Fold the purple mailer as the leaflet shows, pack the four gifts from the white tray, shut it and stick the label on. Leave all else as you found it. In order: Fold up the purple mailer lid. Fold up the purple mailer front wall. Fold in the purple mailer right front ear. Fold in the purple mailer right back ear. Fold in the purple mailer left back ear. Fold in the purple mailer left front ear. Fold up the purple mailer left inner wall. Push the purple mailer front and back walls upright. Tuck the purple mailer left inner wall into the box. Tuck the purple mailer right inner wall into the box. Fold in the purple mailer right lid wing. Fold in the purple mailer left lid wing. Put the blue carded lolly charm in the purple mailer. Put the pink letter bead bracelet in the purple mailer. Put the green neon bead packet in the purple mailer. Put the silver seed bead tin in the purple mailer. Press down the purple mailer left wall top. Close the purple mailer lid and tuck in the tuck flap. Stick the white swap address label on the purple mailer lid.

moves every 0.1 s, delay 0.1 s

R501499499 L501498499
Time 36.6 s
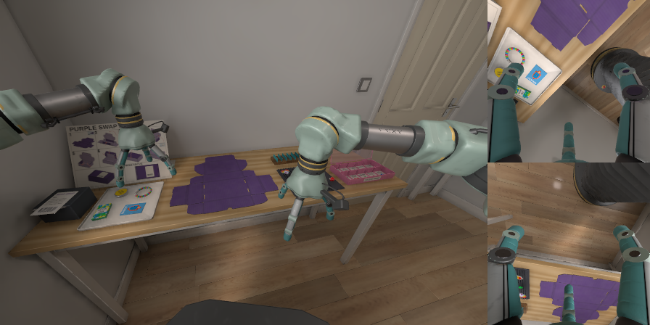C531 R538589328500600500400500509142t500418647i571541647m429541647e602532299 L423574359500600500600500491142t500582647i571459647m429459647e388525298 E505531

R501496499 L501496499
R501490499e499492501 L501490499e502492503
R500481498e499483501 L501481498e502483502
R500473498e499476501 L501472498e502475502
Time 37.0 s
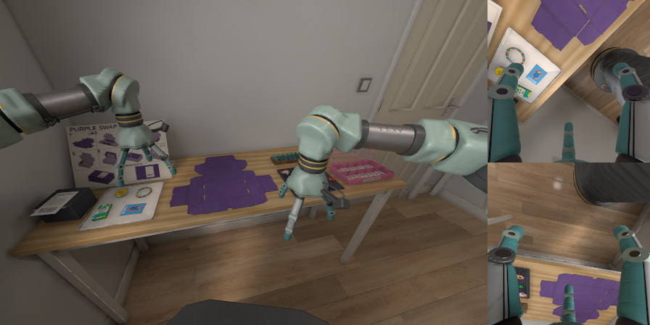C531 R538588328500600500400500509142t500418647i571541647m429541647e602533299 L423574359500600500600500491142t500582647i571459647m429459647e388526298 E505531

R500469498e499473500 L500468498e504472502
R501470499e499474500 L500469499e504474502
R501474499e499477501 L501474499e503476503
R501476499e499477501 L501476499e502477503
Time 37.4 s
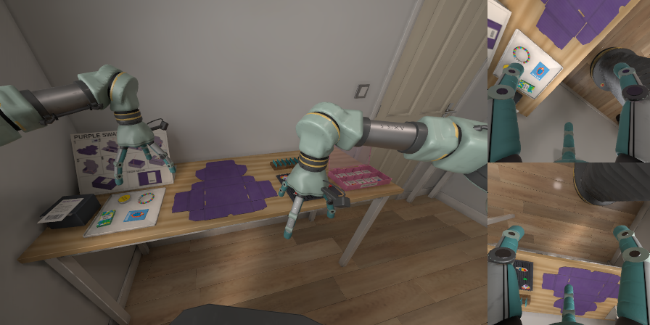C531 R538587328500600500400500509142t500418647i571541647m429541647e602532299 L422572359500600500600500491142t500582647i571459647m429459647e388525298 E505531

R501475499e499477501 L501475499e502476503
R501478499e500478501 L501478498e501478503
R501486498e500486502 L501486498e501485503
hold
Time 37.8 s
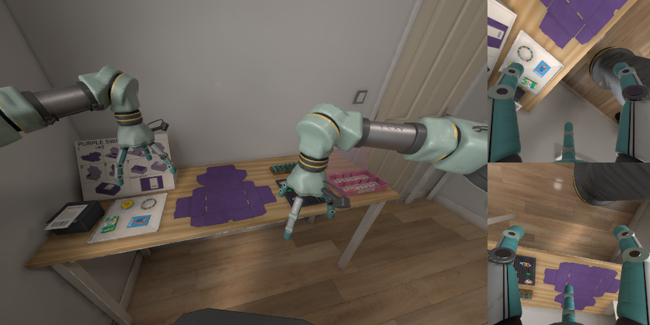C531 R538588328500600500400500509142t500418647i571541647m429541647e602533299 L423573359500600500600500491142t500582647i571459647m429459647e388526298 E505531

hold
hold
hold
hold
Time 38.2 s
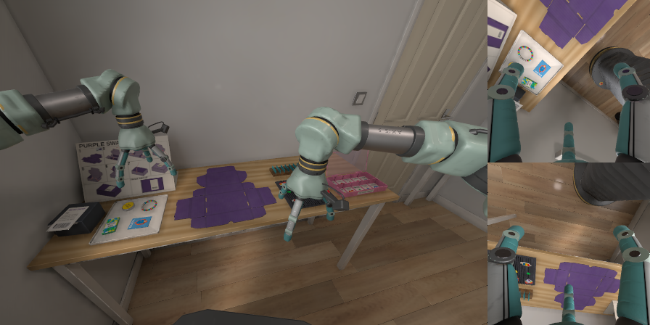C531 R538589328500600500400500509142t500418647i571541647m429541647e602533299 L423574359500600500600500491142t500582647i571459647m429459647e388525298 E505531

L501497498
B503500502
B510499509
B520497518
B529495527
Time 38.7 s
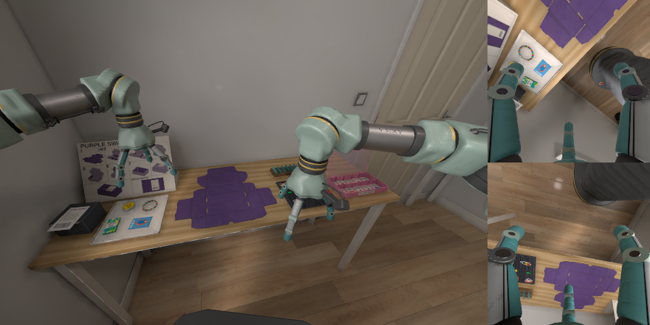C531 R538588328500600501400500509142t500418647i571541647m429541647e602533301 L423574359500600500600500491142t500582647i571459647m429459647e388525300 E505531

B537495534
B544495540
B548494543
R499498498 B550494545
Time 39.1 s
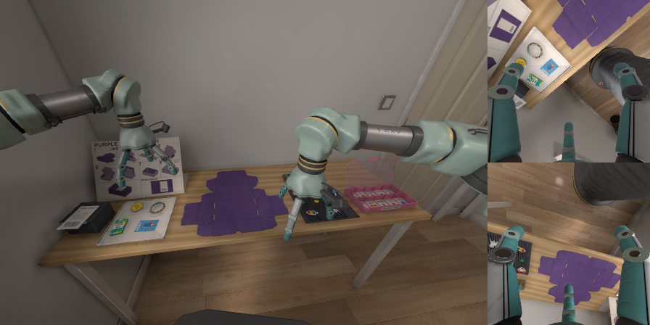C531 R538589329500600500400500509142t500418647i571541647m429541647e601533305 L423574360500600500600500491142t500582647i571459647m429459647e388525300 E505531

B549495545
B546495542
B540495537
B534495531
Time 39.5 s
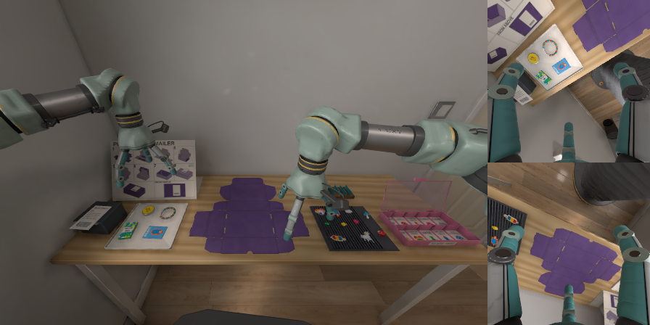C531 R538589327500600500400500509142t500418647i571541647m429541647e602532299 L423574359500600500600500491142t500582647i571459647m429459647e388525297 E505531

B526496524
B516498515
hold
hold
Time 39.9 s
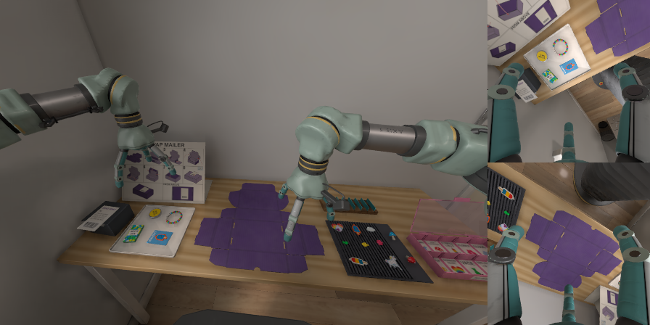C532 R537589327500600500400500509142t500418647i571541647m429541647e602532298 L422574358500600500600500491142t500582647i571459647m429459647e387525296 E505531

hold
hold
hold
hold
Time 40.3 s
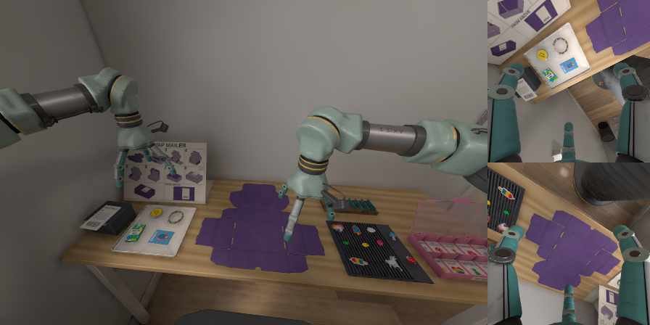C531 R538588328500600500400500509142t500418647i571541647m429541647e602532300 L423573359500600500600500491142t500582647i571459647m429459647e388525299 E505531

hold
hold
hold
E499503
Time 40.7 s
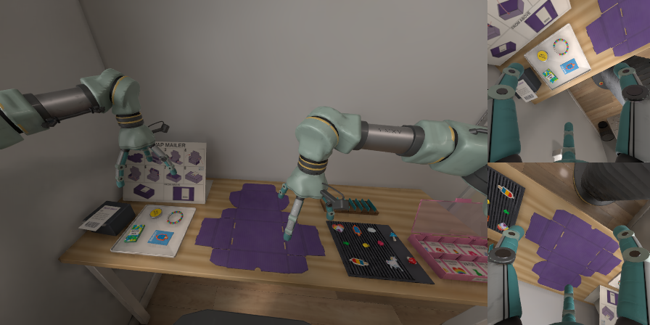C531 R538589327500600500400500509142t500418647i571541647m429541647e602532299 L423574359500600500600500491142t500582647i571459647m429459647e388525298 E505531

R501499499 L501499499 E494521
E487547
E481569
E480572
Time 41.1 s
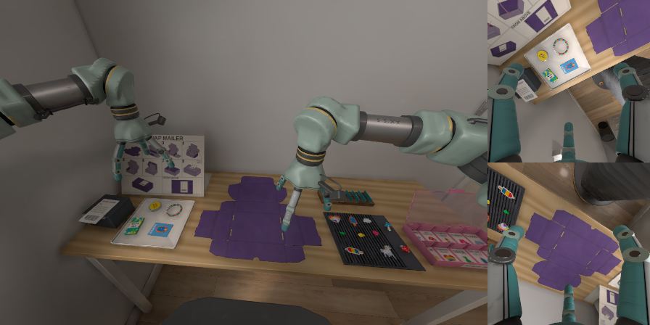C535 R536587329500600500400500507142t500418647i571541647m429541647e601531302 L420573358500600500600500493142t500582647i571459647m429459647e387524297 E504535

L501498498 E485553
hold
hold
hold
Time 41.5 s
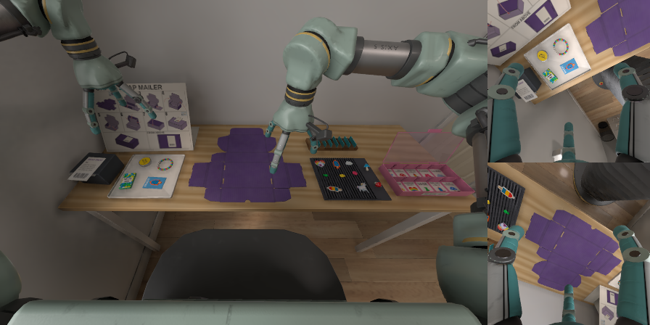C550 R529582334500600500400500500142t500418647i571541647m429541647e595526311 L411567355500600500600500500142t500582647i571459647m429459647e382518291 E500549

hold
hold
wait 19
R502504504501500502500t500503500i497498500m503498500 L508507502498488501500t500497500i497502500m503502500
R503510509502500503500t500512500i490494500m510494500 L515515505496476501500t500488500i490506500m510506500
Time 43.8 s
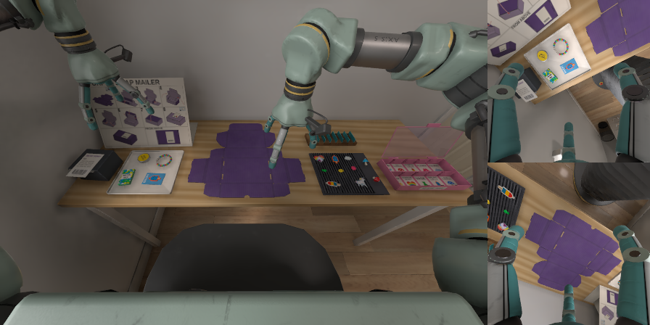C550 R528582334500600500400500500142t500418647i571541647m429541647e595525312 L411567354500600500600500500142t500582647i571459647m429459647e382518290 E500550

R505514513502500504500i490494500m510494500 L521522508494468502500t500488500i490506500m510506500
R506515514502499504500t500510499i491495499m509495499 L522522508493466502500t500490500i490505500m510505500
R505515514503499505500t500507499i491495499m509495499 L522522508493466502500t500493500i490505500m510505500
R505516514503499505500t500506500i490495500m510495500 L521521507494466502500t500494500i490506500m510506500
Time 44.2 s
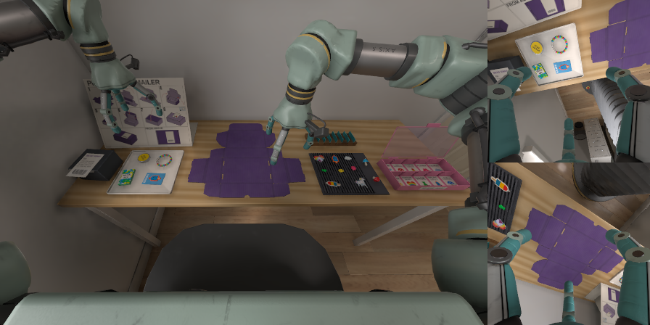C550 R529586338496600502400496499123t500430647i560534647m440534647e597530312 L417574357499600493594503534123t500570647i560465647m440465647e387521297 E500550

R505516515504500506500t500505500i489494500m511494500 L521521507494466502500t500495500i491506500m509506500
R505517516503499506500t500506500i489494500m511494500 L521521507494466501500t500494500i491506500m509506500
R505517516503499506500t500507500i490494500m510494500 L521522507494466501500t500493500i490506500m510506500
R505518516503499506500t500508500i490494499m510494499 L521523507495466501500t500492500i490506500m510506500
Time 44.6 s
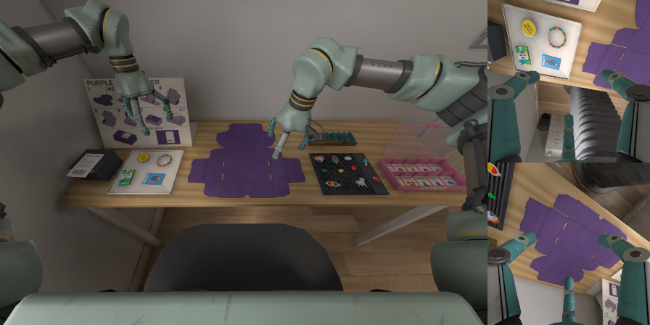C550 R530592343490599506401490498102t500437646i549529647m451529647e601536311 L423581359501599486574509566103t500563647i550471647m450471647e393527305 E500550

R505518517504500506500t500509500i490494495m510494495 L520523507495466500500t500492500i490506497m510506497
R506518517504500506500t500509500i491494493m509494493 L520522507495466499500t500492499i490506492m510506492
R505518516504499505500t500509500 L519522507494466499500t500492500i496502497m504502497
R505518516503499505500t500511496 L520522507494466498500t500491499i496502495m504502495
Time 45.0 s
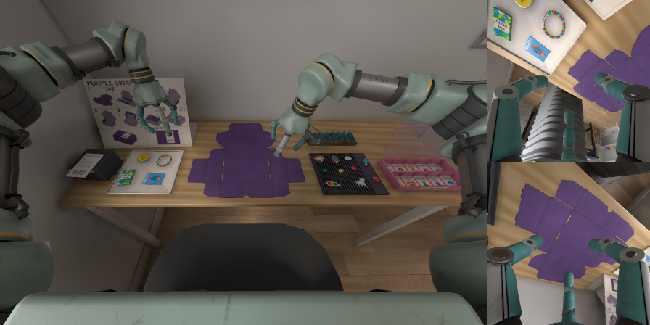C550 R532600351481598510402482496073t500448646i535520642m465520642e604543310 L432591363510598480535516593074t500552647i536479644m464479644e397534310 E500550

R505518516503499505500t500512493i499500499m501500499 L520523507495466498500t500488494
R505518517503500506500t500506500i493496497m507496497 L519523506496465497500t500498500i495502498m505502498
R505518516504500506500t500501500i500500499m500500499 L519522506496465496500t500491500i488507495m512507495
R505518516504500506500t500503499i497499499m503499499 L519522506496465495500t500497496i501500500m499500500
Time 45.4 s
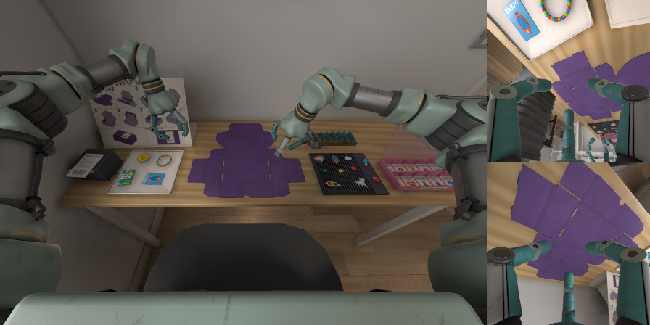C550 R533606357476596512403476495060t500461642i533519639m467519639e606550309 L438599366519596479498521598061t500541644i532481640m468481640e399543312 E500550

R505518516504499506500t500502495i503502501m497502501 L519522506496466495500t500493497i496502499m504502499
R505518517503499506500 L520522506497466495500t500490496i492504497m508504497
R505518517503499506500 L520522506498466495500t500501498i504497501m496497501
R505518517503500505500 L520522506498466494500
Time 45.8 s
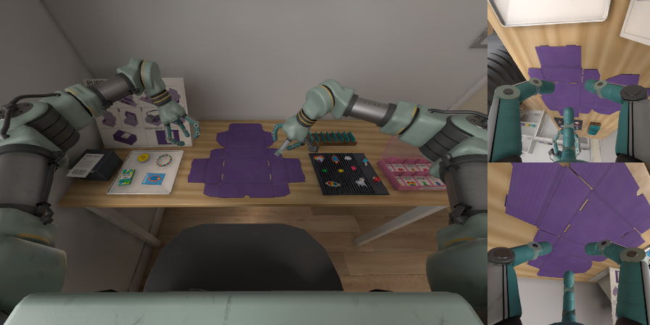C550 R535613363468593516405469493056t500463640i531518638m469518638e608557308 L446607369533593486459528587051t500536642i528484638m472484638e397554312 E500550

R505517516504500505500 L519522505498466494500
R504516515504500505500 L519522505498465493500
R504515514503499505500 L520522505498465493500
R504514513503499505500 L520522505498465493500i501500500m499500500e500533493
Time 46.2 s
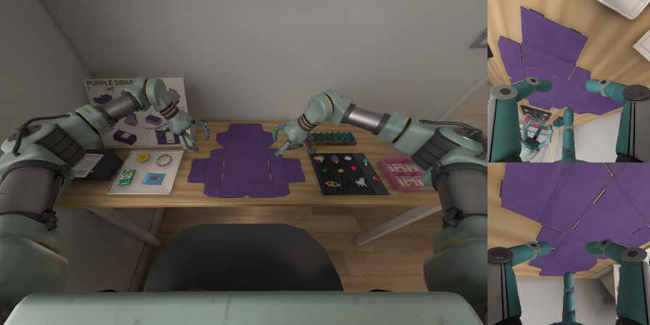C550 R536620370462590520408463491058t500462639i532519639m468519639e608564307 L453616372542591500428534561057t500537640i531481639m469481639e394564309 E500550

R503514513503499505500 L520522506498466494500e503532494
R503513512503500504500 L519521505498468494500
R502509508502500503500 L514513503499478496500
L506505501
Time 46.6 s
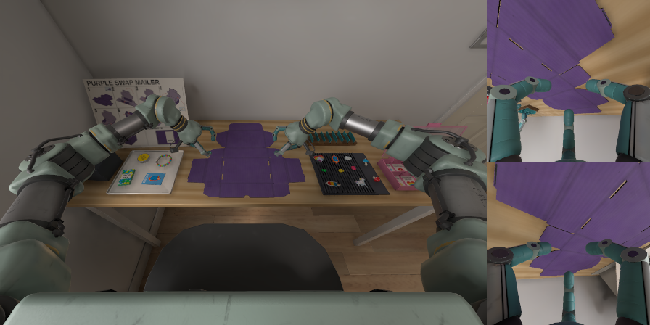C550 R538626375456587522410458488059t500462639i532519639m468519639e607569307 L461625375546587517412541525059t500537640i532481639m468481639e394576306 E500550

L501499500500497499500
hold
hold
hold
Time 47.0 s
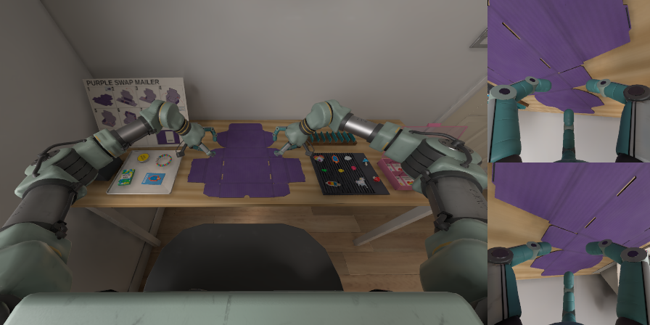C550 R538627377454586523411456488059t500462639i532519639m468519639e607570307 L463627376546586523411544512059t500537640i533481639m467481639e394578305 E500550

hold
R500498498 L500498498
R500497498
hold
L500498498
hold
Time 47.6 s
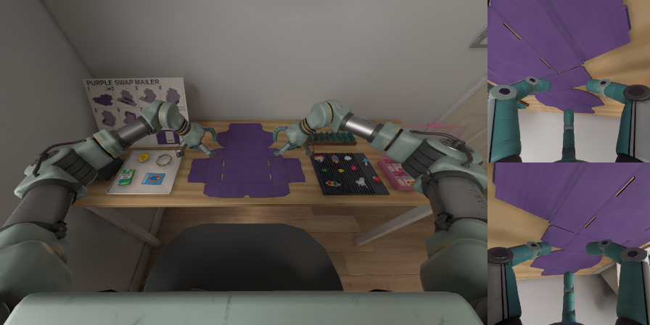C550 R538627377454586523411456488059t500462639i532519639m468519639e607570307 L463627376546586523411544512059t500537640i533481639m467481639e394578305 E500550

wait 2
R501512498500501500500 L500512501500501500500
R501525498 L501525502
R501529498 L501529501
R500521499 L501521500
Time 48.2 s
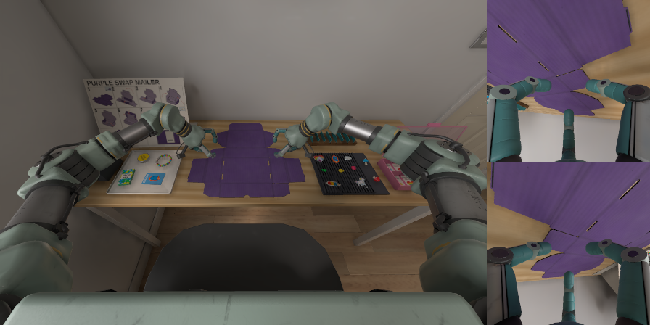C550 R538631377455586524411456489059t500462639i532519639m468519639e607572306 L463631376546586522411544512059t500537640i533481639m467481639e395580306 E500550

R500510499 L500510499
hold
hold
L500500499
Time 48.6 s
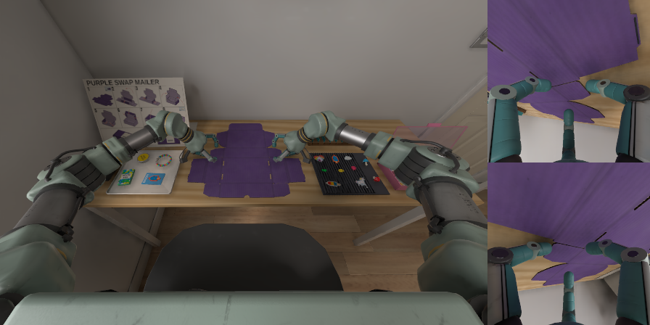C550 R538637377455586524411456489058t500463639i532519639m468519639e606575306 L463637376546586522411544512059t500537639i533481639m467481639e396583305 E500550

Rt500499501 Lt500501500
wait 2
R498497495 L504498496
R498496491 L507496493t500502501
R497496484 L508496490
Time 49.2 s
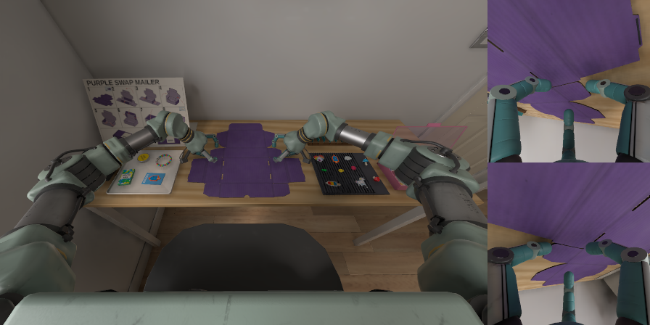C550 R538637376455586523411456489058t500463639i532519639m468519639e606575306 L464637376546586522411544512059t500537639i533481639m467481639e396583305 E500550

R497497480 L505496487
R497498476 L502497481
R496498474e510498492 L499498475t500499500
R496498473 L497498471
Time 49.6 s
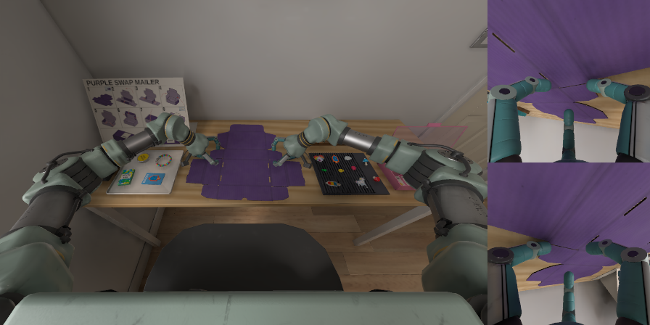C550 R537636369455586524411456489059t500462640i532519639m468519639e609575303 L466636371546586522411544512060t500538640i533481639m467481639e394583303 E500550

R496498475 L496498471
R498499483 L497499480
L499499490
hold
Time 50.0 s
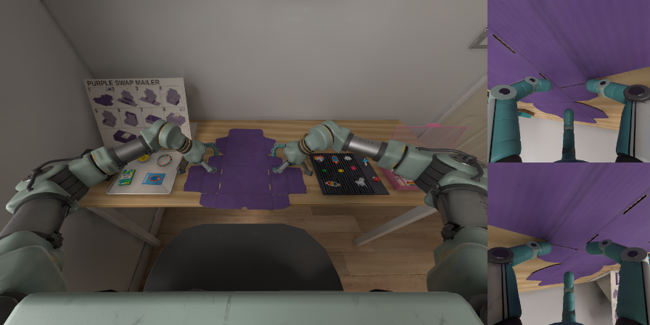C550 R536636362455586524411456489059t500462640i532519639m468519639e614575300 L465636362546586523411544512059t500538640i533481639m467481639e389584299 E500550

hold
hold
R501491500 L500488500
R502484502 L500478502
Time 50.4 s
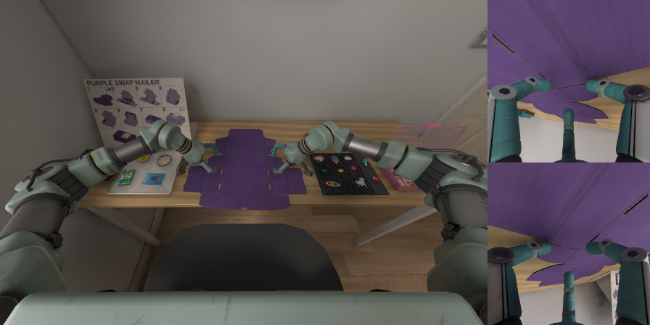C550 R536636362454586523411456489059t500462640i532519639m468519639e614575300 L465636362546586522411544512059t500537640i533481639m467481639e388584298 E500550

R502482506 L504476507501501501500
R501487511 L510483511502501501500
R500493521 L520492519504502502500
R499497530 L529497527506503503500
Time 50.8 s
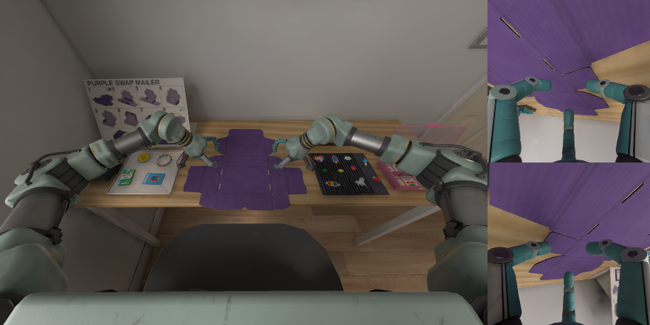C550 R537632364455586524411456489059t500462640i532519639m468519639e613572301 L466630365545586523411543513059t500537640i533481639m467481639e390581301 E500550

R498499539500501500500 L539500535508504504500
R499500545 L544500540510505504500
R499500547 L547501543511505504500
R498500545 L546500542511505504500
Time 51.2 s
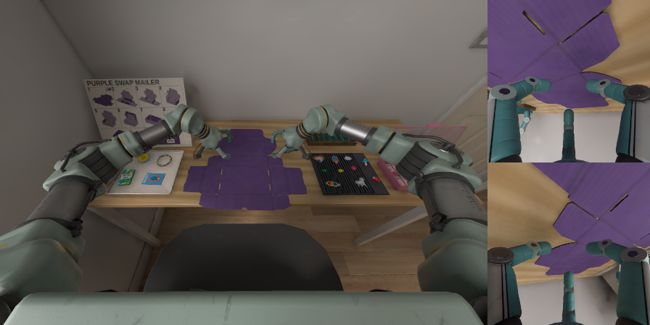C550 R536632380455586524411456490059t500462640i532519639m468519639e605572307 L481630379543585529410537523059t500537640i533481639m467481639e403580310 E500550

R498500539 L541500537509504503500
R498501532 L533500530508503503500
R498503521 L525501522506502502500
R496505511 L518504515505502502500
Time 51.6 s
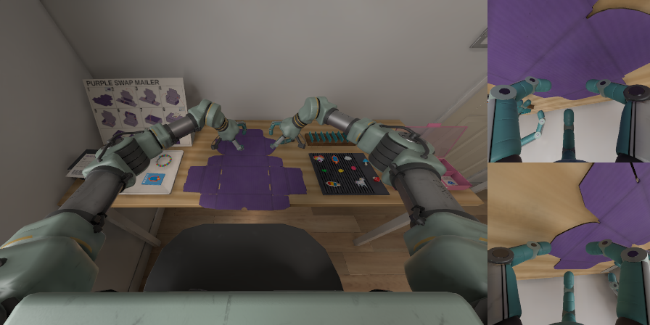C550 R536633394455586523411456490059t500462640i532519639m468519639e592572315 L495630392541584536410531531059t500537640i533481639m467481639e422580318 E500550

R495509504 L511512509
R494511500 L506519505
R492509499 L503523502
R491503498 L501520500
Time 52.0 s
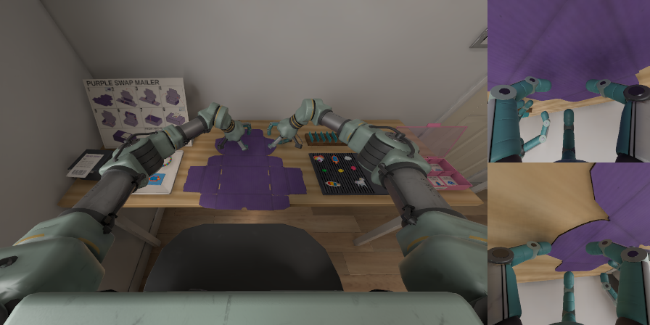C550 R534636396455586524411456489059t500462640i532519639m468519639e586574317 L500636396540583538410528534059t500537640i533481639m467481639e430581319 E500550

R489500498 L500512498
R489499498 L500509497t500502501
R491497499 Lt500503501
R491495499t500503499
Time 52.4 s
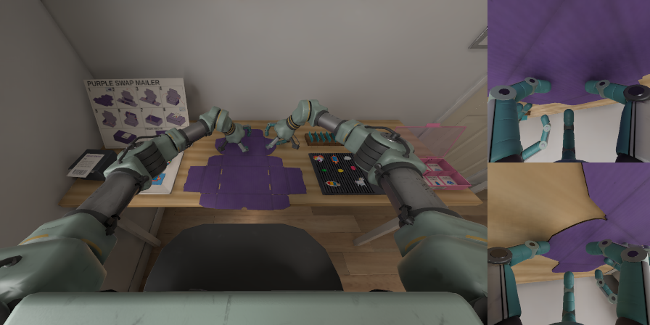C550 R531637397455586524410457490061t500459640i532519639m468519639e585575318 L499638398540583539410527534057t500535638i531480638m467481639e432584320 E500550

R492491499t500505499 Lt500504502i502501501
R492487499500500501500t500507498 Lt500504503
R491484500t500509498 Li503501502
R490483500t500511497
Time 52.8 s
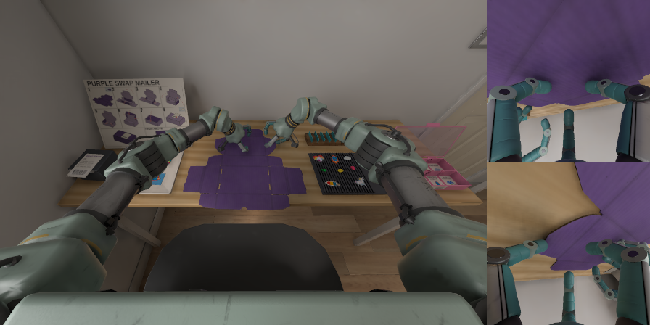C550 R530634397456586524410457490063t500456640i532519639m468519639e584573318 L499638398540583539410527534057t500536637i531480638m467481639e432583320 E500550

R487484499t500512497 Lt500505503i504502502
R486486499t500513497
R487491499t500513497 Li505501502
R491496499t500514497 Lt500505504
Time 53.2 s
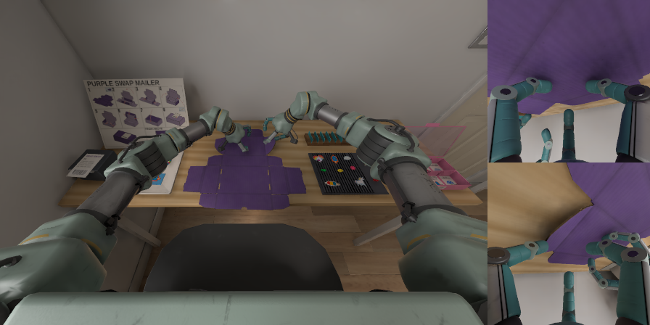C550 R529629397456586525410457491062t500458640i532519639m468519639e584570319 L499638398540583539410527534057t500537638i531481639m467481639e432583320 E500550

R499500498
R507502498t500510498 Li506501501
R511505497t500506499 L500509497t500505503i506501501
R512507498t500502500
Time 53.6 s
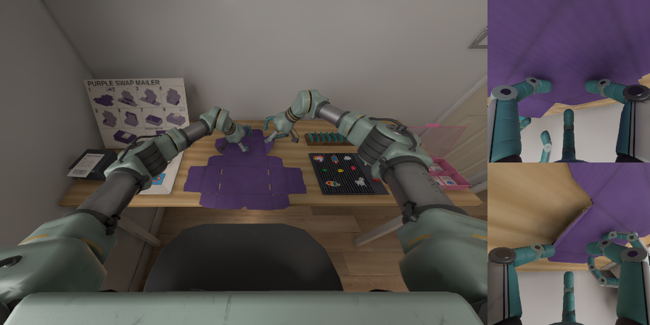C550 R529628397456586525410457490055t500468637i532519639m468519639e585569319 L500638398540583539410527533057t500536639i531481639m467481639e432583320 E500550

R513511498t500493502 Li507501501
R513514499t500492502 Lt500506502
R509516499
R504516500 Li507501501
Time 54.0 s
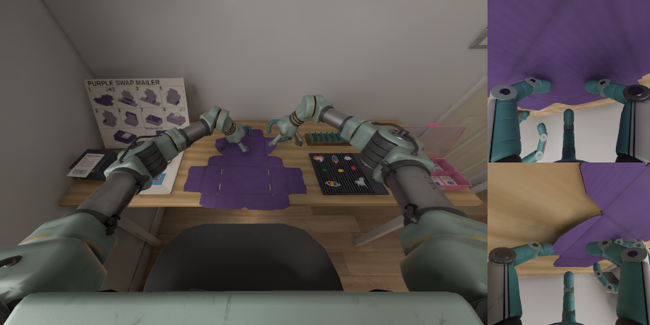C550 R534632397455586524411456490056t500466638i532519639m468519639e587572318 L500638398540583539410527533057t500536639i531481639m467481639e433583320 E500550

R500511499 Li508501502
hold
Lt500505502
hold
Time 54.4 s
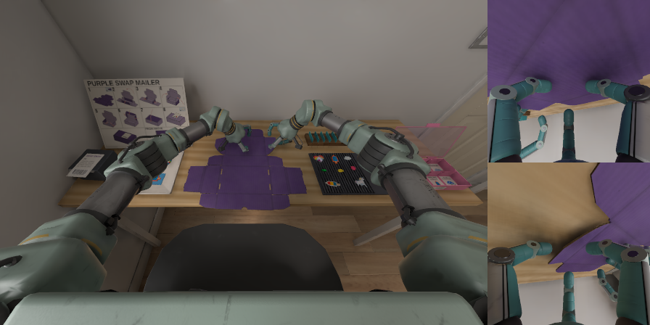C550 R535637397455586524411456490058t500463639i532519639m468519639e586574317 L500638398540583539410528533057t500536638i531481639m467481639e433583320 E500550

Li509501502
R500498499t500498502i503502504m497502504 L500506496
R500494497501499504500t500488508i511506508m489506508 L499495497
R500490494503497508500t500485507i513507507m487507507 L499484496t500504502i509500502
R501489492504496511500i509505504m491505504 L499480495500501500500i508499502
R502490491504496512500t500488502 L499481491501502499500t500498500i500499500
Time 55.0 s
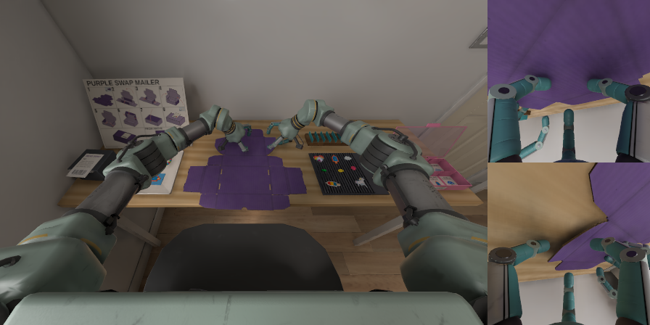C550 R535635396452584524412454489071t500459643i539523645m461523645e589575316 L500637397540583538410528533061t500539639i535483639m467481639e432582319 E500550

R502492491504496512500t500490501 L498489481501504499500i495499499
R501493491504496512500t500492501 L496494469500506499500i493499499
R500494492505495512500 L495498454500509500500i495500499
R501495492504496512500t500497500 L493498444500512499500
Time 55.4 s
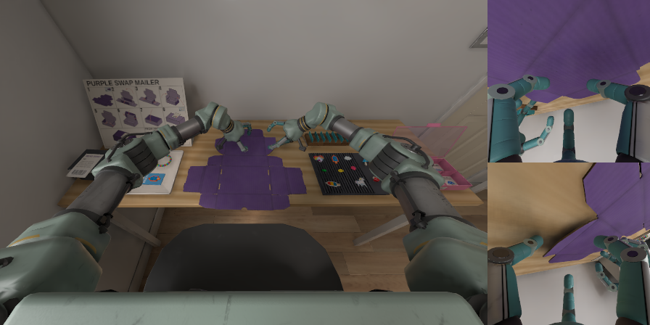C550 R535631393438574526422441481089t500446647i545526647m455526647e595579311 L499632391542583537412528537061t500538640i535481640m467481639e425581318 E500550

R501495492504496513500 L493498437500514499500
R501495492504496512500 L493498436500514499500e462504483
R501496495503497508500t500502500 L494498435500514499500e466504483
Rt500504500 L494499436500514499500e468503483
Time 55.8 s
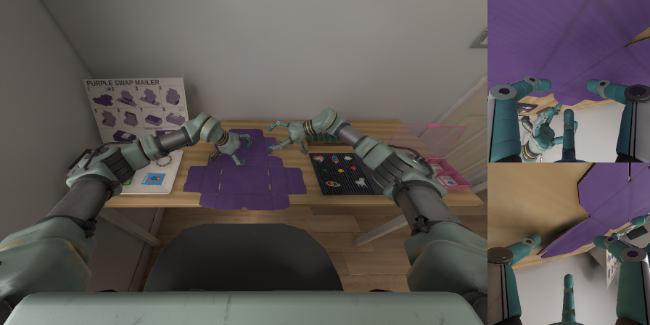C550 R535630391426562526433431474091t500443647i545526647m455526647e598584308 L497631370548582531419529551060t500538640i533481639m467481639e410584312 E500550

L493499436500514499500e471504482
L493499440500513499500e474503483
L495499452500510499500
L497501467500507499500
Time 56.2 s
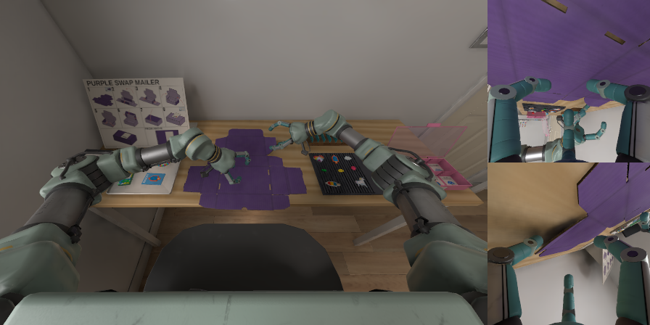C550 R536629391424560525435429472088t500447647i545526647m455526647e598585307 L495631347553581523429529564060t500538640i533481639m467481639e399585306 E500550

L499506482
L500512491499502500500
L500519497
L500521499500501500500
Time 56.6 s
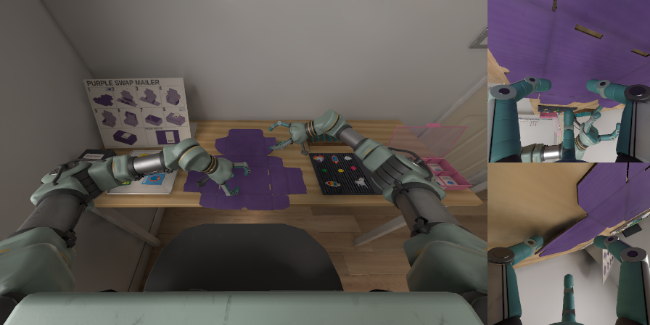C550 R536629391424560525435429472088t500447647i545526647m455526647e598585308 L494633338555581520433529568060t500538640i533481639m467481639e396587303 E500550

L499517499
R500498498
hold
hold
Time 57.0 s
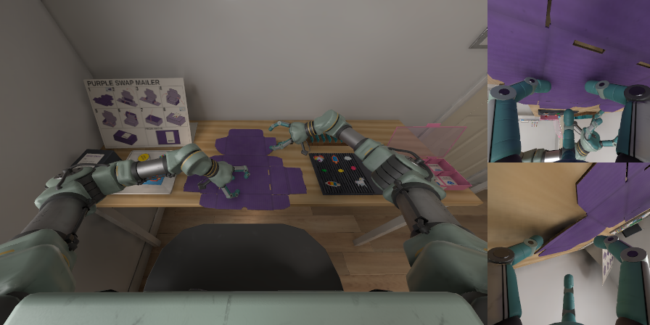C550 R536629391424560525435429472088t500447647i545526647m455526647e598585308 L494638339556581520434529569057t500535638i532480639m467481639e396590302 E500550

Lt500504502
Li502502501
Lt500505502
R493499499 Lt500505503i503503501
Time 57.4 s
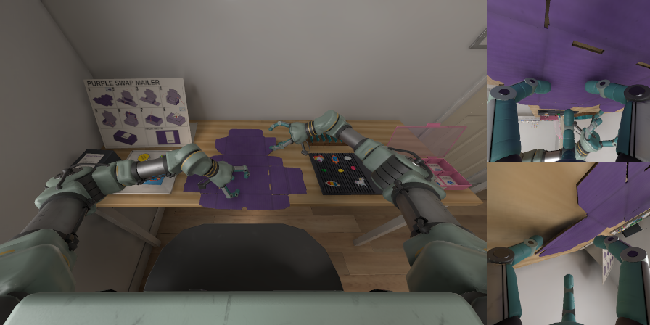C550 R536629391424560525435429472088t500447647i545526647m455526647e598585308 L494638339555581520434528569057t500536638i531480639m467481639e396589302 E500550

R482499499
R472499499 Lt500505503
R468499500 Lt500505503i504503501
R468499500
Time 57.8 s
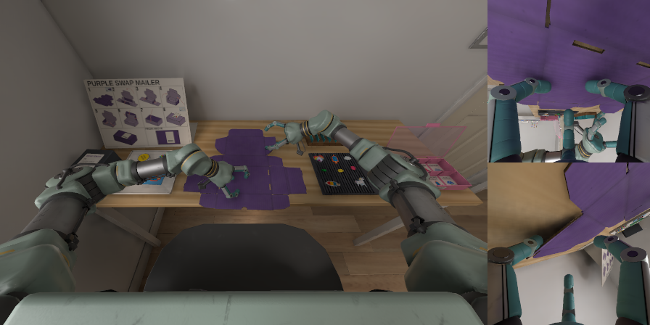C550 R529630391424560525435429472088t500447647i545526647m455526647e596585309 L494638339555581520434528569058t500536638i531480639m467481639e396589302 E500550

R472498500t500501500
R476495498501499501500 Lt500506504i505503502
R482490497503498500500t500502500
R488484493506495500500 Lt500507504i505504502
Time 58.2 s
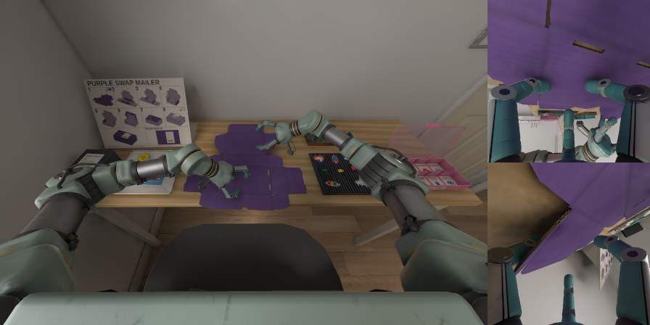C550 R520629391424559525435429472089t500446647i545526647m455526647e591586311 L494638339555581520434528569058t500536639i531480639m467481639e396589302 E500550

R493479490509491500500t500503500 L501507497
R498473483514486500500t500504500 Li506503501
R502466475519481500500t500505500 Lt500507503
R504463466523477499500t500506500 Li507502501
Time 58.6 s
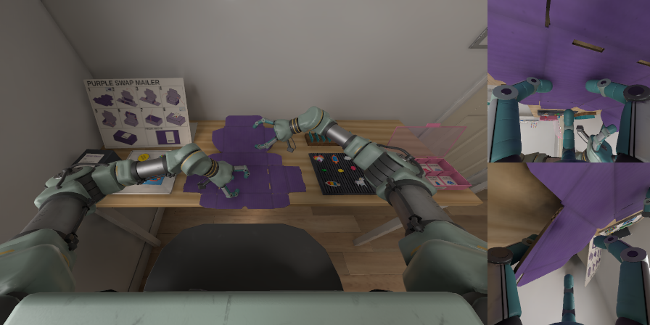C550 R518622387421557524439434455090t500445647i545526647m455526647e594585310 L494638339555581520433528569058t500537639i531482639m467481639e396589302 E500550

R506464460524475499500
R507469456525474499500t500506500
R508475453525475500500t500506500 Li507501501
R508481451525475500500 Li508501501
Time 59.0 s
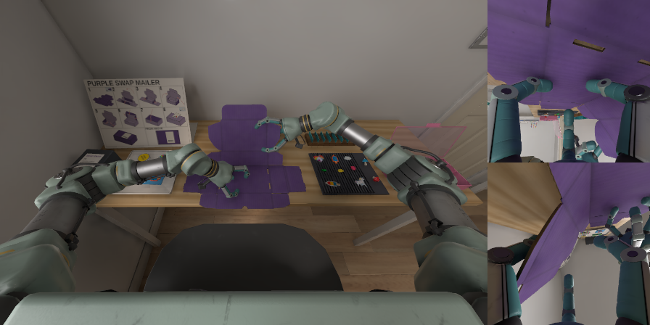C550 R520610373416552515458455421088t500447647i545526647m455526647e605582305 L494638339555581520433528569058t500538639i531483639m467481639e396589302 E500550

R509487449524475499500
R508494447521477499500 Li508500501
R506498444517482499500
R503503444511489500500 Lt500506502i508500501
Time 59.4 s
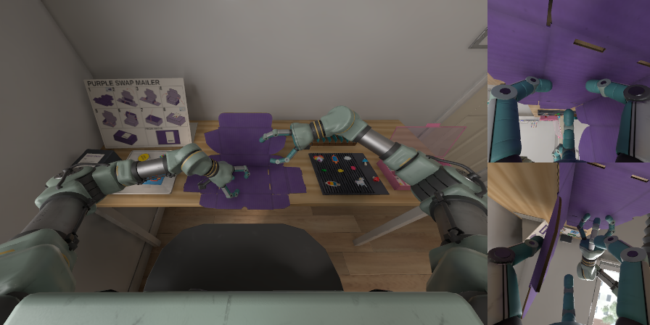C550 R523605354413550504484481403087t500449647i545526647m455526647e615582296 L494638339555581520433528569058t500537639i532482639m467481639e396589302 E500550

R501507447
R500507460501498500500 Lt500506502i508500501
R500504478t500502500
R500499501 Li508499502
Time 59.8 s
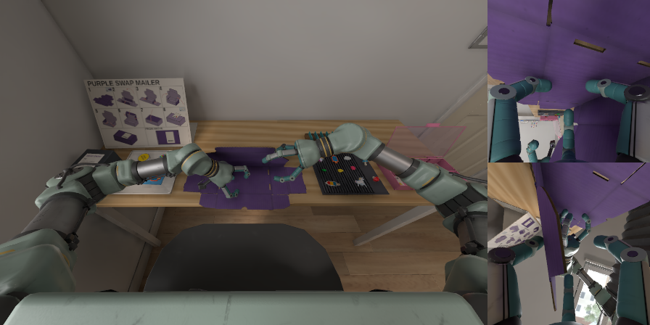C550 R523608336413550502491488401087t500449647i545526647m455526647e623583286 L494638339555581520433528569058t500537639i532482638m467481639e396589303 E500550

R500496523t500501500
R499493538498501500500 Lt500505502
R498493545496504500500t500499500
R496495547491509500500
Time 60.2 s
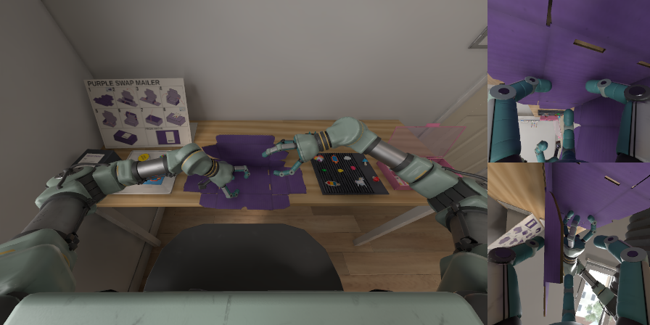C550 R524607343413550502491488401086t500450647i545526647m455526647e621583289 L494638339555581520434528569058t500537638i532482638m467481639e396590303 E500550

R494498549485515500500t500499499 Li508499503
R492502548481520501500t500499499
R491507545480521501500 Lt500505502i509499503
R492511541480521501500
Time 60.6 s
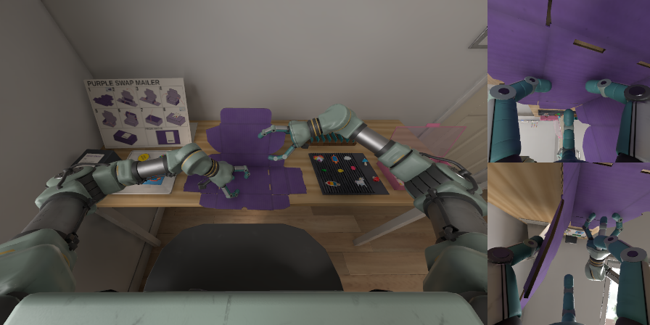C550 R521607363414550508473469409088t500448646i545526647m455526647e612582299 L494638339555581519434529569058t500537638i532482638m467481639e396589302 E500550

R493513539480520500500
R501512531483517500500t500500501
R515508518490511500500 Lt500504502i509498504
R532503508495506500500
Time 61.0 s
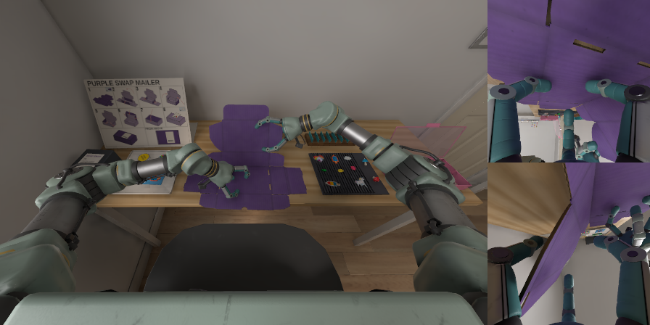C550 R520611375416552515455450426088t500448646i545526647m455526647e604582305 L495638339556581519434529569058t500537638i532482638m467481639e396589302 E500550

R544502503498503500500
R547501502498502500500
R542502502498502500500 Lt500504501
R531501501
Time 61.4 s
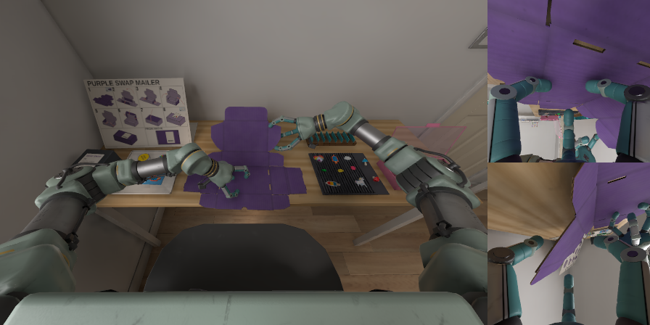C550 R536613378417553518451446432088t500448647i545526647m455526647e608581302 L494638339556581519434529569058t500537638i532482639m467481639e396589302 E500550

R516500501 Li510497504
Lt500503501
hold
R499499499
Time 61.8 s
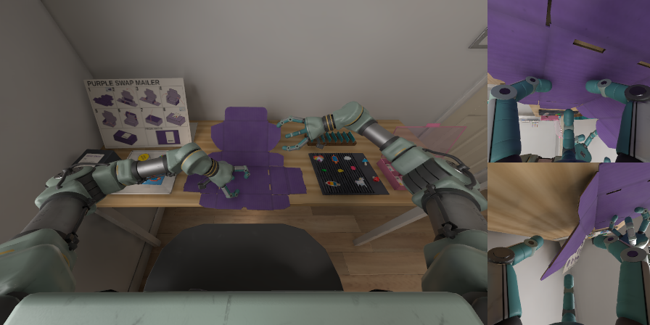C550 R542613379417553518450445433088t500448647i545526647m455526647e611580301 L494638339556581519434529569058t500537638i532482639m467481639e396589302 E500550

hold
R499500489500502496500t500508500i493496499m507496499 L500500498i511497504
R496504472500504489500t500512496i490494495m510494495 L500487498t500502501
R494507454500506482500t500512494i490494494m510494494 L500479499500500500500i511496504
R492508442501507477500t500504500i495497501m505497501 L500479501500502501500t500499501
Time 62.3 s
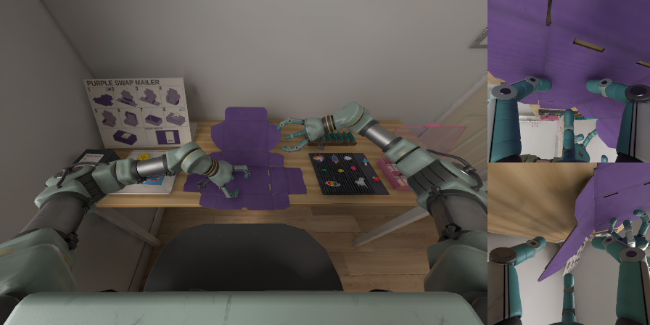C550 R541614375421558519446448434075t500454646i540523645m460523645e614579297 L494637338555581518434530569061t500539639i535481641m467481639e396589302 E500550

R490509436501507475500t500510497i487493497m513493497 L500487504500506503500i495501498
R486512435500507475500t500503497i498499499m502499499 L500494510500510505500t500499500i491502497
R482515438500508475500t500509495i491495495m509495495 L500498516499514507500i491503497
R478517441500508476500t500512495i486492493m514492493 L500500520499517508500
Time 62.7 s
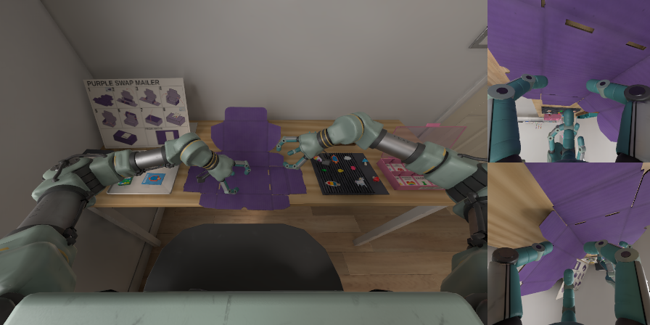C550 R539618356440576526430465438054t500464643i530517643m470517643e624572290 L494632339554583516436528572064t500538640i539479642m467481639e397584306 E500550

R474518443500508476500t500498500i504502500m496502500 L500500520499517508500i498501499
R471519444500507477500t500500499i499499499m501499499 L500500516499516508500
R469520446501507477500t500493500i506503495m494503495 L500503512499512506500
R468520447501507478500t500495500i507504500m493504500e425499556 L499508507499508504500
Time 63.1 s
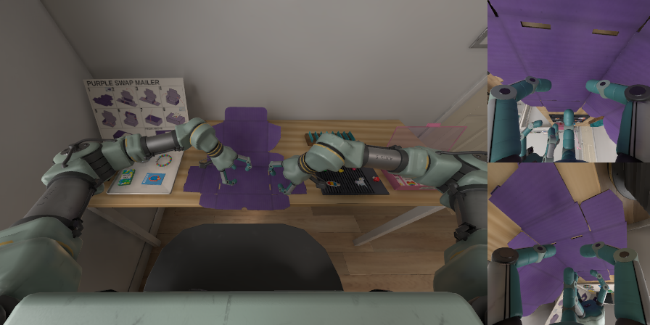C550 R531626332472591530416492447045t500468639i526515640m474515640e615571299 L494632347547588503452523584059t500538639i533481639m467481639e404577312 E500550

R473518455501506481500e422490551 L499516502e508502503
R480514467500505486500e435484537 L499521500e506508501
R489514481500503491500t500499500e455487522 L499519499
R496518491e475490511 L500512499
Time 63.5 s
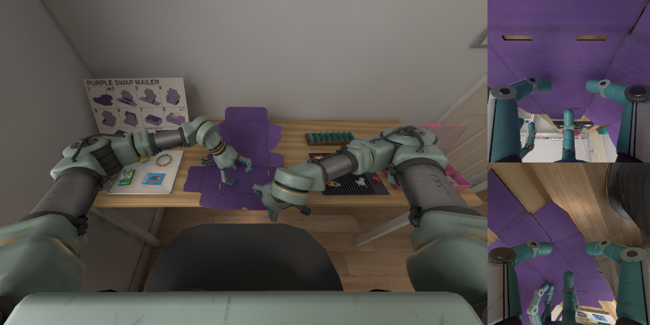C550 R522633315497594533413513453058t500463639i532518639m468518639e590568317 L495637349544590498457523587059t500538639i532481639m467481639e408577314 E500550

R500522497e487492506 L500508497500500501500
R501522502e492495503 Lt500503502
R500518505t500499500e495497502
R500510509 Li502502502
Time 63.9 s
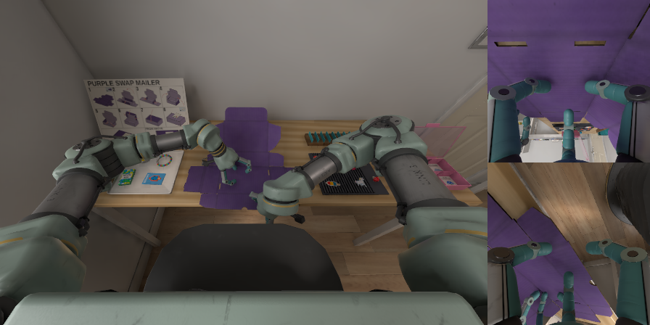C550 R521641314501594533413516454058t500463639i533519639m467519639e581565321 L494639350543590500457521588057t500536638i531480638m467481639e408577315 E500550

R501507513 Lt500504503
R502506518 Li503502502
R502503518
R502500514t500496503m495501503 Lt500503503
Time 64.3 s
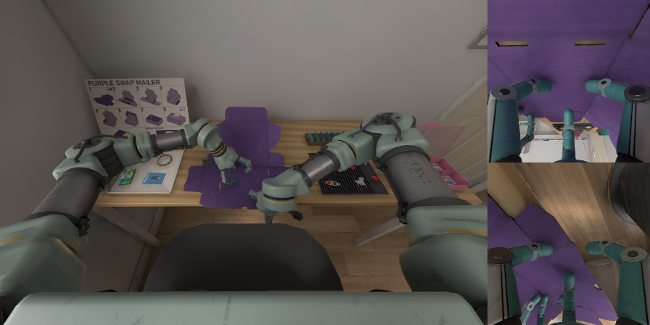C550 R521642318500594533413516454056t500465637i533519639m471518637e582563322 L494638350543590500457520588058t500537638i531481639m467481639e409577316 E500550

R501493508 Lt500504503
R501486505499500501500t500496503m495501503 Li504502502
R500478505498497506500 Li504503501
R500473509496492512500t500501500i497499499m501500500 Lt500506503
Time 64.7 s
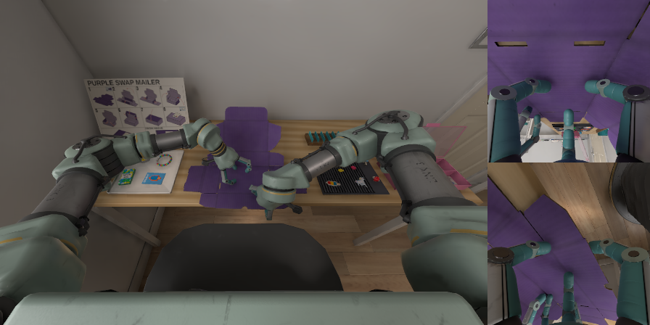C550 R521640321500595532413516454062t500461640i535520640m466519640e584561321 L494638350543590500457521588058t500536639i531480639m467481639e409577315 E500550

R500472514495487518500t500502499m502500499e554491475 Li505503501
R500475519494485521500i494497498 Lt500506503
R500479523493484523500i493497497 L500509497t500506503i506503502
R499484527493484524500i491497497 Li507503503
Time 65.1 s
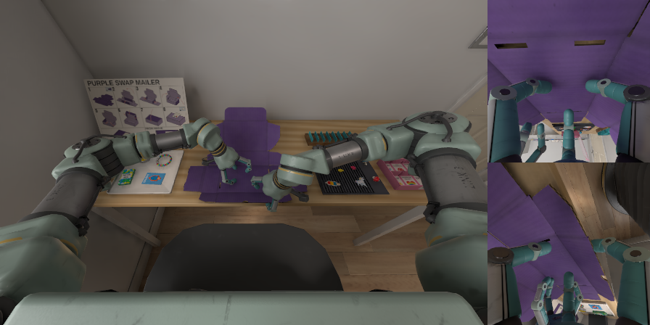C550 R520633324483595527417501445063t500462640i538521641m467519640e600558314 L494638350543590500457521588058t500537639i530481638m467481639e408577315 E500550

R499489532495486522500i490497497 Li508503503
R499495536497490517500i489497497 Li508502502
R498498532498494511500i489497497 Lt500504502
R498499520i490495498
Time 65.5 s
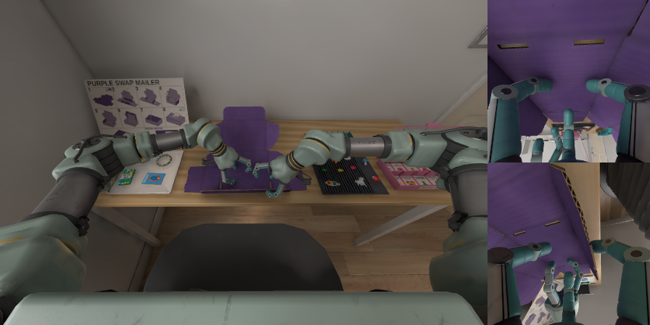C550 R519628335452587512433473431062t500463640i536521639m467519639e612561305 L494638350543590501457520588058t500538639i531483639m467481639e408577315 E500550

R498498501e500499500 Lt500503502i508500502
R499496482501501499500i492496499 Lt500503502i508500502
R499495469i493497499
R498497463501500499500i495497499 Lt500503501i509500502
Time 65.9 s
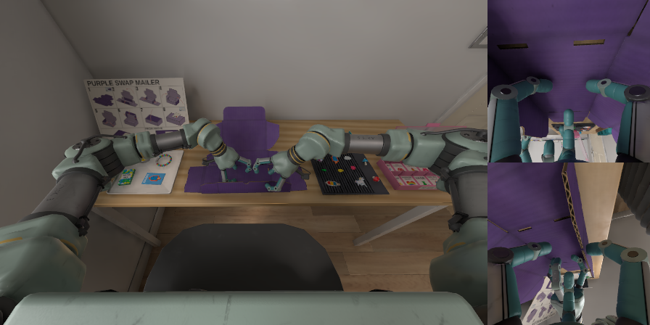C550 R519628337448585510436470430058t500463640i530518638m467519639e612562304 L494638350543590500457520588058t500537639i531482639m467481639e408577315 E500550

R498496463500499501500
R499492465i499499500 Lt500502501i509499502
R499491473i502501501
R499493484i506502502 Li510499502
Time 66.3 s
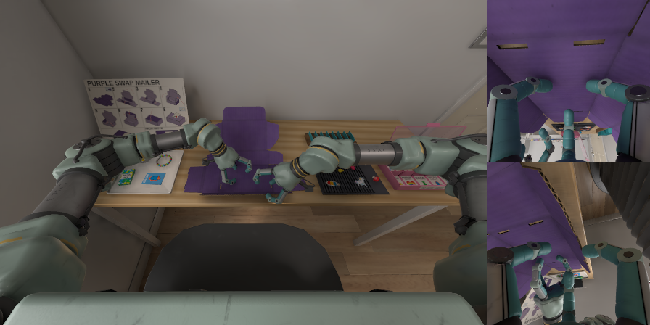C550 R519627326448585511436470429055t500463640i526516637m467519639e616562301 L494638350543590500457521588058t500538638i531482639m467481639e408577315 E500550

Ri506503502
Ri504502501 Lt500501502
Ri502501500 Li510498503
Li511498503
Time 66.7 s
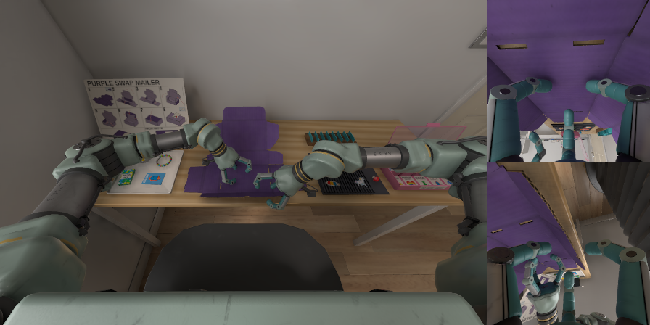C550 R519625320448585511436470429058t500463640i531518639m467519639e617562300 L494638350543590500457521588058t500537638i531482638m467481639e408577315 E500550

hold
Lt500501501
R499500500
Re498497502
R498500499 Li512499503
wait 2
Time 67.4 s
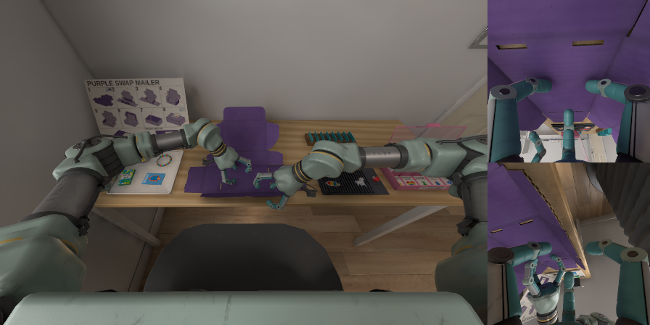C550 R519625321448585511436470429059t500463640i532519639m467519639e616562300 L494639350543590500457521588058t500537638i532481639m467481639e408577315 E500550

R500499499
R502499500500499501500t500497503i504502505m496502505 Lt500500501i513498503
R514502502503493503500t500489507i510506507m490505507
R528505504505487506500m491505506
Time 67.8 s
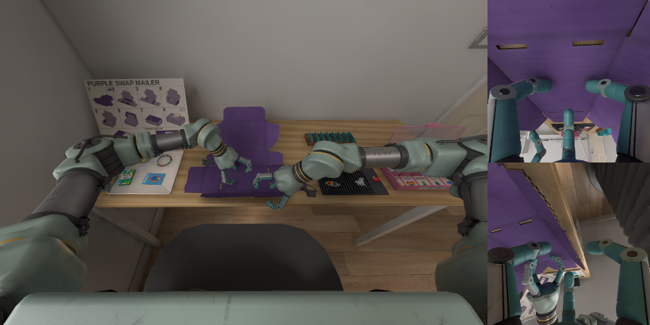C550 R519625321447584510437469429064t500461641i535520642m465520642e617562300 L494639350543590500457521588058t500537638i532481639m467481639e409577315 E500550

R539507505507483508500
R542507506508482510500i502501501
R542508507508481510500 Li514498504
R539508507508482510500
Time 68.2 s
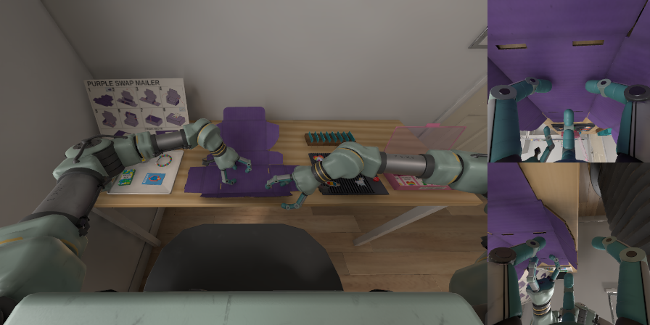C550 R532628322437578505457471415081t500452647i542524646m458524646e627562289 L494639350543590500457521588058t500537638i532481639m467481639e408577315 E500550

R530505507508484508500
R518503505506488506500
R501501503504492504500 Li515498504
R488499503
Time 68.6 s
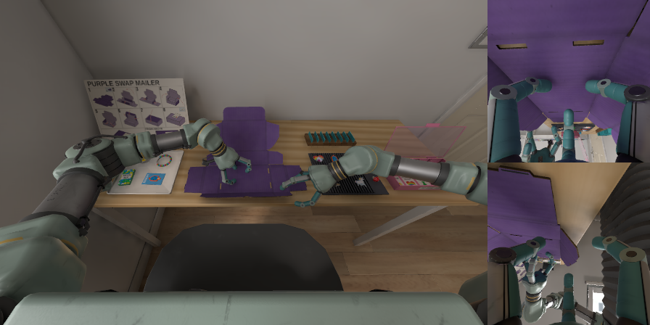C550 R543630325430571499475475406081t500452647i542524646m458524646e632564280 L494639350543590500457521588058t500537638i532482639m467481639e408577315 E500550

R482497504 Lt500499500
R483494508
R487489515 Li515497504
R490485523 Li516497504
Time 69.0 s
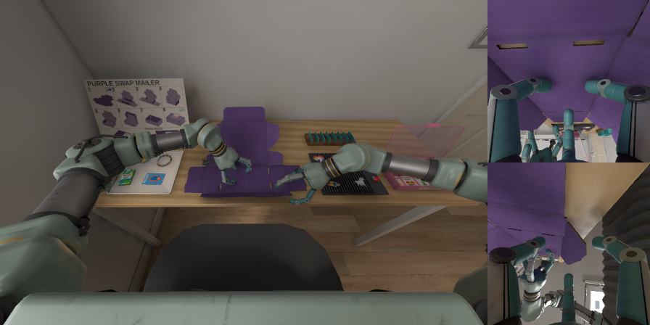C550 R537629327429570499478476406081t500452647i542524646m458524646e630565283 L494639350543590499457521588057t500536638i531482639m467481639e409577315 E500550

R489482527
R485481527e483493524 Li517496504
R478483523e481491526
R473487519i498499500e479495526 Lt500501500
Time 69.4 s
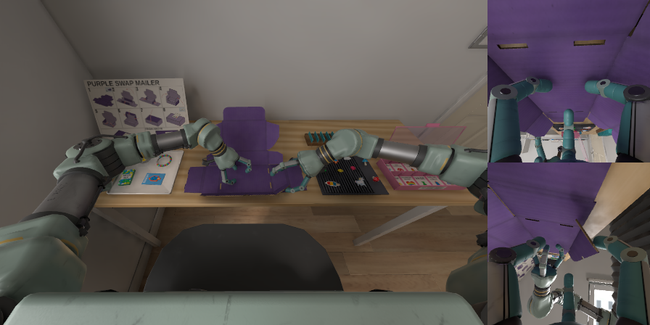C550 R533623337429570498478475406083t500452647i544525646m458524646e625564290 L494639350543590499457522588057t500535638i531482639m467481639e408577315 E500550

R468492512i497499500e478498525 Li517495504
R466497506e478501523 Li518495504
R465503500i497498500e479504520
R466509493
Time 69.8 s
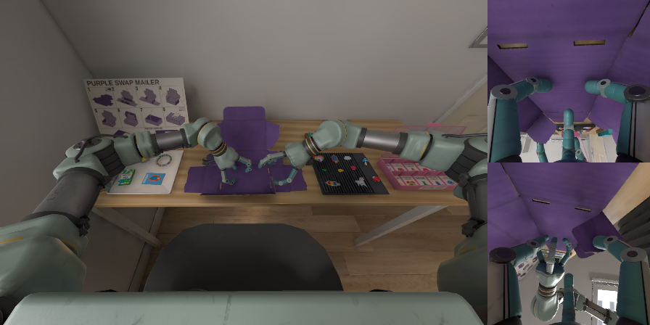C550 R522621341429571498478475406082t500452647i543525646m458524646e618561299 L494638350543590499457522588057t500536638i531482638m467481639e409577315 E500550

R470514487i497498500 Li519494504
R475517484i498499500
R484512488
R494504494i500501500 Li519493504
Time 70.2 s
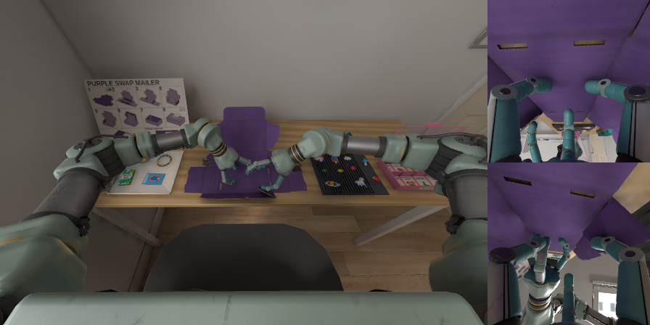C550 R512626337429570498478476406080t500452647i540523646m458524646e612564304 L494639350543590499457522588057t500536638i531482639m467481639e409577315 E500550

R510490504 Li520493504
R523478510i501502501
R533474512
R537478509i502501500 Li521492504
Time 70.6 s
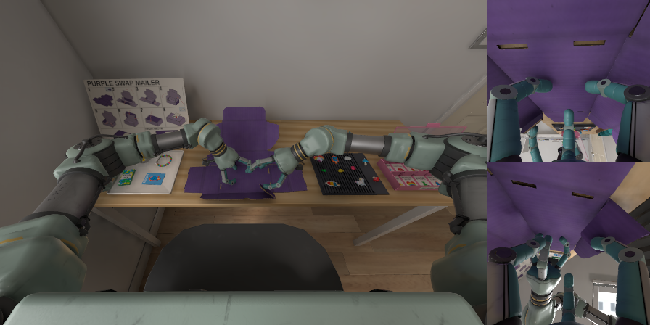C550 R516623339429570499478476406080t500452647i541524647m458524646e614564303 L494639350543590499457522588057t500536638i531482639m467481639e409577315 E500550

R535486509
R528493509499501500500
R516497507 Li522492504
hold
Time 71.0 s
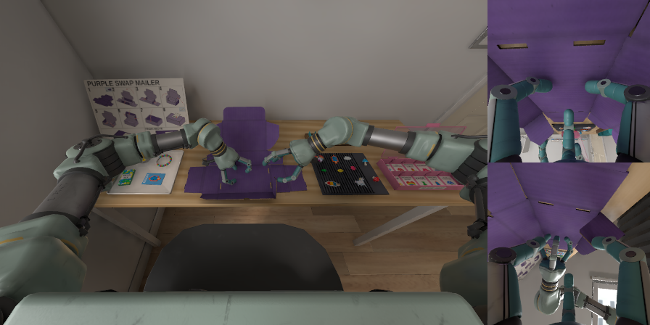C550 R527618342429570499477475406081t500452647i542524647m458524646e620561297 L494639350543590499457522588057t500536638i531482639m467481639e409577315 E500550

Lt500500499i522491504
hold
Lt500501500
R500500501499500500500 Lt500501502i523491504
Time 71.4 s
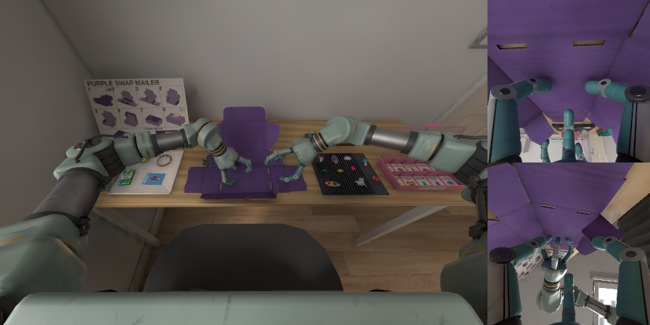C550 R529618343429570499477475406081t500452647i542524647m458524646e621561296 L494639350543590499457522588057t500536637i532482639m467481639e409577315 E500550

R508506512497502500500 Lt500502502
R517514526495505500500 Lt500501502
R525521539492508500500 Li523491504
R528524545491509499500 Lt500502502
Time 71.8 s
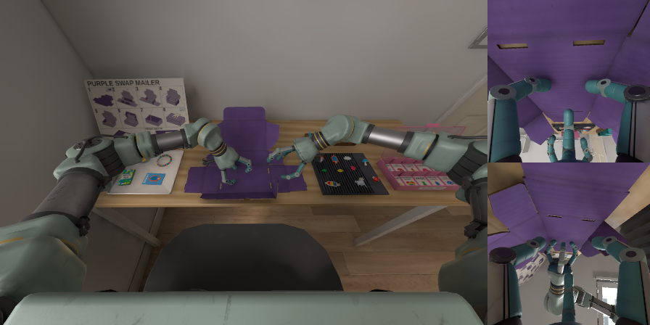C550 R532621347429570498474472408081t500452647i542524647m458524646e619562297 L494639350543590499457522588058t500536638i533481639m467481639e409577315 E500550

R526523543491509499500
R522519536493508499500
R513514525495506500500 Lt500503502
R504508516497504500500 Lt500504502
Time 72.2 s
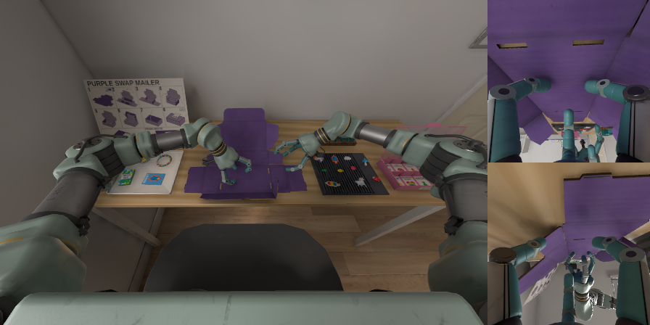C550 R542629363429570498465462415080t500453647i542524647m458524646e612567303 L494639350543590499457522588058t500536639i533481639m467481639e409577314 E500550

R492504507t500499500 Lt500504501
R484500501 Lt500505501
R482497496
R484494491
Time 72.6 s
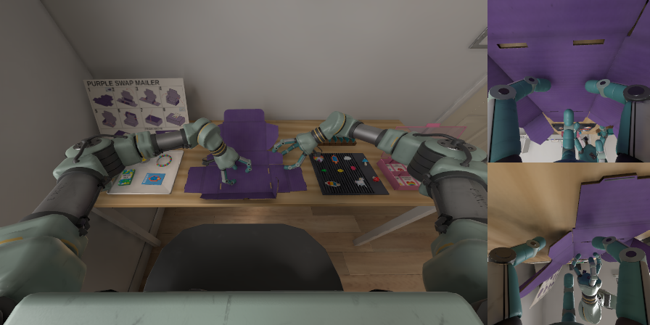C550 R540632367429570498462459417081t500451647i542524647m458524646e608569306 L494638350543590499457522588059t500536639i533481639m467481639e409577315 E500550

R488488483 Lt500505502i521492504
R491483476
R490480472
R486480472t500501500
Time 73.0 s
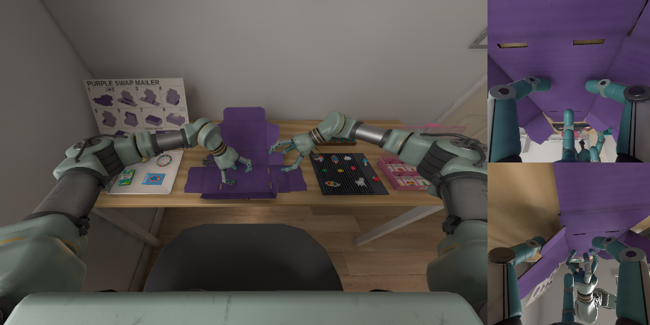C550 R536629362429570498462460417082t500450647i542524647m458524646e611567304 L494638350543590499457522588059t500537639i533481639m467481639e409577314 E500550

R480482475e506487497 Lt500505501
R474485479t500502500 Li520492504
R469490485
R466496491t500503500
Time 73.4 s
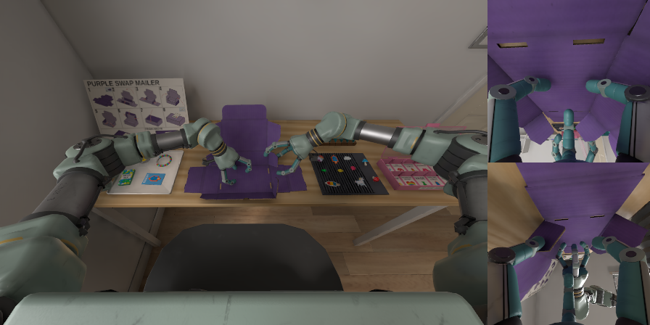C550 R529622353429570499462460417082t500450647i542524647m458524646e615562302 L494638350543590499457522588060t500538639i534481639m467481639e408577315 E500550

R465503497
R466509503
R469515508t500502500 Li519492504
R474518512 Lt500503502
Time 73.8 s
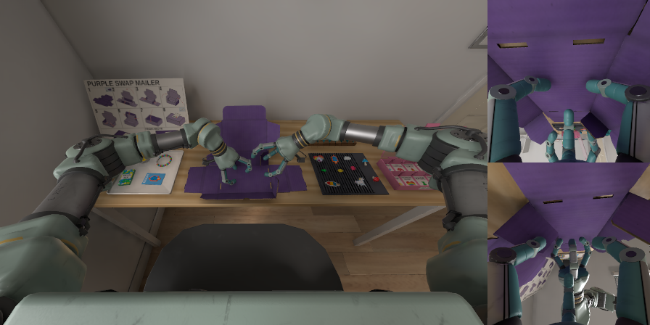C550 R516624352429570498462459417081t500452647i542524647m458524646e609563306 L494638350543590499457522588060t500538639i534481639m467481639e409577315 E500550

R483513509
R494505503
R507491496t500499500
R518481492
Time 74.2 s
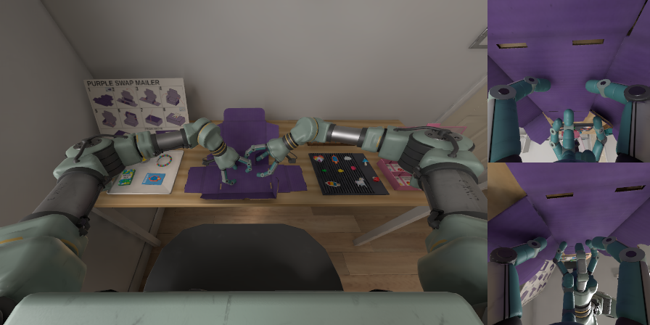C550 R512628355429570498462459417080t500453647i542524647m458524646e603566310 L495638350543590499457522588059t500537639i533481639m467481639e409577315 E500550

R526476491t500498500 Li518493504
R531478492
R533482494
R532486496
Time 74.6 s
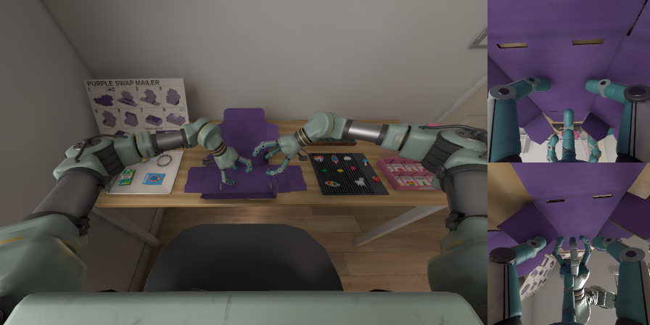C550 R521620352429570499462460417081t500452647i542524647m458524646e610562306 L494638350543590499457521588059t500537639i533481639m467481639e409577315 E500550

R522491498
R510495499
Lt500504501
Li517493504
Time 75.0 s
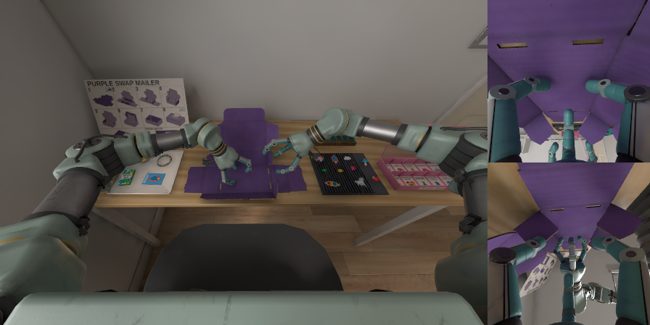C550 R528618352429570498462459417081t500452647i542524647m458524646e616560301 L494638350543590499457521588059t500537639i533481639m467481639e408577315 E500550

hold
hold
L499499499500500500500
hold
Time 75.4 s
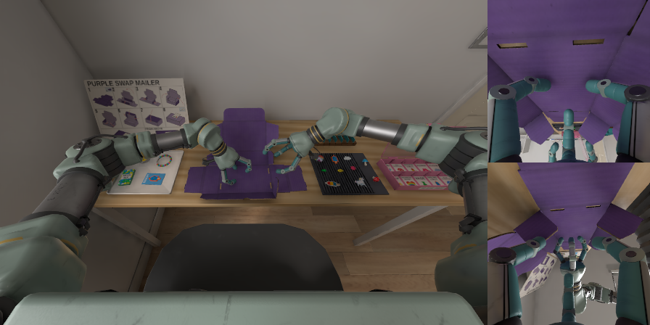C550 R529618352429570498462459417081t500452647i542524647m458524646e616560301 L494638350543590499457522588060t500537639i533481639m467481639e409577315 E500550

hold
Lt500498500i512496502
Li510497502
L499499499500500500500t500497499i509498501
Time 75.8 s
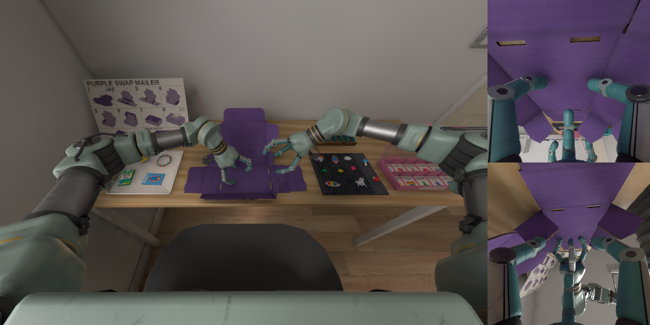C550 R528618351429570498462459417081t500452647i542524647m458524646e616560301 L494638350543590499457522588065t500540640i538478641m467481639e409576315 E500550

Li508499501
Li506500501
Li502501500
Li500502500
L499499499500500500500i498503499
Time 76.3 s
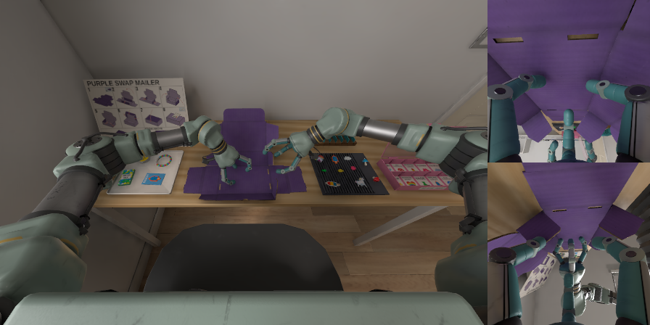C550 R529618351429570498462459417081t500452647i542524647m458524646e616560301 L494637350542591498457522588065t500537639i541477642m467481639e409576315 E500550

Li497503499
Li496503499
L500498499i494502498
Rt500501500i499499500m501500500 Lt500501501i496500501m499499502
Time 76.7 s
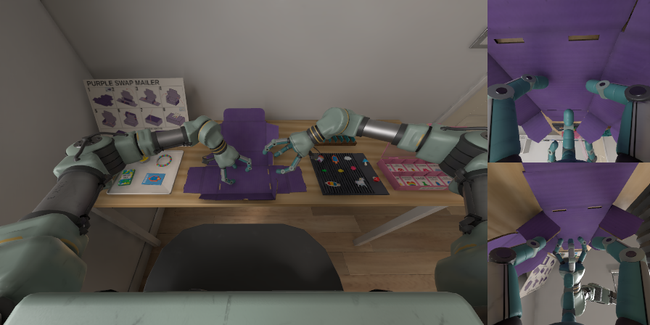C550 R529618351429570498462459417081t500452647i542524647m458524646e616560301 L494637350542591498457522588063t500537639i538480641m467481639e409576315 E500550

R499493498500500499500t500509495i492495495m508495495 Lt500510507i505496506m491495507
R497485498t500506497i497498499m503498499 Lt500511508i507495507m491495507
R493481497501500497500t500511498i487493498m513492498 L499493497501499499500m493496505
R487486496501499494500t500503497i496498495m505497495 L498487494t500506503i505497503
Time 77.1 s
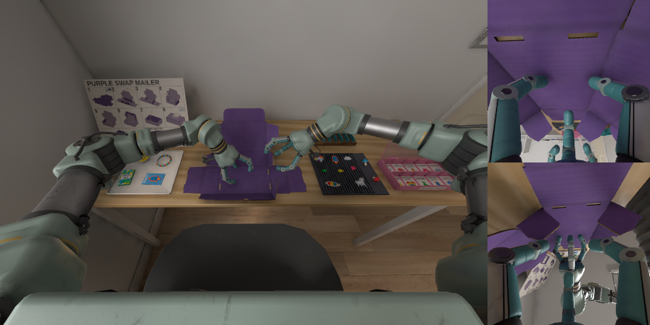C550 R528615351429571498462460417069t500458643i537521644m463522644e616559301 L495637350542591498457522588074t500544645i539477646m459477646e409576315 E500550

R480493495501499491500t500505498i493496498m507496498 L494479494t500511501i498501500m504502500
R474498494501498489500t500511496i487492495m513492495 L488472496500500499500t500501500i501500500m500499500
R467501492502497486500t500501498i501500500m499501500 L478468499500500498500m499500500
R460503490503496483500t500505498i494496497m506497497 L467466502499499497500m498499500
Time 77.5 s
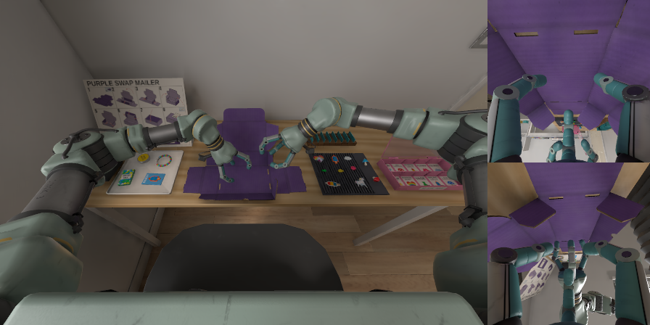C550 R522613350436577498459464416051t500465641i529517641m471516641e612553305 L493631349543590499457522588081t500552647i541477647m460477647e406572314 E500550

R458507489503497482500t500494499i508505499m492505499 L457472509499498494500i501499500
R463512490503497484500t500499500i500500499m500500499 L450483519498496489500
R474521493502498488500t500505498i494497497m506496497 L446495527498495485500
R486530496t500497500i504502500m496502500 L445502531497494482500
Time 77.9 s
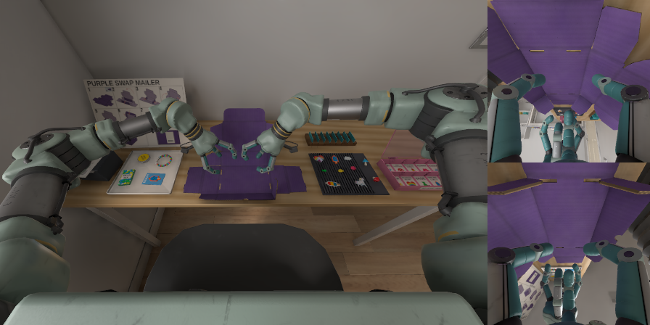C550 R508617347456590499457477413051t500465639i529516639m472516639e596545315 L477620353552585499456527586081t500549647i542476647m458476647e395568309 E500550

R495541498 L451505529497494484500
R500549499 L461507524498495486500
R501548498500500500500 L474512516499497491500
R501540498 L484520509500498494500
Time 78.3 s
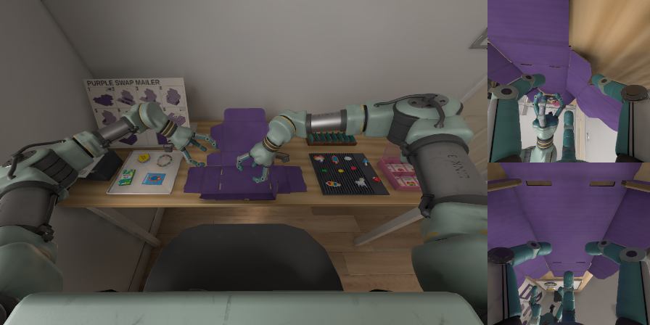C550 R506630346459591499456479413057t500463639i531518639m469518639e590551319 L462622363567575500457538582081t500549647i542475647m458476647e388574301 E500550

R500525498e493516502 L494523504
R501511499501500500500e494507502 L501523501
Rt500499501 L509516499500500500500
Rt500498501 L517510498
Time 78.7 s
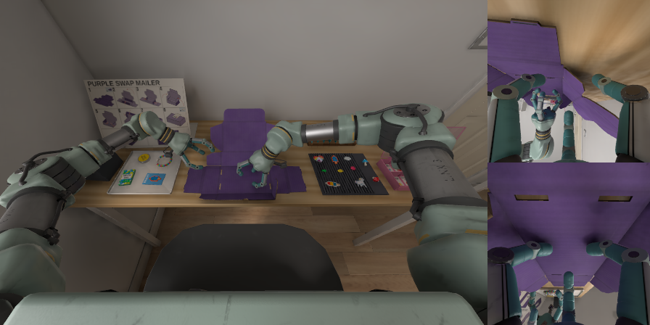C550 R506640347459591500456480412057t500464638i531520638m468519639e588557320 L458631366571571501458541581081t500549647i542475647m458476647e388579301 E500550

L520503497
Rt500497502i502498502 L520498494
Rt500496503i503498503 L515491488
Ri503497503 L511484480
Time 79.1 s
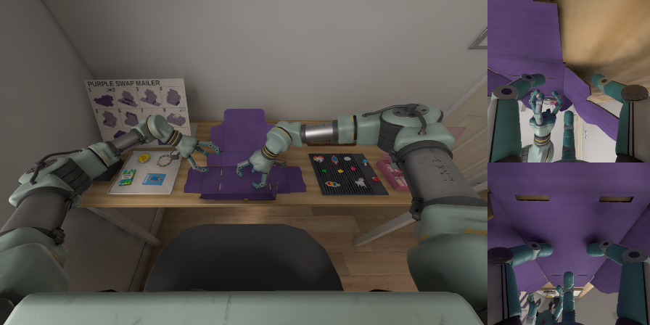C550 R506640347459591500457480412057t500465637i531520638m468519639e588557320 L464632365571571501458541581081t500549647i542475647m458476647e391581302 E500550

Rt500495503 L509479475
Ri504497503 L512477474
Ri504497503 L518479476
L525482480
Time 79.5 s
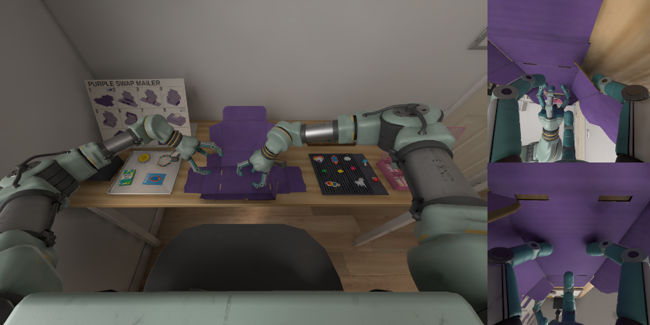C550 R506640347460591500456480412057t500464638i531520638m468519639e588557320 L468626357570571502457540581082t500550647i542475647m458476647e386579299 E500550

Rt500496502i505497503 L530487485t500498499
L534493490
L535500496t500497499
L535506501
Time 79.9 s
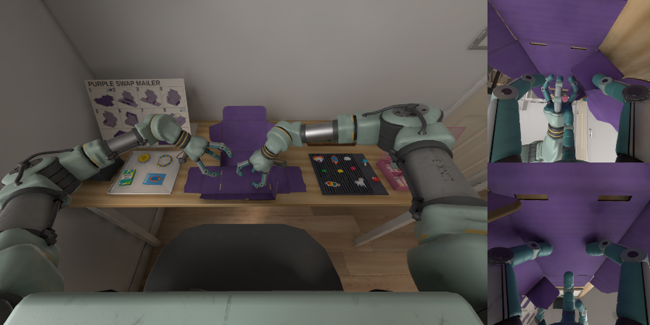C550 R506640347460591500456480412057t500464638i531519638m468519639e588557320 L479622351570571501458541581082t500549646i542475647m458476647e387578300 E500550

Ri506497503 L532513507
L528519511
Rt500497501 L519517511
Ri507497504 L510510506t500500501
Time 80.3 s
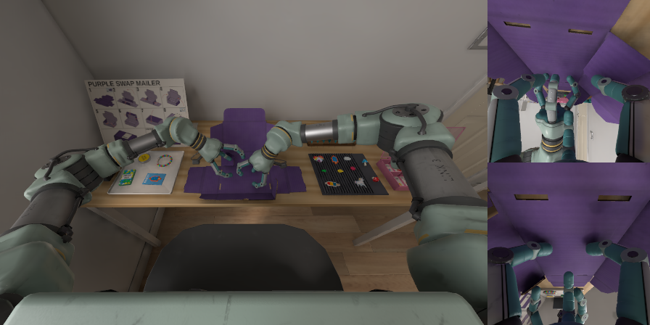C550 R505640347459591499456480412057t500464638i531519638m468519639e587557320 L490627354571571501458541581080t500547646i542475647m458476647e396582306 E500550

L496495499
L482481493t500501501
Ri508497504 L479477492
L486485494t500502500
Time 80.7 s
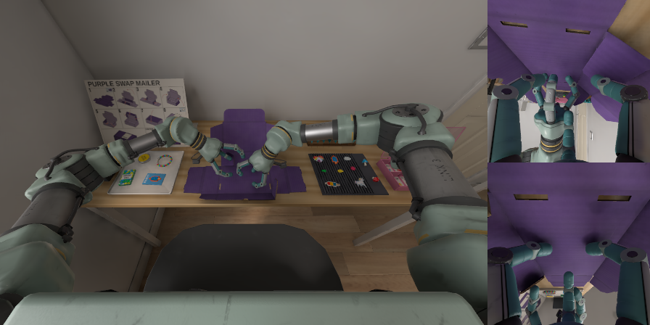C550 R505640347459591499457480412057t500464637i531519639m468519639e587557320 L489626354571571501458541581080t500547647i542475647m458476647e396582306 E500550

R501508498i509497504 Lt500501500
Rt500498501
hold
Rt500499501
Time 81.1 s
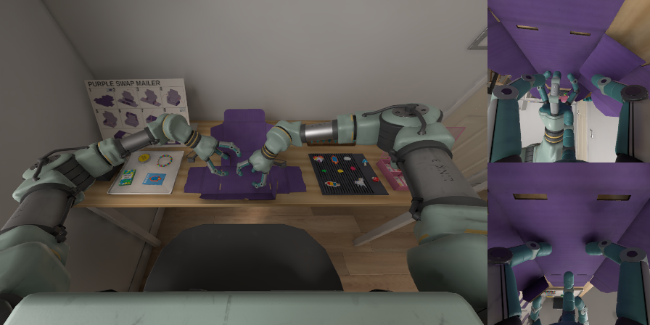C550 R505640347459591499457480412057t500463637i531518639m468519639e587557320 L485622353571571501458541581081t500548647i542475647m458476647e393580304 E500550

Ri510498504
hold
L501499500
Ri511498504
Rt500500501 Lt500501500
L501500500t500501499
Ri512499504
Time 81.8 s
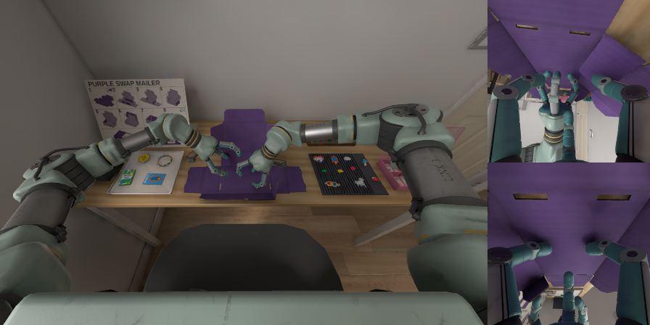C550 R505640347459591499456480412057t500464637i531518639m468519639e587557320 L485622353571571501458541581081t500548647i542475647m458476647e393580304 E500550

hold
L497498499
L484492498
Ri513498504 L471486495t500500501
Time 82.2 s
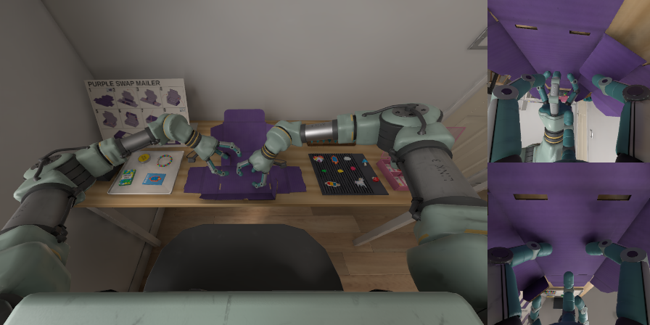C550 R505640347459591499456480412057t500464638i531519639m468519639e587557320 L486623353571571501458541581081t500549646i542475647m458476647e393580304 E500550

L467488492501501500500
Ri513498504 L471495487502502500500
L476506478503504500500
Ri514499504 L478513467505506500500
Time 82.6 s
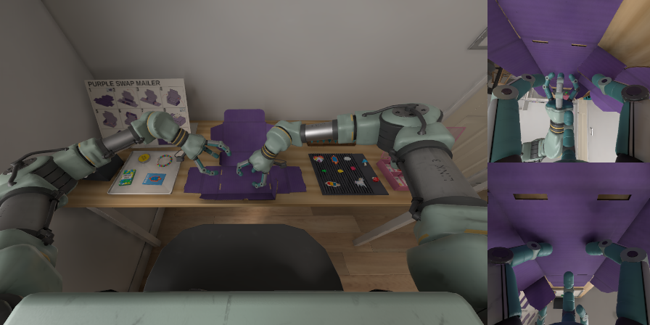C550 R505640347459591499456480412057t500464638i532519639m468519639e587557320 L476619351571571502458540582082t500549647i542475647m458476647e385577299 E500550

L476520456508508500500
L474523451509509500500
Rt500500501 L475523451509509500500
Rt500501500i515499504 L479519458507508500500
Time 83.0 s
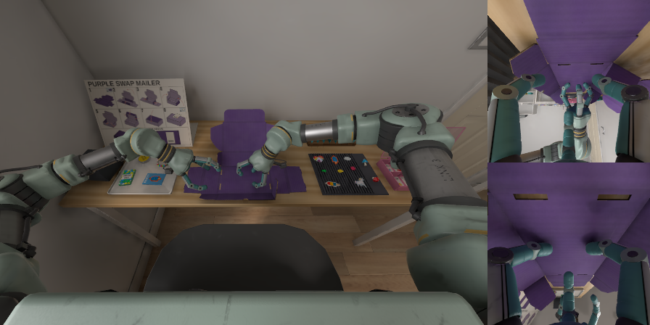C550 R505640347459591499456479413057t500464638i532519639m468519639e587557320 L466626336571571502466532588082t500549647i542475647m458476647e374579286 E500550

Rt500500499 L488514470505506500500
Rt500500499 L498509481503504500500
Rt500499500 L508504491
Rt500498502i516500505 L515500498
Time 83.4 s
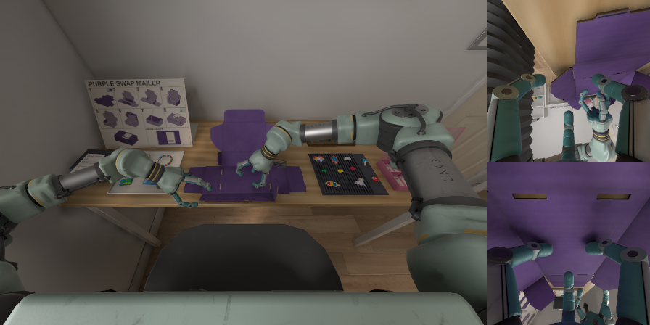C550 R506640347460591498456479413057t500465637i532518638m468519639e588557320 L460632324571571501473525593081t500549647i542476647m458476647e368579276 E500550

L518497503
L517493508
L513488515
Rt500497502i516500505 L510483522
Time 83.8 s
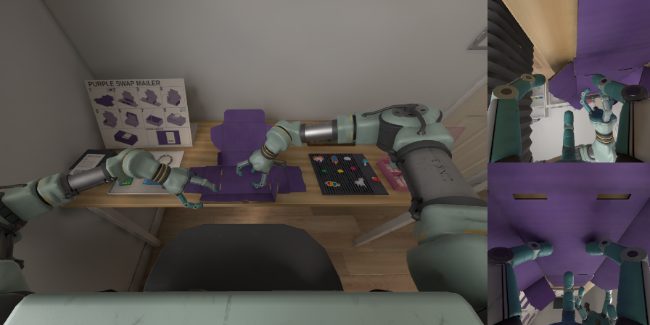C550 R505640347459591499456479413057t500465638i532518639m468519639e587557320 L466631325571571501474525593081t500549647i542475647m458476647e371581279 E500550

Ri517501505 L510479526
Rt500496502 L514479526i499501500
Rt500495502 L521481523
L527484519i497501500
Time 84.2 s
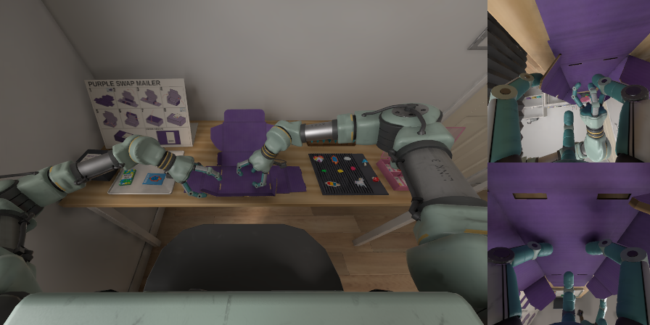C550 R505639347460591499456479413057t500465638i532518639m468519639e588557320 L469625333571571501474525593083t500549647i545475647m458476647e375580286 E500550

L532490514i496501500
Rt500495502 L535496508e522501524
Ri517502505 L535504502i495501500
L534510496i495501499
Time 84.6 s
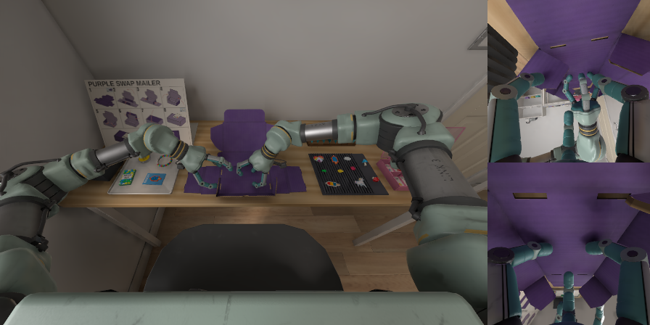C550 R505639347460591499456479413057t500465638i532518639m468519639e587557320 L480621339571571501474525593083t500549647i544475647m458476647e383580296 E500550

L530516490
Ri518502505 L525518487
Rt500495501 L515513490
Ri518503505 L505504496i501499501
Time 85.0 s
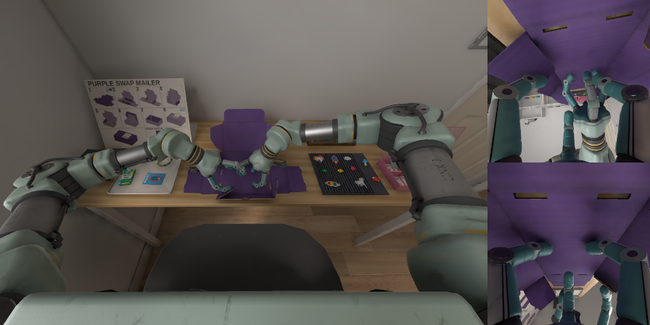C550 R505639347459591499456479412057t500464638i532518639m468519639e587557320 L491626337571571501474525593079t500549647i539477646m458476647e389583300 E500550

Rt500495501 L492491503i502499501
L481481506
L473476507i502499500
L470478506i502499500
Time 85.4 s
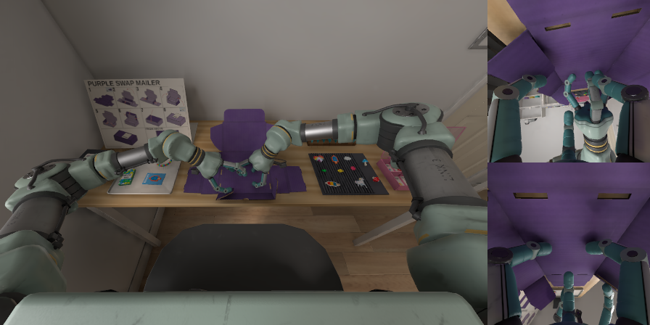C550 R505639347459591499456479412058t500463638i532518639m468519639e587557320 L491626336571571501474525593080t500549647i540476647m458476647e388582299 E500550

Rt500497501 L467482504
Ri518503504 L468487503i501500500
L479492501
Ri518504504 L491496500
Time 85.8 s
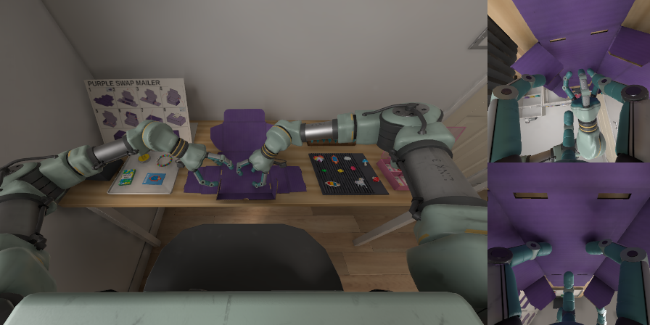C550 R505639347459591499456479412058t500463638i532518639m468519639e587557320 L478618338571571501474525593081t500549647i542475647m458476647e381577294 E500550

hold
Rt500498501
hold
L500499500499498501500t500495499i496503499m504503499
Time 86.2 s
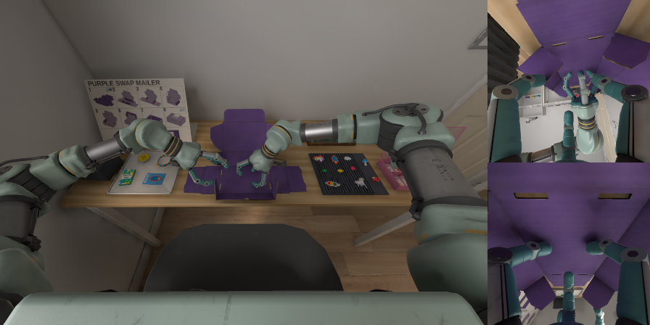C550 R505639347459591499456479412058t500463638i532519639m468519639e587557320 L475617339571571501474525593081t500549647i542476647m458476647e379576293 E500550

Ri519504504 L492500502495491504500t500489493i491505493m509505493
Rt500498501 L484501504490483508500t500496500i495503500m505503500
L479501505486477510500t500487498i484509496m516509496
L478502505485475510500t500497496i497501496m503501496
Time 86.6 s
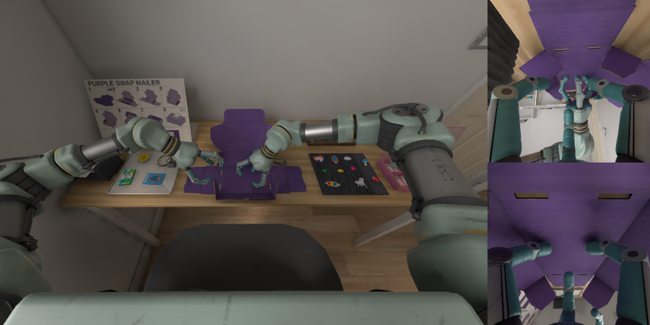C550 R505639347459591499456479412058t500463638i533519639m468519639e587557320 L471617340566575505460530587066t500542644i535480644m465480644e378575293 E500550

L478503506485475509500t500492497i491505496m509505496
L477504506486476509500t500488495i486508494m514508494
L478504505487479509500t500501499i503499500m497498500
Rt500499501 L480503504488481508500t500498498i498502498m502501498
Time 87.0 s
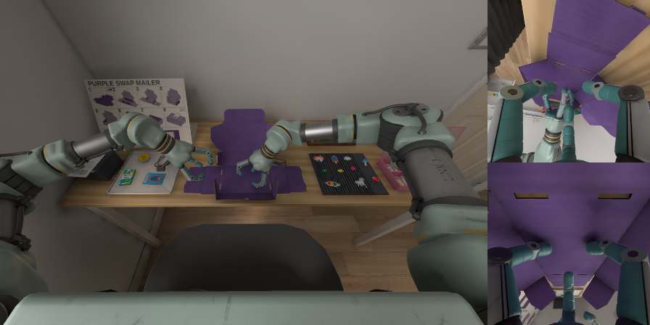C550 R505639347459591499456479412058t500463638i533519639m468519639e587557320 L462619342555583509432538563037t500529640i522487639m478487639e377571292 E500550

L483503503489482508500t500507501i506497494m494497494
L483503503489483507500t500505500i507496500m493496500
L484504502489483507500i508495502
L484506502489483507500t500503499
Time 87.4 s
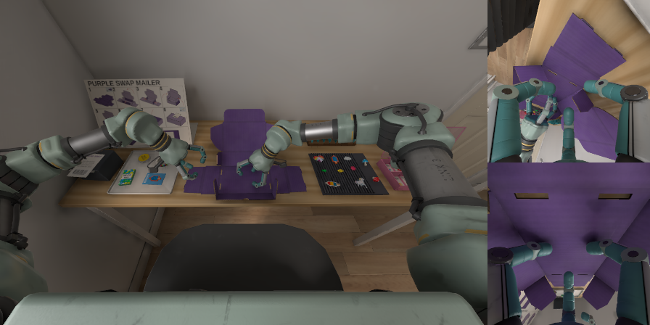C550 R505639347459591499456479412058t500464638i533519639m468519639e587557320 L455621343545589507417539540051t500535640i529484637m472483637e376569292 E500550

L484508502490483507500
L484510502490483507500
L485513501490483507500
L487516501490484507500
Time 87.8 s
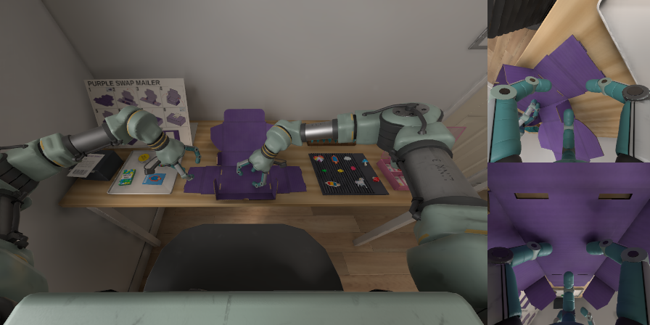C550 R505639347459591499456479413058t500464638i533519639m468519639e587557320 L449624344537593505408535519058t500537639i532481639m468481639e377568293 E500550

L492522501493488505500
L499527501495493503500
L504528500498497502500
L506523500
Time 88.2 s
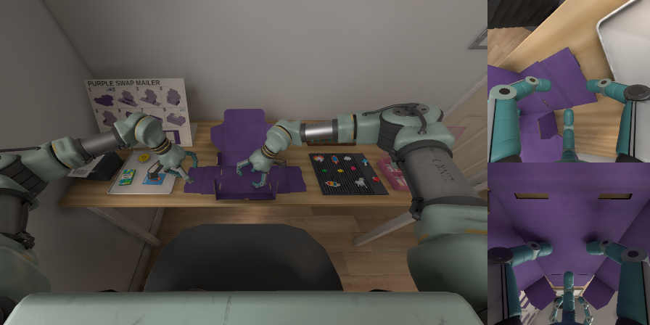C550 R505639347459591499456479413058t500464638i533519639m468519639e587557320 L445632344530595500405530500059t500537639i532481639m468481639e378570294 E500550

L505513499
L504505499
L505500500
L507499500500500500500
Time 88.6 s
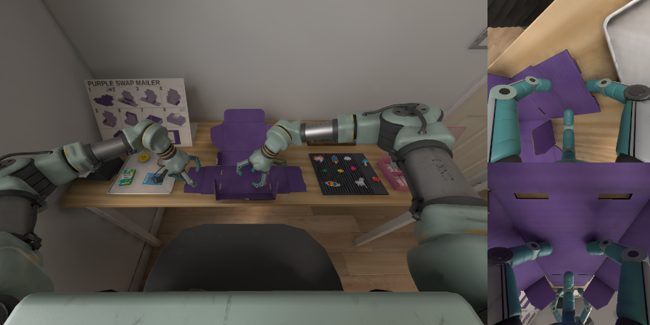C550 R505639347459591499456479413058t500464638i533519639m468519639e587557320 L447638344529596500404529499059t500537639i532481639m468481639e380573295 E500550

L508499500
Ri519503504 L507498500
L505498500
L504499499
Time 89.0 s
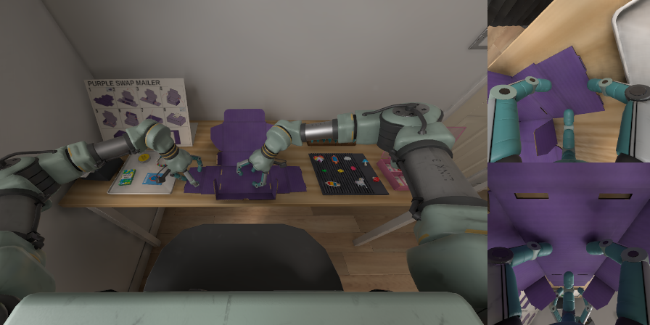C550 R505639347460591499456479412058t500464638i533519639m468519639e588557320 L449638344529596500404529499060t500540640i532481639m468481639e381574296 E500550

hold
Lt500496499
hold
L503498499t500495499
Ri519503505 L504495499t500495499e502495504
L506490500
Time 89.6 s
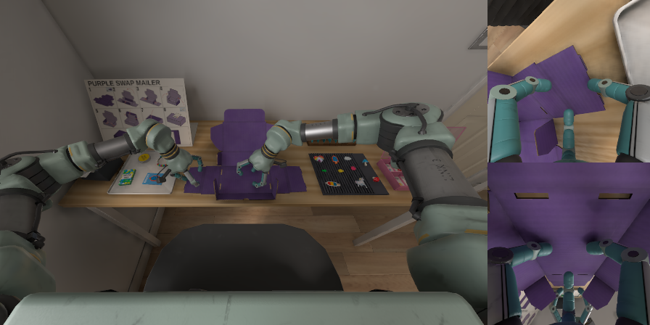C550 R506639347460591499456479412058t500464638i533519639m468519639e588557320 L449638344529596500404529499060t500540640i532481639m468481639e382574296 E500550

L507484500t500494499
L509480499t500493498
L511479499t500491498
L514480499500500501500
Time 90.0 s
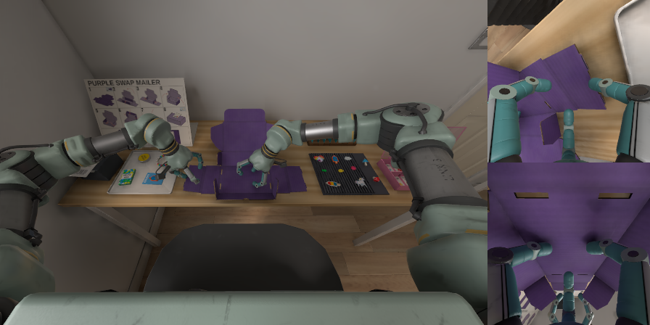C550 R506639347460591499456479412058t500464638i533519639m468519639e588556320 L451633344529596500404529498061t500542640i532481639m468481639e382570297 E500550

L519481500500500504500t500490497
L525482500500501507500t500489497
L530485500500501509500t500488497
L533490500500501510500t500489497
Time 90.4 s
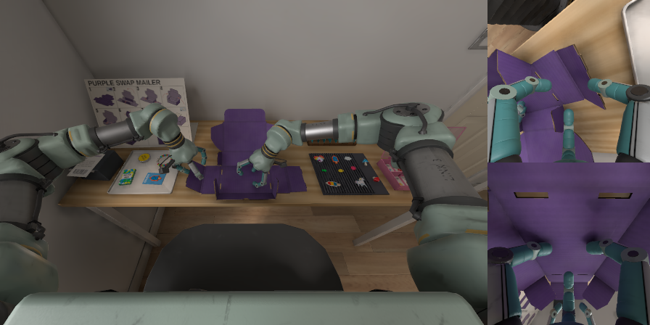C550 R506639347460591499456480412058t500464638i533519639m468519639e588556320 L456626345522597500403522498060t500539639i532481639m468481639e386566302 E500550

L534496500500500510500
L531500500500500509500
L520500499500500506500t500505502
L508497499t500507502
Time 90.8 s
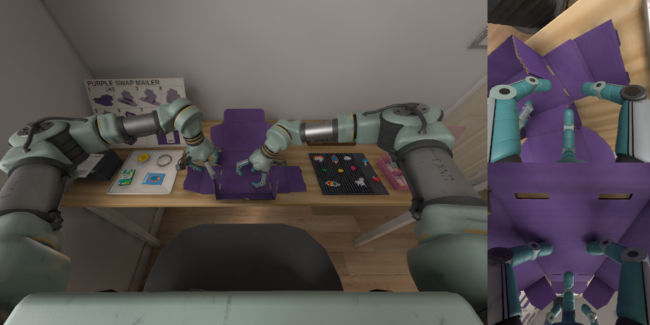C550 R505639347459591499456479412058t500464638i533519639m468519639e587556320 L467625345510600500401510498053t500530637i532481639m468481639e397562312 E500550

L497491499500500498500t500507502
L491486499500500495500
L486487499500500493500
L482492499500500491500
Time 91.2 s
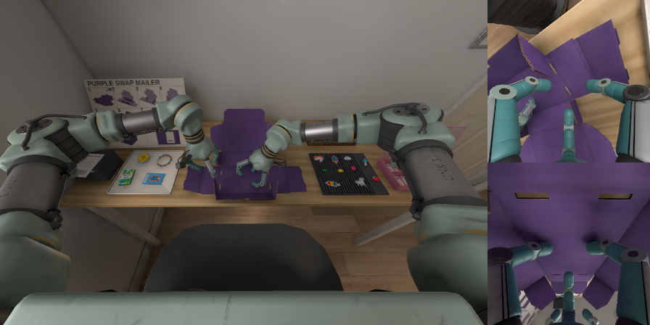C550 R505639347459591499456479412058t500464638i533519639m468519639e587556320 L466621345512599500401512498058t500537639i532481639m468481639e398561312 E500550

Ri520502504 L474500499500500487500
L467506499500500484500
L463513499500500482500
L465519499500500483500
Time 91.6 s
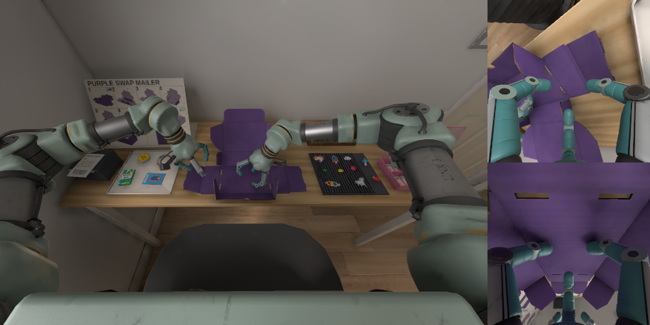C550 R505639347459591499456479412058t500464638i533519639m468519639e587556320 L458621344526597500403526498058t500537639i532481639m468481639e386565303 E500550

Rt500498500 L470525500500500486500
L477526500500500490500
L487518500501500494500
Rt500499501
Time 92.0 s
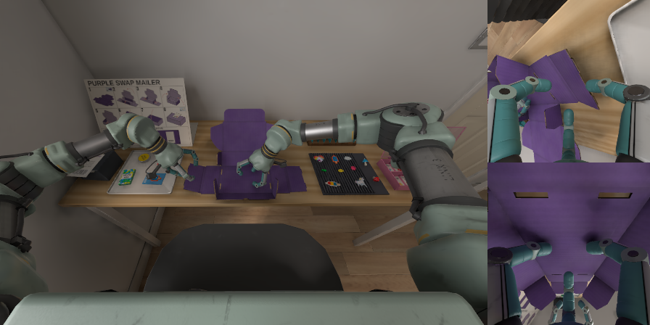C550 R505639347460591499456479412059t500463638i533519639m468519639e588556320 L446631345544590500410544499058t500537639i532481639m468481639e376572291 E500550

hold
hold
hold
L515503499
L529506500
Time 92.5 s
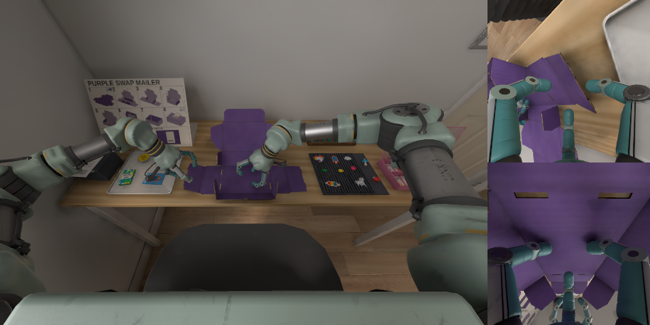C550 R505639347459591499456479413059t500463638i533519639m468519639e588556320 L446632344546589501411546499058t500537639i532481639m468481639e375573289 E500550

Ri519503505 L536507500
L532504500
L524497500
L520490499500500499500
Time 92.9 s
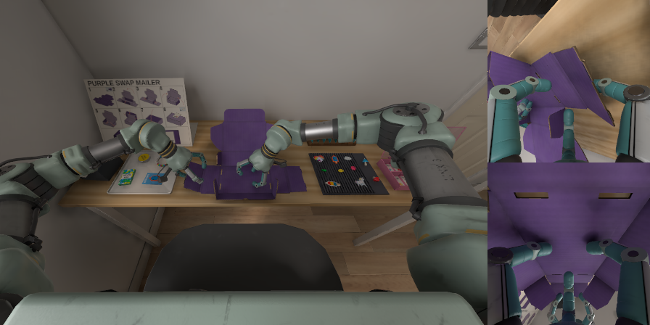C550 R505639347459591499456479413059t500464638i533519639m468519639e587556320 L456634345546589500411546499059t500538639i532481639m468481639e380576294 E500550

L517481500
L518474500500500498500
L521471500500500498500t500498499
L525470500500500498500t500497499
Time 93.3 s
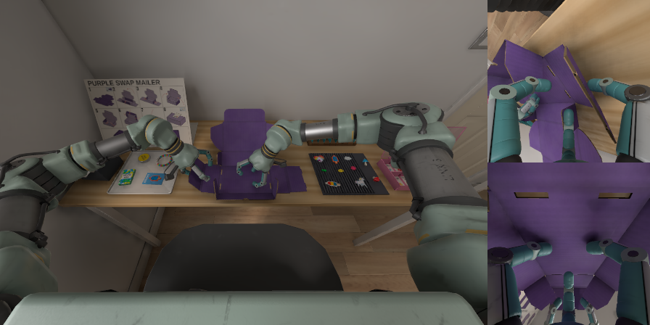C550 R506639347460591499456479412059t500464638i533519639m468519639e588556320 L463629345547589501412547499060t500540639i532481639m468481639e383575297 E500550

L530474499500500498500t500496499
Rt500499501 L533477500500500498500e518492518
L536483500500500498500
L535487500
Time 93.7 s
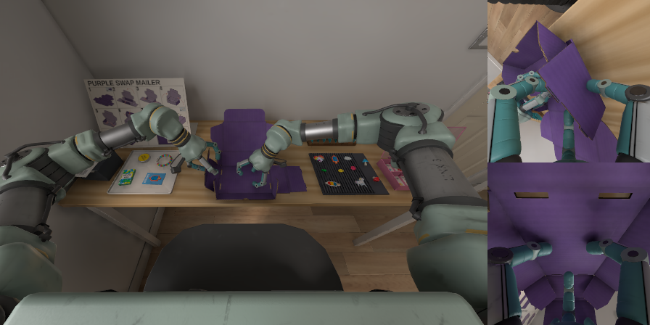C550 R505639347460591499456479412059t500464638i533519639m468519639e588556320 L472619345549587501413549499059t500538639i532481639m468481639e388572302 E500550

Ri518503504 L524493499
L509497499
L488502500
L473506499
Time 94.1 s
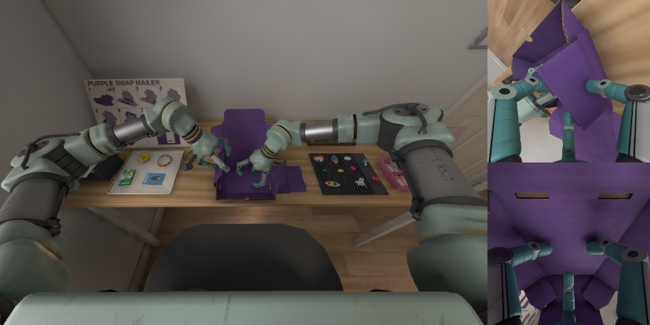C550 R505639347459591499456479412058t500464638i533519639m468519639e587556320 L481616345549587501413549499058t500537639i532481639m468481639e393572307 E500550

L463511499500500501500
L463514499
L470514499t500500501
L478510499500500502500t500501501
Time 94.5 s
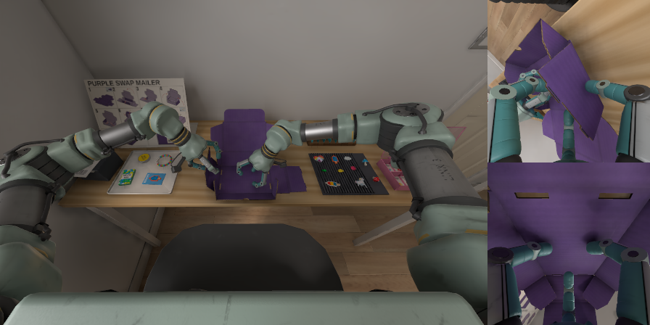C550 R505639347459591499456479412058t500464638i533519639m468519639e588556320 L470620345549587501413549499058t500536638i532481639m468481639e386572301 E500550

L486502500500500503500
L491494500500500504500t500501500
L495482500499500505500
Rt500498500 L497472499500500507500
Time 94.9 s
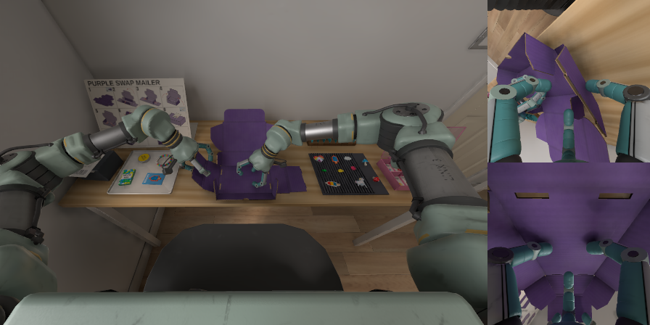C550 R505639347459591499456479412058t500464638i533519639m468519639e588556320 L463622345547588501412547499058t500537639i532481639m468481639e383571298 E500550

L498462499500500509500
L499458499500500510500
Rt500498501 L500468499500500507500
L501484499500500504500
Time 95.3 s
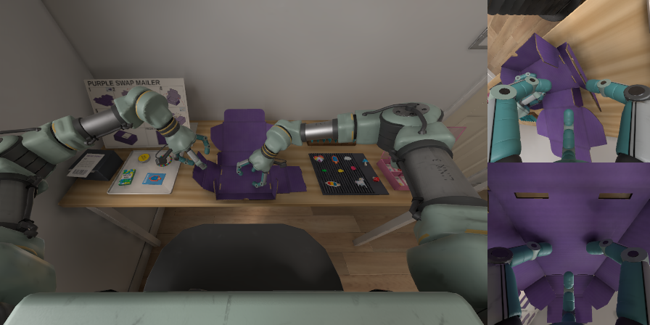C550 R505639347459591499456479412059t500464638i533519639m468519639e588557320 L461610345538593501407538499058t500537639i532481639m468481639e384562301 E500550

L500497500
Ri518502504
hold
R502506497 Lt500498498i497502495m503502495
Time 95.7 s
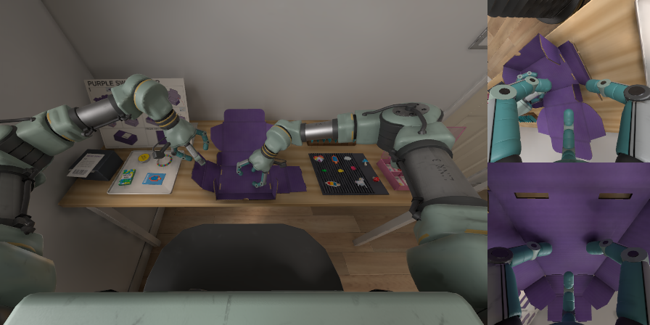C550 R505639347459591499456479412059t500464638i533519639m468519639e587557320 L461606345534594501406534499058t500537639i532481639m468481639e385559303 E500550

R502492497 Lt500488493i490506493m510506493
R502474497 L503499499500502500500i490506494m510506494
R502454498t500500501 L514500499503510501500i492504497
R500441498i497500499 L527501498506520502500t500497499
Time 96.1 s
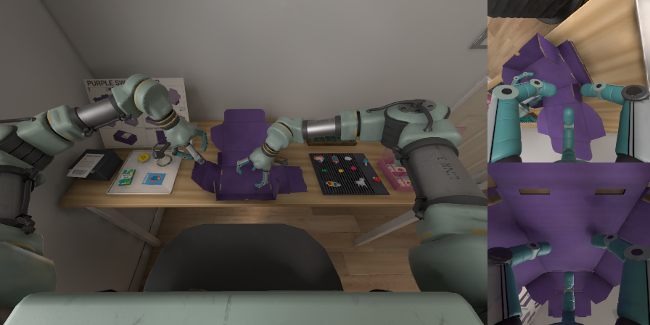C550 R506636346460592498456479413067t500462639i545520643m468519639e588554319 L461606344534594500406534499041t500528634i525486633m475486633e385559302 E500550

R501443498i486499497 L536502498509528502500i498501500
R503451498i485498497 L538503498510530503500t500506503i495503498m505503498
R508464499499499502500i490499497 L538504499510530503500t500508502i500501500m501500500
R515474500499498505500 L538504499509530503500t500498499i501500500
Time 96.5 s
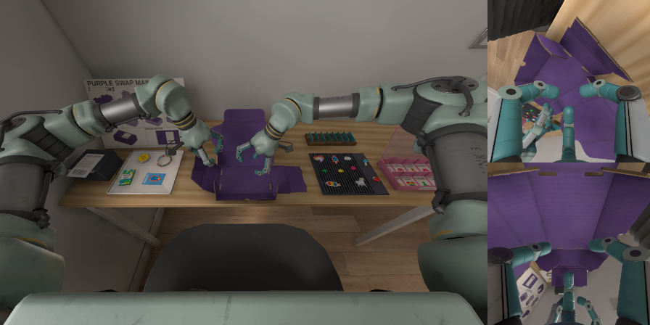C550 R506617346459591499456480412062t500462640i538520641m468519639e591543317 L472607344532595499410531530033t500526633i520488632m479488632e393558309 E500550

R527485501499496509500 L537504499509530502500i502499501
R538492501499495512500i499500500 L537503499509529502500
R550497502498493515500 L536503499510528502500
R557497503498492517500 L533504498509526502500
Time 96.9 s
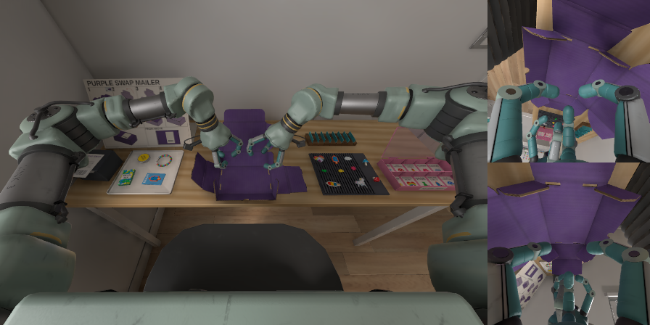C550 R514610346451587496462475411060t500462640i533519639m468519639e602543312 L485609344528596499427522565033t500525633i521488632m480488632e405556316 E500550

R560498503498492519500 L525507498507521501500
R556498502498492518500 L517511499505514501500
R544499502498493515500 L507522499503507500500
R530500501499495512500 L500533499501503500500
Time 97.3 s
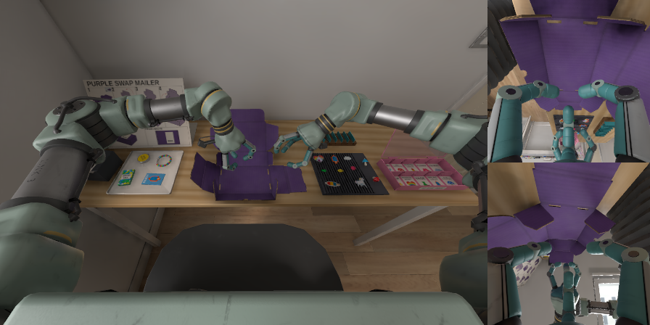C550 R536609348432572487479464409059t500462640i533519639m467519639e617553300 L495613344526597500449513585032t500525632i521488633m479488632e413556320 E500550

R515504500499496512500 L494547499
R503510498498497514500 L492554499
R489515496497498515500 L494554498
R480517495497499515500e490526506 L496546499
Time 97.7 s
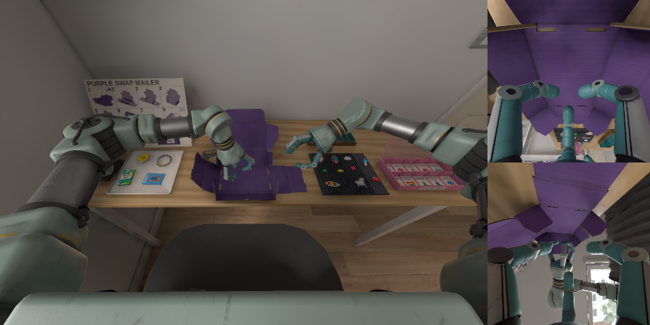C550 R542611348421559482490460409059t500462640i533519639m467519639e620560297 L494631344526597500451513586032t500525632i521488633m479488632e414565319 E500550

R483512496498500510500 L498536499
L498528499
L499516498
hold
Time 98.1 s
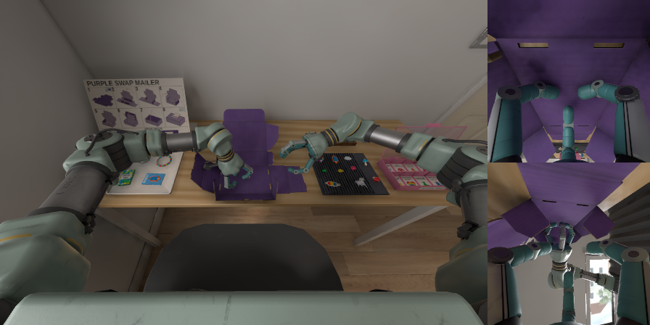C550 R537615347415550481495457410059t500462640i533519639m467519639e618567298 L494642345526597501450513586031t500523631i520487631m479488632e414574318 E500550

R499500500 Li500501501m502501499
Lt500498501i497503500m504503498
Lt500497500i495504499m507505496
Lm506504497
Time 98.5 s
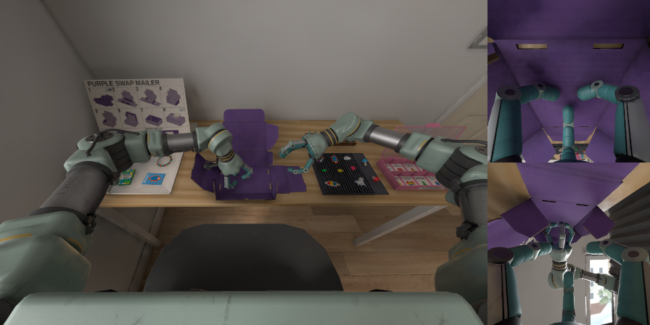C550 R537615347415550481495457410059t500462640i533519639m467519639e618567298 L494643345525597501450512586027t500522629i518488629m482489631e415575318 E500550

Rt500489503i509505504m491505504 Lt500498501i497504500
Rt500465504i530517505m470518505 Lt500498502
Rt500443496i549528498m451529498
Rt500442485i548528489m451528489
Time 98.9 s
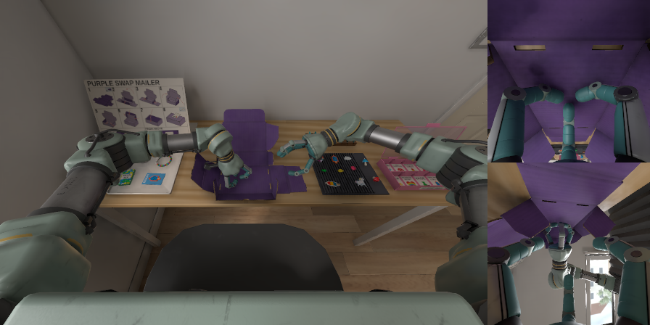C550 R537615347415550481495457410083t500450643i542525643m458524643e618567298 L494643345525597502450512586018t500520628i514491628m486492629e415575318 E500550

Rt500464485i536521483m463521483
Ri519511487
Rt500489492
Rt500492493
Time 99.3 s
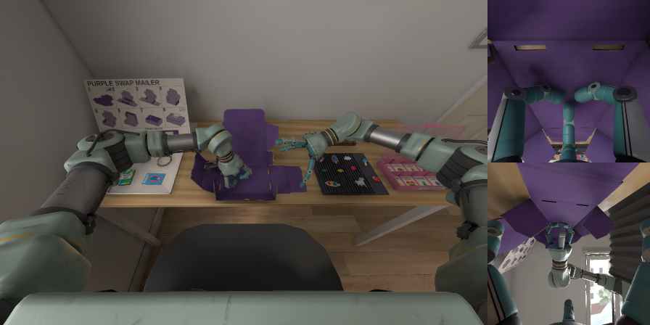C550 R537615347415550481495457410142t500396632i594554630m406554630e618567298 L494643345525597501450512586017t500518628i513492628m487492629e415575318 E500550

hold
R499501499 Lt500502504i503499503m497498502
R496512499 Lt500503504i504498503m496497502
R492525499 Lt500504504i505498503m495497502
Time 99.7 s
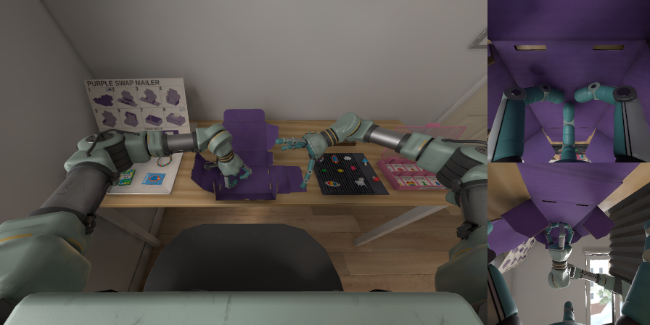C550 R537615347415550481495457410142t500391627i595555629m405555629e618567298 L494643345525597501450512586017t500518628i513492628m486492629e415575318 E500550

R488531501499499502500 Li506497504m496498502
R485528502499497505500 Lt500505504
R482520504499496506500 Lm498499501
R479513504499496506500 Lt500505505
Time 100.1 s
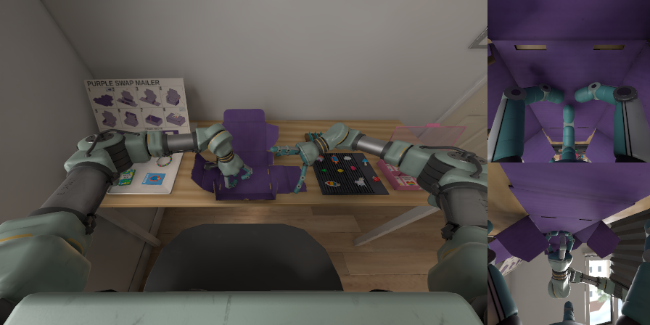C550 R533626348414546478499456410142t500391627i595555629m405555629e614573300 L494643345525597501450512586021t500519628i514492628m481489632e415575318 E500550

R475506503499498504500 Li507496505
R473503500
R477500498
R484499496
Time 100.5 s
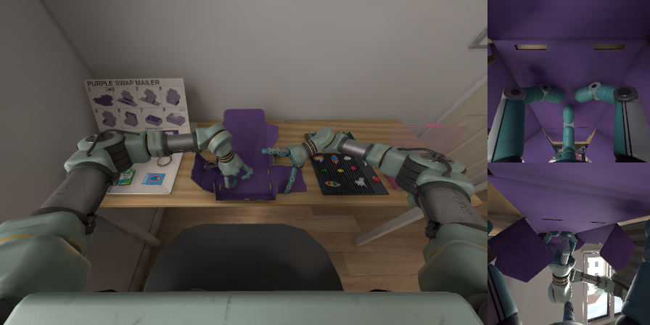C550 R524629349413542475503455411142t500391627i595555629m405555629e607579304 L494643345525597501450512586023t500519628i514492628m480489632e415575318 E500550

R492498490
R496498485 Lm499499501
R498498482
R497498484500502500500
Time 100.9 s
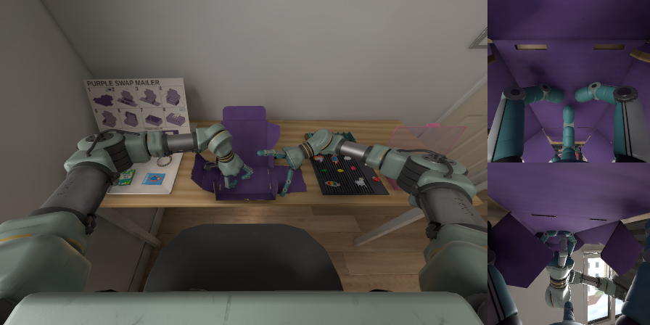C550 R521628345413542476503455411142t500390627i595555629m405555629e607579304 L494643345525597501450512586023t500519628i514492628m480488632e415575318 E500550

R493499489500507500500
R489500494500513500500
R486500497499517500500t500502501
R485500498499518500500
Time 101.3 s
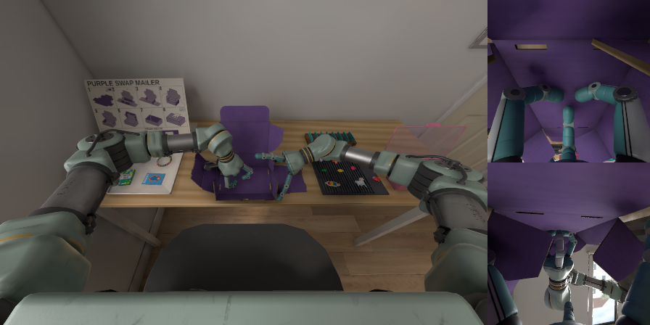C550 R519628343411543484495456411142t500390627i595555629m405555629e612579299 L494643345525597501450512586023t500519628i514491628m480488633e415575318 E500550

R489500498499513501500
hold
hold
hold
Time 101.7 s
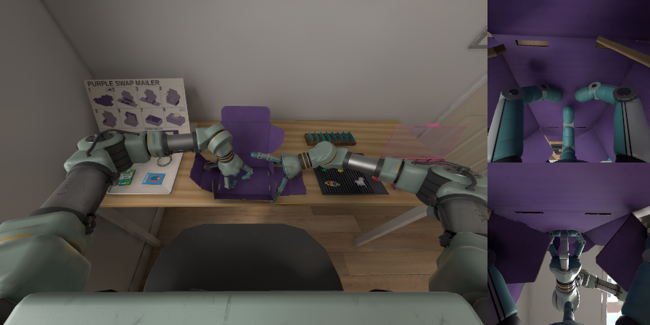C550 R516628343409542498481455413142t500391627i597556628m404555629e615580296 L494643345525597501450512586025t500519628i516491628m480488633e414575318 E500550

R497499500
R497499500500501500500i498499502
R498497500500501501500i499500501m508495506
R499494501500501503500m512493509
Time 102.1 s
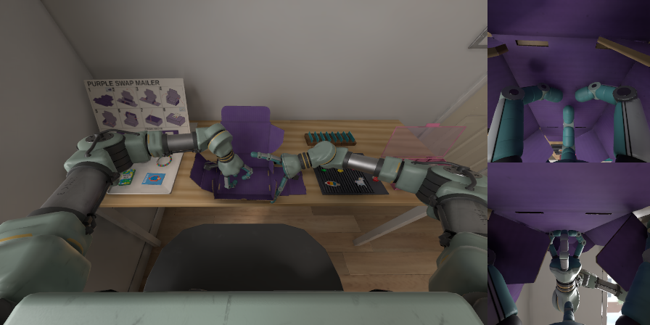C550 R516628343409542498481455413142t500391627i597556627m405555629e615580296 L494643345525597501450512586025t500519628i516491628m480488633e414575318 E500550

R500491502500501504500
R502488503500501505500m510495507
R503487503500501506500m510495508
R504487503500501506500m511494508
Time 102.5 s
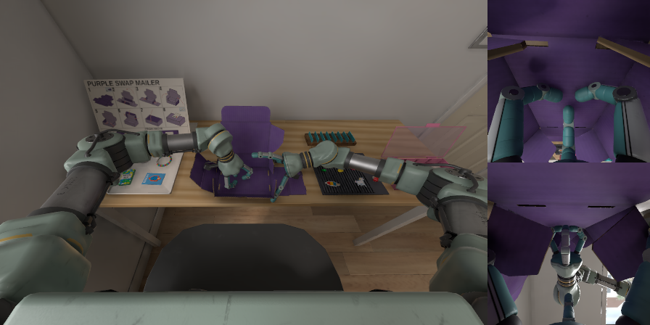C550 R517626344407538499483454413142t500391627i598555626m418548638e616581295 L494643345525597501450512586025t500519628i516490628m480488633e414575318 E500550

R504488503500500506500m511494507
R504489503500500505500m512493504
R504491503500500504500t500503502i494498505m504497502 L499507498
R504494502500501503500t500505504i491496508m505497502
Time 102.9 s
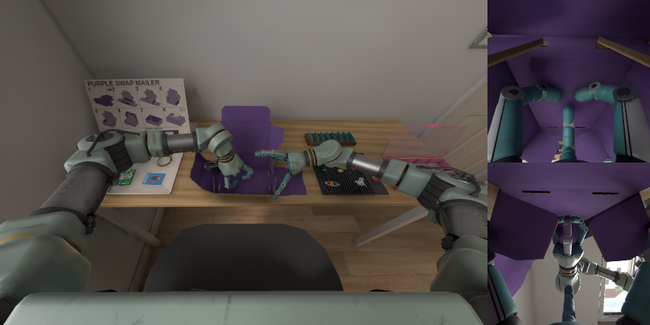C550 R518622345405532498486453413142t500391627i599556626m429541646e617583294 L494643345525597501450512586025t500519628i516490628m480488633e415575318 E500550

R503496501t500507506i489495509m504497503
R502497500t500506504i491496507
R501498500i492496506m504498502
Rt500504502i492497505
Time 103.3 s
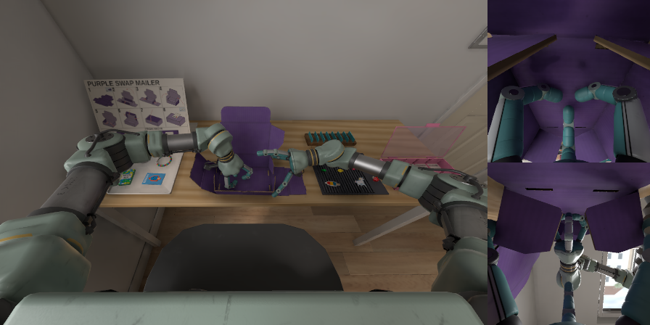C550 R520621345404529499487453413142t500397631i594553630m435537649e617583293 L494643345525597501450512586025t500519628i516490628m480488633e414575318 E500550

R500499500t500503502i493497505m502499501
hold
Rt500503503i493497505m503498501
Rt500504503i492496506m504497501
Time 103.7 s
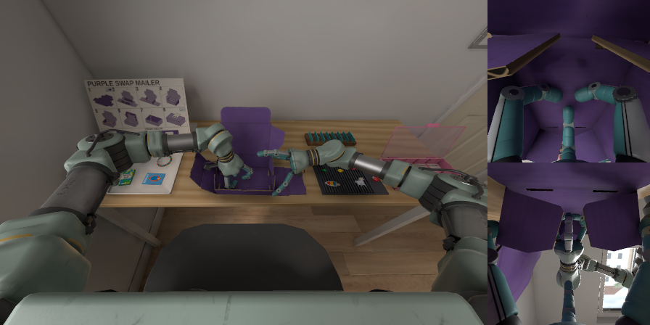C550 R520621345404529499487453413142t500399632i592552632m437536650e617583293 L494643345525597501450512586025t500519628i516490628m480488633e414575318 E500550

Rt500505503i491495506m506497501
Rt500506504i489494507m506496501
Rt500506504i489494508m506496501
Rt500507505i488494508m507496501
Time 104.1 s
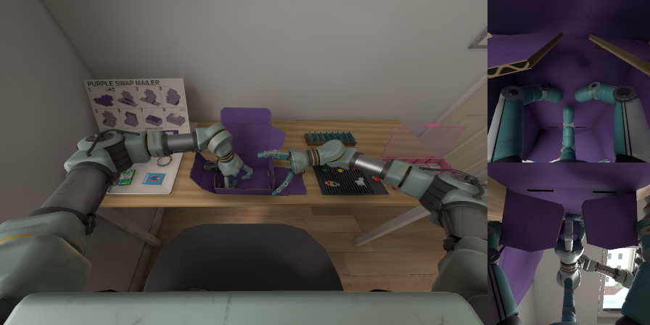C550 R520621345404529499486453413142t500402635i589550633m443533651e618583292 L494643345525597501450512586025t500519628i516490628m480488633e414575318 E500550

Rt500508505i486493508m507496500
Rt500509505i485492509m508496500
Rt500510505i483491509m508496499
Rt500511506i481490510m508495499
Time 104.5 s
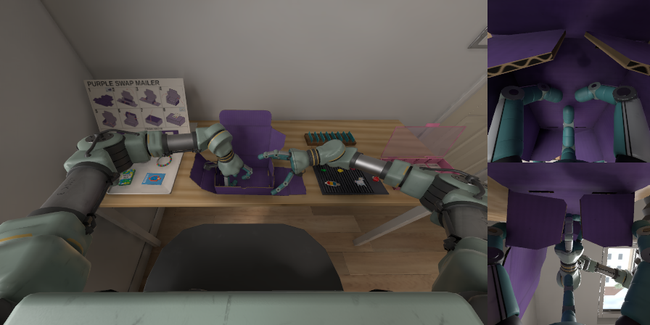C550 R521621345405530499486453413142t500407639i585548636m452528651e618583292 L493643345525597501450512586025t500519628i516490628m480488633e414575318 E500550

Rt500512506i478488511m509495498
Rt500514506i476487511m510494497
R497498500500500501500t500518507i474484511m512493496
Rt500525507i468480511m514492494
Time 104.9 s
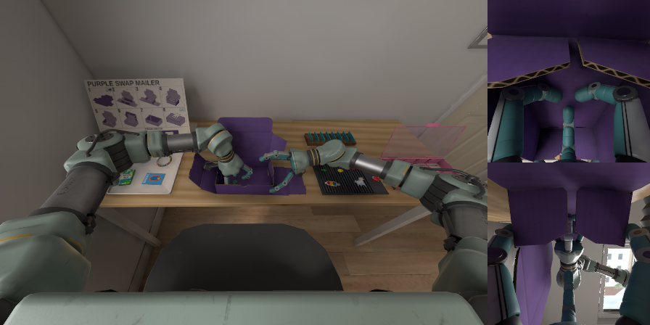C550 R521621345405530499486453413128t500416643i577545641m463521649e618583292 L493643345525597501450512586025t500519628i515490628m480488633e414575318 E500550

R496498500t500519505i475483509m504498497
Rt500514504i480485509m495503500
Rt500510503i484485508m488507502
Rt500509503i486486507m488507501
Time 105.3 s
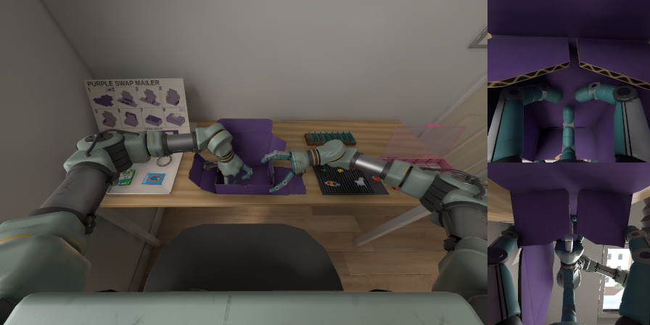C550 R521621345405530499486453413122t500418645i576547642m470518645e617583292 L493643345525597501450512586025t500519628i515490628m480488633e414575318 E500550

Rt500508503i487487507m491505501
Rt500508503i488489506m493504500 L500506498
Rt500508503i489490506m495503500 L500502498
R496498499t500508503i489491506m496502500 L500499498
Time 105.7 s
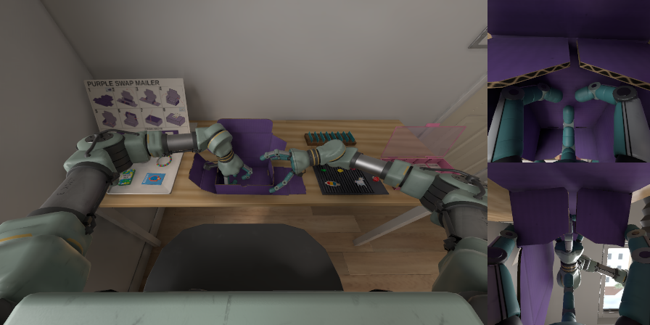C550 R521621345404530499486453413133t500416644i577546642m457525647e618583292 L493643345525597501450512586025t500519628i515490628m480488633e414575318 E500550

R497498499m497502500 L500495498e502495502
R498498499t500507503 L500491497
Ri490492506 L500482497
L499472498
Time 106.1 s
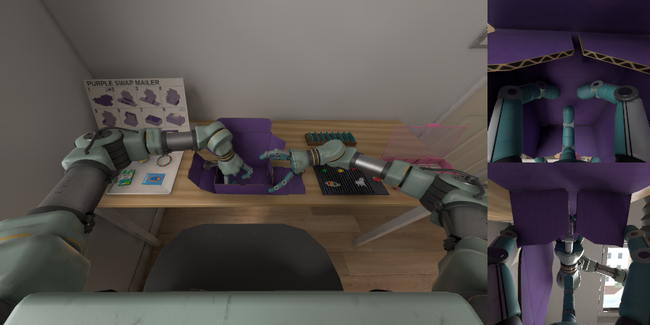C550 R521621345404529499487452413135t500416644i576547642m453527647e618583292 L494641344525597500450513586030t500523632i520489632m480488633e414573318 E500550

L499458499t500501500i501499500
Ri491491505 L499453499i502499500
Rm499500500 L500466499i501499500
hold
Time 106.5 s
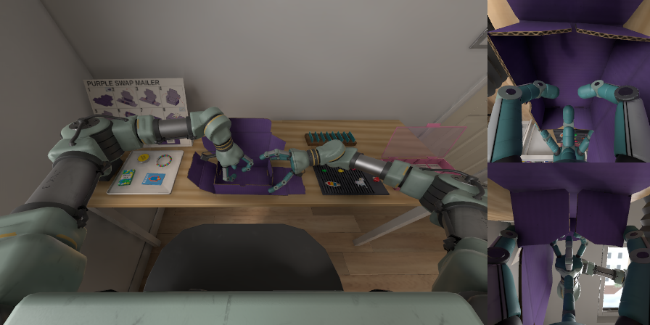C550 R521621345404529499487452413135t500417645i576548642m453527647e618583292 L494629344526597500450513586032t500524632i521488632m480488633e413565319 E500550

hold
hold
R498499500 L498485500
R498500501 L497473500
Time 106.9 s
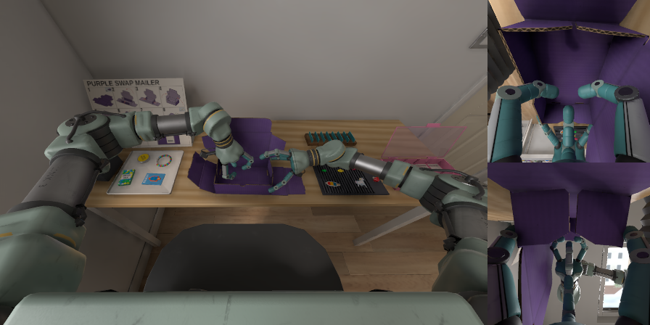C550 R521621345404529499487452413136t500416645i575548643m453527647e618583291 L494625344526597500450513586032t500524632i521487632m480488633e413563319 E500550

L497474500
L498487499
L499497499
hold
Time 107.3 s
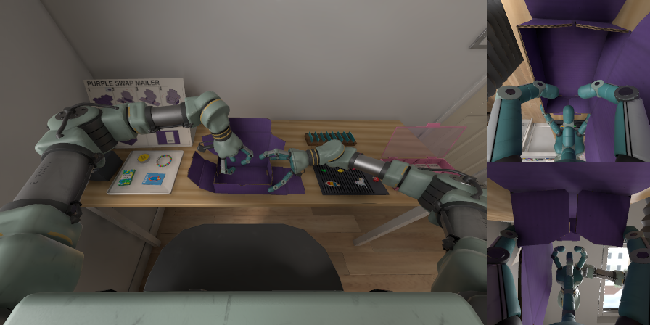C550 R520621345404529499487453413135t500416645i575548643m453527647e617583292 L493618345526597500450513586032t500524632i521487632m480488633e412559319 E500550

hold
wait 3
L498499498
hold
hold
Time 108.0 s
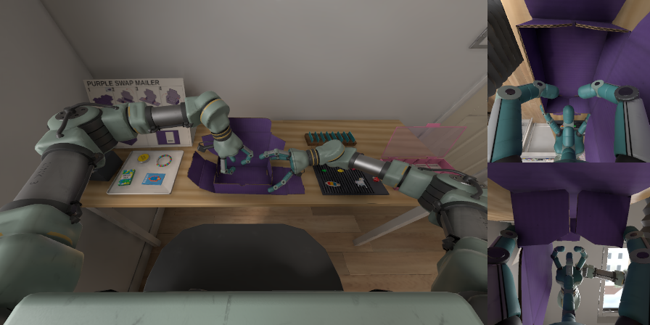C550 R520621345404529499487453413135t500417645i575548643m453527647e617583292 L493618345526597500450513586032t500524632i521487632m480488633e412559319 E500550

hold
L488496499496490498500t500504500i503498500m496498500
L476492499492479496500t500510503i509495503m490495503
L467490499490471495500t500509502m491495503
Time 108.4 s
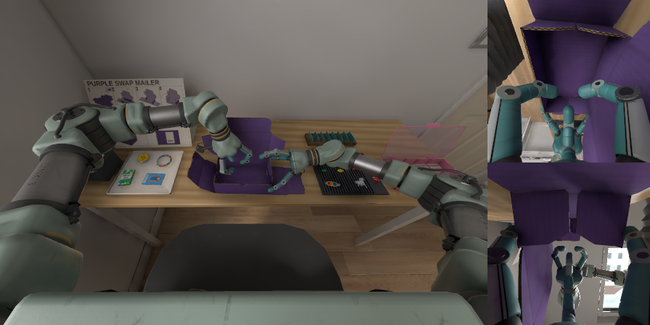C550 R520621345404529499487453413135t500417645i575548643m453527647e617583292 L492618344526597500448514584034t500525632i522487632m479488633e411559319 E500550

L465490499489470495500
L466490499489470495500
L467490499488470495500
L468491499489471495500
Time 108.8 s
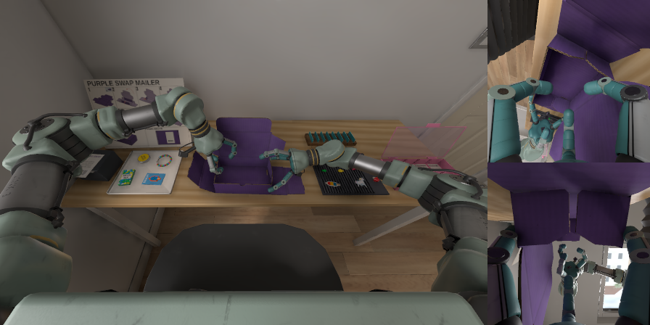C550 R521621346404529499487453413135t500416645i575548643m453527647e618583292 L479614344534594498420530552052t500534634i530483635m470483636e399561313 E500550

L469491499489473495500
L468493499490475496500
L466494500491478495500
L457497501493483494500
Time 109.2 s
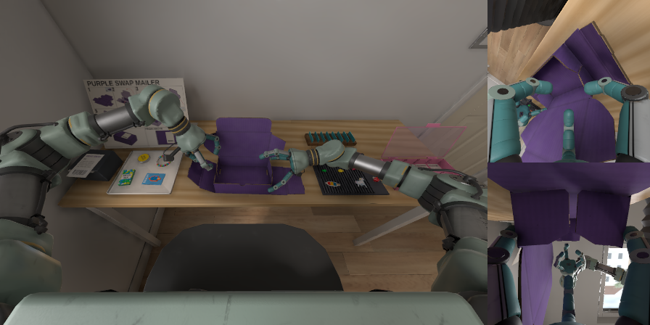C550 R520621346404529499487453413135t500416645i575548643m453527647e617583292 L468612344540592498410540518052t500534634i530483635m470483636e388563305 E500550

L447500502495488492500
L439503503497494491500
L440506503499498491500
L452508503500500492500
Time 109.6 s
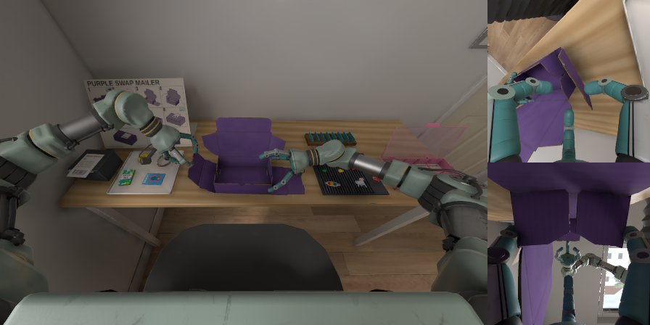C550 R521621346404529499487453413135t500416645i575548643m453527647e618583292 L448612346550587498413550502052t500534634i530483635m470483636e377565293 E500550

L467510502500500494500
L483516501500500495500
L492524500500500496500
L497532499500500496500
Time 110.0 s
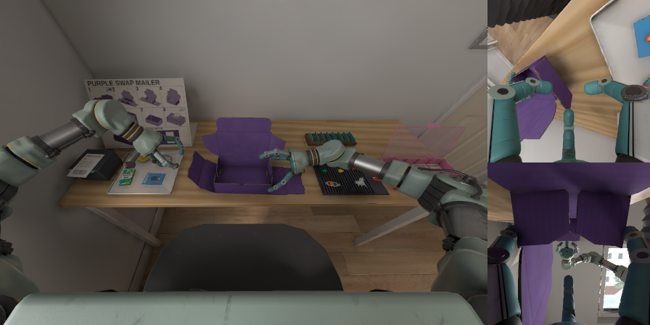C550 R521621346404529499487453413135t500416645i575548643m453527647e618583292 L437617347557582498418557502052t500534634i530483635m470483636e371567285 E500550

L499535499500500496500
L503527499500500497500
L508516499
L516504498
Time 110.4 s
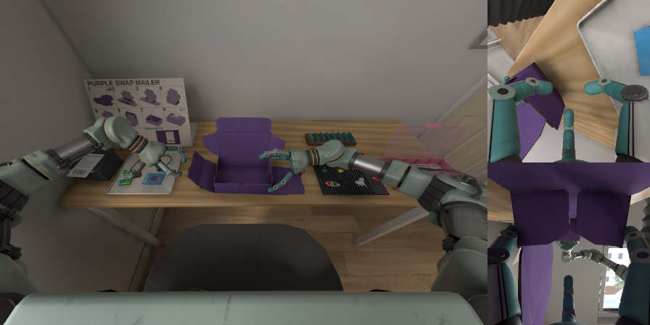C550 R521621346404529499487453413135t500417645i575548643m453527647e618583292 L437628347560580498420560502052t500534634i530483635m470483636e372574284 E500550

L524496498
L529487498500500504500
L532480498501500510500
L537477498501500515500
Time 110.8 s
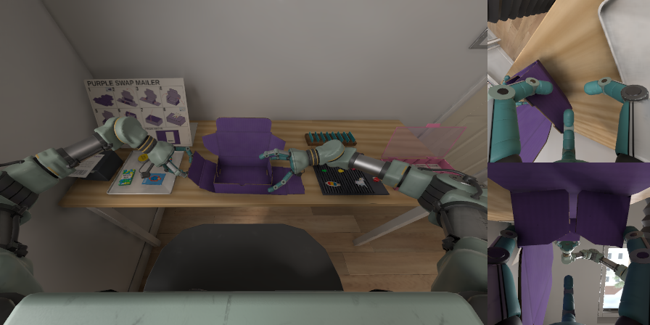C550 R521621346404529499487453413135t500416645i575548643m453527647e618583292 L444628346560580498420560502052t500534634i530483635m470483636e374575287 E500550

L540477498501500518500
L542482498501500518500
L541489498501500515500
L539497498500500510500e533491531
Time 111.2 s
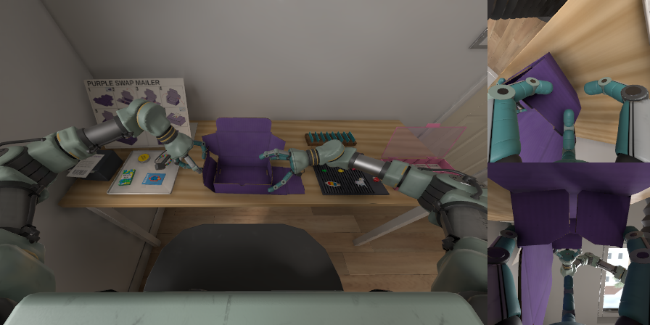C550 R520621346404529499487453413135t500416645i575548643m453527647e618583292 L459620346540592499408540503052t500534634i530483635m470483636e382568298 E500550

L537504498e529498524
L533508499500500503500
L529512500500500504500
L523515501500500508500i500499501
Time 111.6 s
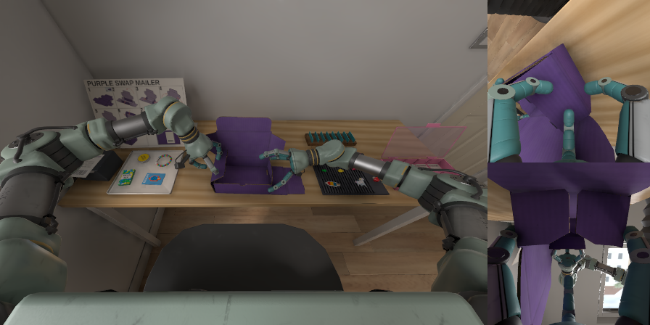C550 R521621346404529499487453413136t500416645i575548642m453527647e617583292 L472622346533595499406533503052t500534634i530483635m471483635e392566308 E500550

R499498499499500500500 L517519501500500511500m499499501
L511522500501500515500
L506525500501500517500t500501501
L502525499501500518500m498499501
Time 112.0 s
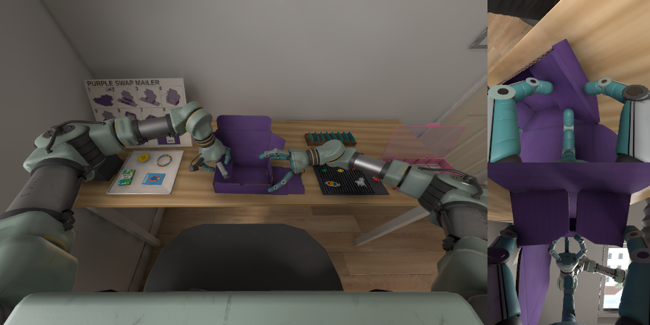C550 R520621346404529499486453413136t500416645i576547642m453527647e617583292 L478629346518598500402518503052t500534634i530482635m471483635e403567314 E500550

L500524499500499517500
L499516499500499511500
hold
R499499498 L498501500500500501500
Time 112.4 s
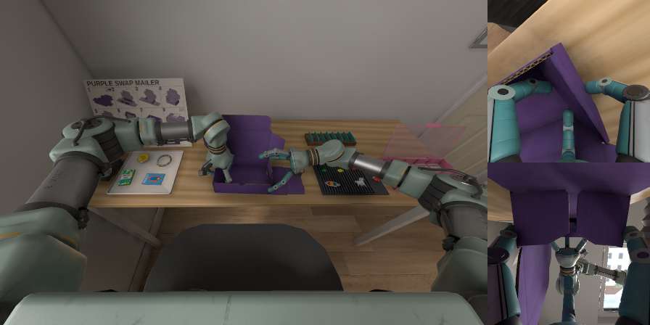C550 R520621346404529499486452413136t500416645i575548642m453527647e617583292 L478636346501600500400501503054t500535635i530482636m470482636e413566319 E500550

Li501501500m498501500
hold
Li501502500
Lt500497498i497503497m503503497
Lt500495497i496503497m504503497
L499500499t500499499i496503497m504503497
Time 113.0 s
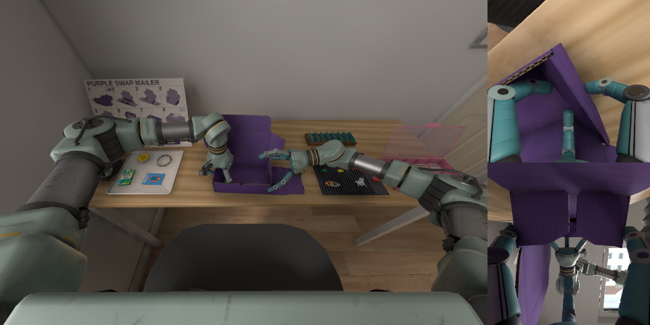C550 R520621346404529499486452413136t500416644i575548643m453527647e617583292 L478636347500600500400500503053t500534635i530482635m470482635e414566319 E500550

L499500499t500501501i496503499m504503499
L499500499
L499501499i495503500m505503500
Li495503499m505503499
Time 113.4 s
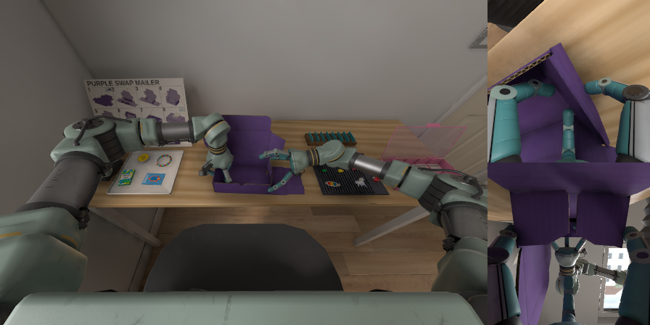C550 R520621345404529499486453413136t500416644i575548643m453527647e617583292 L478637347500600500400500503047t500534635i525485633m474484633e414566319 E500550

L499501498i495503499m505504499
Li495503499m504504499
L499500499i496503500m504503500
L499500499i496503500m504503500
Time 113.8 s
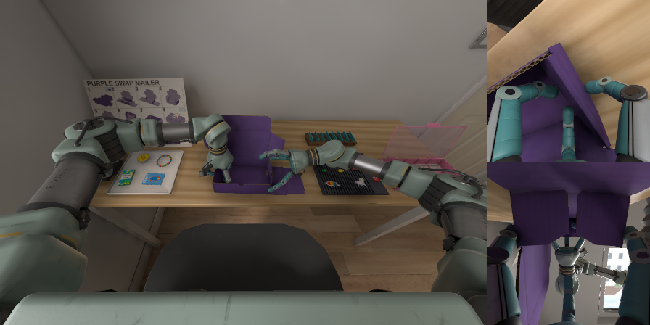C550 R520621345404529499486453413136t500416644i575548643m453527647e617583292 L478637346500600500400500503040t500535635i521487633m479487633e414566319 E500550

L499501499i496503500m504503500
Li496503500m504503500
Li496503500m504503500
L499500499i496503500m504503500
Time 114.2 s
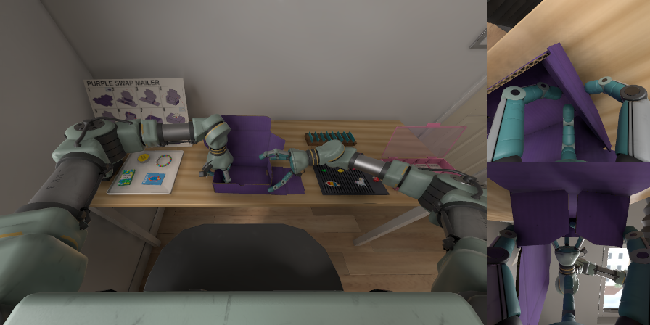C550 R520621345404529499486453413136t500416644i575548643m453527647e617583292 L478638346500600500400500503034t500535635i517489633m482489633e414567319 E500550

Li496503500m505503500
Li495504499m505503499
Li495504499m505504499
Li495504499m505504499
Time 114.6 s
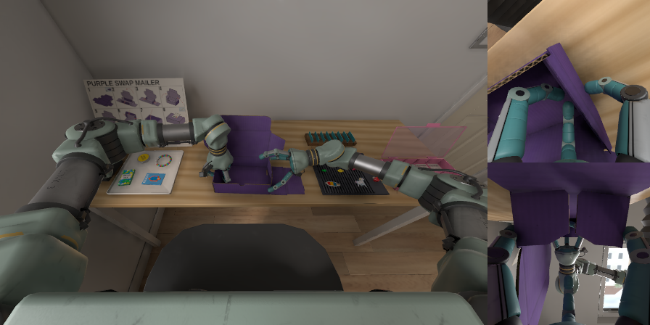C550 R520621345404529499486453413136t500416644i575548643m453527647e617583292 L478638346500600500400500503027t500534635i512492633m487492633e414567319 E500550

Li495504500m504503500
Lm505504500
Li495504499m505504499
Lt500498499i498502499m501502499
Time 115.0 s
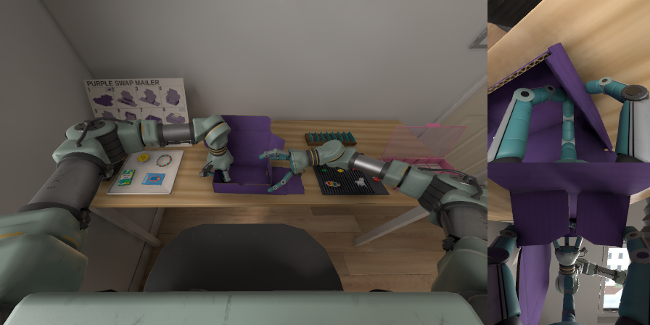C550 R520621345404529499487453413136t500416644i575548643m453527647e617583292 L478638346500600500400500503021t500535636i508494634m492494634e414567319 E500550

Lt500491496i492506493m507505493
Lt500485493i486509486m514509486
Lt500482491i482512481m518511482
Li483511483
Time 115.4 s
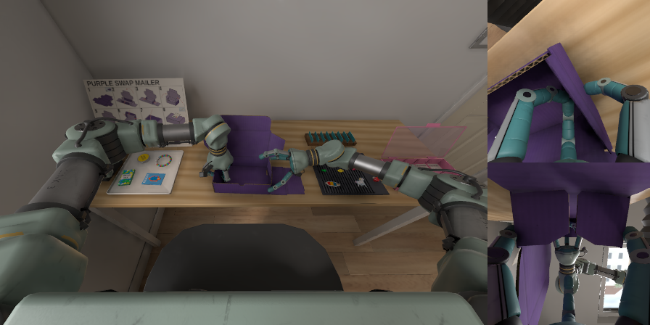C550 R520621345404529499486452413136t500416644i575548643m453527647e617583292 L478638346500600500400500503015t500532634i506496632m494496632e414567319 E500550

hold
Lm516509485
hold
hold
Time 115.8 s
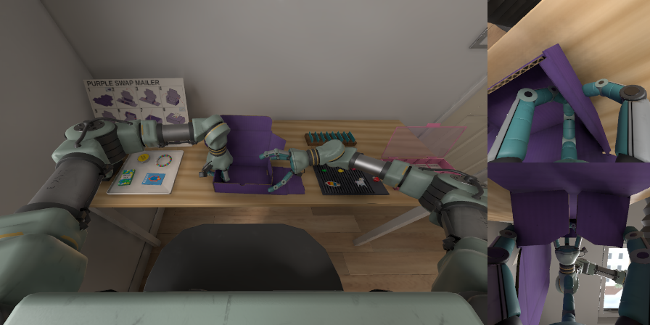C550 R521621345404529499486452413136t500416644i575548643m453527647e617583292 L477638346500600500400500503011t500529633i505498631m495498631e413567319 E500550

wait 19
R499499499t500504501i496495502
R501499499500500499500t500501500i500500501
R507499499500501497500t500498500i501501499m499501500
R513499499500502493500t500497500i502501498m497502500
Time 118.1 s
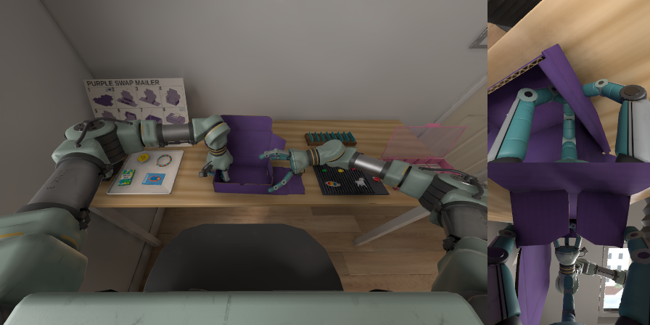C550 R521621345404529499486452413136t500416644i575548642m453527647e618583292 L478638346501600500400501503011t500529633i505498631m495498631e413567319 E500550

R519498497500503490500t500496499i503501497m496502500 L499499499500500501500
R520497494500503488500t500495498i508502494m489506500
R519497487501501488500t500494497i511503493m479512500
R515496482501498490500t500498499i507501496m475515496
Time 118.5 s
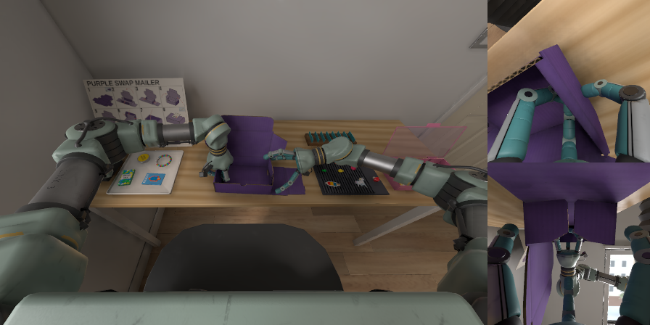C550 R527622345408540502478454414142t500411643i579550639m448530647e622577290 L478638346500600500400500503010t500528632i505498631m495498631e414567319 E500550

R508496485501497494500t500501500i502499499
R503497492t500503501i497497503
Ri495496504
Ri494496505
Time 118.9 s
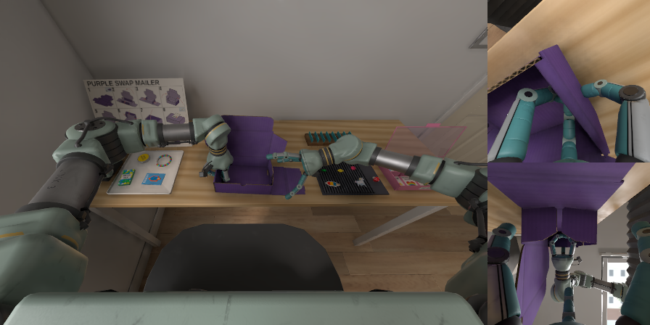C550 R531621340412548501476457413142t500410642i585550636m424544644e625572287 L478638346500600500400500503010t500528632i505498631m494498631e414567319 E500550

Ri494496505
R499498497501500498500t500504502i497498502m505497503
R499497489504499493500t500511504i492495506m512493503
R499495479507498487500i490494506
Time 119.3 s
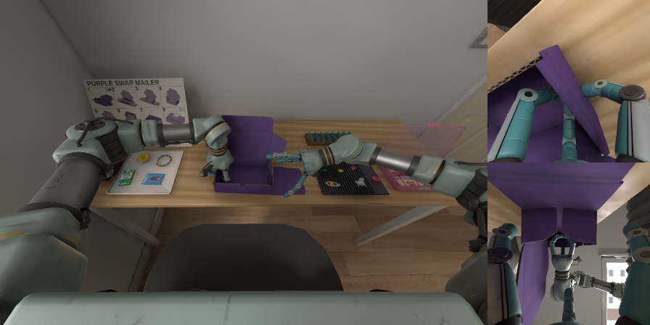C550 R531621340412548501476457413142t500411643i579546641m423544643e625572287 L478638346500600500400500503010t500528632i505498631m495498631e414567319 E500550

R497494472509497483500t500508502i490494505m509495501
R494493470510497481500i490494502m511494500
R491492472510496481500t500502500i489494500m511494500
R489491475509496481500t500504500i490494500m511494500
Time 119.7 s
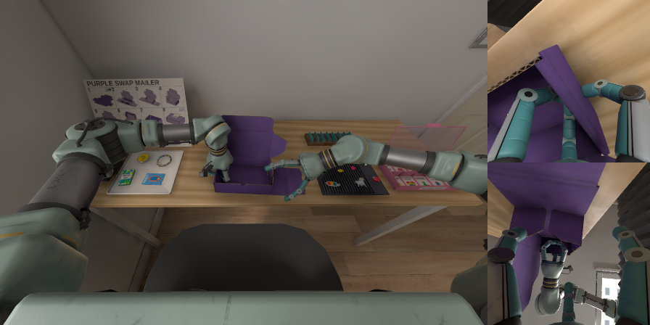C550 R531620332423563504472472408136t500423647i568539647m438536646e628562286 L478638346500600500400500503010t500528632i505498631m495498631e414567319 E500550

R488491478509495481500t500510500i490494500m511494500 Lt500489494
R487490480508495481500t500510500i490494500m509494500e481466524
R486489481509495481500t500510500i490494500m505497500e476467527
R484489482509495480500t500508500i490494500m503498500e470471531
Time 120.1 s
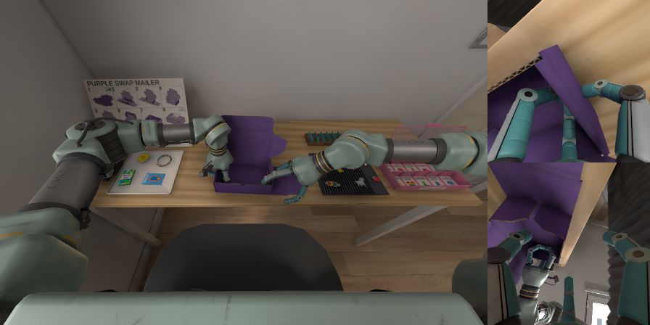C550 R528618324437577508473487405113t500430647i557533647m450529646e625550292 L478638346500600500400500503010t500528632i505498631m495498631e414567319 E500550

R478491484509496481500t500508500i496497500e459474537
R469493487509496482500t500509500i496498500
R458497492508496484500t500499500i497498500m504498500
R448501496506496486500t500507500i485492499m514492499
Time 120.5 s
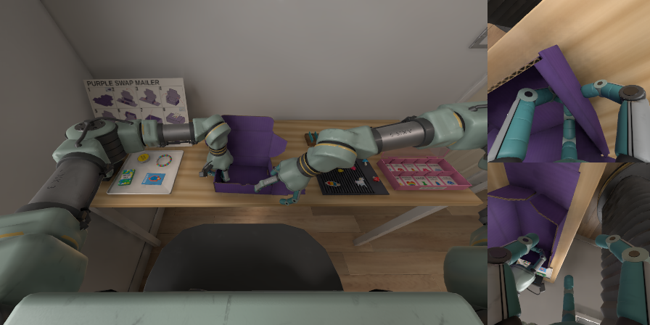C550 R520615318459590515478506403094t500442647i547527647m454527646e611539305 L478638346500600500400500503010t500527632i505498631m495498631e414567319 E500550

R442503499506497487500t500503500i499500500m500500501e409486542
R439504499506497487500t500505500m497502500e406486534
R439503499506497487500e404487523
R440503498505497488500t500501500e407490512
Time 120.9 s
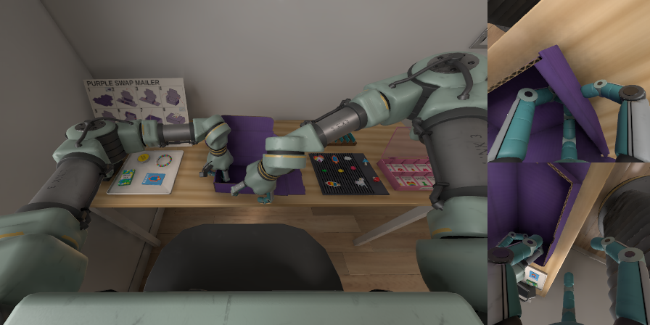C550 R501616317475594521485517403085t500446647i542525647m458524647e579534320 L478638346500600500400500503010t500527632i505498631m495498631e414567319 E500550

R445506499505497490500
R452509501504497493500i501500500
R461513506
R470514508
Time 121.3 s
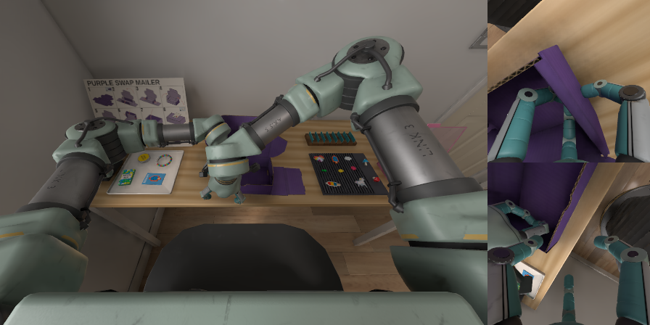C550 R481619318487596526491525404089t500447647i545526647m455526646e548531323 L478638346500600500400500503010t500527632i505498631m494498631e415567319 E500550

R483510506500500500500
hold
hold
hold
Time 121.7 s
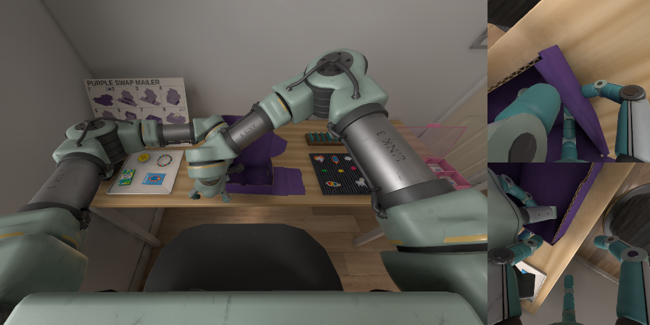C550 R473623320488596526492525404089t500447647i545526647m455526646e540535323 L478638346500600500400500503010t500527632i505498631m495498631e415567319 E500550

hold
hold
R502499499
hold
hold
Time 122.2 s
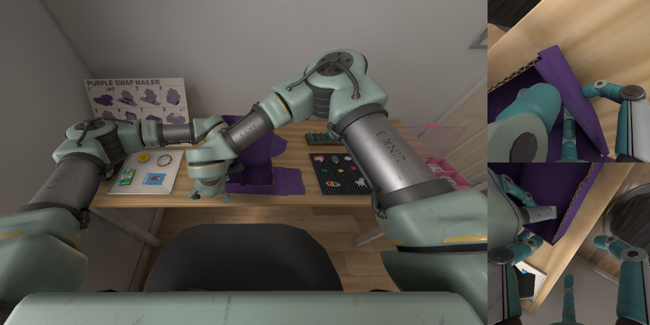C550 R473623320488596526492525404089t500447647i545526647m455526646e540535323 L478638346500600500400500503010t500527632i505498631m495498631e414567319 E500550

hold
R500503498
R499508497
R499510497
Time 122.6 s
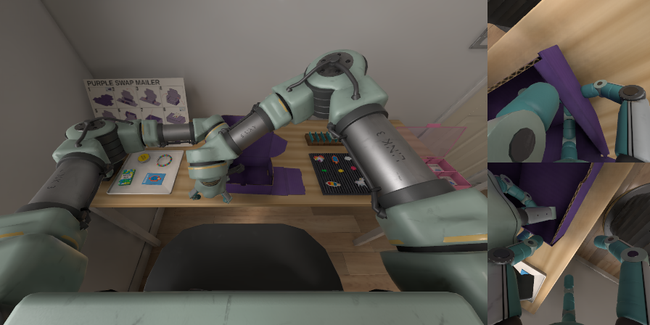C550 R473624320488596526492525404089t500447647i545526647m455526646e540535323 L478638346500600500400500503010t500527632i505498631m495498631e414567319 E500550

R500509498
R501508498
R501510498500499500500t500501500
R501512498
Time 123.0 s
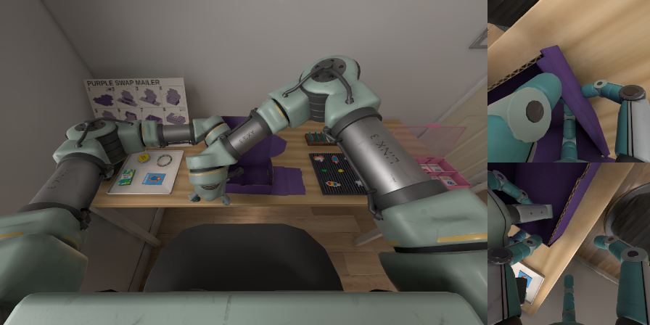C550 R473626320488595527492527404090t500446646i545526647m455526646e539538324 L478639346500600500400500503010t500527632i505499631m494498631e414567319 E500550

R501514498
R501515498t500506501
R501517498t500507501
R501516499t500509502
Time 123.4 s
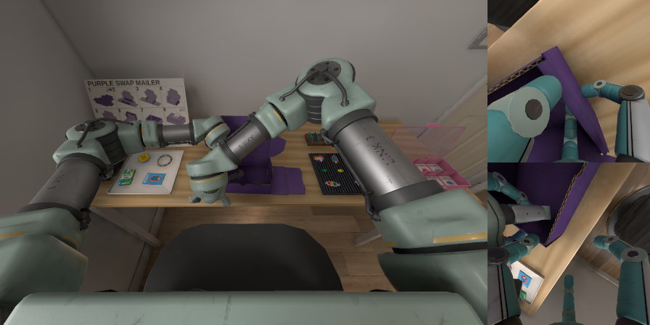C550 R472628320487594531492531405092t500442645i545526647m455526646e537539324 L477639347500600500400500503009t500526632i505502630m494502630e414567319 E500550

Rt500511502 Li484503487
Rt500513502
Rt500514502
Rt500515502
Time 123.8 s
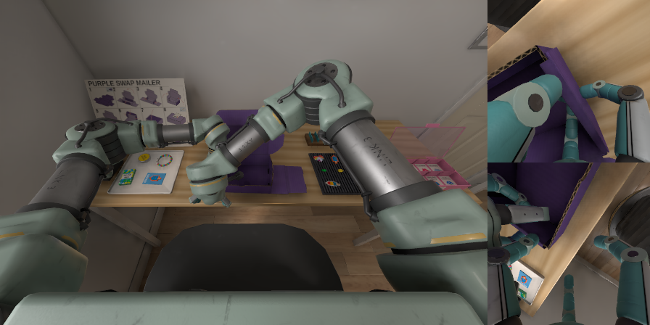C550 R472628320487593533492532406093t500441646i545526647m455526646e537539324 L477639347500600500400500503009t500526632i505503630m494503629e414567320 E500550

Rt500516502
Rt500517501
Rt500518501
Rt500518501
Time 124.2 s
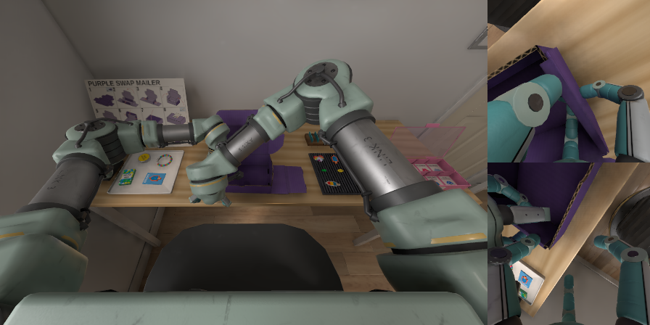C550 R472628321487593534492533406092t500443646i545526647m455526646e536539324 L477639347500600500400500502009t500526632i505503630m494503629e414567320 E500550

Rt500519501
Rt500520501 Lm516503487
hold
Rt500520500
Rt500521500 Lm516503488
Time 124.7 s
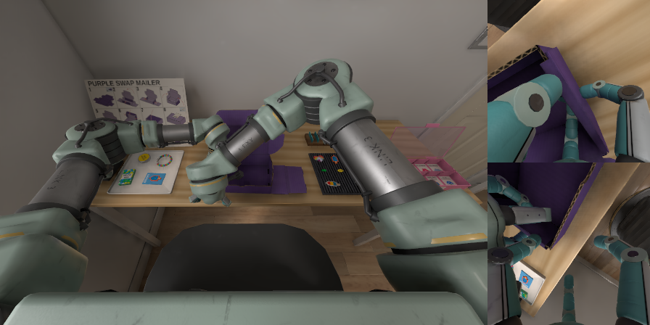C550 R472628321487593534491533406091t500444647i545526647m455526646e536539324 L477639347500600500400500502009t500526632i505503630m494503629e414567320 E500550

hold
Rt500522499
hold
Rt500522499
Rt500522499
Rt500523499
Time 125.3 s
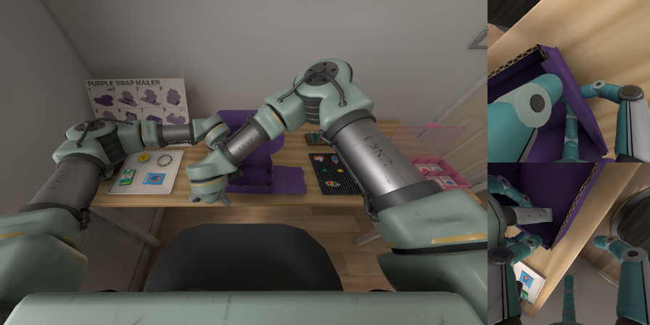C550 R472628321487593534491533406090t500446647i545526647m455526646e536539324 L477639347500600500400500502009t500526632i505503630m495503630e414567319 E500550

Lt500492495i485503489m515502489
Lt500493495i486502490m513502490
Rt500523498 Lt500494496i487501491m512501491
Rt500524498 Lt500495496i488501492m512501492
hold
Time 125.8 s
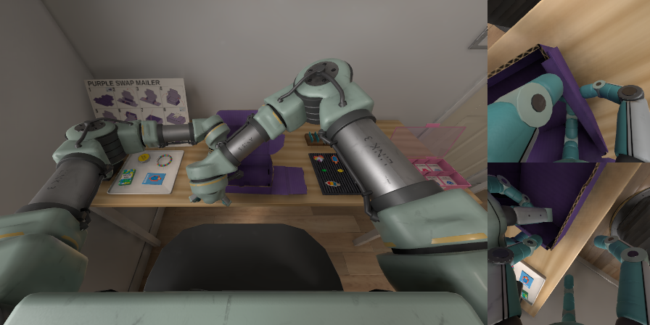C550 R472628321487593534491533406090t500446647i545526647m455526646e536539324 L477639347500600500400500503009t500526632i505503630m495503630e414567319 E500550

Lt500496497i489500493m511500493
Rt500524498
Lm510500493
hold
Lm510500494
R502515495t500524498 Li490500493
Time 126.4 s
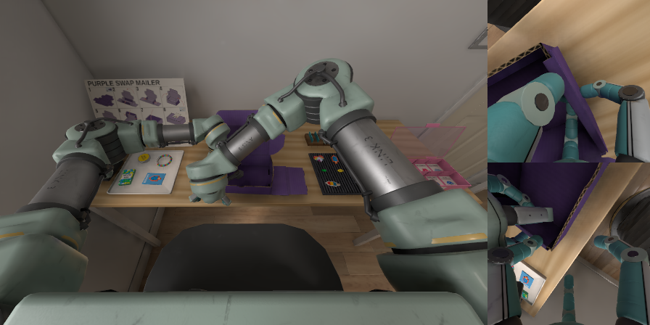C550 R472628321487593534491533406089t500447646i545526647m455526646e537539324 L477639347500600500400500503010t500526632i505503630m494503630e414567319 E500550

R502516495
R502517495t500525498 Lt500496497
R502519494
R502520494
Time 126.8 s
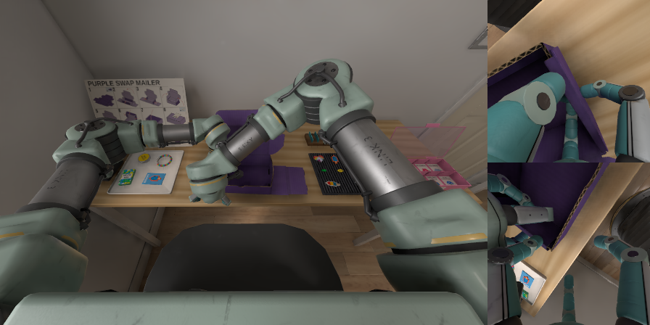C550 R472628321486593534491533406089t500447646i545526647m455526646e536539324 L477639347500600500400500503010t500527632i505503630m494503630e414567319 E500550

hold
Lm510500494
hold
hold
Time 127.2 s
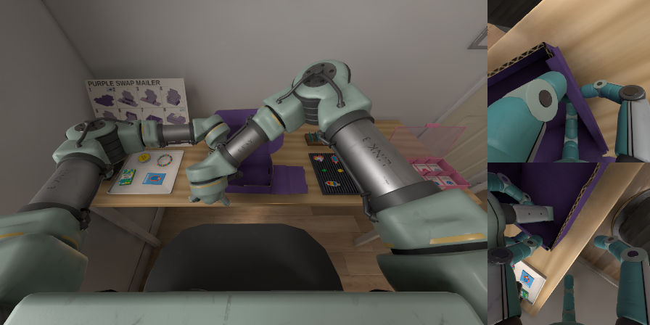C550 R472628322486592535492535407089t500446646i545526647m455526646e536539324 L477639347500600500400500502010t500527632i505503630m494503630e414567320 E500550

Rt500526498
R500499500500500500500 L500499500
Rt500527498
Rt500524498 L500499500i491500494m509500494
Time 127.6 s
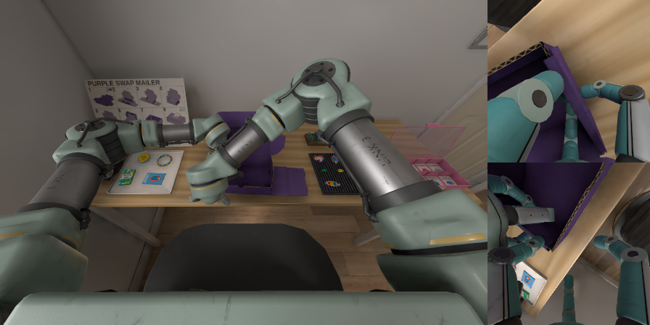C550 R472627322486591539491538408083t500456647i545526647m455526646e535538323 L477639347500600500400500503009t500526631i505502630m495502630e414567319 E500550

Rt500512498 Li491501493
Rt500509499 Lm508501493
Rt500506499 Lm508501494
Rt500503499
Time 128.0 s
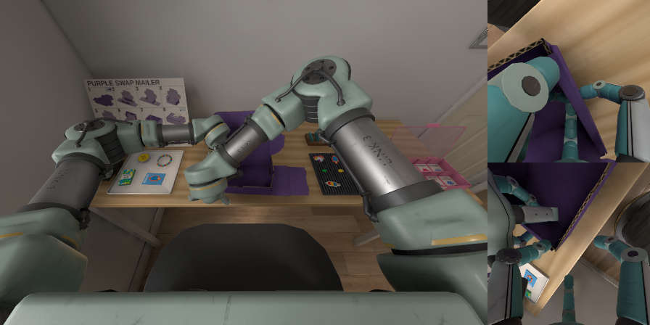C550 R472627322486591538491537408080t500461647i545526647m455526646e535538323 L477639347500600500400500503009t500526630i506502630m495502630e414567319 E500550

R502510495494499499500t500501499 L502499500m509501494
R504519492487499498500t500500499 L504497500i490501494
R505525490484499498500t500500501 L505496500
R506525493486499498500t500502501 L505497500m510501494
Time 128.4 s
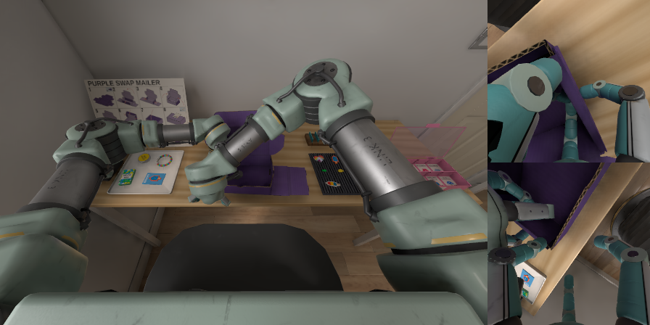C550 R472628321486593533492532406086t500451645i545526647m455526646e536539324 L478639347500600500400500503009t500526631i505502630m495502630e414567320 E500550

Rt500506502
Rt500510502
hold
R504521501t500512503 L503499500
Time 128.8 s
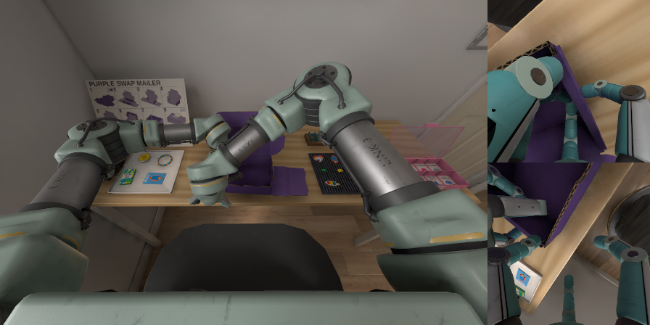C550 R472629320486594532493532405090t500445645i545526647m455526646e537540326 L478638348500600500400500502010t500527632i505502630m495502630e415567321 E500550

R500500501500500500500 L500500501
Rt500513503 Lm509501494
Rt500512502
Lt500497499i491501494m508501494
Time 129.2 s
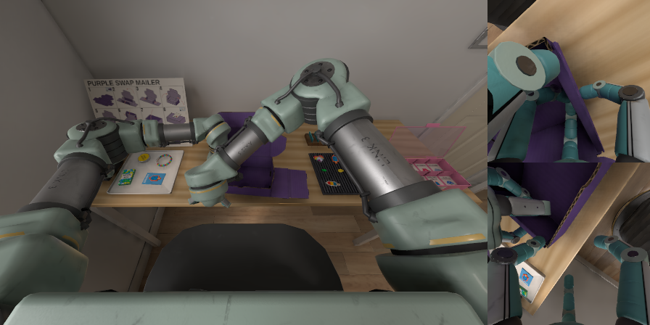C550 R471628320486592537492536407086t500451648i545526647m455526646e535539323 L478639347500600499400500503008t500525630i505502630m495501630e415567319 E500550

Rt500505500
hold
R502510498493500499500t500504499 L502498498
R504519498488500498500t500504499 L503497497m509501494
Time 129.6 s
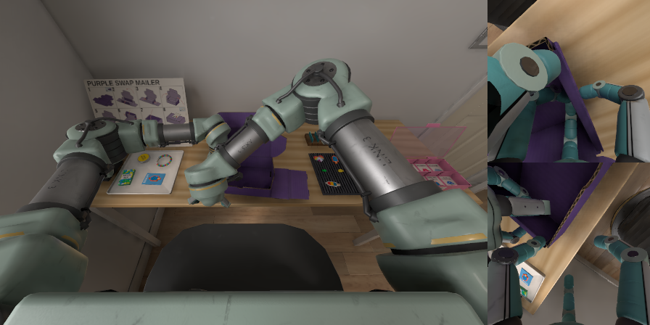C550 R471627319486593535492534406087t500450648i545526647m455526646e536539323 L478639347500600500400500503008t500525631i505501630m494501630e414567319 E500550

R505523498487500498500t500504499 L504497497i491501493
R506522499489500498500
Rt500510501 L503499500500500500500i490501494m510501494
Rt500512502
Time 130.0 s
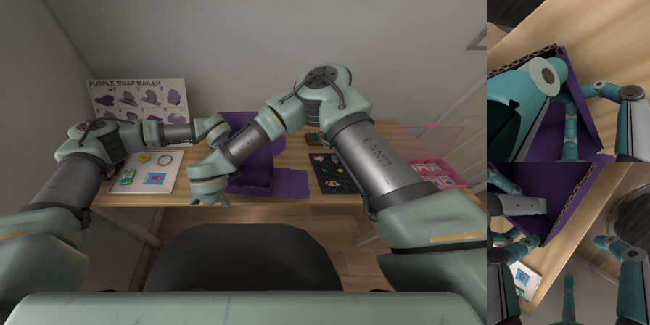C550 R471629320486594531493530405092t500443645i545526647m455526646e537541326 L478638348500600500400500503009t500526631i505502630m494501630e415567321 E500550

R505520502t500513502
Rt500514502
Rt500514503 Li490501493
R501500501500500500500t500515503 L501500501
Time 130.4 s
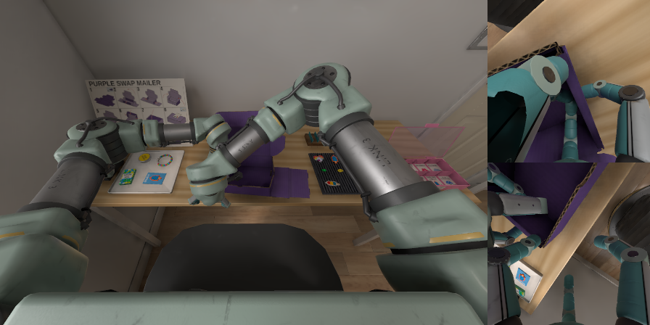C550 R471629320486594532493531405091t500444645i545526647m455526646e537541325 L478638348500600500400500503009t500527631i505502630m494501630e415567321 E500550

R501500500
Rt500513501 Li491501493m509501494
hold
Rt500507500 Lm508501493
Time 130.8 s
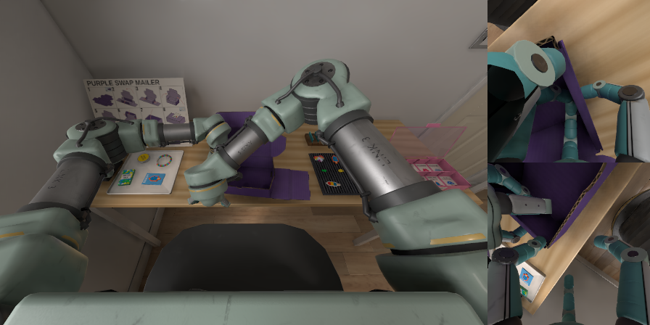C550 R471628319485592536493535407086t500452648i545526647m455526646e535539323 L478638347500600500400500503008t500526631i505501630m495501630e415567319 E500550

R502507497494500499500t500506499 L501498498
R504516497489500498500 L501498498
R505521497486500498500t500506499 L501498497m509502494
R506522498487501498500t500507500
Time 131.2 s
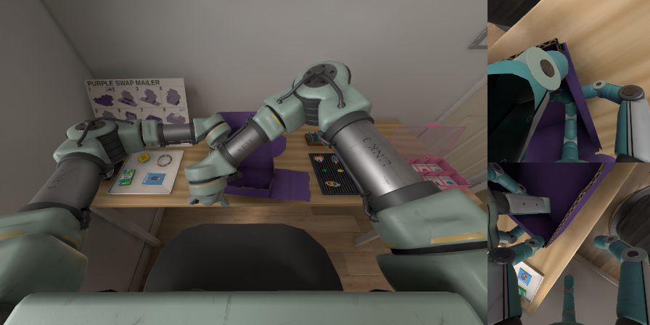C550 R471628319486594532493531405088t500448647i545526647m455526646e536540324 L478638347500600501400500503009t500526631i505501630m494501629e415567320 E500550

hold
Rt500512501 Li490501494m510501494
hold
Rt500513502
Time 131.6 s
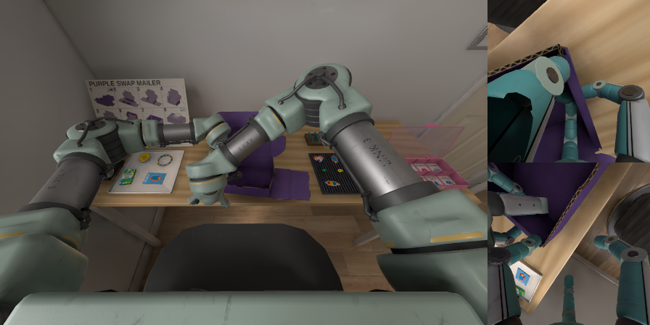C550 R471628320486594531493530405090t500445645i545526647m455526646e537541325 L478638348500600501400500503009t500526631i505501630m494501629e415567321 E500550

R507517500t500513502
R510510500t500514502
R511502501t500514502
R511495501t500514502
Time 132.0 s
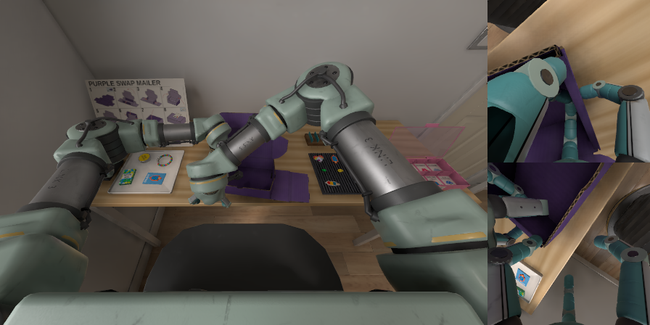C550 R472628320486594531493530405089t500446646i545526647m455526646e538540325 L478638347500600500400500503008t500525631i505501630m494501630e415567321 E500550

R509489500491500499500
R510485498t500508500
R513480496t500498500
R523477493t500491499
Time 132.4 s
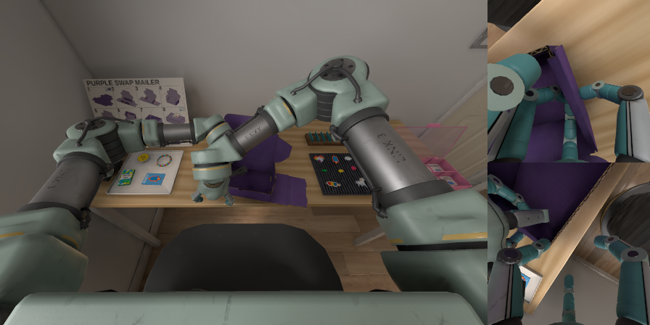C550 R476624319488596523493523403081t500459648i545526647m455526646e543538324 L478638346500600500400500503007t500524630i505501630m494500630e415567319 E500550

R536477493497499501500t500490499e539482498 L501499498
R549479497493499503500t500493499 Li490502493
R558482502489498505500
R562485506485497506500
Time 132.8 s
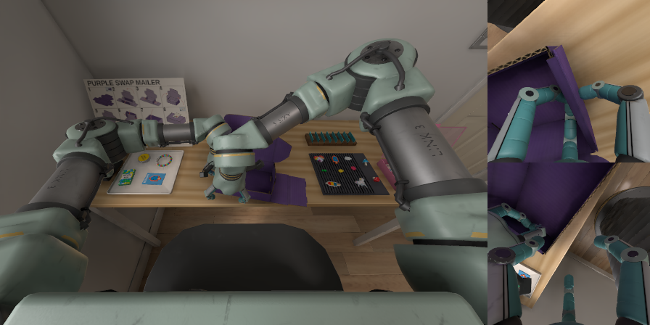C550 R489616317485597518493517402088t500449647i545526647m455526646e557531324 L478638346500600500400500503007t500524630i505501630m494500630e415567319 E500550

R563487508484496507500 Lm510502494
R563488509483496507500
R561488509484496507500
R556489508485496507500
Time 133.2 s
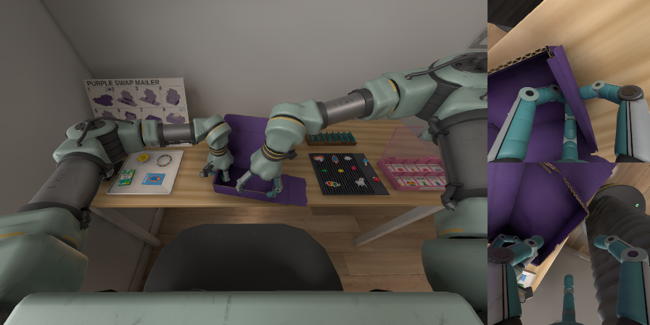C550 R509612319477597500497499400088t500448647i545526647m455526646e589534317 L478638346500600500400500503007t500524630i505501630m494500630e414567319 E500550

R544491506488497506500
R525494503492498503500e521504487
R509497500e506499496
hold
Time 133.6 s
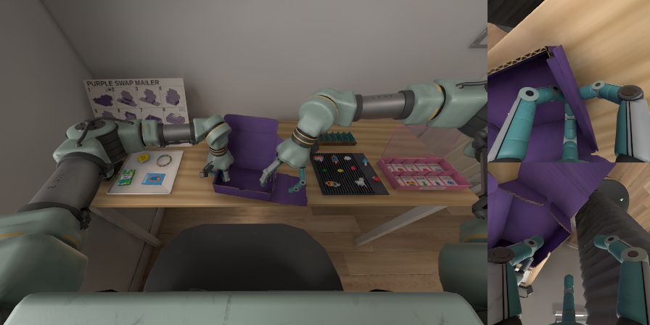C550 R526609322470594483501482402088t500448647i545526647m455526646e607537307 L478638346500600500400500503007t500524630i505501630m494500630e414567319 E500550

hold
hold
hold
hold
R499500499
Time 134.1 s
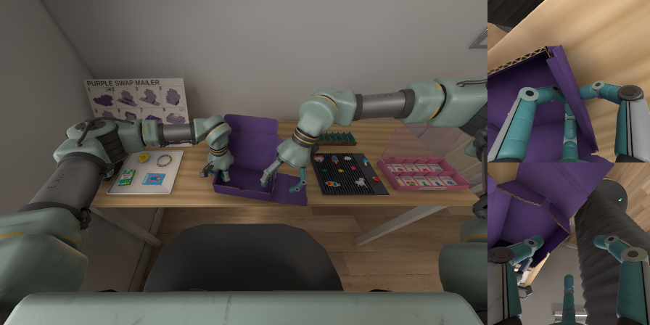C550 R526609322471594483501482402088t500448647i545526647m455526646e607536307 L478638346500600500400500503007t500524630i505501630m495500630e414567319 E500550

R498500499
hold
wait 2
L499499499500498500500t500497499i488503492m512503492
L498499499500497500500t500496498i486504490m513504490
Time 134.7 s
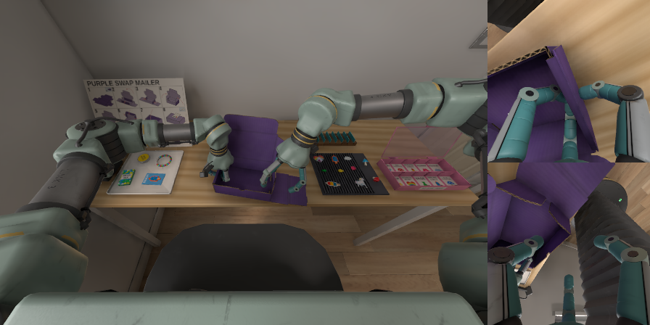C550 R526609322471594483501482402088t500448647i545526647m455526646e606536307 L478638346500600500400500503007t500524630i505501630m495500630e414567319 E500550

L498499498500496500500t500495497i486504489
L498499498500495500500
L498499498500495500500
L498499498501495500500
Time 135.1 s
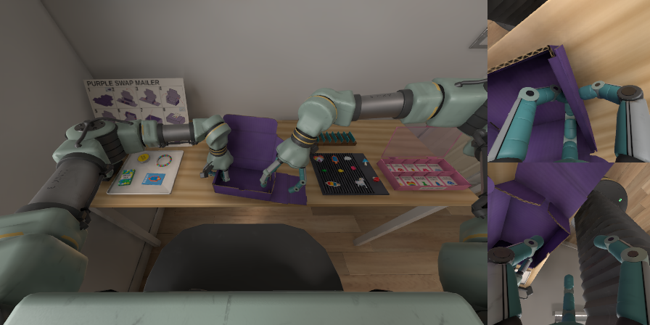C550 R526609322471594483501482402088t500448647i545526647m455526646e606536307 L478638346500600500400500499007t500524630i505501630m495500630e414567319 E500550

L498499498501495500500
L498499498500495500500
L498499498500495500500
L498499498500495500500
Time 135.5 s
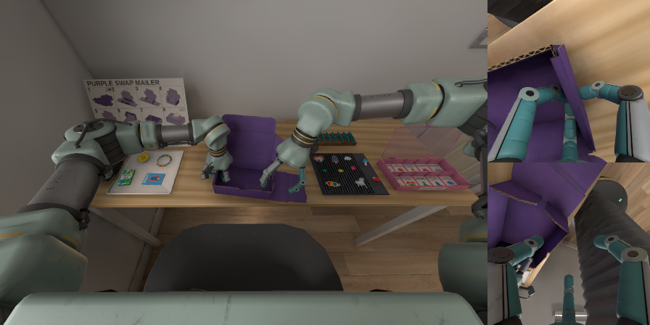C550 R526609322471594483501482402088t500448647i545526647m455526646e606536307 L477638346500600501400500492007t500524630i505501630m495500630e413568318 E500550

L498499498500495500500
L498499498500496500500
L499499499500497500500
L499499499
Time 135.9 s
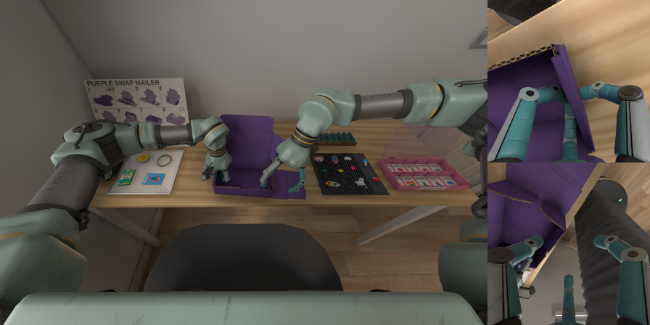C550 R526609322471594483501482402088t500448647i545526647m455526646e606536307 L477638345500600500401500486007t500524630i505501630m495500630e412568318 E500550

hold
hold
L500499499t500498499i492502495m507502495
L501499499t500501500i499500500m501500500
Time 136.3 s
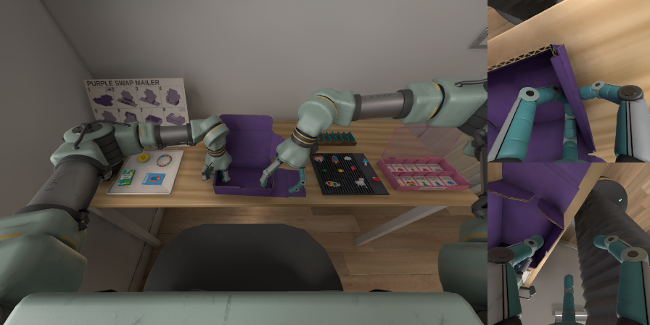C550 R526609322471594483501482402088t500448647i545526647m455526646e606536307 L476638345500600500401500485007t500524630i505501630m495500630e412568318 E500550

Lt500500501i501499500m499499500
L502499499t500502504i502498500m498498500
L502499499t500502506i503498499m497498500
L502499499t500508511i510493500m490493500
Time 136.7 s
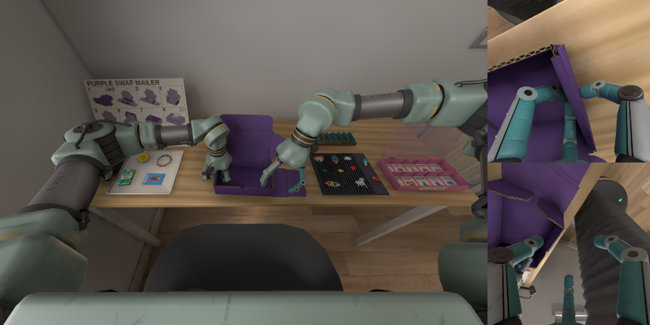C550 R526609322471594483501482402088t500448647i545526647m455526646e607536307 L477638345500600500401500485011t500526632i508500631m493499630e413568318 E500550

Lt500516512i519486501m480487502
L501499499i519486503m481487503
L501499499t500508504
L502497498t500501499i506495502m494495502
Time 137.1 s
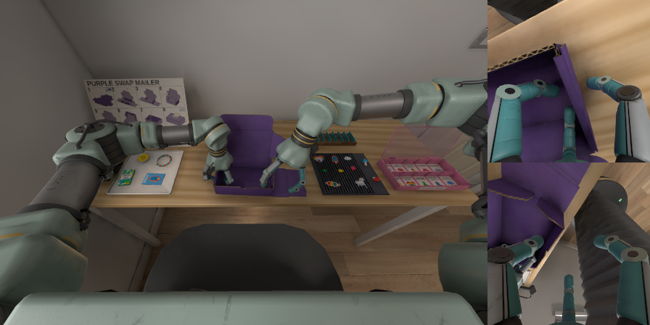C550 R526609322471594483501482402088t500448647i545526647m455526646e606536307 L478638345500600500401500485048t500541645i525487633m475487633e413568318 E500550

L501492499t500498496
L500484499t500497494
L499471499t500497494i501499500
L499461499t500494493
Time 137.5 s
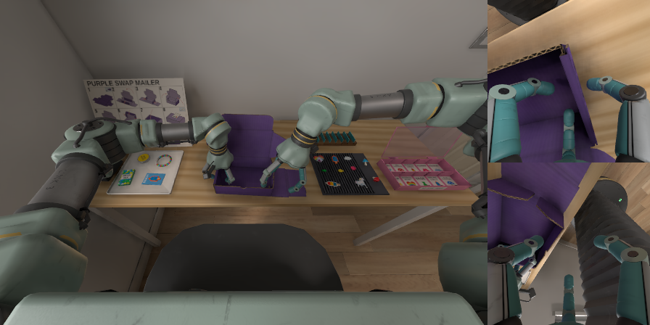C550 R526609322471594483501482402088t500448647i545526647m455526646e606536307 L478635345500600501401500485053t500539641i528484634m472484634e413567319 E500550

L500456499
L500460499
L500473498
hold
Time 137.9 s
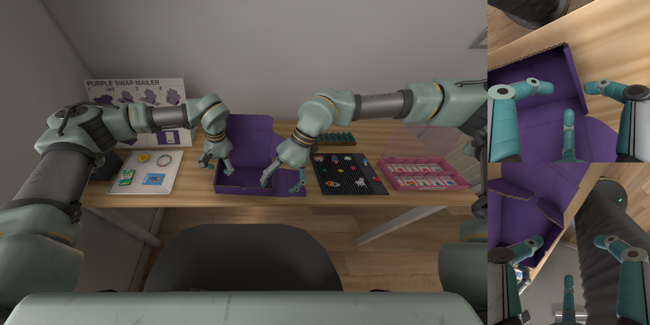C550 R526609322471594483501482402088t500448647i545526647m455526646e606536307 L478620345500600501401500485050t500533635i529484634m472484634e413558319 E500550

hold
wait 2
Rt500495501i504502501m496502501
Rt500489502i512507502m488507502
Rt500479502i520512501m482510502
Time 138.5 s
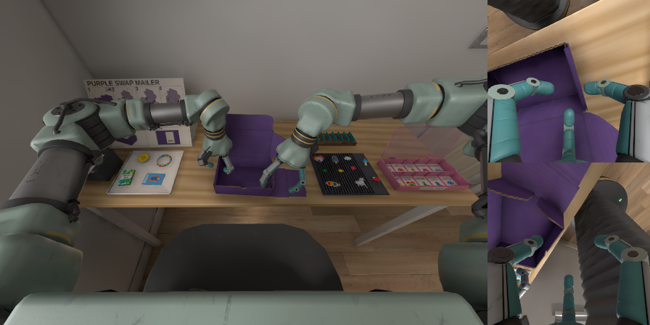C550 R526609322471594483501482402093t500445647i547527647m453527647e606536307 L478619345500600500401500485050t500533635i529484634m472484634e412556319 E500550

Rt500475499i521512499m479512499
Rt500484499i515509498m485509498
Rt500490498
hold
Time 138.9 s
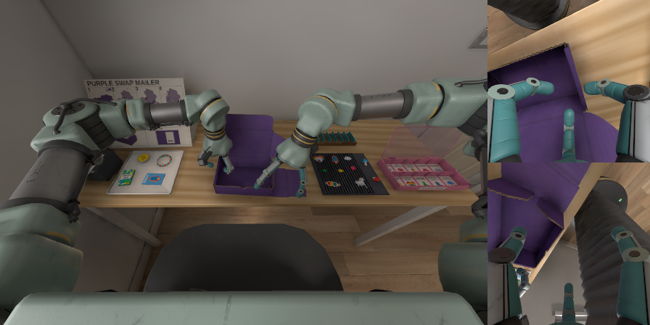C550 R526609322471594483501482402142t500420648i570540647m431540647e606536307 L478619345500600500401500485050t500533635i529484634m472484634e412556319 E500550

Rt500497499
R500499500t500505500i496498500m503498500 L502499499500501500500t500497498i496502499m503501499
R502500503502500502500t500513500i490494500m510494500 L514500498500506500500t500491498i495502499m504502499
R504501507504500505500i490494500m510494500 L528501497500512500500
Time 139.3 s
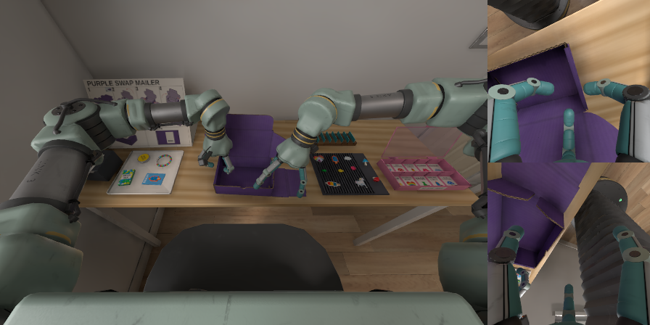C550 R526609322471594483501482402142t500420647i569540647m432540647e607536307 L479619345500600500401500485047t500532634i527485633m473484634e413556320 E500550

R506502509505500506500t500510499i491495499m509494499 L534503497500514500500t500499499i495503499m504502499
R507503510505500507500t500506499i491495499m509494499 L532505497500513500500t500500499m504502499
R506503509505500507500t500506500i491494500m510494500 L523510497500509500500t500497499i499501499m502501499
R505503509505500507500t500505500i490494500m511494500 L515517498500506500500t500493499i497502498m504503498
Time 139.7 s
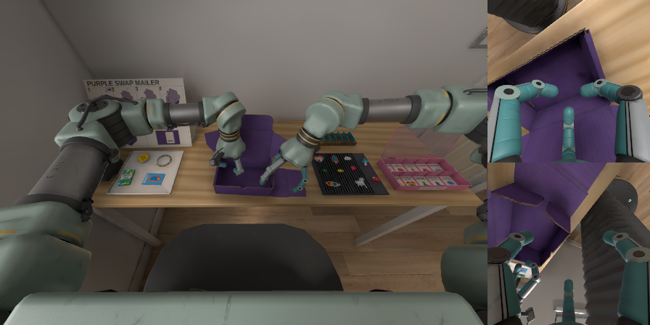C550 R528610326463592488503488401114t500434646i556532646m445532646e610539305 L490621344500600500400500502037t500527632i522487633m477487633e422557322 E500550

R504502508505500507500t500506500i489494500m511494500 L507528498t500499500i498501499m502501499
R504502508504500506500t500507500i490494500m511494500 L502537499501502499500t500498498i494504497m506504497
R504502508504500507500t500508500i490494500m511494498 L500541498t500501500i499500500m501500500
R504501509505500507500t500509500i490494495m511494494 L499540499t500501501i501499501m499499501
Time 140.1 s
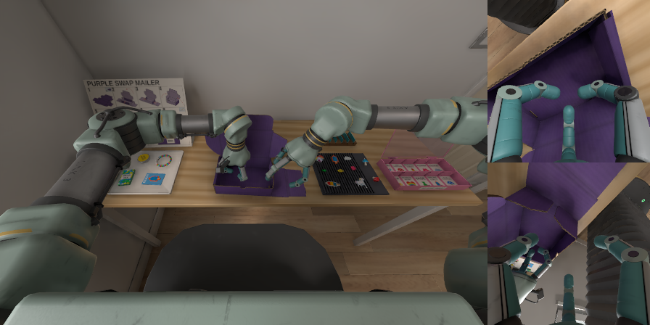C550 R529611329456590493503493400093t500440647i545526646m456526646e615543301 L493630344500600500400500506030t500523631i520489631m480489631e426563323 E500550

R505502508505500507500t500509500i490494493m507496495 L499534499i503498502
R505501510505500506500t500509500i495497496m505497495 L499526499
R507501519t500511496i497498496 L499515499500500500500
R510500531t500512492
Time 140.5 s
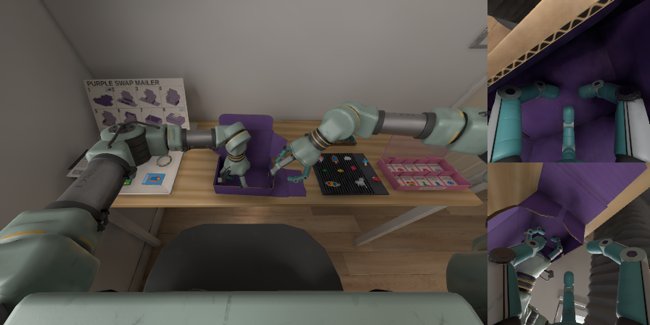C550 R531612334448586498504500400067t500452647i534519641m467519640e619547298 L493643344500600501400500506031t500524631i521488631m480488631e427571322 E500550

R511501540t500506500i492496496m506496497 Li500499502m499499502
R510502544t500501500i500500499m499500500 Lt500500502
R507502544t500502499i498499500m501499500 Li500499503
R505501541t500502495i503502502m497502501 Lt500501503m498499503
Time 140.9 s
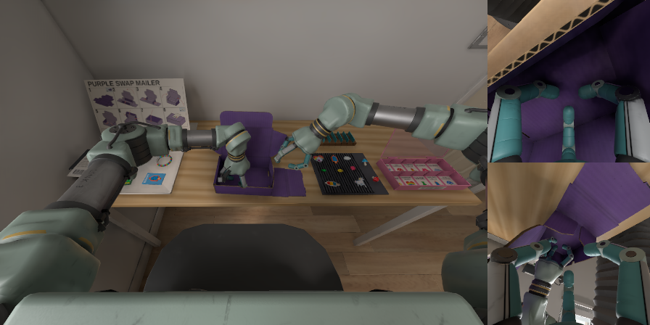C550 R535613349448585498504500400056t500461644i530517638m470517639e617549301 L493643345500600501400500506031t500524631i521488631m480488631e427572323 E500550

R502500529t500501495i502501501
Rt500499496 Li501499503
R503498495 Lt500501503i501499504
R508497483 Lm497499503
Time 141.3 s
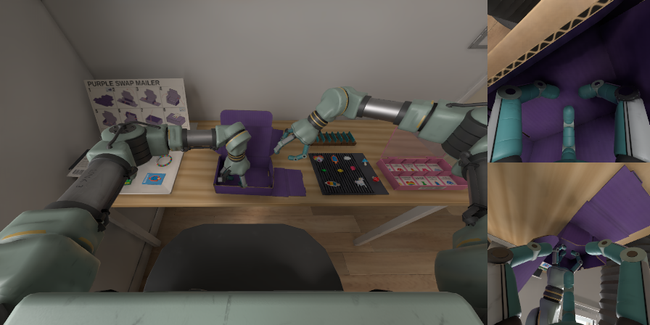C550 R537614358448585498504500400057t500464637i532518639m468519639e611550306 L493643345500600501400500506031t500524632i521488631m480488632e427572322 E500550

R511496476t500498500e518496484 Lt500501503
R510497476t500498501e516495484 Lt500501503
R506497483500500501500 Li501498504m497498503
Rt500500502
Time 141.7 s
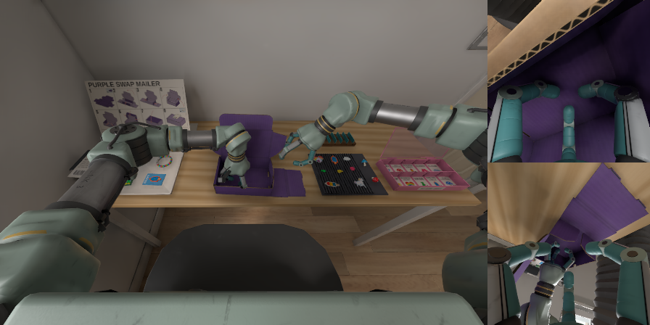C550 R540613350448585499503501400059t500462637i532519639m468519639e617548301 L493643345500600501400500506031t500524632i521489632m480489632e427571323 E500550

Li502498504m496498503
hold
hold
Li502497504
Lt500502503m496497503
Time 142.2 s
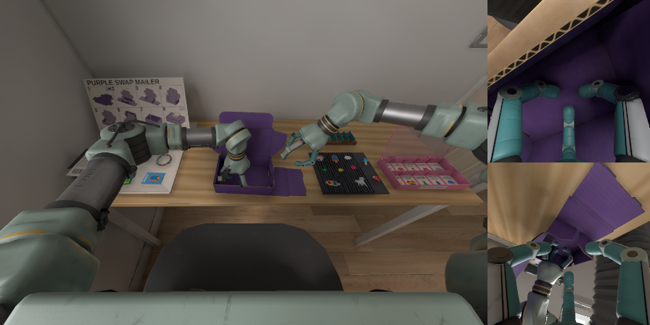C550 R541611349447585499503501400059t500462639i532519639m468519639e619547299 L493642345500600501400500506031t500524633i520488632m480488633e427571323 E500550

R501501497497506499500
R503502493493515498500
R505504490489524497500 Li503497504m495497503
R506504489487528497500
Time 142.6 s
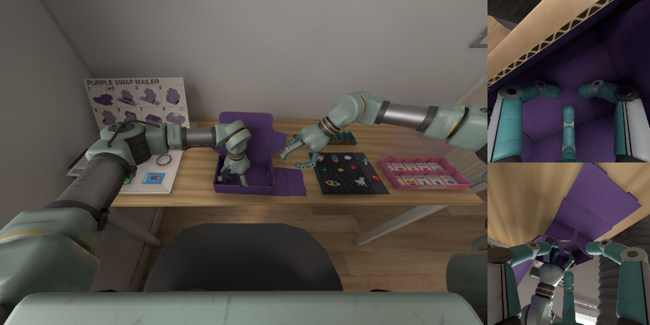C550 R541612348448585500496497400059t500462639i532519639m468519639e619547298 L493642345500600501400500506031t500524633i520488632m480488633e427571323 E500550

R506505490486529497500 Li503497503
R506505491487528497500
R505505493488526497500 Li503496503
R505505494489523497500 Li504496503
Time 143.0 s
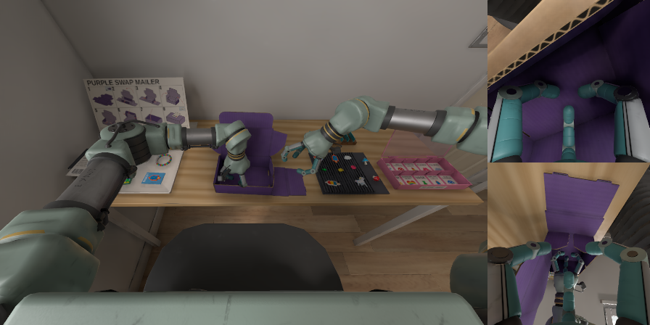C550 R544614344452588504457481412059t500462639i532519639m468519639e622546296 L493642345500600501400500506031t500524633i521488632m479488633e427571323 E500550

R505504495490521497500
R506505496490520497500 Lt500503503m495497503
R506506496490520498500
R506507497491520498500 Li504496504
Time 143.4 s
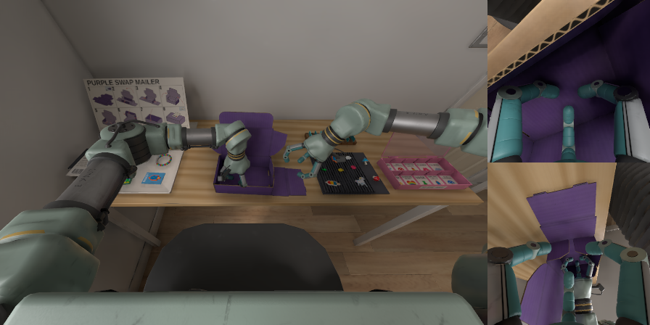C550 R546616343456590505437473427059t500462639i532519639m468519639e623546295 L493642345500600501400500506031t500523633i521488632m479488632e427571323 E500550

R506507497491520498500e501498499 Lt500504503
R507507497491520498500 Lm494497503
R507508498490520498500
R508510498490520497500
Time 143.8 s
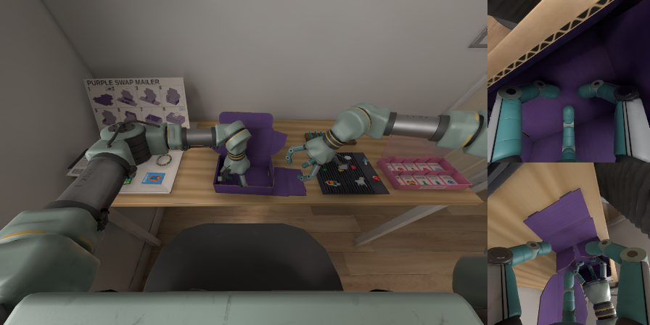C550 R549619342460591505419467452059t500462639i532519639m468519639e623546294 L493642345500600501400500506032t500524632i521488632m479488632e427571323 E500550

R508510498490520497500
R508510498491520497500 Lt500504503i505496504
R509511498491520498500
R510513499491521498500 Lm495498503
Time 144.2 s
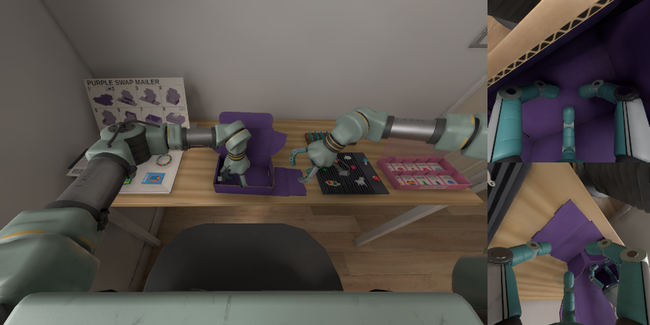C550 R553624341464593503409465479059t500462639i532519639m468519639e623547294 L493642345500600501400500506032t500524632i521488632m478488632e427571323 E500550

R508518499492519498500
R504524499493515498500 Lt500504503i505495505
R498528499496509499500
R494528500 Lm496498504
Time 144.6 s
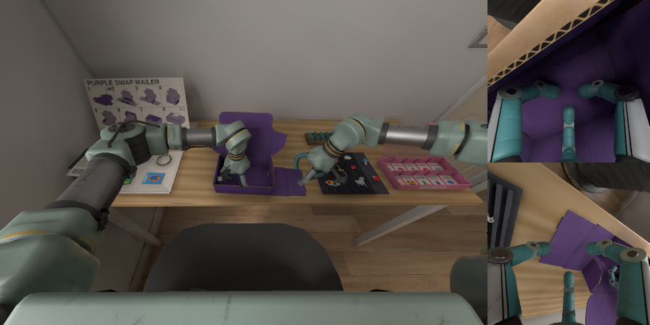C550 R555631341466594502406466504059t500462639i532519639m468519639e623550294 L493642345500600501400500506032t500524632i521488632m478488632e427571323 E500550

R494521500
R496511500500500500500 Lt500504503
R496503500 Li506494505
R494500500e495497506
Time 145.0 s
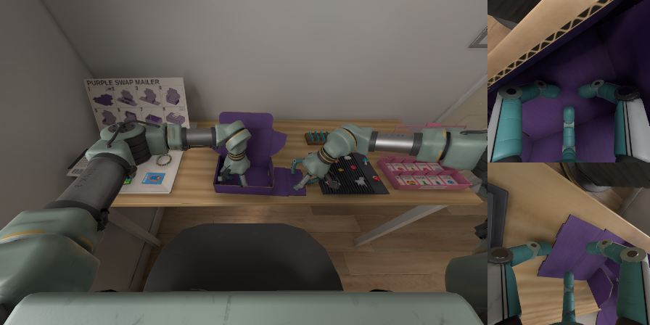C550 R554638341467594502406467506058t500463638i532519639m468519639e621554296 L493642345500600501400500506032t500524632i521489632m479488632e427571323 E500550

R493500500t500499501e494499506 Lt500504503
Re496498505
Li506493505
Rt500499501
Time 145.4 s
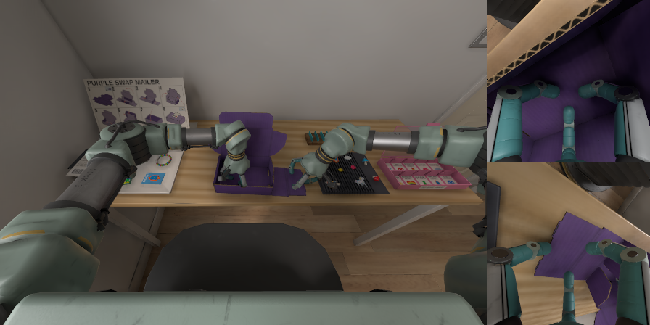C550 R553637341467594502406467506058t500463639i532519639m468519639e620553298 L493641345500600501400500506032t500525633i521489632m479488633e427571323 E500550

hold
Rt500499502
R497501499
R494501499 Li506492505
R492499499
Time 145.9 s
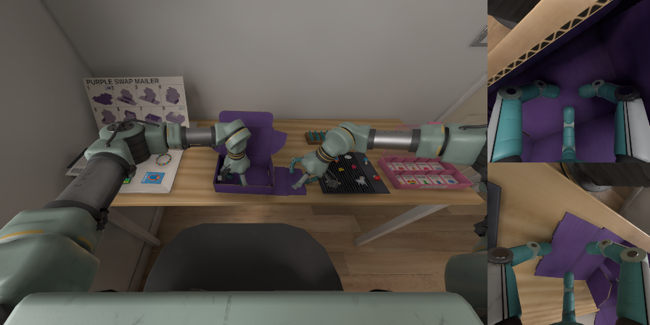C550 R553637341467594502406467506058t500463639i532519639m468519639e620552298 L493641345500600501400500506032t500525633i521489632m479488633e427570323 E500550

R492495499t500499501 Lm496497503
R492491499
R492485500t500503500
R491480500
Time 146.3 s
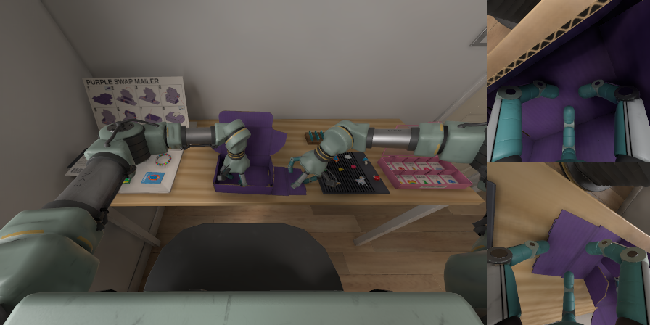C550 R551635341467595502406467506061t500458641i532519639m468519639e619551299 L493641345500600501400500506033t500525633i521488632m479488633e427570323 E500550

R489478500500500500500t500507498
R485479500500500498500t500509497
R479480500500499494500t500511497 Lt500503503
R473482501500499492500t500513497 Lm497497503
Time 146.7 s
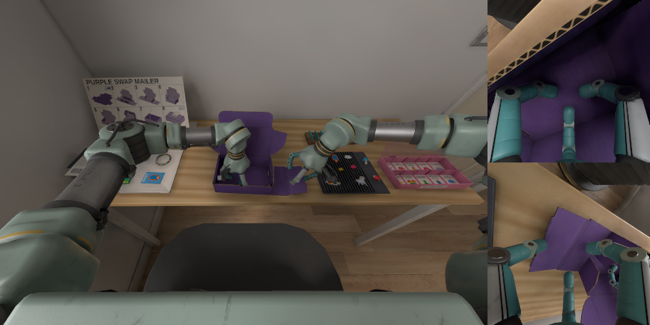C550 R548629341468595502405468507064t500455641i532519639m468519639e618548299 L493641345500600501400500506034t500525633i522487633m478488633e426570323 E500550

R468486501499499490500t500514497 Li505495505
R465492501499500490500t500516496
R463498501499499491500t500517496
R469503501500499494500t500512497 Lt500502503
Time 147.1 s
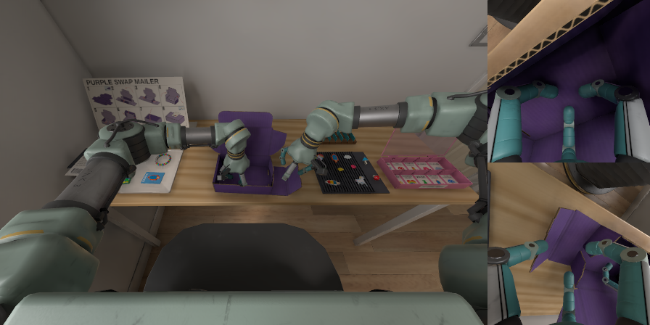C550 R540623342481598501402481507060t500460639i532519639m468519639e607540308 L493641346500600501400500506034t500525633i522487633m478488633e426570323 E500550

Li505496505
R497496500500500501500t500495502
R506488499500500504500t500491503 Li505497505m498498503
R511485499500500506500 Lt500503502i504498505
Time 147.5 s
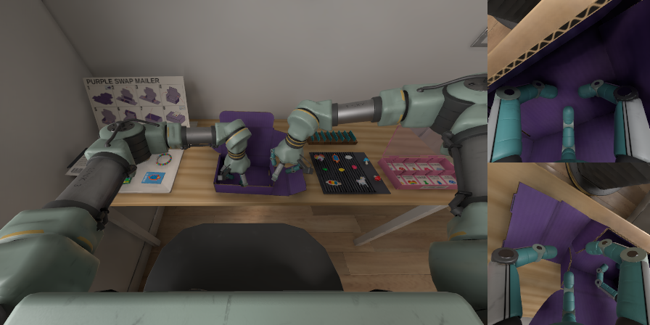C550 R533623342487599500401487506053t500471637i532519639m468519639e600539313 L494641345501600501400501506034t500524633i522486633m478487633e428570323 E500550

R515488499501500507500 Lm498498503
R521496498501500510500 Lt500503502i504498505
R529502498501500514500 Li504498505
R535509497501500517500
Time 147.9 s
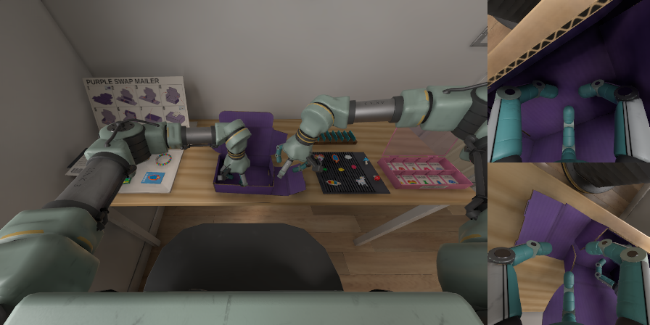C550 R537620342480598501402480506058t500463639i532519639m468519639e608540307 L493641345500600501400500506034t500525633i522486633m479488633e427570323 E500550

R537515498501500518500 Li504499504m498498502
R533522498501500516500
R527527498501500513500e521526475 Lt500502501
R517524498500500508500e511517486 Lt500501501
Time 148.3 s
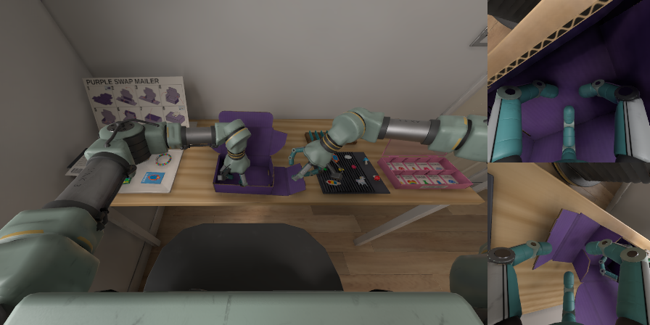C550 R549623341460592502409460506058t500463639i532519639m468519639e624550294 L493641345500600501400500506034t500525633i522487633m479488633e427570323 E500550

R509514499500500504500
hold
Li503499504
Lt500500501m499497502
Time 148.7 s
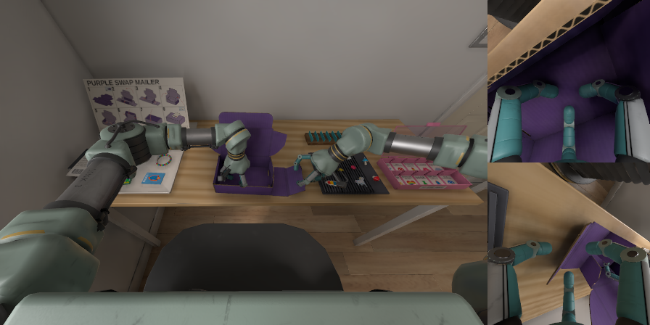C550 R555632340451587502413451505058t500463639i532519639m468519639e627555290 L493642345501600501400501506034t500525633i522487633m479488633e427571323 E500550

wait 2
R498499500 Li503500504
Lt500499500
R497498500
R498498500
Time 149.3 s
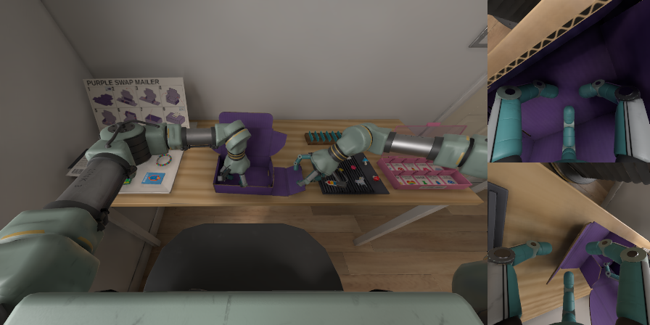C550 R555632340451587502413451505058t500463639i532519639m468519639e627555290 L493642345501600501400501506034t500525633i522487633m479488633e427571323 E500550

hold
Li502500504m499496502
Lt500499500
R497500500
R485503500
R472506501
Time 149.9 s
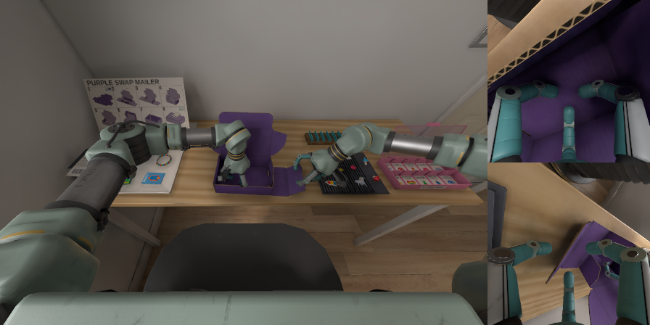C550 R555631341451587502413451505058t500463639i532519639m468519639e626555290 L493642345501600500400501506033t500524632i522487632m479488633e427571323 E500550

R466507501 Li502500504
R469504502
R476498501
R481490501500500501500t500500499
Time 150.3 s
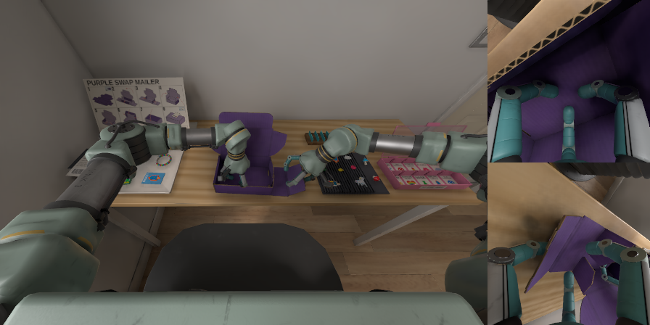C550 R544634341451587502413451505058t500463639i532519639m468519639e622557296 L493642345501600500400501506033t500524632i522487632m479488632e427571323 E500550

R483481501
R482474500500500502500
R478471501501500502500t500501500 Li501500504
R474471501501500503500t500502500 Lt500501500
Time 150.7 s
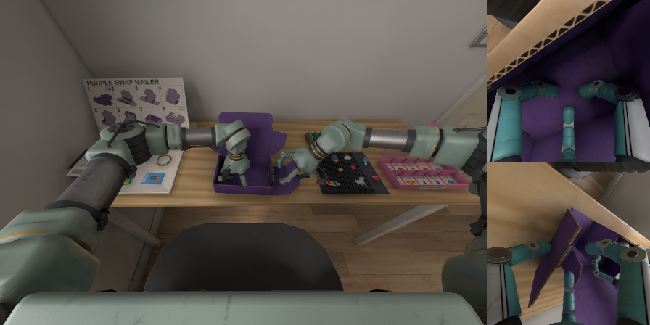C550 R538629341450587502414450505060t500461639i532519639m468519639e619555299 L493642345501600500400501506033t500524632i522488632m479487632e427571323 E500550

R470474501t500503500
R467477502500500502500
R464483502500500502500t500504500e480492518 Lt500500501m499498502
R464489502t500503500 Lt500500501
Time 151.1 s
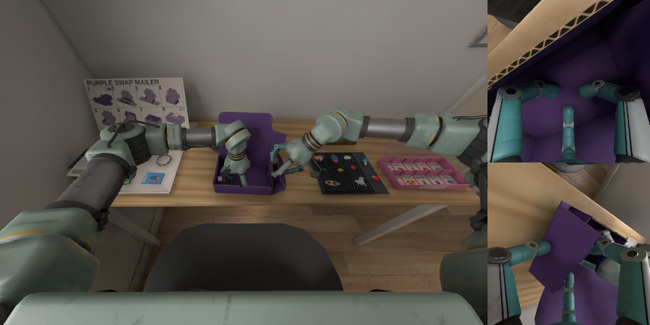C550 R530620342448585503415448505060t500461639i532519639m468519639e615551303 L493642345501600501400501506033t500524632i521488632m479487632e427571323 E500550

R474495501
R489500500t500502501
R511504499i501500500
R528507498m500499500 Lt500501501i502499504m498500502
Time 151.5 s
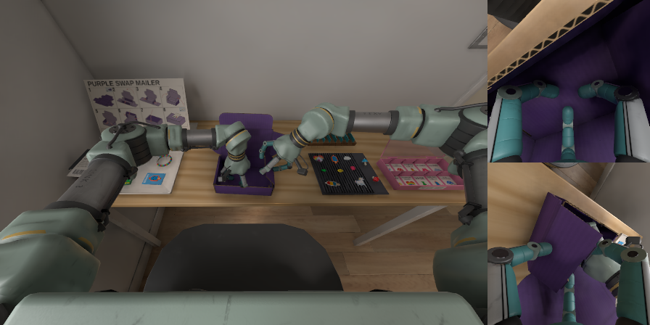C550 R520617343447585503415447505058t500464639i532519639m468520639e610550307 L494643345501600501400501507033t500524632i521488632m479486632e427572323 E500550

R538513497500500500500t500499501
R538516497500500499500
R532514498499500498500t500498500
R526508498499500497500 Lm498500503
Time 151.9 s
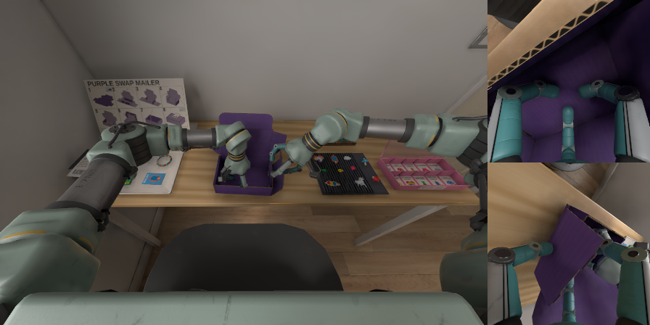C550 R531621342447585503415447505058t500464640i533519639m467519639e617552301 L493643345501600501400501507033t500524632i521488632m479487632e427572323 E500550

R521496499500500495500 Lt500501501m498501503
R519485499500500493500
R521473498500500490500 Li502498505
R523467498499500488500
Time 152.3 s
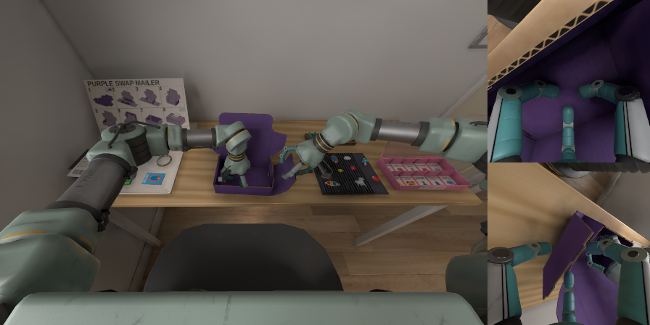C550 R539622341451587503413451506059t500463639i533519639m467519639e621551297 L493643345501600501400501507033t500524632i521488632m479487633e427572323 E500550

R517474498499500491500
Li502497504m498501502
hold
hold
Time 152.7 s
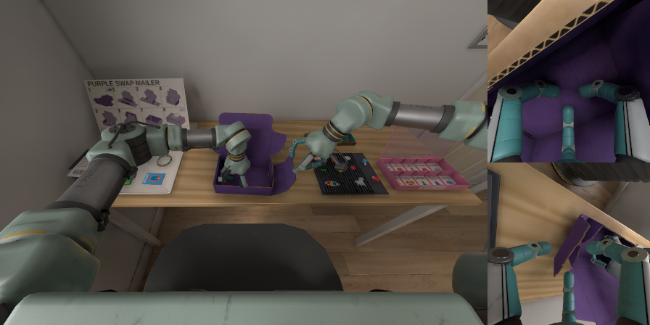C550 R547612341461592502408461506059t500463639i533519639m467519639e622543295 L494643345501600501400501507033t500524633i521489633m479487633e427572323 E500550

Lm497502502
R501499500t500502498i497498497m503499497 Li502496504
R511496499t500503498i497498499m503499499
R523494498500500501500t500507497i491495497m508495497
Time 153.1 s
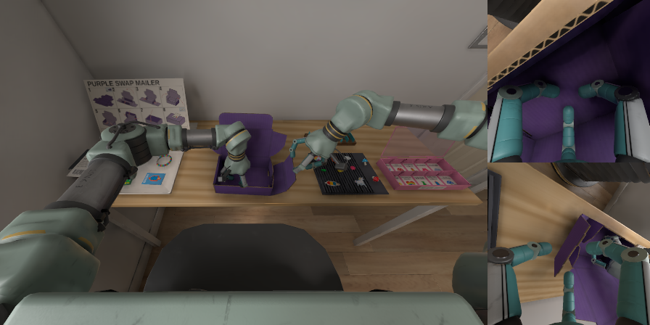C550 R548612341462592502408462506056t500464638i531518638m469518638e622543295 L493643345501600501400501507032t500524632i521488633m479488633e427572323 E500550

R525495497500500502500t500501498i499500500m499500500
R520500498t500502500i495497498m505497498e510501487
R511508499500500502500t500496501i503502499m497501499e505503493 Li502496504
R506516500500500502500t500500501i500500499m501500499 Lm498500502
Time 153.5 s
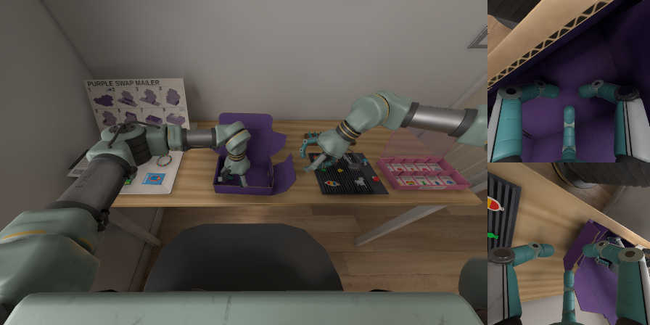C550 R556611340460592502409460506048t500467637i527516637m473516637e626543289 L493642345501600501400501507032t500524632i521488632m479489633e427571323 E500550

R502527500500500504500t500499499i503502500m497502500
R501534500501500504500i502501500m498501500
R499530499501500504500
R496519499 Li502496504
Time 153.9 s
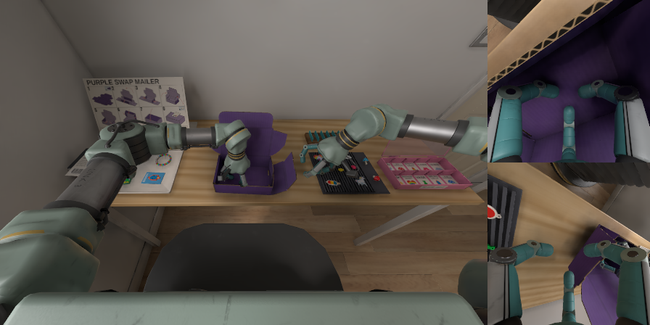C550 R557621340456590502411455506052t500466636i529517636m471517636e628547288 L493641345501600501400501507032t500524632i521488632m479488633e427571323 E500550

R489507500 Lm498500502
R483500501
R474492502500500499500 Lt500502501
R467487502499500497500
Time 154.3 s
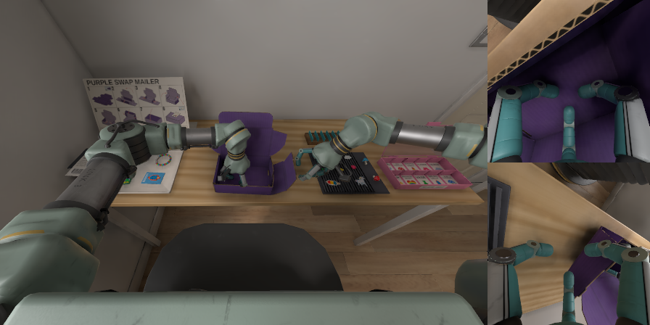C550 R554624340454589503411454505053t500466636i530517636m470517636e626550290 L493641345501600501400501507032t500524632i521488632m479488633e427571323 E500550

R460484502499500495500
R458486502500500494500 Lm499499502
R459491503500500495500
R461498502500500496500
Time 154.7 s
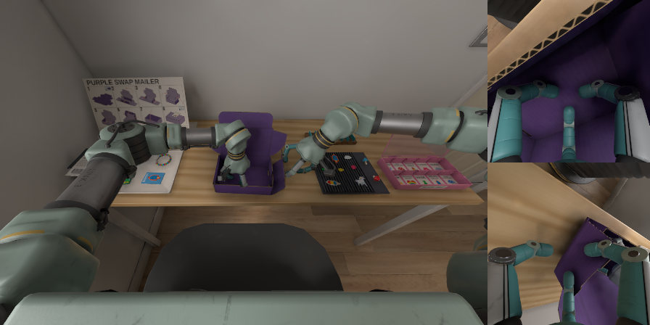C550 R540619341460591502409460506053t500466636i530517636m470517636e619546299 L493641345501600501400501507033t500524632i521488632m479488632e427571323 E500550

R463503502e471498525
R465507502500501498500e470500524
R469510504500500497500e471502522
R474513504500500495500m500501500e469501521
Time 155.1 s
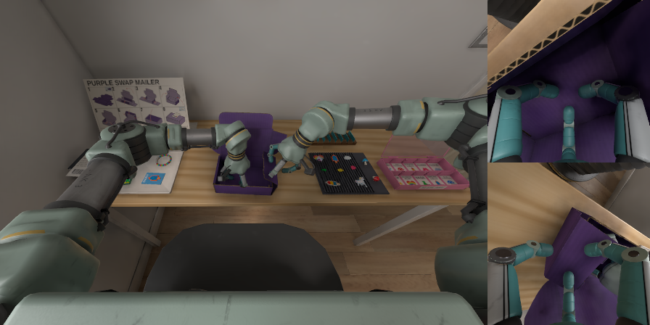C550 R528620342462593502408462506053t500466636i530517636m470517636e609545308 L493642345501600501400501507033t500524632i521488632m479488632e427571323 E500550

R481516504500500491500i500501500e468500520 Li502496505
R486518502499500488500i500501499e465499520 Lt500502502
R491520501499500485500m499501500e464498519
R495523500499500484500e462497518
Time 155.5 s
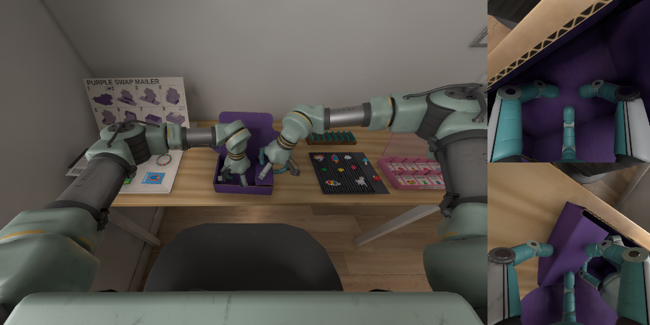C550 R521625344471596502404471506052t500466636i530518636m471517635e597544315 L493641345501600501400501507033t500524632i521488632m479488632e427571323 E500550

R497523500499500483500m498500501e463499516
R498521500499500484500i500499501e464500514
R498514500m498499501 Lm499499502
R499507500500501495500
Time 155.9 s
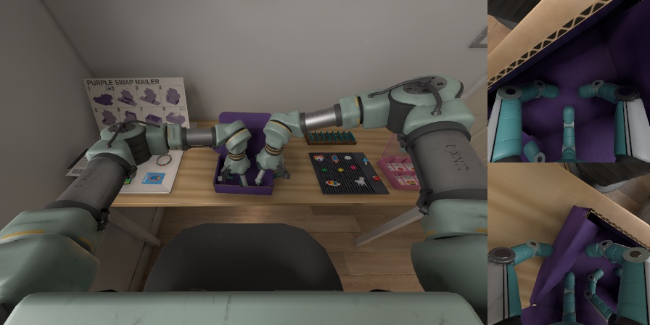C550 R520635344493600500400493506054t500465636i530518635m470518636e584544321 L494642345501600500400501507033t500524632i521488632m479488633e427571323 E500550

Rt500501499
Rm499499501
hold
hold
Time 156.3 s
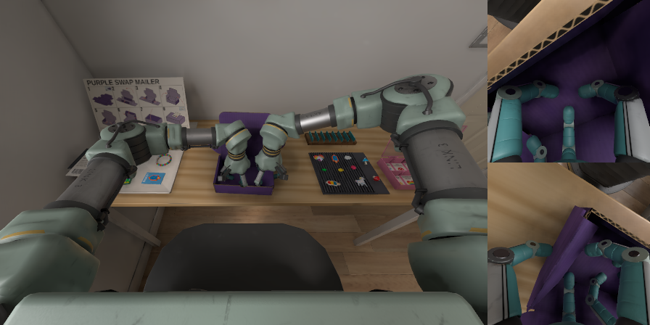C550 R520636344496600500400496507054t500465636i530517636m470518636e581544322 L493642345501600501400501507033t500524632i521487632m479488633e427571323 E500550

Rm499499500
Ri496498497m504497497
R499500499
R499501499i496498497
Ri497498498m504497498
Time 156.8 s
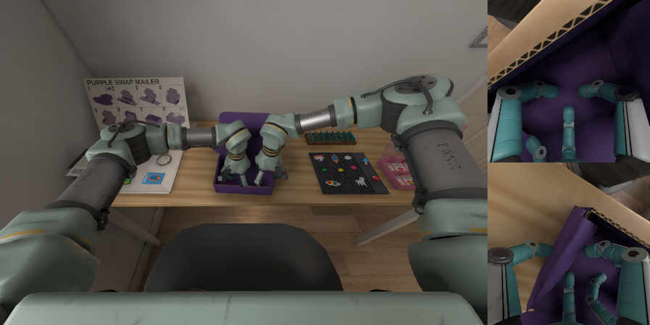C550 R520636344496600500400496507051t500465636i527516634m471517634e581544322 L494642345501600501400501507033t500524632i521487632m479488633e427571323 E500550

R500501499t500501500i495497499
R500501499m503498499
Ri496498500m505497499 Li502497505m500499502
R500501500i496497500m504497500
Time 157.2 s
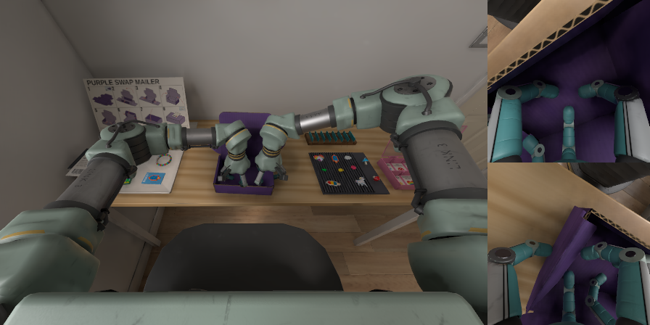C550 R520636343496600500400496507045t500465636i523514632m475515633e581544322 L494642345501600501400501507033t500524632i521487632m479488633e427571323 E500550

R500501500i496497500m504497500 Lt500503501
R500502500i496497500m504497500
Ri496497500m504497500
R500501500i496497500m504497500
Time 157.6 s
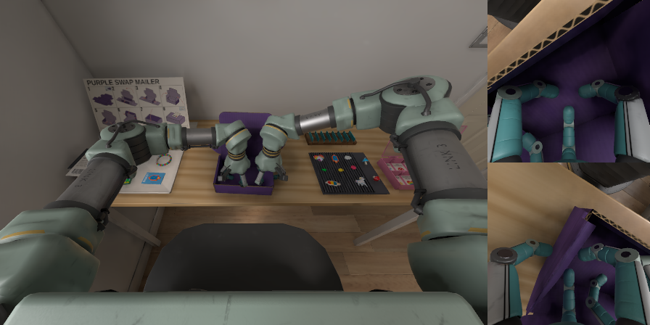C550 R520637344496600500400496507040t500465636i520512633m478513633e581545322 L494642345501600501400501507033t500525632i521488633m479488633e427571323 E500550

R500501500i496497500m504497500 Lt500501501
Ri495497500m505497500
R501501499i495497499 Li502497504
Ri495496499m505497499
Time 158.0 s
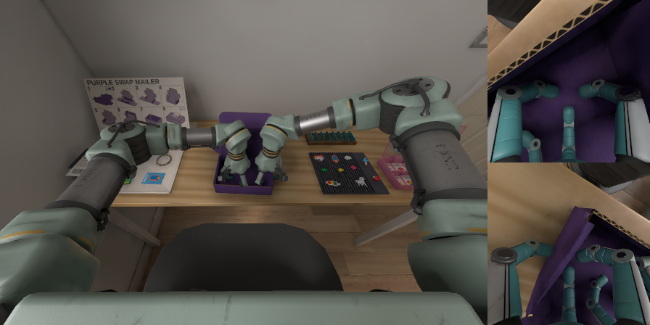C550 R520637344496600500400496507033t500465636i516510633m483510633e581545322 L494642345501600501400501507034t500525632i521487633m479488633e427571323 E500550

Ri495496499m505496499 Lt500500501
Rm505496499
Ri495496499m504496499
R502500500i495496499m505496499
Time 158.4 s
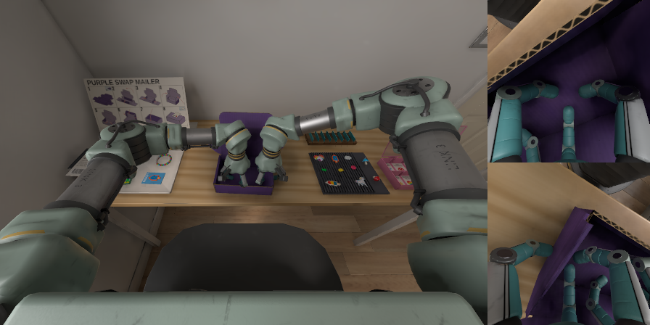C550 R521637343496600500400496507028t500465636i512509634m487509633e581545322 L494642345501600501400501507033t500525632i521487633m479487633e428571323 E500550

Ri495495499 Li502498504m500500501
Ri495495499m505496499
Ri495495498m505495499
Ri495495498
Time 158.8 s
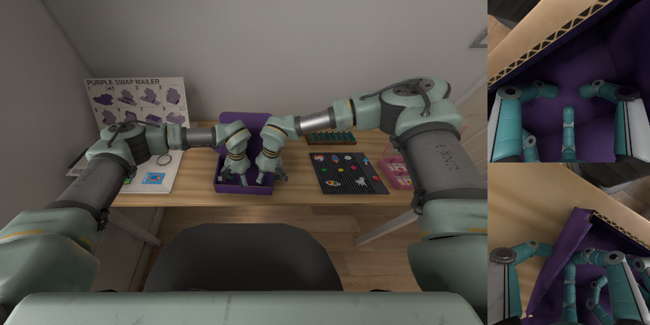C550 R521637343496600500400496507023t500465636i509507634m490507634e581545322 L494642345501600501400501507033t500525632i521487633m479487633e428571323 E500550

R503501500m505495499 Li502499504
Rt500505497i495495495m504496495 Lm500501501
Rt500512494i488491488m511492489
Rt500517491i482488481m517488482
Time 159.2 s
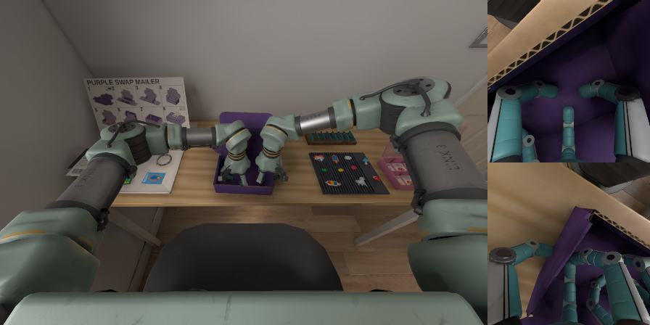C550 R521637344495600500400495507019t500466635i507506634m493506634e581545322 L494642345501600501400501507033t500525632i521487633m479487633e428571323 E500550

Rt500517492i482487482m517488483 Lt500500501
Rt500514493 Lt500499500i502499504
hold
R499497500
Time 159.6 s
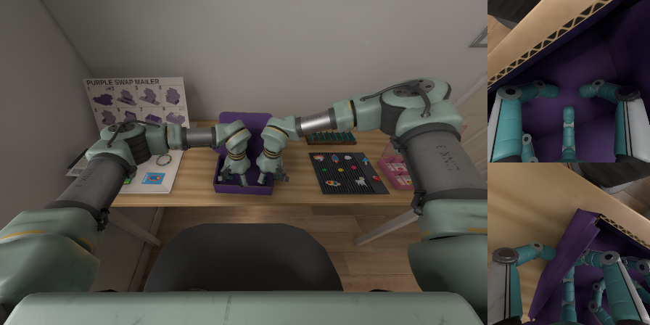C550 R521638343496600500400496507011t500472632i505502631m494502631e582545322 L493642345501600500400501507033t500525632i521488633m479488633e427571323 E500550

hold
hold
R499496500
Rt500512493
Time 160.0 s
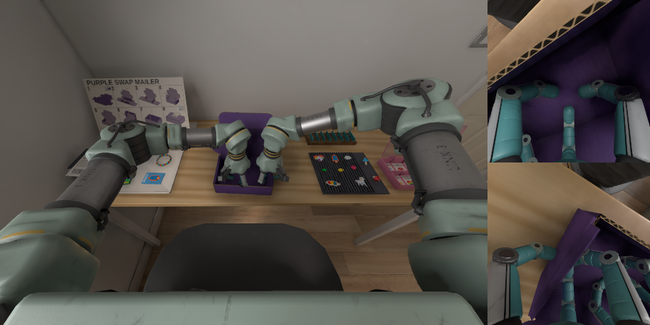C550 R521638343495600500400495507010t500472633i505501631m494501631e582545322 L494642345501600500400501507033t500524632i522488632m479488632e427571322 E500550

hold
hold
hold
hold
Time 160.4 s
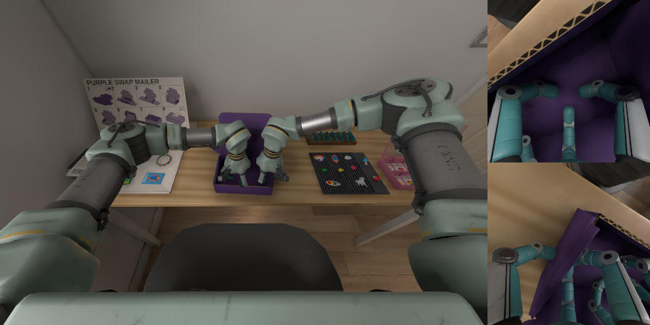C550 R521638343495600500400495507010t500472633i505501631m494501631e582545322 L493642345501600500400501507032t500524632i521488632m479488632e427571322 E500550

hold
Lm500499502
hold
Lm499499502
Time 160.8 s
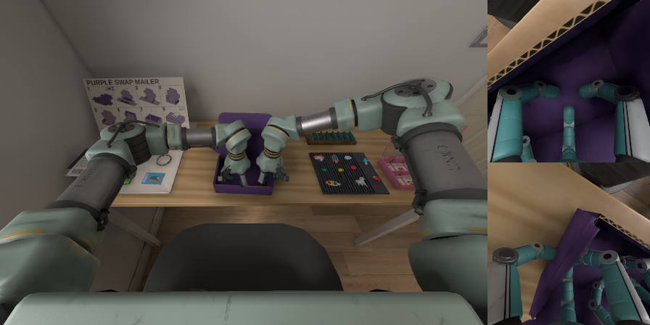C550 R521638343495600500400495507010t500472633i505500631m494500631e582545321 L493642345501600501400501507031t500524632i520488632m479488632e427571322 E500550

Lt500501501
hold
Li504498505
hold
Li505498505m498498502
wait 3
Li506497505
hold
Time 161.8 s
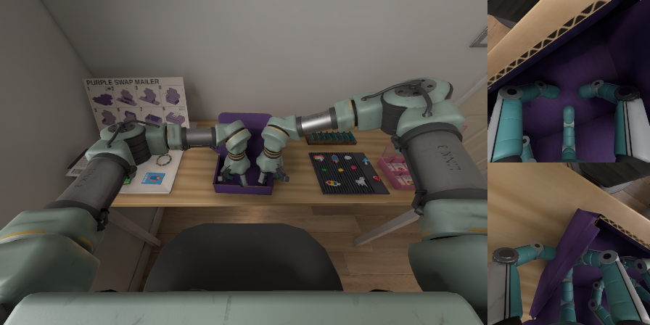C550 R521638343495600500400495507010t500472633i505500631m494500630e582545321 L493642345501600501400501506031t500524632i520488632m480488632e427571322 E500550

hold
Lt500502502m497497503
Li507497506
hold
hold
Li508497506
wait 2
L499491497t500511503i517492505m488492503
L502474496t500517506i528486513m477486512
Ri483494485 L504461495500501500500t500527511i538480514m470482514
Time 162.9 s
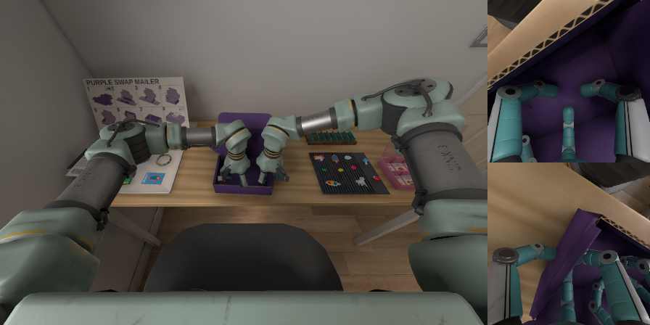C550 R521637343495600500400495507009t500473632i505499630m494499630e582545321 L493640344500600500400500506044t500529634i527485636m474484635e427570322 E500550

Rm517494486 L504456493501504500500t500520511i520488509m485492509
L504461486503513501500t500511507i505496502m494497503
L504466479505523502500i497501500m502502500
L504472473506530502500i497502499
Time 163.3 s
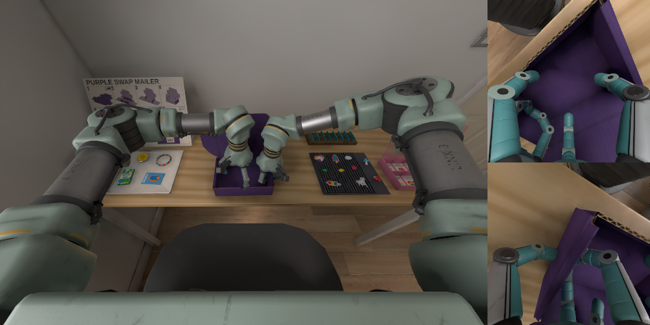C550 R521637343495600500400495507009t500473632i505499631m495499630e582545321 L495626341500600503401499516093t500552647i550471647m453473646e427561323 E500550

L504476471507533502500t500501500i498502500
L504482470507534502500i498502500
L507486469507535502500i498501500
L509491470507535502500m500496500
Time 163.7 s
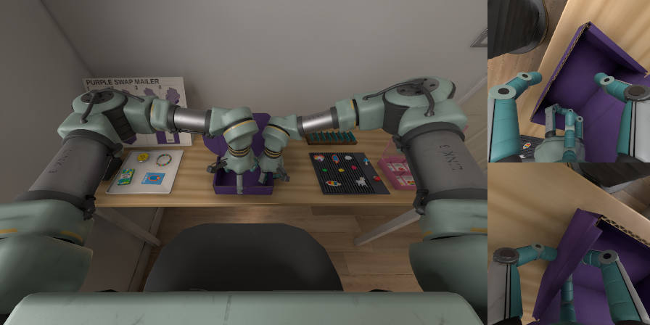C550 R522637343495600500400495507009t500474632i505499630m494499630e582545321 L496619333500599510413495549089t500552646i548473647m455477646e427552324 E500550

L508494472507535501500m499499500
L507498473506534502500
L506498475506533501500
L506500478506529502500
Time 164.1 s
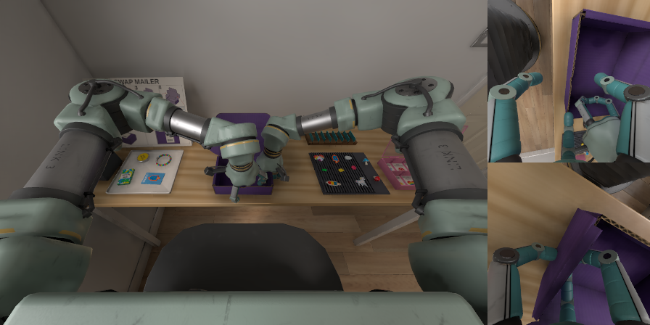C550 R521637343495600500400495507009t500474632i505499630m494499630e582545321 L499616323504598519443487581089t500553646i546473647m455474646e429547324 E500550

L506500482505525501500
L511501485504522501500
L518502488504520501500
L530503492504518501500
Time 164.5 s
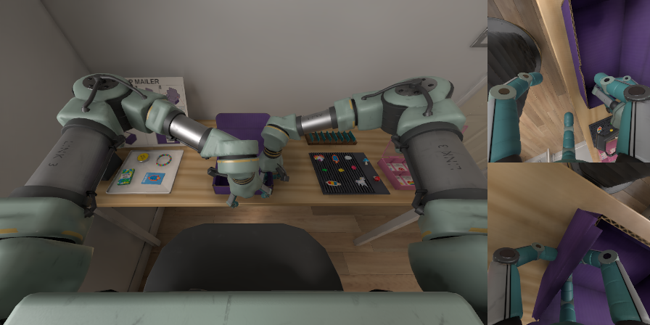C550 R521637343495600500400495507009t500474632i505499630m494499630e582545321 L503617315510597523477480595090t500553646i546473647m455474646e432545324 E500550

L540504497504517501500
L542504500503514500500e537501501
L537505501502512500500
L528506503501508500500
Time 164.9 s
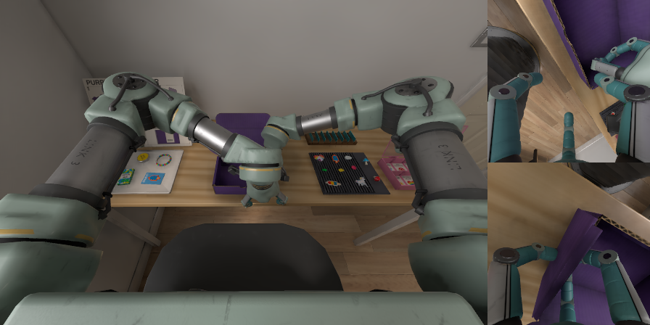C550 R521637343495600500400495507009t500474632i505499630m494499630e582545321 L517618315514596525497475597090t500553646i546473647m455474646e445544325 E500550

L520508504501504500500
L511506503
L504503501
hold
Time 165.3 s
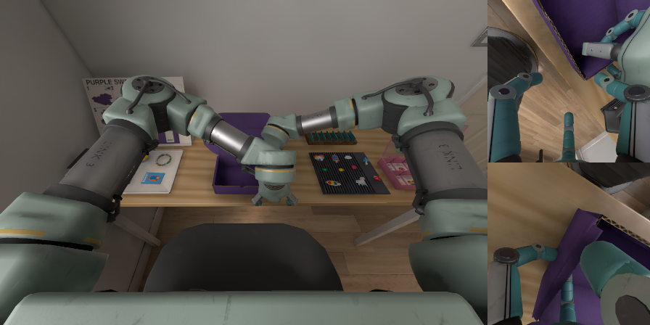C550 R521637343495600500400495507008t500474632i505499630m494499630e582544321 L524621316515596525503474597090t500553646i546473647m455474646e452546325 E500550

hold
hold
hold
L499504499500498500500
L498509499500497500500
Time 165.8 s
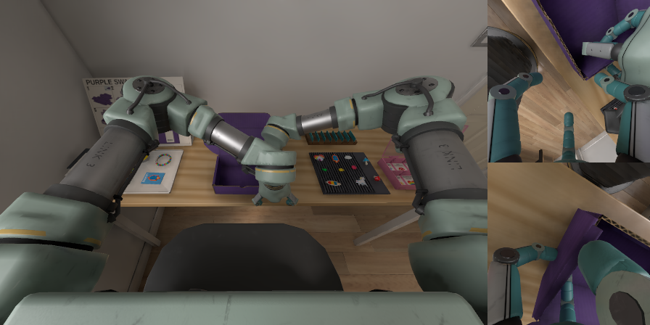C550 R521637343495600500400495507008t500474632i505499630m494499630e582544321 L524621316515596525502474597090t500553646i546473647m455474646e452546325 E500550

L499512499500497500500
L499511499
L499510498
L499512498
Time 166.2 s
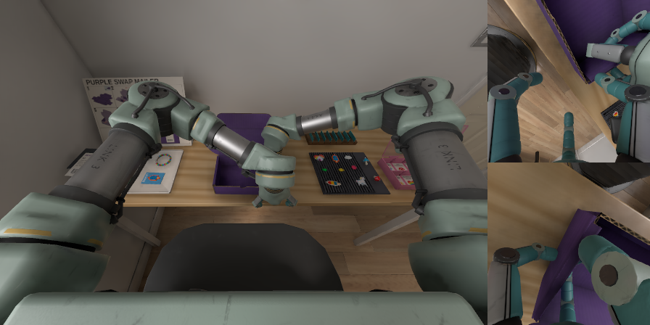C550 R521637343495600500400495507008t500474632i505499631m494499630e582545321 L524624316515595526499474596090t500553646i546473647m455474646e453549325 E500550

L499515498t500497501
L499516498
L499516499t500494502
Lt500492502
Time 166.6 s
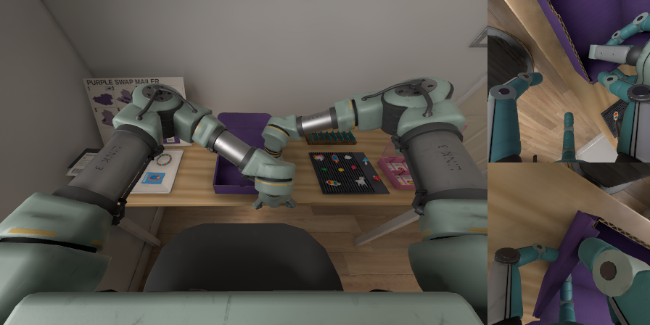C550 R522638344496600500400495507008t500475631i505497630m494498630e582545322 L524626317515594530498470595093t500558646i546473647m455474646e454550326 E500550

Lt500491502
Lt500490502
Lt500489502
Lt500488502
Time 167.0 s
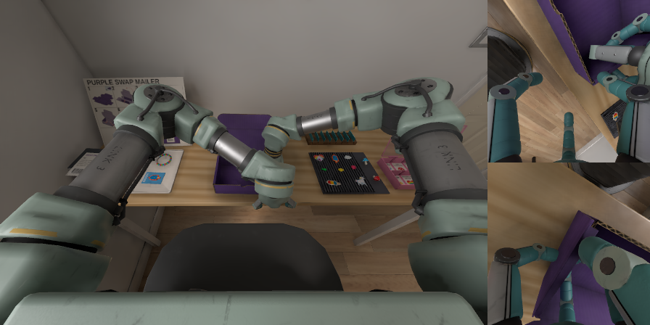C550 R522638344496600500400496507008t500475631i505497630m494498630e582545322 L524627317515594531498469595092t500557646i546473647m455474646e455550326 E500550

hold
Lt500487501
hold
Lt500486501
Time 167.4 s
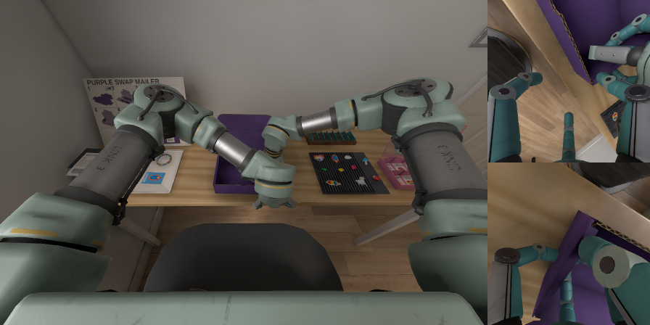C550 R522638344496600500400496507008t500475631i505497630m494498630e582545322 L524627317515594532498468595092t500556647i546473647m455474646e455550326 E500550

hold
Lt500486501
R500499500 Lt500485501
hold
Lt500485500
Lt500484500
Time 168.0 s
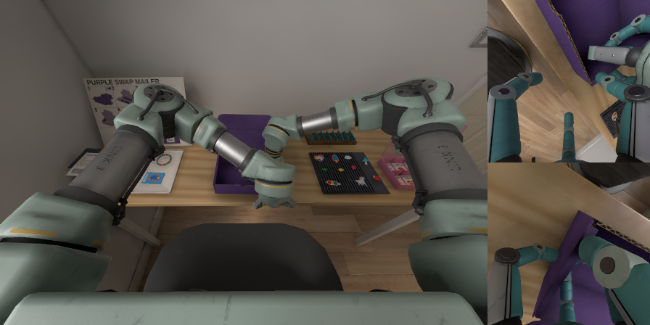C550 R522638344495600500400495507008t500475631i505497630m494498630e582545322 L525627317515594532498468595091t500555647i546473647m455474646e455550326 E500550

Rt500508496i484495486m515495487 Lt500487500m501500500
R498498499t500504498i492498494m508498494 Li492504500m508505499
R497497499t500500501i501500500m499500500 Lt500487497i490506497m511506495
R496496499t500499501i502501500m498501500 Li490506496m511506494
R497497499t500498504i503502500m496502500 Li490506490m512507488
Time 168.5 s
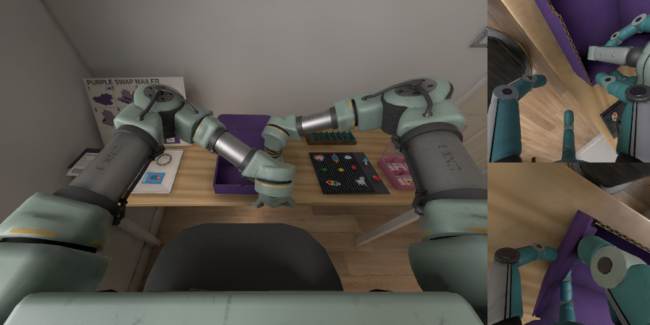C550 R522637344496600500400496507011t500474632i506497631m493497630e582545322 L524627317515594531498468595079t500555645i539478645m463479644e455550326 E500550

Rt500498506i504502500m496502500 Lt500485497i489506488m511506490
Rt500493510i511508501m488509501 Lt500484497i490506490m510506493
Rt500481511i525518508m475518510 Lt500479494i491505495m504503498
Rt500472507i527520514m474520514 Lt500475490i497502499m504503500
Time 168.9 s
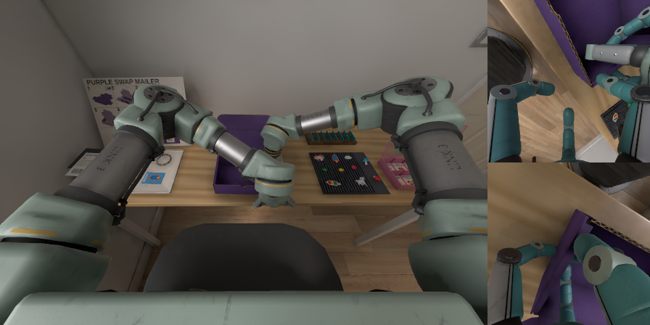C550 R521637343496600500400496507024t500467641i513502631m486503631e582545322 L525627317515594531498469595059t500554642i526485633m476486633e455550326 E500550

Rt500475503i523517512m478516512 Lt500474491i496502500
Rt500487500i516512508m485511507 Lt500475492m502501500
Rt500498500m491507504 Lt500478495
Rt500503500m492507503 Lt500483498i499501499m501500499
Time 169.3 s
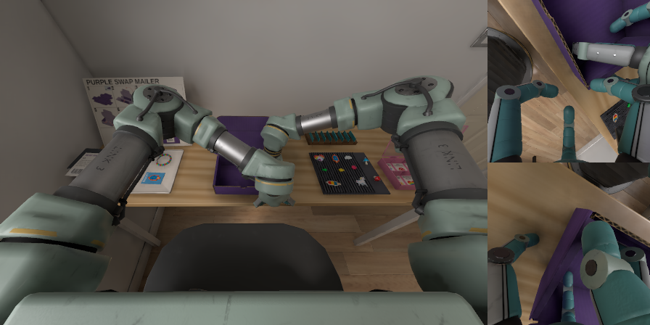C550 R521637343496600500400496507082t500441647i540522645m462520645e582545321 L525627317515594530499470595045t500542635i522487633m478488633e455550325 E500550

Rt500505500m492507503 Lt500490500i494504496m507503496
Rt500506500 Lt500489499i487508492m514508492
Rt500507500m494504501 Lt500488498i487508492m514508492
Lt500487498
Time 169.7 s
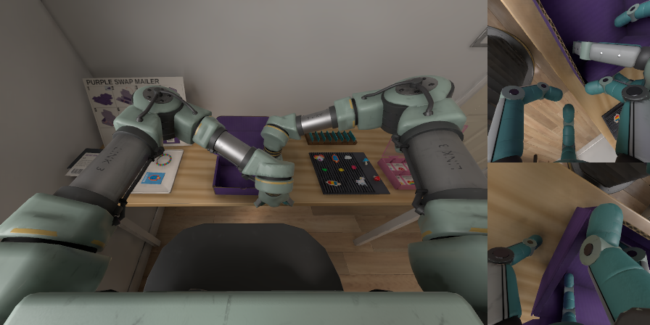C550 R521637343496600500400496507086t500447647i543524646m457526647e582544321 L524628317515595529499471596028t500535634i514492628m487492628e454551326 E500550

Lt500487497i496502498m504503498
Rm497501500 Lm502501500
Rm497501499 Lt500492500i512492508m487492508
Lt500489499
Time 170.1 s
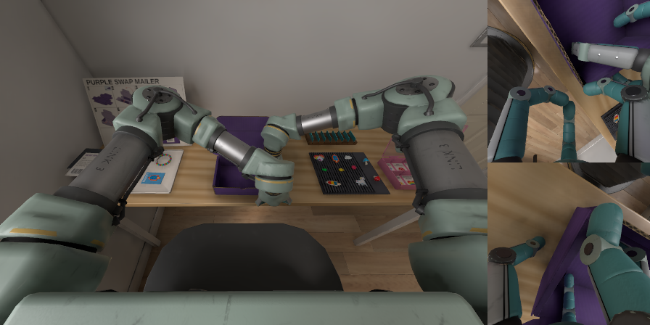C550 R521637343495600501400495507083t500451647i543524646m456526647e582544321 L524628318515595529499471596017t500532633i509495625m493496625e454551325 E500550

R499501500 L496500493t500488499
R499500500 L492487495t500486498i505497502
R498500500m498500500 L489479496t500485497
L489476498t500487495m499499500
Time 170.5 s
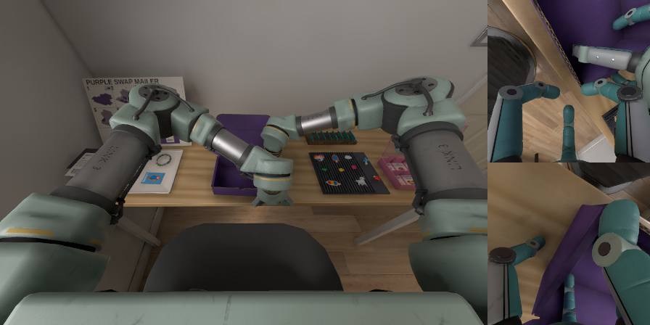C550 R521637343495600501400495507083t500451647i543524646m458526647e582545321 L523626317514595527499473596034t500529636i520488632m480489633e452550325 E500550

R498494499m499500500 L483481498499498500500t500497498
R499488498m501499500 L473487498499496500500t500504500
R499476499m502499500 L460490499499494499500t500506501
R499465499 L448491499498492499500t500505501
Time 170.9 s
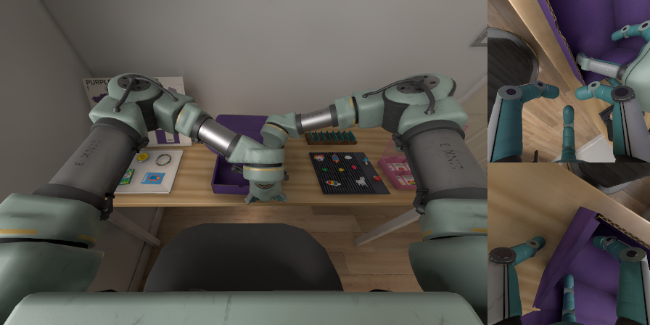C550 R521635343496600500400496507084t500451647i543524646m456526647e581544321 L516619316514596526496475597030t500521632i521488633m479488633e446545325 E500550

R499458499 L446492499498491499500
R499457498 L454493500498490500500
R501462498501493498500 L466494504497486500500
R504469497504482494500 L476495511496480499500e475500494
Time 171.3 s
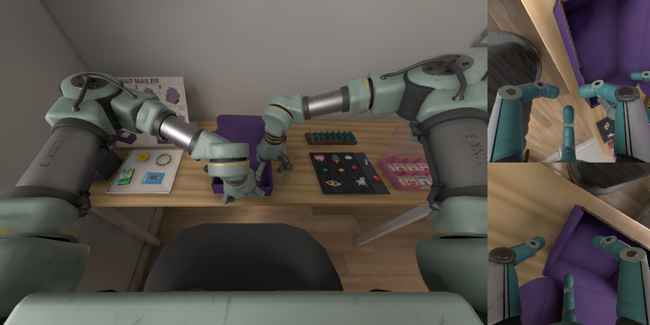C550 R521620343496600500400496507083t500451647i543524646m457525647e584535319 L498617316512596525485477596032t500524633i521488633m479488633e428544324 E500550

R506474496507474492500 L485496516494474499500
R507476496509471490500 L493498519494471499500
R507475496509470490500 L498498520494469499500
R507475496509470490500e492469491 L500498521494469498500
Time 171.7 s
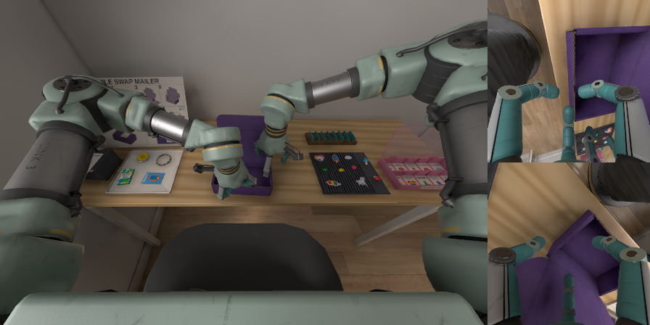C550 R523611342504599509403507475083t500451647i543524646m457525647e582524317 L492616323506598521454484587032t500524633i521488633m479488633e421544322 E500550

R507475497509469490500e493469489 L500498521494469498500
R507474498509467489500 L500498521494470498500
R506475506509466489500 L500499521494470499500
R505477515509466489500 L501499521494470499500
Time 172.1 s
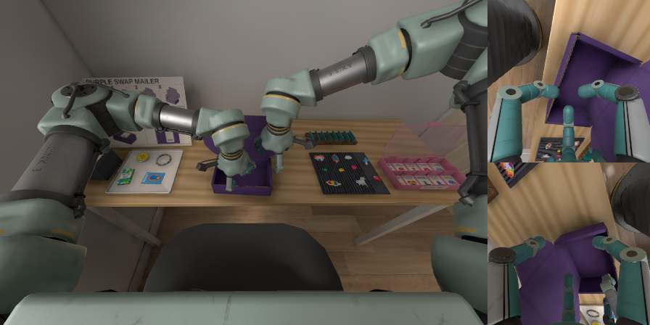C550 R526601342511597524423523441083t500451647i543524646m457525647e580513313 L492616330501599514423492564032t500524633i521488633m479488633e422548322 E500550

R502482527509470490500 L500499521494469498500
R499487537508474492500 L500499521494469498500
R498492533505482494500 L500500520494471498500
R498496519 L500501518495474499500
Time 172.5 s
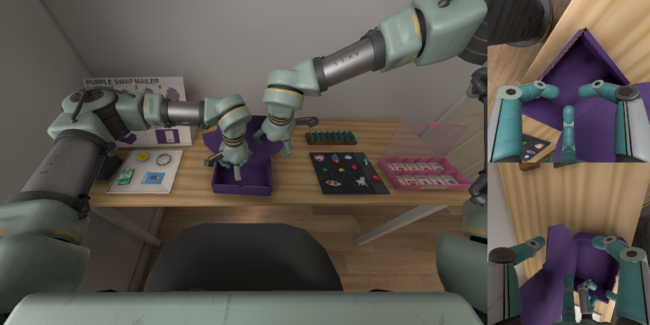C550 R526596351511592537450537422083t500451647i543524646m457525647e578507310 L492616337499600507406497534032t500524633i521488633m479488633e423551323 E500550

R499498505501497499500 L500506514496480499500
L500511509498486499500
L500522504499492499500
L500536501
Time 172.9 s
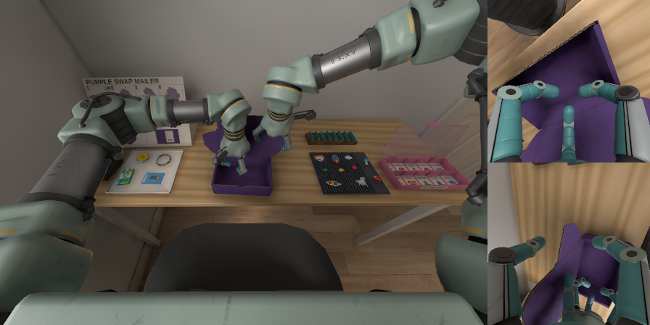C550 R526595356510591540458540419083t500451647i543524646m457525647e578507310 L492619343500600501400500506032t500524633i521488633m479488633e425555323 E500550

L499547500500499500500
L499551499
L500546499
L500536498
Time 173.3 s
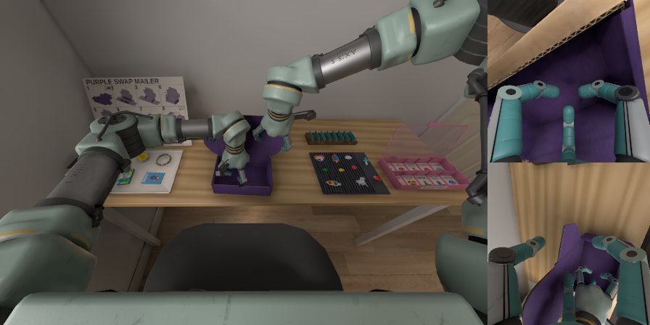C550 R526595356510591540457540419083t500451647i543524646m457525647e578507310 L492636344500600500400500504032t500524633i521488633m479488633e426565322 E500550

L500522499
L500510499
hold
hold
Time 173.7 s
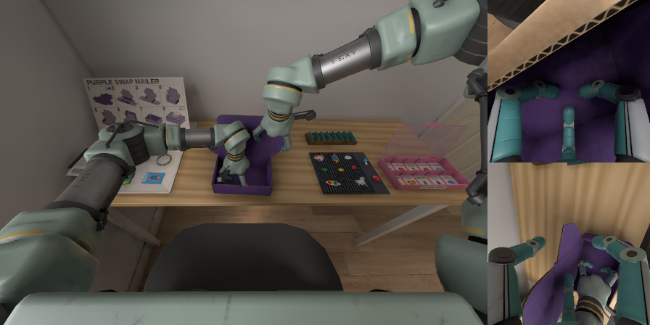C550 R526595357510591540457540419083t500451647i543524646m457525647e578507311 L492642344500600501400500504032t500524631i521488631m479488631e427571322 E500550

Lt500500502i501500502m499500502
hold
L499508498t500498500i498501500m502501500
R501501500 Lt500495499i495503498m505503498
Li494503498m506503498
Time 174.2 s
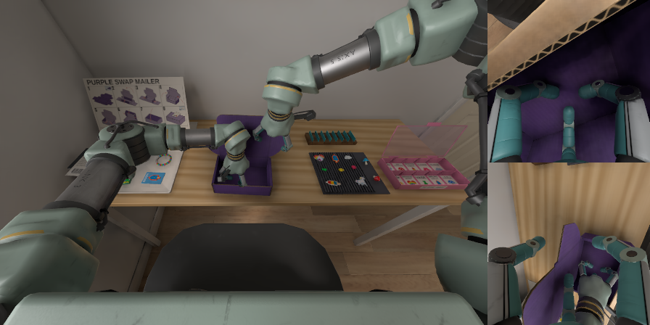C550 R526595357510591540457540419083t500451647i543524646m457525647e578507311 L493642345500600501400500504032t500524631i521488631m479488631e427571322 E500550

hold
Li498501501m502501501
Lt500501503i501499502m499500502
Lt500502503i502499503m497499503
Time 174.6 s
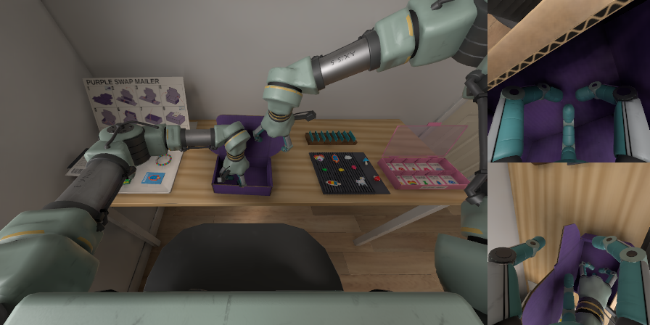C550 R526595357510591540457540419083t500451647i543524646m457525647e578508311 L492642344500600501400500504021t500520629i516491628m485491629e427571322 E500550

R500499499 Lt500503503i503498503m496498503
R500501496 Li504498503
R499504493500501500500 Lt500504503
R499508493 Lm495497503
R499512496
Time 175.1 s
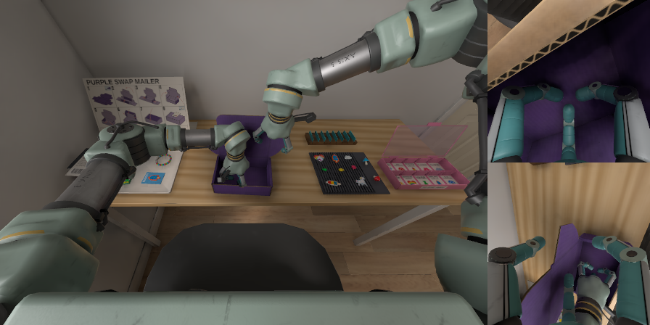C550 R526596356510591540457540419083t500451647i543524646m457525647e578508311 L492642344500600501400500504021t500520629i516491629m485491629e427571322 E500550

R499519498500501500500e494511508 Lt500504504i505497504
R499526499e493515510
R499522499500501500500
R500512499500501500500
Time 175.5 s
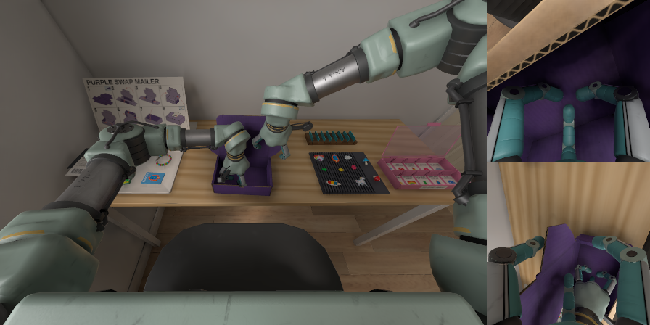C550 R526604355510591539456540419083t500451647i543524646m457525647e576511313 L492642344500600501400500504022t500520629i516491629m484491629e427571322 E500550

R498501499501506503500
R496498497502513506500
R494498496503518509500
R493498495503519509500
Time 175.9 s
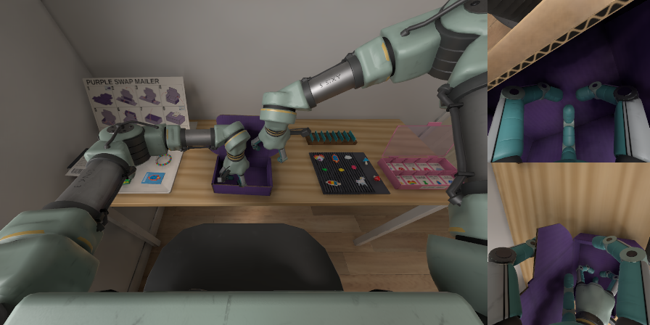C550 R525605355510591540449539423083t500451647i543524646m457525647e576513315 L492642344500600501400500504022t500520629i516491629m483490629e427571322 E500550

R493497496503519509500
R494497495503519509500
R494497494502519510500
R494496493502519510500
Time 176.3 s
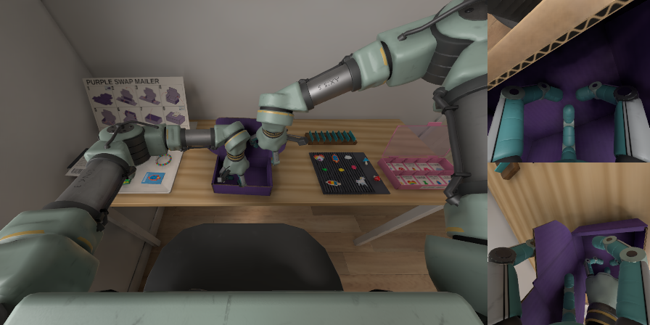C550 R523605353509591541426533442083t500451647i543524646m458526647e576515316 L492642344500600501400500504022t500520629i516491629m483490629e427571322 E500550

R493495494502519511500
R493494494503518512500m497498500e506505501
R493493495502516515500t500500499m496497500e512506499
R492492495502514516500m495497500e518508498
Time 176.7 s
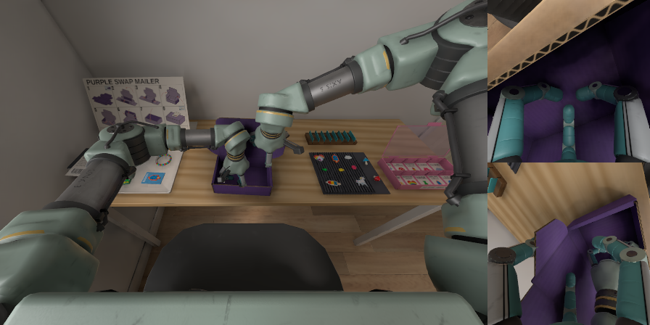C550 R520604351505591541411523462082t500450647i543524646m461526647e578518316 L492642344500600501400500504022t500520629i516491629m483490629e427571322 E500550

R492491495501513518500m494497500
R491491495501512519500t500502500m494497500
R490491496501511520500t500503500m494498500
R488491497500509519500t500504500m494499500
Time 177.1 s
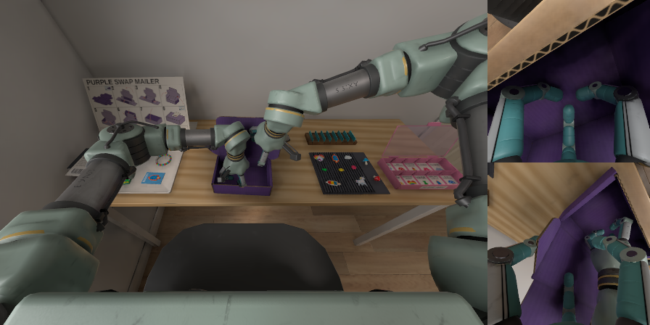C550 R517601349491590542403502476083t500448646i543524646m459524647e585521315 L492642344500600501400500504022t500520629i516491629m483490629e427571322 E500550

R485492498500507517500t500505500
R482494499500505513500e510522503
R485496499500502509500t500506500m495502500e504521504
Rt500506500
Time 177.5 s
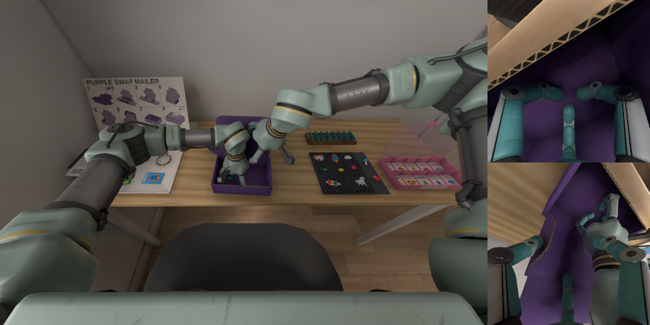C550 R511598349477587544403482485084t500448646i543524646m456522647e591528315 L492642344500600501400500504023t500520629i516491629m483490629e426571322 E500550

R502501499501497496500t500506500
R511504498501493488500t500506500m499502500
R515505498501490484500m501501500
R515505499500489483500m503501500
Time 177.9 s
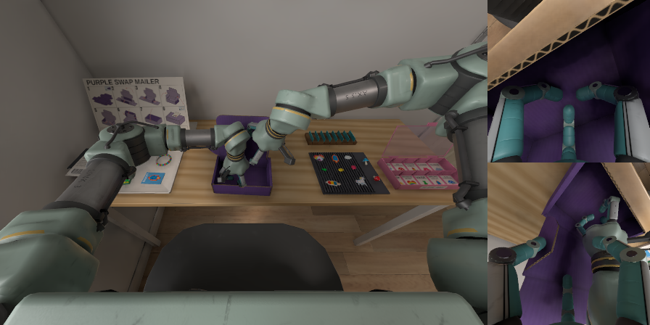C550 R513599348480588543403488480084t500453647i543524646m453524647e591530315 L492642344500600501400500504023t500520629i516491629m483490629e426571322 E500550

R512505500500488483500m503500500
R510504501500488483500t500501500m503500500
R509504502500488484500t500499500
R509503502500488484500
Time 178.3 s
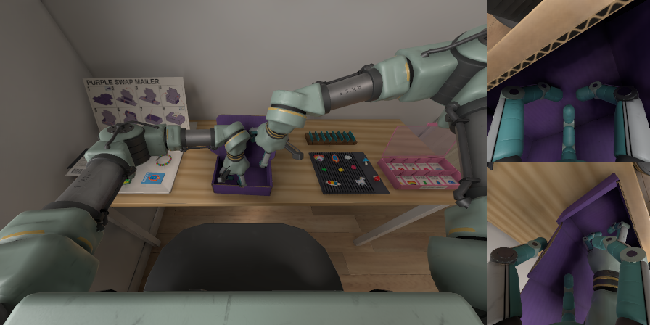C550 R517601349491590542406506467081t500454647i543524646m456525647e587524315 L492642344500600501400500504023t500520629i516491629m483490629e427571322 E500550

R509501502500488485500t500498500
R507497501500489487500t500498500e486485499
R507491501499489489500t500498500e491483496
R507484501498488490500t500498500
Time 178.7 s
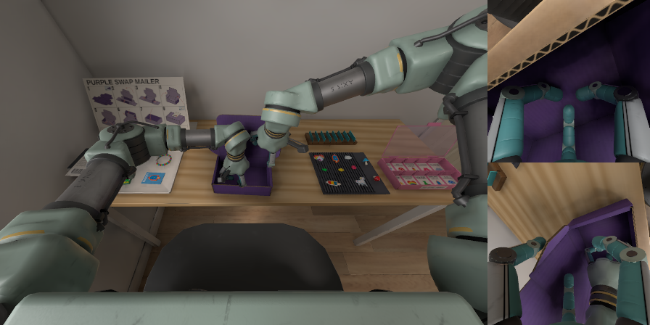C550 R521602350503591541416525452082t500452647i543524646m457525647e583519315 L492642344500600501400500504023t500520629i516491629m483490629e427571322 E500550

R508479501498486490500
R508477501498486489500
R506482500499489491500
R503490500
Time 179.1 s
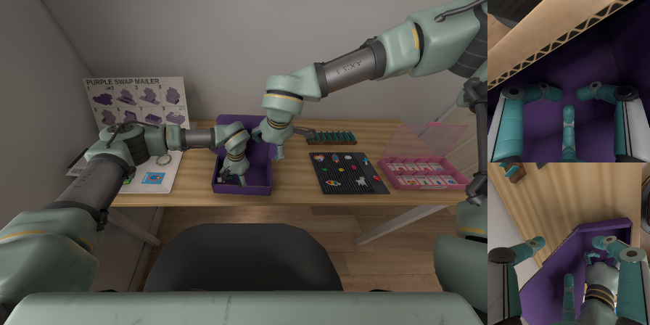C550 R524594350508591540429534438083t500451647i543524646m457525647e581512312 L492642344500600501400500504023t500520629i516491629m483490629e427571322 E500550

hold
hold
Rt500503500i498499500m502499500 L499490498
R499499498499501501500t500510494i490495493m509494494 L499474498t500506506i508495507m493496507
R497498491497506503500t500512492i489494492m510494492 L499455499t500516513i515491512m485492512
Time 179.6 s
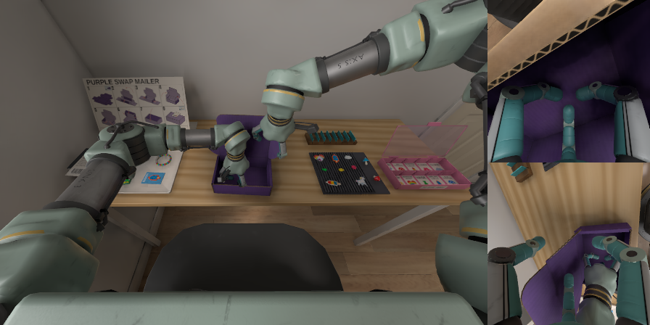C550 R525593350509591540432536436083t500451647i543524646m457525647e581509311 L492642344500600501400500504025t500521630i517490630m482490630e427571322 E500550

R495498483495512505500t500511490i489494489m510494490 L500445498t500523514i518489512m482490512
R493499479493517506500t500513490i489494491m511494490 L500445498t500521510i519489510m481489510
R492502479492518506500i490494494m511494493 L498451498501502501500t500512504
R490504482492518506500i492496497m509495496 L491461498503510503500t500506501
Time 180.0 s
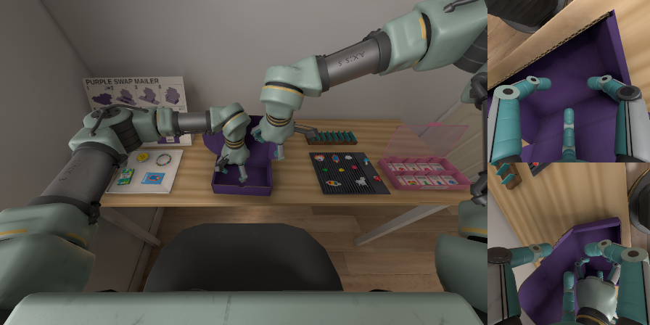C550 R523593345509594534423528443052t500466636i529516635m470517636e581510311 L492625344500600501400500504069t500544646i536479644m464479644e425560323 E500550

R489507485492518506500t500503499i496498499m503498499 L482469497506520506500t500502500
R488510490493517506500i498499500m502499500 L476474497509527508500t500502500
R487514494493517506500t500503500 L474475496510530509500
R485518498493516506500t500496502i494497497m506496497 L474476496510530509500
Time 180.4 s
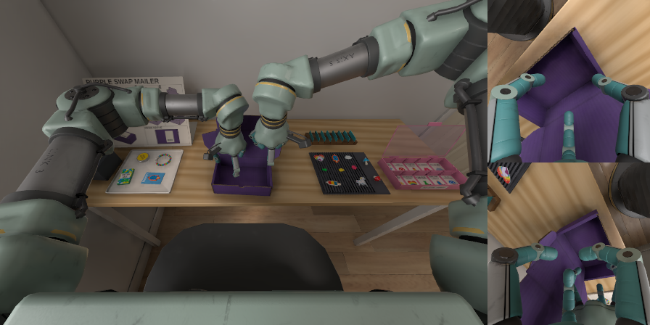C550 R520596340508597522410517460036t500473632i522513633m478513633e579514313 L487612343495600508403493524082t500549647i543476646m457476646e422548322 E500550

R484522501492517506500t500502500i500499500m501499500 L474476496510530509500
R482524503493516507500t500505498i495497497m505497497e489526513 L473475499510531509500
R482525504493517507500t500504499i502501501m498501501 L474474502511532510500
R482526504493517506500t500501500 L479476510511533510500
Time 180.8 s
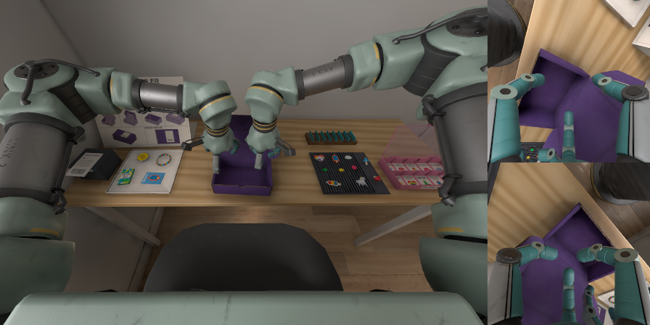C550 R514604340504599511402507479030t500475632i519511631m481511631e576523318 L477603343490597524421478557083t500550647i543476646m457475646e414536319 E500550

R483527504493517506500i503502502 L486479520510531510500
R485532504494514506500 L495484532509527508500
R488537504495511505500 L502489537507522507500e503493499
R493546502497507503500 L505494527505513504500e505497501
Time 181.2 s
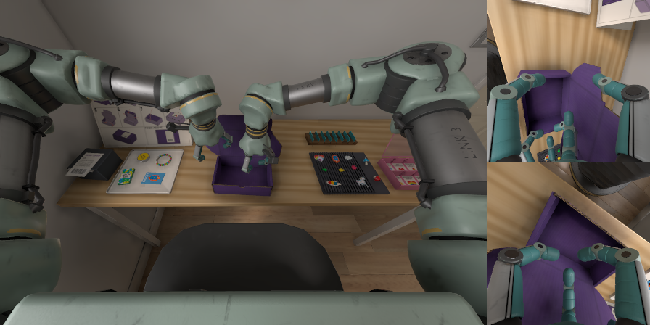C550 R507615342498600502400498500032t500476632i520512632m479512632e573533322 L471596350492591540452461579083t500550647i543476646m457475646e409528315 E500550

R497552500 L504497512502506502500e503498501
R500552498
R501546498
R500537499 L500499498
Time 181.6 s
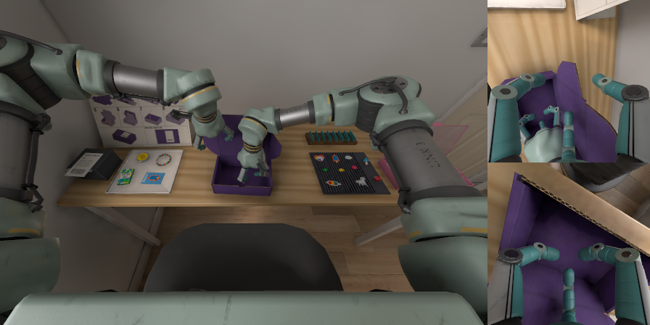C550 R505630342496600499400496506032t500476632i521512633m479512632e570547324 L472595357493589544463457582083t500550647i543476646m457475646e410526314 E500550

R500528499 L500499499
R500516499
hold
Rt500499503m500501502
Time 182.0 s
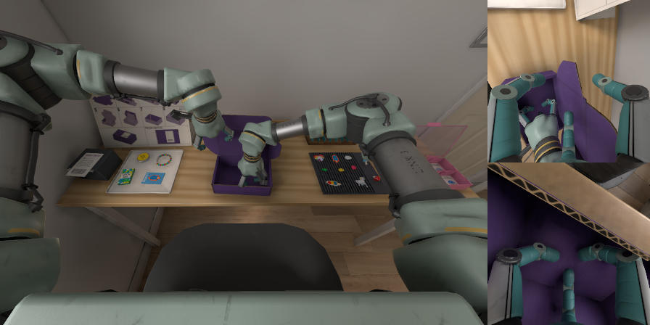C550 R505642343496600500400496506032t500476630i521512631m479512631e569554325 L472594358493589545463456582083t500550647i543476646m457475646e410527315 E500550

Rt500500503i499500501m501500501
Rt500502501i496498499m504498499
Rt500505501i493497498m506497498
Rt500505500i493496497m506496497
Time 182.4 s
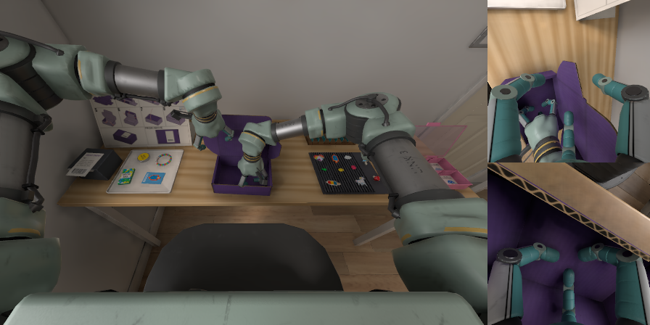C550 R505642343496600500400496507031t500476630i521512631m480512631e569554326 L472595358493589545463456582083t500550647i543476646m457475646e410527315 E500550

Ri496497499m504497499 L501499500
R500508498t500501503i499499501m501499501
Rt500498505i502501503m499501503
Rt500497505i503502503m497502503 L500499500
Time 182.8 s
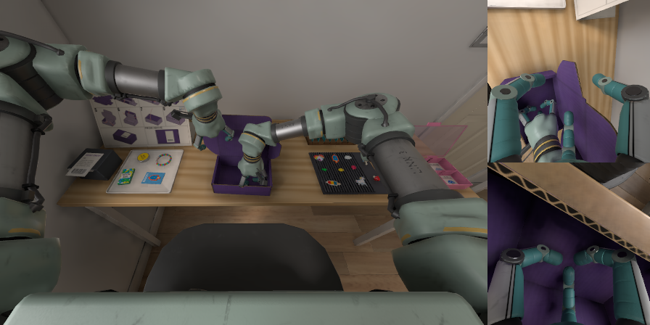C550 R505643343496600500400496506018t500482627i514508628m486508628e568554325 L473595358493589544463456582083t500550647i543476646m457475646e410527315 E500550

Ri504502503m496502503
Rt500496505m495503504
Rt500495505i505503504
L500505500
Ri505503504m495503504 L500515500
L500524500500499499500
Rt500495505i505503504m495504504 L501527500
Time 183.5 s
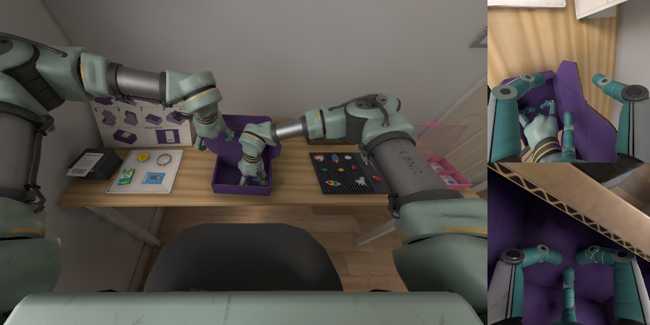C550 R505643343496600500400496506019t500481627i515508628m485508628e569554325 L473597358493589544463456582083t500550647i543476646m457475646e410528316 E500550

L501522499
L501512499
L501503499501496498500
Rm495503504 L503498498501490495500
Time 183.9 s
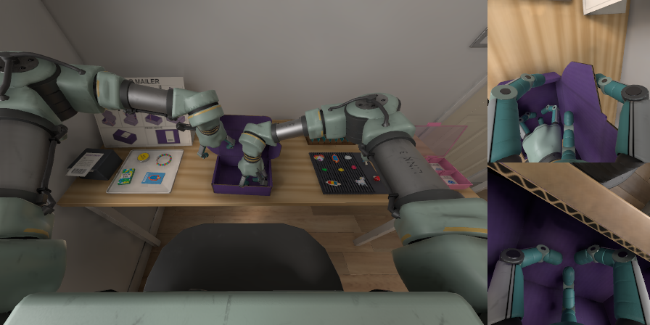C550 R505643343496600500400496506020t500481627i515508628m485508628e569554325 L473605358494589544462457582083t500550647i543476646m457475646e411534317 E500550

Ri505503504 L506498496501484492500
L507498495501482491500
L507497495501481491500
L506497495501481491500
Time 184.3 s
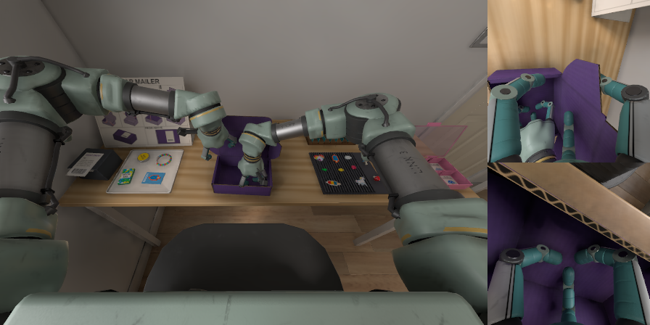C550 R505643343496600500400496506021t500481627i516509629m484509629e569554325 L475605357494589545446460574083t500550647i543476646m457475646e411536318 E500550

L506496495502481491500
L506496494502482490500t500499499
L506495494501482489500
L506494494501483488500m495502501
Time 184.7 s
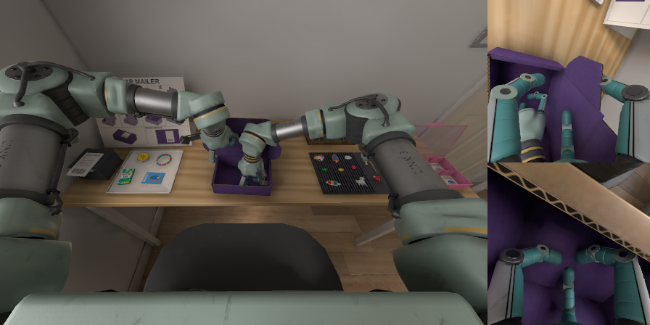C550 R505643343496600500400496506021t500481628i516509629m484509629e569554325 L477604355494589545426466558082t500551647i543476646m462473646e412538319 E500550

L507493494501484486500m493502501
L507493494500486484500t500497500m492502501
L508492495499487482500t500496500m491503500
L508492495498488482500m491503500
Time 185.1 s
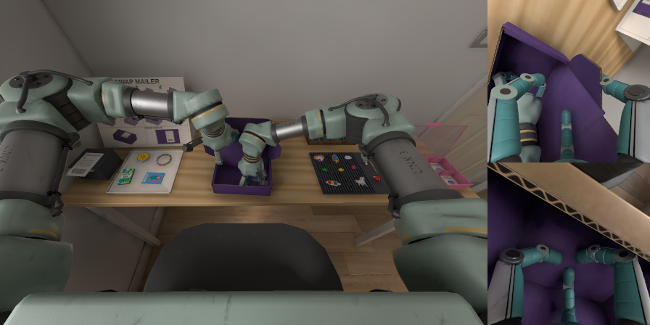C550 R505643343496600500400496506021t500481628i516509629m484509629e569554325 L479602353500590544411480542082t500552646i543476646m462473647e410542319 E500550

L509491496498489481500t500496500m490504500e487517495
L511491496498491481500e485516494
L513492496499493482500t500495500m491502500e489517495
L517494496499495486500
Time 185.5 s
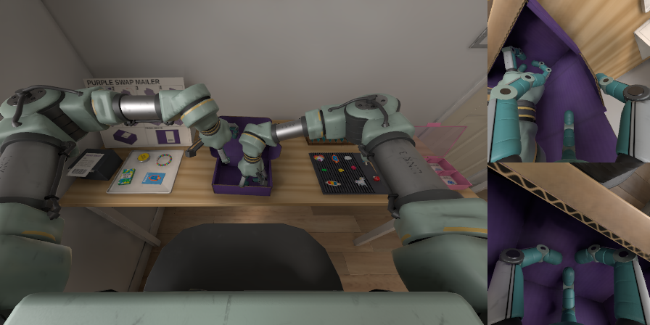C550 R505643343496600500400496506022t500481628i516509629m484509629e569555325 L483600352516589543404502529083t500551646i543476646m458477647e405548316 E500550

L516495498499497491500t500494500m494499500
L511497499
L501500500500502502500
L491503499502506509500t500495500m499499500
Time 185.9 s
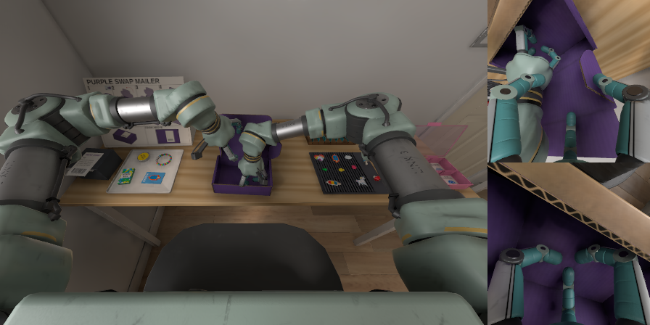C550 R505642343496600500400496506022t500481628i516509629m484509629e569554325 L488597351525587543404516525085t500550647i543476646m453478647e404552316 E500550

L485505500502509514500m500499500
L485506501502511517500m504498500
L487505502502512517500t500499500m505498500
L490505503502512517500m505499500
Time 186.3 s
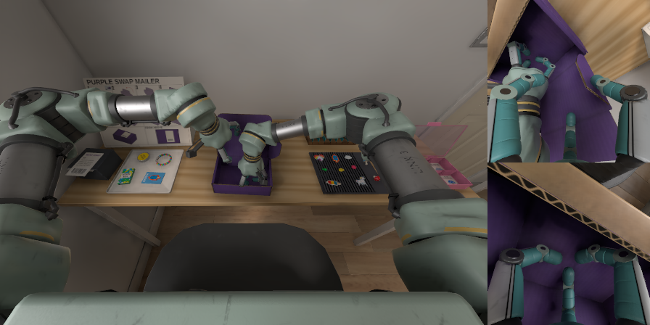C550 R505642343496600500400496506022t500481628i516509629m484509629e569554325 L483599351517589543406502534083t500546647i543476646m452476647e404548316 E500550

L491504503502512516500t500501500
L491504503502512516500
L491502503502512515500t500502500
L492499502501511514500t500502500
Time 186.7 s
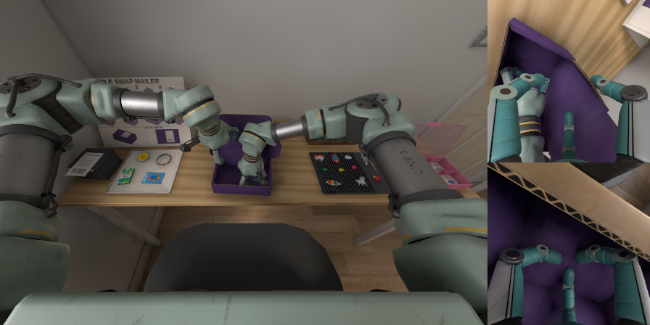C550 R505642343496600500400496506022t500481628i516509629m484509629e569554325 L479601352505590544414482548081t500547647i543476646m457475647e407542317 E500550

L493493502501511512500t500502500
L493486502500512510500
L493480503500513510500t500501500
L492477503499514511500
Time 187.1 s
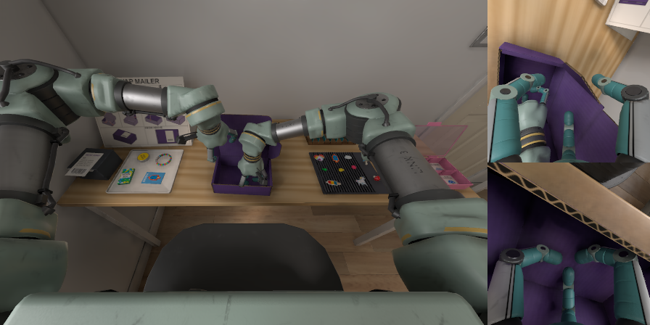C550 R505642343496600500400496506022t500481628i516509629m484509629e569554325 L476599353497589545426468559082t500549647i543476646m457475647e409536317 E500550

L493480502499512510500
hold
L499495500500503502500
hold
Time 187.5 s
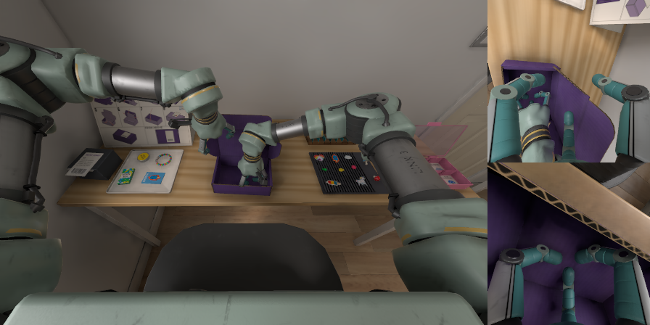C550 R505642343496600500400496506022t500481628i516509629m484509629e569554325 L473593354494589544439461569083t500549647i543476646m457475647e409529315 E500550

hold
hold
R501490498t500495505i505503504m495503504 L495496485499497499500t500495500i495502501m504502500
R501470498t500493505i506504504m494504504 L489494470498495498500
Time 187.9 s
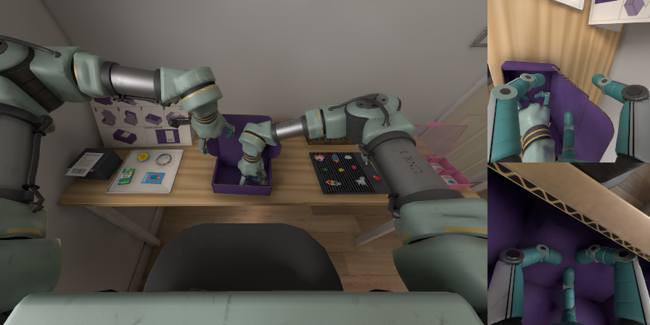C550 R505642343496600500400496506022t500481628i516509629m484509629e569554325 L473592354494589545440461570083t500549647i543476646m457475647e409528315 E500550

R501449498t500492504i507504503m493505503 L482492462497493498500i496502500m504502500
R500439497t500495501i505503501 L478493464496491498500t500497499i497502499m504502499
R503445494m497502500e508463495 L470495475495489497500t500492499i490506498m511506498
R507458490e510469494 L462499487494487496500t500497500i497502500m503502500
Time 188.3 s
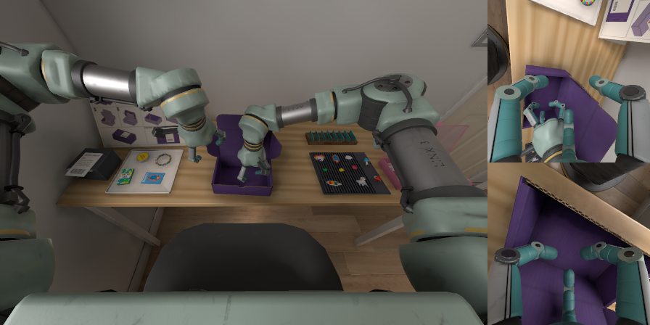C550 R505625342496600500400496506039t500472633i524513633m476514633e571544324 L467590341492591540433465565071t500543646i537478646m462478646e403526311 E500550

R514469481e516478493 L453504498492485495500t500501500i502499500m499499500
R521475471500499500500e525482490 L446508502491483495500t500504500
R531475463500496500500 L443512504491482495500
R538473460500491500500 L444517504491482495500e464518472
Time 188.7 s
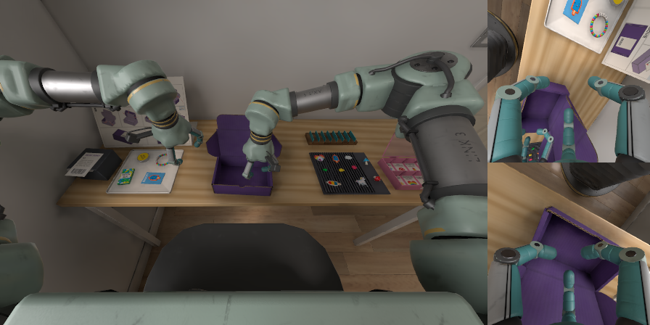C550 R511614335496600500400496506041t500472633i525514633m475514633e578534321 L449592340491595530419476554069t500543646i537479646m463479646e389530303 E500550

R541470467499483500500 L447523505492482495500
R540470478499475500500 L450528505492482495500
R536472491499469500500 L452534505492482495500
R532475498500467500500 L453536505492482495500
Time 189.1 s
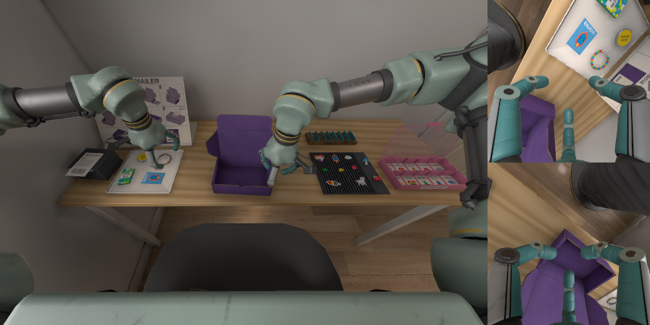C550 R525604324495600499402495482041t500472633i525514633m475514633e593526314 L429601342493598517407487536071t500543646i538478646m463478646e377538293 E500550

R529476502500467499500 L453536505492482495500
R527476502500468499500 L454535505492483495500
R527476503500468500500 L457533504493484495500
R527477503500467500500 L463529503494486496500
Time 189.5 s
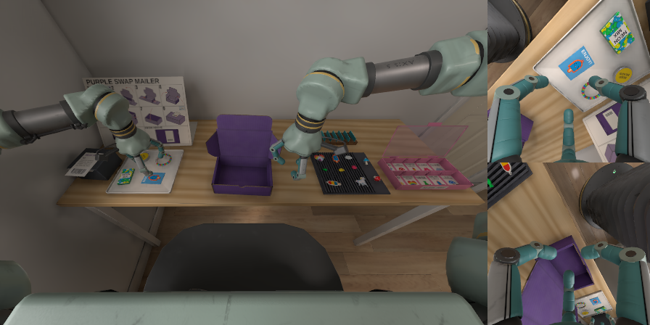C550 R536595325497600497417496444041t500472633i525514633m475514633e602520306 L412615344497600505401497515071t500543646i538478646m463478646e370546286 E500550

R528477503500467500500 L476518501497491498500
R528477503500467500500
R528476503500467500500e512486482
R527478502500469500500
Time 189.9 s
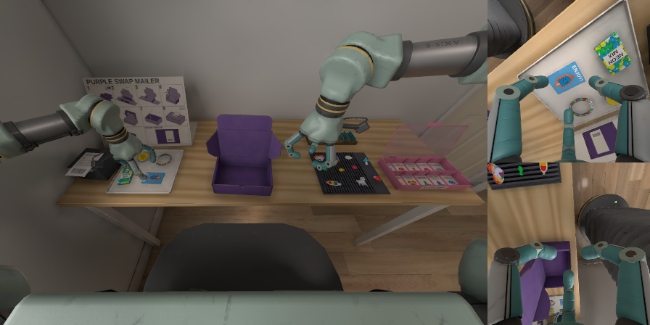C550 R546587326498600496447496415041t500472633i525514633m475514633e609516298 L404622344500600501400500504071t500543646i538478646m463478646e369551283 E500550

R518485501500479500500 L501498500500500500500
R508493500
R502498499
L501498499
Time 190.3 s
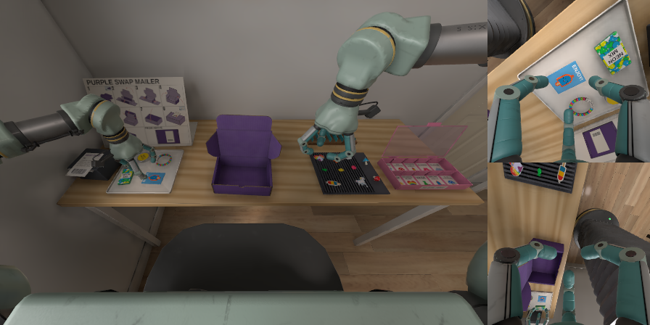C550 R551582327498600496468495405041t500472633i525514633m475514633e612513294 L404622344500600501400500504071t500543646i538478646m463478646e368551284 E500550

hold
hold
hold
R501499498
L501498499
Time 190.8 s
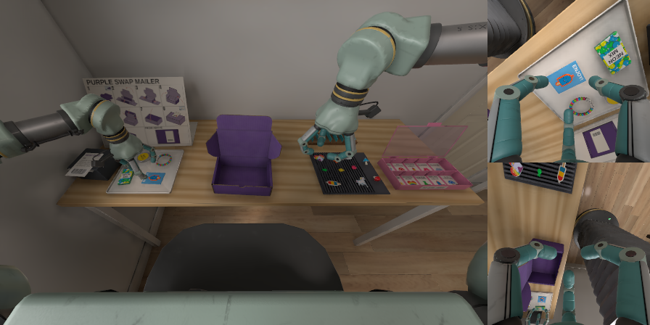C550 R551582327499600496468495405041t500472633i525514633m475514633e612513293 L404622344500600501400500504071t500543646i538478646m463478646e368551284 E500550

R501499498
hold
L501498498
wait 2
L502513499
L503526499
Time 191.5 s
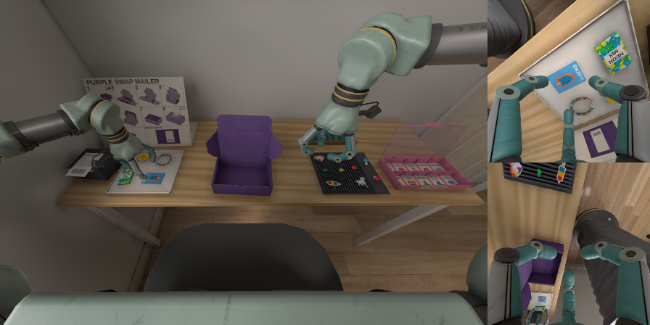C550 R552582327499600496468496405041t500472633i525514633m475514633e612513293 L404622344500600501400500504071t500543646i538478646m463478646e368551284 E500550

L504533499
L503529500
L502524499
L501520499
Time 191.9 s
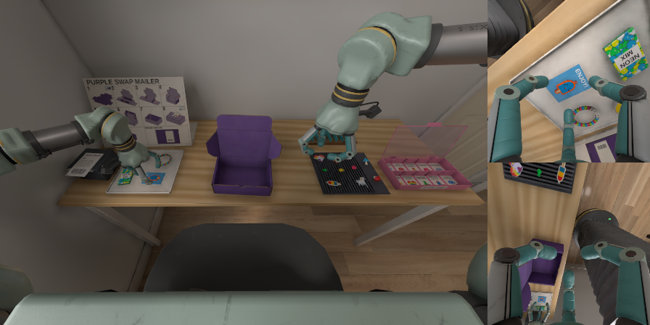C550 R552582327499600496468496405041t500472633i525514633m475514633e612513293 L405631344500600500400500505071t500543646i538478646m463478646e369556285 E500550

L501512498e503504504
hold
hold
L500499499
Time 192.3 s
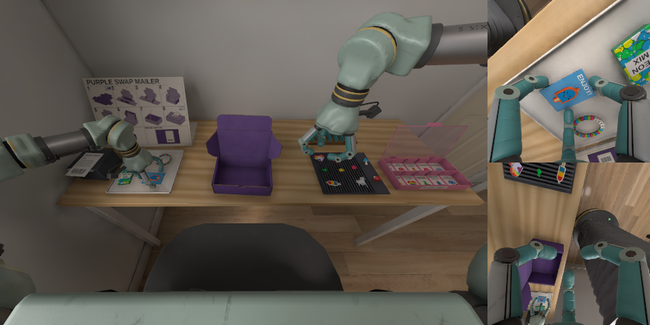C550 R552582327499600496468496405041t500472633i525514633m475514633e612513293 L405637344500600500400500504071t500543646i538478646m463478646e370558286 E500550

hold
L500500499t500496496i496502495m504502495
L500504499t500492492i490506487m510506487
L500507499t500489488i490506488m510506488
L501505499t500489491i492505492m508505492
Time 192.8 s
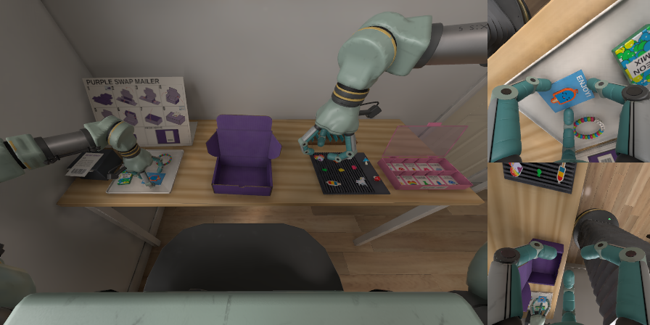C550 R552582327499600496468495405041t500472633i525514633m475514633e612513293 L405638344500600500400500504061t500539642i533481641m467481641e370558286 E500550

Lt500494499i497501503m504501503
L501500499t500498504i492503502m509503502
Lt500497503i488505500m513505500
Li487505497
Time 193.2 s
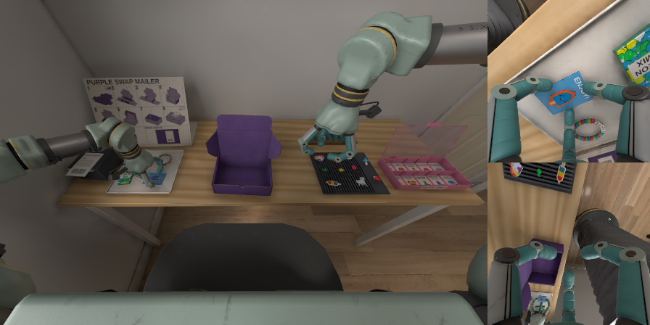C550 R552582327499600496468496405041t500472633i525514633m475514633e612513293 L405639344500600501400500504054t500532638i532483639m468483639e370558286 E500550

Lm513505496
L500498499
L500493499
L500484499
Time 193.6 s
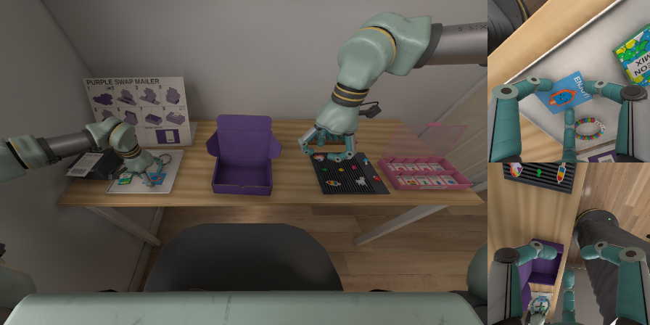C550 R552582327499600496468495405041t500472633i525514633m475514633e612513293 L405639344500600501400500504054t500533639i532484640m468483640e370558286 E500550

L501475498i487503496
R501498498 L501468498i487502496
L501467498
L500476499
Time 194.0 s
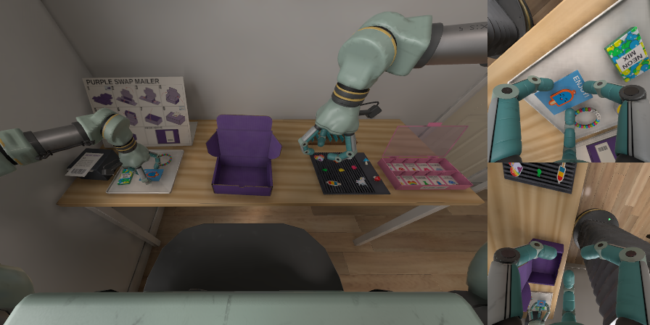C550 R552582327499600496468495405041t500472633i525514633m475514633e612513293 L405630344500600501400500504053t500532640i532485639m468484640e369555285 E500550

Lm514503496
Lt500498500i486501496
hold
Lm514504495
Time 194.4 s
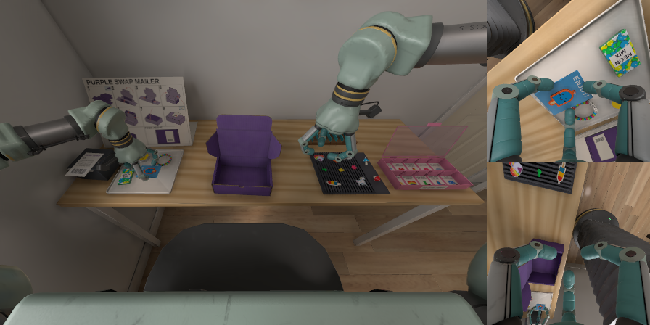C550 R552582327499600496468495405041t500472633i525514633m475514633e612513293 L405626344500600501400500504053t500532640i532484640m467484640e369553284 E500550

L504497498m515504495
L517493493500503500500
L534487487500507500500m515503495
L548483482500510500500t500499500
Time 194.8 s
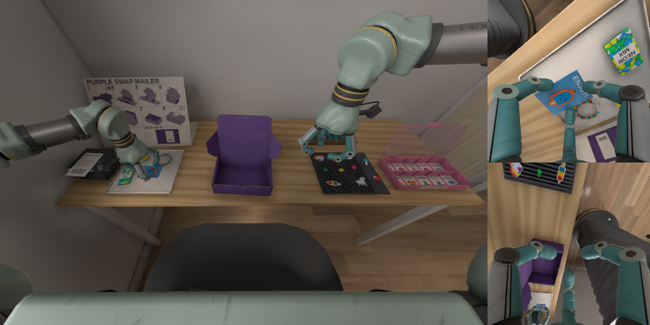C550 R552582327499600496468495405041t500472633i525514633m475514633e612513293 L407626343500600500400500505053t500532640i532484640m467484640e369552285 E500550

L556481480500511500500
L560481479500512500500e520489525
L561482480500512500500i486501496m516503495
L561485482500512500500
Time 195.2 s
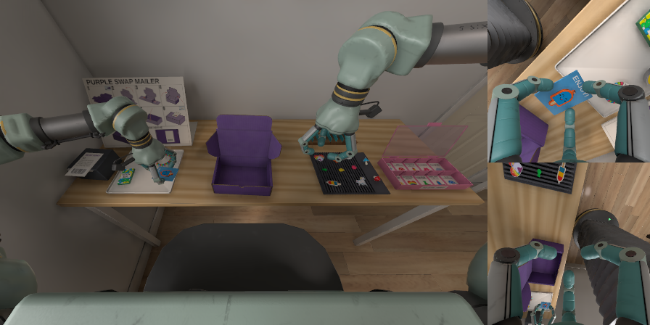C550 R552582327499600496468495405041t500472633i525514633m475514633e612513293 L429619336500600501402500521053t500532640i532484640m467484640e373549291 E500550

L562488486500512500500t500500499i485501496
L564492490500513500500m515502495
L565495493499513500500t500497498i489505496m512504496
L565497497499513499500t500497499
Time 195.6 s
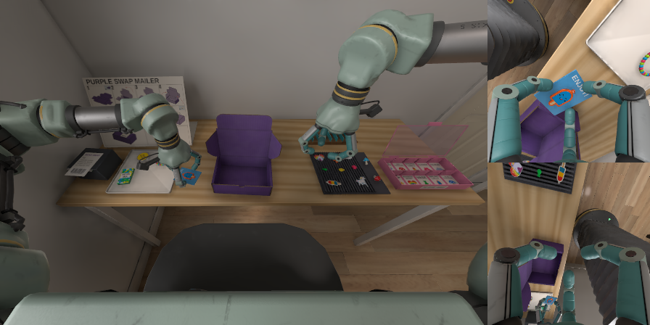C550 R552582327499600496468495405041t500472633i525514633m475514633e612513293 L452615332499600501407499536053t500532639i532483640m468484640e385546303 E500550

L564499502500512499500
L560500512500510499500
L540500512
L518499507500503500500
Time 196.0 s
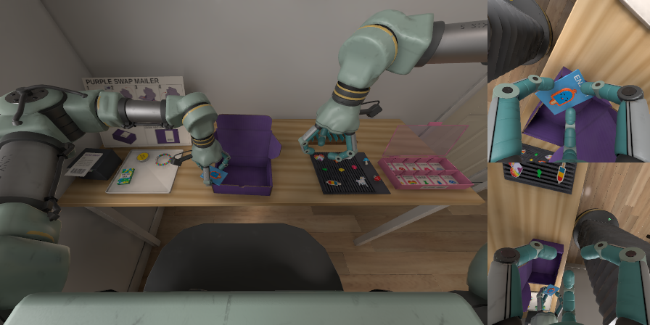C550 R552582327499600496468495405041t500472633i525514633m475514633e612513293 L474615334500600500413500549050t500529639i532486639m468485640e404547316 E500550

hold
hold
R497497500503500499500 L506500505500501499500
R497497502504499498500 L516501513500502499500
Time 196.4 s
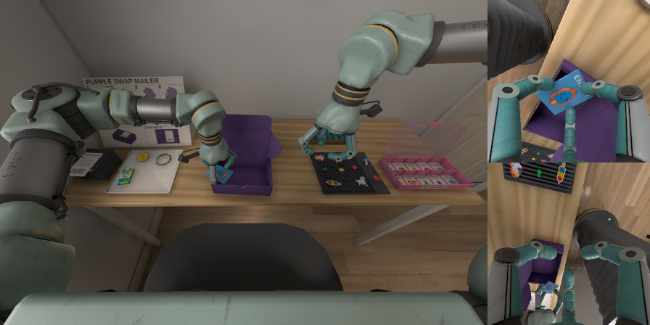C550 R552582327499600496468496405041t500472633i525514633m475514633e612513293 L477615335500600500414500550050t500529639i532486639m468485640e409547318 E500550

R498497502504499499500 L529502523500503500500
L535502528501503500500
R500498500501500500500 L532504524501503500500
R500499499 L522508516
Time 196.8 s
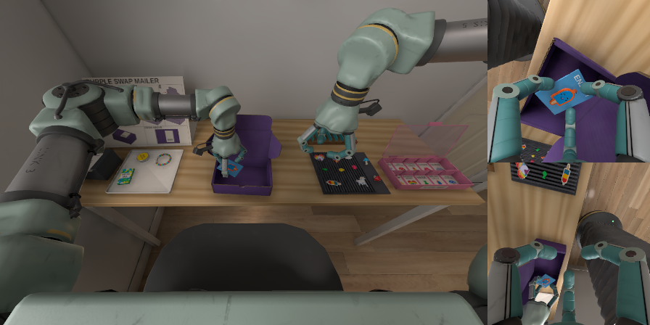C550 R551581328500600500469500405041t500472633i525514633m475514633e612512293 L485616342500600500415500553050t500529639i532486639m468485640e419547322 E500550

L511516507
L504526503
L500537500
L499544500
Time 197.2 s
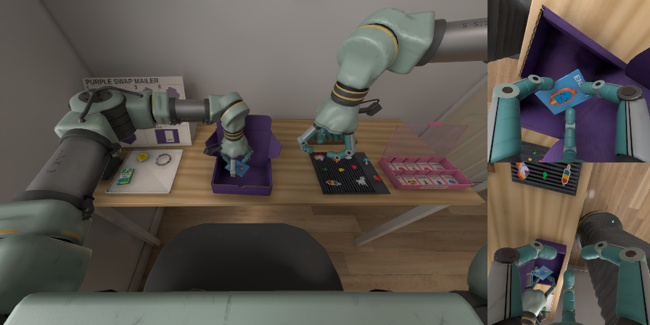C550 R551581328500600500469500405041t500472633i525514633m475514633e611512293 L492623347500600500416500554050t500529639i532486639m468485640e426551324 E500550

L499540499
L500529499
L500515499500501500500
hold
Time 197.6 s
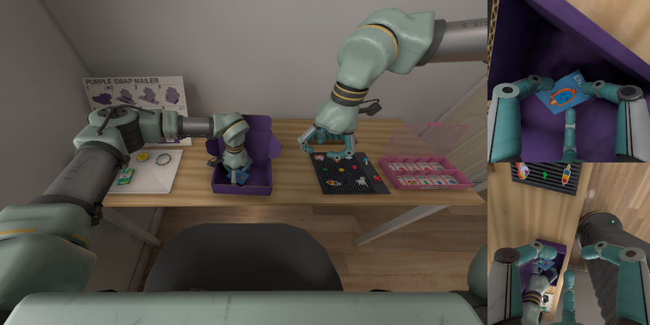C550 R551581328500600500469500405041t500472633i525514633m475514633e611512293 L492637347500600500416500554050t500529639i532486639m468485640e427561323 E500550

L499500498
hold
hold
hold
hold
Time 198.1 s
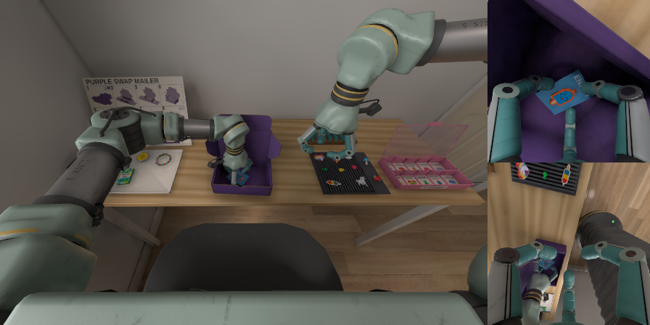C550 R551581328500600500469500405041t500472633i525514633m475514633e611512293 L492638347500600500417500555050t500529639i532486639m468485640e427562323 E500550

hold
R498498499 L498499499
hold
L498499499
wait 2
L499497499t500501501i490502498m510502498
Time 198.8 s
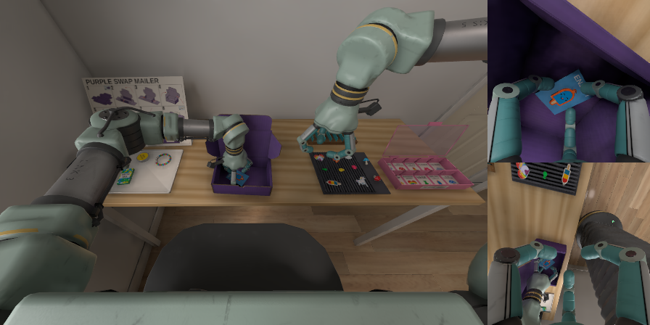C550 R551581328500600500469500405041t500472633i525514633m475514633e611512293 L491638347500600500417500555050t500529639i532486639m468485640e427562323 E500550

L499496499t500505503i497498502m503498502
L499495499t500512507i504494506m496494506
L499496499t500513506i507492506m493492506
L499496499i507493505m492494504
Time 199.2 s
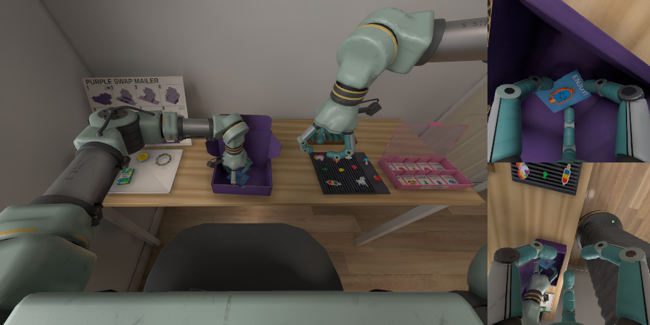C550 R551581328500600500469500405041t500472633i525514633m475514633e611512293 L491637347500600500417500555059t500537644i534483643m467482644e427562323 E500550

L499494499i504496502m496497501
L499486499
L500476499t500502501
L500462499
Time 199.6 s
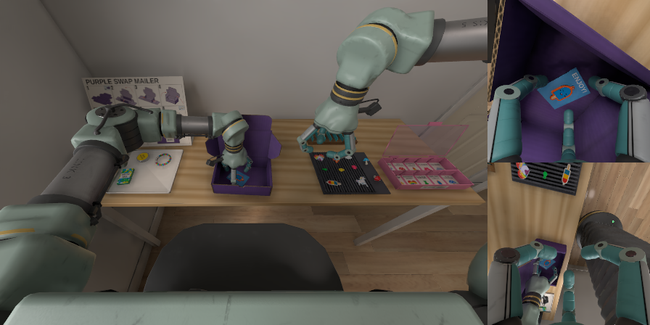C550 R551581328500600500469500405041t500472633i525514633m475514633e611512293 L491634347500600500417500555073t500543646i539478647m461477646e426560323 E500550

L499453499
L497456497
L494468495
L489482491
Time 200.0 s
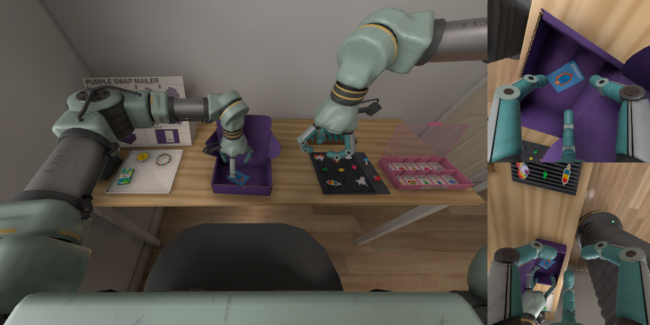C550 R551581328500600500469500405041t500472633i525514633m475514633e611512293 L491619346500600500417500555074t500545647i539477647m461477646e425551323 E500550

L482490486
R498499499 L470494477500499500500
L458496469
L448498467
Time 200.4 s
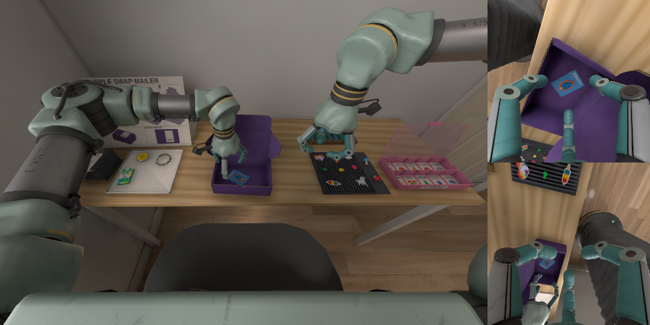C550 R551581328500600500469500405041t500472633i525514633m475514633e611512293 L485616342500600500416500555074t500545647i539477647m461477646e418547321 E500550

L443498471
L440499481499499500500
L438499491
L437500501
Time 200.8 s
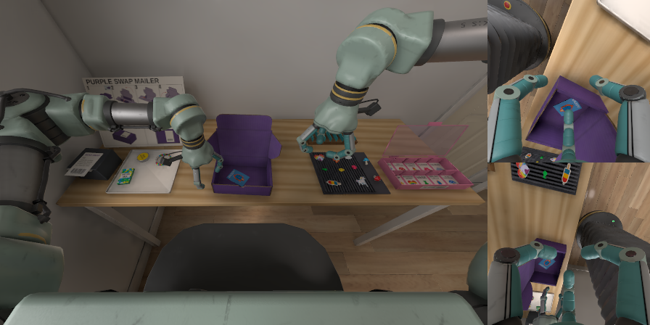C550 R551581328500600500469500405041t500472633i525514633m475514633e611512293 L463615332500600500416500554074t500545647i539477647m461477646e398547313 E500550

L437501508500499500500
L440503518
L445506527500498501500
L452509537
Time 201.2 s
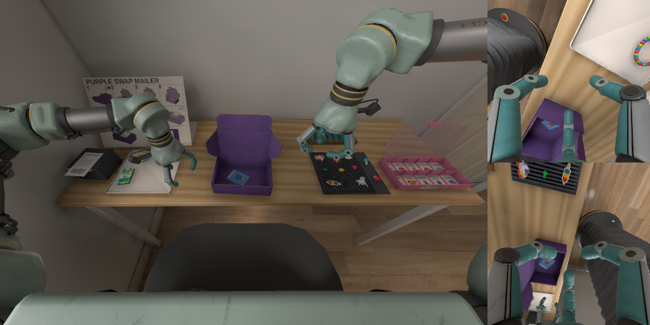C550 R551581328500600500469500405041t500472633i525514633m475514633e611512293 L440616336501600500415501553074t500545647i539477647m461477646e382547300 E500550

L458512544
L462513548500499500500
L464513549501499500500
L467512546
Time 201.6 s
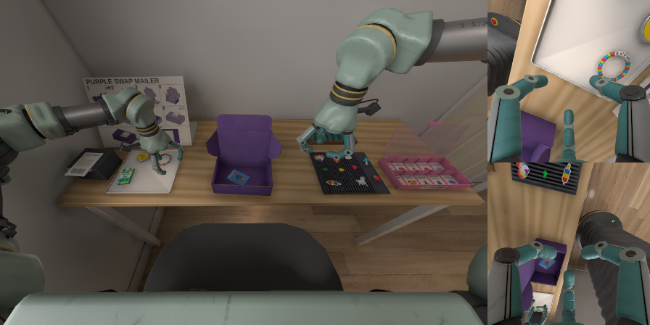C550 R551581328500600500469500405041t500472633i525514633m475514633e611512293 L424621352501600499414501552074t500545647i539477647m461477646e380549298 E500550

L471510539
L482505525
hold
L499499501
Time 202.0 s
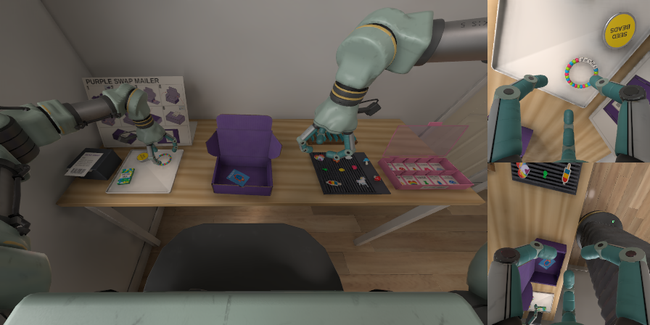C550 R551581328500600500469500405041t500472633i525514633m475514633e611512293 L415625365501600500414501551074t500545647i539477647m461477646e384551302 E500550

hold
hold
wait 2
L502499499
hold
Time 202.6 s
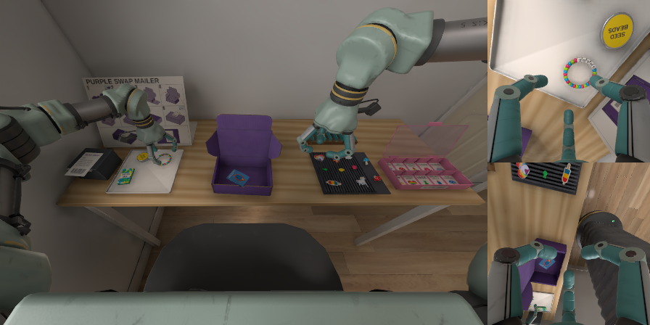C550 R551581328500600500469500405041t500472633i525514633m475514633e611512293 L414625365500600500414500551074t500545647i539477647m461477646e384552302 E500550

hold
hold
L501501499t500496496i496502496m505503495
L501503499t500491491i490506487m512507486
L501505499t500488488i489506487
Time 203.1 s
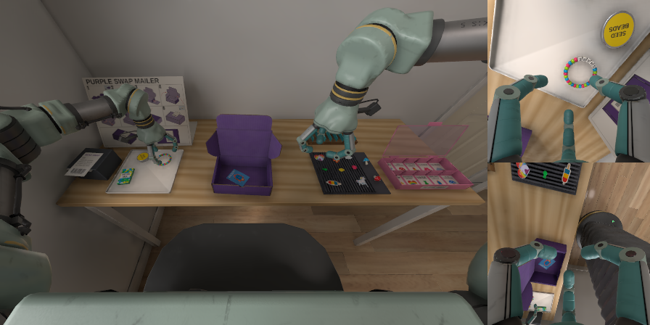C550 R551581328500600500469500405041t500472633i525514633m475514633e611512293 L415625366500600500414500551072t500544646i538478646m462478645e385552303 E500550

L500504499t500489490i490506491m509506492
L500504499t500491494i491505496m509505497
L500504499500499500500i492505499m505503500
L501505498t500497499i495503499m505503500
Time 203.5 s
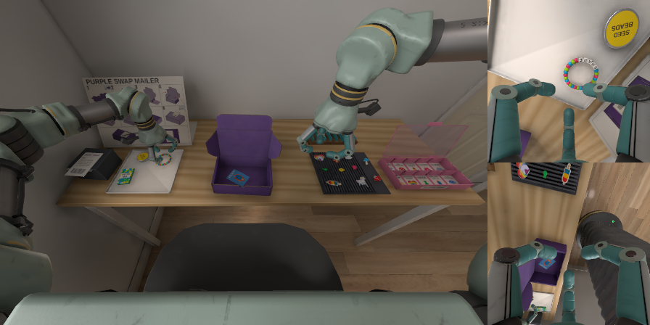C550 R551581328500600500469500405041t500472633i525514633m475514633e611512293 L415627366500600500414500551042t500530634i525485633m475486633e385553303 E500550

L501505498t500496500i497502500
L501505498t500500501m501500500
L501505499t500500499i495503498m505503498
L501505499t500497500i499500500m501500500
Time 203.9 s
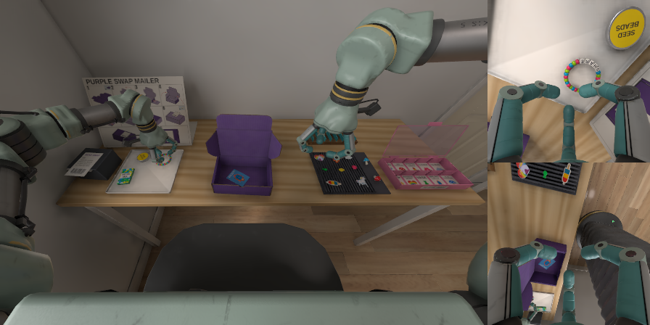C550 R551581328500600500469500405041t500472633i525514633m475514633e611512293 L415630365500600500414500551031t500525633i520489633m480489633e385554303 E500550

L500506499t500496498i497502498m503502498
L500512498t500496500i502499501m499499501
L501519498
L501522498i502499501e506511504
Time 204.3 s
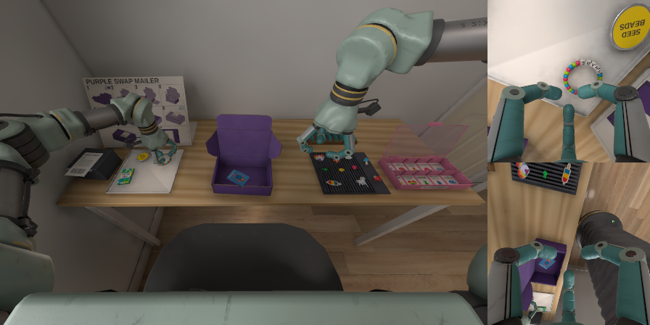C550 R551581328500600500469500405041t500472633i525514633m475514633e611512293 L415633365500600500414500551026t500523632i517490632m482490632e385556303 E500550

L501519499m499500500
L500511499
L500504499
hold
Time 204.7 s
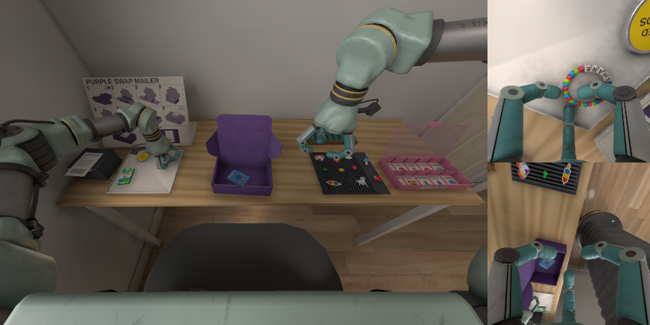C550 R551581328500600500469500405041t500472633i525514633m475514633e611512293 L415640365500600500414500551028t500522633i519489633m481489633e387559304 E500550

hold
L500499499t500496500i496502500m504502500
Lt500495500
Lt500495500i495503500m504502500
L501499499t500496500i496503500m504502500
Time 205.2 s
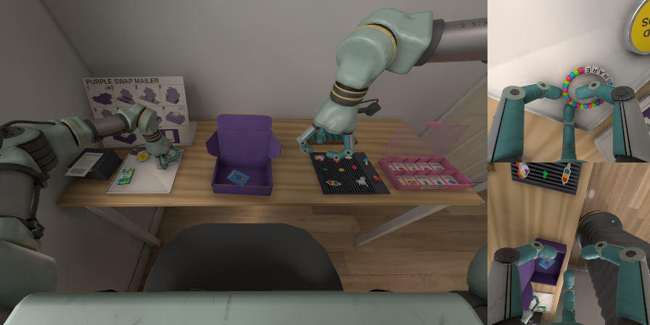C550 R551581328500600500469500405041t500472633i525514633m475514633e611512293 L415641365500600500414500551022t500519633i517490633m483490633e387560304 E500550

Lt500496500i496503500m504502500
Lt500496500i495503500m504502500
Lt500496500i495502500m504503500
Lt500501500i498501500m502501500
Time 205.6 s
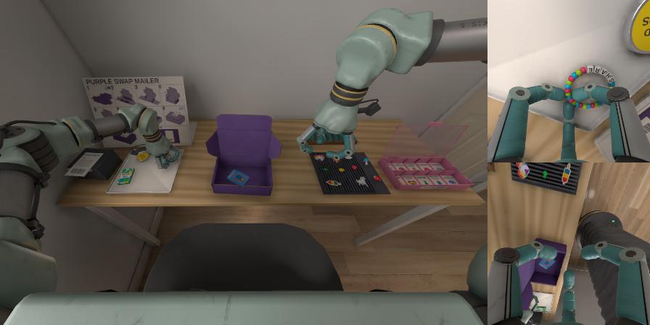C550 R551581328500600500469500405041t500472633i525514633m475514633e611512293 L415641365500600500414500551012t500514633i512493633m487493633e387560304 E500550

Lt500499499i498501498m503502498
Lt500497497i496503496m505503496
Li497502497m504502497
Li498502499
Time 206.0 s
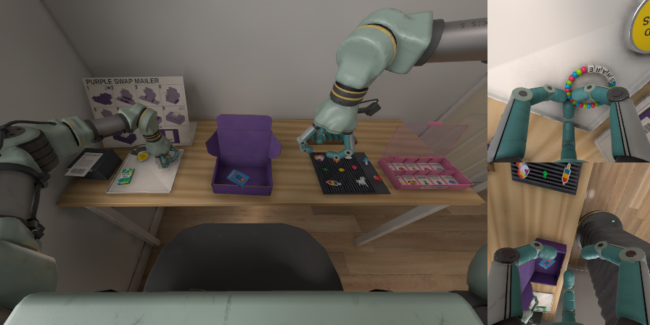C550 R551581328500600500469500405041t500472633i525514633m475514633e611512293 L415641365500600500414500551008t500514632i509494632m490494632e387560304 E500550

Lt500497499m502502499
hold
Lm501503499
hold
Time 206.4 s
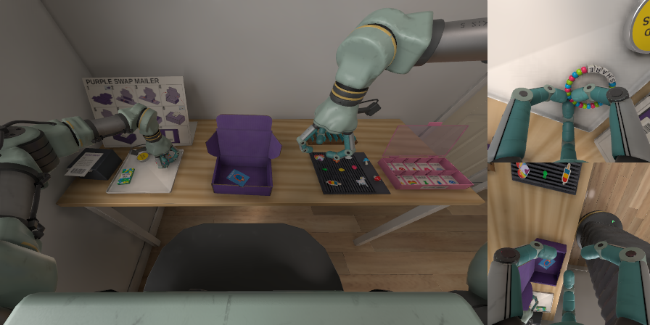C550 R551581328500600500469500405041t500472633i525514633m475514633e611512293 L415641365500600500414500551008t500513632i509494632m490493632e387560304 E500550

L500495498
L500489498
L500481499t500497498i500503499
L500474499
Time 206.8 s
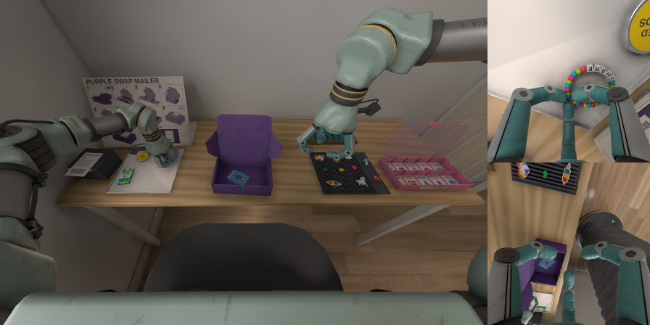C550 R551581328500600500469500405041t500472633i525514633m475514633e611512293 L415639365500600500414500551008t500513633i509494632m490494632e386559304 E500550

L501469499
L501468499
L501477499
L500488499
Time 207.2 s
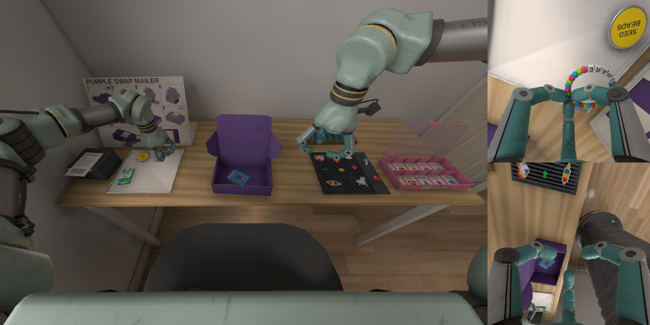C550 R551581328500600500469500405041t500472633i525514633m475514633e611512293 L415628365500600500414500551008t500513632i509494632m490494632e385554303 E500550

hold
hold
hold
L511494484
L522489468500501500500
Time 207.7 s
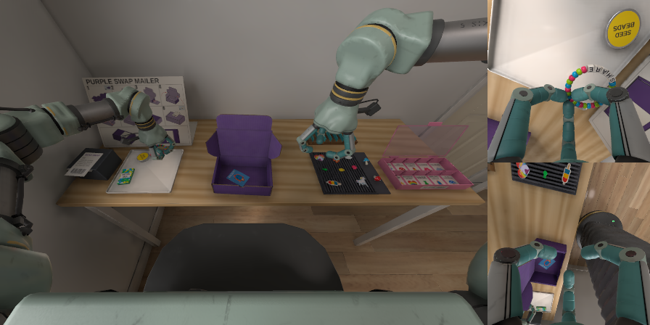C550 R551581328500600500469500405041t500472633i525514633m475514633e611512293 L415627365500600500414500551008t500513632i509494632m490494632e385552303 E500550

L531485454
L535483449500501500500
L538483448500501500500t500495497m501504498
L541484449i499503499m502504498e498491498
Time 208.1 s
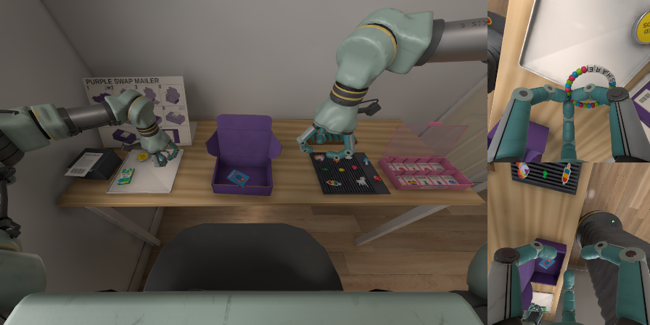C550 R551581328500600500469500405041t500472633i525514633m475514633e611512293 L425623352500600501414500551008t500513632i509494632m490494632e380550298 E500550

L547486456499501500500i498504498m503504497
L553488464499501500500
L560493475499502500500t500496498i499503499m502503498
L564496484t500497498i500503499m501503498
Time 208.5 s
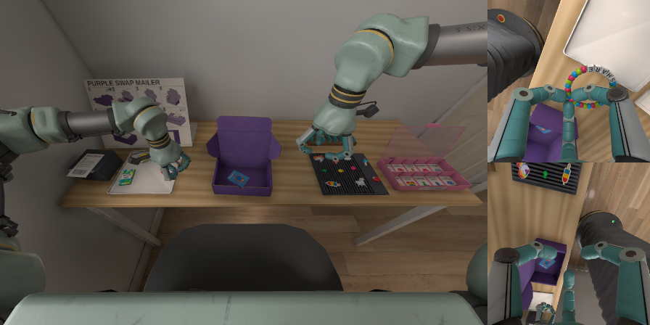C550 R551583328500600500469500405041t500472633i525514633m475514633e611513294 L442619336500600501415500552008t500513632i509495632m490494632e382548300 E500550

L566497493
L566499500500501499500
L563499511t500496498m501503499
L560500520500501500500
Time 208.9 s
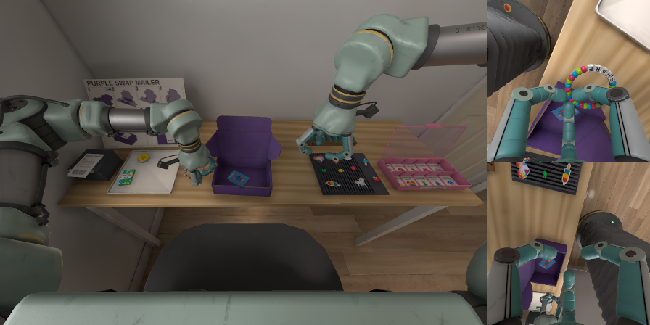C550 R551583328500600500469500405041t500472633i525514633m475514633e611512294 L465618332500600500416500554008t500513632i510495632m490494632e398550313 E500550

L556500527500501500500
L551501529
L538503525
L525507517t500495497i499503498m502503498
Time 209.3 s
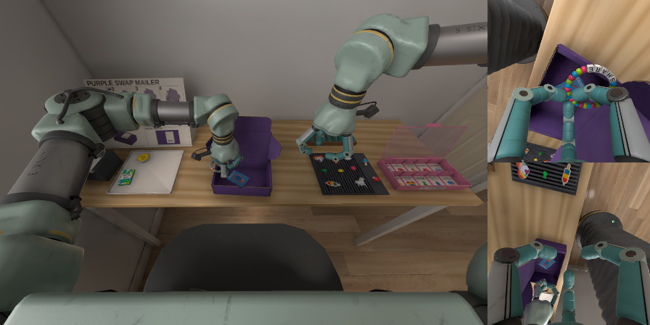C550 R550583328500600500469500405041t500472633i525514633m475514633e611512293 L486619341499600500416500555008t500513632i510495632m490494632e419551322 E500550

L513515509m502504497
L505524503t500496498i500503499m501503499
L501536500t500497498
L499543500
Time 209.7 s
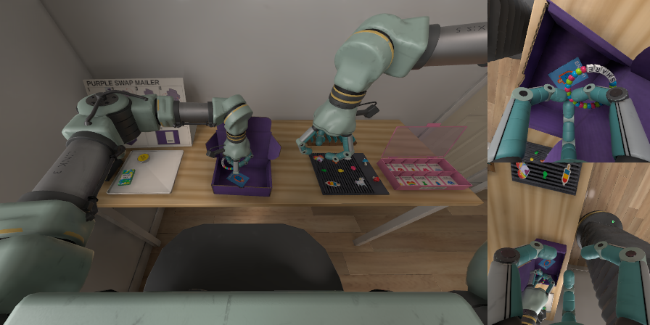C550 R550583328500600500469500405041t500472633i525514633m475514633e611512293 L493624346500600500416500555008t500513632i510495632m490494632e427554324 E500550

L499541499t500496498m501503498
L499531499
L500516499
hold
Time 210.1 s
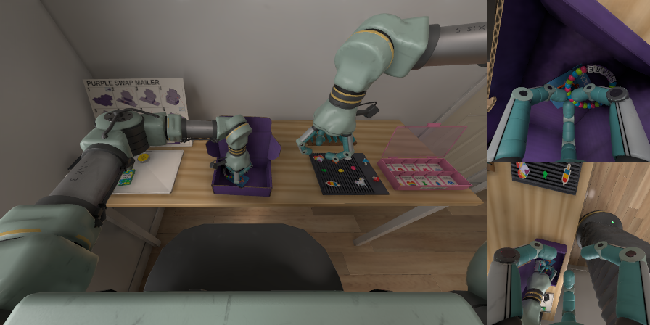C550 R550583328500600500469500405041t500472633i525514633m475514633e611512293 L493638346500600500416500555008t500513632i510495632m490494632e429564323 E500550

L499499499
hold
hold
hold
hold
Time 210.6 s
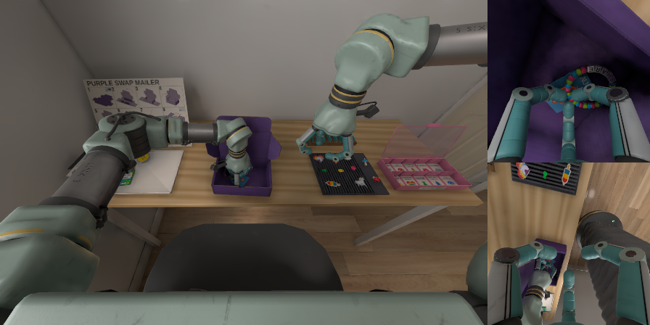C550 R551583328500600500469500405041t500472633i525514633m475514633e611512293 L494641346500600500416500555008t500513632i510495632m490494632e429565323 E500550

L498499499
hold
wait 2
Lt500497498i500502499m501502499
Lt500499500i500501500m500501500
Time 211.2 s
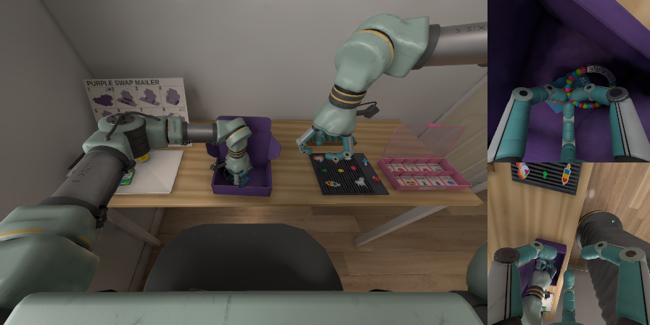C550 R550583328500600500469500405041t500472633i525514633m475514633e611512293 L493641346500600500416500555008t500513632i510495632m490494632e429565323 E500550

Lt500501500i501500500m499500500
Lt500502500i502499500m498499500
Lt500503500i504498500m497498500
L499499499t500504500i505498500m496498500
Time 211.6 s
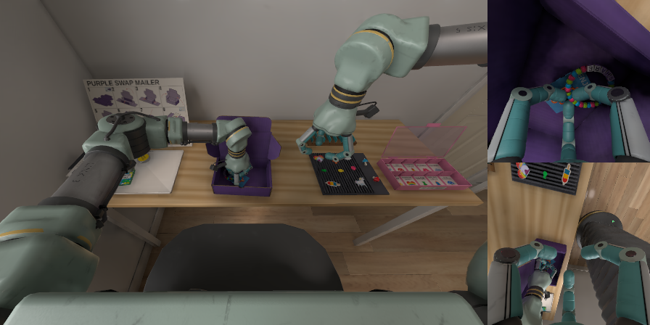C550 R550583328500600500469500405041t500472633i525514633m475514633e611512293 L493641346500600500416500555010t500515633i510494632m489493632e429565323 E500550

Lt500506500i506497500m495497500
Lt500506500
hold
Lt500501500i501499501
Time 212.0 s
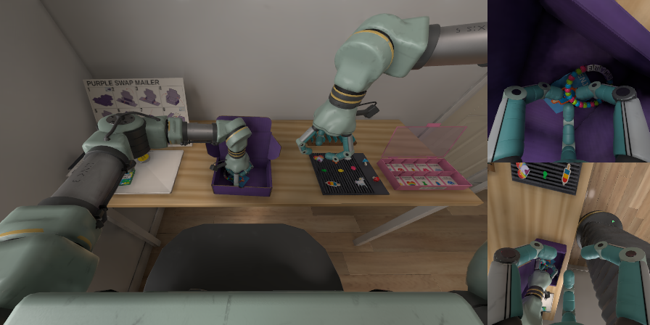C550 R550583328500600500469500405041t500472633i525514633m475514633e611512293 L493641346500600500416500555023t500521632i516491632m484490632e429565323 E500550

Lt500498500
hold
L499498499
hold
L499496499
L499489499
L499478499
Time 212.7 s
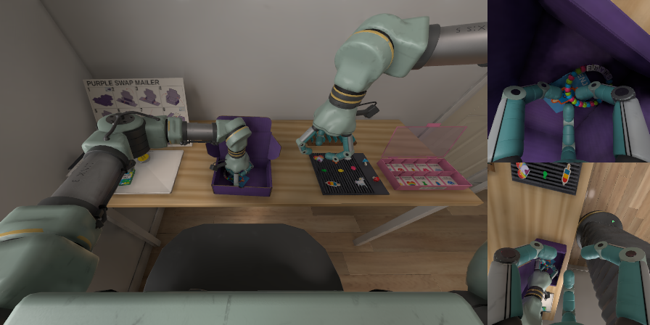C550 R550583328500600500469500405041t500472633i525514633m475514633e611512293 L493640346500600500416500555023t500520632i517490633m483490632e428565323 E500550

L499461499
L500448498
L500443499
L499448498
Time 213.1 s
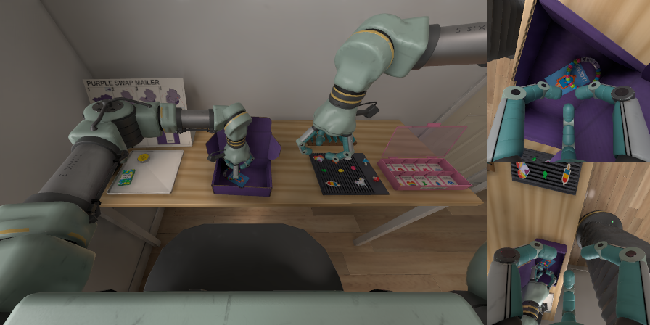C550 R551583328500600500469500405041t500472633i525514633m475514633e611512293 L493629346500600500416500555023t500520632i517490633m483490632e427557324 E500550

L499466499
L499484499
hold
hold
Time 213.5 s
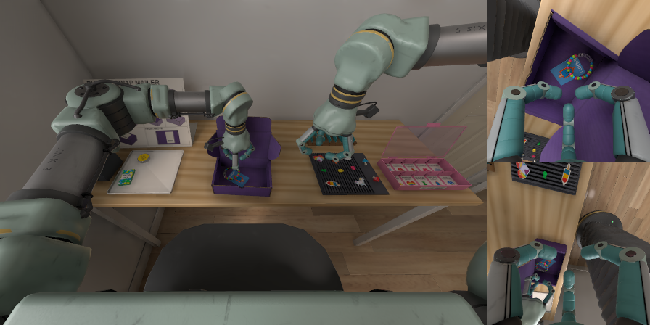C550 R551583328500600500469500405041t500472633i525514633m475514633e611512294 L493615346500600500416500555023t500520632i517490633m483490632e427548324 E500550

hold
Li501500500m499500501
Lt500507506i507496506m493496507
Lt500525514i523487514m477487515
Lt500547515i538478515m461478515
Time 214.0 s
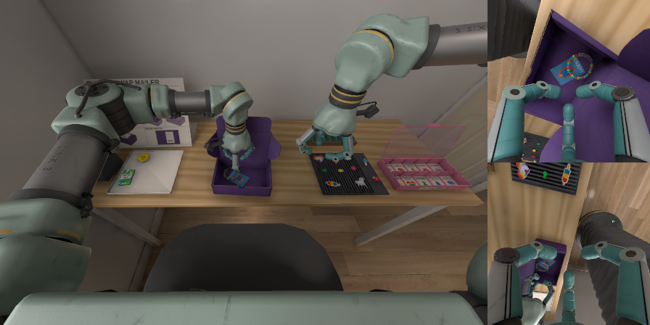C550 R550583328500600500469500405041t500472633i525514633m475514633e611512293 L493615346500600500416500555031t500523636i521488636m480488636e427548324 E500550

Lt500551509i545474508m455474508
Lt500537501i531482501m469482501
Lt500519497i519489497m481489497
hold
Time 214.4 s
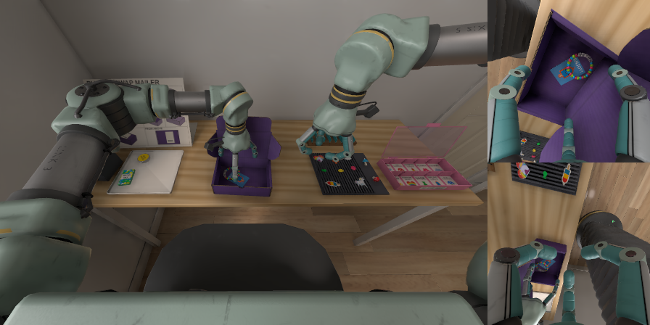C550 R551583328500600500469500405041t500472633i525514633m475514633e611512293 L493615346500600500416500555137t500578648i566463648m434462648e427548324 E500550

hold
Lt500502499
L497499497t500495500i496502500m503502500
L485500489500502500500t500486500i490506500m510506500
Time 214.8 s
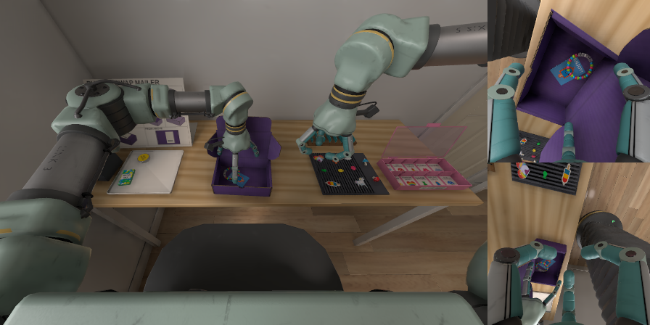C550 R551583328500600500469500405041t500472633i525514633m475514633e611512293 L493615346500600500416500555142t500582646i571460647m429459647e427548324 E500550

L470501480500504500500t500487500i490506500
L456502471500506500500t500490499i491505499m509505499
L449502467500507499500t500494500i491505500m509505500e448498482
L444502470500509500500t500496500i490505500m509505500
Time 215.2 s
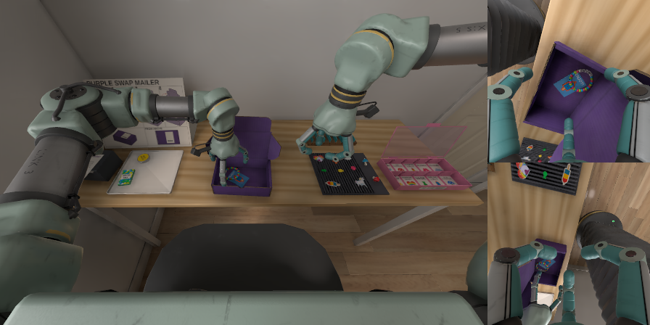C550 R550583328500600500469500405041t500472633i525514633m475514633e611512293 L482616339500600500419500559119t500567646i558467647m441466647e417548321 E500550

L442502477500512500500t500496500i489506500m510506500
L440501487499515500500t500494500i490506500m509505500
L439500494499518500500t500493500i490506500m510505500
R500499499 L438499500500519500500t500492500i491505500m510506500
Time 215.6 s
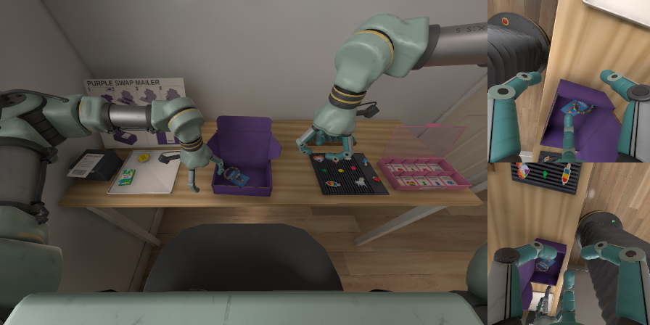C550 R551583328500600500469500405041t500472633i525514633m475514633e611513294 L461617332501600500430500571097t500561647i546473647m452472647e397547312 E500550

L437500503500519501500t500492500i496502500m509505500
L438501506500518501500t500491500i496502500m504502500
L438501508500516501500t500491500m503502500
L439503511500515500500t500496500i499501500
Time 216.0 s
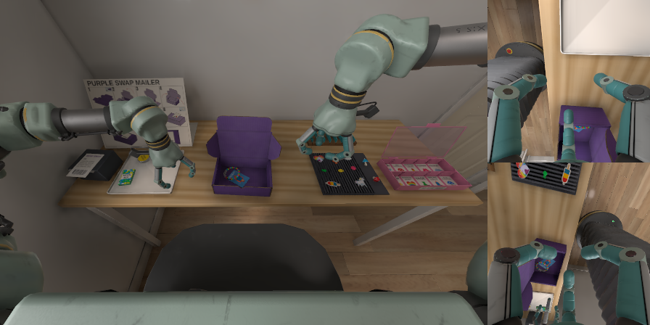C550 R551583328500600500469500405041t500472633i525514633m475514633e611513294 L438617333500600500449500586079t500550647i540477647m461477647e381545299 E500550

L440503513500513500500i494504499m506504499
L440504515500512500500t500497500i499501500m501500500
L440504515500511501500i496502499m503502499e486498480
L440505515501512501500i502499500m498499500
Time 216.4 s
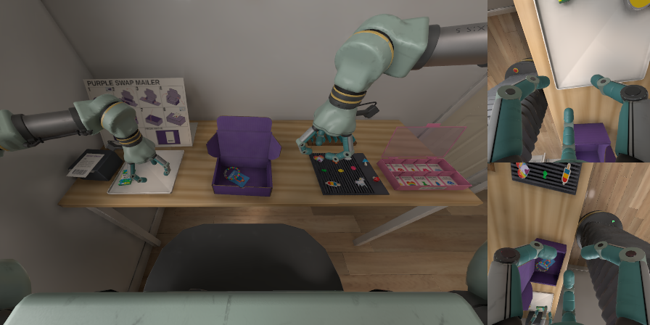C550 R551583328500600500469500405041t500472633i525514633m475514633e612513294 L419619338501600500462501592071t500547647i536479646m464479647e371545287 E500550

L441504516501512501500m498499500
L441504515500511501500
L442504515500511500500
L446504514500510500500
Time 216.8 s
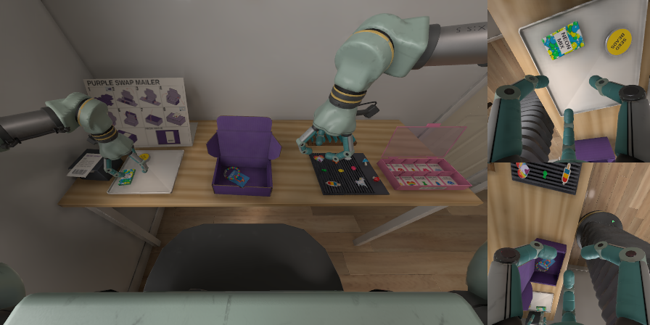C550 R551582328500600500469500405041t500472633i525514633m475514633e612512294 L394621344501600500477501597071t500544647i538478646m462478647e367545281 E500550

L453503512501509501500
L470501507501506501500
hold
L498498500
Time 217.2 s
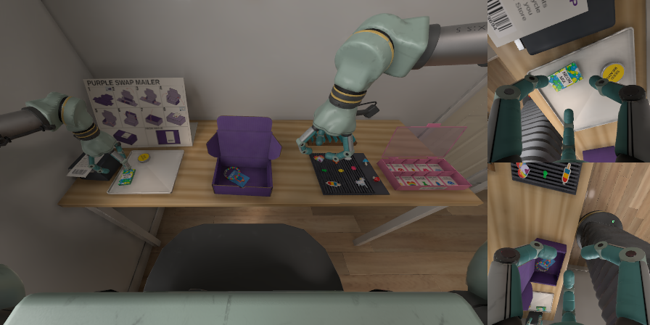C550 R551582328500600500469500405041t500472633i525514633m475514633e612512294 L378623348501600500487500599072t500544647i538478646m462478647e367547280 E500550

hold
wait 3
L503498499
L504498499
hold
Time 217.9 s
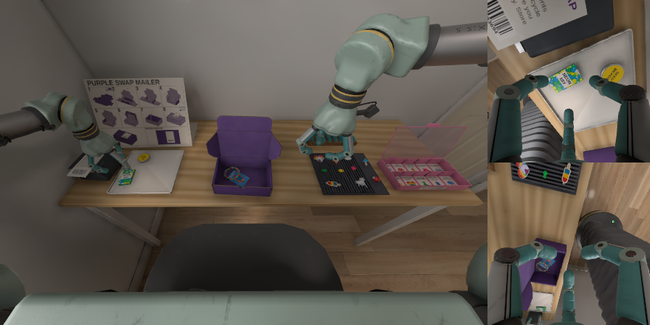C550 R551582328500600500469500405041t500472633i525514633m475514633e612512294 L378623349500600500487500599072t500544647i538478646m462478647e367547280 E500550

hold
hold
L501512498
L502524498500499500500
L502531498
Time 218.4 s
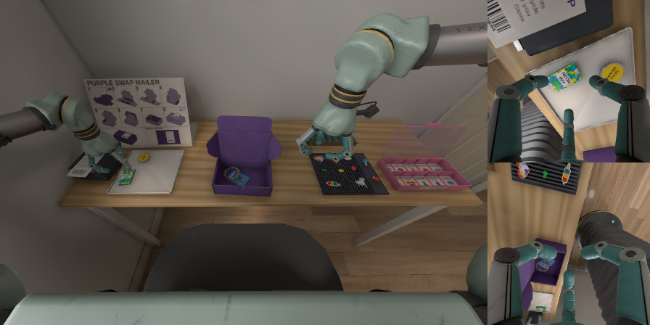C550 R551582328500600500469500405041t500472633i525514633m475514633e612512294 L379624349500600500487500599072t500544647i538478646m462478647e367547281 E500550

L502528498500499500500
L501524498
L501519498
L501511499
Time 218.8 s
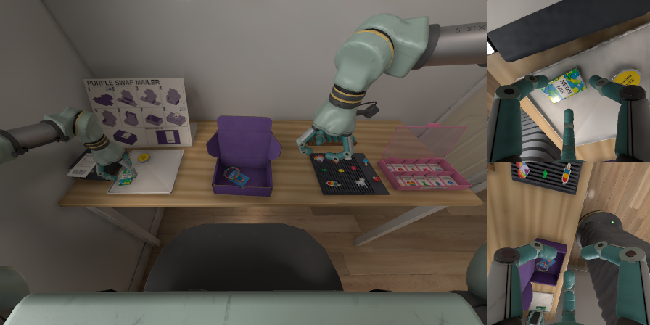C550 R551583328500600500469500405041t500472633i525514633m475514633e612512294 L379635348501600500486500599072t500544647i538478646m462478647e368552282 E500550

L501504499
hold
hold
Lt500496500i496502500m504502500
Lt500488500i490506500m510506500
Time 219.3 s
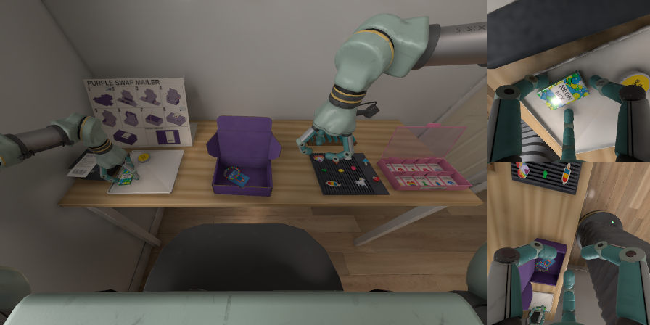C550 R551582328500600500469500405041t500472633i525514633m475514633e612512294 L379638348500600500486500599072t500544647i538478646m462478647e368554283 E500550

Lt500488500i490506500m510506500
Lt500488500i490506500m511506500
Lt500492500i493504500
Lt500498499i496502499m504502499
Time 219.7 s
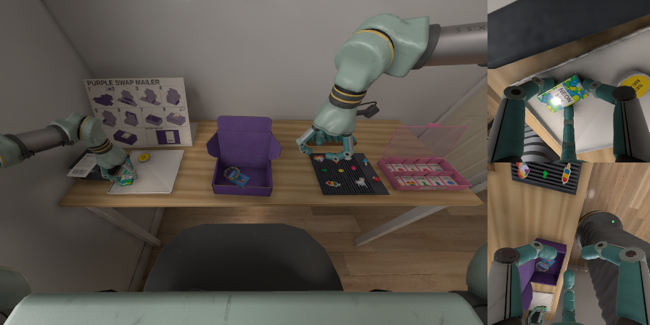C550 R551582328500600500469500405041t500472633i525514633m475514633e612512294 L379638348500600500486500599052t500533647i530483646m470483647e368554283 E500550

Lt500496498i491504497m508504497
Lt500494497i488506495m511506495
Li489505496
Lm511504496
hold
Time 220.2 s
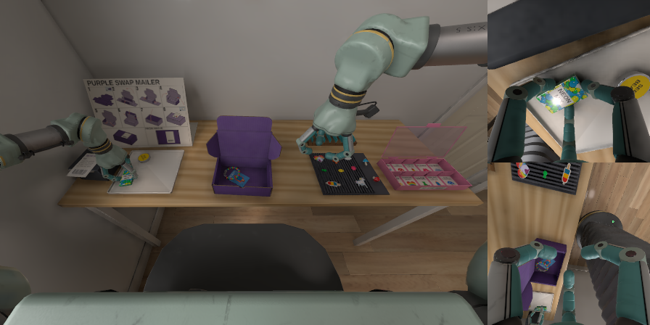C550 R551583328500600500469500405041t500472633i525514633m475514633e612512294 L379638348500600500486500599047t500531646i528485646m472485646e368554283 E500550

hold
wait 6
L501497499
L501494499
L501489499
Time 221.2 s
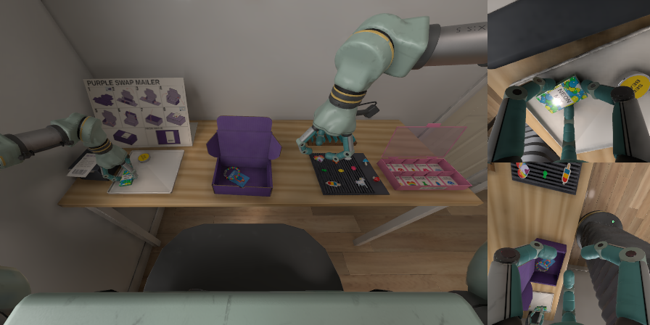C550 R551582328500600500469500405041t500472633i525514633m475514633e612512294 L379638348500600500486500599047t500530646i529484646m472485646e368554283 E500550

L501481499
L501474499
L501468499i489504497m511503497
L501468499e500484498
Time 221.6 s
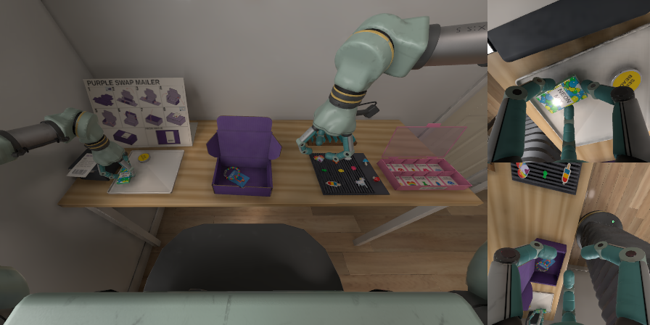C550 R551582328500600500469500405041t500472633i525514633m475514633e612512294 L379634348500600500486500599047t500530646i529484646m472485646e367551282 E500550

L501477499
hold
hold
L501498499i488503496
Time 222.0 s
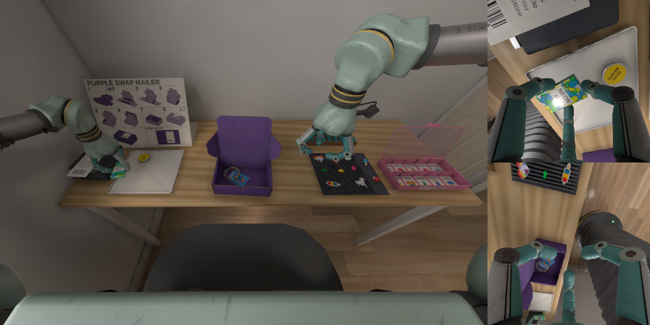C550 R551583328500600500469500405041t500472633i525514633m475514633e612512294 L379624348500600500486500599047t500530646i529484646m473484646e367547281 E500550

hold
L504497498
L518495494500497500500
L536493489500493500500
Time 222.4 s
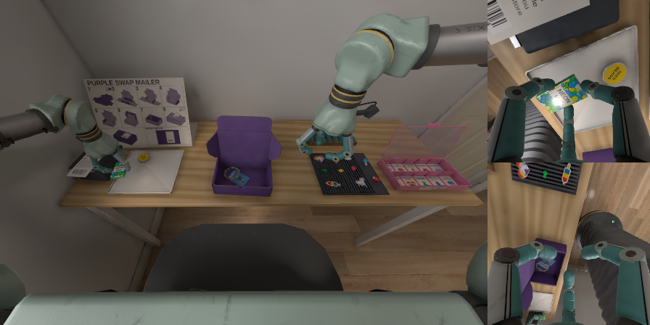C550 R551583328500600500469500405041t500472633i525514633m475514633e612512294 L380624348500600500486500599047t500530646i529484646m472484646e367547281 E500550

L552490485500490500500
L559488484500489500500
L563488483500489500500
L563488482500489500500
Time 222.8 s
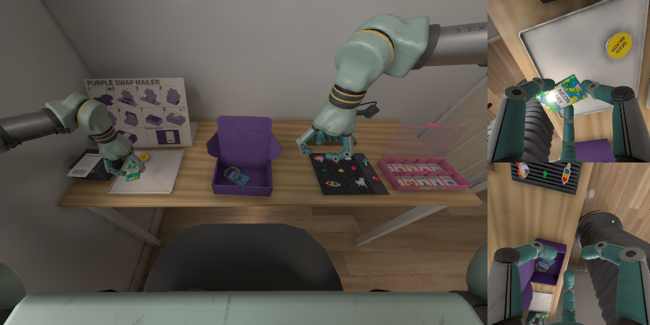C550 R551583328500600500469500405041t500472633i525514633m475514633e612512294 L398621343500600500474500596047t500530646i529484646m472484646e367546281 E500550

L563489482500489500500
L563489482500488500500e517495524
L563489483500488500500i488504496m512503496e520494527
L563489484499487499500e524495530
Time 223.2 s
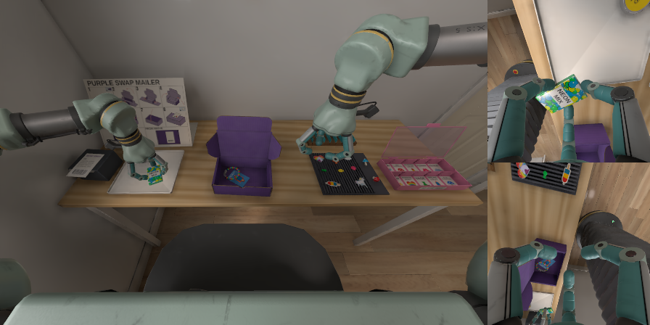C550 R551583328500600500469500405041t500472633i525514633m475514633e611513294 L421618337500600501460499592047t500530646i529484646m472484646e371545287 E500550

L564491486499486499500e530498534
L564493488500484499500
L565495491500482500500
L565497493500480500500
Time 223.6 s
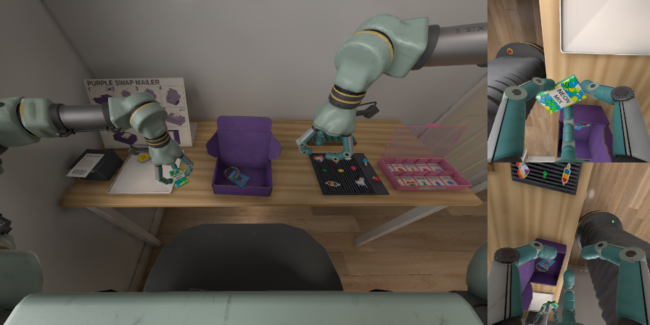C550 R551583328500600500469500405041t500472633i525514633m475514633e611513294 L444615333500600500444500583047t500530646i529484646m473484646e381543299 E500550

L565498496500480500500
L565499500500481499500
L564499507500484499500
L563500513500488499500t500496499
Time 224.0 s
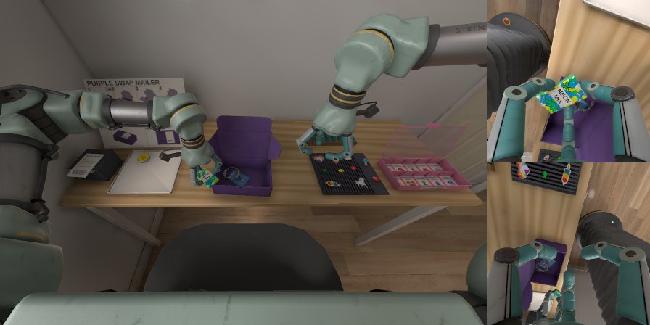C550 R551583328500600500469500405041t500472633i525514633m475514633e611512294 L468615332500600500426500567047t500530646i529484646m473484646e398545313 E500550

L561500519500492500500
L559500523500494500500
L555501523501495500500
L550501521501496499500
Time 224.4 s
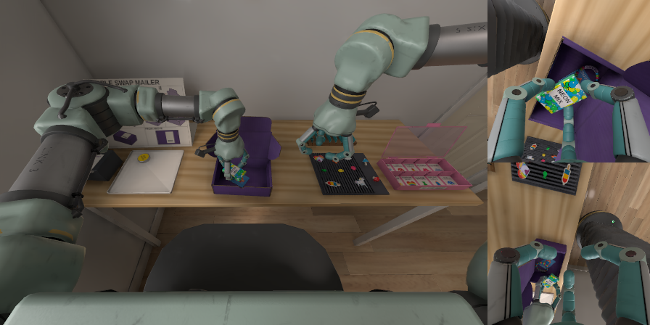C550 R551583328500600500469500405041t500472633i525514633m475514633e611512293 L491615339499600499419500558047t500530646i529484646m473484646e420547322 E500550

L538503515501497499500
L525507510
L512516505
L504526502500499500500
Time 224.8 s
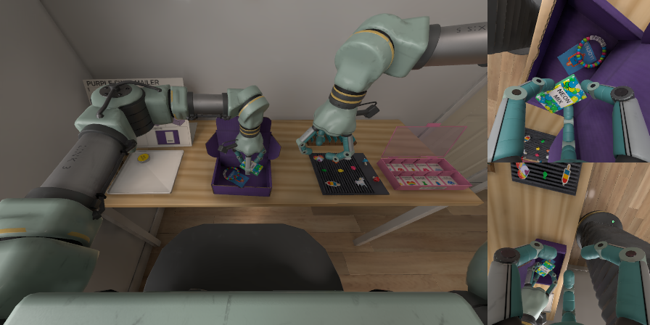C550 R550583328500600500469500405041t500472633i525514633m475514633e611512293 L503617345500600500417500556047t500530646i529484646m473484646e436549325 E500550

L500537500
L499544499t500497499
L499540499501500499500
L499530499i487503496
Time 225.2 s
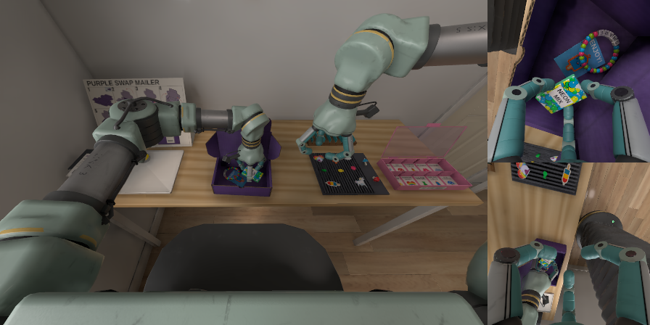C550 R550583328500600500469500405041t500472633i525514633m475514633e611512293 L505629346500600499416500555047t500530646i529484646m473484646e439558325 E500550

L499515499
hold
Li488503496
Li488503497m513503496
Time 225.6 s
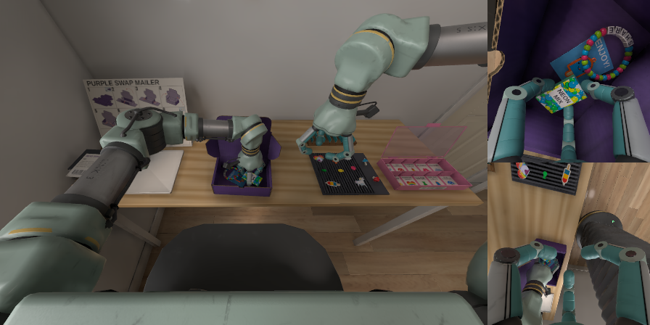C550 R551583328500600500469500405041t500472633i525514633m475514633e611512293 L505637346500600500416500555047t500530646i528483646m472484646e439563325 E500550

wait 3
Lt500498499i490503497m510502497
Lt500499500i497501499m503501499
Lt500501500i501500500m499500500
Lt500502500i502499500m498499500
Lt500504500i502498500m497498500
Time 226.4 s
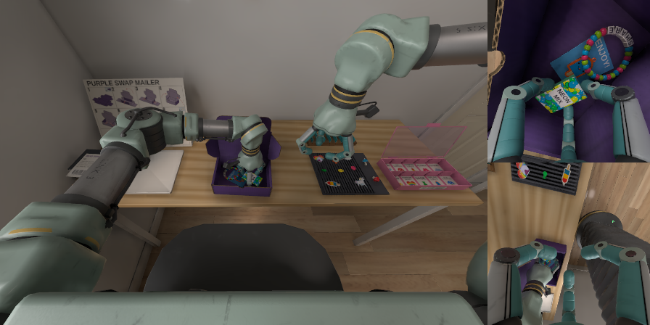C550 R551583328500600500469500405041t500472633i525514633m475514633e611512293 L505637346500600500416500555048t500530646i529483646m472483646e439563325 E500550

Lt500505500i503497500m497498500
Lt500508500i506496500m494496500
Lt500507500i504498500m495497500
hold
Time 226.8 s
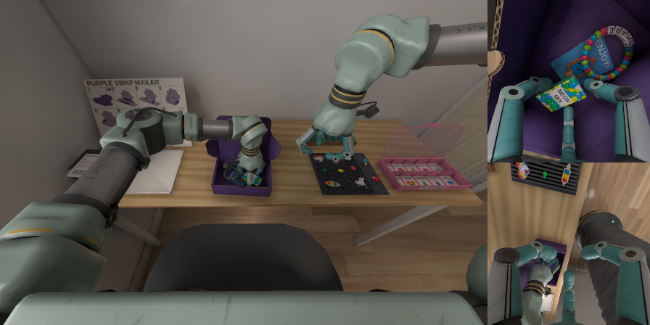C550 R551583328500600500469500405041t500472633i525514633m475514633e611512293 L505637346500600500416500555059t500536646i533481646m468481646e439563325 E500550

Lt500503501i501500501
hold
Lm499500500
hold
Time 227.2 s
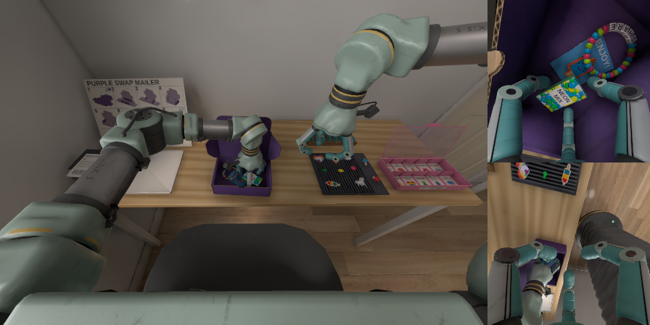C550 R551583328500600500469500405041t500472633i525514633m475514633e611512293 L505637346500600500416500555067t500542647i536479647m465479646e439563325 E500550

hold
L499497499
L499488499
L499477499
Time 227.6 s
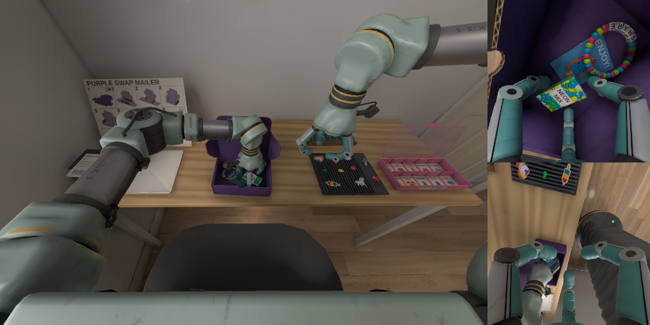C550 R551583328500600500469500405041t500472633i525514633m475514633e611512293 L505637346500600500416500555067t500542647i536479647m464479646e439563325 E500550

L499462499
L499453499
L497456498
L494468496
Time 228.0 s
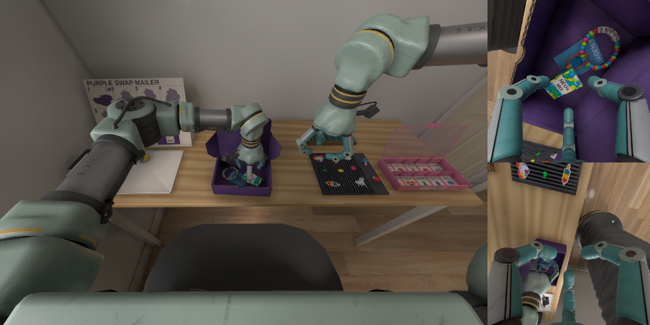C550 R551583328500600500469500405041t500472633i525514633m475514633e611512293 L505626346500600501416500555067t500542647i536479647m464479646e438556325 E500550

L486482493
L478491490
L463495484
L451497478
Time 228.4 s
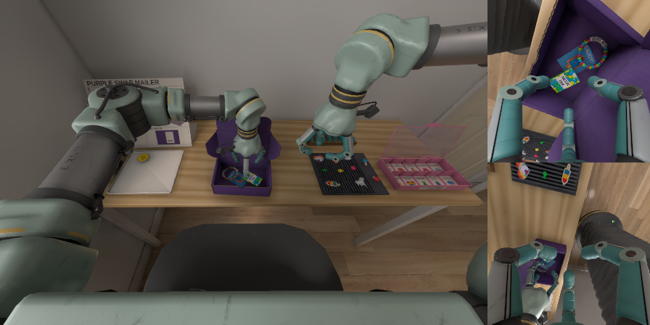C550 R550583328500600500469500405041t500472633i525514633m475514633e611512293 L501617344500600500416500555067t500542647i536479647m464479646e433550325 E500550

L442498474
L440499474
L439499477
L438498483499499501500
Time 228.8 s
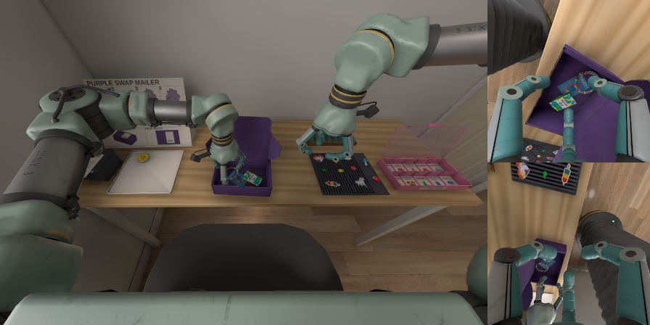C550 R551583328500600500469500405041t500472633i525514633m475514633e611512293 L485617337501600501416500555067t500542647i536479647m464479646e413549320 E500550

L437498490e445493470
L436498497
L436499503500499500500
L436500507
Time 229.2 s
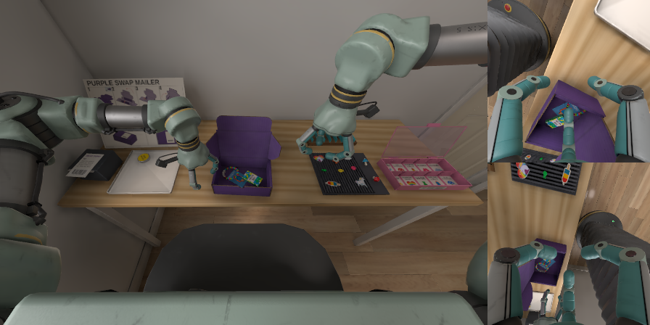C550 R551583328500600500469500405041t500472633i525514633m475514633e611513293 L462617332500600500416500554067t500542647i536479647m464479646e393547309 E500550

L437501514500498500500
L440502520
L443503527
L446504532
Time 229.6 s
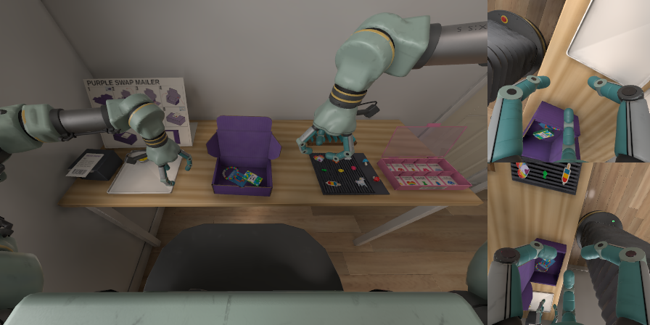C550 R551582328500600500469500405041t500472633i525514633m475514633e612512294 L436617336501600500415501552067t500542647i536479647m464479646e378547297 E500550

L448504536
L449504538501499501500
L449505538
L449505537
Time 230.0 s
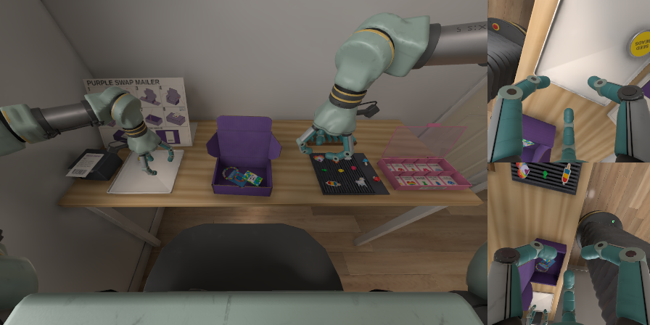C550 R551582328500600500469500405041t500472633i525514633m475514633e611512294 L416619349501600500415501552067t500542647i536479647m464479646e375548293 E500550

L450504537
L451504537
L453503535501499501500
L459503530
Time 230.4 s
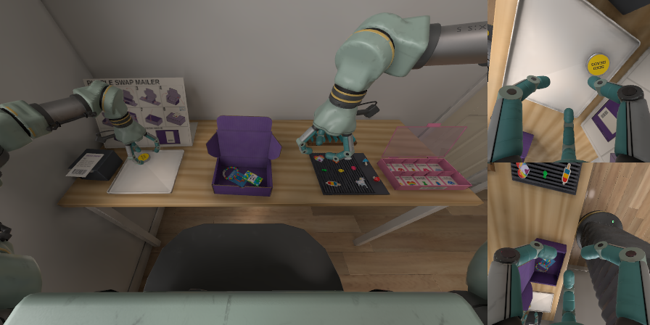C550 R551582328500600500469500405041t500472633i525514633m475514633e612512293 L397621363501600500414501552067t500542647i536479647m464479646e378549296 E500550

L474501519
hold
hold
L501498498
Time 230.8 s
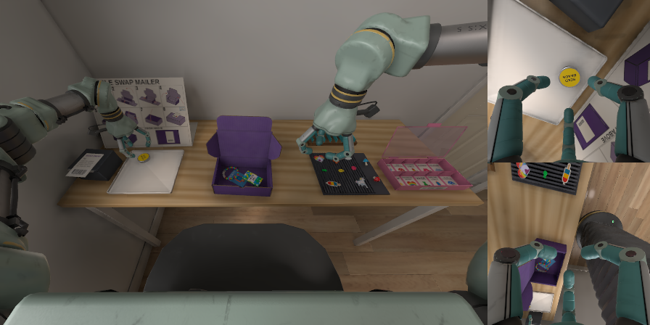C550 R551582328500600500469500405041t500472633i525514633m475514633e612512293 L386623372500600500414500551067t500542647i536479647m464479646e384551301 E500550

L501498498500500500500
hold
hold
L500512499t500499500i499500500
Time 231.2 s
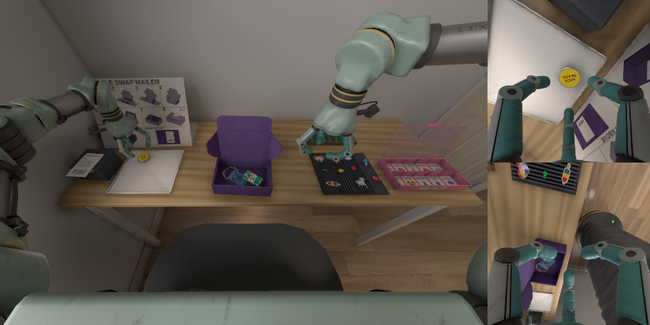C550 R551582328500600500469500405041t500472633i525514633m475514633e612512293 L386623372500600500414500551067t500542647i536479647m464479646e384551302 E500550

L500524499t500496499i494503498m505503499
L500532498t500498500i499501500m502501501
L500528499t500496499i496503499m504502499
L500524498t500500501i502499501m499499501
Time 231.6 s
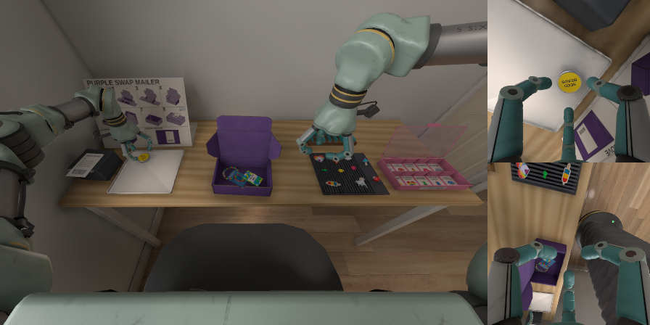C550 R551582328500600500469500405041t500472633i525514633m475514633e611512293 L386628372500600500414500551062t500540646i533481646m466480646e385555302 E500550

L501519499t500501500
L501511498
Li501499500m499500500
hold
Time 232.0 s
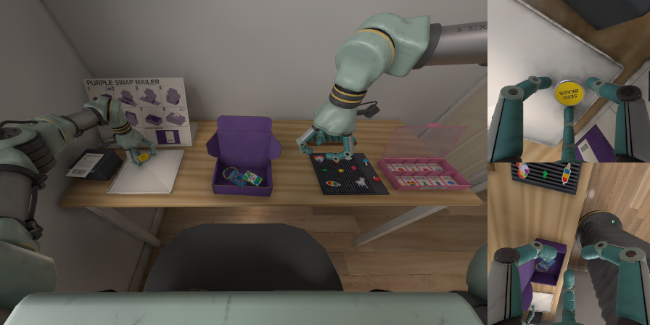C550 R551582328500600500469500405041t500472633i525514633m475514633e612512293 L386638372500600500414500551063t500539647i534481647m466480647e386560303 E500550

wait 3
Li501499500
L500499498
hold
Li501499500
hold
hold
Lt500492500i493504500m507504500
Lt500488500i490506500m510506500
Lt500488500i490506500m511506500
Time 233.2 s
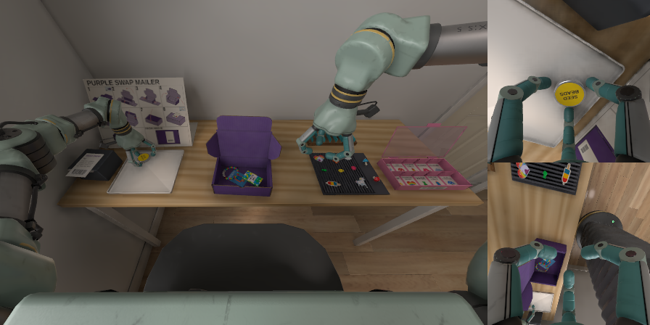C550 R551582328500600500469500405041t500472633i525514633m475514633e611512293 L386638372500600500414500551058t500536646i532481647m467481647e386560303 E500550

Lt500490500i490506500m511506500
Lt500498499i497502499m504502498
Lt500496497i493504496m508505496
Lt500493496i490506495m512507494
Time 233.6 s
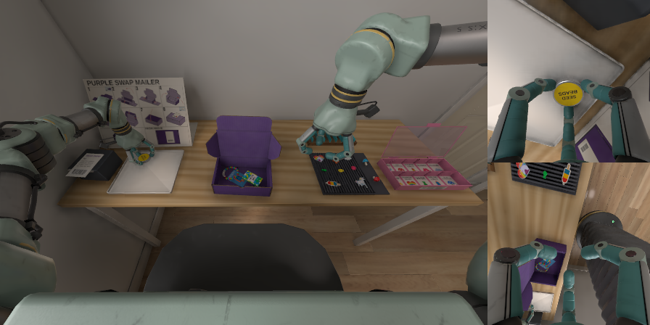C550 R551582328500600500469500405041t500472633i525514633m475514633e611512293 L385638372500600500414500551047t500530647i527484648m472483648e385560303 E500550

Lm511507496
Li491505497m510506497
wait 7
L501496498
L501492498
L501485499
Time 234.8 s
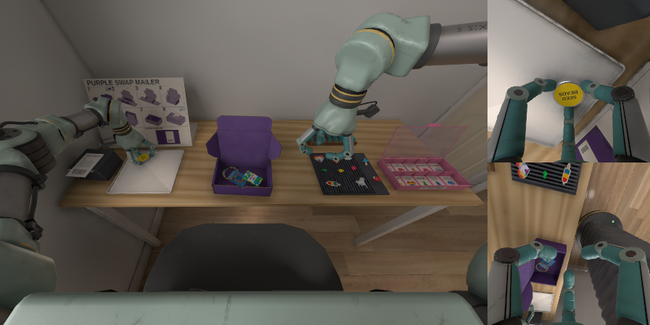C550 R551582328500600500469500405041t500472633i525514633m475514633e612512293 L386638372500600500414500551046t500530646i527485646m472484646e385560303 E500550

L501478499
L500471499
L500466498
L501471498
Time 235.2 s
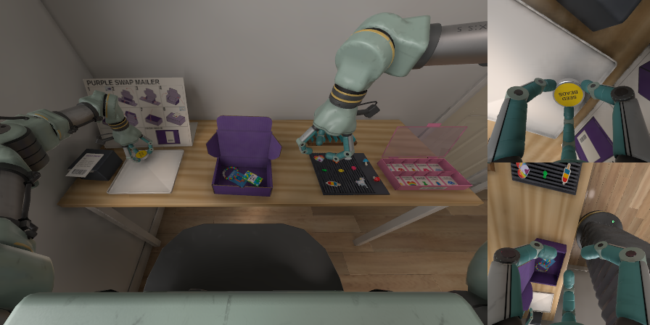C550 R551582328500600500469500405041t500472633i525514633m475514633e612512293 L386632372500600500414500551046t500530646i527485646m472484646e384556302 E500550

L501482498
hold
hold
hold
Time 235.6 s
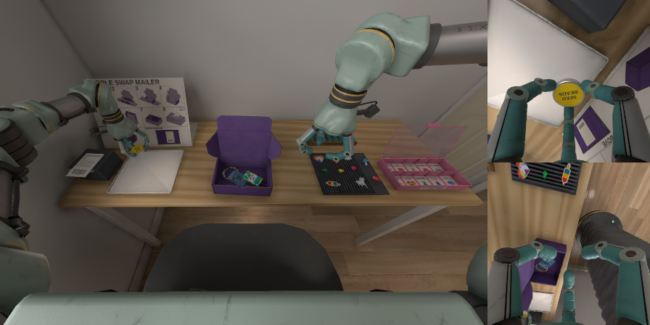C550 R551582328500600500469500405041t500472633i525514633m475514633e611512293 L385624371500600500414500551046t500530646i527485646m472484646e383552301 E500550

Li490504497m510507497
L509497493
Re500501502 L523494483e491492491
L537491472
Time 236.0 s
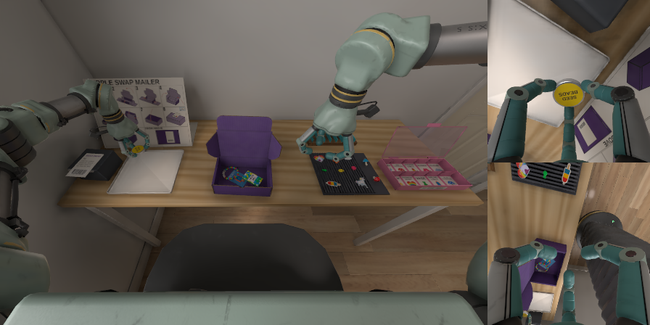C550 R551582328500600500469500405041t500472633i525514633m475514633e612512293 L387624370500600500414500551046t500530646i526485646m472485646e383552301 E500550

L546490464
L550489460500501500500
L552489460
L553489460
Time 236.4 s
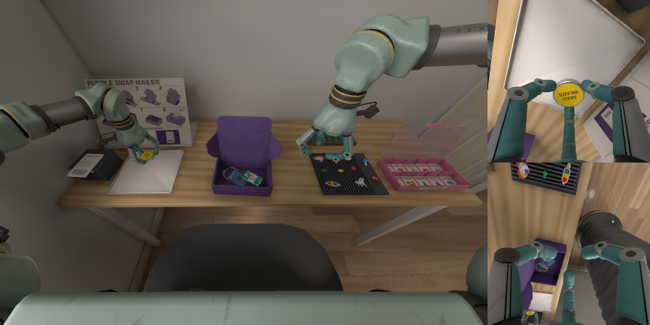C550 R551583328500600500469500405041t500472633i525514633m475514633e612513294 L404621358500600501414499551046t500530646i526485646m471485646e377549295 E500550

L553490460
L553489460
L553489461499501499500
L554490464
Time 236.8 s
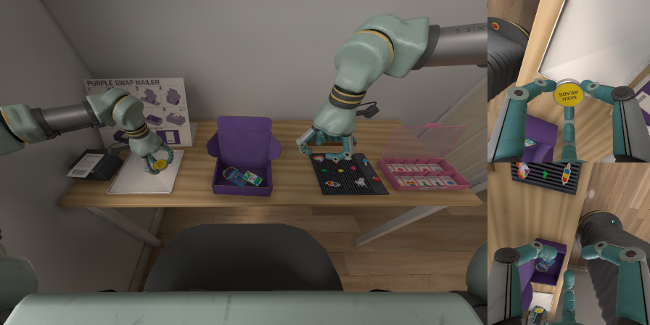C550 R551583328500600500469500405041t500472633i525514633m475514633e612513294 L423618344500600501414499552046t500530646i526485646m471485646e375547293 E500550

L557491468
L560493475500501500500
L563495482e536498534
L564497489500501500500e543500537
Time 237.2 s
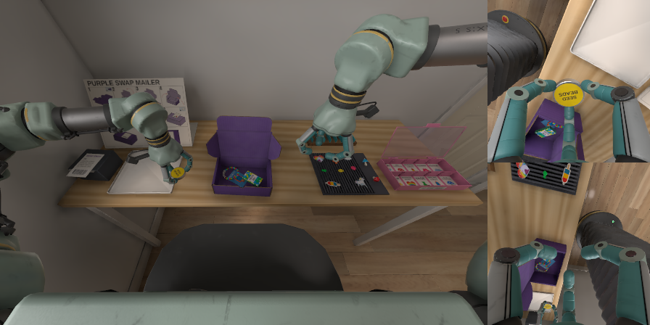C550 R551583328500600500469500405041t500472633i525514633m475514633e612513294 L444615333500600501415499553046t500530646i526484646m471485646e381546299 E500550

L565498493499501499500t500493498i492505497m511506496e549502537
L565499499e552504535
L564499505500501499500
L563499513
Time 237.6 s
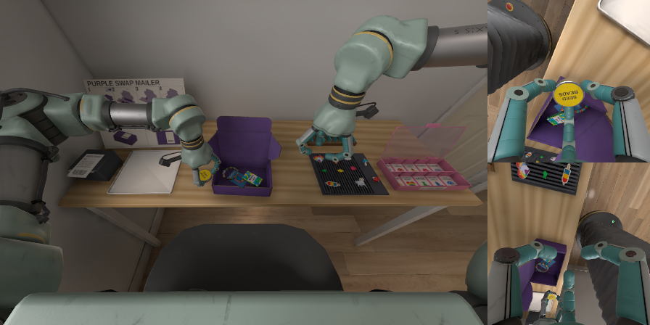C550 R551583328500600500469500405041t500472633i525514633m475514633e611513294 L468615332500600500416500554046t500530646i526485646m472484646e398547312 E500550

L561500519500501500500
L560501522
L558501523
L551501520
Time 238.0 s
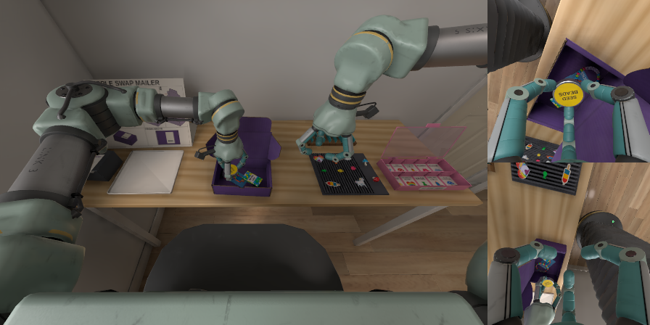C550 R551583328500600500469500405041t500472633i525514633m475514633e611513294 L490616339500600499416500555046t500530646i526485646m472484646e420548322 E500550

L538502515
L524506509
L512513505
L505524502
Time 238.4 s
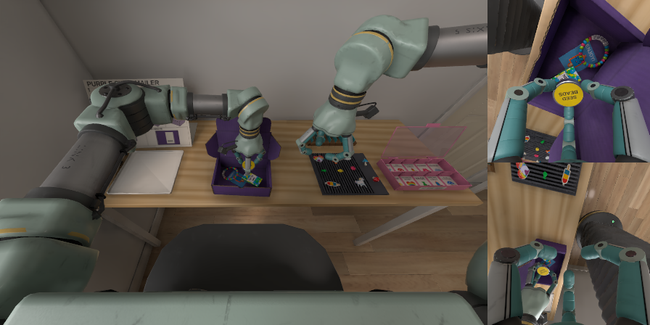C550 R550583328500600500469500405041t500472633i525514633m475514633e611513294 L504618344500600499416500555046t500530646i526485646m472484646e436549325 E500550

L501537500
L500540499
L499535499
L499522499
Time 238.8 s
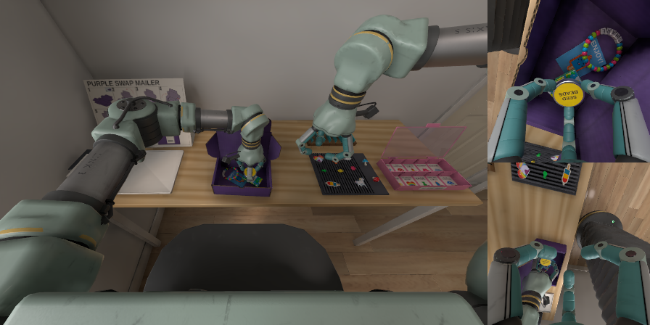C550 R550583328500600500469500405041t500472633i525514633m475514633e611513294 L505629345500600499416500555046t500530646i526485646m472484646e439557325 E500550

L499510498
L499502499
hold
hold
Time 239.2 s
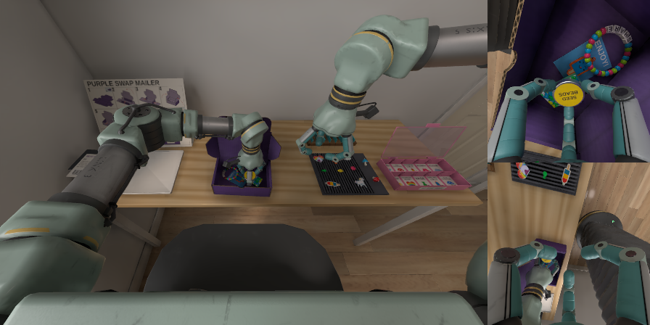C550 R551583328500600500469500405041t500472633i525514633m475514633e611513294 L505635345500600500416500555046t500530646i526485646m472484646e439561325 E500550

hold
Lt500496499i495502498m505503498
Lt500501500i499500500m500501500
Lt500502500i501499500m499499500
Lt500503500i503499500m498499500
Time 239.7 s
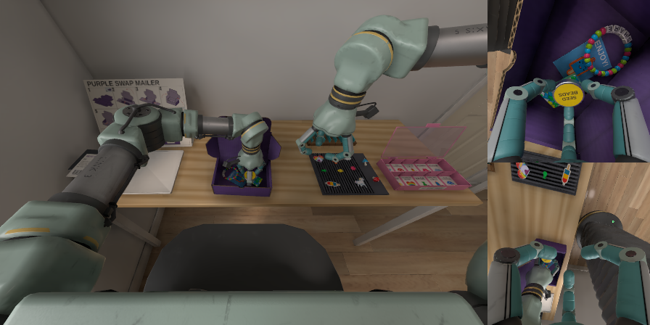C550 R551583328500600500469500405041t500472633i525514633m475514633e611513294 L505635345500600500416500555048t500531646i527484646m471484646e439561325 E500550

Lt500504500i504498500m497498500
Lt500506500i505497500m495497500
Lm497498500
Li503498501
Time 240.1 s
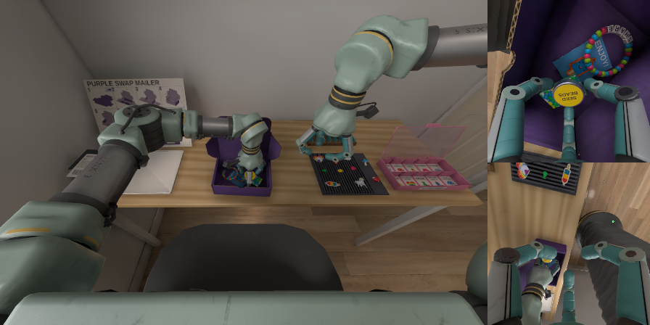C550 R551583328500600500469500405041t500472633i525514633m475514633e611513294 L505635345500600500416500555057t500537646i531482646m467482646e439561325 E500550

hold
L499498499m500499500
Lt500501501i501500500
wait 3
L499493499
L499483499
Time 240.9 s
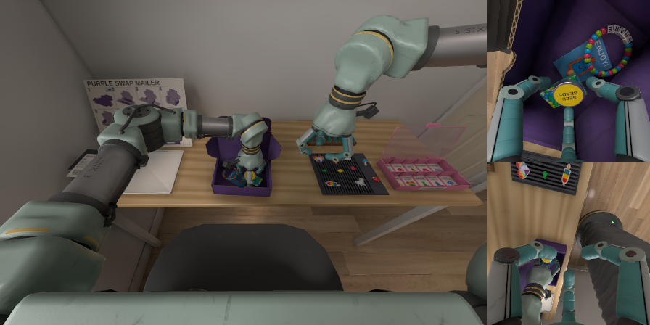C550 R551583328500600500469500405041t500472633i525514633m475514633e611513294 L505635345500600500416500555062t500539647i534481647m466480646e439561325 E500550

L499470499
L499458499
L498458497501502499500
L495468495501504498500
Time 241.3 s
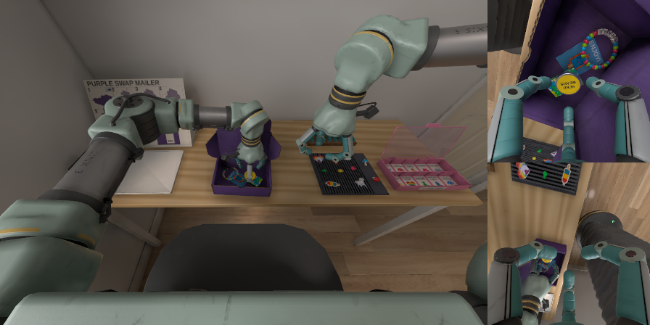C550 R551583328500600500469500405041t500472633i525514633m475514633e611513293 L505624345500600500416500555062t500539647i534481647m466480646e438555325 E500550

L490481491502508497500
L484489488502511495500
R490495501500499500500 L477493484503517492500
R474488504500497500500 L470495479504522489500
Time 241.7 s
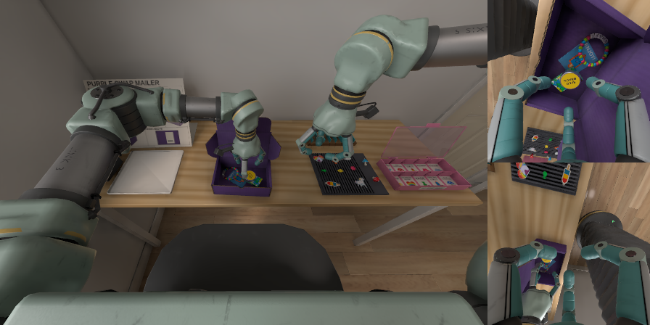C550 R550583328500600500469500405041t500472633i525514633m475514633e611513294 L502617343504600502421502562062t500539647i534481647m466480646e432550325 E500550

R457481507500494500500 L465495475505526488500
R445477509500493499500 L462494473506528487500
R441476510500492500500 L463494473506528487500
R440476512500492500500 L465494474505528487500
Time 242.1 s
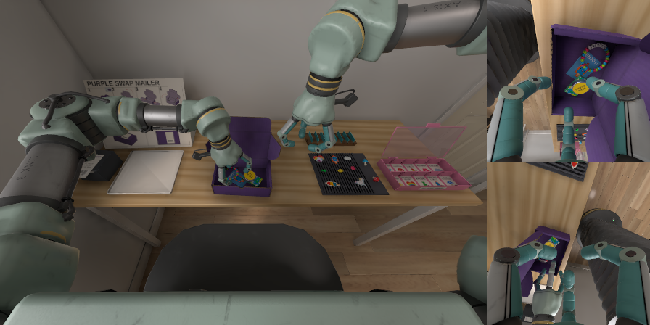C550 R538578330500600500475500403041t500472633i525514633m475514633e600509300 L491616335519598505444507583062t500539647i534481647m466480646e411552319 E500550

R441480515500492501500 L467495476505526489500
R442486520500492500500 L470497480504523490500
R444494526501493500500 L473501484504520491500
R447501532501493500500 L475506488503518492500
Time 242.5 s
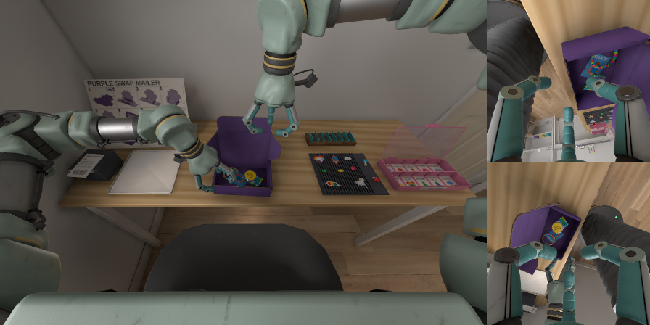C550 R514570338501600499486500401041t500472633i525514633m475514633e580504308 L478614326536593502479506598062t500539647i534481647m466480646e391555308 E500550

R451506534501494501500 L478511491503515493500
R457509534500495501500 L485514494502510495500
R469508526501496501500 L493516497501506498500
R484504513 L499517498
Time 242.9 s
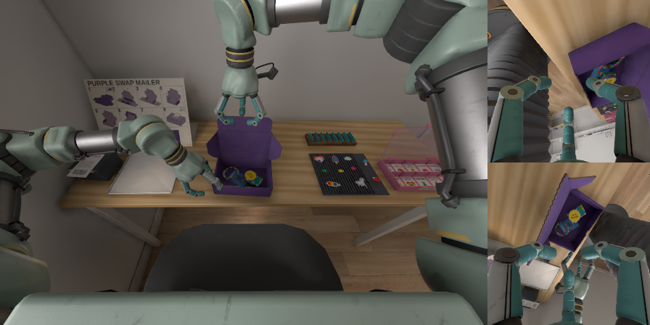C550 R496573350501600499493499400041t500472633i525514633m475514633e559508314 L471619322544590498497504600062t500539647i534481647m466480646e381559298 E500550

R497500503 L501516499
L502515498
L501512498
hold
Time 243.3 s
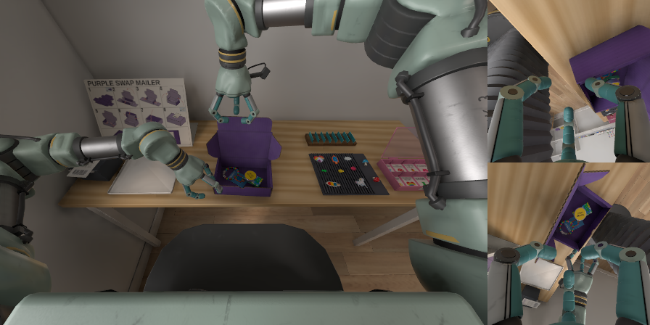C550 R493574352500600500495500400041t500472633i525514633m475514633e554510316 L471623323544590499498502600061t500537646i534481647m466480646e380562298 E500550

Lt500503501
hold
Lt500504502
hold
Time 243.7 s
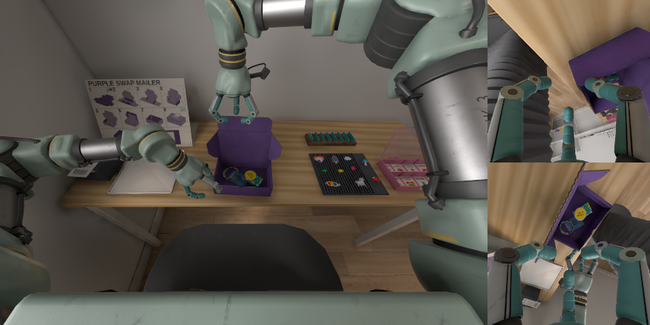C550 R493574353500600500494501400041t500472633i525514633m475514633e554510316 L471624324544590501498500600061t500537645i534481647m466480646e380563298 E500550

Lt500505503
hold
R503498500 Lt500505503
R504499500 Lt500505503
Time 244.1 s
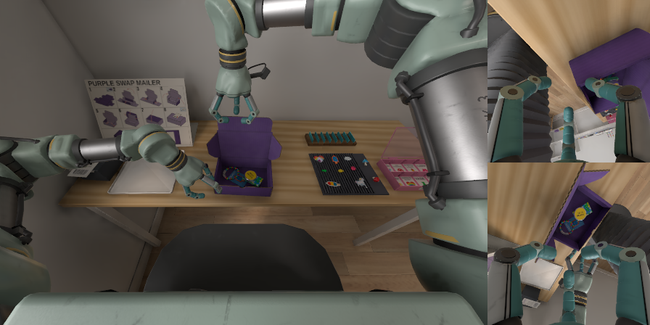C550 R494574353500600501494501400041t500472633i525514633m475514633e554510316 L470624324544590501497500600061t500537646i534481647m466480646e380563297 E500550

R504499500 Lt500506502
Lt500506502
hold
Lt500507502
hold
R502502500
R502507499
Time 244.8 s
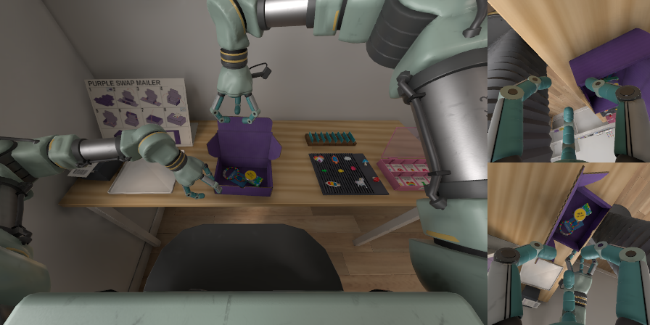C550 R494573353500600501494501400041t500472633i525514633m475514633e555510316 L470623324544590501497500600061t500538646i534481647m466480646e380563297 E500550

R502513499 Lt500507503
R501515499500499500500 Lt500508503
R501513499
hold
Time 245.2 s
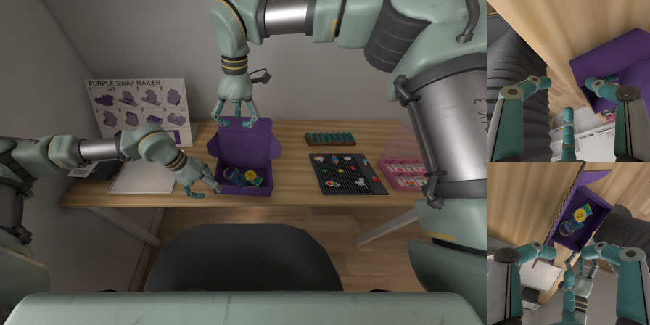C550 R494577353500600501495501400041t500472633i525514633m475514633e555512317 L470623324544590501497500600061t500538646i534481647m466480646e380563298 E500550

R502503496
R502501489 Lt500509502
R501501483
R500501480
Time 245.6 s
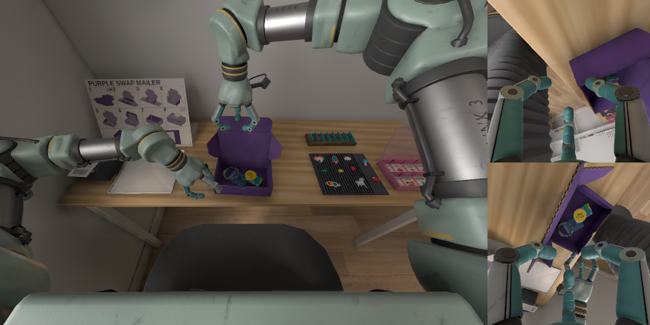C550 R494580351500600501495501400041t500472633i525514633m475514633e556513318 L470623324544590501497500600061t500538647i534481647m466480646e380562297 E500550

R500501480 L504509497
R501502480
R501503480 Lt500509502
R501506478
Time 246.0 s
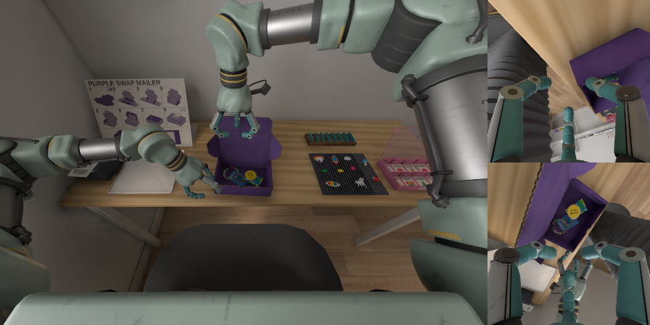C550 R494581344500600501495501400041t500472633i525514633m475514633e559512317 L470623324544590501497500600062t500539647i534481647m466480646e380563298 E500550

R500509477e502500499
R500510475 Le505503505
R500511476
R501510476
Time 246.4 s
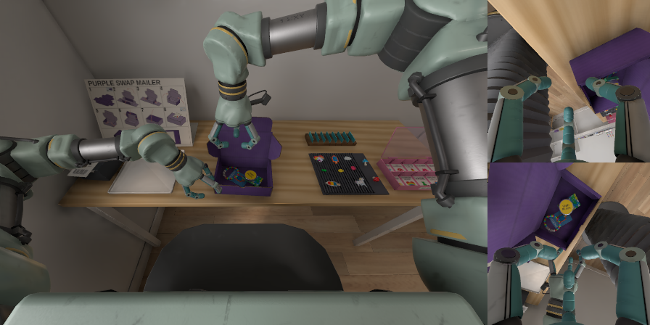C550 R494583336500600501495501400041t500472633i525514633m475514633e560511317 L470623324544590501497500600062t500539647i534481647m466480646e380562298 E500550

R501513478 Lt500509501
R500515479
R500518482
R500519485 Lt500508502
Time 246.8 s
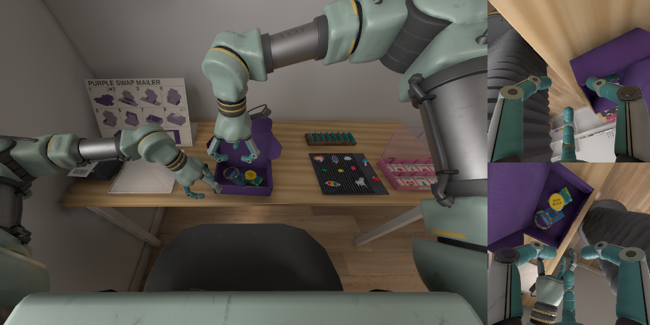C550 R493588327500600501495501400041t500472633i525514633m475514633e561512318 L470623324544590501497500600062t500539646i534481647m466480646e380562298 E500550

R501520489
R501521493
R501520499 Lt500507503
R502517505
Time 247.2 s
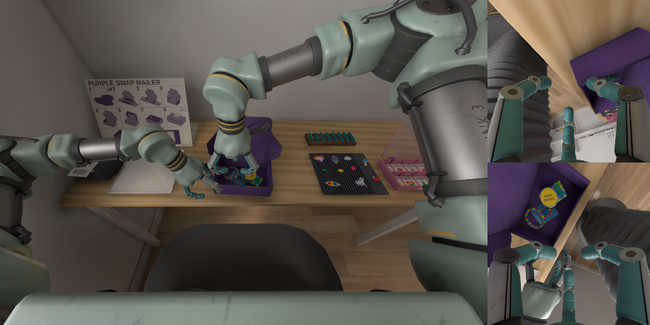C550 R493596323500600500495500400041t500472633i525514633m475514633e560516319 L470623324544590501497500600062t500539646i534481647m466480646e380562298 E500550

R502514511
R502511517
R502509522
R503508524
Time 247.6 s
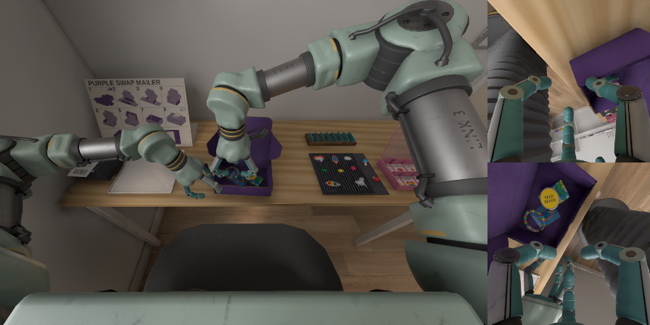C550 R493602326500600500495500400041t500472633i525514633m475514633e560521321 L470623324544590501497500600062t500539646i534481647m466480646e380562298 E500550

R503506521 Lt500507503
R502503513
hold
hold
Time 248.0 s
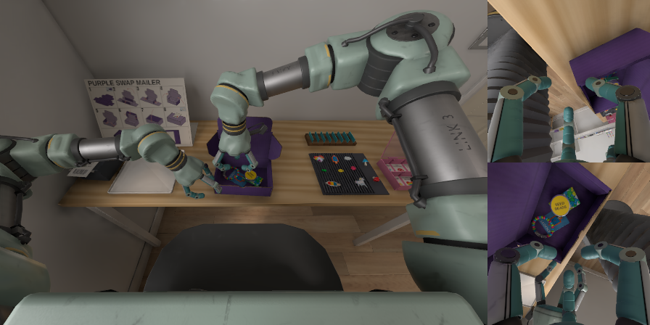C550 R494604334500600500495500400041t500472633i525514633m475514633e560523322 L470623324544590501497500600061t500538647i534481647m466480646e380562298 E500550

hold
Lt500507502
hold
R500500500
hold
Lt500507501
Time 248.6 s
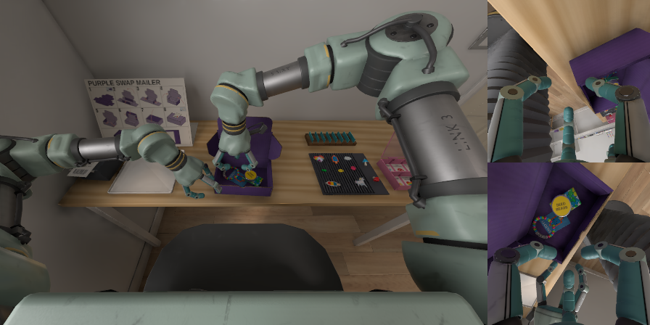C550 R494604334500600500495500400041t500472633i525514633m475514633e559523322 L470623324544590501497500600061t500538647i534481647m466480646e380562298 E500550

hold
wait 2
R501490486t500498500i502501500m498501500 L503497497t500511502i503498500m496498500
R500481473t500494504i509506508m491505508 L502487498t500519501i509495500m491495500
R500473467t500486512i515509513m484509514 L497478501t500520501
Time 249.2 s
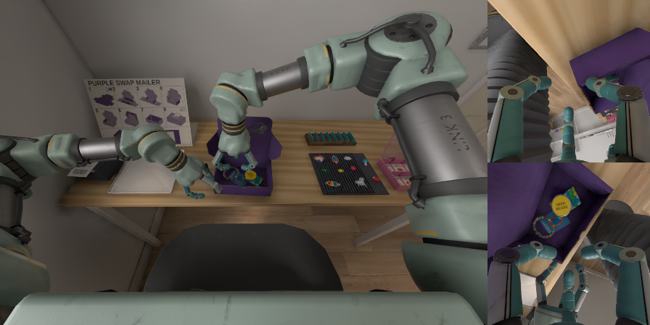C550 R493604334500600500495500400041t500472633i525514633m475514633e559523322 L470623324544590501497500600062t500539646i534481647m466480646e380562298 E500550

R499471470t500482513i514509512m485509512 L488471504t500506499i506496500
R500465477i510506506m490506506 L475464507t500496500
R500460483t500492503m496502502 L467456512t500493500
R502460491 L465451518t500495500
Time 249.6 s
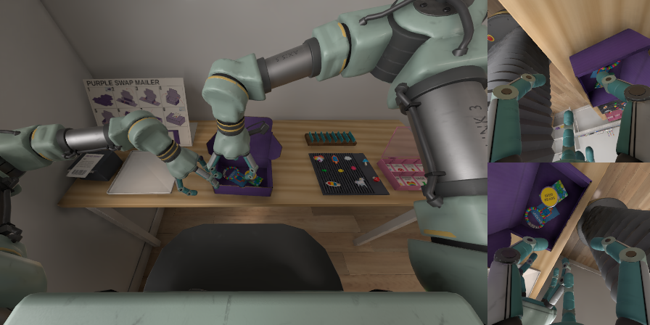C550 R492594322500600501495501400078t500454646i541524646m459524646e560515318 L466614324544590498498504600085t500555647i542476647m458476646e377556295 E500550

R506467497499500501500t500500499 L471450523
R513477507499500503500t500499500 L487452532501501502500e508473508
R521485516500500505500 L503455540502502503500e522472523
R531489528500501508500t500499500 L517459545502503504500e534471533
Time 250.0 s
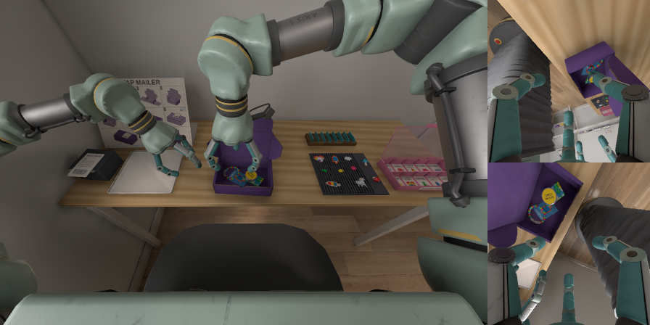C550 R494581321499600500495500400082t500451646i543525646m457525647e564508315 L455597333544590498498504600083t500550647i542475647m458475646e375547292 E500550

R540491537500501510500 L523464545502503504500
R545492543500501511500 L528472541502503504500
R546492544501500511500 L531480535
R543497544501500512500 L535493528501501502500
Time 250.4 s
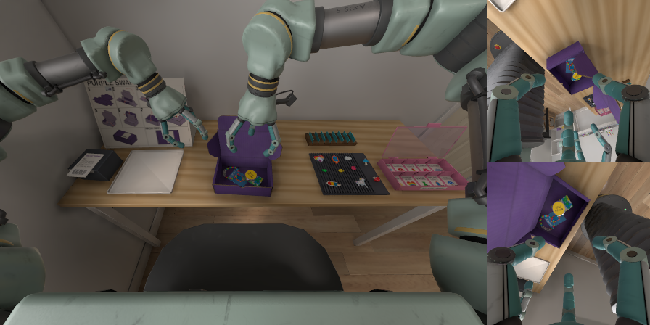C550 R506578333487599500494499400083t500450646i543525646m457525647e581512312 L462583349539592498502502600083t500550647i542475647m458475646e387537303 E500550

R539503544501501513500 L535502521
R532512543501501515500 L526505512
R525517539501501514500
R515514525501501510500
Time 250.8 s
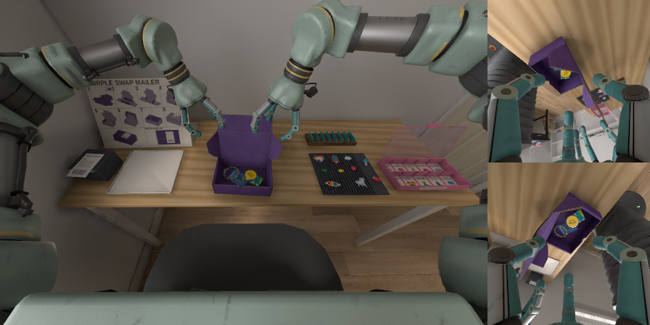C550 R520578350471596501494499400083t500451646i543525646m457524647e595521310 L473582358537593498503501600083t500550647i542475647m458475646e400535312 E500550

hold
hold
hold
hold
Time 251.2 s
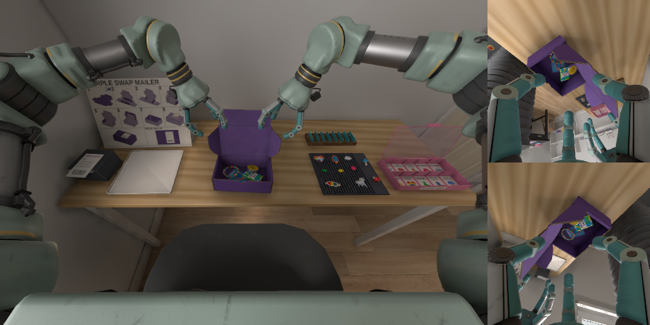C550 R524582356463593501493499400083t500451646i543525646m457524647e599527309 L474583358538593498503501600083t500550647i542475647m458475646e400535312 E500550

hold
hold
hold
L500499500
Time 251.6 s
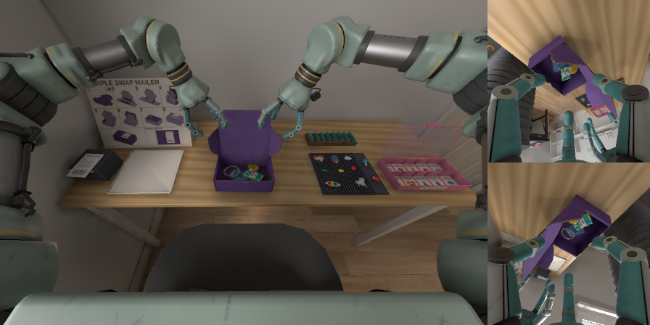C550 R524582356463593502493499400083t500451646i543525646m457524647e599527310 L474583359538593498503501600083t500550647i542475647m458475646e400535312 E500550

R499498498
hold
hold
hold
R500498493t500504500i496498500m504498500 L497498494
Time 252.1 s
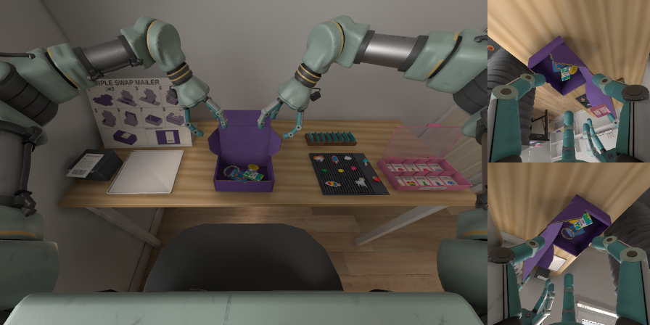C550 R524582356463593502493499400083t500451646i543525646m457524647e599527309 L474583359538593498503501600083t500550647i542475647m458475646e400535312 E500550

R501497488t500511494i490494492m510494492 L494496489
R501495484t500512492i490494492m510494491 L491495486
R501493484t500511489i489493487m511494487 L489495485
R501489486t500511492i494497496m505497496 L484498483
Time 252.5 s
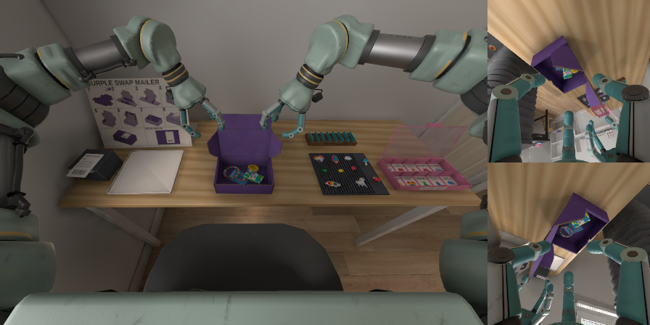C550 R524581353463593502493499400062t500461642i534520641m466519641e601527308 L472582356538593498503501600083t500550647i542475647m458475646e398535310 E500550

R501485489t500507498i494497499m505497500 L479501480
R500477492t500497503i498499498m502499498e498486496 L473504477
R498471494t500500499i498499496m502499496 L470507474
R493472496500499498500t500499496 L470514468499499499500
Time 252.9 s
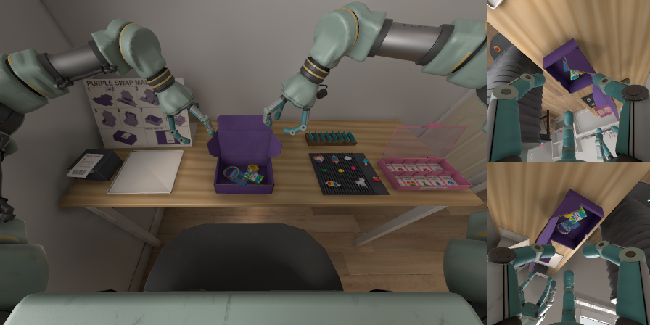C550 R524575349463593502493499400047t500467637i527515635m473515635e603524306 L464583349538593498503500600083t500550647i542475647m458475646e390536305 E500550

R487478498500499495500t500504496i499499499m502499499 L474521461499498498500
R477488500500499492500t500501499i498498499m503498499 L479529457498497497500
R467496502500500488500t500505498i490494495m510494495 L485533455498497497500
R453503504499500484500t500501499i499500500m501500500 L496537458498497497500
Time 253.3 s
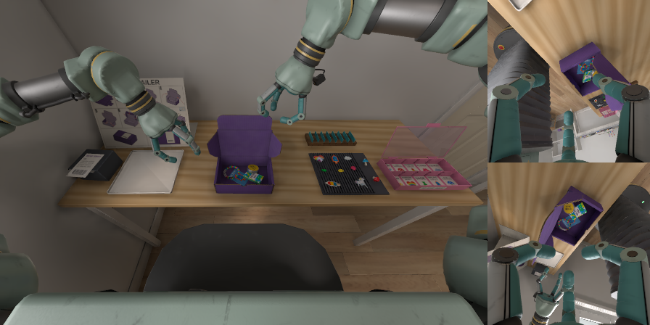C550 R520568349467595502494500400043t500470633i526515632m475515633e596517307 L455590337540592499501501600083t500550647i542475647m458475646e377542294 E500550

R443505505499499480500t500502499i496498499m504498499 L509538463499498497500
R441505505499499480500t500499501i504503503m495503503 L525538472499499498500
R447505505500499482500 L537536480499499498500e514518519
R467503503500499488500 L542533486
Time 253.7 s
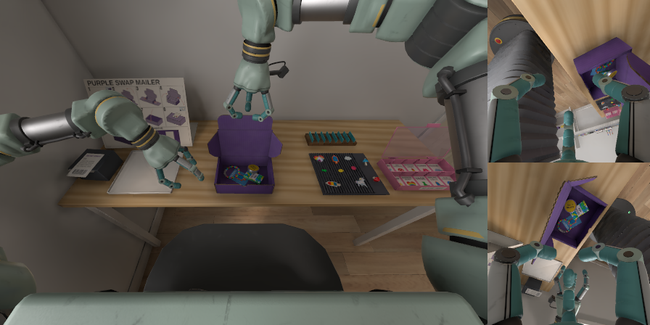C550 R502570351490599500495499400036t500472632i521512631m479512631e568509314 L458604324543590498498503600083t500550647i542475647m458475646e372551289 E500550

L540528490
Ri501500500 L527517493
R503498498501500501500 L514507496
hold
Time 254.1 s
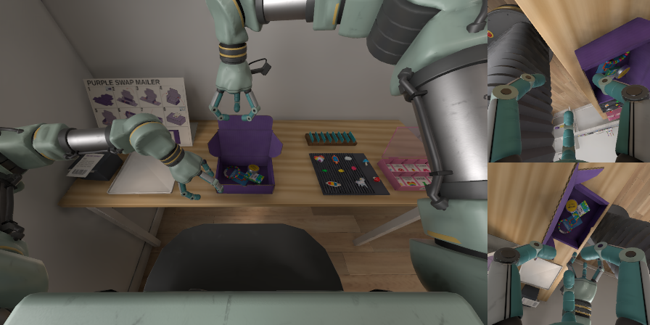C550 R494571352501600499495499400042t500471633i524514633m475515633e553508315 L472615319544590498497504600083t500550647i542475647m458475646e380556297 E500550

hold
hold
hold
hold
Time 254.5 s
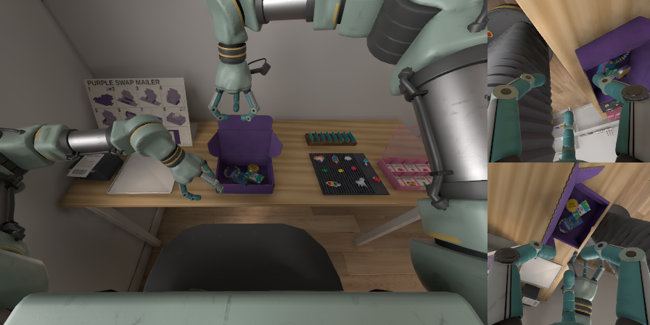C550 R494571352500600500496500400042t500471633i525514633m475515633e554508315 L472615319544590498497504600083t500550647i542475647m458475646e380557298 E500550

R504499499 L502498499
L502498499
R503499498 L502498499
hold
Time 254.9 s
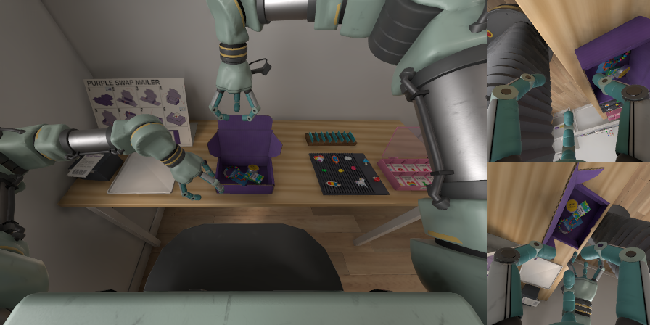C550 R494571352500600500496500400042t500471633i525514633m475515633e554508315 L472615319544590498497504600083t500550647i542475647m458475646e380557298 E500550

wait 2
R503506501500498500500 L504506500500498500500
R504513503500496500500 L507513501500496500500
R504516503500496500500 L508516501500496500500
R503514501 L506514501500497500500
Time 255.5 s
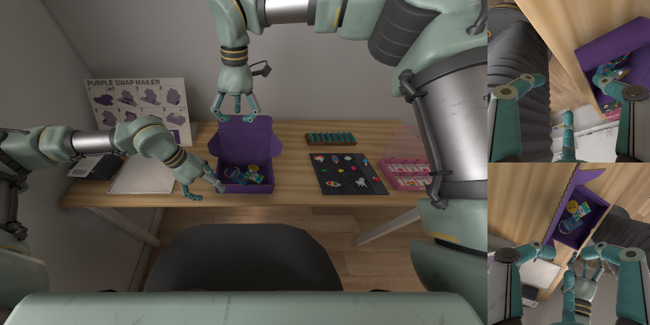C550 R495573353500600500497500400042t500471633i525514633m475515633e555509316 L472617320544590499496504600083t500550647i542475647m458475646e381558298 E500550

R501511499 L504511500
R501509498 L502510499
R501506499 L501510499
R501503499 L500512498
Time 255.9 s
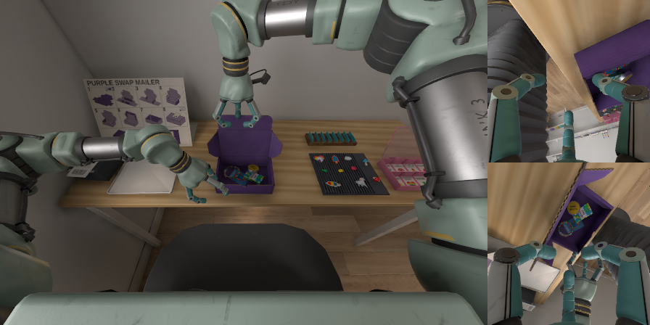C550 R495578353500600500500500400042t500471633i525514633m475515633e555512317 L474622321544590500492503600082t500549647i542475647m458475646e382561299 E500550

hold
L500511497
hold
Rt500501500 L500510497
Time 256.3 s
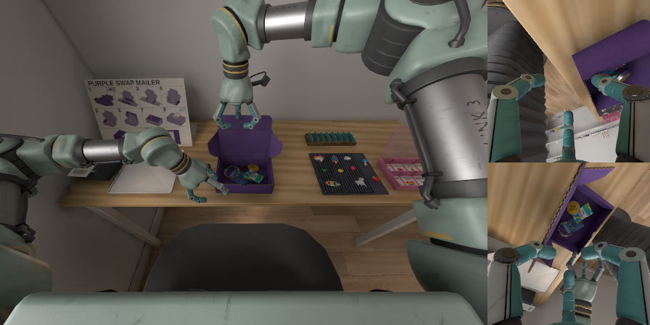C550 R495579354500600500500500400042t500471633i525514633m475515633e555513318 L474623322545589504493500600081t500548646i542475647m458475646e381562299 E500550

Lt500503501
R501500499 Lt500503502
R501501495 Lt500504502
R501502491
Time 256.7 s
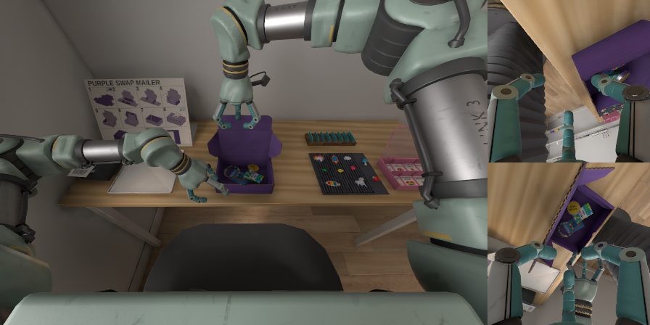C550 R495579354500600500500500400041t500472633i525514633m475515633e555513318 L474623322545589504493499600081t500548646i542475647m458475646e381562299 E500550

R501503486 Lt500505502
R501504483t500499500
R501505481
R501506482 Lt500505501
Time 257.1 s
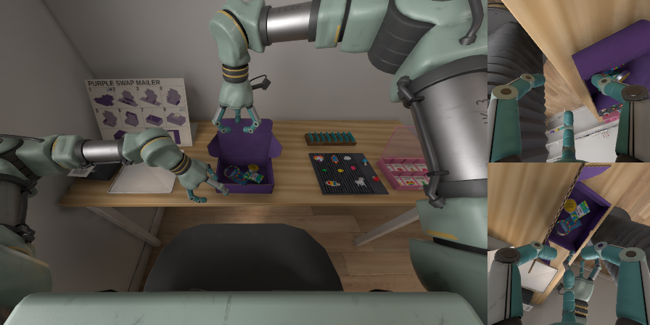C550 R495580350500600501500501400041t500472632i525514633m475515633e557512318 L474623322545589504493499600081t500548646i542475647m458475646e381562300 E500550

R501505488
Lt500505501
Lt500505501
Rt500498502
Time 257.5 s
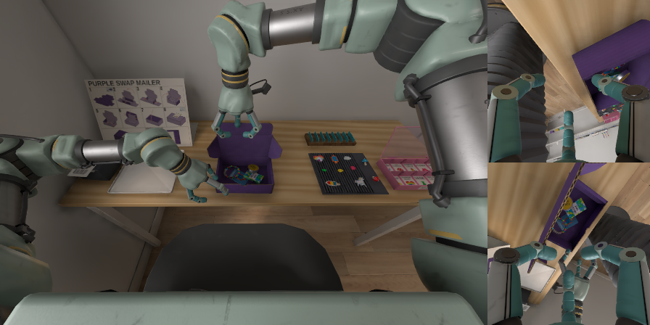C550 R495580345500600502500502400041t500472631i525514633m475515633e559512318 L474623322545589504493499600082t500549646i542475647m458475646e381562300 E500550

Lt500506502
R501504498
R501506490
R502510482t500498503
R502512476 Lt500507501
R502514475
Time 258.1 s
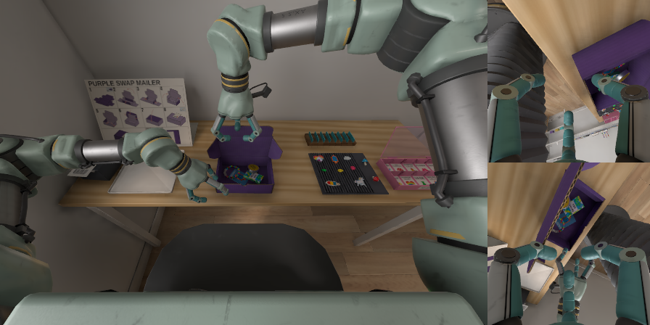C550 R495581341500600502500502400041t500472632i525514633m475515633e560511318 L474623322545589504493499600082t500549647i542475647m458475646e381562300 E500550

R502515475t500497503
R502515476
R502518478t500496503
R502519481t500495503
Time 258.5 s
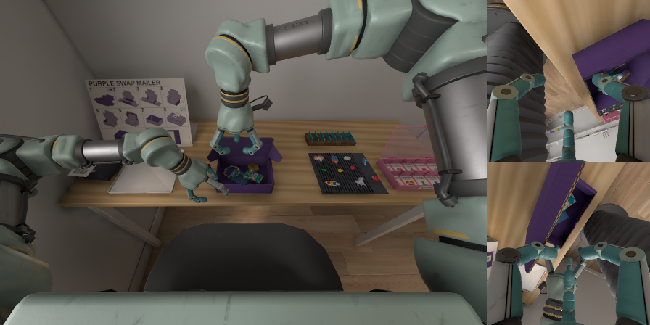C550 R495585332500600502500502400040t500473632i525514633m475515633e562512318 L474623322545589504493499600082t500549647i542475647m458475646e381562300 E500550

R502516488
Lt500506500
Rt500495502
hold
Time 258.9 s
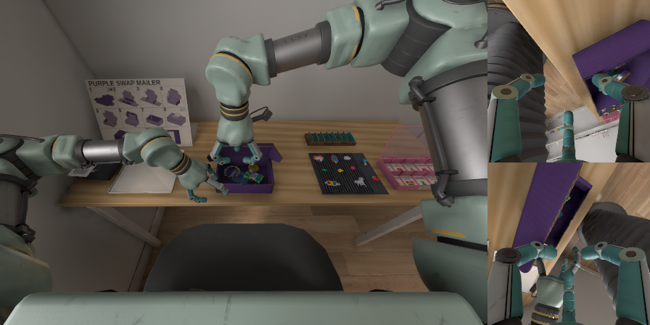C550 R495589328500600502500502400041t500472633i525514633m475515633e562514319 L474623322545589504493499600082t500549646i542475647m458475646e381562300 E500550

Rt500495502 Lt500507501
hold
hold
R502507498 Lt500507502
R502513494
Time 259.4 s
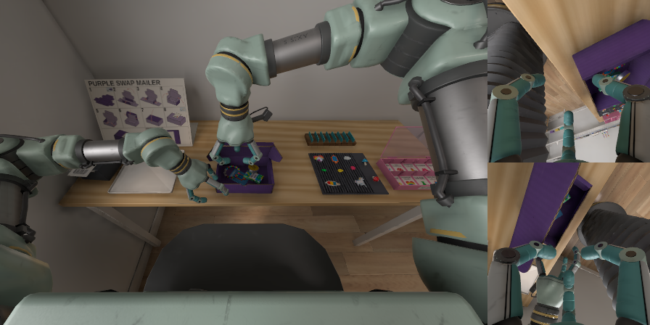C550 R495589328500600501500501400042t500471633i525514633m475515633e562514318 L474623322545589504493499600082t500549646i542475647m458475646e381562300 E500550

R502519492
R502521493t500497501
R502521497
R502520500t500498501
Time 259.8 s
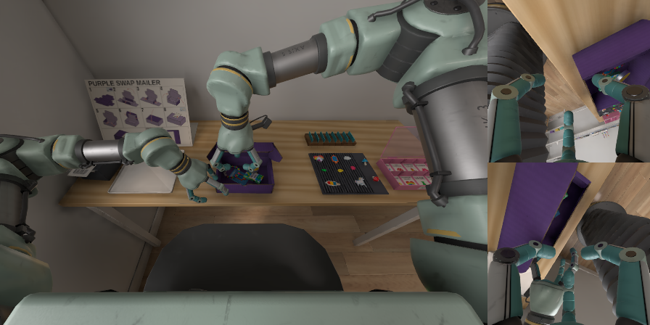C550 R495594325500600501500501400043t500470633i525514633m475515633e562516320 L474623322545589504493499600082t500549646i542475647m458475646e381562300 E500550

R502518505t500499501
R502515510
R502512515
R502510519t500499500
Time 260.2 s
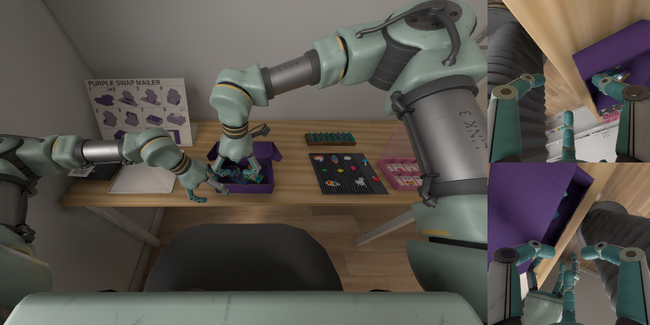C550 R495600326500600501500501400043t500470634i525514633m475515633e562520321 L474623322545589504493499600082t500549646i542475647m458475646e381562300 E500550

R502509522t500500499
R502509523
R502507518
R502504511t500500501
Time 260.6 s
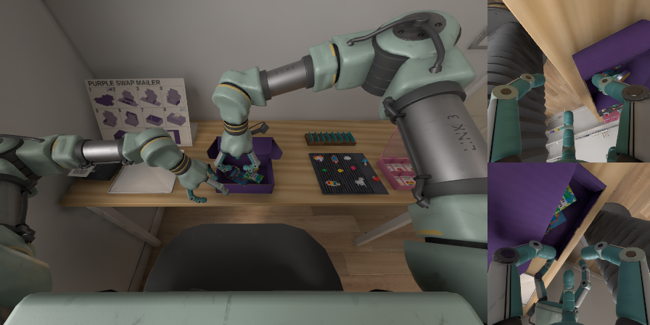C550 R495603332500600500500500400042t500470633i525514633m475515633e561523322 L474623322545589504493499600082t500549646i542475647m458475646e381562300 E500550

Rt500500501
hold
hold
R501503502
R500504504t500499500
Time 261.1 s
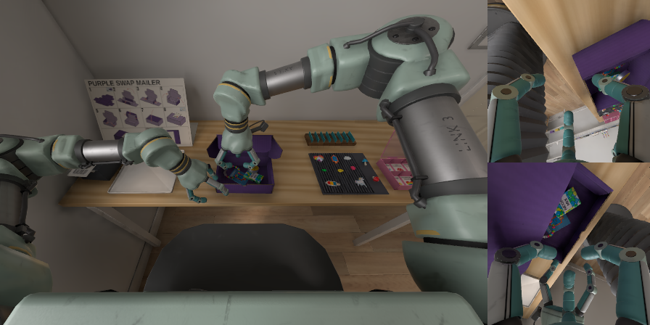C550 R495604336500600501500501400041t500472633i525514633m475515633e561524323 L474623322545589504493499600082t500549646i542475647m458475646e381562300 E500550

hold
hold
R501501501
hold
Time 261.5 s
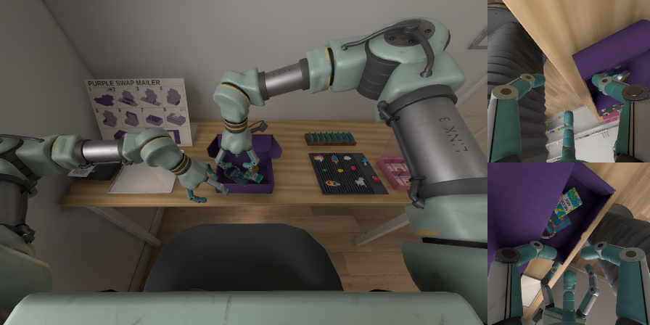C550 R494605337500600501500501400041t500472632i525514633m475515633e560525323 L474623322545589504493499600082t500549646i542475647m458475646e381562300 E500550

hold
R501491486t500493504i507504505m493504505 L500500498
R501482473t500485512i513508513m487507513 L499490499
R501475467t500471514i514508511m487508511 L496483501t500506501
R501472470i512507508m488507508e503478492 L492476503t500499500
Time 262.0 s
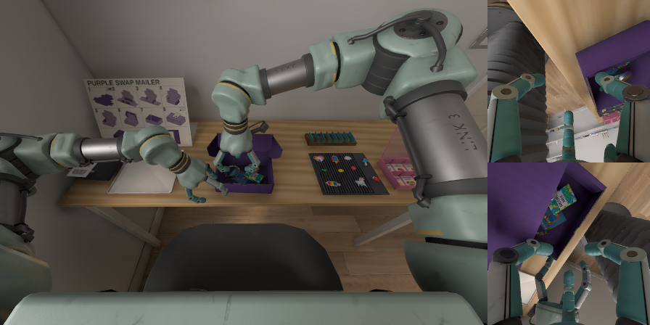C550 R495601330500600500500500400062t500461641i534519641m466520642e561522321 L474621321544590502492502600086t500555648i542475647m458475646e381561299 E500550

R502464476t500484503 L481470507t500495499
R502456481t500497500i504502502 L471464512t500495499
R503458488t500506500 L465459516t500496499
R506465496500500501500t500508499 L465457519
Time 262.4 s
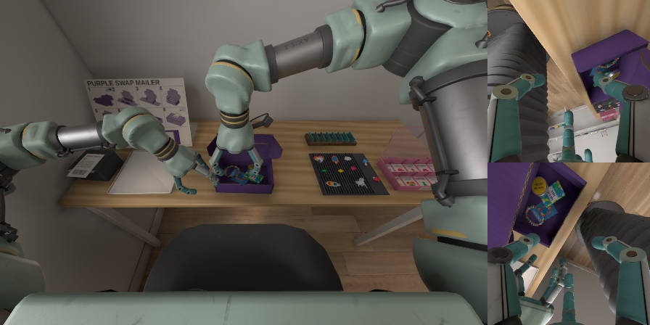C550 R495590323500600500500500400088t500442647i542524646m458525646e562513317 L468612324544590500492504600083t500551647i542475647m458475646e377555295 E500550

R512476507500500503500t500507499 L473456526500501501500
R520484517499501505500 L484457533500501502500
R530489530499501507500t500501500 L500460539501501503500
R538491540499502509500 L512463543501502504500
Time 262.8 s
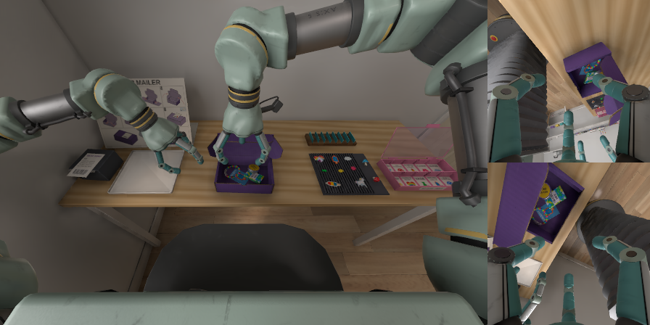C550 R498580325497600500499500400083t500450646i543525647m457525647e569509314 L457597333544590500493504600082t500550647i542475647m458475646e375547292 E500550

R543491547500501511500 L519467543501502504500e537473533
R544492548500501512500 L521470542501502504500
R542496548501502512500 L523477537501501503500
R538501547500502513500 L527484532
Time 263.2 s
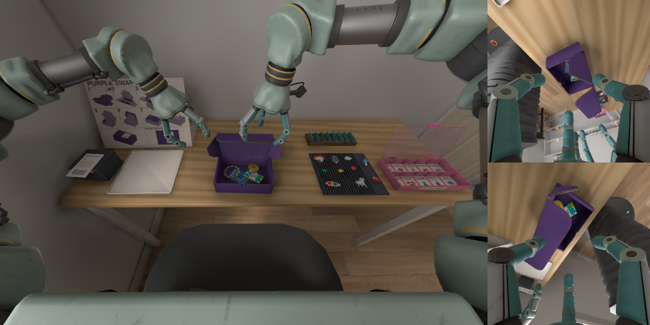C550 R514577343482598499498499400083t500450646i543525647m457525647e585514311 L462583351539592499496503600082t500550646i542475647m458475646e386537302 E500550

R531511545500502515500 L531495526501500501500
R524517541500502515500 L532503521
R514514527501502510500 L523505512
R506506512 L511503504
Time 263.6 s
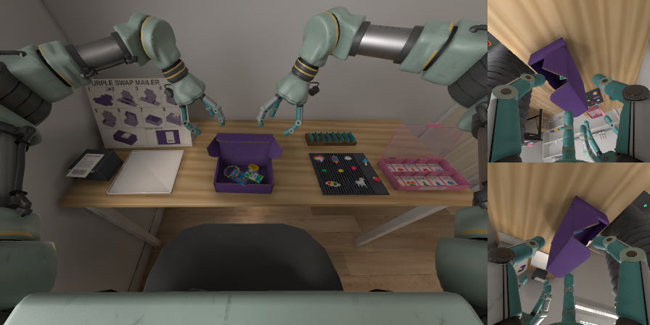C550 R524581359465594499495498400083t500450646i543525647m457525647e596524311 L473582361538593500496502600082t500550646i542475647m458475646e399534311 E500550

R500499500501500501500 L502499499
hold
hold
hold
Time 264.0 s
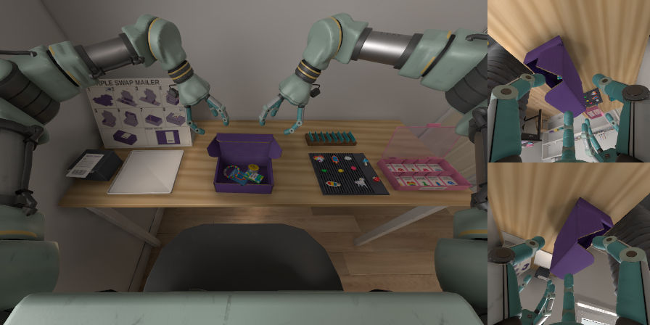C550 R525582361463593500495498400083t500450646i543525647m457525647e597527311 L475582361538593500496502600082t500550646i542475647m458475646e402535312 E500550

hold
R499500500 L500500499
R498499499 L499500499
hold
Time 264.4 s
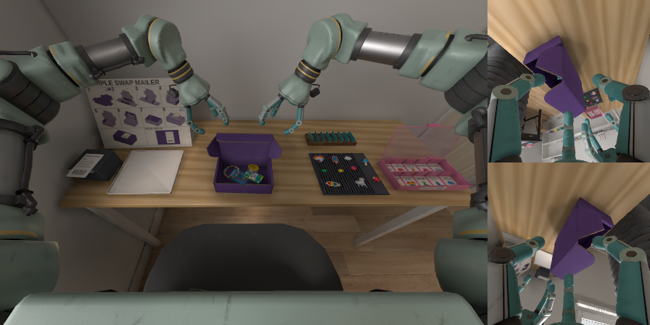C550 R525582361463593500495498400083t500450646i543525647m457525647e597527311 L474582361538593500496502600082t500550646i542475647m458475646e401535312 E500550

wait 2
R500499499
hold
R499505494501498500500 L501505495501504500500
R499516486503495500500 L502516490503510500500
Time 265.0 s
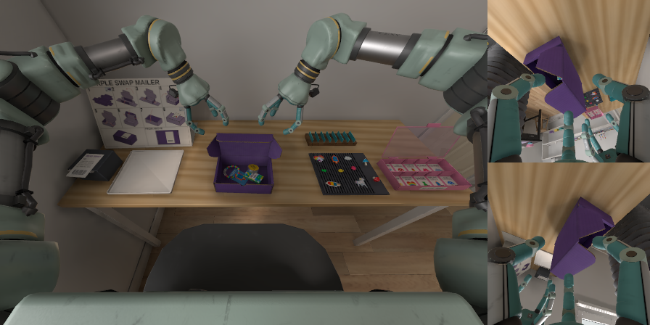C550 R524582361463593500495498400083t500450646i543525647m457525647e597527311 L474582361538593500496502600082t500550646i542475647m458475646e401535312 E500550

R499523484504495500500 L502522489503512500500
R500521488 L502520492
R499514494501498500500 L501514495501504500500
R500509495501498500500 L501509495501502500500
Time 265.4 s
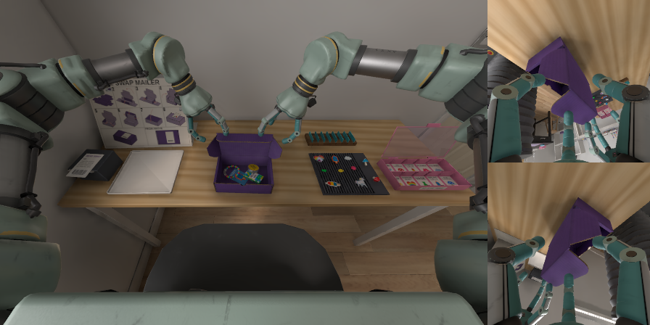C550 R524589357463593502500502400083t500450647i543525647m457525647e600531310 L475590359538593498508499600082t500550646i542475647m458475646e400539312 E500550

R499507494501497501500 L500507494502503499500
R499505494501497503500 L501505493502503497500
R499505494502496507500 L500506494501503493500
R500507494502496512500 L500508494501503488500
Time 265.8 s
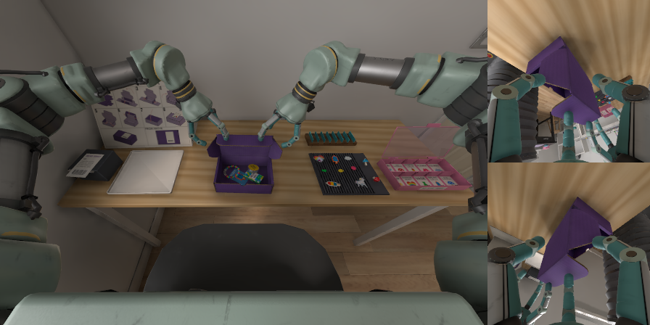C550 R524592355461592501503503400083t500450646i543525647m457525647e601533310 L475592357539592499511497599083t500550646i542475647m457475646e398541312 E500550

R500509495502497517500 L500510495501503483500
R500509496502497520500 L501509496501503480500
R499509496503497521500 L501509496501503479500
R499509496503498521500 L501509496502503479500
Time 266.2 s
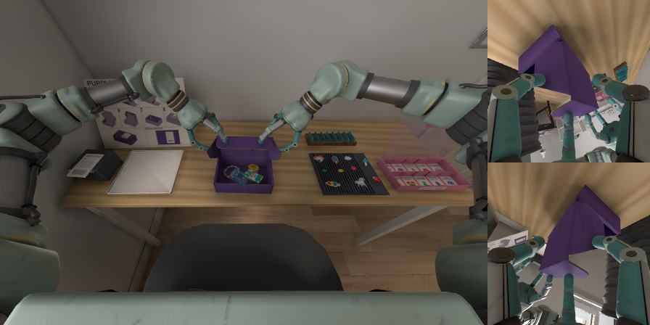C550 R523595354442582502507507401083t500450646i543524647m457525647e609543307 L476596355558581497514493599083t500550646i543475647m457475646e392551308 E500550

R498509496503498521500 L501509496502502479500
R498509496503498522500 L502509496502502478500
R497508497504498522500 L502509497502502478500
R497508498505498522500 L503508497503502478500
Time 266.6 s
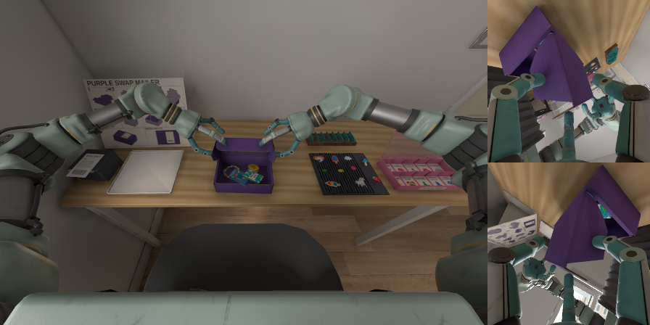C550 R522598353422563502508513401083t500450647i543524647m457525647e616556301 L477599354578563497514487598084t500550646i543475647m456475646e386564303 E500550

R497505498505498517500i499501500 L503506498503502483500
R499503499503499510500 L502503498503501490500m502500501
Ri499500500 L501500499
Li500501500
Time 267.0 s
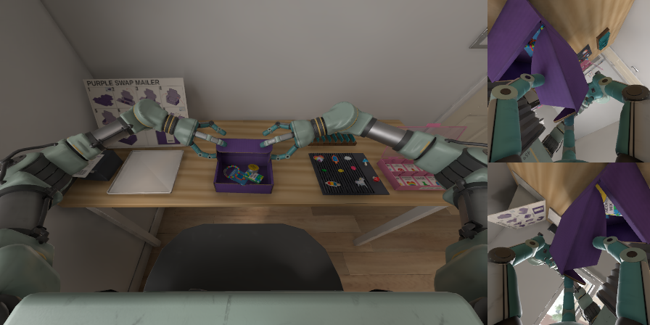C550 R521600353412548503507519402084t500450647i543526647m457525647e618568297 L478601354588547497513481597084t500550646i543474647m456475647e384574299 E500550

Lm503500500
Ri499498500
R498502495504498500500 L501503495504502500500
R496508488511494500500 L502508489511506500500m503500499
R496511484515492500500i500498500e503507495 L502511484514508499500i499502500m504499499
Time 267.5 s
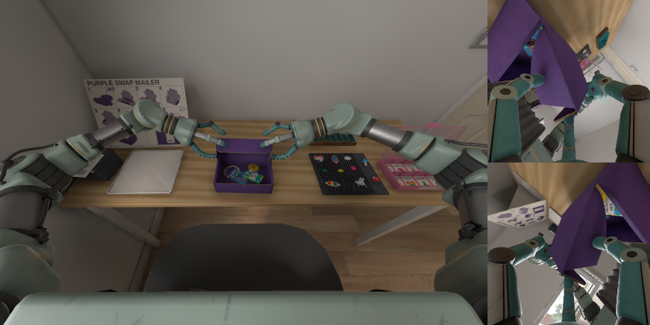C550 R521600352412547503507520402083t500450647i542526646m457525647e618569297 L478601354588547497514480597084t500550646i543475647m456476647e384575298 E500550

R496510485513493500500 L502510485513507499500
R498507487510496499500 L502509487510504500500
R498507488508498498500 L501508488509502502500
R499506489508499495500 L500508488509502504500
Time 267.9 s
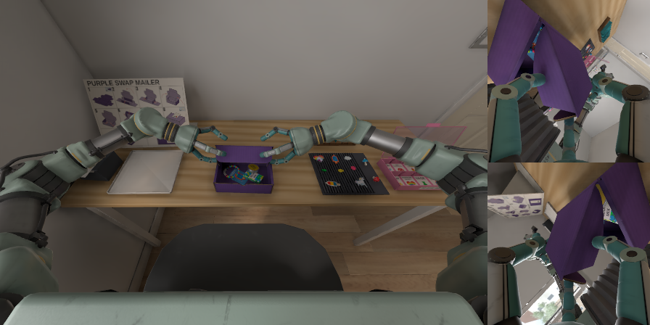C550 R520604348412547503515534407083t500450647i543524646m457525647e620570295 L478604350588547497521466592083t500550646i543476646m457476646e382578296 E500550

R499503489507499490500 L500507488510502506500i499499500
R499499489505501485500 L501506490510502508500
R498497488501506481500 L501505491511502510500
R497497487498510480500 L500505491511503511500m504499501
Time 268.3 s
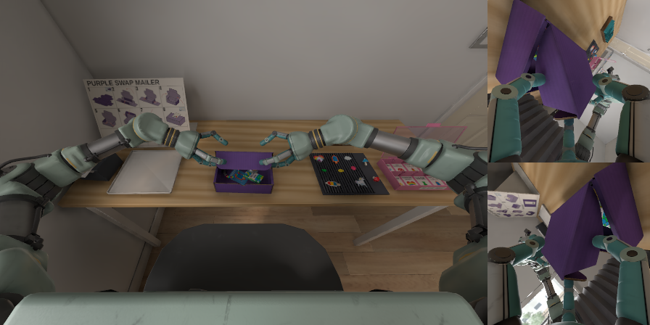C550 R520606344418557507521541411084t500450647i544524646m457525647e622566294 L479607346585553501526456586083t500550646i543476646m457475646e380577294 E500550

R497497486496511479500i498501501 L501505492511503511500i500499501
R498498486496512479500 L501505493509502511500
R498498487496512479500i500501500 L501503495506501510500
R498498488496512480500 L501501497504500507500m502500500
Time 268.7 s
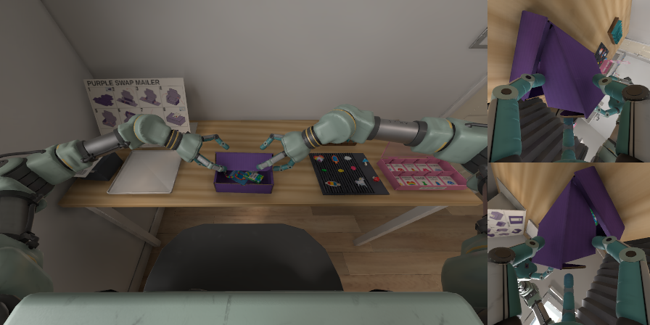C550 R519606339437576514519533408083t500450647i542525647m457525647e619553299 L479610343577564506535450579083t500550646i543475647m458475647e379573294 E500550

R497498488496512480500 L501500498502500504500i500500499
R497499488496512479500 L500499499
R497499487496512479500t500501500 Lm500500499
R498505487498510483500t500503500 Lm498501500
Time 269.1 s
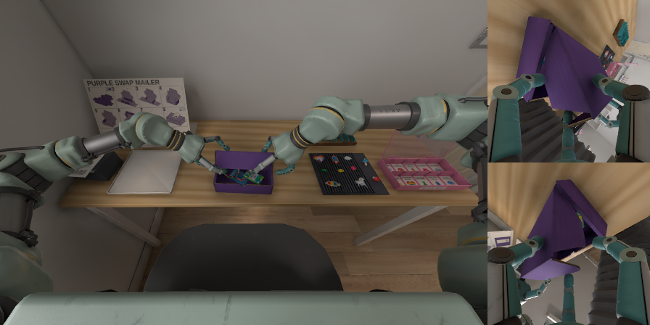C550 R519606336460590518512525404085t500448647i543525647m457525646e609542306 L479611343573568508539450577082t500550646i542475647m460475647e380570295 E500550

R500515488501506490500i496498500m504497500
R501519490503502496500t500507500i491495499m509493499 Lm497501500
R501515493t500512499i487492498m514491498
Rm510494498
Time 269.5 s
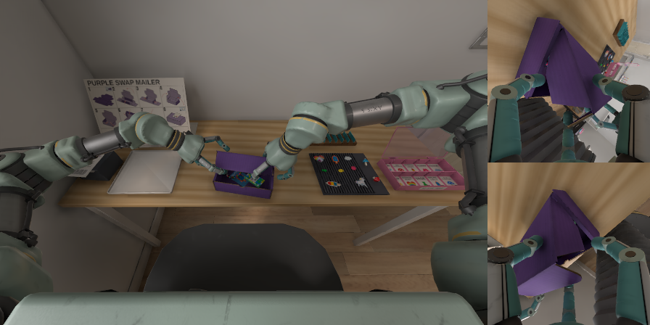C550 R520610332477595522507524403081t500448646i540523646m459524646e601538312 L479611342573568508539449577083t500550646i543475646m458474647e380570295 E500550

Rt500508500i498498500m503497500 Lm499502500
R501504497t500506500i504502501m498498501
Rt500504500i507504501m496499501 Lm499503500
R500503497t500502500i502501500m499499500 Lt500508500i508496500m491498499
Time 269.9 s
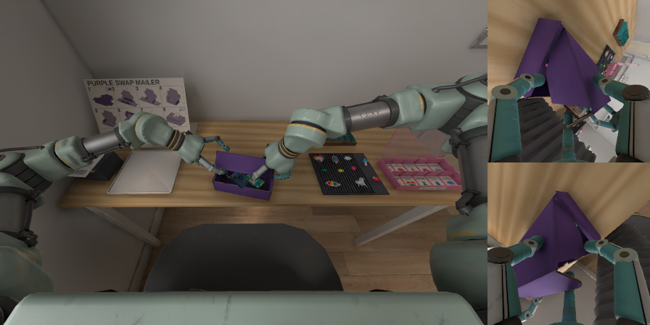C550 R519611332477594524506526404072t500448646i532518645m463523646e601538312 L479611343573568508539449577083t500550646i543475646m457474647e380570295 E500550

R498500497t500501500i496498499m503500499 Lt500511500i510495500m486496499
R497498497497500500500t500499500i496498500m502500500 L500498498m486496499
R497498497t500499500i499500501m500501501 L499499497m491497500
R498498496496500501500t500497500i503501501m497502501 L497499496m500499500
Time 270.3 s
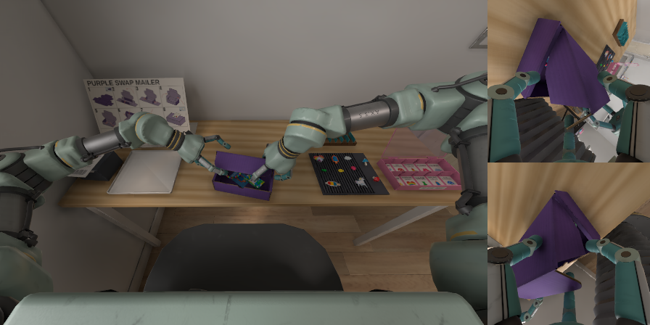C550 R519610331477595523506525403075t500446646i533519645m462524646e600538312 L479611343573568508539449577103t500559647i551471646m446471646e380570295 E500550

R499498495495499501500t500493500i512507501m490505500 L496498496m504500500
R501497495493499502500t500489500i516509501m487506500 L495496495
R501496496491499502500t500490500i515509500e504499498 L495494495
R501495498489500503500t500493500i510506500 L494491496
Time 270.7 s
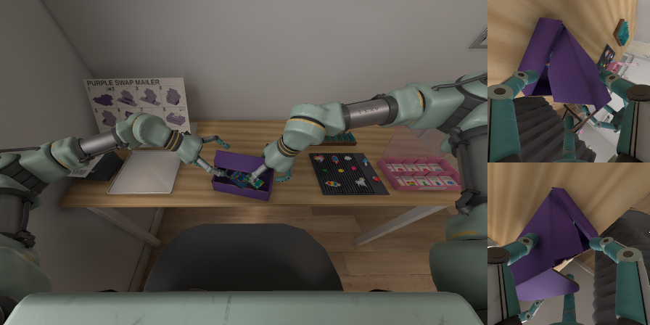C550 R518610330476595518507520402094t500438646i542524647m454528647e601538312 L477610341573568508539449577105t500560647i552470646m446470646e378570294 E500550

R500494499488500503500 L494487497m501500501
R500493500487500503500t500500501 L493482499
R501492500487500503500t500503501m499500500 L493477501
R501492501487500503500 L494476505499499501500
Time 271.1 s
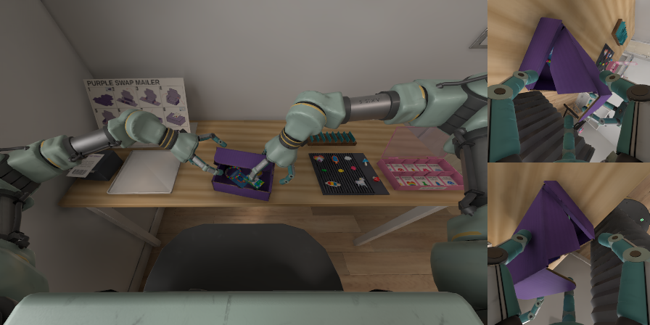C550 R518608330473596504506506400111t500429646i551530647m448530647e602539311 L475607341573568508539449577105t500560647i552470646m447470647e377568292 E500550

R501493501488500503500t500504501 L496479510498498503500
R500494501489500502500t500504500 L500483518496496507500
R501495500490500502500t500504500 L504487527493494511500
R501496500493500502500t500504500 L508489534491492514500
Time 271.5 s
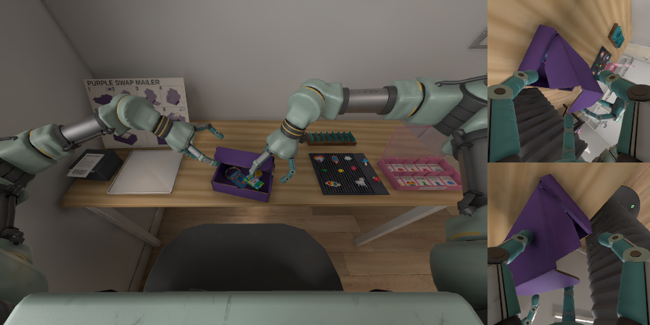C550 R519606330469595489506491401109t500432647i552530647m448530647e602540312 L473599344570571508539453579105t500561647i552470646m448470647e378563295 E500550

L510490538490491516500
L509491531492493514500
L505493517
Rt500502501 L501497504499498503500
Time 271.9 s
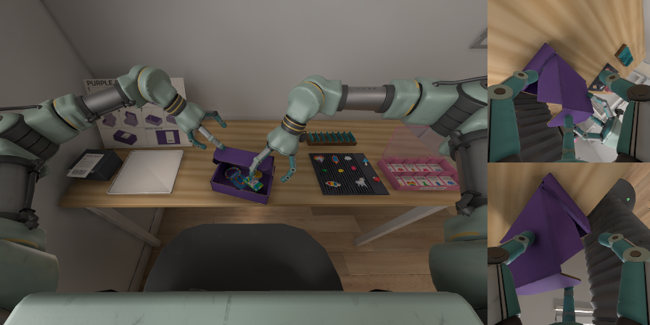C550 R518605330468593484506485401108t500435646i552530647m448530647e601541311 L475596357555583505538470588105t500561647i552470646m448470647e390554307 E500550

hold
hold
Rt500501500
hold
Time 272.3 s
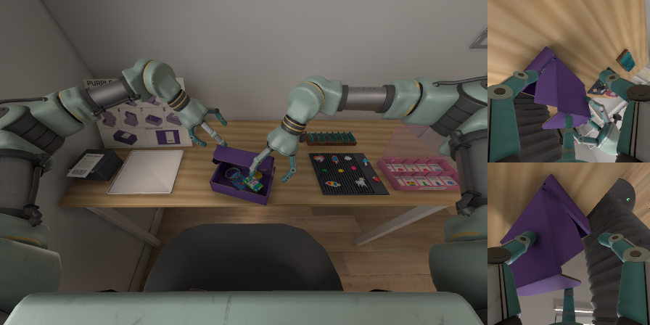C550 R519605330468593484506485401107t500436647i552530647m448530647e602541312 L475596359553585505537472589105t500561647i552470646m448470647e392552308 E500550

Rt500499500
hold
L500498498
hold
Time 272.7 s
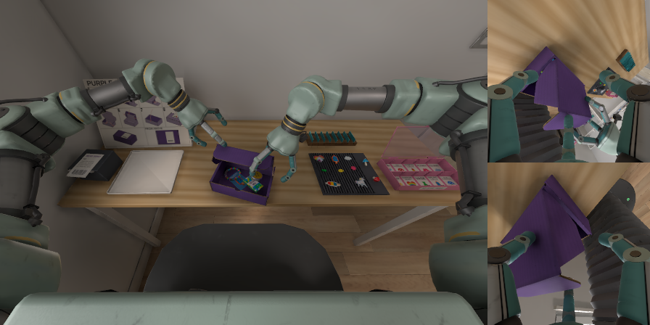C550 R518605330468593484506485401107t500435647i552530647m448530647e601541311 L475596359553585505537472589105t500561647i552470646m448470647e392552308 E500550

hold
Rt500499500
hold
hold
hold
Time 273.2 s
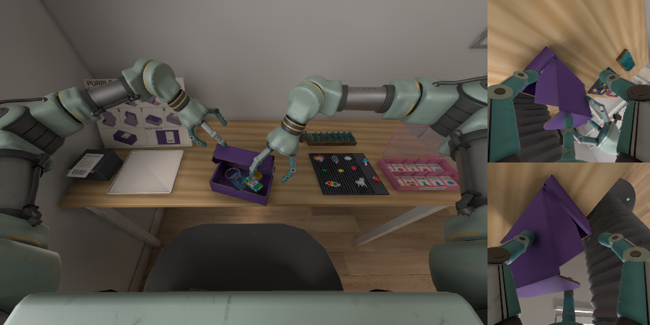C550 R519605330468593484506485401108t500434647i552530647m448530647e601541312 L475596358553585505537472589105t500561647i552470646m448470647e392552308 E500550

Rt500501500
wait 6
Rt500501500
hold
hold
Rt500501500
hold
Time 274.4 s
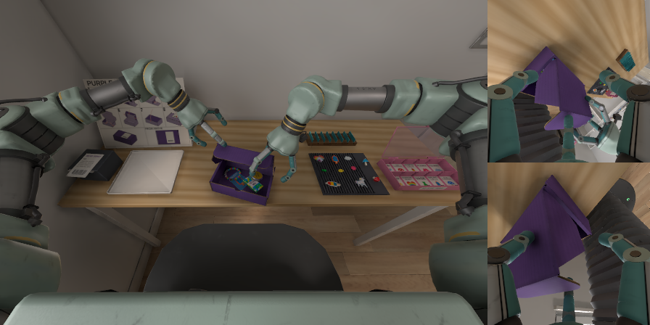C550 R518605330468593484506485401108t500434647i552530647m448530647e601541312 L475596358553585505537472589105t500561647i552470646m448470647e392552308 E500550

hold
Rt500502500
hold
hold
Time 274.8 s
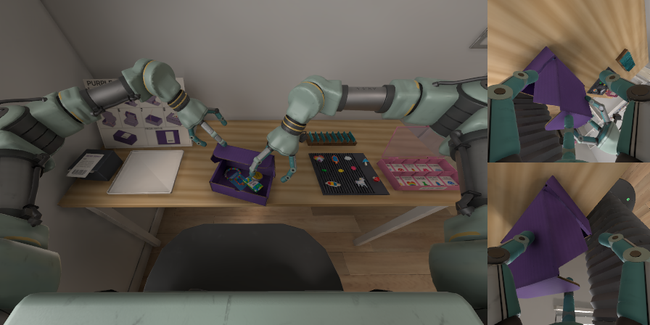C550 R518605330468593484506485401108t500434647i552530647m448530647e601541312 L475596358553584505537472589105t500561647i552470646m447470647e392552308 E500550

hold
Lm500499499
hold
hold
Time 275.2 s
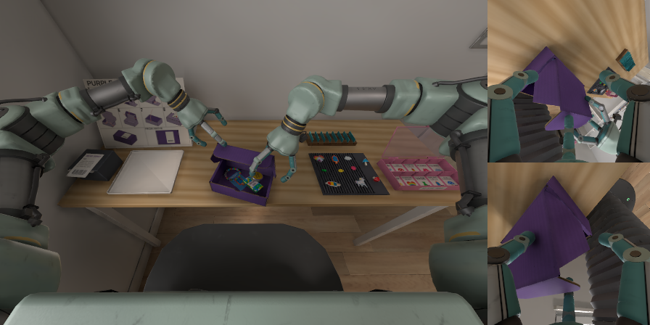C550 R518605330468593484506485401108t500435647i552530647m448530647e601541312 L475596358553584505537472589105t500561647i552470646m447470647e392552308 E500550

hold
Rt500501500
Rt500499500
Rt500499500 Lm501499501
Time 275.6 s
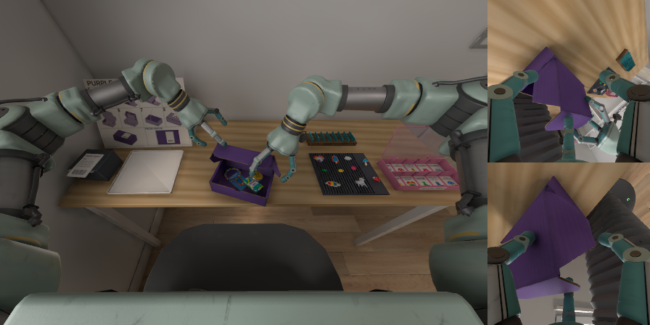C550 R518605330468593484506485401108t500434647i552530647m448530647e601541312 L475596358553585505537472589105t500561647i552470646m447470646e392552308 E500550

hold
hold
Rt500501500
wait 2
R504496502t500501500 L496491500t500494500i494503500m505503500
R509493505 L493482501t500496500i498501500m501500500
R515489505t500502500 L492477501499497502500t500493500i490505500m509505500
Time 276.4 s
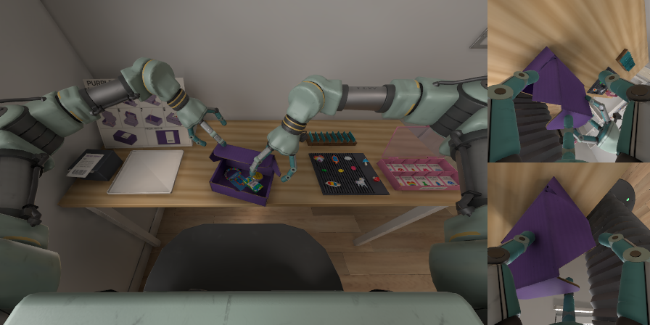C550 R519604330468593483506485401108t500435647i552530647m448530647e602540311 L475594359553585505537472589100t500558647i550471646m449471647e392552308 E500550

R519487503t500501500 L495479498497494503500t500485499i480511498m520512498
R525483499t500503500 L500483495493491505500t500501500i497502500m502501500
R529481495t500504500 L504486492491488506500t500502500i500500501m501501500
R533482489500502499500 L506487492490487507500t500499500i503498501m498499500e513481507
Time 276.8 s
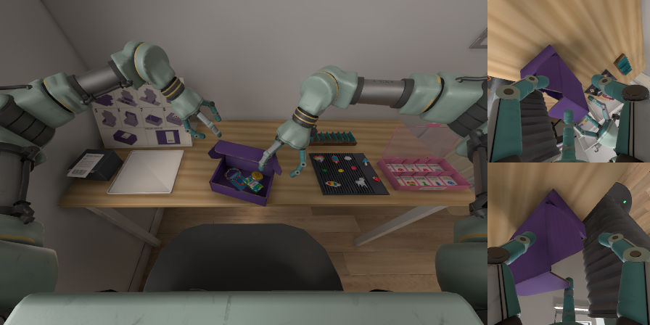C550 R527600332468593484506485401106t500437646i552530647m448530647e606538308 L473587358549587504531478593079t500551646i539477646m460476647e392547308 E500550

R534486483499505498500 L507488491491486508500t500497500i502499500m499500500e514480507
R533495474499510497500 L506487491490486508500
R529504467499515497500 L506488491491487507500
R520516464500518496500 L504492494494491504500
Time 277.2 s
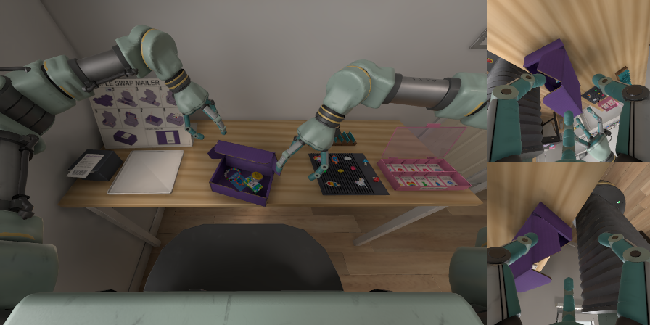C550 R537596327468594485500484401104t500439646i552530647m448530647e616536299 L475584356541591502517490598082t500549646i542476647m458476647e396540310 E500550

R509526465500520495500 L502496497497496502500
R494537468500520495500
R484544472499520495500e493519512
R478546477499518496500e484520521
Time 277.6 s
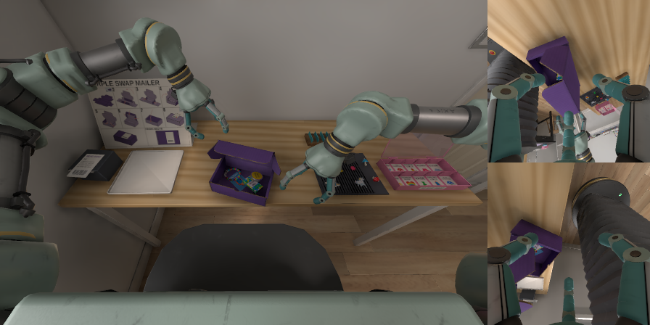C550 R541607313471596493472485405104t500439646i552530647m448530647e623541293 L475582355538593499509497600083t500550647i543475646m457475647e398537312 E500550

R477544482500516497500e479524524 L499499499
R478538491500511498500
R479532500500507499500
R480527509 L500498498
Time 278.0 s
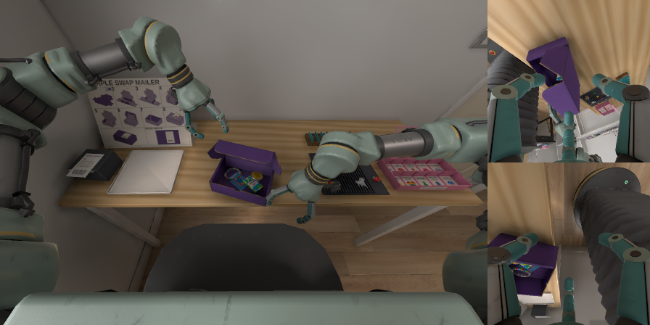C550 R533623308474597497455486412104t500439646i552530647m448530647e617548300 L476582355538593499509497600083t500550647i543475646m457475647e399537311 E500550

R481524511
R486518511
R491511510
R497504511
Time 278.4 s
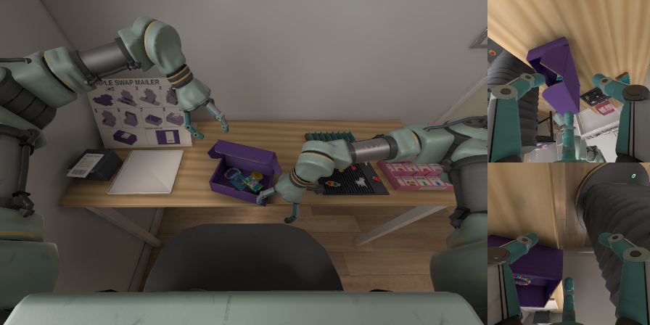C550 R528631312474597498454485413104t500439646i552530647m448530647e610555306 L476582355538593499509497600083t500550647i543475646m457475647e399537311 E500550

R501501513
R503499516
R503498517
R503498517
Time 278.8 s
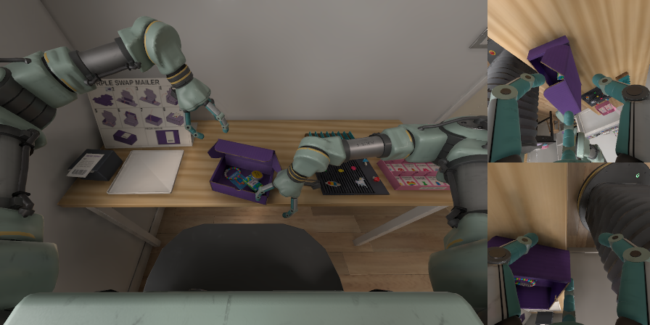C550 R527632318474597498454486413104t500439646i552530647m448531647e609556307 L476582355538593499509497600083t500550647i543475646m457475647e398537311 E500550

R503499517m499499500
R503499517
R502498516e496496503
R501498511
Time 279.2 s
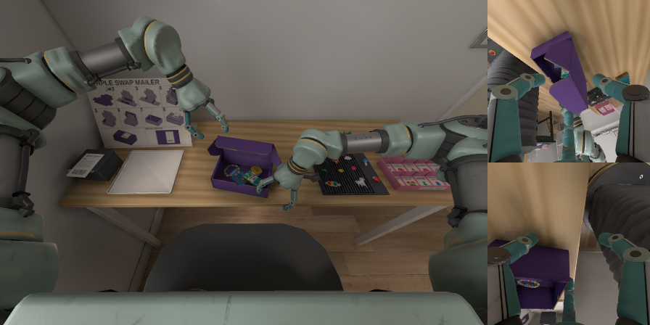C550 R528632324474597498454486413104t500440646i552530647m448531647e609556307 L475582355538593499509497600083t500550647i543475646m457475647e399537311 E500550

hold
hold
hold
hold
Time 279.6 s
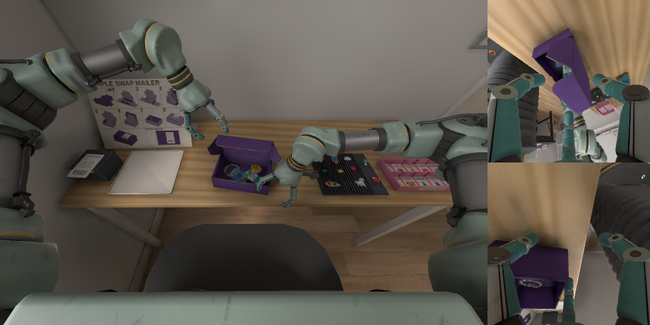C550 R529633326474597498454486412104t500440646i552530647m448530647e608555308 L476583355538593499509497600083t500550647i543475646m457475647e398537311 E500550

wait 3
L499498499
hold
hold
L500499498
hold
hold
R503493491t500504500i498499499m503498499
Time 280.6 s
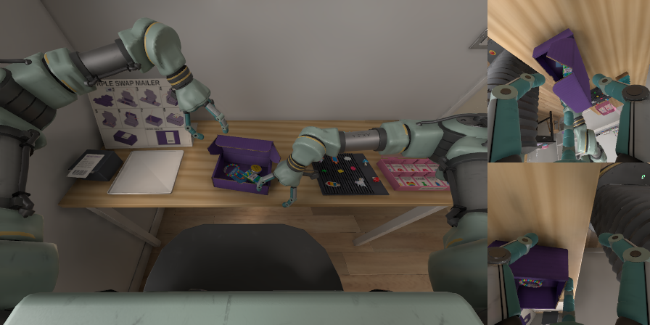C550 R529633326474597498454486413104t500440646i552530647m448530647e608555308 L475583354538593499509497600083t500550647i543475646m457475647e398537311 E500550

R507486485t500511500i491495499m509494500
R511476485t500507500i493496500m508495500
R513468490t500515499i482489499m519489499
R515456494t500499500i497498500m503499500
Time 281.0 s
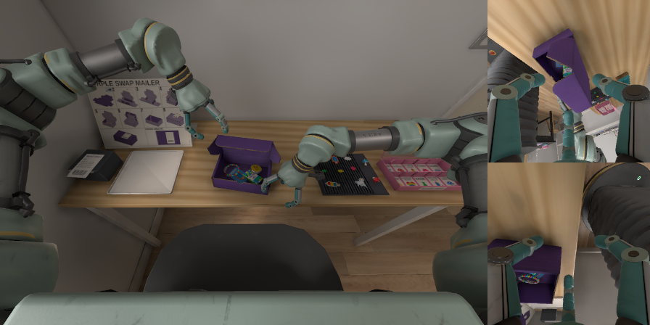C550 R531627322474597498454486413088t500448646i545526647m455525647e611553305 L475583354538593499509497600083t500550647i543475646m457475647e398537311 E500550

R516445497500499500500t500497500 L500499500
R513438503501497500500t500501500i501501500m498501500e512464485 L500502502500503500500
R508437511503494501500t500501500i503502500m497502500e504462489 L500504504501507500500
R499440521505490502500e497468496 L500507506501509500500
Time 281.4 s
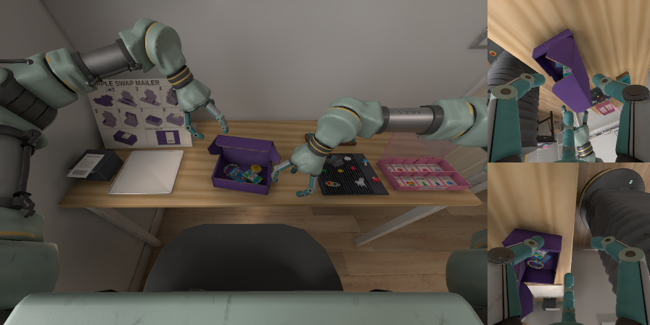C550 R537607323474596499455487411080t500451646i541523646m459524646e617542300 L475583355538593499511497599083t500550647i543475646m457475647e398537312 E500550

R491443529507488503500m498501500e490474503 L500507507501510500500
R487450532507487503500e485478508 L501507507500510500500
R485458532507487503500e483481510 L500506507500509500500
R483473531507487504500 L500504504500506500500
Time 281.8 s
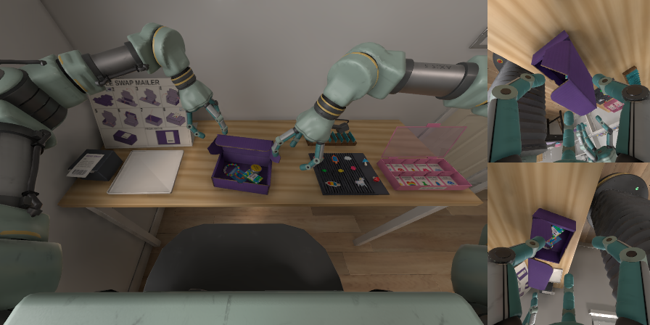C550 R534587333470595502469493405083t500451646i543524646m457525646e615531299 L476586358537593494524496597083t500550647i543475646m457475647e401538313 E500550

R479488532508487504500
R476503533508486504500
R475511532508487503500
R483511522505491502500
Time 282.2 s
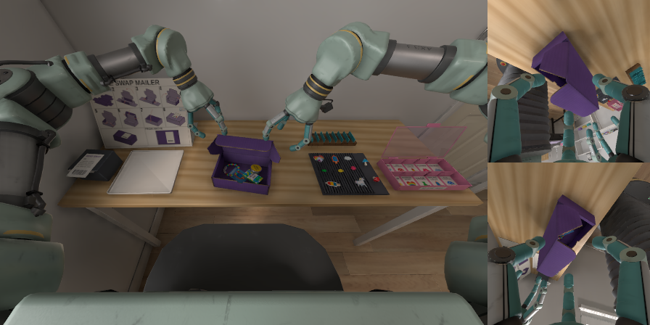C550 R526584346465594505487501401083t500451646i543525646m457525646e608529304 L476587359537593493528496596083t500550647i543475646m457475647e403539314 E500550

hold
R499500501
hold
hold
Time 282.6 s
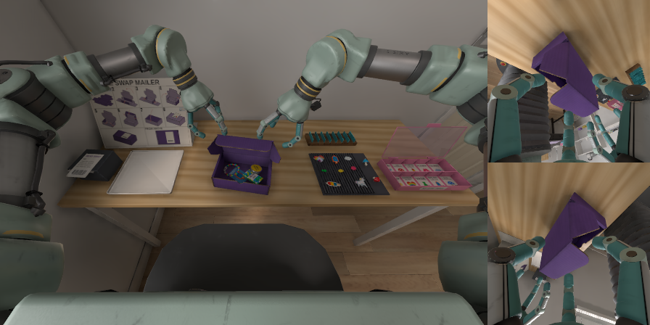C550 R523586350464593506492504400083t500451646i543525646m457525646e604531308 L476587358537593493527496596083t500550647i543475646m457475647e403539314 E500550

R500506499 L500506498500499500500
R500514499 L500514498
R500517499 L499517498500499500500
R500514499 L499514498
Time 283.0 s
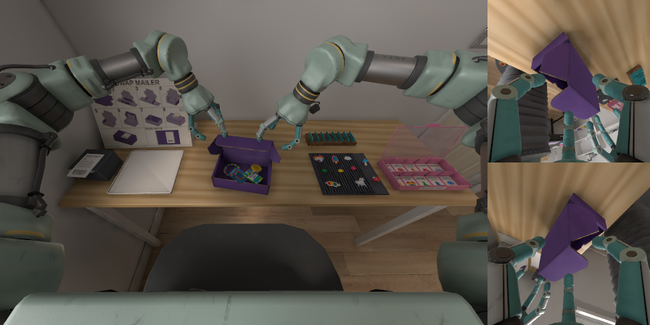C550 R523588350464593506492504400083t500451646i543525646m457525646e604533308 L476589358537593493527496596083t500550647i543475646m457475647e402540314 E500550

R500509498501499501500 L500509498
R499506497 L500506496501501500500
R499503497501498502500 L500504496501502498500
R499503497502498504500 L500503497500503495500
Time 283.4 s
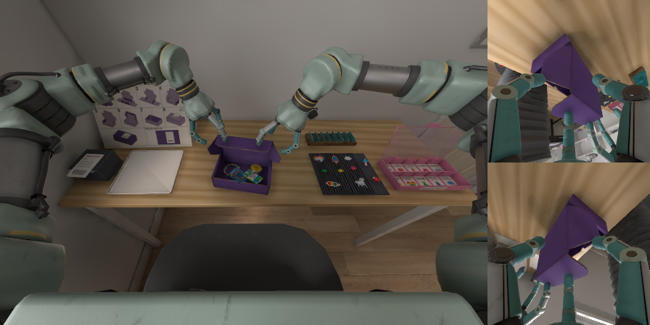C550 R523593350463593507493504400083t500451646i543525646m457525646e605535308 L476593358537593494527496596083t500550647i543475646m457475647e402543314 E500550

R500505497503497509500 L500505498499503490500
R500507498504497514500 L500506498499503485500m501500500
R500508498505496518500 L500508498499503481500m501500500
R499508498506496520500 L500508497499504479500
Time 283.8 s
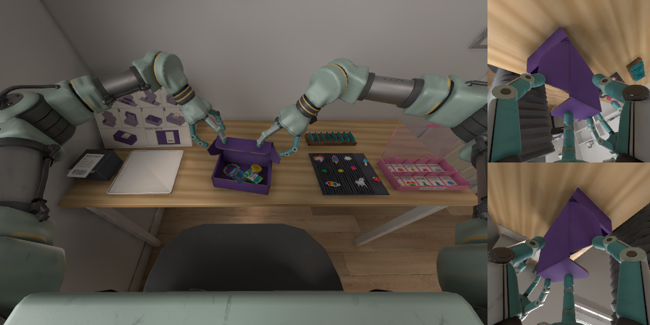C550 R522595349451587508496507400083t500451646i543525646m457525646e609541306 L476596357549587491530493595083t500550647i543475646m457475647e398548313 E500550

R499508498507496521500 L501508497499504479500
R498507498507497521500 L501508497500503479500
R498507498507497521500 L502508497500502478500
R497507498507497521500 L501507497500502478500
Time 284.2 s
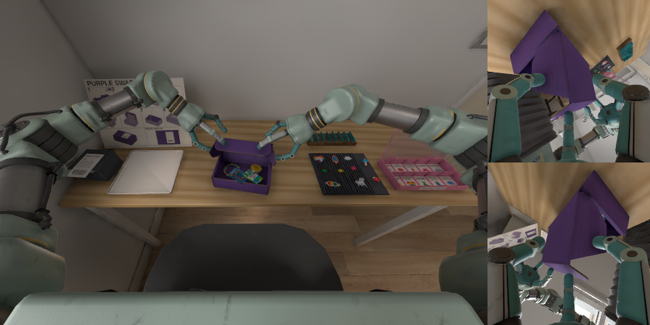C550 R521598349430571512498515401083t500451646i543525646m457525646e617554300 L477599357570570488531485594083t500550647i543475646m457475647e393560309 E500550

R497507498507497521500 L502507498500503478500
R497506499508497519500 L502506498501503479500i499500500
R498504500506498513500i499500500 L502504498501502486500
L501501499501501493500
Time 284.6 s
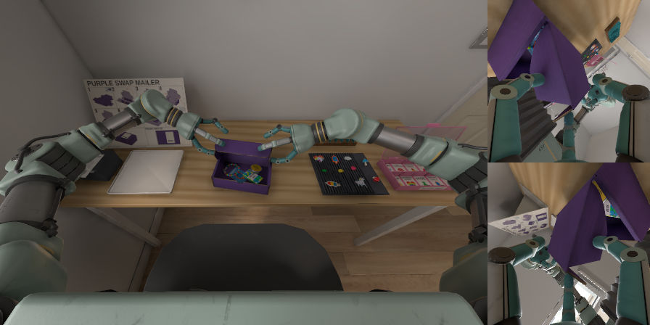C550 R520600349416552514497522403083t500451646i543525646m457525646e622567293 L478600356584552485530478593083t500550647i543475646m457475647e391572305 E500550

L501499499
Ri499499501 Li499501501
hold
Ri499498501
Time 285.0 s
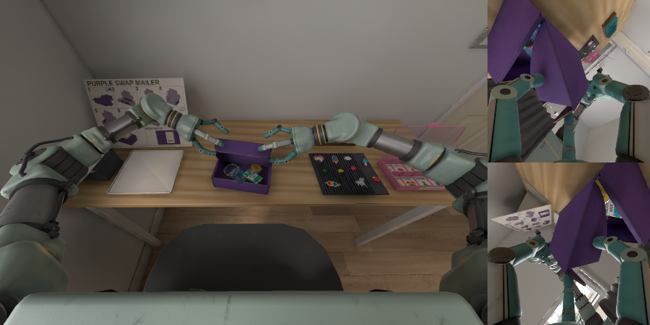C550 R520601349413547515497525403083t500450646i543526647m457525646e622570292 L478601356587547485529475592084t500550647i543475647m457475647e391575304 E500550

hold
hold
R498499499i499498500 L501499499500501500500i500501500
R497500499497494499500 L503500499497506502500
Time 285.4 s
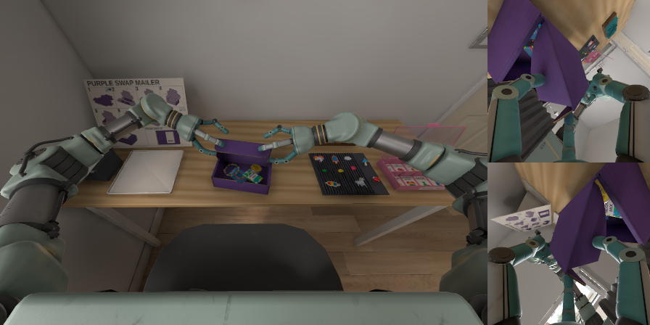C550 R520601349413548515497525403083t500450646i543525647m457525646e622570292 L478601356587547485529475592083t500550647i542475647m457475647e391575304 E500550

R496501500493488497500 L505502499495513504500i500502500
R495501501491484497500 L506502499493517505500m502500500
R494502501491483496500 L506503499493518506500
R493502500491482495500 L506502498494518507500i500501499
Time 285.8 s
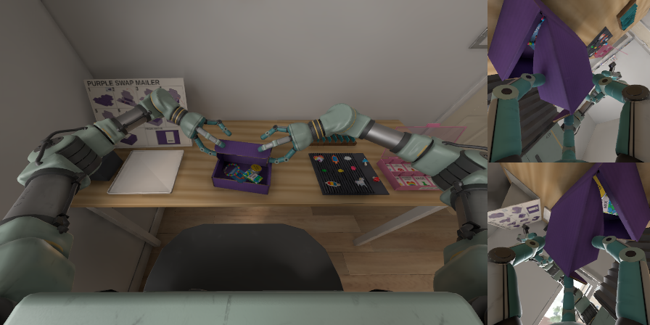C550 R519602349414551498512516402083t500450646i543524647m457525646e618570297 L479602356581549468545483588083t500550647i543476647m457475647e398572310 E500550

R493502499492481494500 L506502497495519508500
R493502498493482494500 L506502497496519509500i499500499
R493503498494483493500 L506503496497518509500i499500500
R492504496495483491500i499500499 L507503494499517510500
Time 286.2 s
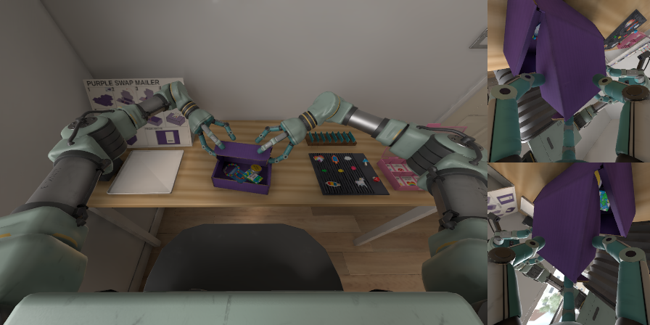C550 R517603348421556474534505406083t500450646i543524647m457525646e608567306 L481604355566554447565494576083t500550647i543475646m457475647e414565319 E500550

R491505495497484489500 L506505492502516512500
R491506492501487487500 L505506489506513513500m502502500
R492506491505492486500 L504507487510509512500
R493506488510497486500 L502507485514503509500
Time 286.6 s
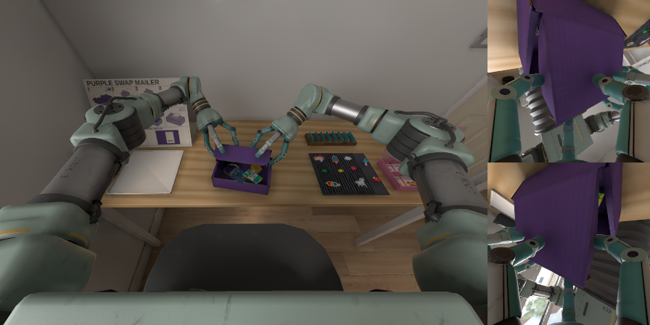C550 R515605347434563460550497413083t500450646i543526646m457525646e597562314 L482606353549562439577502564084t500550647i543474646m457474647e427559323 E500550

R494506488513501488500 L501506486516499506500i499502501
R496504491510503492500i499498501 L501504490513497503500i499502501
R498500495505502497500i498498501 L501501494
hold
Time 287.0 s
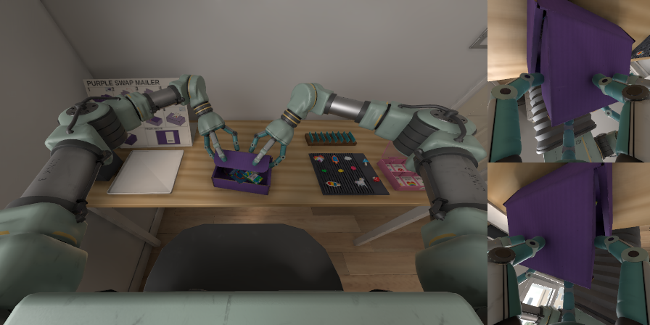C550 R513608344446578469550501414085t500450646i545526646m457525646e598557315 L483609349541577451578498563084t500550647i545475647m457475647e418557321 E500550

Ri496497500 Li497502500m503502500
Ri495497500
Li497502500
Li497502500
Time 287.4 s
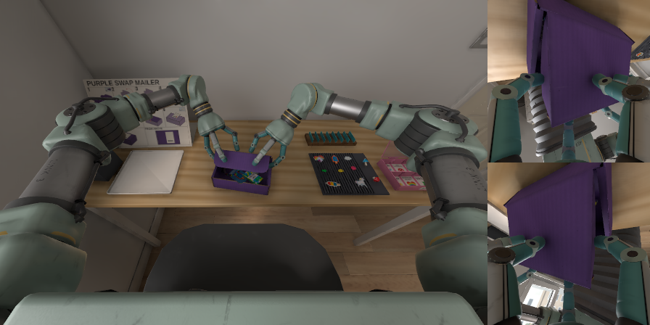C550 R513608343445578469550501414084t500450646i544526647m457525646e598557314 L483609349541577451578498563084t500550647i544475647m457475647e416558320 E500550

R499499499
Ri495497500 Li496502500
R498502496505501498500 L500502496504499500500
R497505492511502495500e506492497 L499506491512498500500
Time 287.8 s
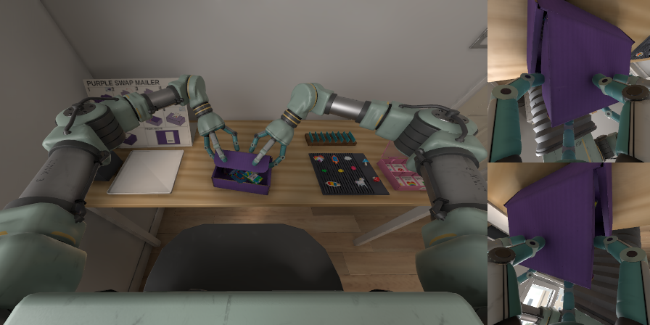C550 R513608344445578469550501414084t500450646i544525647m457525646e598557314 L483609349541577451578498563083t500550647i544475647m457475647e416558321 E500550

R495508488517503493500 L499509487518496500500m502502500
R495509486519504492500i496497500 L499509484521495501500
R495510486520505492500 L499509485522495501500
R496510487521505492500 L500510487522495500500
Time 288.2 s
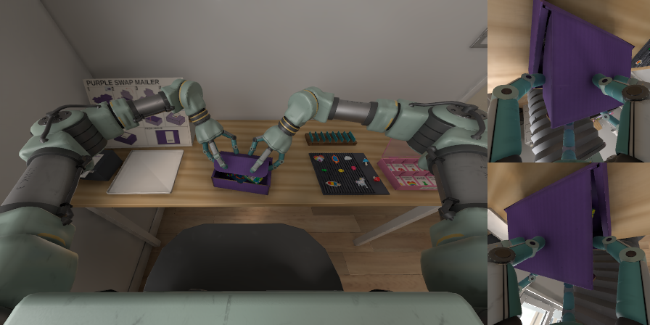C550 R512612340452587488547514413083t500450646i542524647m457525646e601553313 L482612346542586471575485565082t500550647i543476647m457476646e406559316 E500550

R498508489517509492500 L499509490517496500500
R502502490510515493500 L497504494509497500500t500499500i497501499
R505498491504520493500 L495501498503497501500i497500499
R507497492502522493500i497499499 L495499500m501500500
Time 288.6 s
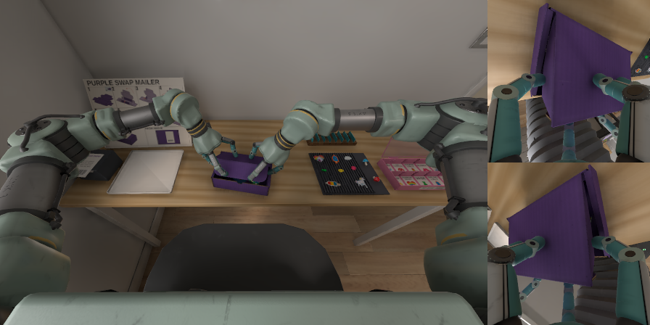C550 R512614337461591511538527411082t500450646i542523647m457525646e602550312 L482615343543590490572473564082t500550647i542476647m457477646e397562312 E500550

R506497492502523494500 L496499499501498501500i498500500
R505497491502524495500i500501500 Li499500500
R505498489502524496500i503502500 Lt500498500i501500500m502499500
R505498489502524496500 Li502499500
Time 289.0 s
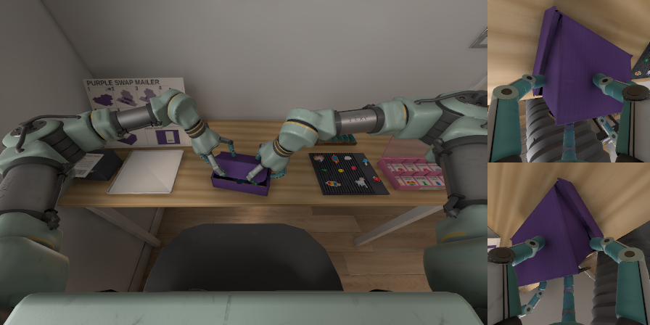C550 R515613335473593523512527405081t500450646i540523646m457525646e600547313 L480615343542590492571473565081t500550647i540476646m457476646e396561311 E500550

R504499491502518498500
R502499495501510499500
R501499498
Rm502499500
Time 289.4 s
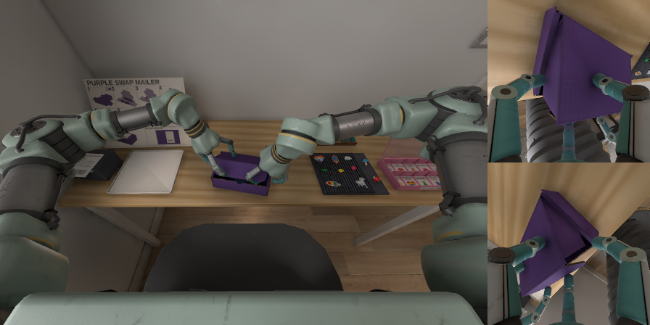C550 R516613333480593530494529404083t500450646i542524646m456525646e597546315 L480615344542590492571473565082t500550647i542475646m458475646e396561311 E500550

Lm501500500
Lt500498500
R500500498501501500500 L498493499
R499501496501502499500 L495483499t500497500
R499501495501503499500 L494477502499499501500t500498500m500500501
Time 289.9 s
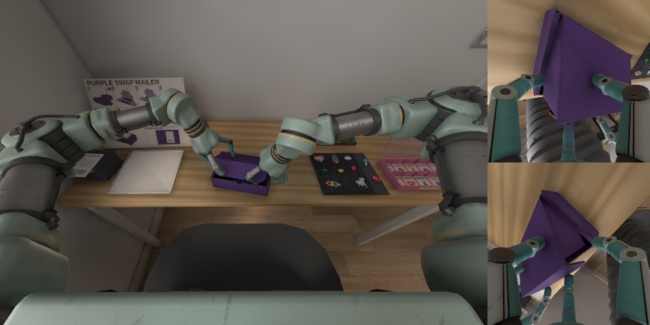C550 R516613333480593530493529405083t500450646i542524646m456526646e597546315 L480614344542590492571473566082t500550647i542475646m458475646e396561311 E500550

Rm502498501 L495478507498496502500t500501500m499500500
Rt500501500 L497480520497492504500
Rt500502500 L499480535496486506500
L504481546495482508500
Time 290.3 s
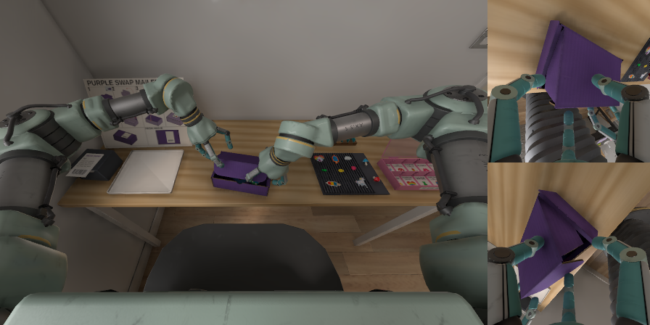C550 R516614332482593531491530405083t500449646i542524646m458525647e596546316 L478607347540591492568476569082t500549647i542475646m458475647e397556312 E500550

L512486549494478509500
Rt500503500 L524497543493478510500
L535510535493478510500
L544520526494479510500
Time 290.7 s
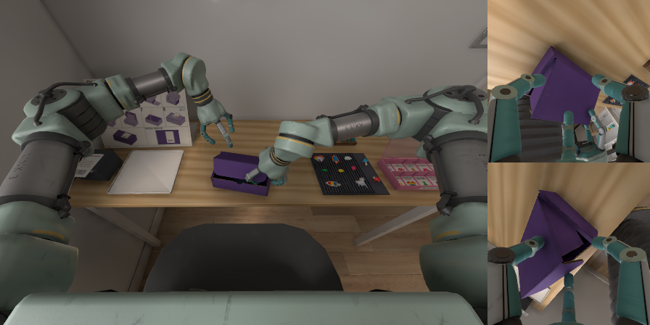C550 R516614332482593531491530405083t500449647i542524646m458524647e596546316 L483603366531595493548491587082t500549647i542475646m457475647e411549319 E500550

Rt500503500 L548526521495480509500
Rm501499499 L545530516496483508500
L537533511497487506500
Rt500503500m501499499 L525537504498491504500
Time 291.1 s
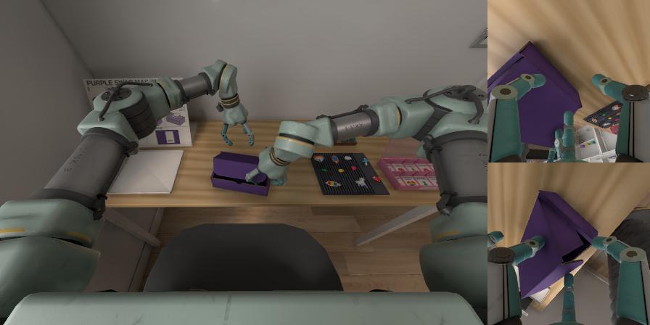C550 R516614332482593531491530405083t500450647i542524646m457525647e595546315 L499613374522597492526502597082t500549647i542475646m457475647e436551325 E500550

R499499498500500500500 L515539499
L507535494
Rt500504500 L502525492
Rm500499500 L499513492
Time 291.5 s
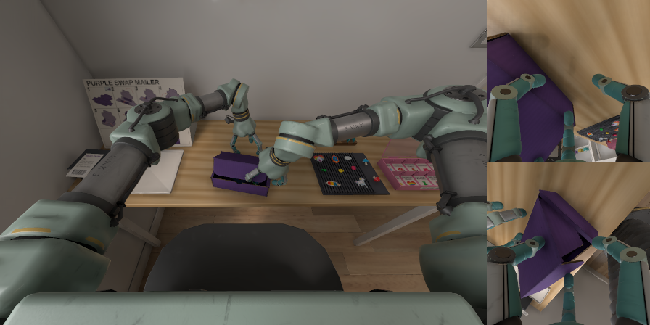C550 R516614331481593531491530405083t500450647i542524646m458525646e595546315 L505627374520598492520504598082t500549647i542475646m457475647e447560325 E500550

Rm500499500
L499501497i501499501
hold
hold
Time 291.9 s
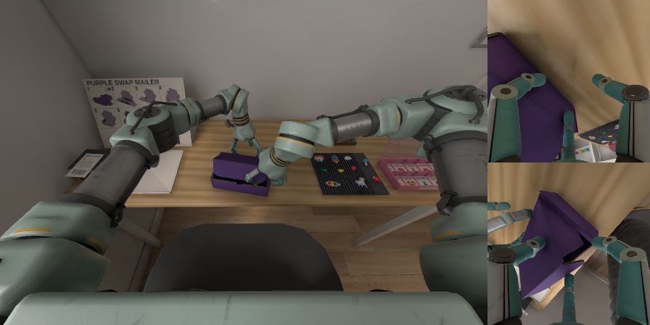C550 R516614331481593531492530405082t500451647i542524646m458525646e595546315 L505630373520598492520504598082t500549647i543476647m457475647e446562325 E500550

hold
Rt500502500m500498501 Li499499500
L499498498
Li499498500
Rm500497500
L499498498
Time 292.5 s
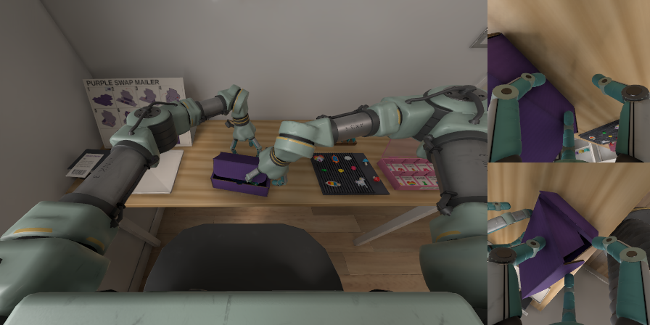C550 R516614331481593531492530405082t500451647i542524646m458525647e595546315 L505630373520598492520504598083t500549647i543476647m457475647e446562325 E500550

hold
Li499498499
Rt500501500
R499501500m499498500
R499504504502503500500
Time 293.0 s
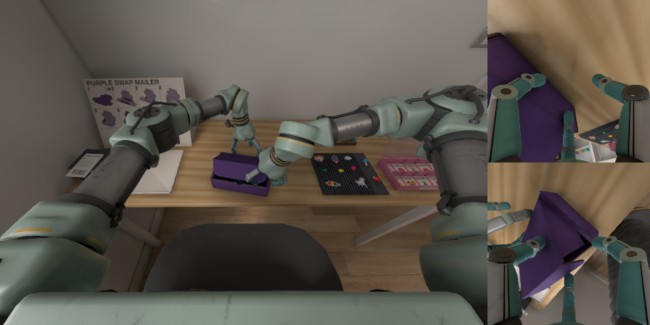C550 R516614331481593531492530405082t500451647i542524646m457525647e595546315 L505630373520598492520504598082t500549647i542476646m457475647e446562325 E500550

R499507508503504501500
R500509511502505501500
R500509511500505501500t500501499 L499499498i501497500
R500508508
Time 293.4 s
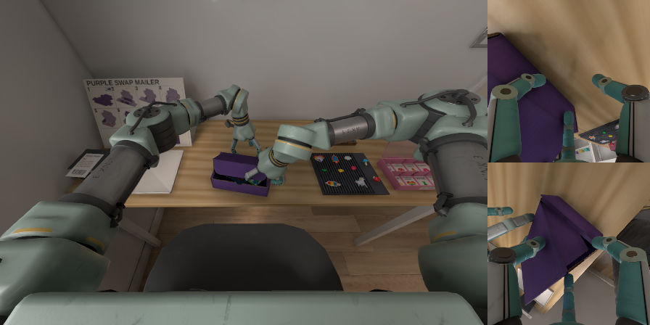C550 R516616334482592534487532406082t500451647i542524646m457525647e595548316 L505629373520598492520504598082t500549647i542476646m457475647e446562325 E500550

R500508504501500500500m500497500
R502510501503495498500t500501500m501497500 Li501497501
R503511499504492496500t500500501
R503509498503494496500
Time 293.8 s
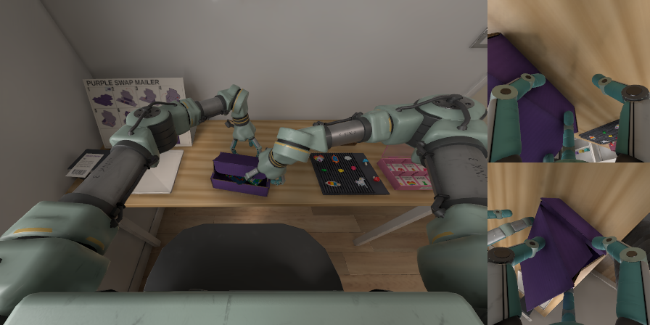C550 R516619336481592535489534406083t500451646i542524646m455525647e595550316 L505630373520598492520504598082t500549647i543475647m457475647e446562325 E500550

hold
Rm503497499
Ri498499500m503498500
Rt500506500i493496500m507497500
R501501499499499500500t500507500i492495500m509496500 Li501498499
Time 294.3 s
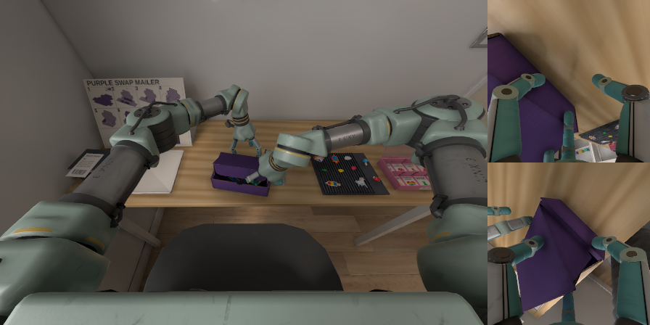C550 R517621336482591537494536407085t500449647i542524646m455525646e595551316 L505630373520598492520504598083t500549647i543475647m457475647e446562325 E500550

R503503498496494499500
R506505497492488498500m506495499
R507504496489484497500t500504500i501500500m501496500
R508501496488483498500t500503500i503502500m498497500
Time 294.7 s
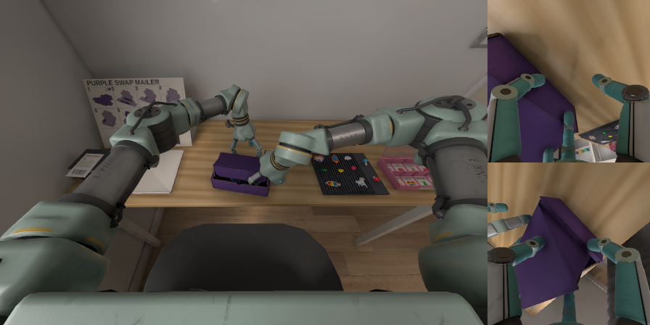C550 R518621335481593532501533406075t500450647i535520646m460525647e597550315 L505630373520598492520504598082t500549647i543475646m457475647e446562325 E500550

R507499497487484499500t500502500i504502500m497498500e509492495
R506498497486485500500t500502500i503502500
R505498498484487501500i503502500m500499500
R504500498481489503500i501501500m502500500
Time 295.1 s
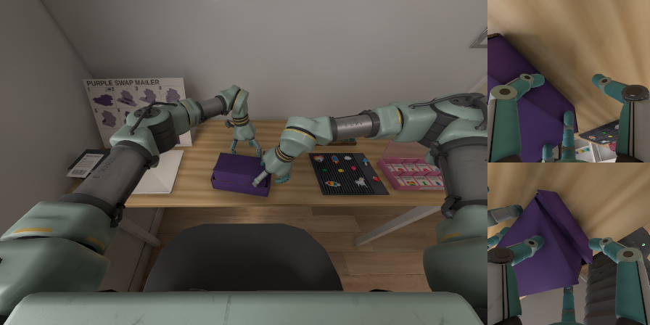C550 R520621334478596517519522404081t500448646i538521646m456525647e600548313 L505630372520598492520504598083t500549647i543474646m457475647e446562325 E500550

R502503498480493504500i503502500 Li500500501
R501506498481496504500i504502500m501501500 Li500501501
R500506497487498502500
R499504497t500504500
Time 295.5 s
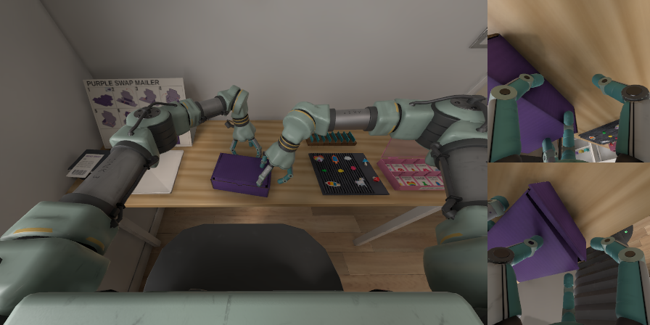C550 R521622334473596491531500405083t500448646i541524646m457524647e600549313 L505630372520598492520504598084t500549647i544474647m457475647e445562325 E500550

Rt500505500 Li499501500
hold
R499499499500500500500t500505500
hold
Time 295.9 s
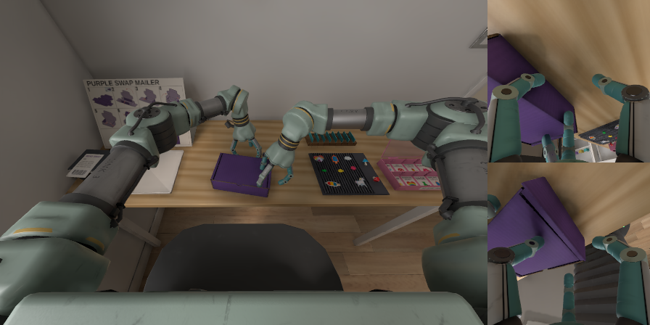C550 R521622333472595487531496405083t500450646i543524646m458525647e600550313 L505630372520598492520504598083t500549647i543475647m457475647e446562325 E500550

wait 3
R501500498499500499500t500500501 L500498498
R502501497498499499500 L501497498
hold
R501502498t500500501
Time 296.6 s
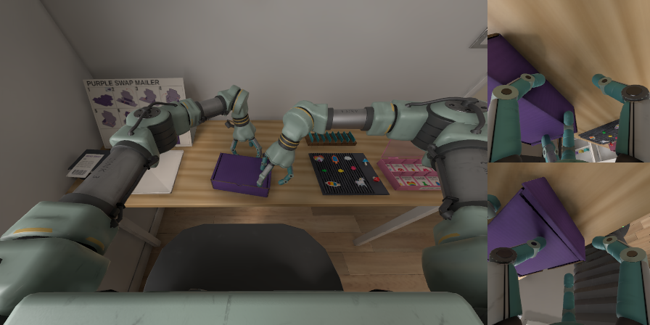C550 R521622334472595486532495405082t500452647i543524646m458525647e600550313 L505630372520598492520504598083t500549647i543475647m457475647e446562325 E500550

Rt500501500
hold
Rt500500499
hold
R500497498e498498502 L500494498e504497500
R501489498e498490501 L500486498e504489500
R500479499e498481501 L500477498e504480500
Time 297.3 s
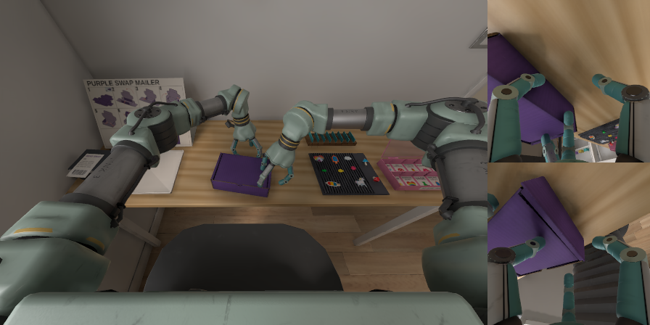C550 R522623333473595485532495406082t500451646i543524646m458525647e600550313 L505630372520598492520504598083t500549647i543475647m457475647e446562325 E500550

R499470499t500499500e498474501 L499470498e503474500
R499469499e498474501 L498470498e504475500
R499471498e498475501 L498471498e504476500
R499473499e498476501 L499474498e505477500
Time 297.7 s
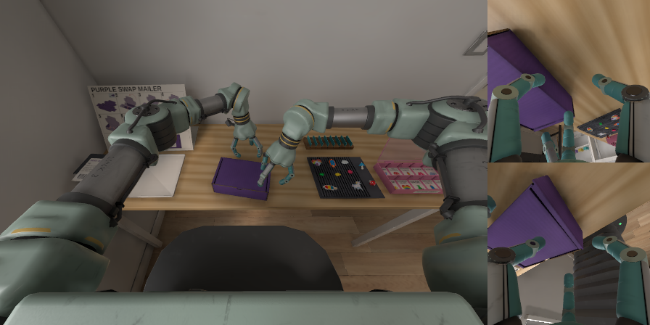C550 R522621333473595485532494405082t500451646i543524646m458525647e600550313 L505628372520598492520503598083t500549647i543475647m457475647e445561325 E500550

R499476499e498477501 L499476499e505477500
R499479499e498481501 L499479499e505481500
R499485499e498486501 L499485498e505486499
Re499493501
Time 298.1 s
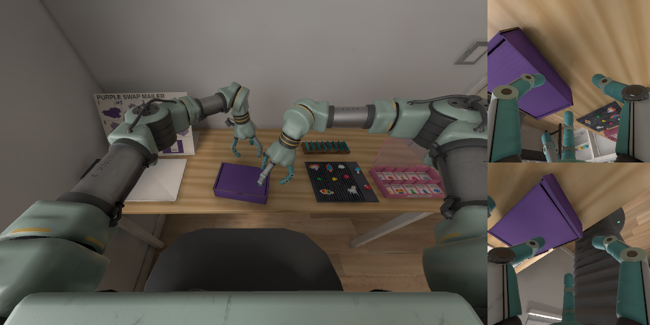C550 R522621333473595485532494405083t500450646i543524646m458525647e600548313 L505627372520598492520504598083t500549647i543475647m457475647e446560325 E500550

hold
hold
hold
hold
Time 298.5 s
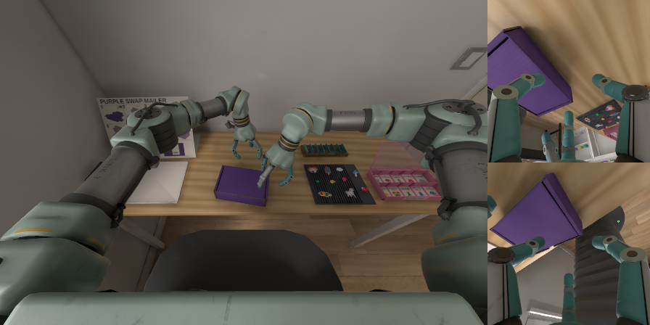C550 R522624333473595485532494405083t500450646i543524646m458525647e600552313 L505630372520598492520504598083t500549647i543475647m457475647e446563325 E500550

hold
B499500504
B495498517
B489496534
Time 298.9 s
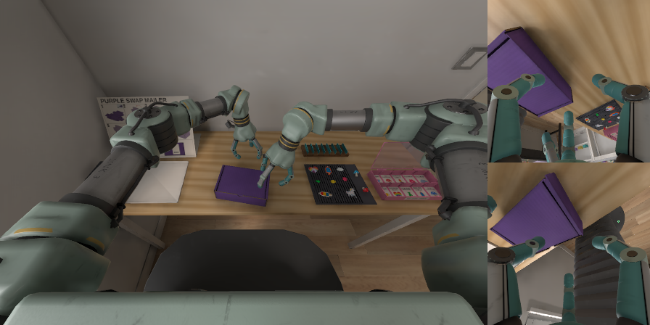C550 R522623333473595485532494405083t500450646i543524646m458525647e600551313 L505630372520598492520504598083t500549647i543475647m457475647e446562325 E500550

B483494550
B479493561
B478493567
B479493567
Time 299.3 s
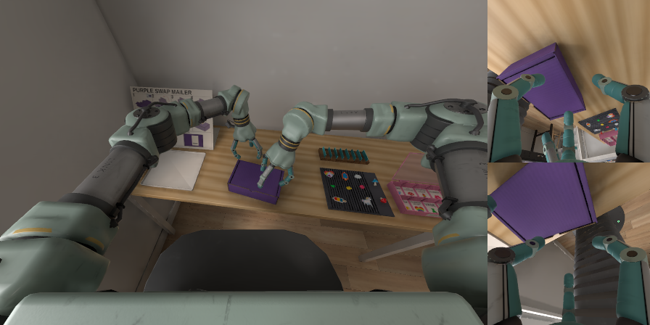C550 R522623332473595485532494405083t500450646i543524646m458525647e602551311 L505630372520598492520504598083t500549647i543475647m457475647e448562327 E500550

B481493561
B484494550
B489496534
B495499515
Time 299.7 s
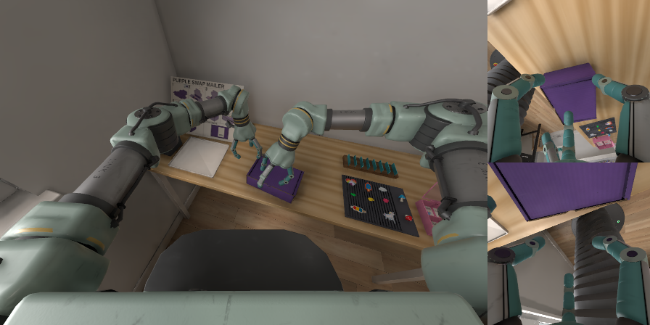C550 R522623333473595485532494405083t500450646i543524646m458525647e600551314 L505630373520598492520503598083t500549647i543475647m457475647e446563325 E500550

hold
hold
R499499499
hold
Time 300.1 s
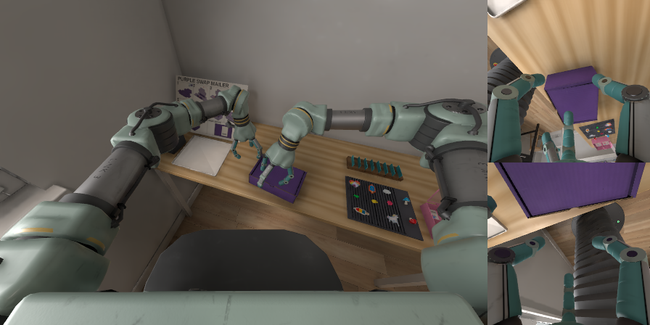C550 R522623333473595485532494405083t500450646i543524646m458525647e600551313 L505630372520598492520504598083t500549647i543475647m457475647e446563324 E500550

hold
hold
hold
hold
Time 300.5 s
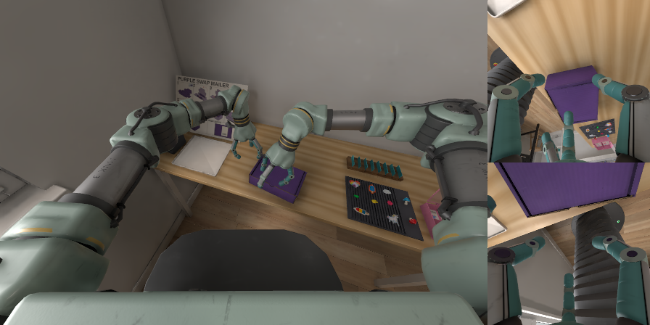C550 R522623333473595485532494405083t500450646i543524646m458525647e600551313 L505630372520598492520504598083t500549647i543475647m457475647e446562325 E500550

hold
hold
hold
L482495498507507497500t500492500i494504500m506504500
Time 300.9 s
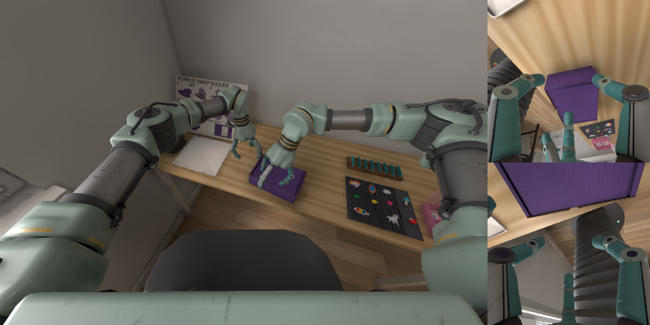C550 R522623333473595485532494405083t500450646i543524646m458525647e600551313 L505630372520598492520504598083t500549647i543475647m457475647e446562325 E500550

L465491498515514494500t500488500i490506500m510506500
L451487497520520492500t500488500i490506500m510506500
L448487496522521491500
L445488497523521491500t500493498i491505497m509505498
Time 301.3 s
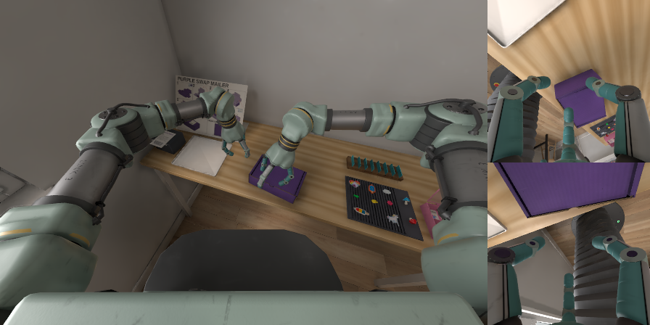C550 R522623333473595485532494405083t500450646i543524646m458525647e599551313 L495628372525597504534488593064t500539647i535480647m465480647e428562323 E500550

L442490498525519491500t500497500i497502500m503501500
L438491499526516490500t500495499i493504498m506504499
L435493499526512490500t500488497i485509495m515509495
L433495500526509491500t500497499i496502499m504502499
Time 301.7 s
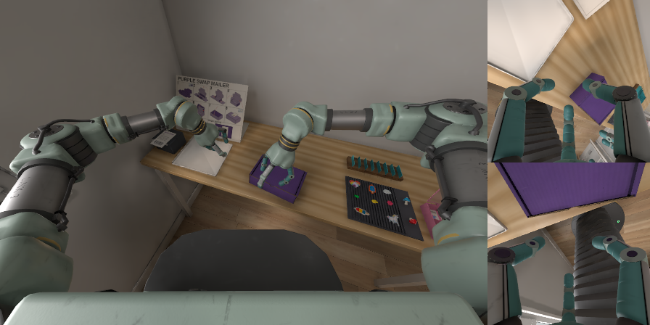C550 R522623333473595485532494405083t500450646i543524646m458525647e600551313 L472624373541587528552453571048t500532646i527484646m472484646e399565312 E500550

L433498501526506493500t500503502i504498502m496498502
L434501502527504495500
L435504503527502497500
L436507504527500500500t500502500m498499500
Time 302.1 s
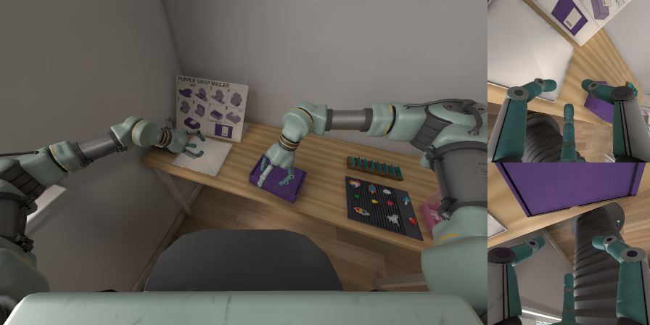C550 R522623333473595485532494405083t500450646i543524646m458525647e601551313 L451623374550572548552431550046t500531647i526485646m473485646e377571292 E500550

L436509505527499503500
L438512506527499507500
L441513507526499509500
L451513506521499510500
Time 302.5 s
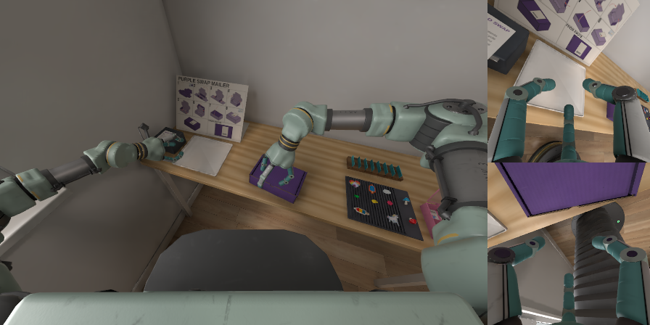C550 R522623333473595485532494405083t500450646i543524646m458525647e601551313 L424627377548551572556419520050t500533647i528484647m471484646e367576275 E500550

L462511505517499510500e499514489
L471509504513500510500
L474509504512500509500
L471509504513500511500
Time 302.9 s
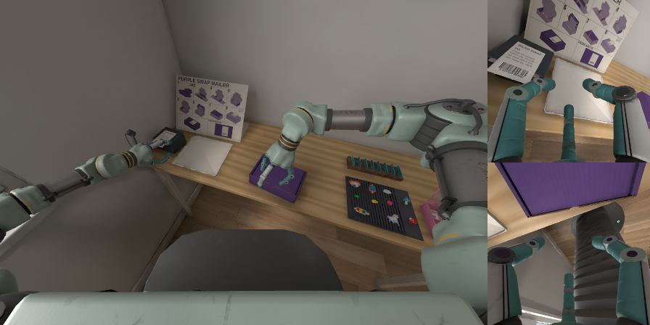C550 R522623333473595485532494405083t500450646i543524646m458525647e600551313 L410631380542541581565424504050t500533647i528484647m471484646e366580269 E500550

L466513505515500514500
L462514506516500517500
L459517507517500518500
L459517507518500519500
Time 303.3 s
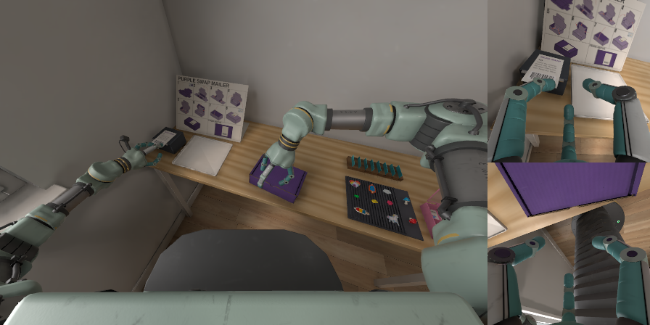C550 R522623333473595485532494405083t500450646i543524646m458525647e601551313 L397636383536532588577437492050t500533647i528484647m471484646e371598262 E500550

L470513504513500514500
L486505501507500508500
hold
L501497499
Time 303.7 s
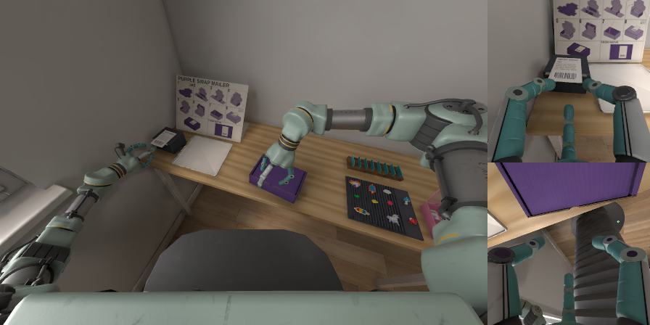C550 R522623333473595485532494405083t500450646i543524646m458525647e601551313 L387641384532525592585451483050t500533647i528484647m471484646e381611262 E500550

hold
L501498500t500497500i497502500m503501500
L500501508t500495500i495503500m504502500
L500505518t500495500
L501506524t500495500i495503500m504502500
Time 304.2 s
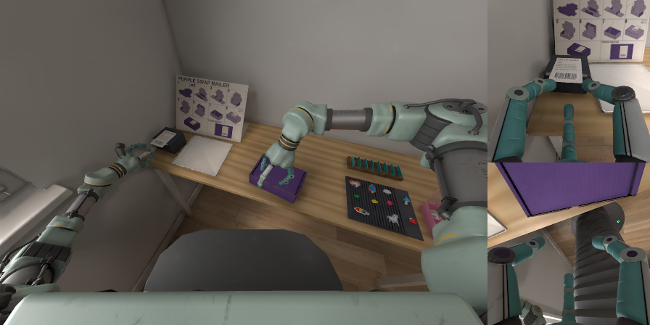C550 R522623333473595485532494405083t500450646i543524646m458525647e600551313 L387641385532525592586451483045t500531647i526485647m473484646e382611263 E500550

L504505524t500495500i495503500m504502500
L505502521t500495500m504502500
L506500518t500495500i495503500m504502500
L505498512t500495500i495503500m504502500
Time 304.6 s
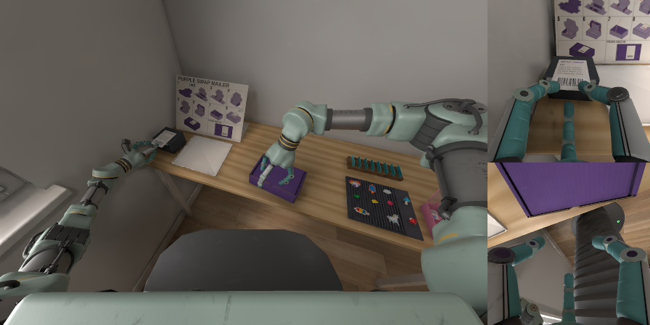C550 R522623333473595485532494405083t500450646i543524646m458525647e600551313 L387643393532524592586451483035t500526647i521488647m477487646e388611274 E500550

L504498505t500495500i495503500m504502500
Lt500495500i495503500m504503500
Lt500495500i495503500m504503500
Lt500495500i495503500m504503500
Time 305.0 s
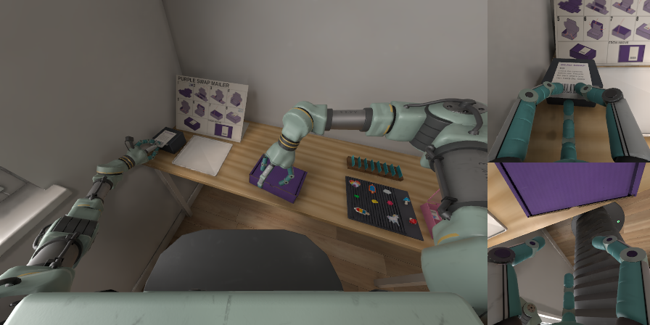C550 R522623333473595485532494405083t500450646i543524646m458525647e600551313 L388644397532524592586451483023t500519647i516491647m481489646e390610278 E500550

Lt500495500i495503500m504502500
Lt500495500i495503500m504502500
Lt500495500i495503500m504502500
Lt500495500i494503499m504502500
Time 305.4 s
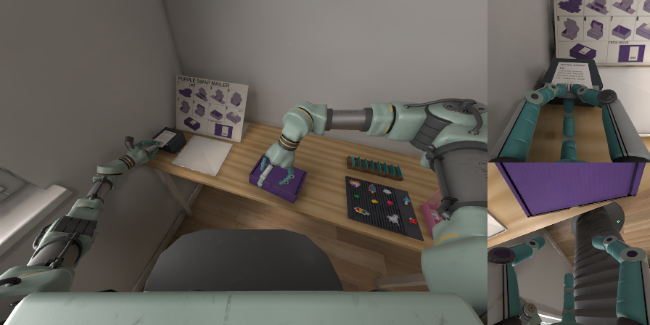C550 R522623333473595485532494405083t500450646i543524646m458525647e600551313 L388644397532525592586451483012t500513647i510494647m486492647e390610278 E500550

Lt500495500m504503500
Lt500495500i496502499m504503500
Lt500495499m505503500
Lt500497499i497501499m501500500
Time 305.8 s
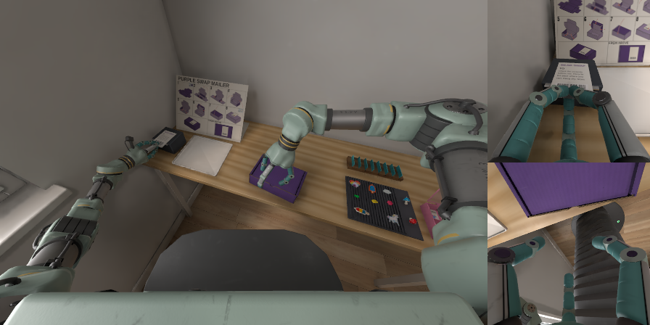C550 R522623333473595485532494405083t500450646i543524646m458525647e600551313 L388643397532524592586451483002t500508648i507496648m490495647e390610278 E500550

Lt500494496i492504495m506503496
Lt500490495i487507492m511506493
L501498499t500488493i484509489m514508490
L500494498m514508491
L500489496
L498482493t500489494i484509490
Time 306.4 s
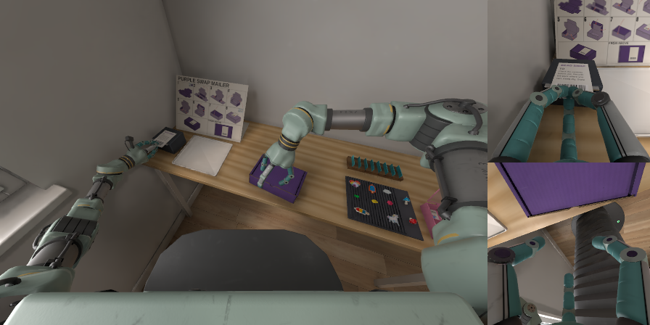C550 R522623333473595485532494405083t500450646i543524646m458525647e600551313 L388643397532524592586451483000t500506647i506497647m492495646e390610278 E500550

L497476491
L498471488t500491495i487508492m511506494
L503468487t500492496i489507493m509505495
L508467485
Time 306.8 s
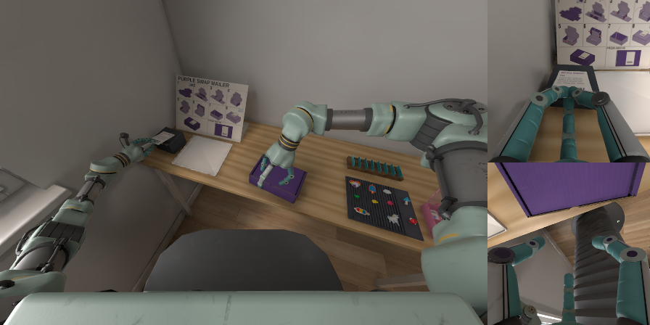C550 R522623333473595485532494405083t500450646i543524646m458525647e601551313 L387636395531525592586451484000t500506646i506496647m492495646e384608273 E500550

L512467484
L510477488
L506487493
hold
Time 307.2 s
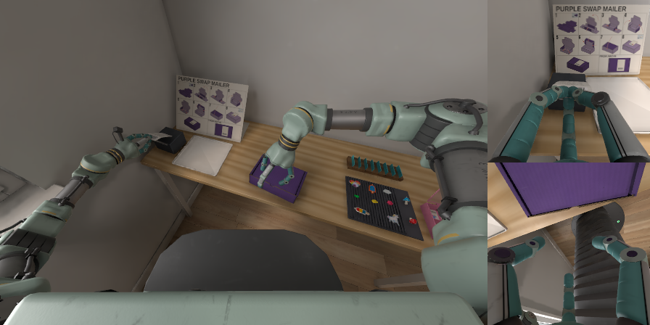C550 R522623333473595485532494405083t500450646i543524646m458525647e601551313 L390626390531525592586452484000t500506647i506496647m492495646e375601266 E500550

hold
hold
L501498499
hold
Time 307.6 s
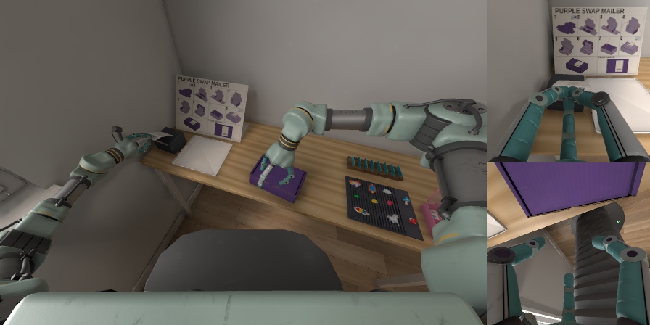C550 R522623333473595485532494405083t500450646i543524646m458525647e600551313 L390625390532525592586451484000t500506647i506496647m492495646e375600265 E500550

L503498499
hold
hold
hold
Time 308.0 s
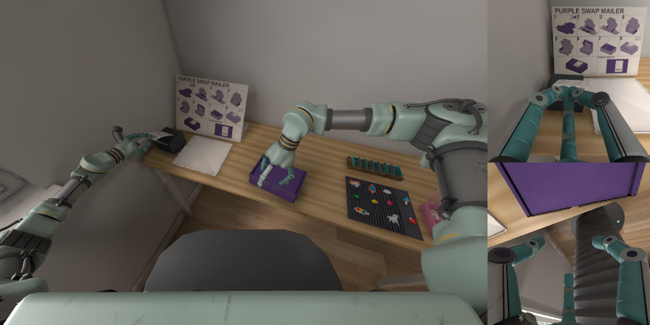C550 R522623333473595485532494405083t500450646i543524646m458525647e601551313 L391625390532525592586451483000t500506647i506496647m492495646e375600266 E500550

R514496506500508497500t500503500i497498500m503498500 L519497494509501497500
R528493513501517493500t500511495i490494493m510494492 L537496488517501494500
R540491519501525491500t500512492i489494492m510494491 L552498482523501492500i488507492m510506494
R544490520501527490500t500511490i489494488m511494487 L553496481523500492500t500490495i487508492m511507493
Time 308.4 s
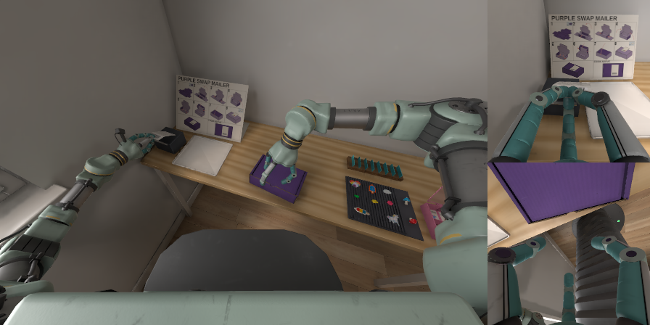C550 R527622336475596487523493403075t500454645i539522645m461522645e603550312 L397624389534515593584450478000t500506647i506496647m492495646e379608263 E500550

R545490521501527489500t500512491i489494492m510494492 L556497479519500494500t500489494i485509490m512507492
R544490522501527489500t500510494i490494495m510494495 L559497479513501496500m513508492
R542490522501527489500i491495498m510494499 L561498479507501498500t500490494i487508491m511506493
R542490521501527489500m505497499 L561498480504501499500t500492496i489507493m509505495
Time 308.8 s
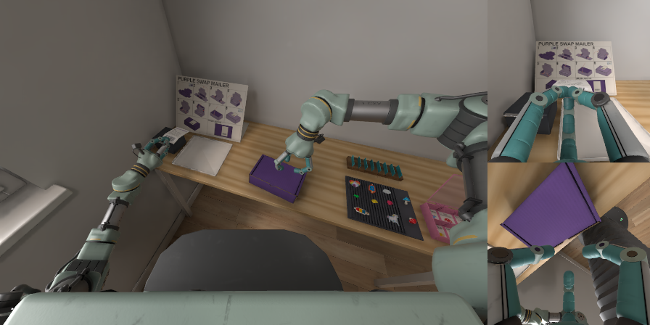C550 R542619344485599495488493401043t500470634i525514634m475515633e608545308 L416623382534490593580450466000t500506647i506497647m492496646e400629256 E500550

R540490520501526489500t500502499i495497499m505497499 L562498480502501499500
R537491519501524490500t500505499 L561497480501502499500
R524494512501516493500i499500500m501500500 L562498479
R511496505t500505498i496498497m504498497 L561498480500502500500e492494505
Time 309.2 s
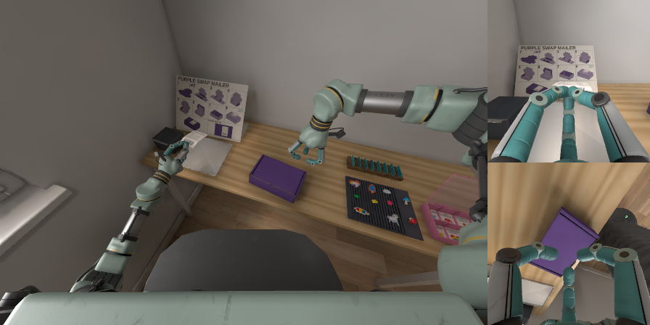C550 R556616351496600499459497409031t500474633i519511633m481511633e610541306 L436623376535487593579451463000t500506647i506496647m492495646e406633251 E500550

Rt500502500i499500500m501499500 L561499480498502501500e487489514
Rt500502499i496497498m504497498 L560498480497502502500e489489521
Rt500506497i491494495m509495495 L561500480494502502500
Rt500501500i499499500m501500500 L561502480493502503500e501492531
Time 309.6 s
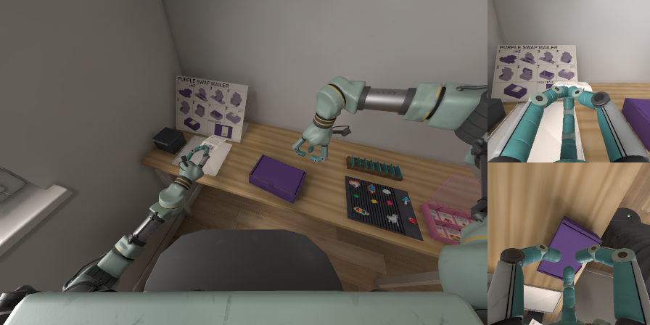C550 R560616354500600500450500414024t500479632i517510631m483510631e610541306 L459623369537487592578450462000t500506647i506496647m492495646e403631254 E500550

Rt500500502i503502503m497502503 L561502480491502504500e507491536
Ri506504504m494503504 L561502480490502505500e513490541
L561502481489502505500e520490545
L560502481489502505500e527491547
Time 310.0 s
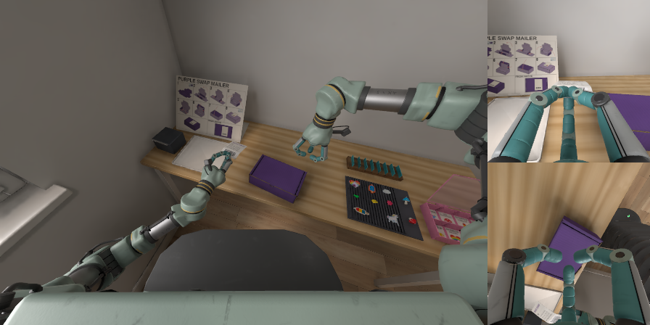C550 R560616354500600500450500414020t500481632i515508632m485509631e610540306 L482624362539498592579450465000t500506647i506496647m492495646e405628265 E500550

L560502481489501505500e536494543
L560502481489501505500e544496538
L561502481489502505500e550495534
L559502481489502505500e553496528
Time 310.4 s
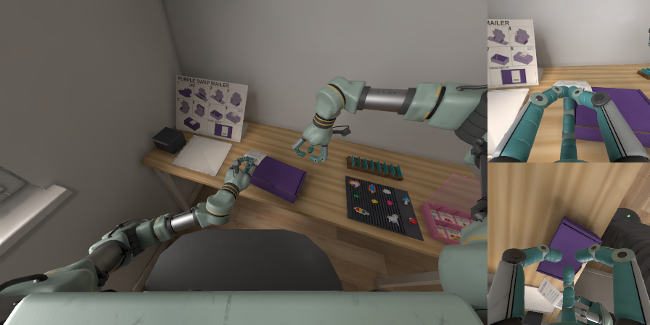C550 R560616354500600500450500413024t500480633i517510633m483510633e610540306 L504626355540513591582450471000t500506647i506496647m492495646e417626280 E500550

L554503482491501505500
L548503482493501503500
L541505483496501502500
L533504485
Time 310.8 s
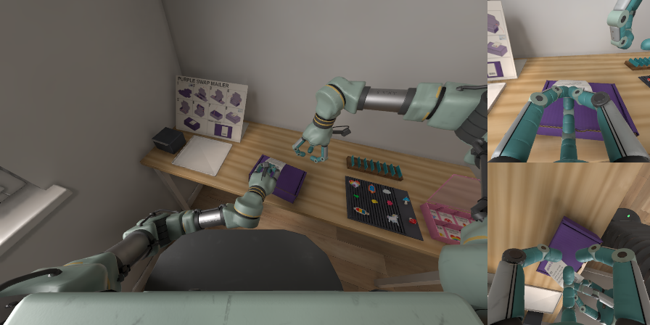C550 R560616354500600500450500413024t500480633i517510633m483510633e609540306 L526627348541526588584452475000t500506647i506496647m492495646e436627287 E500550

L520503490499500500500
hold
L500499498
hold
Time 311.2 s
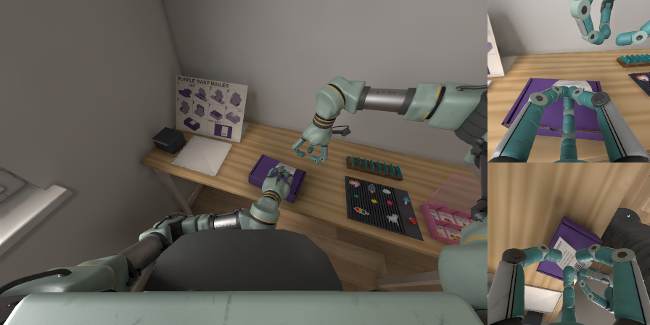C550 R560616354500600500450500413024t500480633i517510633m483510633e609540306 L537629344541529586585452476000t500506647i506496647m492495646e445628285 E500550

hold
hold
hold
L498499499
hold
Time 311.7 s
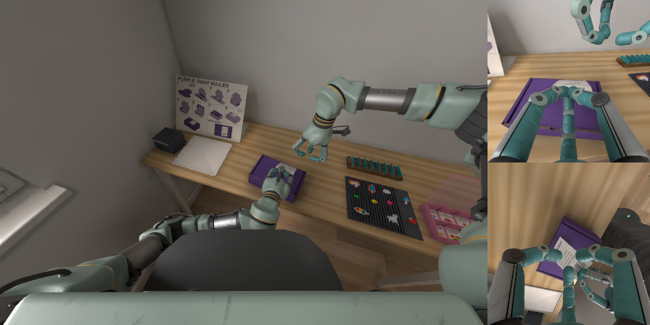C550 R560616354500600500450500413024t500480633i517510633m483510633e609540306 L537629344541530586585452476000t500506647i506496647m492495646e445628285 E500550

hold
L498499499
hold
hold
hold
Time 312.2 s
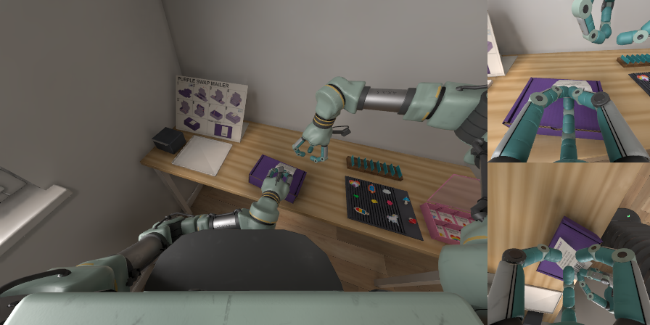C550 R560616354500600500450500413024t500480633i517510633m483510633e609540306 L536630344541530586585452476000t500506647i506496647m492495646e444628285 E500550

R489511504501500499500 L498502501
R479525509502499499500 L498506503
R470537514504499498500 L497508503497500501500
R468540516504499498500 L497509502494500503500e500494508
R471540512504499498500 L498508500492500504500e502492511
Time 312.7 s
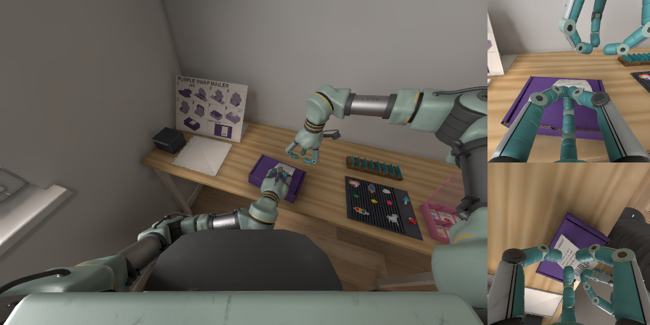C550 R554623357501600502451502413024t500480633i517510633m483510633e604545311 L536632345541530586585452477000t500506647i506496647m492495646e444628286 E500550

R477538505 L499508498491500505500e503492512
R485534498502500499500 L499509497491500504500e504495508
R492531494 L499508496491500504500
R496524494 L499505497
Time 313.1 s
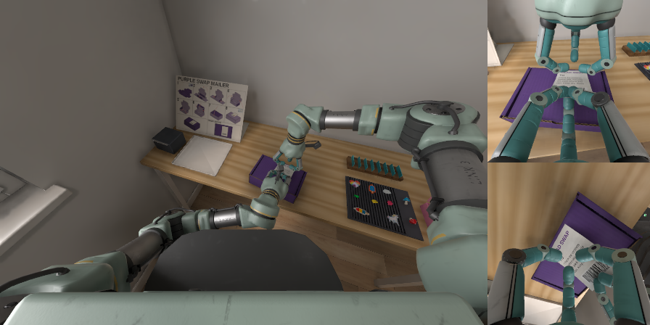C550 R546638360503600505451506413024t500480633i517510633m483510633e596554315 L536636344539542582587455482000t500506647i506496647m492495646e445626288 E500550

R498518496
R498513498
R498511498
L499498499500500500500
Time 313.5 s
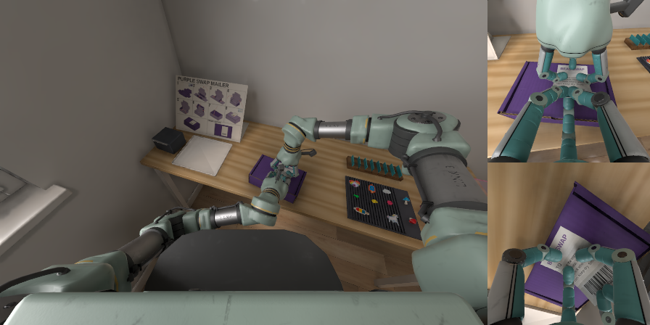C550 R545646359504600506451507413023t500480633i517510632m483510632e594559316 L536638344538547580588456484000t500506647i506497647m492495646e445626289 E500550

Lt500491495i487507492m511506493
Rm499501502 L499497499t500490494i486508491m512507492
Lt500489493i485509489m514508491
Ri501502503m498502503 Lt500489494i485509490
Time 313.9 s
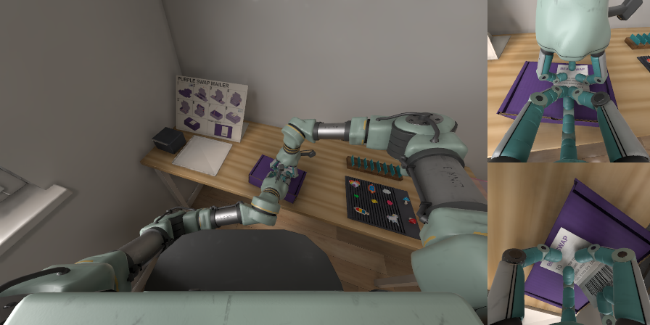C550 R545647359503600506451507413022t500480633i517509631m484509631e594560316 L536638344538547580588456484000t500506647i506496647m492495646e446626289 E500550

hold
hold
R500505498m498502503 Lt500494497i492505495m507504496
Rm497502504 L499496499t500500499i499500500m501500500e498494507
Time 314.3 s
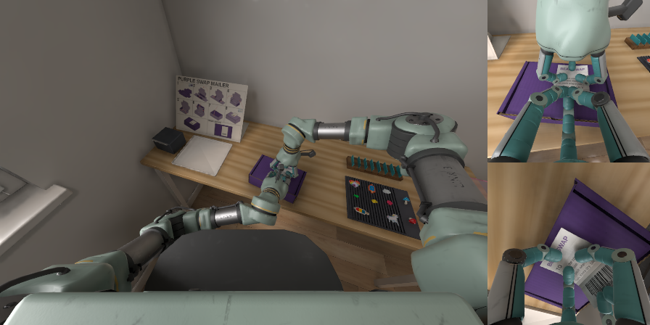C550 R545647359503600506451507413022t500480633i517509631m484509631e594560316 L536638344538547580588456484000t500506646i506497647m492495646e446626289 E500550

Ri502502504 L499495499t500501500i501499500m499499500e498492510
Ri502503504 L498494499t500503500i502499500m499499499e498491511
L498495498t500504500i503499499m499500498e499495507
L498495498t500508500i507496500m497498498
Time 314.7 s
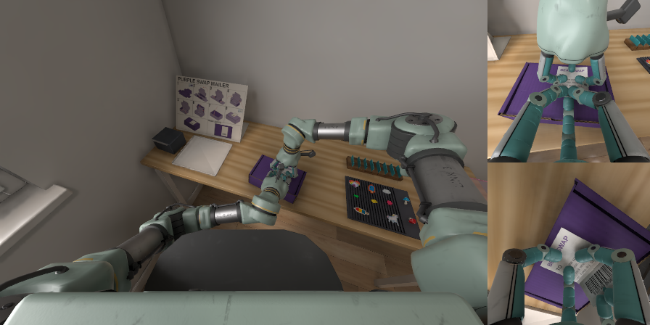C550 R545647359503600506451507413022t500480633i516509632m484510632e594560316 L536637345538547580588456484004t500508647i507495648m488493648e445624291 E500550

Rm496502504 L499496498i507497499m498499497
Ri503503504 L499496499
Li502499500m502501497
hold
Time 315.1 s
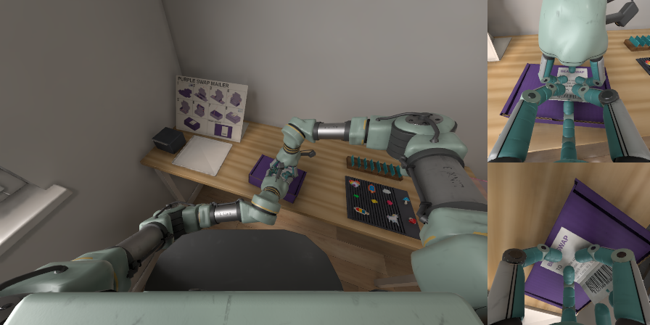C550 R545647359503600506451507413022t500480633i516509632m484510632e594560316 L536636345538547580588456484019t500515647i513493647m481489648e445623292 E500550

Rm495502504 L499498498m505503497
hold
Ri504503504 Lm506503497
L498498497
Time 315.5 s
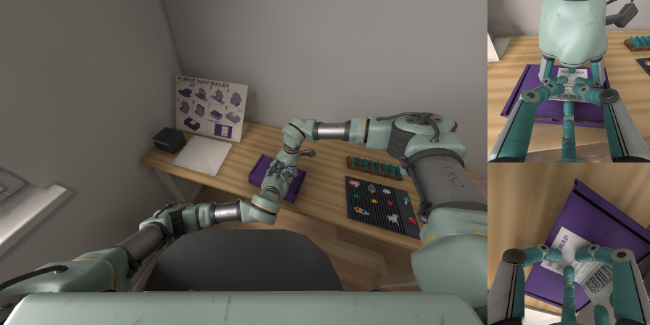C550 R545647359503600506451507413022t500480633i516509632m484510632e594560316 L536636345538547580588456484020t500516647i514492647m480489647e445623293 E500550

Ri504504504m494502504 L495498493m506504498
L492498487m507504498
L489498481m508504497
Ri505503504m494502504 L487497476m506503498
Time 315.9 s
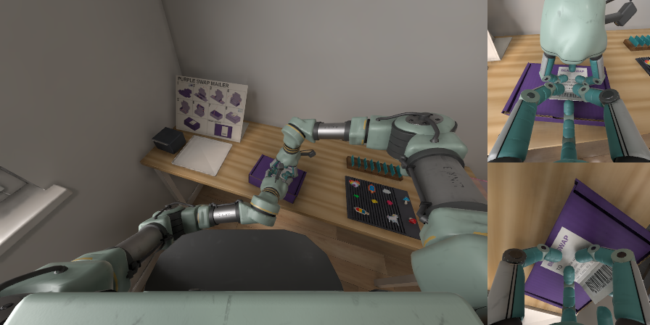C550 R544647359503600506451506413023t500480633i516510632m484510632e594560316 L535635343538547580588456484020t500516647i514492647m481489647e444624291 E500550

L485499475m501501501
L485499476m499500502
Rm493502504 L489500483
Ri506503504
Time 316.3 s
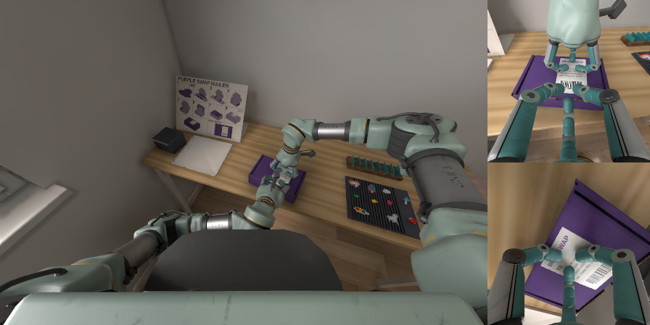C550 R545647359503600506451507413023t500480633i516510632m484510632e594560317 L530635334538547580588456484016t500516647i514492647m487492646e441627287 E500550

hold
Rm493502505
hold
hold
Ri507503505
Rm492502505
L500499500
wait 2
L499511498
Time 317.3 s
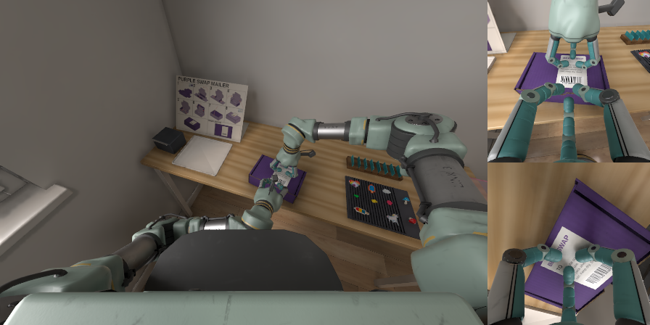C550 R545647359503600506451507413023t500480633i517510632m483510632e594560317 L529635333538547580588456484016t500516647i514492647m486492647e440628285 E500550

L498524497
Rm492502505 L497534496
Ri508504505 L498533497
L500527499
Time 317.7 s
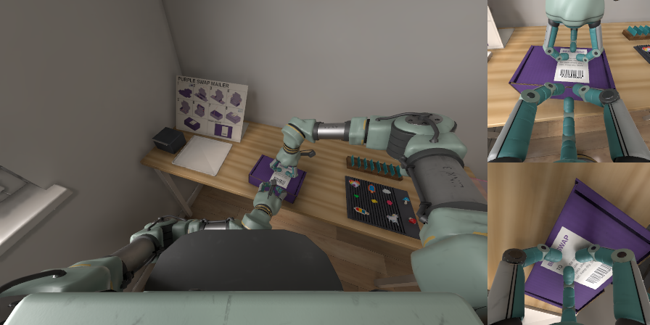C550 R545647359503600506451507413023t500480633i517510632m483510632e594560317 L528642332538547580588456484016t500516647i514492647m486492647e438629284 E500550

R500505497 L502521502
R498505492i508504504 L504515504
R494505486 L505511506
R492505481
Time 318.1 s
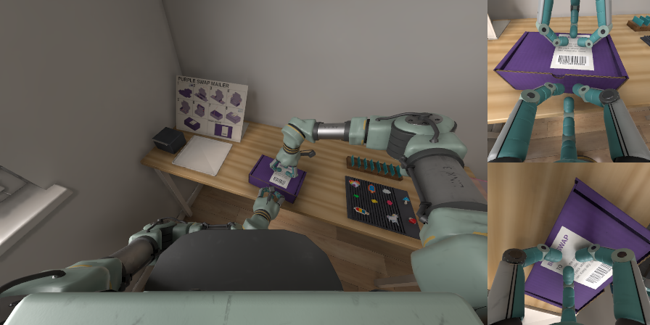C550 R544647359503600506451507413023t500480633i517509633m482509633e594560317 L529651332538547580588456484016t500516647i514492647m486492647e437629283 E500550

R490505479
R490505479i504505504e499502500
R490506479m495506504e497503501
R490506479i503505504e497504501
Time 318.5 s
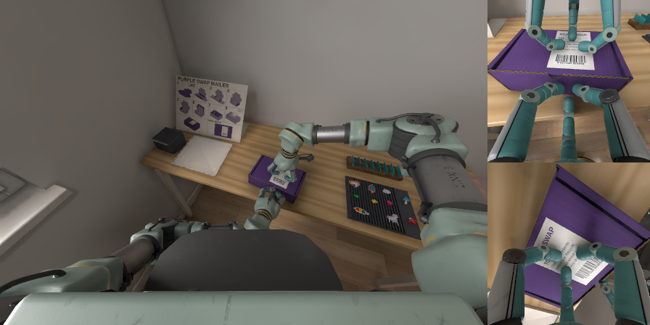C550 R541647353503600506451507413026t500480633i520509633m480507633e594560316 L530653333538547580588456484016t500516647i514492647m486492647e438629284 E500550

R490506479i502505504m496507504e497505501
R490506479e497505501
R491506480i501506504m497507504e495505502
R493505485m497508504
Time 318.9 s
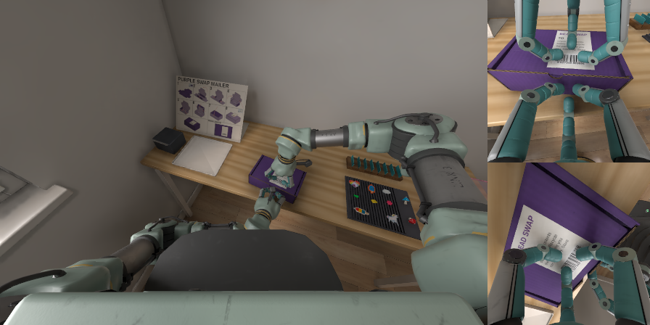C550 R538647347503600506451507413026t500480633i519509633m480508633e594560316 L530653333538547580588456484016t500516647i514492647m486492647e438629284 E500550

R496505490m498508504
Rm498508504
Ri502505504
hold
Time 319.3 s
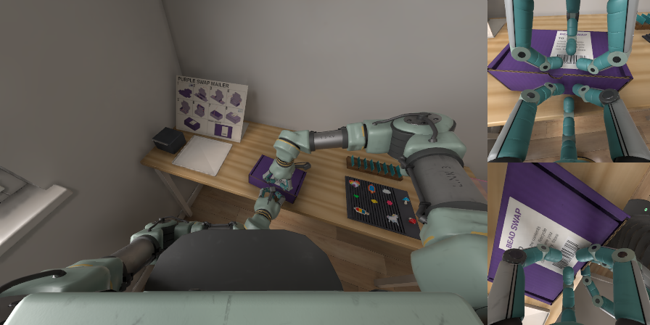C550 R536647345503600506451507413025t500480633i518510633m481510633e594560317 L530653333538547580588456484016t500516647i514492647m486492647e438629284 E500550

R500504496m498506504
R501498498i502505503
R503492502m498505503
R506490508500501499500
R510491516i500499499m499500500 L500499499
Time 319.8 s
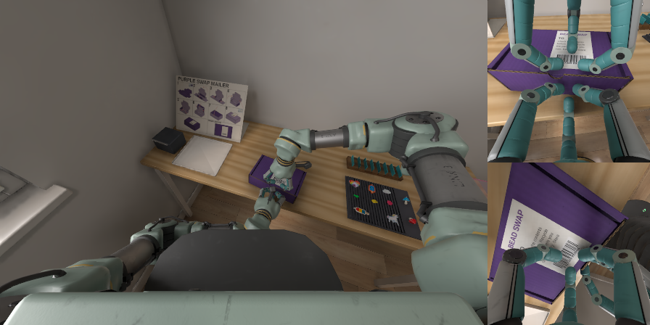C550 R537646345503600506451506413029t500480633i519514636m481515636e594559316 L530653333538547580588456484016t500516647i514492647m486492647e438629283 E500550

R516493527i499496498m502496498
R521495536i498496497m502495497
R522496538m502496497
R519498533
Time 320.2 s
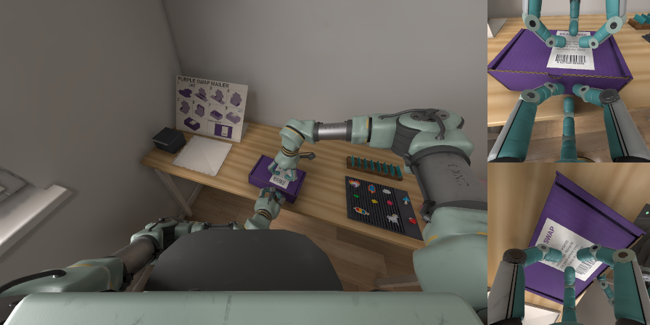C550 R543644356504600506450507413026t500480633i518511633m482512634e595558316 L530653333538547580588456484016t500516647i514492647m486492647e438629283 E500550

R512501522m501499499
R506504512i500499500
R502508505 Lt500501500
R501510502
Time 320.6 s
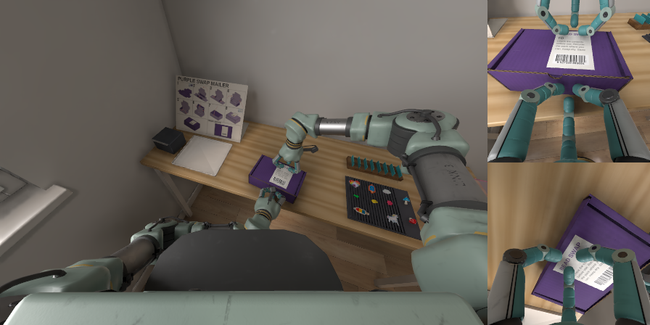C550 R548645364504600506450507413024t500480633i517510633m483510632e594559316 L530653333538547580588456484016t500516647i514492647m486492647e438629283 E500550

R500508500
hold
R500504499500500500500
Rm499499502
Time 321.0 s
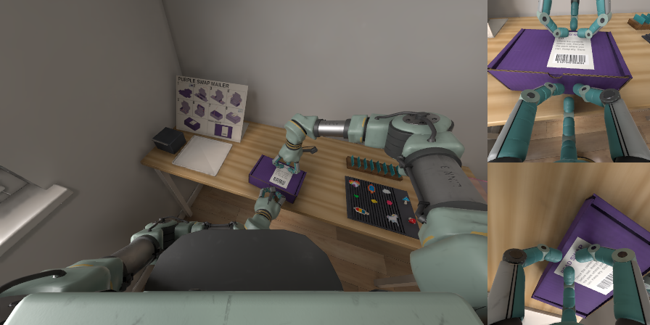C550 R548647365504600506451507413023t500480633i517509632m483510631e593560317 L530653333538547580588456484016t500517647i514492647m486492647e438629284 E500550

Ri500501502
R501503499
hold
R501502499t500495500i505504502m494502502 L499499499t500504500i504498500m496498500
R501492499t500487501i514509503m485507503 L496497495t500512500i511494500m489493500
R501481498t500485506i525515513m473513513 L493496491500499500500t500520500i518490500m482490500
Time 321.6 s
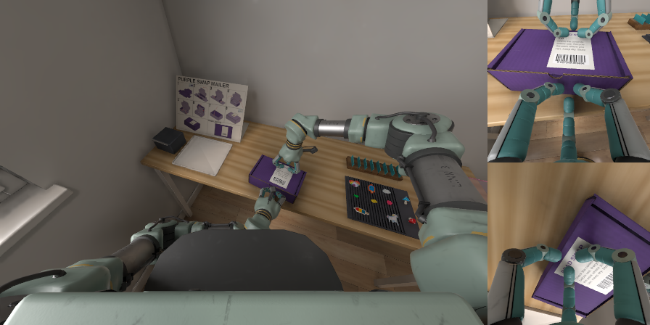C550 R548647365503600506451507413026t500478633i517510632m483511632e593560317 L530653333538547580588456484020t500519647i515491647m485491647e438629284 E500550

R505473496t500480513i523513514m474513514 L490494492500498500500t500520500i519489500m481489500
R511471492t500486512i511506509m489507509 L488491495500496500500t500514500
R521471487i502501504m499502504 L483488501500492500500
R529471484t500497502m504499501 L479485506500489500500
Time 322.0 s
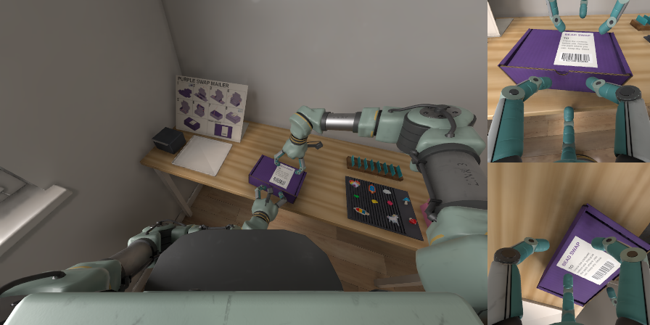C550 R551638363504600506451507413077t500457646i541524646m458523646e596555315 L527651331535547581589456487063t500540647i534480647m466480647e436630281 E500550

R535470482i499499501 L476483510500487500500
R537470482 L475482510500486500500
R537469482 L475482510500486500500
R536469481 L476483509500487500500
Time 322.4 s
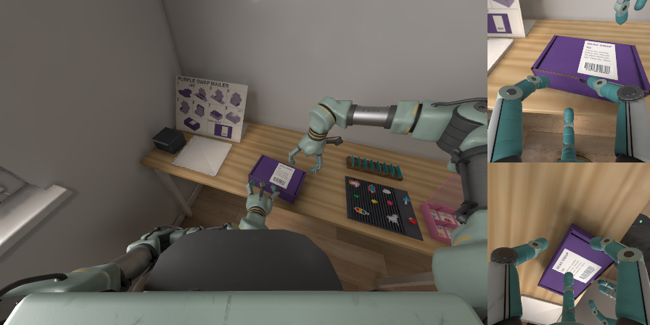C550 R564628357503600506450507413075t500455646i539523647m461522646e608548308 L517645335521547585590456502067t500541647i536479647m464479647e436632278 E500550

R534470482 L483488506500491500500
R531474483
R520482489
R509491494
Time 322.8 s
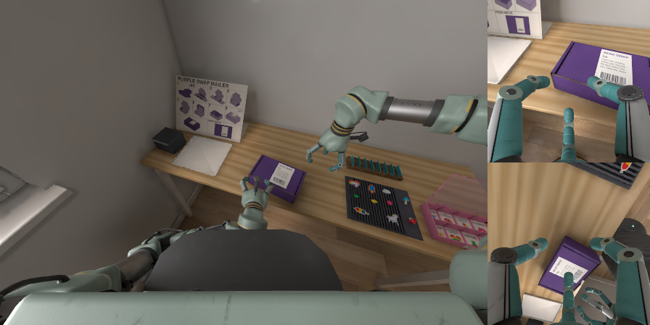C550 R576618351503600506450507413075t500455646i539523647m461522646e619542298 L512642337513548587589456511067t500541647i536479647m464479647e438634275 E500550

hold
hold
hold
hold
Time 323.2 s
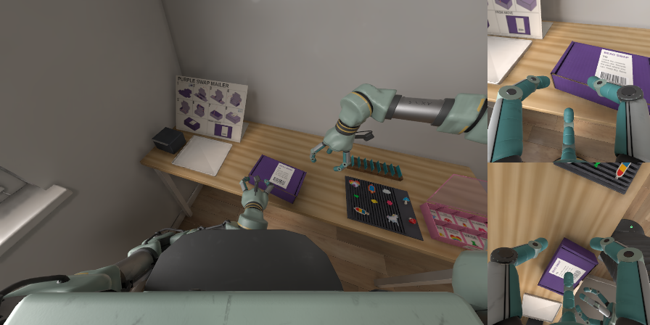C550 R578617351504600506450507413075t500455646i539523647m461522646e621541296 L512642337513548587589456511067t500541647i536479647m464479647e438634275 E500550

hold
L500498498
R498498499
L499497499
L499498499
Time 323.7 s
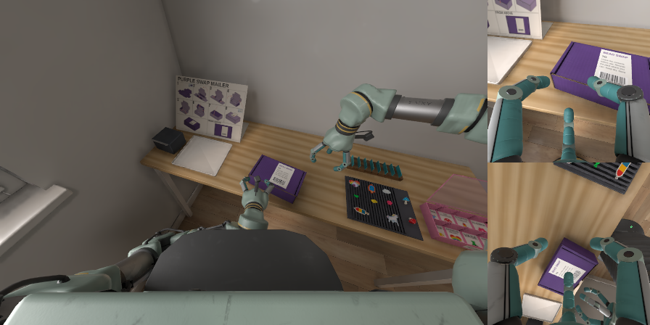C550 R577617351504600506450507413075t500455646i539523647m461522646e620541296 L512642337513547587589456511067t500541647i536479647m464479647e438634275 E500550

hold
hold
L490490502501497500500
L481481506501495500500
L474474508500493500500
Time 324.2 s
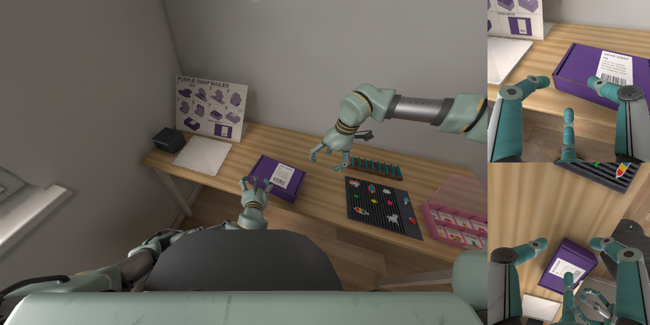C550 R577617351504600506450507413075t500455646i539523647m461522646e620541296 L510640338511547588589456512067t500541647i536479647m464479647e438634275 E500550

L473474508500493500500
L474473508500492500500
L476475508500493500500
L484483505500495500500
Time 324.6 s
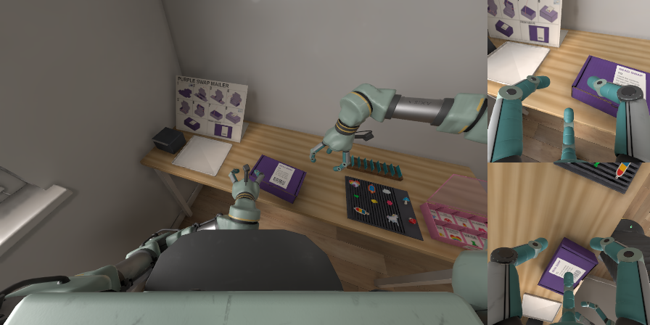C550 R577617351504600506450507413075t500455646i539523647m461522646e620541296 L501631341503547588587456521067t500541647i536479647m464479647e438634274 E500550

L491492502
hold
hold
hold
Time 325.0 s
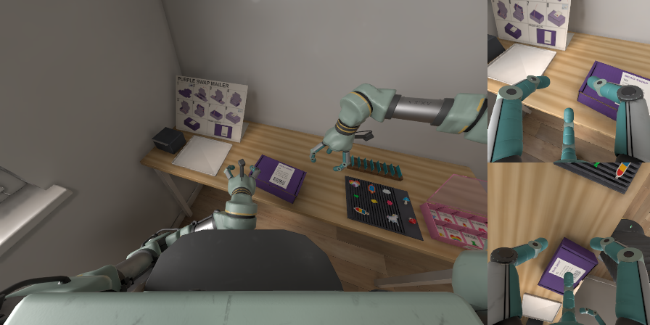C550 R577617351504600506450507413075t500455646i539523647m461522646e620541296 L498628342500547588587456523067t500541647i536479647m464479647e438634274 E500550

hold
hold
hold
L499499499
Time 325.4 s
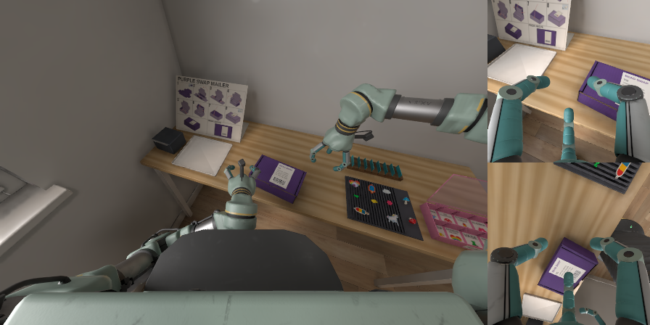C550 R577617351504600506450507413075t500455646i539523647m461522646e620541296 L498628342500547588587456523067t500541647i536479647m464479647e438634274 E500550

hold
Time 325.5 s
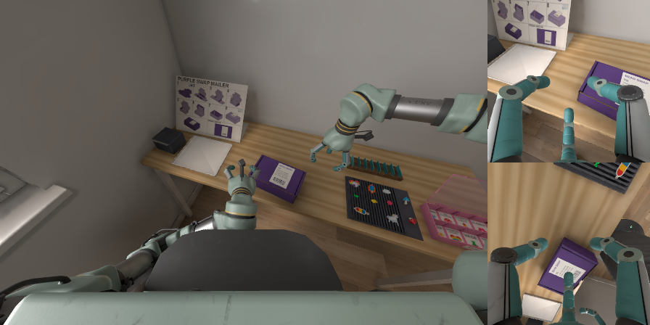C550 R577617351504600506450507413075t500455646i539523647m461522646e620541296 L498628342500547588587456523067t500541647i536479647m464479647e438634274 E500550

hold
hold
hold
hold
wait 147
done
